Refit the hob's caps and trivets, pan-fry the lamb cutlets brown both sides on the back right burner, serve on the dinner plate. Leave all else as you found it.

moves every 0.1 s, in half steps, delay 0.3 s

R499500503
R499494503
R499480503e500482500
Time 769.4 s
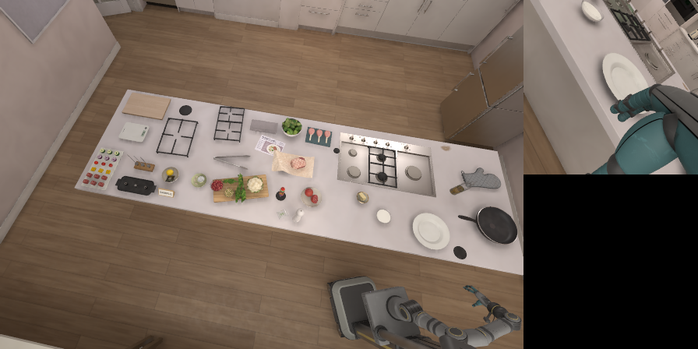C567 R823894225501600500485500599081t513490603i518589604m503590605e754851180

R501460502e500464500
R501444502e500448500
R501440502e500442500
R499444503e500442500
R499458503e500450500
hold
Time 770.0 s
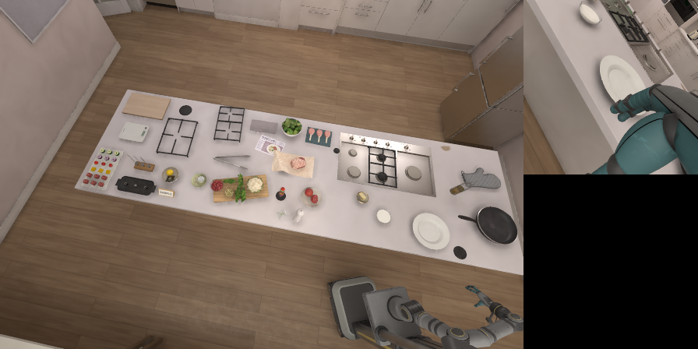C567 R823890225501600500485500599081t513490603i518589604m503590605e754847180

hold
hold
hold
E501500
E514500
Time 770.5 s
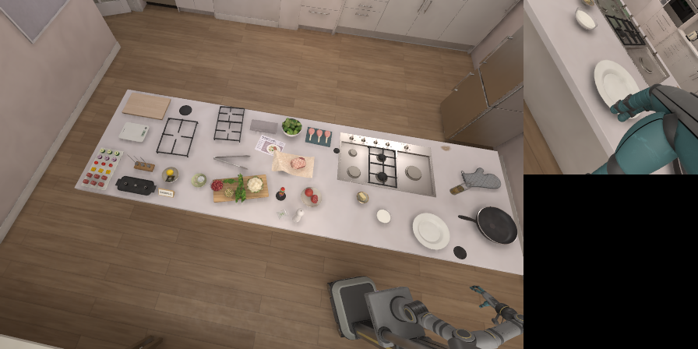C567 R823882225500600500485500599081t513490603i518589604m503590605e754839180

E540500
E574500
E607501
E632501
E645501
E644501
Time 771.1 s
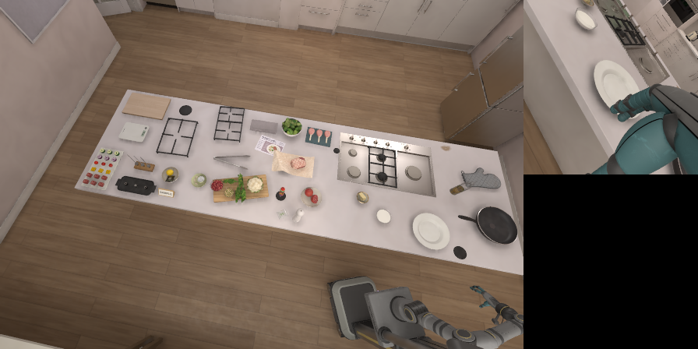C567 R823882225500600500485500599081t513490603i518589604m503590605e754839180

E630501
E603500
E568500
hold
hold
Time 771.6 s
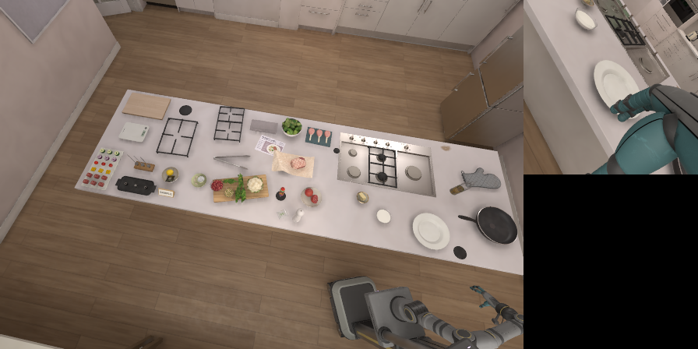C567 R823882225500600500485500599081t513490603i518589604m503590605e754839180

hold
hold
hold
hold
E499500
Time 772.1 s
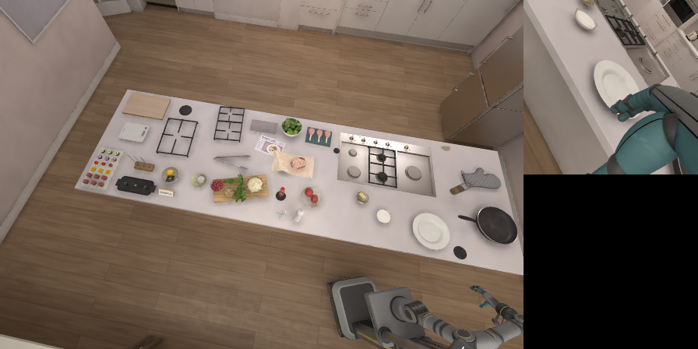C567 R823882225500600500485500599081t513490603i518589604m503590605e754839180

E488503
E462510
E429518
E399525
E383529
E385529
E406524
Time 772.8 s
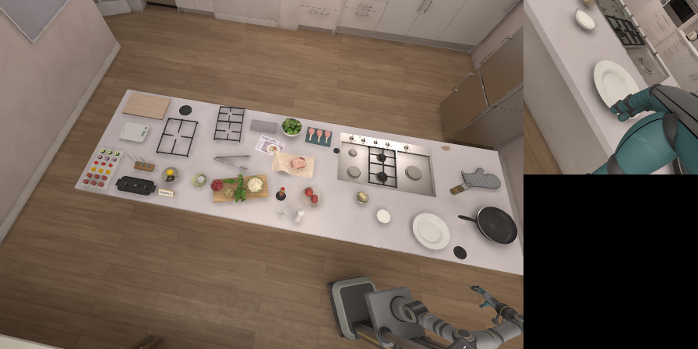C567 R823882225500600500485500599081t513490603i518589604m503590605e754839180

E440515
hold
hold
hold
hold
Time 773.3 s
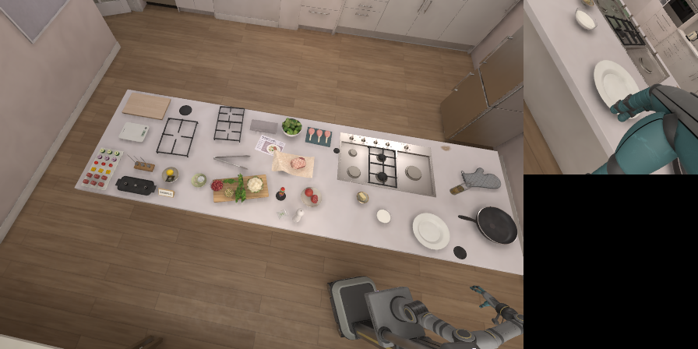C567 R823882225500600500485500599081t513490603i518589604m503590605e754839180

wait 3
R500498506498502500500
R498492510494508500500e496496506
R498486518488516498500e490492512
R497478528482526498500e483488520
R495470542476536497500e477484531
R496466556472548495500e473480541
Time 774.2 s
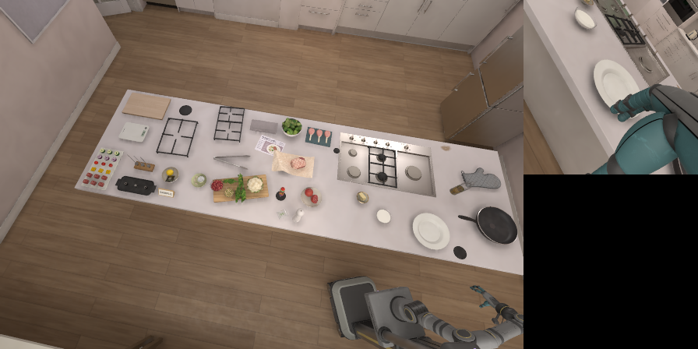C567 R823882225500600500486500599081t513490603i518589604m503590605e754838181

R494464572468558491500e469478551
R492468588470566487500e468476561
R493474604472572483500e468478571
R491486622477576479500e470482579
R490500636485576476500e476486585
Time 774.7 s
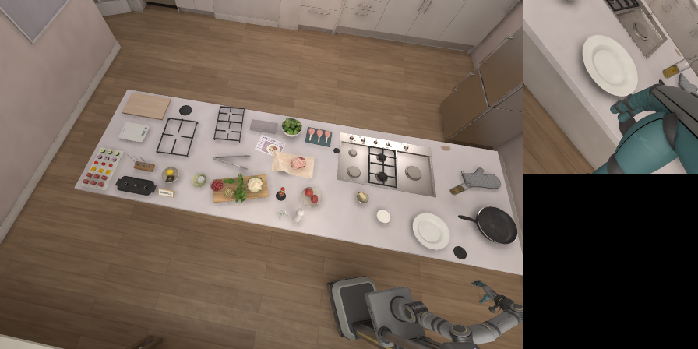C567 R822875234501598481516518597081t513490603i518589604m503590605e748834189

R488518648495574472500e482490587
R486536658503570472500
R482554663511564474500
R476568663519556477500
R470580659526548483500e508512578
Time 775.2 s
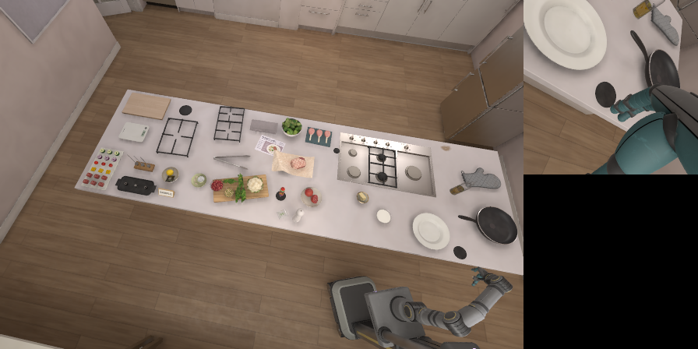C567 R821873255501595469559525577081t513490603i518589604m503590605e744832202

R464586649532540487500e514514568
R460588633534534495500e520516559
R457584617534528499500e521516549
R457576599530524503500e519514543
R462564581526518505500e519512533
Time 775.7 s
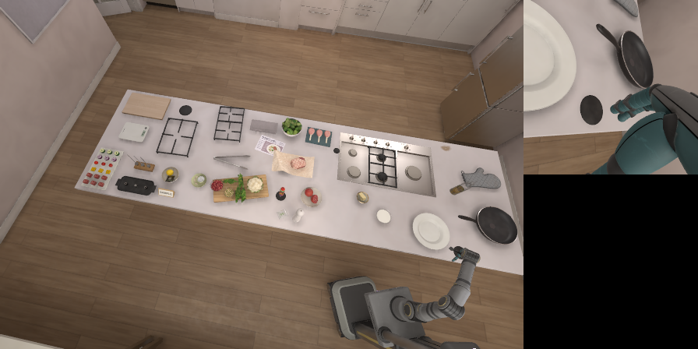C567 R816888288505598480587506549081t513490603i518589604m503590605e745833221

R470548561522514505500e515510526
R479532541516508506500
R487518522
R494508510504502502500
hold
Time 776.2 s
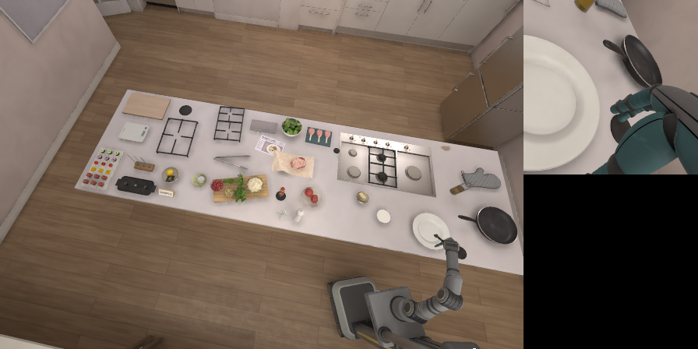C567 R809900305502600496593500538081t513490603i518589604m503590605e748836227

hold
hold
R500504500t500502501i500498501m500498500
R500508500t500507501i500493501m500492500
R500514500t500511501i500489501m500488500
R500514500t500512500i500488500m500488500
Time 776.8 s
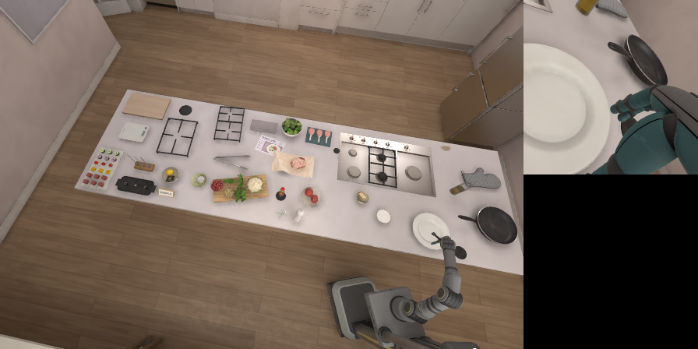C567 R807902308500600500593500536081t513490603i518589604m503590605e749836228

Rt500512500i500489500m500488500
R500506500t500512500i500489500m500488500
Rt500514500i500488500m500488500
Rt500512500i500489500m500489500
Rt500508499i500496499m500498499
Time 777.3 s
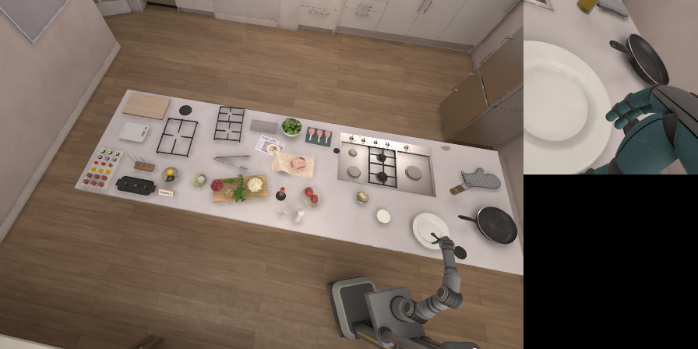C567 R807905308500600500593500536055t513505604i518573605m503573605e749836229

Rt500499500i500498500m500499500
Rt500499500i500499500m500499500 B501499499
Rt501511498i500491499m500494499 B505494491
Rt500501500i500498500m500498500 B514484475
Rt500506499i500496499m500498500 B523472458
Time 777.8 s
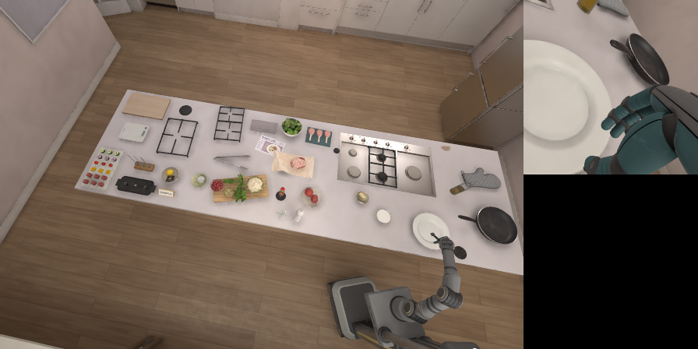C567 R807905308500600500593500536033t513517604i518562605m503563605e749836229

R506504508t499497501i500503501 B530462444
B534456436
B536454433
Ri500501500 B534456436
Rt500499500 B530463445
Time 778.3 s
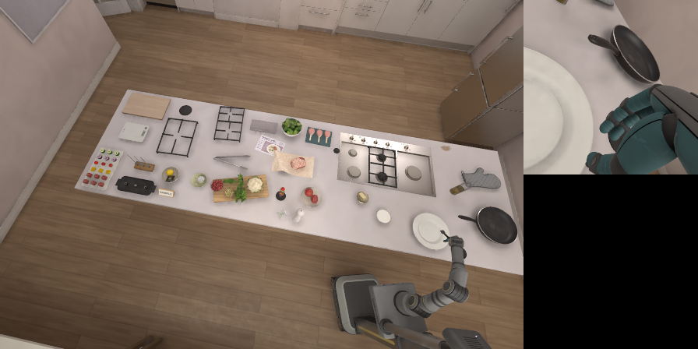C567 R834905310500600500597500523025t513521604i518558605m504559605e769836241

B522472459
B513484476
hold
hold
hold
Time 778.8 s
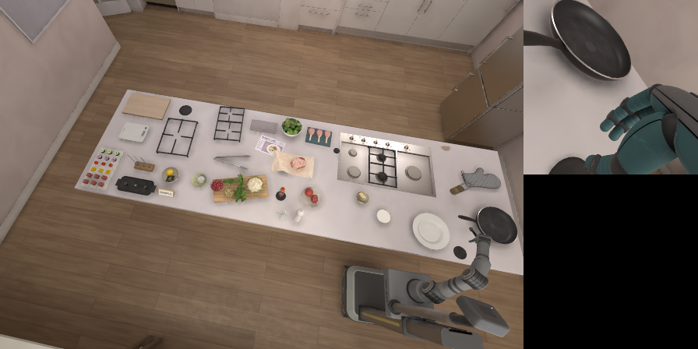C567 R872905307500600500600500504028t512519605i518560606m504559605e791836250

hold
hold
R501512502
R500526500
R500554500
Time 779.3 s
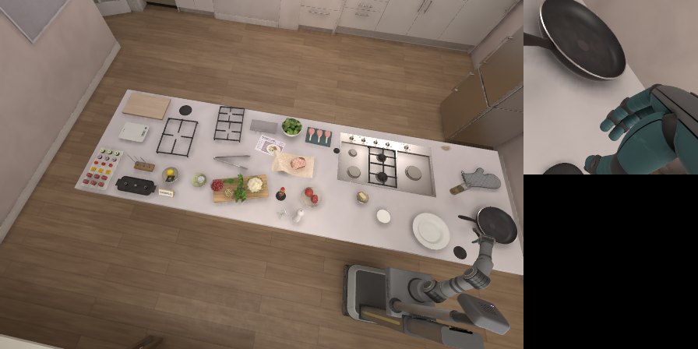C567 R874905306500600500600500503028t512519605i518560606m504559605e793836251

R500578500
R500596500
R500604500
R498588501
R498564501
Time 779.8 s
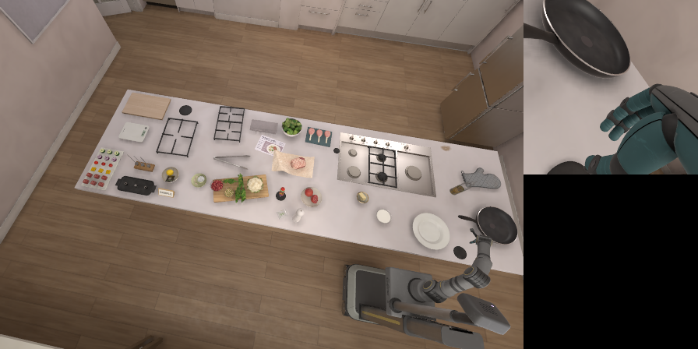C567 R874911306500600500600500503028t512519605i518560606m504559605e794837252

R498538501
R500518500500502500500
hold
hold
R500500500500500500500
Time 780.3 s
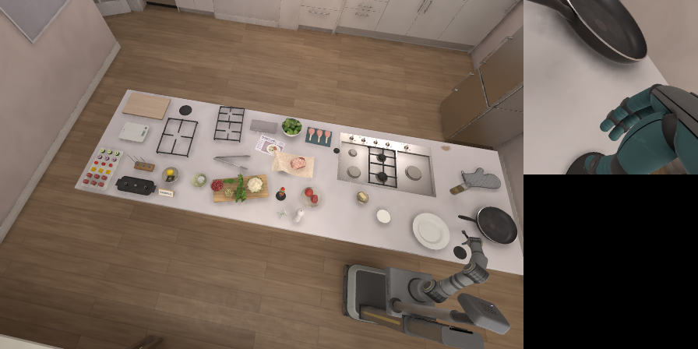C567 R873927306500600500600500503028t512519605i518560606m504559605e797840257

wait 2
R501508502
R503520503
R505540507
R505554509
R505558509
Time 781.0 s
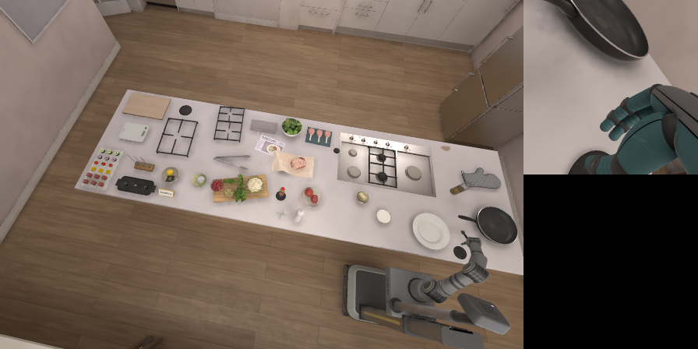C567 R874929306500600500600500502028t512519605i518560606m504559605e798841258

R505554507
R503544503
R501532502
R500520500
hold
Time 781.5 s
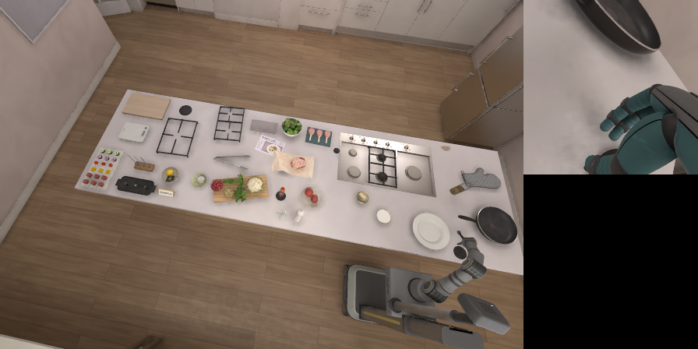C567 R874938307500600500600500502028t512519605i518560606m504559605e800844263

hold
R500510500
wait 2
R499504496
R496500491
R494498472
R490498452i500499500
R488498436
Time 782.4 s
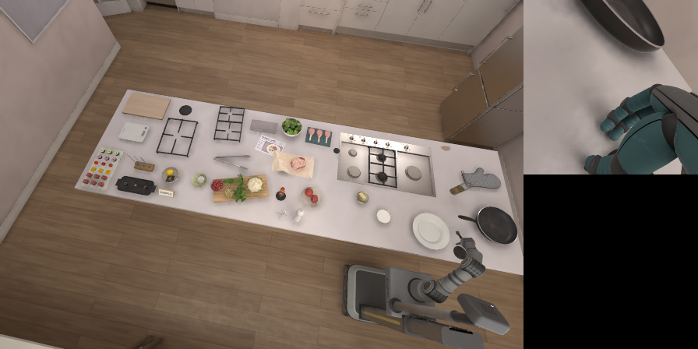C567 R875940307500600500600500502028t512519604i518560605m504559605e801846265

R486498430
R488498434
R489500444
R492500462
hold
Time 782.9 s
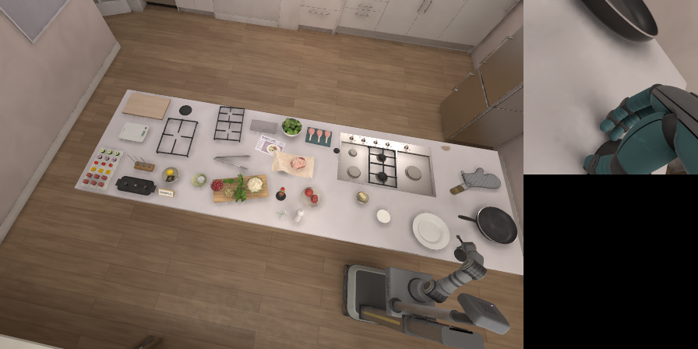C567 R873940298500600500600500502028t513519605i518559605m504560605e797842260

hold
hold
hold
hold
R500484500
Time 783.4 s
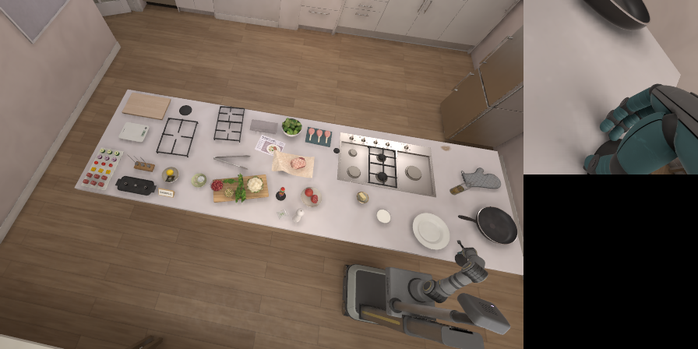C567 R871940292500600500600500502028t513519605i518559605m504560605e796840258

R500468500500502500500
R500452494501506504500
R498448488505514507500
R493458477509528514500
R487470466512540519500
R484484459516552526500
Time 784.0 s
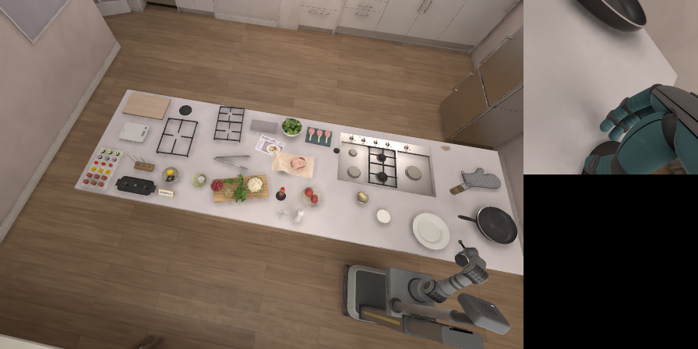C567 R871936291500600500600500501028t513519604i518559605m504559605e795839256

R482490453518558530500
R481492451518562532500
R481494450518564532500
R481494450518564532500
R481494450518564532500
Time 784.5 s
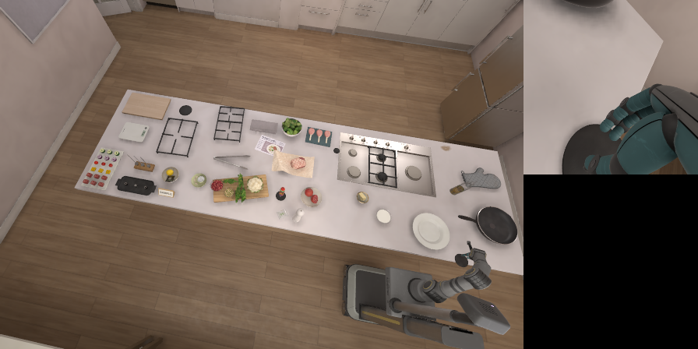C567 R869931285488599510596514476028t513519604i518559605m504559605e794836250

R481494450520564531500
R481494450520564531500
R480494448520564531500
R481496450520562531500
R486504452525562527500
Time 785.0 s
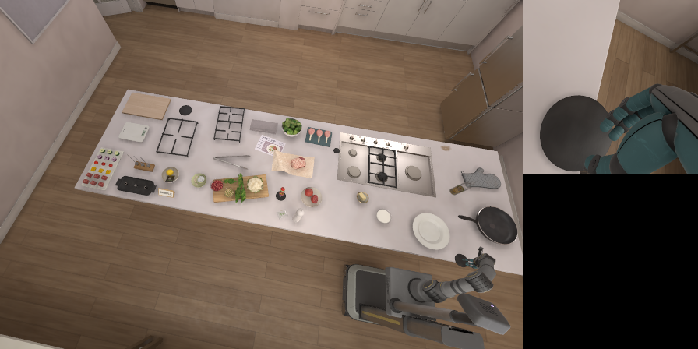C567 R865929276477592530573537442028t513519604i518559605m504559605e794836246

R491514459530562523500
R501526468536560516500
R507536474541558512500
R511542479543558507500e527508477
R514544480545558506500
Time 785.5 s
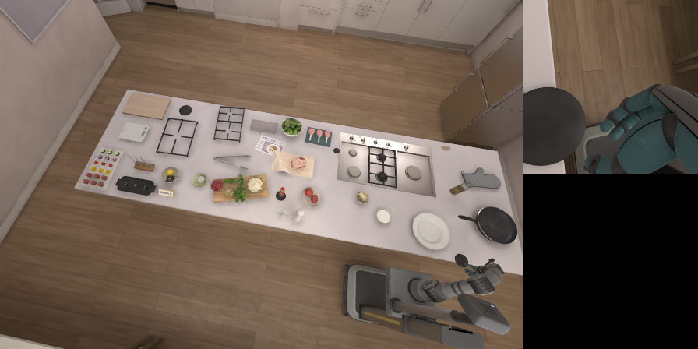C567 R861929267478581554535558427028t513519604i518559605m504559605e795835242

R513544482543556505500
R513542484540552504500
R510534488533542502500
R507524491524532502500
R504514494513520501500
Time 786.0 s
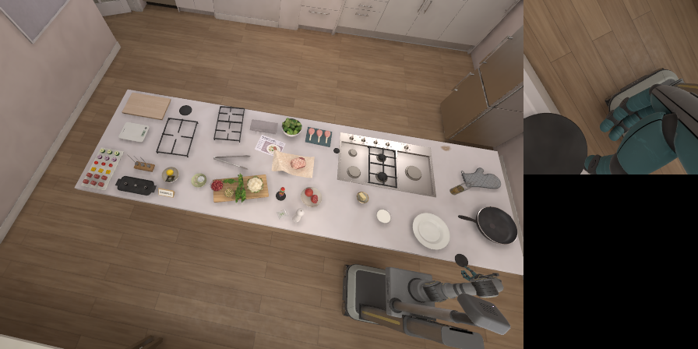C567 R864936263500561580504580440028t513519604i518559605m504559605e800837239

hold
hold
hold
hold
R502504512
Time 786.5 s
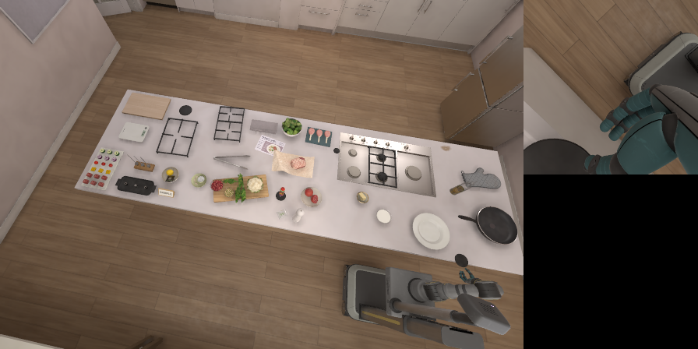C567 R866940261517547586491588453028t513519604i518559605m504559605e804838236

R504508522
R509514540
R511518551
R512514553
R508510544
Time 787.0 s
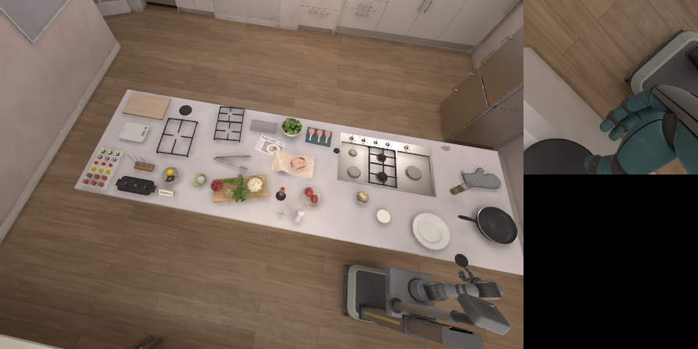C567 R866941263517547586491588454028t513519604i518559605m504559605e804838237

R504504528
hold
R501500508
hold
hold
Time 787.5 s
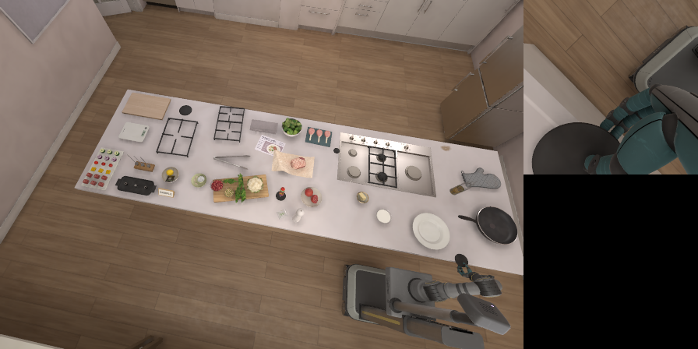C567 R868944271517547586491588453028t513519604i518559605m504559605e807840239

hold
Rt500503500i500497500m500498500
Rt500505500i500495500m500496500
Rt500505500i500495500m500496500
Rt500505500i500494500m500496500
Rt500499500i500494500m500496500
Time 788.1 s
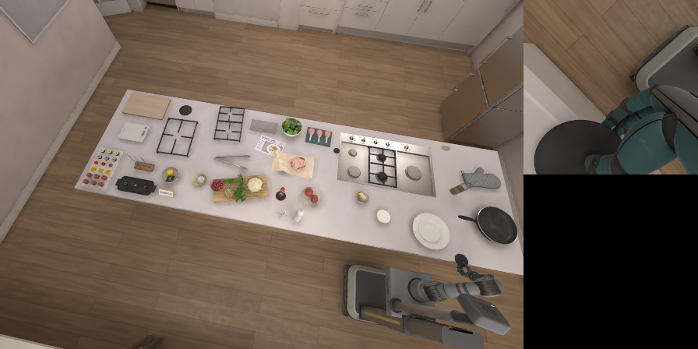C567 R868944272517547586491588454023t513521604i518557605m504558605e807840240

Rt500499500i500494500m500496500
Ri500494500m500495500
Ri500494500m500495500
Ri500494500m500495500
Ri500495499m500495500
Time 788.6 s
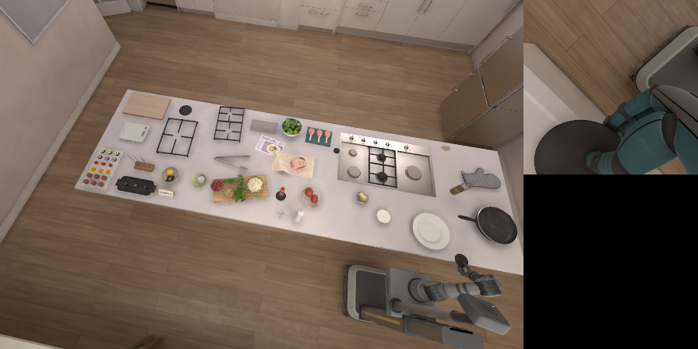C567 R868944271517547586491588454015t513522605i518548606m504551605e807840240

Rm500495500
Ri500498499m500495500
Rt500508498i499496499m500500499
Rt501514496i499492497m500499498
Rt501518495i498488495m500498498
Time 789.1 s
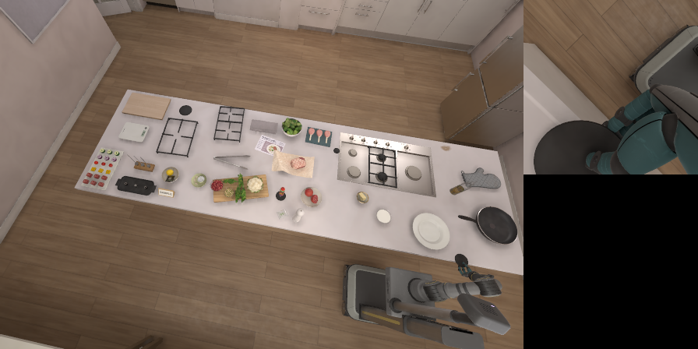C567 R868944271517547586491588454009t513522605i518543605m504544605e807840240

Rt502516495
R500500500500500500500t502517495
Ri502489495
hold
hold
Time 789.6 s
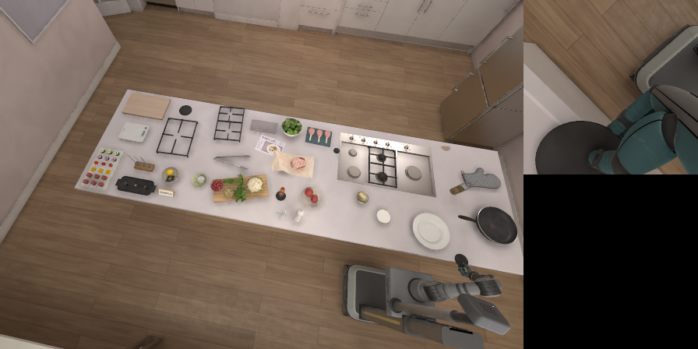C567 R868943271517547587491588454004t512525604i514541605m504542603e807840240

R500484500
R501466502
R502436512498496501500
R507410523500490500500
R511388541500484500500t502514496m500498499
R514372553500478500500
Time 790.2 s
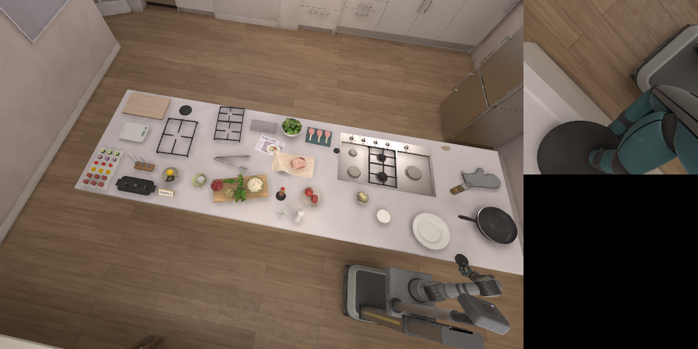C567 R868942271517547587491588454003t512526604i515540604m504542604e806840239

R515368561500476500500
R515370561500474500500
R511392551500478500500
R509420540500484500500
R505452524
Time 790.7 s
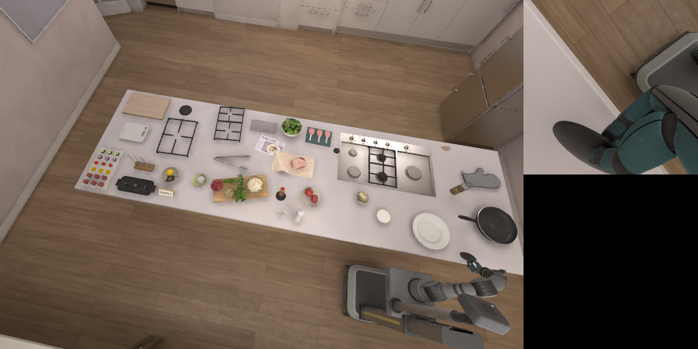C567 R870921279508547588496588453002t512527604i515540604m503542603e798836240

hold
Rt501514495
hold
hold
hold
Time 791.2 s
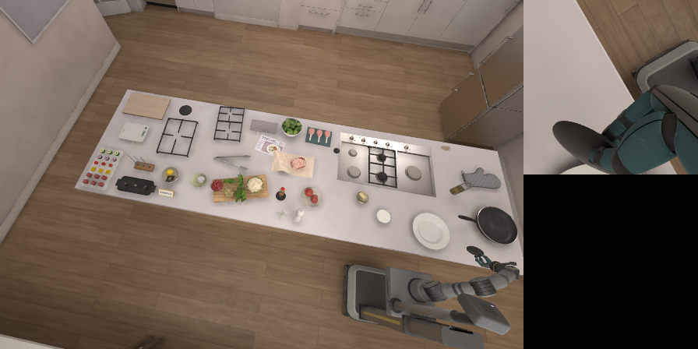C567 R871906286499547588500588453002t512527604i515540604m503542603e796835240

R488490509500498500500
R476480520
R448462539
R425446556500498500500
R407432570
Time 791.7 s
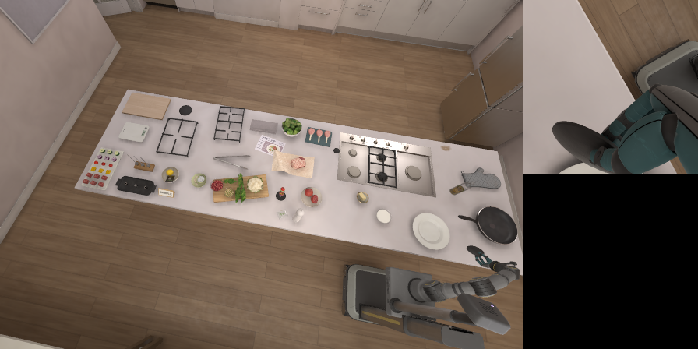C567 R870906286499547588501588453002t512527604i515540604m503542603e796835240

R395424579500496500500
R392420582
R390418583
R390418583501496502500
R389418581
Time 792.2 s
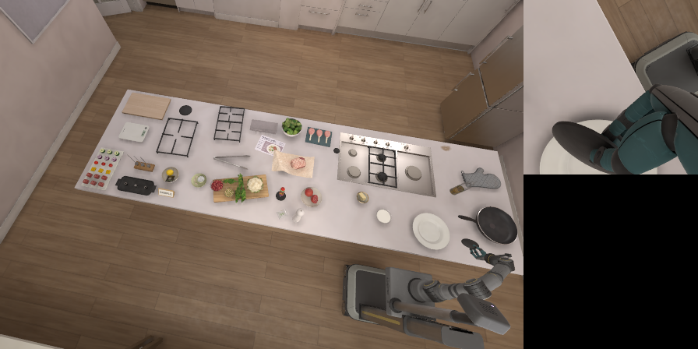C567 R855894298498547588501588453002t512527604i515540604m503542603e785832238

R388418583501496502500t500514495m500497498
R390420583502496499500
R391422580502496499500
R398426575
R417438562
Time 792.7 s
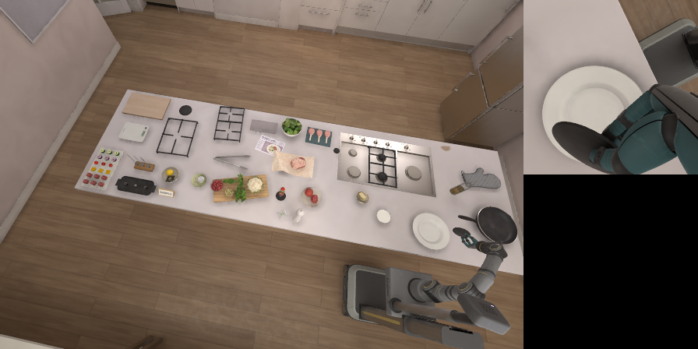C567 R833879314496547588502588453002t511527604i515540604m503542603e775831233

R438454545501498502500
R463472527
hold
R494494507500498500500
hold
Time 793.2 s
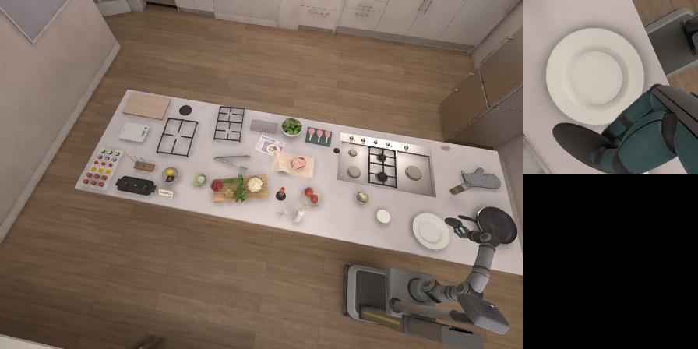C567 R816866327494547588503588453002t511527604i515540604m503542603e772831233

hold
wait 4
R504500500
Rm501498499
hold
hold
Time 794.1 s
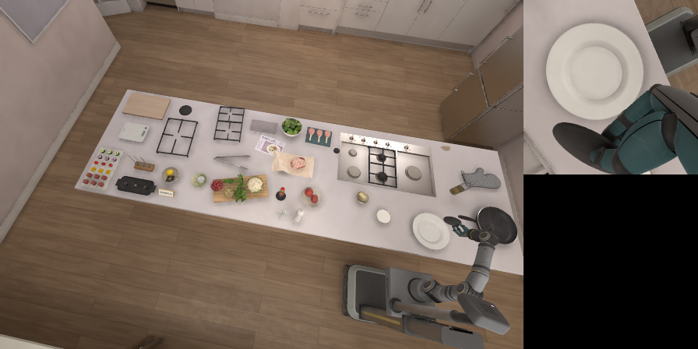C567 R815865328494547588503588453002t511527604i515540604m503542603e773831233

hold
E502500
E516498
E543495
E576492
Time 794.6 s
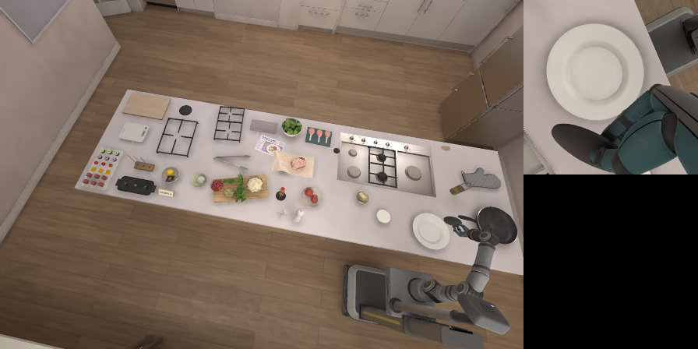C567 R815866328494547588503588453002t511527604i515540604m504542603e773831234

E608488
E632486
E646484
E647484
E635486
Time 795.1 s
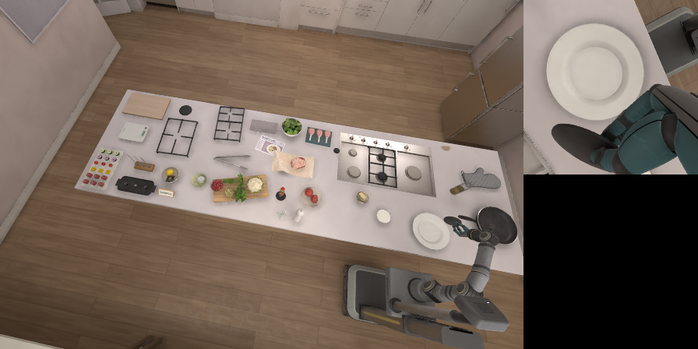C567 R815866328494547588503588453002t511527604i515540604m504542603e773831234

E611488
E577492
hold
hold
hold
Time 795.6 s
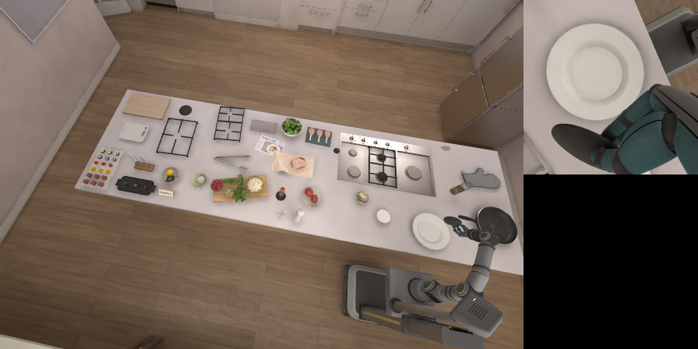C567 R815866328494547588503588453002t511527604i515540604m504542603e773831234

hold
hold
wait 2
B499502500
B496509500
B492519500
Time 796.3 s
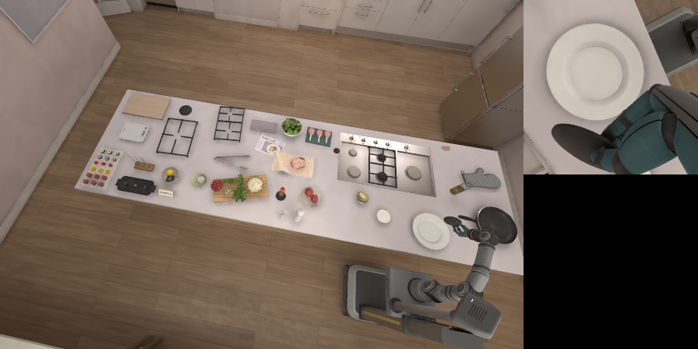C567 R815866328494547588503588453002t511527604i515540604m504542603e773831234

B487530500
B483540500
B480548500
B477554500
B475559500
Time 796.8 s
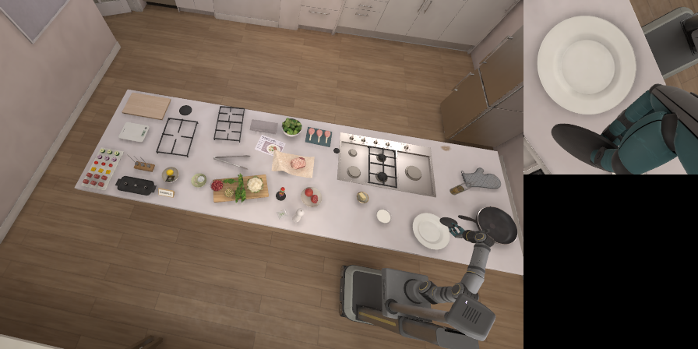C567 R806866326494547588503588453002t511527604i515540604m504542603e765831232

B474562500
B473562500
B474561500
B475558500
B477553500
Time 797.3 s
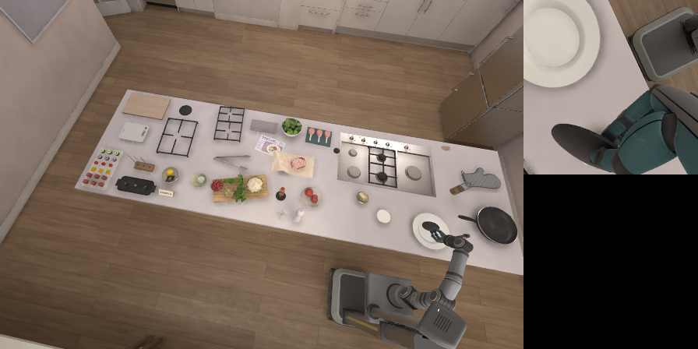C567 R773866319494547588503588453002t511527604i515540604m504542603e735831225

B480546500
B484537500
B489528500
B493517500
B497507500
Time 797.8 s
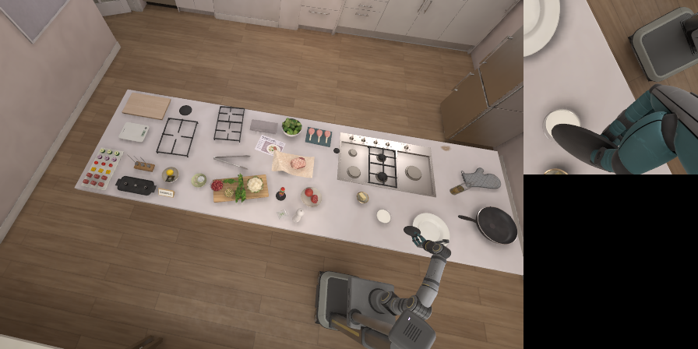C567 R743865312494547588504588453002t511527604i515540604m504542603e703831218

B499503500
B500506500
B500511500
B500515500
B500519500
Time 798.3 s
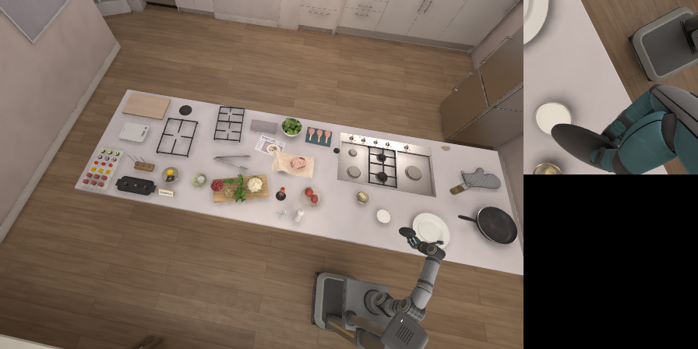C567 R737866311494547588503588453002t511527604i515540604m504542603e695831217

B500524500
B500528500
B500532500
B500536500
B500540500
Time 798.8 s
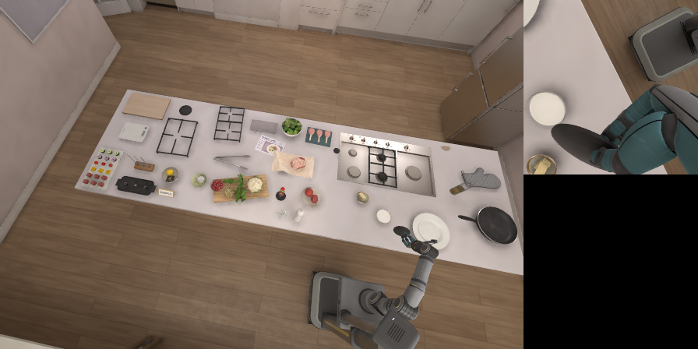C567 R727866313494547588503588453002t511527604i515540604m504542603e686831218

B500544500
B500548500
B500551500
B500554500
B500557500
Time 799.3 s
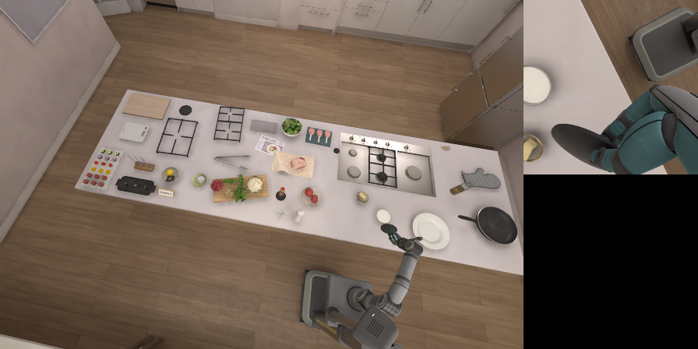C567 R707866316494547588503588453002t511527604i515540604m504542603e667831222

B500560500
B500562500
B500565499
B500568499
B500570500
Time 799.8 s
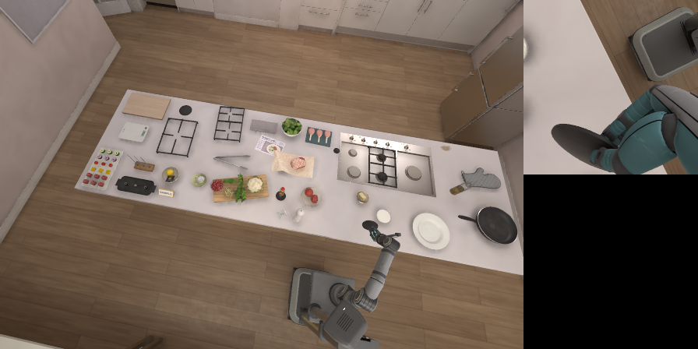C567 R677866322494547588503588453002t511527604i515540604m504542603e638831227

B500572500
B500573500
B500574500
B500576500
B501577500
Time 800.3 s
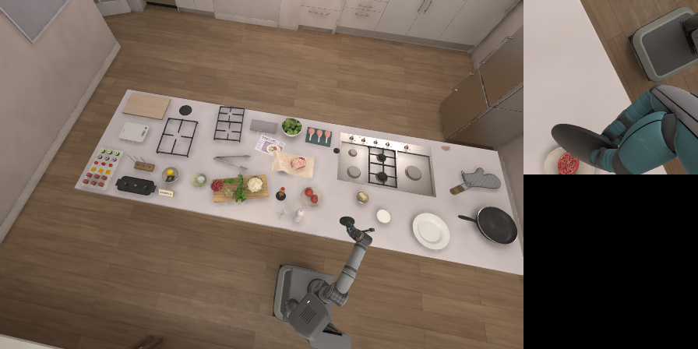C567 R642866329494547588503588453002t511527604i515540604m504542603e603831234

Rt502514496m500497499 B501578500
B500578499
B500578499
B500578500
B500578500
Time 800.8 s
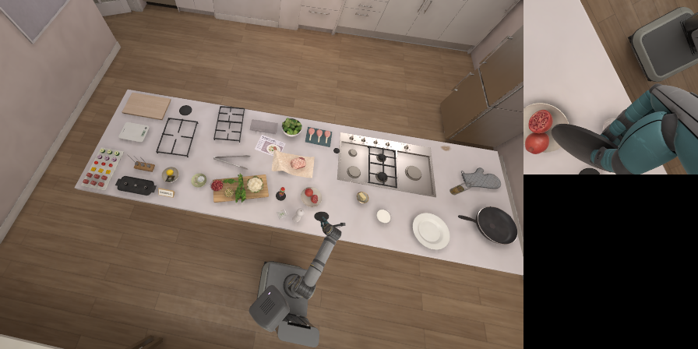C567 R598866338494547588503588453002t511527604i515540604m504542603e555831243

B500577500
B500576500
B500575500
B500574499
B500573500
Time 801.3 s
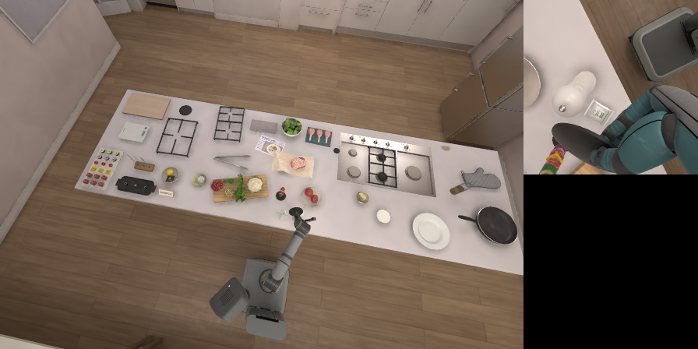C567 R561866345494547588503588453002t511527604i515540604m504542603e523831250

B500571500
B500569500
B500567499
B500564500
B500561500
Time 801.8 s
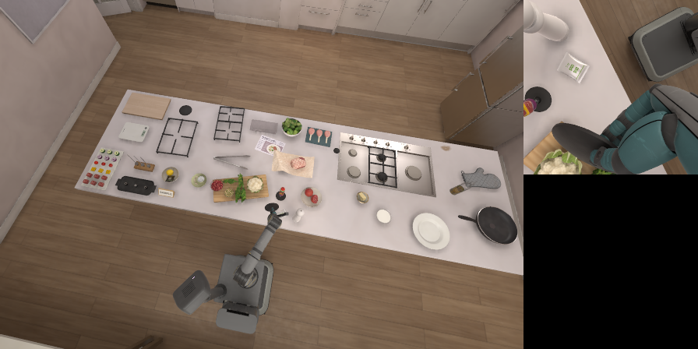C567 R524866352494547588503588453002t511527604i515540604m504542603e485831257

B500559500
B500556500
B500553500
B500549500
B500545500
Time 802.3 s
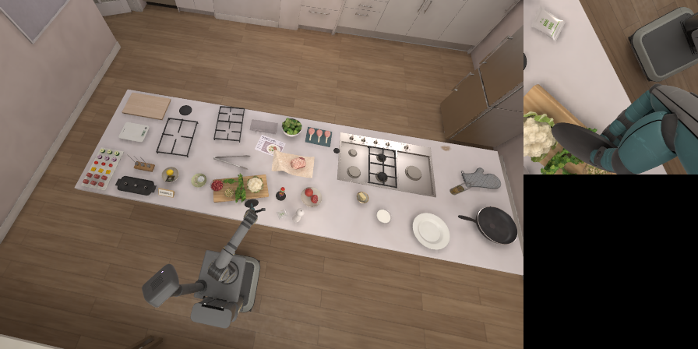C567 R491866358494547588503588453002t511527604i515540604m504542603e452831263

B500542500
B500538499
B500535499
B500530500
B500526500
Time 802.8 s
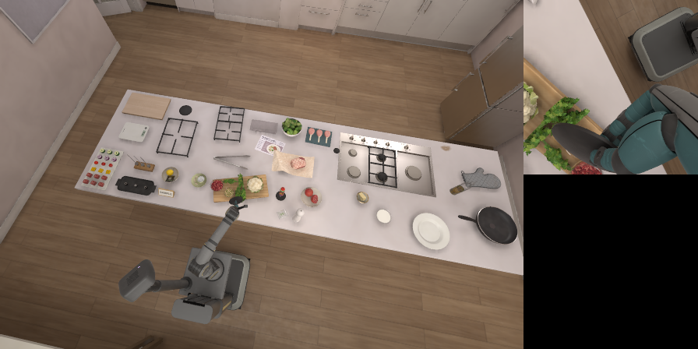C567 R467866363494547588503588453002t511527604i515540604m504542603e427831268

B500522500
B500518500
B500513500
B500509500
hold
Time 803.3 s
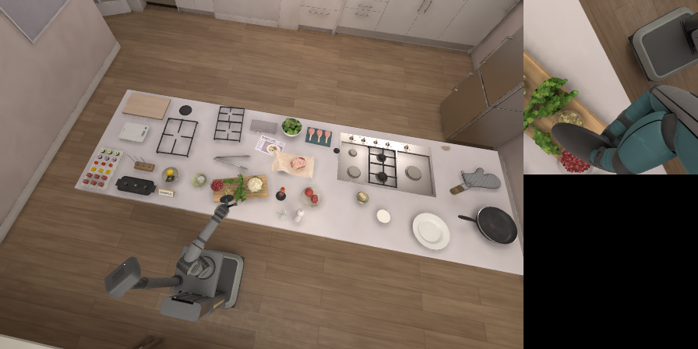C567 R452866366494547588503588453002t511527604i515540604m504542603e410831272

B500503500
B500504500
B500509500
B500513500
B500518500
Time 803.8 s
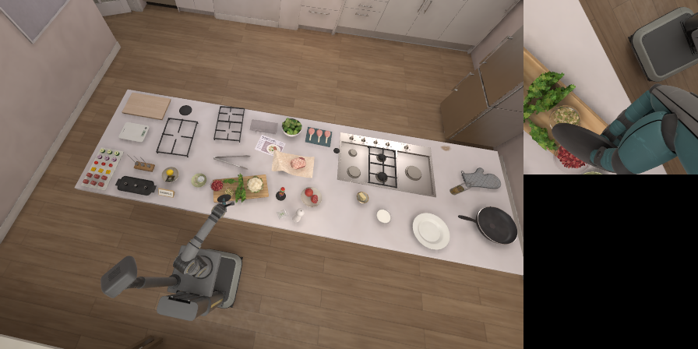C567 R450866366494547588503588453002t511527604i515540604m504542604e407831272

B500522500
B500527501
B500531501
B500535500
B500539500
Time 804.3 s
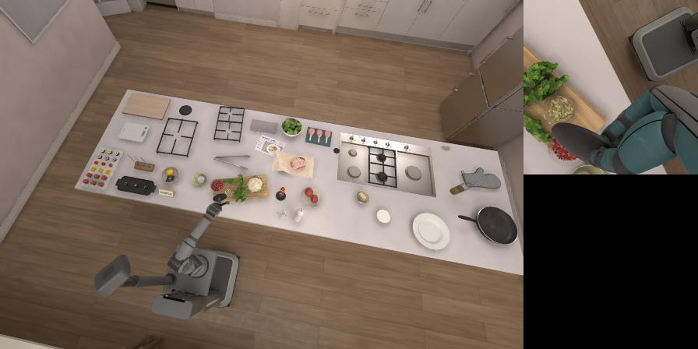C567 R442866368494547588503588453002t511527604i515540604m504542604e400831274

B500543500
B500546500
B500550500
B500553501
B500556501
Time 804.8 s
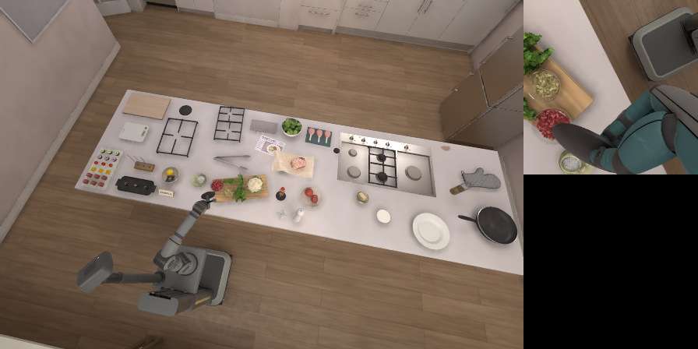C567 R422866372494547588503588453002t511527604i515540604m504542604e381831277

B500559501
B500563500
B500566500
B500568500
B500569501
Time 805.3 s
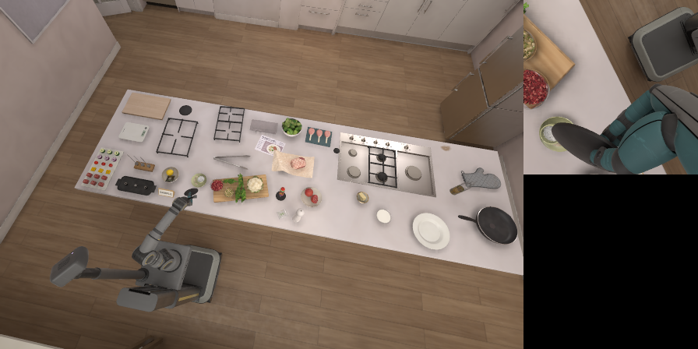C567 R393866377494547588503588453002t511527604i515540604m504542604e353831283

B500571501
B500573501
Rt501515494i502490496 B500575500
B500576500
B500577500
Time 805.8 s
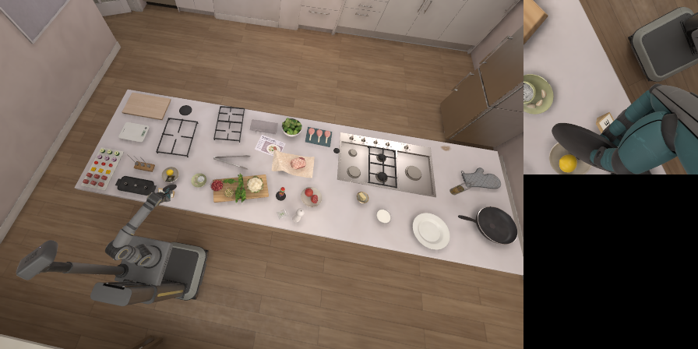C567 R356866384494547588503588453002t511527604i515540604m504542604e318831290

B500577501
B500578501
B500578501
B500578500
B500577500
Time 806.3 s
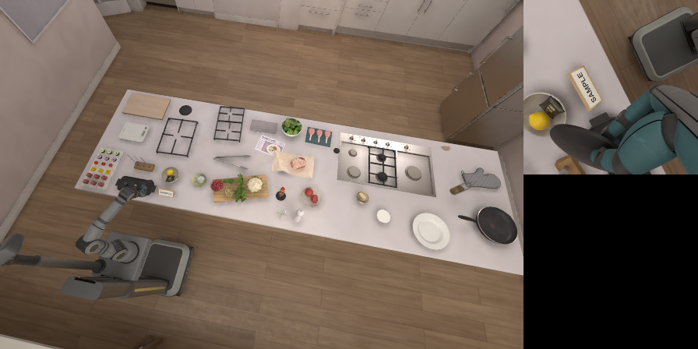C567 R316866392494547588503588453002t511527604i516540605m504542604e278831297

B500577501
B499576501
B500575501
B500573500
B500572500
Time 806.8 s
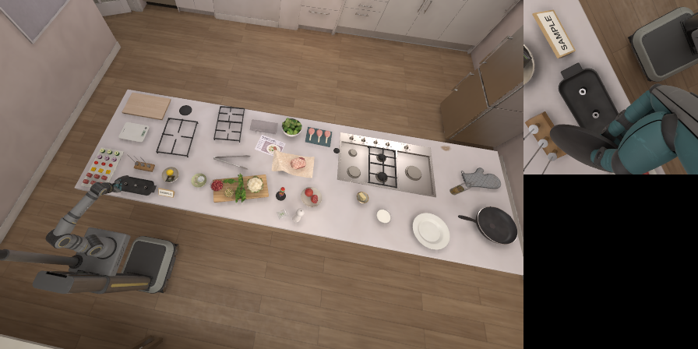C567 R276866400493547588504588453002t511527604i516540605m504542604e238831305

B500570500
B500568501
B500565501
B500563501
B500560500
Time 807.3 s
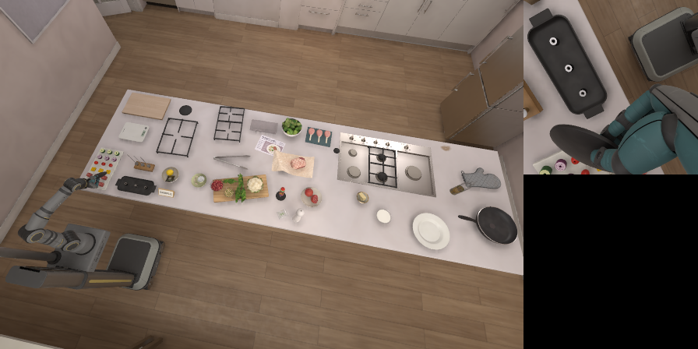C567 R234866408493547588504588453002t511527604i516540605m504542604e193831313

Rt502514495i501491496m500497498 B500557500
B500554500
B500551501
Ri499494497 B500547501
B500543500
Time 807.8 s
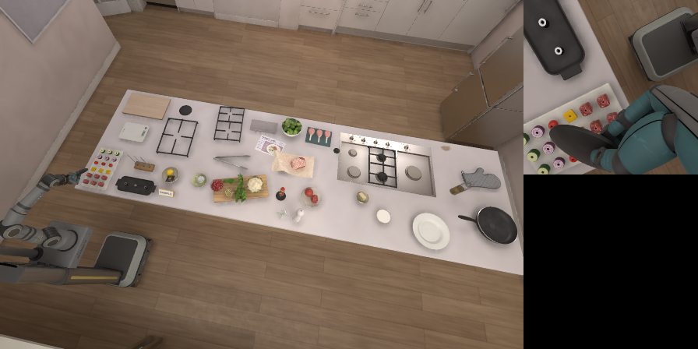C567 R206866413493547588504588453002t511527604i517540605m504543603e167831318

B500539500
B500536500
Ri500491496 B500532500
B500527500
B500523500
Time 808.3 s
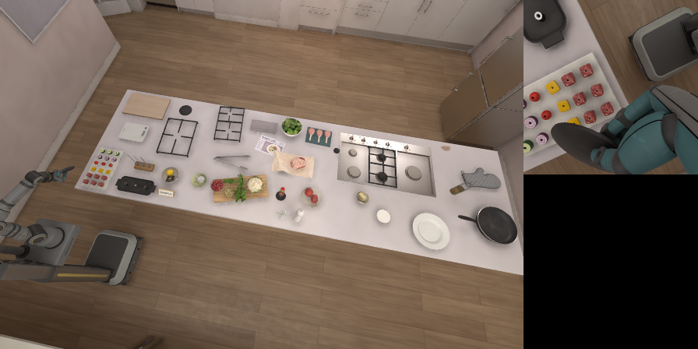C567 R183866417493547588504588453002t511527604i517541605m503543603e144831322

Rt502514496i498494498 B500519500
B500514500
B500509501
Rt503513496i499491496m500496498 B500505500
B500503498
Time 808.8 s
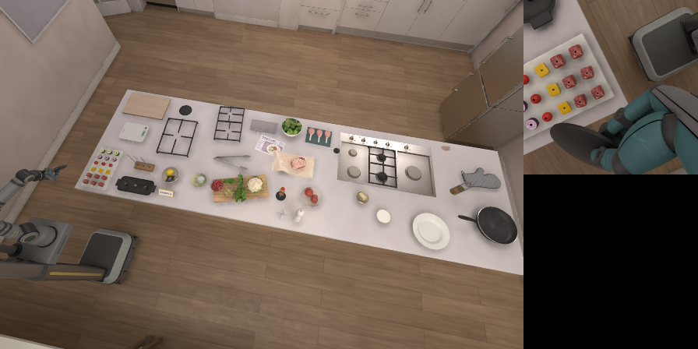C567 R170866419493547588504588453002t512528604i518541605m503543603e130831325

B500505494
B499510488
B499516480
B499521473
B499526466
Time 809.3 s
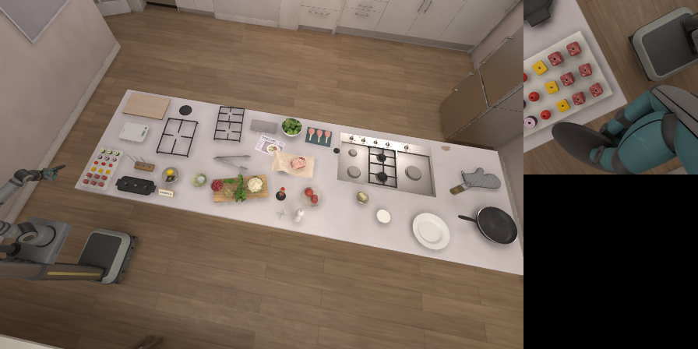C567 R169866419494547588503588453002t512527604i518541605m503543603e127831325

B499531459
B499537453
B499541448
B499545442
B499549437
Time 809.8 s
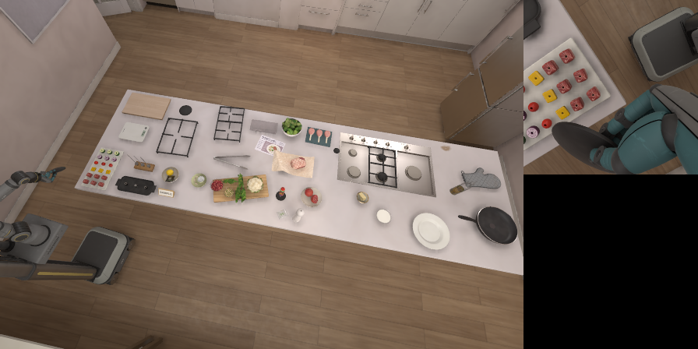C567 R169866415506547588497588453002t512527604i518541605m503543603e113831328

B500553432
B500557428
B500560424
B500562421
B501564418
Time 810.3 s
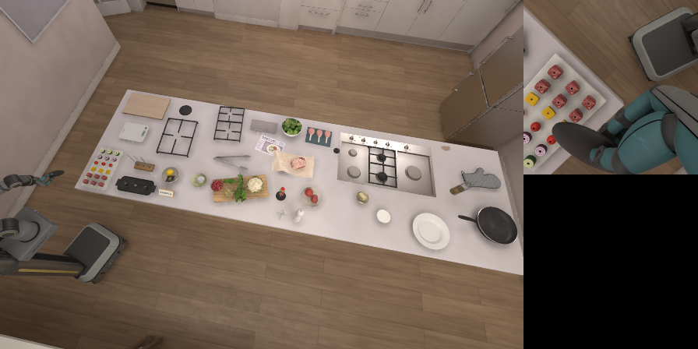C567 R167865409524547585487588455002t512527604i518541605m503543603e097831334

B501565416
B501567414
B500567413
B500568413
B501568413
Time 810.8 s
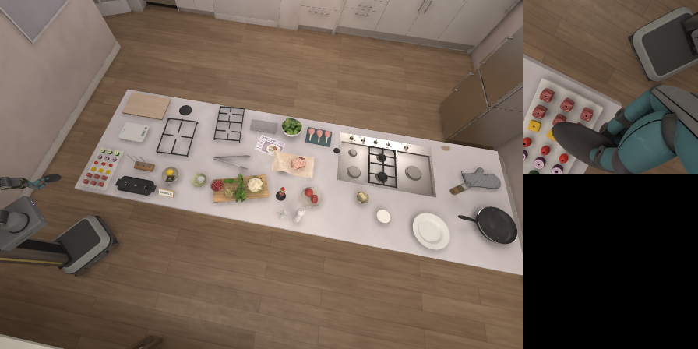C567 R161866401551547572473588462002t512527604i518541605m503543603e069831354

B501568414
B501566415
B500564417
B500562419
B500561423
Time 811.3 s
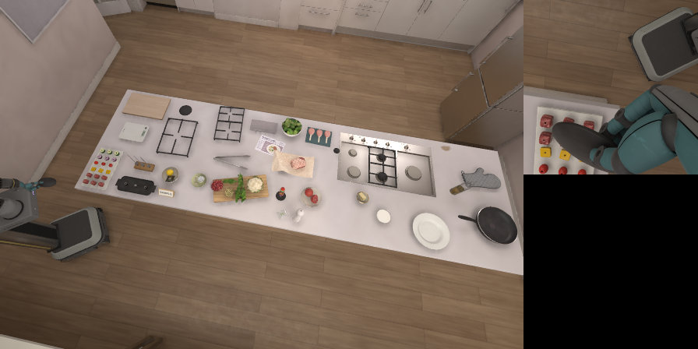C567 R154866395569547555463588471002t512527604i518541605m503543603e054831374

B500558426
B500555430
B500551434
B500547440
B499543445
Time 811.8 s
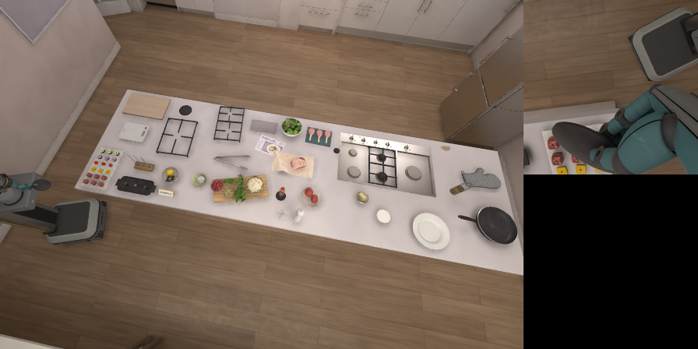C567 R146865392582547533456588482002t512527604i518541605m503543603e044831400

B499539451
B499534456
B499529463
B499523469
B499518476
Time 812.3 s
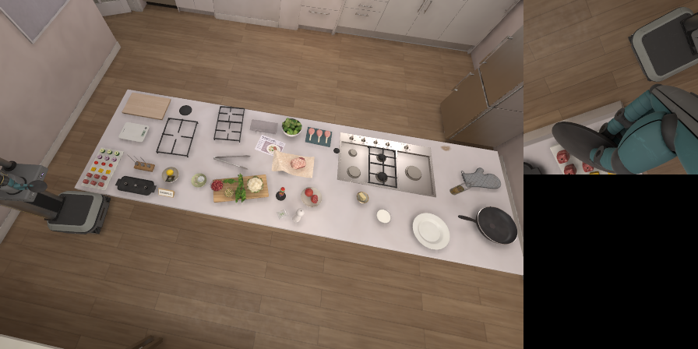C567 R141865391587547516454588492002t512527604i518541605m503543603e042831421

B499513483
B500508491
hold
B500503500
B500507500
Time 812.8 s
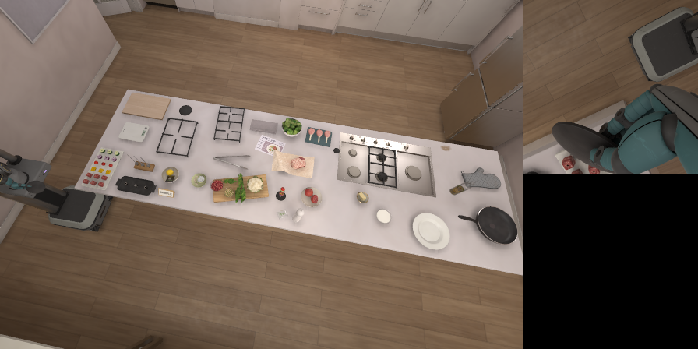C567 R138866391588547507453588496002t512527604i518541605m503543603e043831431

B500513500
B500519500
B500523500
B500528500
B500532500
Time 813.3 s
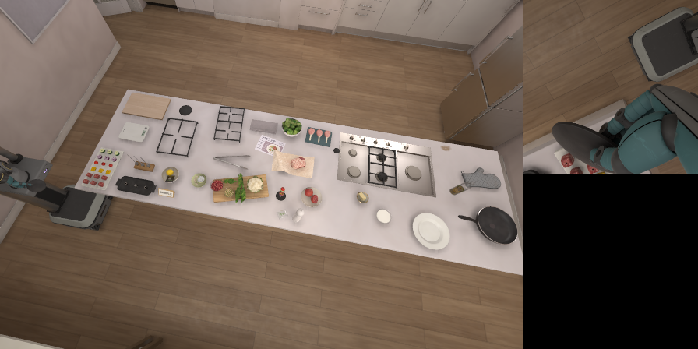C567 R139866395588547507453588496002t512527604i518541605m503543603e044831437

B500537500
B500541500
B500545500
B500549500
B500552500
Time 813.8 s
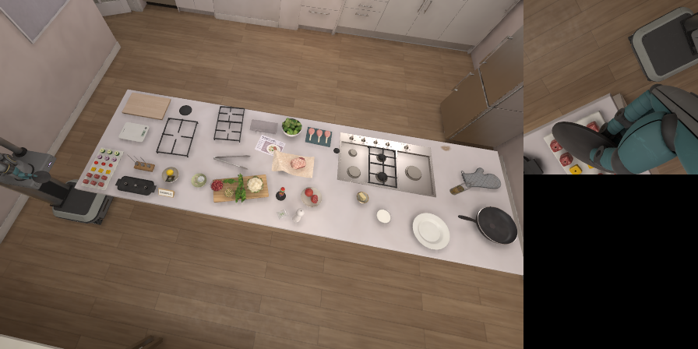C567 R141866410588547507453588496002t512527604i518541605m503543603e046831450

B500556499
B500560499
B500563500
B500565500
B500568500
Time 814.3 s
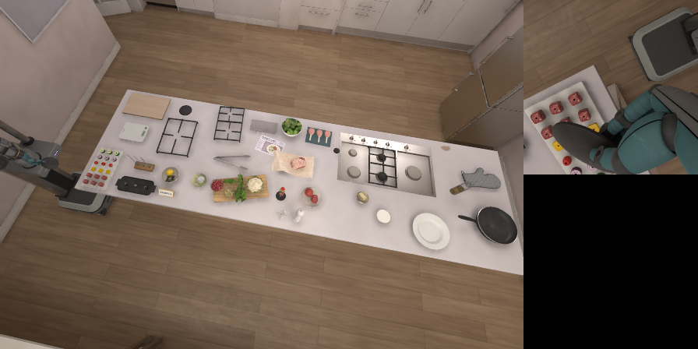C567 R146866437588547507453588496002t512527604i518541605m503543603e051831476

B500570500
B500572500
B500574499
B500575499
B500576500
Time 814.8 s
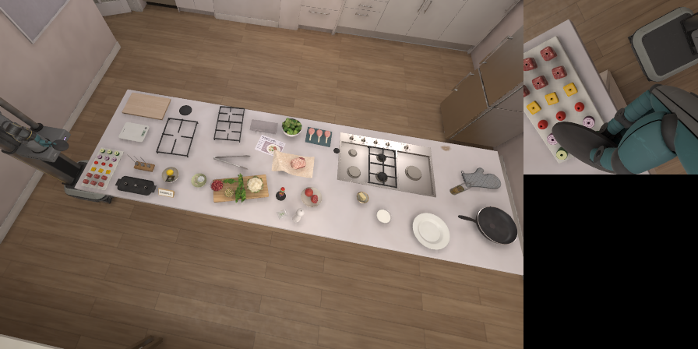C567 R153866472588547507453588496002t512527604i518541605m503543603e057831510

B500577500
B500577500
B500577500
B500577500
B500577499
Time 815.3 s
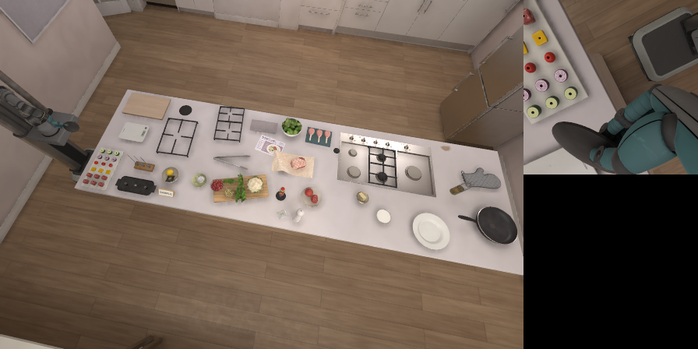C567 R160866512588547507453588496002t512527604i518541605m503543603e065831549

B500576499
B500575500
Rt504513495m501495497 B500573500
B500572500
B500570499
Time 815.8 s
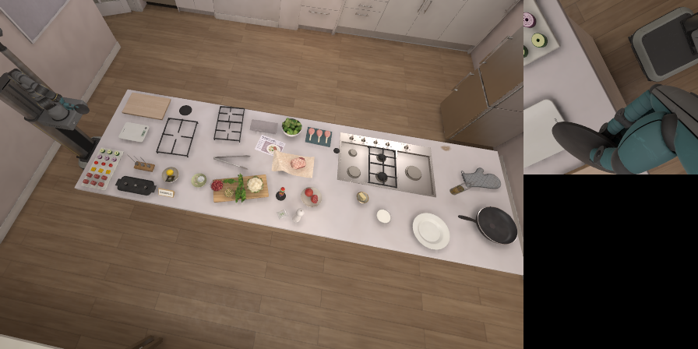C567 R167866552588547507453588496002t512527604i518541605m503543603e072831589

B500567500
B500564500
B500561500
B500558499
B500555500
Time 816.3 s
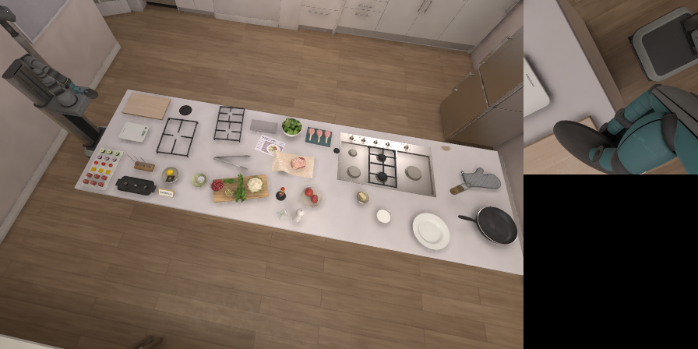C567 R174866588588547507453588496002t513527604i518541605m504542603e079831626

B500552500
B500548500
B500544500
B500539500
B500535500
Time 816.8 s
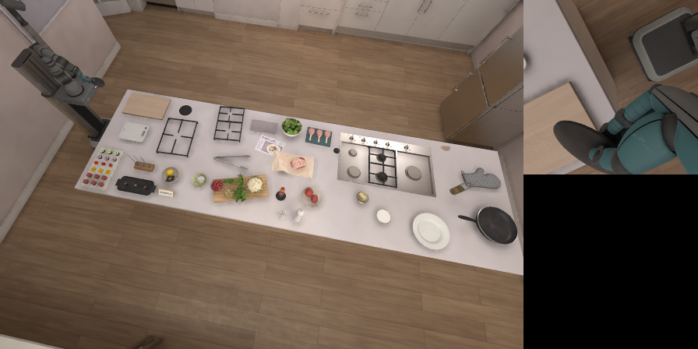C567 R179866617588547507453588496002t513527604i518541605m504542603e084831656

B500530499
B500526499
B500521500
B500517500
B500512500
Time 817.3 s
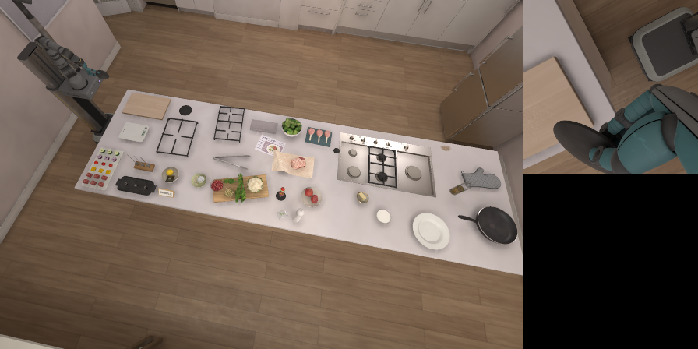C567 R182866635588547506453588496002t513527604i518541605m504542603e088831676

Rt502513496m500497499 B500507500
B500503499
B500504495
B501509489
B502515481
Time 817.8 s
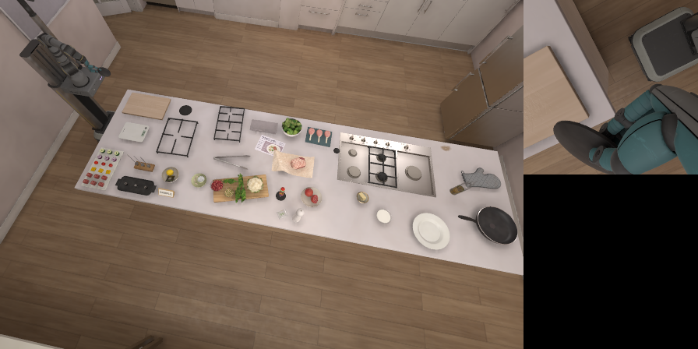C567 R184866642588547507453588496002t513527604i518541605m503542603e089831684

B502521474
B502526467
B503532460
B504537454
B505541448
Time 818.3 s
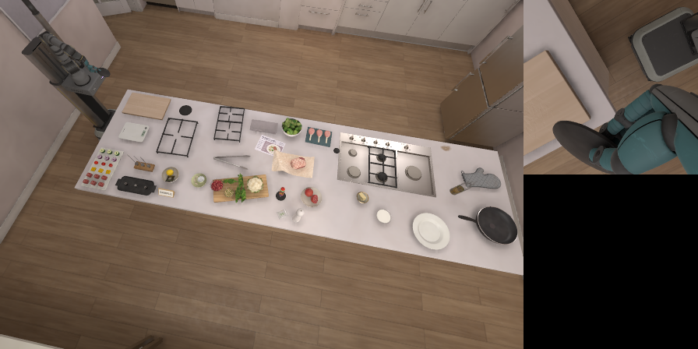C567 R182866642588547500453588500002t513527604i518540605m503542603e092831691

B505545442
B506550437
B507554433
B508557428
B508560424
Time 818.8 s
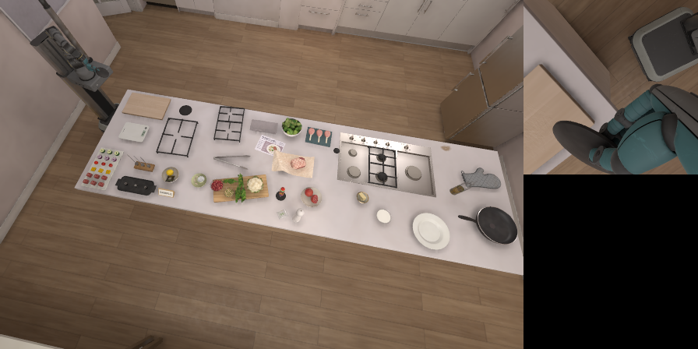C567 R180866642587547485454588508002t513527604i518540605m503542603e098831704

B509563421
B509565418
B509567416
B510568414
B510568413
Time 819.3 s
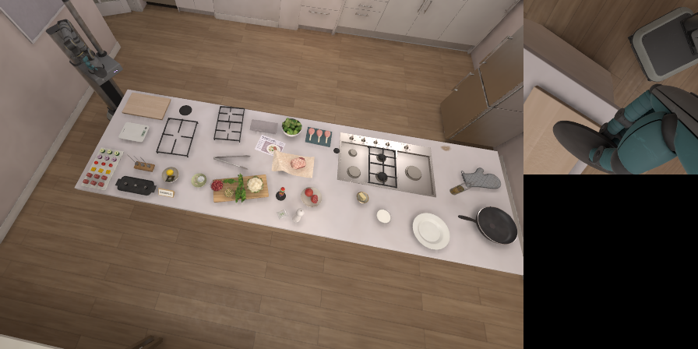C567 R176865645578547459458588522002t513527604i518540605m503542603e118831730

B510568413
B510569413
B510569414
B510567415
B510565417
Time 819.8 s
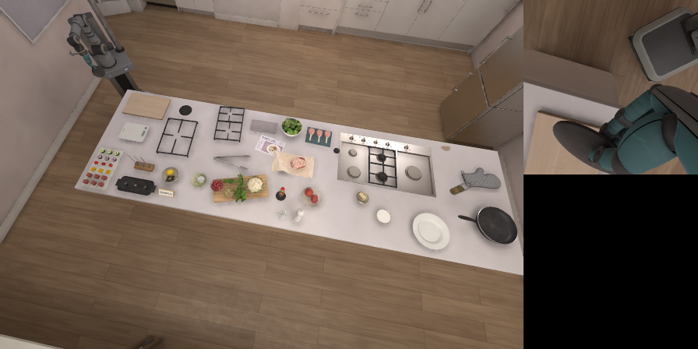C567 R173865648563547439466588533002t513527604i518540605m503542603e139831744

B509563420
B508561423
B508558427
B507555431
B506551436
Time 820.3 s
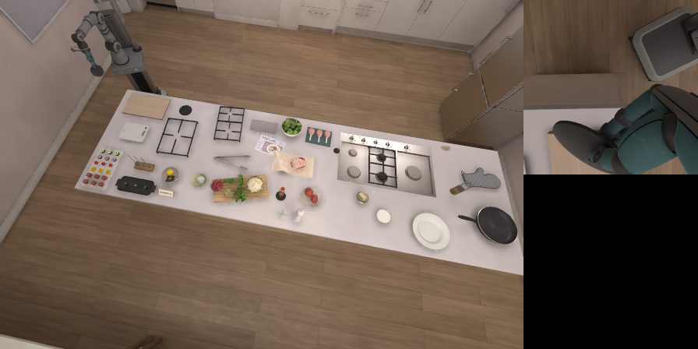C567 R171866651542547422478588541002t513527604i518540605m503542603e168831754

B506546441
B505542446
B504538452
B503533458
B503528465
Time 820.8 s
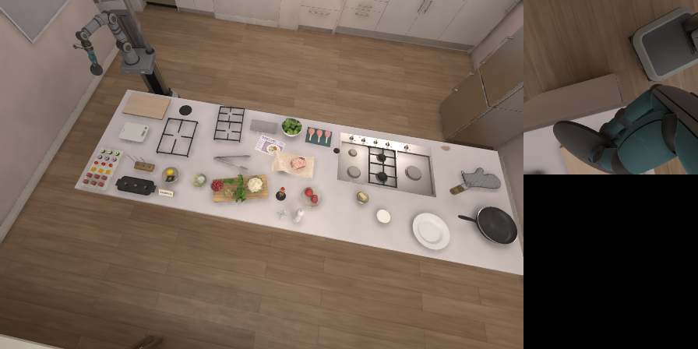C567 R170865655522547415488588545002t513527604i518540605m503542603e193831755

B502522472
B502517479
B501511486
B500506493
Rt501513496m501496498
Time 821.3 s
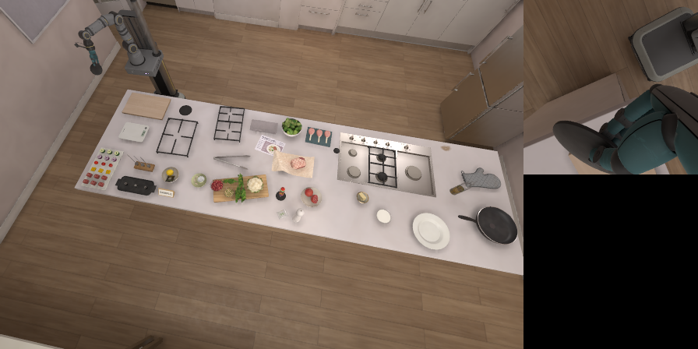C567 R170866656510547412494588547002t513527604i518540605m503542603e207831753

hold
hold
hold
hold
B500502500
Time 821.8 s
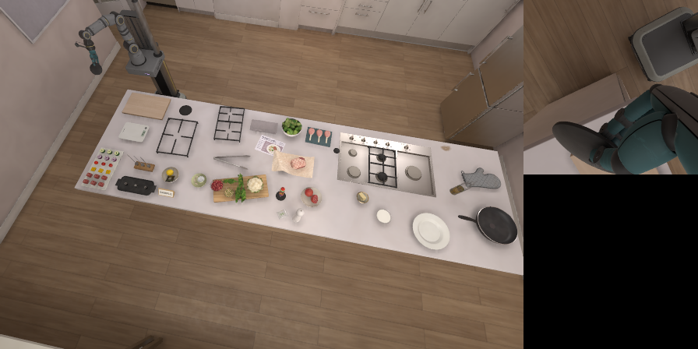C567 R170866657509547412495588547002t512527604i518540605m504542603e210831752

B500505500
B500510500
B500515500
B500521500
B500526500
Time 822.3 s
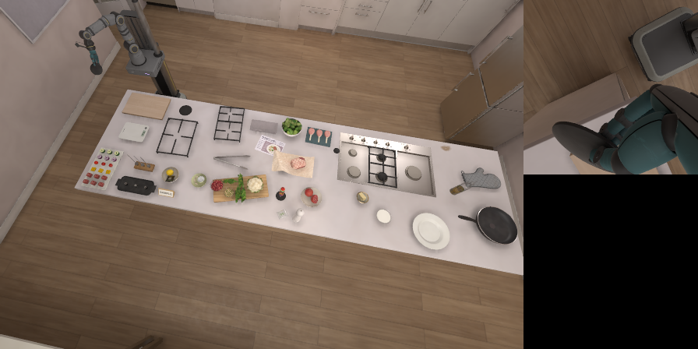C567 R171866657509547412495588547002t512527604i518540605m504542603e210831752

B500530499
B501535499
Rt503514495m500495497 B501539499
B500543500
B500547500
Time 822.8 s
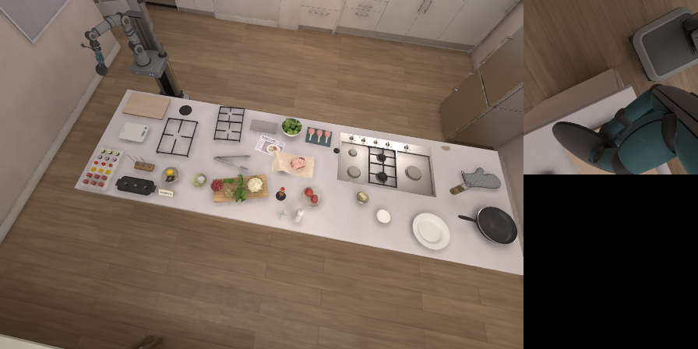C567 R184866655509547412495588547002t512527604i518540605m504542603e222831750

B500552500
B501556499
B501559499
B500561499
B500564499
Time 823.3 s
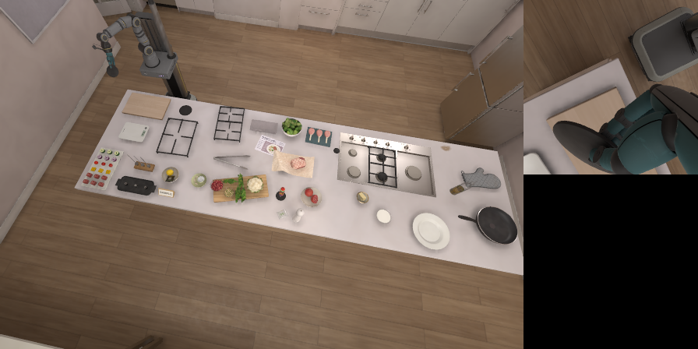C567 R208866651509547412495588547002t513527604i518540605m504542603e245831746

B500567499
B501570500
B501572500
B501574499
B500575499
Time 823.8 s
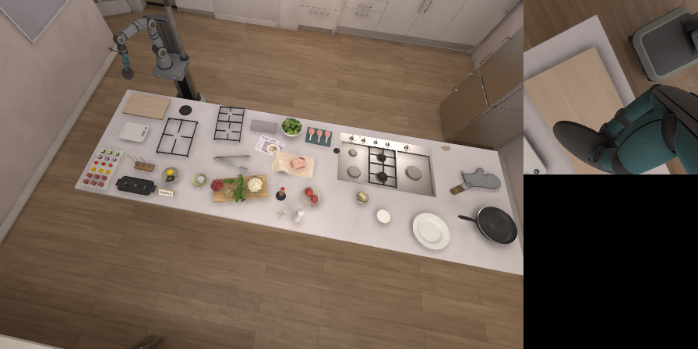C567 R241866645508547412496588547002t513527604i518540605m504542603e277831741

B500576499
B500577499
B501577499
B501577499
Rm499496498 B501577499
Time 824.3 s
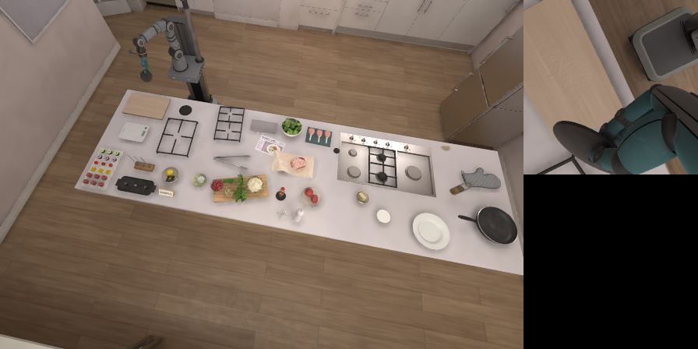C567 R280866638508547412496588547002t513527604i518540605m504542603e316831734

B500577499
B500576500
Rm500498499 B500574500
B501573499
B501571499
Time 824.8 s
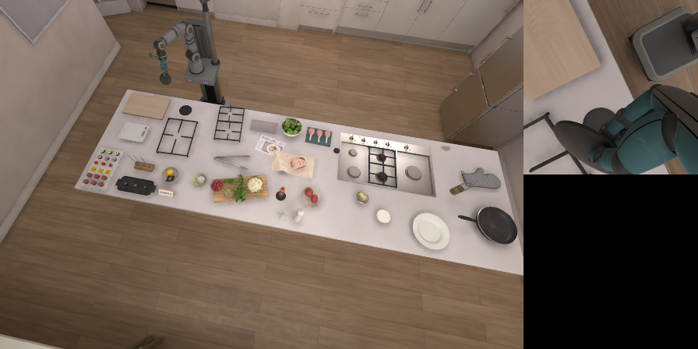C567 R320866631508547412496588547002t513527604i518540605m503542603e356831727

B501569499
B500566499
B500564499
B500561500
B501557500
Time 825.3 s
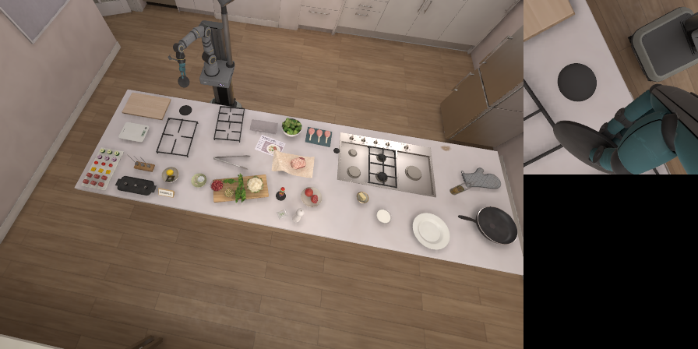C567 R360866624508547412496588547002t513527604i518541605m503542603e401831719

B501554499
B500550499
B500546499
B500542500
B501538500
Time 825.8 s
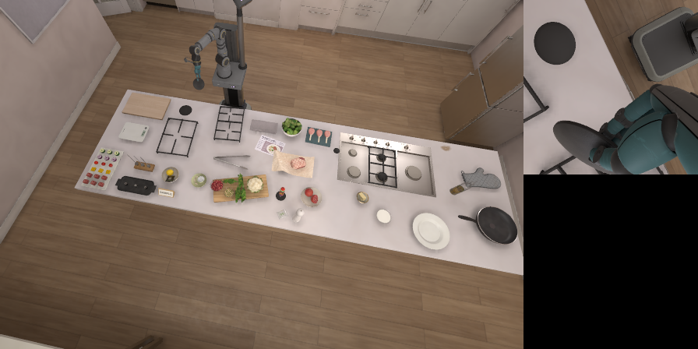C567 R386866619507547412496588547002t513527604i518541605m503542603e425831714

B500533500
B500528499
B500524500
B500519500
B500514500
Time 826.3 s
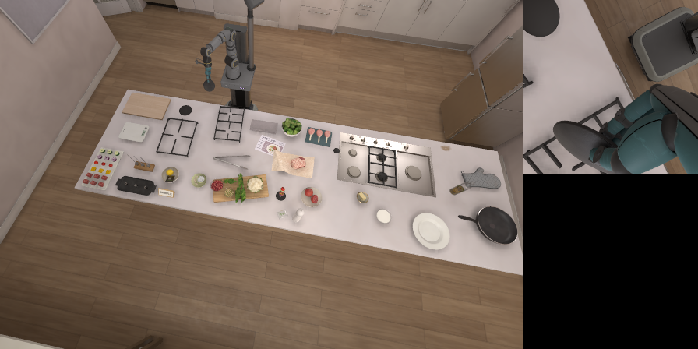C567 R406866615507547412496588547002t513527604i518541605m503542603e446831711

B500509500
hold
B500502500
B500505500
Rt502513496 B500511500
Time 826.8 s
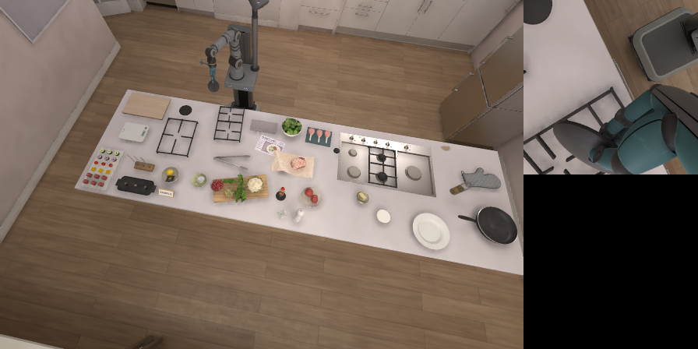C567 R414866614507547412496588547002t513527604i518541605m503542603e455831709

B500517500
B500521500
B501526500
B501530499
B500535499
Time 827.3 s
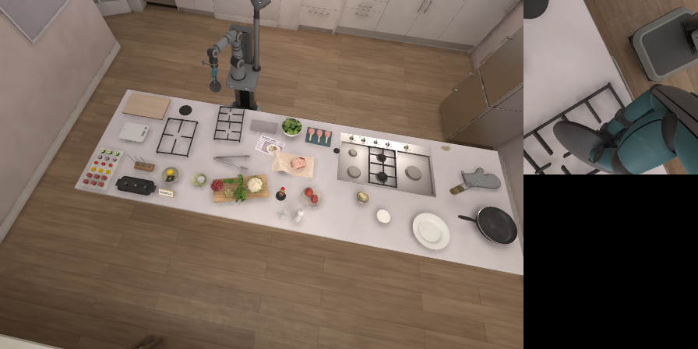C567 R419866613507547412496588547002t513527604i518541605m503542603e459831708

B500539500
B500544500
B500547500
B500551500
B501555500
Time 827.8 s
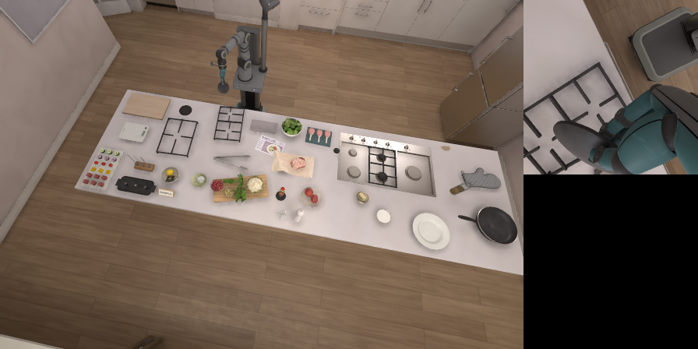C567 R436866610507547412496588547002t513527604i518541605m503542603e476831705

B501558500
B500561500
B500564499
B501567499
B501570500
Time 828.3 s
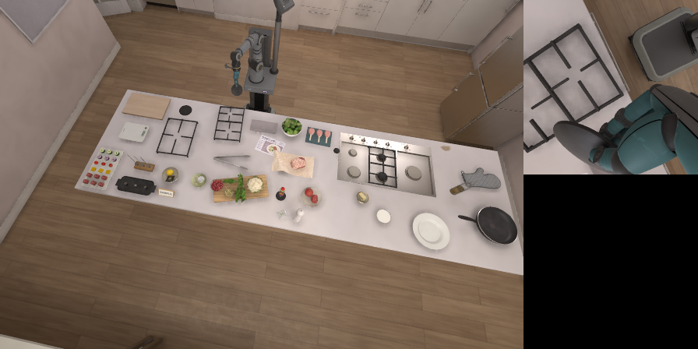C567 R464866605507547412496588547002t513527604i518541605m503542603e503831700

B500572500
B500573500
B500574500
B501576500
B501577499
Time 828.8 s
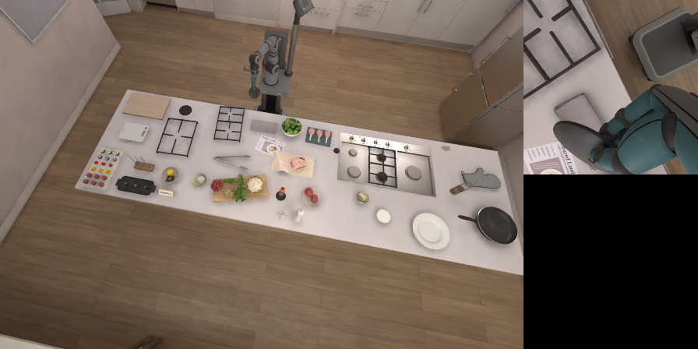C567 R504866597507547412496588547002t513527604i518541605m503542603e546831692

B501577499
B500577500
B500577500
B500577500
B501577499
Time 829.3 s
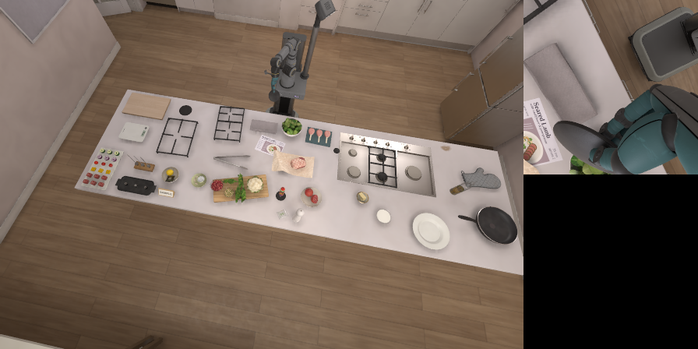C567 R540866591507547412496588547002t513527604i518541605m503542603e577831686

B501576499
B501574500
B500572500
B500570500
B500568500
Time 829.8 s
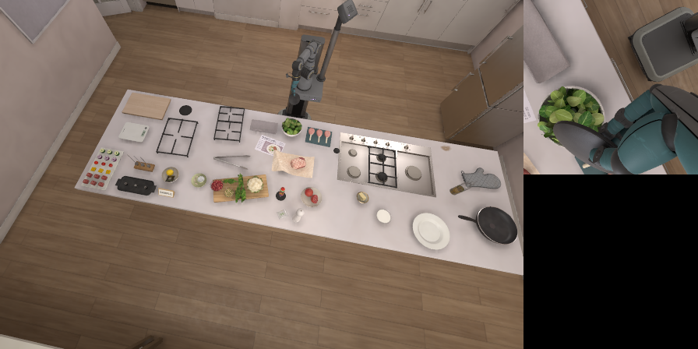C567 R583866582507547412496588547002t513527604i518541605m503542603e625831677

B501566500
B501563499
B500560499
B500557500
B500553500
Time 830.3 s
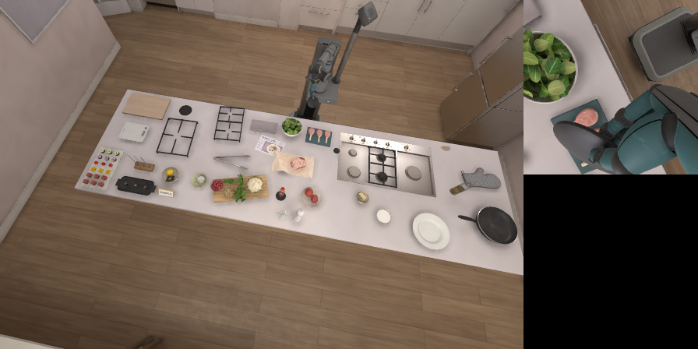C567 R615866576507547412496588547002t513527604i518541605m503542603e653831671

B501549500
B501546500
B500542500
B500537500
B500533500
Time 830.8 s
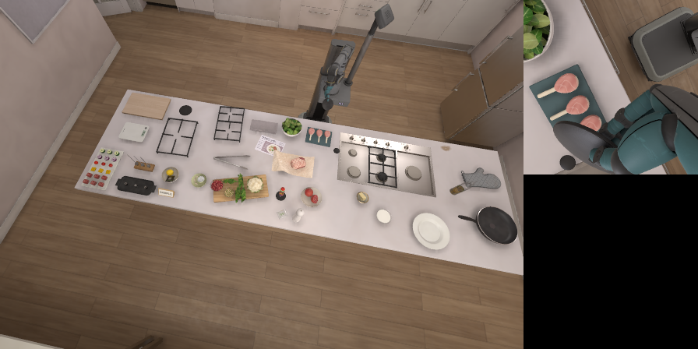C567 R643866571507547412496588547002t513527604i518541605m503542603e682831666

B500528500
Rt501513496m501496498 B500524500
B500519500
B500514500
B500509500
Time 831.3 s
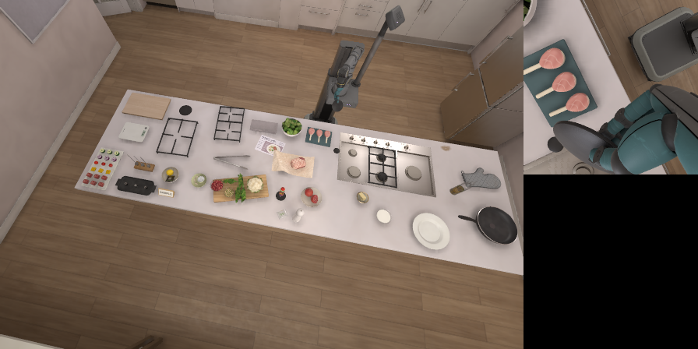C567 R662866567507547412496588547002t512527604i518541605m503542603e703831662

hold
B502505500
B506513500
B512525500
B517536500
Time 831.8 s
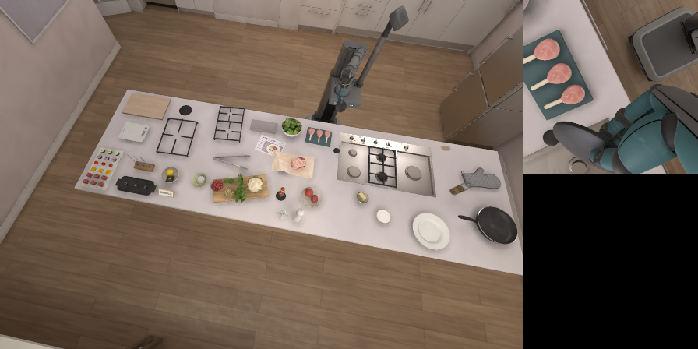C567 R666866567507547412496588547002t512527604i518541605m504542603e708831661

B521545500
B524552500
B526557500
B527560500
B528560500
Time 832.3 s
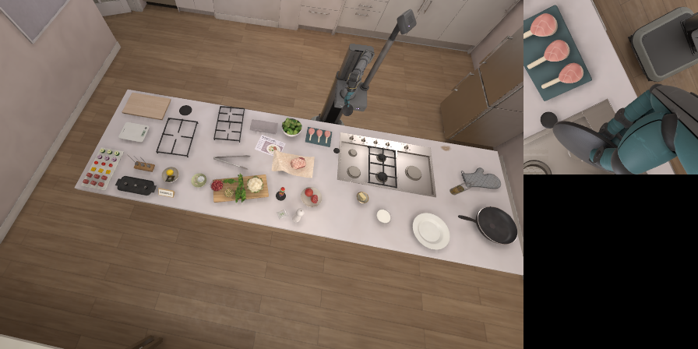C567 R681866556507547412497588547002t512527604i518541605m504542603e720831652

B527558500
B525554500
B521547500
B517538500
B513528500
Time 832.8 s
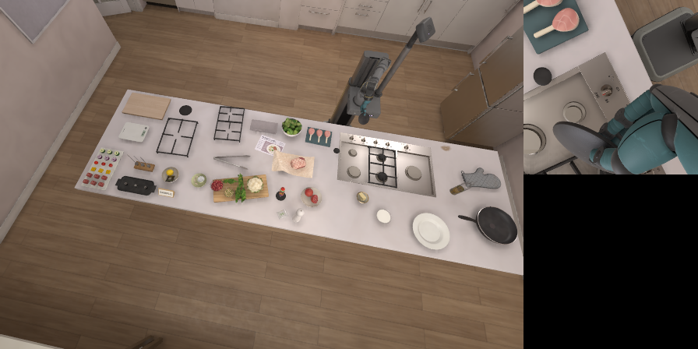C567 R711866534507547412496588547002t512527604i518541605m504542603e753831629

B508517500
hold
hold
hold
hold
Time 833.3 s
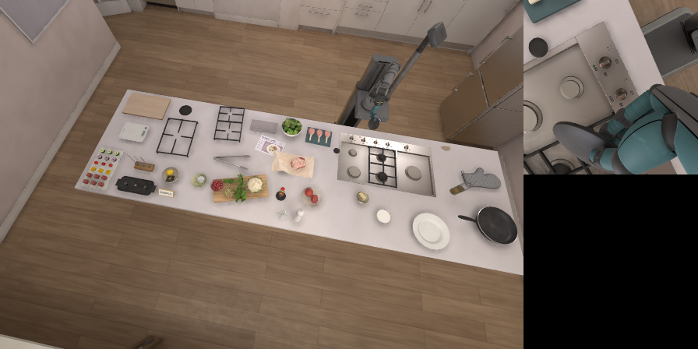C567 R723866525507547412496588547002t512527604i518541605m504542603e765831620

Rt503513495
hold
hold
hold
E490501
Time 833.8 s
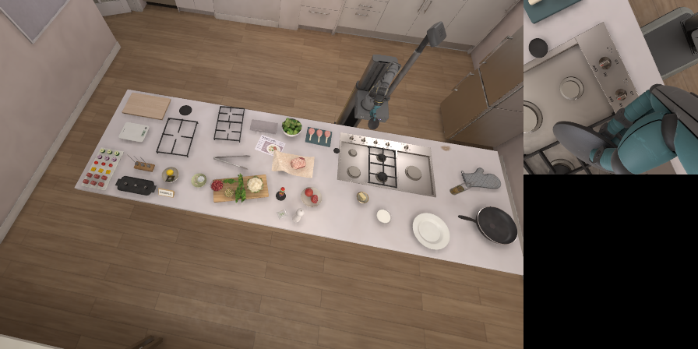C567 R723866526507547412496588547002t512527604i518541605m504542603e765831620

E467503
E434507
E401511
E374514
E357515
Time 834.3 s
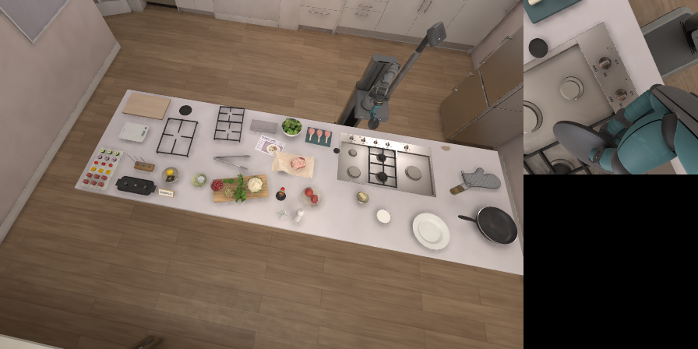C567 R723866526507547412496588547002t513527604i518541605m504542603e765831620

E352516
E360515
E381513
E412509
E448506
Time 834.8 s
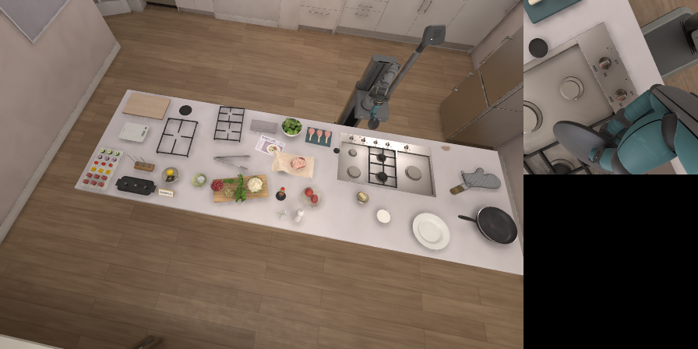C567 R723866526507547412496588547002t513527604i518541605m504542603e765831620

hold
hold
hold
hold
hold
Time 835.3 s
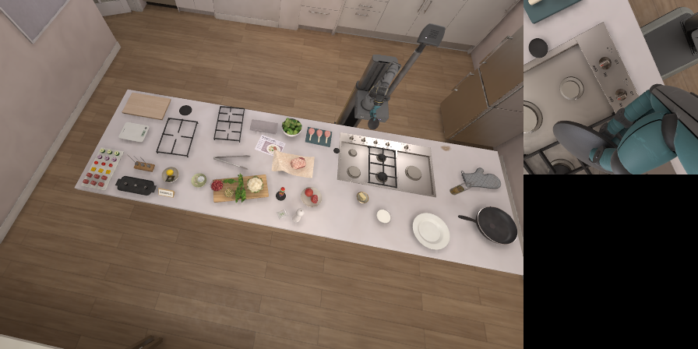C567 R723866526507547412496588547002t513527604i518541605m504542603e765831620

hold
B502500500
B511500499
B525499497
B534499495
B533499496
B520500498
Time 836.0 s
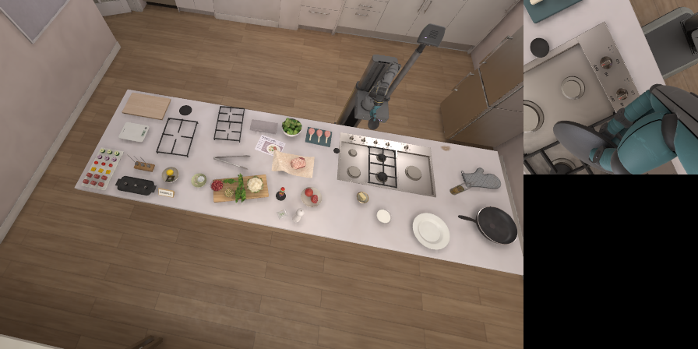C567 R722865524506547412496588547002t513527604i518541605m504542603e764831619

hold
hold
hold
hold
hold
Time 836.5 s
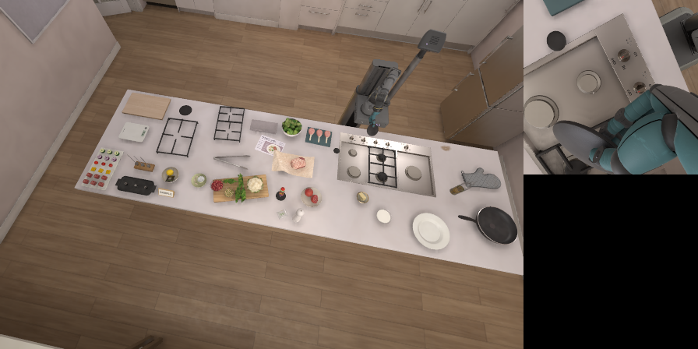C567 R719866513506547412497588547002t513527604i518541605m504542603e762831607

hold
hold
R496510491
R491526478
R483554455
R475580435
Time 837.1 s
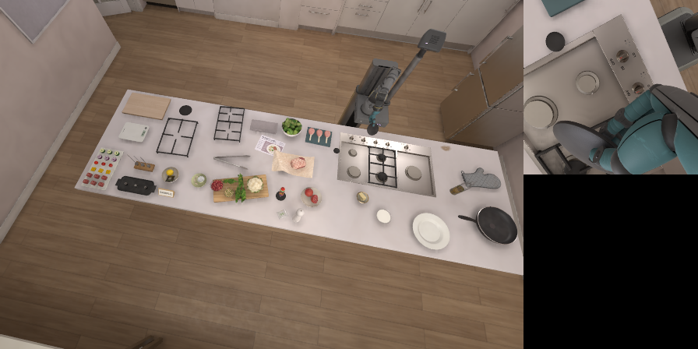C567 R719866513506547412497588547002t513527604i518541605m504542603e762831607

R470600417
R467612410
R468616405
R467620403
R466620402
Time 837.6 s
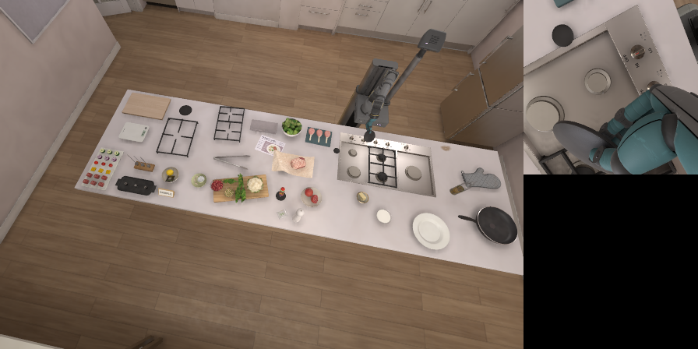C567 R715878503506547412497588547002t513527604i518541605m504542603e756832601

R466620402
R466616406
R468610412
R472590429
R479566446
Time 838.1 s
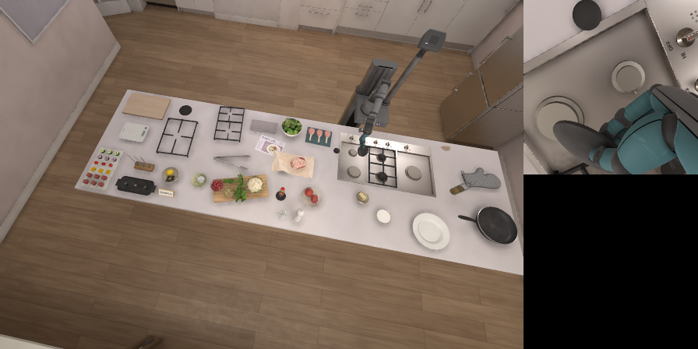C567 R708904482506547412497588547002t513527604i518541605m504542603e740841580

R488538468t502512496i499491496
hold
R498506494
Ri498493497
hold
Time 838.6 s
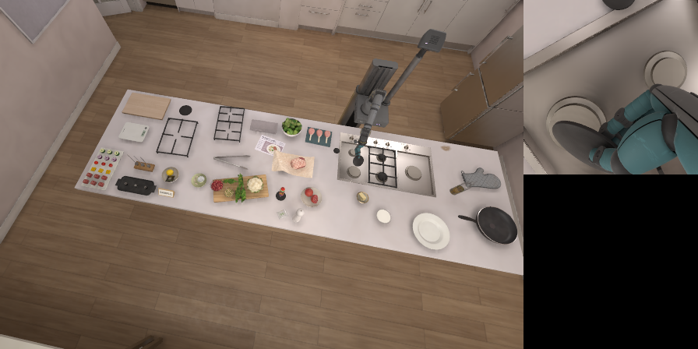C567 R704916472506547412497588547002t513527604i519540605m504542603e735849570

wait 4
R501496502
hold
hold
hold
R500510494
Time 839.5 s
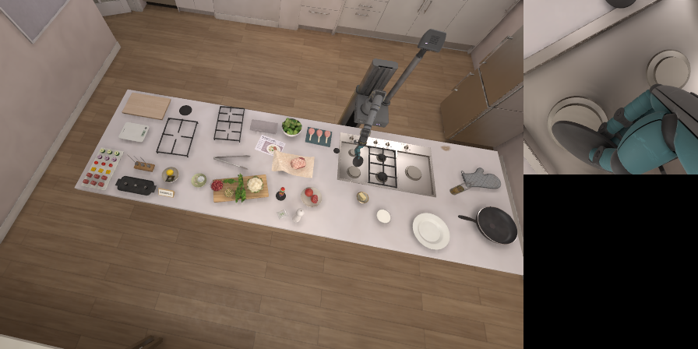C567 R704917472506547412497588547002t513527604i519540605m504542603e735850570

R498522484
R498544468i497492496
R498560456
R499566460500500500500
R499564470503500501500t503513496i500489495
R500554489511500502500
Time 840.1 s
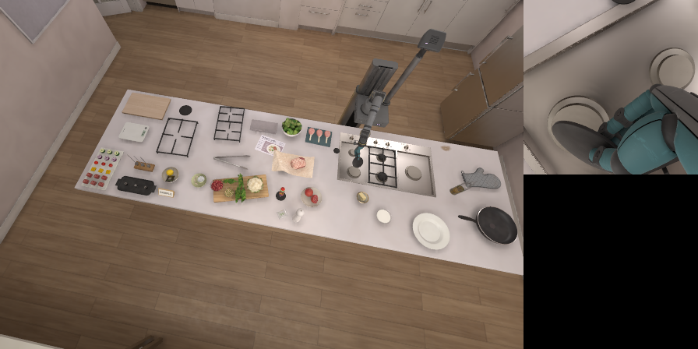C567 R704919470506547412497588547002t513527604i518540605m504542603e734852568

R497546503520500503500
R498542511529500502500t502513496i502487494m500498499
R498542516533500502500
R499542515533500502500
R500540511529500502500i500489495m500498499
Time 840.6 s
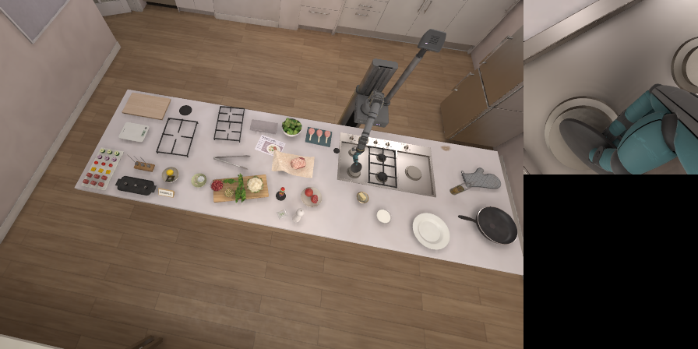C567 R704931465506551414496586551002t513526604i514540604m504540602e733860560

R500534506522500502500
R500528504518500502500i499490496
R501522502i497494497
hold
Ri497487495m500498499
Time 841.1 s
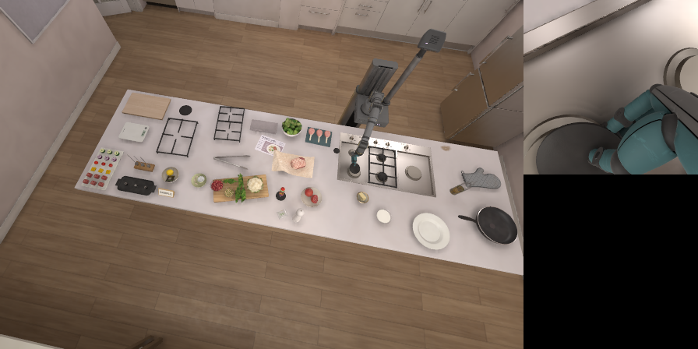C567 R703940468505567426495574567004t513525604i520541605m503542603e734870554

hold
R500506500i499485494m500499499
hold
R500506500t503513497i500489496
Rt501504499i499496499m500499500
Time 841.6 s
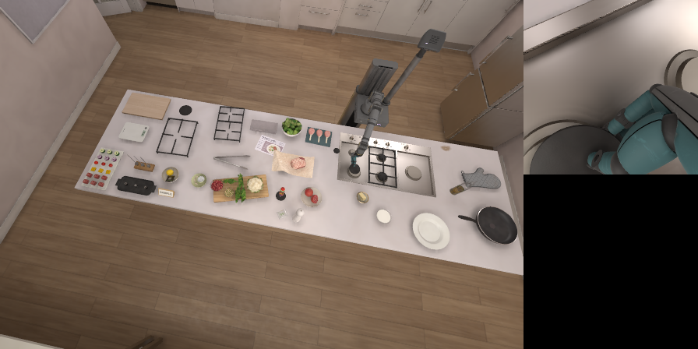C567 R704941468505569428495572569008t512523604i516544606m503542603e735871553

Rt500499500i498501500m500501500
Rt500499500i498501500
Rt500499500i499502500m500502500
Rt500499500i499505501m500503500
Rt500498500i499505500m500504500
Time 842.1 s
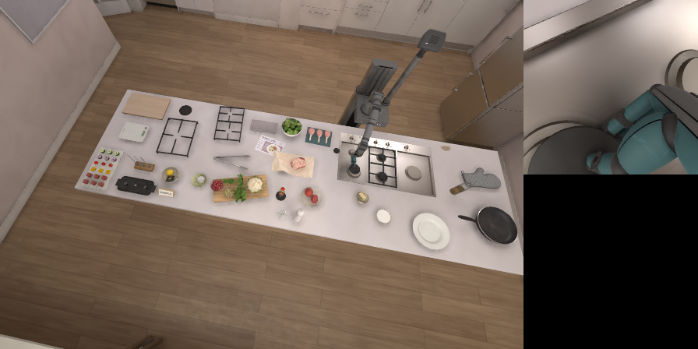C567 R703942468505570429495572570010t512521604i517545606m503542603e735871553

Ri499506499
Rt500500499i499505499
Rt500502500i500505498
Rt500504500i500502500
Rt500504500m500498499
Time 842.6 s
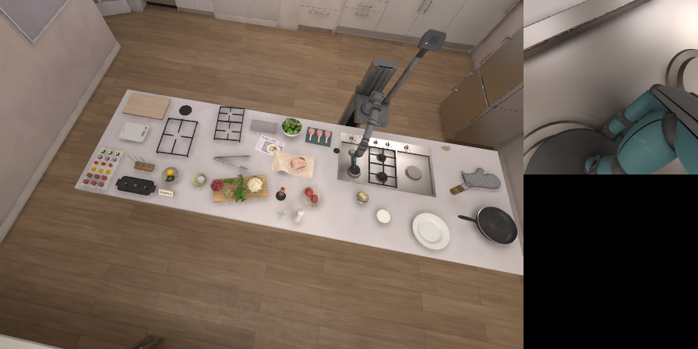C567 R704942468505571429495571570017t511518605i515548607m503547603e735872553

Ri500499501
hold
Ri500499500m500498499
hold
Rm500498499
R501498502m500497499
R500498511
R497498520
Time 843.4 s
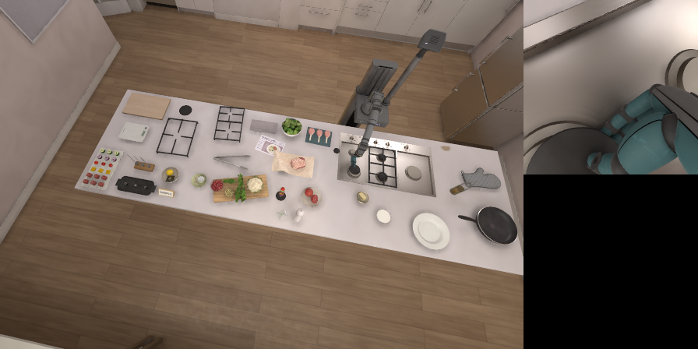C567 R704942468505571429495571570014t512522604i515550606m503548604e735872553

R496496527
R496492529
R500490517
R501488504
R502490489
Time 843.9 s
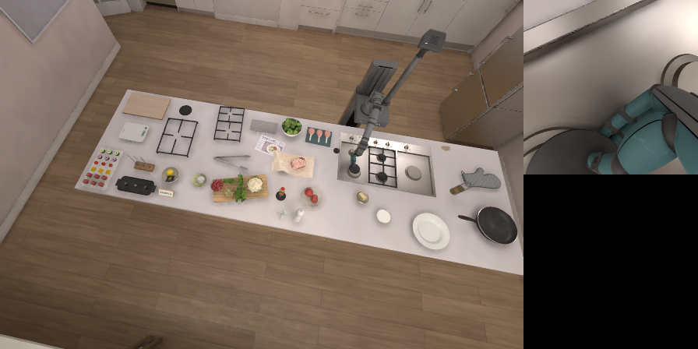C567 R703942471505571429495571570013t512522604i515550606m503546603e735869554

R501494480m501499499
R501496474
R500498472
R500498472
R501500476m500499500
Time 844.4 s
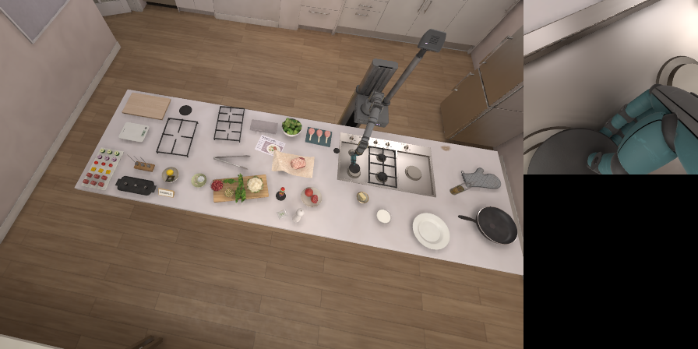C567 R704941470505571429495571570013t512522604i515550606m503547603e735869554

hold
R501498491
hold
Ri500499500m499499499
hold
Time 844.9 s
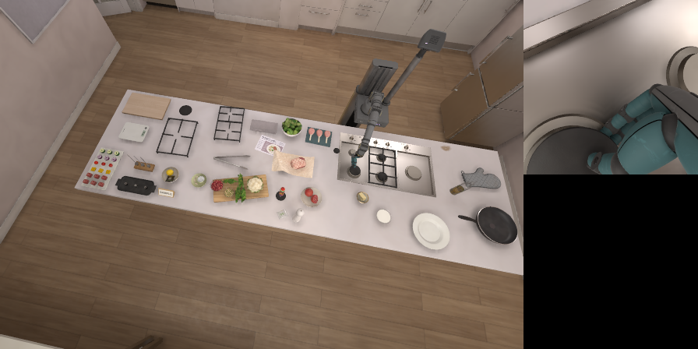C567 R704941466505571429495571571014t512522604i515550606m503547604e735875552

hold
R499490509i500498500
R498474518
R499442526i501498500m501498499e496444527
R498412529i500499500
R498384529i500501500
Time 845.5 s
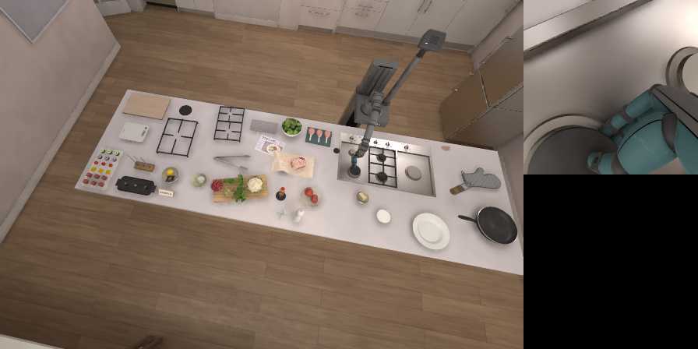C567 R704940466505571429495571570014t512522604i515550606m502547603e735875551

R497374527i500501500
R498388522t500501500i501503500m500504501
R498414518t501502500i501505499m500506502
R498448511i501504499m500506502
Ri501503499m500504501
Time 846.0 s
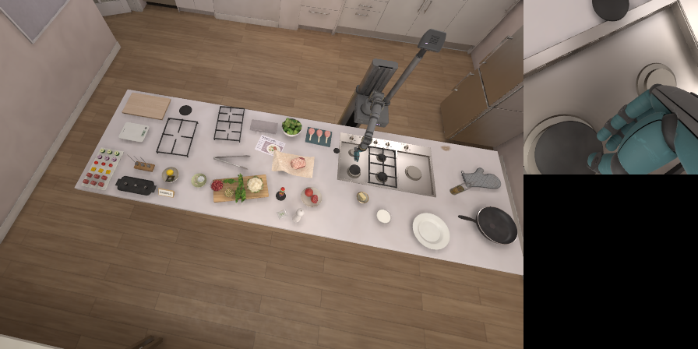C567 R703919471504570429495571570013t512523604i516550606m503547603e736862558

R499488503i501501500
R500496500
hold
hold
Rt500501500
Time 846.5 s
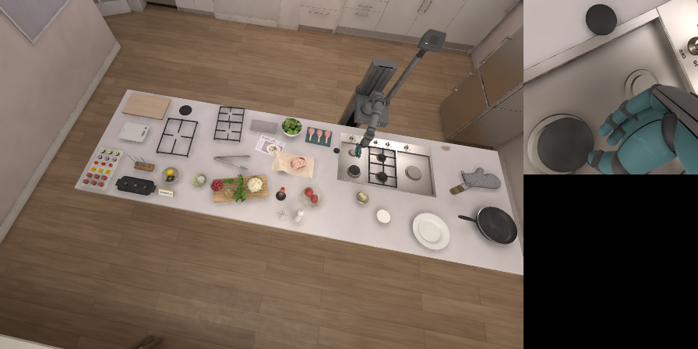C567 R703913473505571429495571570017t512524604i517554605m503553605e736860559

hold
R500506500500502500500
R503518497500504500500
R506542493500510500500
R511570489500518500500
R514594486500524500500
R516606485500526500500
R513602489500520500500
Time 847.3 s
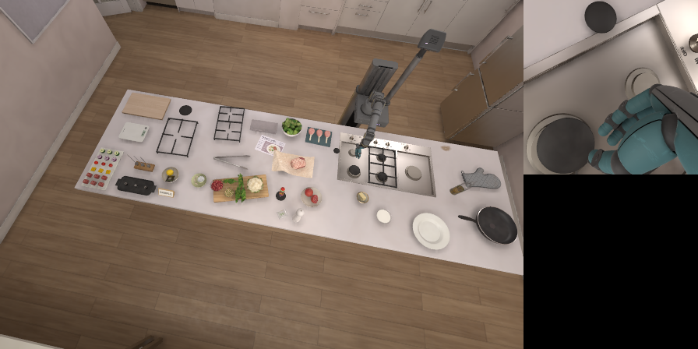C567 R704915472503571429496571571016t512525604i517554605m503553605e736860559

R509586495500514500500
R505564496
R500544494
R498528490
R498514488
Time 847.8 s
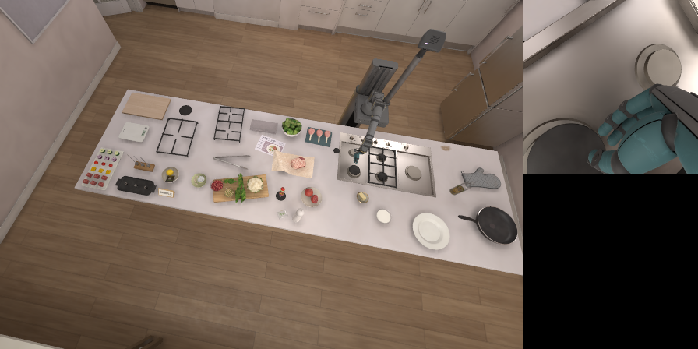C567 R706934470493571430506571570016t512525604i517554605m503553605e738865555

R499506486
R498502484
R498500484
R498500484m500501501
R499498486
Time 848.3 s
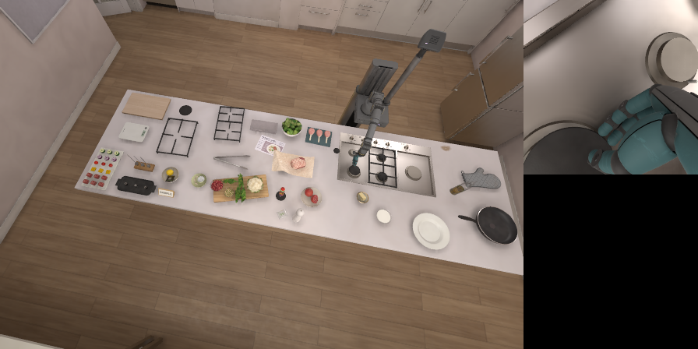C567 R706940468492571430507571570016t512525604i517554605m503553605e737870553

Rm501501501
Rm501500500
hold
hold
Rm500498500
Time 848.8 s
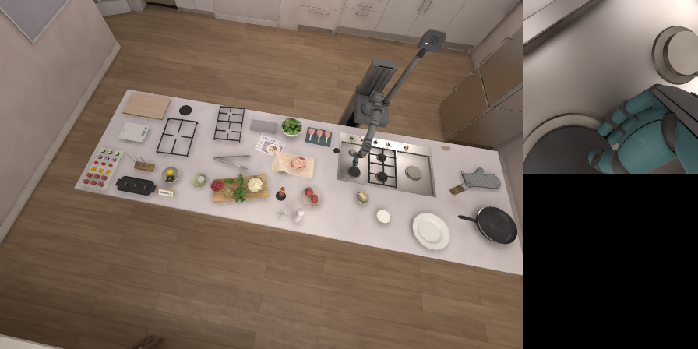C567 R706940465492571430507571570017t512525604i517554605m503555606e737873551

hold
R498500507
R499500520m500497499
R502492533
R503476542m500500499
R505448547m500501500
R505418556
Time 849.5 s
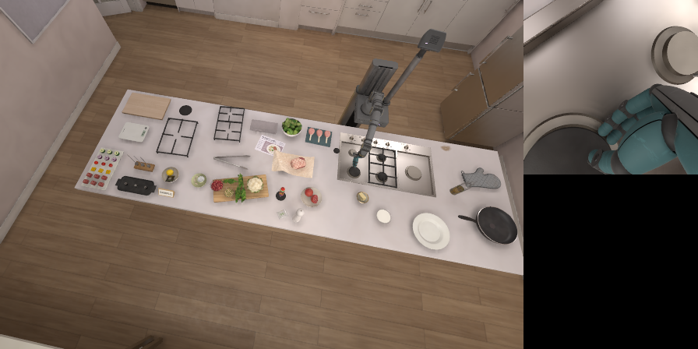C567 R706940466492571430507571570016t512525604i517554605m504554606e737872552

R505394562
R505380569e512414570
R507388562
R506408549
R505438535
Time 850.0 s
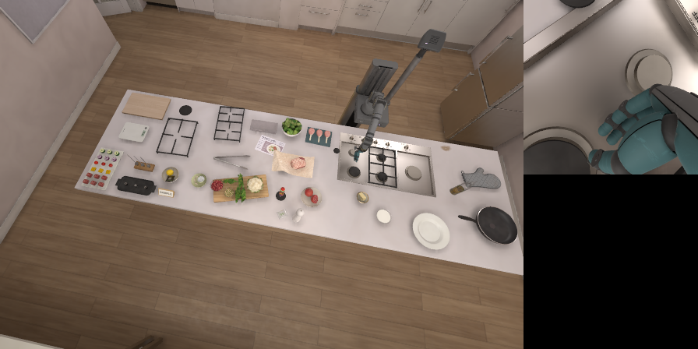C567 R706929475492570429507571570016t512525604i517554605m504554605e739858560

R501466519
hold
hold
hold
hold
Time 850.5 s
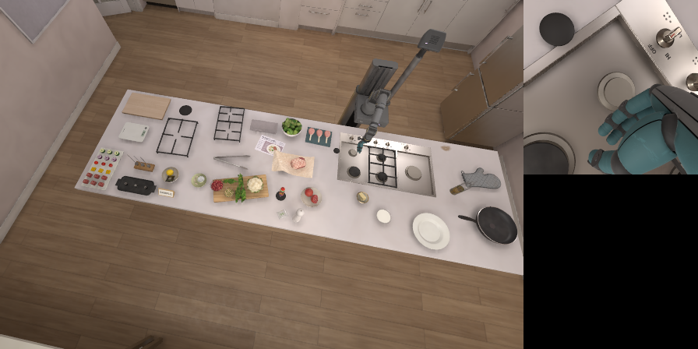C567 R708913484492570429507571570016t512525604i517554605m504554605e741847570

Rt500499501i500501501
R500500500t500491502i500510502m500495497
Rt500479502i498523501m501485481
Rt500470499i496530498m501483467
Rt501473497i496525496m502490465
Rm501497479
Rt500492498
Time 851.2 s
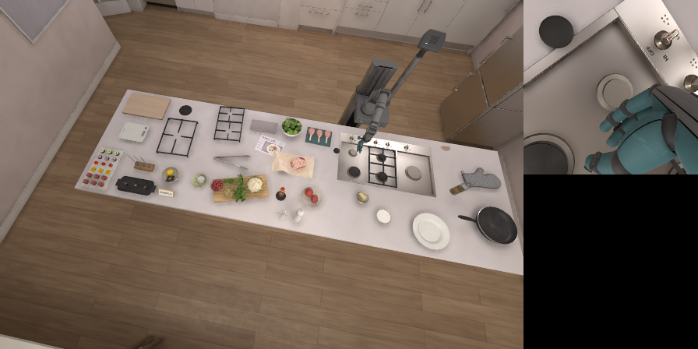C567 R707912485492571430507571570032t512512607i516570608m503542593e741847570

Rt500497499m500500496
Rm500501497
R498500501502496499500t500508501i500490500
R494500502502490499500t500509499i500489499
R489504504506476500500t500508498i500490496
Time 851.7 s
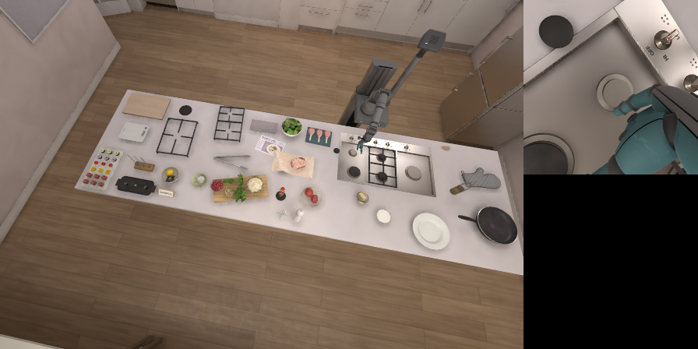C567 R708912485492571430507571570060t513490603i513589604m505536565e741847570

R479506508511458502500t500506494i500495494
R471510509517440504500t500505494
R464514512519426505500t500504498i500498499
R460516513522416507500t500508500i500492499m500500498
R458516514523412508500t499500498i500500499m499500500
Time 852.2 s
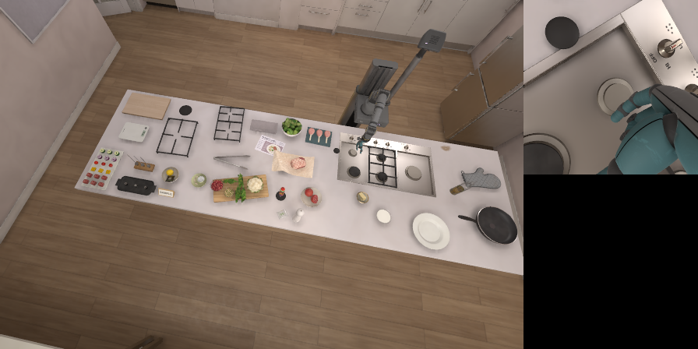C567 R706913486502573432497568573042t513501600i513575599m505537562e739849568

R458516514521410511500t500499498m500500501
R460516513521408515500m500500501
R462516513519408516500
R463516514518408519500t500499500
R465518514514412520500
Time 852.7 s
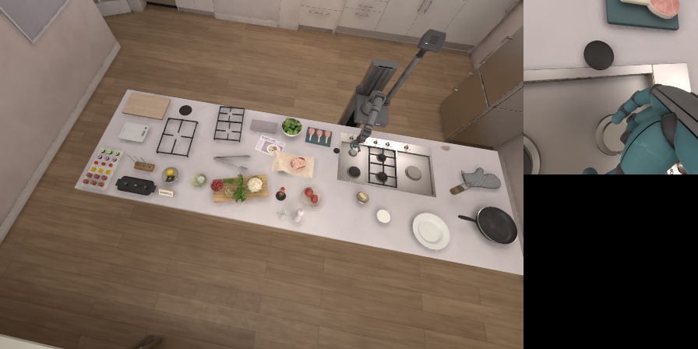C567 R700916488528582450457557570037t513505597i513573598m505537562e735855565

R466516513511416522500
R472514511507426519500
R479510508506442515500
R485506506502458512500
R489504504502470510500
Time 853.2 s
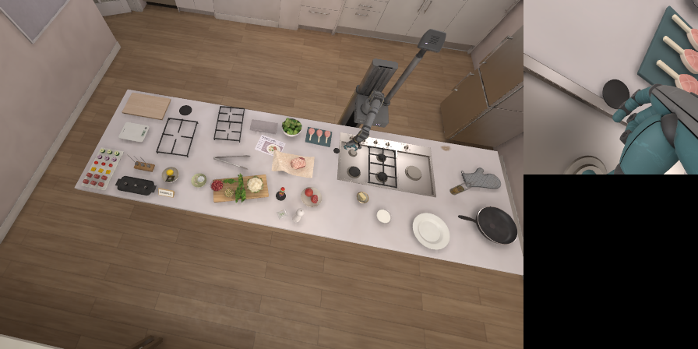C567 R693920492538590481417543537040t513504597i513575597m505537563e733857564

R490506506502470510500
R484508508501458513500e495484519
R478510511499442515500e492478529
R473514513496430519500
R473514515495426521500
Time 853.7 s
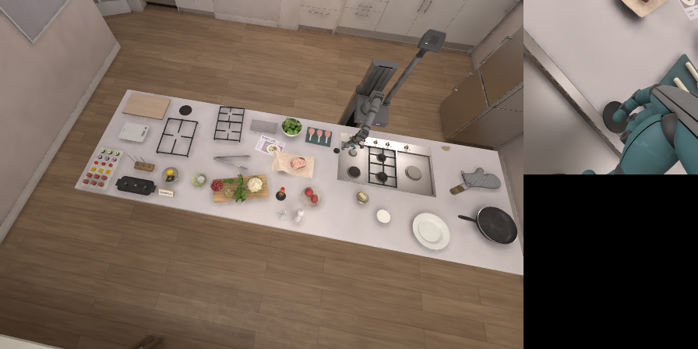C567 R690922494534594495407534510040t513504597i513575597m505537563e733855566

R479512512495434519500
R485508510495448515500
R488506507497464510500
R490506506496472506500
R488506507494468507500
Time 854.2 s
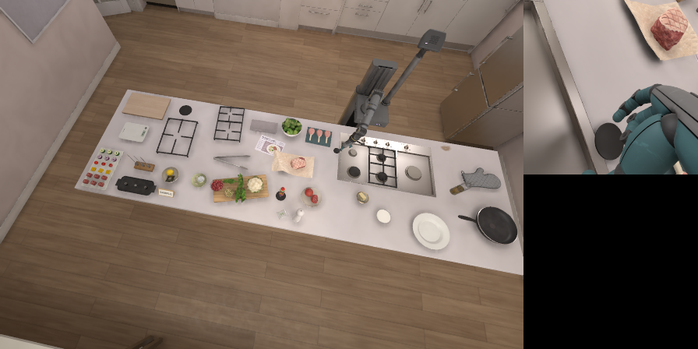C567 R685924496522597506408523469040t513504597i513575597m505537563e732850572

R482508509493454509500
R477512513488436513500
R472516517484422515500
R469518520482414515500
R467518521480414514500
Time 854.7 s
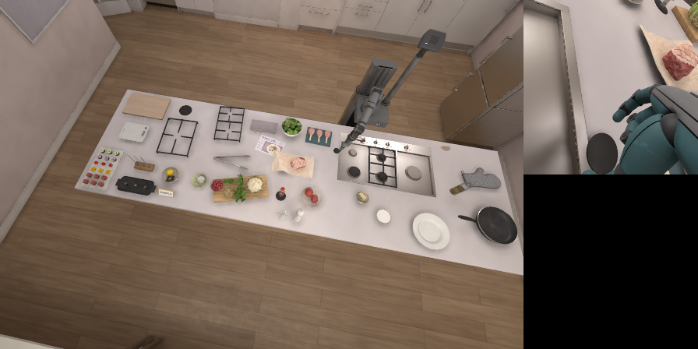C567 R682926498513599507419515443040t513504597i513575597m505537563e729848577

R469516519480418514500e406544588
R472512517481430512500e409554585
R477504513482446509500e426552569
R484500508487464505500
R491498504493480503500
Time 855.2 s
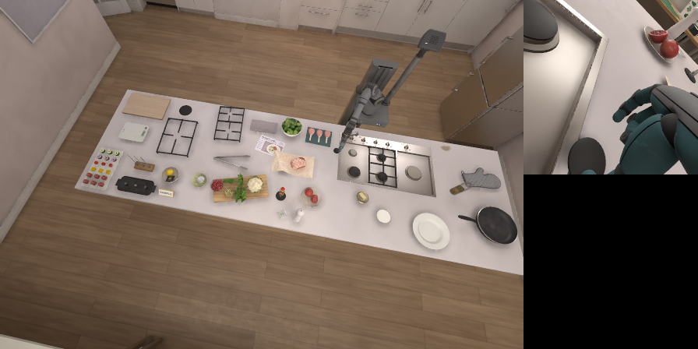C567 R677930501502600501456502410040t513504597i513575597m505537563e719850588

R496500501
hold
hold
hold
R500516500
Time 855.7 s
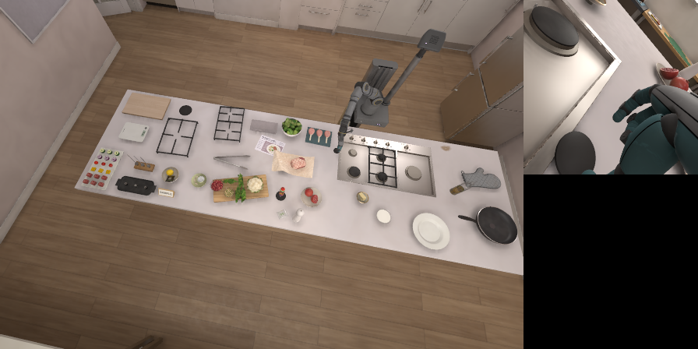C567 R674930503499600493481493402040t513504597i513575597m505537563e709857597

R499534498
R499554498
R500562496
R501556497
R499544498
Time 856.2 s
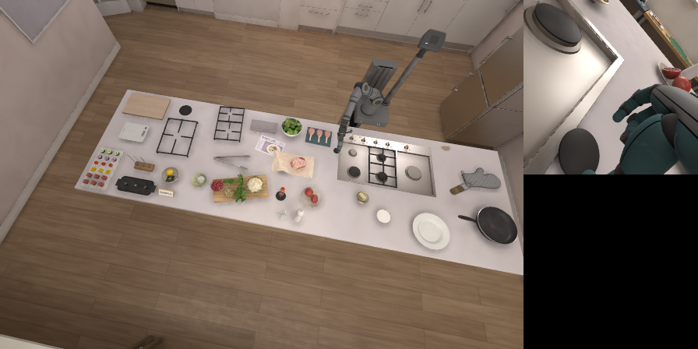C567 R673933503499600494481493402040t513504597i513575597m505537563e708858597

R500526500
R500514500
hold
hold
hold
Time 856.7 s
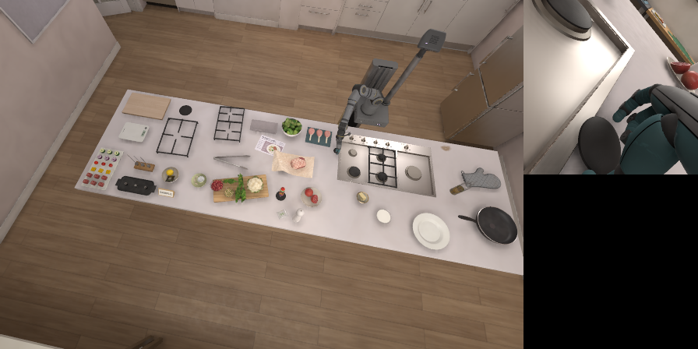C567 R673942503499600494481493402039t513504597i513575597m505537563e706862595

hold
Rt500499501
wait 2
Rt500504495i500495494
Rt500505494
Rt500505495i500495495
Rt500505498i500496499
Rt500505499i500495500
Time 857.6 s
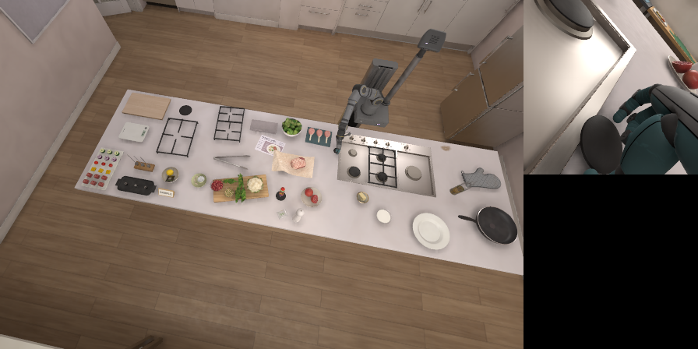C567 R673942503499600494481494402036t513506594i513571594m505537563e706862595

Rt501503500i499500500
Rt500503500i500495499m500500499
Ri501494498m500500498
Rt500504499i501493498m500500497
Rt500506499i501492498
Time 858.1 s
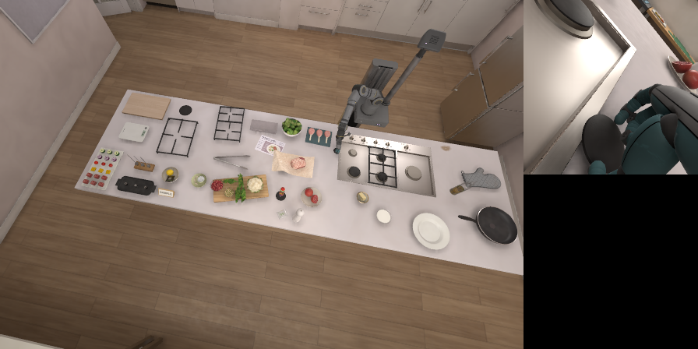C567 R673943503499600494481493402030t513511591i513569592m505537563e706862595

Ri500496500
hold
Rt501505499i500498500
Rt501505499i500497500m500500499
Rt501506499i500497500
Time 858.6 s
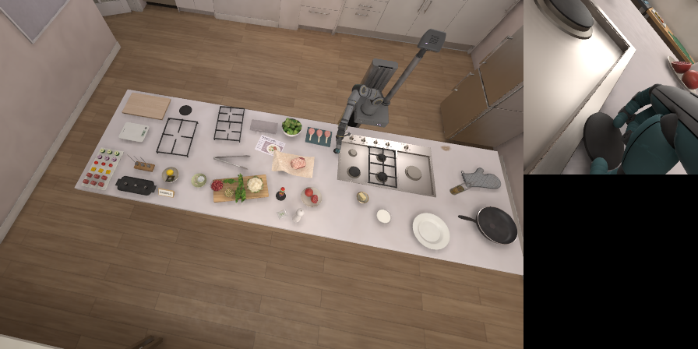C567 R673942503499600493481493402023t513513591i514562590m505537559e706862595

Rt501506499i501496500
Rt501507499i501495500m500500499
Rt501506499i501495499
Rt501506499i501495499m500500499
R501498497t501502501i500498501
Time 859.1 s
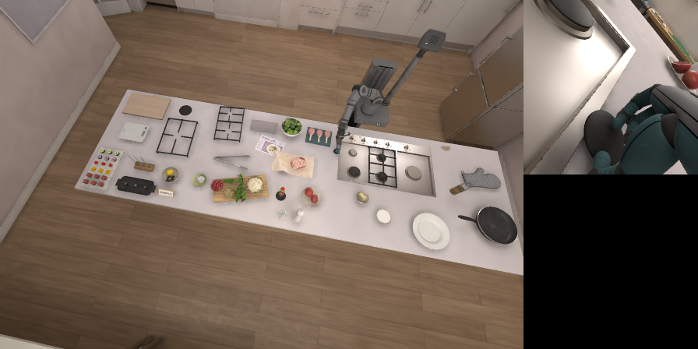C567 R673942503499600493481493402015t513520589i515558590m505537559e706862595

R499488498t499493505i498507505m500500502
R500474500t499484507i498518508m500500504
R500458500t498481507i498518506m500500504
R500452500t499486504i499516504m500500503
R500456500i499508501
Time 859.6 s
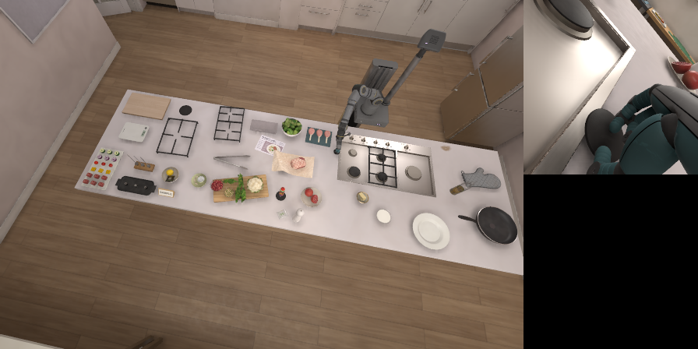C567 R673942502499600493481493402013t514521592i514557592m505537559e706862595

R500468500i500503501
hold
hold
hold
hold
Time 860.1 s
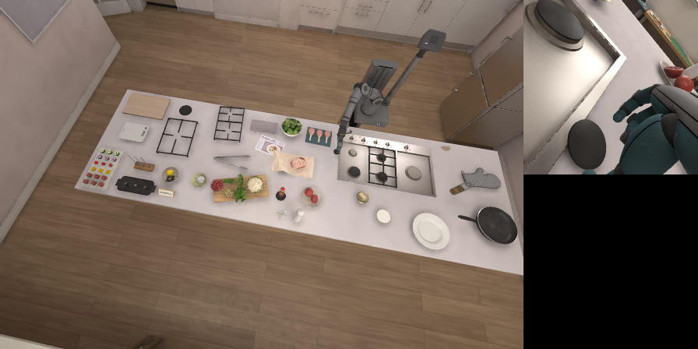C567 R673934503499600493481493402040t513504597i513575598m505537562e708859596

R500512494
R499524487
R500538483
R500544483
R499542487
R500536494
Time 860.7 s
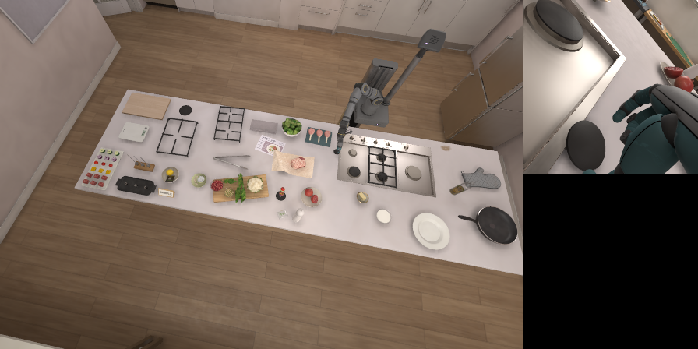C567 R673935502499600494481493402039t513504597i513575598m505537562e708859596

hold
hold
hold
R499510498
Rt501499500
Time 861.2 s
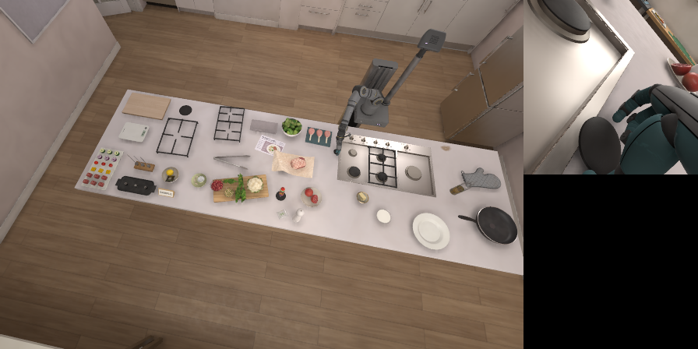C567 R673942500499600494481493402039t513504597i513575598m505537562e706863593

hold
Rt500502497i500497496
Rt500505495i500495494
Ri500495494
Rt500505497i500496497
Rt500505498i500496499
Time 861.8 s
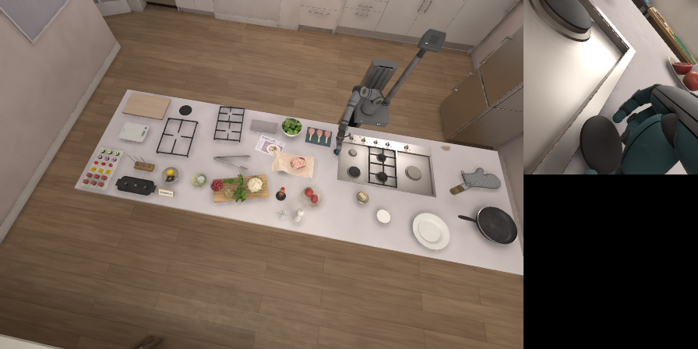C567 R673942500499600494481494402038t512505595i513573596m505537562e706863592

Rt500503499i500496500
Rt501506500i501493499m500500499
Rt501513499i502485496m500500497
Rt501519496i503480492
Rm500500497
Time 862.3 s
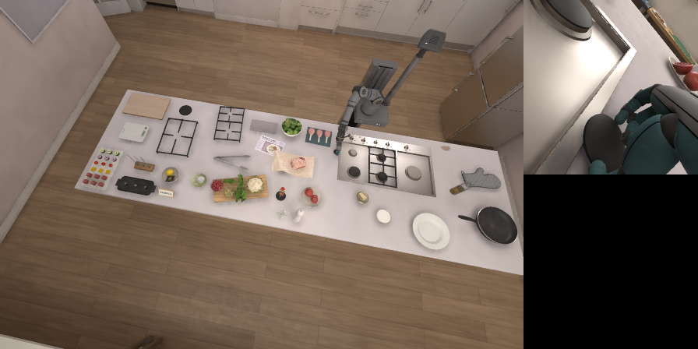C567 R673943500499600494481493402030t513511591i513569592m505537562e706863592

Rt501518495i503481493m500500497
Rt501514496i503484494
Rt500510497i502487496m500500497
R500500500t500507498i502490497
Rt499503499i501493498m500500499
Rt499502499i501494498m500500501
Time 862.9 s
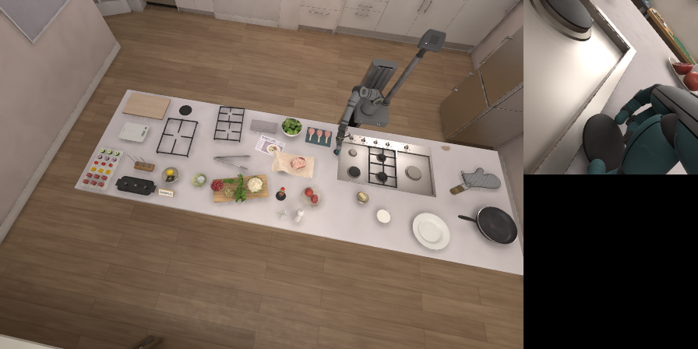C567 R673943500499600494481493402029t513512592i513569592m505537556e706863592

Rm500500502
Rm500500503
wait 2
R500494500
R500486500
R500470500
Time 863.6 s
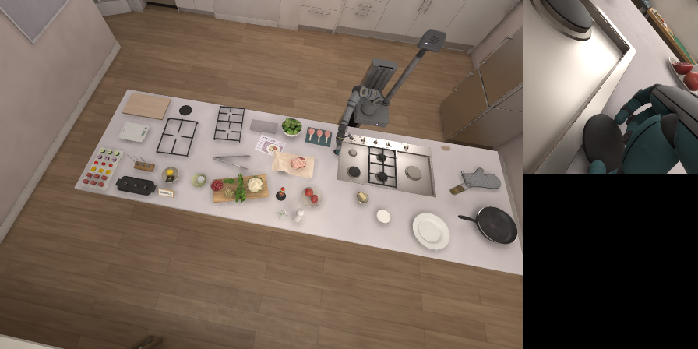C567 R673943500499600494481493402030t513511591i513569592m505537559e706863593

R500458500
R500454500
R502456499
R501470497
hold
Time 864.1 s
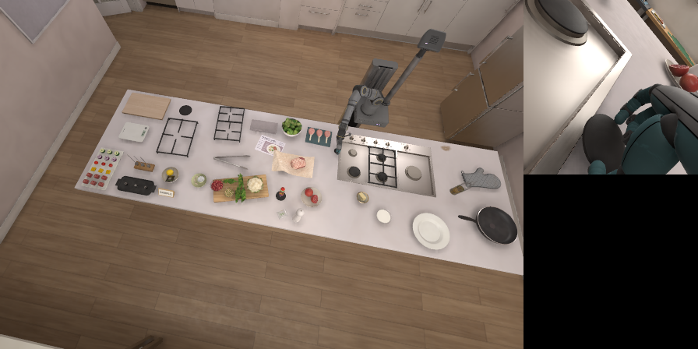C567 R673939500499600494481493402030t513511591i513569592m505537559e707862593

hold
R500496500
hold
hold
R513496499
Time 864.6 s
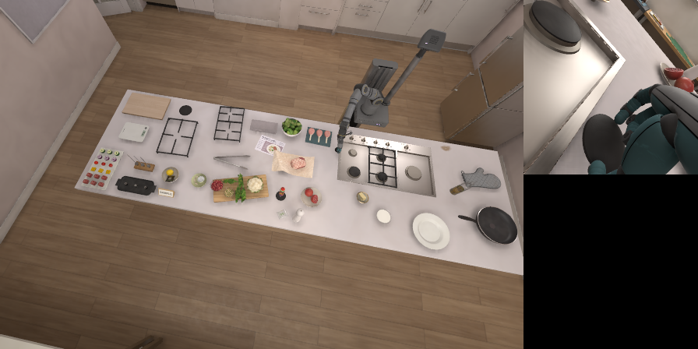C567 R673934500499600494481493402030t513511591i513569592m505537559e708859594

R530494499
R562488500
R592484501
R614480501
R627478502
R629478501
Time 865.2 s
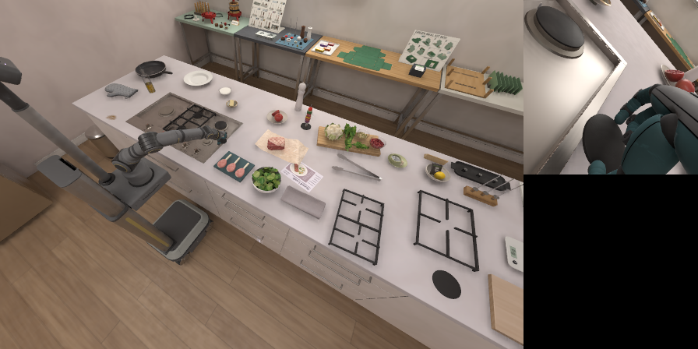C556 R434741485504600506551493585030t513511591i513569592m505537559e371665407

R384480540
R404482533
R429486525
R457492514
R480496507
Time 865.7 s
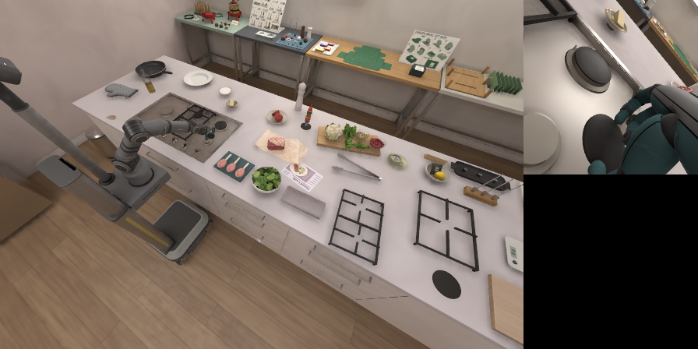C556 R412737492504600506551493585030t513511591i513569591m505537559e358653413

hold
hold
hold
hold
R500512500
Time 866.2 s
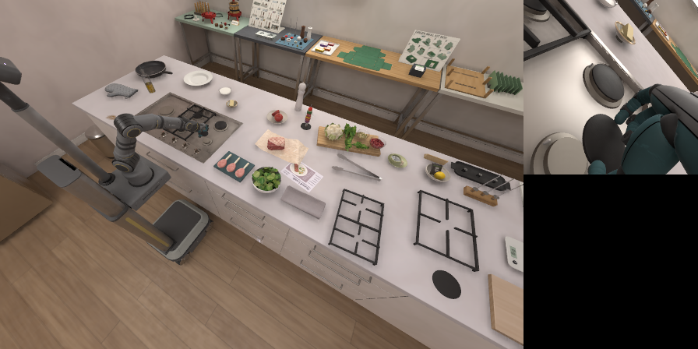C556 R403736496503600506551493586030t513511591i513569591m505537559e352649415

R500528500
R500550500
R501566502
R500568500
R498562501
R500546500
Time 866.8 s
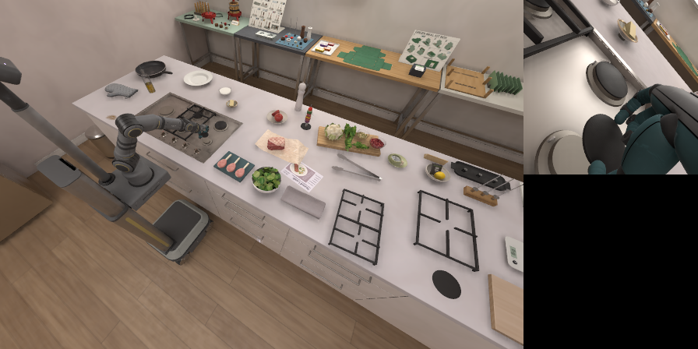C556 R402739496503600506551493586030t513511591i513569591m505537559e353649416

R500534500
hold
hold
hold
hold
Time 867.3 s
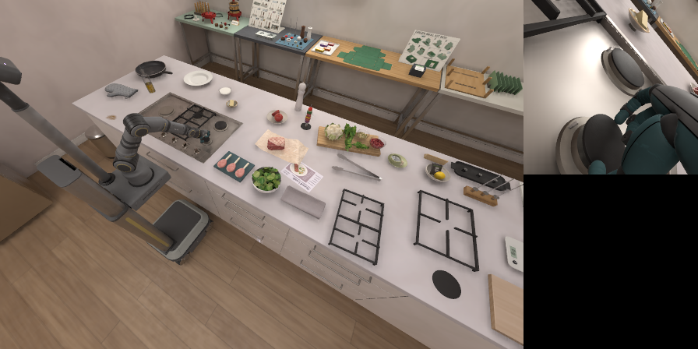C556 R402750496503600506551493586030t513511591i513569591m505537559e357653421

R500500500
hold
Ri501496499
Rt500501500i500499500
Rt500499500i500501500
Rt500498500i500501501
Rt500496502i500504504m500500501
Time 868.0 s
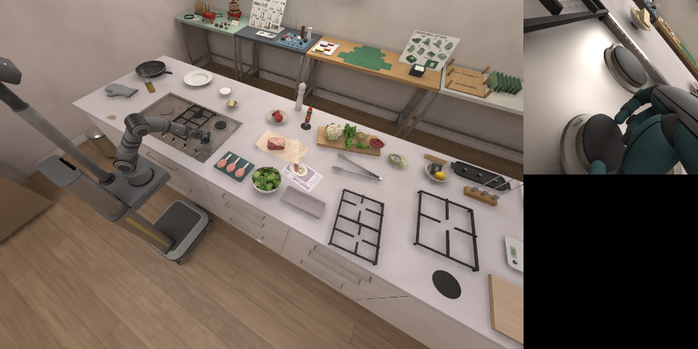C556 R402752496503600506551493586030t513511591i513569592m505537559e358653422

Rt500491508i500509510m500500502
Rt500492508i500507508m500500502
Rm500500502
hold
Rm500500501
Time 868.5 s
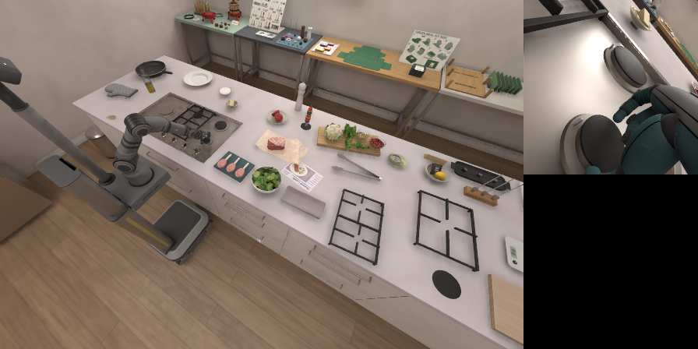C556 R402752496503600506551493586040t513504596i513576599m505537560e358653422

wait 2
R500484500
R500466500
R500434500
R500410500
R500410500
R500426500
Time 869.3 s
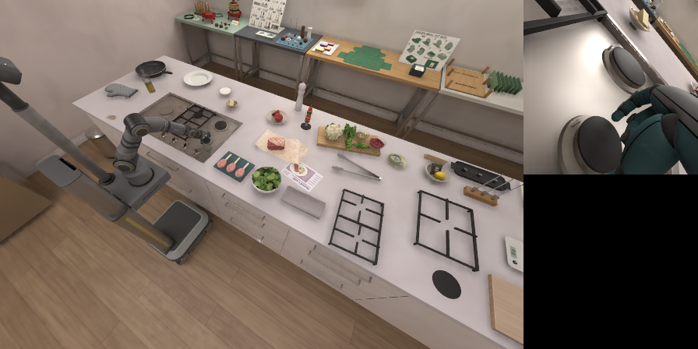C556 R402750496503600506551493586044t513501600i513578601m505537562e357653421

R501454502
R501476502
hold
hold
hold
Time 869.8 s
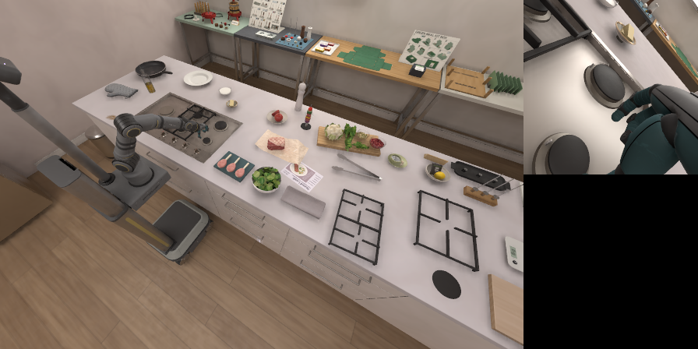C556 R402735496504600506551493586044t513501600i513578601m505537562e352648415

hold
Rm500500501
Rt500497502i501503502m500501510
Rt501493504i502505504m499508527
Rt500490503i504507503m498531539
Rt502492501i504506501m499550531
Rt500495500m500538516
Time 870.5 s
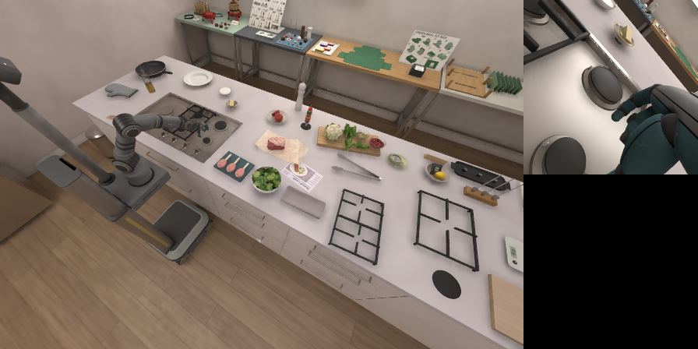C556 R402734496503600506551493586045t513500600i513579602m505536565e351648415

Ri501503500m500523502
Ri500502500m500511500
hold
R503498497500502500500t499509501i500492501m500494500
R510494494500508500500t500512501i500488501m500489499
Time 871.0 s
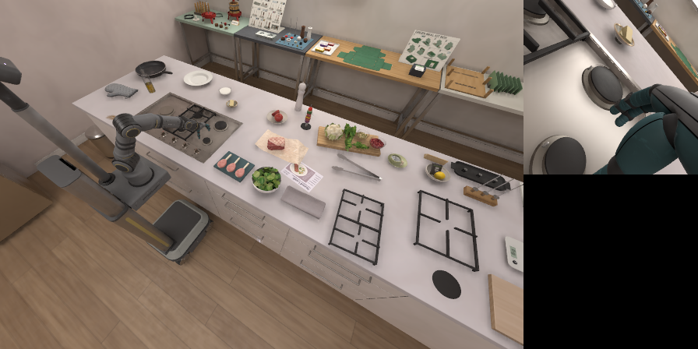C556 R402734496503600506551493586081t513489603i518588604m504583606e351648415

R522488486498516501500t500513501i500488501m500489500
R537476476498530501500t500512500i500489500m500489500
R556464464498546501500t500512500i500489500m500488500
R576452450498564501500t500513500i500490500m500488500e460484524
R592440438498576501500t500512500i500489500m500488500e465488527
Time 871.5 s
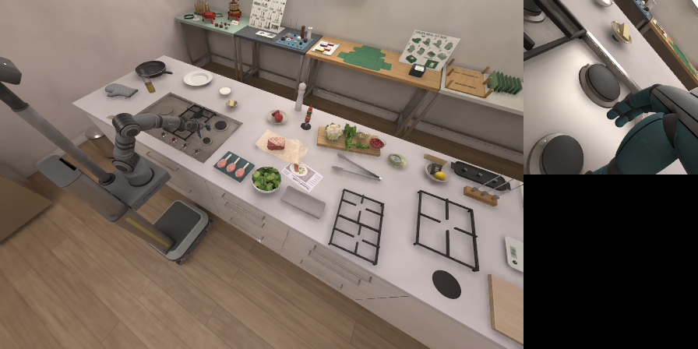C556 R404734495503600506554493584065t513500604i518578606m504579605e350648415

R604434431497584503500t500506499i500497499m500498499
R609430427497588503500t500498500i500498500m500499500
R610428425497592503500t500502500i500497500m500497500
R610430425497592503500t500508499i500493499m500496499
R610430425497592503500t500501500i500499500m500499500
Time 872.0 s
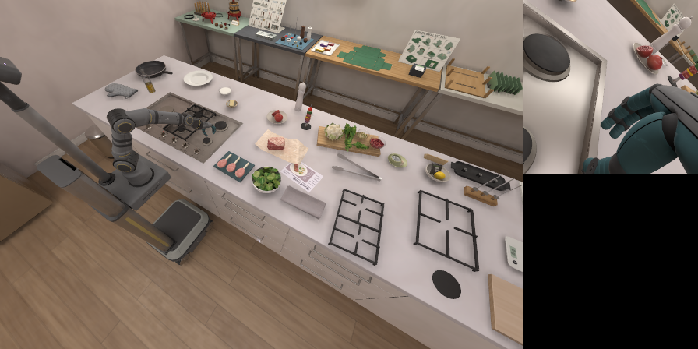C556 R420724484503600503586496551033t513517604i518563605m504563605e344645421

R604434431498586501500t500502500i500498500m500499500
R592442438498576501500t501511497i500492498m500495499
R574454448498562501500t500500501i500499500m499500500
R554466461498546501500t500497501i500503501m500500501
R534478475498530501500i500505501m500502501
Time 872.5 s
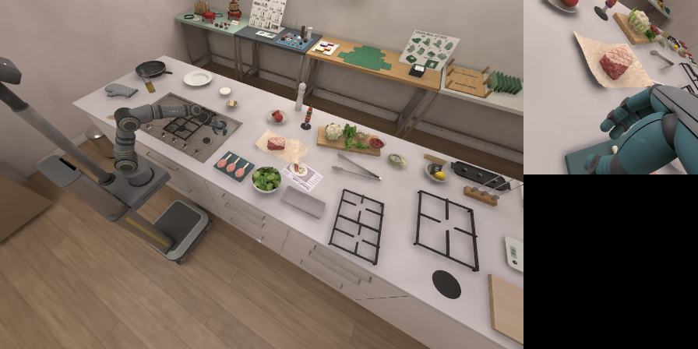C556 R439712471501600501600499499029t513519604i518560605m504561605e349648425

R519488486500516500500
hold
hold
hold
hold
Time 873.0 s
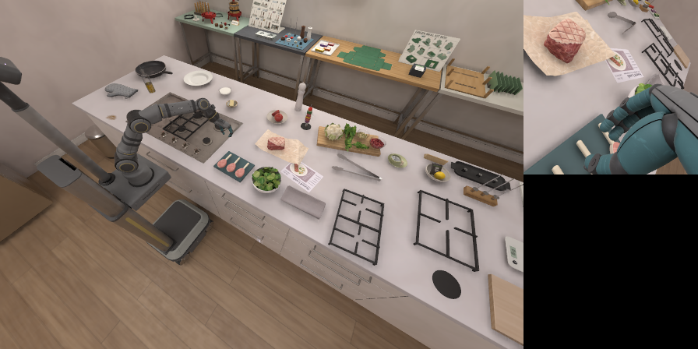C556 R449705464500600500595500469028t513519605i518559605m503560605e356654429

hold
B500497500
B500493500
B500489500
B499485500
B499481500
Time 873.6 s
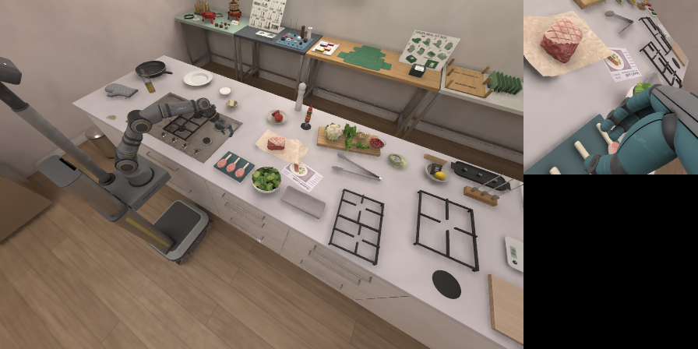C556 R450705463500600500595500468028t513519605i518559605m503560605e357654429

B499477500
B500474500
B500470500
B499466500
B499462500
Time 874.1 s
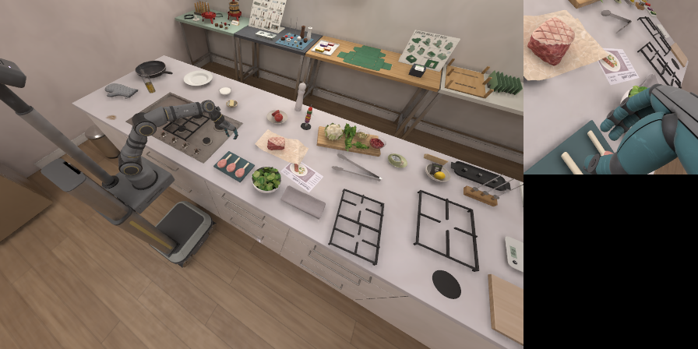C556 R458705458500600500595500468028t513519605i518559605m503560605e364654424

B499458500
B499455500
B498452500
B499449500
B499446501
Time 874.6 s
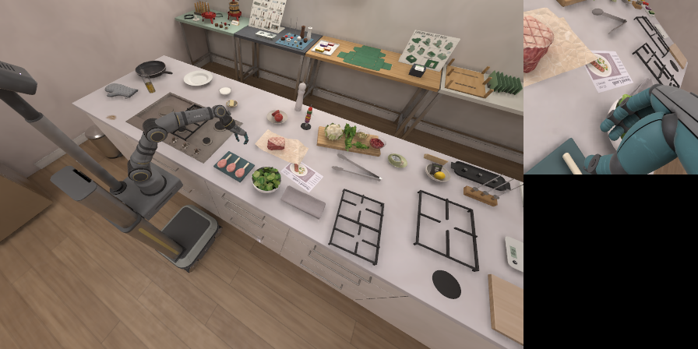C556 R477705446500600500595500468028t513519605i518559605m503560605e384654412

B499443501
B498440500
B498438500
B498436500
B498433500
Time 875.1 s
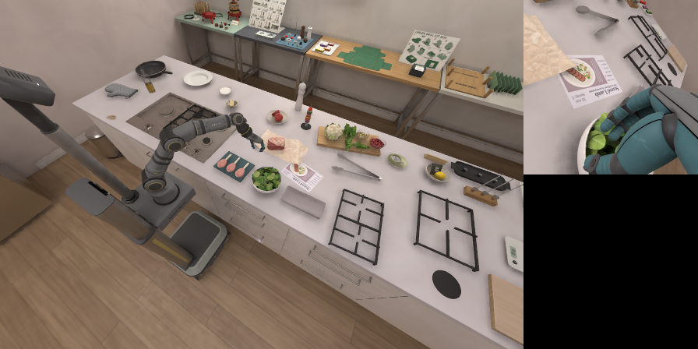C556 R501705431500600500595500468028t513519605i518559605m503560605e408654396

B498431500
B499429500
B499428500
B498426500
B498425500
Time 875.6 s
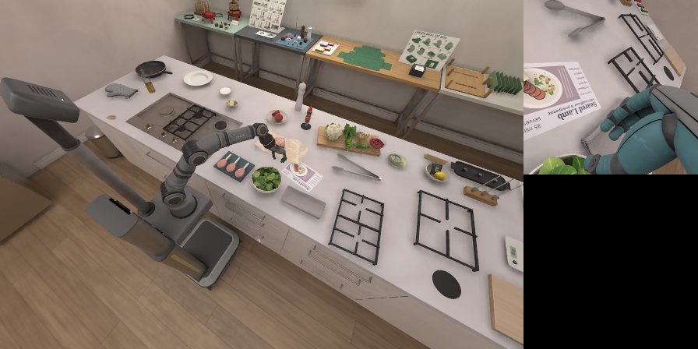C556 R528705413500600500595500468028t513519605i518559605m503560605e432654381

B498424500
B498423501
B498422501
B498422500
B498422500
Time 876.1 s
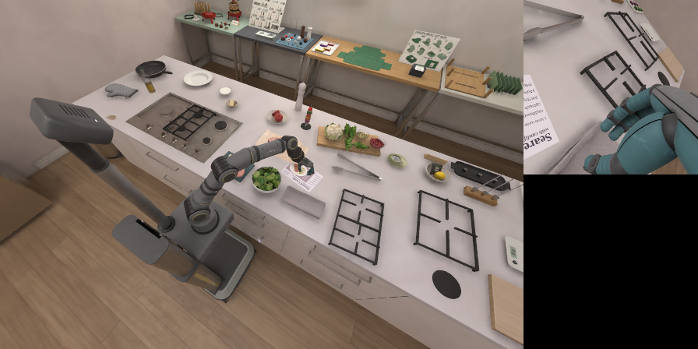C556 R562705392500600500595500468028t513519605i518559605m503560605e465654360

B498421500
B498421500
B498422500
B498423500
B498424500
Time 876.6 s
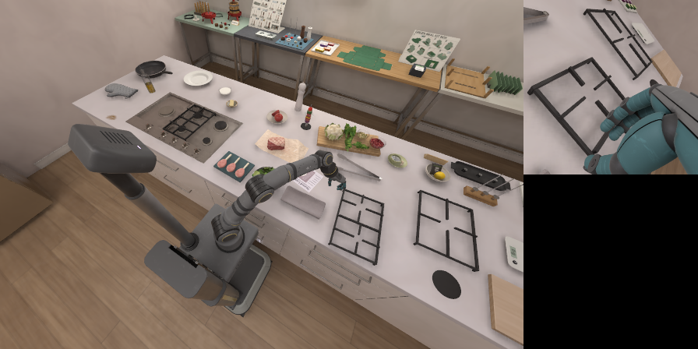C556 R597705370500600500595500468028t513519605i518559605m503560605e500654338

B498425500
B498426501
B498427501
B498429500
B499431500
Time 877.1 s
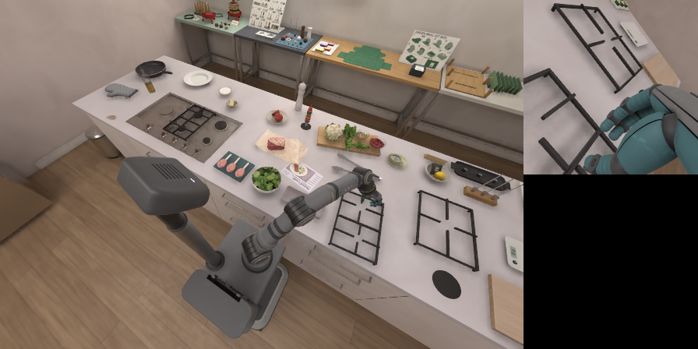C556 R634705347500600500595500468028t513519605i518559605m503560605e541654312

B499433500
B498435500
B498437500
B498440500
B499442500
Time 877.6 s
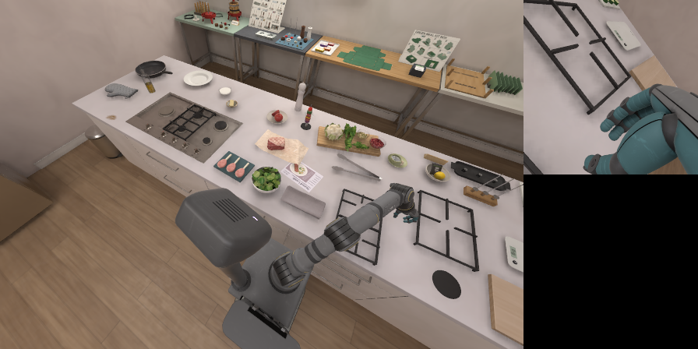C556 R665705328500600500595500468028t513519605i518559605m503560605e572654293

B499445500
B499448500
B499452500
B499455501
B499458501
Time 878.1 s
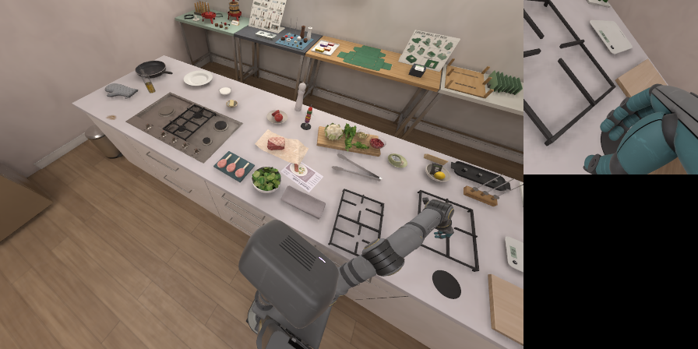C556 R688705313500600500595500468028t513519605i518559605m503560605e593654280

B499462500
B499466500
B499469500
B499472500
B499476500
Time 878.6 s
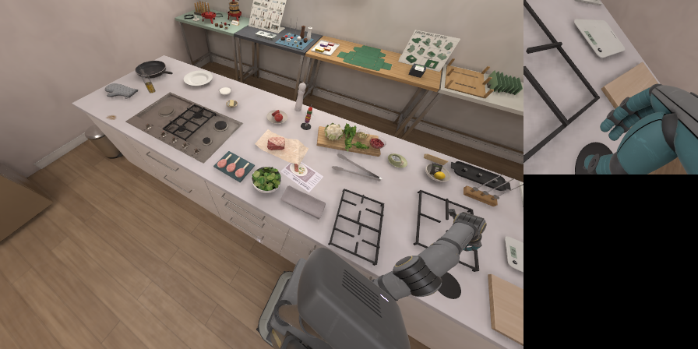C556 R707705301500600500595500468028t513519605i518559605m503560605e612654267

B499481500
B500485500
B500489500
B500492500
hold
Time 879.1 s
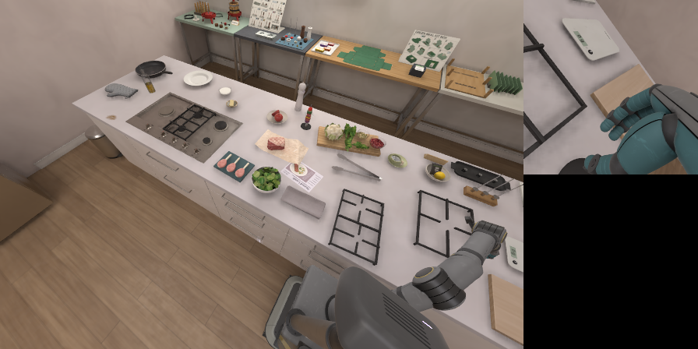C556 R718705294500600500595500468028t513519605i518559605m503560605e624654260

hold
hold
hold
hold
R502516496
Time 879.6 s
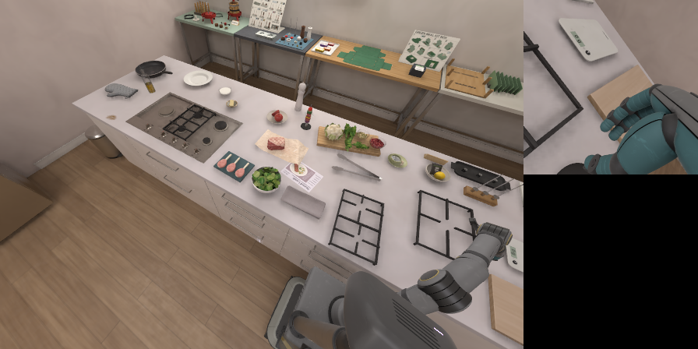C556 R720705293500600500595500468028t513519605i518559605m503560605e627654258

R505536490
R511574482
R518608474
R519630467
R521636466
R516618470
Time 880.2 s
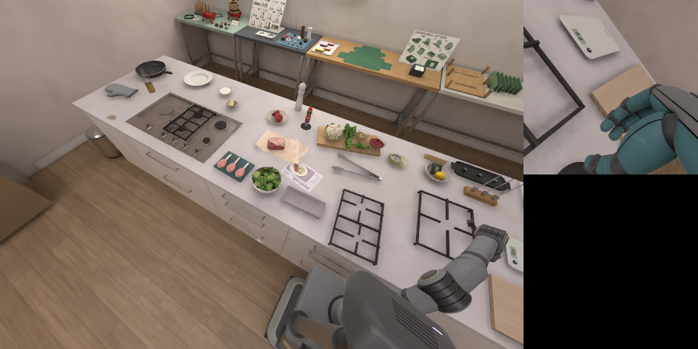C556 R721709292500600500595500468028t513519605i518559605m503560605e627655258

R512590477
R507554486
hold
hold
hold
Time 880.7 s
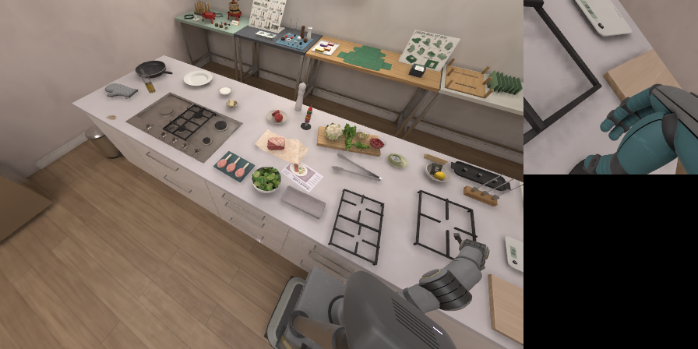C556 R724733286500600500595500468028t513519605i518559605m503560605e632659259

hold
hold
R500514500
R500530500
R499550498
R499562498
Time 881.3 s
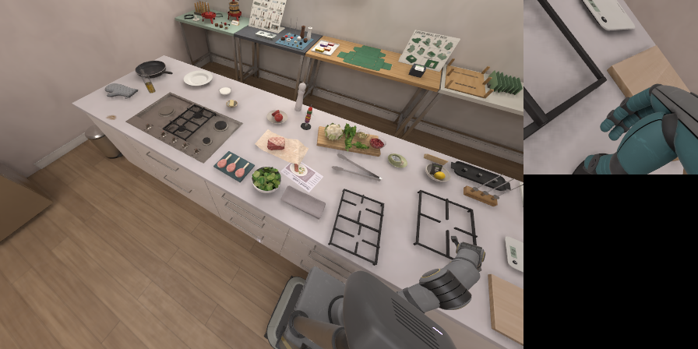C556 R725736285500600500595500468028t513519605i518559605m503560605e633660259

R497558497
R496548493
R486530478
R477516461e490482485
R468504448e480468477
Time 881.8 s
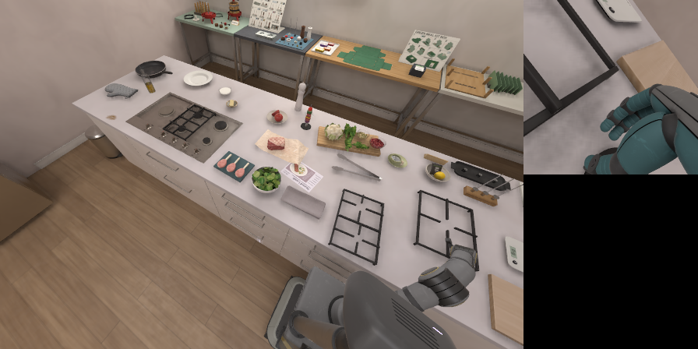C556 R724745285500600500595500468028t513519605i518559605m503560605e635663261

R462502438t498500500e475464474
R460500432m500499500
R458500433
R460500432
R460500435t498501499
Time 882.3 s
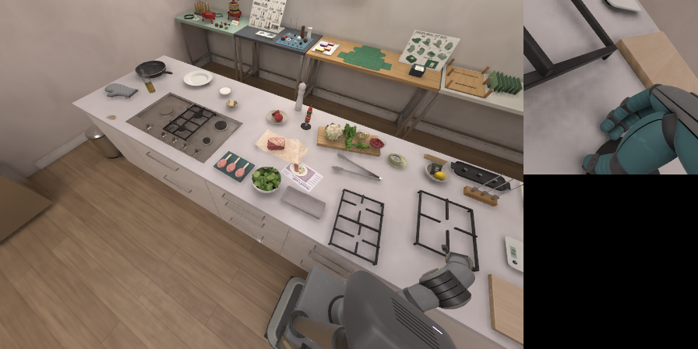C556 R720748278500600500595500469029t514519605i518559605m504560605e633659259

R465500441t498501499
R471500451m500498499
R481500466
Rt498500500
Rm499499500
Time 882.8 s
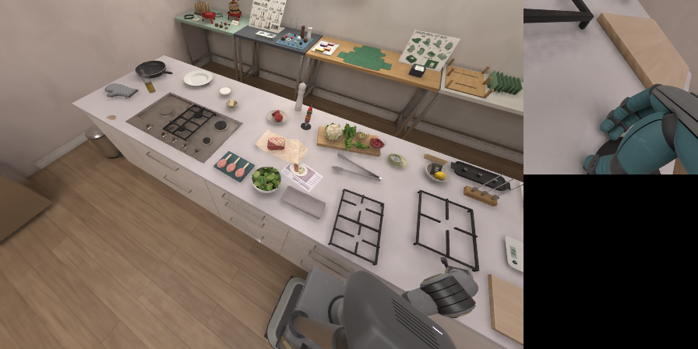C556 R713748265500600501595500469028t513519604i518559605m504560606e627653255

hold
hold
hold
R500484500
R499468498500502500500t500501500m501500500
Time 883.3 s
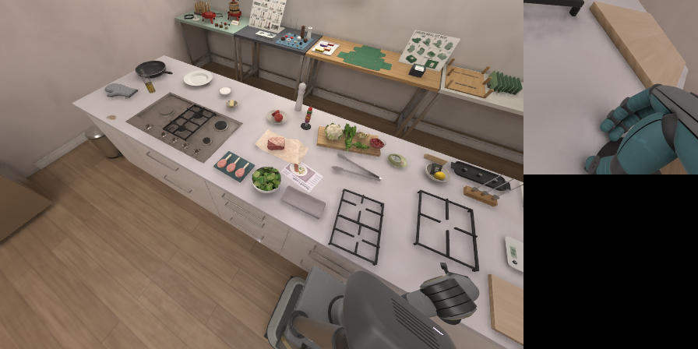C556 R710749261500600500595500469028t512519604i518559605m503559605e625652254

R496452495503508503500t501500500
R491446489507514505500
R480456477512528511500m500501500
R473470465517540514500
R465484456523550517500
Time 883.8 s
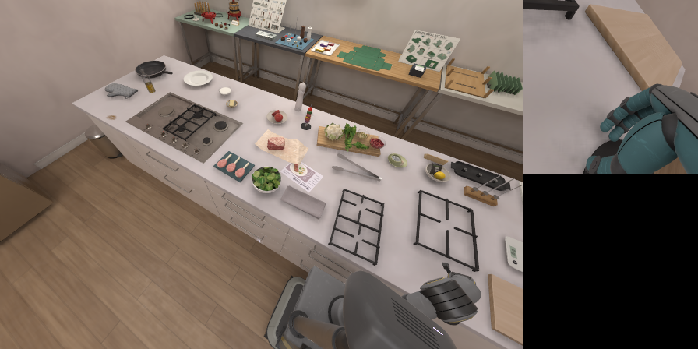C556 R710745261500600500595500467028t511519604i518559605m504559605e624650252

R463490450525558520500
R460492447528562523500
R460494447528564523500
R458494449530564522500
R458494449530564522500
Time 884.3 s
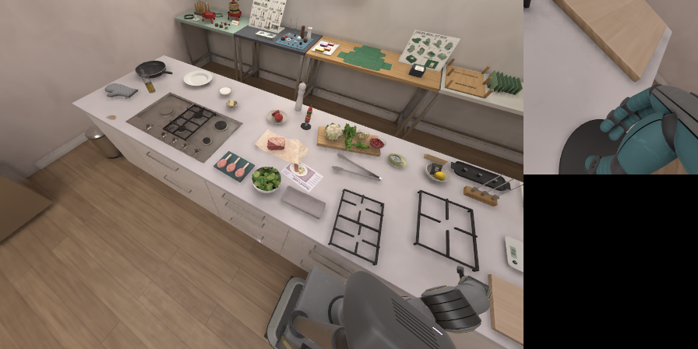C556 R705739254493599513583513445028t512519604i518559605m504560605e620647248

R457494447530564522500
R456494446528564523500
R456494446528564523500
R457496447530562522500
R465504451533562517500
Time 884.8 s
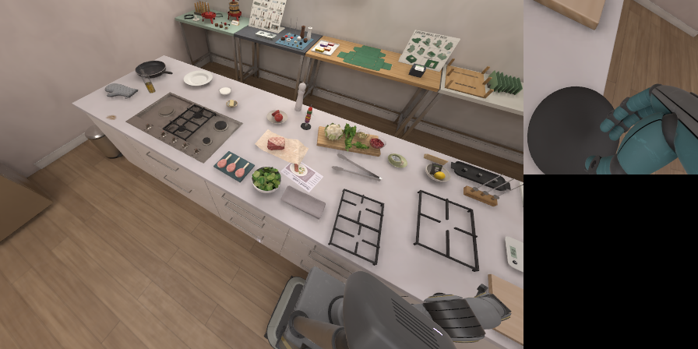C556 R696738245489593536549537421028t512519604i518559605m504560605e618646243

R475514456536562511500
R487526464541560504500
R495536470543558498500e510508462
R502542475543558492500
R505544478543558489500
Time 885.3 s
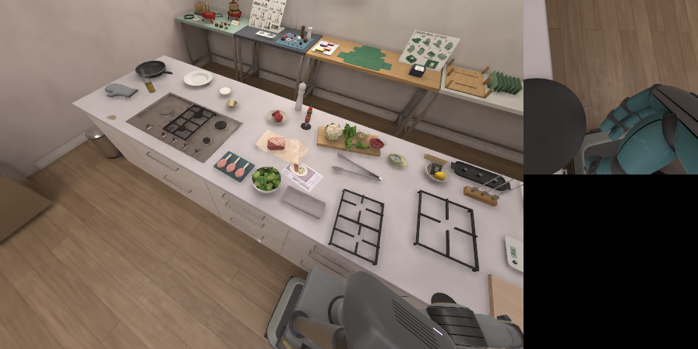C556 R689737235498581558508558419028t512519604i518559605m504560605e617646239

R506544479543556489500
R507540481541554489500
R505532485533544493500
R504524489525532495500
hold
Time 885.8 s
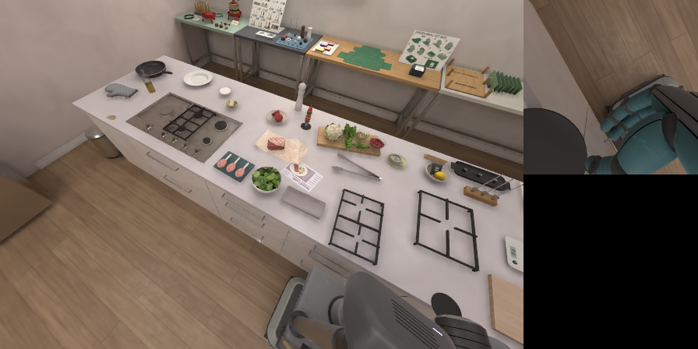C556 R690745231527561575483579441028t512519604i518559605m504560605e620648232

hold
R500502500502504499500
hold
R501500502
hold
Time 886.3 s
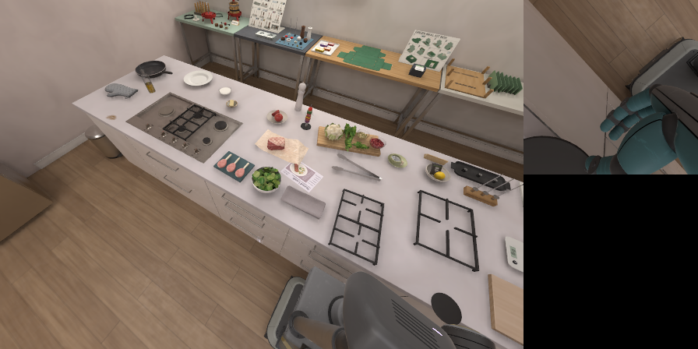C556 R691749228545547576476588459028t512519604i518559605m504560605e622649227

hold
hold
R500500503
R501500504
hold
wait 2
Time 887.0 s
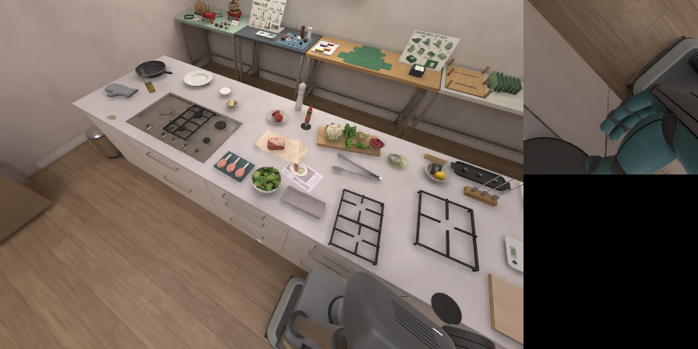C556 R691749228546547575476588460028t512519604i518559605m504560605e622649227

hold
R505504509
R511508519
R522514534
R528516545
R526512546
R521508537
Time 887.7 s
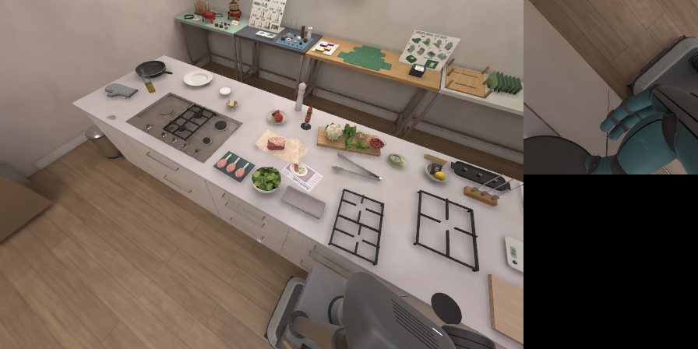C556 R692749230546547576476588460028t512519604i518559605m504560605e622650227

R514504525
hold
hold
hold
hold
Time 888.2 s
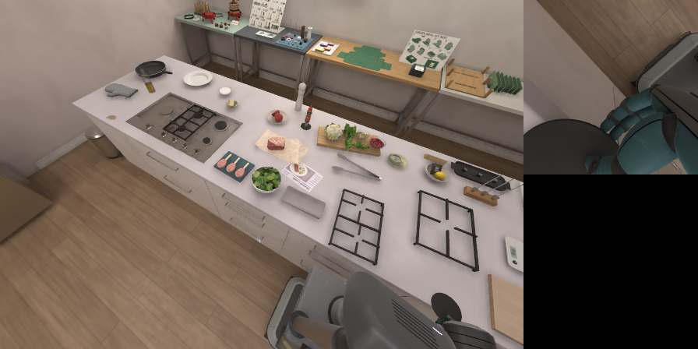C556 R696752237546547575476588460028t512519604i518559605m504560605e625651229

R501498502t500502500i500498500m500497500
Rt500504500i500495500m500495500
hold
Rt500504500i500495500m500495500
Rt500504500i500495500m500495500
Ri500495500m500495500
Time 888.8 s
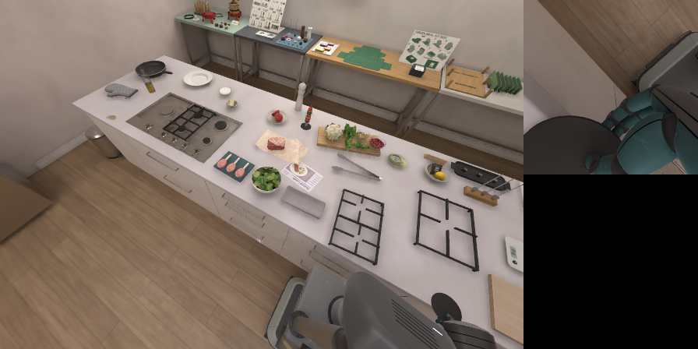C556 R697752237546547575476588460023t512521604i518556605m504557605e626651229

Rt500503500i500495500m500495500
Rt500499500i500495500m500495500
Rt500498500i500495500m500495500
Ri500495500m500495500
Ri500495500m500495500
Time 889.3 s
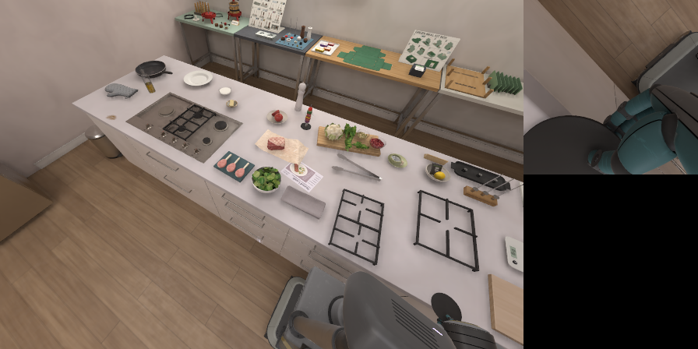C556 R697752237546547576476588460013t512525604i518550605m504550605e626651229

Rt501506499i500497499m500499499
Rt501514497i499492496m500497498
Rt502521493i499487493m500496497
Rt503524492i499487493m500495497
Rt503524491i499487493m500495497
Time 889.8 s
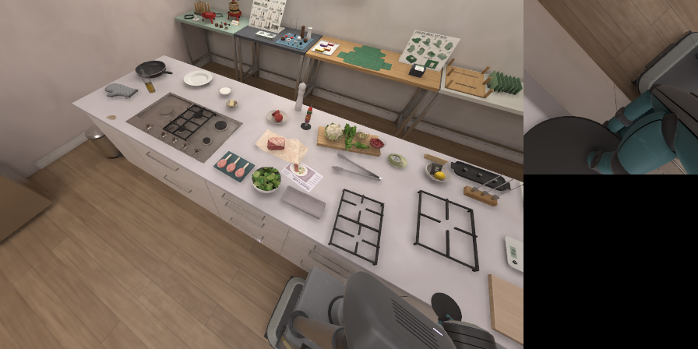C556 R697752237546547576476588460008t512524604i518545606m504543605e626651229

Rt502522492i497489495m501494497
Rm501493497
hold
Ri502487494
hold
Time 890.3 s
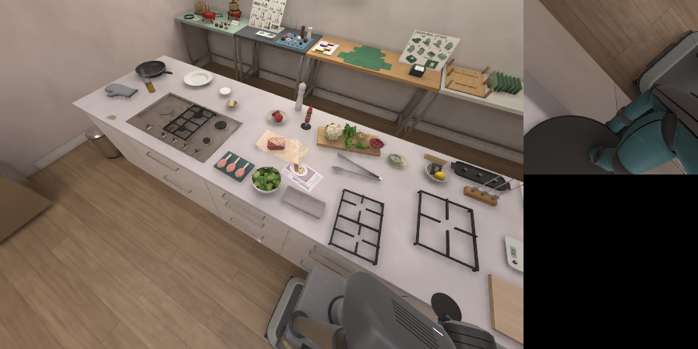C556 R697752238546547576476589460003t511528604i514543605m504543604e626651229

hold
Ri498489495m500493496
R498492501
R500476500
R502452506498496501500
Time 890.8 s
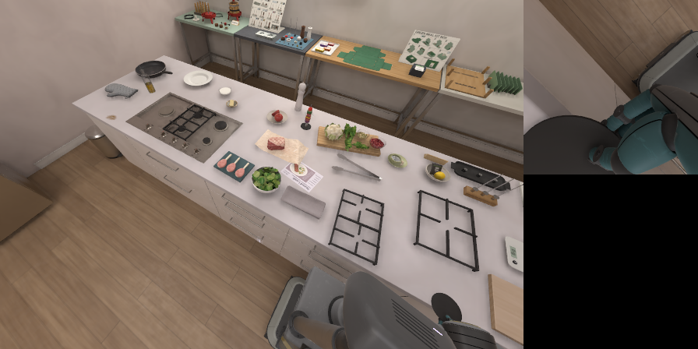C556 R697752237546546576476589460002t513527604i520542605m504542605e626651229

R510424515498492501500
R518398527500486500500m502492495
R527380540500482500500
R532368549500478500500
R536366554500474500500
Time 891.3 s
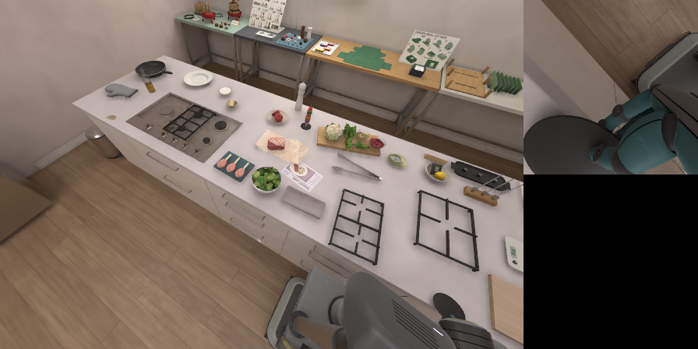C556 R698742239543547577477588459001t513528604i522540604m504542604e622648232

R532378549500476500500
R525404539500480500500
R518434527t503522491i495493496
hold
hold
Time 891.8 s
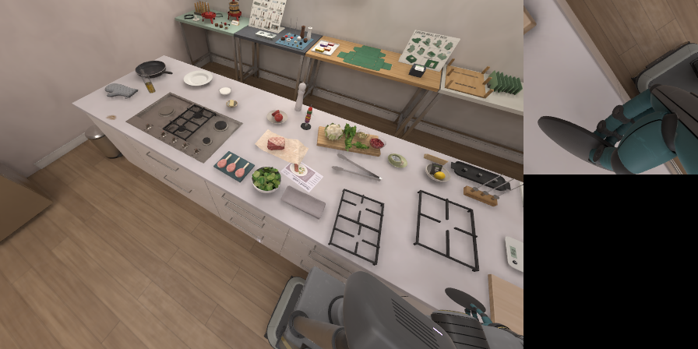C556 R703720248532547582483588456001t513527604i521539604m507542604e618646235

R501494504502498499500
Rt504522491i501493497
hold
hold
R500494513
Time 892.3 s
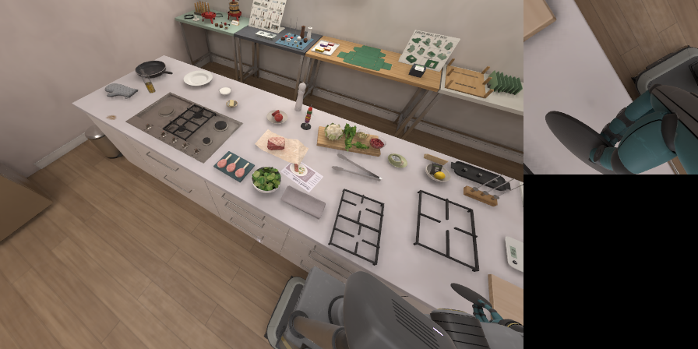C556 R704714250529547583484588455001t512527604i516540604m506542604e618646236

R500490531500498500500
R501482565500494500500
R501474594500492500500m498491495
R502466619502488499500
R501464633502488499500
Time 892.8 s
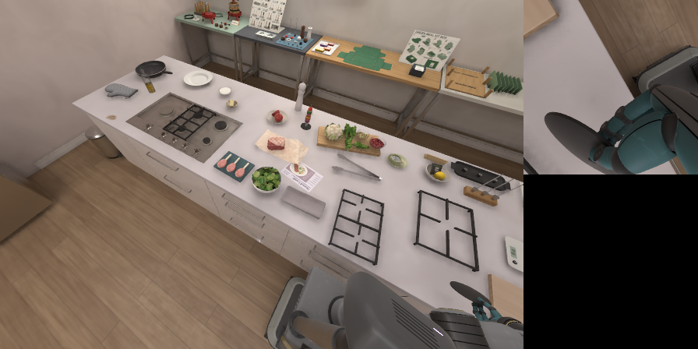C556 R704714253528547583485588455001t513528604i518541604m507542604e618646236

R501462642503486500500
R500462645503488500500
R499460646503486500500
R499460646500486500500t504522491i499494497m497490494e526516530
R499460646500486500500
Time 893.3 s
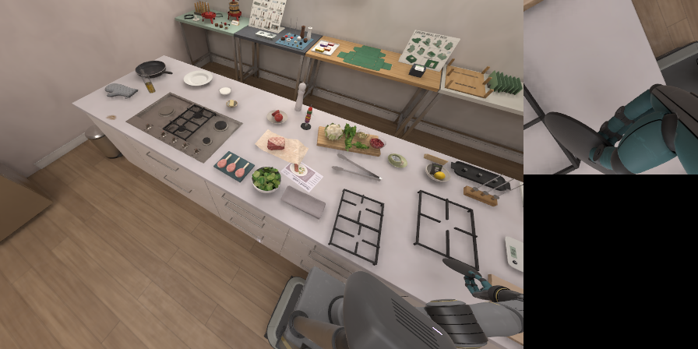C556 R705708276522547585489588454001t513527604i518541604m507542604e618646241

R500460645502488499500
R502460641502488499500
R502464631502488499500
R501470605
R500478577502494499500
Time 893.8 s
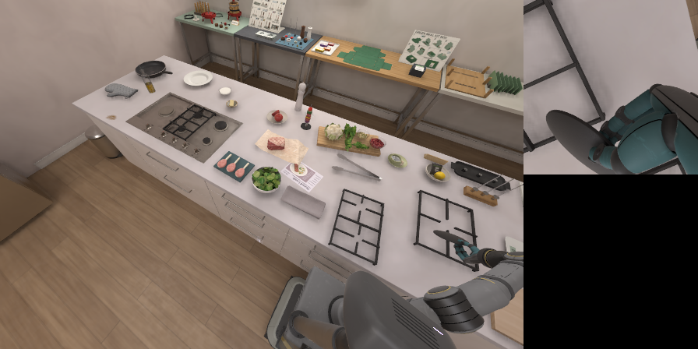C556 R705700305514547587493588453001t514528604i518541604m507542604e623649248

R499486545i499493498m498489493
hold
hold
Ri500490495m500493496
hold
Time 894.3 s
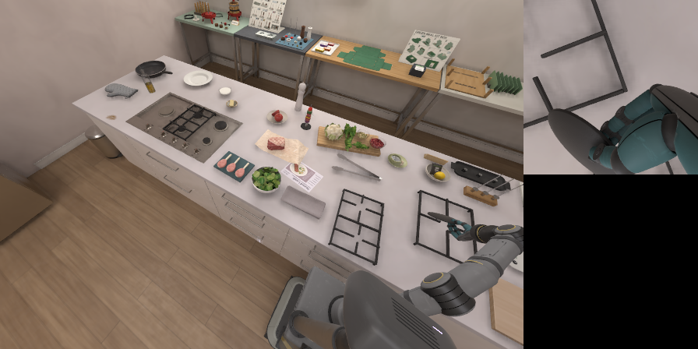C556 R705696322510547588495588453001t514529604i517543605m504541603e630656257

Rt501521491m502496498
Rt500521491i498491496
hold
R499496498t499521491i497492497m500493496
R499496496
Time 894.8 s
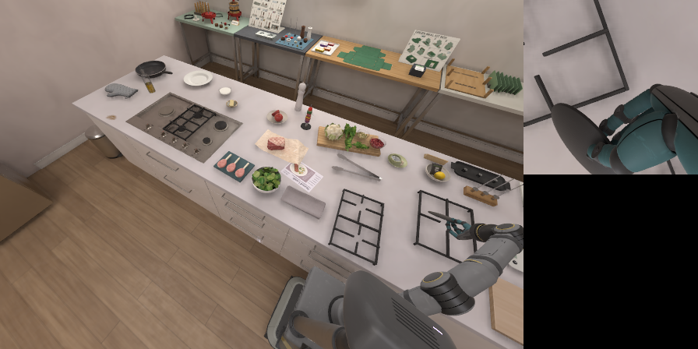C556 R705696323510547588495588453001t516529604i520543605m503541603e630656257

Ri498490496
Ri499488495m502495497
hold
hold
Rt498519492m501493497 B500501500
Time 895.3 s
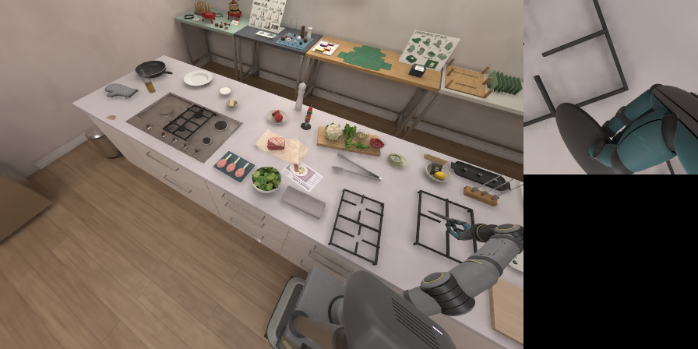C556 R704695322510547588496588453000t515530604i517544606m502540603e630656256

B500504500
B500510500
B500515500
B500521500
Rt497520491m502494496 B500526500
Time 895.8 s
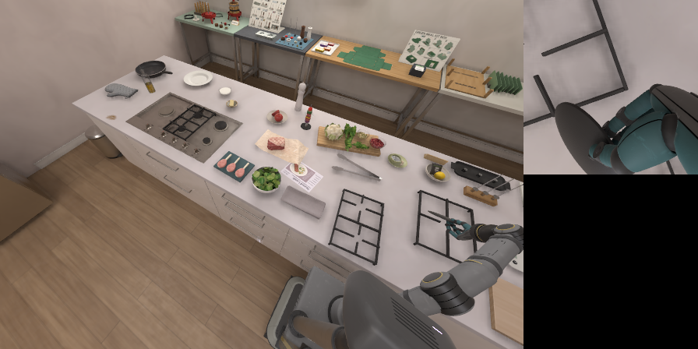C556 R704695322510547588495588453000t515529604i517544606m502540603e629656257

B500531501
B500535501
B500539500
B500544500
B500549501
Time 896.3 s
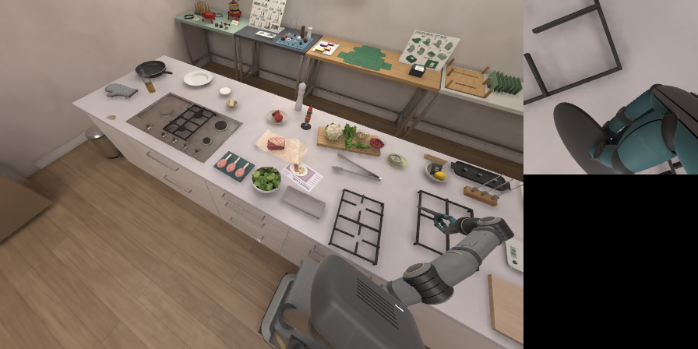C556 R691695330509547588496588453000t514530604i517544606m502541603e616656265

Rt497519492i500487495m502493496 B500553501
B500556500
B500560500
Rt496520491i499490495m501492495 B500563501
B500566501
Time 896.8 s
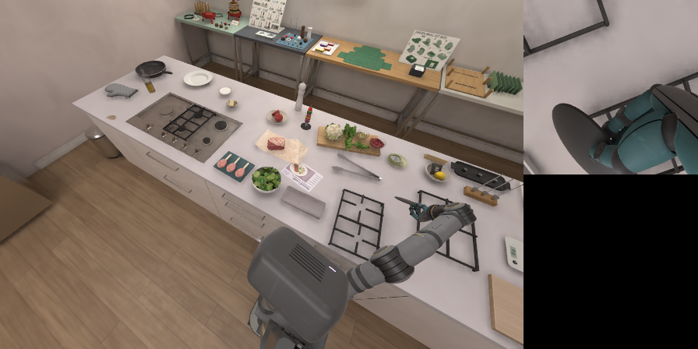C556 R671695342509547588496588453001t514529604i518544606m503541604e598656275

Ri498492496 B500568501
B500571500
B500573500
Ri500490496 B500574501
B500575501
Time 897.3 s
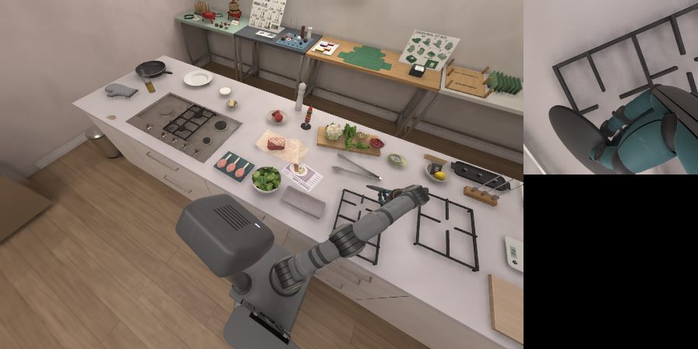C556 R641695360509547588496588453001t512529604i518543605m502541603e569656292

R500498500 B500577501
B500577501
B499577501
B499577501
B500577500
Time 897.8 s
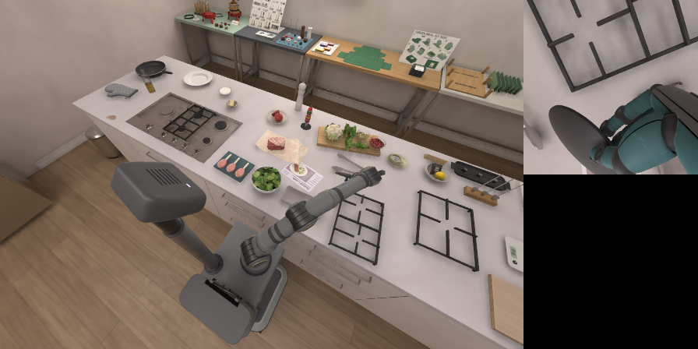C556 R602695383509547588496588453001t512529604i519543605m502541603e528656316

B500575500
B500574501
Rt496520491i498491496m503491494 B500572501
B500570501
B500568501
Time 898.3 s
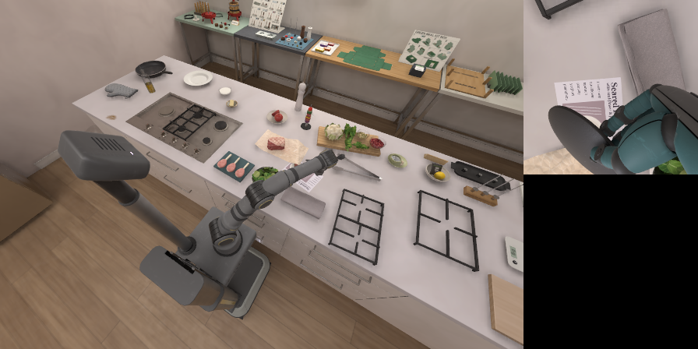C556 R567695403509547588496588453001t512529604i519543605m502541603e493656337

B500566501
B500562500
B500559500
R502498499501500502500 B500555501
B500552501
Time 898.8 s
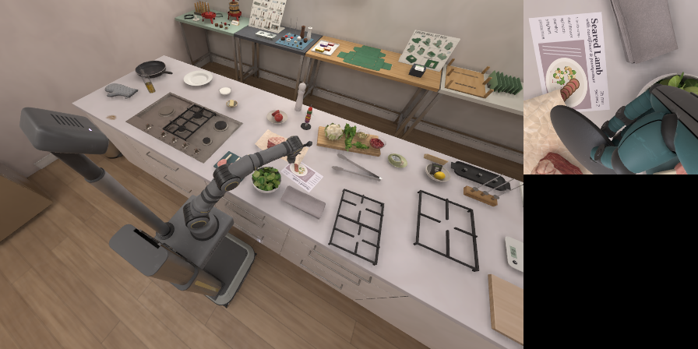C556 R536695421508547588496588453001t512529604i517543605m502541603e462656354

B500548500
B500543500
B500538500
B500534501
B500530501
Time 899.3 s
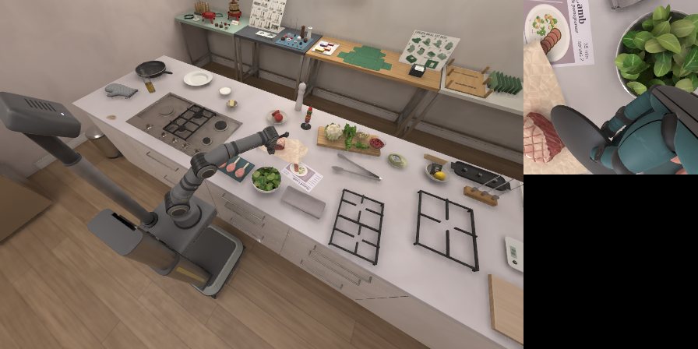C556 R513695435508547588496588453001t512529604i517543605m502541603e439656368

B500525500
B500519500
B500514500
R503498497 B500508500
B500504500
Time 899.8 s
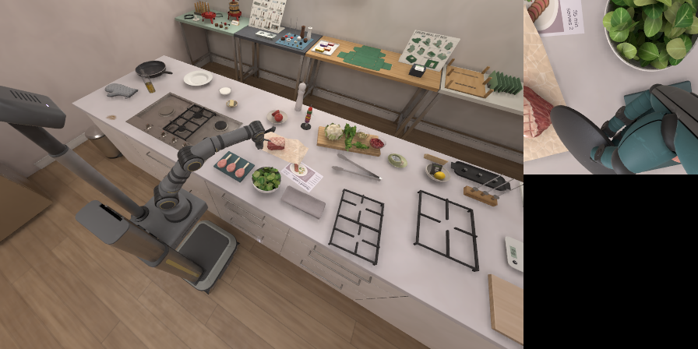C556 R501695442508547588496588453001t512529604i517543605m502541603e428656374

B500503500
B500507500
B500512500
B500517500
B500522500
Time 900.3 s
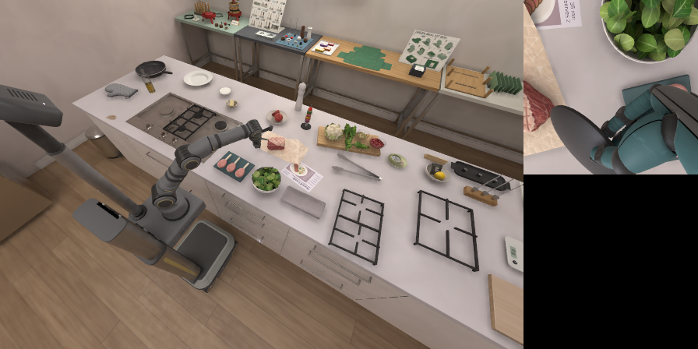C556 R498695444508547588496588453001t512529604i517543605m502541603e424656377

B500528500
B500533500
B500537500
Rm503490494 B500541500
B500546500
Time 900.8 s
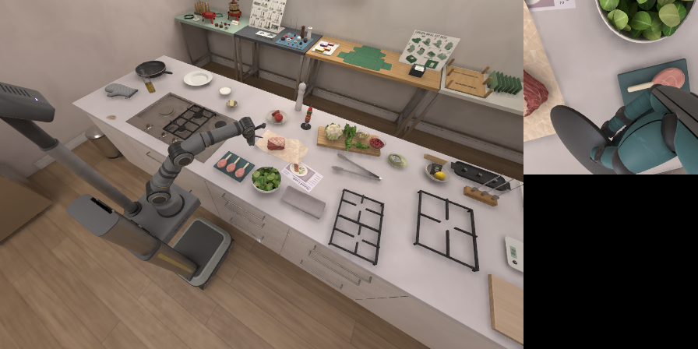C556 R488695449508547588496588453001t512529604i517543605m502541603e416656381

B500550500
B500554500
B500558500
B500561500
B500564500
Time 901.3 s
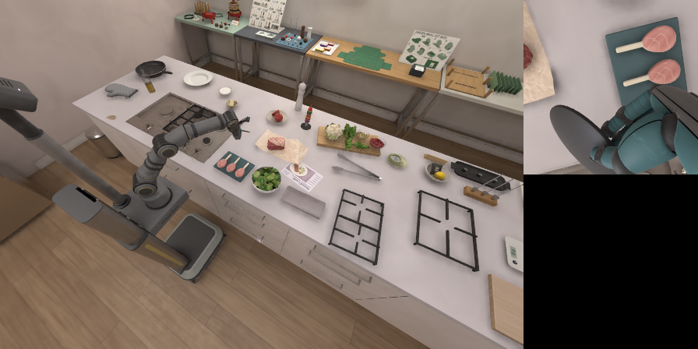C556 R467695461508547588496588453001t512529604i517543605m502541603e396656393

B500566500
B500569500
B500571500
B500574500
B500575500
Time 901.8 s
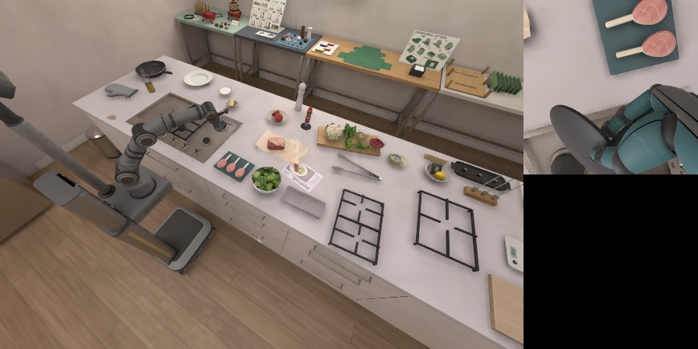C556 R438695478508547588496588453001t512529604i517543605m502541603e368656409

B500576500
B500576500
B500577500
B500577500
B500577499
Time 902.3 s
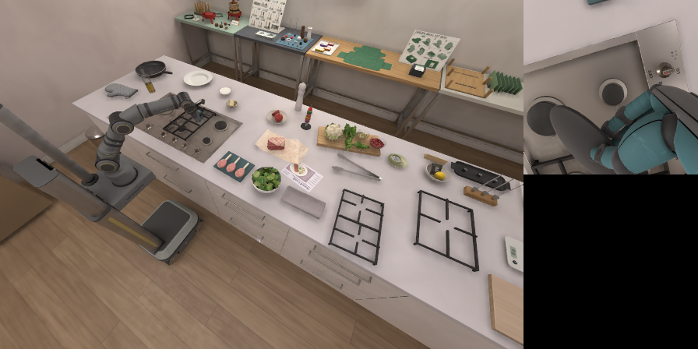C556 R401695499508547588496588453001t512529604i517543605m502541603e327656432

B500577499
B500576500
B500574500
B500572500
B500570500
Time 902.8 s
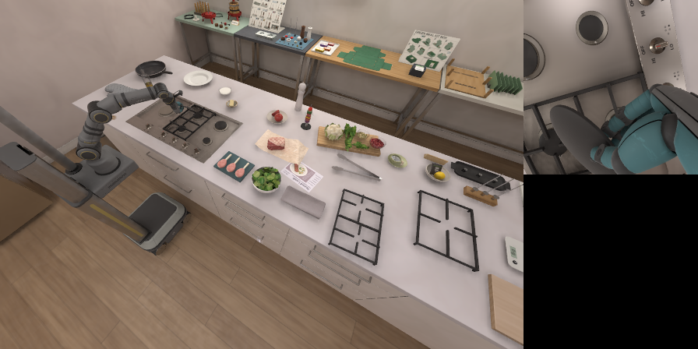C556 R369695517508547588496588453001t512529604i517543605m502541603e299656448

B500568500
B500566500
B500563500
B500559500
B500556500
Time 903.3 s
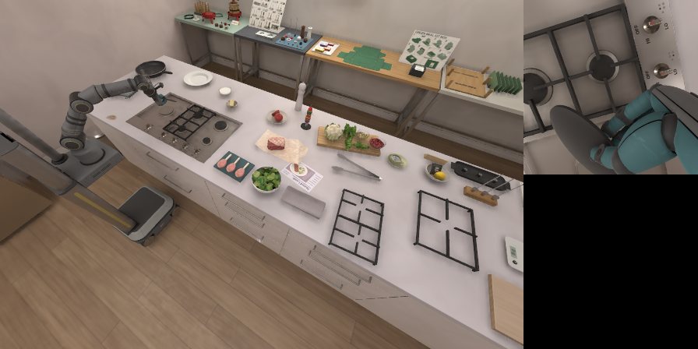C556 R336695536508547588496588453001t512529604i517543605m502541603e266656467

B500552500
B500548500
B500544500
B500540500
B500535500
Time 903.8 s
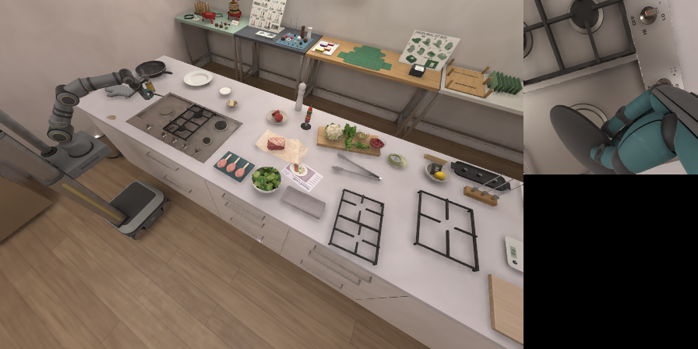C556 R308695552508547588496588453001t512529604i517543605m502541603e235656485

B500530500
B500525500
B500521500
B500516500
B500510500
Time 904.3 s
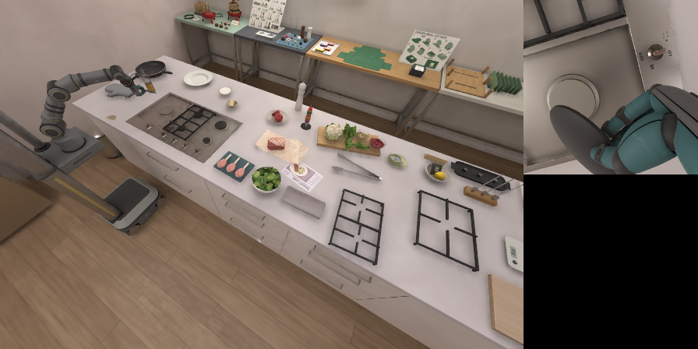C556 R294695560508547588496588453001t512529604i517543605m502541603e222656493

B500504500
hold
hold
hold
hold
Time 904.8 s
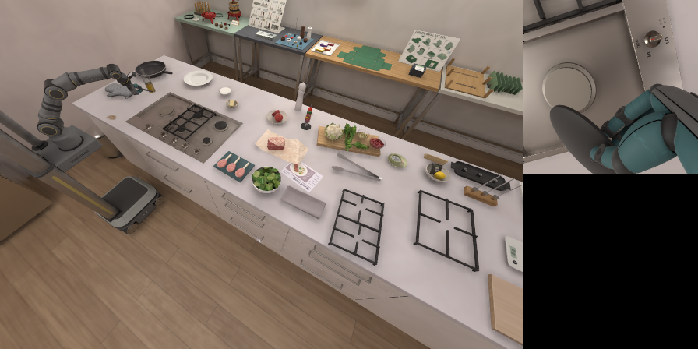C556 R289695563508547588496588453001t512529604i517543605m502541603e215656496

R504508499
R512522498
R523546496
R536570496
R546592496500502500500
R553604495
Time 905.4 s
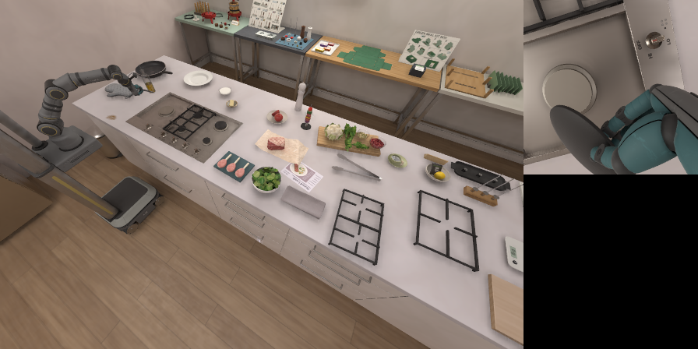C556 R290697563508547588496588453001t512529604i517543605m502541603e216656496

R552608493
R547602494
R537580495
R529556497
R516532497
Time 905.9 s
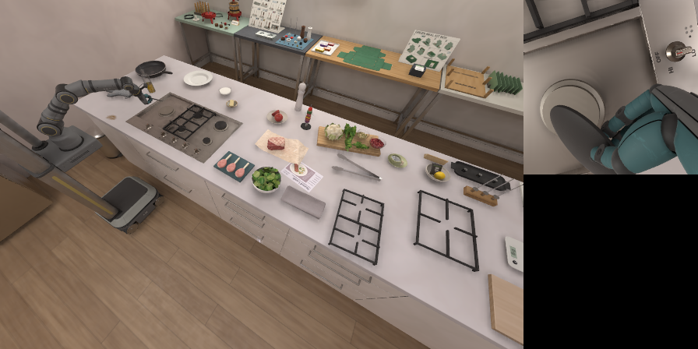C556 R299715562509547588495588453001t512529604i517543605m502541603e223664498

hold
hold
hold
hold
R502506512
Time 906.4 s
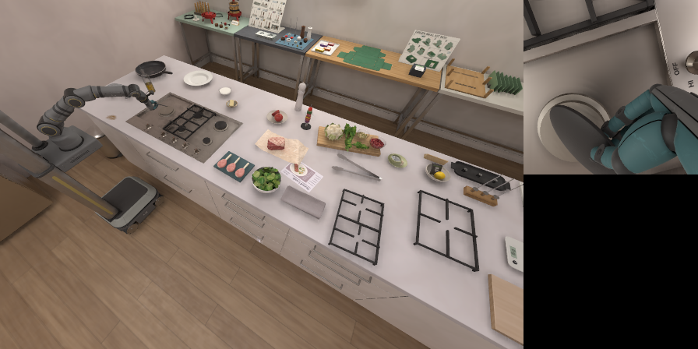C556 R303725562509547588495588453001t512529604i517543605m502541603e228671499

R503514526
R506526545
R506536555
R506544545497502500500
R503546529494502499500
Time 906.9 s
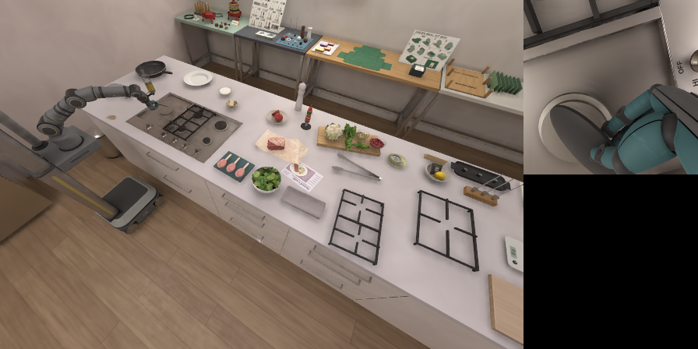C556 R304727564509547588495588453001t512529604i517543605m502541603e228672500

R501546504487502500500
R498544486480500501500
R496544477474500503500
R496546477473500505500
R497546481474500503500
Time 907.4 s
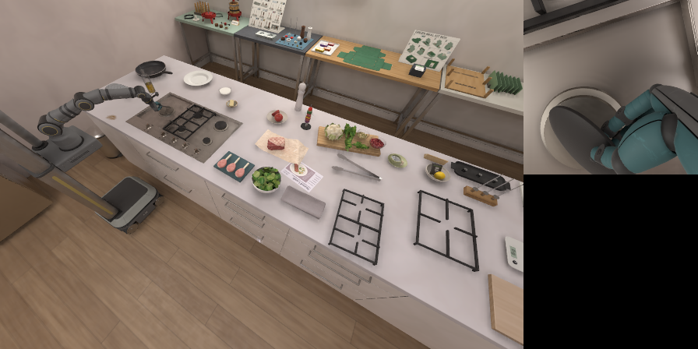C556 R305736570509551586495586449001t512529604i517543605m502541603e230681506

R497546484476500502500
R497540490480500501500
R499536493484500500500i499488495m503487492
R499534496487500500500
R497530497488500502500
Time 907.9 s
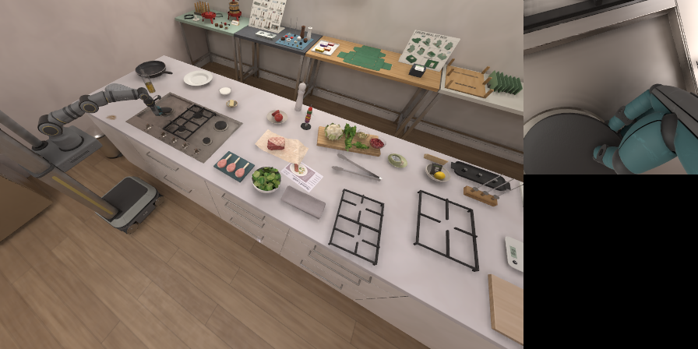C556 R304745566508565576493576436001t510531603i517544605m502544605e231688509

R497522500t501519493m502488493
R497514500
hold
hold
hold
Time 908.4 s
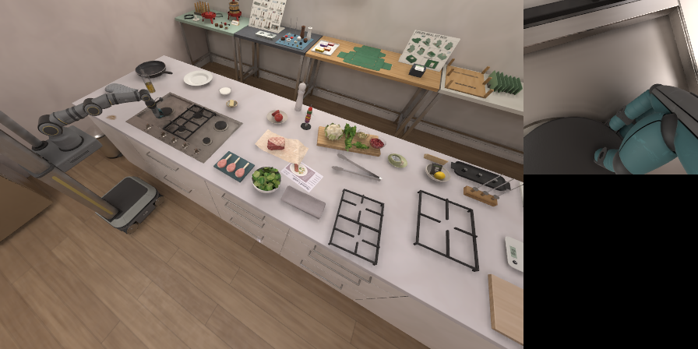C556 R304750565508569572492572431004t508529603i516548606m503544605e232695511

hold
Rt501510497i500492497m501493496
Rt500501500i500499500m500499500
Rt500499500i500501500m500501500
Rt500498500i500501500m500501499
Rt500499500i500502500m500502499
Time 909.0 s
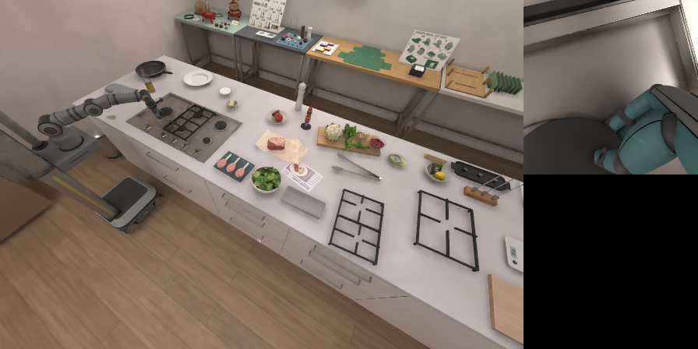C556 R304751565508569572492572431005t508529603i516549607m503544606e232695511

Rt500498500i499503500m500502499
Rt502495500i500508499m500509499
Rt504494501i501508499m500509499
Rt504497501i501508499m501506500
Rt502501501i501501500m501505501
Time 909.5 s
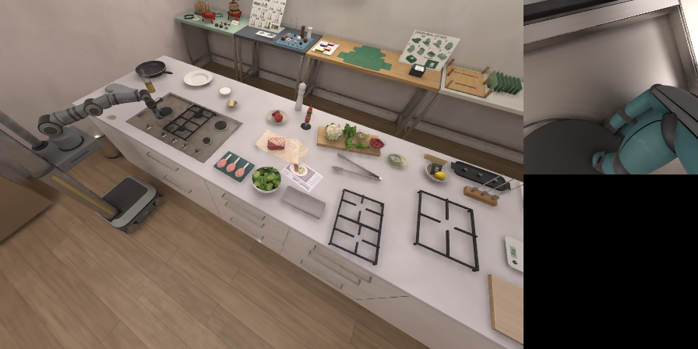C556 R304751565508570571493571430011t508525603i516549606m503548605e232696511

Rt501504500i501498500
Rm501505502
Ri500498500
Rm500505502
Rm500505502
Rm500505502
hold
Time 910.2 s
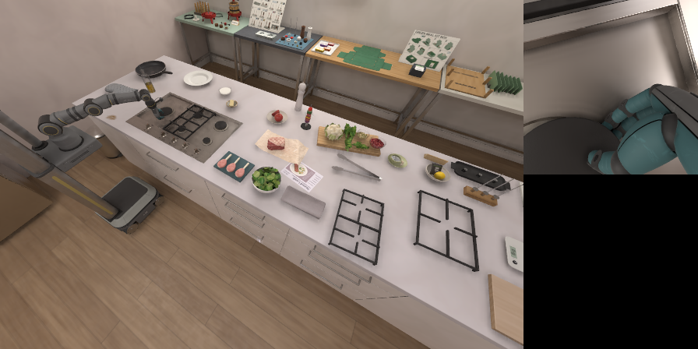C556 R304751565508571570493571430016t512525604i518554605m504553605e232696512

R503504497503500500500m500505502
R504504492507500499500m500506502
R503506482517500499500
R501506470529500497500
R497506466536500496500m499507502
R496506464533500496500
R495500473526500497500m499510502
R497492484
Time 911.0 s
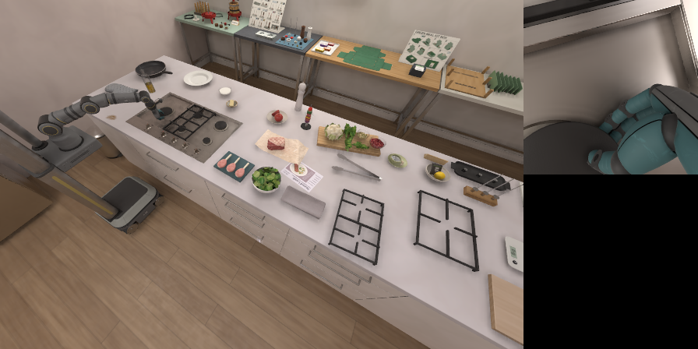C556 R304751563508565575493576435015t512525604i518554605m504551605e231688509

R499490496m500511502
R501490507m500510502
R501494517
R501498523
R502500527m500503501
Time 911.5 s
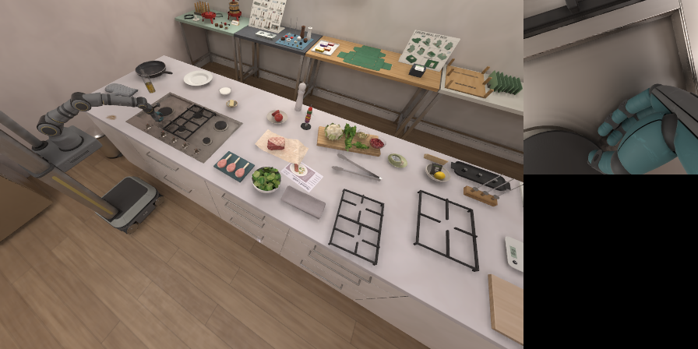C556 R304749559509552585494585448017t512525604i518554605m503554605e231678501

R503502526m500501500
R503502526m500500501
R502502527m500499500
R501500523i500499500m500498500
Rm500498499
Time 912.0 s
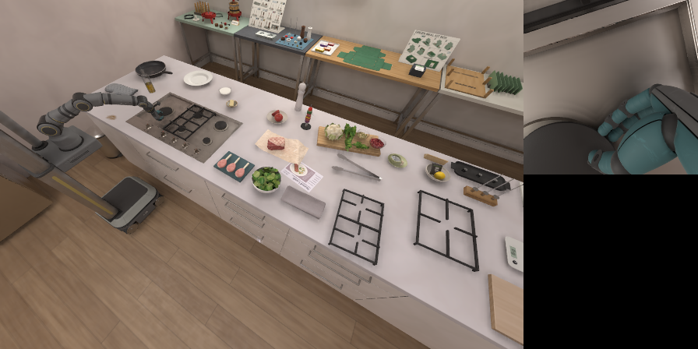C556 R304748562509552585494585448019t512525604i518554605m503559606e231680503

Rm500497499
R501500504m500497499
hold
hold
hold
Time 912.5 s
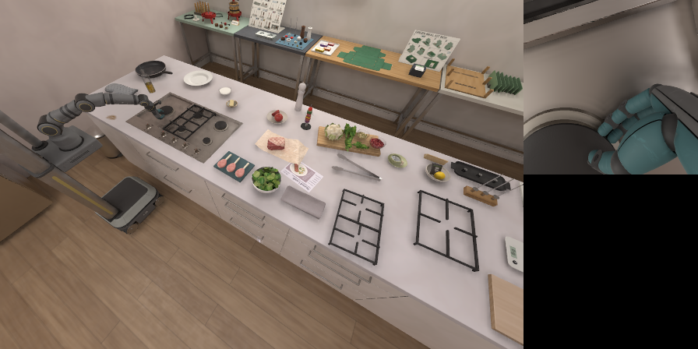C556 R304749566509552585494585448018t512525604i518554605m503556606e231683505

R499488490
R499474480m500498499
R497442471
R497412469
R496384467
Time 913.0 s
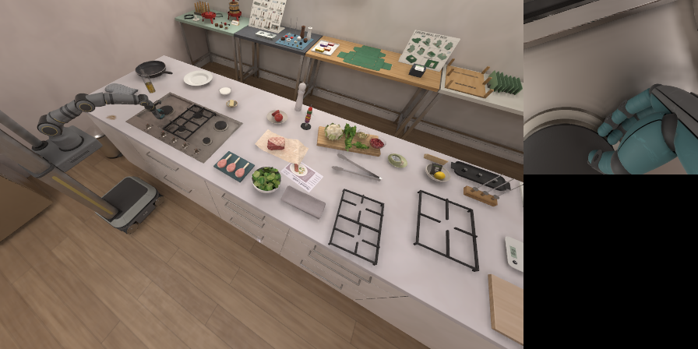C556 R304748566509552585495585448017t512525604i518553605m503554605e231683505

R497374469m500501500
R497390474
R496414480
R498448488
R499472493
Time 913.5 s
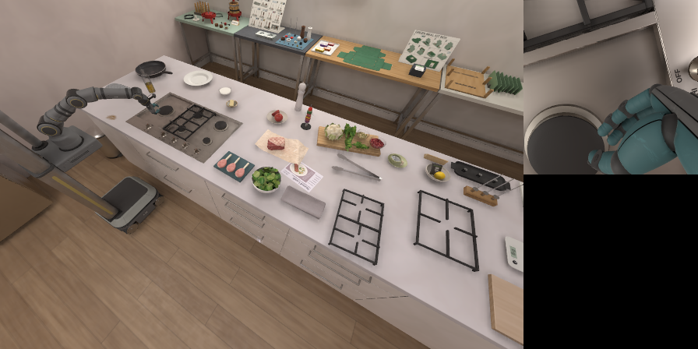C556 R304730560509552585495585448016t512525604i518553605m503554605e228673501

hold
hold
hold
hold
R500500503502498499500
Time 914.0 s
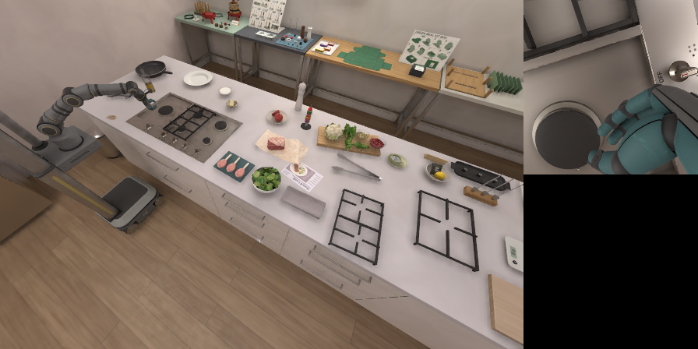C556 R303721558509552585495585448016t512525604i518553605m503554605e227670500

R499498514503494495500
R498496533508486485500
R495490559515474472500
R493484582522464458500e480480514
R490476600525456443500e471474522
R490470607524454428500e461470528
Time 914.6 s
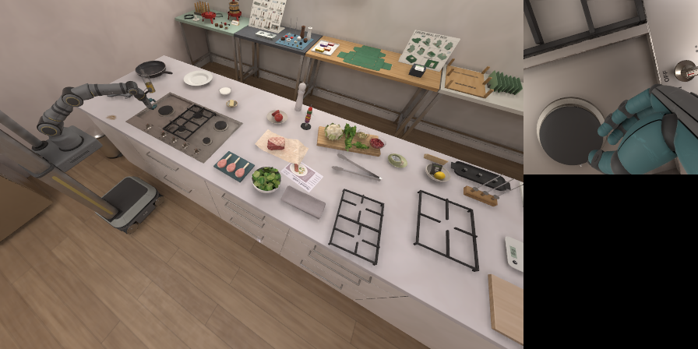C556 R303721560508550587500587450016t512525604i518553605m503554605e226669500

R491464604519456414500e453464528
R492460590512462402500e447460526
R495456566501472392500e442458525
R495458544489484390500e437458521
R470460548485496401500e434462524
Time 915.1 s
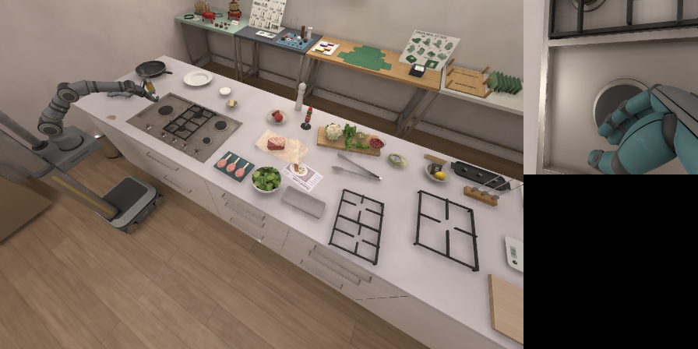C556 R301715580499535594549582470016t512525604i518553605m503554605e221665504

R438468563485506416500e431466526
R407480570482514434500e431470526
R393494556478518448500e435474523
R393510532472522461500e442478517
R403520508468522472500e448484512
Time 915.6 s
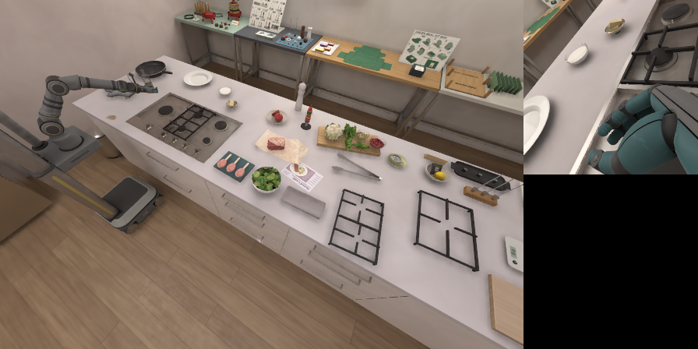C556 R296708592514537592591532473016t512525604i518553605m503554605e209657508

R418522495471520480500e458488509
R438518492474516488500
R461514491
hold
hold
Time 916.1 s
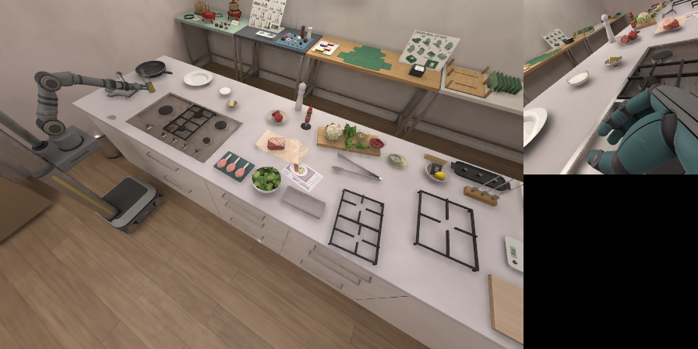C556 R278710597535546582591504458016t512525604i518553605m503554605e198653512

hold
hold
Rt500497500i500503500m500502500
Rt500492500i500509500m500508500
Rt500492500i500509500
hold
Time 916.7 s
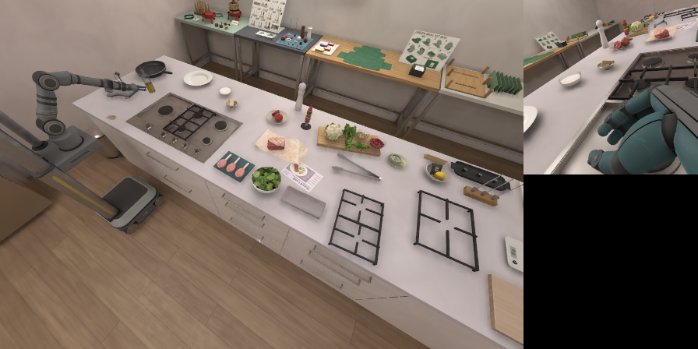C556 R274711596539550578589500455017t512525604i518553605m503554605e196652512

hold
hold
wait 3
B500497500
B500492500
B500487500
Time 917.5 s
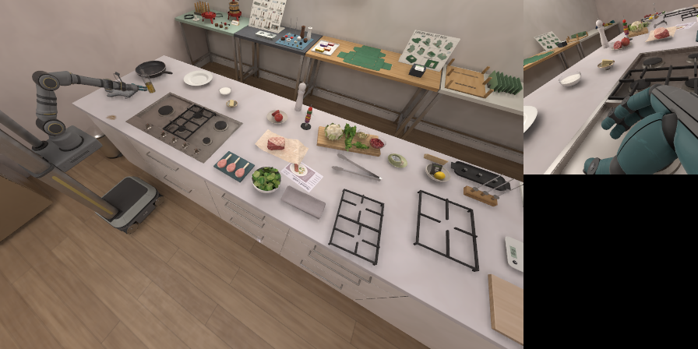C556 R274711596539550578589500455033t512517604i518563605m503562605e196652512

B499482500
B499478500
B499473500
B499469500
B499464500
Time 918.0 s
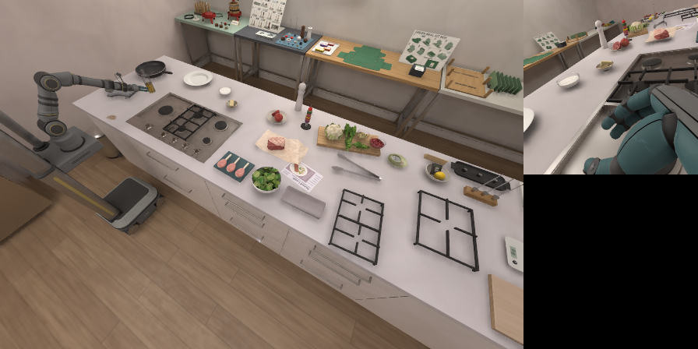C556 R278711593539550578589500455033t512517604i518563605m503562605e200652509

B499460500
B499456500
B499453500
B499449500
B499445500
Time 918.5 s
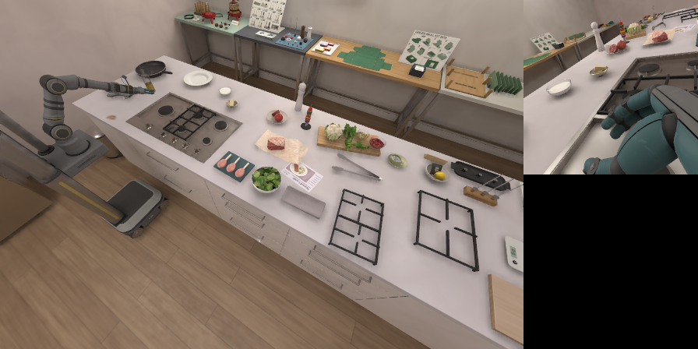C556 R293711584539550578589500455033t512517604i518563605m503562605e215652500

B498442500
B498439500
B498436499
B498433499
B498431500
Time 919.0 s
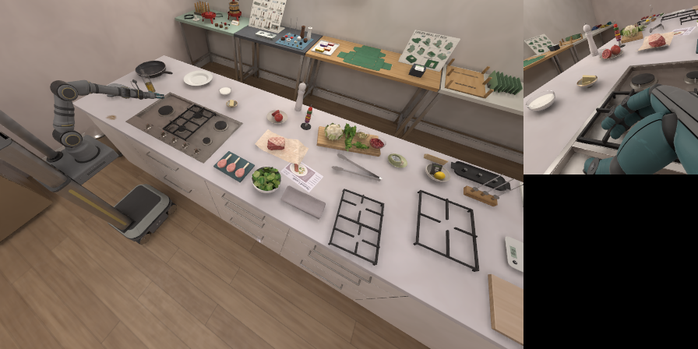C556 R319711568539550578589500455033t512517604i518563605m503562605e244652483

B498429500
B498427500
B498426500
B498424500
B498423500
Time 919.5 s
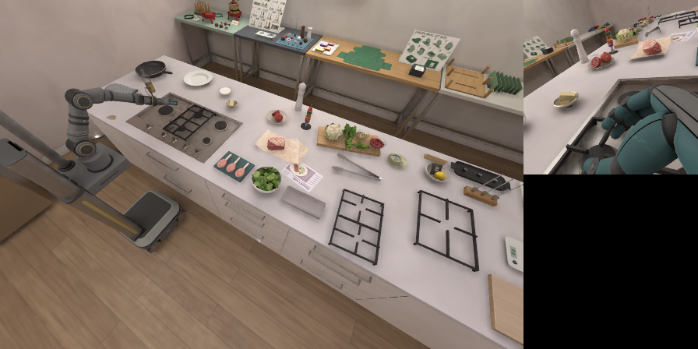C556 R347711551539550578589500455033t512517604i518563605m503562605e268652467

B498423500
B498423500
B498423500
B498423500
B498423500
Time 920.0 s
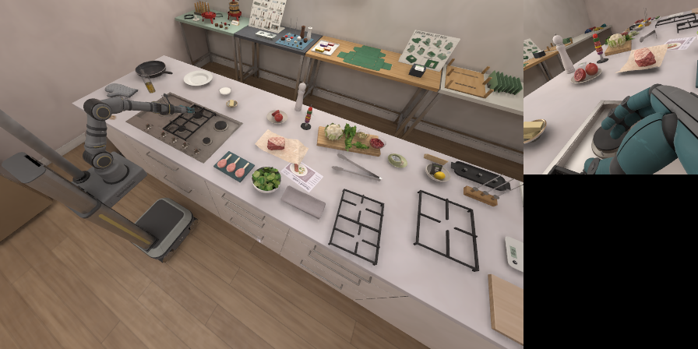C556 R385711528539550578589500455033t512517604i518563605m503562605e310652442

B498424500
B498425499
B498426499
B498428500
B498430500
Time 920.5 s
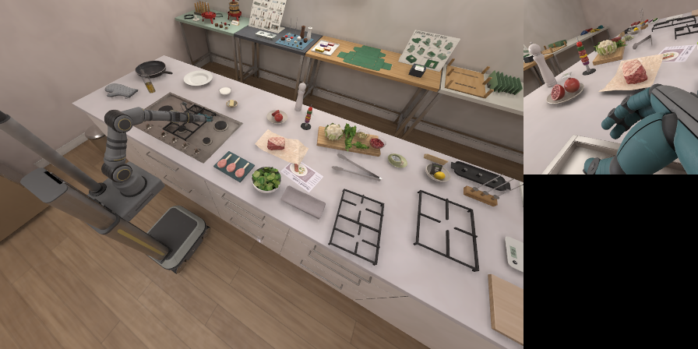C556 R416711509539550578589500455033t512517604i518563605m503562605e337652425

R500498500499500498500 B498433500
B498435500
B499438500
R500500500 B499441500
B498444500
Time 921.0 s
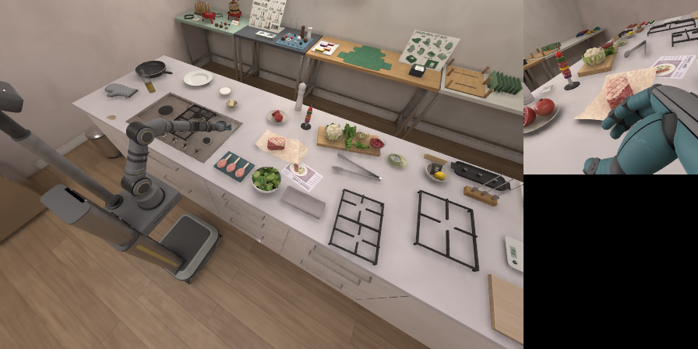C556 R451711487539550578589500455033t512517604i518563605m503562605e375652402

R498500501 B498447500
B499451500
B499455500
B499459500
B499463500
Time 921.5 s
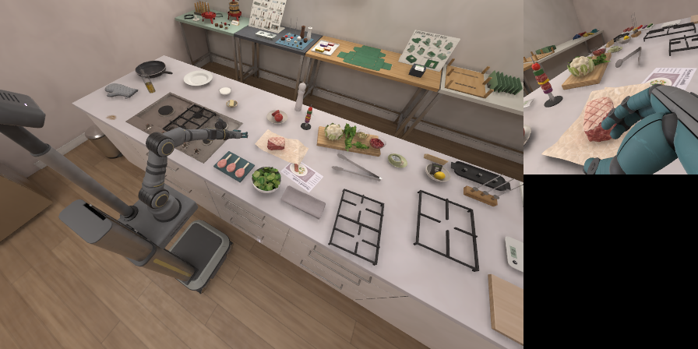C556 R475711472539550577589500455033t512517604i518563605m503562605e396652389

B499467500
B499471500
B499476500
B500481500
B500486500
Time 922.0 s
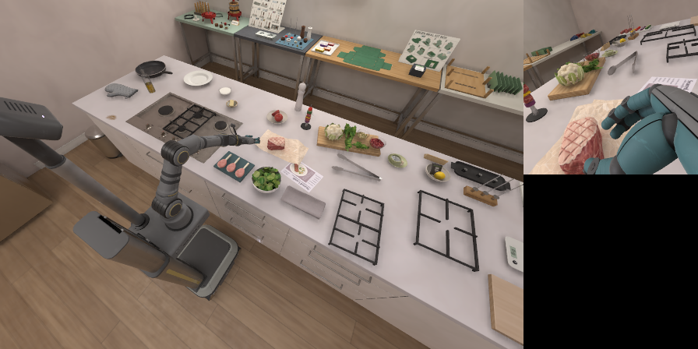C556 R493711462539550577589500455033t512517604i518563605m503562605e414652378

B500490500
hold
B500497500
B500496500
B499491500
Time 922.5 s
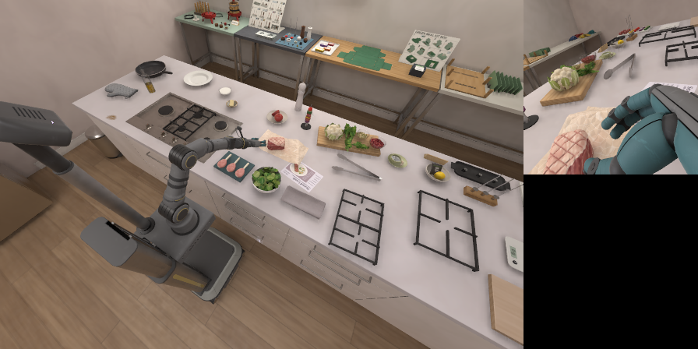C556 R501711457539550577589500455033t512517604i518563605m503562605e422652373

B499486500
B499481500
B500476499
B500472499
B499468500
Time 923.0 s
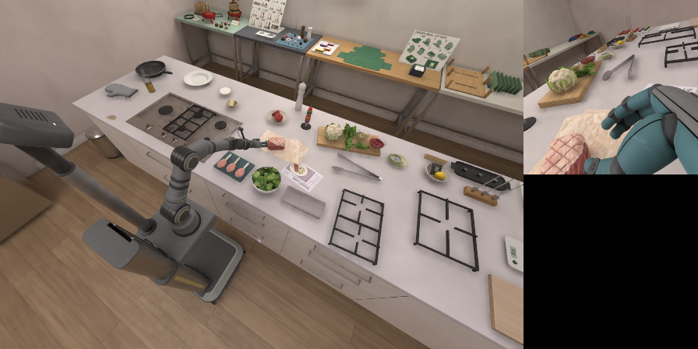C556 R504711455539550577589500455033t512517604i518563605m503562605e425652371

B499464500
B499459500
B499455500
B499451500
B498448500
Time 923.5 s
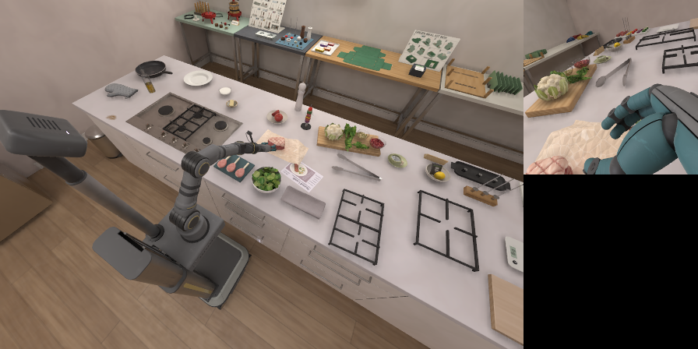C556 R517711447539550577589500455033t512517604i518563605m503562605e438652363

B498444500
B498441500
B499438500
B499435500
B498433499
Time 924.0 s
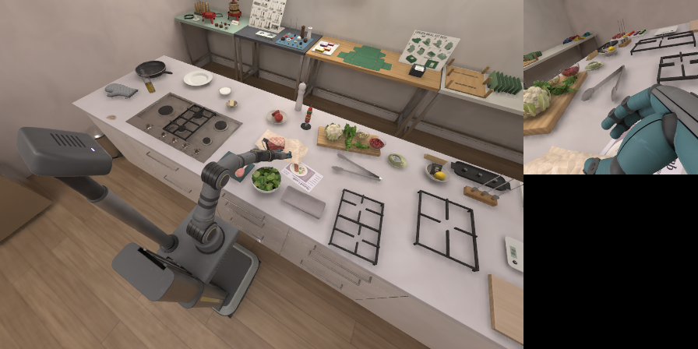C556 R539711433539550577589500455033t512517604i518563605m503562605e461652349

B498431499
B498429500
B498426500
B498425500
B498424500
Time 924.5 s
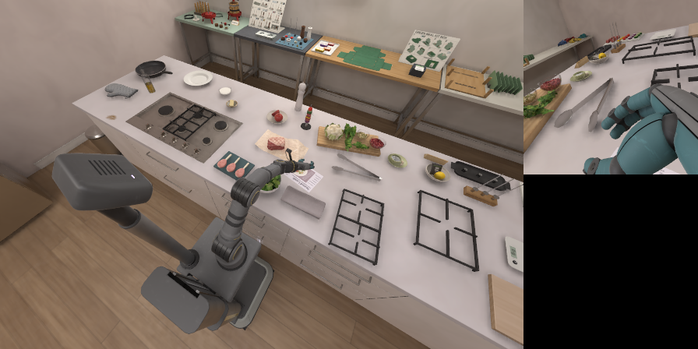C556 R572711412539550577589500455033t512517604i518563605m503562605e497652327

B498423500
B498423499
B498422499
B498422500
B498422500
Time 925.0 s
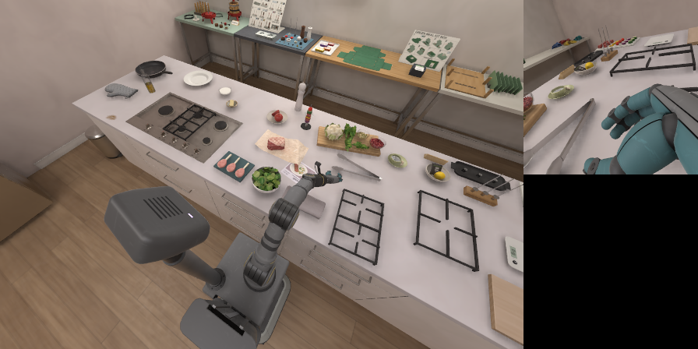C556 R607711391539550577589500455033t512517604i518563605m503562605e531652306

B498424500
B498424500
B498425500
B498427500
B498429500
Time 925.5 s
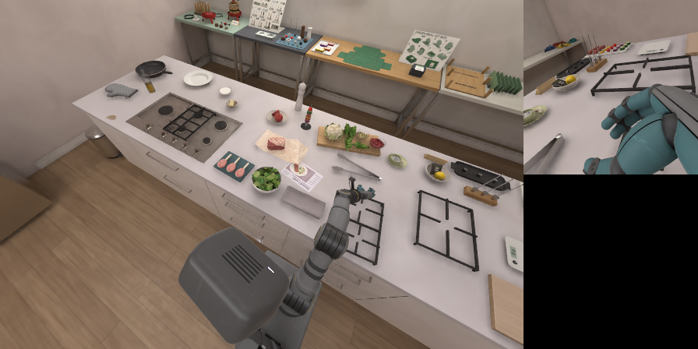C556 R638711372539550577589500455033t512517604i518563605m503562605e559652289

B498430500
B498432499
B498435499
B499438500
B499441500
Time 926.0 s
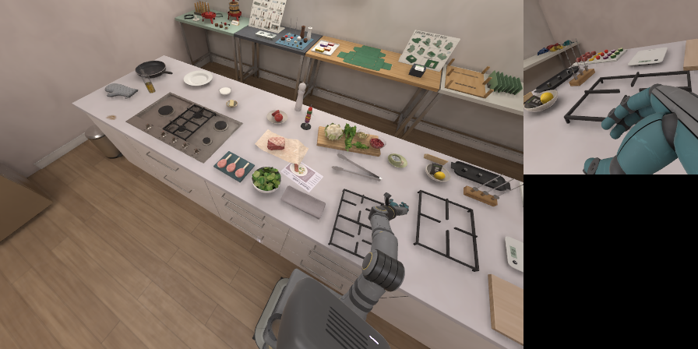C556 R671711352539550577589500455033t512517604i518563605m503562605e592652269

B499444500
B498448500
B498451500
B499455500
B499459500
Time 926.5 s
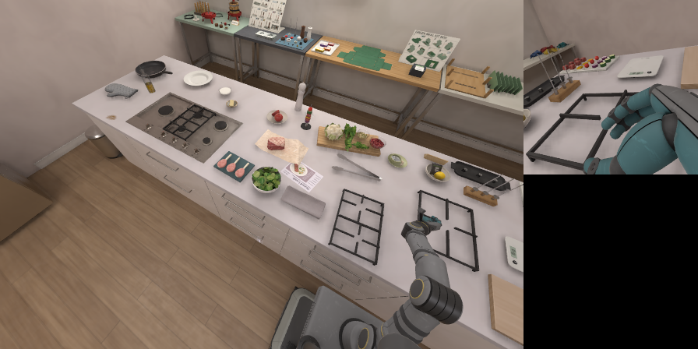C556 R699711334540550577589500455033t512517604i518563605m503562605e619652251

B499463500
B499467500
B499472500
B499476500
B500481500
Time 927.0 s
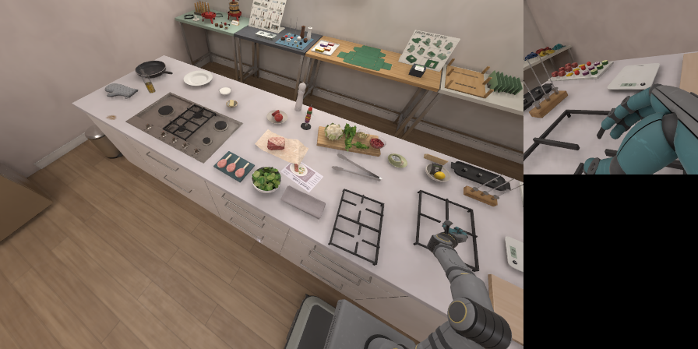C556 R719711322539550577589500455033t512517604i518563605m503562605e639652239

B500486500
B500491499
B500495499
hold
hold
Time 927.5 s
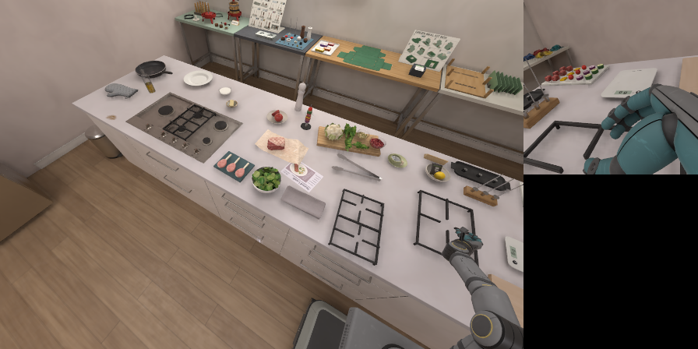C556 R729711315539550577589500455033t512517604i518563605m503562605e650652232

hold
R505500493
R510500484500502500500
R513500476
hold
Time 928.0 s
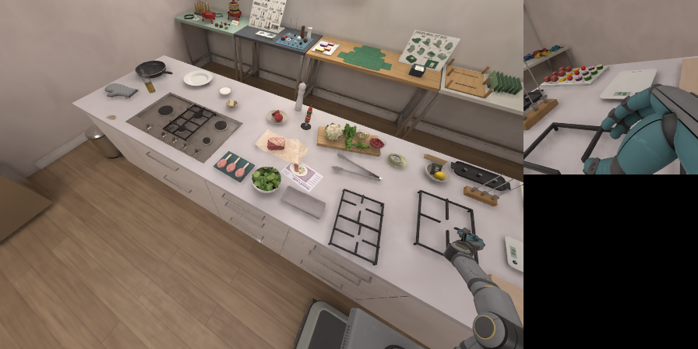C556 R730711315540550577589500454033t512517604i518563605m503562605e650652232

hold
hold
hold
hold
hold
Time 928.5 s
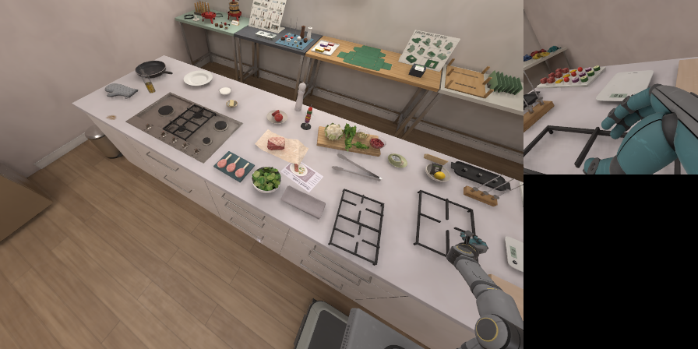C556 R731711312540550577589500454033t512517604i518563605m503562605e650652231

R502510499
R502522499
R502548499
R502570499
R500586500
R500592500
R500578500
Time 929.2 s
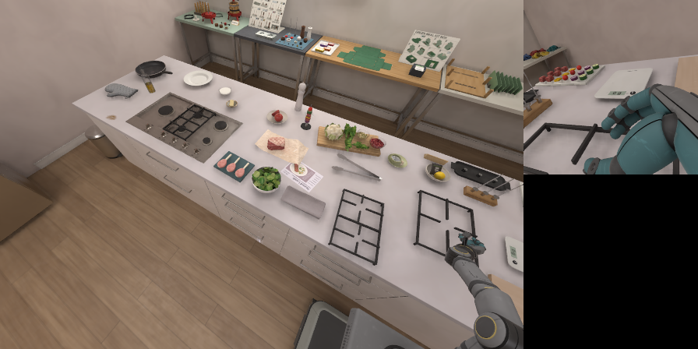C556 R731716312540550577589500454033t512517604i518563605m503562605e651652232

R500558500
R502534499
hold
hold
hold
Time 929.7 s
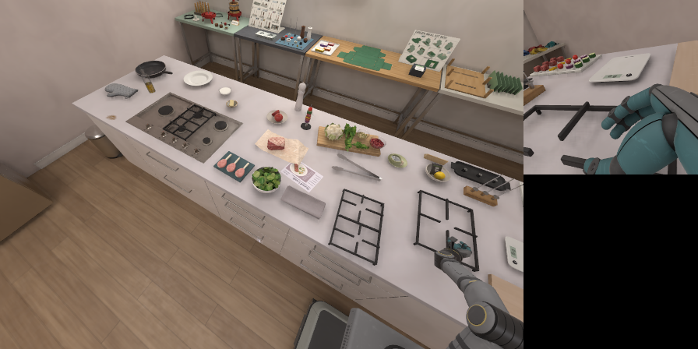C556 R731731312540550577589499454033t512517604i518563605m503562605e655659238

R500500500
hold
R500502500
R507510505
R513522512
R525542523
R531558534
R531562537
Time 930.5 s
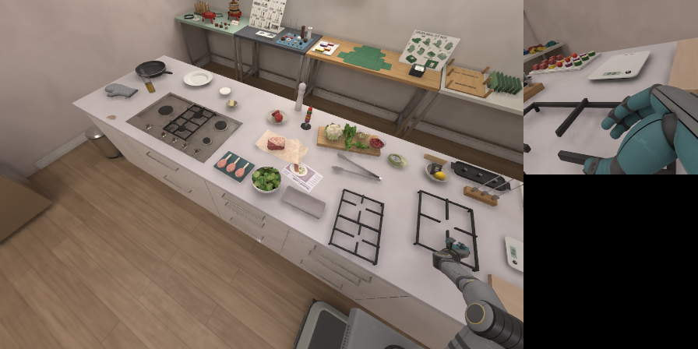C556 R732732312540550577589500454033t512517604i518563605m503562605e656660239

R527556535
R520546530
R515538524
R510524515
hold
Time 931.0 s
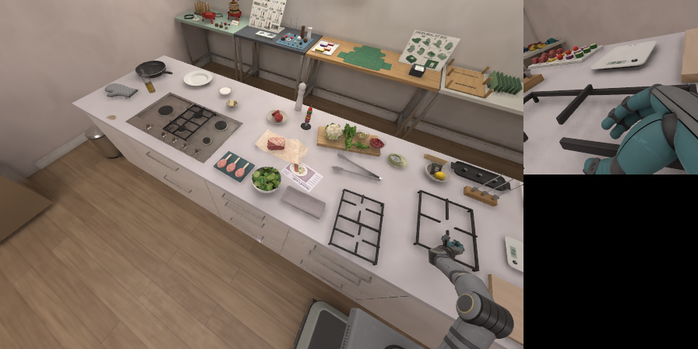C556 R737742318540550577589500454033t512517604i518563605m503562605e660669245

R503504503
hold
R500502500
hold
Rt500503500i500497500m500498500
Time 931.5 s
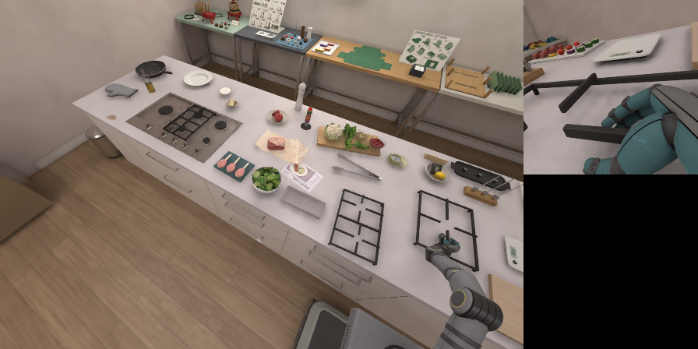C556 R739747321540550577589499454033t512517604i518563605m503562605e662675248

Rt500505500i500495500m500496500
hold
Rt500504500i500495500m500496500
Rt500503500i500495500m500496500
Rt500503500i500495500m500496500
Rt500503500i500495500m500496500
Rt500503500i500495500m500496500
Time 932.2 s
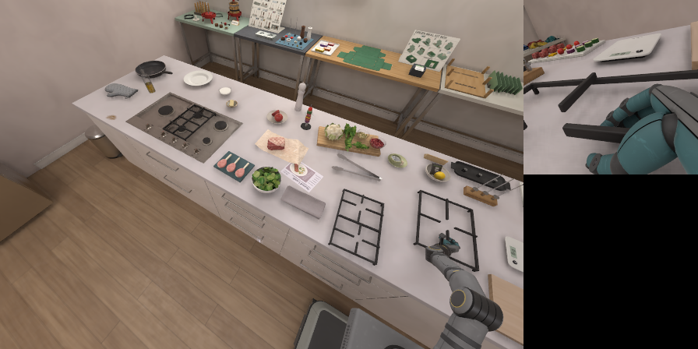C556 R738747321540550577589500454023t512522604i518557605m503557605e662675248

Rt500503500i500495500m500496500
Rt500503500i500495500m500496500
Rt500504500i500495500m500496500
Rt500504500i500494500m500496500
Rt500504500i500495499m500496500
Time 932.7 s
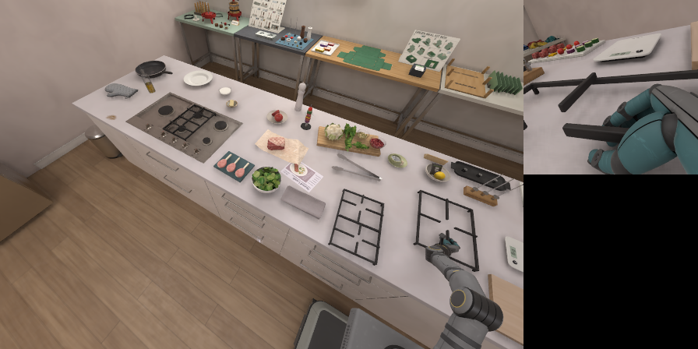C556 R738747321540550577589500454012t513526604i518549605m503551605e662674248

Rt500504500i500496499m500496500
Rt500504500m500496500
Rt500504500i500500501m500496500
Rt500504500
Rt500502500i500499500m501500500
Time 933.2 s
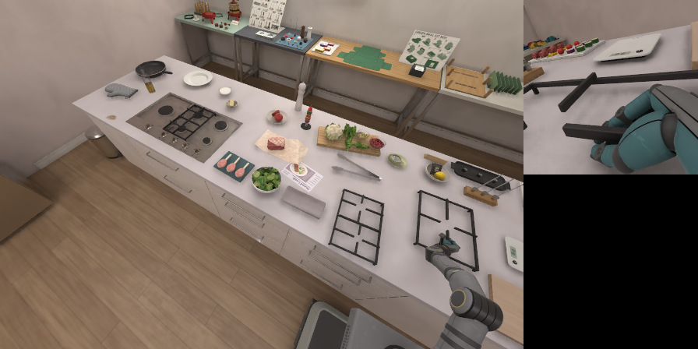C556 R738747321540550577589500454000t513531604i518543605m503545605e662675248

Rt501508497i499492497m500498499
Rt503520490i498484492m501494496
Rt504529482i498478487m501491494
Rt504528484
Rt504526485i497480489m499493496
hold
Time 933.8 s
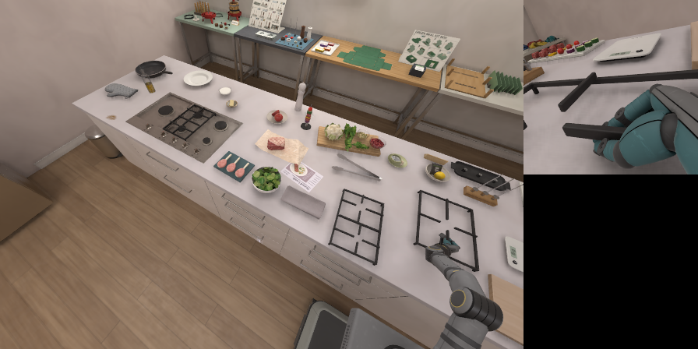C556 R738747321540550577589500454000t513537603i518542605m504541604e662675248

hold
R502486499
R502470499
R502448499i497479489
R502426499
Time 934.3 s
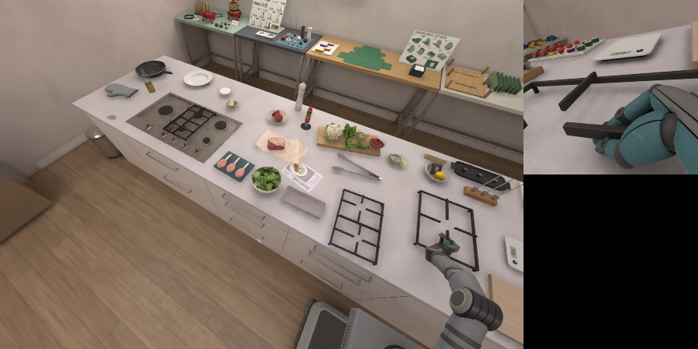C556 R738747321540551576589500454000t512538603i518541605m504539603e662675248

R500406500505500496500i497479488
R499392498506500492500t506526485i497477487
R497370497511502488500i498478488m500494497
R498368494514502485500
R499384496514500485500
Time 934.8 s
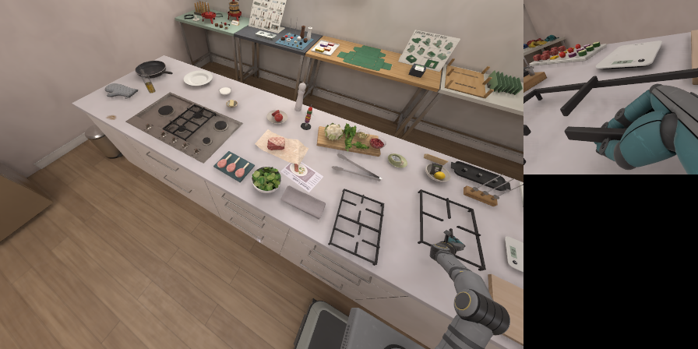C556 R739738321540552576589499454000t511538603i518542606m504539603e660670246

R499410496512500487500
R497442497
hold
R499478498
hold
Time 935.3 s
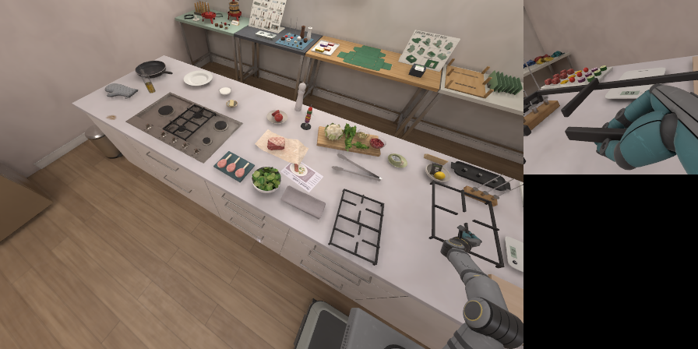C556 R739718321543547577588495454000t510537603i517542605m502538603e656661240

hold
hold
R486486493
R471480488
R445470481510502497500
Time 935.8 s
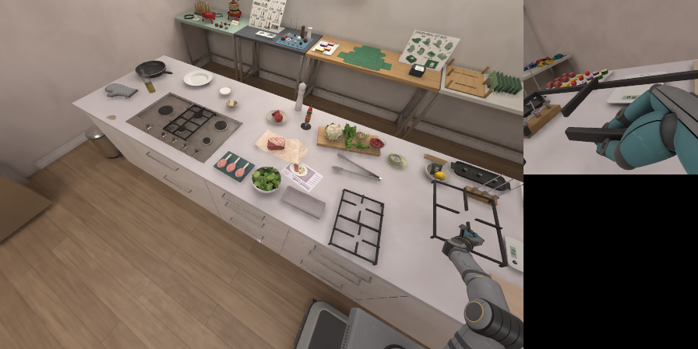C556 R739716321543546577588495454000t510537603i517542605m502538603e656660239

R421462475512504498500
R406458470512506498500
R397456469510506499500
R396456468510506499500
R399456468510504499500
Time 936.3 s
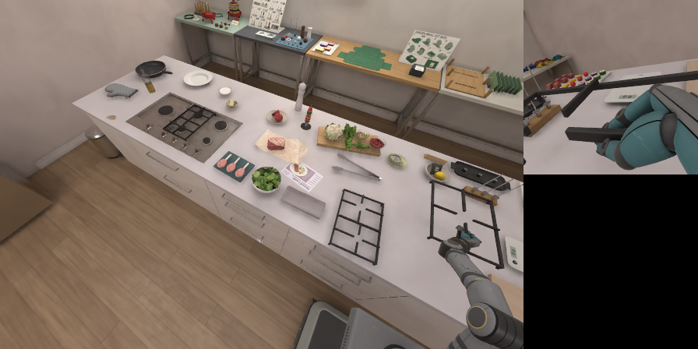C556 R728713318544545577588496452000t510537603i517543605m502538603e650654235

R416462472510504499500
R435468476
R459478485
hold
hold
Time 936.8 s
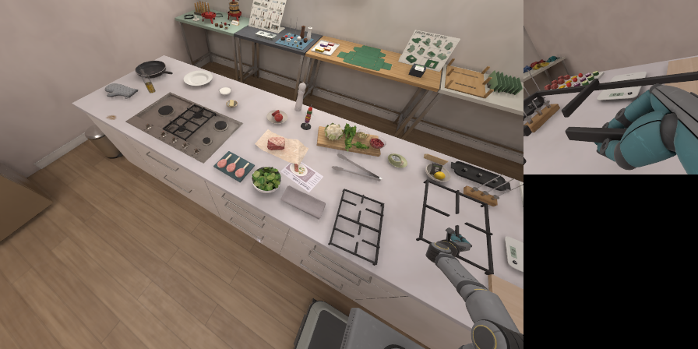C556 R711706313546545577586499449000t510538603i517543606m502539603e642647227

hold
R499490496509500495500
R499490496510500494500
hold
R499490496510500494500
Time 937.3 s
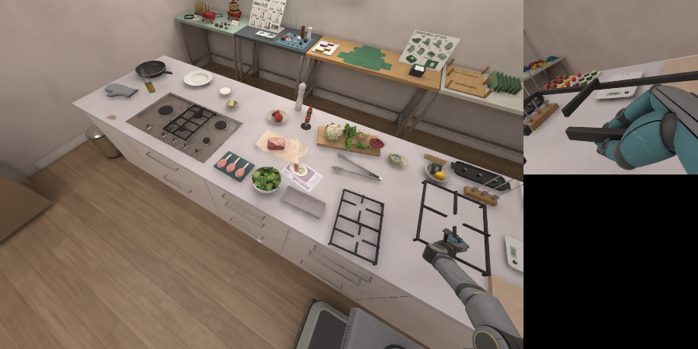C556 R708706312546545577586499449000t510538603i517543606m502539603e641646226

hold
hold
hold
R500490497509502495500
B500502500
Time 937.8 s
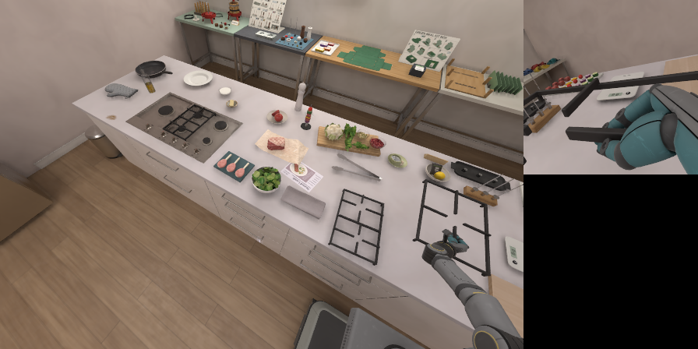C556 R708706312546543578586499449000t510538602i517543606m502539603e641646226

B500507500
R497490497507500496500 B500512500
B500517500
B500522500
B500527500
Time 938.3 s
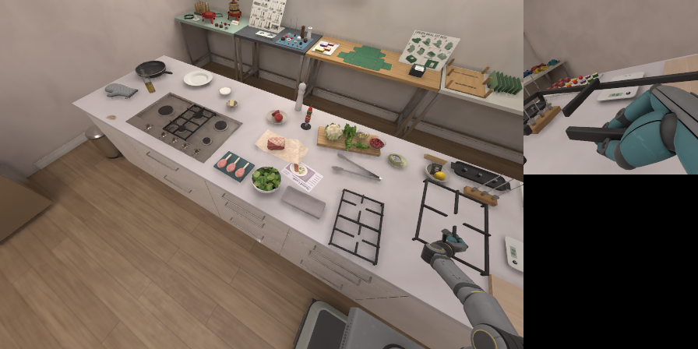C556 R707706313547542578586499449000t510538602i517543606m502539603e640647227

B500532499
B500537499
B500541500
B500545500
B500549500
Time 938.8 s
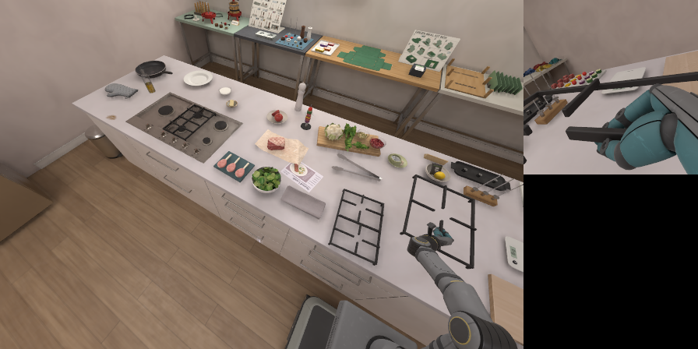C556 R696706320547542578586499449000t510538602i517543606m502539603e629646233

B500553499
B500556499
B500560499
B500563500
B499566500
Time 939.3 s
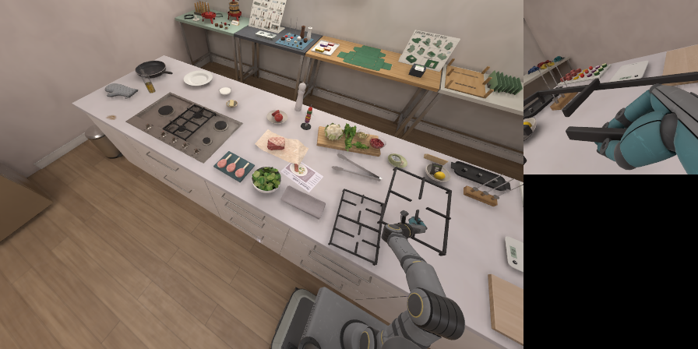C556 R674706333547542578586499449000t510538602i517543606m502539603e608646245

B499568500
B500571499
B500573499
B500574499
B500575499
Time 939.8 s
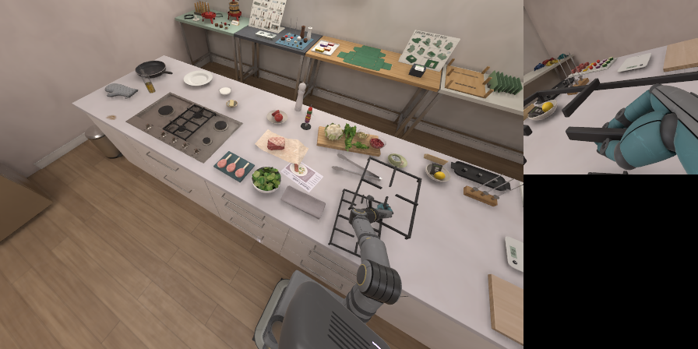C556 R641706352547542578586499449000t510538602i517543606m502539603e573646266

B500576499
B500577500
B500578500
B500578499
B500577499
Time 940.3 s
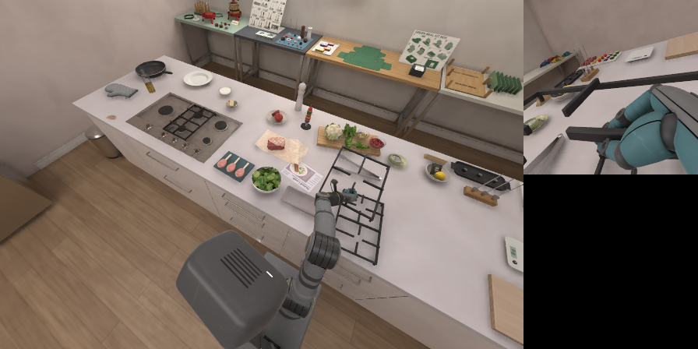C556 R610706370547542578586499448000t510538602i517543606m502539603e546646282

Rt506526485i498477487 B500576499
B500575499
B500573499
B500571500
B499570500
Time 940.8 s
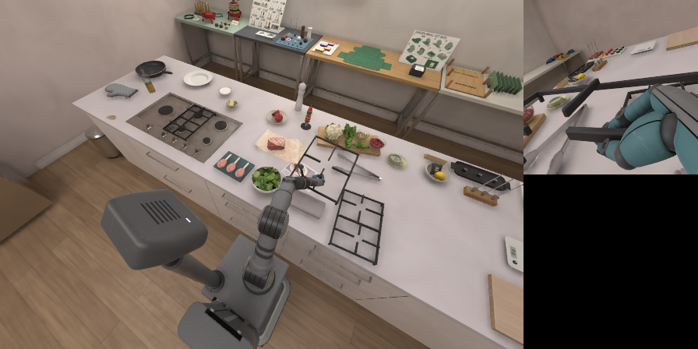C556 R576706391547542577586499448000t510538602i517543606m502539603e511646303

B499568499
B500565499
B500561500
B500558500
B500555499
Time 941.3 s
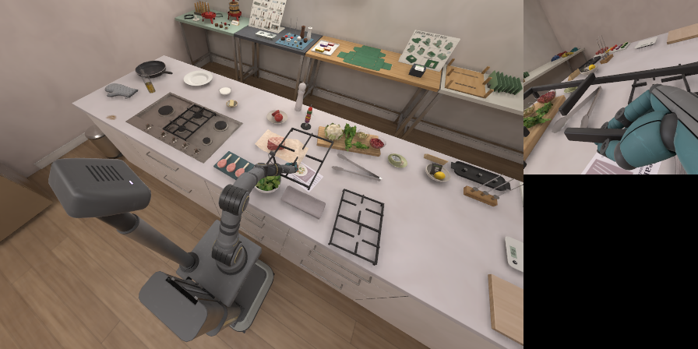C556 R544706410548542577585499448000t510538602i518542605m502539603e478646323

B500552499
B500548500
B500543500
B500538499
B500534499
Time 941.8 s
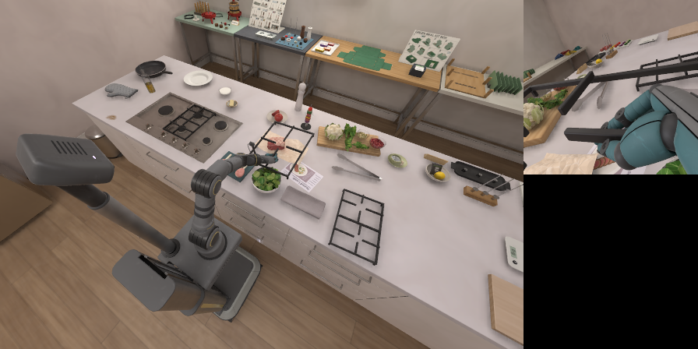C556 R519706425548542577585499448000t510538602i518542605m502539603e453646338

B500530500
B500525500
B500520500
B500515500
B500510500
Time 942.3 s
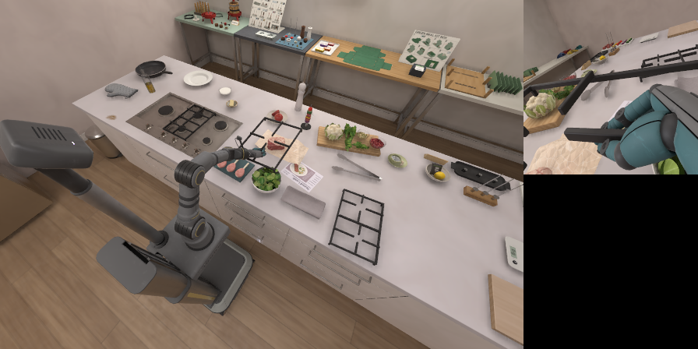C556 R503706434548542577585499448000t510538602i518542605m502539603e436646348

B500505500
B500503500
B500505500
B500510500
B500516500
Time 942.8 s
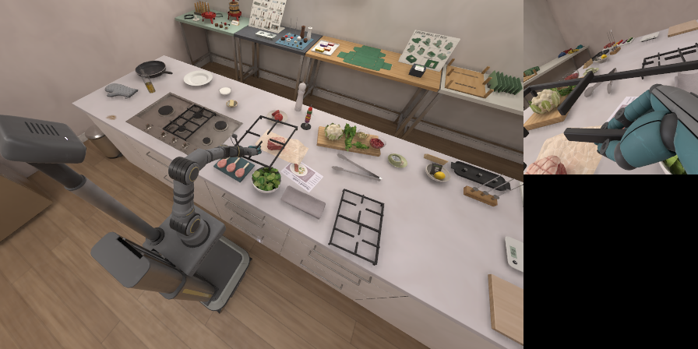C556 R498706438548542577585499448000t510538602i518542605m502539603e429646352

B500521500
B500525500
B500530500
B500535500
B500540499
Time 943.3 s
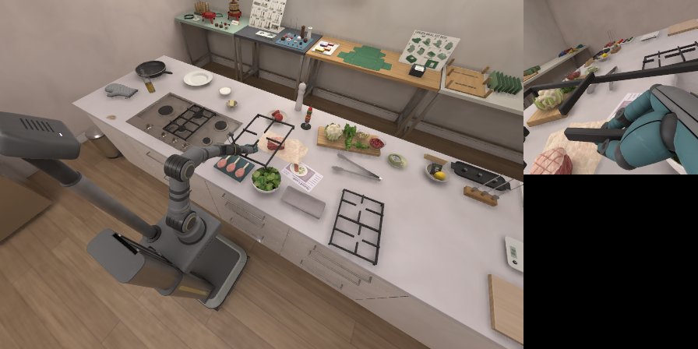C556 R492706441548542577585499448000t510538602i518542605m502539603e424646355

B500544499
B500548500
B499552500
B499555500
Rt508526485 B500559499
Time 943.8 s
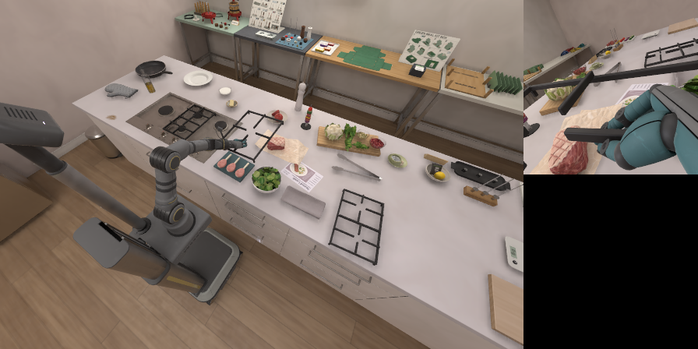C556 R475706452548542577585499448000t510538602i518542605m502539603e408646365

B500562499
B500565500
B500567500
B500570500
B500572499
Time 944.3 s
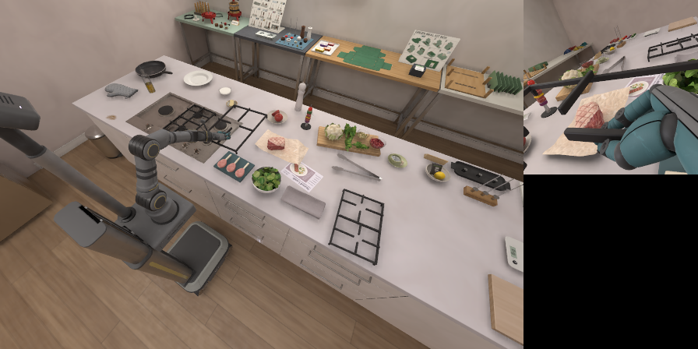C556 R449706467548542577585499447000t510538602i518542605m502539603e382646381

B500574499
B500575499
B500576500
B500577500
B500578500
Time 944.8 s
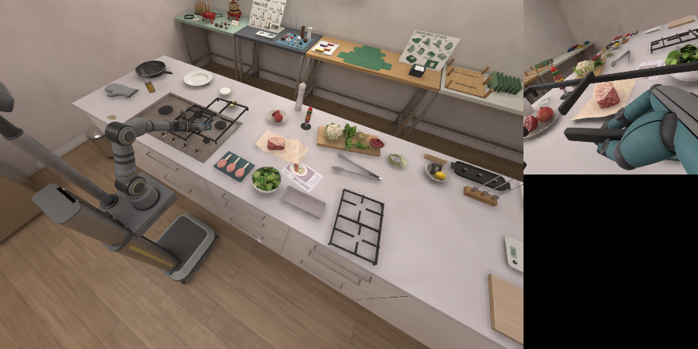C556 R417706487548542577585499447000t510538602i518542605m502539603e351646400

B500578499
B499577499
B499576500
B500575500
B500574499
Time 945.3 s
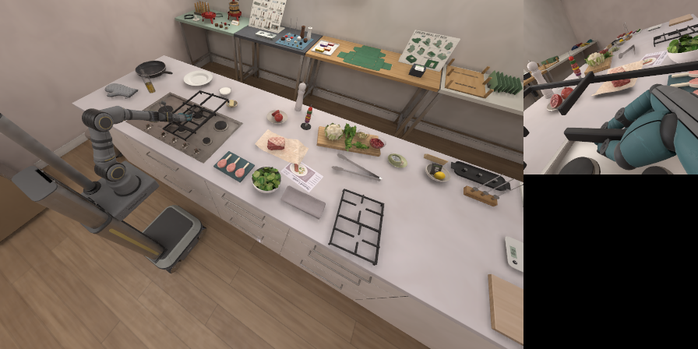C556 R382706508548542577585499447000t510538602i518542605m502539603e316646422

B500573499
B500571500
B500568500
B500565499
B500563499
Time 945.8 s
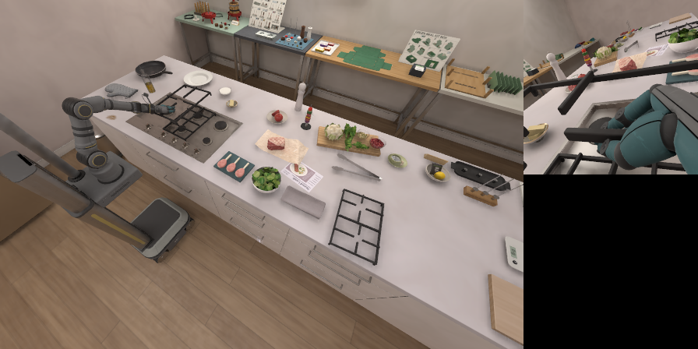C556 R345706531549542577585499447000t510538602i518542605m502539603e276646446

B500560500
B500557500
B500553500
B500549500
B500545500
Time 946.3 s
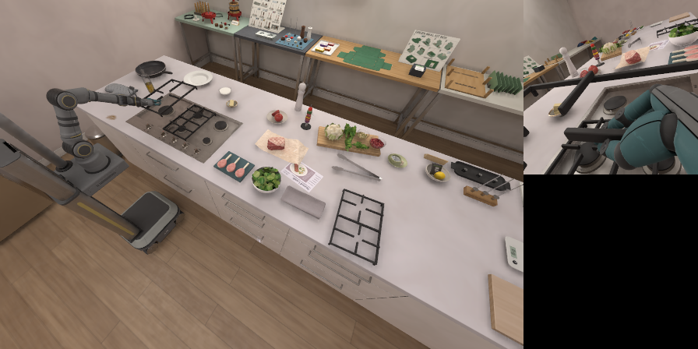C556 R320706546549542577585499447000t510538602i518542605m502539603e253646460

B500540499
B500536499
B499531500
B499527500
B500522500
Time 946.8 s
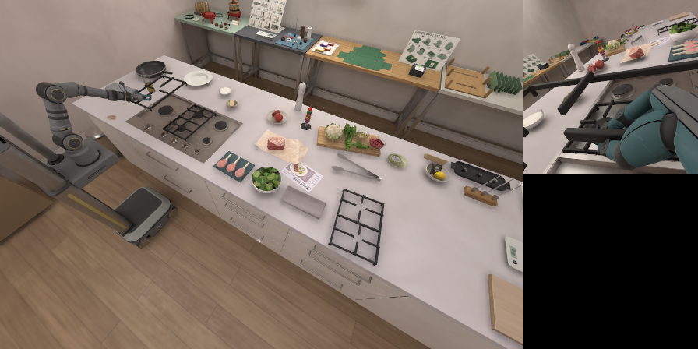C556 R300706559549542577585499447000t510538602i518542605m502539603e232646474

B501517500
B500512500
B500507500
hold
hold
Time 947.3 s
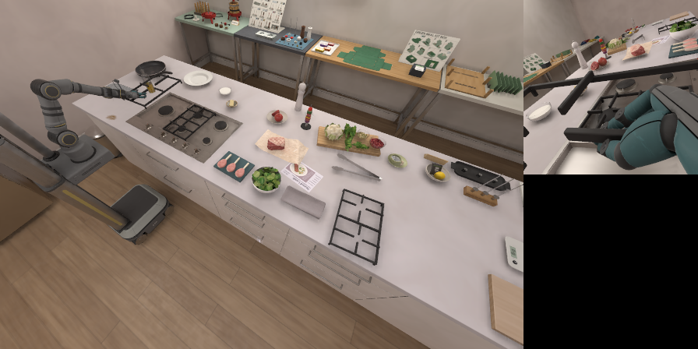C556 R289706566549542577585499447000t510538602i518542605m502539603e220646481

hold
hold
hold
R500498494
R503506494
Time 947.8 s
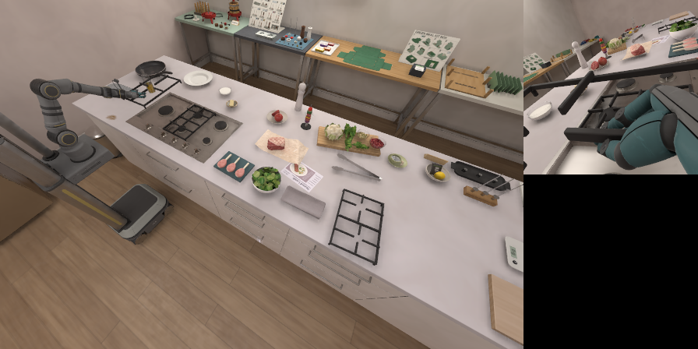C556 R289706566549542577585499447000t510538602i518542605m502539603e219646482

R509522495
R513538496504498496500t509526484
R520556495
R524574494
R527586494504498496500
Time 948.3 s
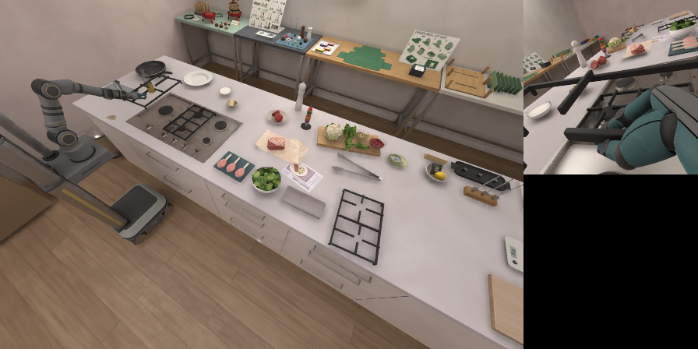C556 R289709566549542577585499447000t510538602i518542605m502539603e220647483

R527590494
R526580493503498497500
R520566493
R515546492t506526485i498479488
R509528495
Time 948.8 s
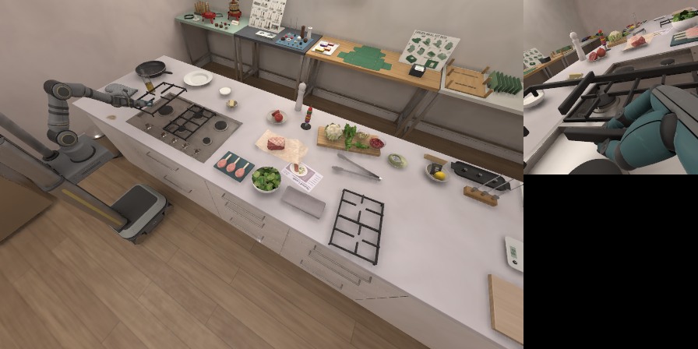C556 R295727566547543577586498448000t510538602i518542605m502538603e226654492

R504512496
hold
hold
hold
R499490496
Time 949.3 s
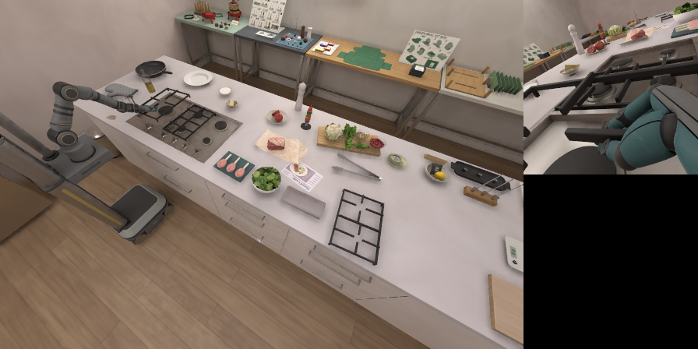C556 R297735566547544577586498449000t510538602i517542605m502539603e228658496

hold
hold
hold
R499488496
R499486496
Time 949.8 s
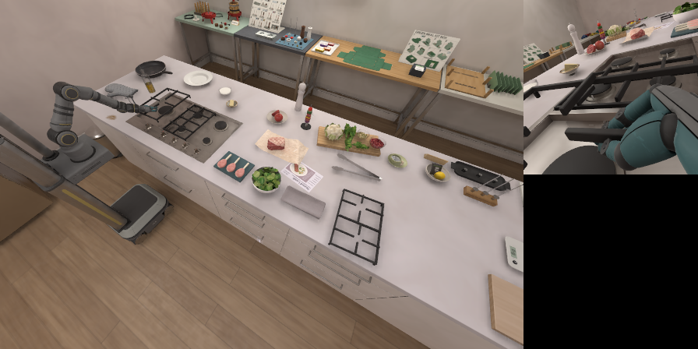C556 R297735565547544576586498449000t510538602i517542605m502539603e228658496

hold
hold
hold
hold
R497492497507500499500
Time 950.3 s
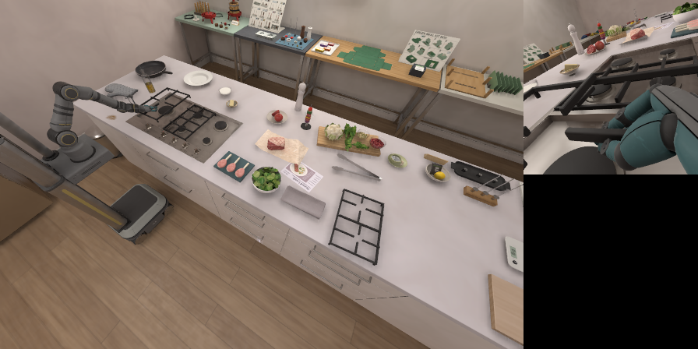C556 R297734565547544576586498449000t510538602i517542605m502539603e228658496

R499494499508500500500
R499496501508502503500
R499498501508502506500
R497500503508502506500
R499498501508502506500
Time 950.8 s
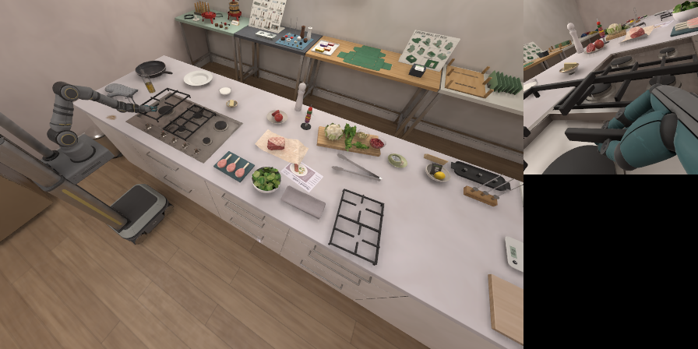C556 R297735565546545577586499449000t510538602i517542605m502539603e228658495

hold
R499492499
hold
hold
R496500493503498494500
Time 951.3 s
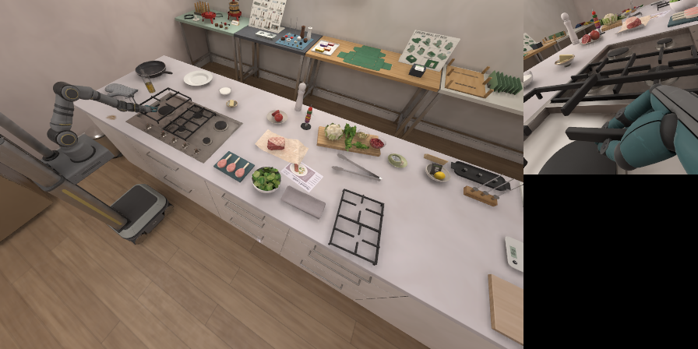C556 R297736566544547576585505448000t510538602i517543605m502539603e229658495

R493508490502496493500
R492520488499496493500
R493526490
R496528493503498494500
R499530496
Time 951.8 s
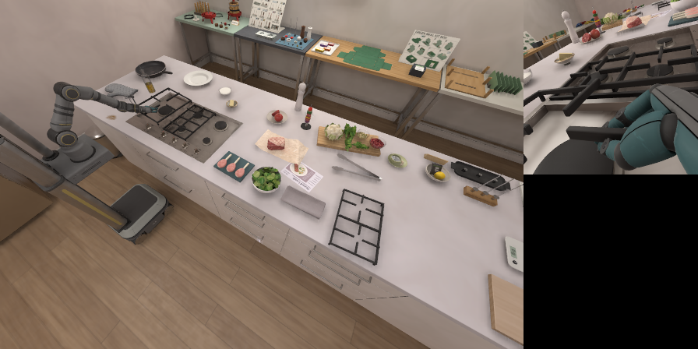C556 R296738566544548576586503449000t510538602i517543606m502538603e229659496

R501524499
R503518503509500495500
R501516501510500493500
R500518500512500492500
R497520497513500494500
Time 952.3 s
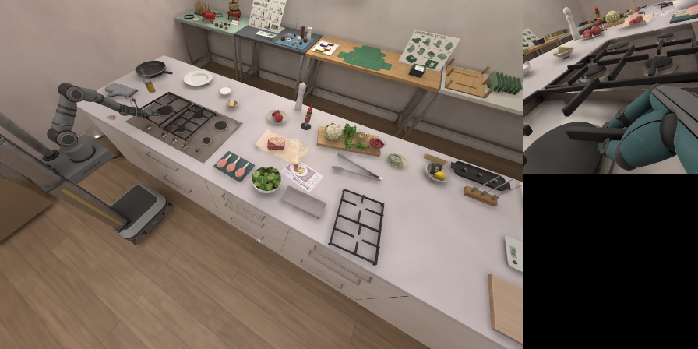C556 R296745566543549576586502450000t510538602i517543606m502539603e231663499

R499518496513500494500
hold
R499502496
hold
hold
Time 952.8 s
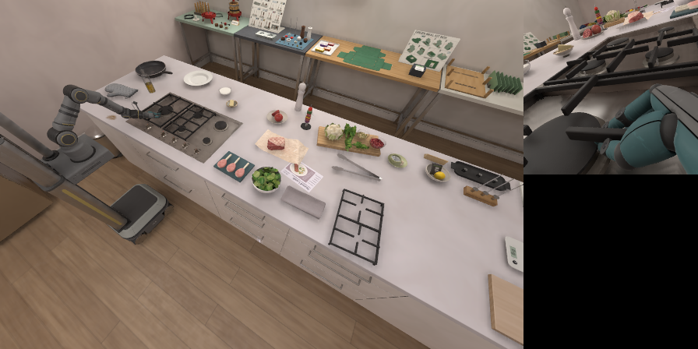C556 R297750566544546577587502450000t510539602i517543605m502539603e232666502

hold
R500498497500500500500t503513494i499488495m501497498
R500496497t499500500i499500500m500499500
Rt500499500i501501500m500501500
Rt501499500i502501500m500501500
Rt500499499i501501499m500502499
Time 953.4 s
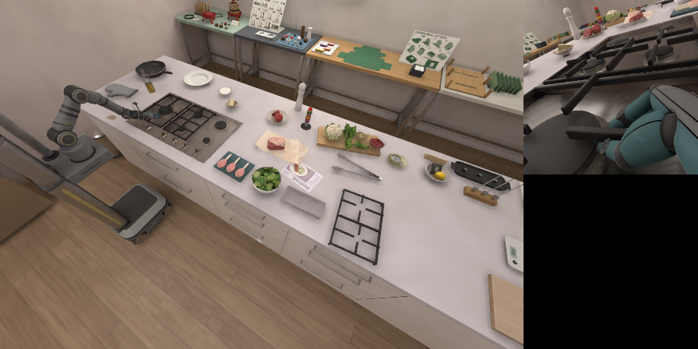C556 R297750566544546577587502450000t510538602i515543605m502539603e232667502

Rt500498499i500502499m500503499
Rt501489501i501510499m498513502
Rt502480502i501517499m500515502
Rt503475501i501518499m500514501
R500500500t502487501i501510501m501513501
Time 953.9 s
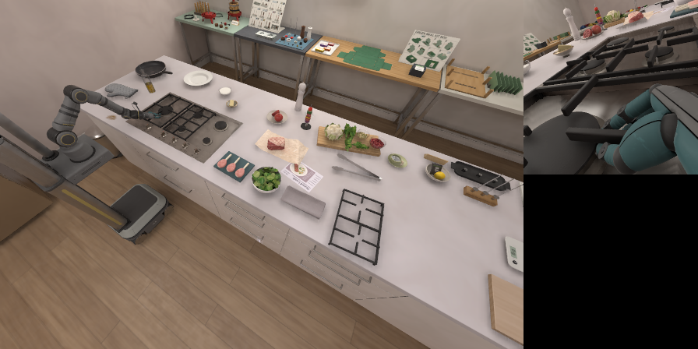C556 R297750566544546577587501450000t510534602i516547605m502542603e232667502

Rt501497501m502509501
Ri500499501
R501502501t500502500i500499500m501502500
R501504501
hold
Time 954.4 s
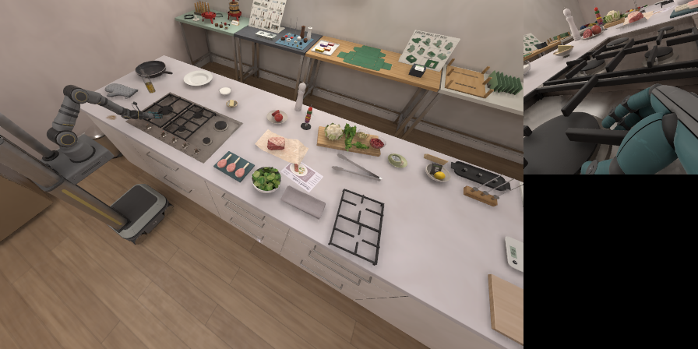C556 R296750566544545577587502450038t513514605i518565606m503563605e232667502

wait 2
R499490496
R495478491
R491458484
R486442475
R479424462
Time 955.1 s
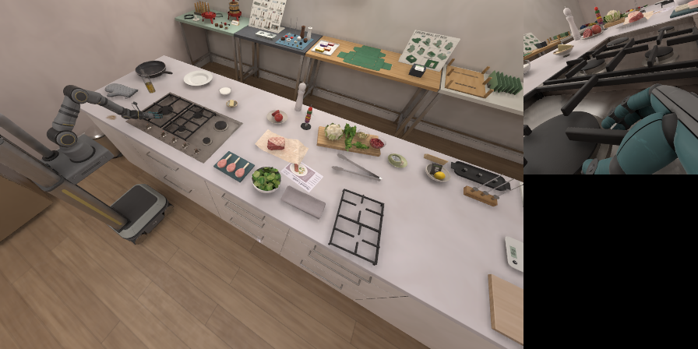C556 R296750566544546577587502450036t513515604i518564605m503564605e232667502

R473410449
R468402440
R466404439
R473420449
R479440462
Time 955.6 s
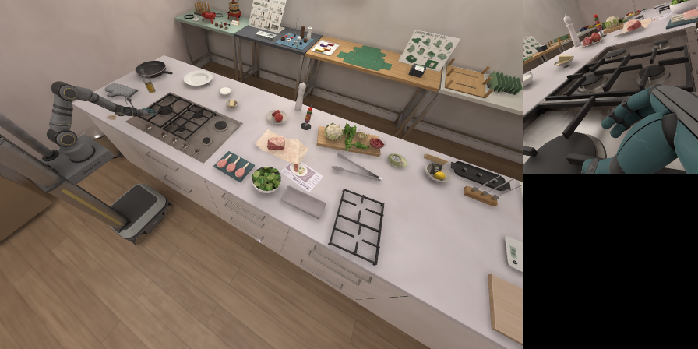C556 R293737559544545578587502450036t513515604i518564605m503564605e228657495

R488466478
R495482488
hold
hold
hold
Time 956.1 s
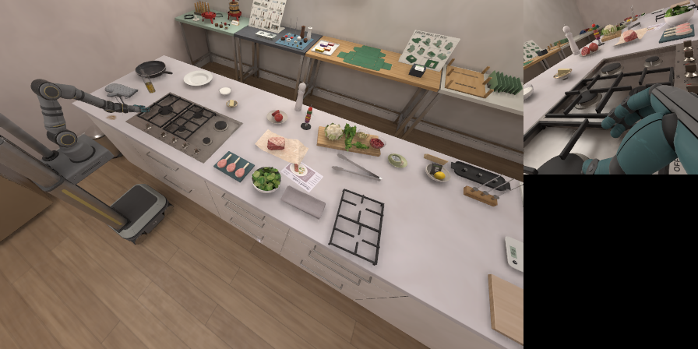C556 R288724551544545578587502450036t513515604i518564605m503564605e221647481

hold
R501500507499496501500
R496502522493488501500
R486506545484472503500
R475508571474454504500
R461510591464436505500
R446508605455418500500
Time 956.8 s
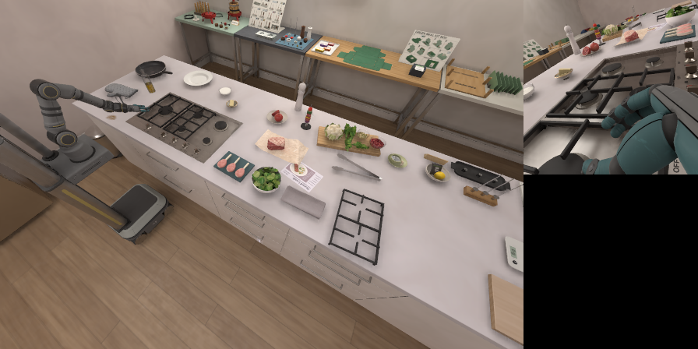C556 R287724552541547578588501453036t513515604i518564605m503564605e220646481

R431506608445400496500e515504502
R418502600440382487500
R411496583435370478500
R408488562435360470500e518508502
R412476539438354461500e521510505
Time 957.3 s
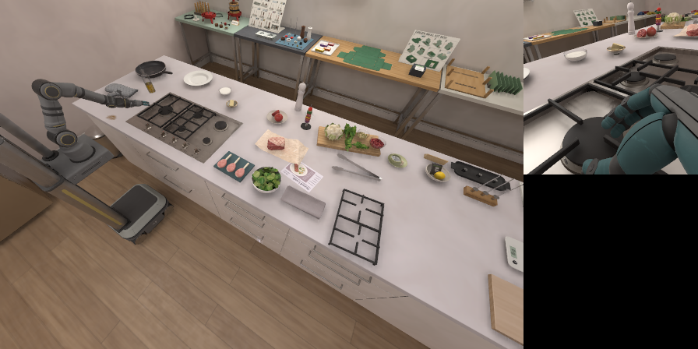C556 R279726568509566575600496492036t513515604i518564605m503564605e221647482

R423462519443352457500
R441452497450354453500
R462448475454360455500
R481446458460372458500
R499448448465386464500
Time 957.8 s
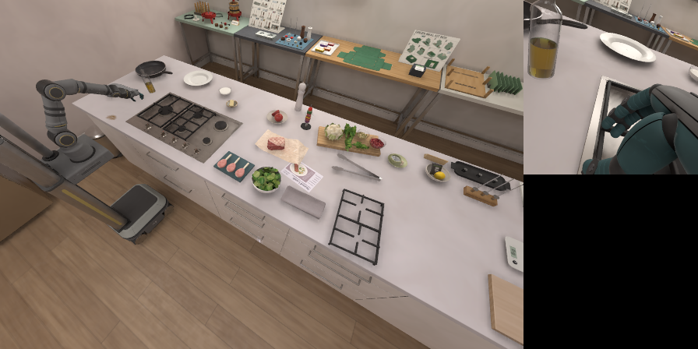C556 R260725580475592530565493575036t513515604i518564605m503564605e225649482

R508452447470404470500
R512458451476422476500
R515466460482442483500
R511478474488464489500
R508488485493480495500
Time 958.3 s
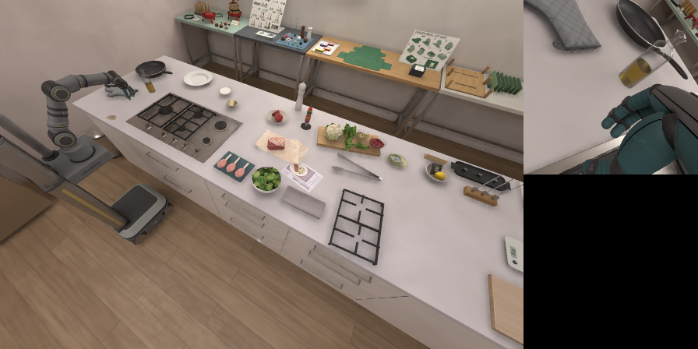C556 R256716572496599489488511599036t513515604i518564605m503564605e229650484

hold
hold
hold
hold
R500504500t500497500i500503500m500503500
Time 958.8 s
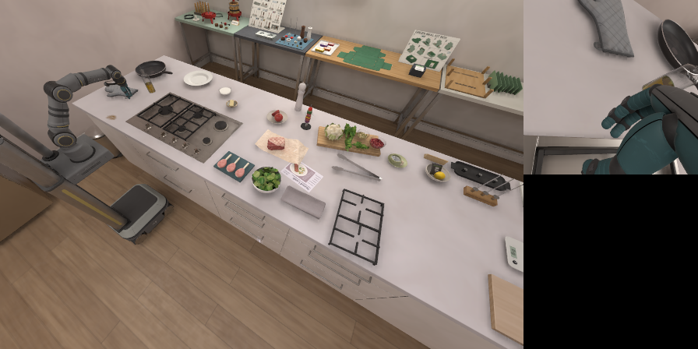C556 R258711566508598481464520591036t513515604i518564605m503564605e230651484

R500508500t500491500i500509500m500509500
Rt500486500i500514500m500514500
Rt500488500
R501502499
hold
hold
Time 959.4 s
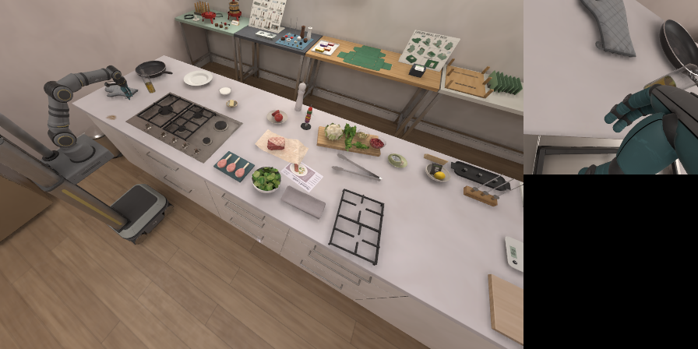C556 R258712566508598481463521591057t513505605i518575606m503575606e231651484

hold
B500499500
B500495500
B500490500
B500484500
B500478500
B500472500
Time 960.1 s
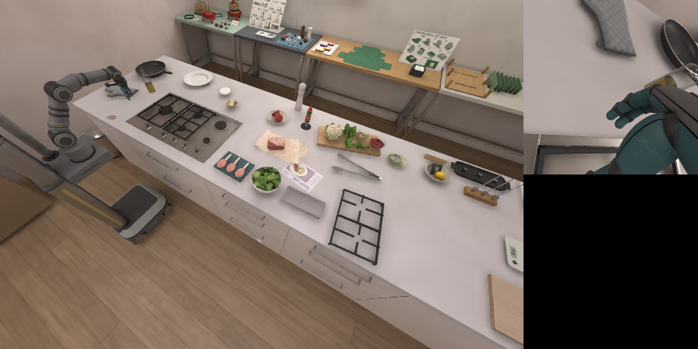C556 R259712566508598481463521591066t513500604i518578605m503578605e231651484

B500467500
B500463501
B500458501
B500453500
B500448500
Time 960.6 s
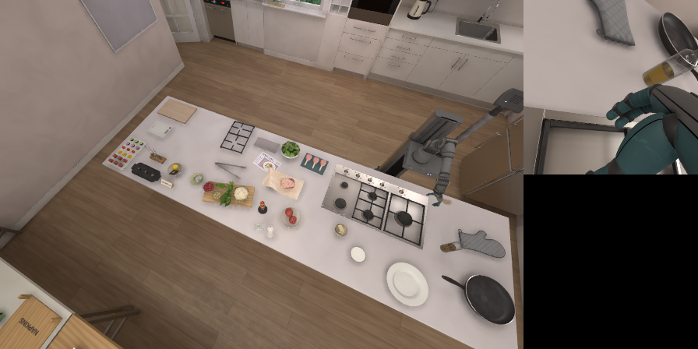C561 R812876398491598518545521413066t513500604i518578605m503578605e832815482

B500444500
B500441501
B500438501
B500434501
B500431500
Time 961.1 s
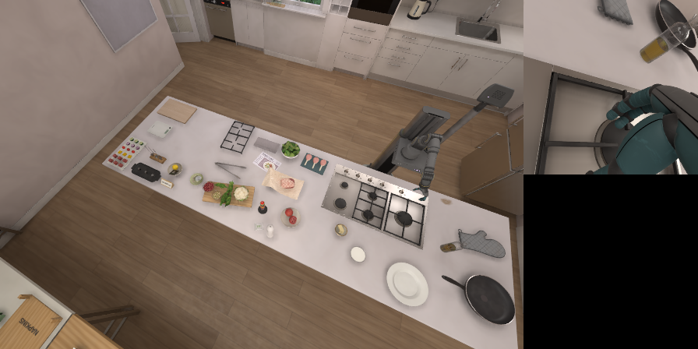C561 R786876410491598518545521413066t513500604i518578605m503578605e804815496

B500429500
B500427500
B500426501
B500425501
B500424501
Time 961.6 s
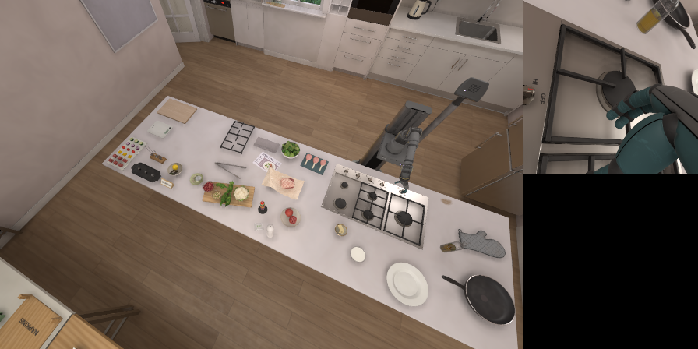C561 R758876425491598518545521413066t513500604i518578605m503578605e778815509

B500423500
B500423500
B500424501
B501425501
B501426500
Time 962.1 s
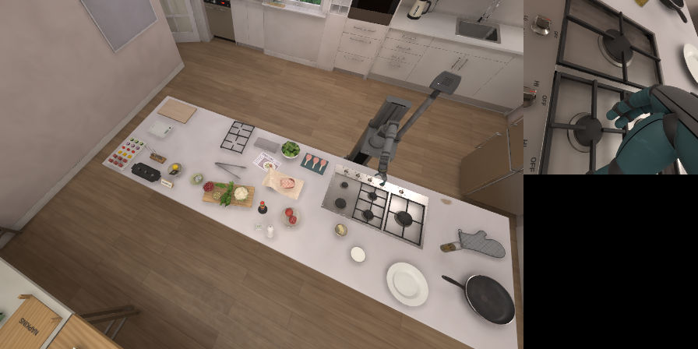C561 R722876442491598518545521413066t513500604i518578605m503578605e742815527

B500428500
B500430501
B500433501
B500436500
B500439500
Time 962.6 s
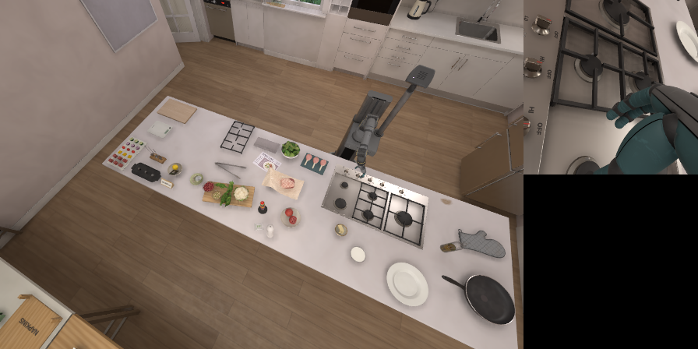C561 R684876461491598518545521413066t513500604i518578605m503578605e700815547

B500443501
B500447501
B500451500
B500455500
B500460500
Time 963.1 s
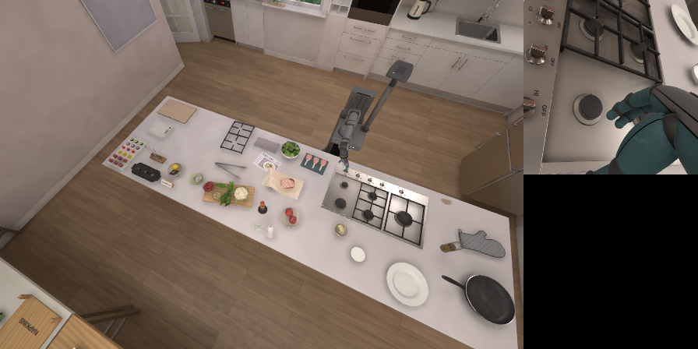C561 R657876475491598518545521413066t513500604i518578605m503578605e677815559

B500465500
B500470500
B500476501
B500482501
B500487500
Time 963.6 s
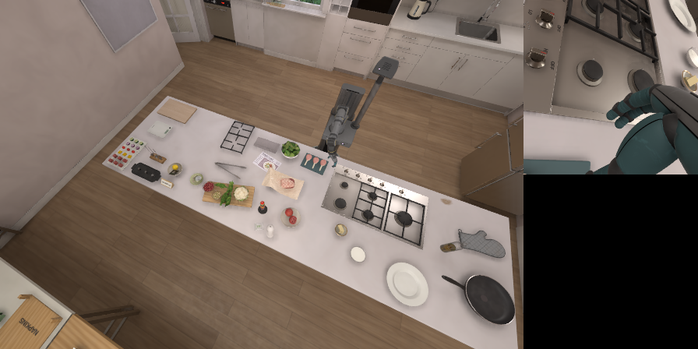C561 R637876485491598518545521413066t513500604i518578605m503578605e657815569

B500492500
hold
B500496500
B500491500
B500485500
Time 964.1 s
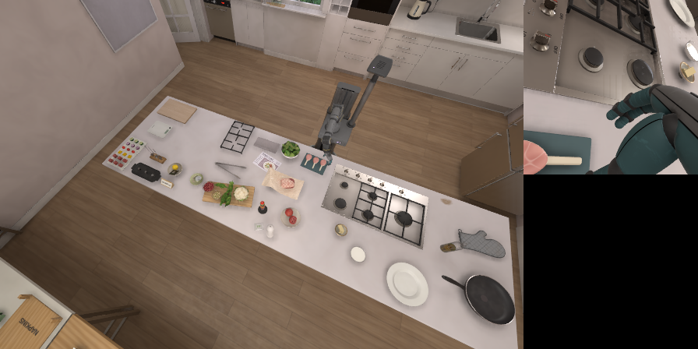C561 R629876489491598518546521413066t513500604i518578605m503578605e648815573

B500479500
B500474500
B500469500
B500464501
B500458501
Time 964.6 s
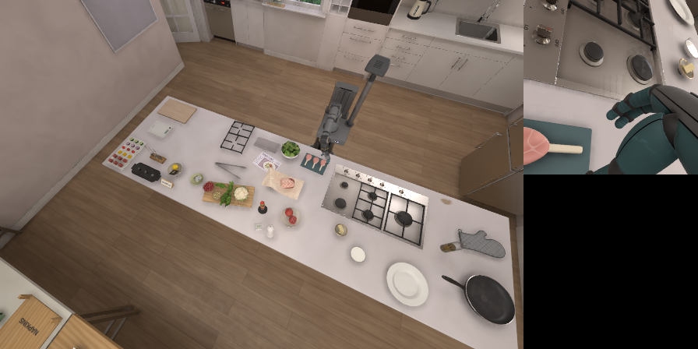C561 R624876491490598518546521413066t513500604i518578605m503578605e643815575

B500454501
B500450500
B500446501
B500441501
B500438501
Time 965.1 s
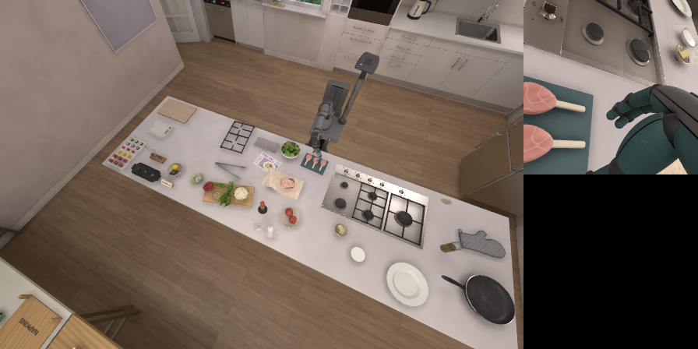C561 R606876500490598518546521414066t513500604i518578605m503578605e625815584

B500435501
B500432501
B500430501
B500428501
B500426501
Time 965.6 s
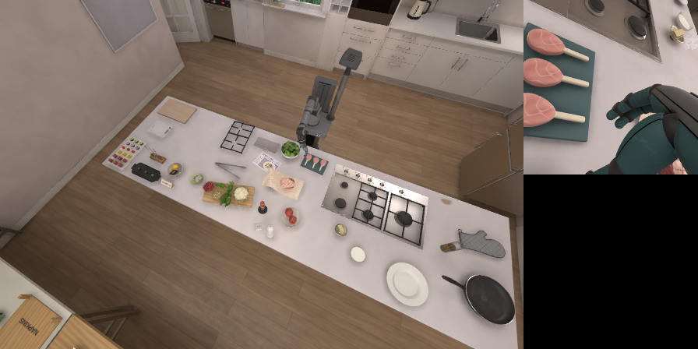C561 R579876513490598518546521414066t513500604i518578605m503578605e598815598

B500424501
B500424501
B500424501
B500424501
B500424501
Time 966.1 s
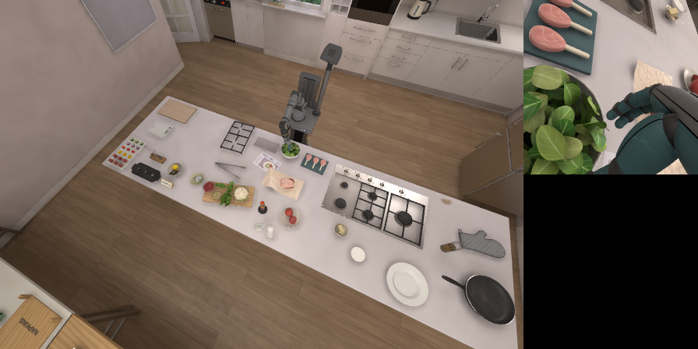C561 R544876530490598518546521414066t513500604i518578605m503578605e563815614

B500424501
B501425501
B501427501
B500430501
B499433501
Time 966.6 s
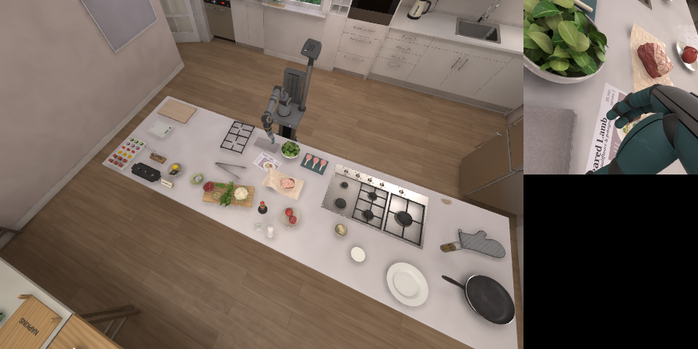C561 R505876549490598518547521414066t513500604i518578605m503578605e520815635

B500435501
B500438501
B500441501
B500445500
B500449500
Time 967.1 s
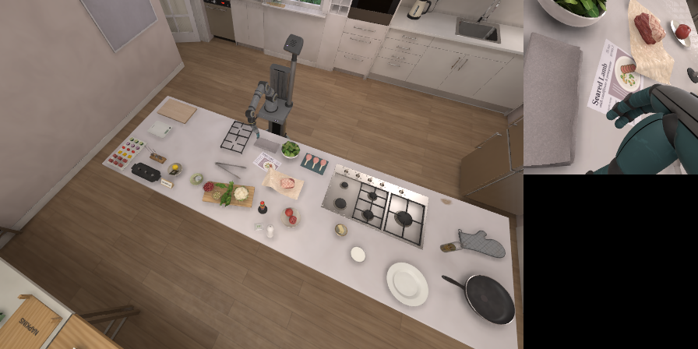C561 R476876563490598518547521414066t513500604i518578605m503578605e494815647

B500454501
B500459501
B500464500
B500468500
B500473501
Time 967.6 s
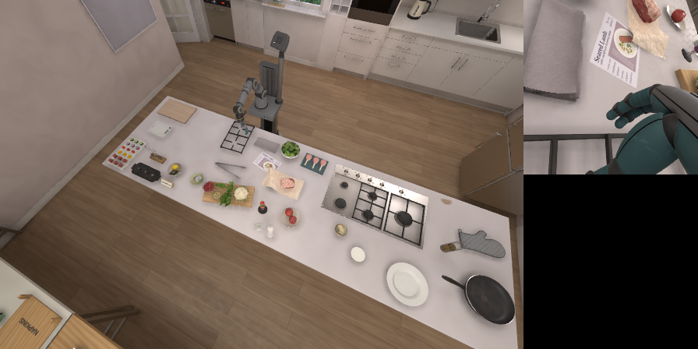C561 R450876575490598518547521414066t513500604i518578605m503578605e468815659

B500479501
B500485500
B500490500
hold
hold
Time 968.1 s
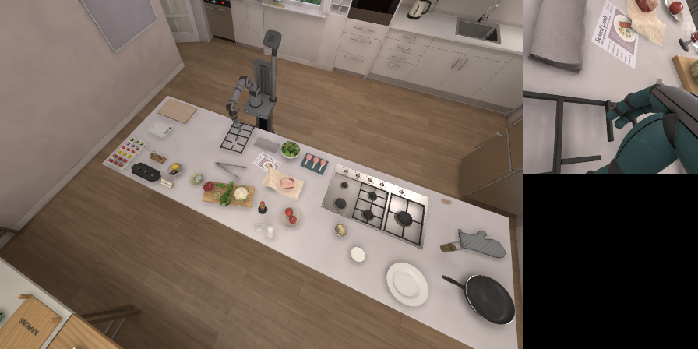C561 R436876581490598518547521414066t513500604i518578605m503578605e454815666

hold
hold
hold
R497512502t500502500i500499500m500499500
R495530503t500505500i500498500
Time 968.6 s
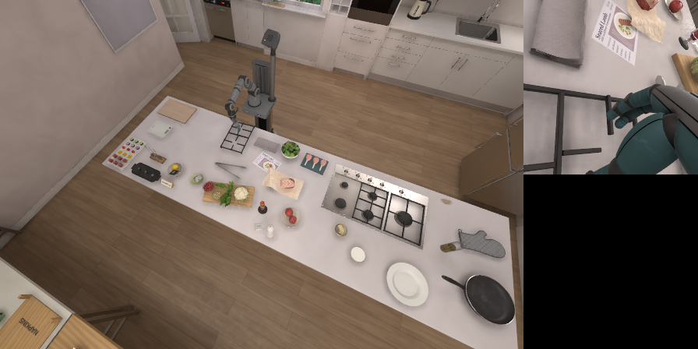C561 R434876582490598518547521414066t513500604i518578605m503578605e452815667

R493560507500502500500t500501500i500499500
R491582511500504500500
R491580511
R491566509
R495540506
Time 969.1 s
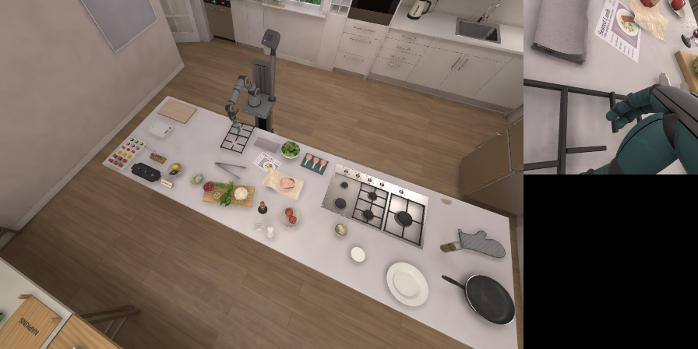C561 R433881583490598518547521414062t513502604i518577605m503578605e451815667

hold
R498508501
hold
hold
hold
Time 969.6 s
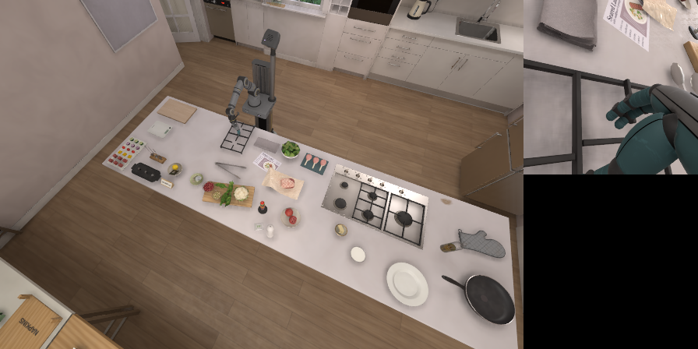C561 R432892584490598518546521414063t513502604i518577605m503577605e449816666

R497512502
R494528502
R492550503
R492566503
R494570502
R497566502
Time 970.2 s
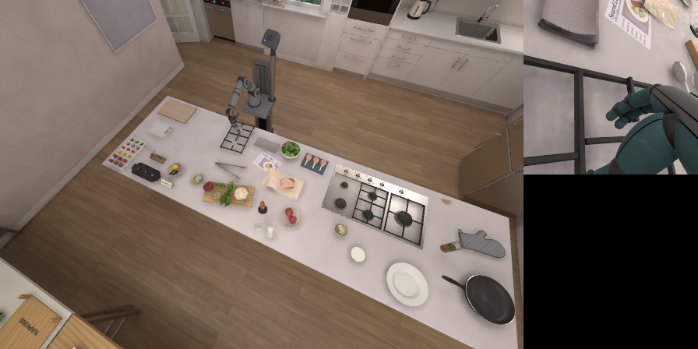C561 R432895584490598518546521414063t513502604i518577605m503577605e448817665

R498554501
R500544500
R500528500
R500516500
hold
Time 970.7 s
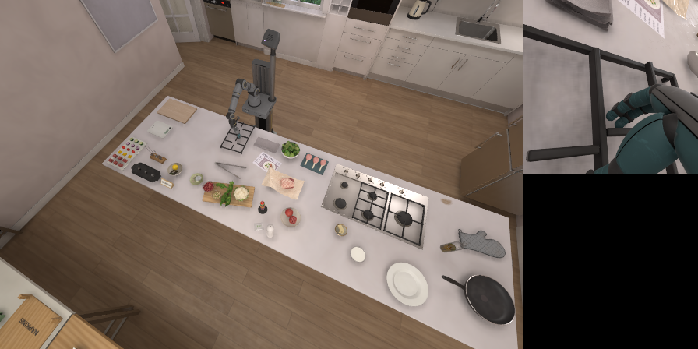C561 R431906585490598518546521414063t513502604i518577605m503577605e446820663

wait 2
Rt500503500i500498500m500497500
Rt500505500i500496500m500495500
Rt500505500i500496500m500495500
Rt500505500i500496500m500495500
Rt500505500i500496500m500495500
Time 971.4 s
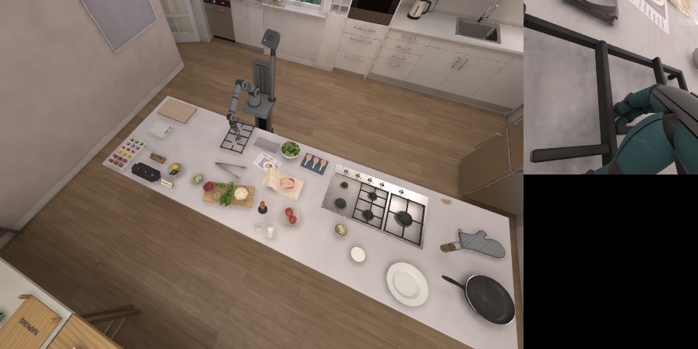C561 R431909585490598518546521414062t513502604i518577605m503577605e445821662

Rt500504500i500495500m500495500
Rt500504500i500495500m500495500
Rt500504500i500495500m500495500
Rt500504500i500495500m500495500
Rt500504500i500495500m500495500
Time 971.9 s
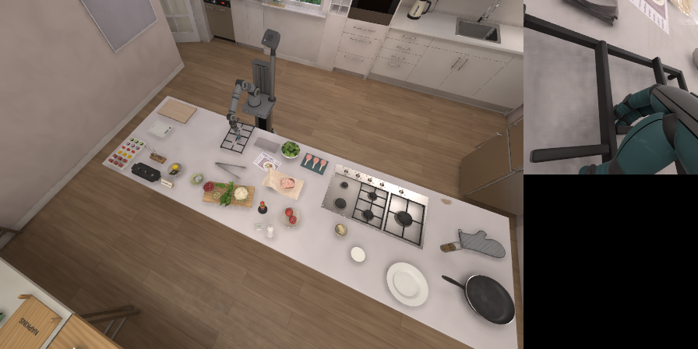C561 R431909584490598518546521414048t513509605i518570605m503569605e445821662

Rt500504500i500495500m500495500
Rt500504500i500494500m500495500
Rt500504500i500495500m500495500
Rt500504500i500494500m500494500
Rt500504500i500494500m500499500
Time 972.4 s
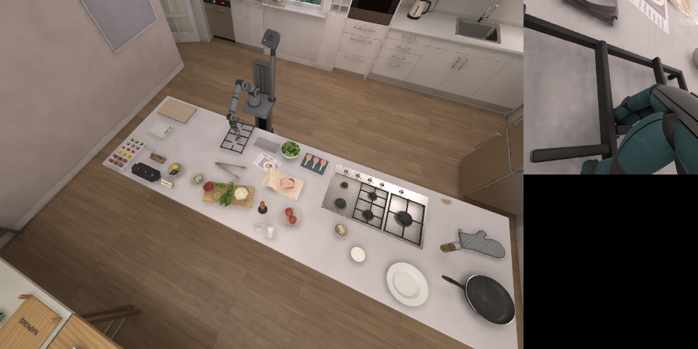C561 R431909584490598518546521414034t513515605i518562605m503561605e445821662

Rt500505500i500494500m500501500
Rt500505500i500494500
Rt500499500i500494500
Rt501506499i500496499m500496499
Rt502519494i499488495m500492497
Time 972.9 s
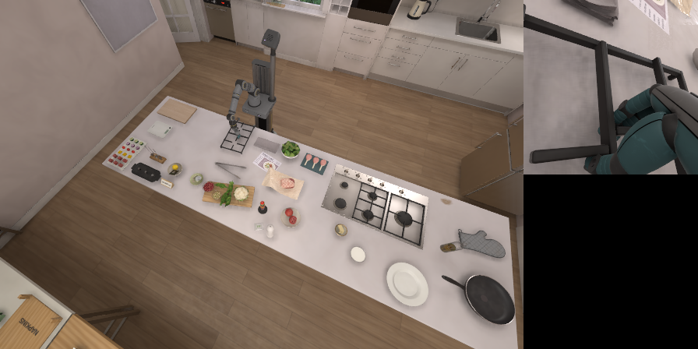C561 R431909584490598518546521414023t513520605i518553606m503558606e445821662

Rt504530488i499481491m500489496
Rt504532486i499480490m500489496
hold
hold
Rt505529487i499483492
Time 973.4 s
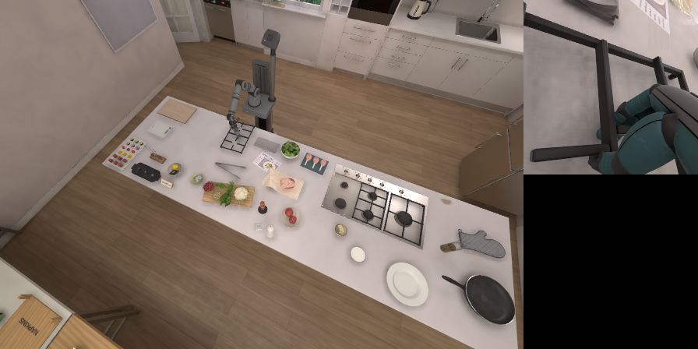C561 R431910584490598518546521414014t512525604i518548604m503554604e445821662

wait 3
R499480498
R499464498
R499444498
R500424500
R500400500i501481492m500495499
R500388500
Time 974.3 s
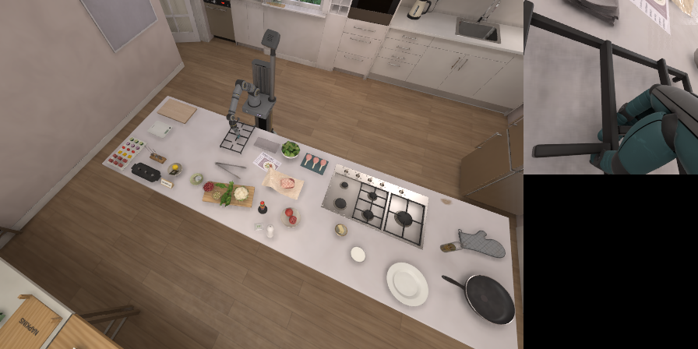C561 R431908584490598519546521414011t512526603i516548604m503552604e445821662

R500376500
R501374502
R500388503
R500410503
R500440503t500528487i500480491
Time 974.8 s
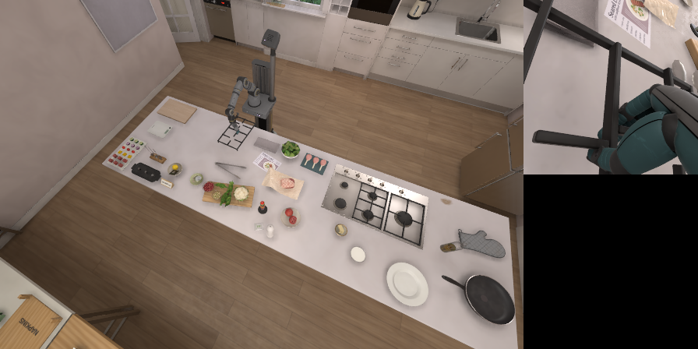C561 R431891584490598519546521414011t515527604i516549604m503552604e449817666

hold
hold
Ri498481491m500494497
hold
hold
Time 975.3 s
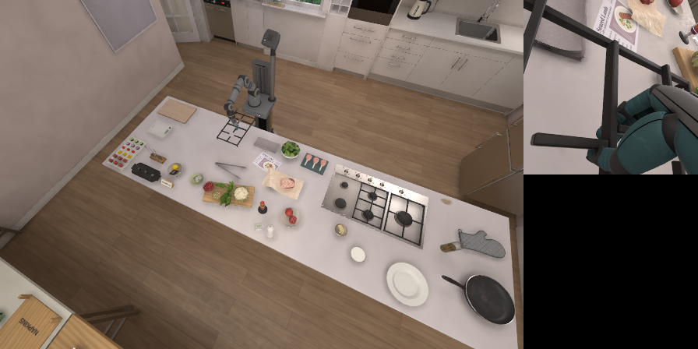C561 R431878584490598519546521414012t515527604i518549604m504553605e451814668

R492484499
R479474495498500501500
R460458489500500503500
R443444484498502504500
R431434482499502506500
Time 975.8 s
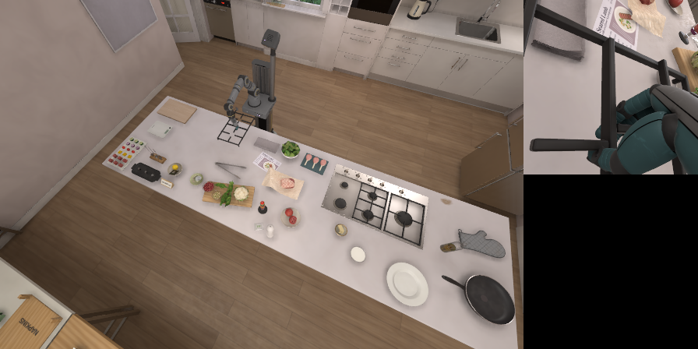C561 R431878584490598519546521414012t515527604i519548604m504553604e451814668

R430432480
R440440484498500504500
R454450486498500504500
R473464492
hold
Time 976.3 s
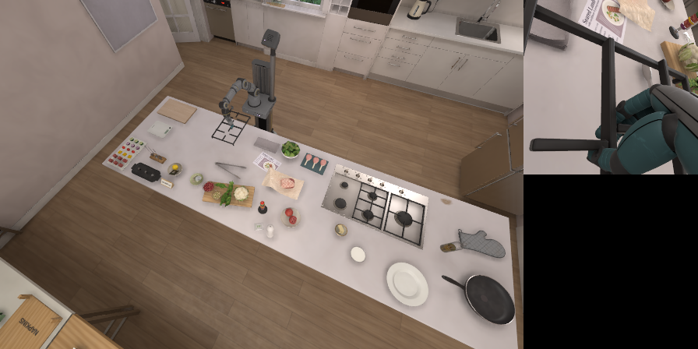C561 R418868580487597519545523413012t515527604i519548604m504553604e446821662

hold
R500488503
hold
hold
Rt499528487i497482492 B500501500
B500504500
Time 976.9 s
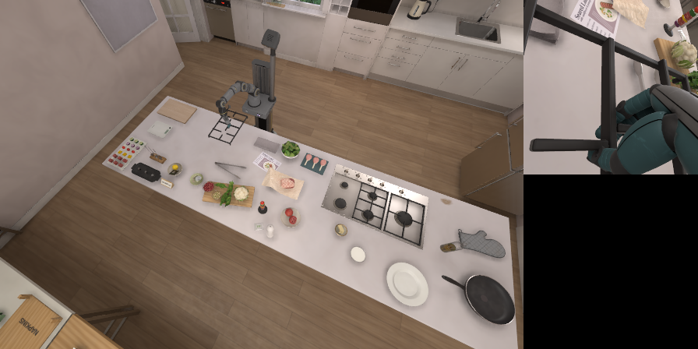C561 R414864579486597518544523413012t515527604i519548604m504553604e444823660

B501508500
B501513500
B502518500
B502523499
B502527499
R503492500 B502531500
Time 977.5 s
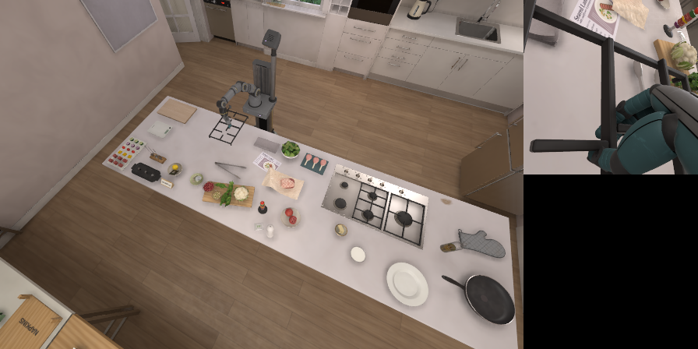C561 R417864578486597518544523413012t514527604i519548604m504553604e447823658

B503535500
B504539499
B504543499
B504547499
B504551499
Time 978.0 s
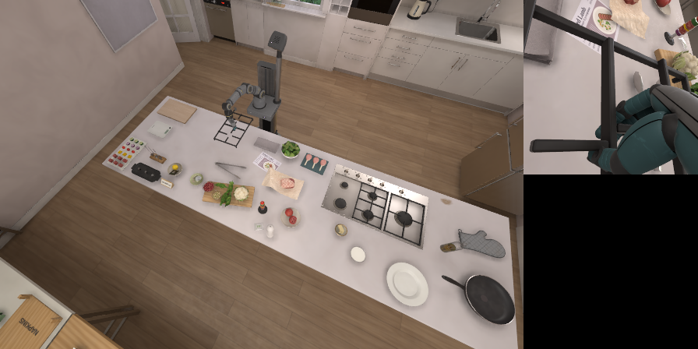C561 R430865570486597518544523413012t514527604i519548604m504553604e459823651

R502488503 B505555499
B505558499
B505560499
B505563499
B506566499
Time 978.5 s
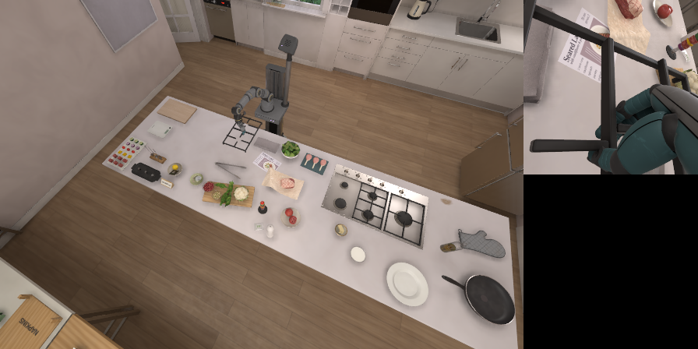C561 R454865556486597518544523413012t514527604i519548604m504553604e487823635

B506568499
B506570499
B506572499
B507574499
B507575499
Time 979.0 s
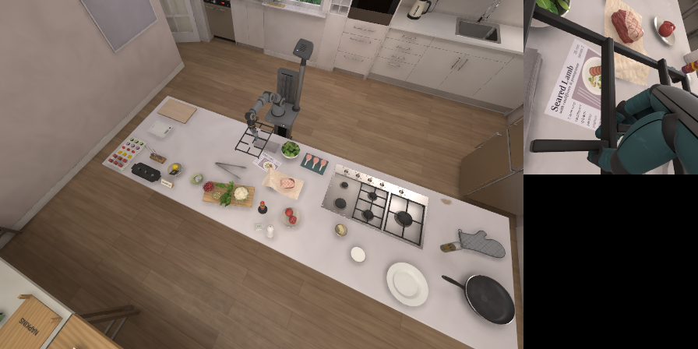C561 R480865541486597518544523413012t514527604i519548604m504553604e510823621

B507576498
B507576498
B507577499
B506577499
B506578499
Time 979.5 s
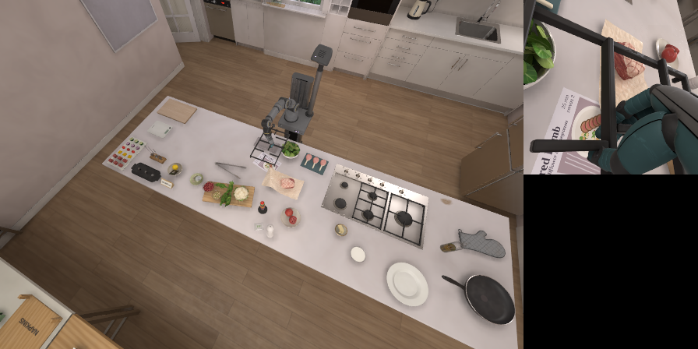C561 R513865521486597519543523413012t514527604i519548604m504553604e544823602

B507577499
B507577499
B507575498
B506574498
B506573499
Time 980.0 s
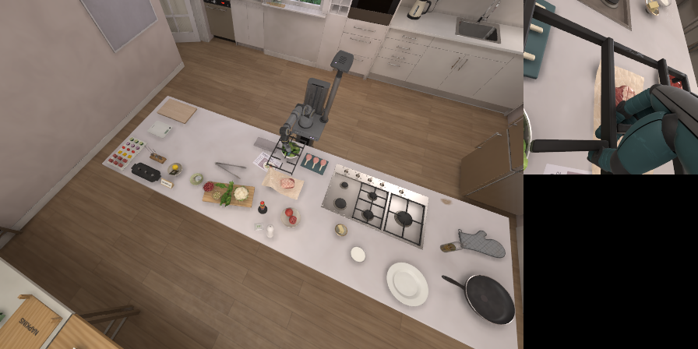C561 R548865501486597519543523413012t514527604i519548604m504553604e579823581

B506572499
B506569499
Rt498528486m499494498 B506567499
B506565499
B506562499
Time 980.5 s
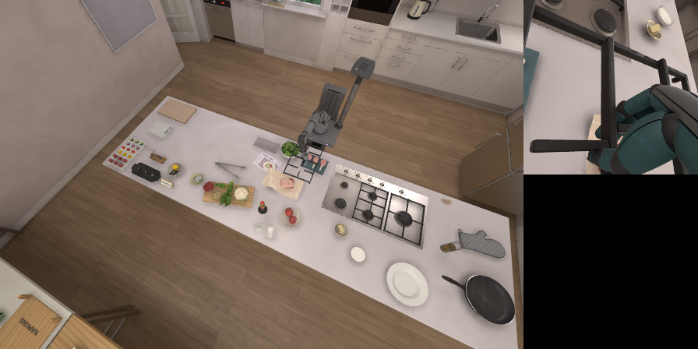C561 R584865479486597519542523412012t514527604i519548604m504553604e619823557

B505559499
B505556499
B504553499
B504549499
B504545499
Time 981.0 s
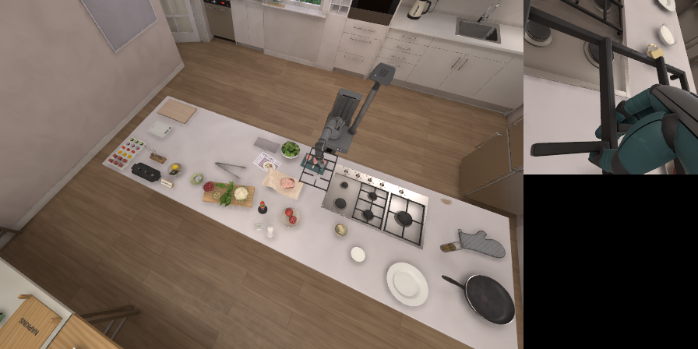C561 R609865463486597519542523412012t513527603i519548604m505554604e641823543

B504541499
R500490503 B503538499
B503534500
B503529500
Rt501528486m499493498 B502524500
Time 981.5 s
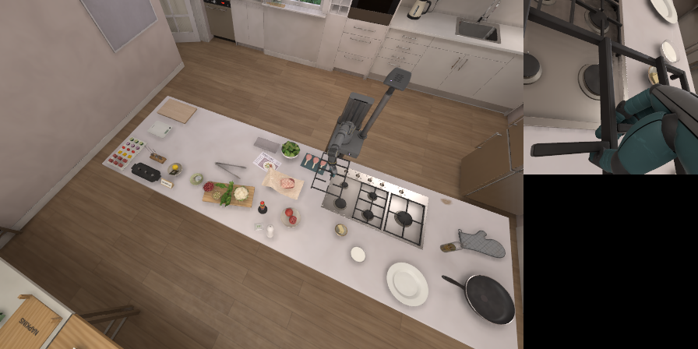C561 R631865450486597519542523412012t513527603i519548604m505554604e663823530

B501520499
B501516499
B501512500
B501507500
hold
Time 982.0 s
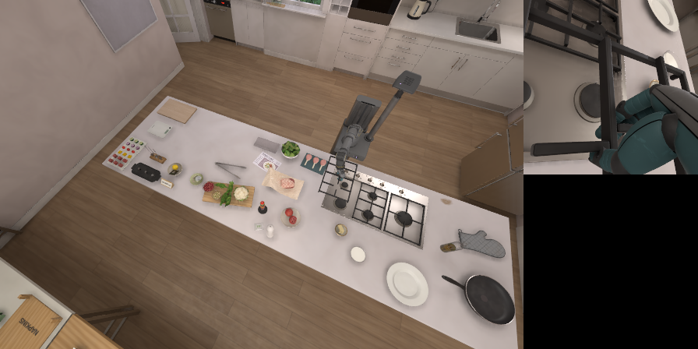C561 R643865442486597519542523412012t513527603i519548604m505554604e675823522

hold
hold
hold
hold
R504496499
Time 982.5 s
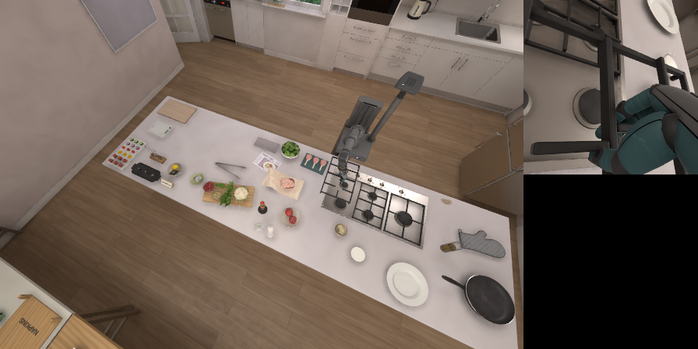C561 R646865441486597519541523412012t513527603i519548604m505554605e678823521

R509504498
R515518494
R524534489
R534554482
R542570479
R548582474
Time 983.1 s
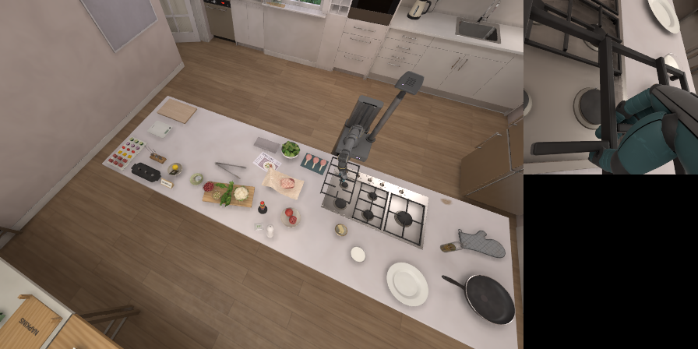C561 R647867440486597519541523412012t513527603i519548604m505554605e678823521

R551590472
R551592472
R551590472
R545576476
R540562480496498498500
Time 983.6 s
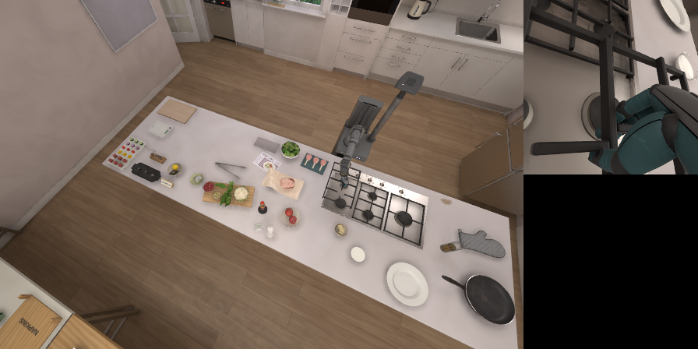C561 R654882436486597519541523412012t513527603i519548604m505554605e680823519

R528542487
R520526490
R512510496499500498500
hold
hold
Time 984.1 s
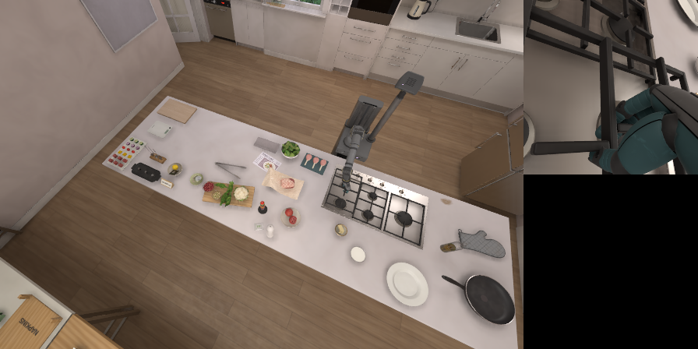C561 R662898431487597518542522412012t513527603i519548604m505554605e681827515

hold
hold
hold
hold
Rt502528487i497481491m499492498
hold
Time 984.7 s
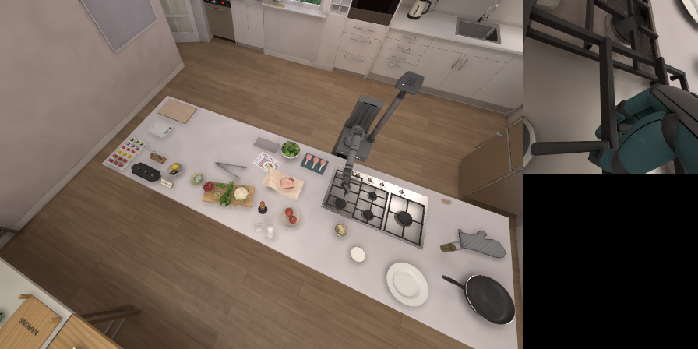C561 R664901430487597518542522412012t513527603i519548604m505554605e681828514

hold
hold
hold
R500486503
hold
hold
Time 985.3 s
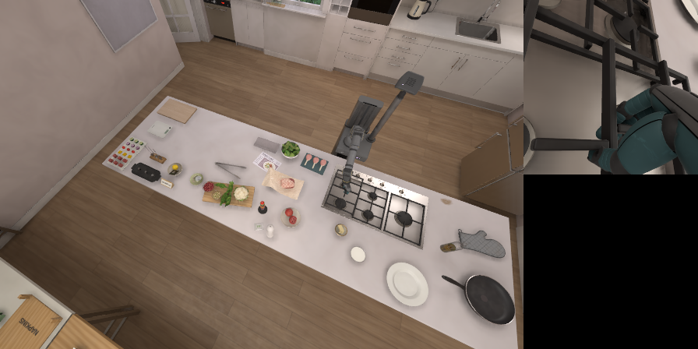C561 R664901430487597518542522412012t514527603i518548604m504554605e681828514

R501486504
hold
hold
hold
R502498499
R505506496
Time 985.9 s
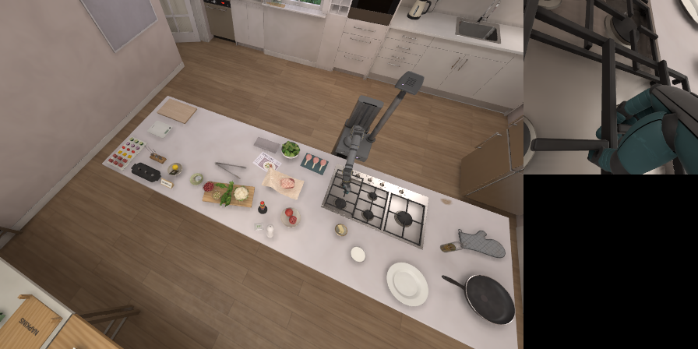C561 R664901430487597518542522412012t514527603i518548604m504554605e681827514

R506514495500498500500
R508518494
R505520496
R503520498
R500518500
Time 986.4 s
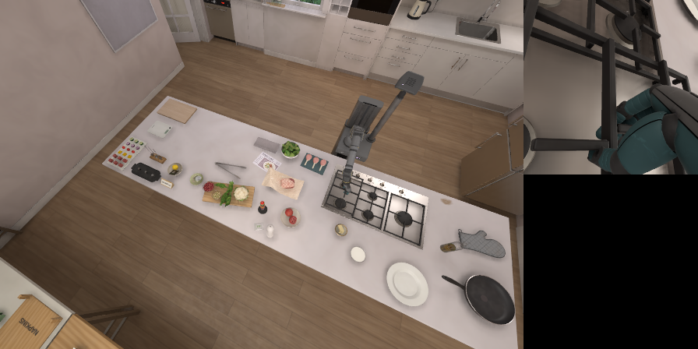C561 R665904429487597519543522412012t514527603i518548604m504554605e681829513

R501518502
R501518502
R501518502
R501518502t500528487m500492497
R500516503
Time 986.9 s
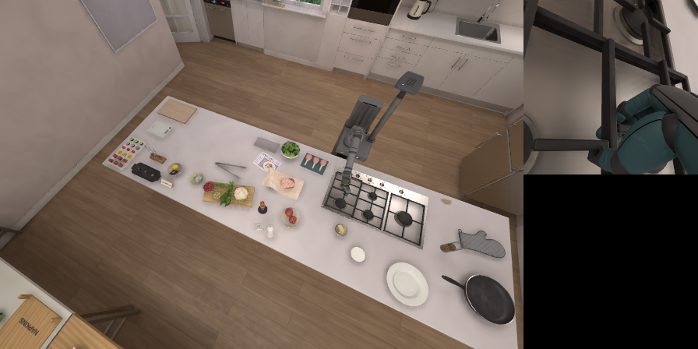C561 R665909429487597519543523413012t514527603i518548604m504554605e681831512

hold
hold
R501492502
hold
hold
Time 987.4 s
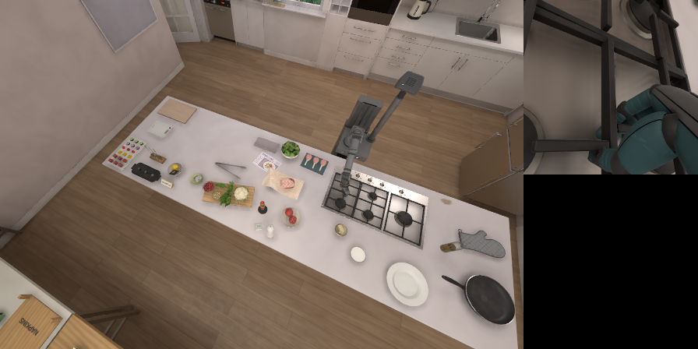C561 R665914429487597519543522412012t514527603i518548604m505553605e680832511

hold
R500496503t499515495i499490497m499496499
R500494503t499500500i500499500m500499500
Rt500499500i500501500m500501500
Rt500499500i500501500m500501500
R500494503t500499499i500501499m500502499
Rt500498499i500501499m500502499
Rt499492500i500510500m500509500
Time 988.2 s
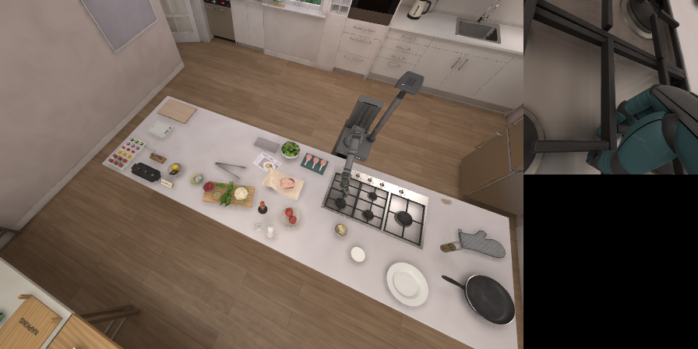C561 R665914429487597518543522412016t514524604i518551605m505555605e680833511

Rt499485500i500518500m499515500
Rt499481501i499525500m498520500
Rt500484501i499518500m499515500
Ri500508500m499507500
Rt500496500i500501500
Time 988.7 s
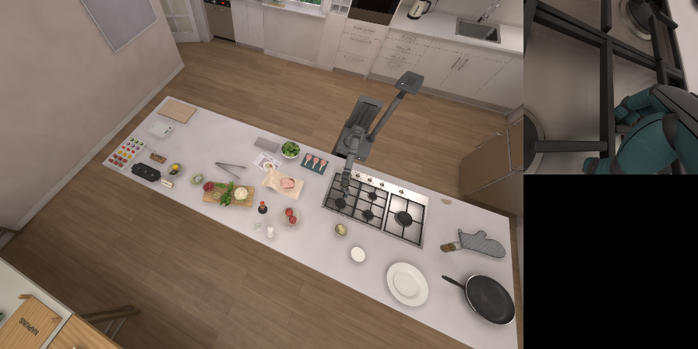C561 R665913429487597518543522412048t513510604i518570605m504571605e680832511

hold
hold
hold
hold
R499500498
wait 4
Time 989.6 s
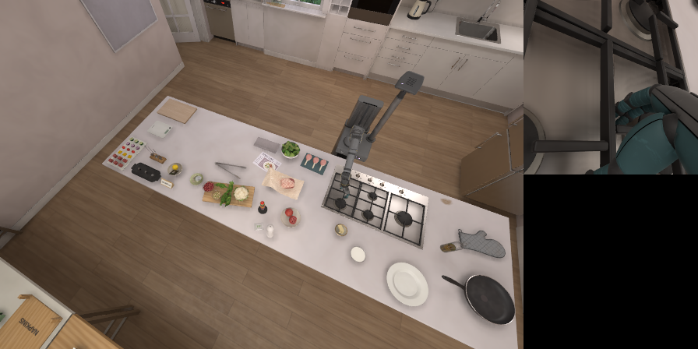C561 R665914429487597518543522412064t513501605i518578605m503578605e680832511

R500486500
R502468499
R502440496
R504414492
R507390490
R510380487
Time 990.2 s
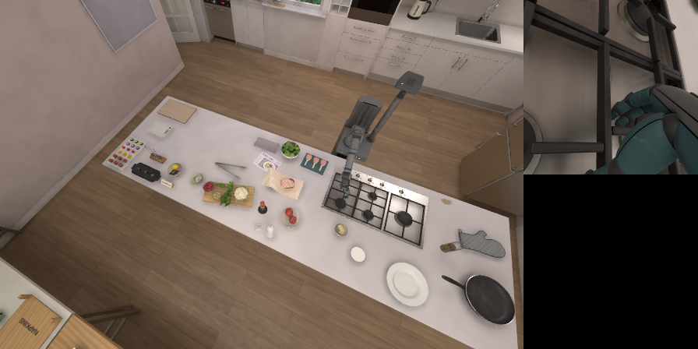C561 R665911429487597518543522412064t513501605i518578605m503578605e680832511

R510392487
R507416490
R504448495
hold
hold
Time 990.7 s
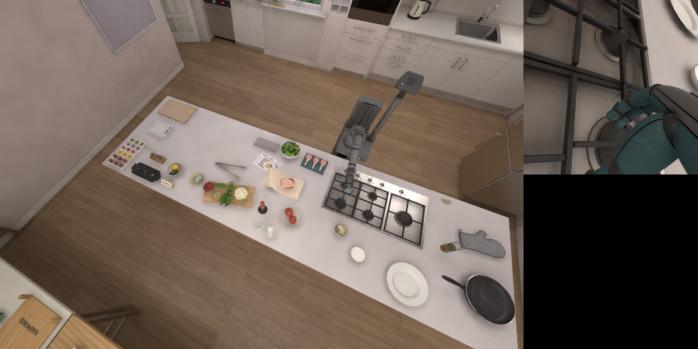C561 R667891426487597518543522412064t513501605i518578605m503578605e683828513

hold
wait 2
R495494506500504503500t500505500i500494500m500495500
R489484516498508507500
R479468536492518513500t500505500i500494500m500495500
R469452556488528521500t500505500i500495500m500495500
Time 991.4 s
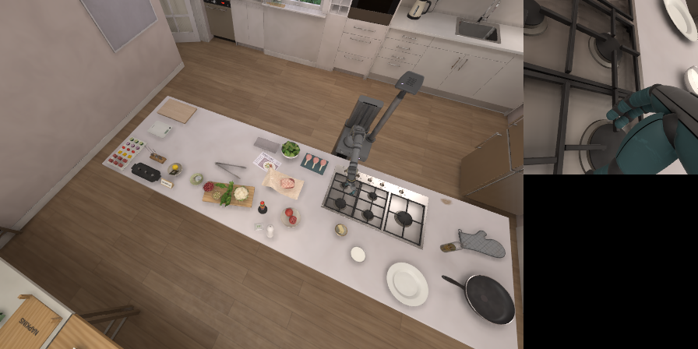C561 R667887426487597518543522412064t513501605i518578605m503578605e684828513

R456434575483538530500t500505500m500495500
R448422591480546537500t500508500i500495500m500497500
R443412600480550540500t500501500i500499500
R439408606482552543500t499500500
R439406606484552545500
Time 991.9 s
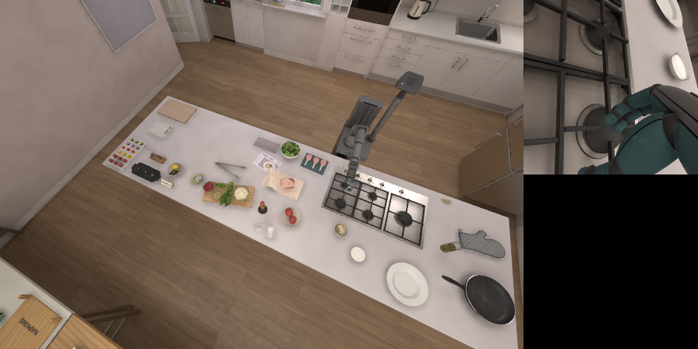C561 R663881432480597515529521407049t513508605i518569605m503570605e688818522

R439406606488554547500t500499500i500501500
R440408603492552549500
R440410600494552549500
R443416590496548545500
R447424580498542541500
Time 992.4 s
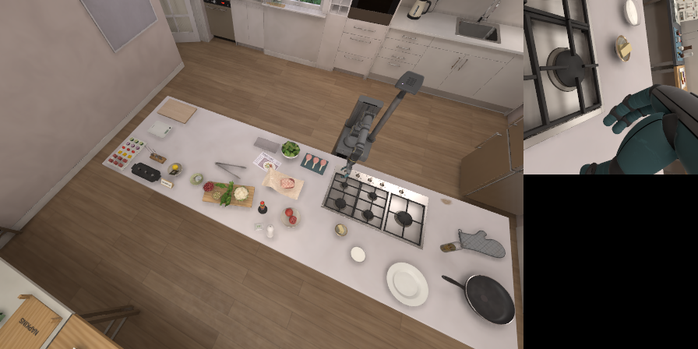C561 R651863452458589514491512401046t512510605i518568605m503569605e700805543

R460442560501532532500
R471458542501524522500
R482476523
hold
hold
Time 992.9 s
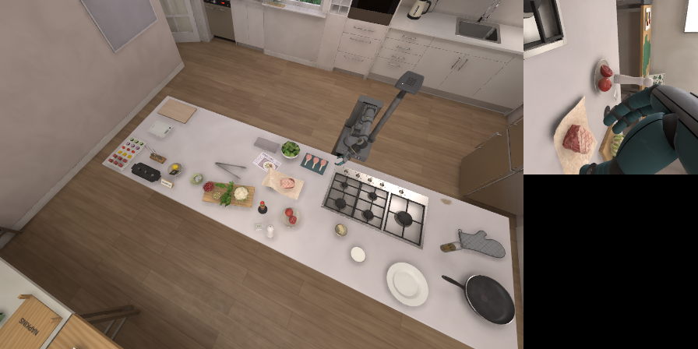C561 R640847470440575527460502408046t513510605i518568605m503569605e705803555

R498498501501500502500
hold
hold
E498499
E482497
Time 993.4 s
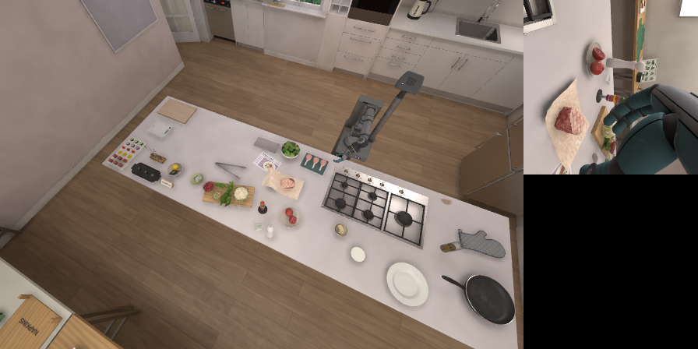C561 R638844473438572531455500411046t513510605i518568605m503569605e705803555

E453492
E417487
E389483
E374481
E377481
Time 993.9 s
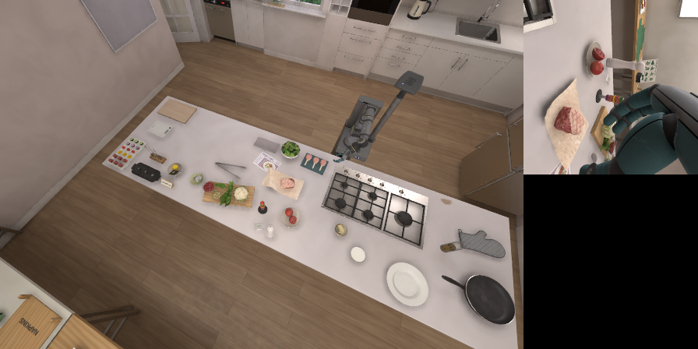C561 R638844473438572531455500411046t513510605i518568605m503569605e705803556

E398484
E433489
hold
hold
hold
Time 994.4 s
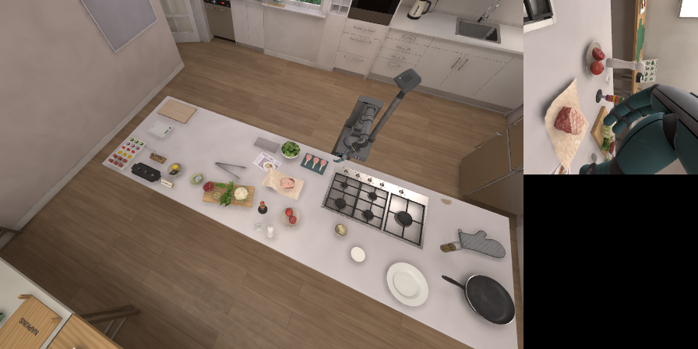C561 R638844473438572531455500411046t513510605i518568605m503569605e705803556

hold
hold
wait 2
B498496500
B493488500
B486478501
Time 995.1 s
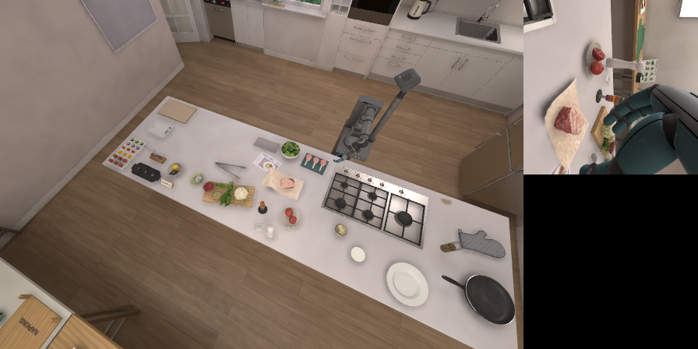C561 R638844473438572531455500411046t513510605i518568605m503569605e705803556

B479468501
B474459502
B470452502
R496500501 B467447502
B465444502
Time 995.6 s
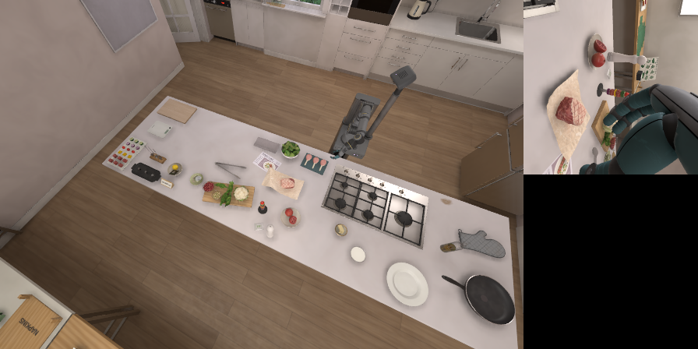C561 R632844483438572531455500411046t513510605i518568605m503569605e700803564

B464443502
B465444502
B467447502
B469451502
B473457501
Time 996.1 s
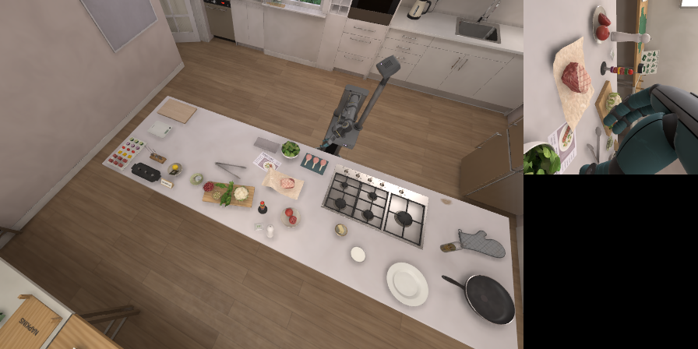C561 R615844512438572531456500410046t513510605i518568605m503569605e683803592

B478465501
B484475501
B490485501
B497494500
B500496500
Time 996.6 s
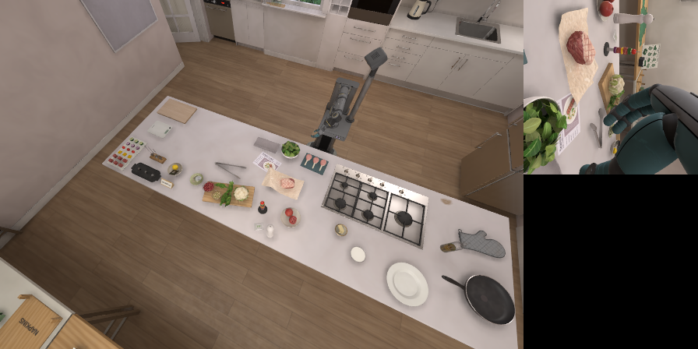C561 R601844535438572530456500410046t513510605i518568605m503569605e668803616

B501492500
B500486500
B500480500
B500475500
B500470500
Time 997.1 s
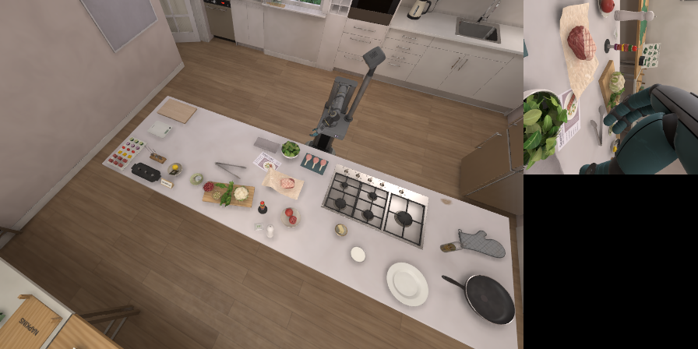C561 R598844537437572530456500410046t513510605i518568605m503569605e664803621

B500465500
B500460500
B500455500
B500451500
B500447501
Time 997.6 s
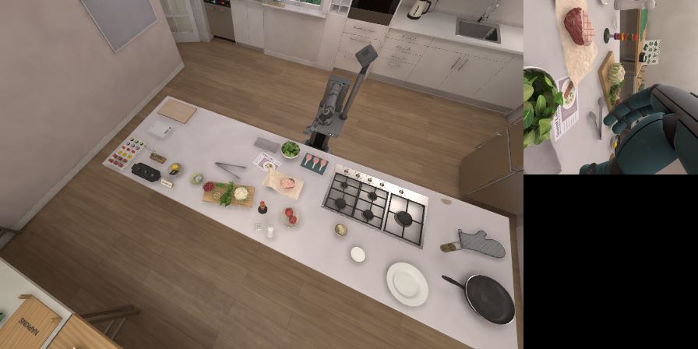C561 R585844544437572530456500410046t513510605i518568605m503569605e652803627

B500443501
B500440500
B500436500
B500433500
B500431501
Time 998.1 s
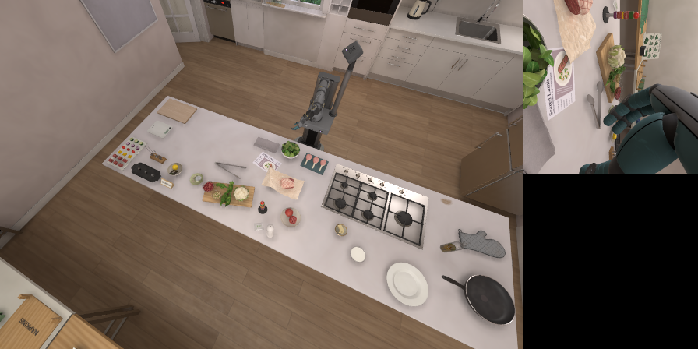C561 R557844557437572530456500410046t513510605i518568605m503569605e622803641

B500429501
B500427500
B500425500
B500424500
B500423501
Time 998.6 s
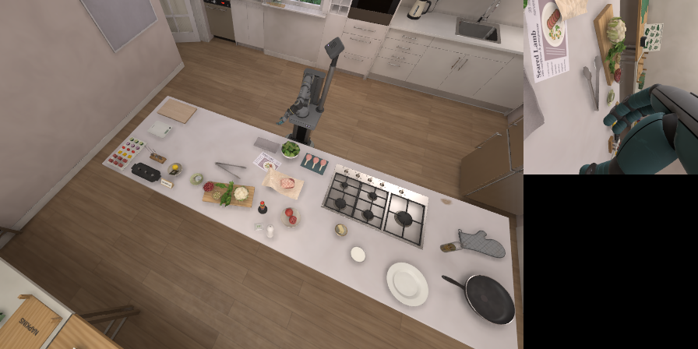C561 R527844572437572530457500410046t513510605i518568605m503569605e596803654

B500423501
B500424500
B500424500
B500425500
B500426501
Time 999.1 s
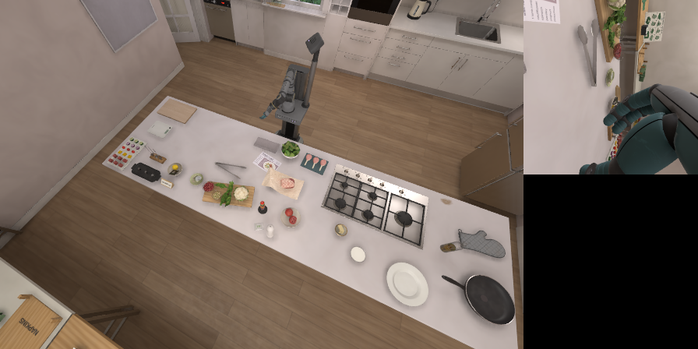C561 R491844589437572530457500410046t513510605i518568605m503569605e560803671

B500428501
B500430500
B500432500
B500435500
B500438501
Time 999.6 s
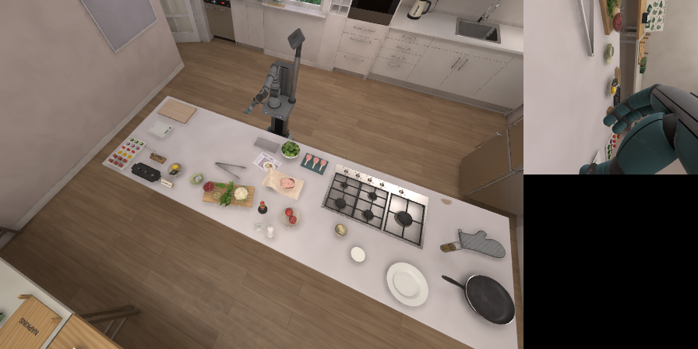C561 R456844606437572530457500410046t513510605i518568605m503569605e524803688

B500442500
B500445500
B500450500
B500454501
B500458500
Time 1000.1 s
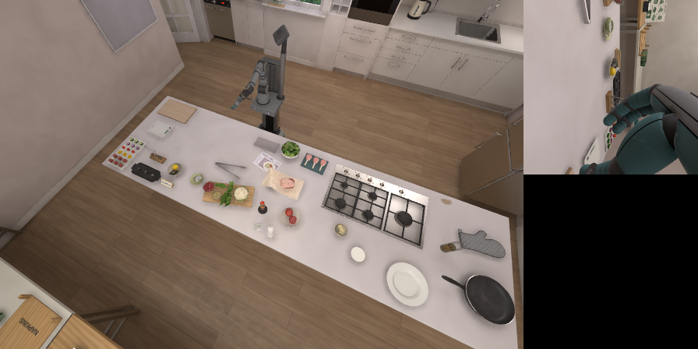C561 R426844620437572530457500410046t513510605i518568605m503569605e494803703

B500463500
B500468500
R502500498 B500473500
B500479500
B500484500
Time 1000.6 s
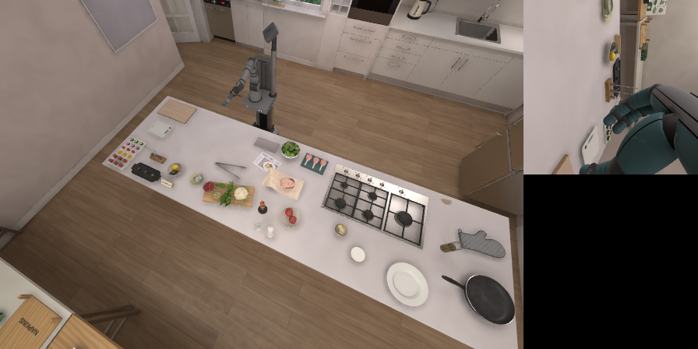C561 R405844630437572530457500410046t513510605i518568605m503569605e472803713

B500489500
hold
B500497500
B500495500
B500489500
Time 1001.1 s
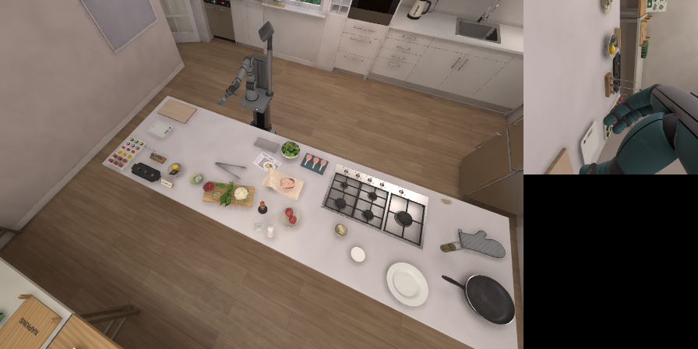C561 R397844634437572530457500410046t513510605i518568605m503569605e463803718

B500483500
B500478501
B500473501
B500468500
B500463500
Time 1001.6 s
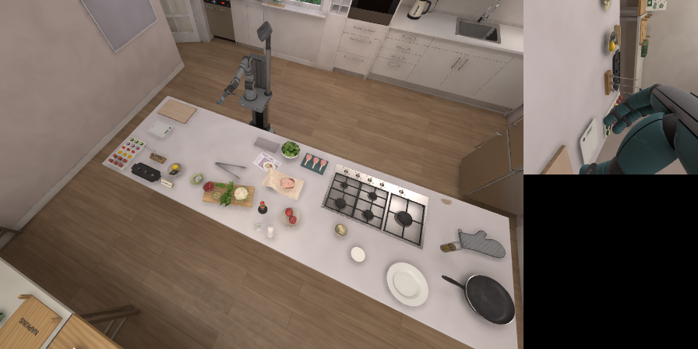C561 R392844637437572530457500410046t513510605i518568605m503569605e457803721

B500458500
B500454500
B500450500
B500446500
B500441501
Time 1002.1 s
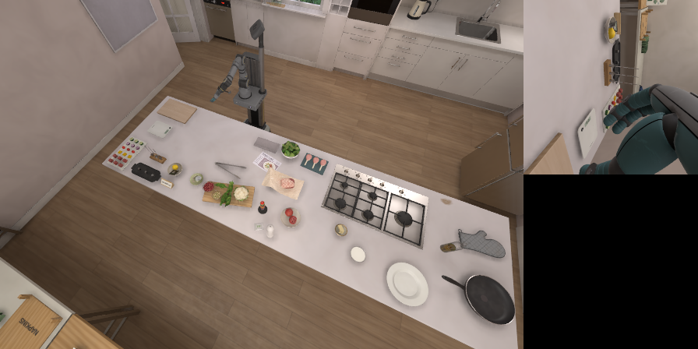C561 R376844644437572530457500410046t513510605i518568605m503569605e443803727

B500438501
B500435500
B500433500
B500430500
B500428501
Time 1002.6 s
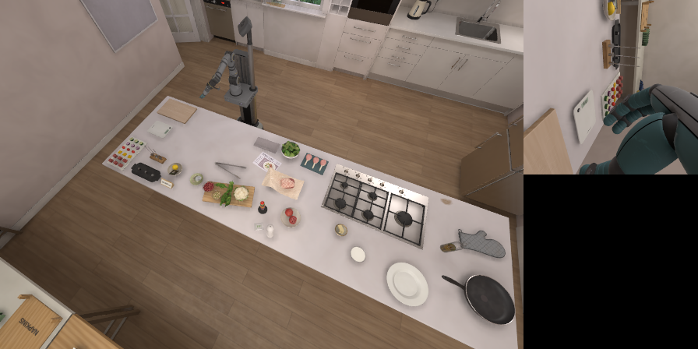C561 R346844658437572530457500410046t513510605i518568605m503569605e410803743

B500426501
B500425500
B500424500
B500423500
B500423501
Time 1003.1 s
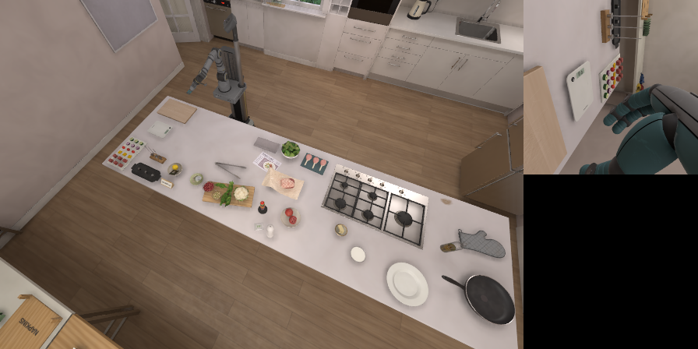C561 R315844673437572530457500410046t513510605i518568605m503569605e383803756

B500423501
B500424500
B500425500
B500426500
B500427501
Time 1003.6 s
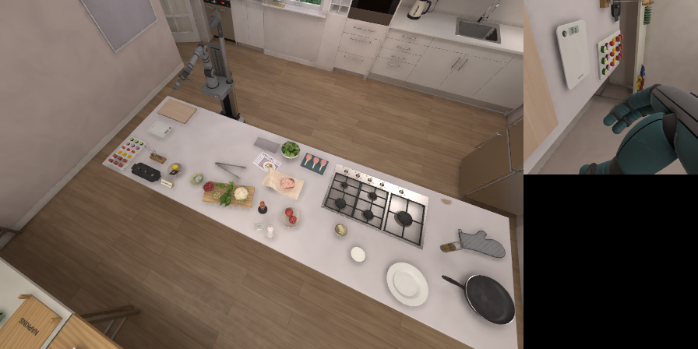C561 R278844690437572529457500409046t513510605i518568605m503569605e346803773

B500430501
B500432500
B500435500
B500438500
B500441500
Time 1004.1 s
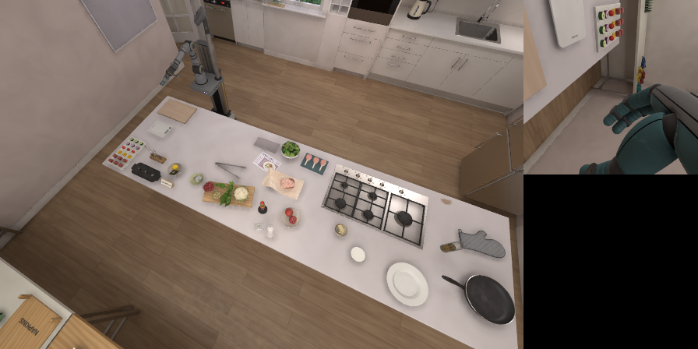C561 R240844708437572529458500409046t513510605i518568605m503569605e305803792

B500445500
B500449501
B500453501
B500457500
B500462500
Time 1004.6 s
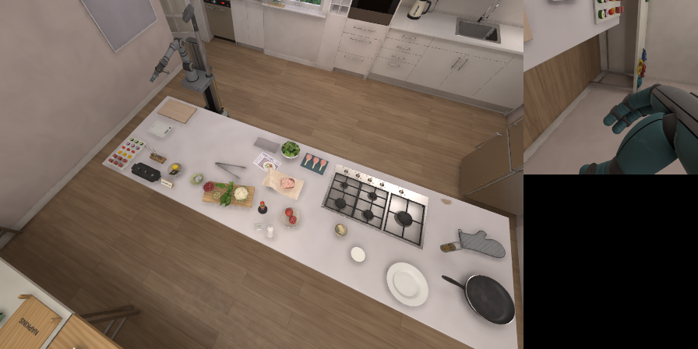C561 R212844721437572529458500409046t513510605i518568605m503569605e277803805

B500467500
B500473500
B500478500
B500483500
B500487500
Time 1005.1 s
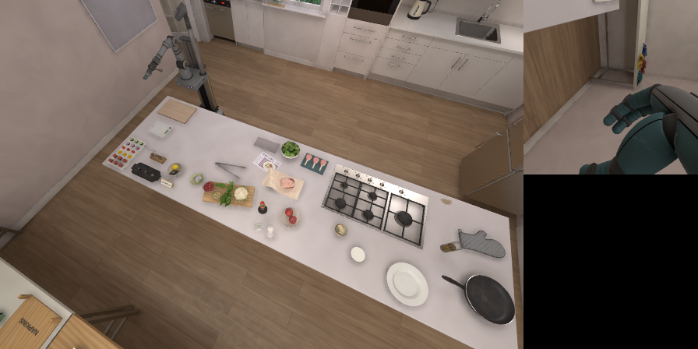C561 R196844728437572529458500409046t513510605i518568605m503569605e262803812

B500493500
B500497502
B500496506
B500491512
B499484519
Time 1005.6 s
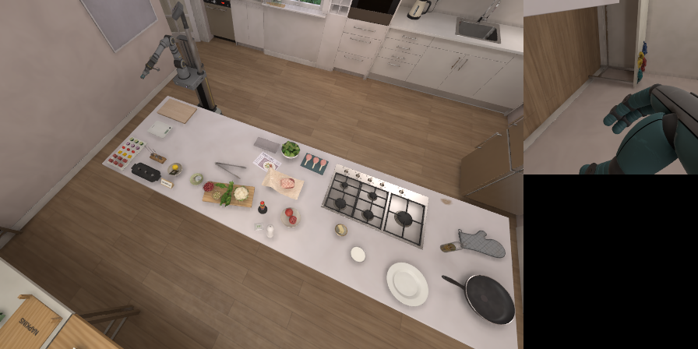C561 R190844731437572529458500409046t513510605i518568605m503569605e254803816

B499479526
B499473533
B499468540
B499463546
B499459552
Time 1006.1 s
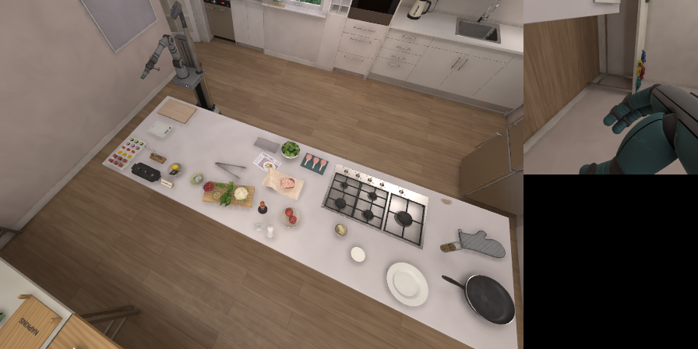C561 R190844730435572525464500407046t513510605i518568605m503569605e250803818

B500455557
B500451562
B500447567
B500443572
B500440576
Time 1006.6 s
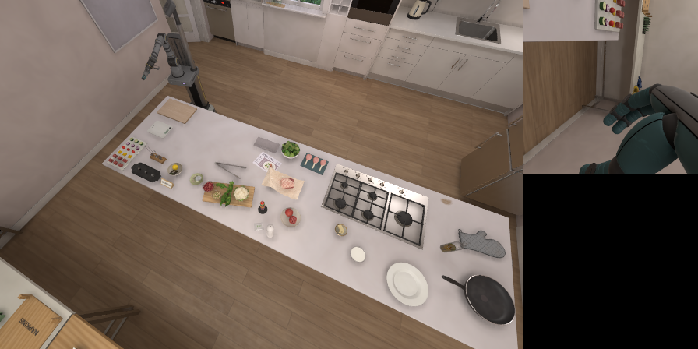C561 R191844727432572513482500402046t513510605i518568605m503569605e234803824

B500437579
B500435581
B501434584
B501432586
B501431587
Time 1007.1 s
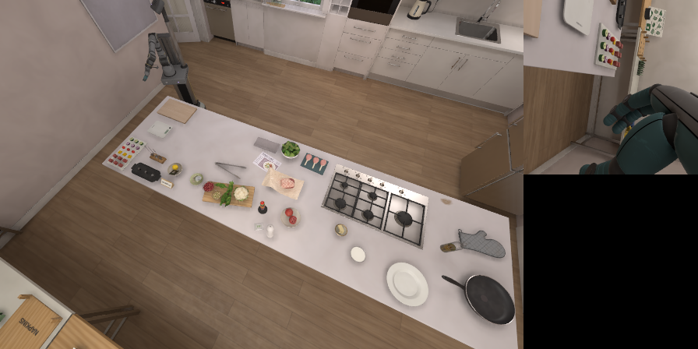C561 R193844723431572494509500400046t513510605i518568605m503569605e209803828

B501431587
B501431587
B501431586
B501432585
B501434584
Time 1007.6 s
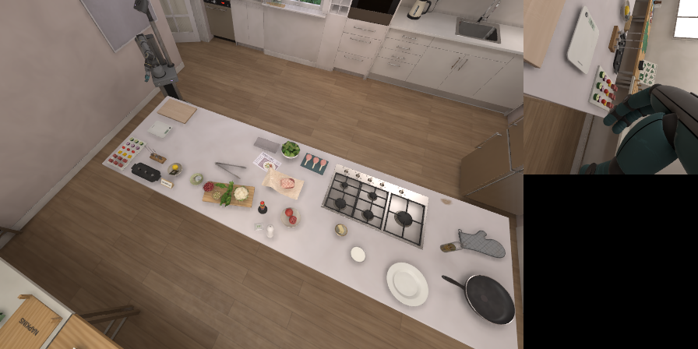C561 R198844719437572470543500410046t513510605i518568605m503569605e174803822

B501436582
B500438579
B500440575
B500443571
B500447566
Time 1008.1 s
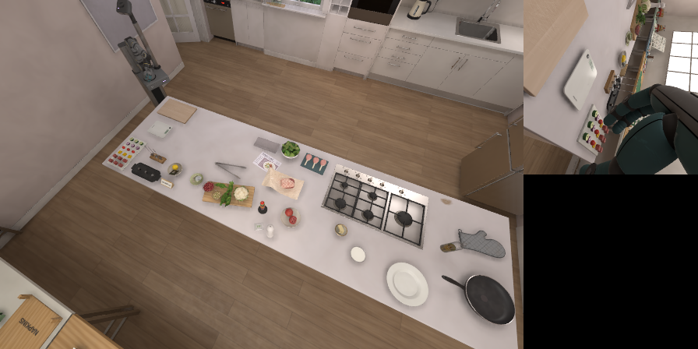C561 R202844716448572454566500425046t513510605i518568605m503569605e153803811

B500451562
B500455557
B499460551
B499465545
B499469539
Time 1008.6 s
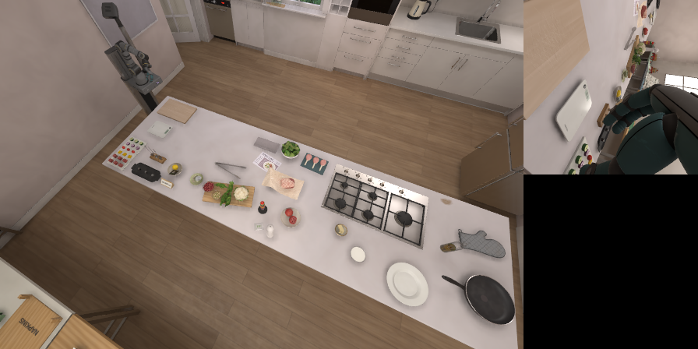C561 R206844715461572443582500443046t513510605i518568605m503569605e135803794

B499474532
B499480525
B499486519
B500491512
B500496505
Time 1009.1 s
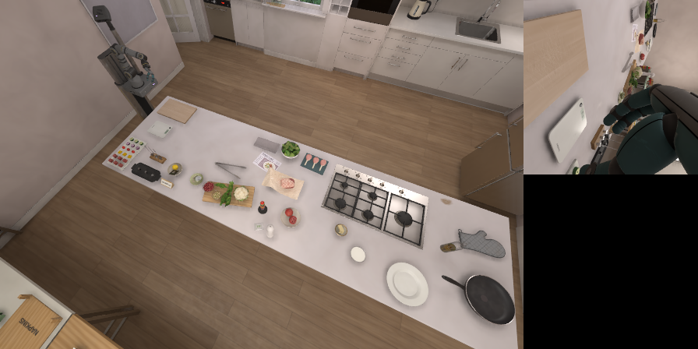C561 R208844715469572438590500456046t513510605i518568605m503569605e126803782

B500497501
B500494500
B500488500
B500483500
B500478499
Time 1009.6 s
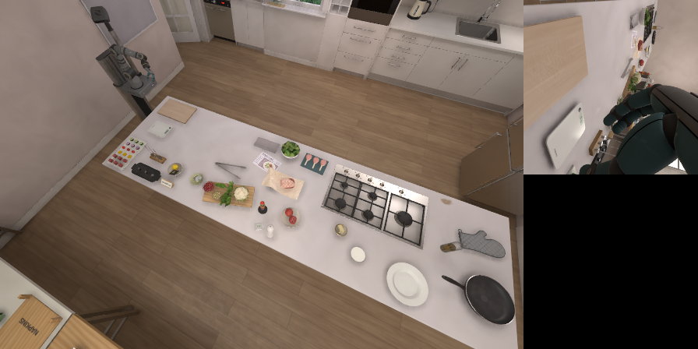C561 R209844715471572437591500459046t513510605i518568605m503569605e124803778

B500474499
B500469500
B500465500
B500460500
B500456500
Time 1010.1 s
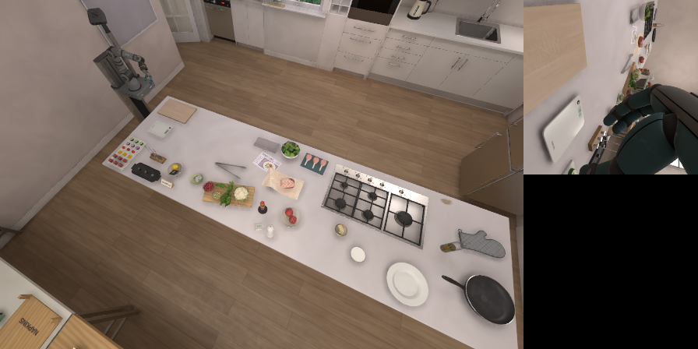C561 R205844705471572437591500459046t513510605i518568605m503569605e120803770

B500452500
B500449500
B500445500
B500442499
B500438499
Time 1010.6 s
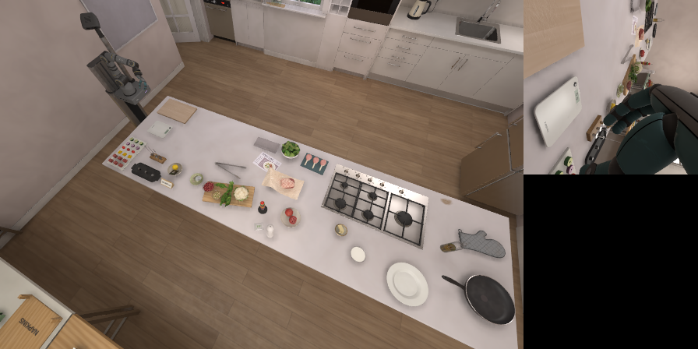C561 R195844684471572437591500459046t513510605i518568605m503569605e111803750

B500435500
B500433500
B500431500
B500429499
B500426499
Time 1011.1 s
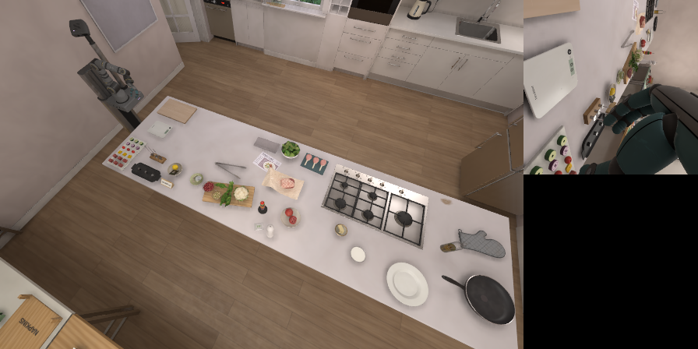C561 R182844655471572437591500458046t513510605i518568605m503569605e098803721

B500425500
B500424500
B500424500
B500423499
B500422499
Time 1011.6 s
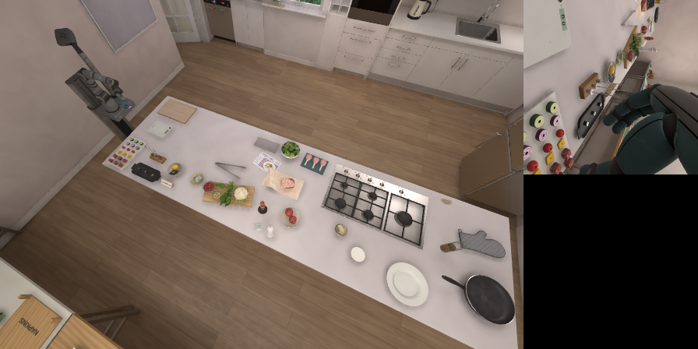C561 R166844619471572437591500458046t513510605i518568605m503569605e082803687

B500422500
B500423500
B500424500
B500425499
B500426499
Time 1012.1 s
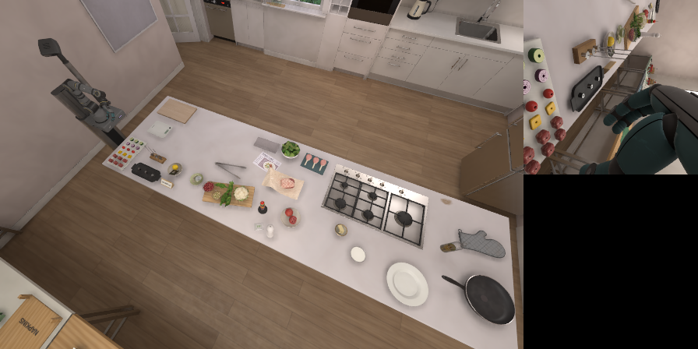C561 R148844582471572437591500458046t513510605i518568605m503569605e065803650

B500428500
B500430500
B500432500
B499434499
B500437500
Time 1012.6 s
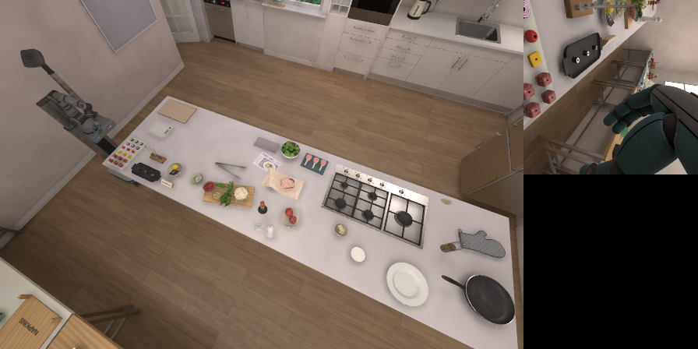C561 R132844546471572437591500458046t513510605i518568605m503569605e049803614

B500440500
B500444500
B500447499
B500451499
B500455500
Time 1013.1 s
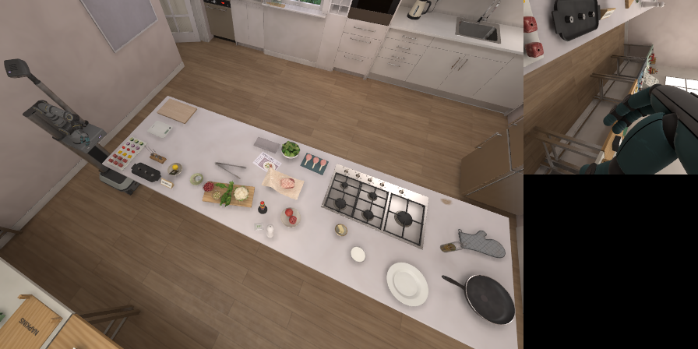C561 R116844513471572437591500458046t513510605i518568605m503569605e032803577

B500459500
B500463500
B500467500
B500472500
B500477500
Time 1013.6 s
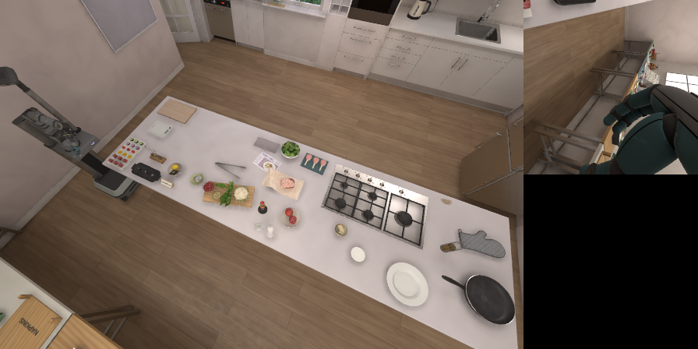C561 R107844494471572437591500458046t513510605i518568605m503569605e023803560

B500482500
B500487500
B500491500
hold
B500497503
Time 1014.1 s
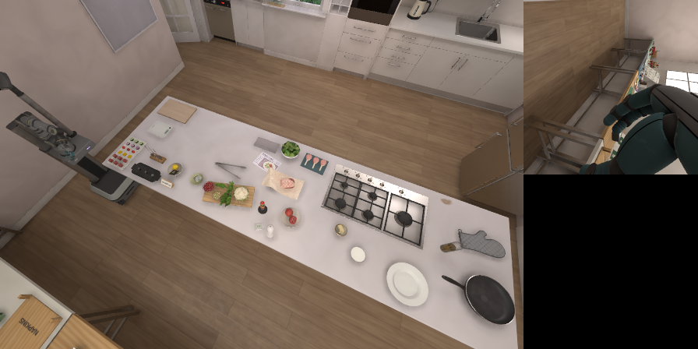C561 R102844482471572437591500458046t513510605i518568605m503569605e018803547

B500494508
B501487516
B502481523
B502476530
B503471537
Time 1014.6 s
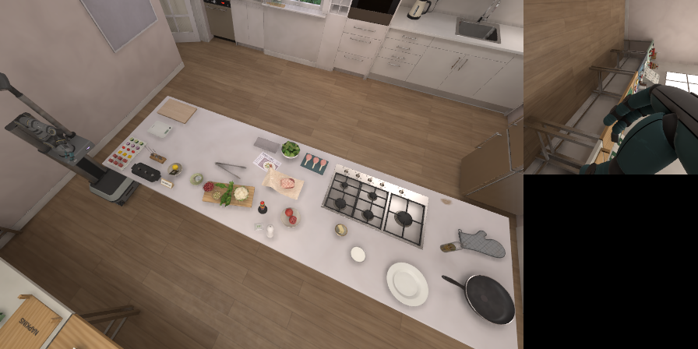C561 R102844481472572436591500459046t513510605i518568605m503569605e016803544

B504466543
B504462549
B505457555
B506453561
B506449565
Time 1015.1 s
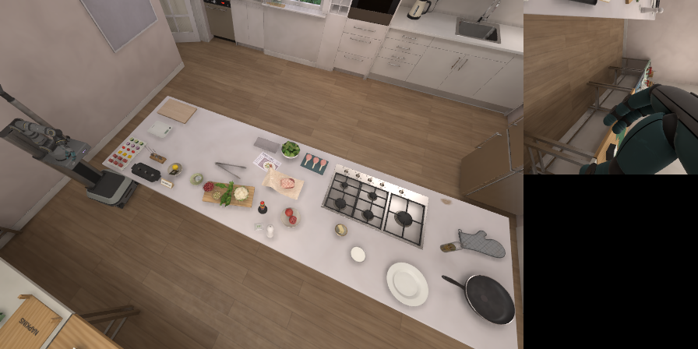C561 R106844480480572433596500471046t513510605i518568605m503569605e013803533

B507445570
B508442574
B508439578
B509437581
B509435583
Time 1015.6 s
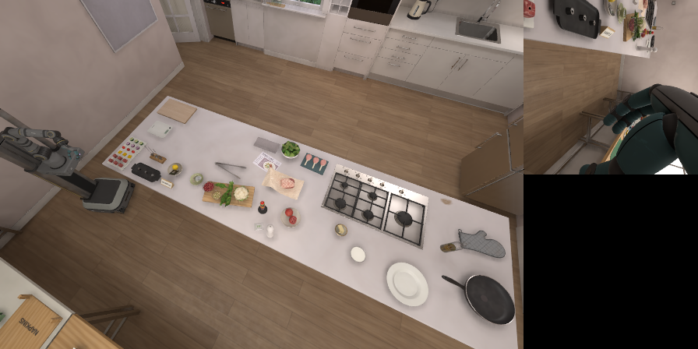C561 R113844482496572430600500495046t513510605i518568605m503569605e011803512

B510434585
B510433586
B510432587
B510432587
B510432587
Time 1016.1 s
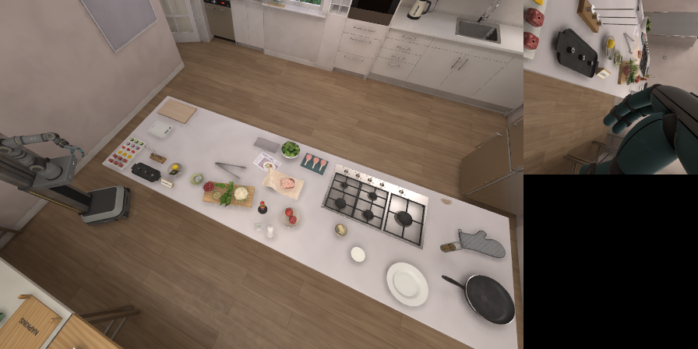C561 R122844485517572433597500525046t513510605i518568605m503569605e015803484

B509433586
B509434584
B509436582
B509438579
B508441576
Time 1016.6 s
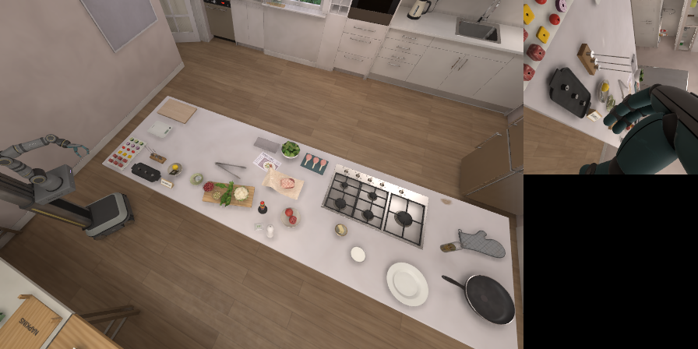C561 R129844491538572442584500554046t513510605i518568605m503569605e028803457

B508444572
B507447568
B506451563
B505455557
B505460552
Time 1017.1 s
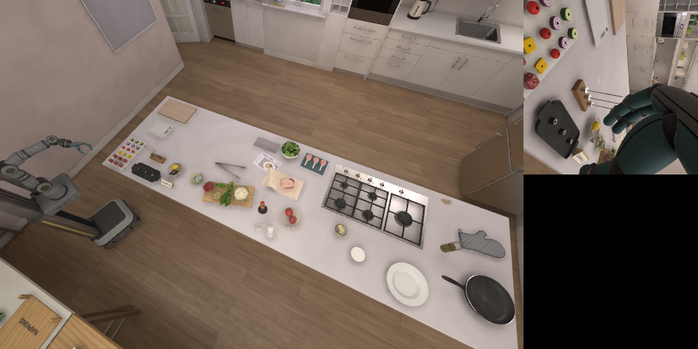C561 R134844499552572454566500575046t513510605i518568605m503569605e047803437

B504464546
B503469540
B502474533
B502479527
B502484520
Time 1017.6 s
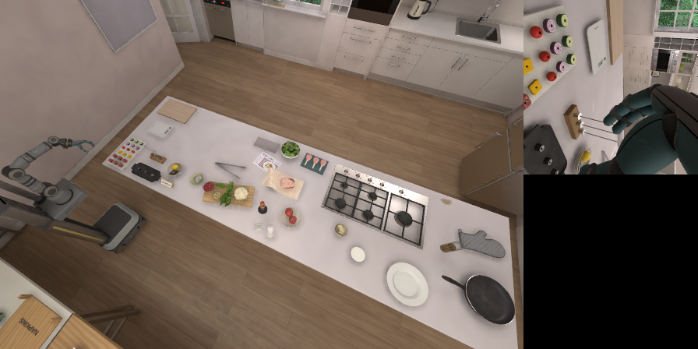C561 R136844505560572465550500587046t513510605i518568605m503569605e063803427

B501490512
B500496505
hold
hold
hold
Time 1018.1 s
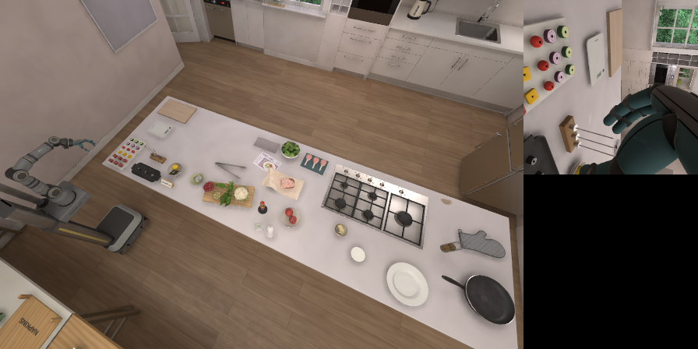C561 R137844507563572470543500590046t513510605i518568605m503569605e071803423

hold
hold
B500497500
B500493500
B500488500
B500485500
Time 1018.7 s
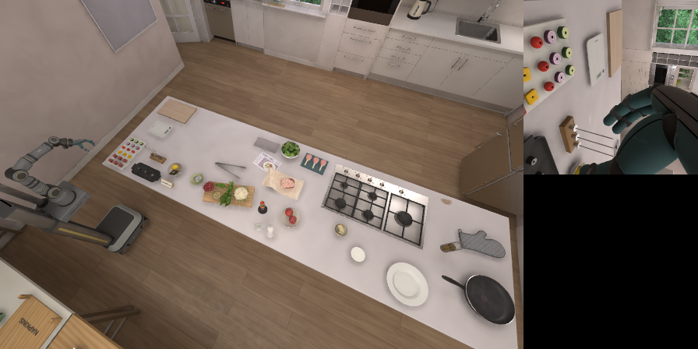C561 R136844507563572470543500590046t513510605i518568605m503569605e072803423

B500481500
B500477500
B501473500
B501470499
B500467499
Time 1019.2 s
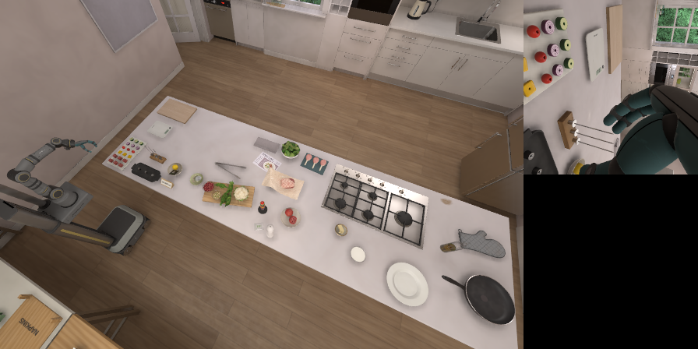C561 R143844504563572470543500590046t513510605i518568605m503569605e077803420

B500463500
B500459500
B501455500
B501452499
B501450499
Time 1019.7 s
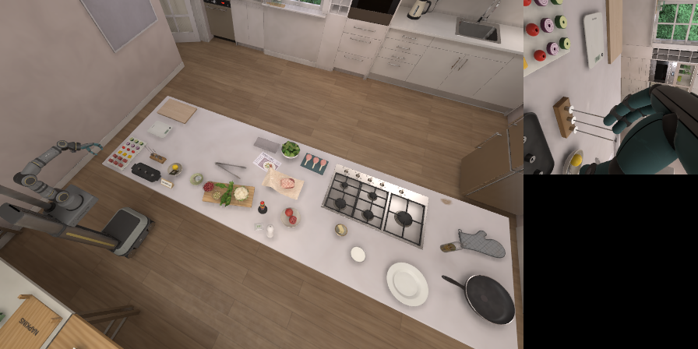C561 R159844497563572470543500590046t513510605i518568605m503569605e092803414

B500447499
B500444500
B500441500
B501438500
B501436499
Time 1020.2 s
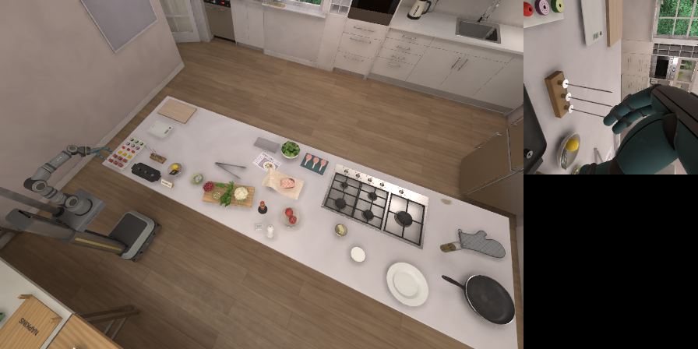C561 R183844485563572470543500590046t513510605i518568605m503569605e115803403

B501434499
B500432499
B500429499
B501428499
B501426500
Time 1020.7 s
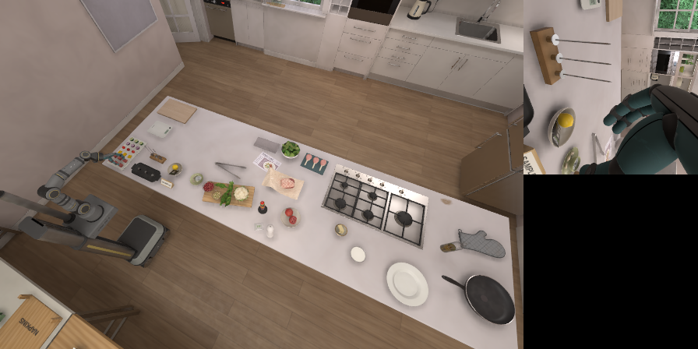C561 R214844471563572470544500590046t513510605i518568605m503569605e145803389

B501425500
B500424499
B501424499
B501423499
B501422499
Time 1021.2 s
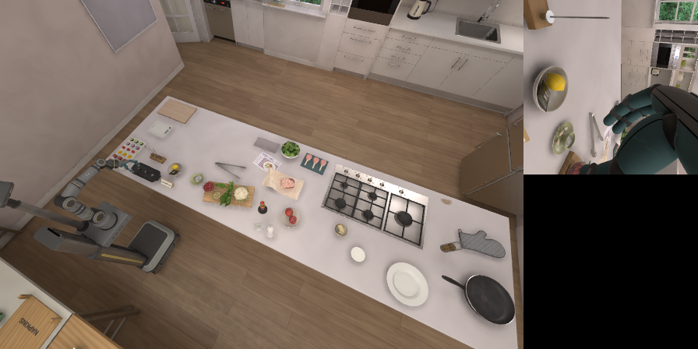C561 R249844454563572470544500590046t513510605i518568605m503569605e180803372

B500421499
B501421499
B501422499
B501422500
B500422500
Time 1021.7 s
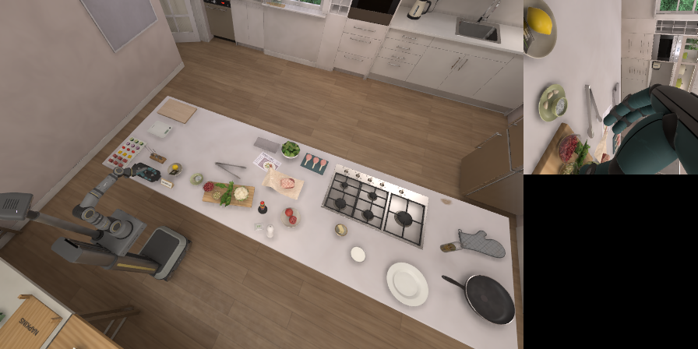C561 R287844436562572469544500590046t513510605i518568605m503569605e217803355

B500423499
B501424499
B501425499
B501426499
B501428499
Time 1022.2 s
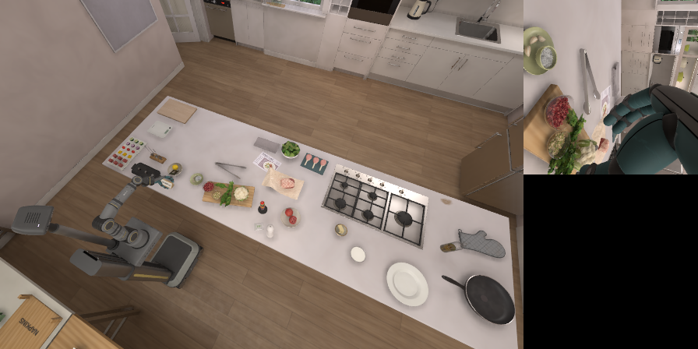C561 R324844418562572469544500590046t513510605i518568605m503569605e254803337

B501429500
B500431500
B500433499
B501436499
B501438499
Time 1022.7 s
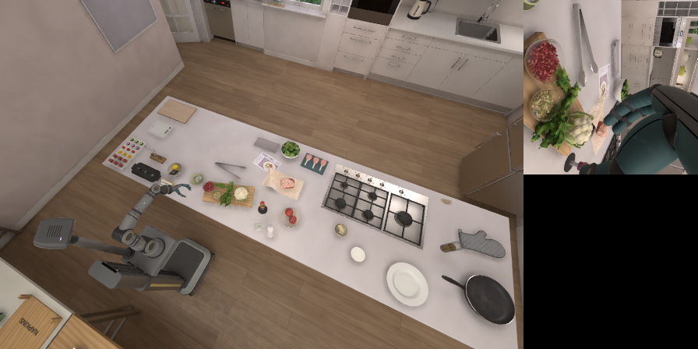C561 R359844402562572469544500590046t513510605i518568605m503569605e290803320

B501440499
B500443499
B500446500
B500449500
B501451500
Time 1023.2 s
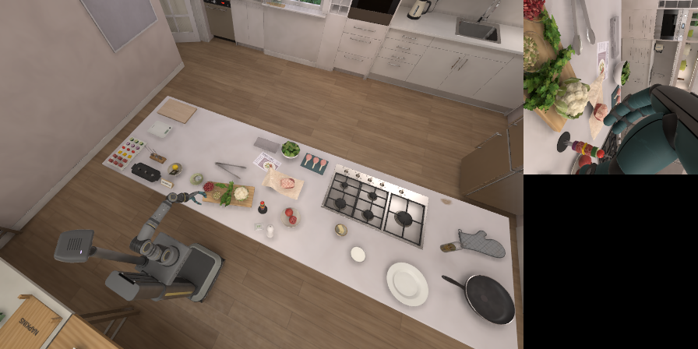C561 R390844387562572469545500589046t513510605i518568605m503569605e320803305

B501455499
B500458499
B500462500
B500465500
B501469500
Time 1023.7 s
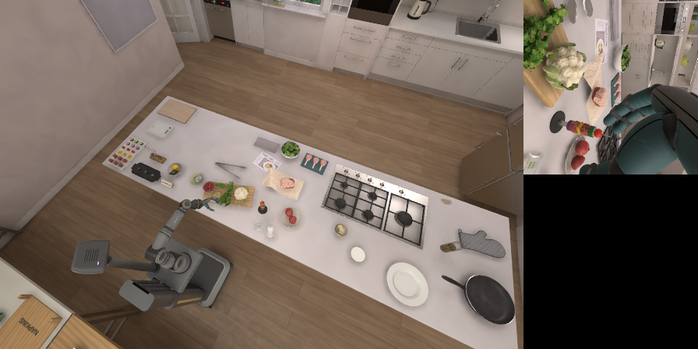C561 R413844375562572469545500589046t513510605i518568605m503569605e344803293

B501472500
B500476500
B500480499
B500484499
B500488500
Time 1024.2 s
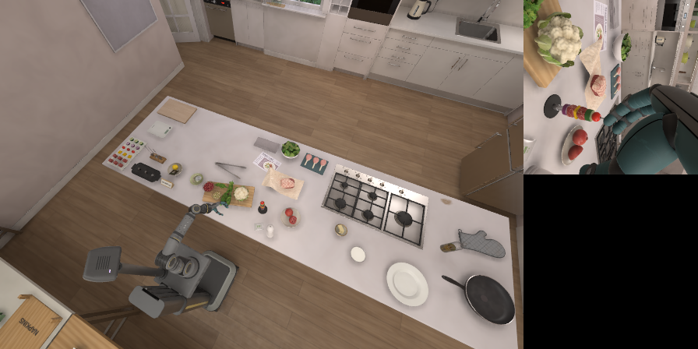C561 R428844368562572469545500589046t513510605i518568605m503569605e360803286

B500492500
hold
B500498500
B500496500
B500492500
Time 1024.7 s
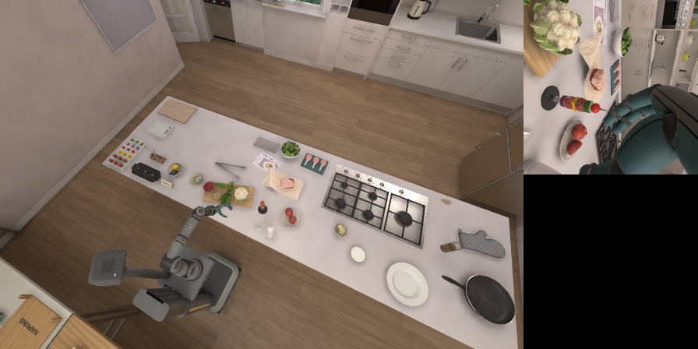C561 R434844364562572469545500589046t513510605i518568605m503569605e367803282

B500488500
B500484501
B500480501
B501476500
B501472500
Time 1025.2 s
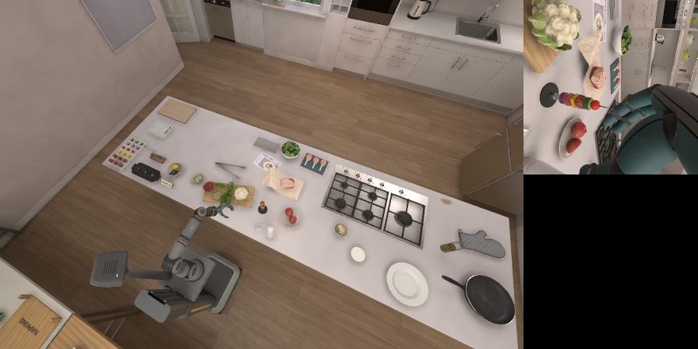C561 R438844363562572469545500589046t513510605i518568605m503569605e370803281

B500469500
B500465501
B500462501
B501458500
B501454500
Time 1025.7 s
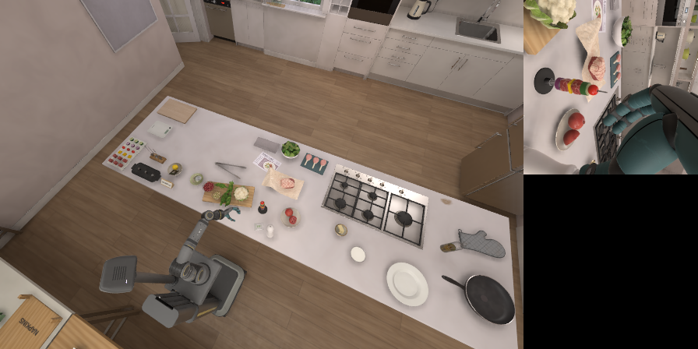C561 R450844357562572469545500589046t513510605i518568605m503569605e382803275

B500451501
B500448501
B500445500
B501442500
B501440501
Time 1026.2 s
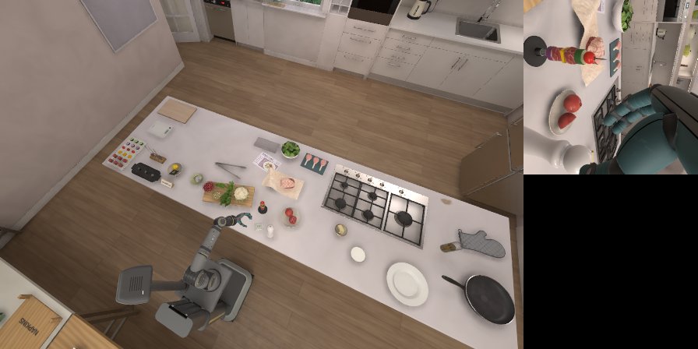C561 R471844347562572469545500589046t513510605i518568605m503569605e402803265

B501438501
B501435501
B501433501
B501431501
B500429501
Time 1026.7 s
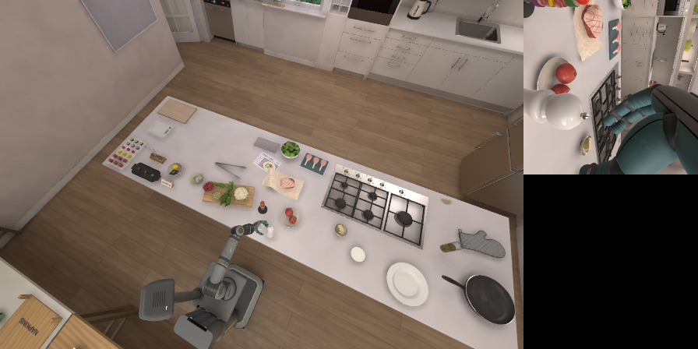C561 R502844332562572469545500590046t513510605i518568605m503569605e436803248

B500427501
B501425501
B501424501
B501424501
B501423501
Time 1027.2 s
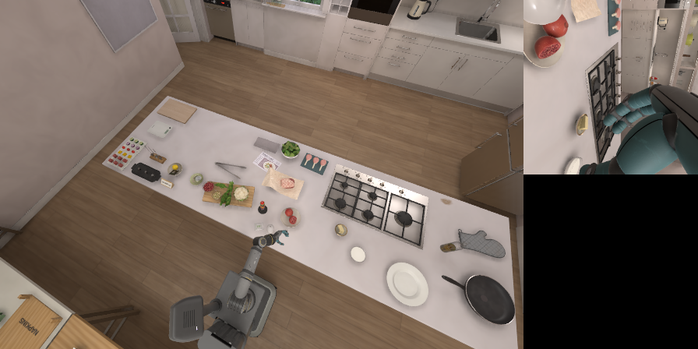C561 R533844317562572469544500590046t513510605i518568605m503569605e463803235

B501422501
B501422501
B501422501
B501422501
B500422500
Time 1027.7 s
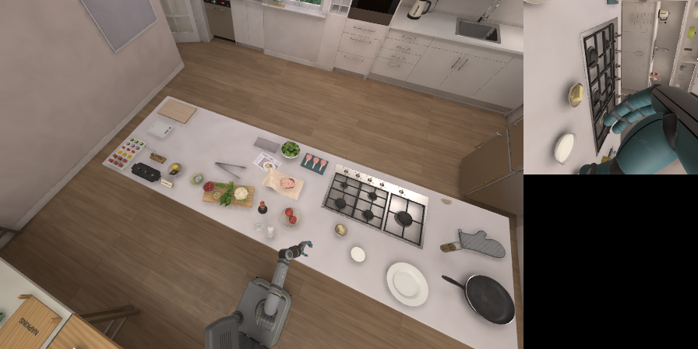C561 R569844300563572470544500590046t513510605i518568605m503569605e500803218

B500422500
B501423501
B501424501
B501425501
B501426501
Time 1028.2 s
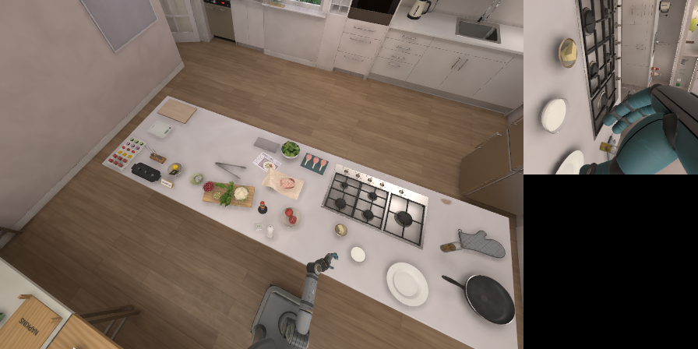C561 R606844282563572470544500590046t513510605i518568605m503569605e537803200

B501427501
B501429501
B501431501
B501433501
B500435501
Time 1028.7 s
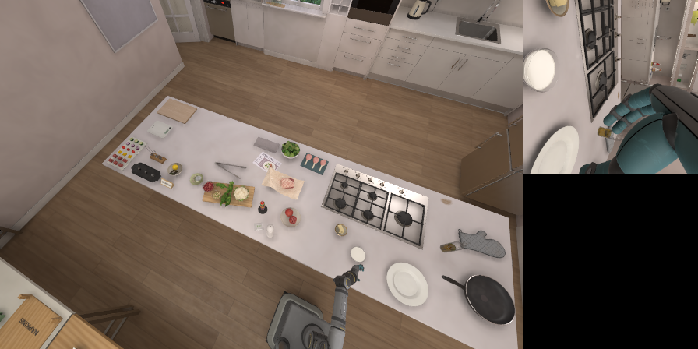C561 R642844266563572470543500590046t513510605i518568605m503569605e573803183

B500437501
B500440500
B501443500
B501446501
B501449501
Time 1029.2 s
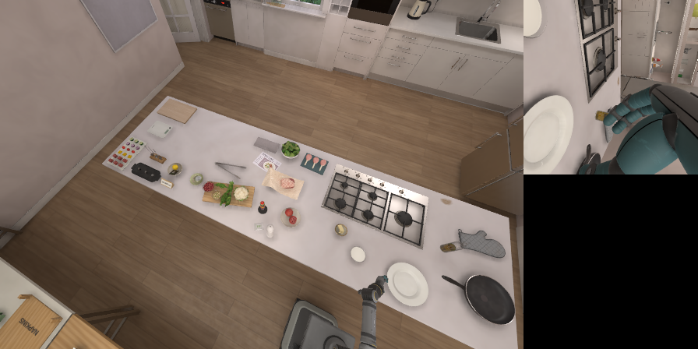C561 R676844250563572470543500590046t513510605i518568605m503569605e610803166

B500452501
B500455500
B501458500
B501461500
B500465501
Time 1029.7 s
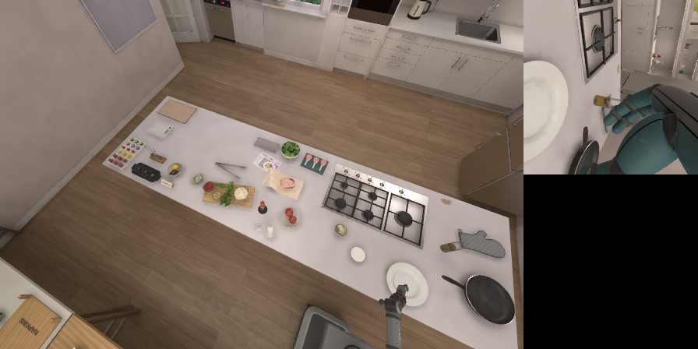C561 R697844240563572470543500590046t513510605i518568605m503569605e630803157

B500469501
B500473500
B500477500
B500481500
B501485500
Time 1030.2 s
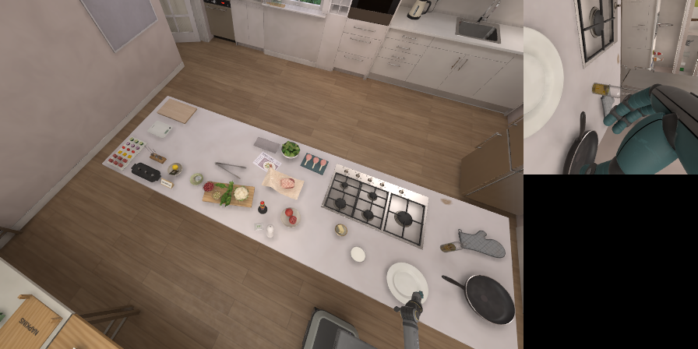C561 R714844232563572470543500590046t513510605i518568605m503569605e648803148

B501488500
B500492500
hold
B500495500
B502486501
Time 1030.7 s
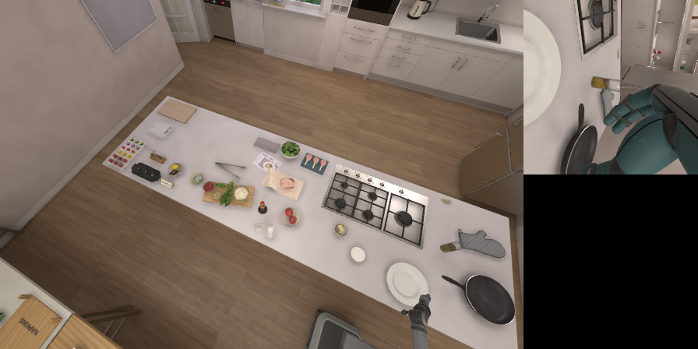C561 R722844229563572470543500590046t513510605i518568605m503569605e657803145

B503474501
B504462501
B505452500
B506444500
B506439501
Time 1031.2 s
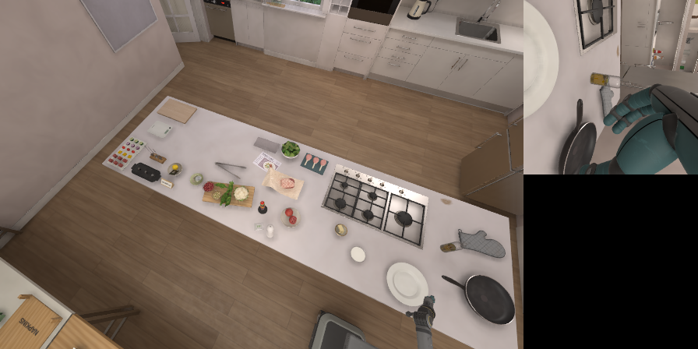C561 R731844226563572470543500591046t513510605i518568605m503569605e667803141

B507435501
B507433501
B507434501
B507437501
B506442501
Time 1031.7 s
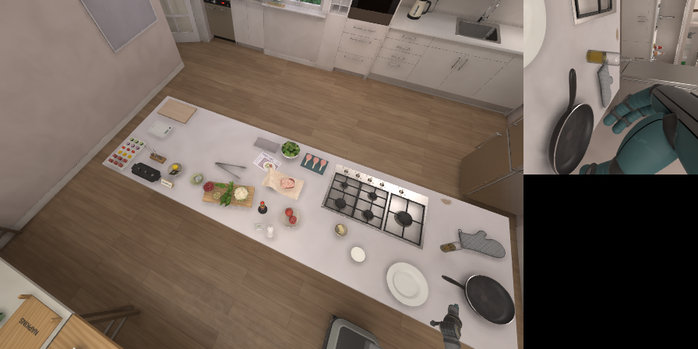C561 R759844216563572471542500591046t513510605i518568605m503569605e691803133

B505450501
B504460501
B503471500
B502482500
hold
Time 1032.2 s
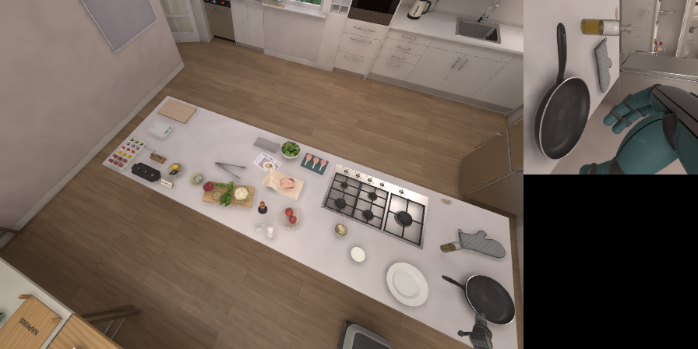C561 R788844206563572471542500591046t513510605i518568605m503569605e721803122

hold
hold
hold
hold
E504501
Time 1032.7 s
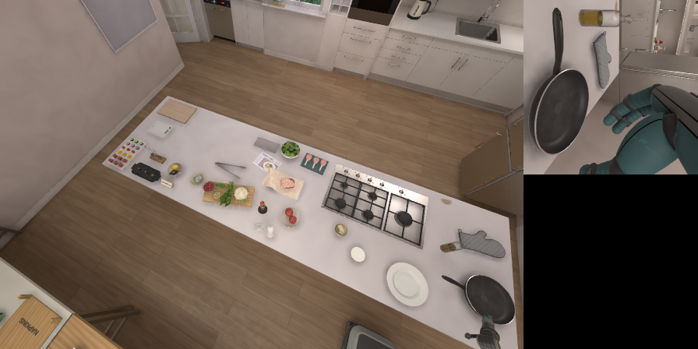C561 R793844204563572471542500591046t513510605i518568605m503569605e729803120

E523504
E554509
E589514
E615518
E626519
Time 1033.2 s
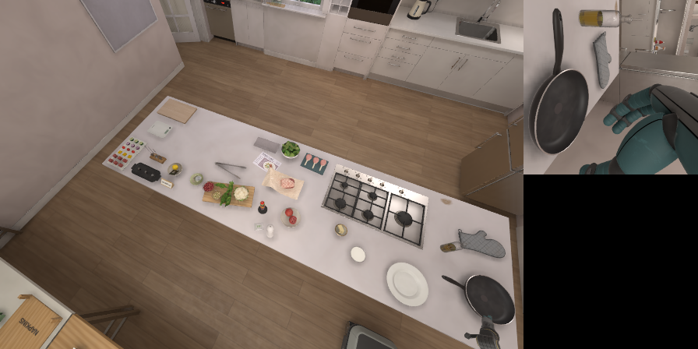C561 R793844204563572471542500591046t513510605i518568605m503569605e729803120

E620518
E596515
E560510
hold
hold
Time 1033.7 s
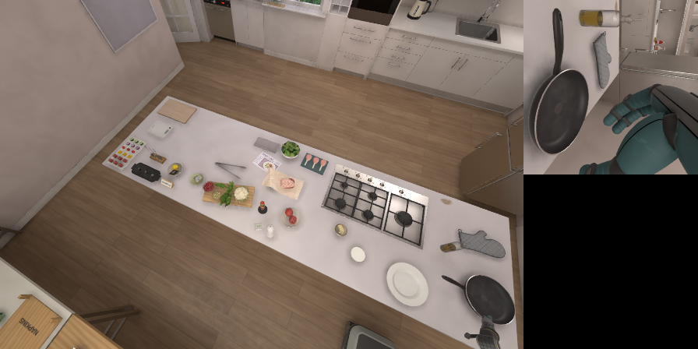C561 R793844204563572471542500591046t513510605i518568605m503569605e729803120

hold
hold
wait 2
B501500500
B510499498
B523498495
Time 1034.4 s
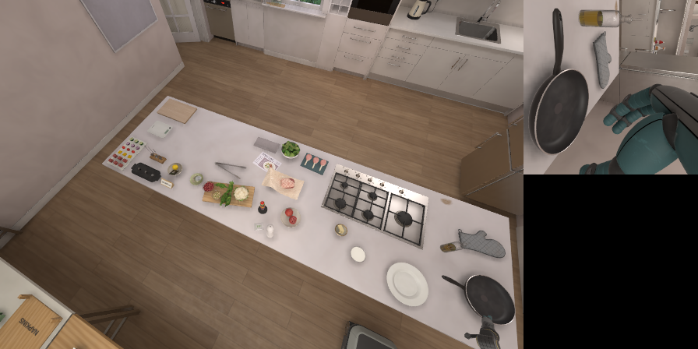C561 R793844204563572471542500591046t513510605i518568605m503569605e729803120

B534497493
B535497494
B524498496
hold
hold
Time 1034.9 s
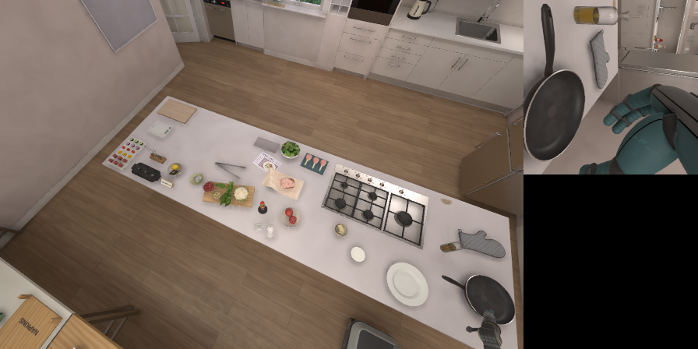C561 R801845214563572470543500590046t513510605i518568605m503569605e736803130

hold
hold
hold
hold
hold
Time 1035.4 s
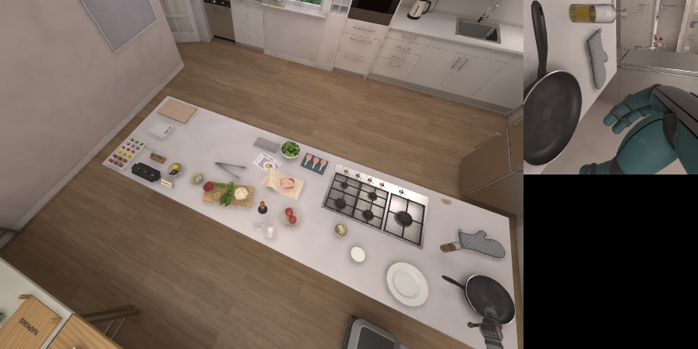C561 R802844215563572470544500590046t513510605i518568605m503569605e737803132

R506510508
R514522519
R528546539
R543566555
R553584573
R559596581
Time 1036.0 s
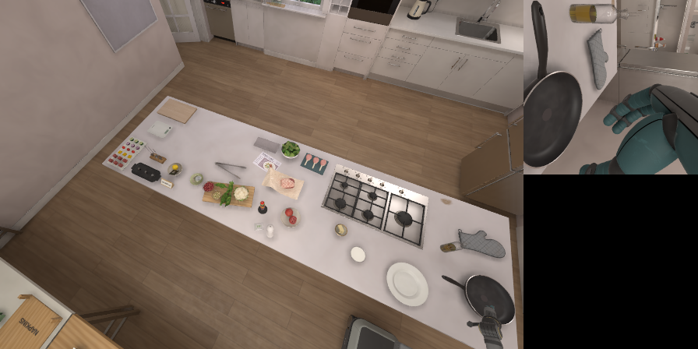C561 R803846216563572470544500590046t513510605i518568605m503569605e737803133

R561602584
R562604586
R563604587
R563604587
R561602584
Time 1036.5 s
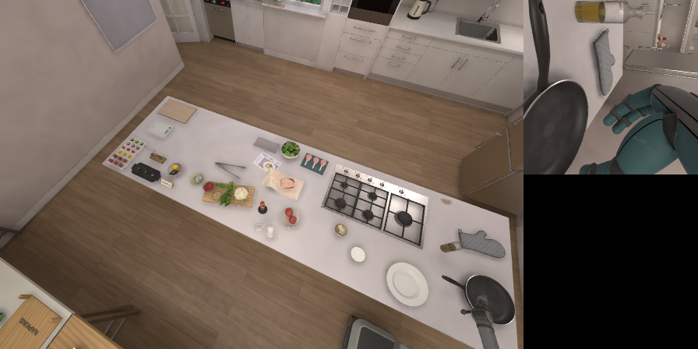C561 R812861229562572469544500590046t513510605i518568605m503569605e743807149

R556596578
R546578563
R534556547
R520532528
hold
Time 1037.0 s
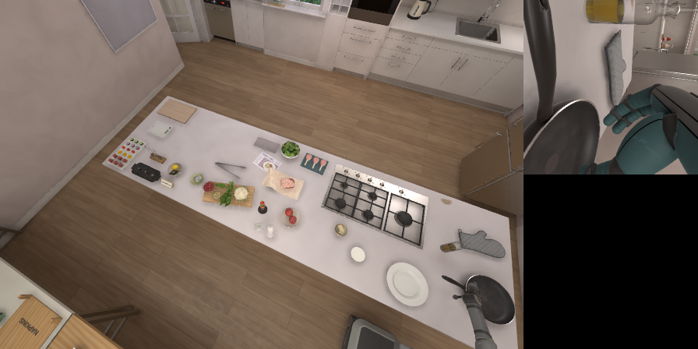C561 R824880246562572469544501590046t513510605i518568605m503569605e752820169

hold
hold
hold
R501512502
R500526503
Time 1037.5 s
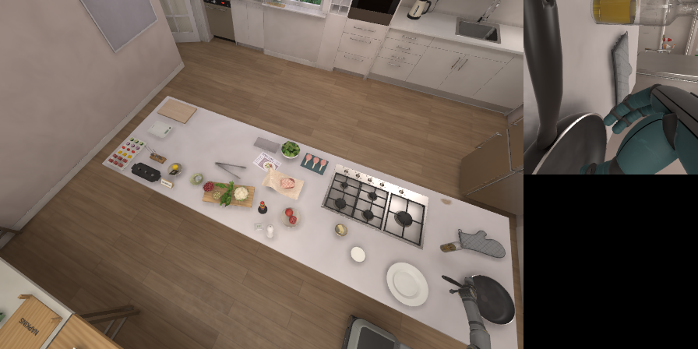C561 R828888252562572470544500590046t513510605i518568605m503569605e755827176

R499552506500502500500
R497574507
R497580507
R498574504
R498558501
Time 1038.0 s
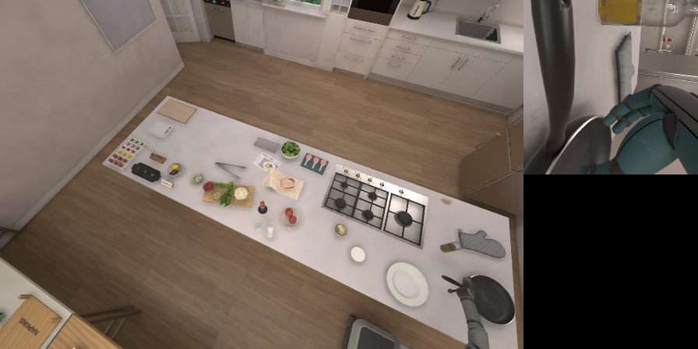C561 R828893252562572469544500590046t513510605i518568605m503569605e755829177

R500544500
R500528500
R502516499
hold
hold
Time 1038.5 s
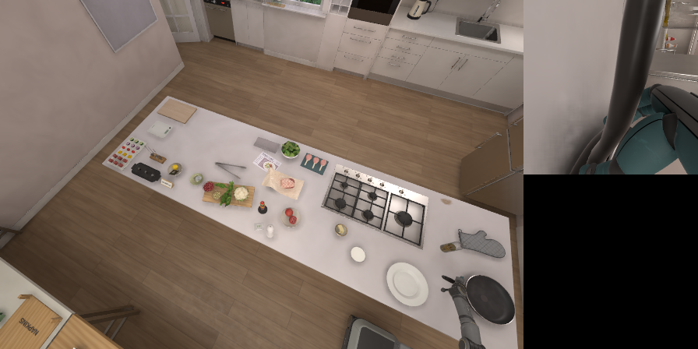C561 R827906253562572469544500590046t513510605i518568605m503569605e754835182

hold
Rt500503500i500497500m500497500
Rt500505500i500495500m500495500
Ri500495500m500495500
Rt500505500i500495500m500495500
Rt500504500i500495500m500495500
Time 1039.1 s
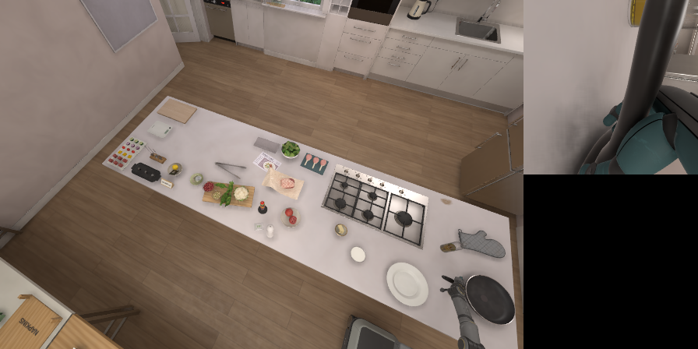C561 R827907253562572469544500590044t513511605i518567605m503568605e754836182

Rt500504500i500495500m500495500
Rt500504500i500495500m500495500
Rt500504500i500495500m500495500
Rt500505500i500495500m500495500
Rt500505500i500495500m500495500
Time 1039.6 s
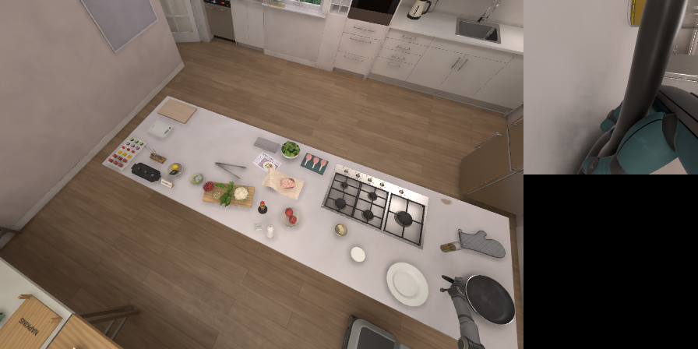C561 R827907253562572469544500590029t513517605i518559605m503560605e754836182

Rt500505500i500495500m500495500
Rt500505500i500495500m500495500
Rt500499500i500495500m500499500
Ri500495500m500501500
Ri500495500
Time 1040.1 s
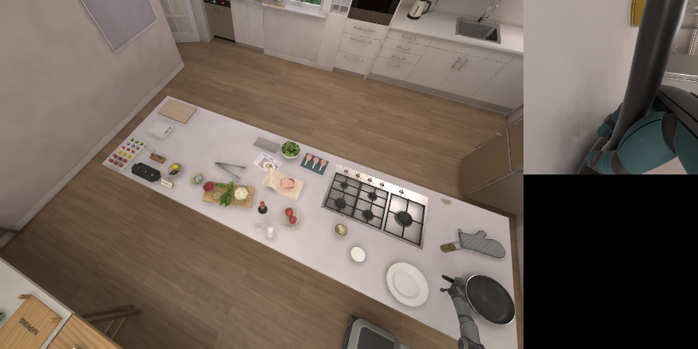C561 R827906253562572469544500590016t513524605i518552605m503553605e754836182

Ri500494500
Rt500507499i500496499m500497499
Rt501518495i499491496m500493498
Ri499492495
Rt501515495i499493495m500493497
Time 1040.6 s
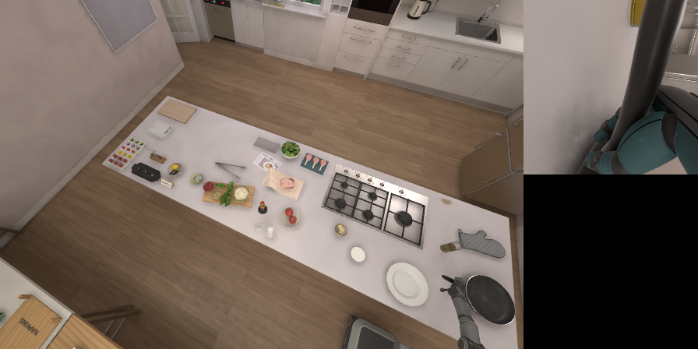C561 R827906253562572469544500590014t513523605i518544606m503554606e754836182

Rt501515494i499492494m501492496
Rt501516493i500491494m501490495
Rt501518492i500489494m501489495
Rt501515494i502491496m500490496
Rt501517492i501489494m500489495
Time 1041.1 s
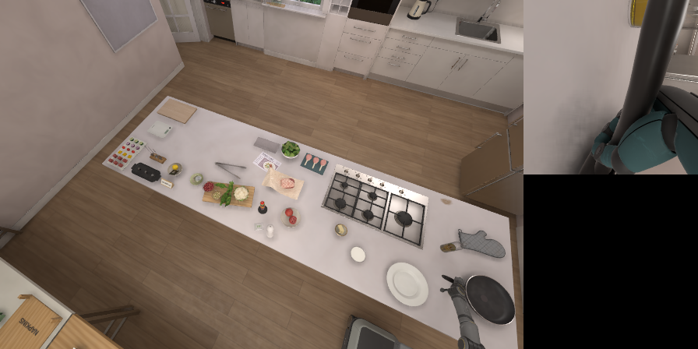C561 R827907253562572469544500590001t514532602i515540603m504552605e754836182

Rt501513494i499491495m499490495
Rt501516493i497490494m500489495
R500496497t502519491i499487492m500488494
R499494496t502521490i500486492
Rt502522490i498485492m500486494
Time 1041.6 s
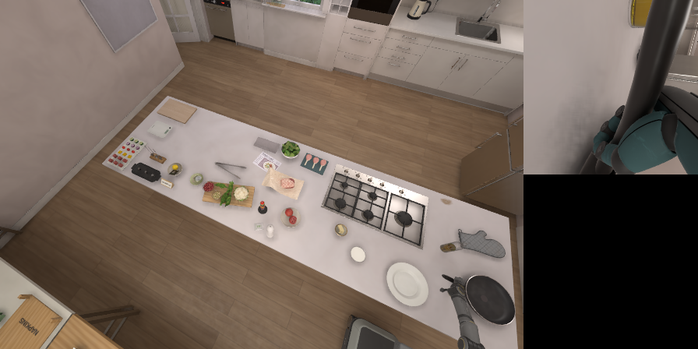C561 R827907253562572470544500590000t514533602i517540603m504551605e754836182

Ri499485492
Rm501485493
Rt503522489i498484491
Rm500485493
Rt504520491i499485492m498488494
R502492499500502497500t503513495i499490495m499490495
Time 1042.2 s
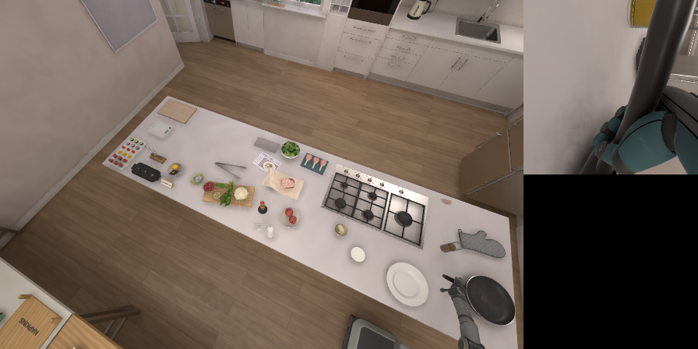C561 R827907253562572470544500590000t512534602i517539603m505550605e754835182

R502484499504502492500t503509497i499493497m501491496
R499474498507502485500t504513495i499490495m501490495
R499468498509502479500t503513496i500490496
R499462498511502475500t502508498i500494497m499492496
R500456500512502472500t502512496i499492496m499491495
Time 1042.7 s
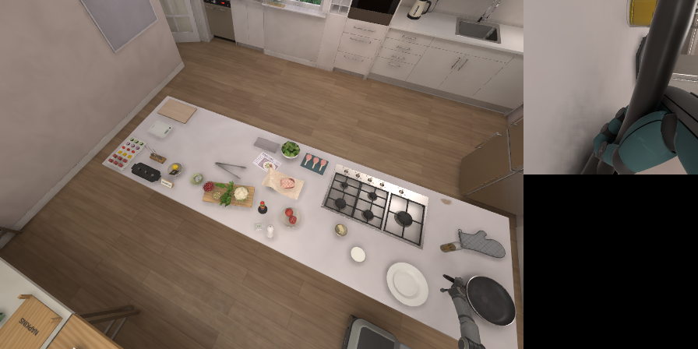C561 R828906253562572470544499590000t512533603i517539604m504549605e754835182

R496454498512502472500t500518493i500490495m500489495
R489448498513500473500t498521491m501487494
R479438491511496475500t497524489i500491495m501487494
R463434483506488478500t496527487i499489494m500487493e454456474
R450432475501482482500t495527486i499487492
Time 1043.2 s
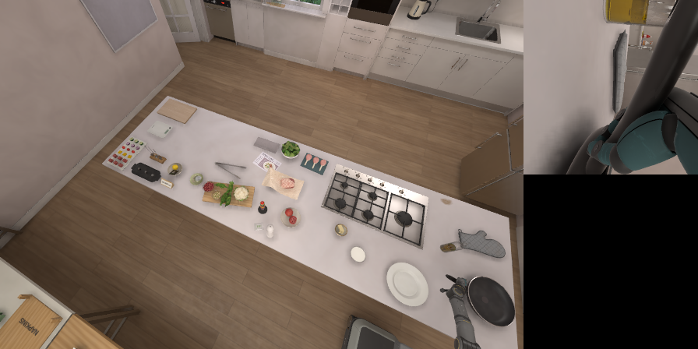C561 R828900253571566475544486589000t517531604i516536602m503549605e747833183

R438432469498478487500t494527486
R434432467496476491500
R429432467495474494500t492528486
R431432466495474494500
R431434466495474494500t491528485
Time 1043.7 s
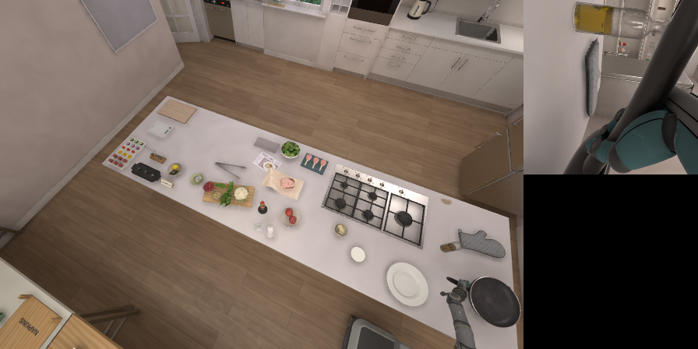C561 R821889251578560486535475590000t520531603i517536603m502547604e738824177

R438440469497476492500
R450450475497480492500t491527486m503488493
R465464483t490525487
R480476490497492492500
Rt490527486m497489494
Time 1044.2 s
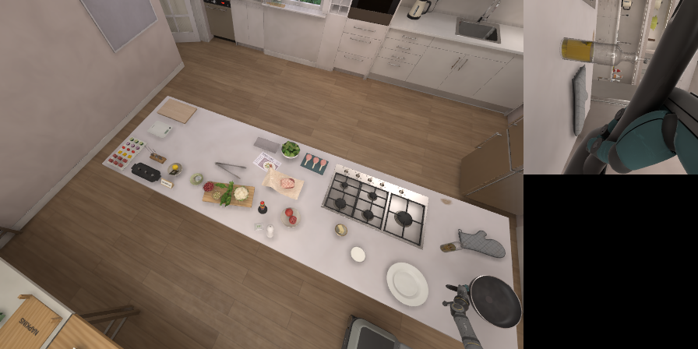C561 R807876244580560501518475595000t520532603i517536603m502547604e735810158

R496492498t489528486i499488493m496490495
hold
R500496500497500490500i499487492m499489494
Rt489528485
Rt488528485
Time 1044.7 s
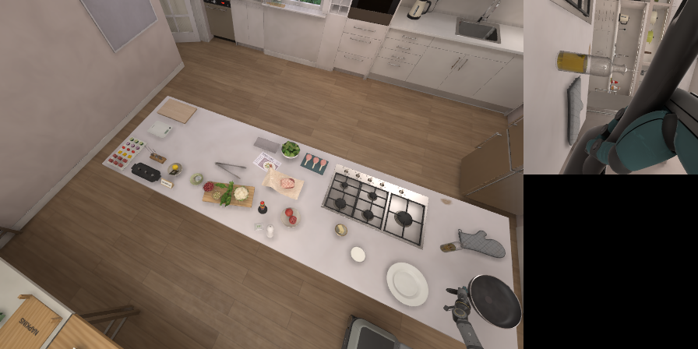C561 R803873243580560504513476596000t519531603i517537603m505547604e735808154

R499494498497500490500
hold
Rt488528485
hold
B500503500
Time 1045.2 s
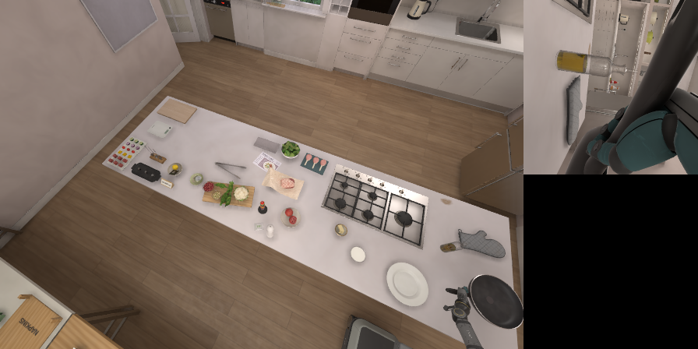C561 R803873243581559504513476596000t518530603i517537603m503547604e735808154

B500511500
B500522500
B501534500
Rt488529485 B501545500
B501554500
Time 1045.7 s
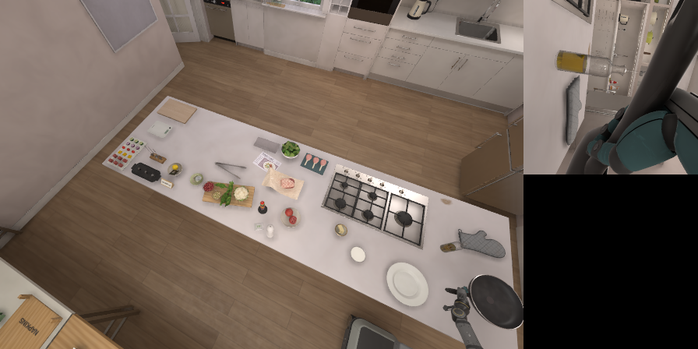C561 R803873243581559504513476596000t518530603i517537603m503547604e734808155

B501561500
B502566501
B502568501
B502567500
B501564500
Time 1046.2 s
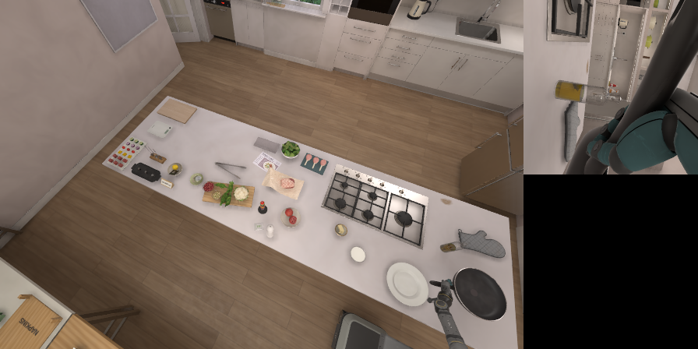C561 R777872256581559504513476596000t518530604i517537603m503547604e705808170

B501560500
B501554500
B501545500
R503496498t488529484 B501534500
B501523500
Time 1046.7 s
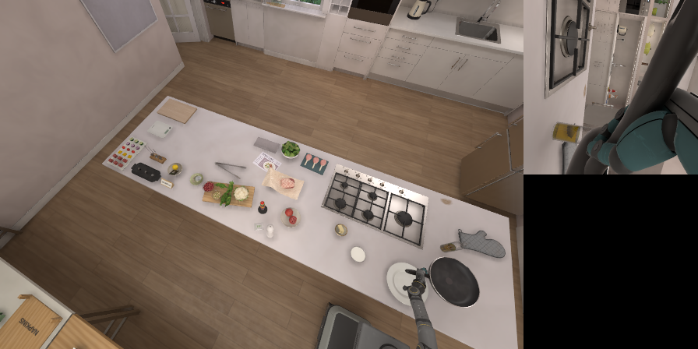C561 R749872271581559504513476596000t518530604i517537603m503547604e681808182

B500511500
B500505500
B501507500
B502516500
B503524500
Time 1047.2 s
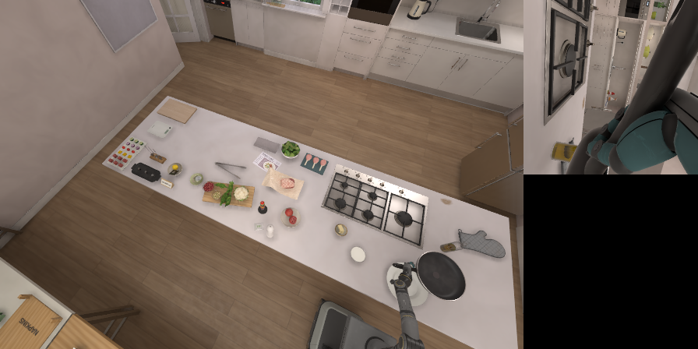C561 R735873278581559504513476596000t518530604i517537603m503547604e667808189

B504532500
B505538500
B505544501
B506550501
B507556500
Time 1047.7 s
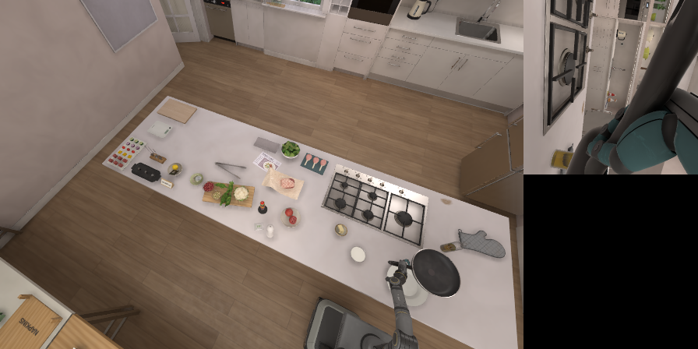C561 R727873283581559504513476596000t518530604i517537603m503547604e659808195

B508561500
B508564500
B509567500
B509570500
B509572500
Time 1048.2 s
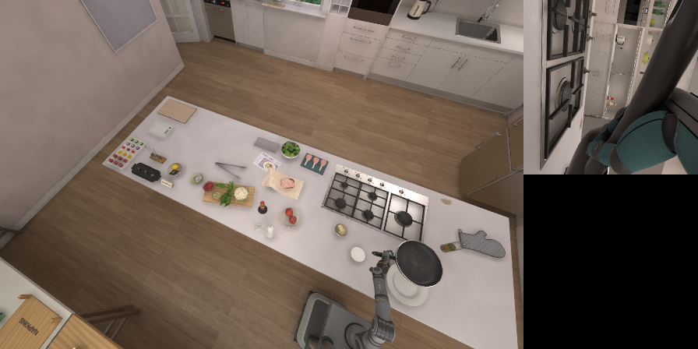C561 R704873298581559504513476596000t518530604i517537603m503547604e636808210

B509574500
B509574500
B509573500
B509571500
B509569500
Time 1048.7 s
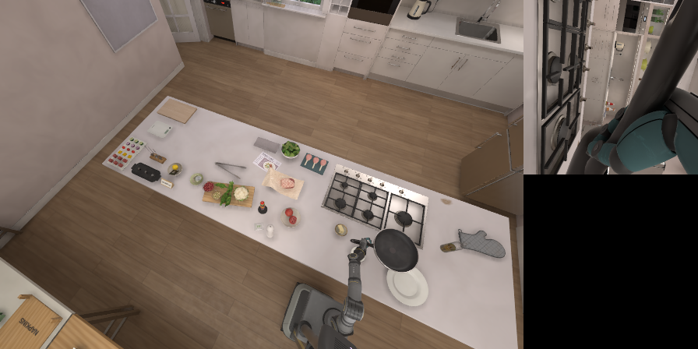C561 R669873321581559504513476596000t517530604i517537603m503547604e597808234

B508567500
B508563500
B507559500
B507554500
B506548500
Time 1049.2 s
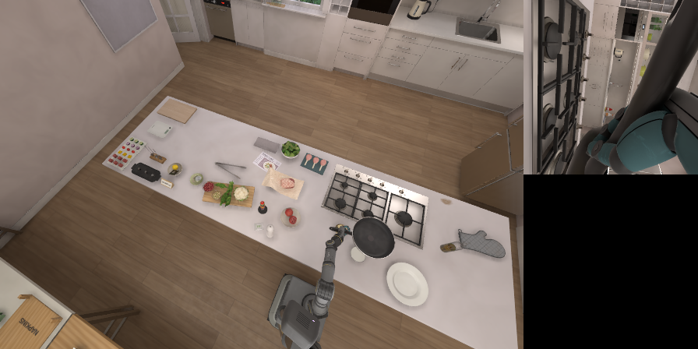C561 R641873339581559504513476596000t517530604i517537603m503547604e572808250

B505542501
B504536500
B504529500
B503521500
Rm501490495 B502514500
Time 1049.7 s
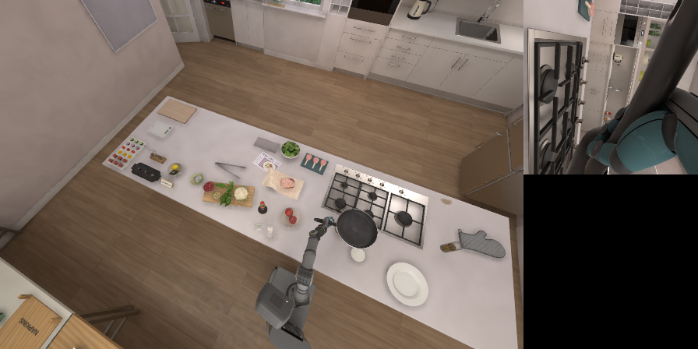C561 R617873354581559504513476596000t517530604i517537603m503547604e549808265

hold
hold
hold
hold
hold
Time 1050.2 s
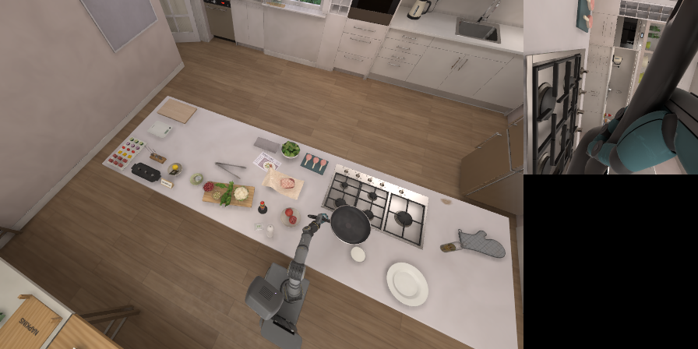C561 R608873360581559504513476596000t517530604i517537603m503547604e541808271

hold
hold
R501502512499498491500
R501508526499494491500
R506518550500488490500
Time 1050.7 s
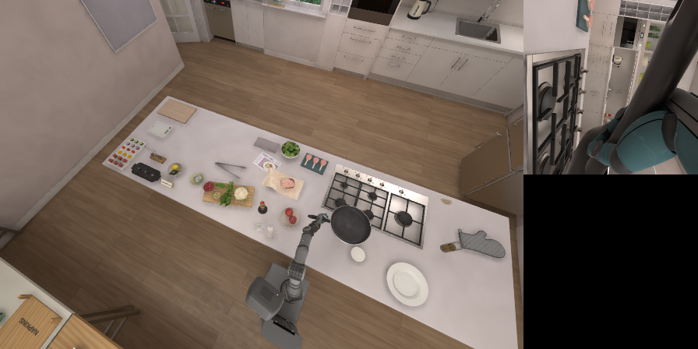C561 R609873360581559504513476596000t517530604i517537603m503547604e541808271

R507526569501484492500
R511534581501482492500
R512538585501480492500
R514538588501480492500
R513538589503480490500
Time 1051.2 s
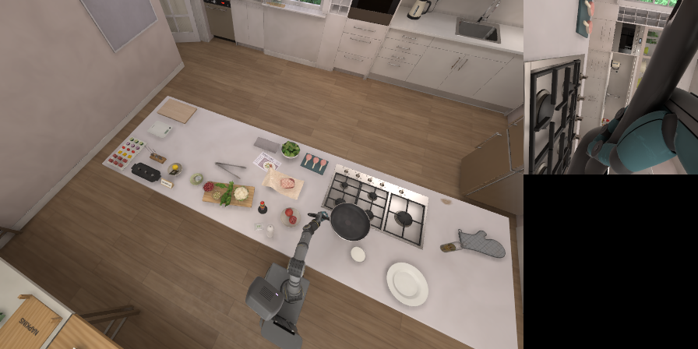C561 R610876367581558509507475597000t517530604i517537603m503547604e541813279

R513538589503480490500
R513538589503480490500
R514538588503480490500
R512536585503480490500
R511530573503482490500
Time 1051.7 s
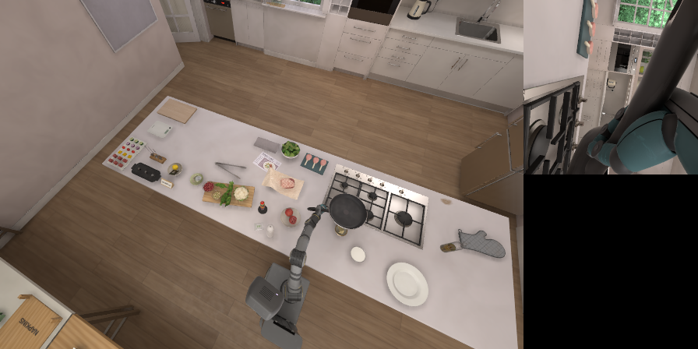C561 R612884385580557520495474596000t517530604i517537603m503547604e547823292

R508520556503486490500
R506508535
Re510518510
Re504508505
R502494499501498492500e500504503
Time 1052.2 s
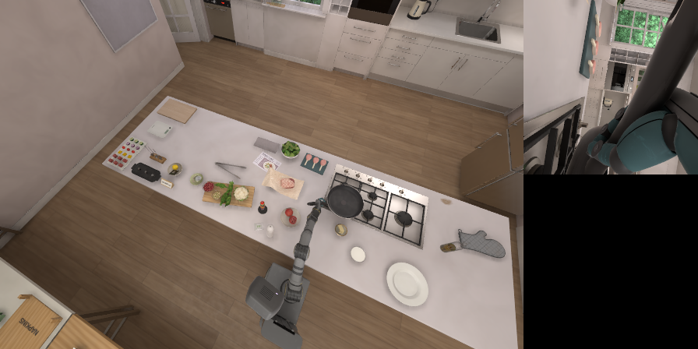C561 R614892400577556529484473595000t517530604i517537603m503547604e554833298

hold
hold
R499492498504500492500
hold
hold
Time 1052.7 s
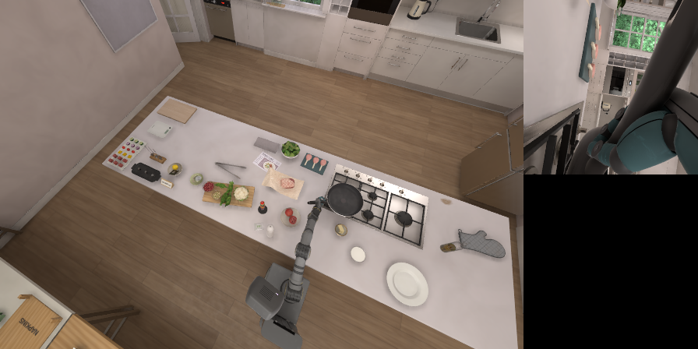C561 R615892402577556531482472594000t517530604i517537603m503547604e556835299

hold
R499502496500500493500
R499512496498498497500
R499524496497498500500
R500530497497498502500
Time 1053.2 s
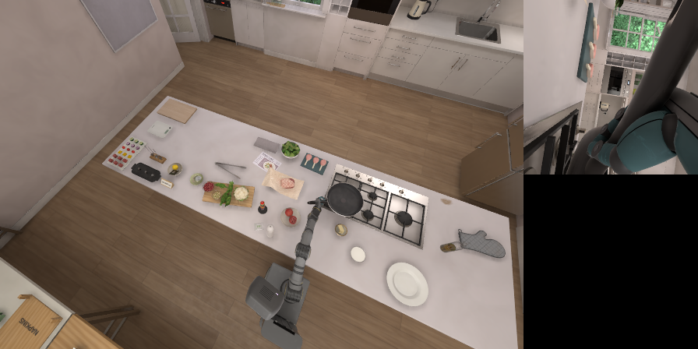C561 R614892402577555532482471594000t517530604i517537603m503547604e556835299

R500528497498498501500
R500522497
R500518497500498497500
R500514497500500497500
R499510498
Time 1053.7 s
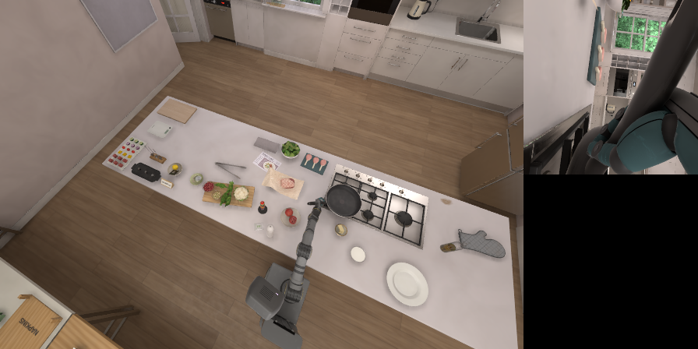C561 R614898402574560531483472594000t517530604i517537603m503547604e558837300

hold
hold
hold
hold
R500498497
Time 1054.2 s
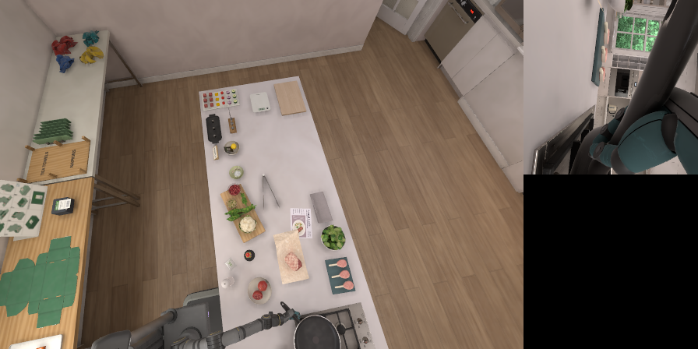C569 R555912161569560460566472570000t515530603i517537603m503547604e440850145

R500502498502500502500t495523490i499490495m501492496
Rt497508498i500496499m501497499
Rt500499500i500501500m500501500
Rt500499500
Rt500499500i500503500m500501500
Rt499498500i500502500m500502500
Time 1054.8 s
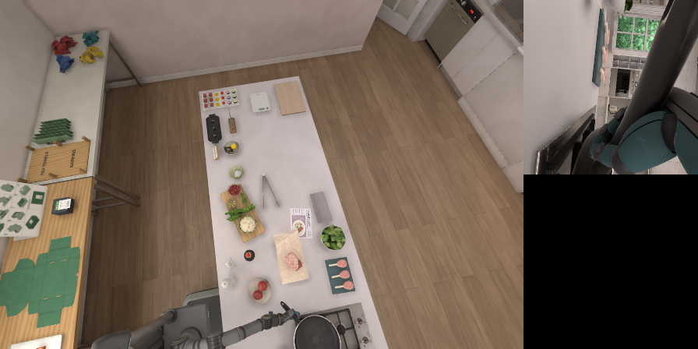C569 R555912162568561461566471570000t514530604i517538604m503548605e440850145

R500500498t499495500i500508501m500506500
Rt498487500i500516501m500512500
Rt498480499i500520501m500515500
R500500498t498482500i500521501m501513500
Rt499492500
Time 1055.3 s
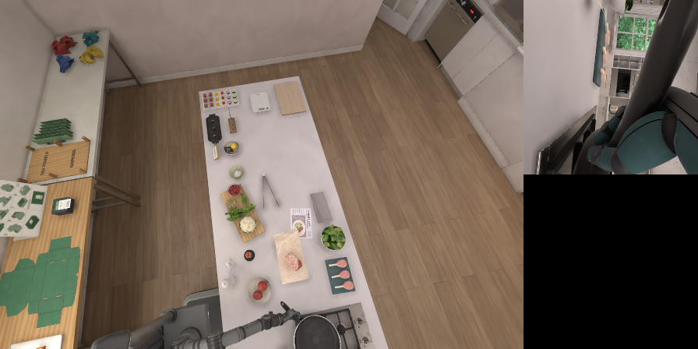C569 R555913162568561461566472570008t515526604i517542604m503551605e440850145

Rt500500501i500508500
hold
Rm500501500
Rt500501500
hold
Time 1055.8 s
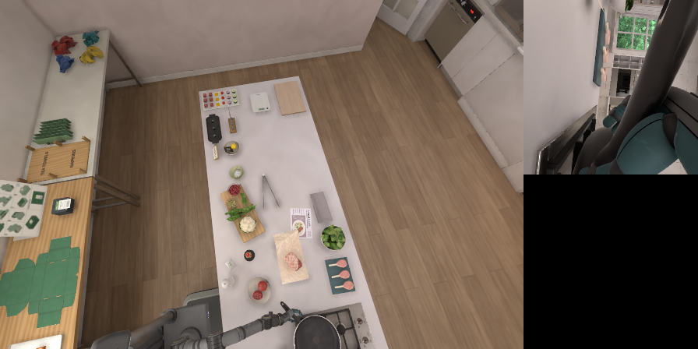C569 R555913161568561460566472570047t512509605i517568605m504568605e440850145

hold
R500486498
R500468498
R500444498e488472488
R498426500
R492408498
R484396498
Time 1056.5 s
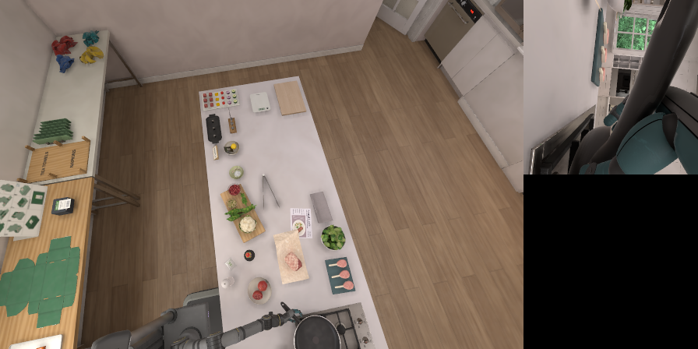C569 R555910161568561460566472570046t513510605i517568605m504569605e440849145

R472386494
R462384492
R462402492
R470426492
R482456494
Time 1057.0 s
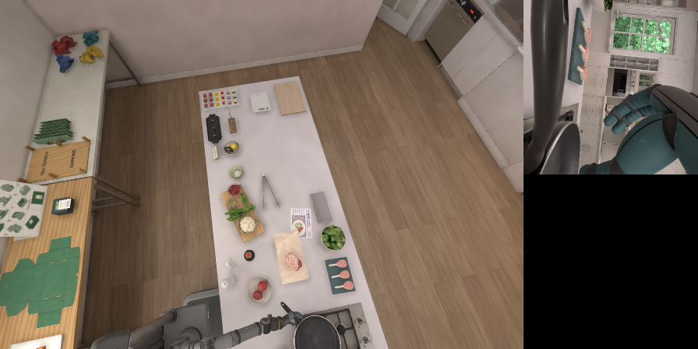C569 R552892161568561460566472570046t513510605i517568605m504569605e434840144

hold
hold
hold
hold
hold
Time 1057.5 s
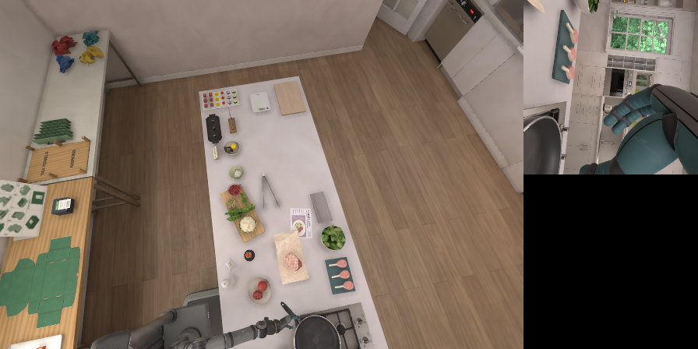C569 R547880160568561460566472570046t513510605i517568605m504569605e426832144

hold
hold
R502502500
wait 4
R500496498502500500500
R504484494506504496500
R508458488514512486500
R512426476526524476500
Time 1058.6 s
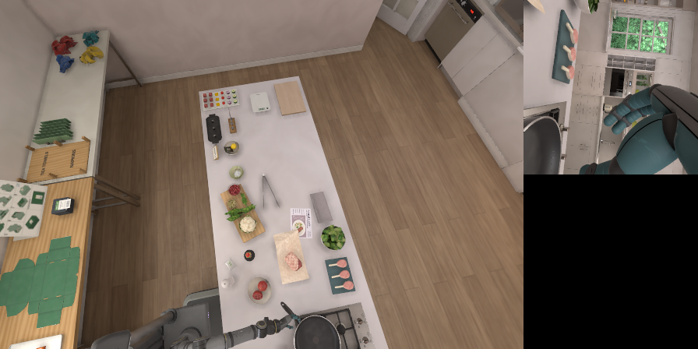C569 R547881160568561460566472570046t513510605i517568605m504569605e426832144

R511394460540538465500e484484494
R505368436553552457500e478478490
R489352408563568453500e472474486
R467354384571582453500e468472486
R440372363579594459500
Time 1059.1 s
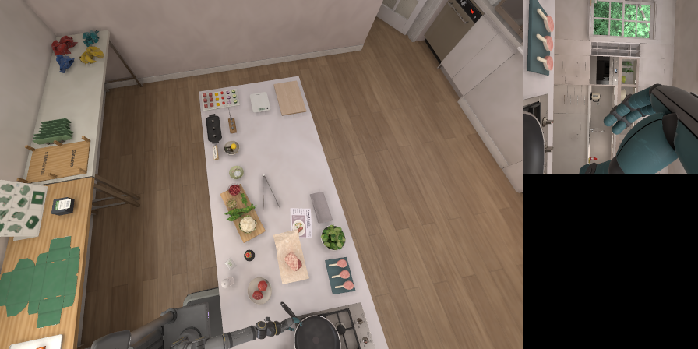C569 R549871158571559461569457559046t513510605i517568605m504569605e425831144

R408402355584604469500
R378440358590608481500
R353480382592608497500
R337516416592600513500
R331538456590590527500
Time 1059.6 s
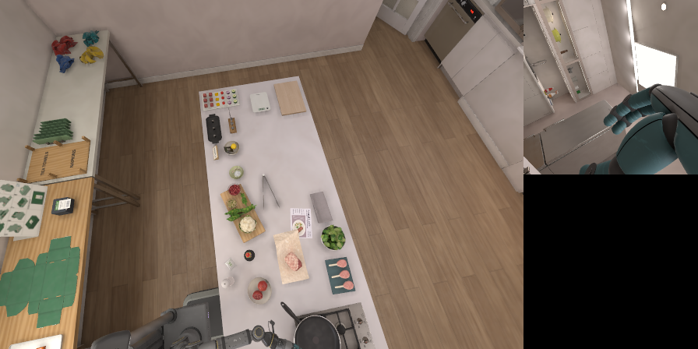C569 R540843133562561451562423483046t513510605i517568605m504569605e417824140

R332548492586578537500
R344544522579564543500
R359536538569548543500
R383524547558534539500
R411514541544522533500
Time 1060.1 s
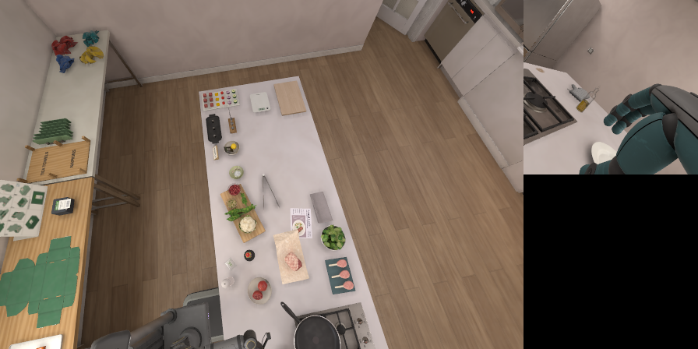C569 R511847120530589465536455418046t513510605i517568605m504569605e410820136

R442508529530514522500
hold
hold
hold
R500500500
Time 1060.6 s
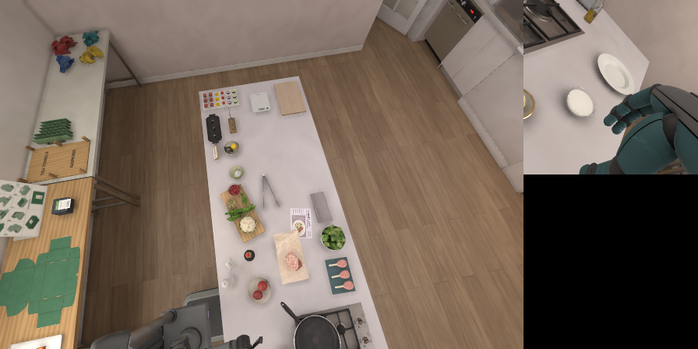C569 R489852128503600497520496402046t513510605i517568605m504569605e405818134

hold
hold
Rt500503500i500497500m500497500
Rt500509500i500495500m500491500
Rt500505500i500495500m500495500
Rt500504500i500495500m500495500
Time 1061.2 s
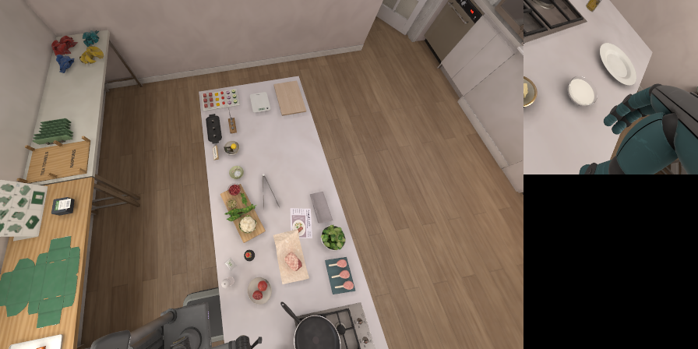C569 R487853130500600500519500402046t513510605i517568605m504569605e405818134

Rt500504500i500496500m500496500
Ri500496500
Rt501509498i500495499
Rt500502499i500498500
Rt500507499i500497500m500498500
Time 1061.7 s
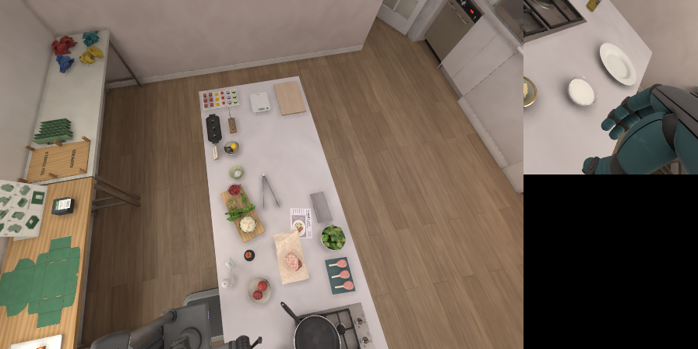C569 R487853130500600500519500402030t513518605i517561605m504560605e405818134

Rt499497501i500501501m500500501
Rm500501500
Rm500501500
hold
hold
E503499
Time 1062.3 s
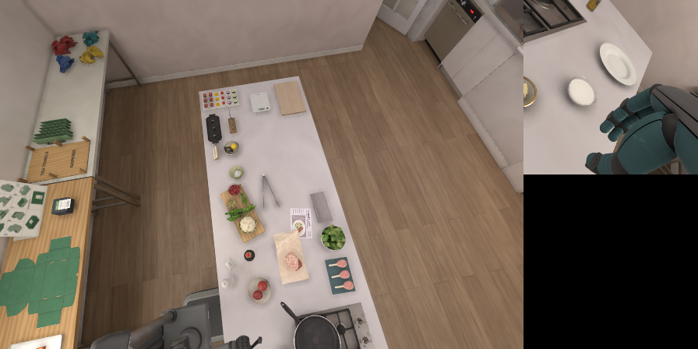C569 R487853130500600500519500402026t512520605i517558606m504559605e405818134

E518498
E546495
E580491
E611488
E634485
E646484
E646484
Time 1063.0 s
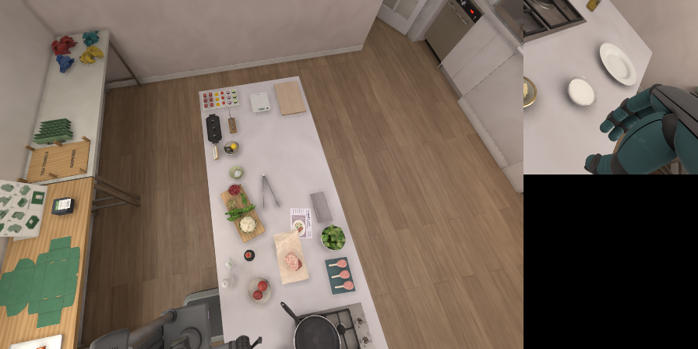C569 R487853129500600500519500402026t512520605i517559606m504559605e405818134

E633486
E608489
E573492
hold
hold
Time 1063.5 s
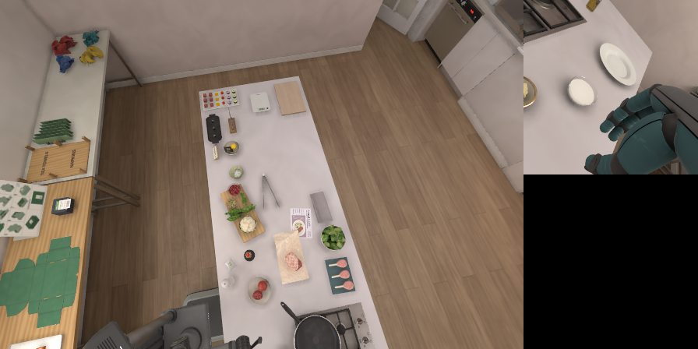C569 R487853130500600500519500402026t512520605i517559606m504559605e405818134

hold
hold
hold
hold
hold
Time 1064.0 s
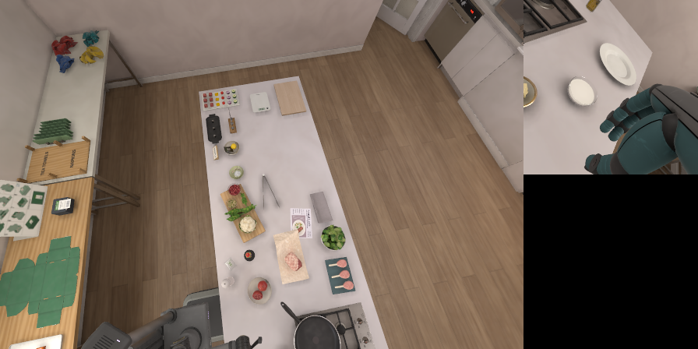C569 R487853130500600500519500402026t512520605i517559606m504559605e405818134

B499502500
B496509500
B491519500
B485529500
B480538500
B477546499
B474552499
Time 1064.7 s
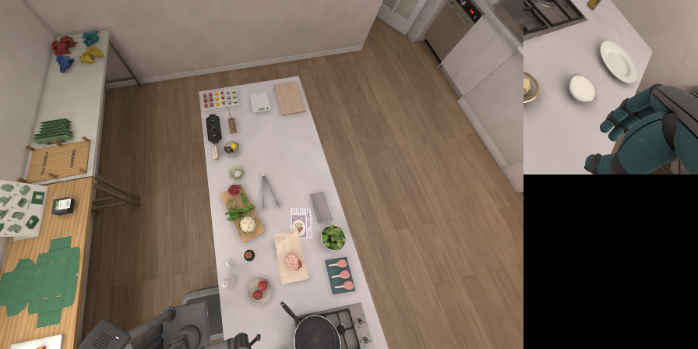C569 R484853134500600500519500402026t512520605i517559606m504559605e402818137

B472557500
B470560500
B469561500
B469560499
B471558499
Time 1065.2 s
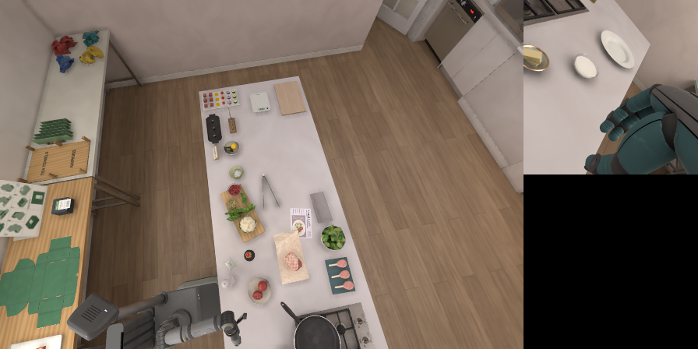C569 R466853157500600500519500402026t512520605i517559606m504559605e385818159

B473555500
B476549500
B479542500
B483533500
B488524500
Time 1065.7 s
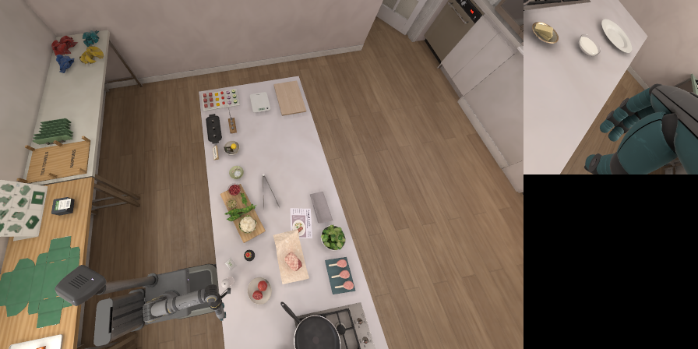C569 R445852185500600500519500402026t512520605i517559606m504559605e364818187

B493514500
B498506500
B500504500
B500508499
B500515499
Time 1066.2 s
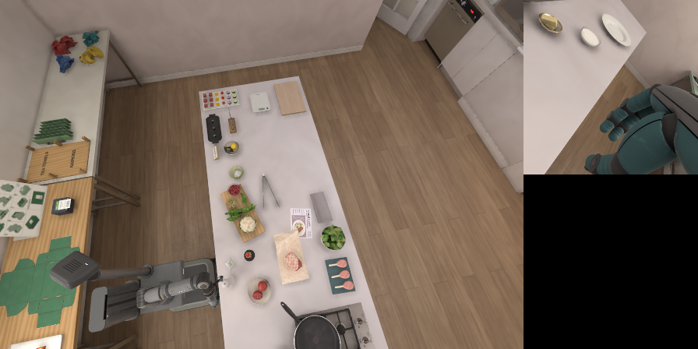C569 R435852197501600500518500402026t512520605i517559606m504559605e353818201

B500522500
B500527500
B500532500
B500537500
B500542500
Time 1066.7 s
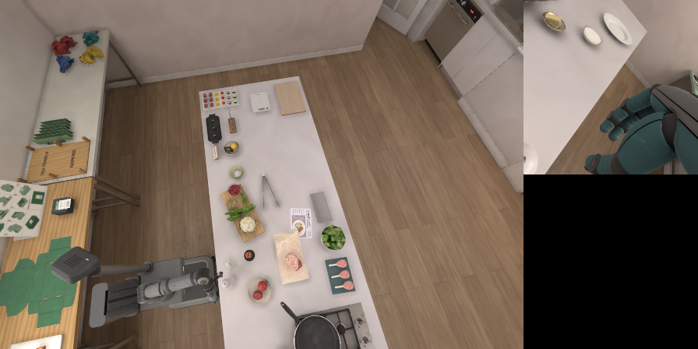C569 R434853205500600500518500402026t512520605i517559606m504559605e352818210

B500547499
B500552499
B500556499
B500559500
B500563500
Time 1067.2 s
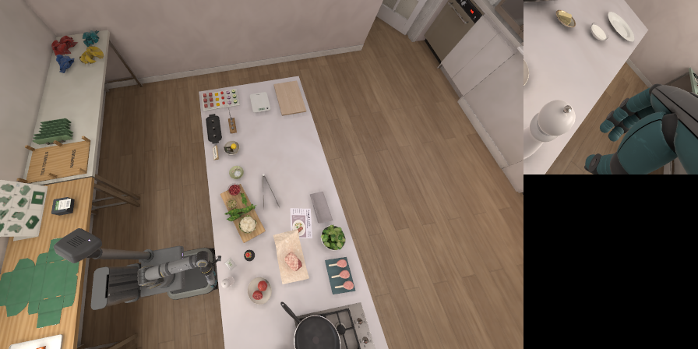C569 R430853224500600500518500402026t512520605i517559606m504559605e349818227

B500566499
B500569499
B500571499
B500573499
B500574499
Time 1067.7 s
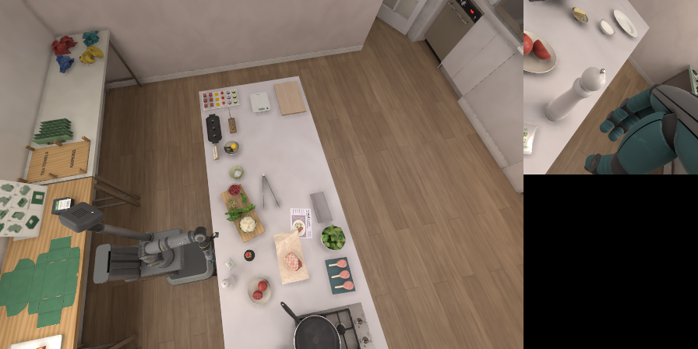C569 R424853256500600500518500402026t512520605i517559606m504559605e343818258

B500576500
B500576500
B500577499
B500576499
B500576499
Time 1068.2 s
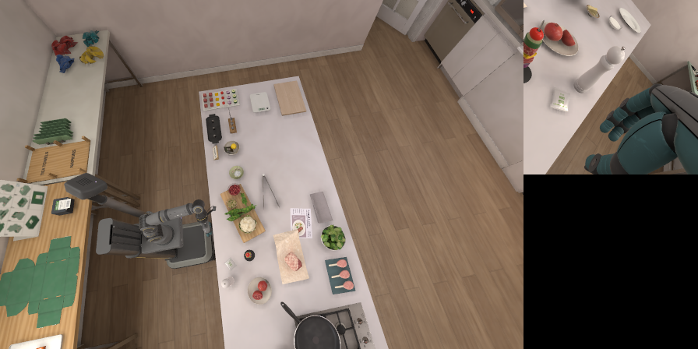C569 R417853299500600500518500402026t512520605i517559606m504559605e334818304

B500574499
B500573499
B500571500
B500569500
B500566499
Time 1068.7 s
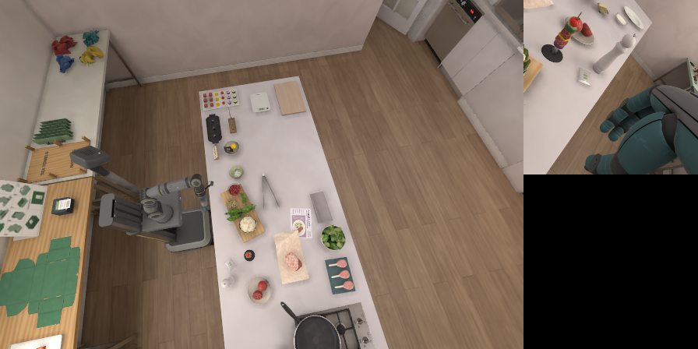C569 R410853334500600500517500402026t512520605i517559606m504559605e329818336

B500563499
B500559499
B500555500
B500551500
B500547500
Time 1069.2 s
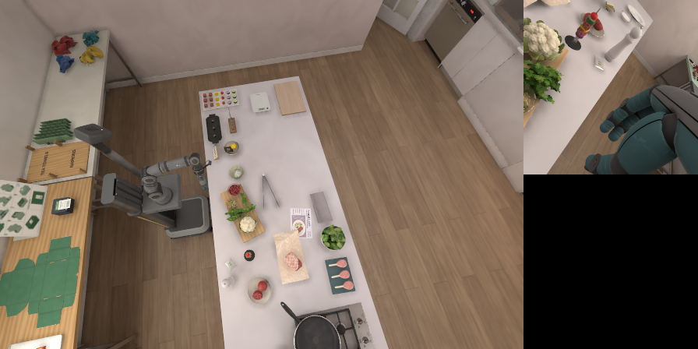C569 R404853368500600500517500401026t512520605i517559606m504559605e323818371

B501542499
B500537499
B500532500
B500527500
B500521500
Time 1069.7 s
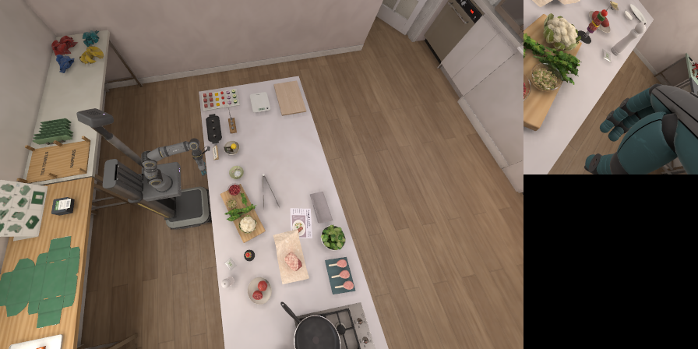C569 R400852393500600500517500401026t512520605i517559606m504559605e318818397

B500515500
B500509500
B500504500
B500504500
B500507500
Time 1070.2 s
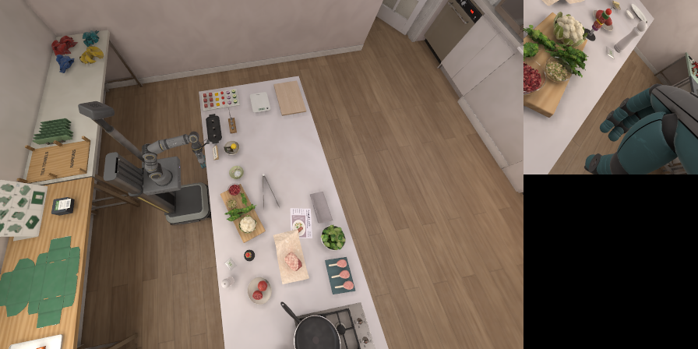C569 R398852404500600500517500401026t512520605i517559606m504559605e316818410

B500513500
B500520500
B500526499
B500531499
B500536500
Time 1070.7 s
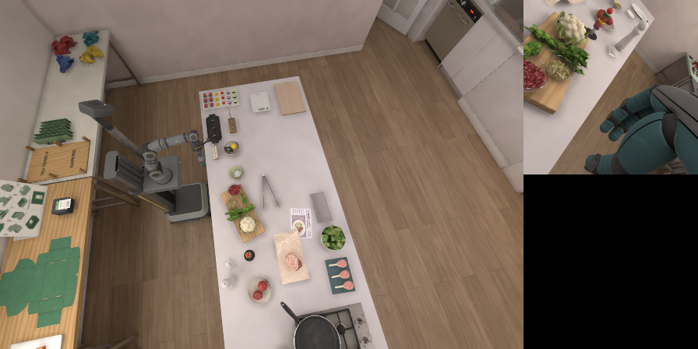C569 R397853409500600500517500401026t512520605i517559606m504559605e315818416

B500541500
B500546499
B500550499
B500554500
B500558500
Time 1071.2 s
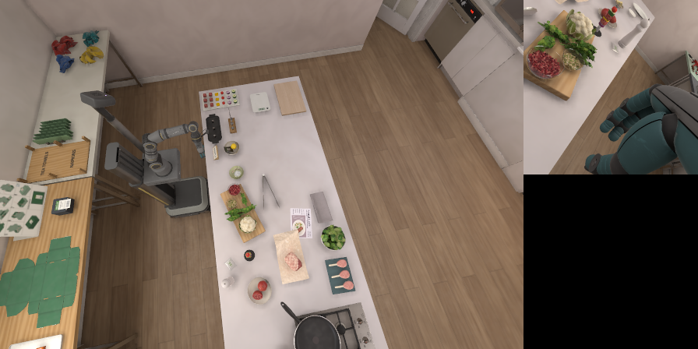C569 R394853426500600500517500401026t512520605i517559606m504559605e312818430

B500562499
B500566499
B500569499
B500571499
B500572499
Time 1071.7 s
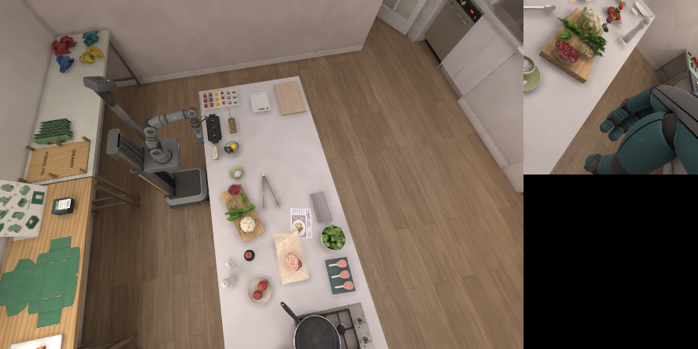C569 R389853456500600500517500401026t512520605i517559606m504559605e307818459

B500574500
B500576500
B500577499
B500576499
B500576499
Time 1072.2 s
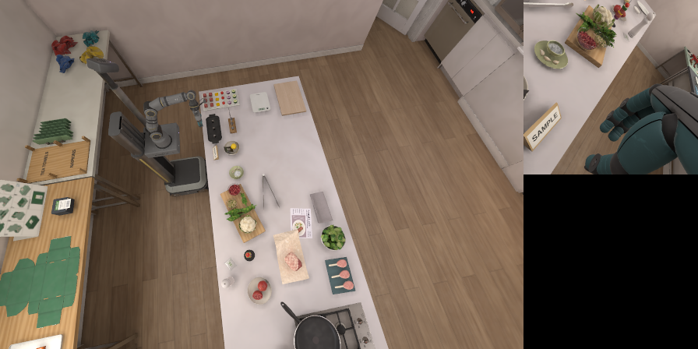C569 R383853493500600500516500401026t512520605i517559606m504559605e301818496

B500576499
B500575499
B500573499
B500571499
B500569499
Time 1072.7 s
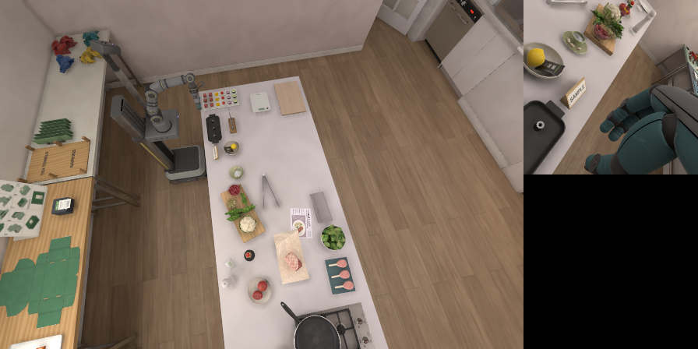C569 R376853533500600500516500401026t512520605i517559606m504559605e295818536

B500566500
B500563500
B500560499
B501556499
B500551500
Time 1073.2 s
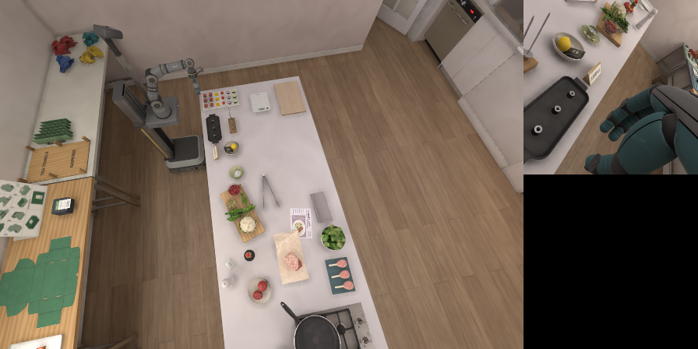C569 R370852569500600500516500401026t512520605i517559606m504559605e289818573

B500547500
B500542499
B500537499
B500532500
B500527500
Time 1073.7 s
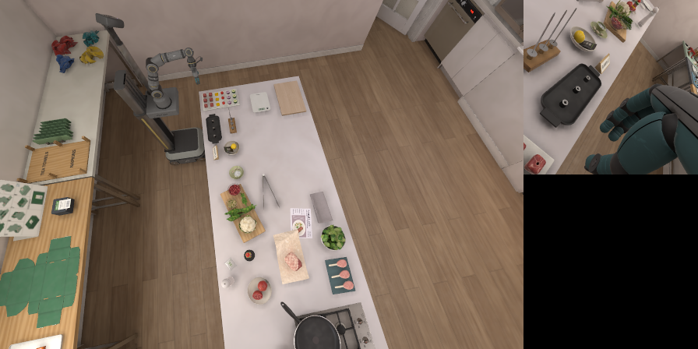C569 R366852596500600500516500401026t512520605i517559606m504559605e284818601

B500521500
B500515500
B500510500
hold
B500503496
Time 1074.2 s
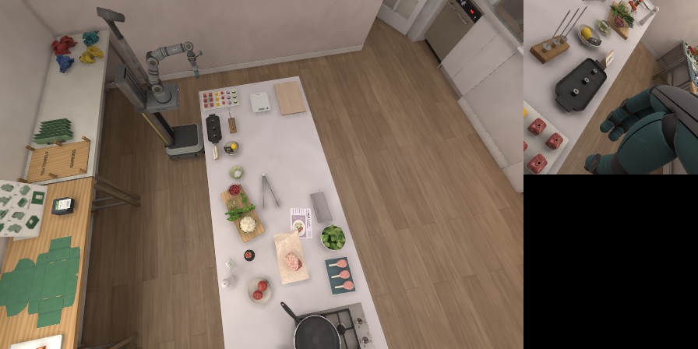C569 R364853611500600500515500401026t512520605i517559606m504559605e282818617

B500507490
B499513483
B499519477
B499524470
B499529463
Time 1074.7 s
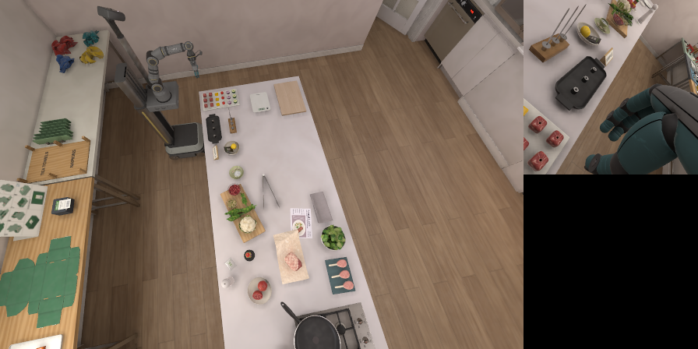C569 R363853611500600500513500401026t512520605i517559606m504559605e281818621

B499534456
B499539450
B499544445
B500548440
B500552435
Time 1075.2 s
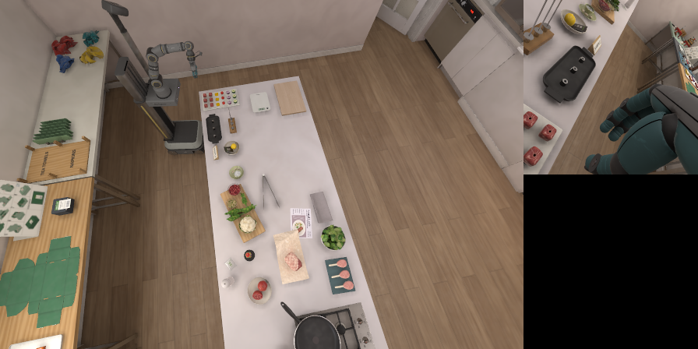C569 R360852611500600500501500400026t512520605i517559606m504559605e280818629

B500555430
B500558426
B500561422
B500563419
B501565417
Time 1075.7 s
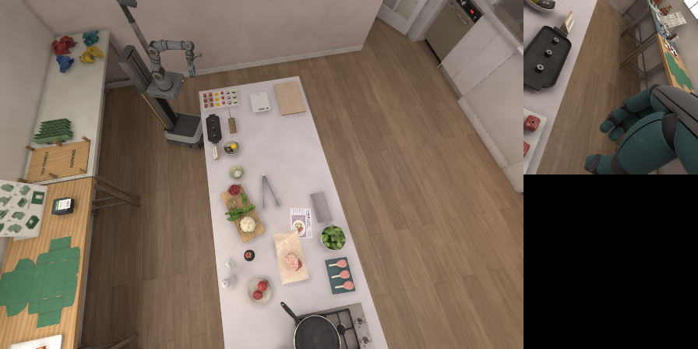C569 R354852611501600500477500403026t512520605i517559606m504559605e281818647

B501567415
B501568414
B501568413
B501568413
B501568413
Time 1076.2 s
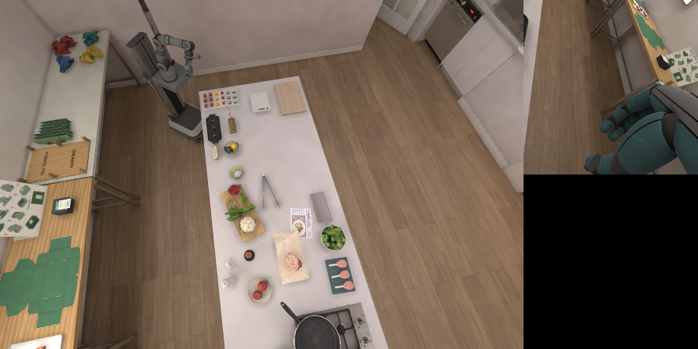C569 R347852613500600500449500414026t512520605i517559606m504559605e287818669

B501568414
B501567415
B501565418
B500562421
B500559424
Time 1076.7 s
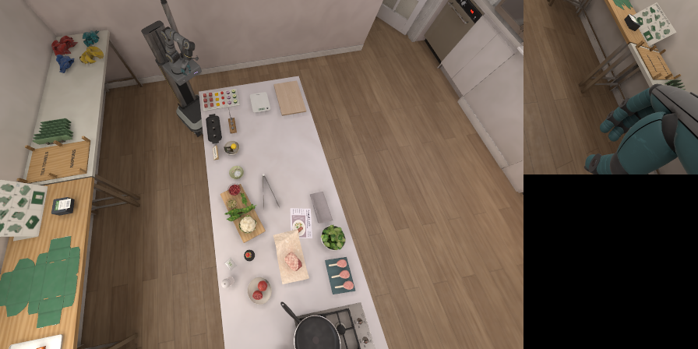C569 R340852617500600500425500434026t512520605i517559606m504559605e301818689

B500557427
B500554432
B500550437
B500545442
B499541447
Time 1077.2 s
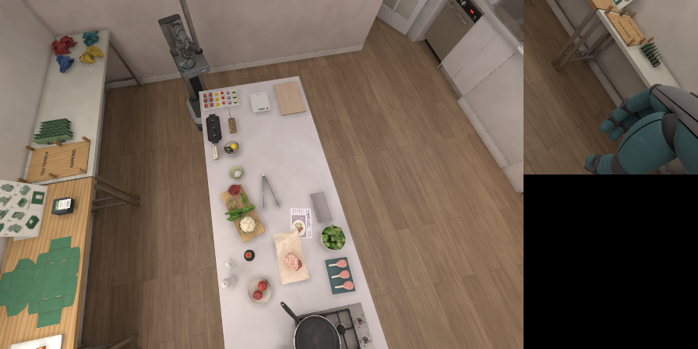C569 R336852622500600500409500458026t512520605i517559606m504559605e319818702

B499537452
B499532459
B499527466
B499522472
B499517479
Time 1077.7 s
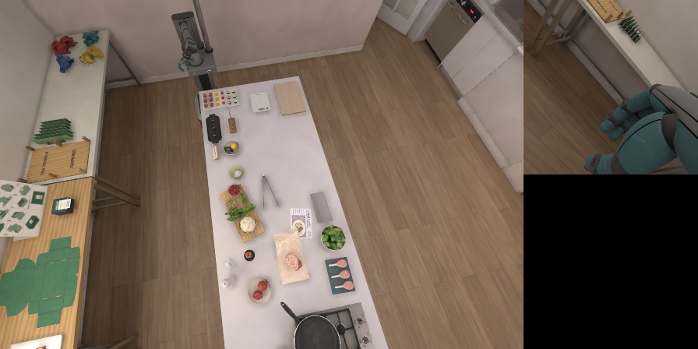C569 R334852627500600499403500477026t512520605i517559606m504559605e333818708

B500511486
B500505493
B500503498
B500505501
B500510501
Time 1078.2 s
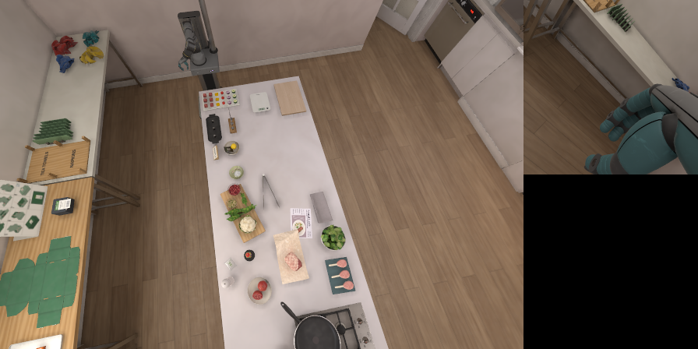C569 R333852628500600500401500485026t512520605i517559606m504559605e341818710

B500515500
B500520500
B500525500
B500530500
B500534500
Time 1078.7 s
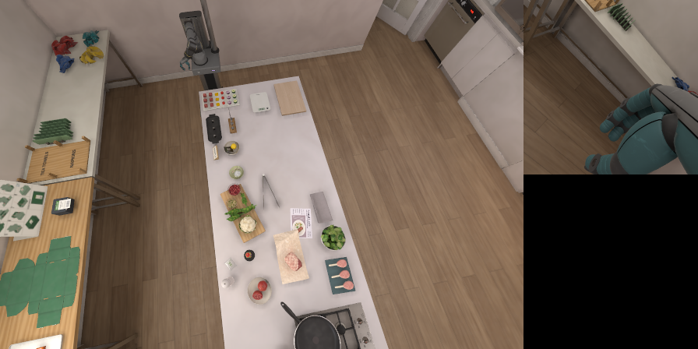C569 R338853629500600500401500485026t512520605i517559606m504559605e345818711

B500538501
B500543501
B500547500
B500551500
B500554500
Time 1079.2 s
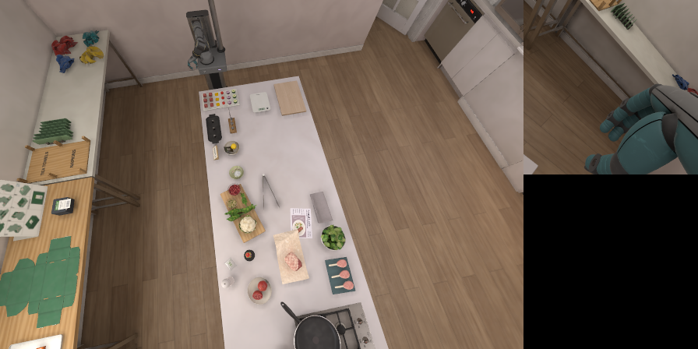C569 R357853632500600500401500485026t512520605i517559606m504559605e365818714

B500558501
B500561501
B500564501
B500567500
B500569500
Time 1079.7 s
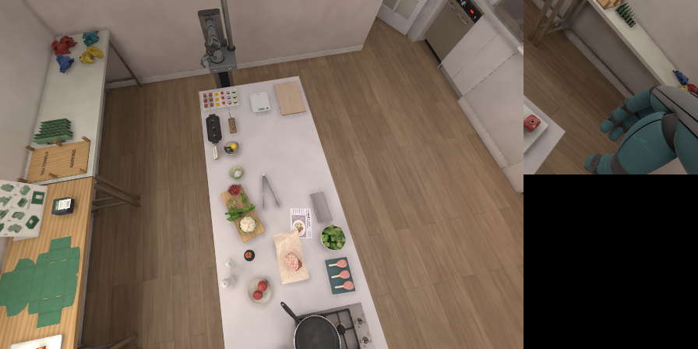C569 R387853636500600500401500485026t512520605i517559606m504559605e394818718

B500571500
B500573501
B500575501
B500576501
B500576500
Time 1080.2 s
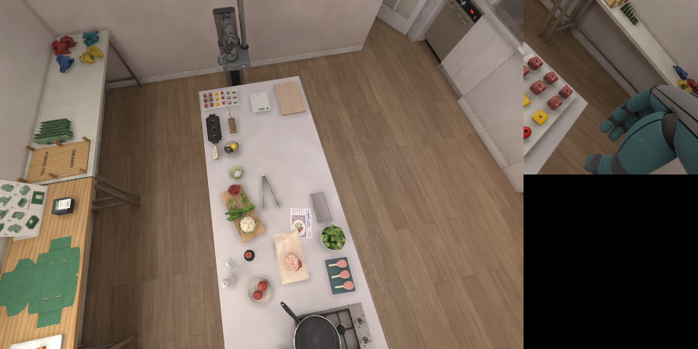C569 R419853641500600500401500485026t512520605i517559606m504559605e423818723

B500577500
B500577501
B500578501
B500577501
B500576500
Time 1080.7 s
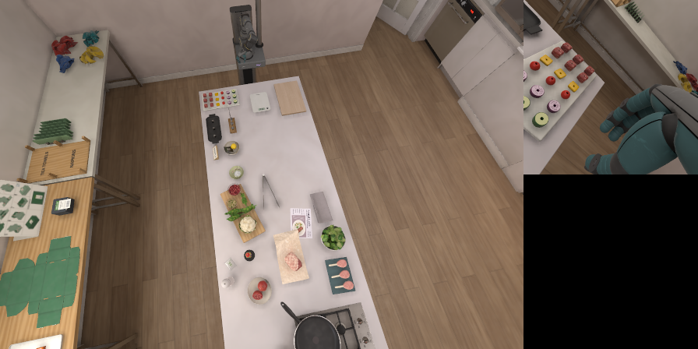C569 R460853648500600500401500484026t512520605i517559606m504559605e463818729

B500575500
B500574501
B499572501
B499570501
B500568500
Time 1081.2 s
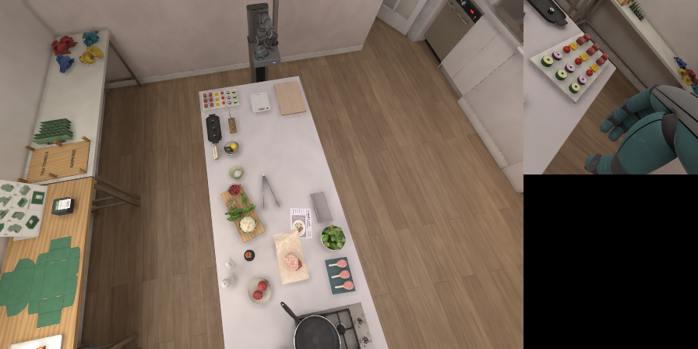C569 R504853655500600500401500484026t512520605i517559606m504559605e511818737

B501565500
B500562500
B500559501
B500556501
B500553501
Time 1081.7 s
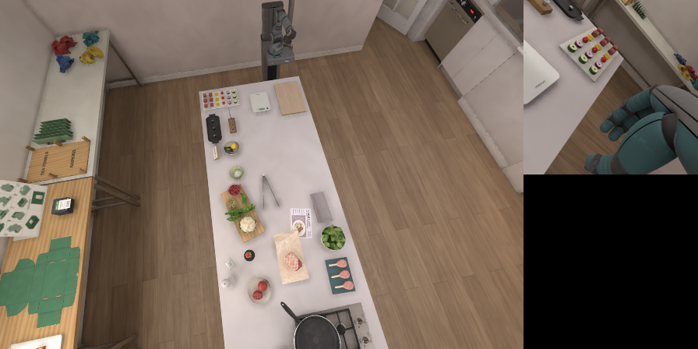C569 R539853660500600500401500484026t512520605i517559606m504559605e546818743

B500549500
B500545500
B500541500
B500536500
B500531500
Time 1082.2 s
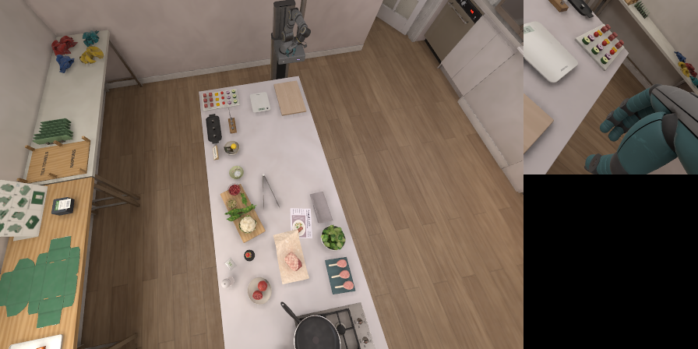C569 R564852665500600500401500484026t512520605i517559606m504559605e568818746

B500527500
B500523501
B500518501
B500512500
B500507500
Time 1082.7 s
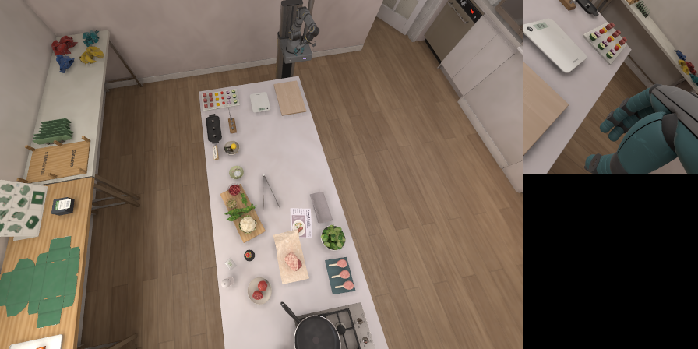C569 R581853667500600500401500484026t512520605i517559606m504559605e586818749

B500504499
B500504496
B500508490
B501514482
B502521475
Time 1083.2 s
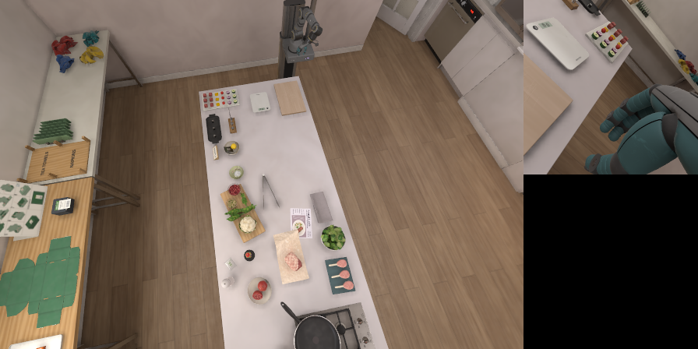C569 R586853668500600500401500484026t512520605i517559606m504559605e592818750

B503526468
B503532462
B504537455
B505542449
B506546443
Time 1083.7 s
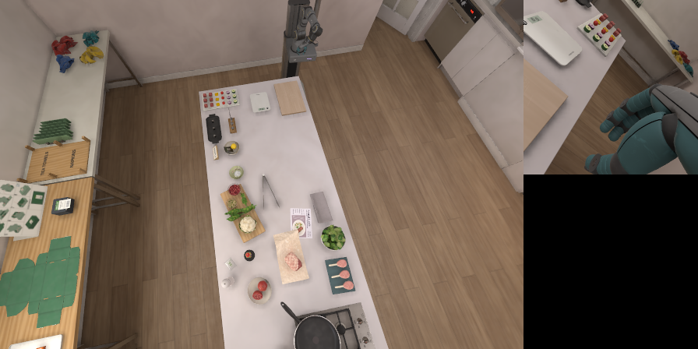C569 R585852669500600500400500492026t512520605i517559606m504559605e598818750

B506550438
B507554433
B508558428
B508562424
R500500497 B509564421
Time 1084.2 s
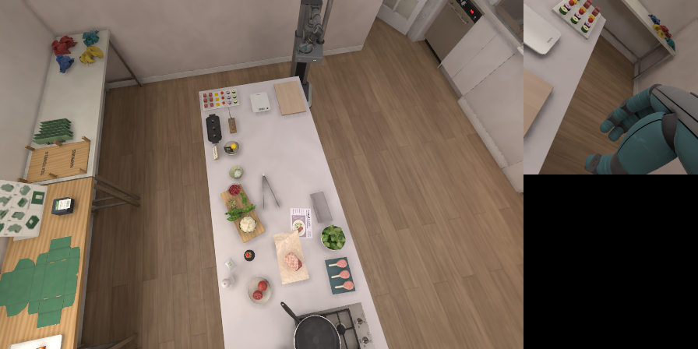C569 R586852671500600499401500515026t512520605i517559606m504559605e618818747

B509566419
B510568416
B510570414
B511570413
B510570413
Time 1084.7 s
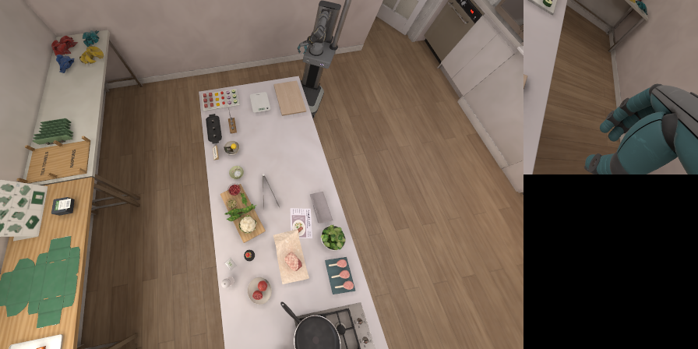C569 R587852673500600500408500540026t512520605i517559606m504559605e635818740

B510570414
B510570414
B510569415
B510567417
B509565420
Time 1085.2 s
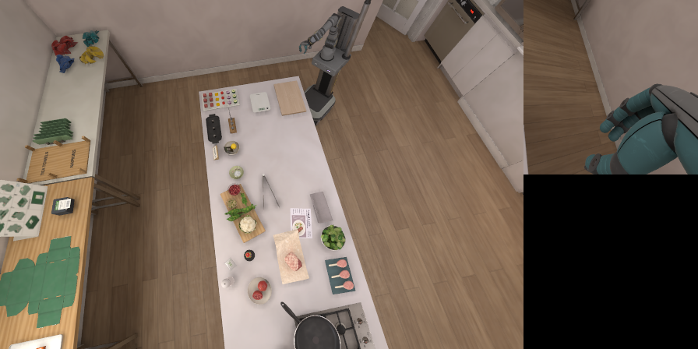C569 R589852675500600500426500567026t512520605i517559606m504559605e656818723

B509562424
B508559427
B508556431
B507552436
B506548441
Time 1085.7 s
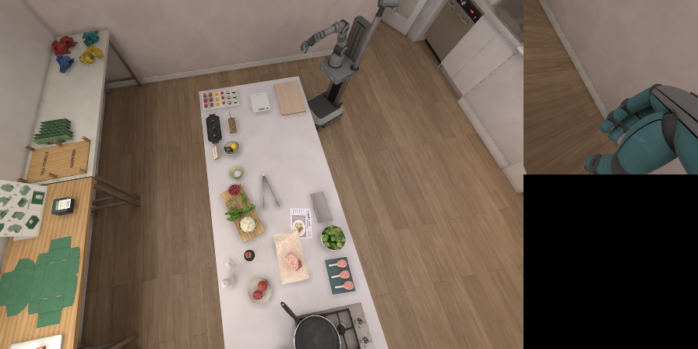C569 R591852676500600500449500586026t512520605i517559606m504559605e669818703

B505543447
B504539453
B503534459
B502528465
B502522472
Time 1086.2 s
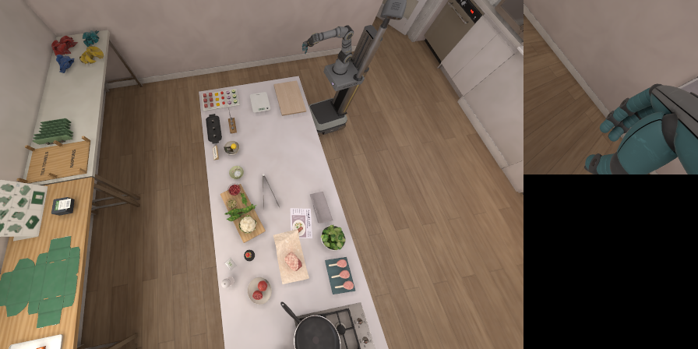C569 R593852677500600500469500595026t512520605i517559606m504559605e675818685

B502517479
B501511487
B500505494
hold
hold
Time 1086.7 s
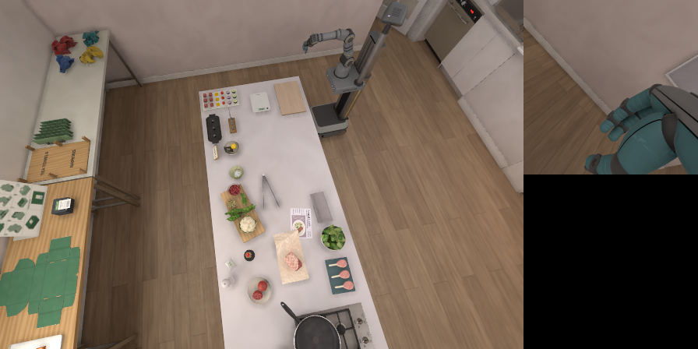C569 R594852677500600500479500598026t512520605i517559606m504559605e676818675

hold
hold
B500501500
B500504500
B500509500
B501514500
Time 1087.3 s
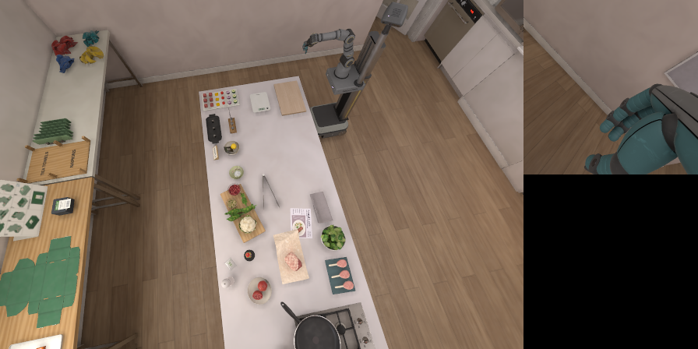C569 R594852677500600500480500598026t512520605i517559606m504559605e676818674

B501520500
B501525500
B501530500
B501535500
B501540499
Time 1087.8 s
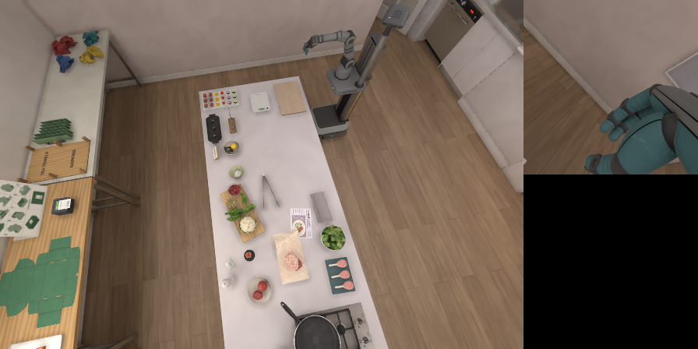C569 R595852672500600500480500598026t512520605i517559606m504559605e677818669

B502545499
B502549500
B502553500
B502557500
B502561500
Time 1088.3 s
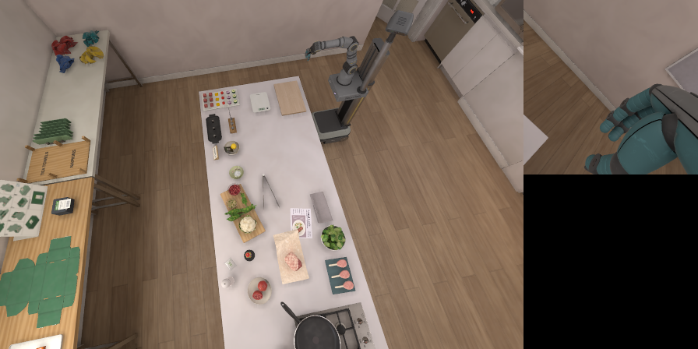C569 R598852653500600500480500598026t512520605i517559606m504559605e681818650

B502564500
B502566499
B503569499
B503571500
B503573500
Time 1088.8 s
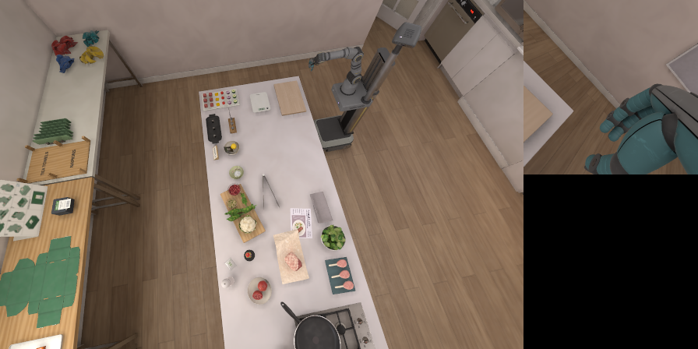C569 R603852623500600500480500598026t512520605i517559606m504559605e686818619

B502575500
B502576499
B503577499
B503577500
B503577500
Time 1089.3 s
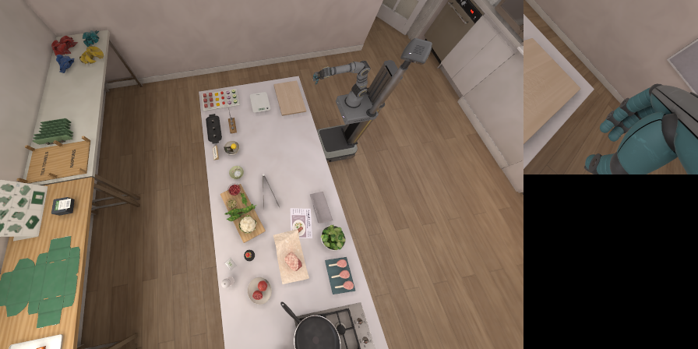C569 R610852582500600500480500598026t512520605i517559606m504559605e694818574

B503576500
B503575499
B503574499
B502573500
B502571500
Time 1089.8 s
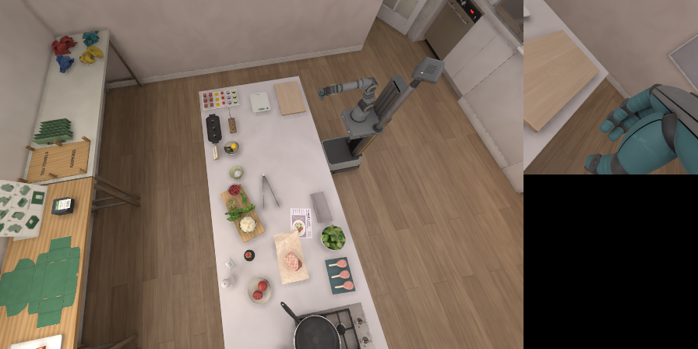C569 R616852545500600500480500598026t512520605i517559606m504559605e699818542

B502569500
B503566499
B503563500
B502559500
B502556500
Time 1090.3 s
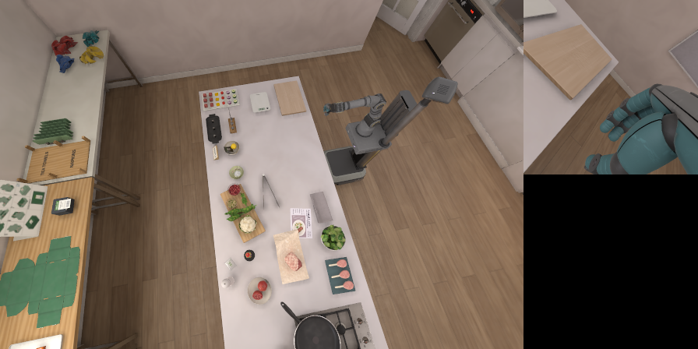C569 R623852508500600500480500598026t512520605i517559606m504559605e705818504

B502552499
B502548500
B501544500
B501539500
B501534500
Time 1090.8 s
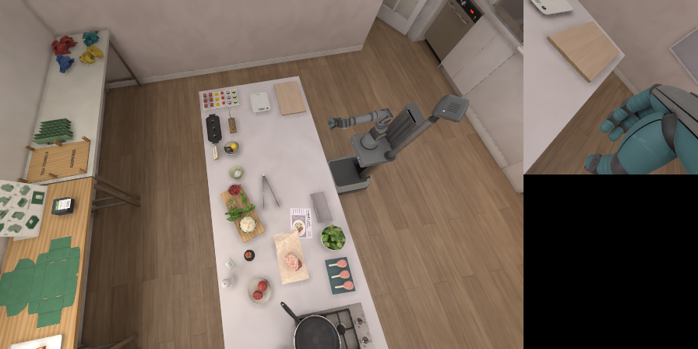C569 R628852477500600500480500598026t512520605i517559606m504559605e710818474

B501529500
B501524500
B501518500
B501513500
B500508499
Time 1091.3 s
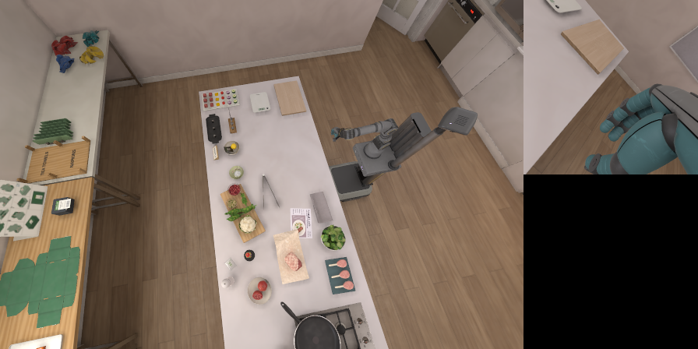C569 R631852458500600500480500598026t512520605i517559606m504559605e713818454

hold
B500504500
B500508500
B501514500
B501519500
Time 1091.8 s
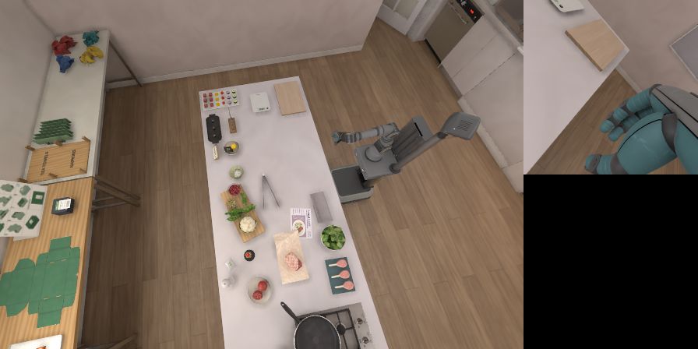C569 R632852452500600500481500598026t512520605i517559606m504559605e714818448

B501524500
B501529500
B501535500
B501539500
B501544500
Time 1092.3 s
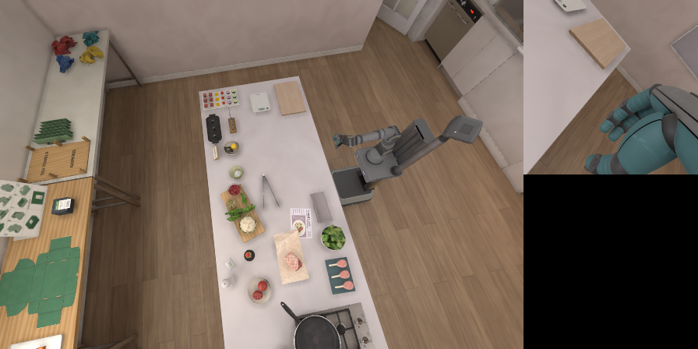C569 R633853444500600500480500598026t512520605i517559606m504559605e715818440

B502548500
B502552499
B502556499
B502559499
B502563500
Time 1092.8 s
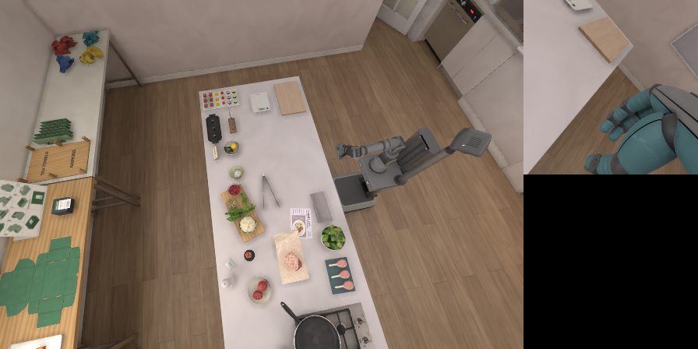C569 R637852421500600500480500598026t512520605i517559606m504559605e720818414

B502566500
B502568500
B503570499
B503573499
B503575499
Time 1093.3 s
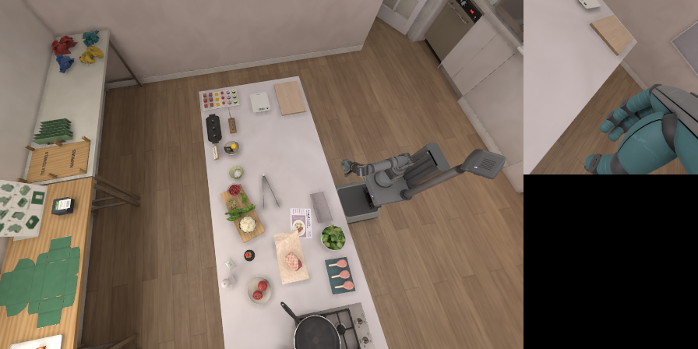C569 R642852388500600500481500598026t512520605i517559606m504559605e725818381

B502575500
B502576500
B503577500
B503577499
B503577499
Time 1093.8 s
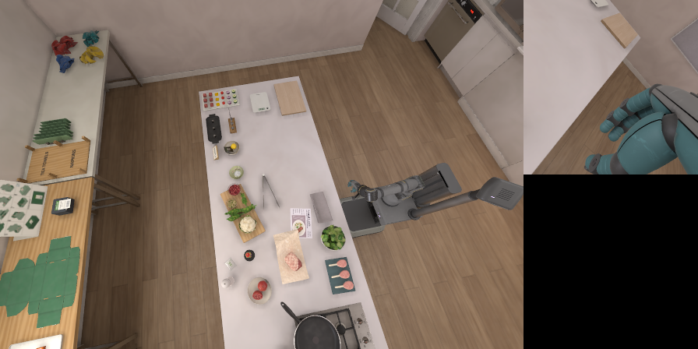C569 R648852350500600500481500598026t512520605i517559606m504559605e731818342

B502576499
B502575500
B503573500
B503572500
B503570499
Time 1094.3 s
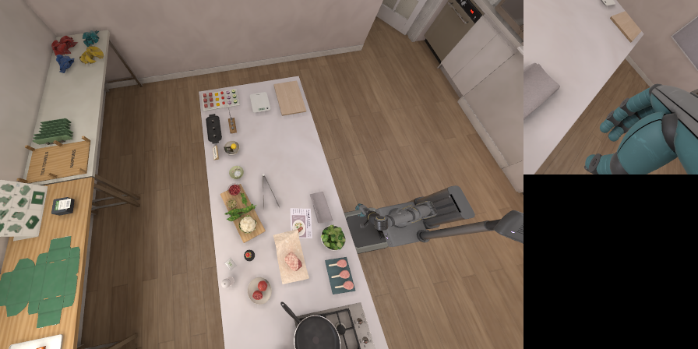C569 R655852310500600500481500598026t512520605i517559606m504559605e738818302

B502567499
B502564499
B502561500
B502558500
B502554500
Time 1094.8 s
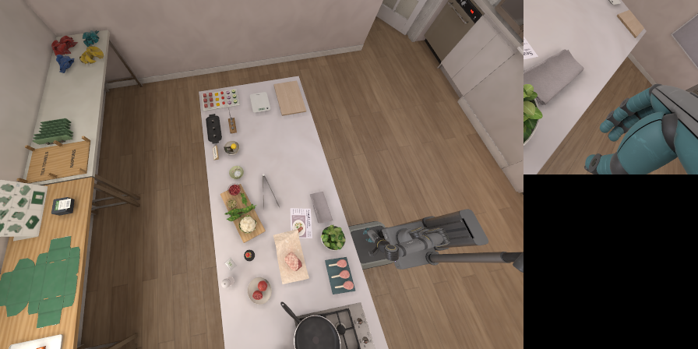C569 R660852277500600500481500598026t512520605i517559606m504559605e742818273

B502551500
B502546500
B501542499
B501537499
B501532500
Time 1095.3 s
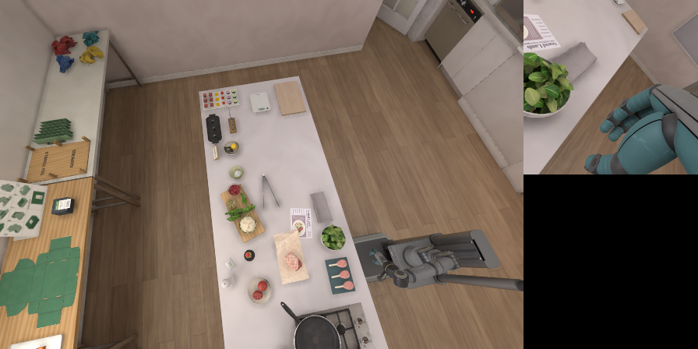C569 R665852247500600500481500598026t512520605i517559606m504559605e747818243

B501527500
B501522500
B501517500
B500511500
B500506500
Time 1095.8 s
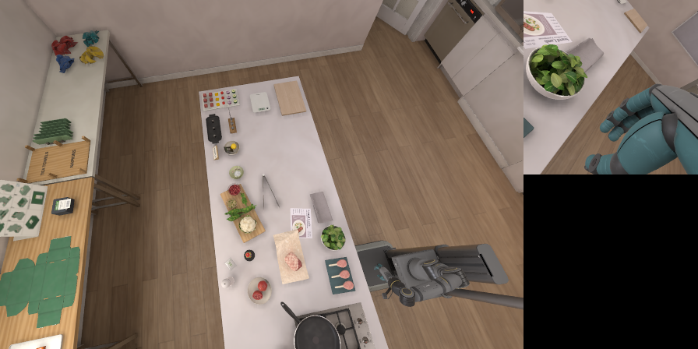C569 R668852228500600500482500598026t512520605i517559606m504559605e750818222

B500505500
B501512500
B502525500
B502538500
B503549499
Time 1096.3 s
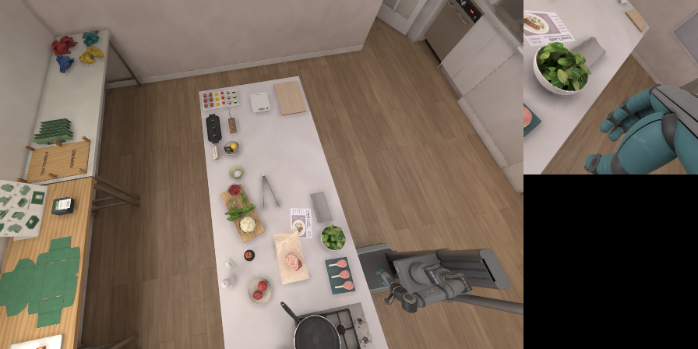C569 R668852224500600500482500598026t512520605i517559606m504559605e751818219

B503557499
B504563500
B504565500
B504564500
B503559499
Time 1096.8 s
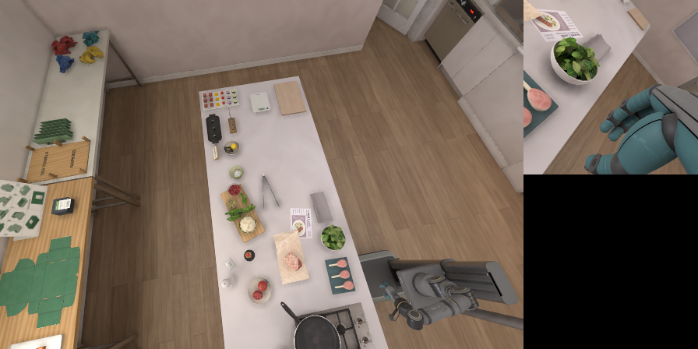C569 R671852203500600500482500598026t512520605i517559606m504559605e753818198

B503552499
B503542500
B502531500
B501517500
hold
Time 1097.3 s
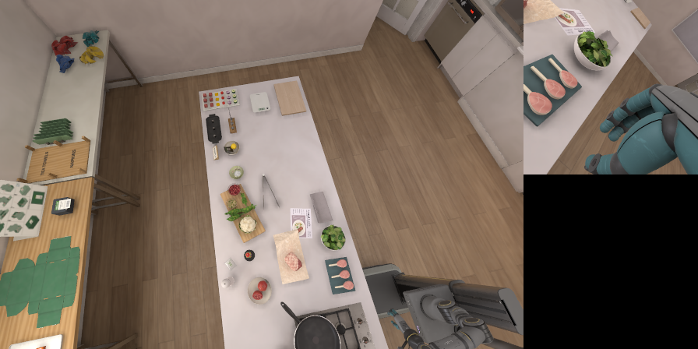C569 R675852171500600500482500598026t512520605i517559606m504559605e757818166

hold
hold
hold
hold
hold
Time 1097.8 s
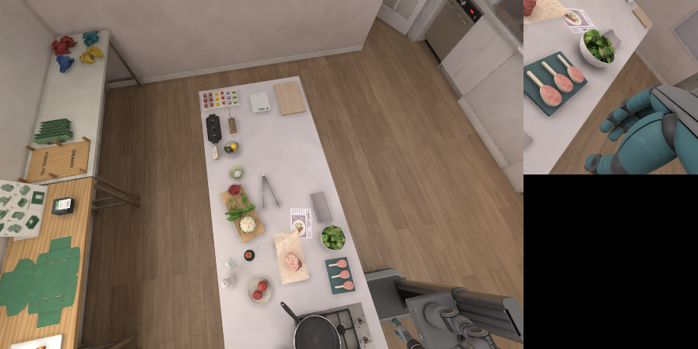C569 R676852163500600500482500598026t512520605i517559606m504559605e758818158

hold
E495501
E475503
E445506
E411510
E381513
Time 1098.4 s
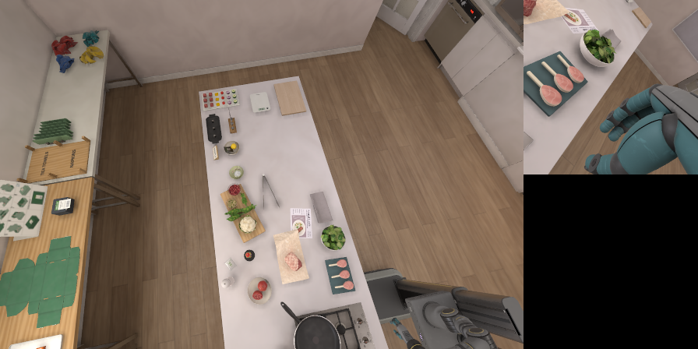C569 R676852163500600500482500598026t512520605i517559606m504559605e758818158

E361515
E352516
E357515
E374514
E402511
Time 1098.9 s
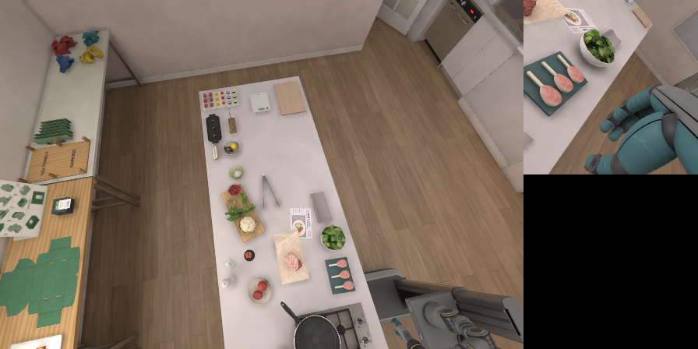C569 R676852163500600500482500598026t512520605i517559606m504559605e758818158

E437507
hold
hold
hold
hold
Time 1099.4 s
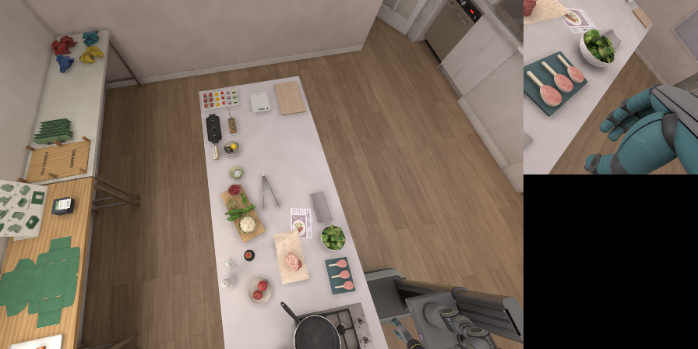C569 R676852163500600500482500598026t512520605i517559606m504559605e758818158

hold
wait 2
B506503500
B518510500
B529516501
B531517501
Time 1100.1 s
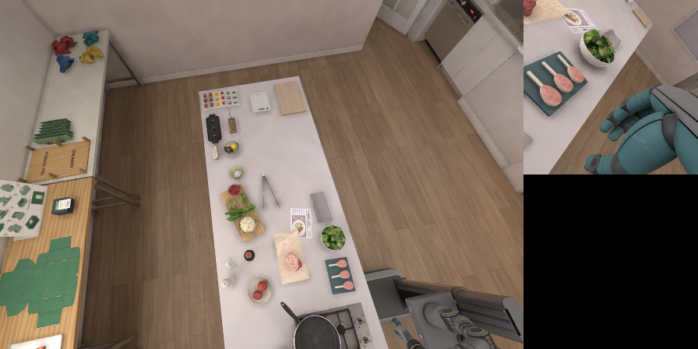C569 R676852163499600500482500598026t512520605i517559606m504559605e758818157

B522512500
hold
hold
hold
hold
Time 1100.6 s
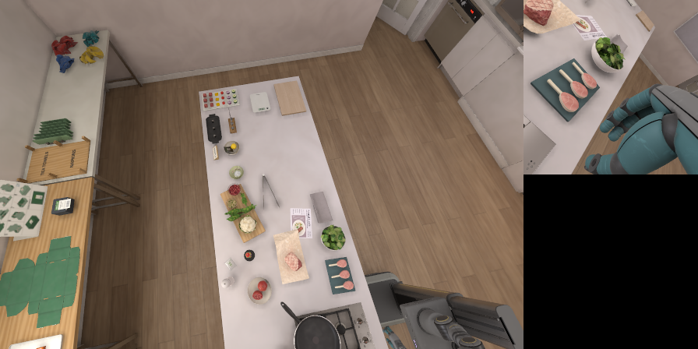C569 R664853153500600500482500598026t512520605i517559606m504559605e747818149

hold
hold
hold
R498514502
R494534502
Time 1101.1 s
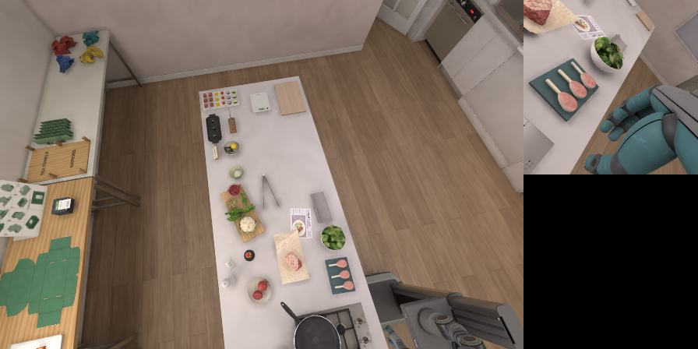C569 R665852154500600500482500598026t512520605i517559606m504559605e748818149

R490568502
R484600502
R480626502
R478642502
R478650502
R480652502
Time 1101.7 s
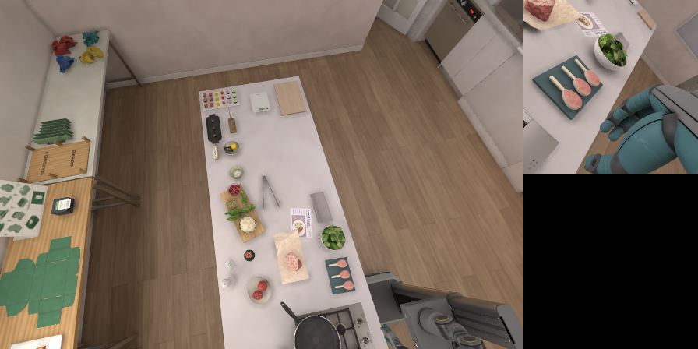C569 R664863154500600500482500598026t512520605i517559606m504559605e747818149

R480648500
R480638500
R484612502
R488582502
R494548502
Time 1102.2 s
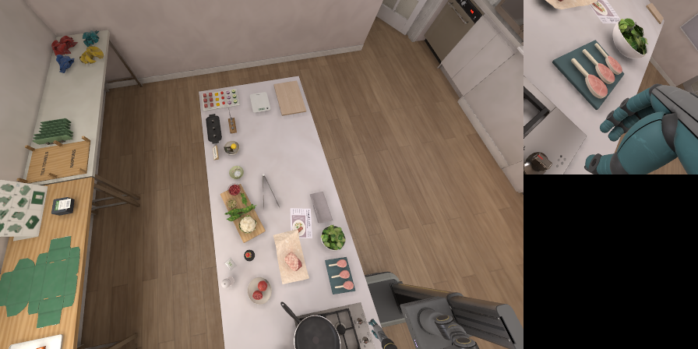C569 R659892154500600500482500598026t512520605i517559606m504559605e739822146

hold
hold
hold
hold
R500516500
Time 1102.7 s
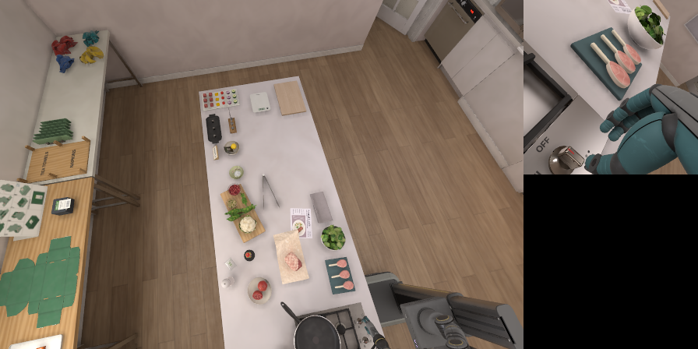C569 R658905154500600500482500598026t512520605i517559606m504559605e735825144

R500532500
R502554500
R502566500
R502564500
R500554500
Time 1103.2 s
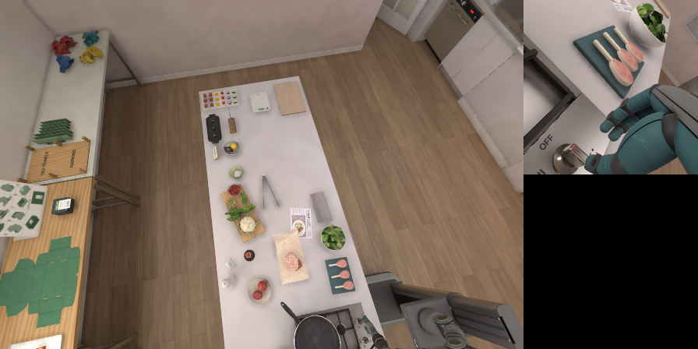C569 R658908154500600500482500598026t512520605i517559606m504559605e734825144

R500536500
hold
hold
hold
hold
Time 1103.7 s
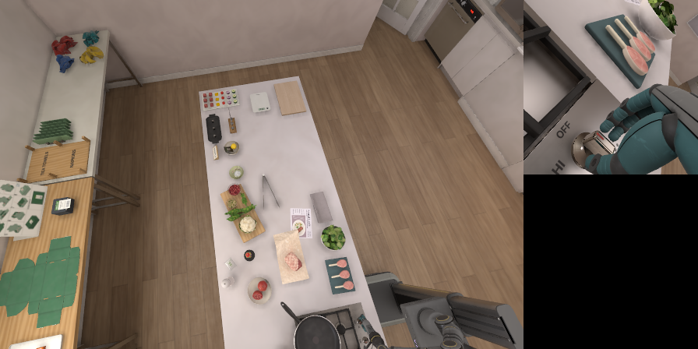C569 R658919154500600500482500598026t512520605i517559606m504559605e730828142

Rt500504500i500496500m500497500
Rt500506500i500494500m500495500
Rt500506500i500494500m500495500
Rt500506500i500494500m500495500
Rt500505500i500494500m500495500
Rt500505500i500494500m500495500
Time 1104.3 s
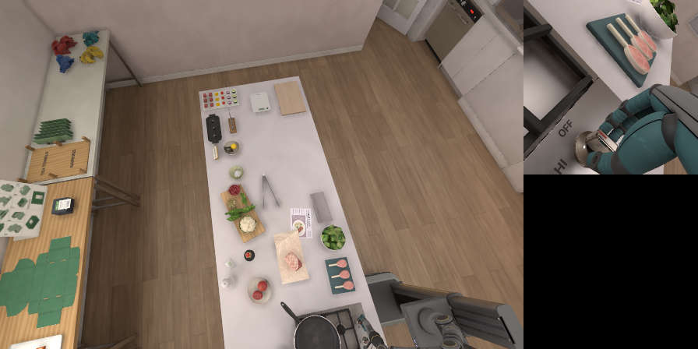C569 R658919154500600500482500598019t512524605i517554606m504555605e729829142

Ri500493500m500495500
Rt500500499i500498500m500495500
Rt501509497i500493497m500498498
Rt502522491i499486493m500495496
Rt504532485i499479489m500491495
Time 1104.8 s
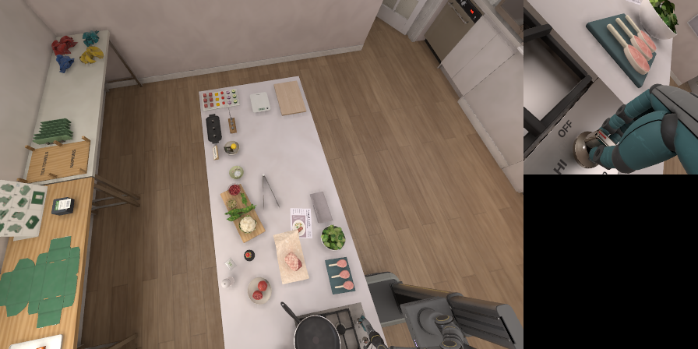C569 R658919154500600500482500598008t512528605i518548607m504549606e730829142

Rt505533483i499477488m500490495
Ri499477488
Rt505532483m501490495
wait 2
R500498502500494500500
R500498502500486500500
R500498502500470500500
R500498502500458500500
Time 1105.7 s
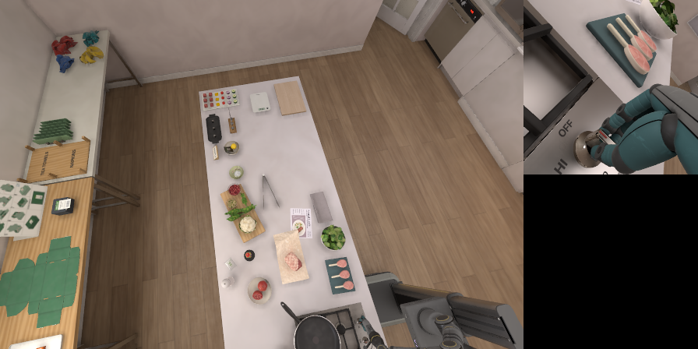C569 R658919154500600500482500598005t513530604i518547606m503548605e729829142

R498498502500448500500
R498498502500442500500
R498498500500438500500t502532483m501493497
R498500500500436500500
R498500500500436500500
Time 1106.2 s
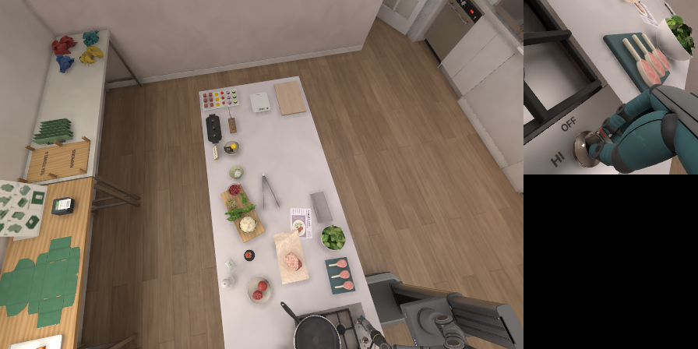C569 R658919154500600500460500592005t515530605i518548606m503546604e733826143

R498500500500436500500t498532483i499476487m500496498
R498500500498436500500
R498500500498436500500
R498500500500438500500
R498500500500442500500
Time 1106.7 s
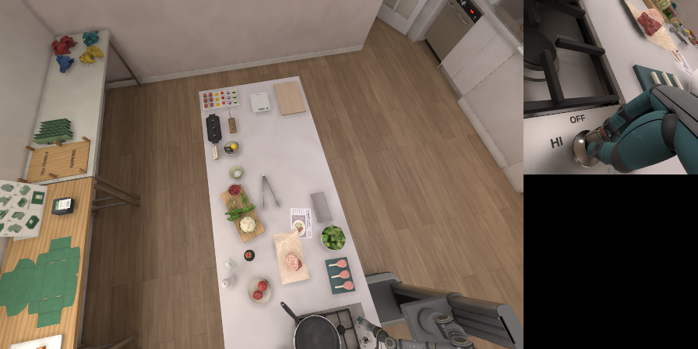C569 R658919154500600500423500564004t517530604i517548606m504545604e739822148

R498500500500452500500t497532483i499475487
R500498500500464500500
hold
hold
R500500500
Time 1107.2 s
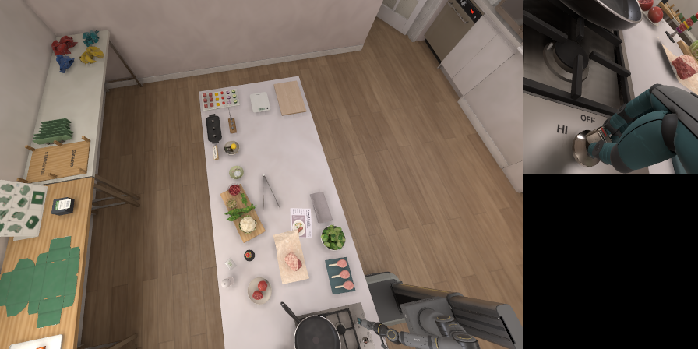C569 R658919154500600500406500535004t516530604i517548606m503545604e742820151

hold
hold
hold
R500500500500496500500t499531484m501492496
R500500502500494500500
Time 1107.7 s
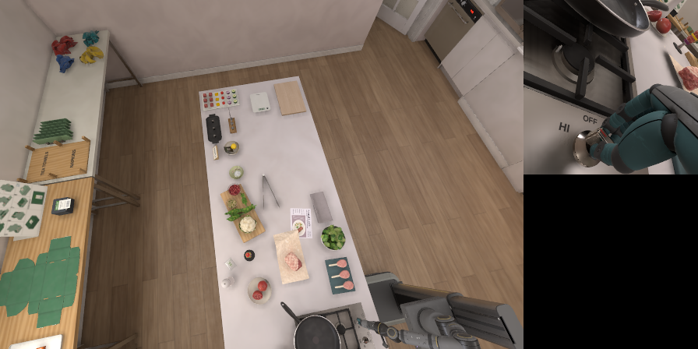C569 R658919154500600500404500529005t513531604i518548606m503548605e742820152

R500500502500492500500
R500500502498492498500
hold
hold
R500500500500498500500
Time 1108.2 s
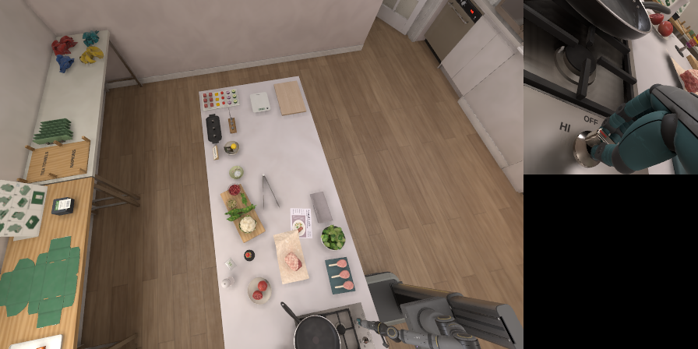C569 R658919154499600500403499526005t513530604i518548606m504548605e742820152

hold
hold
hold
hold
Rt499525489i498481492m500494498
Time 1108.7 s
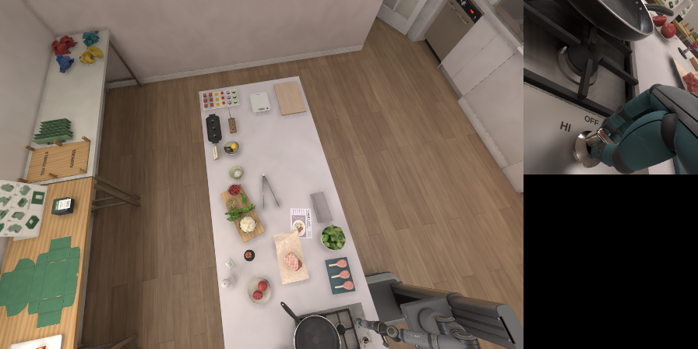C569 R658919154500600500403500524005t513530604i518548606m504548605e742820153

Rt499509497i499493498m500498499
Rt500499500i500501500m500501500
Rt500499500m500501500
Rt500498500i500502500m500502500
R500500502t500498500m500502500
Rt500495499i500506499m500506499
Rt500492500i500509499m500509500
Ri500507499m500507500
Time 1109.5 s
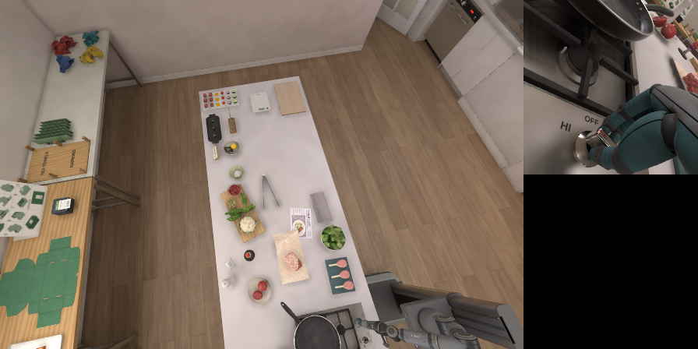C569 R658919154500600500403500524010t513528605i518551606m504550605e742820153

Rt500496500
hold
hold
hold
hold
R500484500
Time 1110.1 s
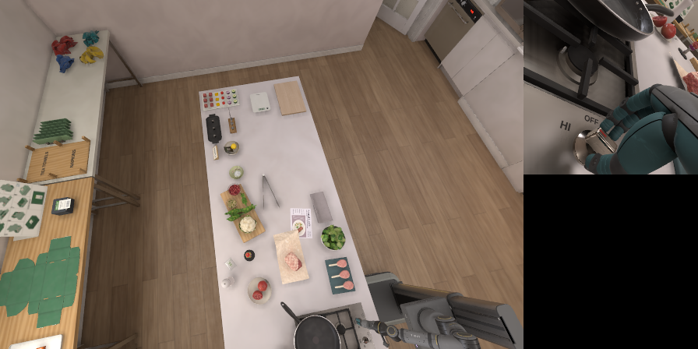C569 R658919154500600500403500524026t513520604i518559605m504559605e742820153

R500466500
R500434500
R500410500
R500410500
R500426500
R500454500
hold
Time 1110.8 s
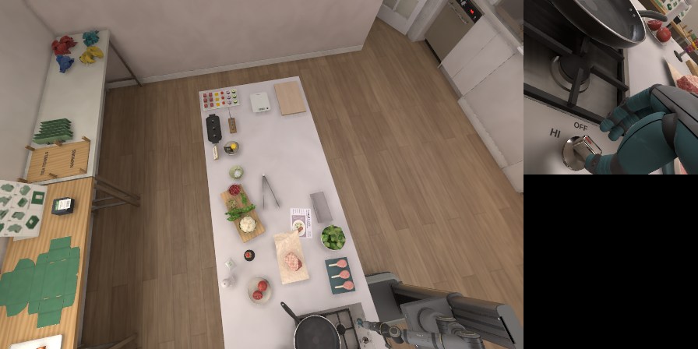C569 R658911154500600500403500524026t513520604i518559605m504559605e747818155

hold
hold
hold
hold
Rt500497501i499504501m500497499
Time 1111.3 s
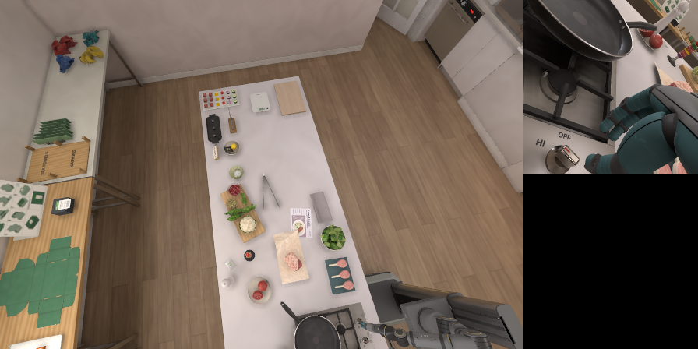C569 R658902154500600500403500524026t513520604i518559605m504559605e752816156

Rt500488502i498514502m500486489
Rt500478501i496521501m501479474
Rt500474498i496524497m501482466
Rt500481497i497517497m501493473
Rm500500484
Rm500500492
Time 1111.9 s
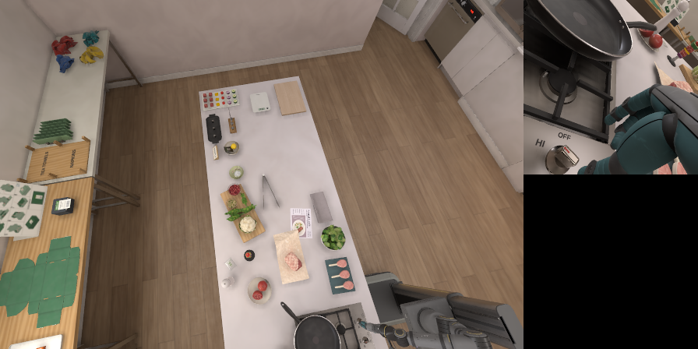C569 R658902154500600500403500524042t513504606i515576607m504540586e752816156

hold
R500498500500498500500t500502500i499493501
R500498500500492500500t500507501i499487501
R500498500500484500500t500512501i500484501
R500496502500470498500t500514500i500487500
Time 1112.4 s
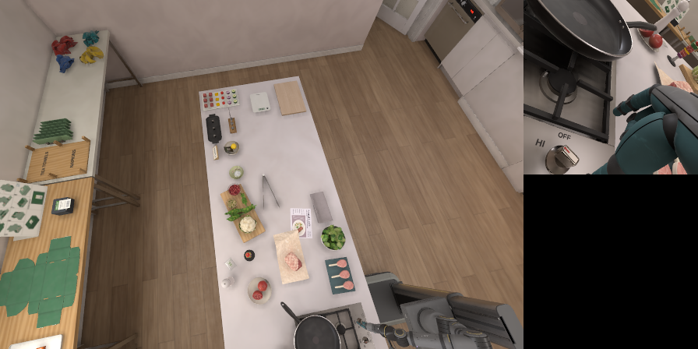C569 R658902154500600500403500524060t513490603i513589604m505537563e752816156

R500494502498452498500t500512500i500487500
R500490502498438500500t500512500i500487500
R500488502498426502500t500513500i500489500
R498486502500420502500t500511500i500495500
R498484502498414504500t500499500i500499500
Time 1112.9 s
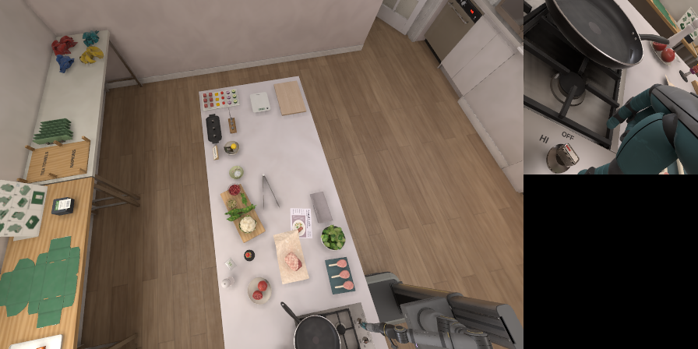C569 R659901154501600500400501507032t513507604i513566605m505536562e753816157

R498484500498410504500t500507499i501489498m500500499e474512544
R498484502498408504500t500502500i500498500m500501500
R498484502498408502500t500504500
R500484504498408502500t500507499i500496499
R500486504498408502500t500499500i500502500
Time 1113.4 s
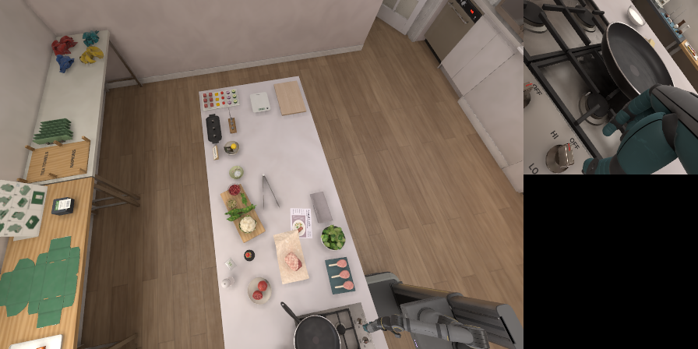C569 R659899154501600500411501455015t513518604i513555605m505536562e751817162

R502486504498410500500t500500501
R502486504500410500500t500499501
R502488504500410500500m500499500
R502488504500414500500
R502490504500422500500
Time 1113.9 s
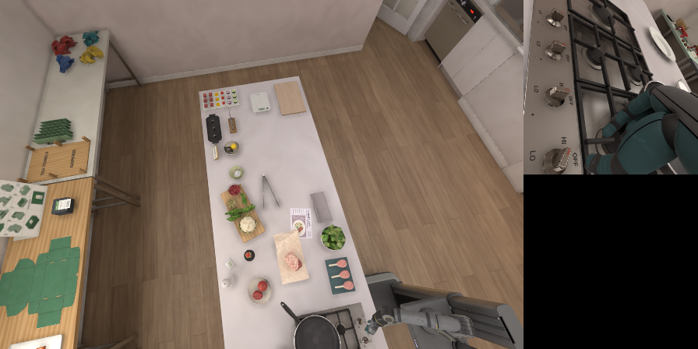C569 R659896155500600500459500409014t513520605i513557605m505537562e740823173

R502492504500438500500
R502494502500454500500
R502496502500472500500
hold
hold
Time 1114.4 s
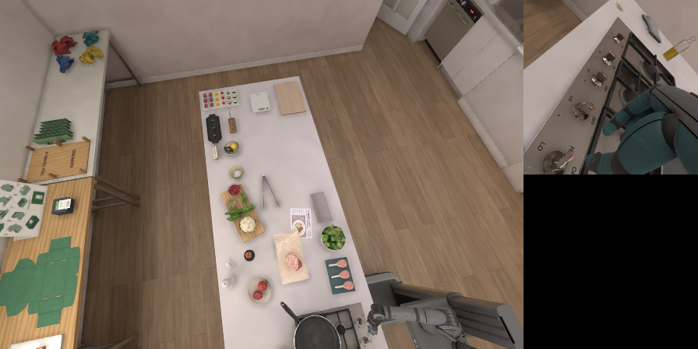C569 R659894155500600500504500400013t513521605i513558605m505536562e732829177

R500500500500498498500
hold
hold
R498498500500500500500
B502496500
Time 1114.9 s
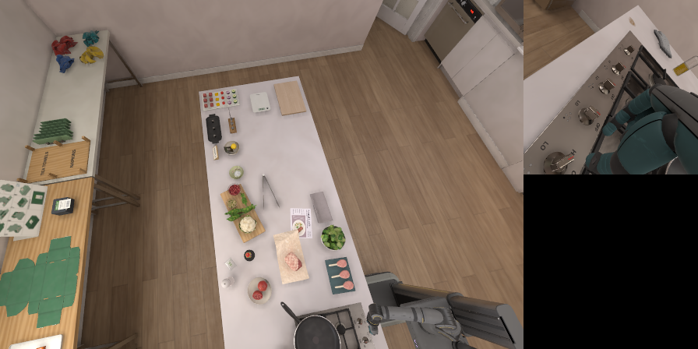C569 R659894156500600500513500401013t513521605i513558605m505536562e729832178

B506486500
B511473500
R496502506 B516462500
B520453501
B523446501
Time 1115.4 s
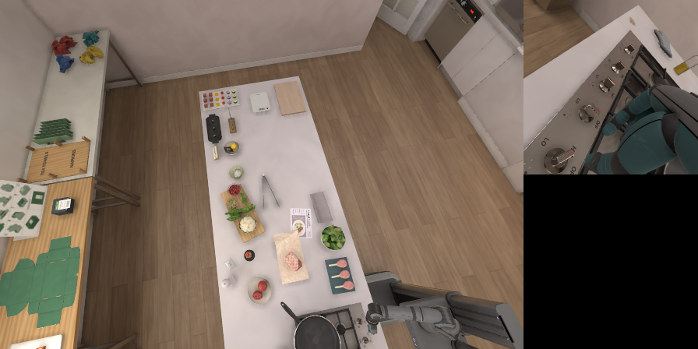C569 R656893160500600500513500401013t513521605i513558605m505536562e726832183

B525442501
B525441500
B524444500
B522450501
B518458501
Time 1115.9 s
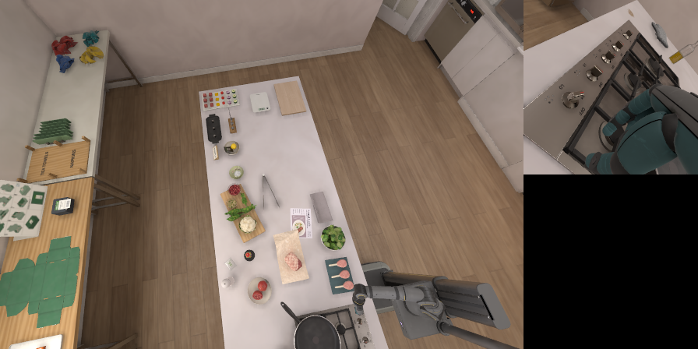C569 R641894183500600500514500401013t513521605i513558605m505536562e713832202

B513469500
B508481500
hold
hold
hold
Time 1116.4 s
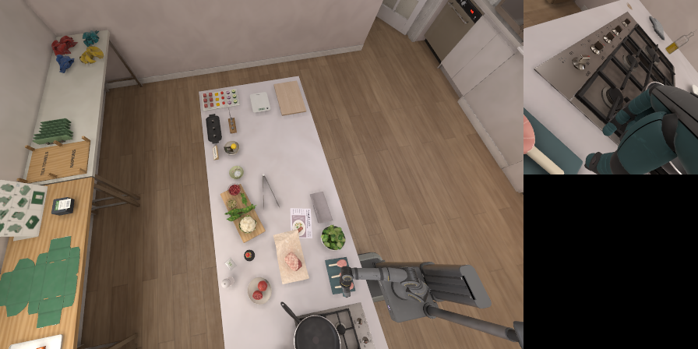C569 R627894203500600500514500401013t513521605i513558605m505536562e698832225

hold
hold
R498512502
R498526502
R496552504
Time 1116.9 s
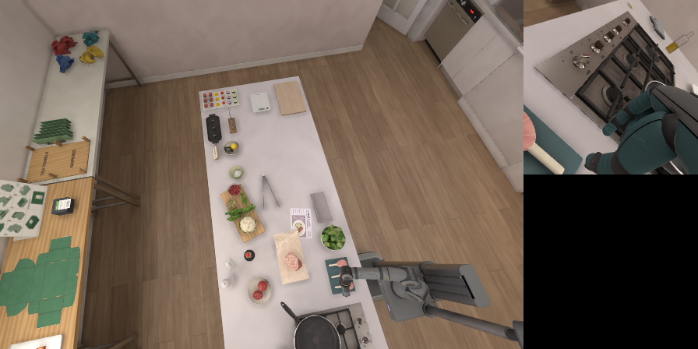C569 R627894203500600500514500401013t513521605i513558605m505536562e697832226

R494570506
R494570506
R494558506
R498536504
hold
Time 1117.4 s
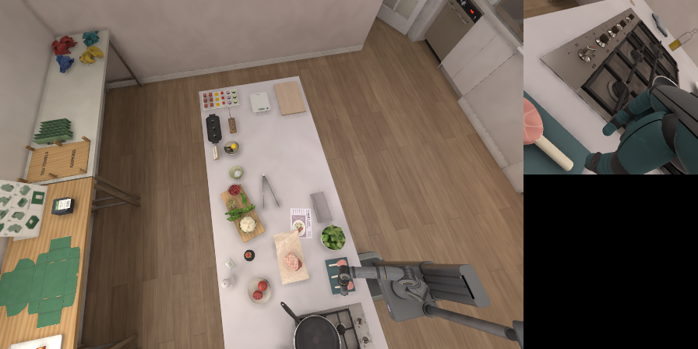C569 R626902204500600500514500401013t513521605i513558605m505536562e695834227

R500508500
R500502500
hold
hold
R498514498
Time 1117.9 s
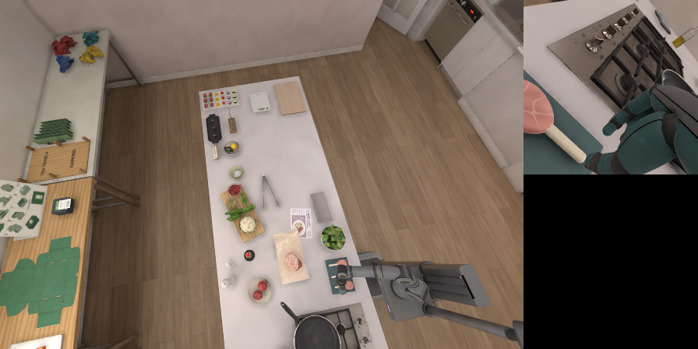C569 R626908205500600500514500401013t513521605i513558605m505536562e693836228

R498530498500498500500
R498550496
R498562496
R498560498500498500500
R498550498
R500532500
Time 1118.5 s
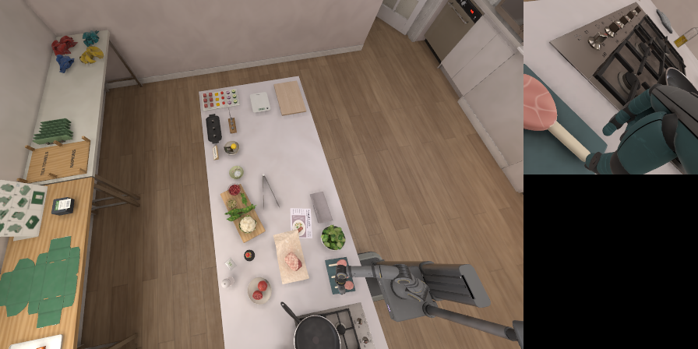C569 R626911204500600500514500401013t513521605i513558605m505536562e692837229

R500516500
hold
hold
hold
Rt500504499i500499500
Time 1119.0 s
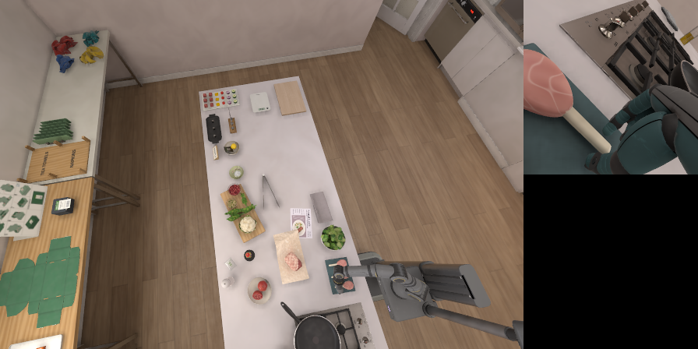C569 R625920204500600500515500401013t513521605i513558605m505536562e689841230

Rt500507499i500497500
Rt500506500
Ri500497500
Rt500503500i500497500
Rt500504500i500497500
Rt500505500i500496500
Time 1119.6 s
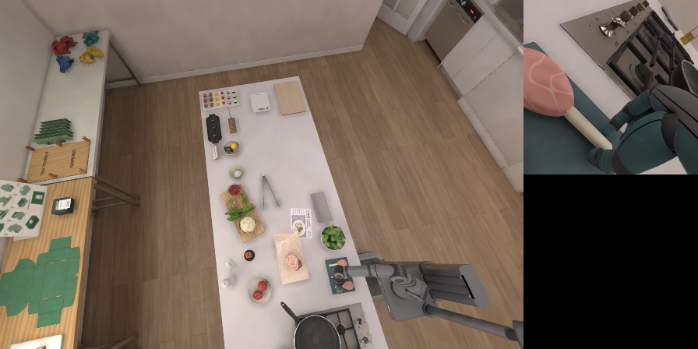C569 R625920204500600500515500401007t513527604i513555605m505536562e689841230

hold
Rt500501500i499500500
Rt500505498i500496499m500500499
Rm500500497
Rt500506498i501493498
Rm500500497
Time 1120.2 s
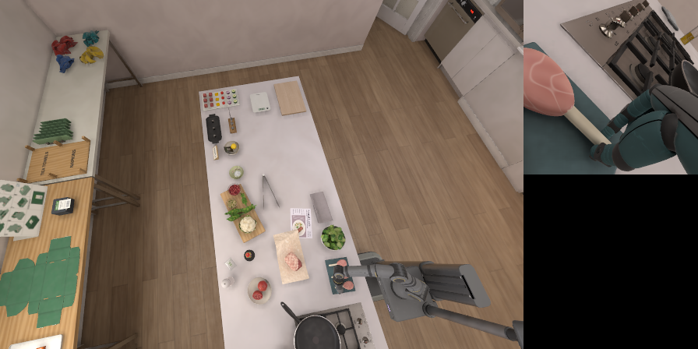C569 R625920204500600500515500401002t513530605i513553605m505536562e689841230

Rm500500497
hold
Ri501495499m500500498
hold
R500498500
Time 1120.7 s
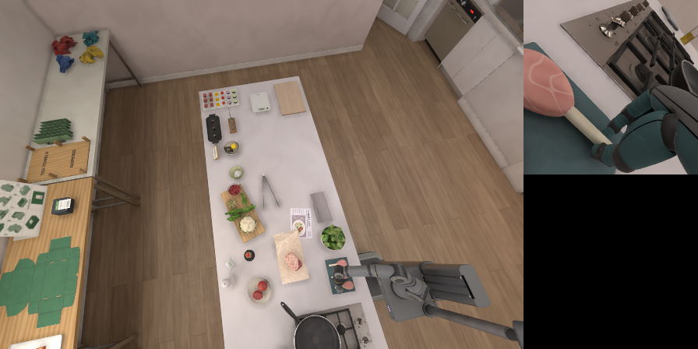C569 R625920204500600500515500401000t513531604i513552605m505536558e689841230

R504486500
R508470502
R514452502
R520440504
R530428504
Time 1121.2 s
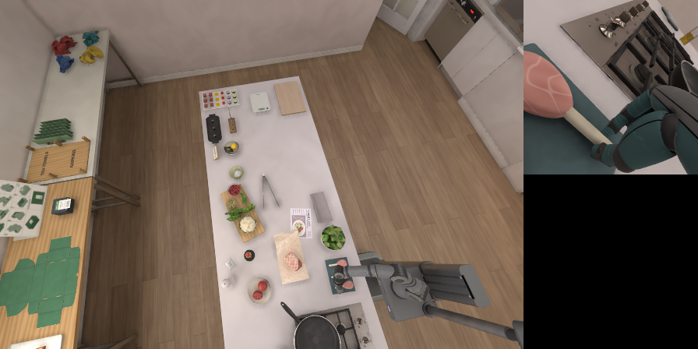C569 R626919204500600500515500401000t513531604i513552605m505536557e689841230

R542422507
R556420509
R568418511
R580418511
R584416513
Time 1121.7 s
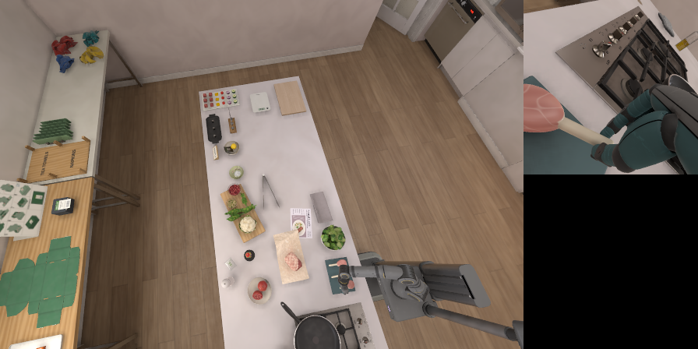C569 R631907205500600500515500401000t512531604i513552605m505536557e696834229

R578412511500502498500
R562410509500504498500
R534418504500514498500
R504434500500528498500
R476446496498546498500
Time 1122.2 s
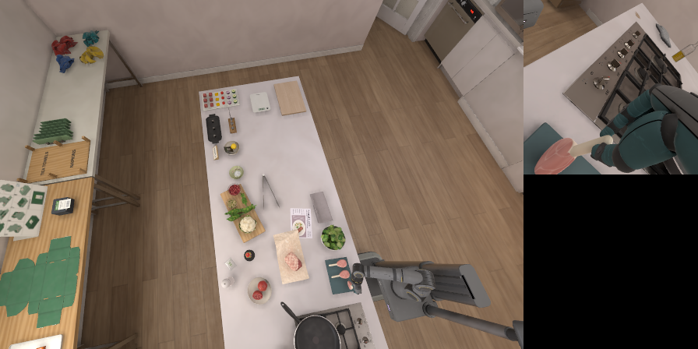C569 R646891207499600500515500401000t512531604i513552605m505536557e711822223

R454454493498560500500
R440454491500570500500
R434456489500576500500
R432456487500580500500
R430456487500580500500
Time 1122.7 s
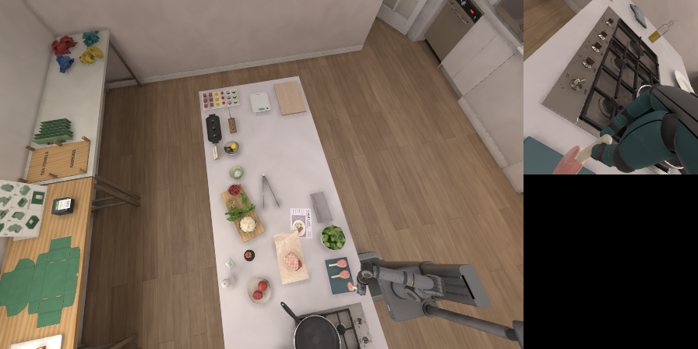C569 R645879207500600500490500401000t512531604i513552605m505536557e719818216

R430456487500580500500t502505499m500501499
R430456487500580502500
R430458487500580502500
R430462487500580502500
R430468487500580502500
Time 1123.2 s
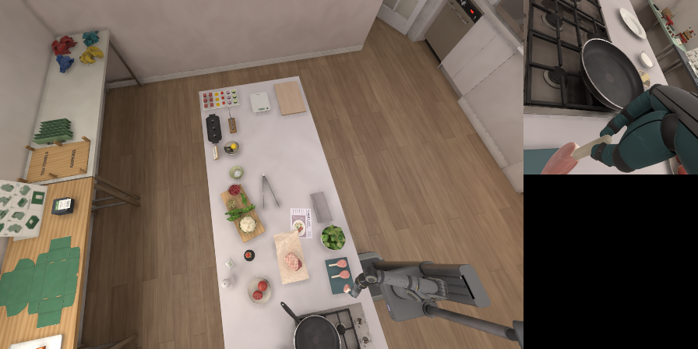C569 R632870204501600500441501419001t513531605i513552605m505537556e720817213

R430476487500580502500
R430482487500580502500
R432490487500580502500
R432494489500580502500
R434498489500580502500
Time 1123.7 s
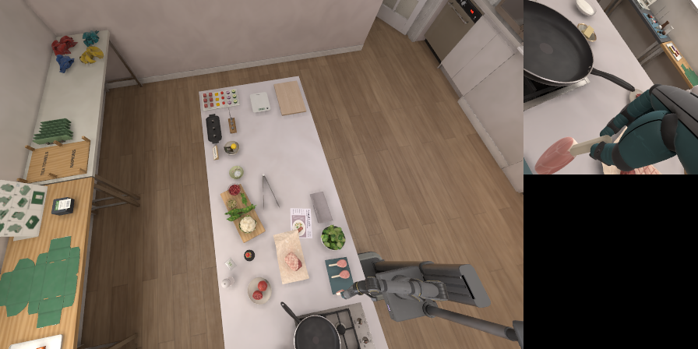C569 R618864202501600501408501461001t514531605i513552605m505537556e719817211

R438498489500580502500
R444498489500582502500
R450498491502582502500
R454500491502582502500
R458500493502580502500
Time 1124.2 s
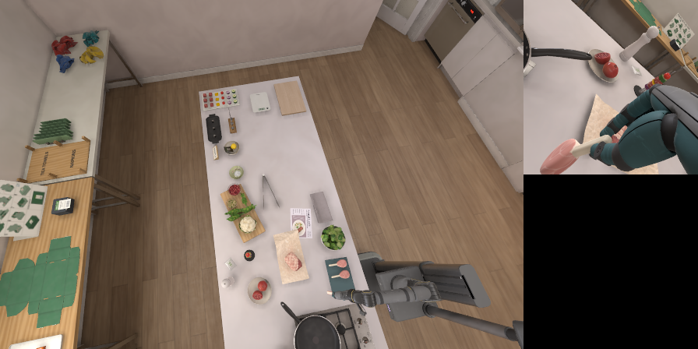C569 R606863200501600500401501512001t514531605i513552605m505537556e711820209

R462500494502574502500
R470498496500560502500
R478500498500544500500
R488500498500526500500t499505498i500494498
hold
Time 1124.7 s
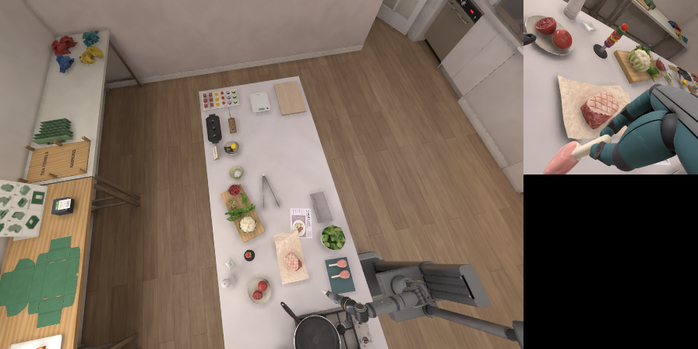C569 R597863198500600500420500561001t514531605i513552605m505537556e697827202

hold
hold
hold
hold
B500503500
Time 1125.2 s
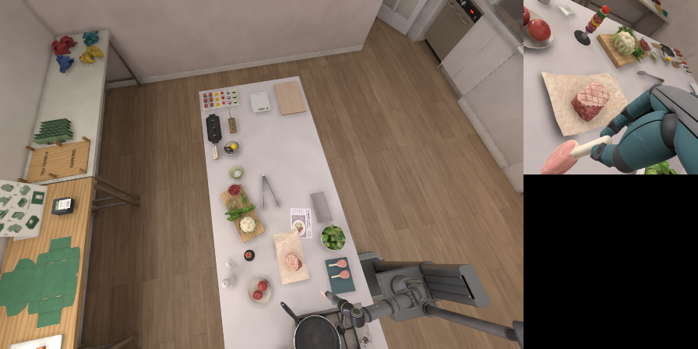C569 R595863198500600500431500572001t513531604i513551605m505537556e690833199

R500498502 B501513500
B502527500
B503541500
B504552500
B505559499
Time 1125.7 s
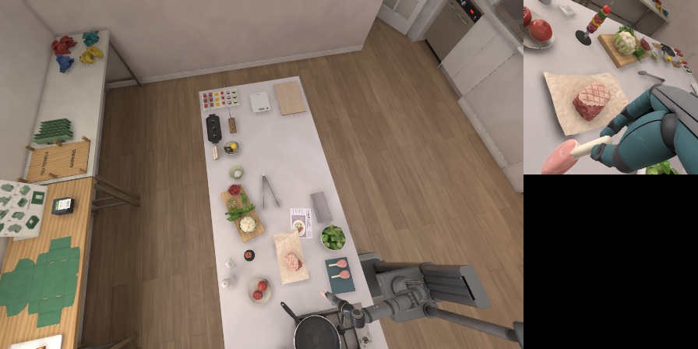C569 R596863195500600499431501572001t512531604i513551605m505537556e690833197

B505562499
B505561500
B504557500
B504550500
B503539500
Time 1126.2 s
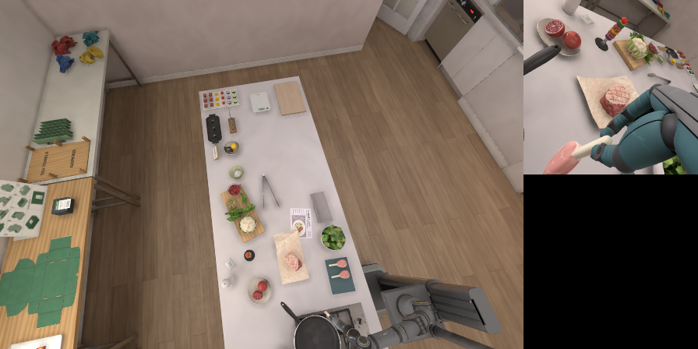C569 R599863166500600500431500572001t512531604i513551605m505537556e693833170

B502526500
B501512499
hold
hold
hold
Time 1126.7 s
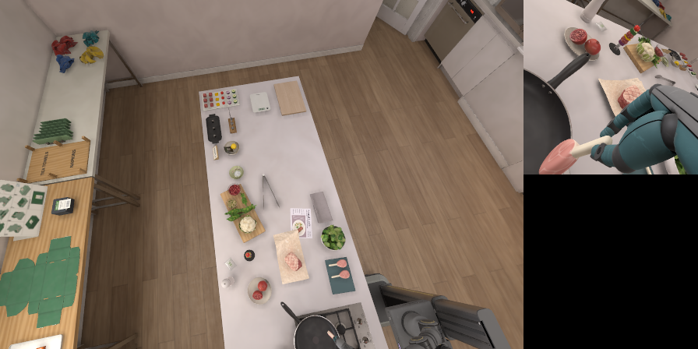C569 R601863144500600500431500572001t512531604i513551605m505537556e696833146

hold
hold
hold
R492504500496500504500
R480510498492500508500
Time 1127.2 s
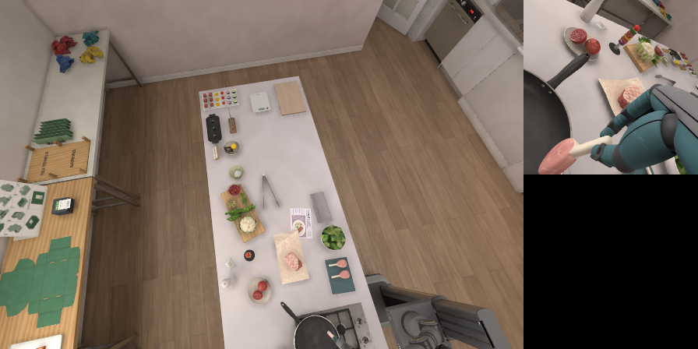C569 R601863145500600500431500572001t512531604i513551605m505537556e696833146

R458522496484500516500
R438532493478500524500
R424542491472500532500
R416546489468502536500
R412550487466502538500t502506499
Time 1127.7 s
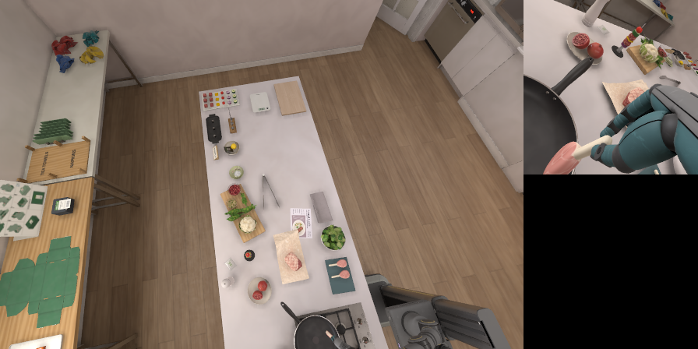C569 R596866144494600493431500572001t512531604i513551605m505537556e694835146

R410550487464500538500
R412548487466500536500
R418548487468500534500
R434552491474500528500
R450558494482500520500
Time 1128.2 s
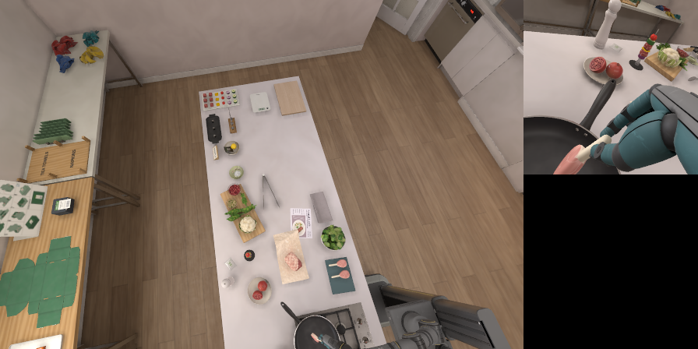C569 R580874141473593474431500572001t513531605i513551605m505537556e690838149

R470564498
R484568502498500502500
R502564510508500494500
R516560520516500484500t500506498
R528552528522500478500
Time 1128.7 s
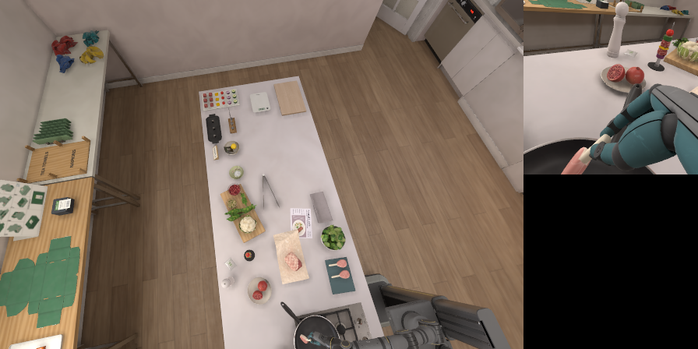C569 R569885139460584462431500572001t514531605i513551605m505537556e685846150

R536550534526500472500
R536552536528500470500
R536552534528500470500
R534554532526500472500
R530558528524500474500
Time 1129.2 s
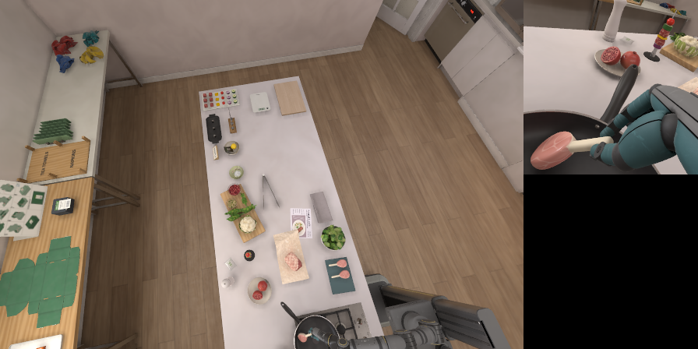C569 R574897144473593474431500572001t513531605i513551605m505537556e684848149

R524558522520500478500
R518554516516500482500
R512548512512500488500
R508544508508500490500
R506538506506500492500
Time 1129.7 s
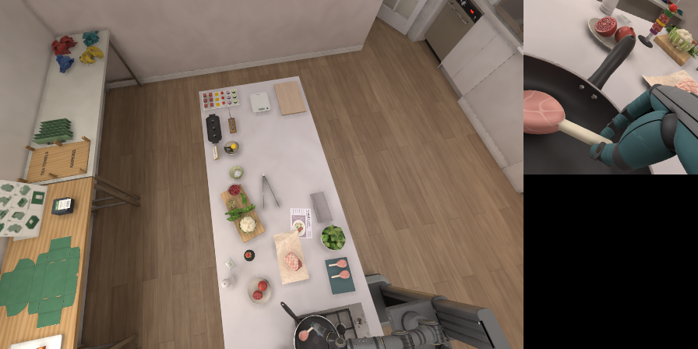C569 R579908150487598488431500572001t513531605i513551605m505537556e683850148

R506532506506500494500
R504522504
hold
hold
hold
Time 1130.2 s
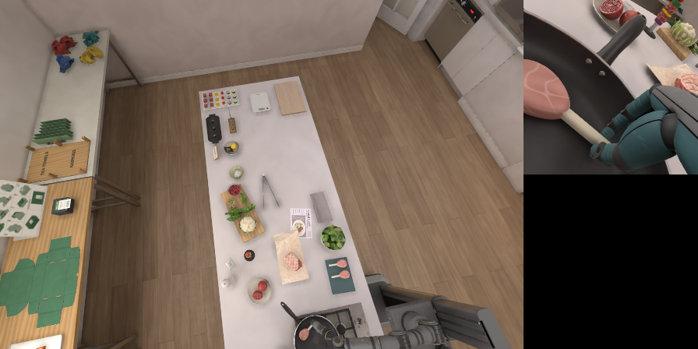C569 R581916151493600493431500572001t513531605i513551605m505537556e681854147

hold
Rt499504499i500496499
Rt500501500i500499500
Rt500499500i500501500
Rt500499500i500501500
Rt500498500i500502500
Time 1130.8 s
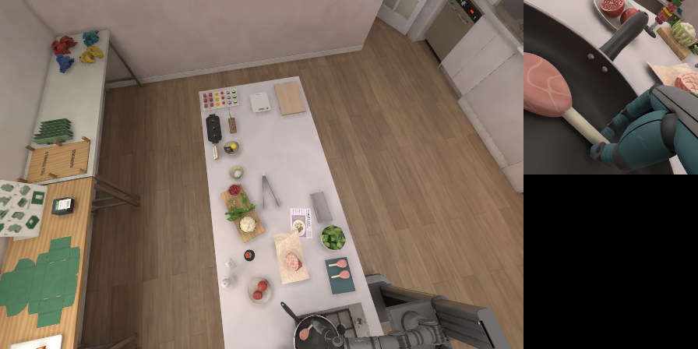C569 R581917151494600494431500572001t513531605i513551605m505537556e681855147

Rt500498500i500502500
Rt500493500i500506500m500500501
Rt500492500i500505500m500499503
Rt500494499i500502500
Rm500499503
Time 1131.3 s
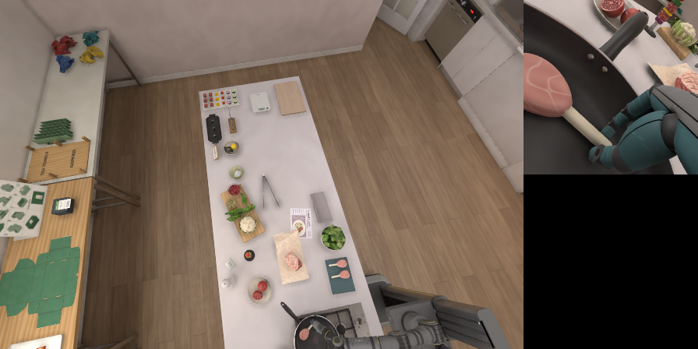C569 R581917151494600494431500572005t513528605i513554605m505537556e681855147

Rm500499503
hold
Rm500500502
hold
Rm500501501
Rm500501501
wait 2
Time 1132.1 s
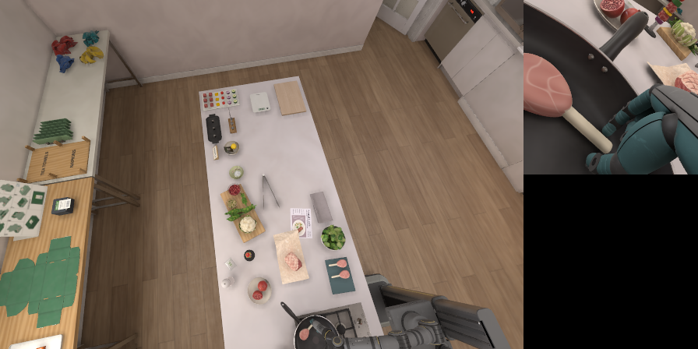C569 R581917151494600494431500572013t513521604i513557605m505536562e681855147

R504484502
R506464502
R514428502
R520402502500498500500e526448514
R526396502500488500500
R532406502500476500500
R540434502500458498500
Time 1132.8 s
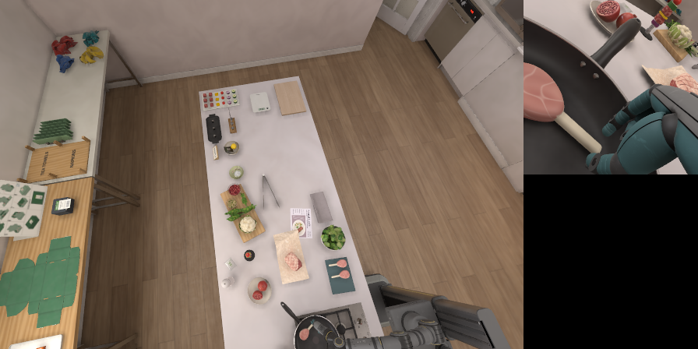C569 R582910151493600494431500572013t513521604i513557605m505537562e682852147

R546458500502442498500
R552478500502426498500
R556488499502416498500
R560494499502410498500
R562496497502408500500
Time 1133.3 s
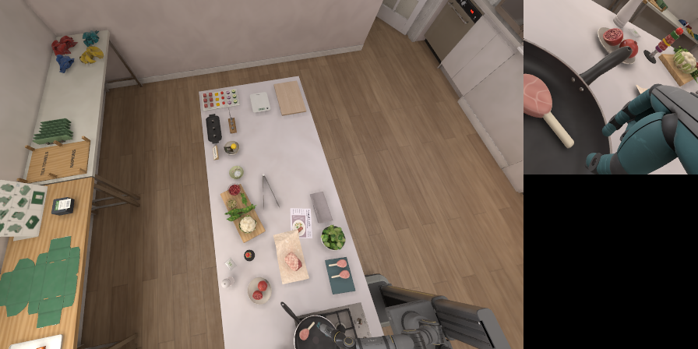C569 R589896152496600493416500554013t513521604i513557605m505537562e690839152

R562496497502406500500
R560496499502406500500
R560496499502406500500
R560494499500406502500e525526594
R558492499500410502500e519532590
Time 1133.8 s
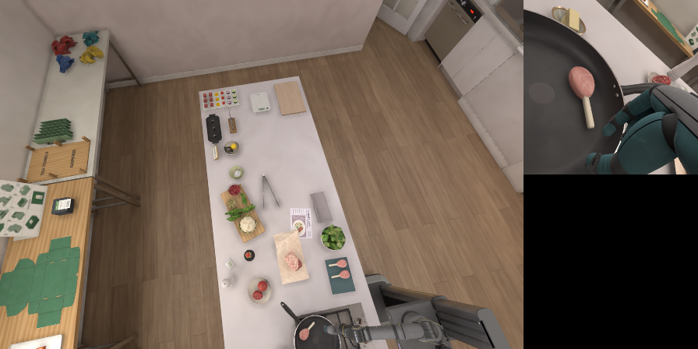C569 R601895151501600495400500498013t513521604i513557605m505537562e701830165

R554492499498416502500e513538578
R544494500498432502500
R532496500498448502500
R522496500500464500500
R518498500500472500500
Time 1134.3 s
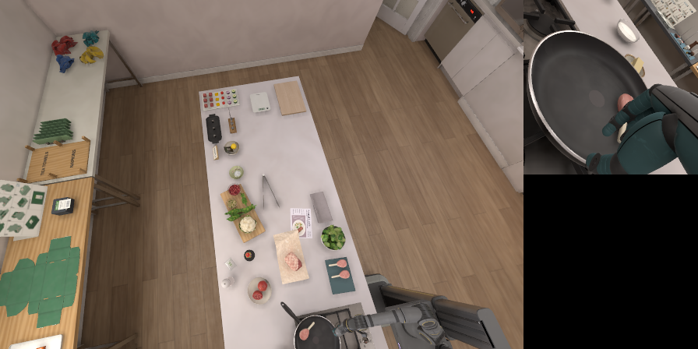C569 R613895151502600498421500438013t513521604i513557605m505537562e707835184

R522498498500466500500
R530500500500452500500
R542498498500436502500
R552498498500422502500
R558498499500412502500
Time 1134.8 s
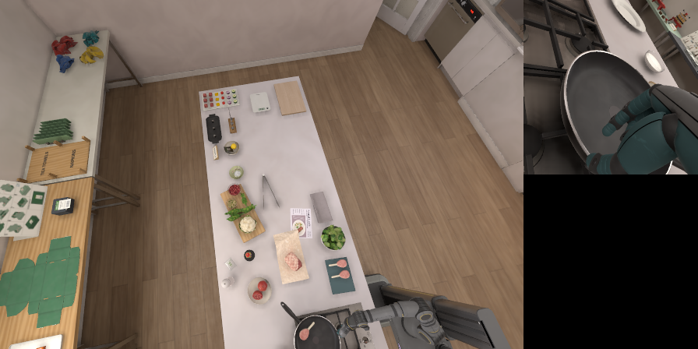C569 R617894151502600498437500423013t513521604i513557605m505537562e707837187

R560498499500410502500
R556498499500414502500
R552496498500422502500
R540496498500438502500
R528498500500456500500
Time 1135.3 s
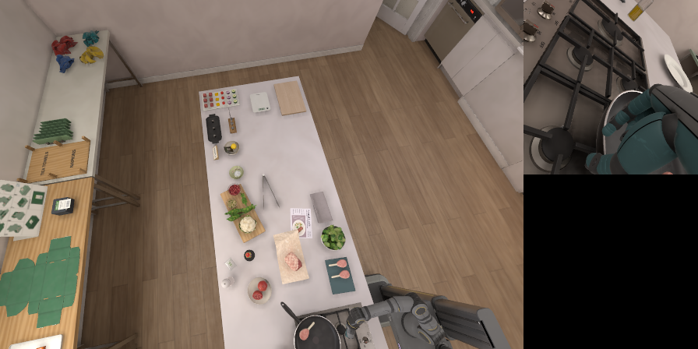C569 R627894150501600500484500401013t513521604i513557605m505537562e705843192

R516498500
R508500500500488500500
hold
hold
hold
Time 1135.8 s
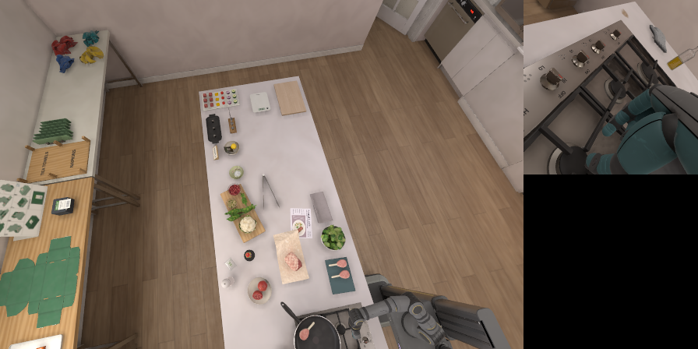C569 R634894150500600500519500402013t513521604i513557605m505537562e702846192

B500499500
B500494500
B499483500
B499470499
B499458499
B499448499
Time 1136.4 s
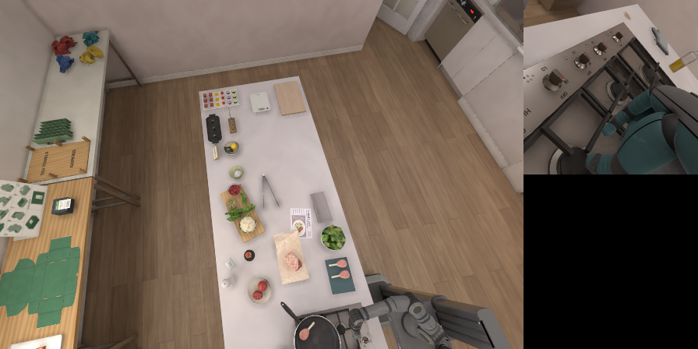C569 R634894151500600500520500402013t513521604i513557605m505537562e702846193

B498441499
B498436499
B498434499
B498434499
B498437499
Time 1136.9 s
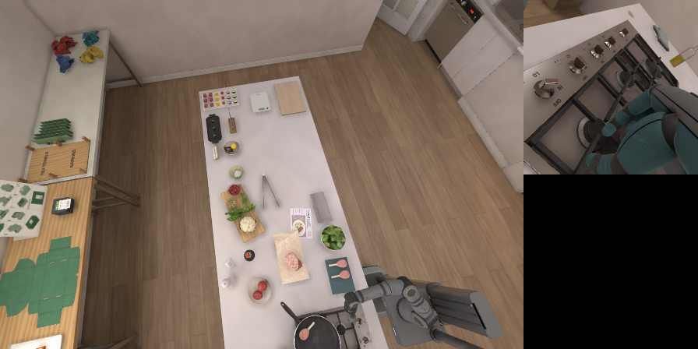C569 R630894174500600500520500402013t513521604i513557605m505537562e699846215

B498442499
B498450499
B498460499
B499471500
B500483500
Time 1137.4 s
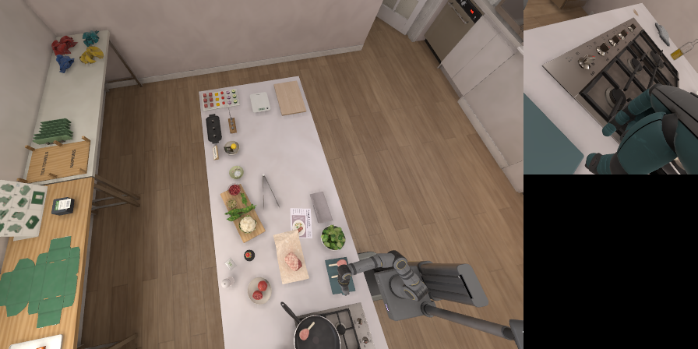C569 R625894208500600500520500402013t513521604i513557605m505537562e694846249

hold
hold
hold
hold
hold
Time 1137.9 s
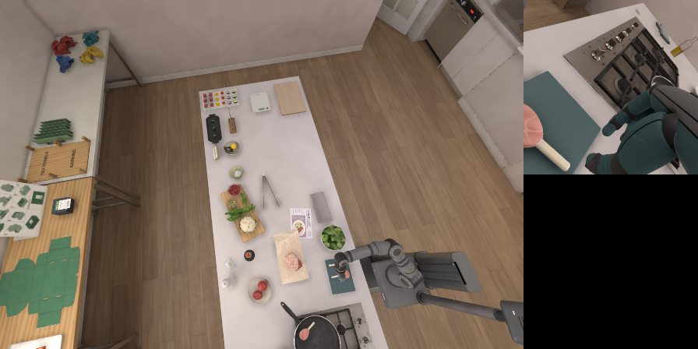C569 R623894222500600500519500402013t513521604i513557605m505537562e692846262

R500512500
R498526498
R498552500
R496570500500498500500
R498570500
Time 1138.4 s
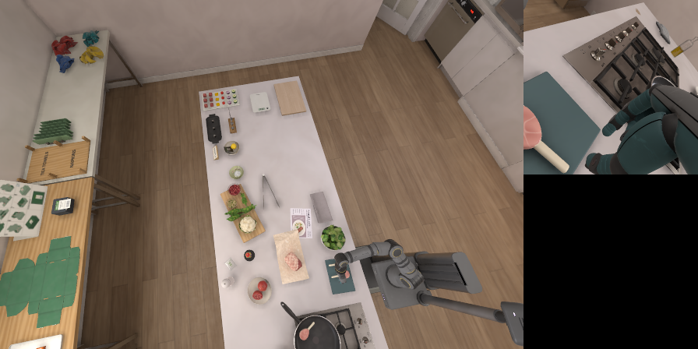C569 R624894221500600500519500402013t513521604i513557605m505537562e692846262

R498558498
R498536498
hold
R500506500
R500502500
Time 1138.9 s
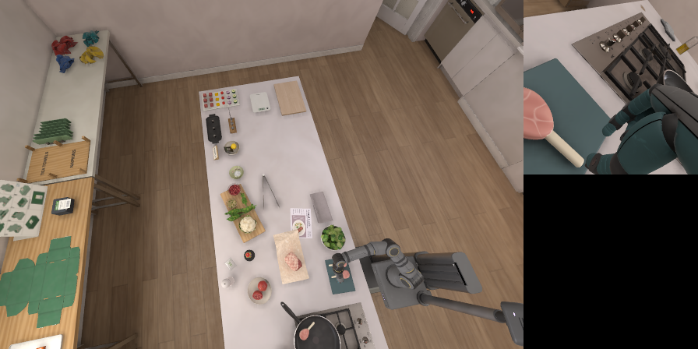C569 R623905221500600500520500402013t513521604i513557605m505537562e690850264

hold
hold
R496514498
R494530496
R492550494
R492562494
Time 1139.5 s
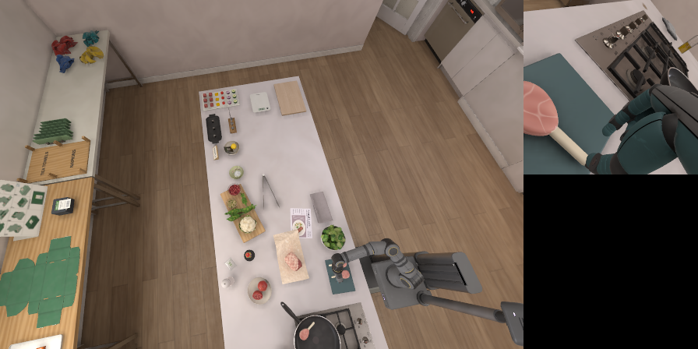C569 R623908221500600500520500402013t513521604i513557605m505537562e690851264

R494560494
R496550496
R498532498
hold
hold
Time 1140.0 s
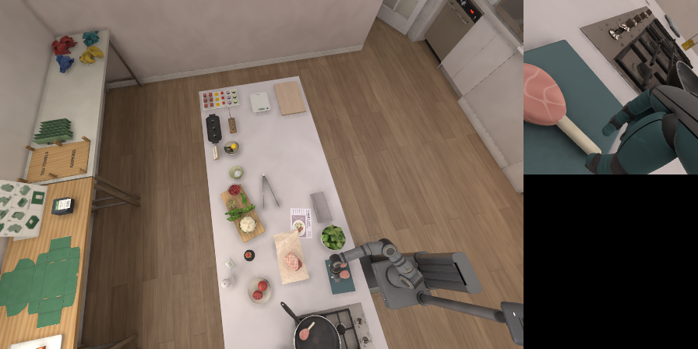C569 R622916220500600500520500402013t513521604i513557605m505537562e688855264

hold
hold
Rt500502500i500497500
Rt500504500i500495500
Ri500495500
Rt500504500i500495500
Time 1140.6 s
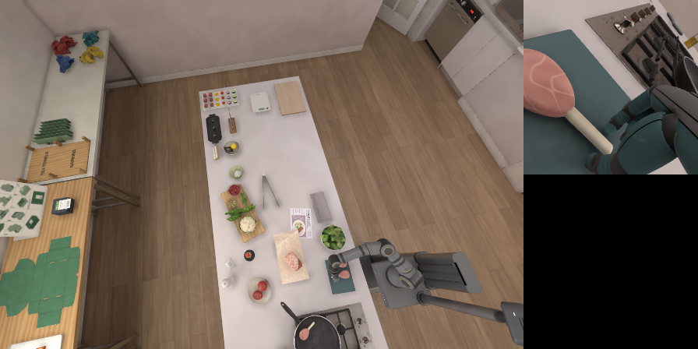C569 R622920220500600500520500402013t513521604i513557605m505537562e687856264

Rt500503500i500495500
Rt500503500i501495500
Rt500503500i501494500
Rt500499500i500497500
Rt500504499i500495498m500500499
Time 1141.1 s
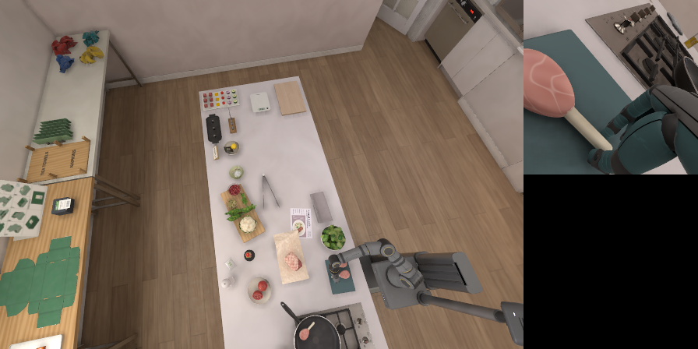C569 R622920220500600500520500402005t513526604i513551606m505537562e687856264

Rt500505498m500500497
Rt500508498i501494498
Rm500500497
Rm500500497
Rt501505499
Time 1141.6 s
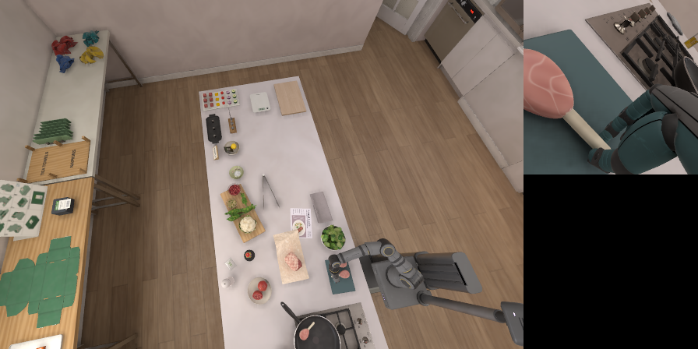C569 R622920220500600500520500402003t513527604i513547605m505537560e687856264

hold
hold
R504486500
R508472502
R512454504
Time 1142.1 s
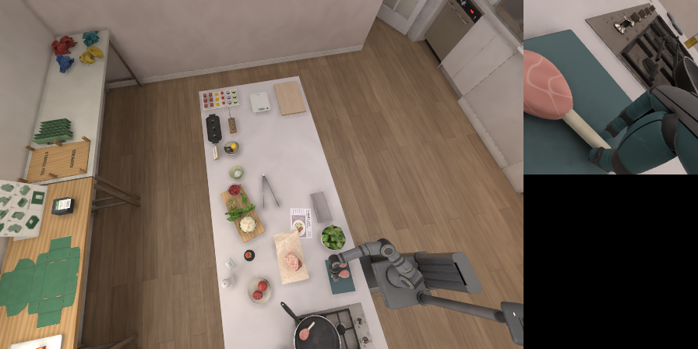C569 R622920220500600500520500402003t513527604i513547606m505537557e687856264

R518442504
R528432506
R538426508e542462510
R550422510e552458514
R562420512t501506498m500500499
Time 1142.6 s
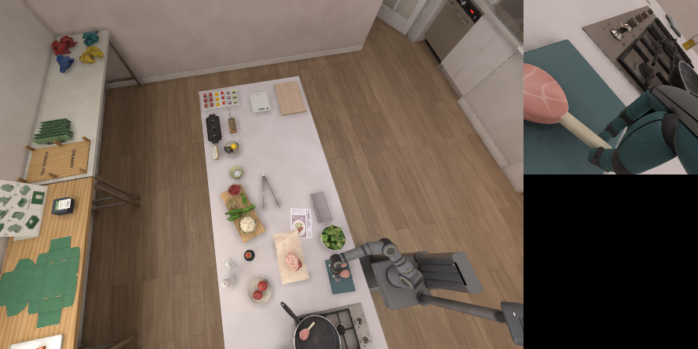C569 R623915220500600500520500402003t513527604i513547606m505537557e689853264

R574420516
R582420516
R580416516
R568412514500502498500
R544418506500510498500
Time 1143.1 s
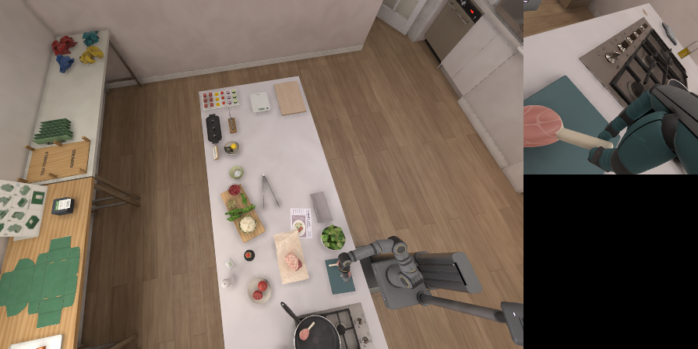C569 R633900222499600500520500402003t513527604i513547606m505537556e700844267

R518430500500520498500
R490444492500536498500
R466452486500552498500
R450456482500564498500
R442458480500572500500
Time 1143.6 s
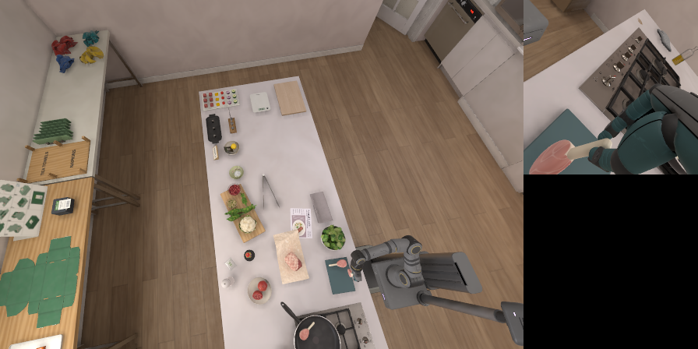C569 R645884224500600500516500401003t513527604i513547606m505537556e714835266

R440460478500574500500
R438460478500576502500
R438460478498576500500
R436458478500578502500
R436460478500578502500
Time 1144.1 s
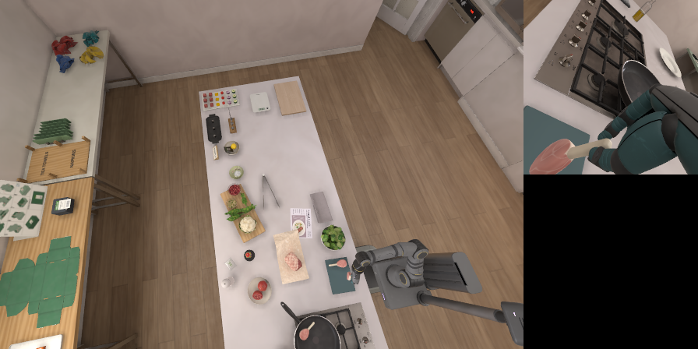C569 R636876221501600501476501403003t513527604i513547606m505537556e717829259

R438462478500578502500
R438466478500576500500
R438470478500576500500
R436476476500576500500
R438480476500576502500
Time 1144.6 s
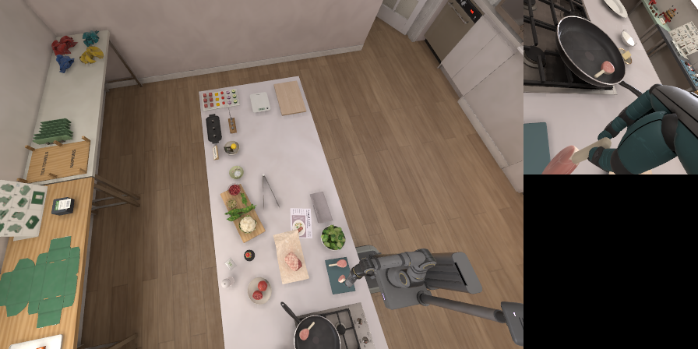C569 R624868217501600500431501428003t513527604i513547606m505537556e718821246

R438486478500578502500
R438490478500578502500
R440496478502578502500
R442498480502578502500
R448500482502578502500
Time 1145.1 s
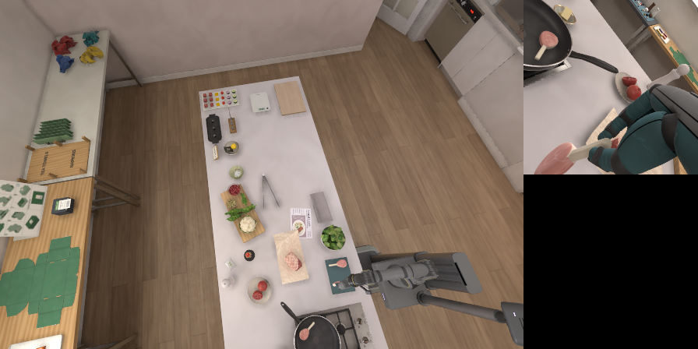C569 R613864212501600500404501471003t513527604i513547606m505537556e714818234

R452500482502578502500
R458502484502578502500
R462502484502578502500
R468500486502576500500
R470500488502570500500t499505499
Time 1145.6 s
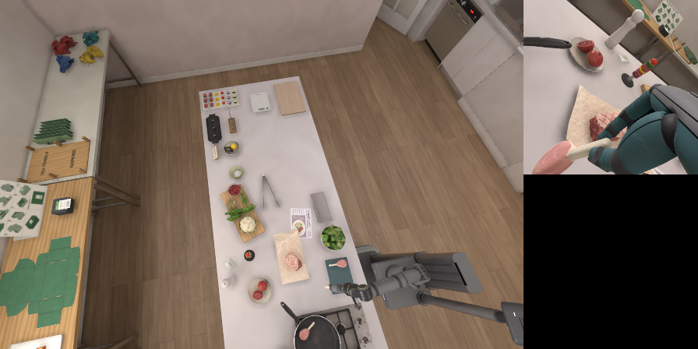C569 R601863208501600499404501527003t513527604i513547606m505537556e700823227

R476500490502556500500
R484500492502542502500
R492500496t501506499
R496500498500512500500
hold
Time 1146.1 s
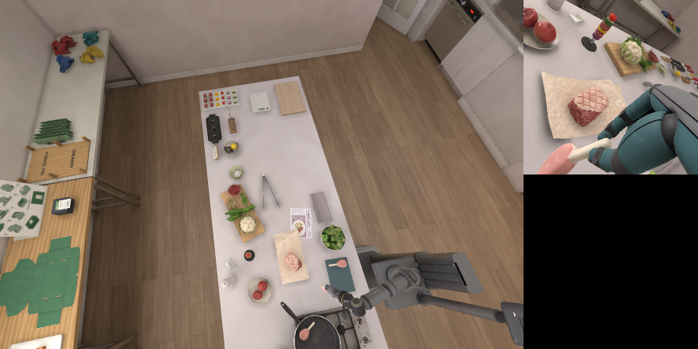C569 R596863206501600500424501565003t513527604i513547606m505537556e689830220

R500500502500502500500
hold
hold
hold
B500501500
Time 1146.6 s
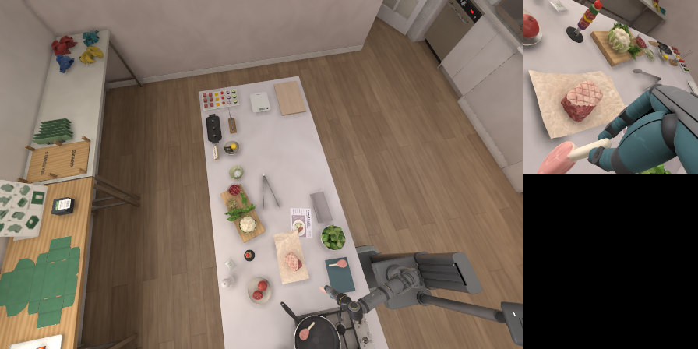C569 R594863205500600500432500573003t513527605i513547606m505537556e685833217

B500506500
B501517500
R500498496 B502530501
B502542501
B502551501
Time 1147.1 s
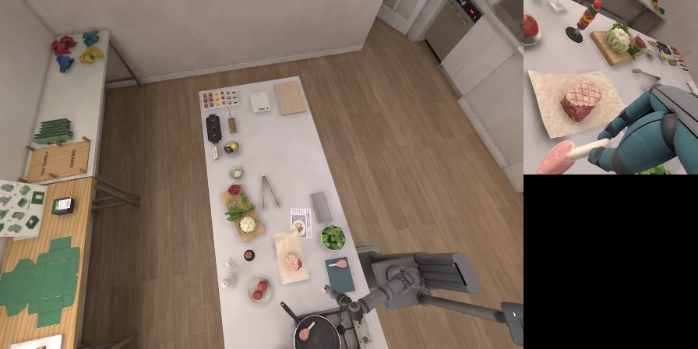C569 R595863204500600500432500573003t513527605i513547606m505537556e686833214

B503559501
B503564502
B503566502
B503566502
B503564501
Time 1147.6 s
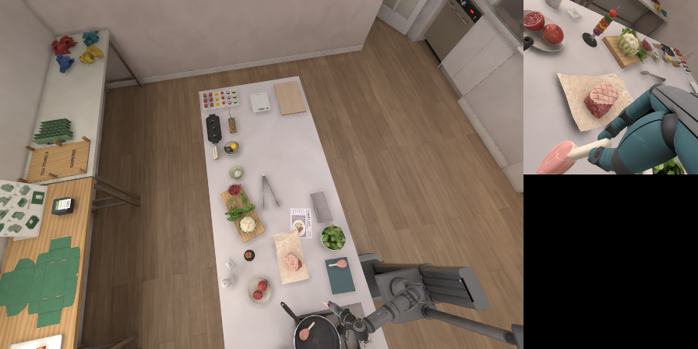C569 R598863182500600500431500573003t513527605i513547606m505537556e688833194

B503558501
B502550501
B502541501
B501530501
B501518501
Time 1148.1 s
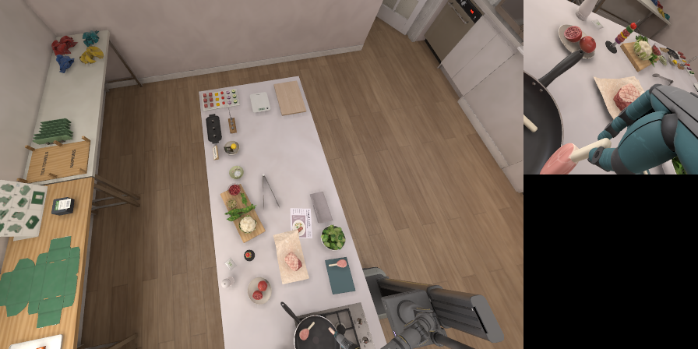C569 R602863146500600500431500572003t513527605i513547606m505537556e693833160

hold
hold
hold
hold
hold
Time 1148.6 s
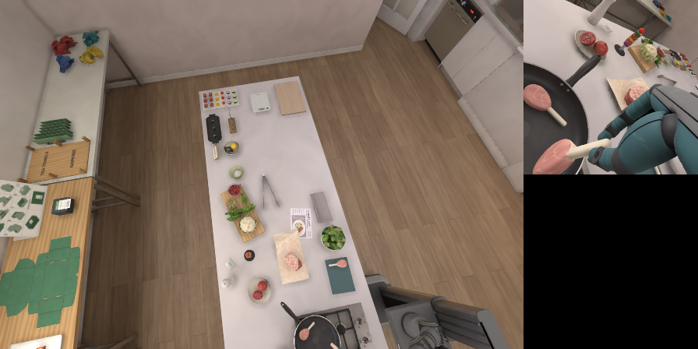C569 R604863132500600500431500572003t513527605i513547606m505537556e695833146

hold
hold
R490506500496500504500
R476516498492500508500
R452534493486500514500
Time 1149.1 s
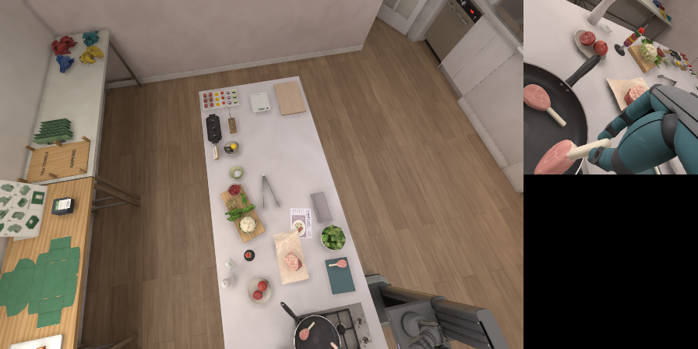C569 R604863133500600500431500572003t513527605i513547606m505537556e695833146

R430550491480500520500
R414562489476500526500
R408568487474500530500
R412570487474500528500
R424570489478500524500
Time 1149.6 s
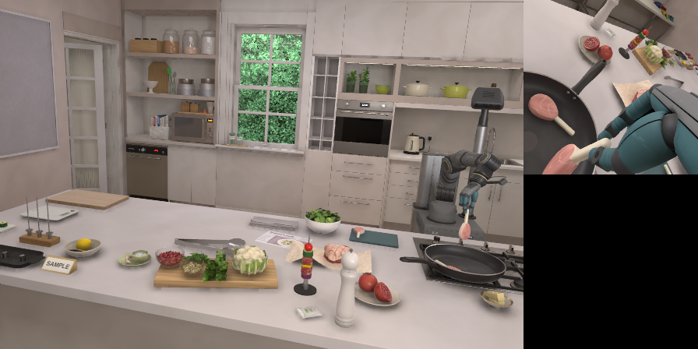C512 R711608626503600492405500467003t513527605i513547606m505537556e737576718

R482574445479500492500
R486576464
R491572489501500502500
R490568507513500505500
R487560525524500509500
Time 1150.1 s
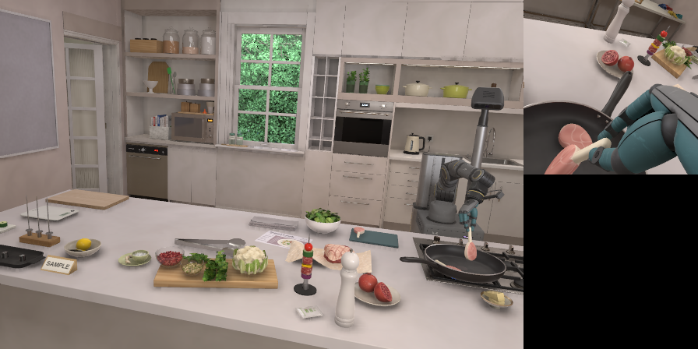C512 R707622610510595472405500467003t513527605i513547606m505537556e734584712

R485556540534500511500
R484556549539500513500
R483558551539500513500
R483560549531500510500
R483562545521500508500e485498507
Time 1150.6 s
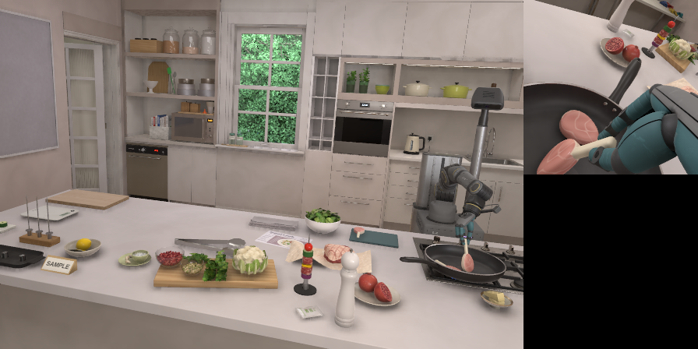C512 R705635611507598480405500467003t513527605i513547606m505537556e734587710

R486560537
R489558529
R492552521503500501500
R494548516
R497542512
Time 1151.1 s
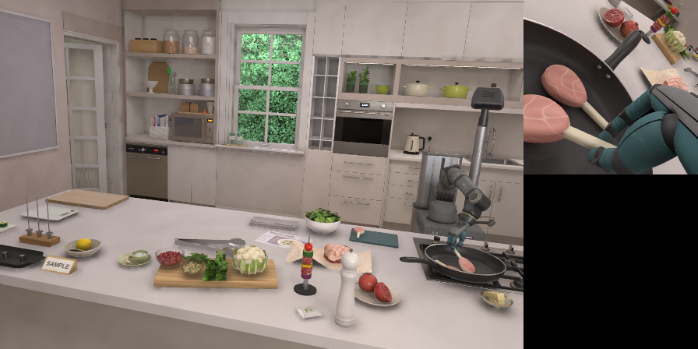C512 R701648621500600499406500467003t513527605i513547606m505537556e732588710

R496536511
R497524508
hold
hold
hold
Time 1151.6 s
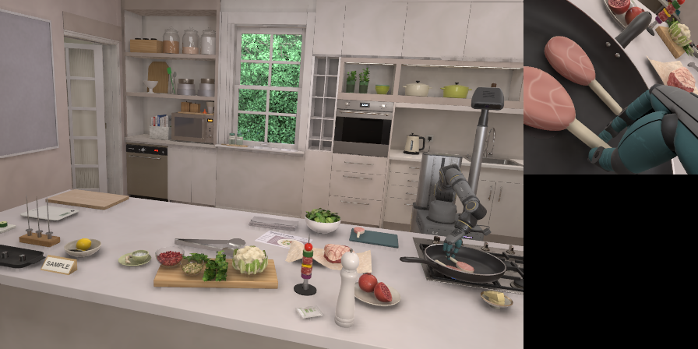C512 R700656624500600500405500467003t513527605i513547606m505537556e731588711

hold
Rt501505499i501496499
Rt500502500i500499500
Rt500499500i500501500
Rt500498500
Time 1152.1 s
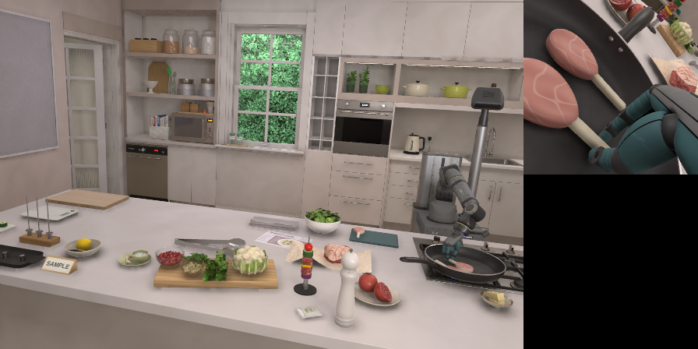C512 R700658624500600500405500467003t513527605i513547606m505537556e731588711

Rt500498500i500502500
Rt500498500i499503500
Rt500495500i499507500m500500501
Ri499508500m500500502
Rt500498500
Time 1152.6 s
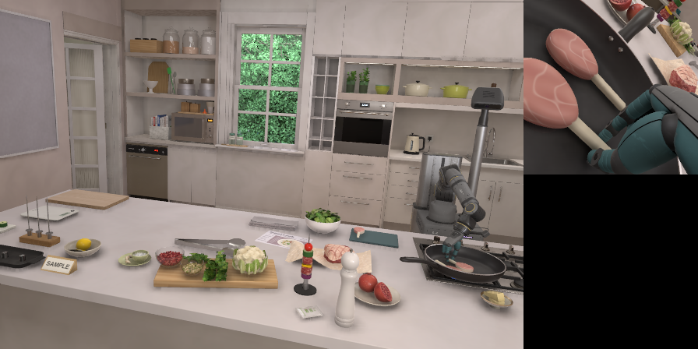C512 R700658624500600500405500467006t513524605i513549606m505537556e731588711

Rm500500502
Rm500500502
hold
Rm500500502
hold
Rm500500502
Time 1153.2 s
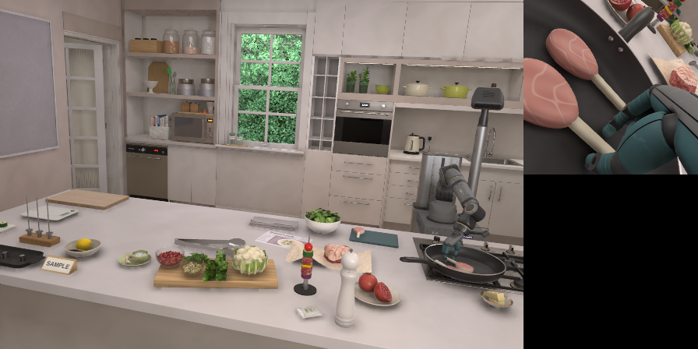C512 R700658624500600500405500467014t513521605i512558606m506537560e731588711

Ri500500499
hold
Rm500500501
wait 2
R500484500
R500464500
R500430500
R499402503500498500500
R501396506500490500500
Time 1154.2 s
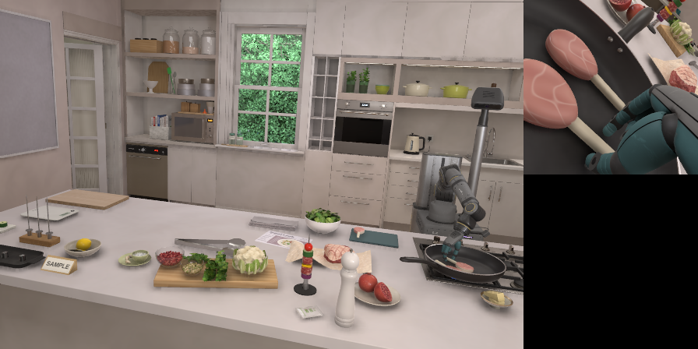C512 R700657624500600500405500467014t513521605i513558605m506537562e731588711

R501406513500478500500
R503432523502460499500
R506458532502444499500
R507478541499428498500e471440583
R508490547499418498500e466446590
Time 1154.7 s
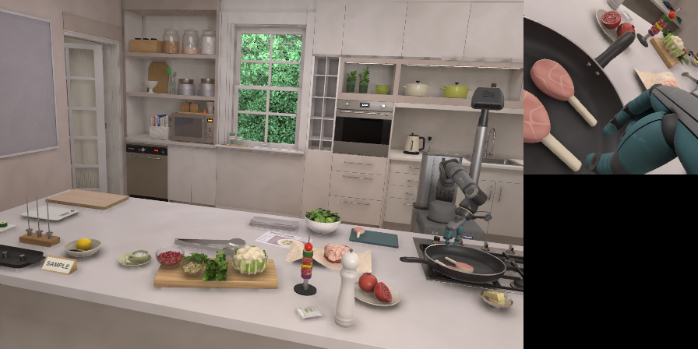C512 R701639626500600500409500459014t513521605i513558605m506537562e731580717

R509494551499412498500e463458589
R509496551500412500500e461470583
R509496544498422501500e459484571
R506496537498434501500
R504496524499454498500
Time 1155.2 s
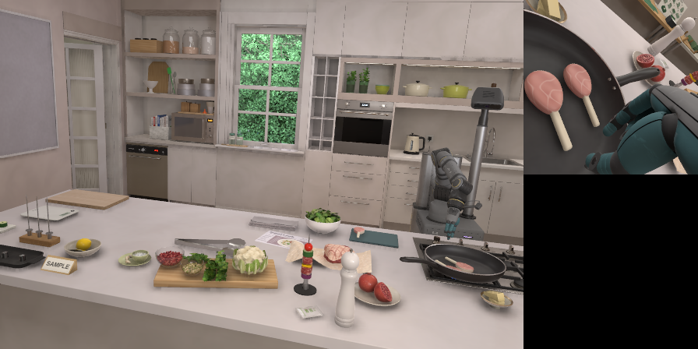C512 R702636634500600500437500422014t513521605i513558605m506537562e727571729

R503498516499468498500
R502498514499472498500
R504500518500466500500
R504500529502450499500
R506498537502434499500
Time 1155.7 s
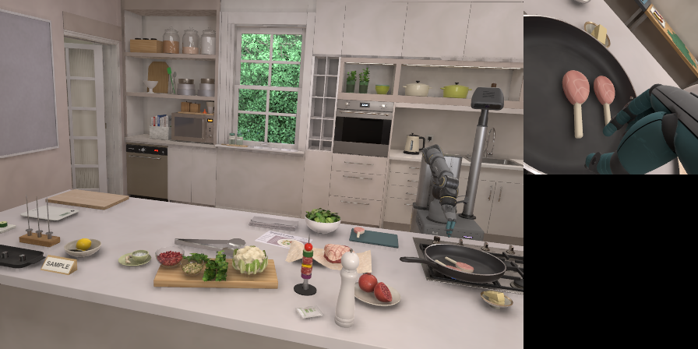C512 R703636640500600500472500404014t513521605i513558605m506537562e719570741

R506496543500422500500
R508494547499414498500
R509494549497410499500
R509494551497408499500e430580525
R508496551497408499500
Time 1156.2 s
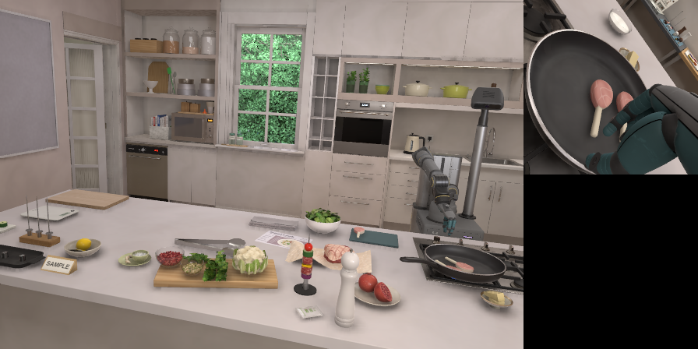C512 R705636646500600501508501400014t513521605i513558605m506537562e711574747

R508496551499408498500
R508498551500406500500
R509498551500408500500
R510498546500414500500
R508498542502422499500
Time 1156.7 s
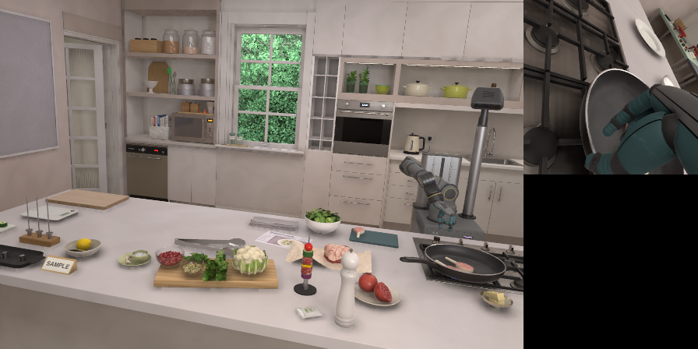C512 R706635656500600500563500422014t513521605i513558605m506537562e698588752

R508500532502440499500
R505500522502456499500
R503498512
R501498506500488500500
hold
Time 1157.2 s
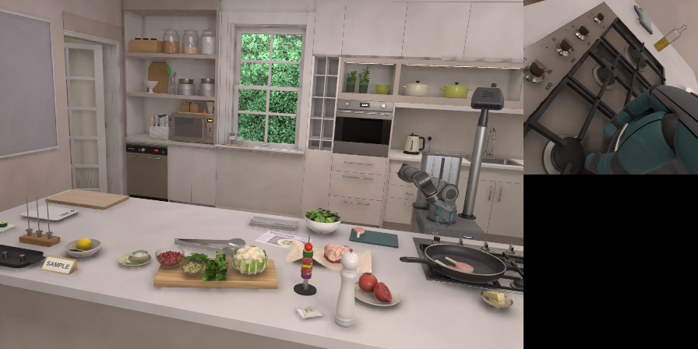C512 R708635664500600500594500467014t513521605i513558605m506537562e695596747

hold
hold
hold
B500494500
B500485500
B499473500
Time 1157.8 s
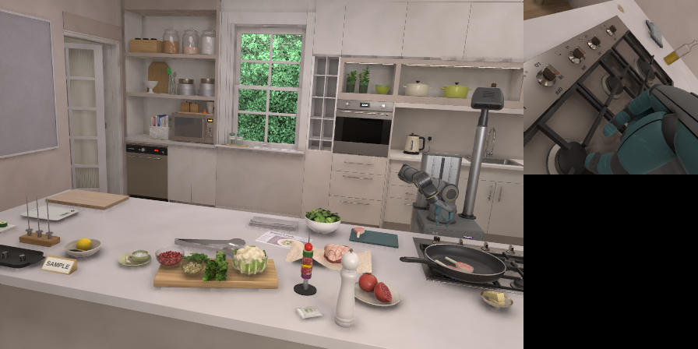C512 R708635665500600500596500472014t513521605i513558605m506537562e695596746

B498463500
B498454500
B498446500
B498439500
B498435500
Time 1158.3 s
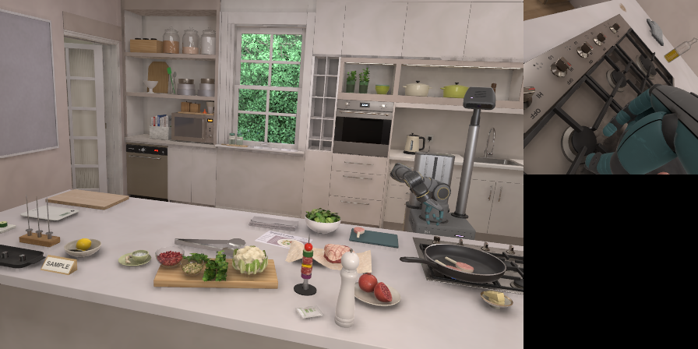C512 R696635668500600500596500472014t513521605i513558605m506537562e685596749

B498432500
B498431500
B498432500
B498435500
B498439500
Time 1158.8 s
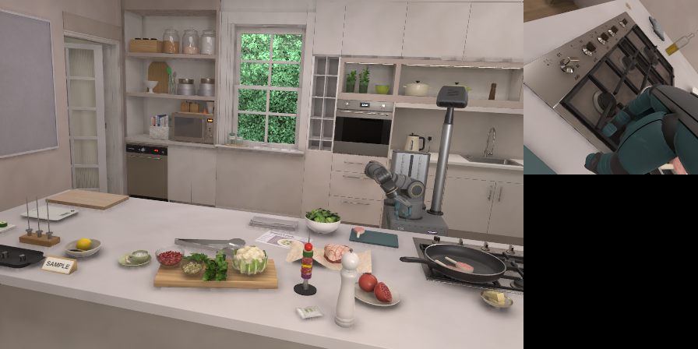C512 R664635678500600500596500472014t513521605i513558605m506537562e655596758

B498445500
B498453500
B499463500
B499473500
B500484500
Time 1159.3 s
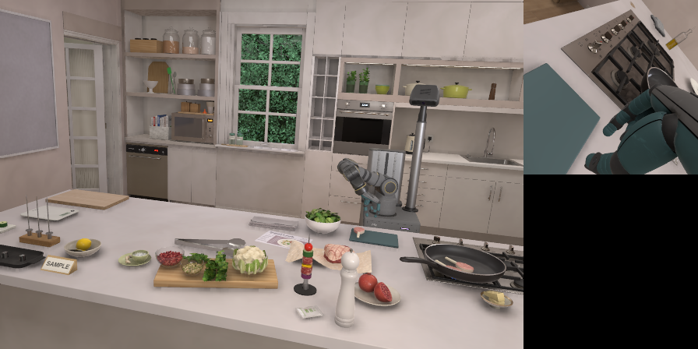C512 R633635687500600500596500472014t513521605i513558605m506537562e622596767

hold
hold
hold
hold
hold
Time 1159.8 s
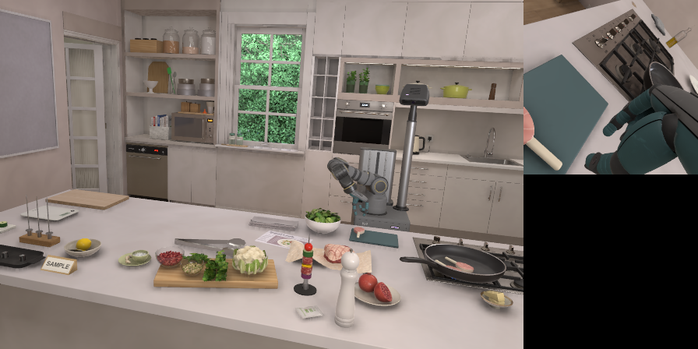C512 R623635689500600500596500472014t513521605i513558605m506537562e610596770

hold
hold
R500512500
R498526501
R496552502
R496570502
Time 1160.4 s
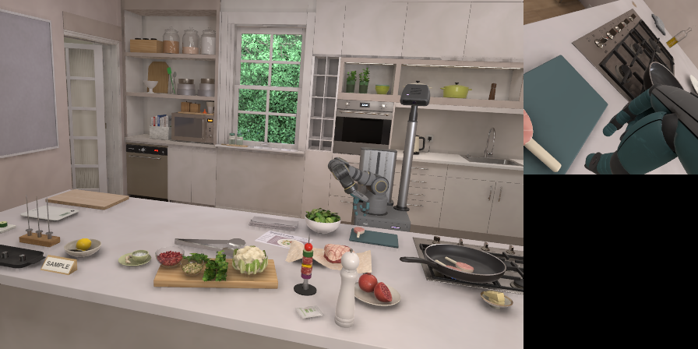C512 R623635689500600500596500472014t513521605i513558605m506537562e610596770

R496572502
R498558501
R498536501
hold
hold
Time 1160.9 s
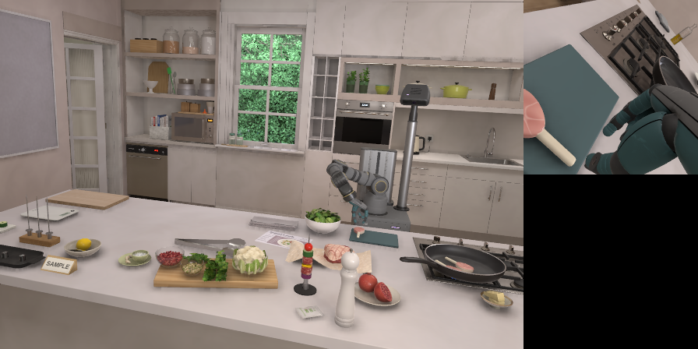C512 R623646689500600500596500472014t513521605i513558605m506537562e609600771

R500502500
hold
hold
R500516500
R502532499
R502550499
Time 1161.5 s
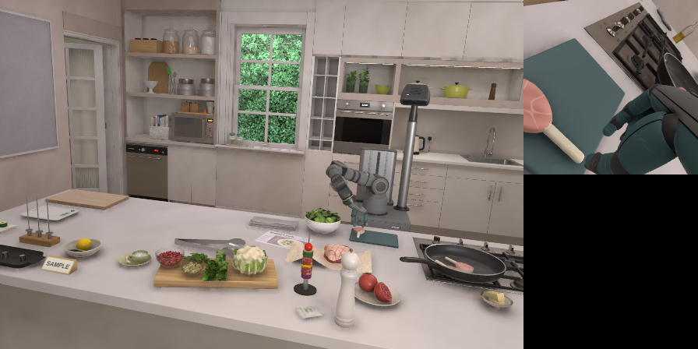C512 R623649689500600500596500472014t513521605i513558605m506537562e608601771

R504560500
R504558498
R502550499e493526499
R500532500
hold
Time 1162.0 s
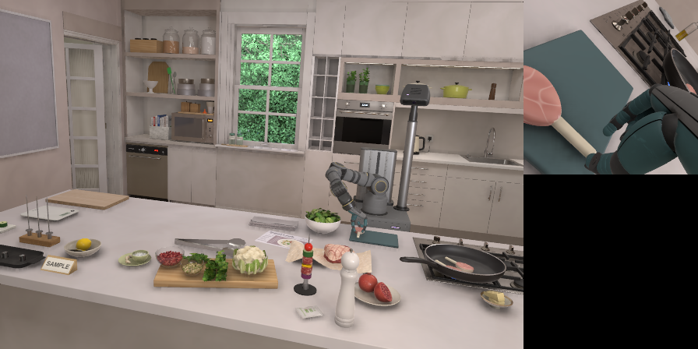C512 R623656689500600500596500472014t513521605i513558605m506537562e608603771

hold
hold
hold
Rt500504499i500498500
Rt500506499i500496500
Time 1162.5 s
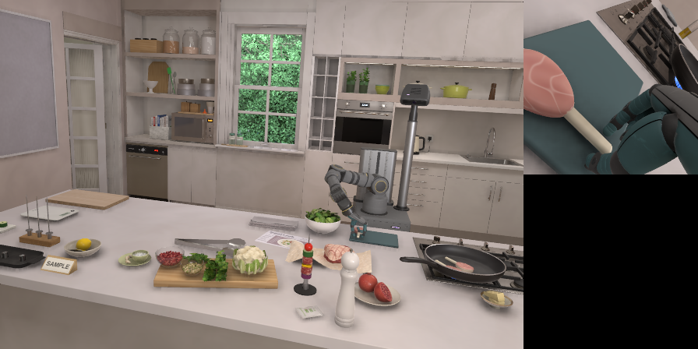C512 R623661689500600500596500472014t513521605i513558605m506537562e607606771

Rt500505500
Rt500504500i500496500
Rt500503500i501496500
Rt500504500i501496500
Rt500504500i501496500
Rt500504500i500496500
Rt500502499i500497499
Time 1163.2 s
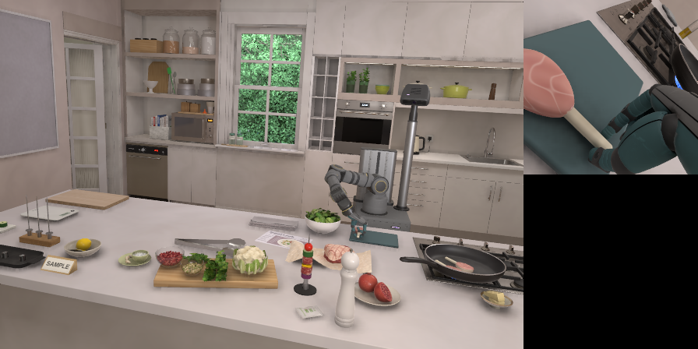C512 R623661689500600500596500472005t513527604i513553605m506537562e607606771

Rt500504498i500495498m500500497
hold
Rt500507498i501494498
Ri501495499m500500497
hold
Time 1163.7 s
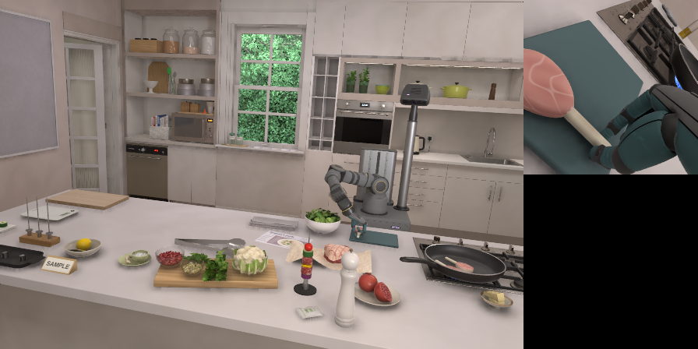C512 R623661689500600500596500472002t513529604i513550605m506537562e607606771

hold
Ri501494498m500500498
hold
R500498500
R502486504
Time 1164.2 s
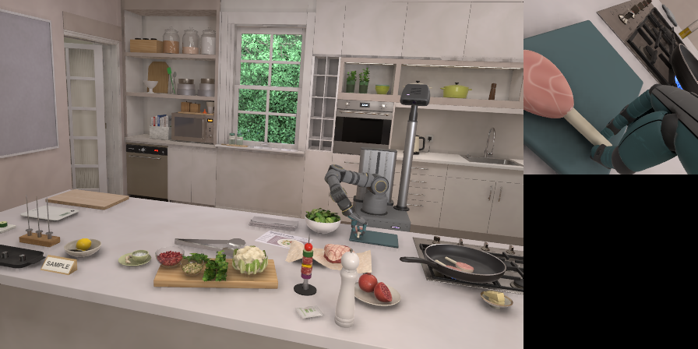C512 R623661689500600500596500472001t513530604i513550605m506537558e607606771

R503470507
R504452514
R506440519
R509430529
R511424539
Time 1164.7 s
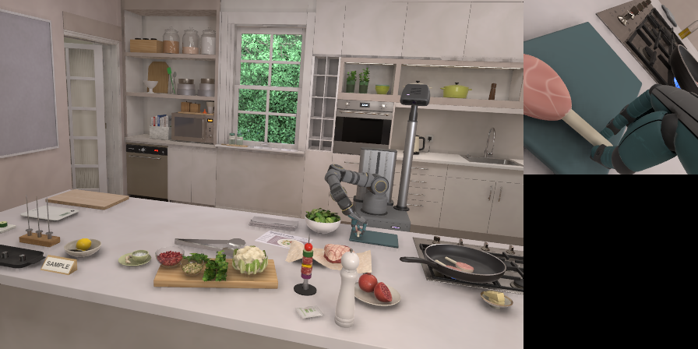C512 R623659690500600500596500472001t512530604i514550605m506537556e607604772

R515418553
R520418565e509462564
R523418577
R524416583t502506499
R523410577
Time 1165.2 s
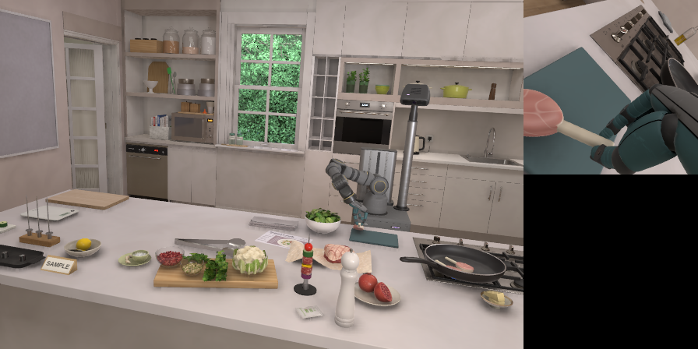C512 R625647696500600499596500472001t512530604i514550605m506537556e608598778

R521410561502504499500
R516420530502514499500
R512434501502528499500
R510446469502546499500
R509454448502560499500
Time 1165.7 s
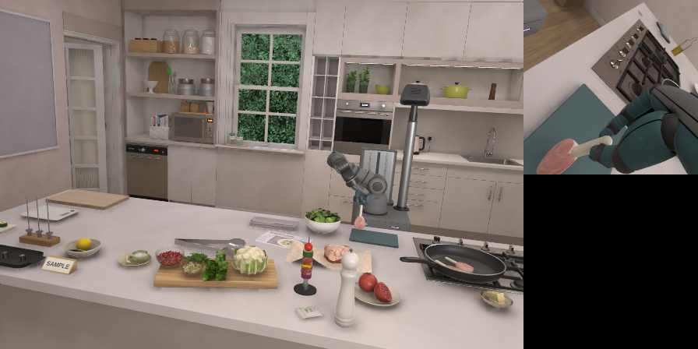C512 R629630710500600499596500471001t513530605i514550605m506537556e611591792

R509456432500570500500
R509456428500576500500
R510456423500578500500
R510456423498580501500
R509456422498580501500
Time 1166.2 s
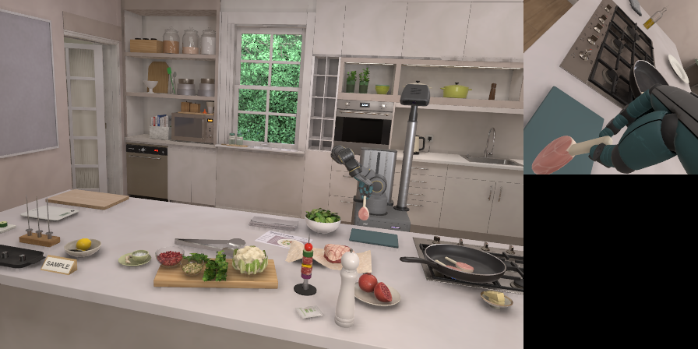C512 R632619706500600501583501444001t514530605i514550605m506537556e616583794

R510456423498580501500
R510460423497580499500
R510464423498580501500
R509470422498580501500e592448446
R509476422500580500500
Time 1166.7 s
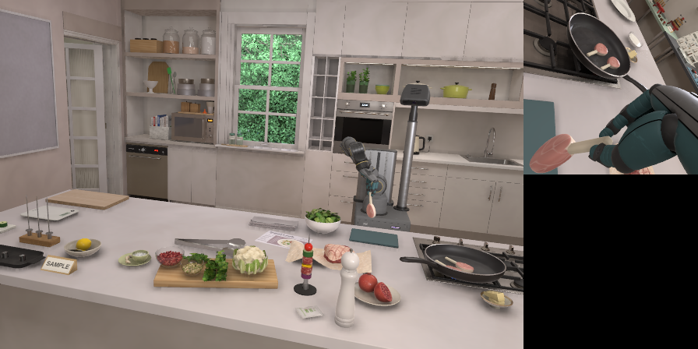C512 R633610691500600501543501410001t514530605i514550605m506537556e628570790

R509482422498580501500
R508486424498580501500
R509490426496580502500
R508492431499580503500
R508496435499580503500
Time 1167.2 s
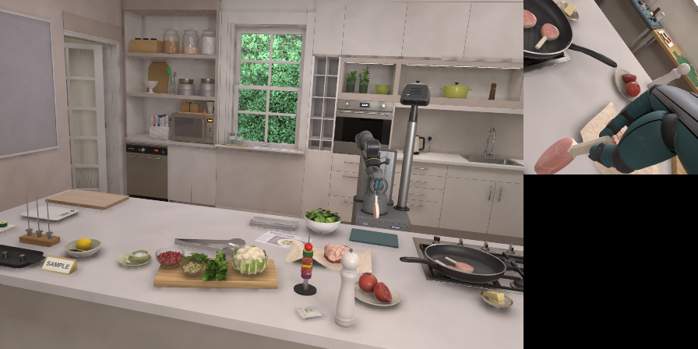C512 R636605675501600501486502401001t514530605i514550605m506537556e648560777

R509500441499580503500
R509502448499580503500t499506498
R510502454499580503500
R511502460499580503500
R509502465501574502500
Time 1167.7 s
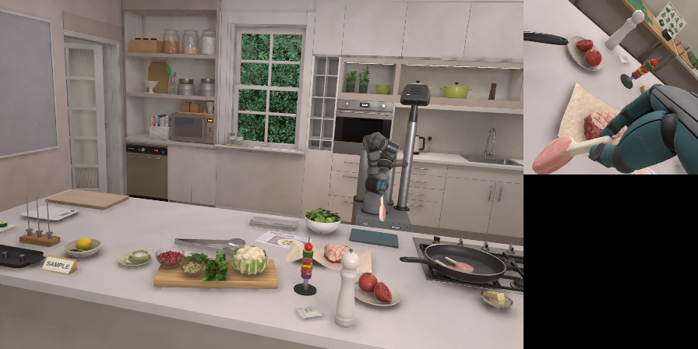C512 R637604663501600501442501418001t514530605i514550605m506537556e650562764

R508502474501560502500
R507502482501544502500
R505500491501526502500
hold
hold
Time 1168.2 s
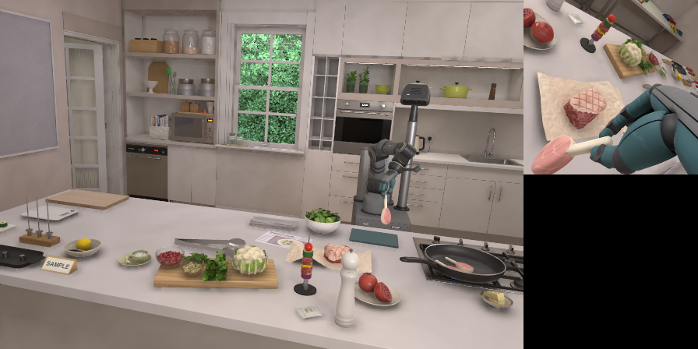C512 R639604655501600500410501456001t512530605i514550605m506537556e654571746

R498500501500502500500t502506498
hold
hold
hold
B500506500
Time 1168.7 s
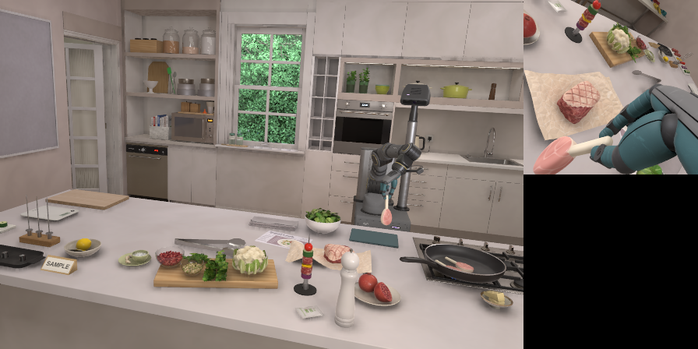C512 R640604654500600500406500467001t512530604i514550605m506537556e657575741

B500515500
B501527500
B501537499
B501547499
B501554499
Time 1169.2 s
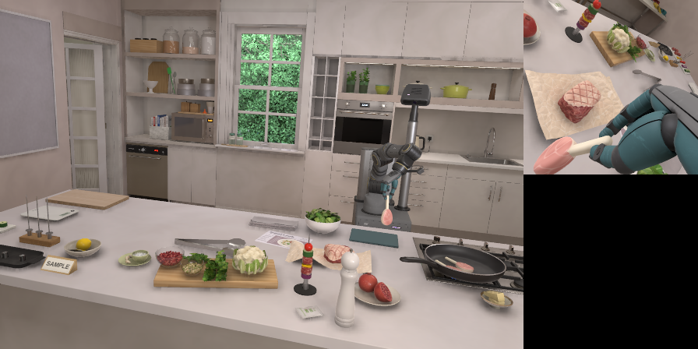C512 R642604654500600500405500467001t513530604i514550605m506537556e659575741

B502561500
B502565500
B502568499
B502569499
B502568499
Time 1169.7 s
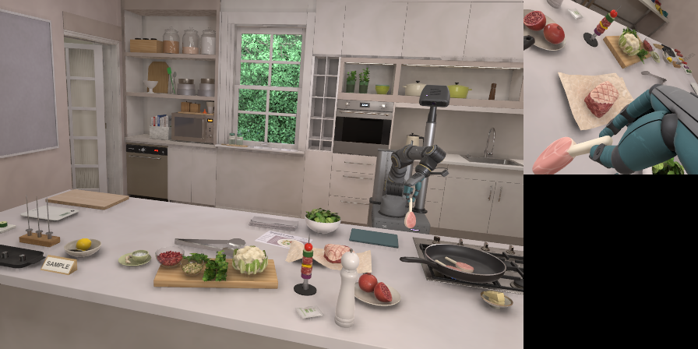C512 R666604647500600500405500467001t513530604i514550605m506537556e684575734

B502565499
B502561499
B501554500
B501546500
B501537500
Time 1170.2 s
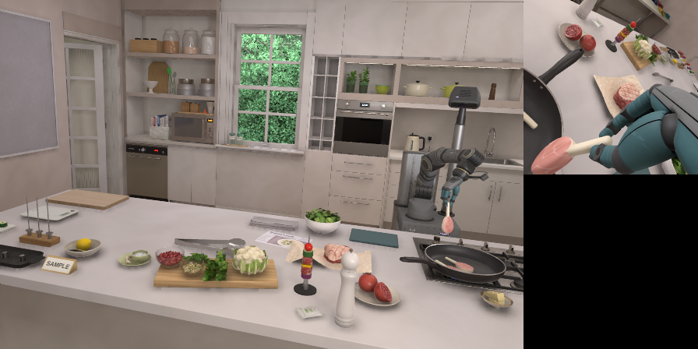C512 R700604637500600500405500468001t513530604i514550605m506537556e718575724

B501526499
B500515500
hold
hold
hold
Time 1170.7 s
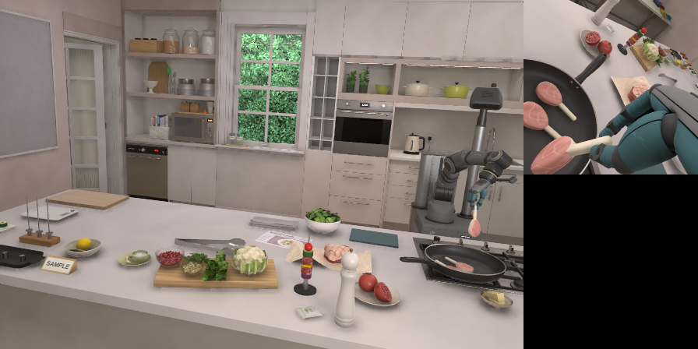C512 R723604631500600500405500468001t513530604i514550605m506537556e741575718

hold
hold
hold
hold
R498508490497500499500
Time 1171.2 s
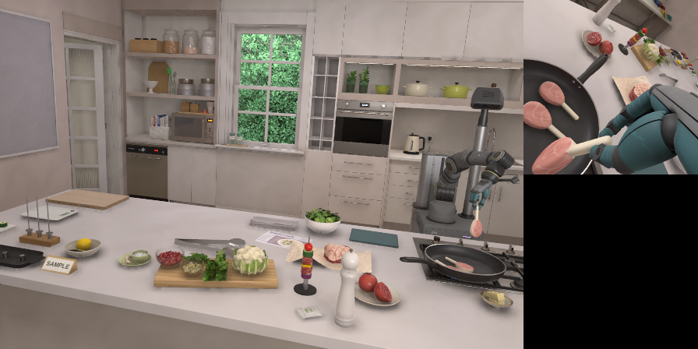C512 R723604631500600500405500468001t513530604i514550605m506537556e741575718

R495520480495500498500
R493540459488500497500
R491558442482500495500
R488572431479500492500
R488578426477500493500
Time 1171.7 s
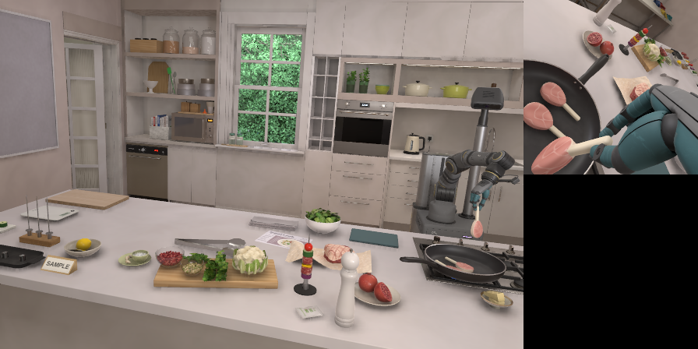C512 R723605630500600499405500468001t513530604i514550605m506537556e741576717

R490580434480500494500
R492580449
R494578468
R495574485500500500500
R493566503511500504500
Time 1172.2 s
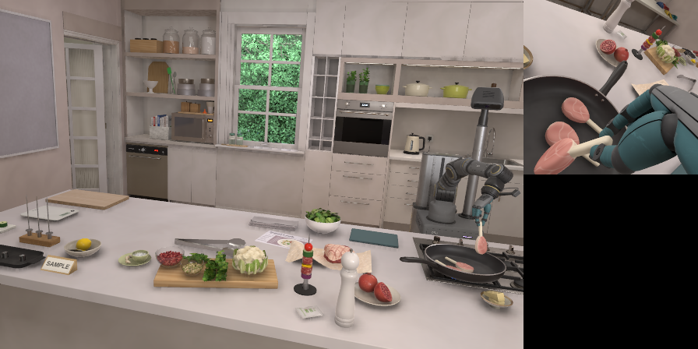C512 R721618617504599487405500468001t513530604i514550605m506537556e739582712

R488558521520500506500
R486552537523500507500
R484552547523500507500
R481552550516500506500e476480520
R481554550511500504500
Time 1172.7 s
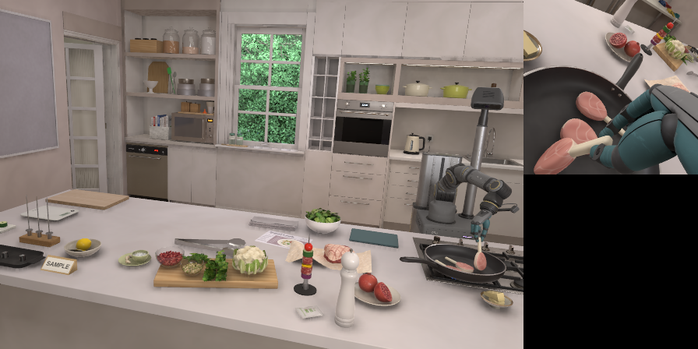C512 R720633615503599490405500468001t513530604i514550605m506537556e739587709

R482556548
R484558542
R489558534502500499500
R490554526
R493548519
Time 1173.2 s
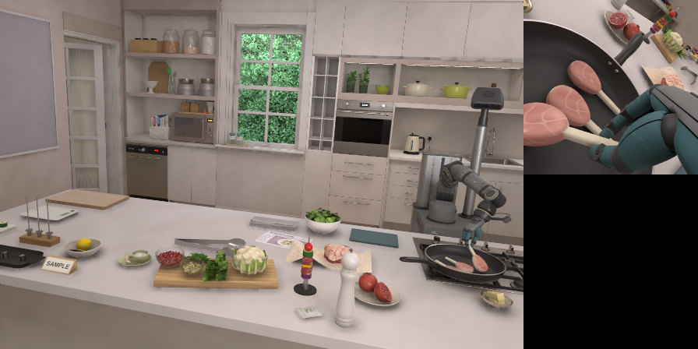C512 R717644624500600499405499468001t513530604i514550605m506537556e734583713

R493544514
R496538511t499506499
R498534510
R499522507
hold
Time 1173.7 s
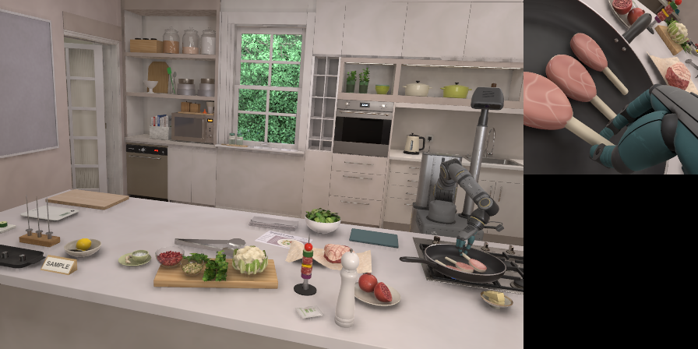C512 R715653628500600500405500468001t513530604i514550605m506537556e733582714

hold
R498502501
hold
hold
Rt500503499i500497499
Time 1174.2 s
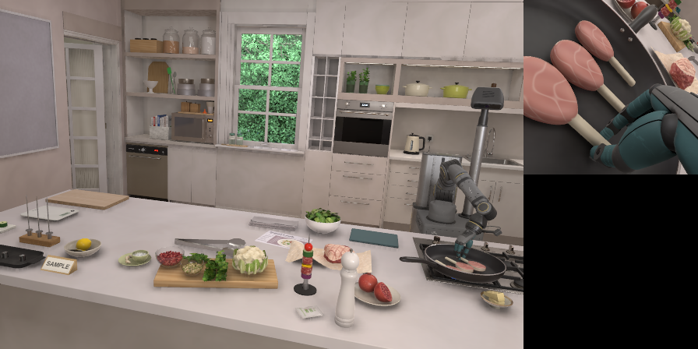C512 R715658630500600500405500468001t513530605i514550605m506537556e733583714

Rt501500500i500499500
Rt500499500i500501500
Rt500498500i500502500
Rt500498500i500502500
Rt500497500i500503500
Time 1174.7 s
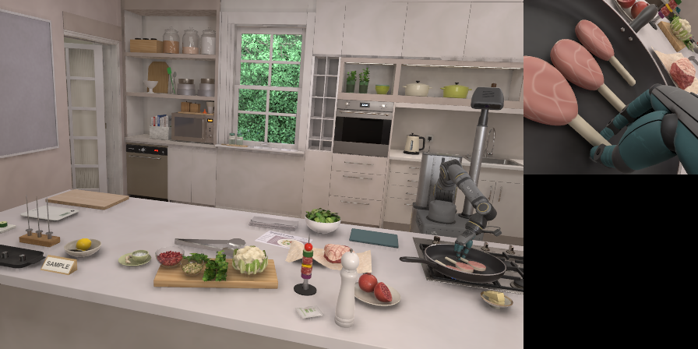C512 R715658629500600500405500468003t513529605i513551605m506537556e733583714

Rt500493500i500506500m500500502
Ri499505500
hold
Rt500499499m500500504
Rm499500504
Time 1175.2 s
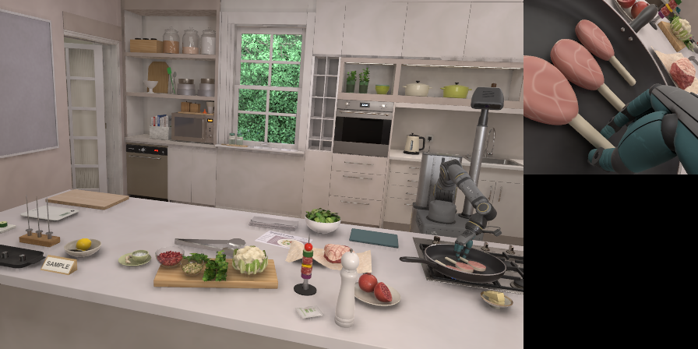C512 R715658629500600500405500468008t512525605i513554605m506537556e733583714

Rm500499503
Rm500500502
hold
hold
R498484501
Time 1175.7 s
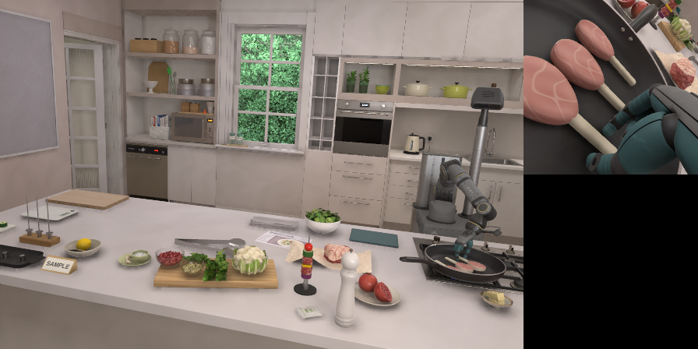C512 R715658629500600500405500468013t512521604i513558605m506536562e733583714

R498466501
R498432501
R497406503499498498500
R497396512495494498500e497456543
R494404525490488493500
R490430542482478490500
R485454555478472486500
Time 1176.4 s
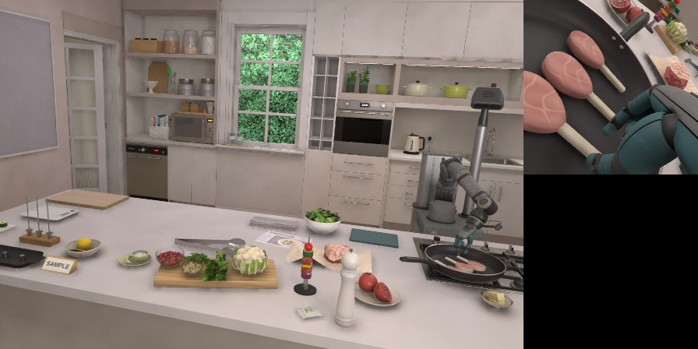C512 R715650630500600500405500468013t512521604i513558605m506536562e733580716

R484476567474468486500
R482490572473466484500
R483498574473464484500
R484500571473466484500
R485500559476472487500
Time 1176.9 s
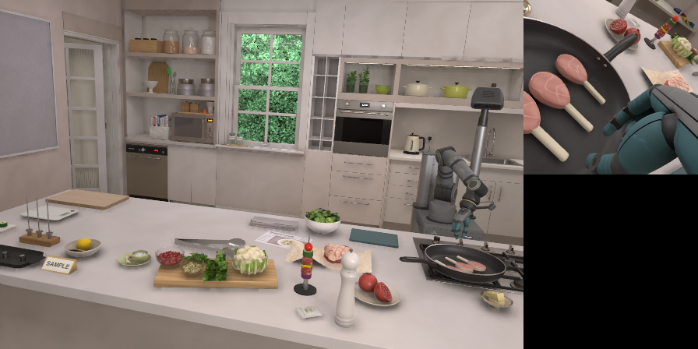C512 R713636637507599489411502455013t512521604i513558605m506536562e732568731

R489498543482478489500
R491498524
hold
R497500503497498499500
hold
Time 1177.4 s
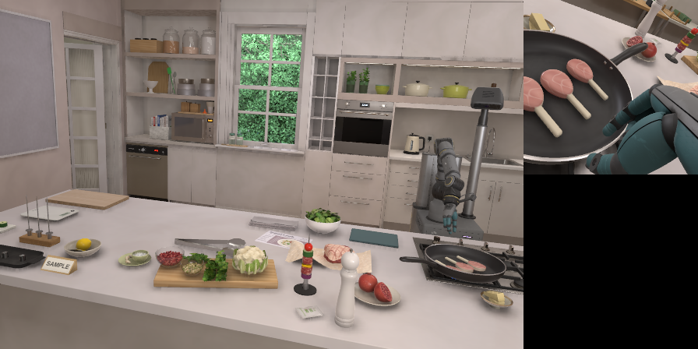C512 R711636649520595476422500437013t512521604i513558605m506536562e736559748

hold
hold
hold
hold
hold
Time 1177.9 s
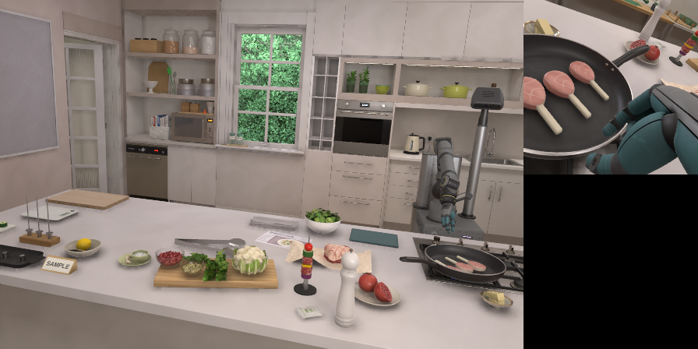C512 R711636650522594474424500435013t512521604i513558605m506536562e736559750

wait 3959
R497502493500504500500
R490506483500508500500
R482514464500516500500
R473522444500524500500
R463530423500534500500
R456536408501542502500e463552405
R456536408501544502500
R460532417499540503500
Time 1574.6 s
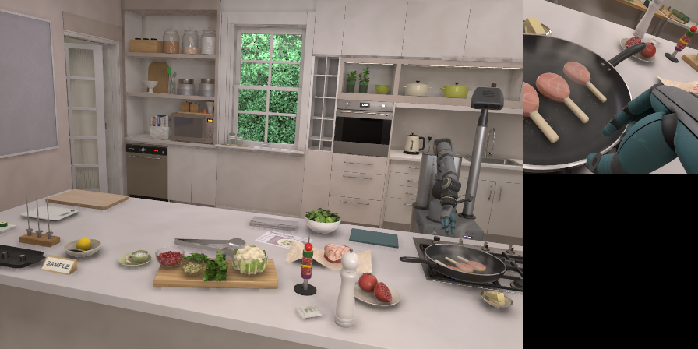C512 R708637646521594472420500440013t512521604i513558605m506536562e734561746

R468524435499532503500
R478518455499522503500
R486510474
R494506487500506500500
hold
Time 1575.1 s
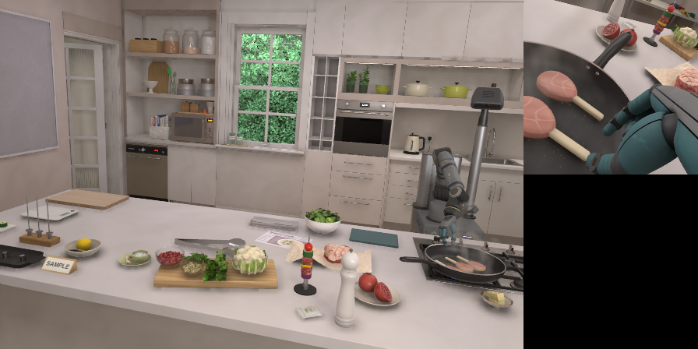C512 R701644630513594469407501462013t512521604i513558605m506536562e728571729

hold
hold
hold
R500514500
R503530501500498500500
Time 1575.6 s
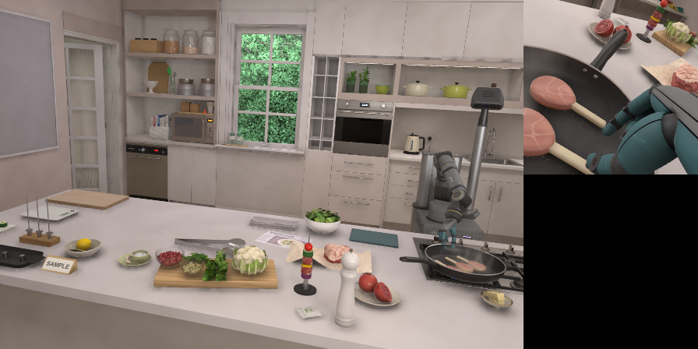C512 R699645626511594468405500468013t512521604i513558605m506536562e728574725

R504550500500496500500
R506560499
R504558498
R503550501500498500500
R500532500
hold
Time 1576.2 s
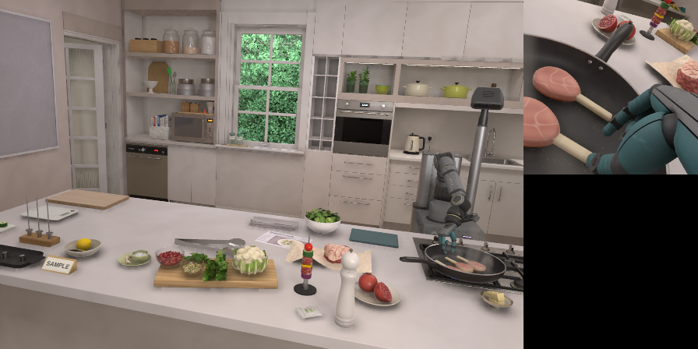C512 R700653626512594468406500466013t512521604i513558605m506536562e728576722

hold
hold
hold
Rt500502500i500497500
Rt500504500i500495500
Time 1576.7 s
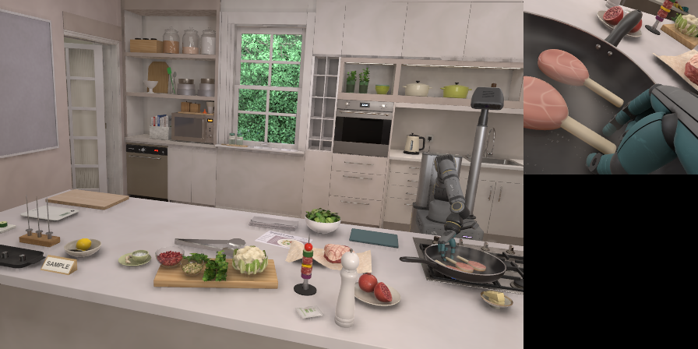C512 R700658626512594468406500465013t512521604i513558605m506536562e728577721

Ri500495500
Rt500504500i500494500
Rt500503500i501494500
Rt500503500i501494500
Rt500503500i501494500
Rt500501500i500498499
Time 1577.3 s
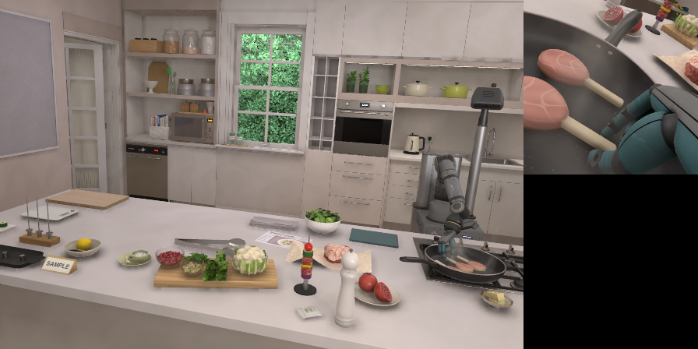C512 R700658626512594468406500465006t513526604i513551606m506536562e728577721

Rt501505499i501494498m500500498
Rm500500497
Rt501507498i501494498
Rm500500497
Rm500500497
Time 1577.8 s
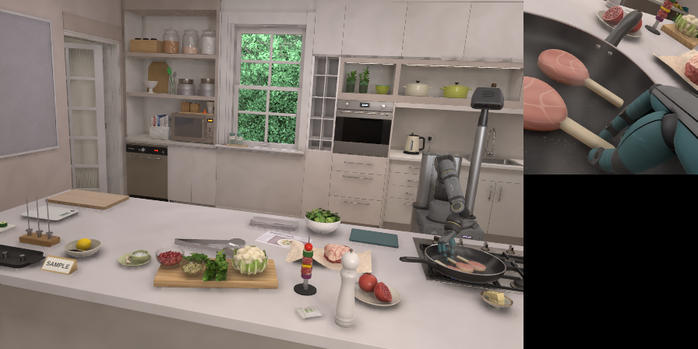C512 R700658626512594468406500465003t513527605i514548606m506537561e728577721

hold
hold
R497486503495500498500
R495472504489500496500t500505499m500500499
R493450508481502493500
R494432511474502490500
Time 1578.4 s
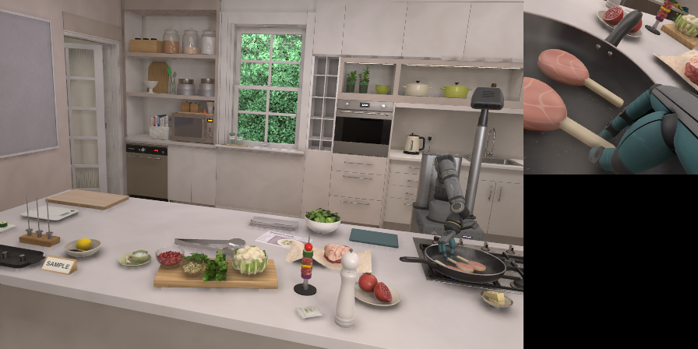C512 R700658626512594468406500465002t513527604i514548606m506537557e728577721

R491416515468502488500e510456555
R489408518464502488500e512454560
R485406520464502488500
R484408523464502488500
R487422519471502489500
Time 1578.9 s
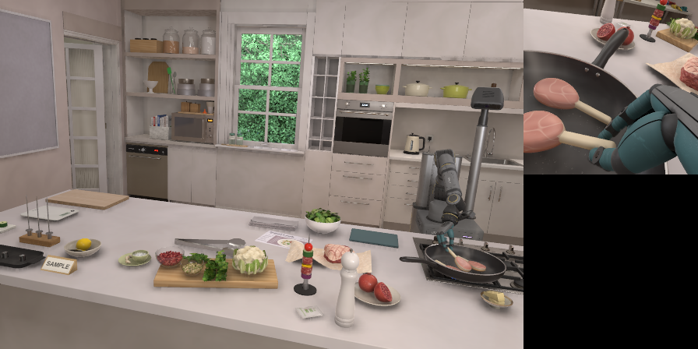C512 R699647627516587454406500466003t513527604i514547605m506537556e729572727

R490440511
R495462498500502500500
R501478484519500507500
R507490473538500511500
R512494464551500516500
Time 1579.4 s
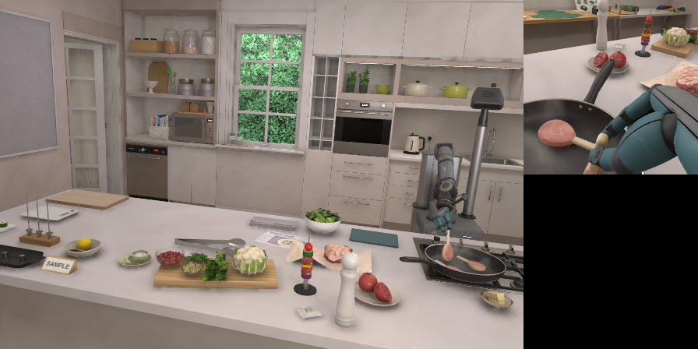C512 R697631630521576438405500468003t512527605i514547605m506537556e732564737

R516496458561500518500
R519496454564498519500t502507498
R518498457559498519500
R517502464551500516500
R516512467536500512500t501506499
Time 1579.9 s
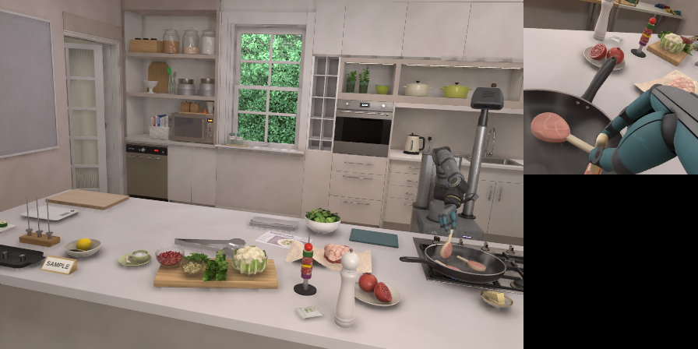C512 R698629625513591461405499468003t512527605i514547605m506537556e728569731

R515520465521502508500
R515530456503500503500
R516534449489500496500
R519538445479500492500
R519544445474500490500
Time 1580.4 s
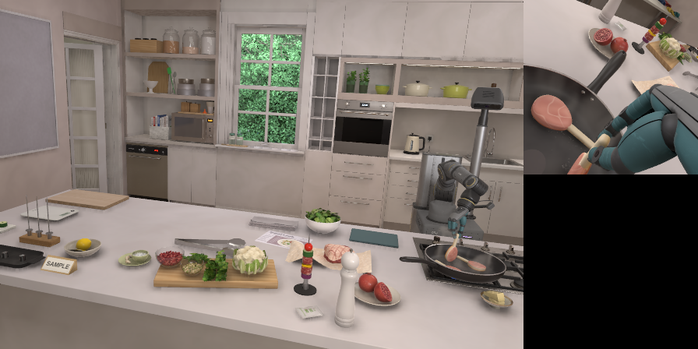C512 R701631618504599488405500468003t513527605i514547605m506537556e730583714

R517550446472500491500
R514552450472500491500t499506498
R514556454474500492500
R512560459479500492500
R511558466482500495500
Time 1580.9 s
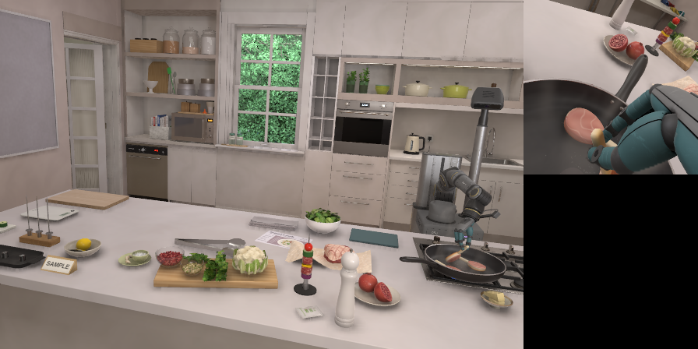C512 R705639607509596475405500467003t514527605i514547605m506537556e732591709

R508556474488500497500
R505550482490500498500
R503546488e496526491
R503540492495500498500
R501534493495500498500
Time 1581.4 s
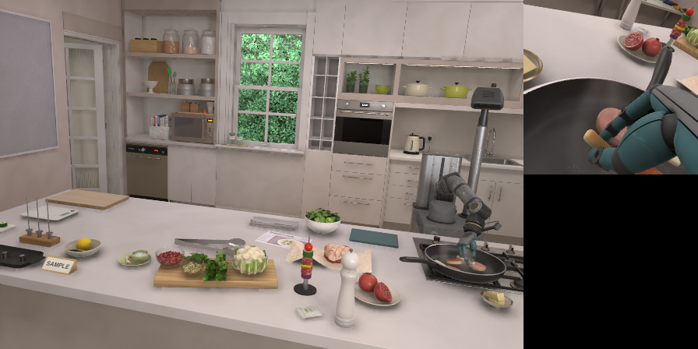C512 R707651599513592463405500468003t513527605i514547605m506537556e732597705

R500524496
hold
hold
hold
hold
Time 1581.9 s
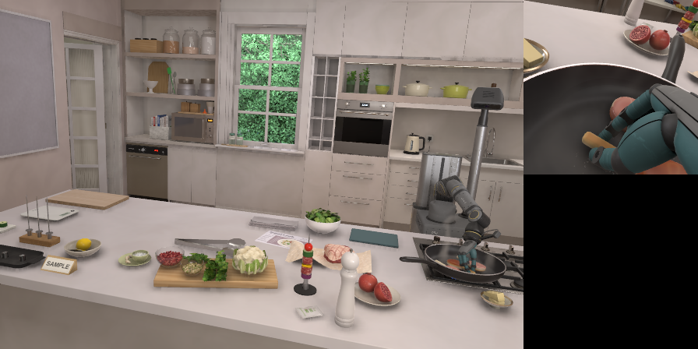C512 R708657598514591460405500468003t513527605i514547605m506537556e731600704

Rt500505499i500496499
Rt500502500i500499500
Rt500499500i500501500
Rt500498500
Rt500498500i500502500
Rt500498500i500502500
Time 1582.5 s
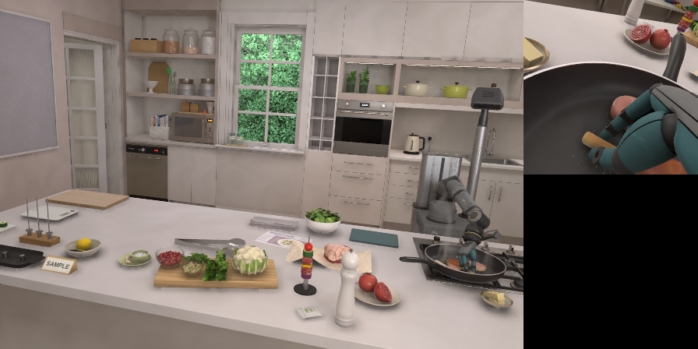C512 R708658598514591460405500467003t513527605i513548606m506537556e731601704

Rt500495500i499507500m500500501
Ri499508500m500500502
Rt500497500
Rm500500502
hold
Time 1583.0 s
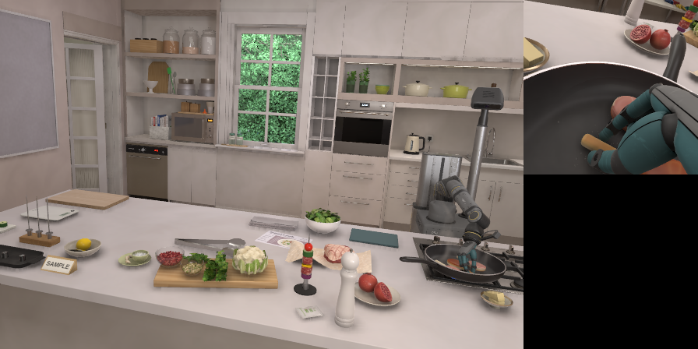C512 R708658598514591460405500467008t512523605i513551606m506537556e731601704

Rm500500502
hold
Rt500501500m500500502
hold
Rm499500502
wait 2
R501484502
R501466506
R500432511
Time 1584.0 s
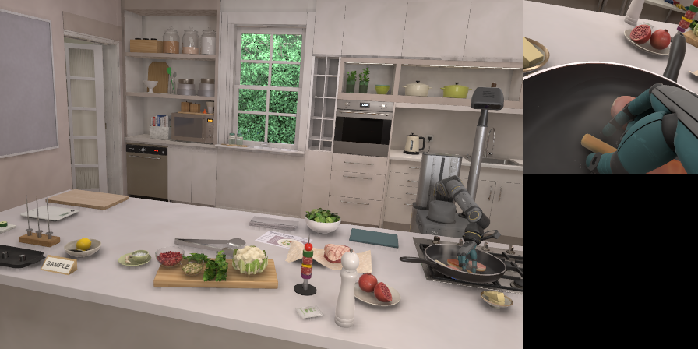C512 R708658598514591460405500467013t512521605i512558606m505536562e731601704

R498408519
R486404528503502501500
R469418538
R444452552507502501500
R419484563508502503500
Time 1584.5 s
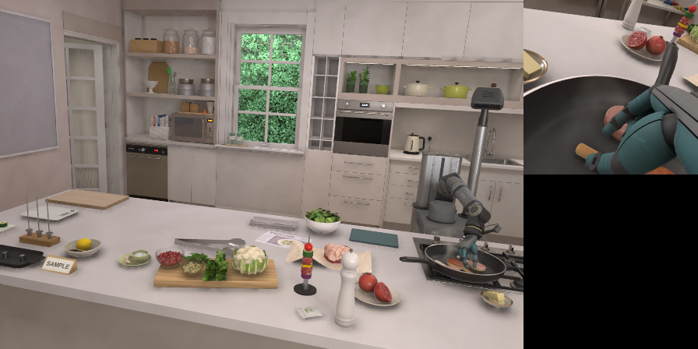C512 R708650599514591460405500468013t512521605i512558606m505536562e731596706

R402512571510502502500e452472544
R399526572511502504500e451480542
R414526561510502502500
R435522545507502501500
R461512526
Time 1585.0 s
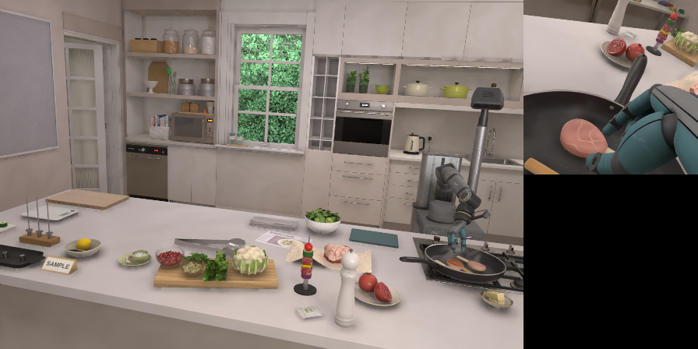C512 R697641609512592463405500469013t512521605i512558606m505536562e726587714

R480506514
hold
hold
hold
hold
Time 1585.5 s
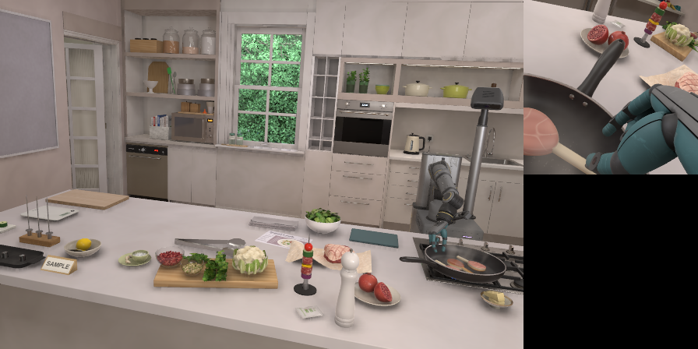C512 R685645617511594467405500470013t512521605i512558606m505536562e721585718

R503516501
R503532501
R505552502
R505562502500502500500
R503560503
R503548501
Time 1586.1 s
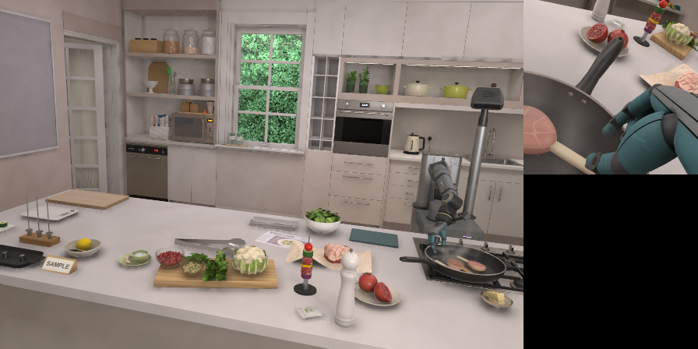C512 R685647618511594467405500470013t512521605i512558606m505536562e721586718

R501530502
R500516500
hold
hold
hold
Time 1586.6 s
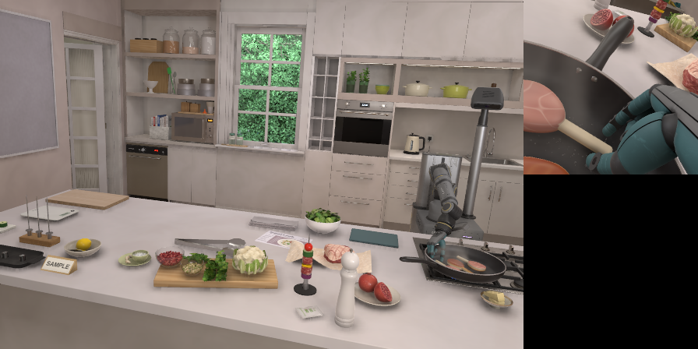C512 R685657618510594467404500471013t512521605i512558606m505536562e721588716

Rt500504500i500495500
Rt500506500i500493500
Ri500493500
Rt500506500i501493500
Rt500506500i501493500
Rt500506499i501493499
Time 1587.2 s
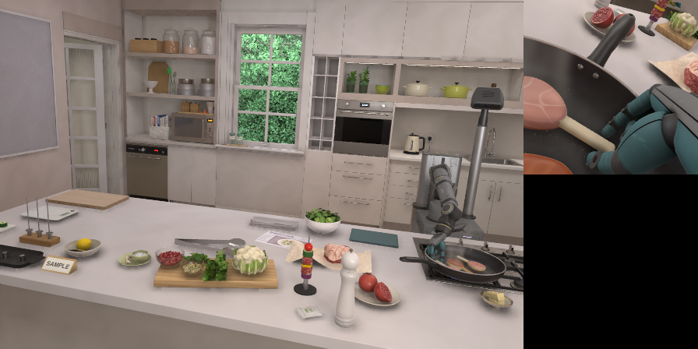C512 R685658618510594467404500471009t513524605i513554606m505536562e721589716

Rt500504498i501494498
Rt500506497i501493497m501500498
Rt501505498i501495498m501500497
hold
Rm500500497
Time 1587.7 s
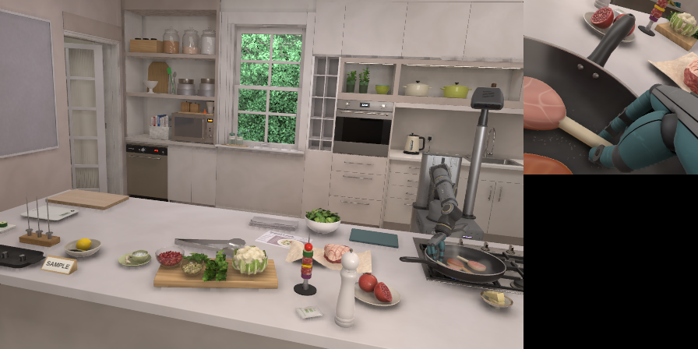C512 R686658618510594467404500471002t513528605i513548606m505536562e721589716

Rt500505499
hold
hold
R499490503495500498500
R496478506488500497500
R494456511474498492500
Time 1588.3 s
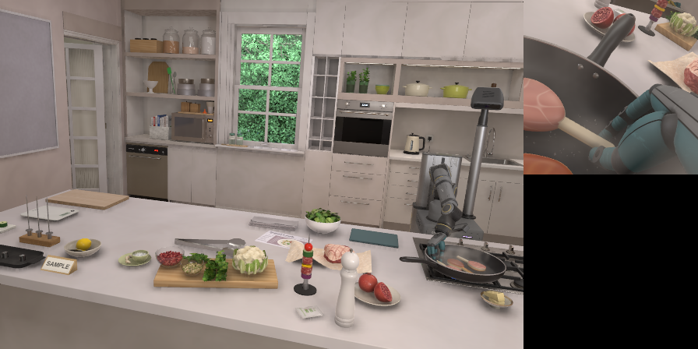C512 R685658618510594467404500471002t513528605i514548606m506537558e721589716

R492436517462498489500
R490422522451498485500
R489416525447498485500e512434560
R490424526451498485500e520442550
R492434526458498486500e523454540
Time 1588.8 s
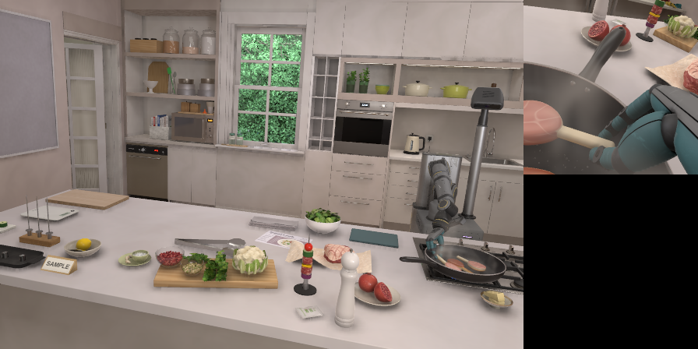C512 R685651619514588454405500470002t513528605i514548606m506537558e721583720

R492450526467498486500e502470543
R494456525470496487500e465488558
R493456523470496487500t502506499e434504572
R493456519475498489500e434510567
R496464506489498494500e475500533
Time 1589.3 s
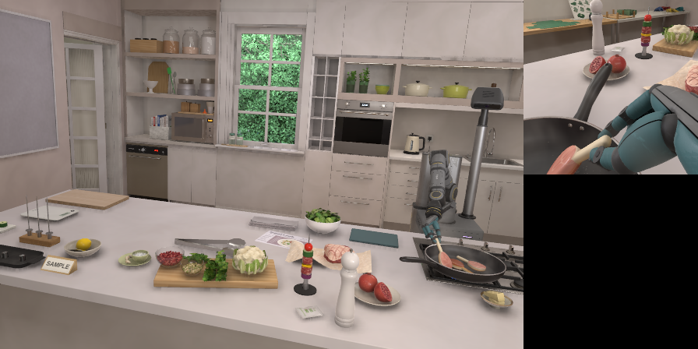C512 R683636623523568430405500469002t512528605i514548606m506537558e722572732

R498470496501500502500e521486497
R501480488511500506500e541484475
R504486485515500509500e536488473
R504490485517500508500e511500482
R506494484519500507500e493510490
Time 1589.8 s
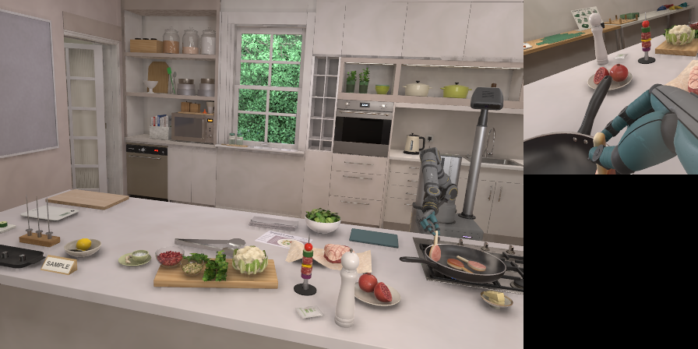C512 R683630625525562426405500468002t513528605i514548606m506537558e718572737

R507496486520500506500t501506498e481518493
R507498481527498507500m500500499e480524485
R510496474541498512500i501494498e482536466
R513496466551498516500m500500498e491548442
R517496459558500517500e504560421
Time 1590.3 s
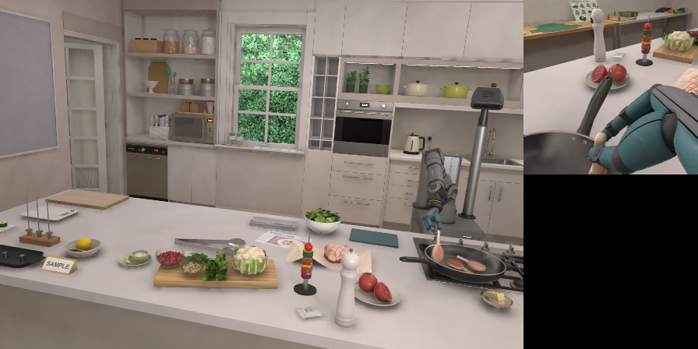C512 R683629622522571433405499468002t513528605i514548606m506537558e719572735

R517500459554500517500
R517506464543500513500
R516516467528500509500
R516526462511500504500
R516534453495500498500
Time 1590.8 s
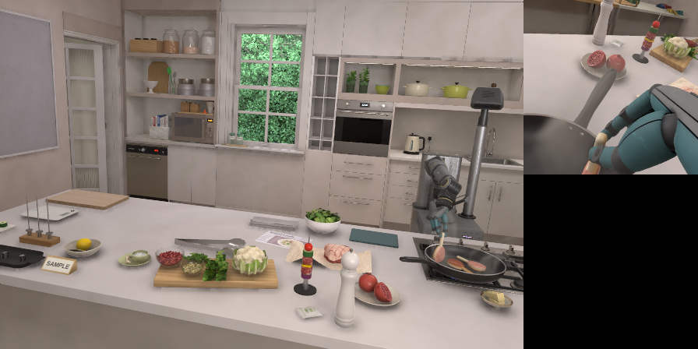C512 R685629616513591460405500468002t513528605i514548606m506537556e718582724

R517540446482500495500
R518548443476500491500
R517556446474500492500
R516560453474500492500
R512562459477500493500
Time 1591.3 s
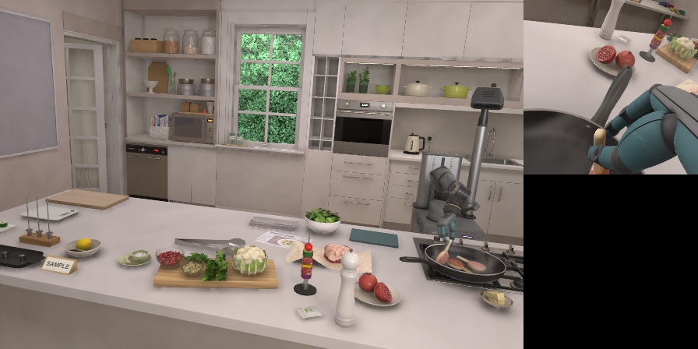C512 R689635608513592463405500468002t514528605i514548606m506537556e722591713

R511564466480500494500
R508564474484500494500
R507558481488500497500t499505499i500496499
R505552487492500497500m500500501
R504546489493500499500
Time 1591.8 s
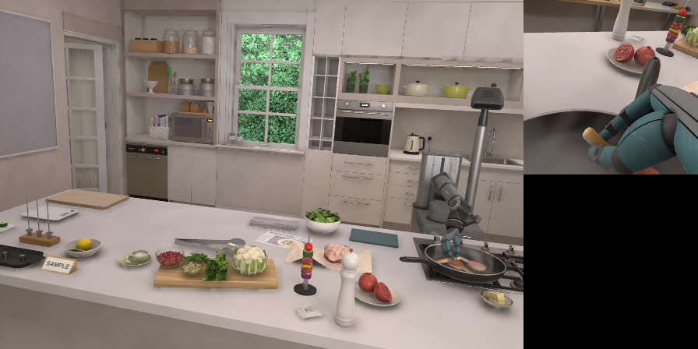C512 R692648598518584449405500468002t514528605i514548606m506537556e722599709

R503540492495500498500
R501532493
R500520496497500499500
R499510498
hold
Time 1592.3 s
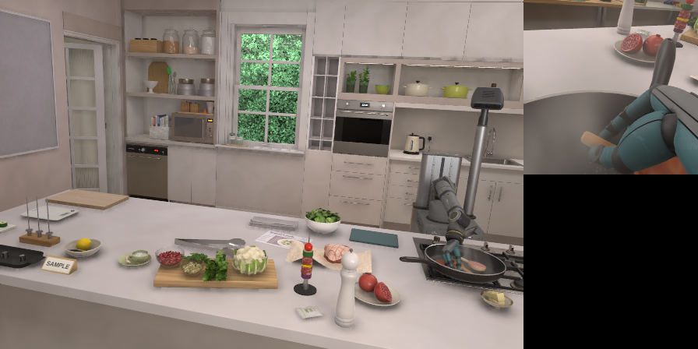C512 R693657595519581445405500468002t513528605i513549606m506537557e723603707

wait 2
Rt500504499
Rt500502499i500498499
Rt500499500i500501500
Rt500499500
Rt500498500i500502500
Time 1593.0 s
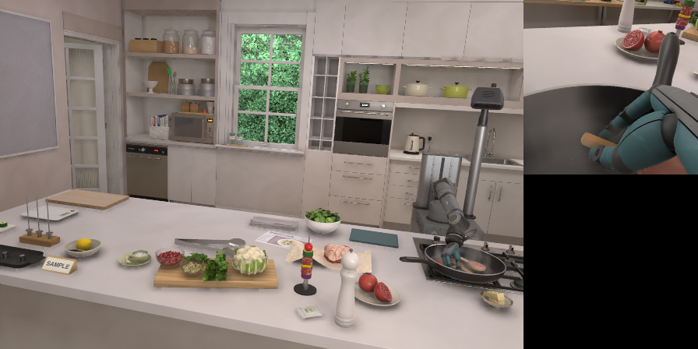C512 R693658595519581444405500468002t513528605i513549606m506537557e723604707

Rt500498500i500503500
Rt500495500i499505500
Rt500493500i500508500m500500502
Ri500506500m500500504
Rt500498500m500500504
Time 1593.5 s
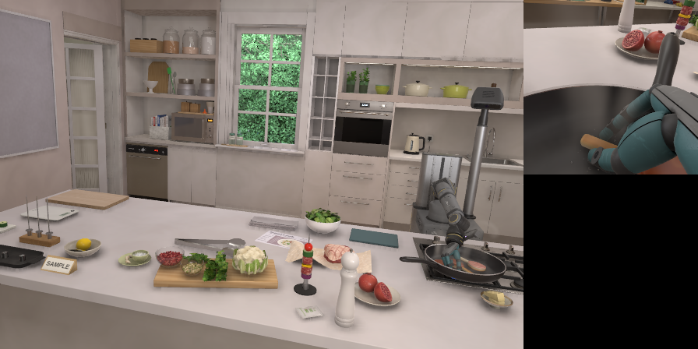C512 R693658595519581444405500468006t513526605i513552606m506537557e723604707

Rm500499503
Rm500500502
Ri500499500
hold
hold
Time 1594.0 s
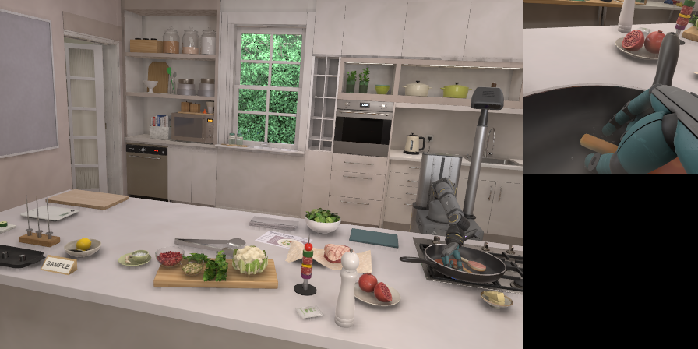C512 R693658595519581444405500468015t513520605i513558606m506536561e723604707

R501484502
R502466504
R502434510e492466517
R505408515e491452524
R511402528503500501500
R523412542507498501500
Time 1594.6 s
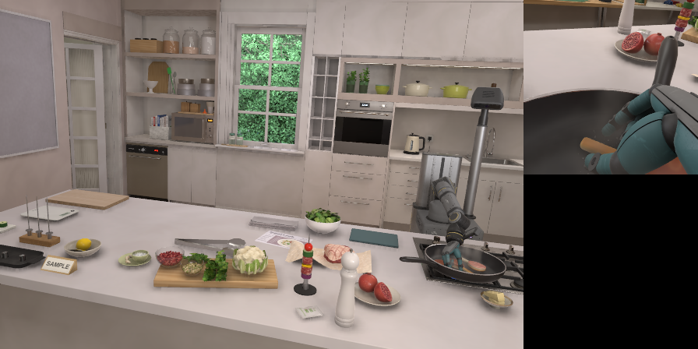C512 R693654596519581444405500468014t513520605i513558606m506536562e723602708

R538444564513496505500
R551474584519496507500
R561500604524496509500
R566518617528496509500e523412564
R567526619528496509500e528422562
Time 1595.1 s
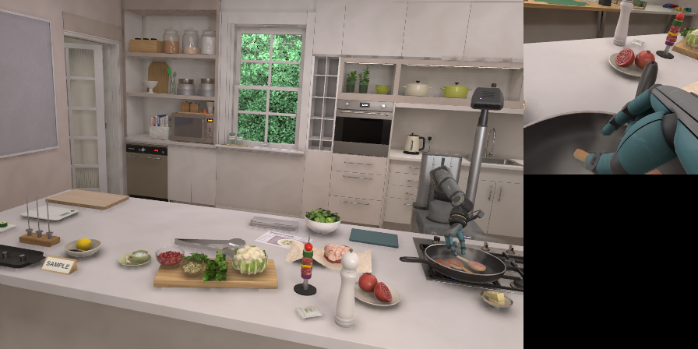C512 R697640603518583448406500467014t513520605i513558606m506536562e722591714

R565528613528496509500e529436555
R554522590523496507500
R539516566518498505500
R522510538
hold
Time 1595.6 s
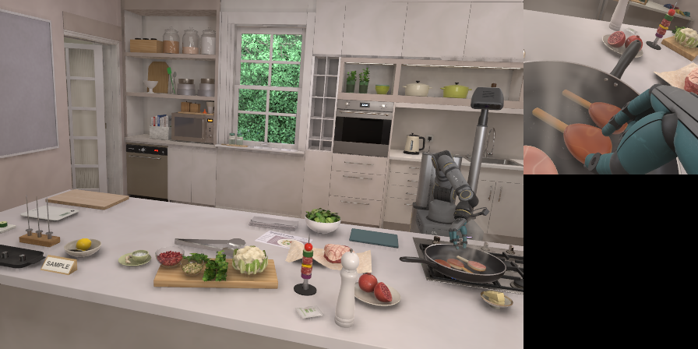C512 R709643624514592462407499464014t513520605i513557606m506536562e726574726

hold
hold
hold
R503514501
R504532500500502500500
R505552502
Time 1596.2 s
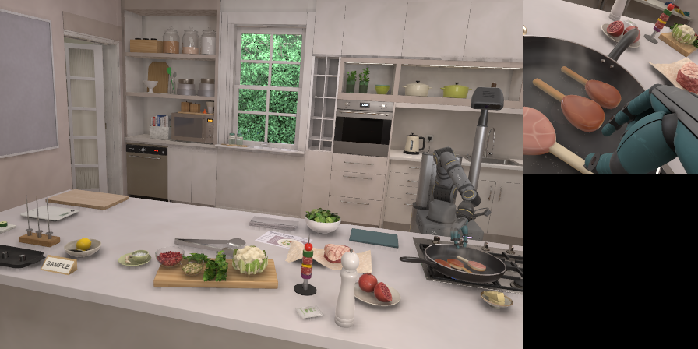C512 R713645631512594468407500463014t513520605i513557606m506536562e729570730

R504562500500504500500
R504560500
R503550501
R501532502
hold
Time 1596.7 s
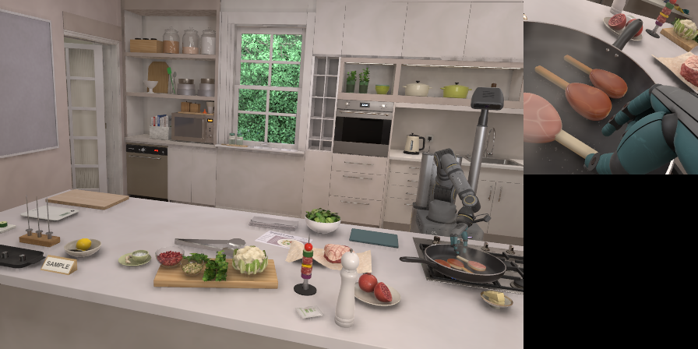C512 R714653631512594468406500465014t513520605i513557606m506536562e729572727

hold
hold
hold
Rt500504500i500495500
Rt500506500i500493500
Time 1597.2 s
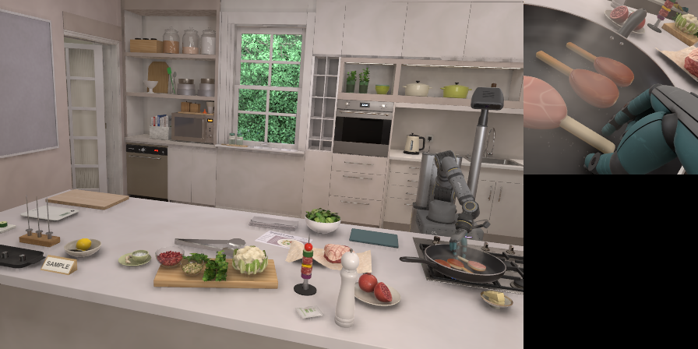C512 R714658631512594468406500465014t513520605i513557606m506536562e729574724

Ri500493500
Rt499506500i500492500
Rt500505500i501492500
Rt499506500i501492499
Rt500505498i501493497
Rt500507497i501493497m500500498
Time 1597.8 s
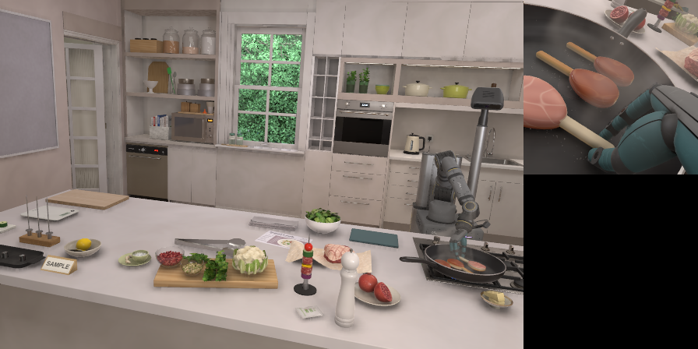C512 R714658631512594468406500465004t513527605i513549607m506537562e729574724

Rt501507497m500500497
hold
Rm500500497
hold
hold
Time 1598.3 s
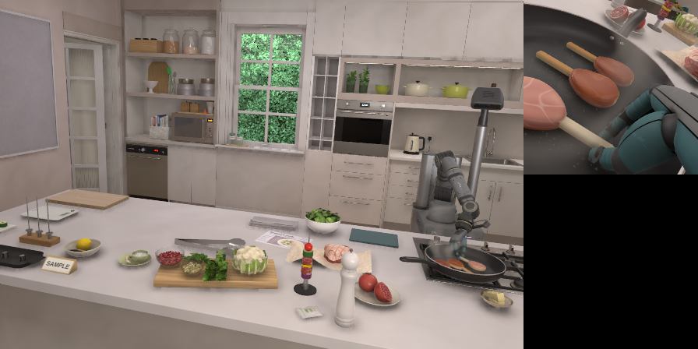C512 R714658631512594468406500465002t513527605i513547606m506537560e729574724

R498486501497500499500m500500498
R496470502492500497500
R495448504484502494500
R493430508479502492500
R492416510476502491500e511460554
R490408511474502492500
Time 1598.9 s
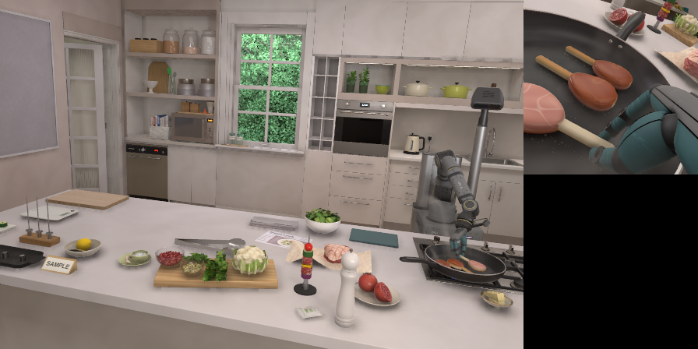C512 R714655631513593466406500465002t513527604i513547606m506537556e729573725

R486404513474502490500
R486406513474502490500
R487422510481502493500
R493440503
R499462492508502503500
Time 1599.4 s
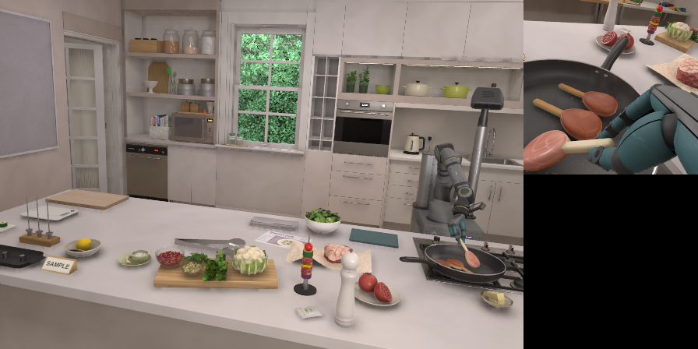C512 R712637633518585450406500467002t513527604i513547606m506537556e733564737

R502478479524502509500
R509490467542500514500
R513496461554500517500
R518498457561500518500
R517500455564500519500
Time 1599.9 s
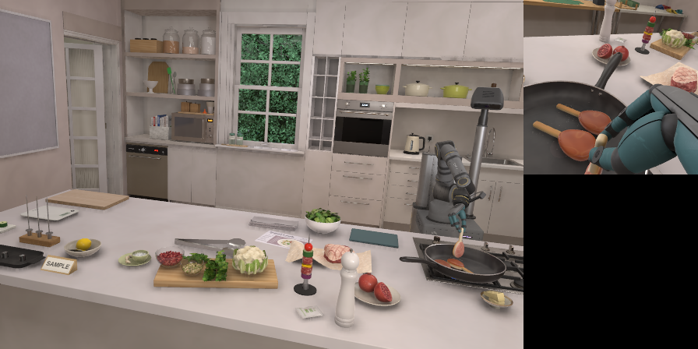C512 R712629632516586451405499468002t513527604i513547606m506537556e734563740

R517502459558500517500
R515504465549500517500
R514514467534500511500
R514524463
R515530456500500500500
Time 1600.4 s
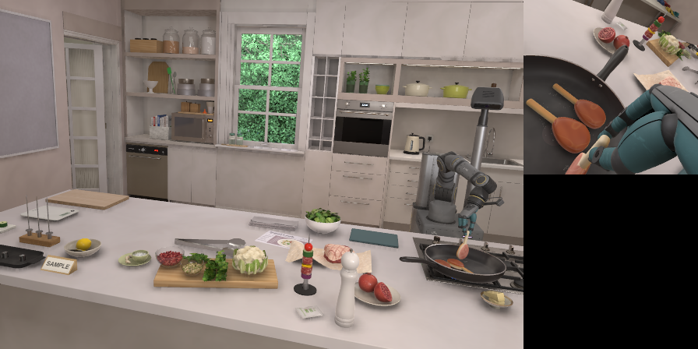C512 R714629624504599488405500468002t513527604i513547606m506537556e731575722

R516534449488500497500
R517536446477500493500
R516544444474500492500
R515548447474500492500
R514552450474500492500
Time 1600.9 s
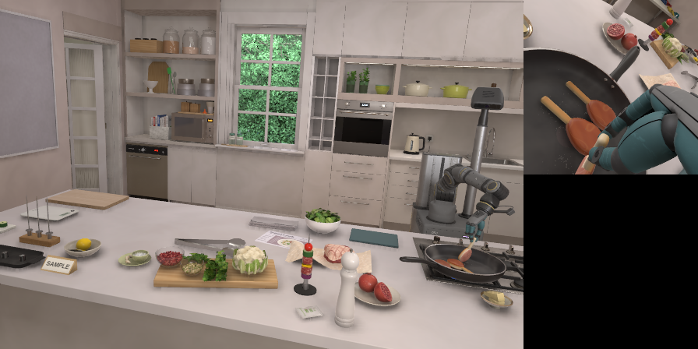C512 R717634617502600495405500468002t513527604i513547606m506537556e737587709

R514556454477500493500
R512560459480500494500e495534485
R510558469484500494500
R507554477487500495500
R506548484
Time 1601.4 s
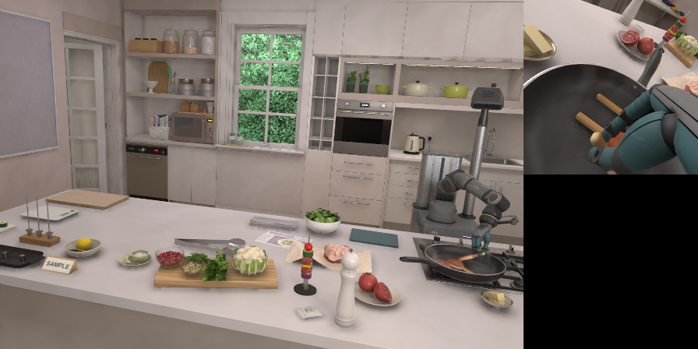C512 R721645605507597478405500468002t513527604i513547606m506537556e737594705

R503544488493500499500
R502540490495500498500
R501534493
R500524496
hold
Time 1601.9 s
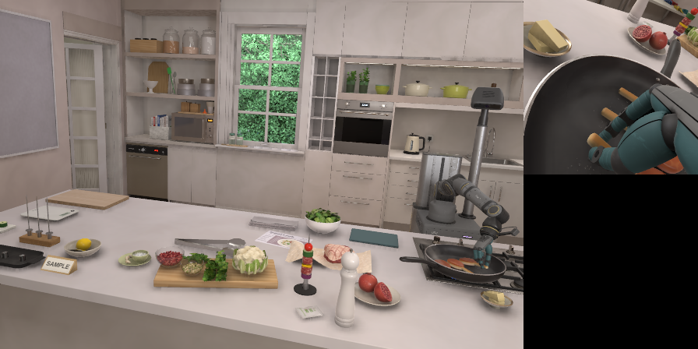C512 R722654602509596472405500468002t513527604i513547606m506537556e737598703

R500504500
hold
hold
Rt500503499i500497499
Rt501500500i500499500
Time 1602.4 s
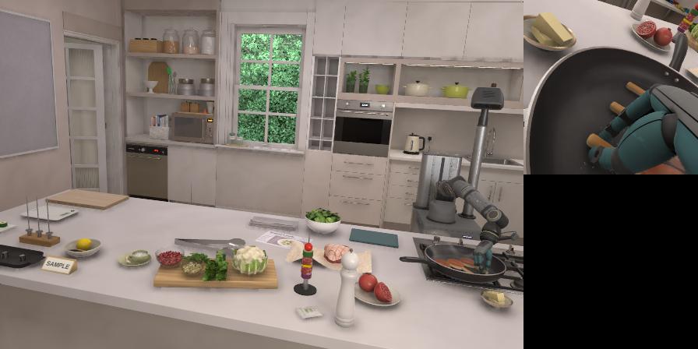C512 R723658601510595471405500468002t513527604i513547606m506537556e737601702

Rt500499500i500501500
Rt500499500i500502500
Rt500498500i500502500
Rt500497500i500503500
Rt500493500i499509500m500500502
Rt499496500m500499503
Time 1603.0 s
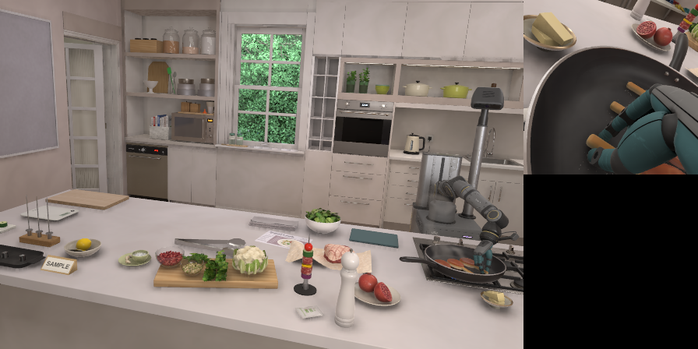C512 R723658601510595471405500468005t513526605i513549606m506537556e737600703

Rt500498500m500499503
Ri500502499m500499503
Rt500501500
Rm500500502
hold
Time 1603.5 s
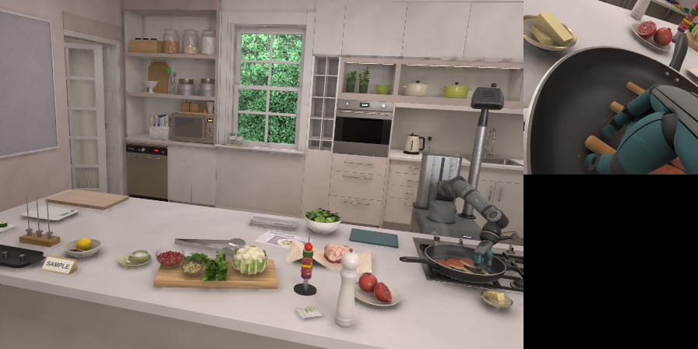C512 R723658601510595471405500468014t513520605i513558606m506536559e737600703

hold
R499486503m499501501
R498468505
R499436512
R498410521
R498400534501496502500
R492406550503492503500
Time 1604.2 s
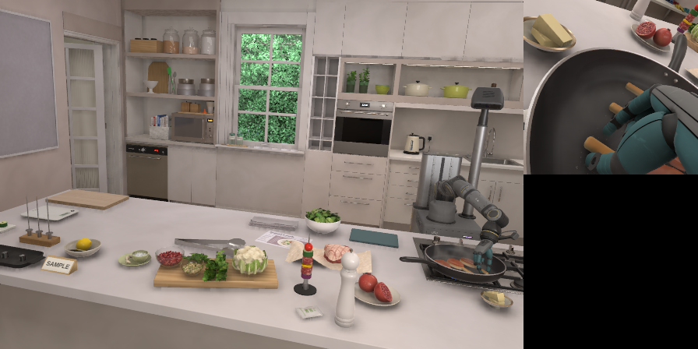C512 R723656601510595471405500468014t513521605i513558605m505536562e737600703

R482430572509486505500e466416566
R475456595511480506500e460412582
R469480615515474509500e461408597
R465494630518470510500e472410607
R463504640520468511500e485416612
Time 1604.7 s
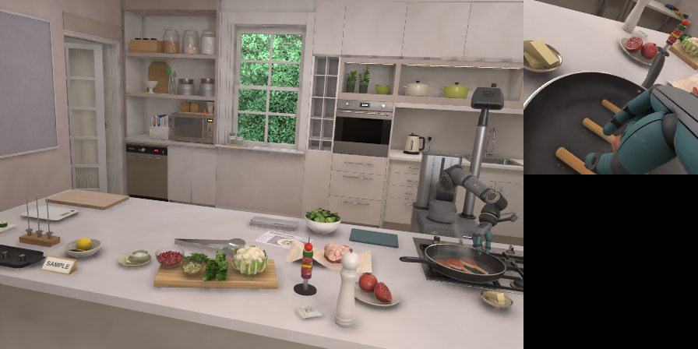C512 R722640608510596473406499465014t513521605i513558605m505536562e734587710

R462508643521468512500e500424612
R462510643521468512500
R462510643521468512500
R463510636520470511500
R468508622518472510500
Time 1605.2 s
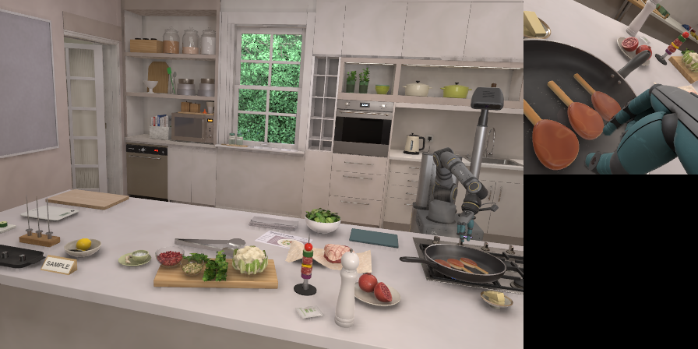C512 R715638632507599484415498447014t513521605i513558605m505536562e729569730

R473506596514478507500
R480504568511484504500
R487504539
hold
hold
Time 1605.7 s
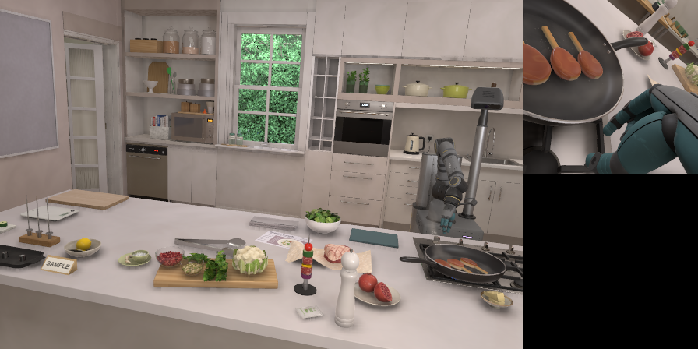C512 R708639658501600497427499431014t513521605i513558605m505536562e737559749

hold
hold
hold
Rt500496501i500504502m500500504
Rt499487502i500512502m500502517
Rt500477500i501520500m499519535
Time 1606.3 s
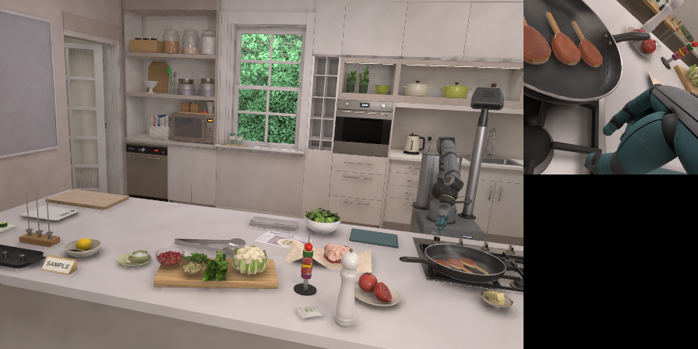C512 R707640663500600500430500429014t513521605i513558605m505536562e740558751

Rt500474498i502524498m498546538
Rt500480497i505518498m499545525
Ri504511498m500535508
Rm500517500
Rm500508499
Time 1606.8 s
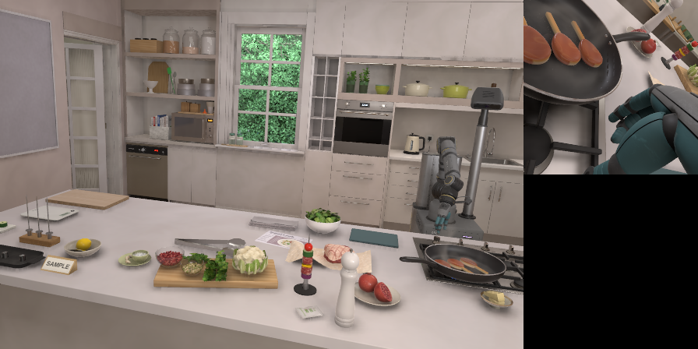C512 R707640663500600500430500429064t513497605i514583606m503564603e740558751

Rt500502501i500497501m500498499
Rt500508501i500492501m500491499
Rt500511501i500488501m500488500
Rt500511501m500488500
Rt500509500i500495498m500488500
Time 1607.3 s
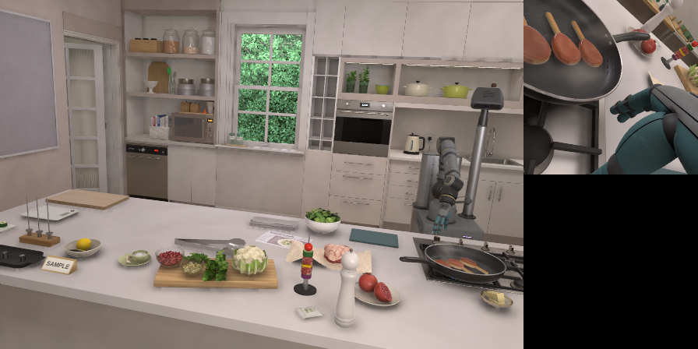C512 R707640663500600500430500429081t512491604i517587605m503587605e740558751

Rt500506499i500494499m500488500
Rt500503498i500490499m500488500
Rt500507499i500488500m500489500
Rt500511500i500488500m500495500
Rt500512500i500495500m500496500
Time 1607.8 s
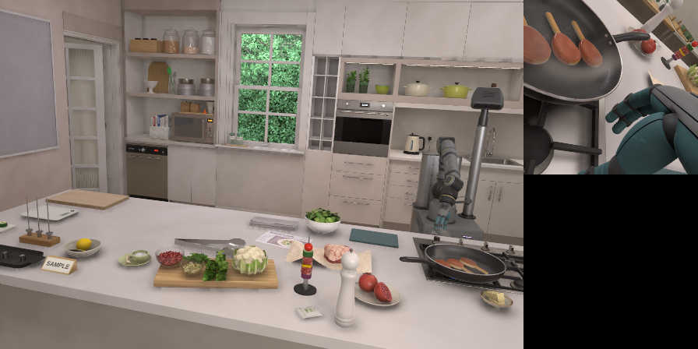C512 R707640663500600500430500429050t512506605i517570605m503566605e740558751

Rt500509500i500496500
Rt501506499i500495499m500496499
Rt500501500i500498500m500499500
Rt500504500i500498500m500499500
Rt501513497i500493498m500497499
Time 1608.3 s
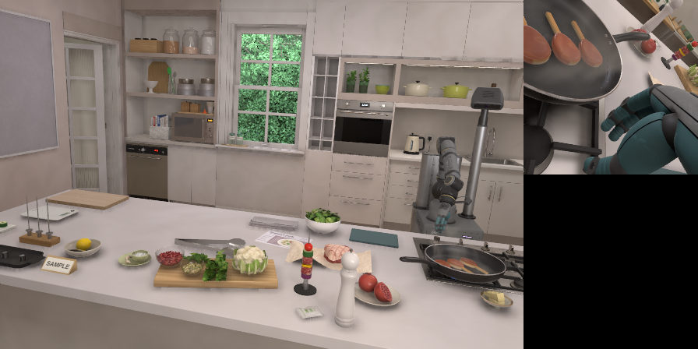C512 R707640663500600500430500429028t513518604i517560605m503559605e740558751

Rt500501500i500501500m500501500
Rt500497501
hold
hold
B496500500
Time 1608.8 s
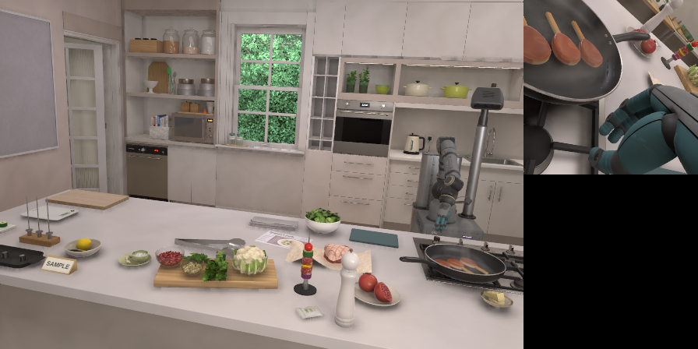C512 R707640663500600500430500429021t513524604i517557605m503557605e740558751

B484501500
B467501501
B454502502
B449502502
B452502501
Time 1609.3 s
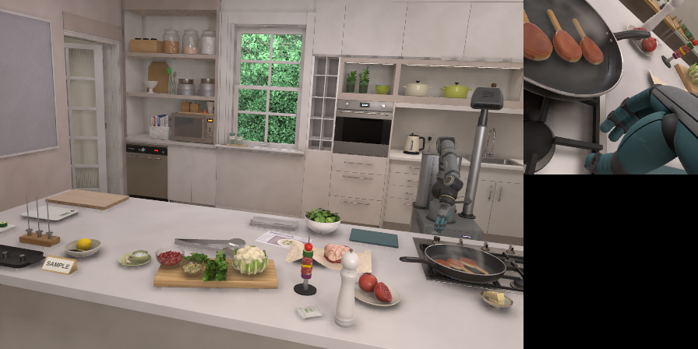C512 R709640668501600500430501429025t513521605i517559605m503558605e742558758

B463502501
B480501500
hold
hold
hold
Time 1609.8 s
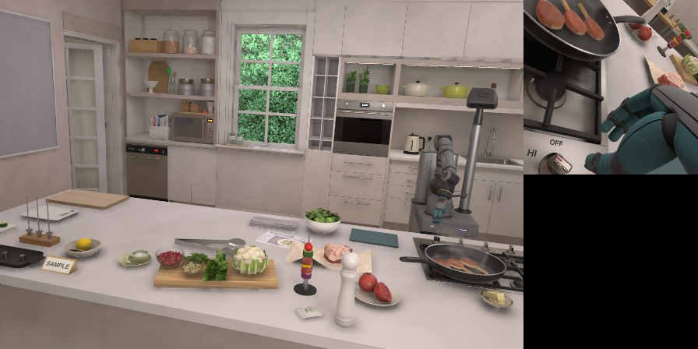C512 R715639689500600499430500428025t513521605i517559605m503558605e748558776

hold
hold
hold
hold
hold
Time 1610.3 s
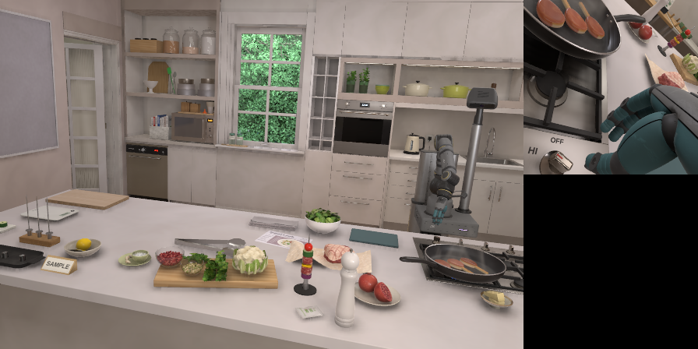C512 R715640689500600500430500428025t513521605i517559605m503558605e748558778

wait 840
R500502500
R500512500
R501524502
R502534504
R502538504
R503530503
R501518502
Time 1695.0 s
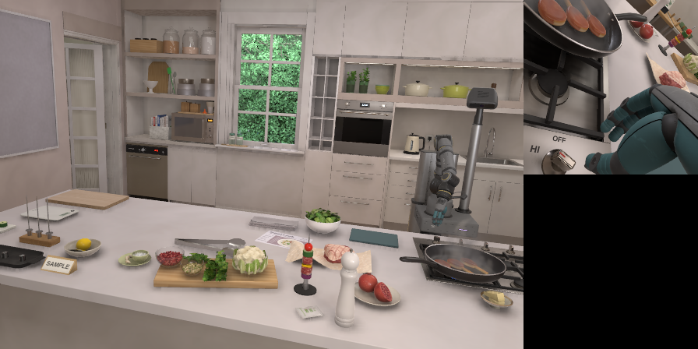C512 R715642689500600500430500428025t513521605i517559605m503558605e748558777

hold
hold
hold
hold
R499514498
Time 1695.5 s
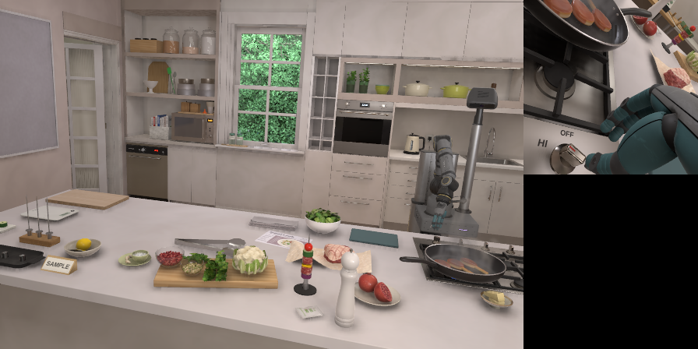C512 R716646689500600500430500428025t513521605i517559605m503558605e746559776

R499532498
R499554498
R502566499
R502564499
R502554499
R500536500
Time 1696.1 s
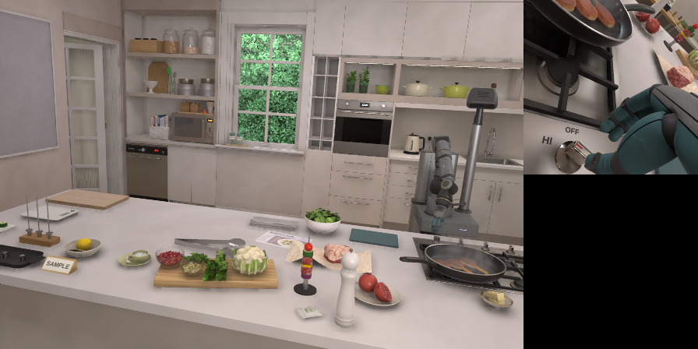C512 R716652689501600500430500428025t513521605i517559605m503558605e744560774

hold
hold
hold
hold
hold
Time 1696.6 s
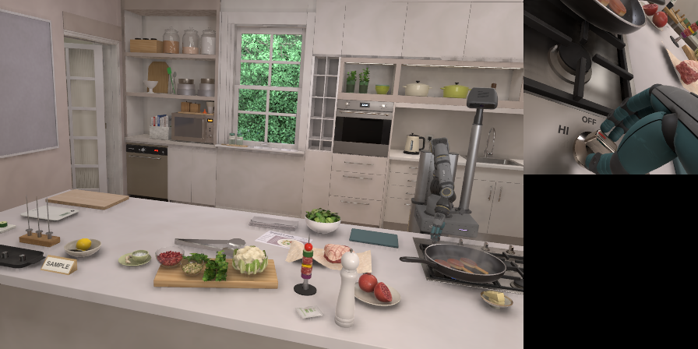C512 R716660689501600500430500428025t513521605i517559605m503558605e740562769

Rt500507499i500496500m500496500
hold
Rt500506500m500496500
Rt500503500i500496500m500496500
Rt500503500m500496500
Rt500504500i500496500m500495500
Rt500502500i501496500m500495500
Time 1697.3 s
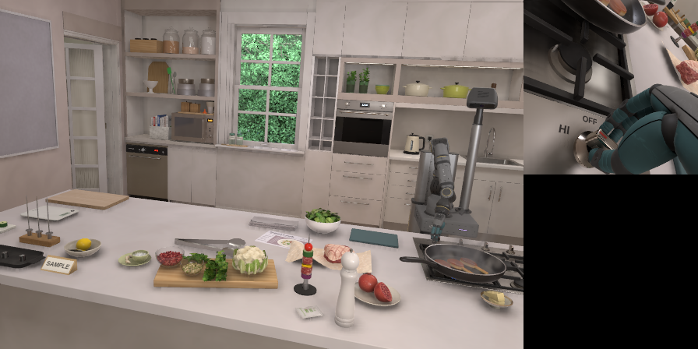C512 R716660689501600500430500428015t513527604i517555605m503554605e740562769

Rt500499500i501496500m500495500
Ri500496500m500501500
Ri500495500
Rt501513496i499494498m500495498
Rt502525490i499486493m501490496
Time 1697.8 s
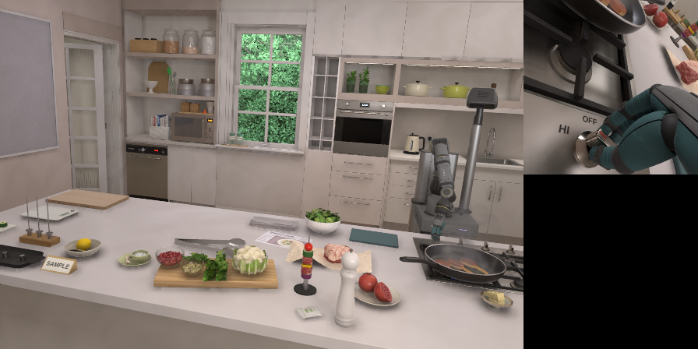C512 R716660689500600500430500428009t513527605i518549605m503549606e740562769

Rt504533483i498480489m501487494
Rt504531484
Ri498481490
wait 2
R499500498501506502500
R499500498501514502500
R499500498500530500500
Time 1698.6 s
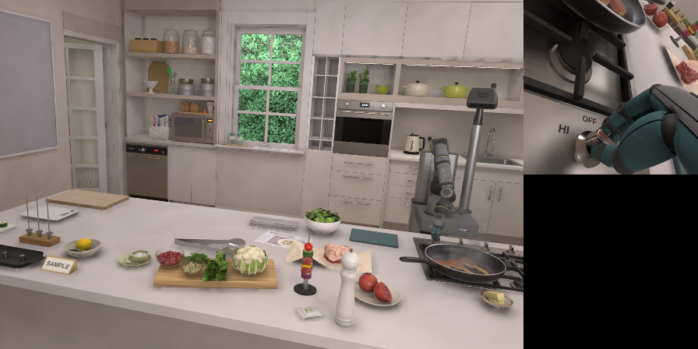C512 R716660689500600500430500428005t513530604i518547605m504548605e740562769

R500500500500544500500
R500500500500554500500e492512477
R500500500500560500500
R498500501500564500500
R498500501500566500500t508530484i499483492m499485493
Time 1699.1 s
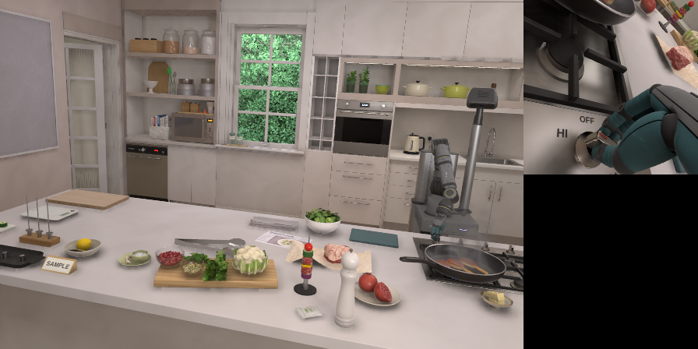C512 R716660689500600500420500440005t511530604i518547604m504549605e740563767

R499500503500566500500
R499498503500566500500
R499500503500564500500
R499500503502564499500t508531483i502481490m504489494
R499500503502564499500
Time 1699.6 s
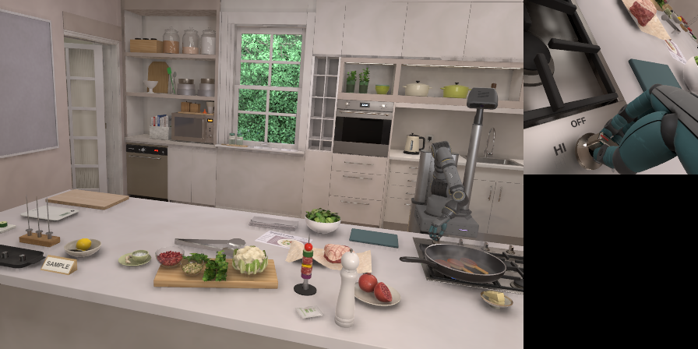C512 R716660689500600499402500479005t510530604i515547605m500548605e739566761

R499498503503564501500
R500498500501564502500e489534461
R500500500501560502500t506531484i499482491m501488494
R499500498500550500500
R500500500500536500500
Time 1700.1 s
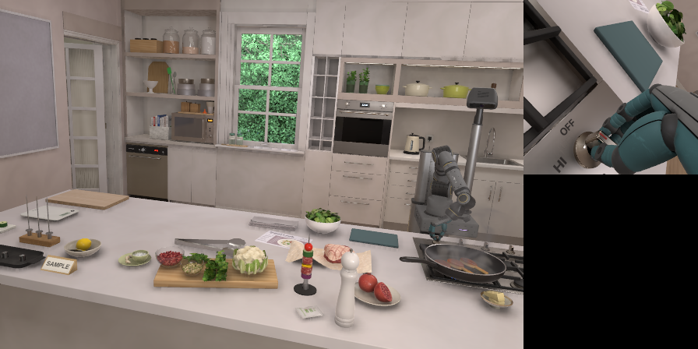C512 R716660689500600500402500521005t512530604i517547605m503548605e738571754

R500500500500522500500i498483491m502486493
hold
hold
Rt508531484m498485492
hold
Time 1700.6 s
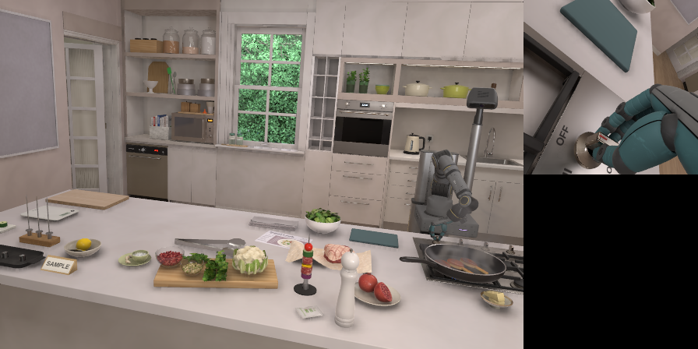C512 R716660689500600500412500548005t511530604i519546604m505550606e736576748

hold
Rt505517494i498492497m499492497
Rt501500500i500500501m501499500
Rt500499500i500501500m501501500
Rt500499500i501501500m501501500
Rt501499499i500502499m501502499
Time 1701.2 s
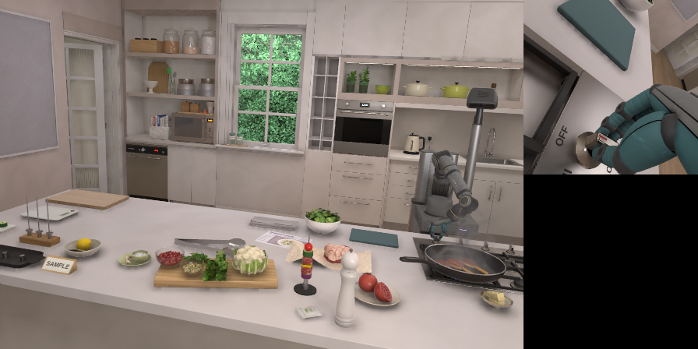C512 R716660689500600500413500548006t511530604i519547605m505550606e736576748

Rt501498499i500502499m501502499
Rt501491500i500510500m500508499
Rt501492501i499509501m498507500
Rm498504500
Rt501498500m498501500
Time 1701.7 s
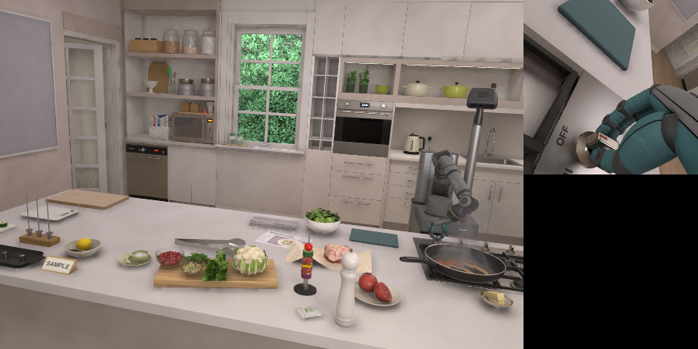C512 R716660689500600500413500549015t511525604i519551605m507555605e736576748

Ri499501500m498500500
hold
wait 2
R498484501
R498464501
R498434501
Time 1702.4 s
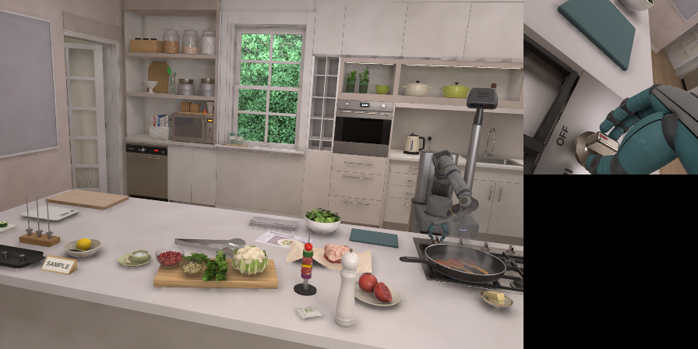C512 R716660689500600500413500549026t512520604i518558605m503559605e736576748

R500410500
R500410500
R500426500
R498452501
hold
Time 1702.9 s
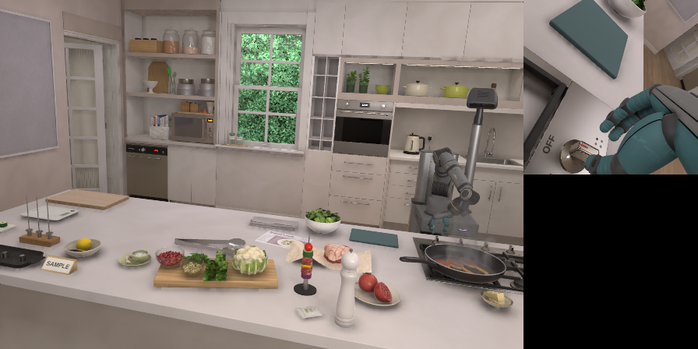C512 R716650689500600500413500549026t512520604i518558605m503559605e738573750

hold
hold
hold
R502488499498494501500t500501500i500499500m500499500
R504474498496488502500t501503500i500497500
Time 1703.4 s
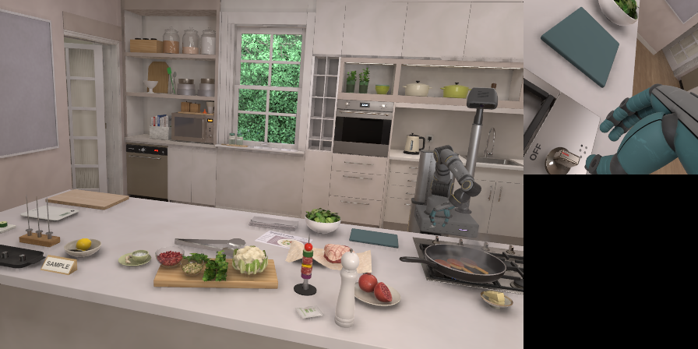C512 R716643689500600500413500549026t512520604i518558605m503559605e740571753

R509446496490474502500t500501500i500499500
R515418493484460503500e527454565
R521386493477444504500i500501500
R523362492474432505500
R526348490471424504500
R528346490470422502500
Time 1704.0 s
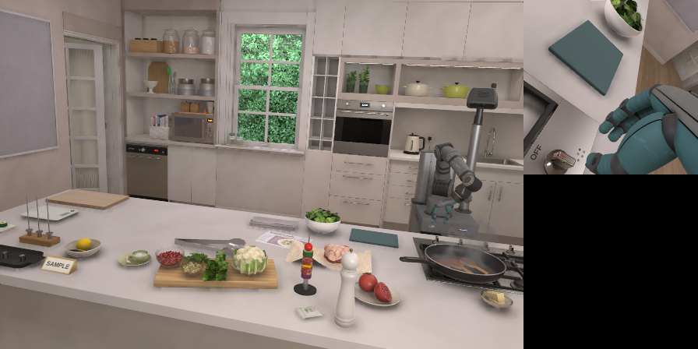C512 R717636688499600496408501539024t513521604i518557605m503558605e742567758

R526356490472426502500
R520372491477436502500
R515402493481450502500
R510430493487464499500
R505460496
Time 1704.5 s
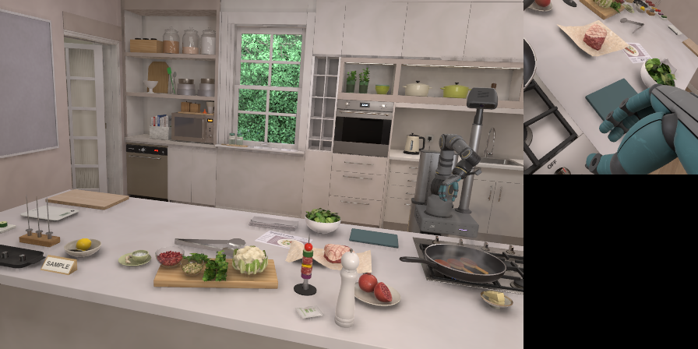C512 R722609686504597478400502491024t513521604i518557605m503558605e757557779

R501480497496490500500
hold
hold
hold
hold
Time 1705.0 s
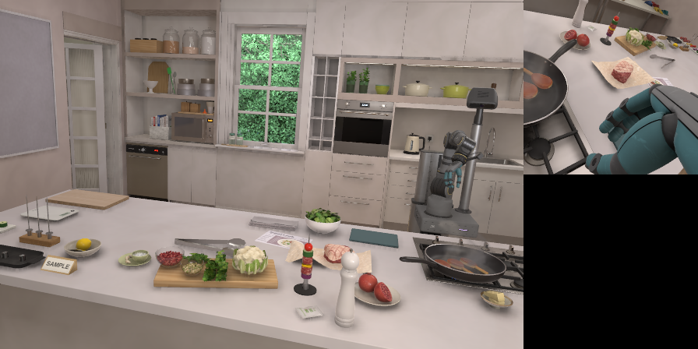C512 R725595685510595471405500468024t513521604i518558605m503558605e765556785

Rt500499500i500502500m500499500
Rt500493502i499509502m500492495
Rt500482502i498520501m501482481
Rt500475500i496525499m501481468
Rt500476497i496522496m501490467
Ri498513497m501496480
Ri499505498m501499490
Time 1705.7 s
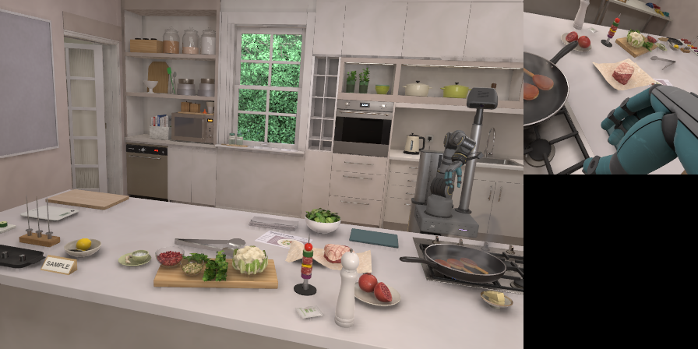C512 R725595685510595471405500467032t512514606i517567607m504548598e765556785

Rm500499495
hold
Rm500500498 E492499
E469495
E435490
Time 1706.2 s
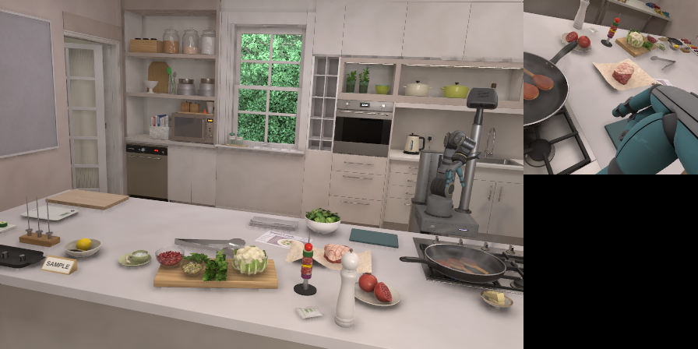C512 R725595685510595471405500467059t512490603i513587605m505537564e765556785

E402484
E379481
E374480
E386482
E414487
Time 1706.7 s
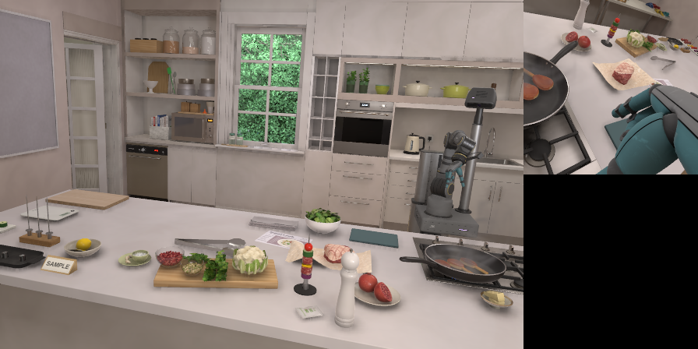C512 R725595685510595471405500467059t512490603i513587605m505537562e765556785

hold
hold
hold
hold
hold
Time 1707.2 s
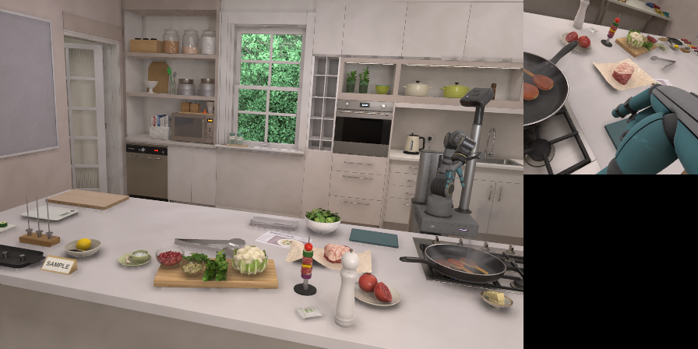C512 R725595685510595471405500467060t512490603i513587605m505537562e765556785

hold
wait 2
B499494500
B496482500
B492469500
B490458499
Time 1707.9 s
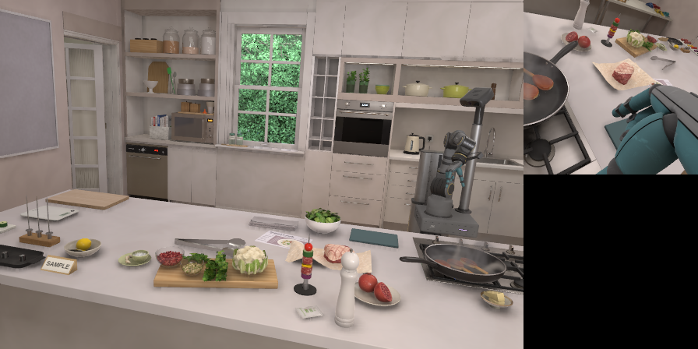C512 R725595685510595471405500467060t512490603i513587604m505537562e765556785

B488449499
B486442500
B485438500
B485437499
B485438499
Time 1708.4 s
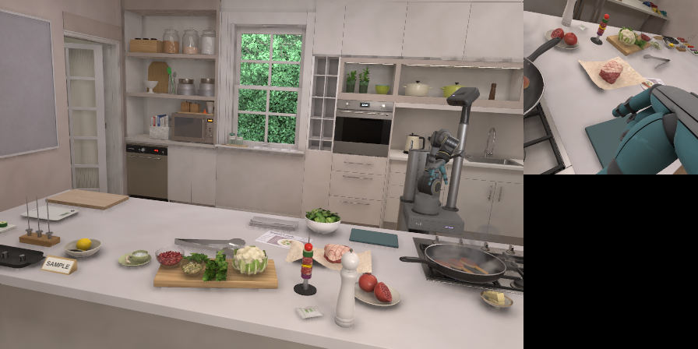C512 R706595695510595471405500468060t512490603i513588604m505537562e749556793

B486443500
B488450500
B491460499
B493471499
B496483500
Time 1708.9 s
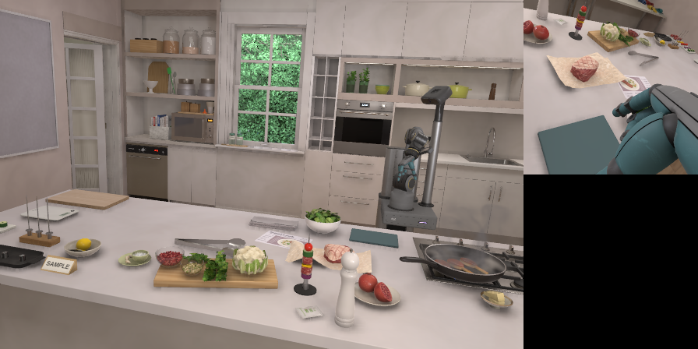C512 R677595710510595470405500468060t512490603i513588604m505537562e720556809

hold
B500496500
B500492500
B500486500
B500481500
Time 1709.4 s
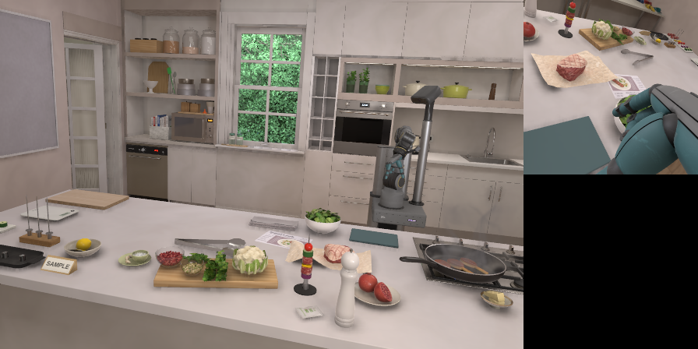C512 R667595715510595470405500468060t512490603i513588604m505537562e708556815

B500476500
B500471500
B500466501
B500462501
B500458500
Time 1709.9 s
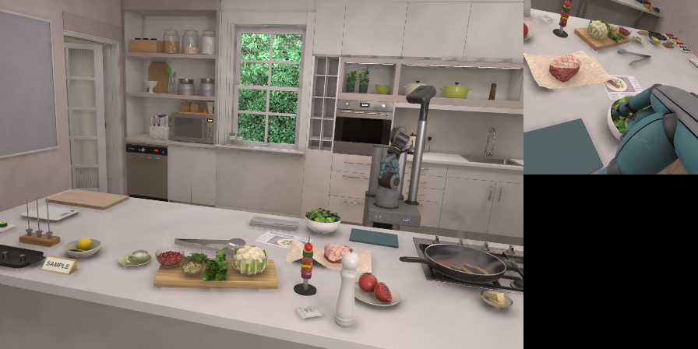C512 R658595717510595471405500468060t512490603i513588604m505537562e700556817

B500453500
B500449501
B500446501
B500443500
B500439500
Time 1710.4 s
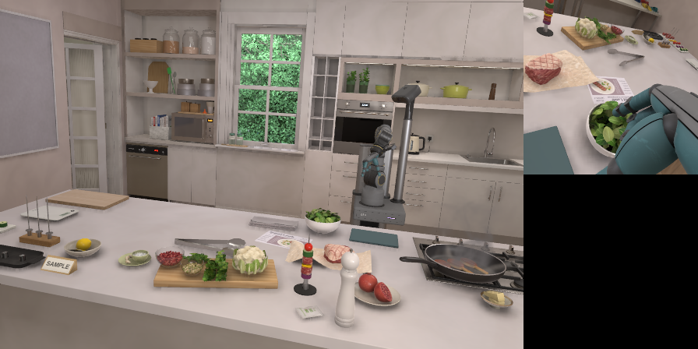C512 R637595723510595471405500468060t512490603i513588604m505537562e680556822

B500436501
B500433501
B500431500
B500428500
B500427501
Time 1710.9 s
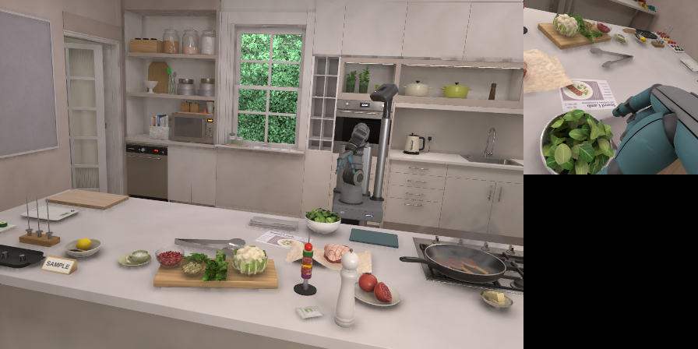C512 R603595731510595471405500467060t512490603i513588604m505537562e643556832

B500425501
B500424501
B500423501
B500423501
B500423500
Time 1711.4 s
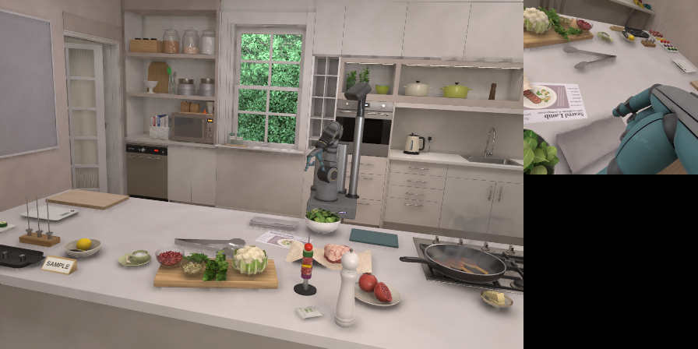C512 R569595740510595471406500467060t512490603i513588604m505537562e613556839

B500423500
B500423501
B500424501
B500426501
B500427501
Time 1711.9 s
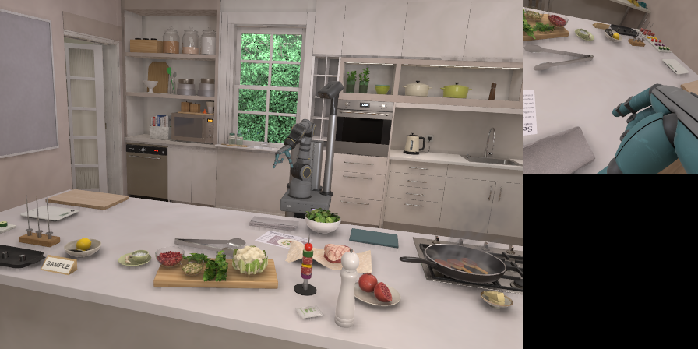C512 R530595750510595471406500467060t512490603i513588604m505537562e574556849

B500429501
B500431500
B500433500
B500436501
B500439501
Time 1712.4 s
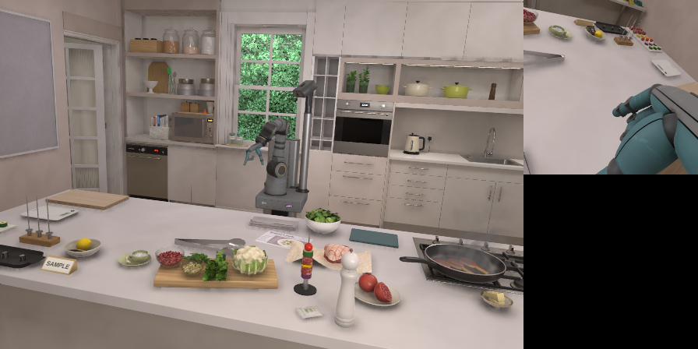C512 R493595759510595471406500467060t512490603i513588604m505537562e536556858

B500442500
B500446500
B501450501
B501454501
B500458500
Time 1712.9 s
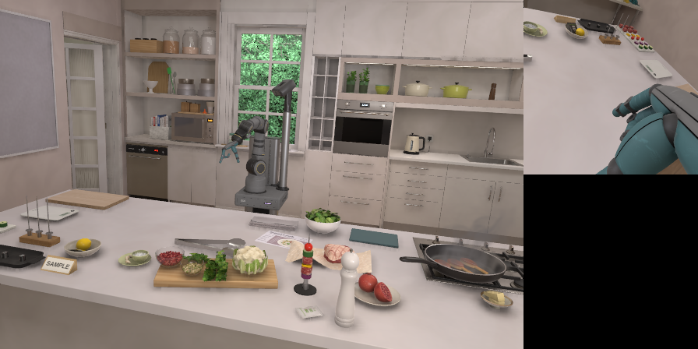C512 R461595766510595471406500467060t512490603i513588604m505537562e503556866

B499462500
B500466500
B500471500
B500476500
B500481500
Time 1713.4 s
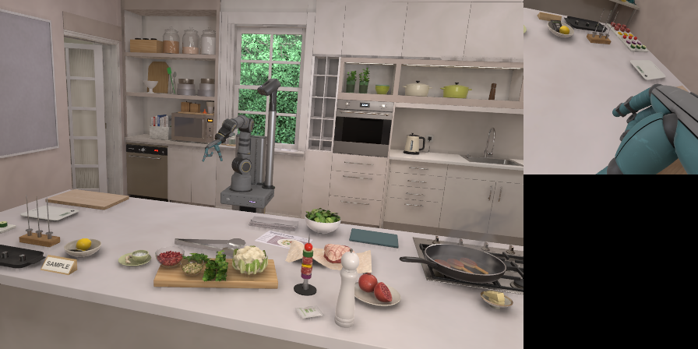C512 R439595772510595471406500466060t512490603i513588604m505537562e480556872

B500486500
B500491500
hold
B500497500
B500494501
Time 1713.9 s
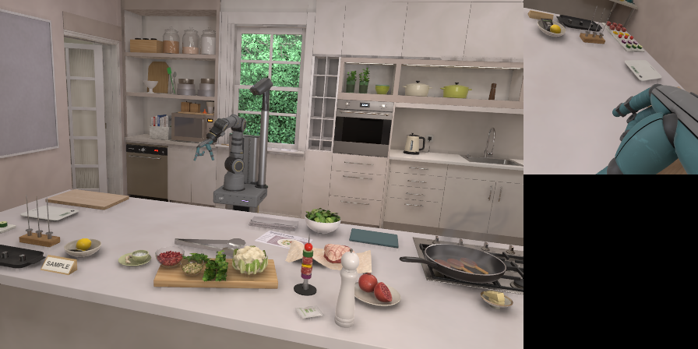C512 R428595774510595471406500466060t512490603i513588604m505537562e468556874

B500489501
B500483500
B500478500
B500473500
B500468500
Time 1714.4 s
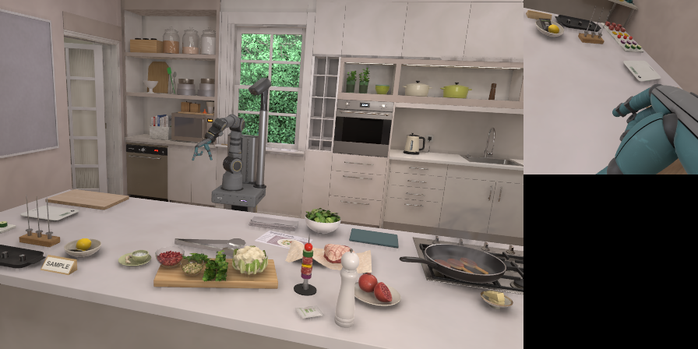C512 R426595775510595471406500466060t512490603i513588604m505537562e465556875

B500463500
B500459501
B500455501
B500451501
B500446501
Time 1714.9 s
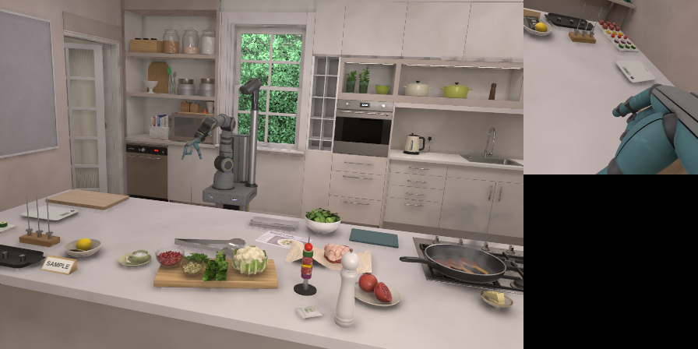C512 R410595778510595471406500466060t512490603i513588604m505537562e451556879

B500443501
B500439501
B500437501
B500434501
B500431501
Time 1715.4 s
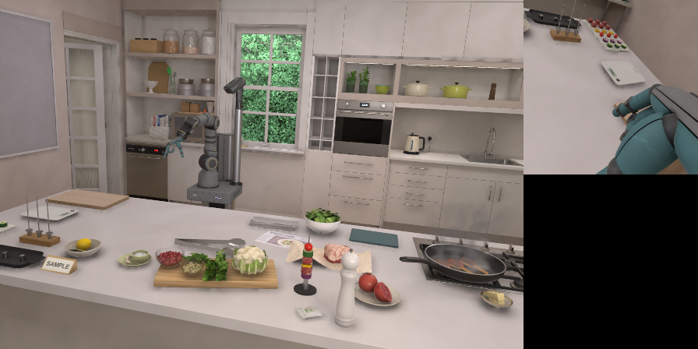C512 R380595785510595471406500466060t512490603i513588604m505537562e418556886

B500428501
B500427501
B500426501
B500424501
B500423501
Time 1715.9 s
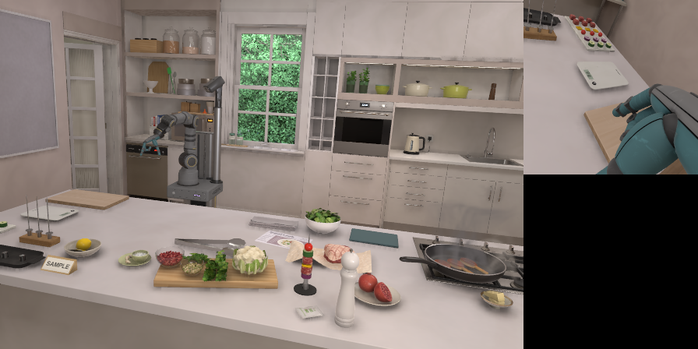C512 R348595793510595471406500466060t512490603i513588604m505537562e390556893

B500423501
B500423501
B500423501
B500423501
B500424501
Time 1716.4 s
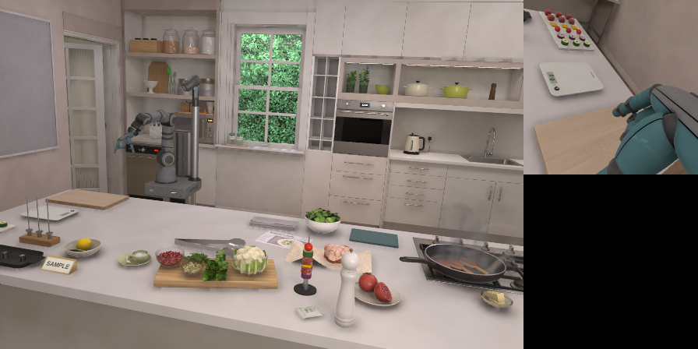C512 R309595802511595471406500465060t512490603i513588604m505537562e351556902

B500426501
B500428501
B500429501
B500431501
B500434501
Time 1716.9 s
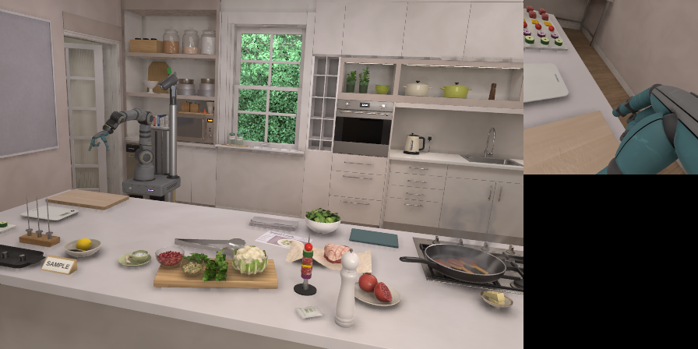C512 R271595810511595471406500465060t512490603i513588604m505537562e312556911

B500437501
B500440500
B500443500
B500447501
B500451501
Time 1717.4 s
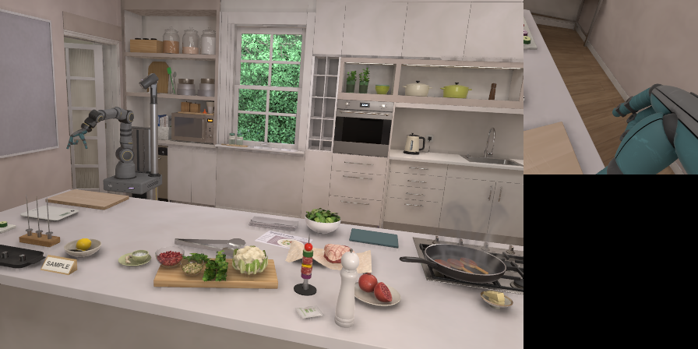C512 R237595818511595471407500464060t512490603i513588604m505537562e277556918

B500456501
B500460500
B500464500
B500468500
B501474501
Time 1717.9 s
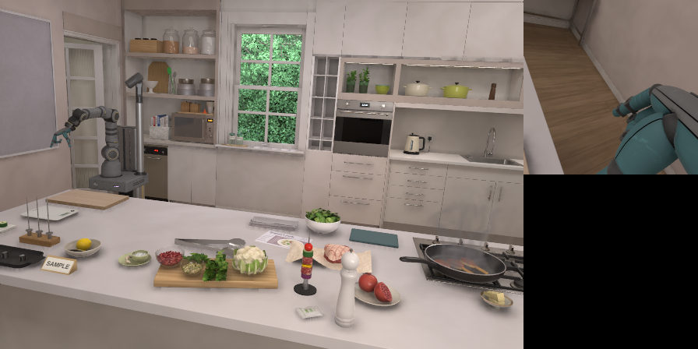C512 R211595823511595471407500464060t512490603i513588604m505537562e250556924

B500479501
B500484500
B500489500
B500494500
B500497502
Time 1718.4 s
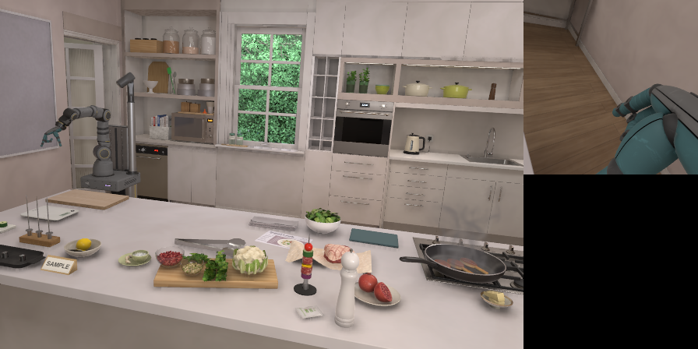C512 R197595826511595471407500464060t512490603i513588604m505537562e235556927

B500495506
B500490513
B499484520
B499479527
B499474533
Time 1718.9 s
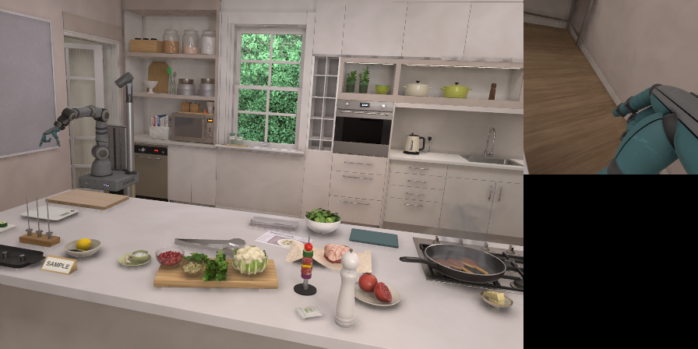C512 R196595826511595471407500463060t512490603i513588604m505537562e231556928

B499469540
B499465546
B499460552
B499456557
B500451563
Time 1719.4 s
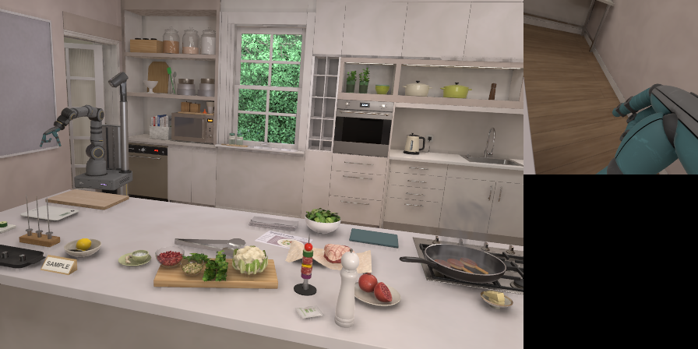C512 R197595826514595473412500452060t512490603i513588604m505537562e222556931

B500448568
B500445572
B500442575
B500439578
B500437581
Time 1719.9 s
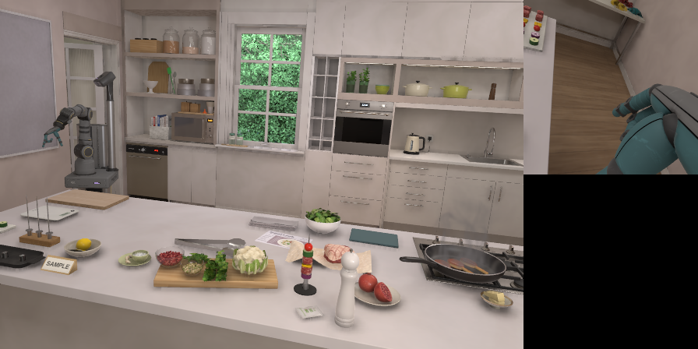C512 R200595826520595477425500434060t512490603i513588604m505537562e202556933

B501435584
B501434586
B501433587
B501433587
B501433587
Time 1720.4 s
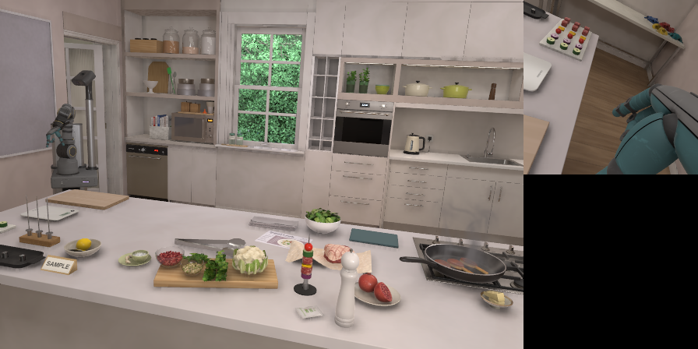C512 R204595826526595483448500415060t512490603i513588604m505537562e174556930

B501434586
B501434585
B501435584
B500437582
B500440578
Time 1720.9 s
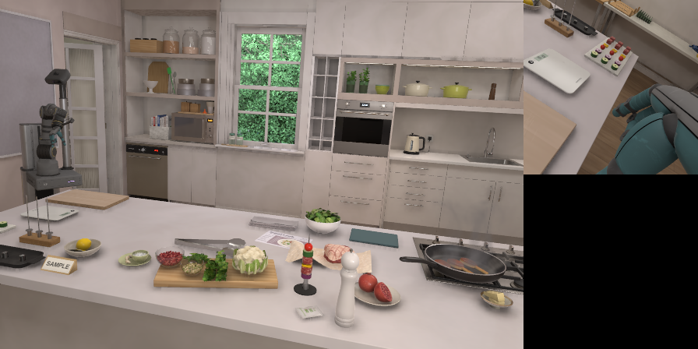C512 R208595828530595493477500403060t512490603i513588604m505537562e148556917

B500443575
B500445571
B500448567
B500452562
B500456557
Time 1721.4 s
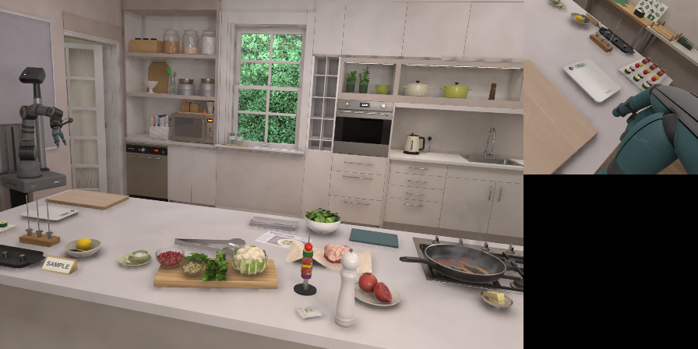C512 R211595831531595502506500400060t512490603i513588604m505537562e127556898

B499461551
B499465546
B499470539
B499475533
B499480526
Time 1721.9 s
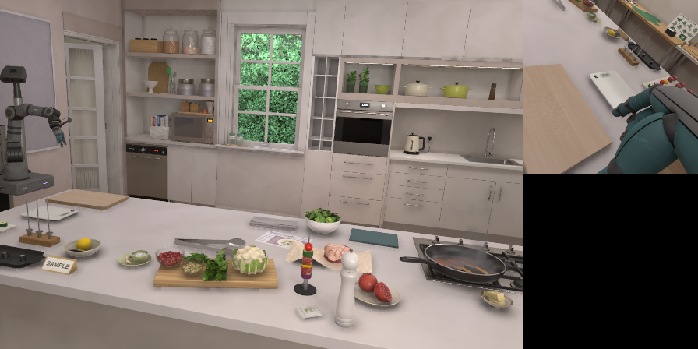C512 R213595833530595508527500404060t512490603i513588604m505537562e116556881

B499485519
B499490512
hold
B500497501
B501494500
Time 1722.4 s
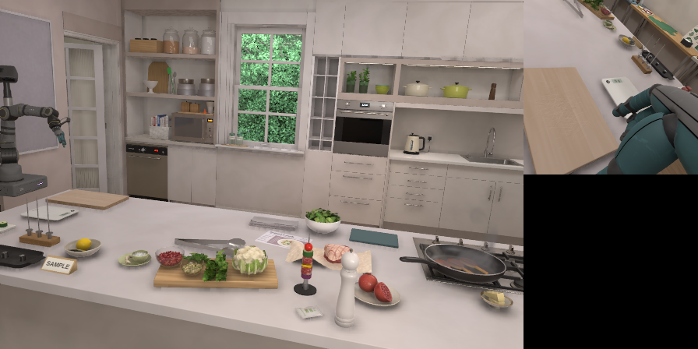C512 R214595834529595511537500407060t512490603i513588604m505537562e112556871

B500489500
B500484500
B500479500
B500474500
B500470500
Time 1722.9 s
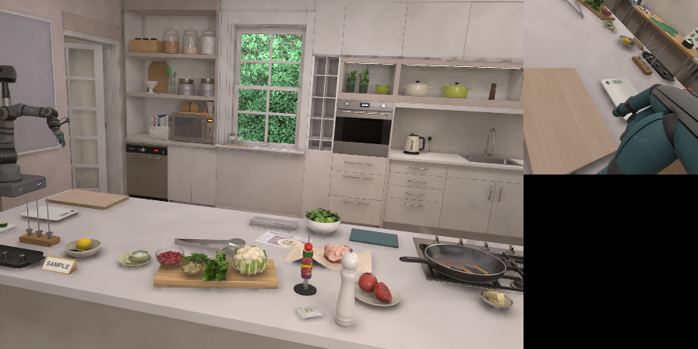C512 R213595832529595511537500407060t512490603i513588604m505537562e111556868

B500465500
B500461500
B500456500
B500453500
B500449500
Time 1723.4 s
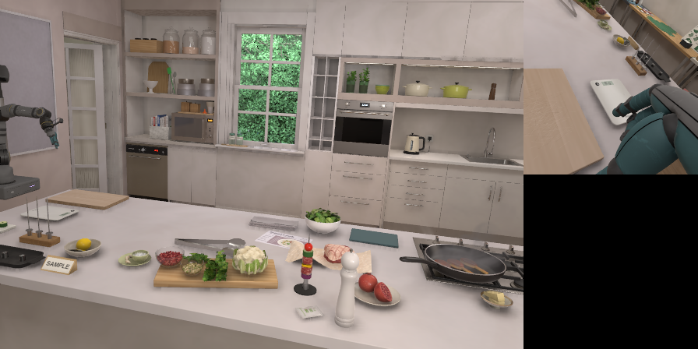C512 R210595817529595511537500407060t512490603i513588604m505537562e109556854

B500445500
B500441501
B500438501
B500436500
B500433500
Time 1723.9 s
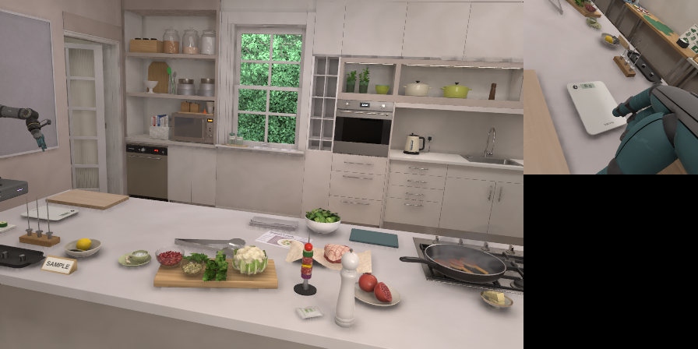C512 R205595791529595511537500407060t512490603i513588604m505537562e103556829

B500431500
B500429500
B500427500
B500425500
B500424500
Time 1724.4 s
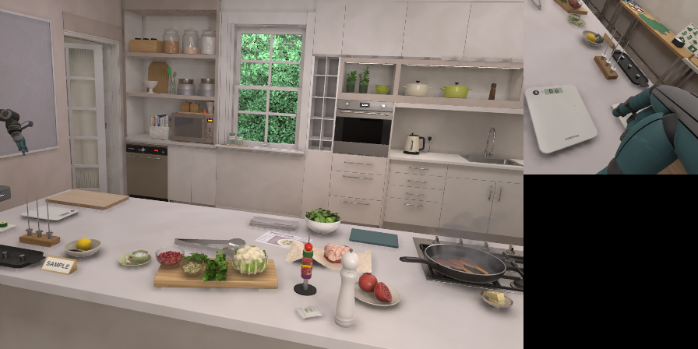C512 R198595756529595511537500407060t512490603i513588604m505537562e097556795

B500423500
B500423500
B500423500
B500423500
B500423501
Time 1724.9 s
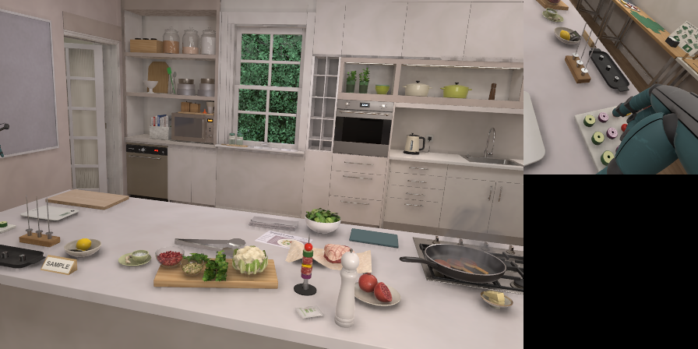C512 R190595717529595511537500407060t512490603i513588604m505537562e089556756

B500423501
B500425500
B500426500
B500428500
B500430500
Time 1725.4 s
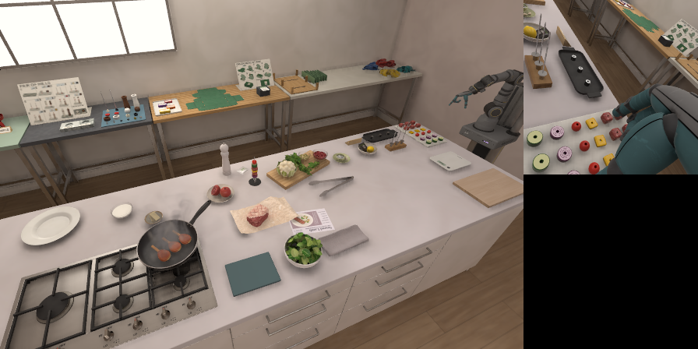C539 R842708720484595473414500551060t512490603i513588604m505537562e947670751

B500432500
B500435500
B500437500
B500440500
B500444500
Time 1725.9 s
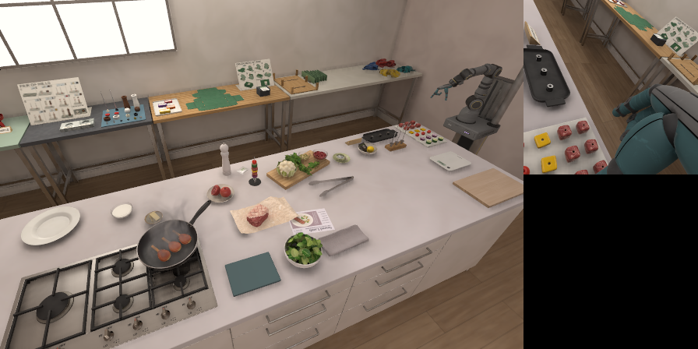C539 R826708754484595473414500551060t512490603i513588604m505537562e930670785

B500448500
B500451500
B500455500
B500459500
B500464500
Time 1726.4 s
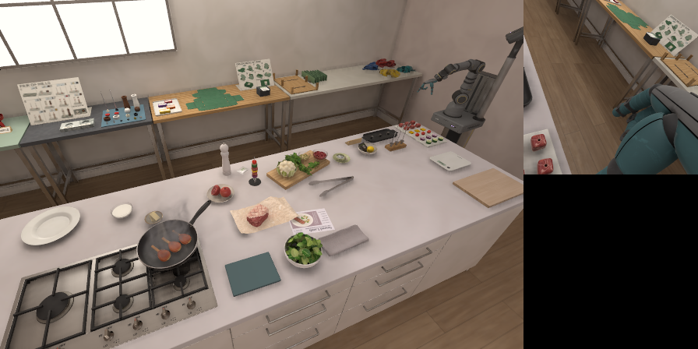C539 R812708783484595473414500551060t512490603i513588604m505537562e914670817

B500468500
B500473500
B500477500
B500482500
B500487500
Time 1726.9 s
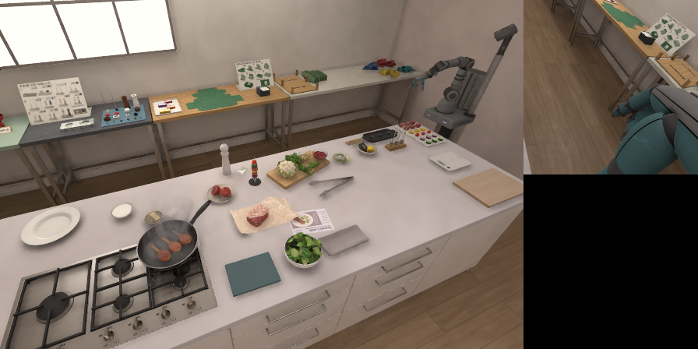C539 R804709799484595473414500551060t512490603i513588604m505537562e907670831

B500492500
B500496501
B501497504
B501493509
B501487516
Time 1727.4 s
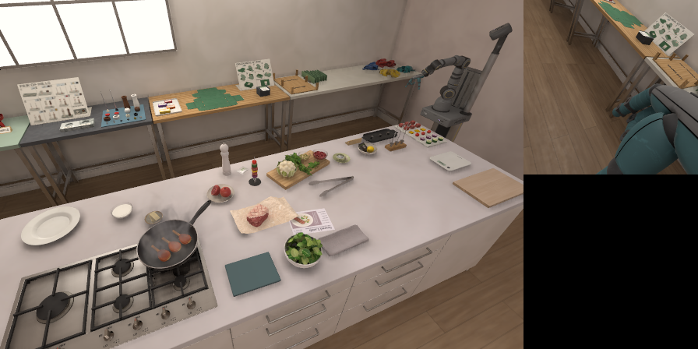C539 R801709805484595473414500551060t512490603i513588604m505537562e903670839

B501481523
B502476530
B503472537
B504467544
B504462549
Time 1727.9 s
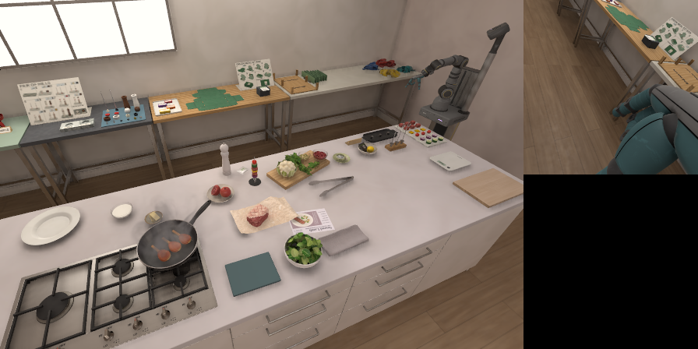C539 R800708804485595473411500546060t512490603i513588604m505537562e901670843

B505457555
B506453560
B506450565
B507446569
B508443574
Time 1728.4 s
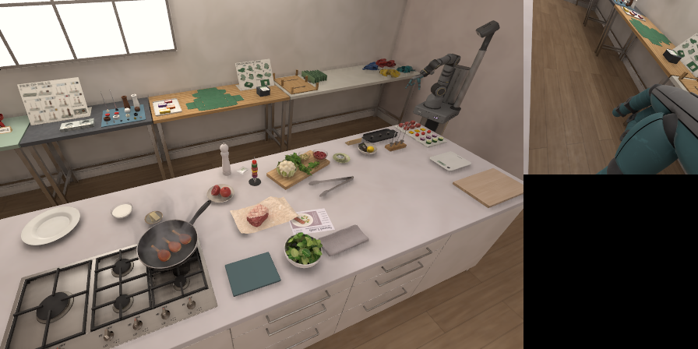C539 R799708800490595470405500530060t512490603i513588604m505537562e892670855

B508440577
B508438580
B509436583
B510435585
B510434586
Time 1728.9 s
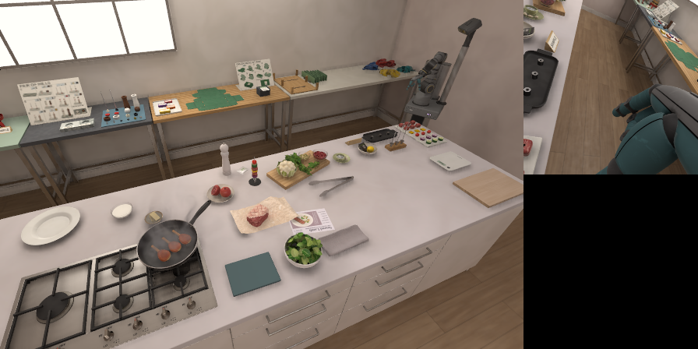C539 R798708795499595469400500504060t512490603i513588604m505537562e874670872

B510433587
B510432587
B510432587
B510433586
B509435585
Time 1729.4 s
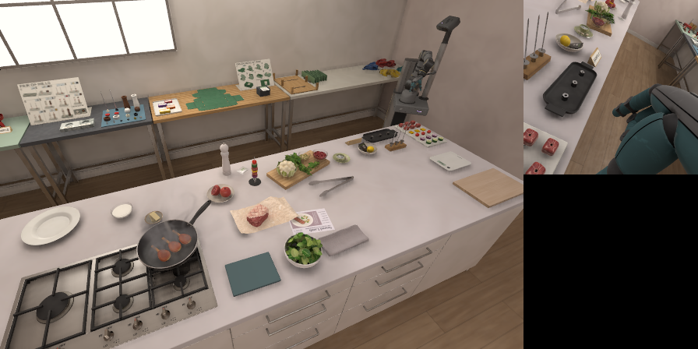C539 R800708788508595470404500472060t512490603i513588604m505537562e848670885

B509437583
B509438580
B508440577
B508443573
B507447569
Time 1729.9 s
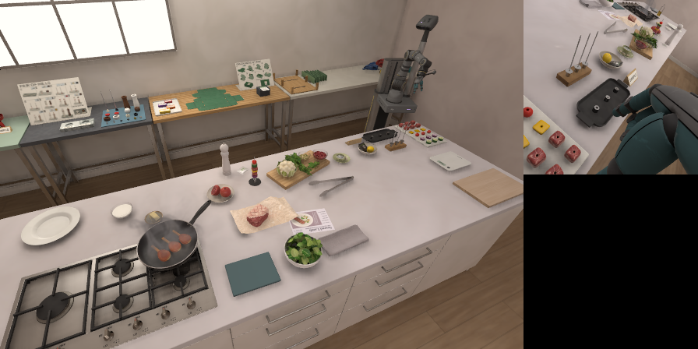C539 R803708783517595474417500444060t512490603i513588604m505537562e819670890

B507450565
B506453560
B505457555
B504462549
B503467543
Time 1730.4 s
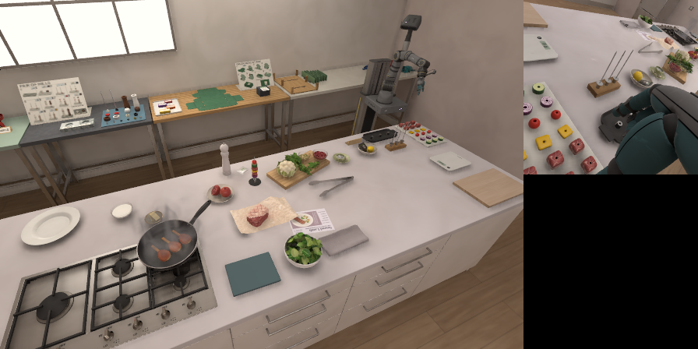C539 R807708778523595479434500425060t512490603i513588604m505537562e794670886

B503472537
B502477530
B502482523
B501487516
B501493510
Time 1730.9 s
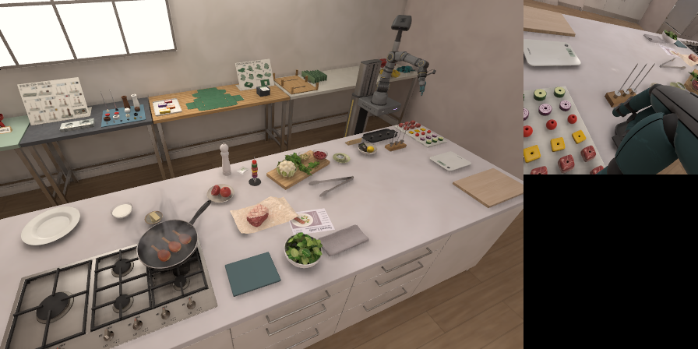C539 R810709776526595484448500415060t512490603i513588604m505537562e777670879

hold
hold
hold
hold
hold
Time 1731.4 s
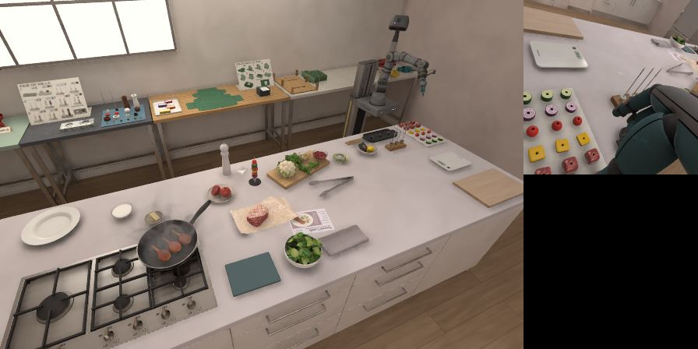C539 R811709776527595485451500413060t512490603i513588604m505537562e774670878

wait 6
B500498500
B500493500
B500487500
B499482499
B499476499
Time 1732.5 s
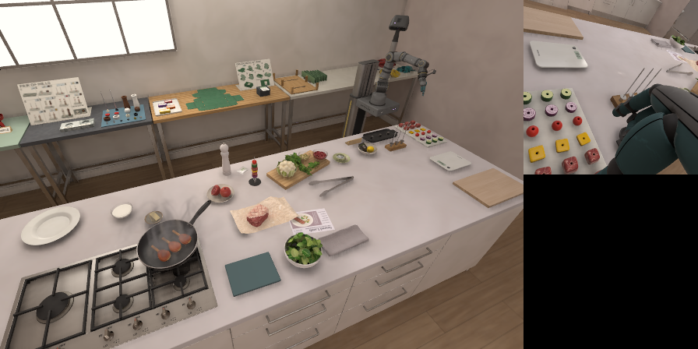C539 R810708776527595485451500413060t512490603i513588604m505537562e774670878

B499470499
B499465499
B499460498
B499455498
B499450498
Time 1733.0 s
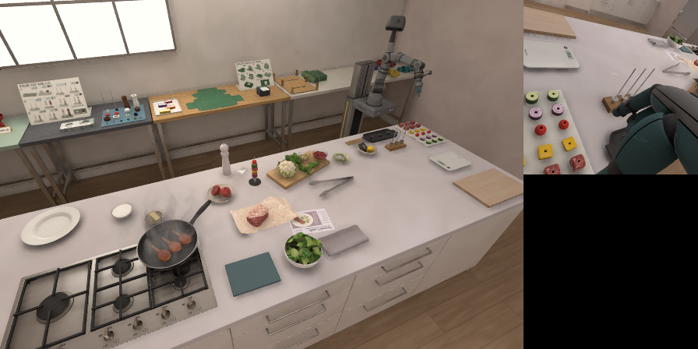C539 R799708771527595484451500413060t512490603i513588604m505537562e765670873

B498446498
B498442498
B498439498
B498436498
B498432498
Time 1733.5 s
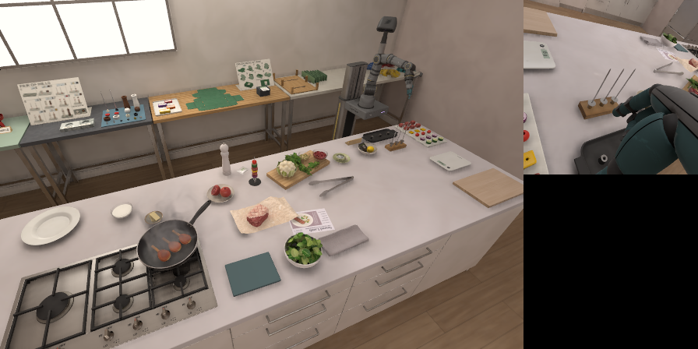C539 R775709759527595484450500413060t512490603i513588604m505537562e742670862

B498429497
B498428497
B497426497
B497425497
B498424497
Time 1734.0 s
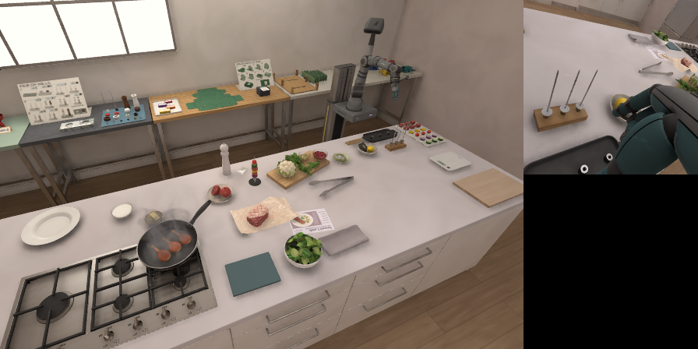C539 R738709742527595484449500414060t512490603i513588604m505537562e704670844

B498424498
B498423498
B497424497
B497425497
B498427497
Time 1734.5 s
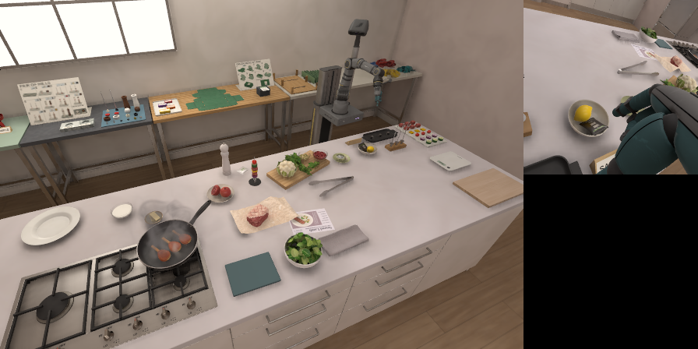C539 R704709727526595484448500414060t512490603i513588604m505537562e675670831

B498428497
B498431497
B498434498
B498437498
B498440498
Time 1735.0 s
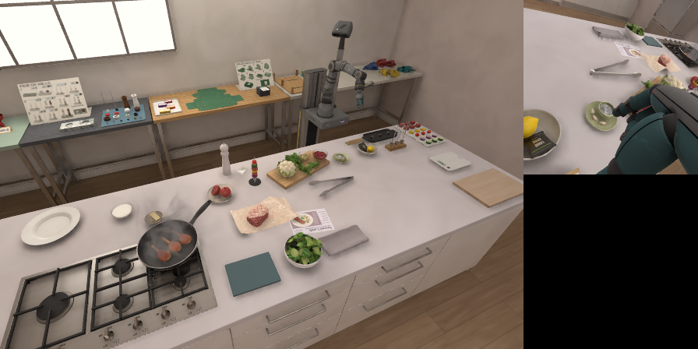C539 R667709710526595484447500415060t512490603i513588604m505537562e638670815

B498443498
B499448498
B499453498
B499457498
B498462499
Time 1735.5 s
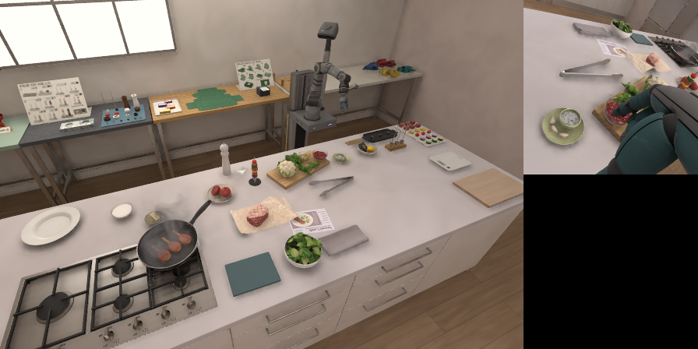C539 R637709697526595483447500415060t512490603i513588604m505537562e608670802

B499467499
B499473499
B500478499
B500484499
B500490500
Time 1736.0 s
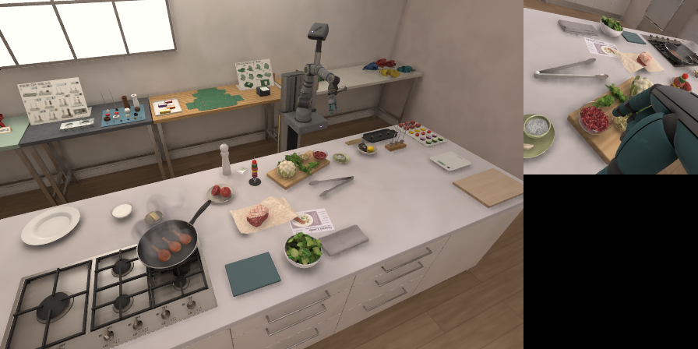C539 R617708689526595483446500416060t512490603i513588604m505537562e588670793

hold
B499497500
B499493500
B500487500
B500481500
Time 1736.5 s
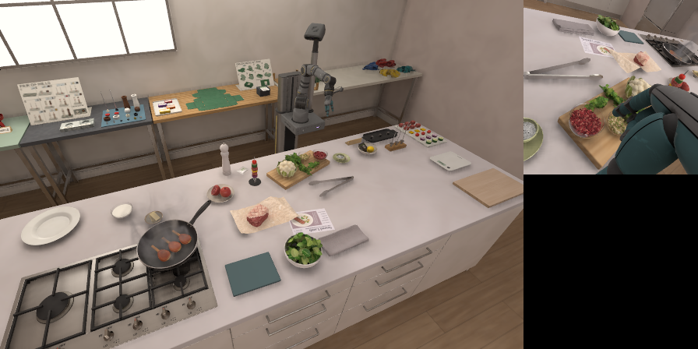C539 R611708687526595483446500416060t512490603i513588604m505537562e581670790

B499475499
B499469499
B499464500
B499460500
B499455500
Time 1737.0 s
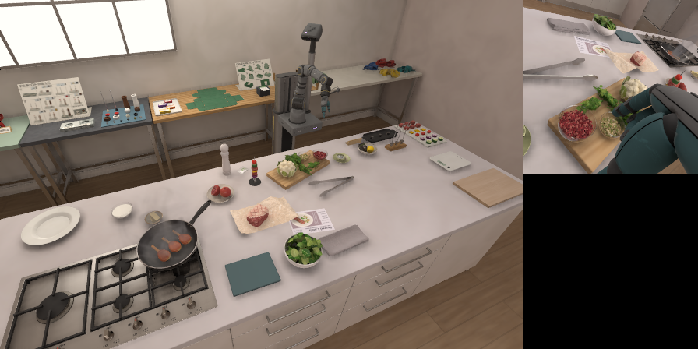C539 R603709683526595483446500416060t512490603i513588604m505537562e574670787

B499450500
B498446500
B498442499
B498438499
B498435500
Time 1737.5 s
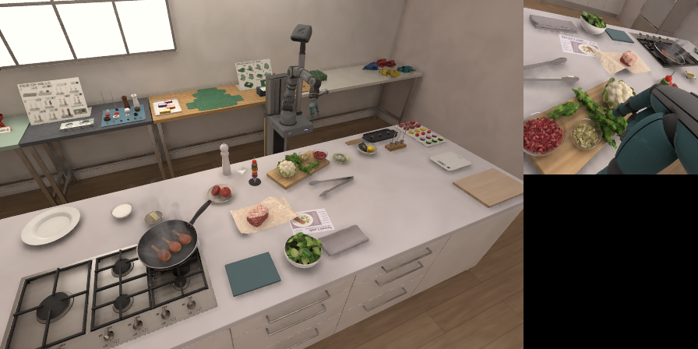C539 R581709674526595483446500416060t512490603i513588604m505537562e553670779

B498432500
B498430499
B498427499
B498426500
B498425500
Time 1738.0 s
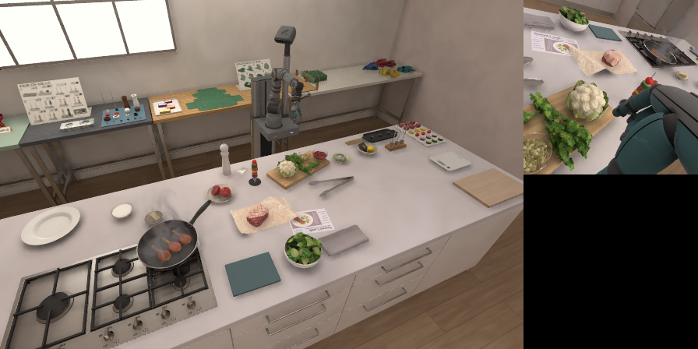C539 R550708661526595483446500416060t512490603i513588604m505537562e523670766

B498424499
B497423499
B497423500
B498424500
B498426499
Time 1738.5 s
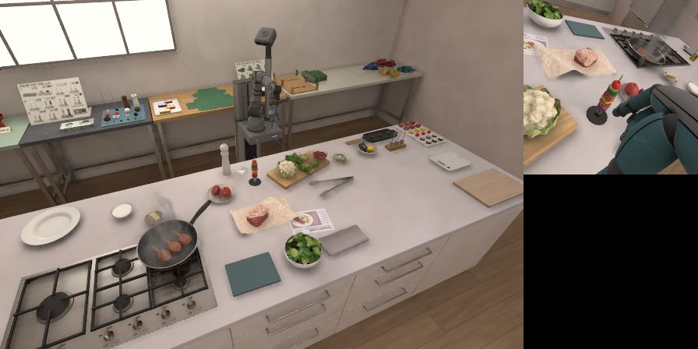C539 R513708646526595483446500416060t512490603i513588604m505537562e486670751

B498427499
B498429500
B498431500
B498434499
B498437499
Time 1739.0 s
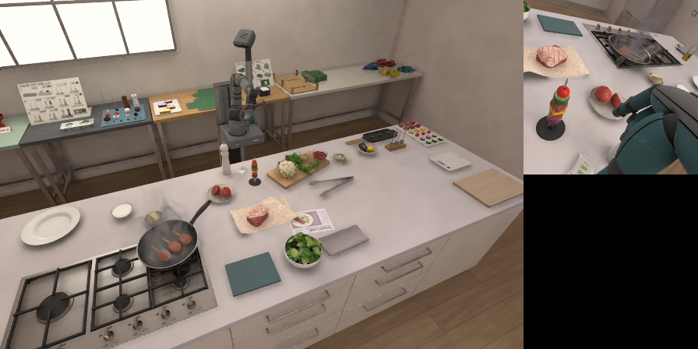C539 R476708631526595483446500416060t512490603i513588604m505537562e449670736

B498440500
B498444500
B499449500
B499453499
B499458500
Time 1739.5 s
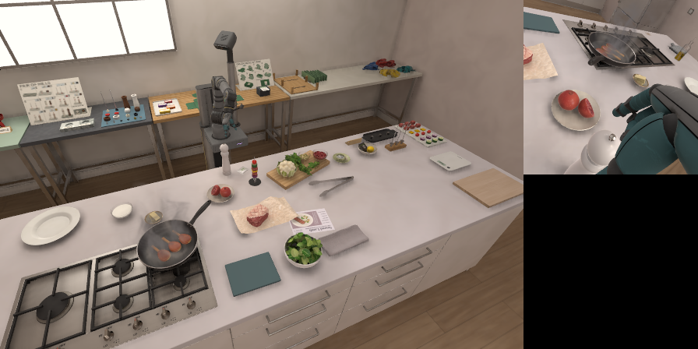C539 R444709618526595483445500416060t512490603i513588604m505537562e417670723

B499463500
B499468500
B499473499
B499479500
B500485500
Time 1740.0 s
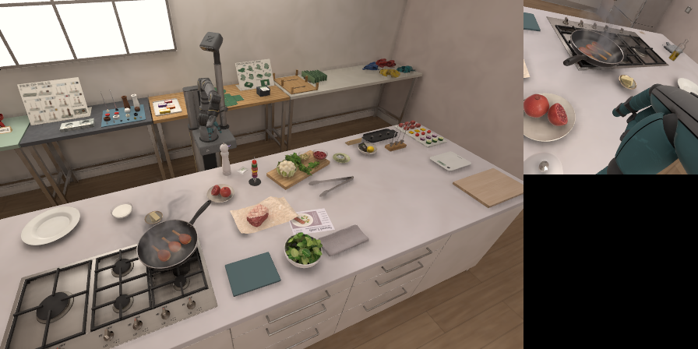C539 R423708609526595483445500416060t512490603i513588604m505537562e395670714

B500490500
hold
B502495500
B508487500
B514477500
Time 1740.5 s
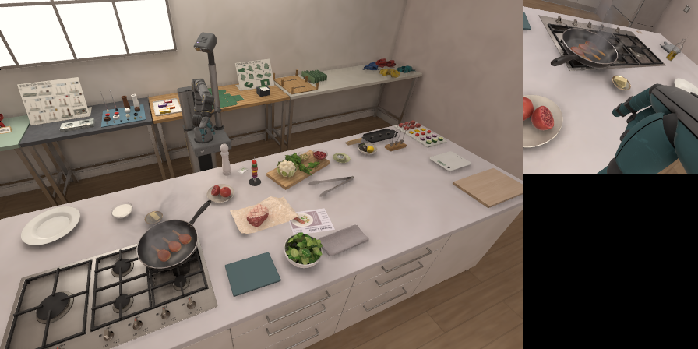C539 R415709606526595483445500416060t512490603i513588604m505537562e386670710

B519468500
B524460500
B528452500
B531447500
B533444500
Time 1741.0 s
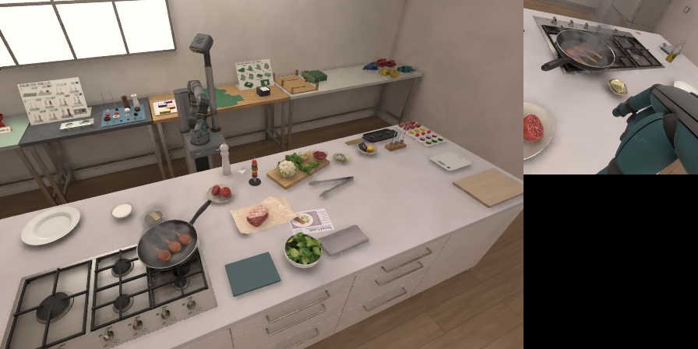C539 R408708596526595483445500416060t512490603i513588604m505537562e380670702

B534442500
B535441500
B534442499
B533444499
B530449500
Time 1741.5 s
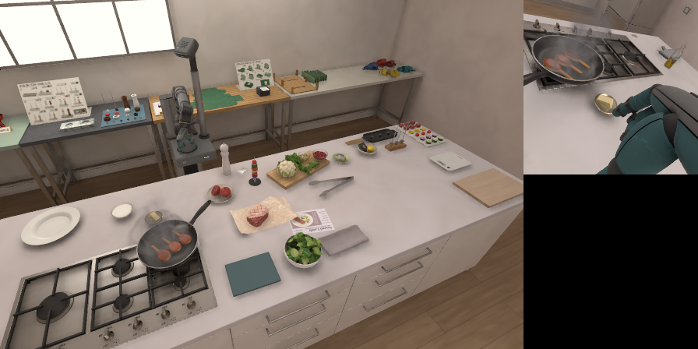C539 R388709569526595483445500416060t512490603i513588604m505537562e361670675

B527455500
B522463500
B517471500
B512480500
B506489500
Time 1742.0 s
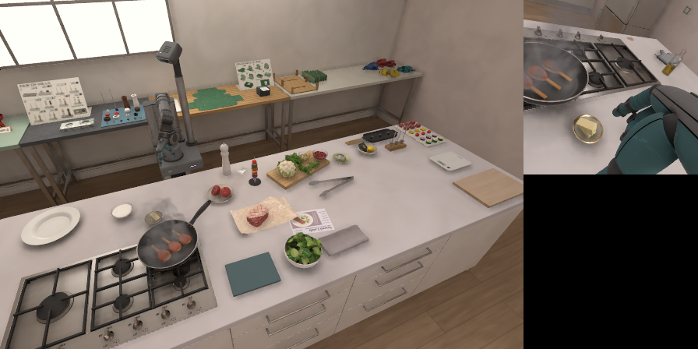C539 R369709543526595483445500416060t512490603i513588604m505537562e342670649

hold
hold
hold
hold
hold
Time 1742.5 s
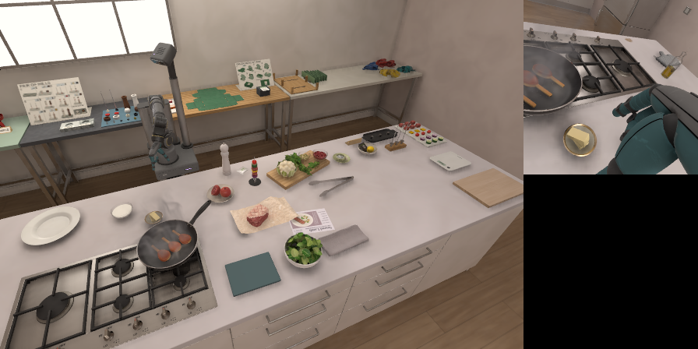C539 R365709536526595483445500416060t512490603i513588604m505537562e335670640

E507501
E528504
E561509
E595515
E619519
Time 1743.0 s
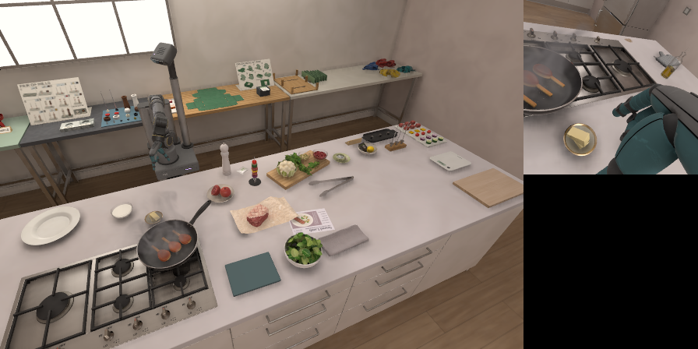C539 R365708536526595483445500416060t512490603i513588604m505537562e335670640

E627520
E617518
E590514
hold
hold
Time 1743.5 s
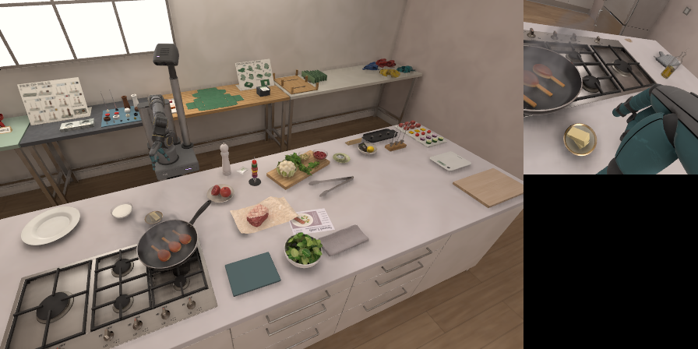C539 R365709536526595483445500416060t512490603i513588604m505537562e335670640

hold
hold
hold
hold
hold
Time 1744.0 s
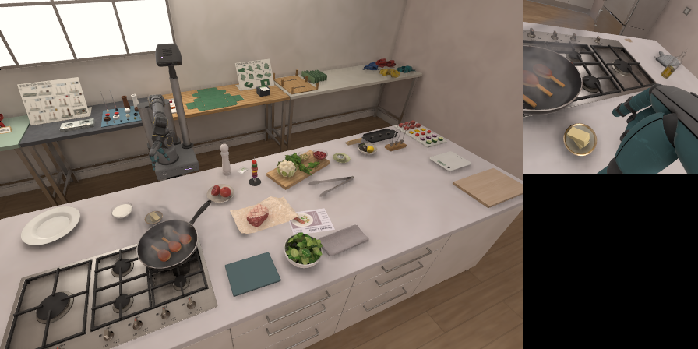C539 R365709536526595483445500416060t512490603i513588604m505537562e335670640

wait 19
B504496500
B512487499
B522476497
B528470496
B526471497
B518480498
hold
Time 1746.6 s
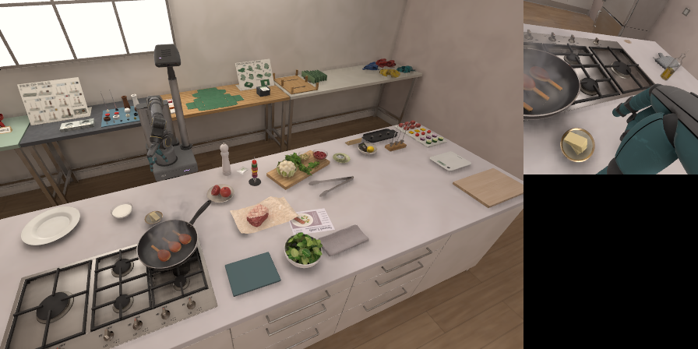C539 R362708531526595482445499417060t512490603i513588604m505537562e332670634

hold
hold
hold
hold
hold
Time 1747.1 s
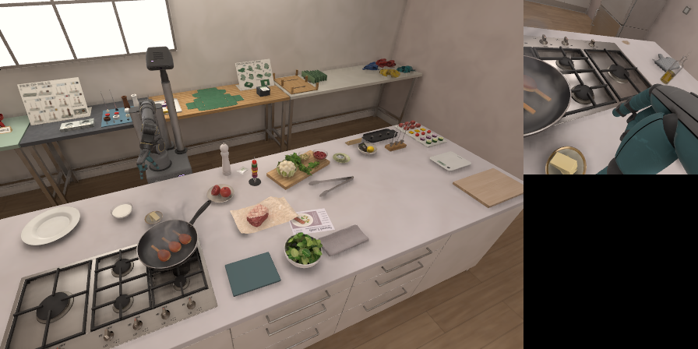C539 R356709519526595483444500417060t512490603i513588604m505537562e328670623

hold
hold
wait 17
R503510488t500509502i499496501
R507522477t500514501i499491501
R515544452t501516501i500488501
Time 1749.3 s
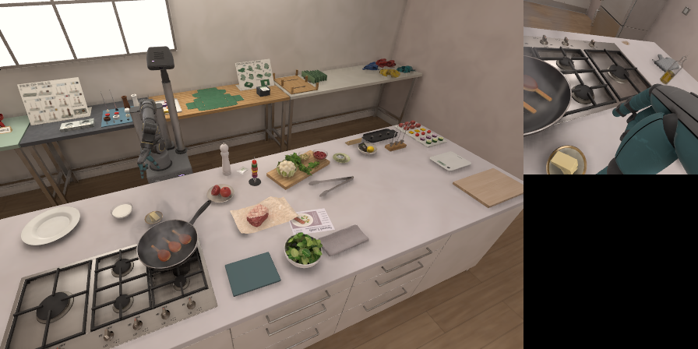C539 R356708519526595483444500417060t512490603i513588604m505537562e328670623

R522566431t500512500i500492499
R528584412t500512500i500495498
R535594401t500513500i500494499
R538600398t500512500i500489500
R536602396t500508500i500487500
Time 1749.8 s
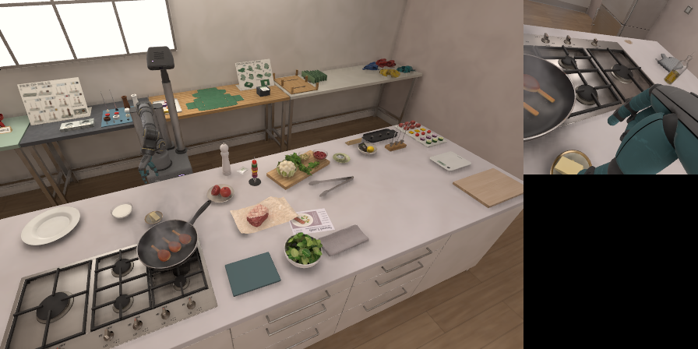C539 R358715512525595483444500417036t513507604i513574606m505537562e326670616

R536604396t500502500i500489500
R536604396t500502500i500495500
R536604396
R536604396t500505499i500495499m500500498
R536600399t500501500i500498500m500501500
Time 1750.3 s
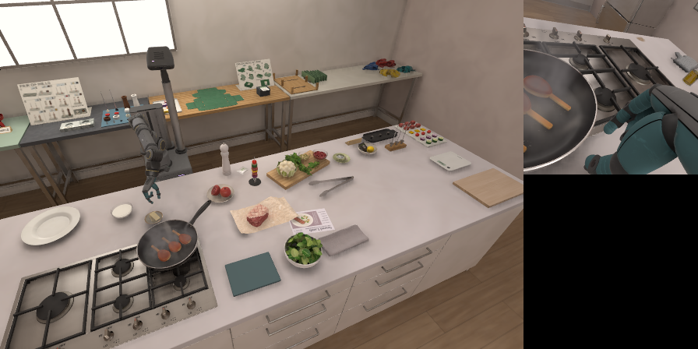C539 R366734493526595483444501417016t513519605i513560605m505537562e324678592

R532594405t500504499i500495499m500500499
R526576424t500499500i500501500m500500501
R517556444
R510532467
hold
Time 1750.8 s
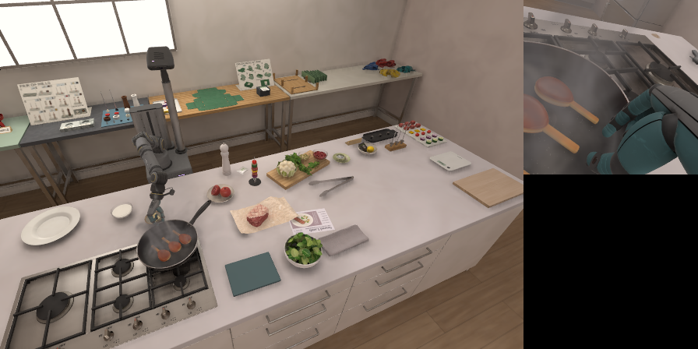C539 R373753473526595484444501417011t513523604i513555605m505537561e331696572

hold
R499500498
hold
hold
hold
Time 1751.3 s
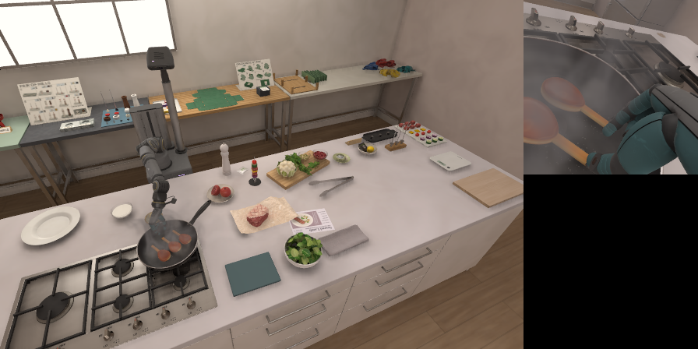C539 R374759468526595483444500417013t513522604i513557605m505537562e336706566

hold
R499514498500502500500
R499530496499504498500
R500552492497506495500
R500562492497506495500e498526489
R499562494
R499550498499502498500
R498532500
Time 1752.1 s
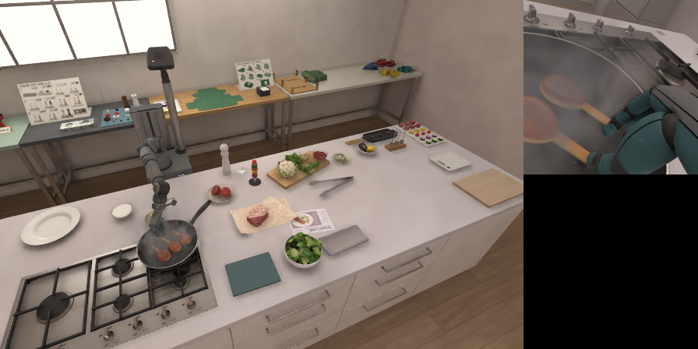C539 R374763467526595482443500418013t513522604i513557605m505537562e336708566

R498516500
hold
hold
hold
Rt500504500i500496500
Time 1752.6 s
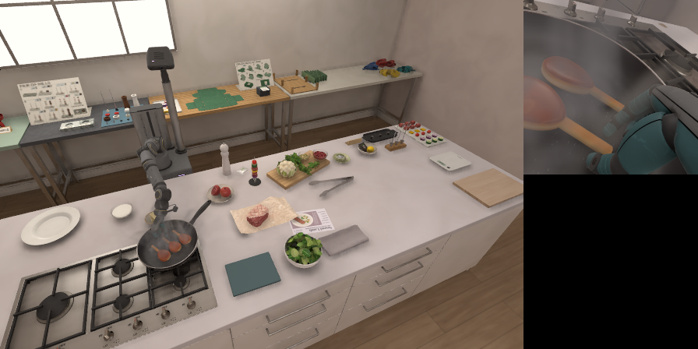C539 R374772466528594480442500419013t513522604i513557605m505537562e336711564

hold
hold
Rt500504500i500496500
Ri500496500
Rt499503500i500496500
Rt499504500i500496500
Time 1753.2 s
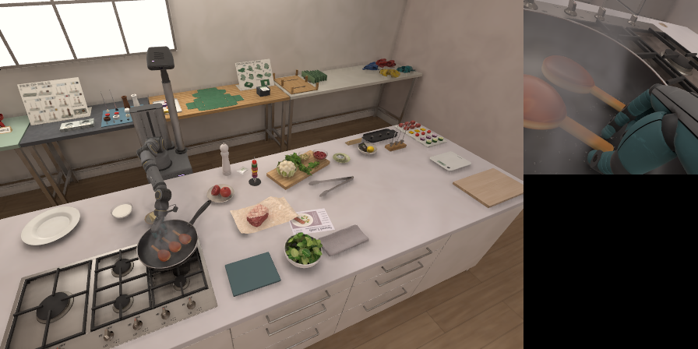C539 R374772466528594480442500419008t513525604i513554605m505537562e336711564

Ri500496500
Rt500501500i500499500
Rt500505498i501495498m500500499
Rm500500497
Rt500506499i501495499
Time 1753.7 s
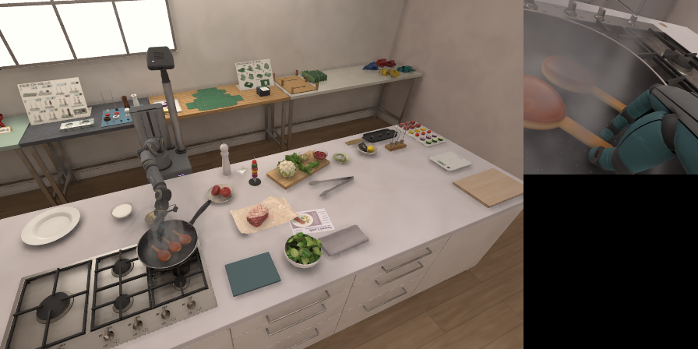C539 R374772466528594480442500419003t513527605i513550606m505537562e336711564

Rt500505499m500500497
Rm500500497
hold
hold
R502488499498500500500
R504474499499500498500
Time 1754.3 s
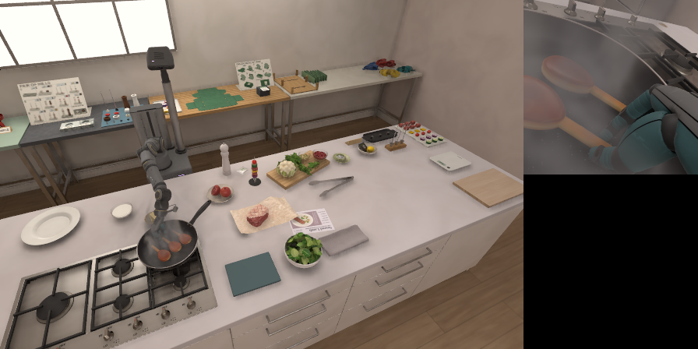C539 R374772466528594480442500419002t513528605i514549606m505537557e336711564

R506454499497500495500
R508440500497500495500
R514428501495500495500
R519420504494500492500
R526412510494500492500
R531406515494500490500
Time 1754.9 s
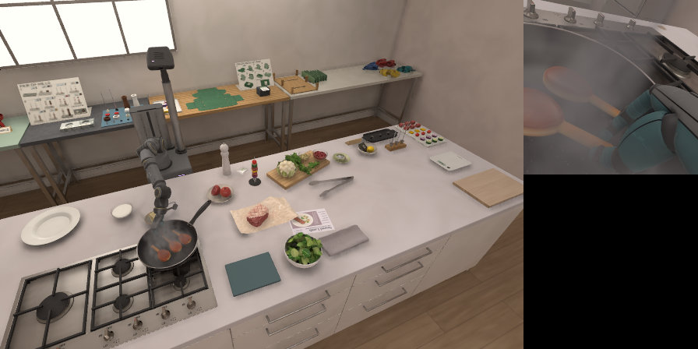C539 R375767466529593479442500419002t513528605i514549606m505537557e336709565

R535398527
R529394533
R512400536
R490414535
R451436528502502500500e459450527
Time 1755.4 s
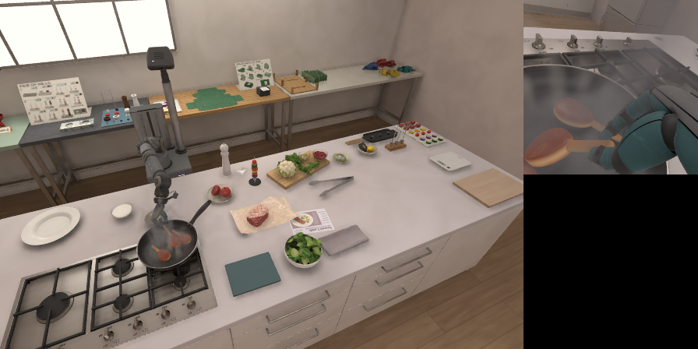C539 R381750468534591476441500419002t513528605i514549606m505537557e336703569

R417458522501504502500e442448530
R385472517501506502500
R369480515501506502500
R361484517
R355486516503506503500t501506499i500495498
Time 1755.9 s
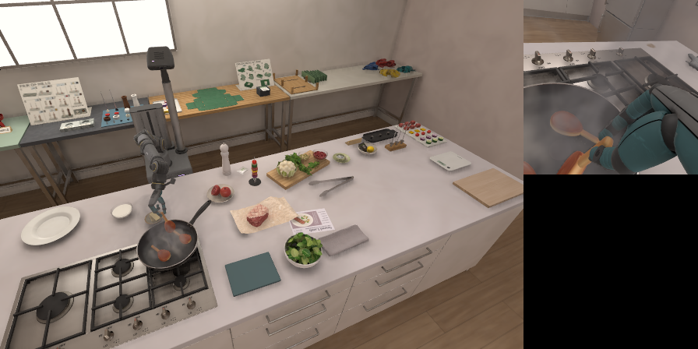C539 R377734474534591475441500419002t513528604i514549606m505537557e332693574

R355486516i501494498m500500499
R355486516503506503500
R355486516501506502500
R355486516501506502500t502506498
R355486516501506502500t501504499i500496499e451486534
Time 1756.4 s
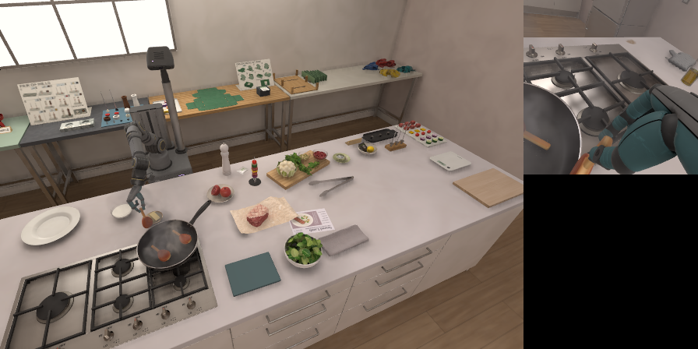C539 R348731477531592475438500422002t513528605i513549606m505537557e317683584

R355486516503506503500
R355488516503506503500m500500501
R355486516503506503500
R357486516501506502500
R357484516501506502500
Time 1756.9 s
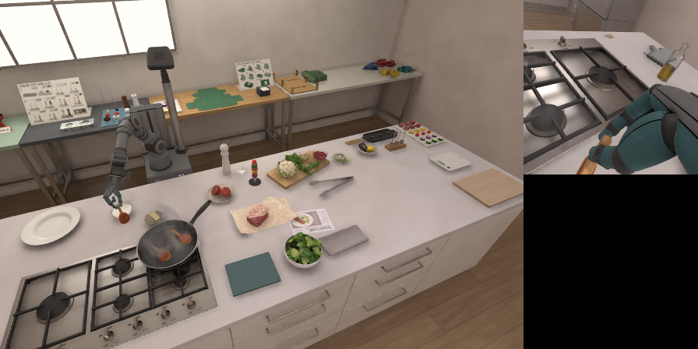C539 R323729480529592475435500424002t514528605i513549606m505537556e310680590

R355486516501506502500
R355486514501506502500
R355486514501506502500t501505498i501495498e446524502
R355486514501506502500t501506498i501494498
R359488517501506502500t501507498i501493498m500500499
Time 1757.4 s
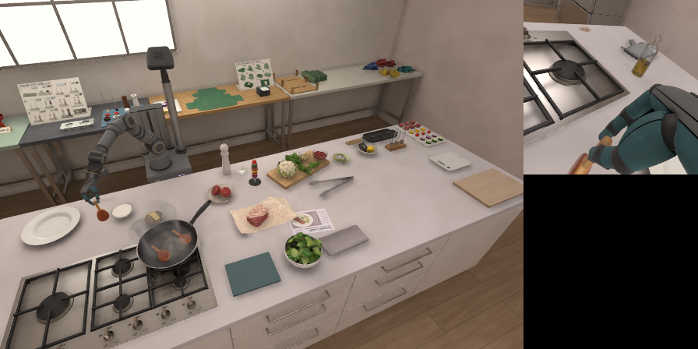C539 R292726483526593475432500427002t514528605i513549606m505537557e300681594

R365488516501506502500
R390490514
R418492510502504500500
R452496505
hold
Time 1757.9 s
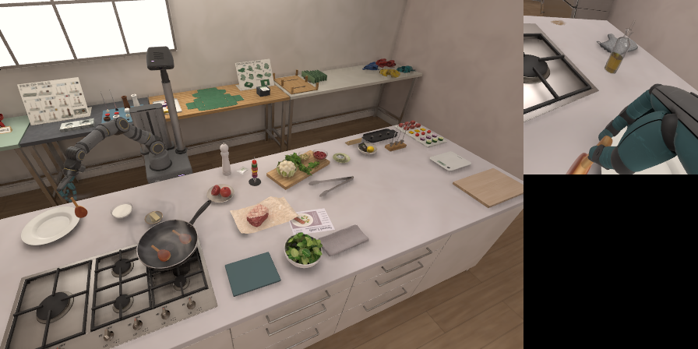C539 R267724486525594475429500429002t514528604i513549606m505537556e292686593

R492500500
R498498500
hold
hold
hold
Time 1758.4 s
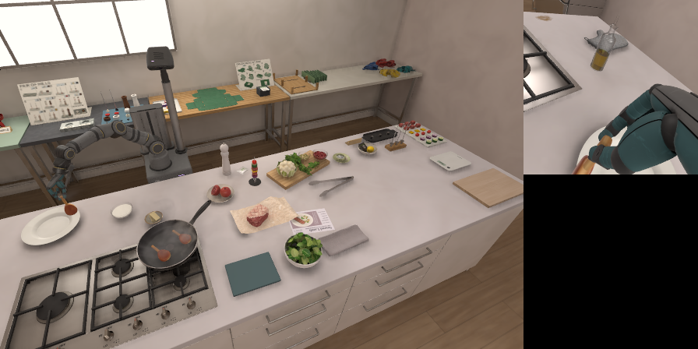C539 R256723487524594476428500430002t514528605i513548606m505537556e288689592

hold
hold
R502498499
hold
hold
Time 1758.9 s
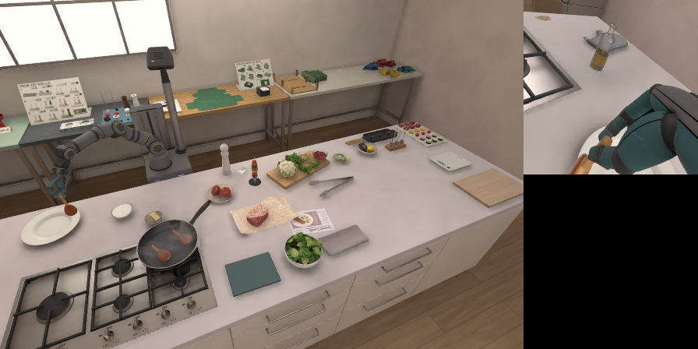C539 R256723487524594476428500431002t514528605i513548606m505537556e288689592

hold
R502500500 B500499500
B498492500
B495479500
B492464501
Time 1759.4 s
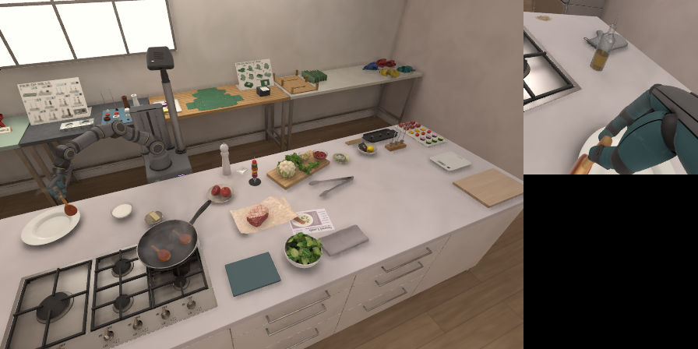C539 R256723487524594476428500431002t514528605i513548606m505537556e288689592

B490452501
B488444501
Rt500505499i501495498 B488441500
B488444501
Rm500500501 B490451501
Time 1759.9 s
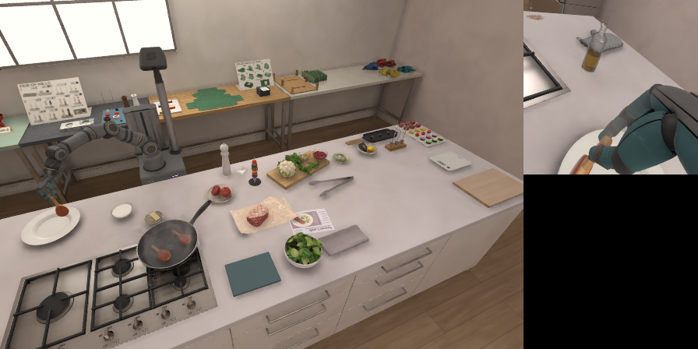C539 R243723484524594476428500430002t514528605i513548606m505537556e275689589

B492462501
B495477500
hold
hold
hold
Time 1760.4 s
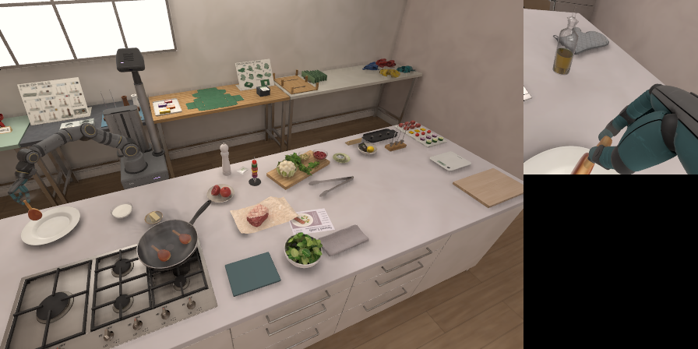C539 R215723479524594476428501430002t513528605i513548605m505537557e248689584

hold
hold
hold
hold
R500516498
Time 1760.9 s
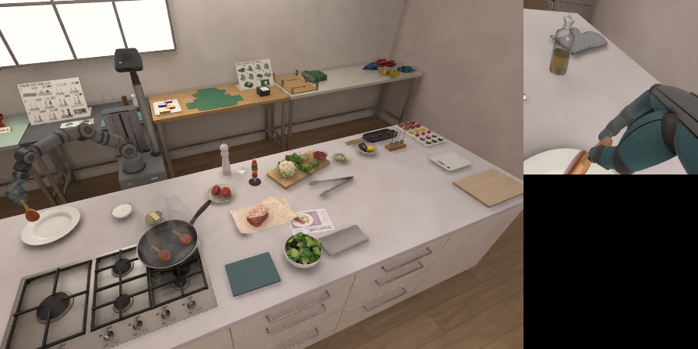C539 R214723478524594476428500430002t513528605i513548605m505537557e246689583

R497536493
R494568490
R493592486
R495604486
R496602491
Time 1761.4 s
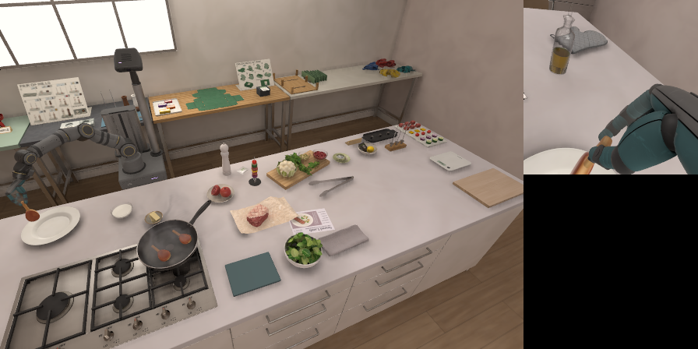C539 R214725478524594476428500430002t513528605i513548605m505537557e246689583

R496592499501500502500
R492584508
R483574519506500508500
R472564530510500511500
R465558537515500516500
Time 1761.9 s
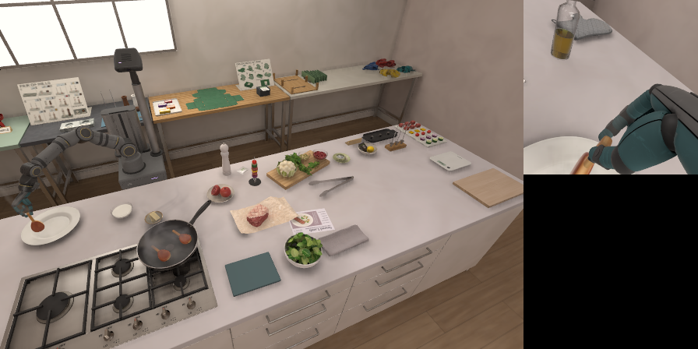C539 R212743476524594476428500430002t513528605i513548605m505537557e243692582

R462558540518500519500
R464562539522500520500e499506496
R467566533522500520500
R473566529522500520500
R478560524518500519500t499503499i500498500
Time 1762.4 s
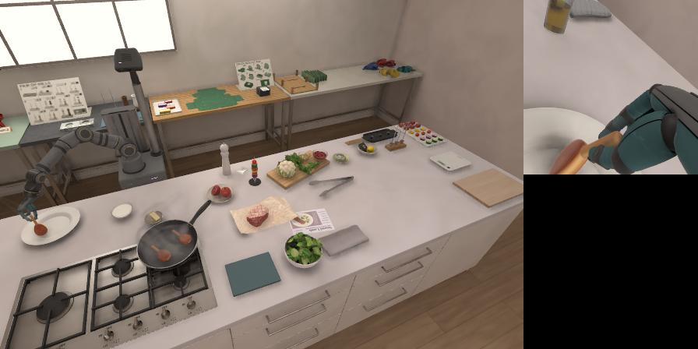C539 R206757483516597483428499430002t514528605i514548605m505537557e243693582

R483556519515500516500t499499501i499503502m500500505
R489550512512500511500t499502501i500500502
R492544508510500509500
R494536507508500508500t500505500i500500499
R497524503t501503499i501494498
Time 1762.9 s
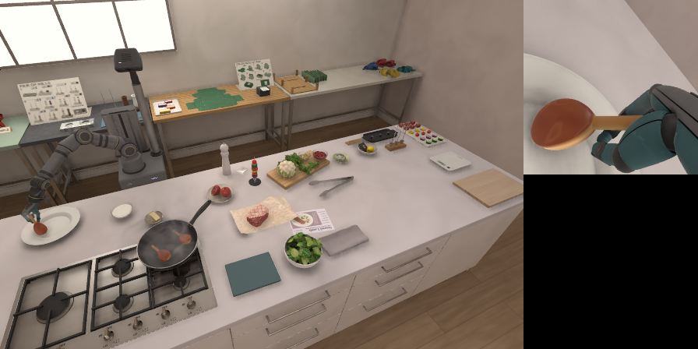C539 R201768488505600495428500430000t513533604i514545605m505537558e243695579

R500512502t500504498i501493497m500500498
Rt500502498i500496498m500500497
Ri500497499
Ri500498499
Rt501500500i500502500
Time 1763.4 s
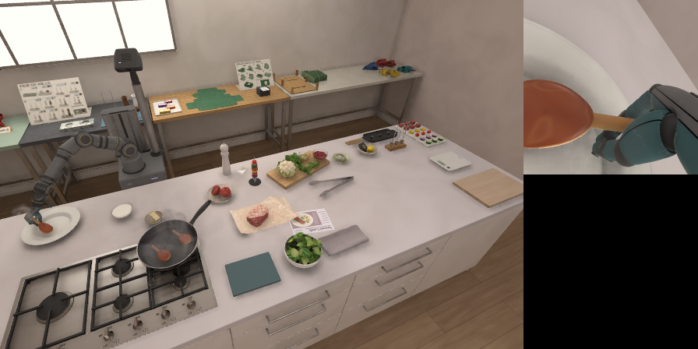C539 R200775489500600500428500430000t513534605i514543605m505536561e244696576

Rt500494500i499509500m500501502
Rt500489500i499513500m500501503
Rt500489500i499515500m500501503
Rt500493500i499510500m500501502
Rm500500502
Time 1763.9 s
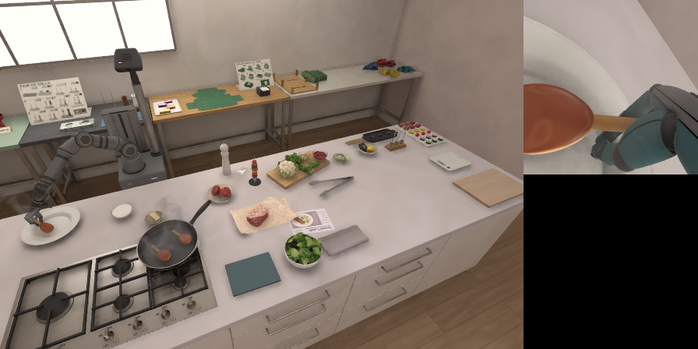C539 R200775489500600500428500430000t513530604i514546606m505536560e244697576

hold
hold
hold
Rm500500499
hold
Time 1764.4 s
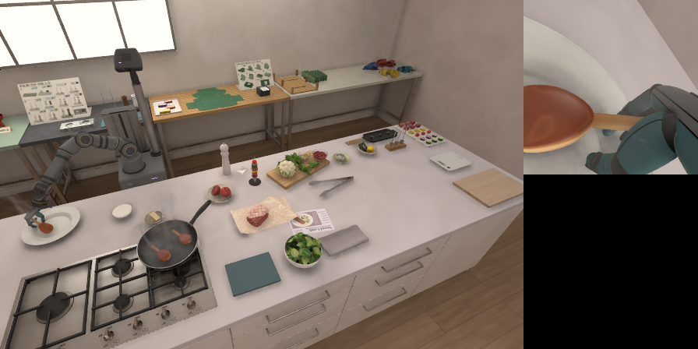C539 R200775489500600500428500430013t513521604i513558605m505536563e244696576

hold
R500482500
R502462500
R504426499
R511400498
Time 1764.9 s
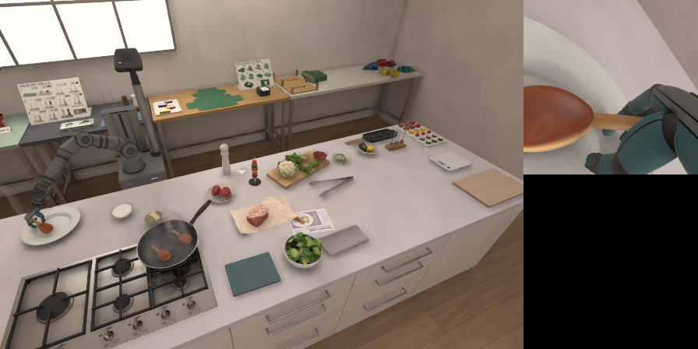C539 R200775489500600500428500430013t513521604i513558605m505536563e244696576

R529392499
R556404497499498498500
R594430495499496498500
R625456494499494496500
R647476494497492495500e555458519
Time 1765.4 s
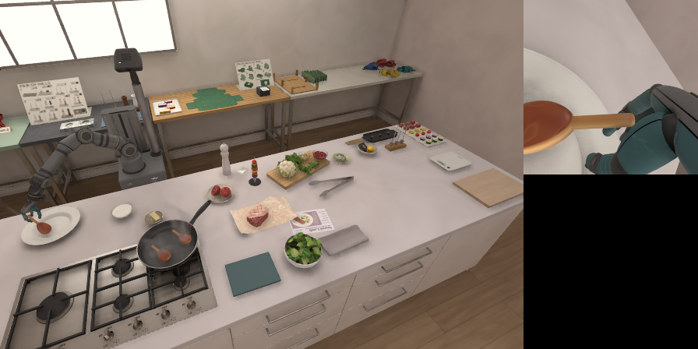C539 R201762489500600500428500430013t513521604i513558605m505536563e246692579

R658484492497492495500e556462517
R662490493497492495500e554468515
R662490493497492495500
R662492493497492495500
R662490493497492495500
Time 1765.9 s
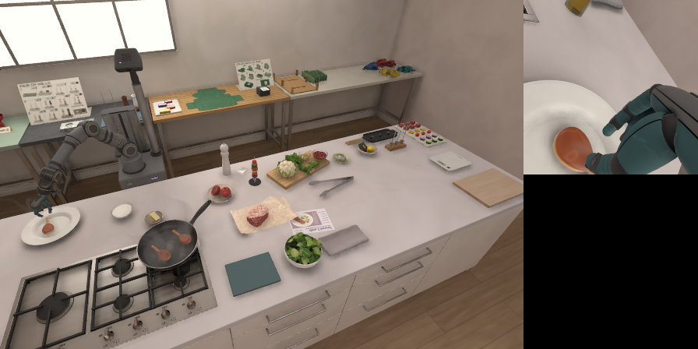C539 R227752488502600498431500427013t513521604i513558605m505536563e258682584

R664490491497492495500
R662490493497492495500
R662492493497492495500
R662492493497492495500e537502484
R662490491497492495500e536508480
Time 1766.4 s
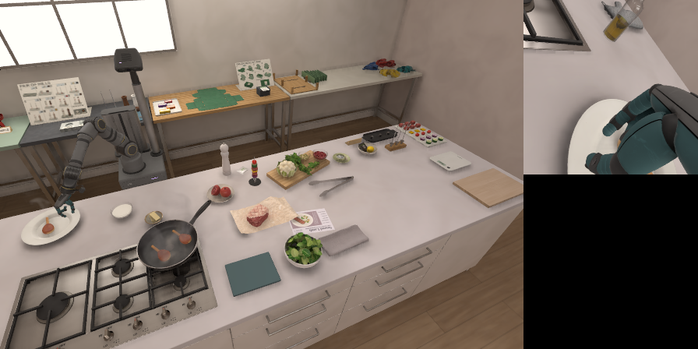C539 R255750487505600496435500424013t513521604i513558605m505536563e266679585

R662490491497492495500e537512474
R662490493497492497500e540516468
R662490493497492497500
R664492493497492495500
R662492493497492495500
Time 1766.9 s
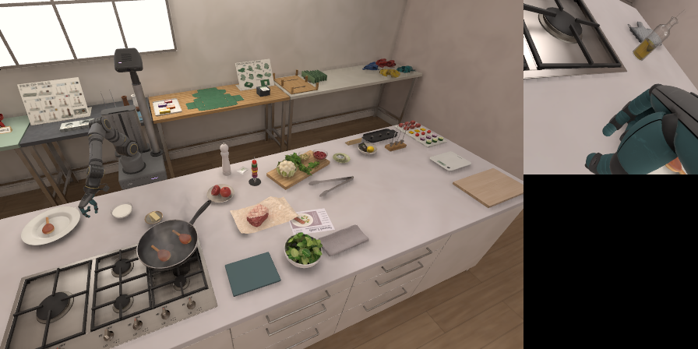C539 R287749485508600494439500421013t513521604i513558605m505536563e274679582

R658492492497492495500
R649492494497492495500
R623494494497494497500
R589496496497496497500
R552496498
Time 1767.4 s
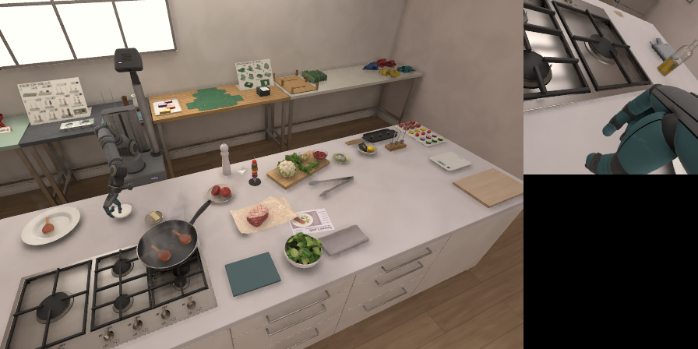C539 R319747483511599493443500418013t513521604i513558605m505536563e284684574

hold
R508498500
hold
hold
hold
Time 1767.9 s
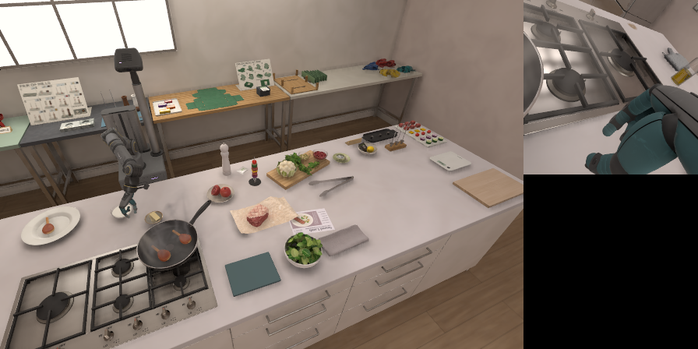C539 R336746483513599492446500416013t513521604i513558605m505536563e292690570

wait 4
B501504500
B503514500
R500500500 B506528500
B509542500
B512552500
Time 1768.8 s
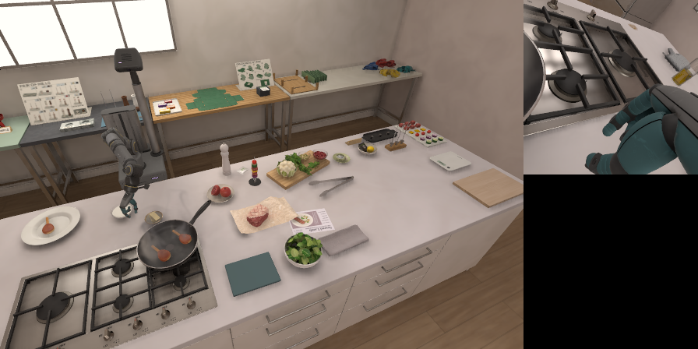C539 R337746483513599491446500416013t513521604i513558605m505536563e293690570

B513557500
B513557500
B512553500
B510545500
B508533500
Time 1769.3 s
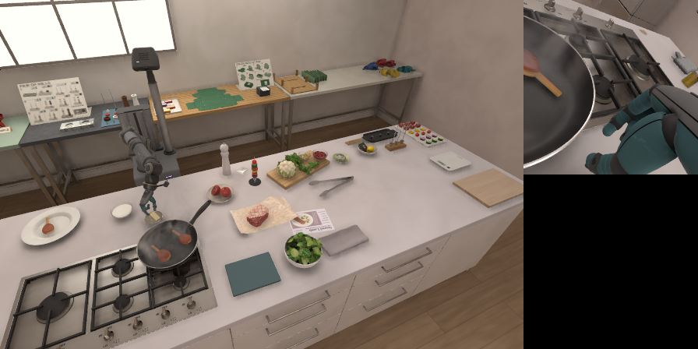C539 R362746488513599491446500416013t513521604i513558605m505536563e315689574

R494498499 B504519500
hold
hold
hold
hold
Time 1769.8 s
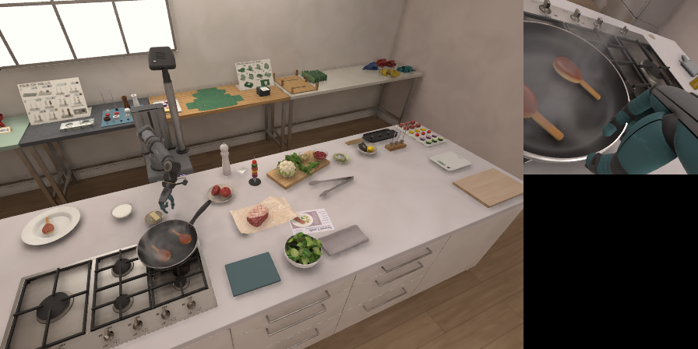C539 R381746491513599491446500416013t513521604i513558605m505536563e336690578

hold
hold
hold
R503510488
R508524473499500498500
R518548449
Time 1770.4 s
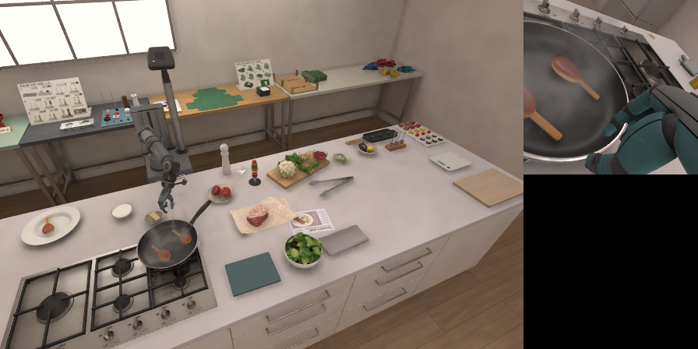C539 R380746491513599491446500416013t513521604i513558605m505536563e336690578

R527566430497500495500
R527566430497500495500
R522554441
R513534464
hold
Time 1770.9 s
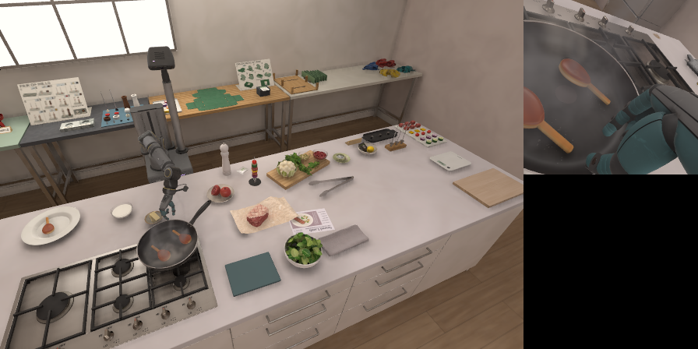C539 R383753483514599491446500416013t513521604i513558605m505536563e339696574

hold
hold
hold
hold
R498514501500504500500
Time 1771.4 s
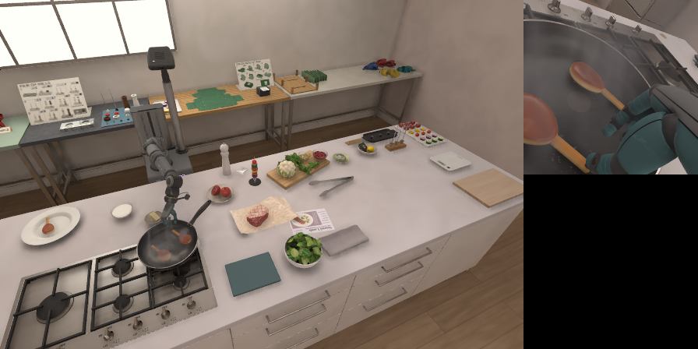C539 R385759477516598490446500416013t513521604i513558605m505536563e344706569

R498530501500506500500
R495550503501508502500
R495562503501508502500
R495560503
R497552503
R498532501500502500500
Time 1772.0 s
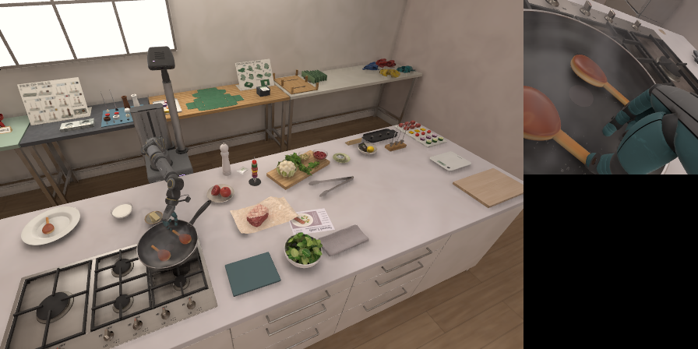C539 R385764478515598490443500418013t513521604i513558605m505536563e344707568

hold
R498506500
hold
hold
Rt500502500i500497500
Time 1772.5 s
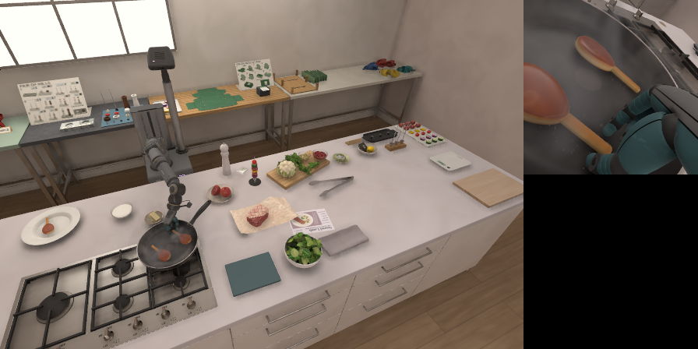C539 R384772478514598490441500419013t513521604i513558605m505536563e345710567

Rt500504500i500495500
Rt500504500i500495500
Rt500504500i500495500
Rt500503500i501495500
Rt500503500i501494500
Rt500504500i501494500
Rt500502500i500497500
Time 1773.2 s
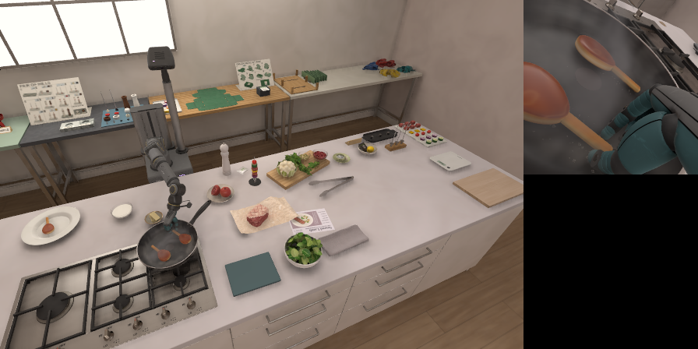C539 R384772478514598490441500419007t513525604i513553606m505536563e345710567

Rt500503499i500495498m500500499
Rt500505498i501494497m500500497
Rt500507498i501493498
Rm500500497
Rm500500497
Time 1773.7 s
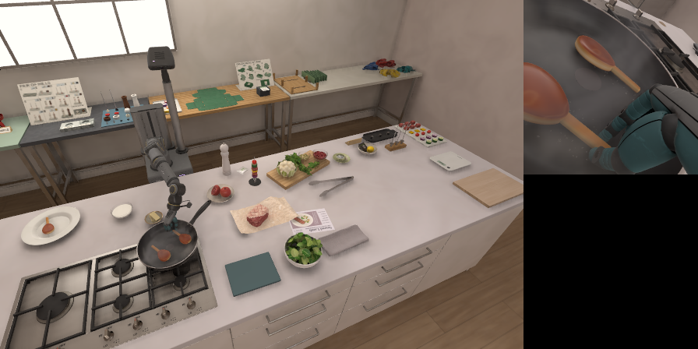C539 R384772478514598490441500419003t513527605i513548606m505536562e345710567

hold
hold
R500486500m500500498
R502472499499500498500
R507452497497500495500
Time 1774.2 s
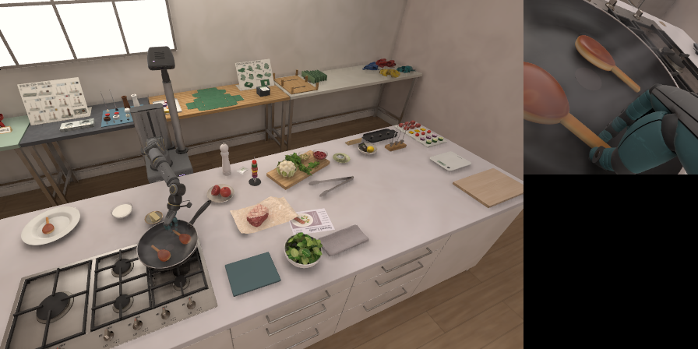C539 R384772478514598490441500419002t513527604i513548606m506537557e345710567

R511440496496500493500
R517430490491500488500
R524424485486500480500
R531424481481500475500
R536422480480500471500e488480507
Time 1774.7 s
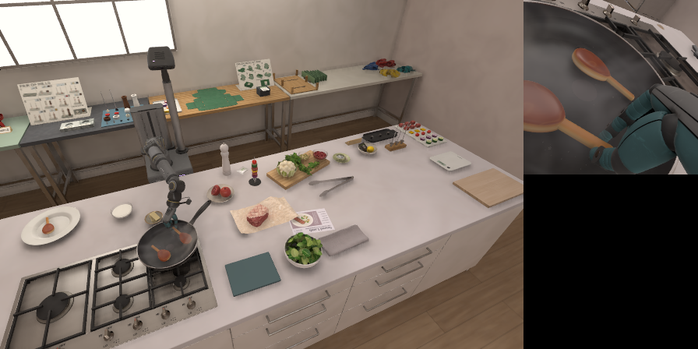C539 R386765477516598488441500419002t513528604i513548606m506537556e345708568

R537416492483500475500
R533408508488500483500
R519402523492500490500
R501404531
R466422531499498498500
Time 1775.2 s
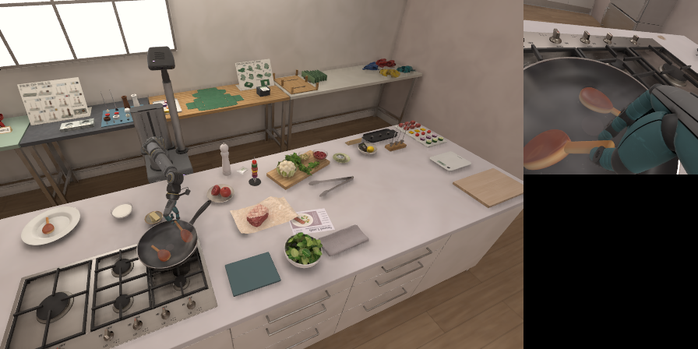C539 R393750474531592478441500419002t513528604i513548606m506537556e344704570

R433444531500496500500
R400464530502494500500
R377476533501492502500
R363482533501492502500e414430562
R358484534501492502500e418440567
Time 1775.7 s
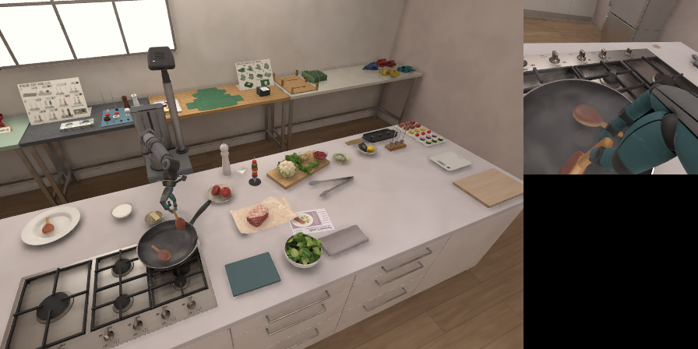C539 R389734480534591476442500418002t512528604i513548606m506537556e339694575

R356486534503492503500
R356488534503492503500
R356486534503492503500
R356486534501492502500
R356486534501492502500
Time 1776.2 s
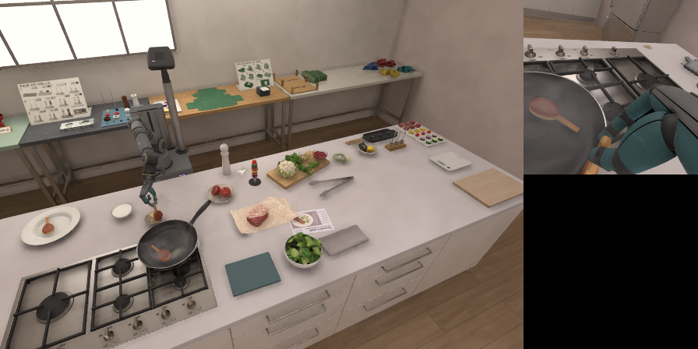C539 R363731486534591478447500415002t512528604i513548606m506537556e323681587

R357486532501492502500t502506499
R357486532501492502500
R357486532501492504500
R357486532501490504500
R357486532501490502500e464498531
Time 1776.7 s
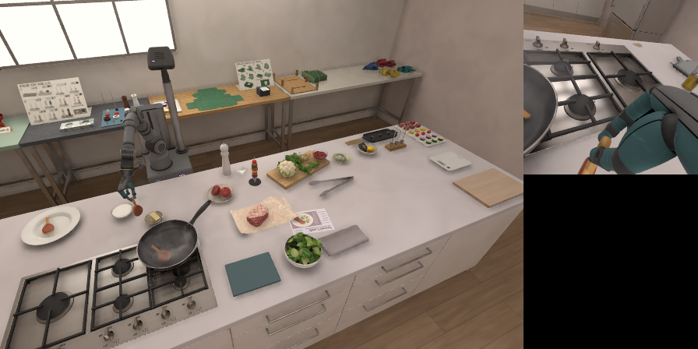C539 R335729493534592481451500413002t513528604i513548606m506537556e315674601

R357486532501490502500e459502525
R356486534501492502500e452506522
R356484534501492502500e449508517
R357484532501492502500
R359486533501492502500
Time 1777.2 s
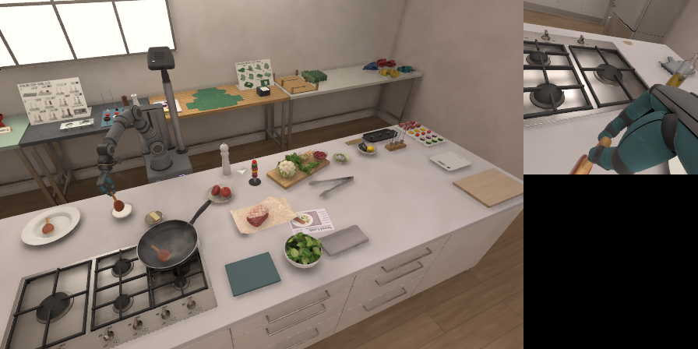C539 R307726499533593484457500410002t513527605i513548606m506537556e310673608

R366488530501492502500
R389490525501492502500
R417492520
R452496511
R476498507
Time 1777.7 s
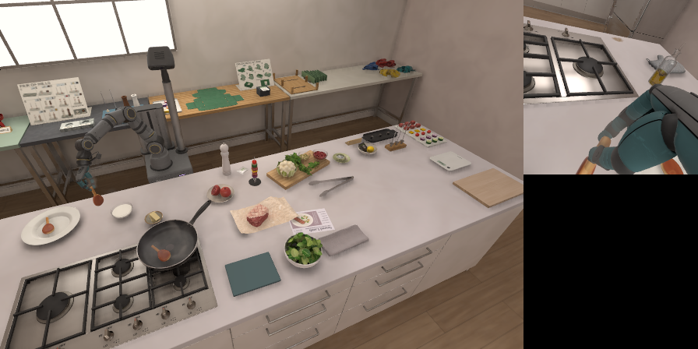C539 R280723505533594486462500408002t513527605i513548606m506537556e299675611

hold
R498500500
hold
hold
hold
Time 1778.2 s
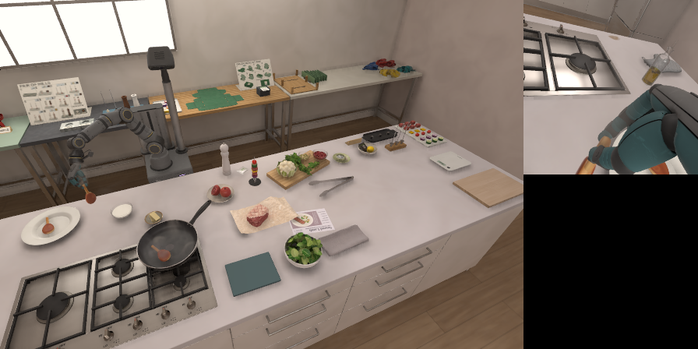C539 R272723508532594487463500407002t513527605i513548606m506537556e294678611

hold
R503500497
hold
hold
R502500499
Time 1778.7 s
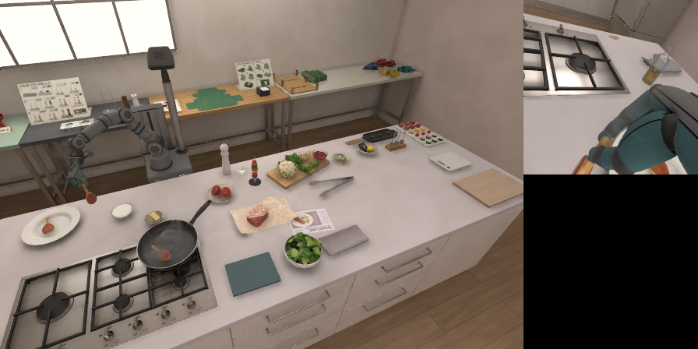C539 R272723508532594487463500407002t513527605i513548606m506537556e294678611

hold
hold
hold
B499496500
B497486500
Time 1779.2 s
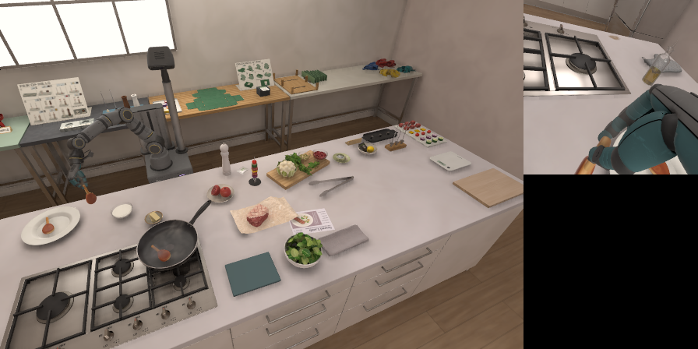C539 R272723507532594487463500407002t513527605i513548606m506537556e294678611

B494471500
Rt500506498 B492457499
R492500498500500500500 B490447499
R497500497 B489442499
B488443499
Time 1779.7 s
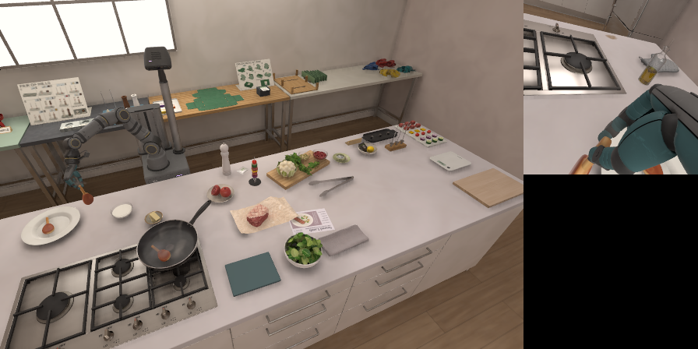C539 R265723506532594487463500407002t513527605i513548606m506537556e288678610

B489448499
B491456500
B494469500
B497484500
hold
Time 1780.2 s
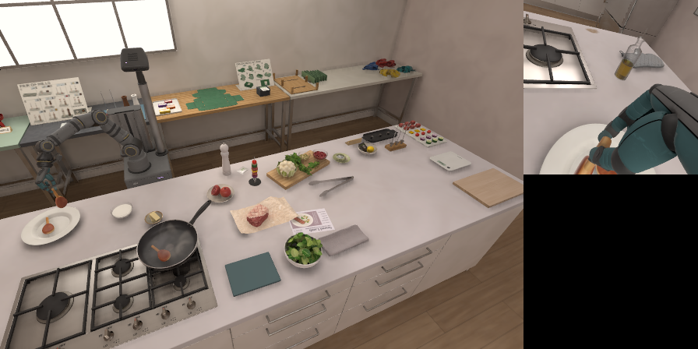C539 R234723500532594487463500407002t513528604i513548606m506537556e260677604

hold
hold
hold
hold
hold
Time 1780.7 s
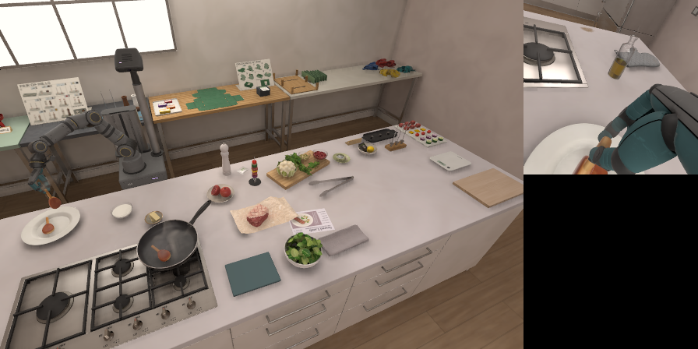C539 R229723498532594487463500407002t513528604i513548606m506537556e252677602

R500514498
R497534497
R495564497
R493586496
R493598496
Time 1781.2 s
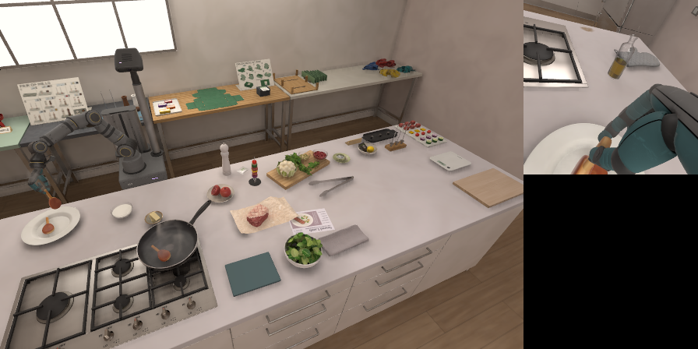C539 R229724498532594487463500407002t513528604i513548606m506537556e251678602

R494598499
R494590499501500502500
R491582502
R482572506503500507500
R470564514506500512500
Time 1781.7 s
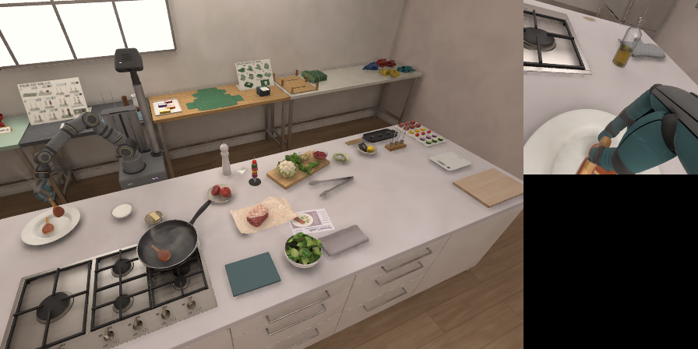C539 R227740498532594487463500407002t513528604i513548606m506537556e247680601

R459556517506500518500
R454554520510500521500
R453556518511500525500
R455558518511500525500
R460562515510500527500
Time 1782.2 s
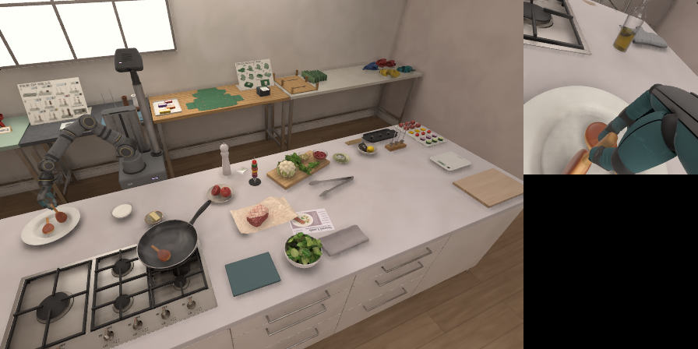C539 R222753500526596489463500407002t513528604i513548606m506537556e244683599

R464562512511500525500
R473558510509500523500
R480552508508500520500t500498501i500501501m500500507
R487544505507500516500t499501502i500499501
R491534504505500513500t499501501
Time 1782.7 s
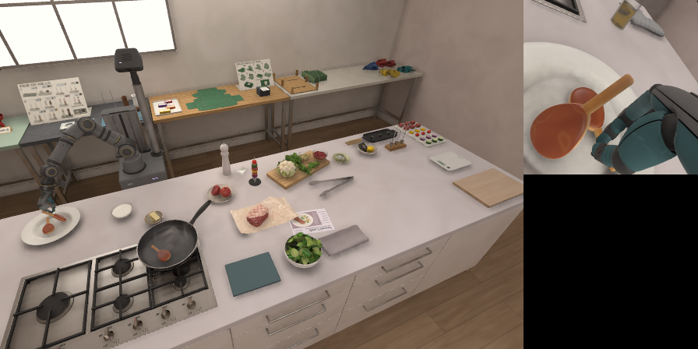C539 R213765503510599496463500407000t513532603i514543604m506537556e244684596

R495522503t499504500
Rt500503499i500498499
R500504500t501506498i501494498m500500498
Rt501505499i501495499m500500497
hold
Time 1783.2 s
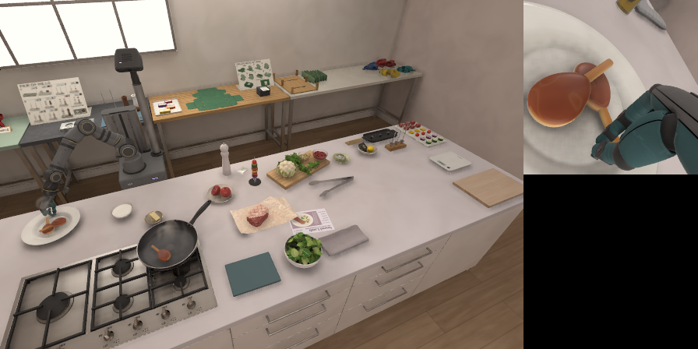C539 R210772505501600500463500407000t512533605i514543605m506537563e245685591

Rt500503499i500497499
Rt500498499i499504500m500500501
Rt500492500i498513501m500500502
Rt500489500i498515501m500500503
Ri499515500
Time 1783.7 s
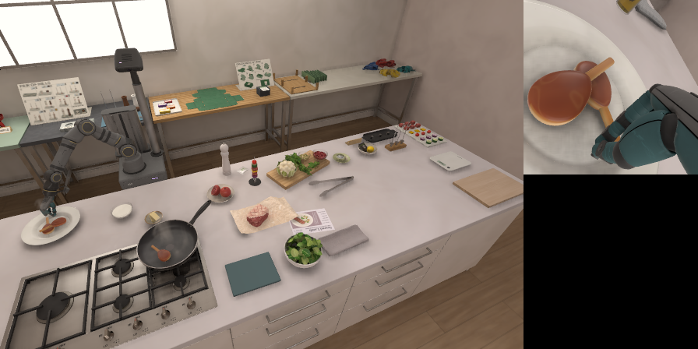C539 R210773505500600500463500407000t512532605i514542605m506537560e246685591

Ri500507499
hold
hold
hold
hold
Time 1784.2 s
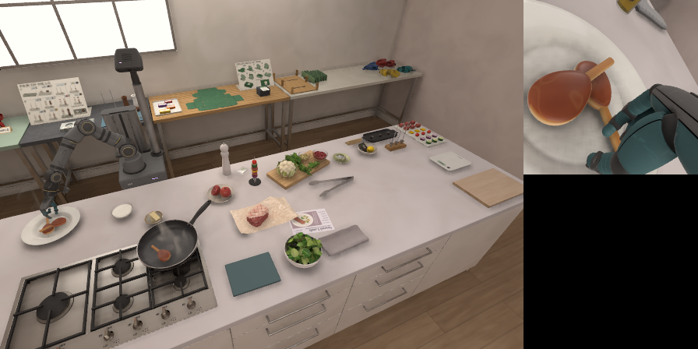C539 R210773505500600500463500407013t512521605i513557605m506537563e246685591

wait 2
R500482500
R502462499
R502428499
R509400496
R527394492499502498500
R551404485496502493500
R584432474493506488500
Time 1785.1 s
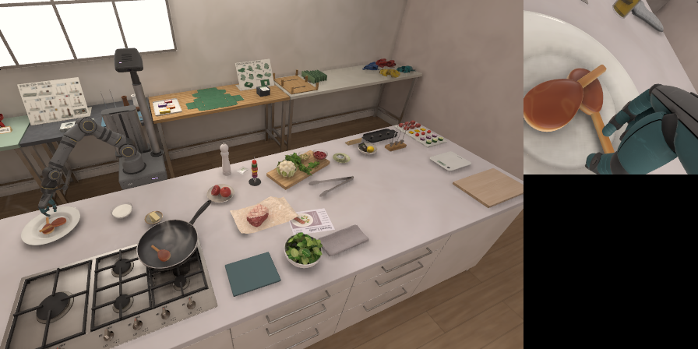C539 R211766505500600500463500407013t512521605i513557605m506537563e247684592

R613456465491506484500
R635476457490508481500
R646486456490510479500
R650490455489510477500
R652492455489510477500
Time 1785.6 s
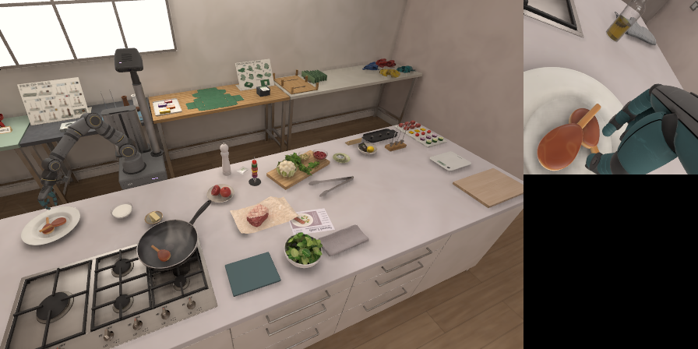C539 R224751500506600496460499408013t512521605i513557605m506537563e255678595

R652492455489510477500
R652492453488510479500
R652492453488510479500
R654492454488510479500
R652492455487510478500
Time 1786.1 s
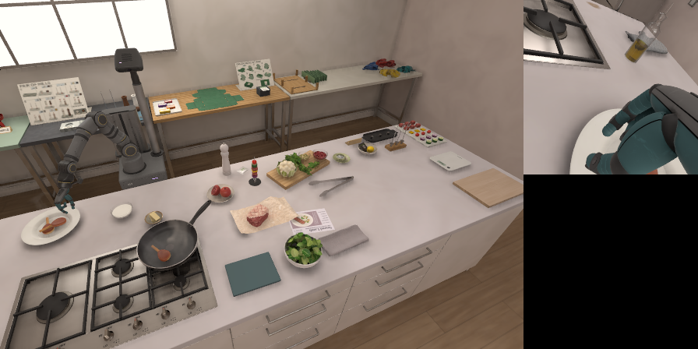C539 R253749492520597488454498411013t512521605i513557605m506537563e265675593

R654492456487510478500
R652494455487510476500
R652492453489510477500e549514464
R648494456488510479500e550518462
R641494459488510481500
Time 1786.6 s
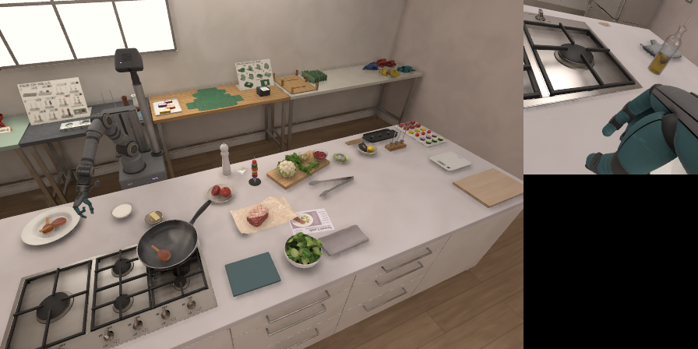C539 R283748482532592478448498415013t512521605i513557605m506537563e274675589

R614494467490508483500
R584496474493506488500
R549496485
hold
hold
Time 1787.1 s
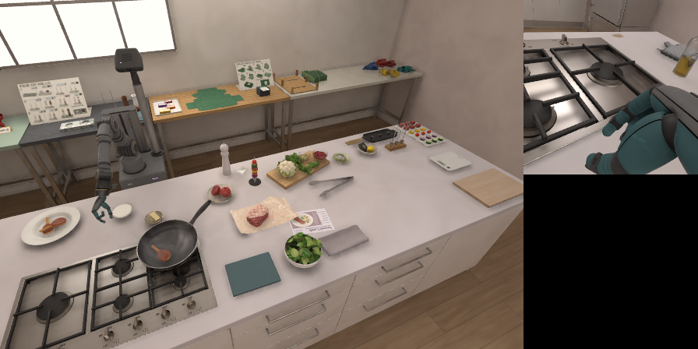C539 R312746474543585470443500418013t512521605i513557605m506537563e285679581

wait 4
R498500500
R498500501
hold
hold
R498500500
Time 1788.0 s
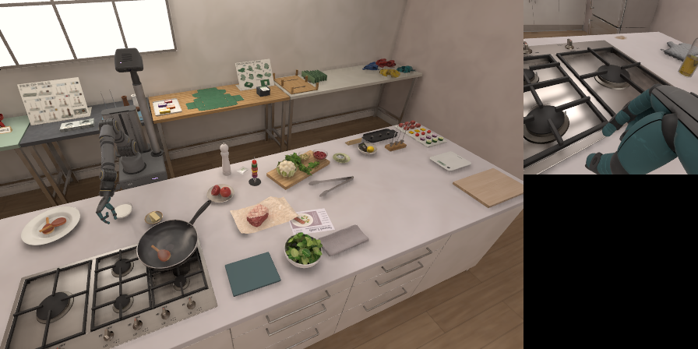C539 R315746473544584469442500418013t512521605i513557605m506537563e287679580

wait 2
B501504500
B502514500
B505529501
B507543501
R508498502500500500500 B509552501
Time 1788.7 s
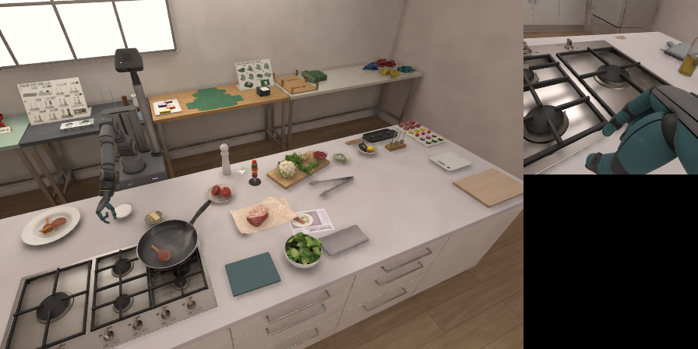C539 R315746473544584469442500418013t512521605i513557605m506537563e287679580

B509557501
B510558502
B509554501
B508545501
B505532501
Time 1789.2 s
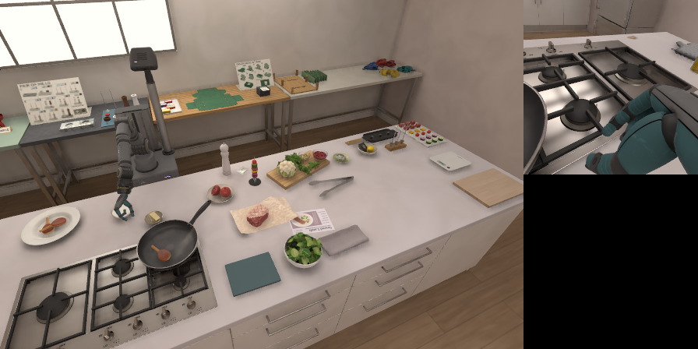C539 R337746479544584469442500418013t512521605i513557605m506537563e309679586

B503517501
hold
hold
hold
R502500500
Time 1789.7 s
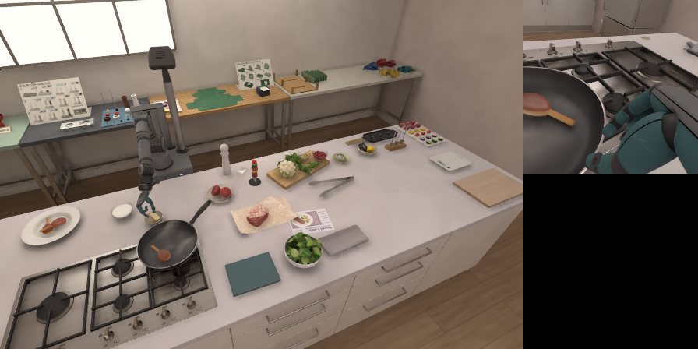C539 R359746484544584469443500418013t512521605i513557605m506537563e330679591

hold
hold
hold
R502504490
R506510477
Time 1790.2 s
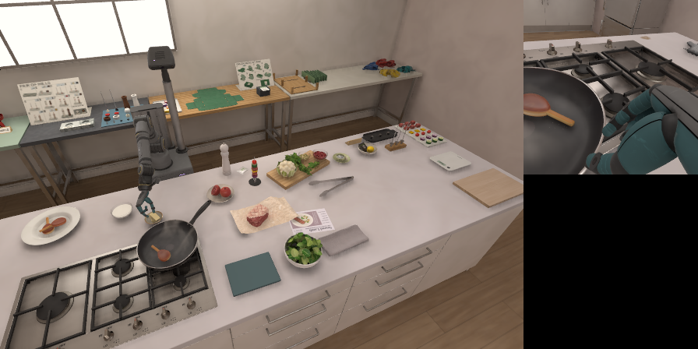C539 R358746484545584469443500418013t512521605i513557605m506537563e330679591

R512520451499500498500
R518530426
R523540405497500495500
R526548391495502495500
R527548389495502495500
R523546395495502495500
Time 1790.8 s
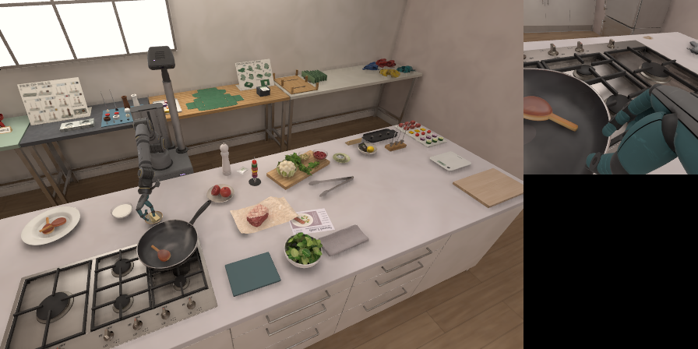C539 R360748478545584469443500418013t512521605i513557605m506537563e331683585

R518536416
R512526441
R506516466
hold
hold
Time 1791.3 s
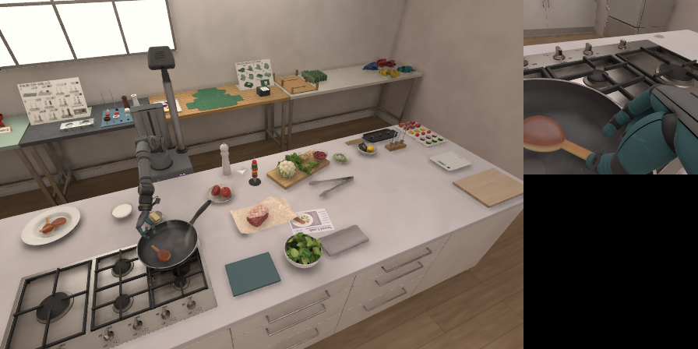C539 R365757458547582467442500418013t512521605i513557605m506537563e333702569

hold
R499498498
hold
hold
hold
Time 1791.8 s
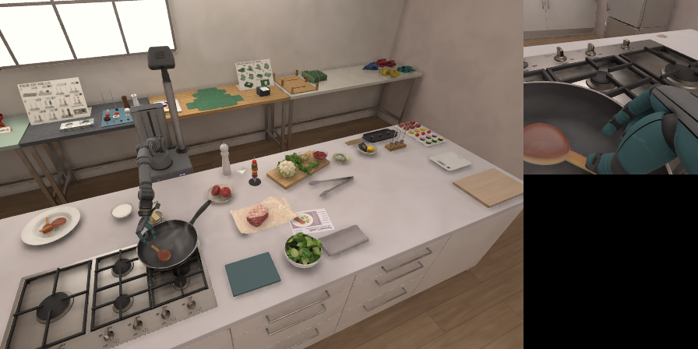C539 R366759454548581466442500419013t512521605i513557605m506537563e334709566

R500514500500502500500
R500530500500504500500
R502550500501506502500
R502562500501506502500
R500562500501506502500
R500550500
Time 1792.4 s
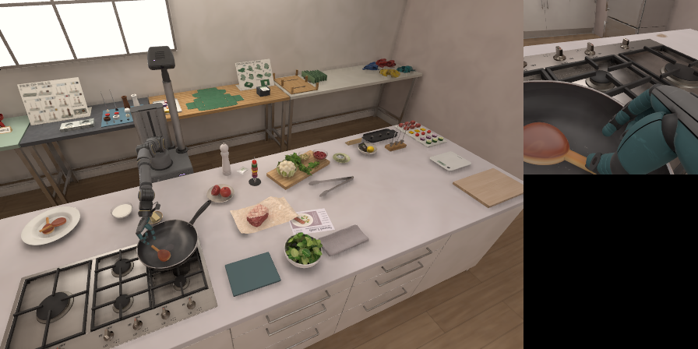C539 R366761453547581466441500419013t512521605i513557605m506537563e335710566

R498532500
R498516500
hold
hold
hold
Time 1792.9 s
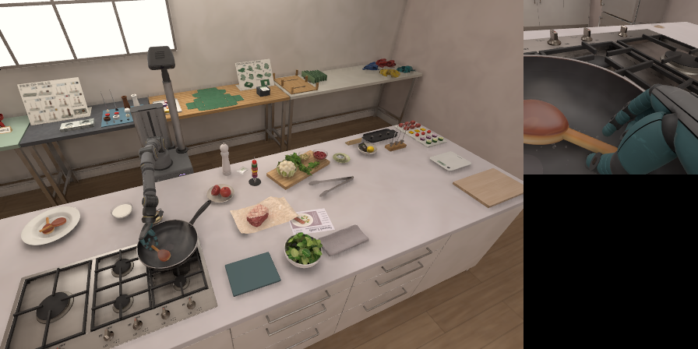C539 R366771453545582465439500421013t512521605i513557605m506537563e337714565

Rt500506500i500496500
hold
Ri500496500
Rt499505500i500496500
Rt499505500i500496500
Rt499505500i500496500
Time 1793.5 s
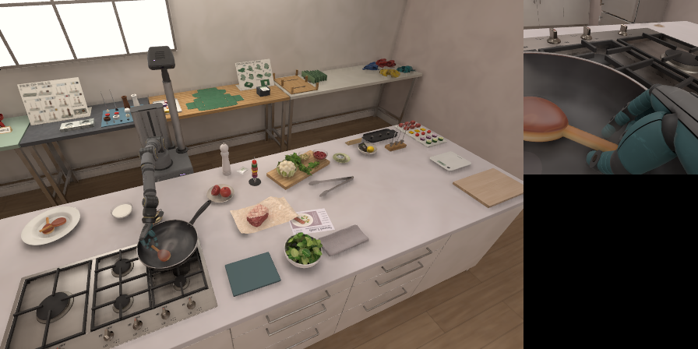C539 R366772453545582465439500421009t513524605i513554605m506537563e338714564

Rt499506499i501495500
Rt499504498i500497499m500500499
Rt499506498i501495498m500500497
hold
Rt500508498i501494498m500500497
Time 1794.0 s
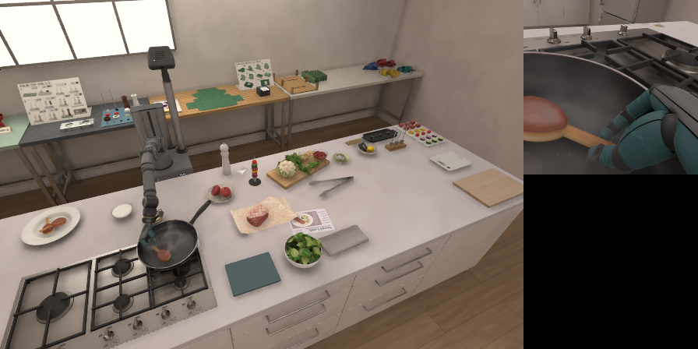C539 R366772453545582465439500421002t514529605i513550606m506537563e338714564

Rm500500497
hold
hold
R502488500m500500498
R503472503
R507452504t500506499i501495499
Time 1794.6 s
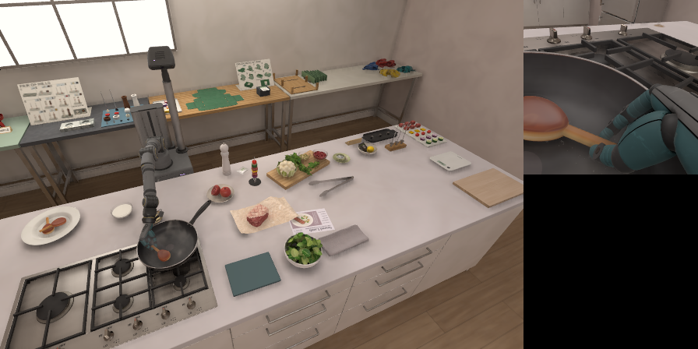C539 R366772453545582465439500421001t514530605i513550605m506537558e338714564

R508438508t500505499
R514428510
R520420513m500500501
R530412520
R538406523
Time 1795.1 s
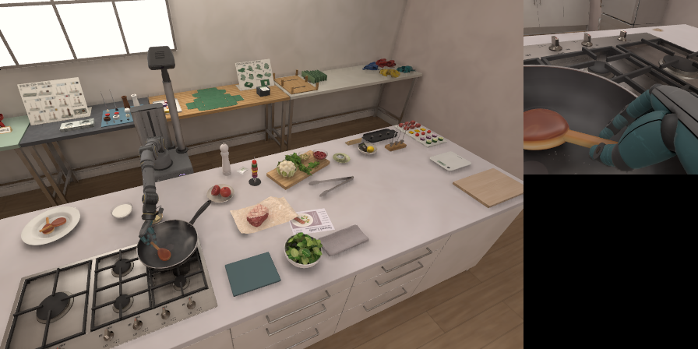C539 R367765454545582465439500421001t513530605i513550606m506537556e338712566

R540400530e503458523
R537394534
R521398532
R497406528502498500500
R458424521503496503500
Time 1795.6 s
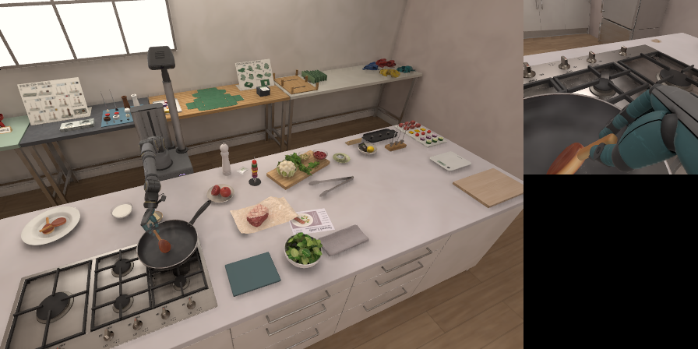C539 R373748458545582465439500421001t513530605i514550606m506537557e339704569

R419440511505492505500
R391450507506492508500
R380458504508490510500
R396466504t501506498
R419476503504494507500t502506498i501494498
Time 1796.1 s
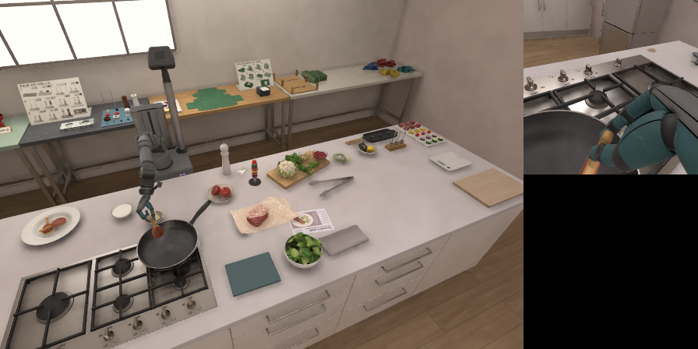C539 R368732463544583467440500420001t513530605i514550606m506537557e335696574

R452484501i501493498m500500499
R475492500
Ri500494498
hold
hold
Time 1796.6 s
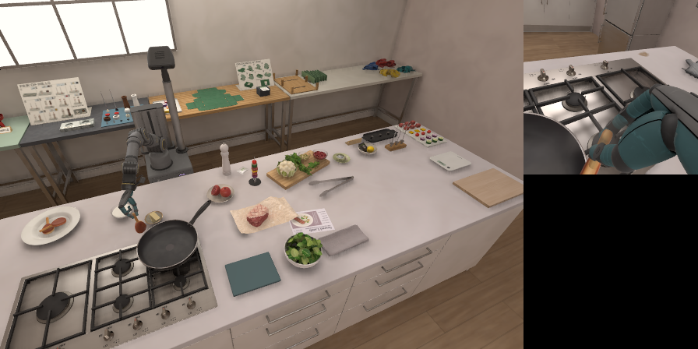C539 R351727463542586472444500417001t514530605i514550606m506537557e326692576

hold
R492498506500506500500
R482498514500514500500
R466498531500530500500
R450498546500544500500
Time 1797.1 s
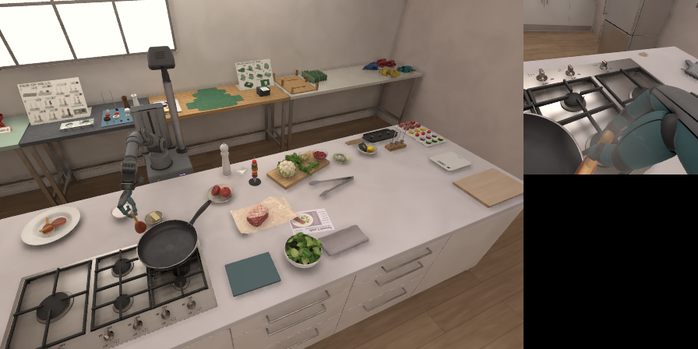C539 R351727463541587472444500417001t514530605i513550605m506537556e325692576

R437496559500556500500
R425494566500564500500
R420494569500568500500
R420496569500568500500
R429496563502562500500
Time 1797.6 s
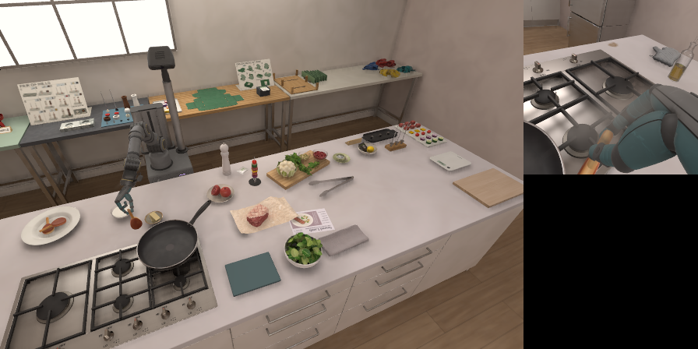C539 R343726470534586463426500433001t514530605i513550605m506537556e327685582

R440496553502552500500
R458498537502538500500
R469498526501528502500
R471498526500528502500t500505499i501495499
R463498532500534502500
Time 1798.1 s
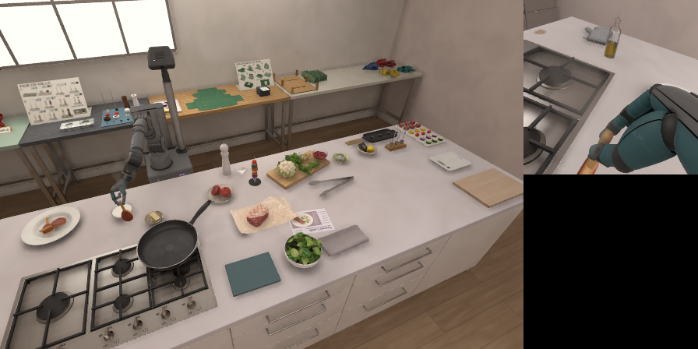C539 R329726482517586452405501468001t514530605i513550605m506537556e330679591

R450498546500544500500
R437498555502556500500m500500501
R427496563502564500500
R425496564502568500500
R425496564500566500500
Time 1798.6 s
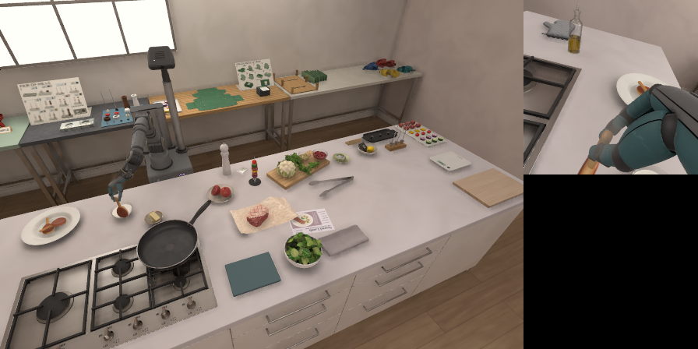C539 R321726489505586450400500490002t514529605i513550606m506537556e330678593

R430496559500562500500e491502496
R443496548500550500500t501506498
R459498535502538500500t501507498i501494498
R476498521t501506498m500500499
Rt500505498i500495498
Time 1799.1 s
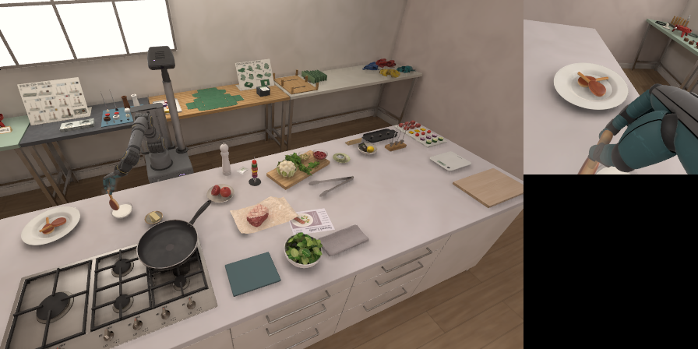C539 R306725501484587452405501533002t514529605i513550606m506537557e330678594

hold
R498500500500502502500t501505499m500500501
hold
hold
R500500500500500500500
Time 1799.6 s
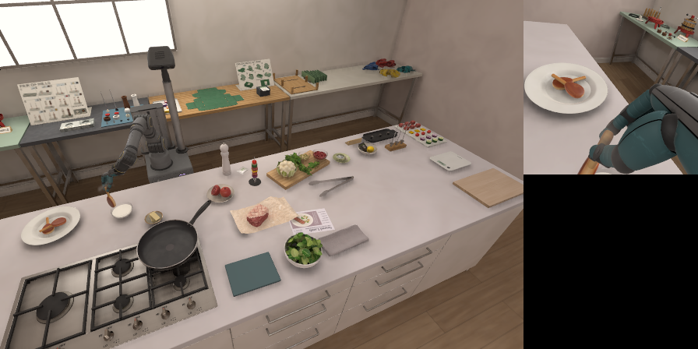C539 R302725504478587455410500544002t514529605i513550605m506537556e329678593

B500499500
B499494500
B498483500
B497471500
B496459499
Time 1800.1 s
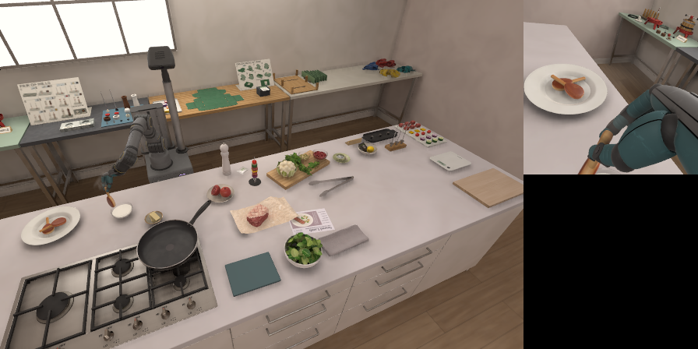C539 R302725504477587455411500545002t514529605i513550605m506537557e328678593

B495450499
B494442499
B493437500
B493434500
B493434499
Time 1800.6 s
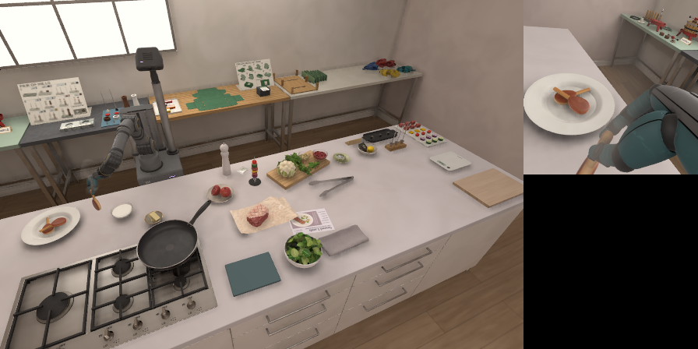C539 R280725497477587455411500545002t514529605i513550605m506537557e307678586

B493436499
B493440499
B494446500
B495455500
B497465500
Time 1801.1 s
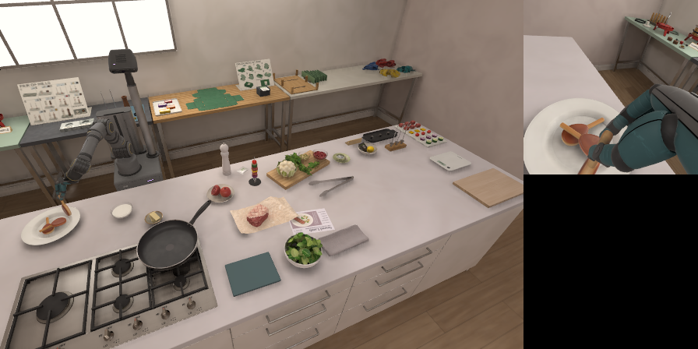C539 R246725487477587455411500545002t514529605i513550605m506537557e274678576

B498477499
B499489500
hold
hold
hold
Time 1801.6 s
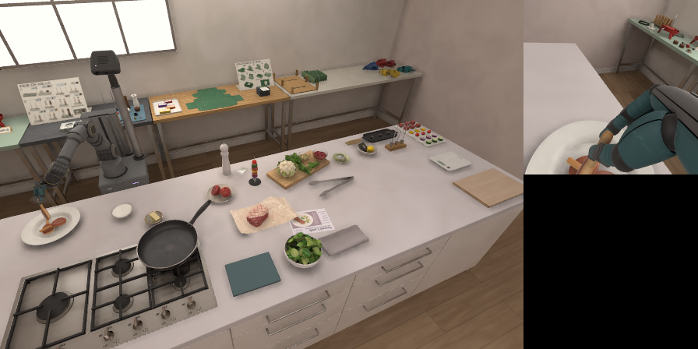C539 R230725482478587456411500545002t514529605i513550605m506537557e259678571

hold
R497512495498500501500
R494526488493500503500
R489550479488500506500
R486570470482500508500
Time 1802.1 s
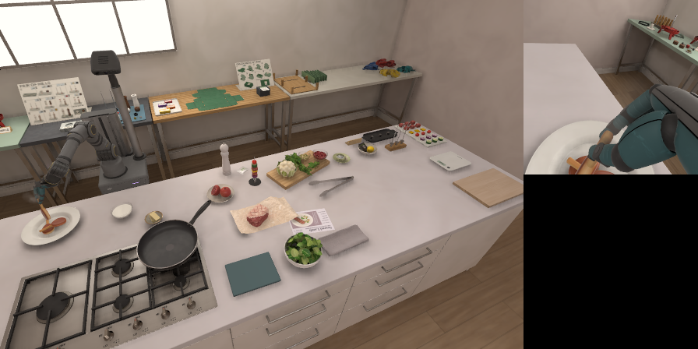C539 R231725482477587455411500545002t514529605i513550605m506537557e259678571

R486580474477500511500
R492582482474500514500
R497578495472500516500
R504578507472500514500t500506498e540508497
R510568519477500511500e574512507
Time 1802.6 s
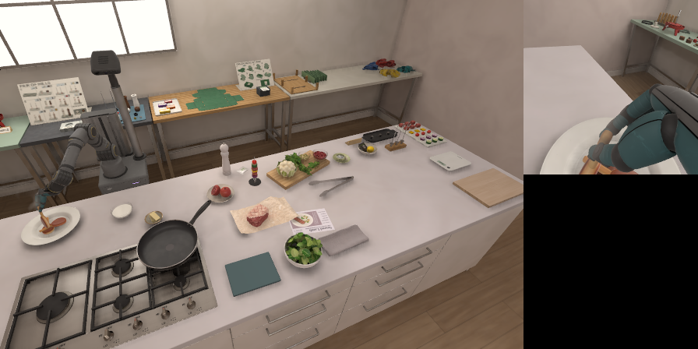C539 R229736478473581447411500545002t514529605i513550605m506537557e260680569

R514554528482500508500e605520518
R518534537491500504500e598516527
R521522544502500499500e564506532
R522520546514500491500
R524526549526500486500
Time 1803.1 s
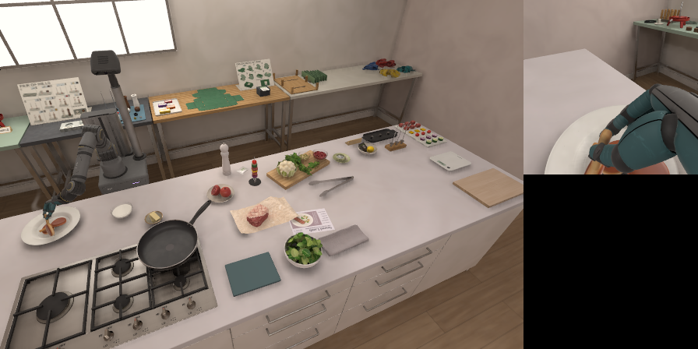C539 R230750481467569435411500545001t514530605i513550605m506537557e274683569

R524532547535502482500
R522538544542500479500
R520546538544500478500
R517550533544500478500
R516552528544500478500
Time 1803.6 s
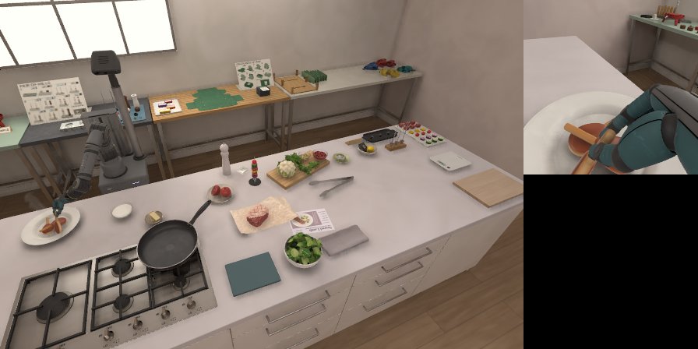C539 R235755489472578445411500545001t514530605i513550605m506537557e276681573

R513552526542500477500
R510550519538500480500
R507546514531500483500
R504540509524500487500
R503534507519500490500
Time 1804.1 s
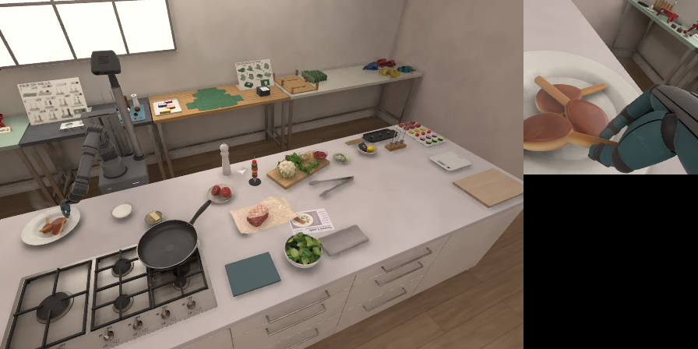C539 R238765496485594470411500545001t514530605i513550605m506537557e273683569

R501524504514500493500
Rt499505499
hold
hold
hold
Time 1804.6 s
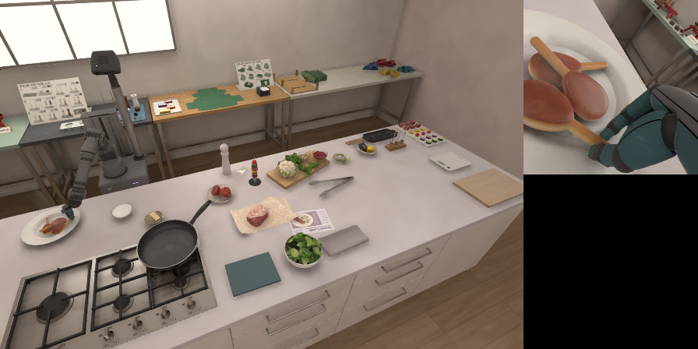C539 R239772499492598484411500546001t514530605i513550605m506537557e273686564

Rt500503499i501496499
Rt500501500i500499500
Rt500499500i500501500
Rt500499500i500502500
Rt500498500i500502500
Rt500497500i500503500
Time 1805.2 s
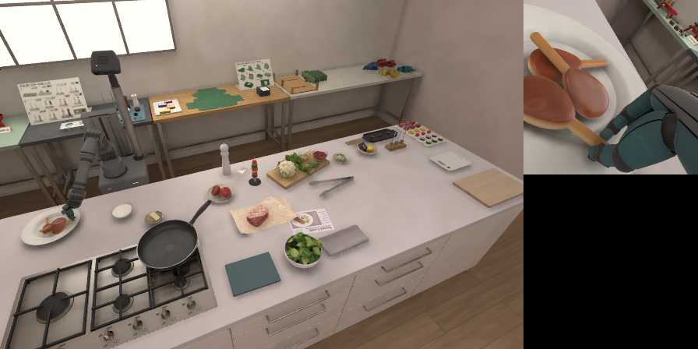C539 R239773499493599485411500546003t514529605i513551606m506537557e272687563

Rt500492500i500506500m500500501
Rm500499503
Rt499496499i499503500
Rm500500503
hold
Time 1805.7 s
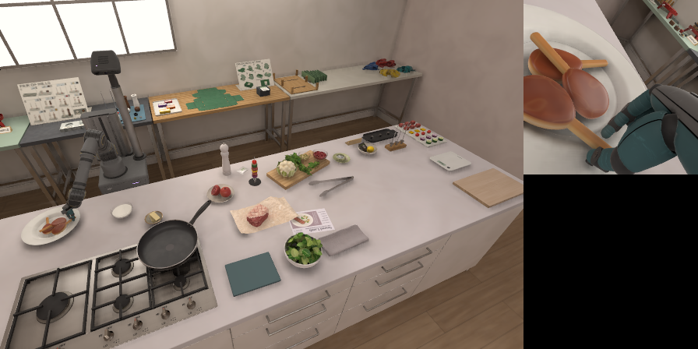C539 R239773499493599485411500546010t514523605i513556605m506537558e272687563

hold
Rm499500501
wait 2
R499482498
R499462498
R497426497500498500500
R493400496500496500500
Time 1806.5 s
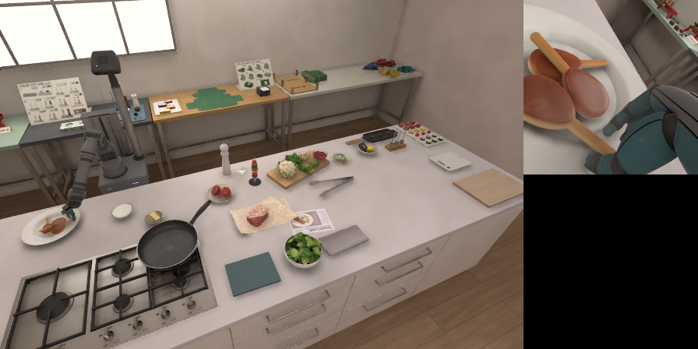C539 R239773499493599485411500546013t513521604i512558606m505536562e272687563

R489396493500486500500
R486410491502474500500
R482442488502454499500
R477470482504436499500
R474490481504420499500
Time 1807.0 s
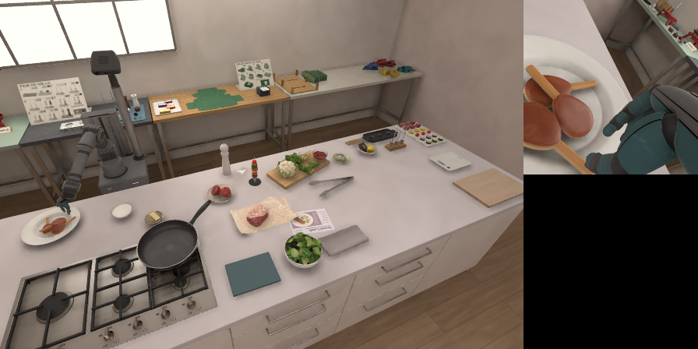C539 R238756498493599485408500540013t513521604i512558606m505536562e269681569

R472500479504412501500
R472504479504410501500
R474506480504414501500
R479506483504428501500
R484504488502446500500
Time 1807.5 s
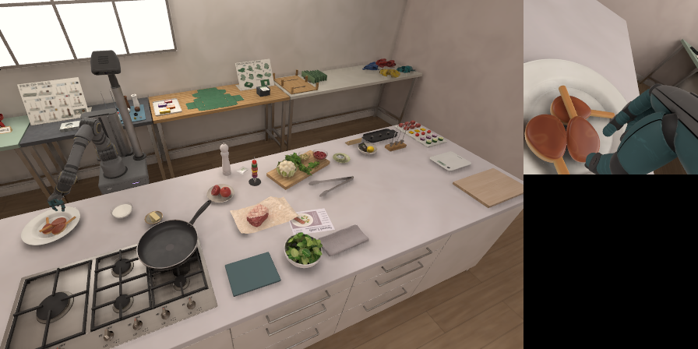C539 R234753495500599486400500497013t513521604i512558606m505536562e264676576

R490502491502462500500
R490502491500470500500
R488504489502462500500
R485504486501448502500
R481506483504432501500
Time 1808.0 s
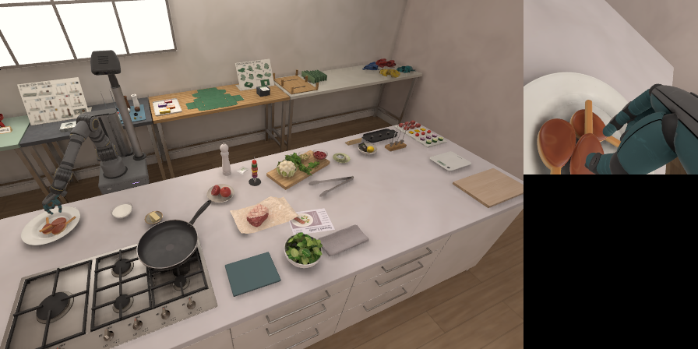C539 R231753492505599489410500457013t513521604i512558606m505536562e259674581

R477506482503424503500
R477504482501428502500
R479502483500438502500
R484500488500456502500
R490500491500468502500
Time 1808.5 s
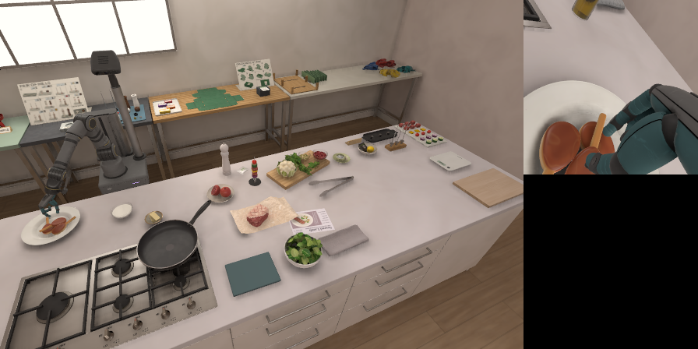C539 R228755490508600494433501426013t513521604i512558606m505536562e255673582

R490502491500466502500
R488504489501454502500
R483506484501438502500
R478506480501424504500
R478504480497422503500
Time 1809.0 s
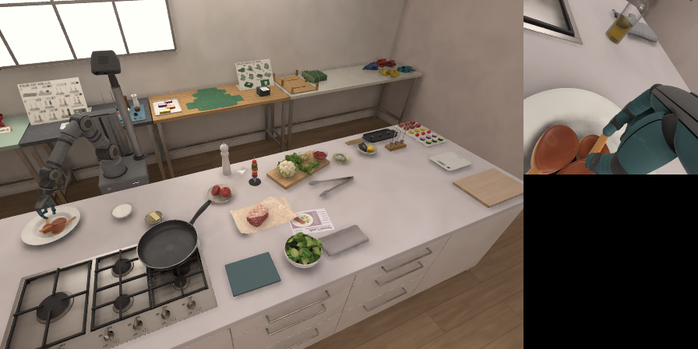C539 R225755488508600497457500410013t513521604i512558606m505536562e250673581

R480502481497430503500
R485500486496448501500
R490500489498464501500
R492500492498468501500
R490502491500462502500
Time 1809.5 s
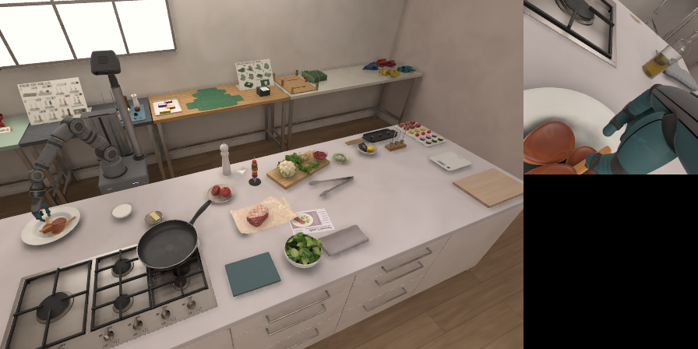C539 R221756485505600500501500400013t513521604i512558606m505536562e240676578

R484504488500444502500
R481506483499428504500
R476508480497414503500
R474508478497410503500
R474508480495410503500
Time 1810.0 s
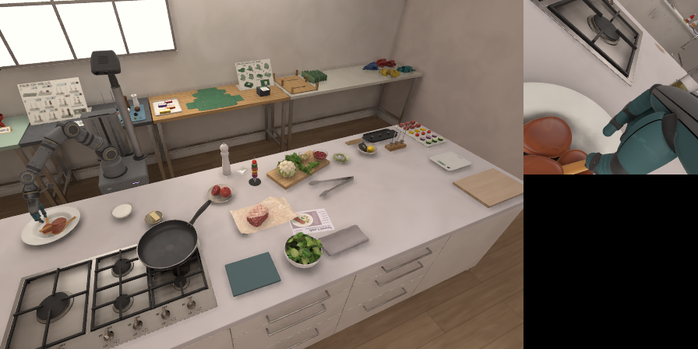C539 R219757483504600501529500404013t513521604i512558606m505536562e233679575

R475506482495418503500
R480504487498436501500
R486504491498454501500
hold
R499502498500486502500
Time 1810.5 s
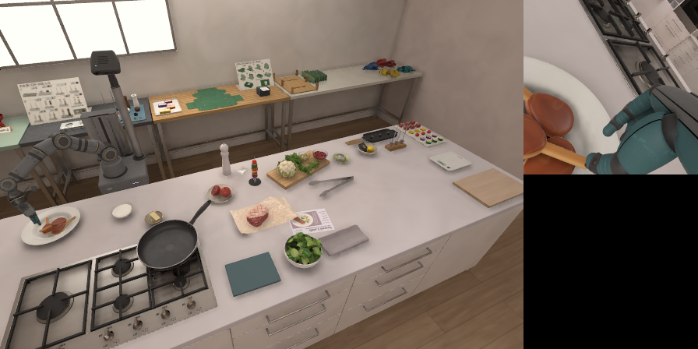C539 R214758479501600500577500436013t513521604i512558606m505536562e222692564

R500500500
R500500500500498500500
hold
hold
hold
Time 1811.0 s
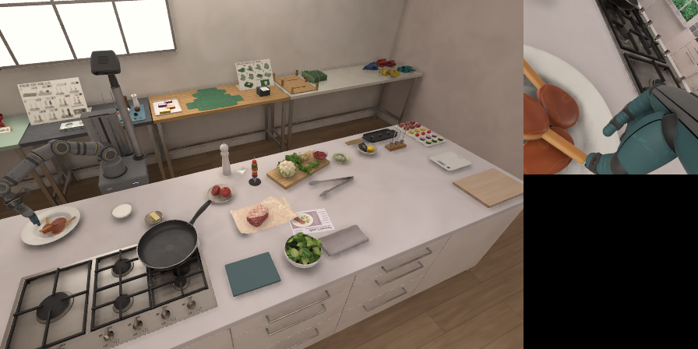C539 R213759478500600500586500449013t513521604i512558606m505536562e219699559

hold
R502498499
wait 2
R504516501500498500500
R504534499500496500500
R504554499500494500500
R504564499500494500500
R504562499
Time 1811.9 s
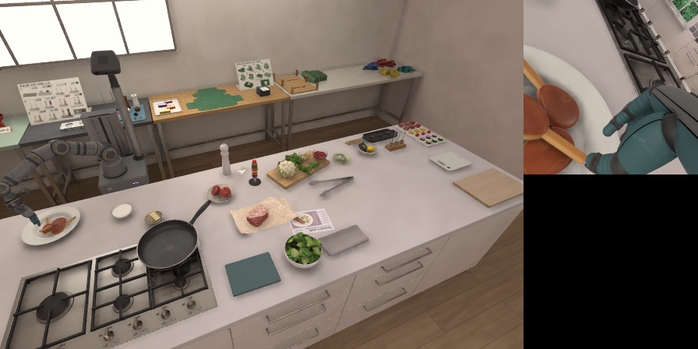C539 R213760478500600500586500450013t513521604i512558606m505536562e219700559

R502552499
R502534500
hold
hold
hold
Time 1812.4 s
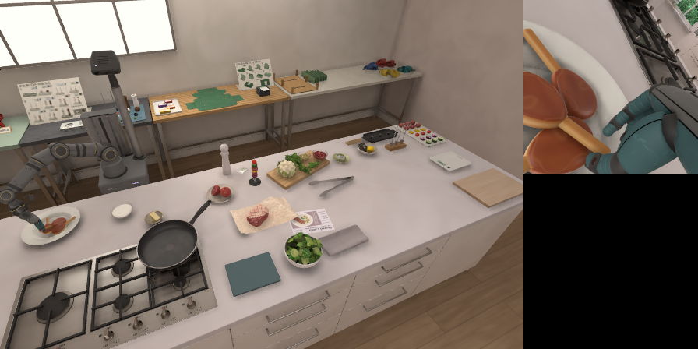C539 R214771478500600500588500452013t513521604i512558606m505536562e218704557

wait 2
Rt500504500i501494500
hold
Rt500504500i501494500
Rt499504500i500494500
Ri500494500
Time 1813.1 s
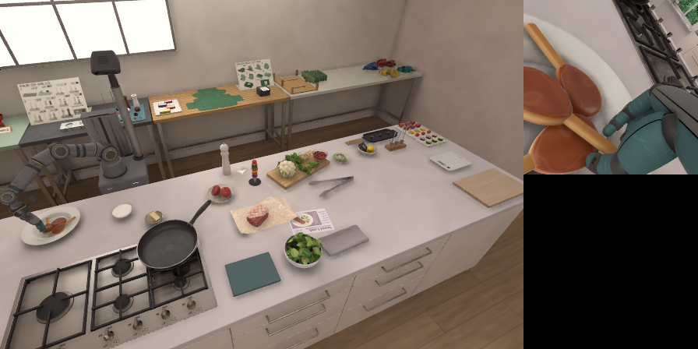C539 R214772478500600500588500452010t513523604i513555606m505536562e218704557

Rt500504500i501494500
Rt501500500i500497499
Rt501504499i501494498m500500499
Rt500506498m500500497
Rt500507498i501494498
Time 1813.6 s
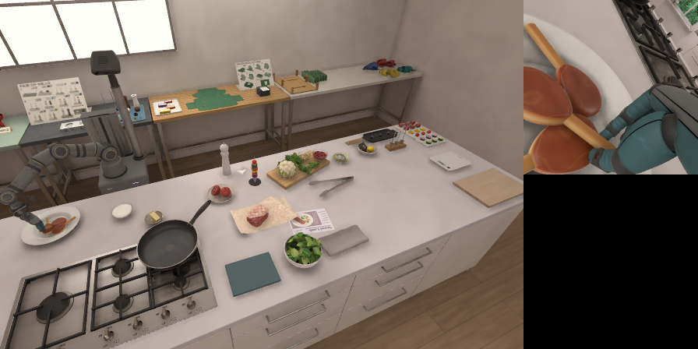C539 R214772478500600500588500452003t513527605i513549606m505536562e218704557

Rm500500497
Rm500500497
hold
hold
R503486505
R508472510m500501499
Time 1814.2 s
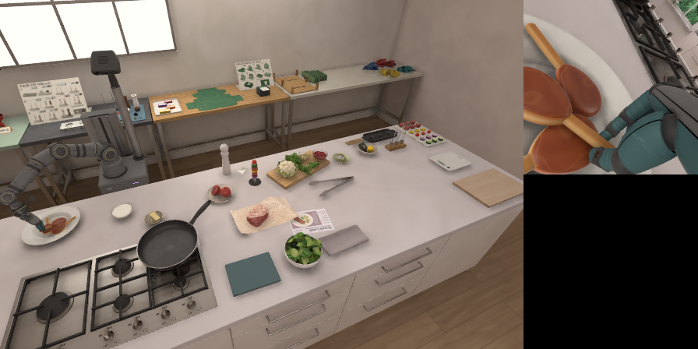C539 R214772478500600500588500452002t513527604i513547606m505537557e218704557

R511452521
R517438531
R523428542
R531422552
R536422564
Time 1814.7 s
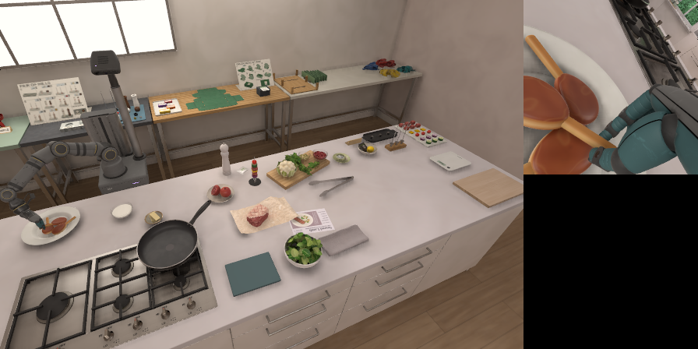C539 R215768480500600500588500452003t513527604i513547606m505537556e218701559

R541420571
R540414573
R539410571
R532416555502506500500
R522430538502516500500
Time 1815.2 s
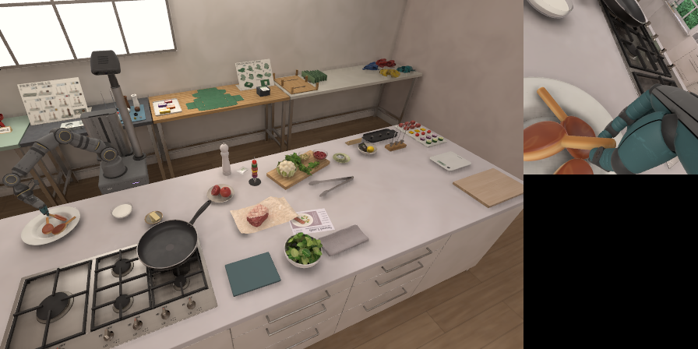C539 R221753491500600499588500452003t513527604i513547606m505538556e223687570

R512452519502534500500
R505470503500550498500
R501482496500562498500
R500488492500570498500
R498492489500576500500
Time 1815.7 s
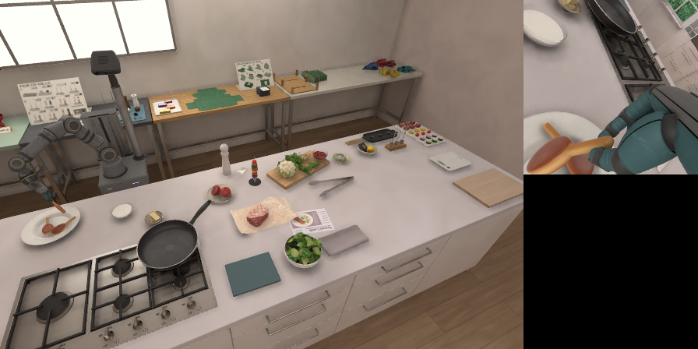C539 R226739500500600500582500443003t513527604i513547606m505538556e233677581

R498494489500578500500
R499494487500578500500
R499494487500578500500
R496496489500578500500
R498496489500578500500
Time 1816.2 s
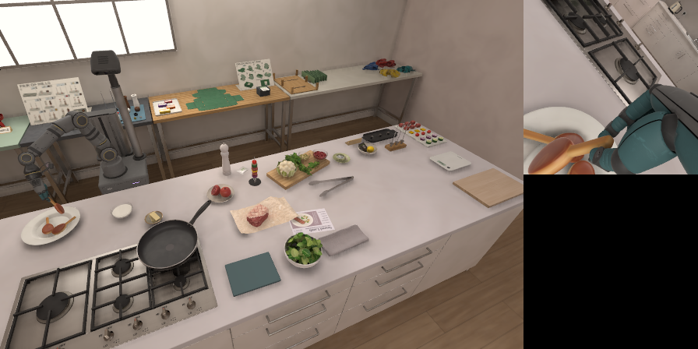C539 R226737498500600500547500412003t513527604i513547606m505538556e241672588

R498496489500578502500
R499496487500578502500
R499496487500578500500
R499496487500578500500
R499498487500580500500
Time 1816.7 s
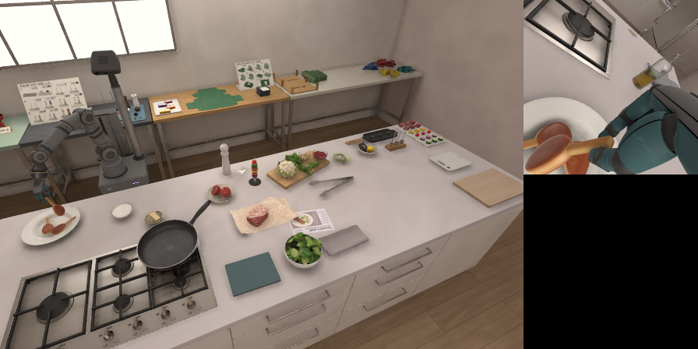C539 R225737496500600501491501400003t513527604i513547606m505538556e249670594

R497498487500580502500
R497498487498578501500
R497496487497574503500
R496496489498560501500
R498496491498544501500
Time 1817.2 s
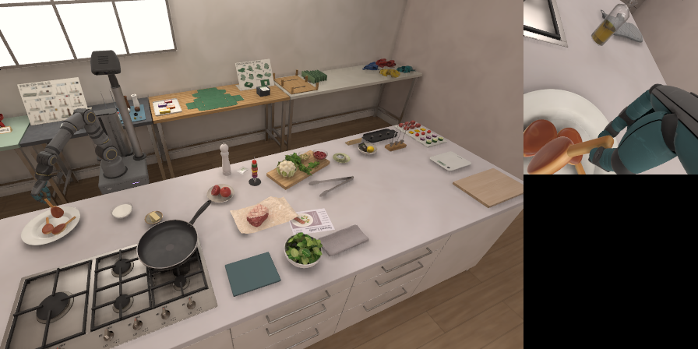C539 R225736495501600501447502415003t513527604i513547606m505538556e250670593

R497498495500528502500
R499500498500514502500
hold
hold
hold
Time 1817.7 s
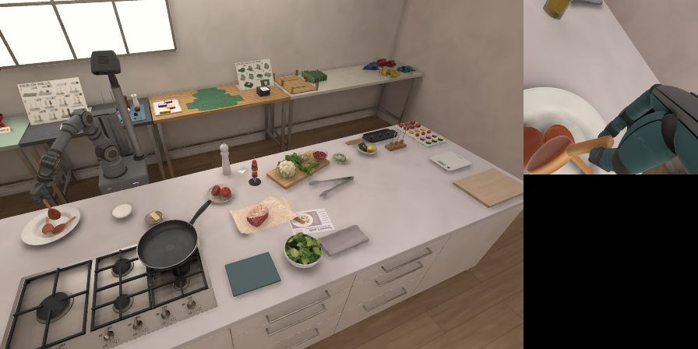C539 R225736493500600500422500437003t513527604i513547606m505538556e249671588

hold
R494512507
R491526512
R489546514
R489560512
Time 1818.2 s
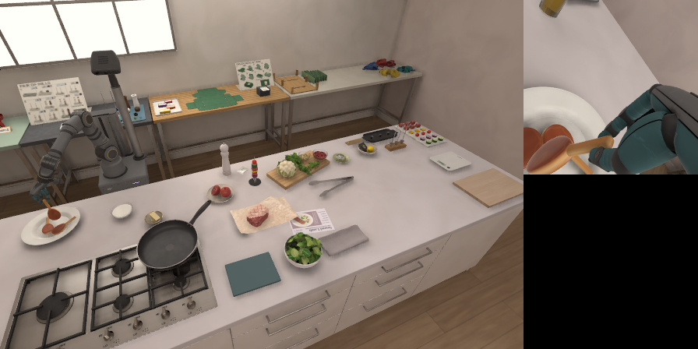C539 R225736493500600500421500438003t513527604i513547606m505538556e249671588

R488568516
R482566523
R476558533
R468548542
R462544547
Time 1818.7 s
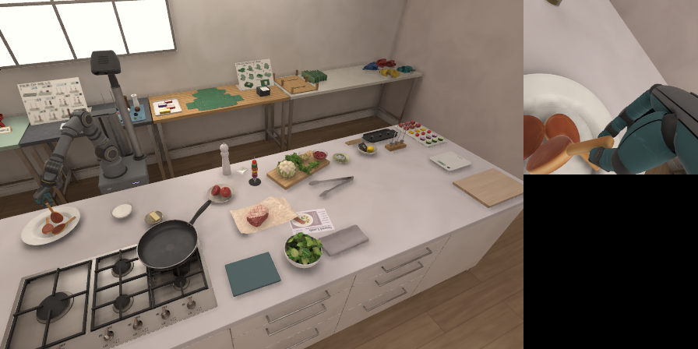C539 R222746496500600500421500438003t513527604i513547606m505538556e248672587

R462544549
R464550547
R465554543
R470556538
R474560533t502506499
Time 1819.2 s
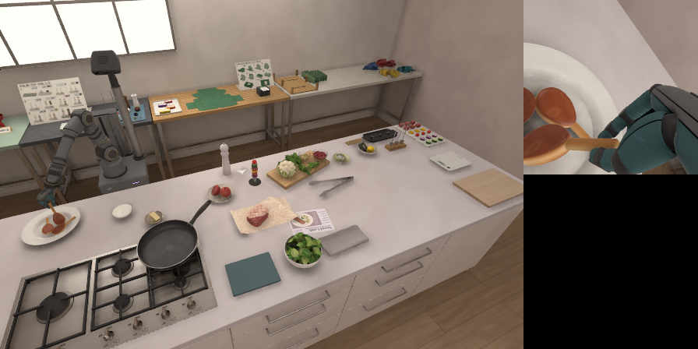C539 R216755504500600500421500438003t512527604i513547606m505538556e248671590

R480558526
R483554521e479506485
R488546516
R491538512
R496524507
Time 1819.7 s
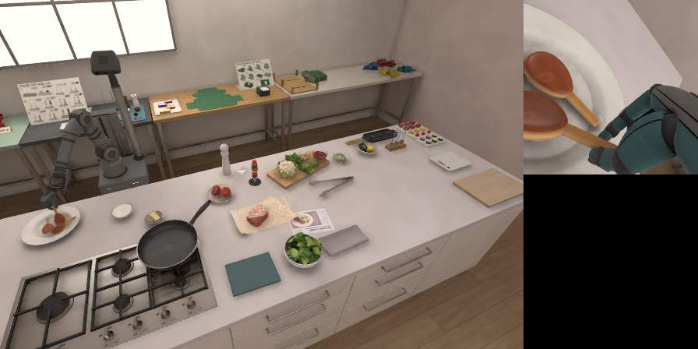C539 R211766511500600500421500438003t513527605i513547606m505538556e247671589

R500514502
hold
hold
hold
hold
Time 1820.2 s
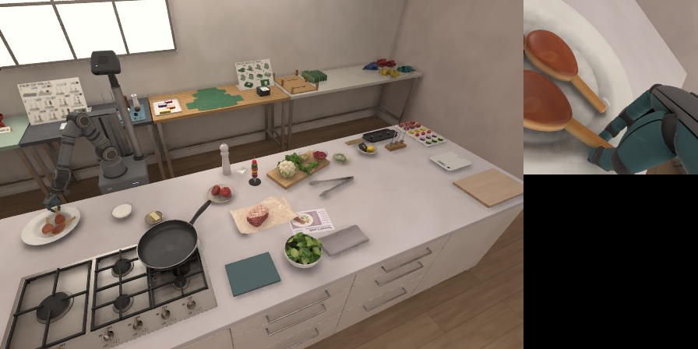C539 R209773513500600500421500438003t513527605i513547606m505538556e244672587

hold
hold
R499500498
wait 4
Rt500503499i500498499
Rt500501500i500499500
Rt500499500i500501500
Rt500498500i500502500
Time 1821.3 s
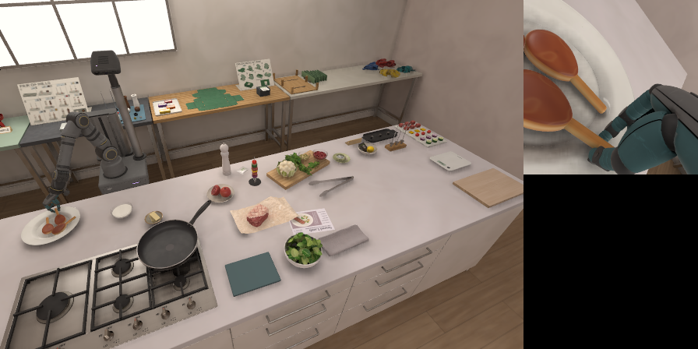C539 R209773513500600500421500438003t513527605i513547606m505538556e244672586

Rt500498500i500502500
Rt500497500i499503500
Rt500494500i499509500m500500502
Rt500496500m500499503
Rt500499500m500499504
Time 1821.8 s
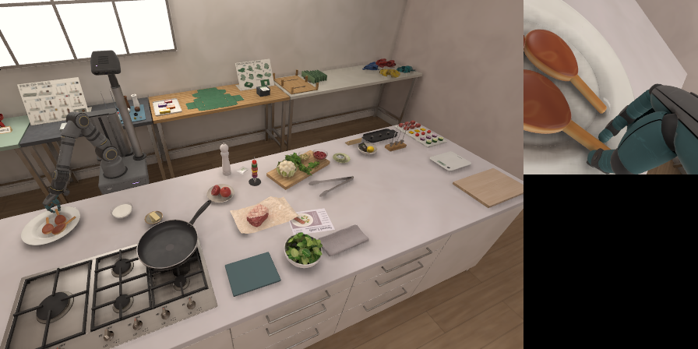C539 R209773513500600500421500438007t513524605i513549606m505538556e244672586

Rm500499503
Rm500500503
hold
hold
hold
R500484500t500496500i500504500
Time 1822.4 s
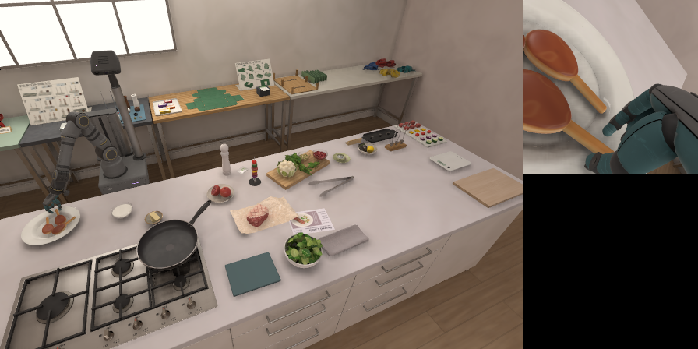C539 R209773513500600500421500438014t513521605i513558606m505536561e244672586

R500464500t500490500i500509500
R500428500t500485500i500514500
R506400501500498498500t500486500i500514500
R521384507500492498500
R544384514500484498500
R573400523500474500500
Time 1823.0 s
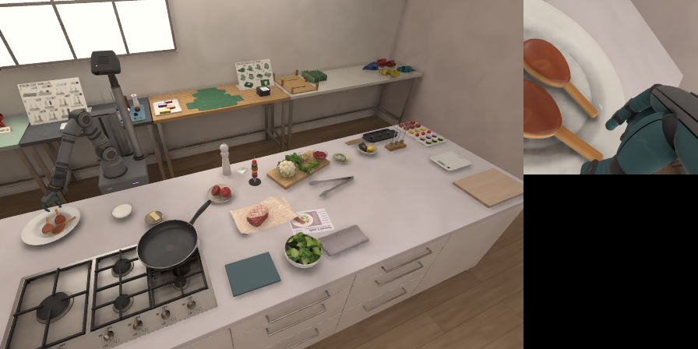C539 R209766513500600500421500439030t513510605i513569606m505537562e246671589

R597416531500466500500
R614428539500460498500
R621434543500458498500
R619440542500458498500
R612446541500460498500
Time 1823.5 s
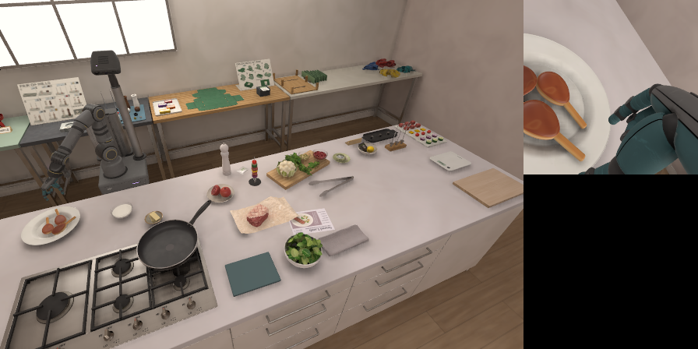C539 R220746517499600500430499429040t513503605i513576606m505537562e258670605

R591456532502468499500
R566468524502476499500
R538482513
hold
hold
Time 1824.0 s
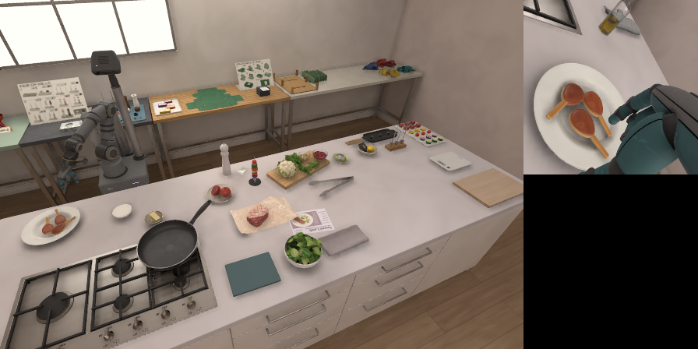C539 R241735525500600499450499413040t513503605i513576606m505537562e264674624

R502498499500498500500
hold
hold
hold
hold
hold
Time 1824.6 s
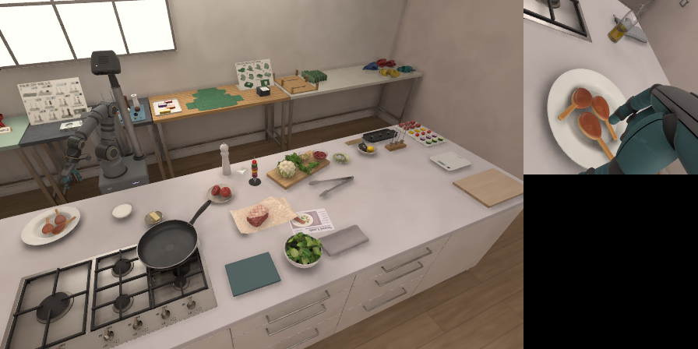C539 R245733526500600500455500411040t513503605i513576606m505537562e263675628

hold
hold
hold
hold
hold
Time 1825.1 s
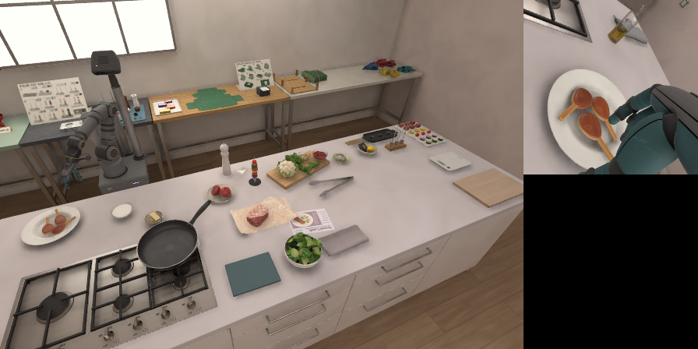C539 R245733526500600500455500411040t513503605i513576606m505537562e263675628

hold
hold
hold
hold
hold
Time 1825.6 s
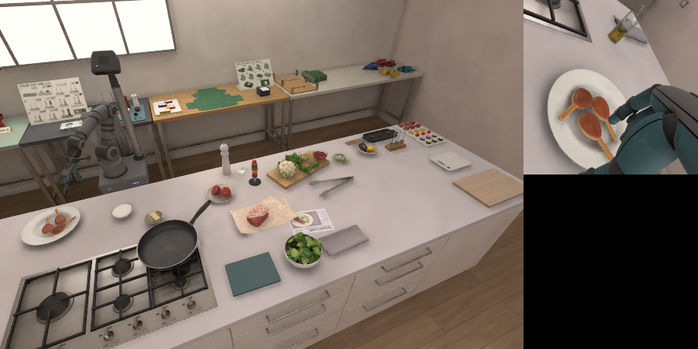C539 R245733526500600500455500411040t513503605i513576606m505537562e263675628

done
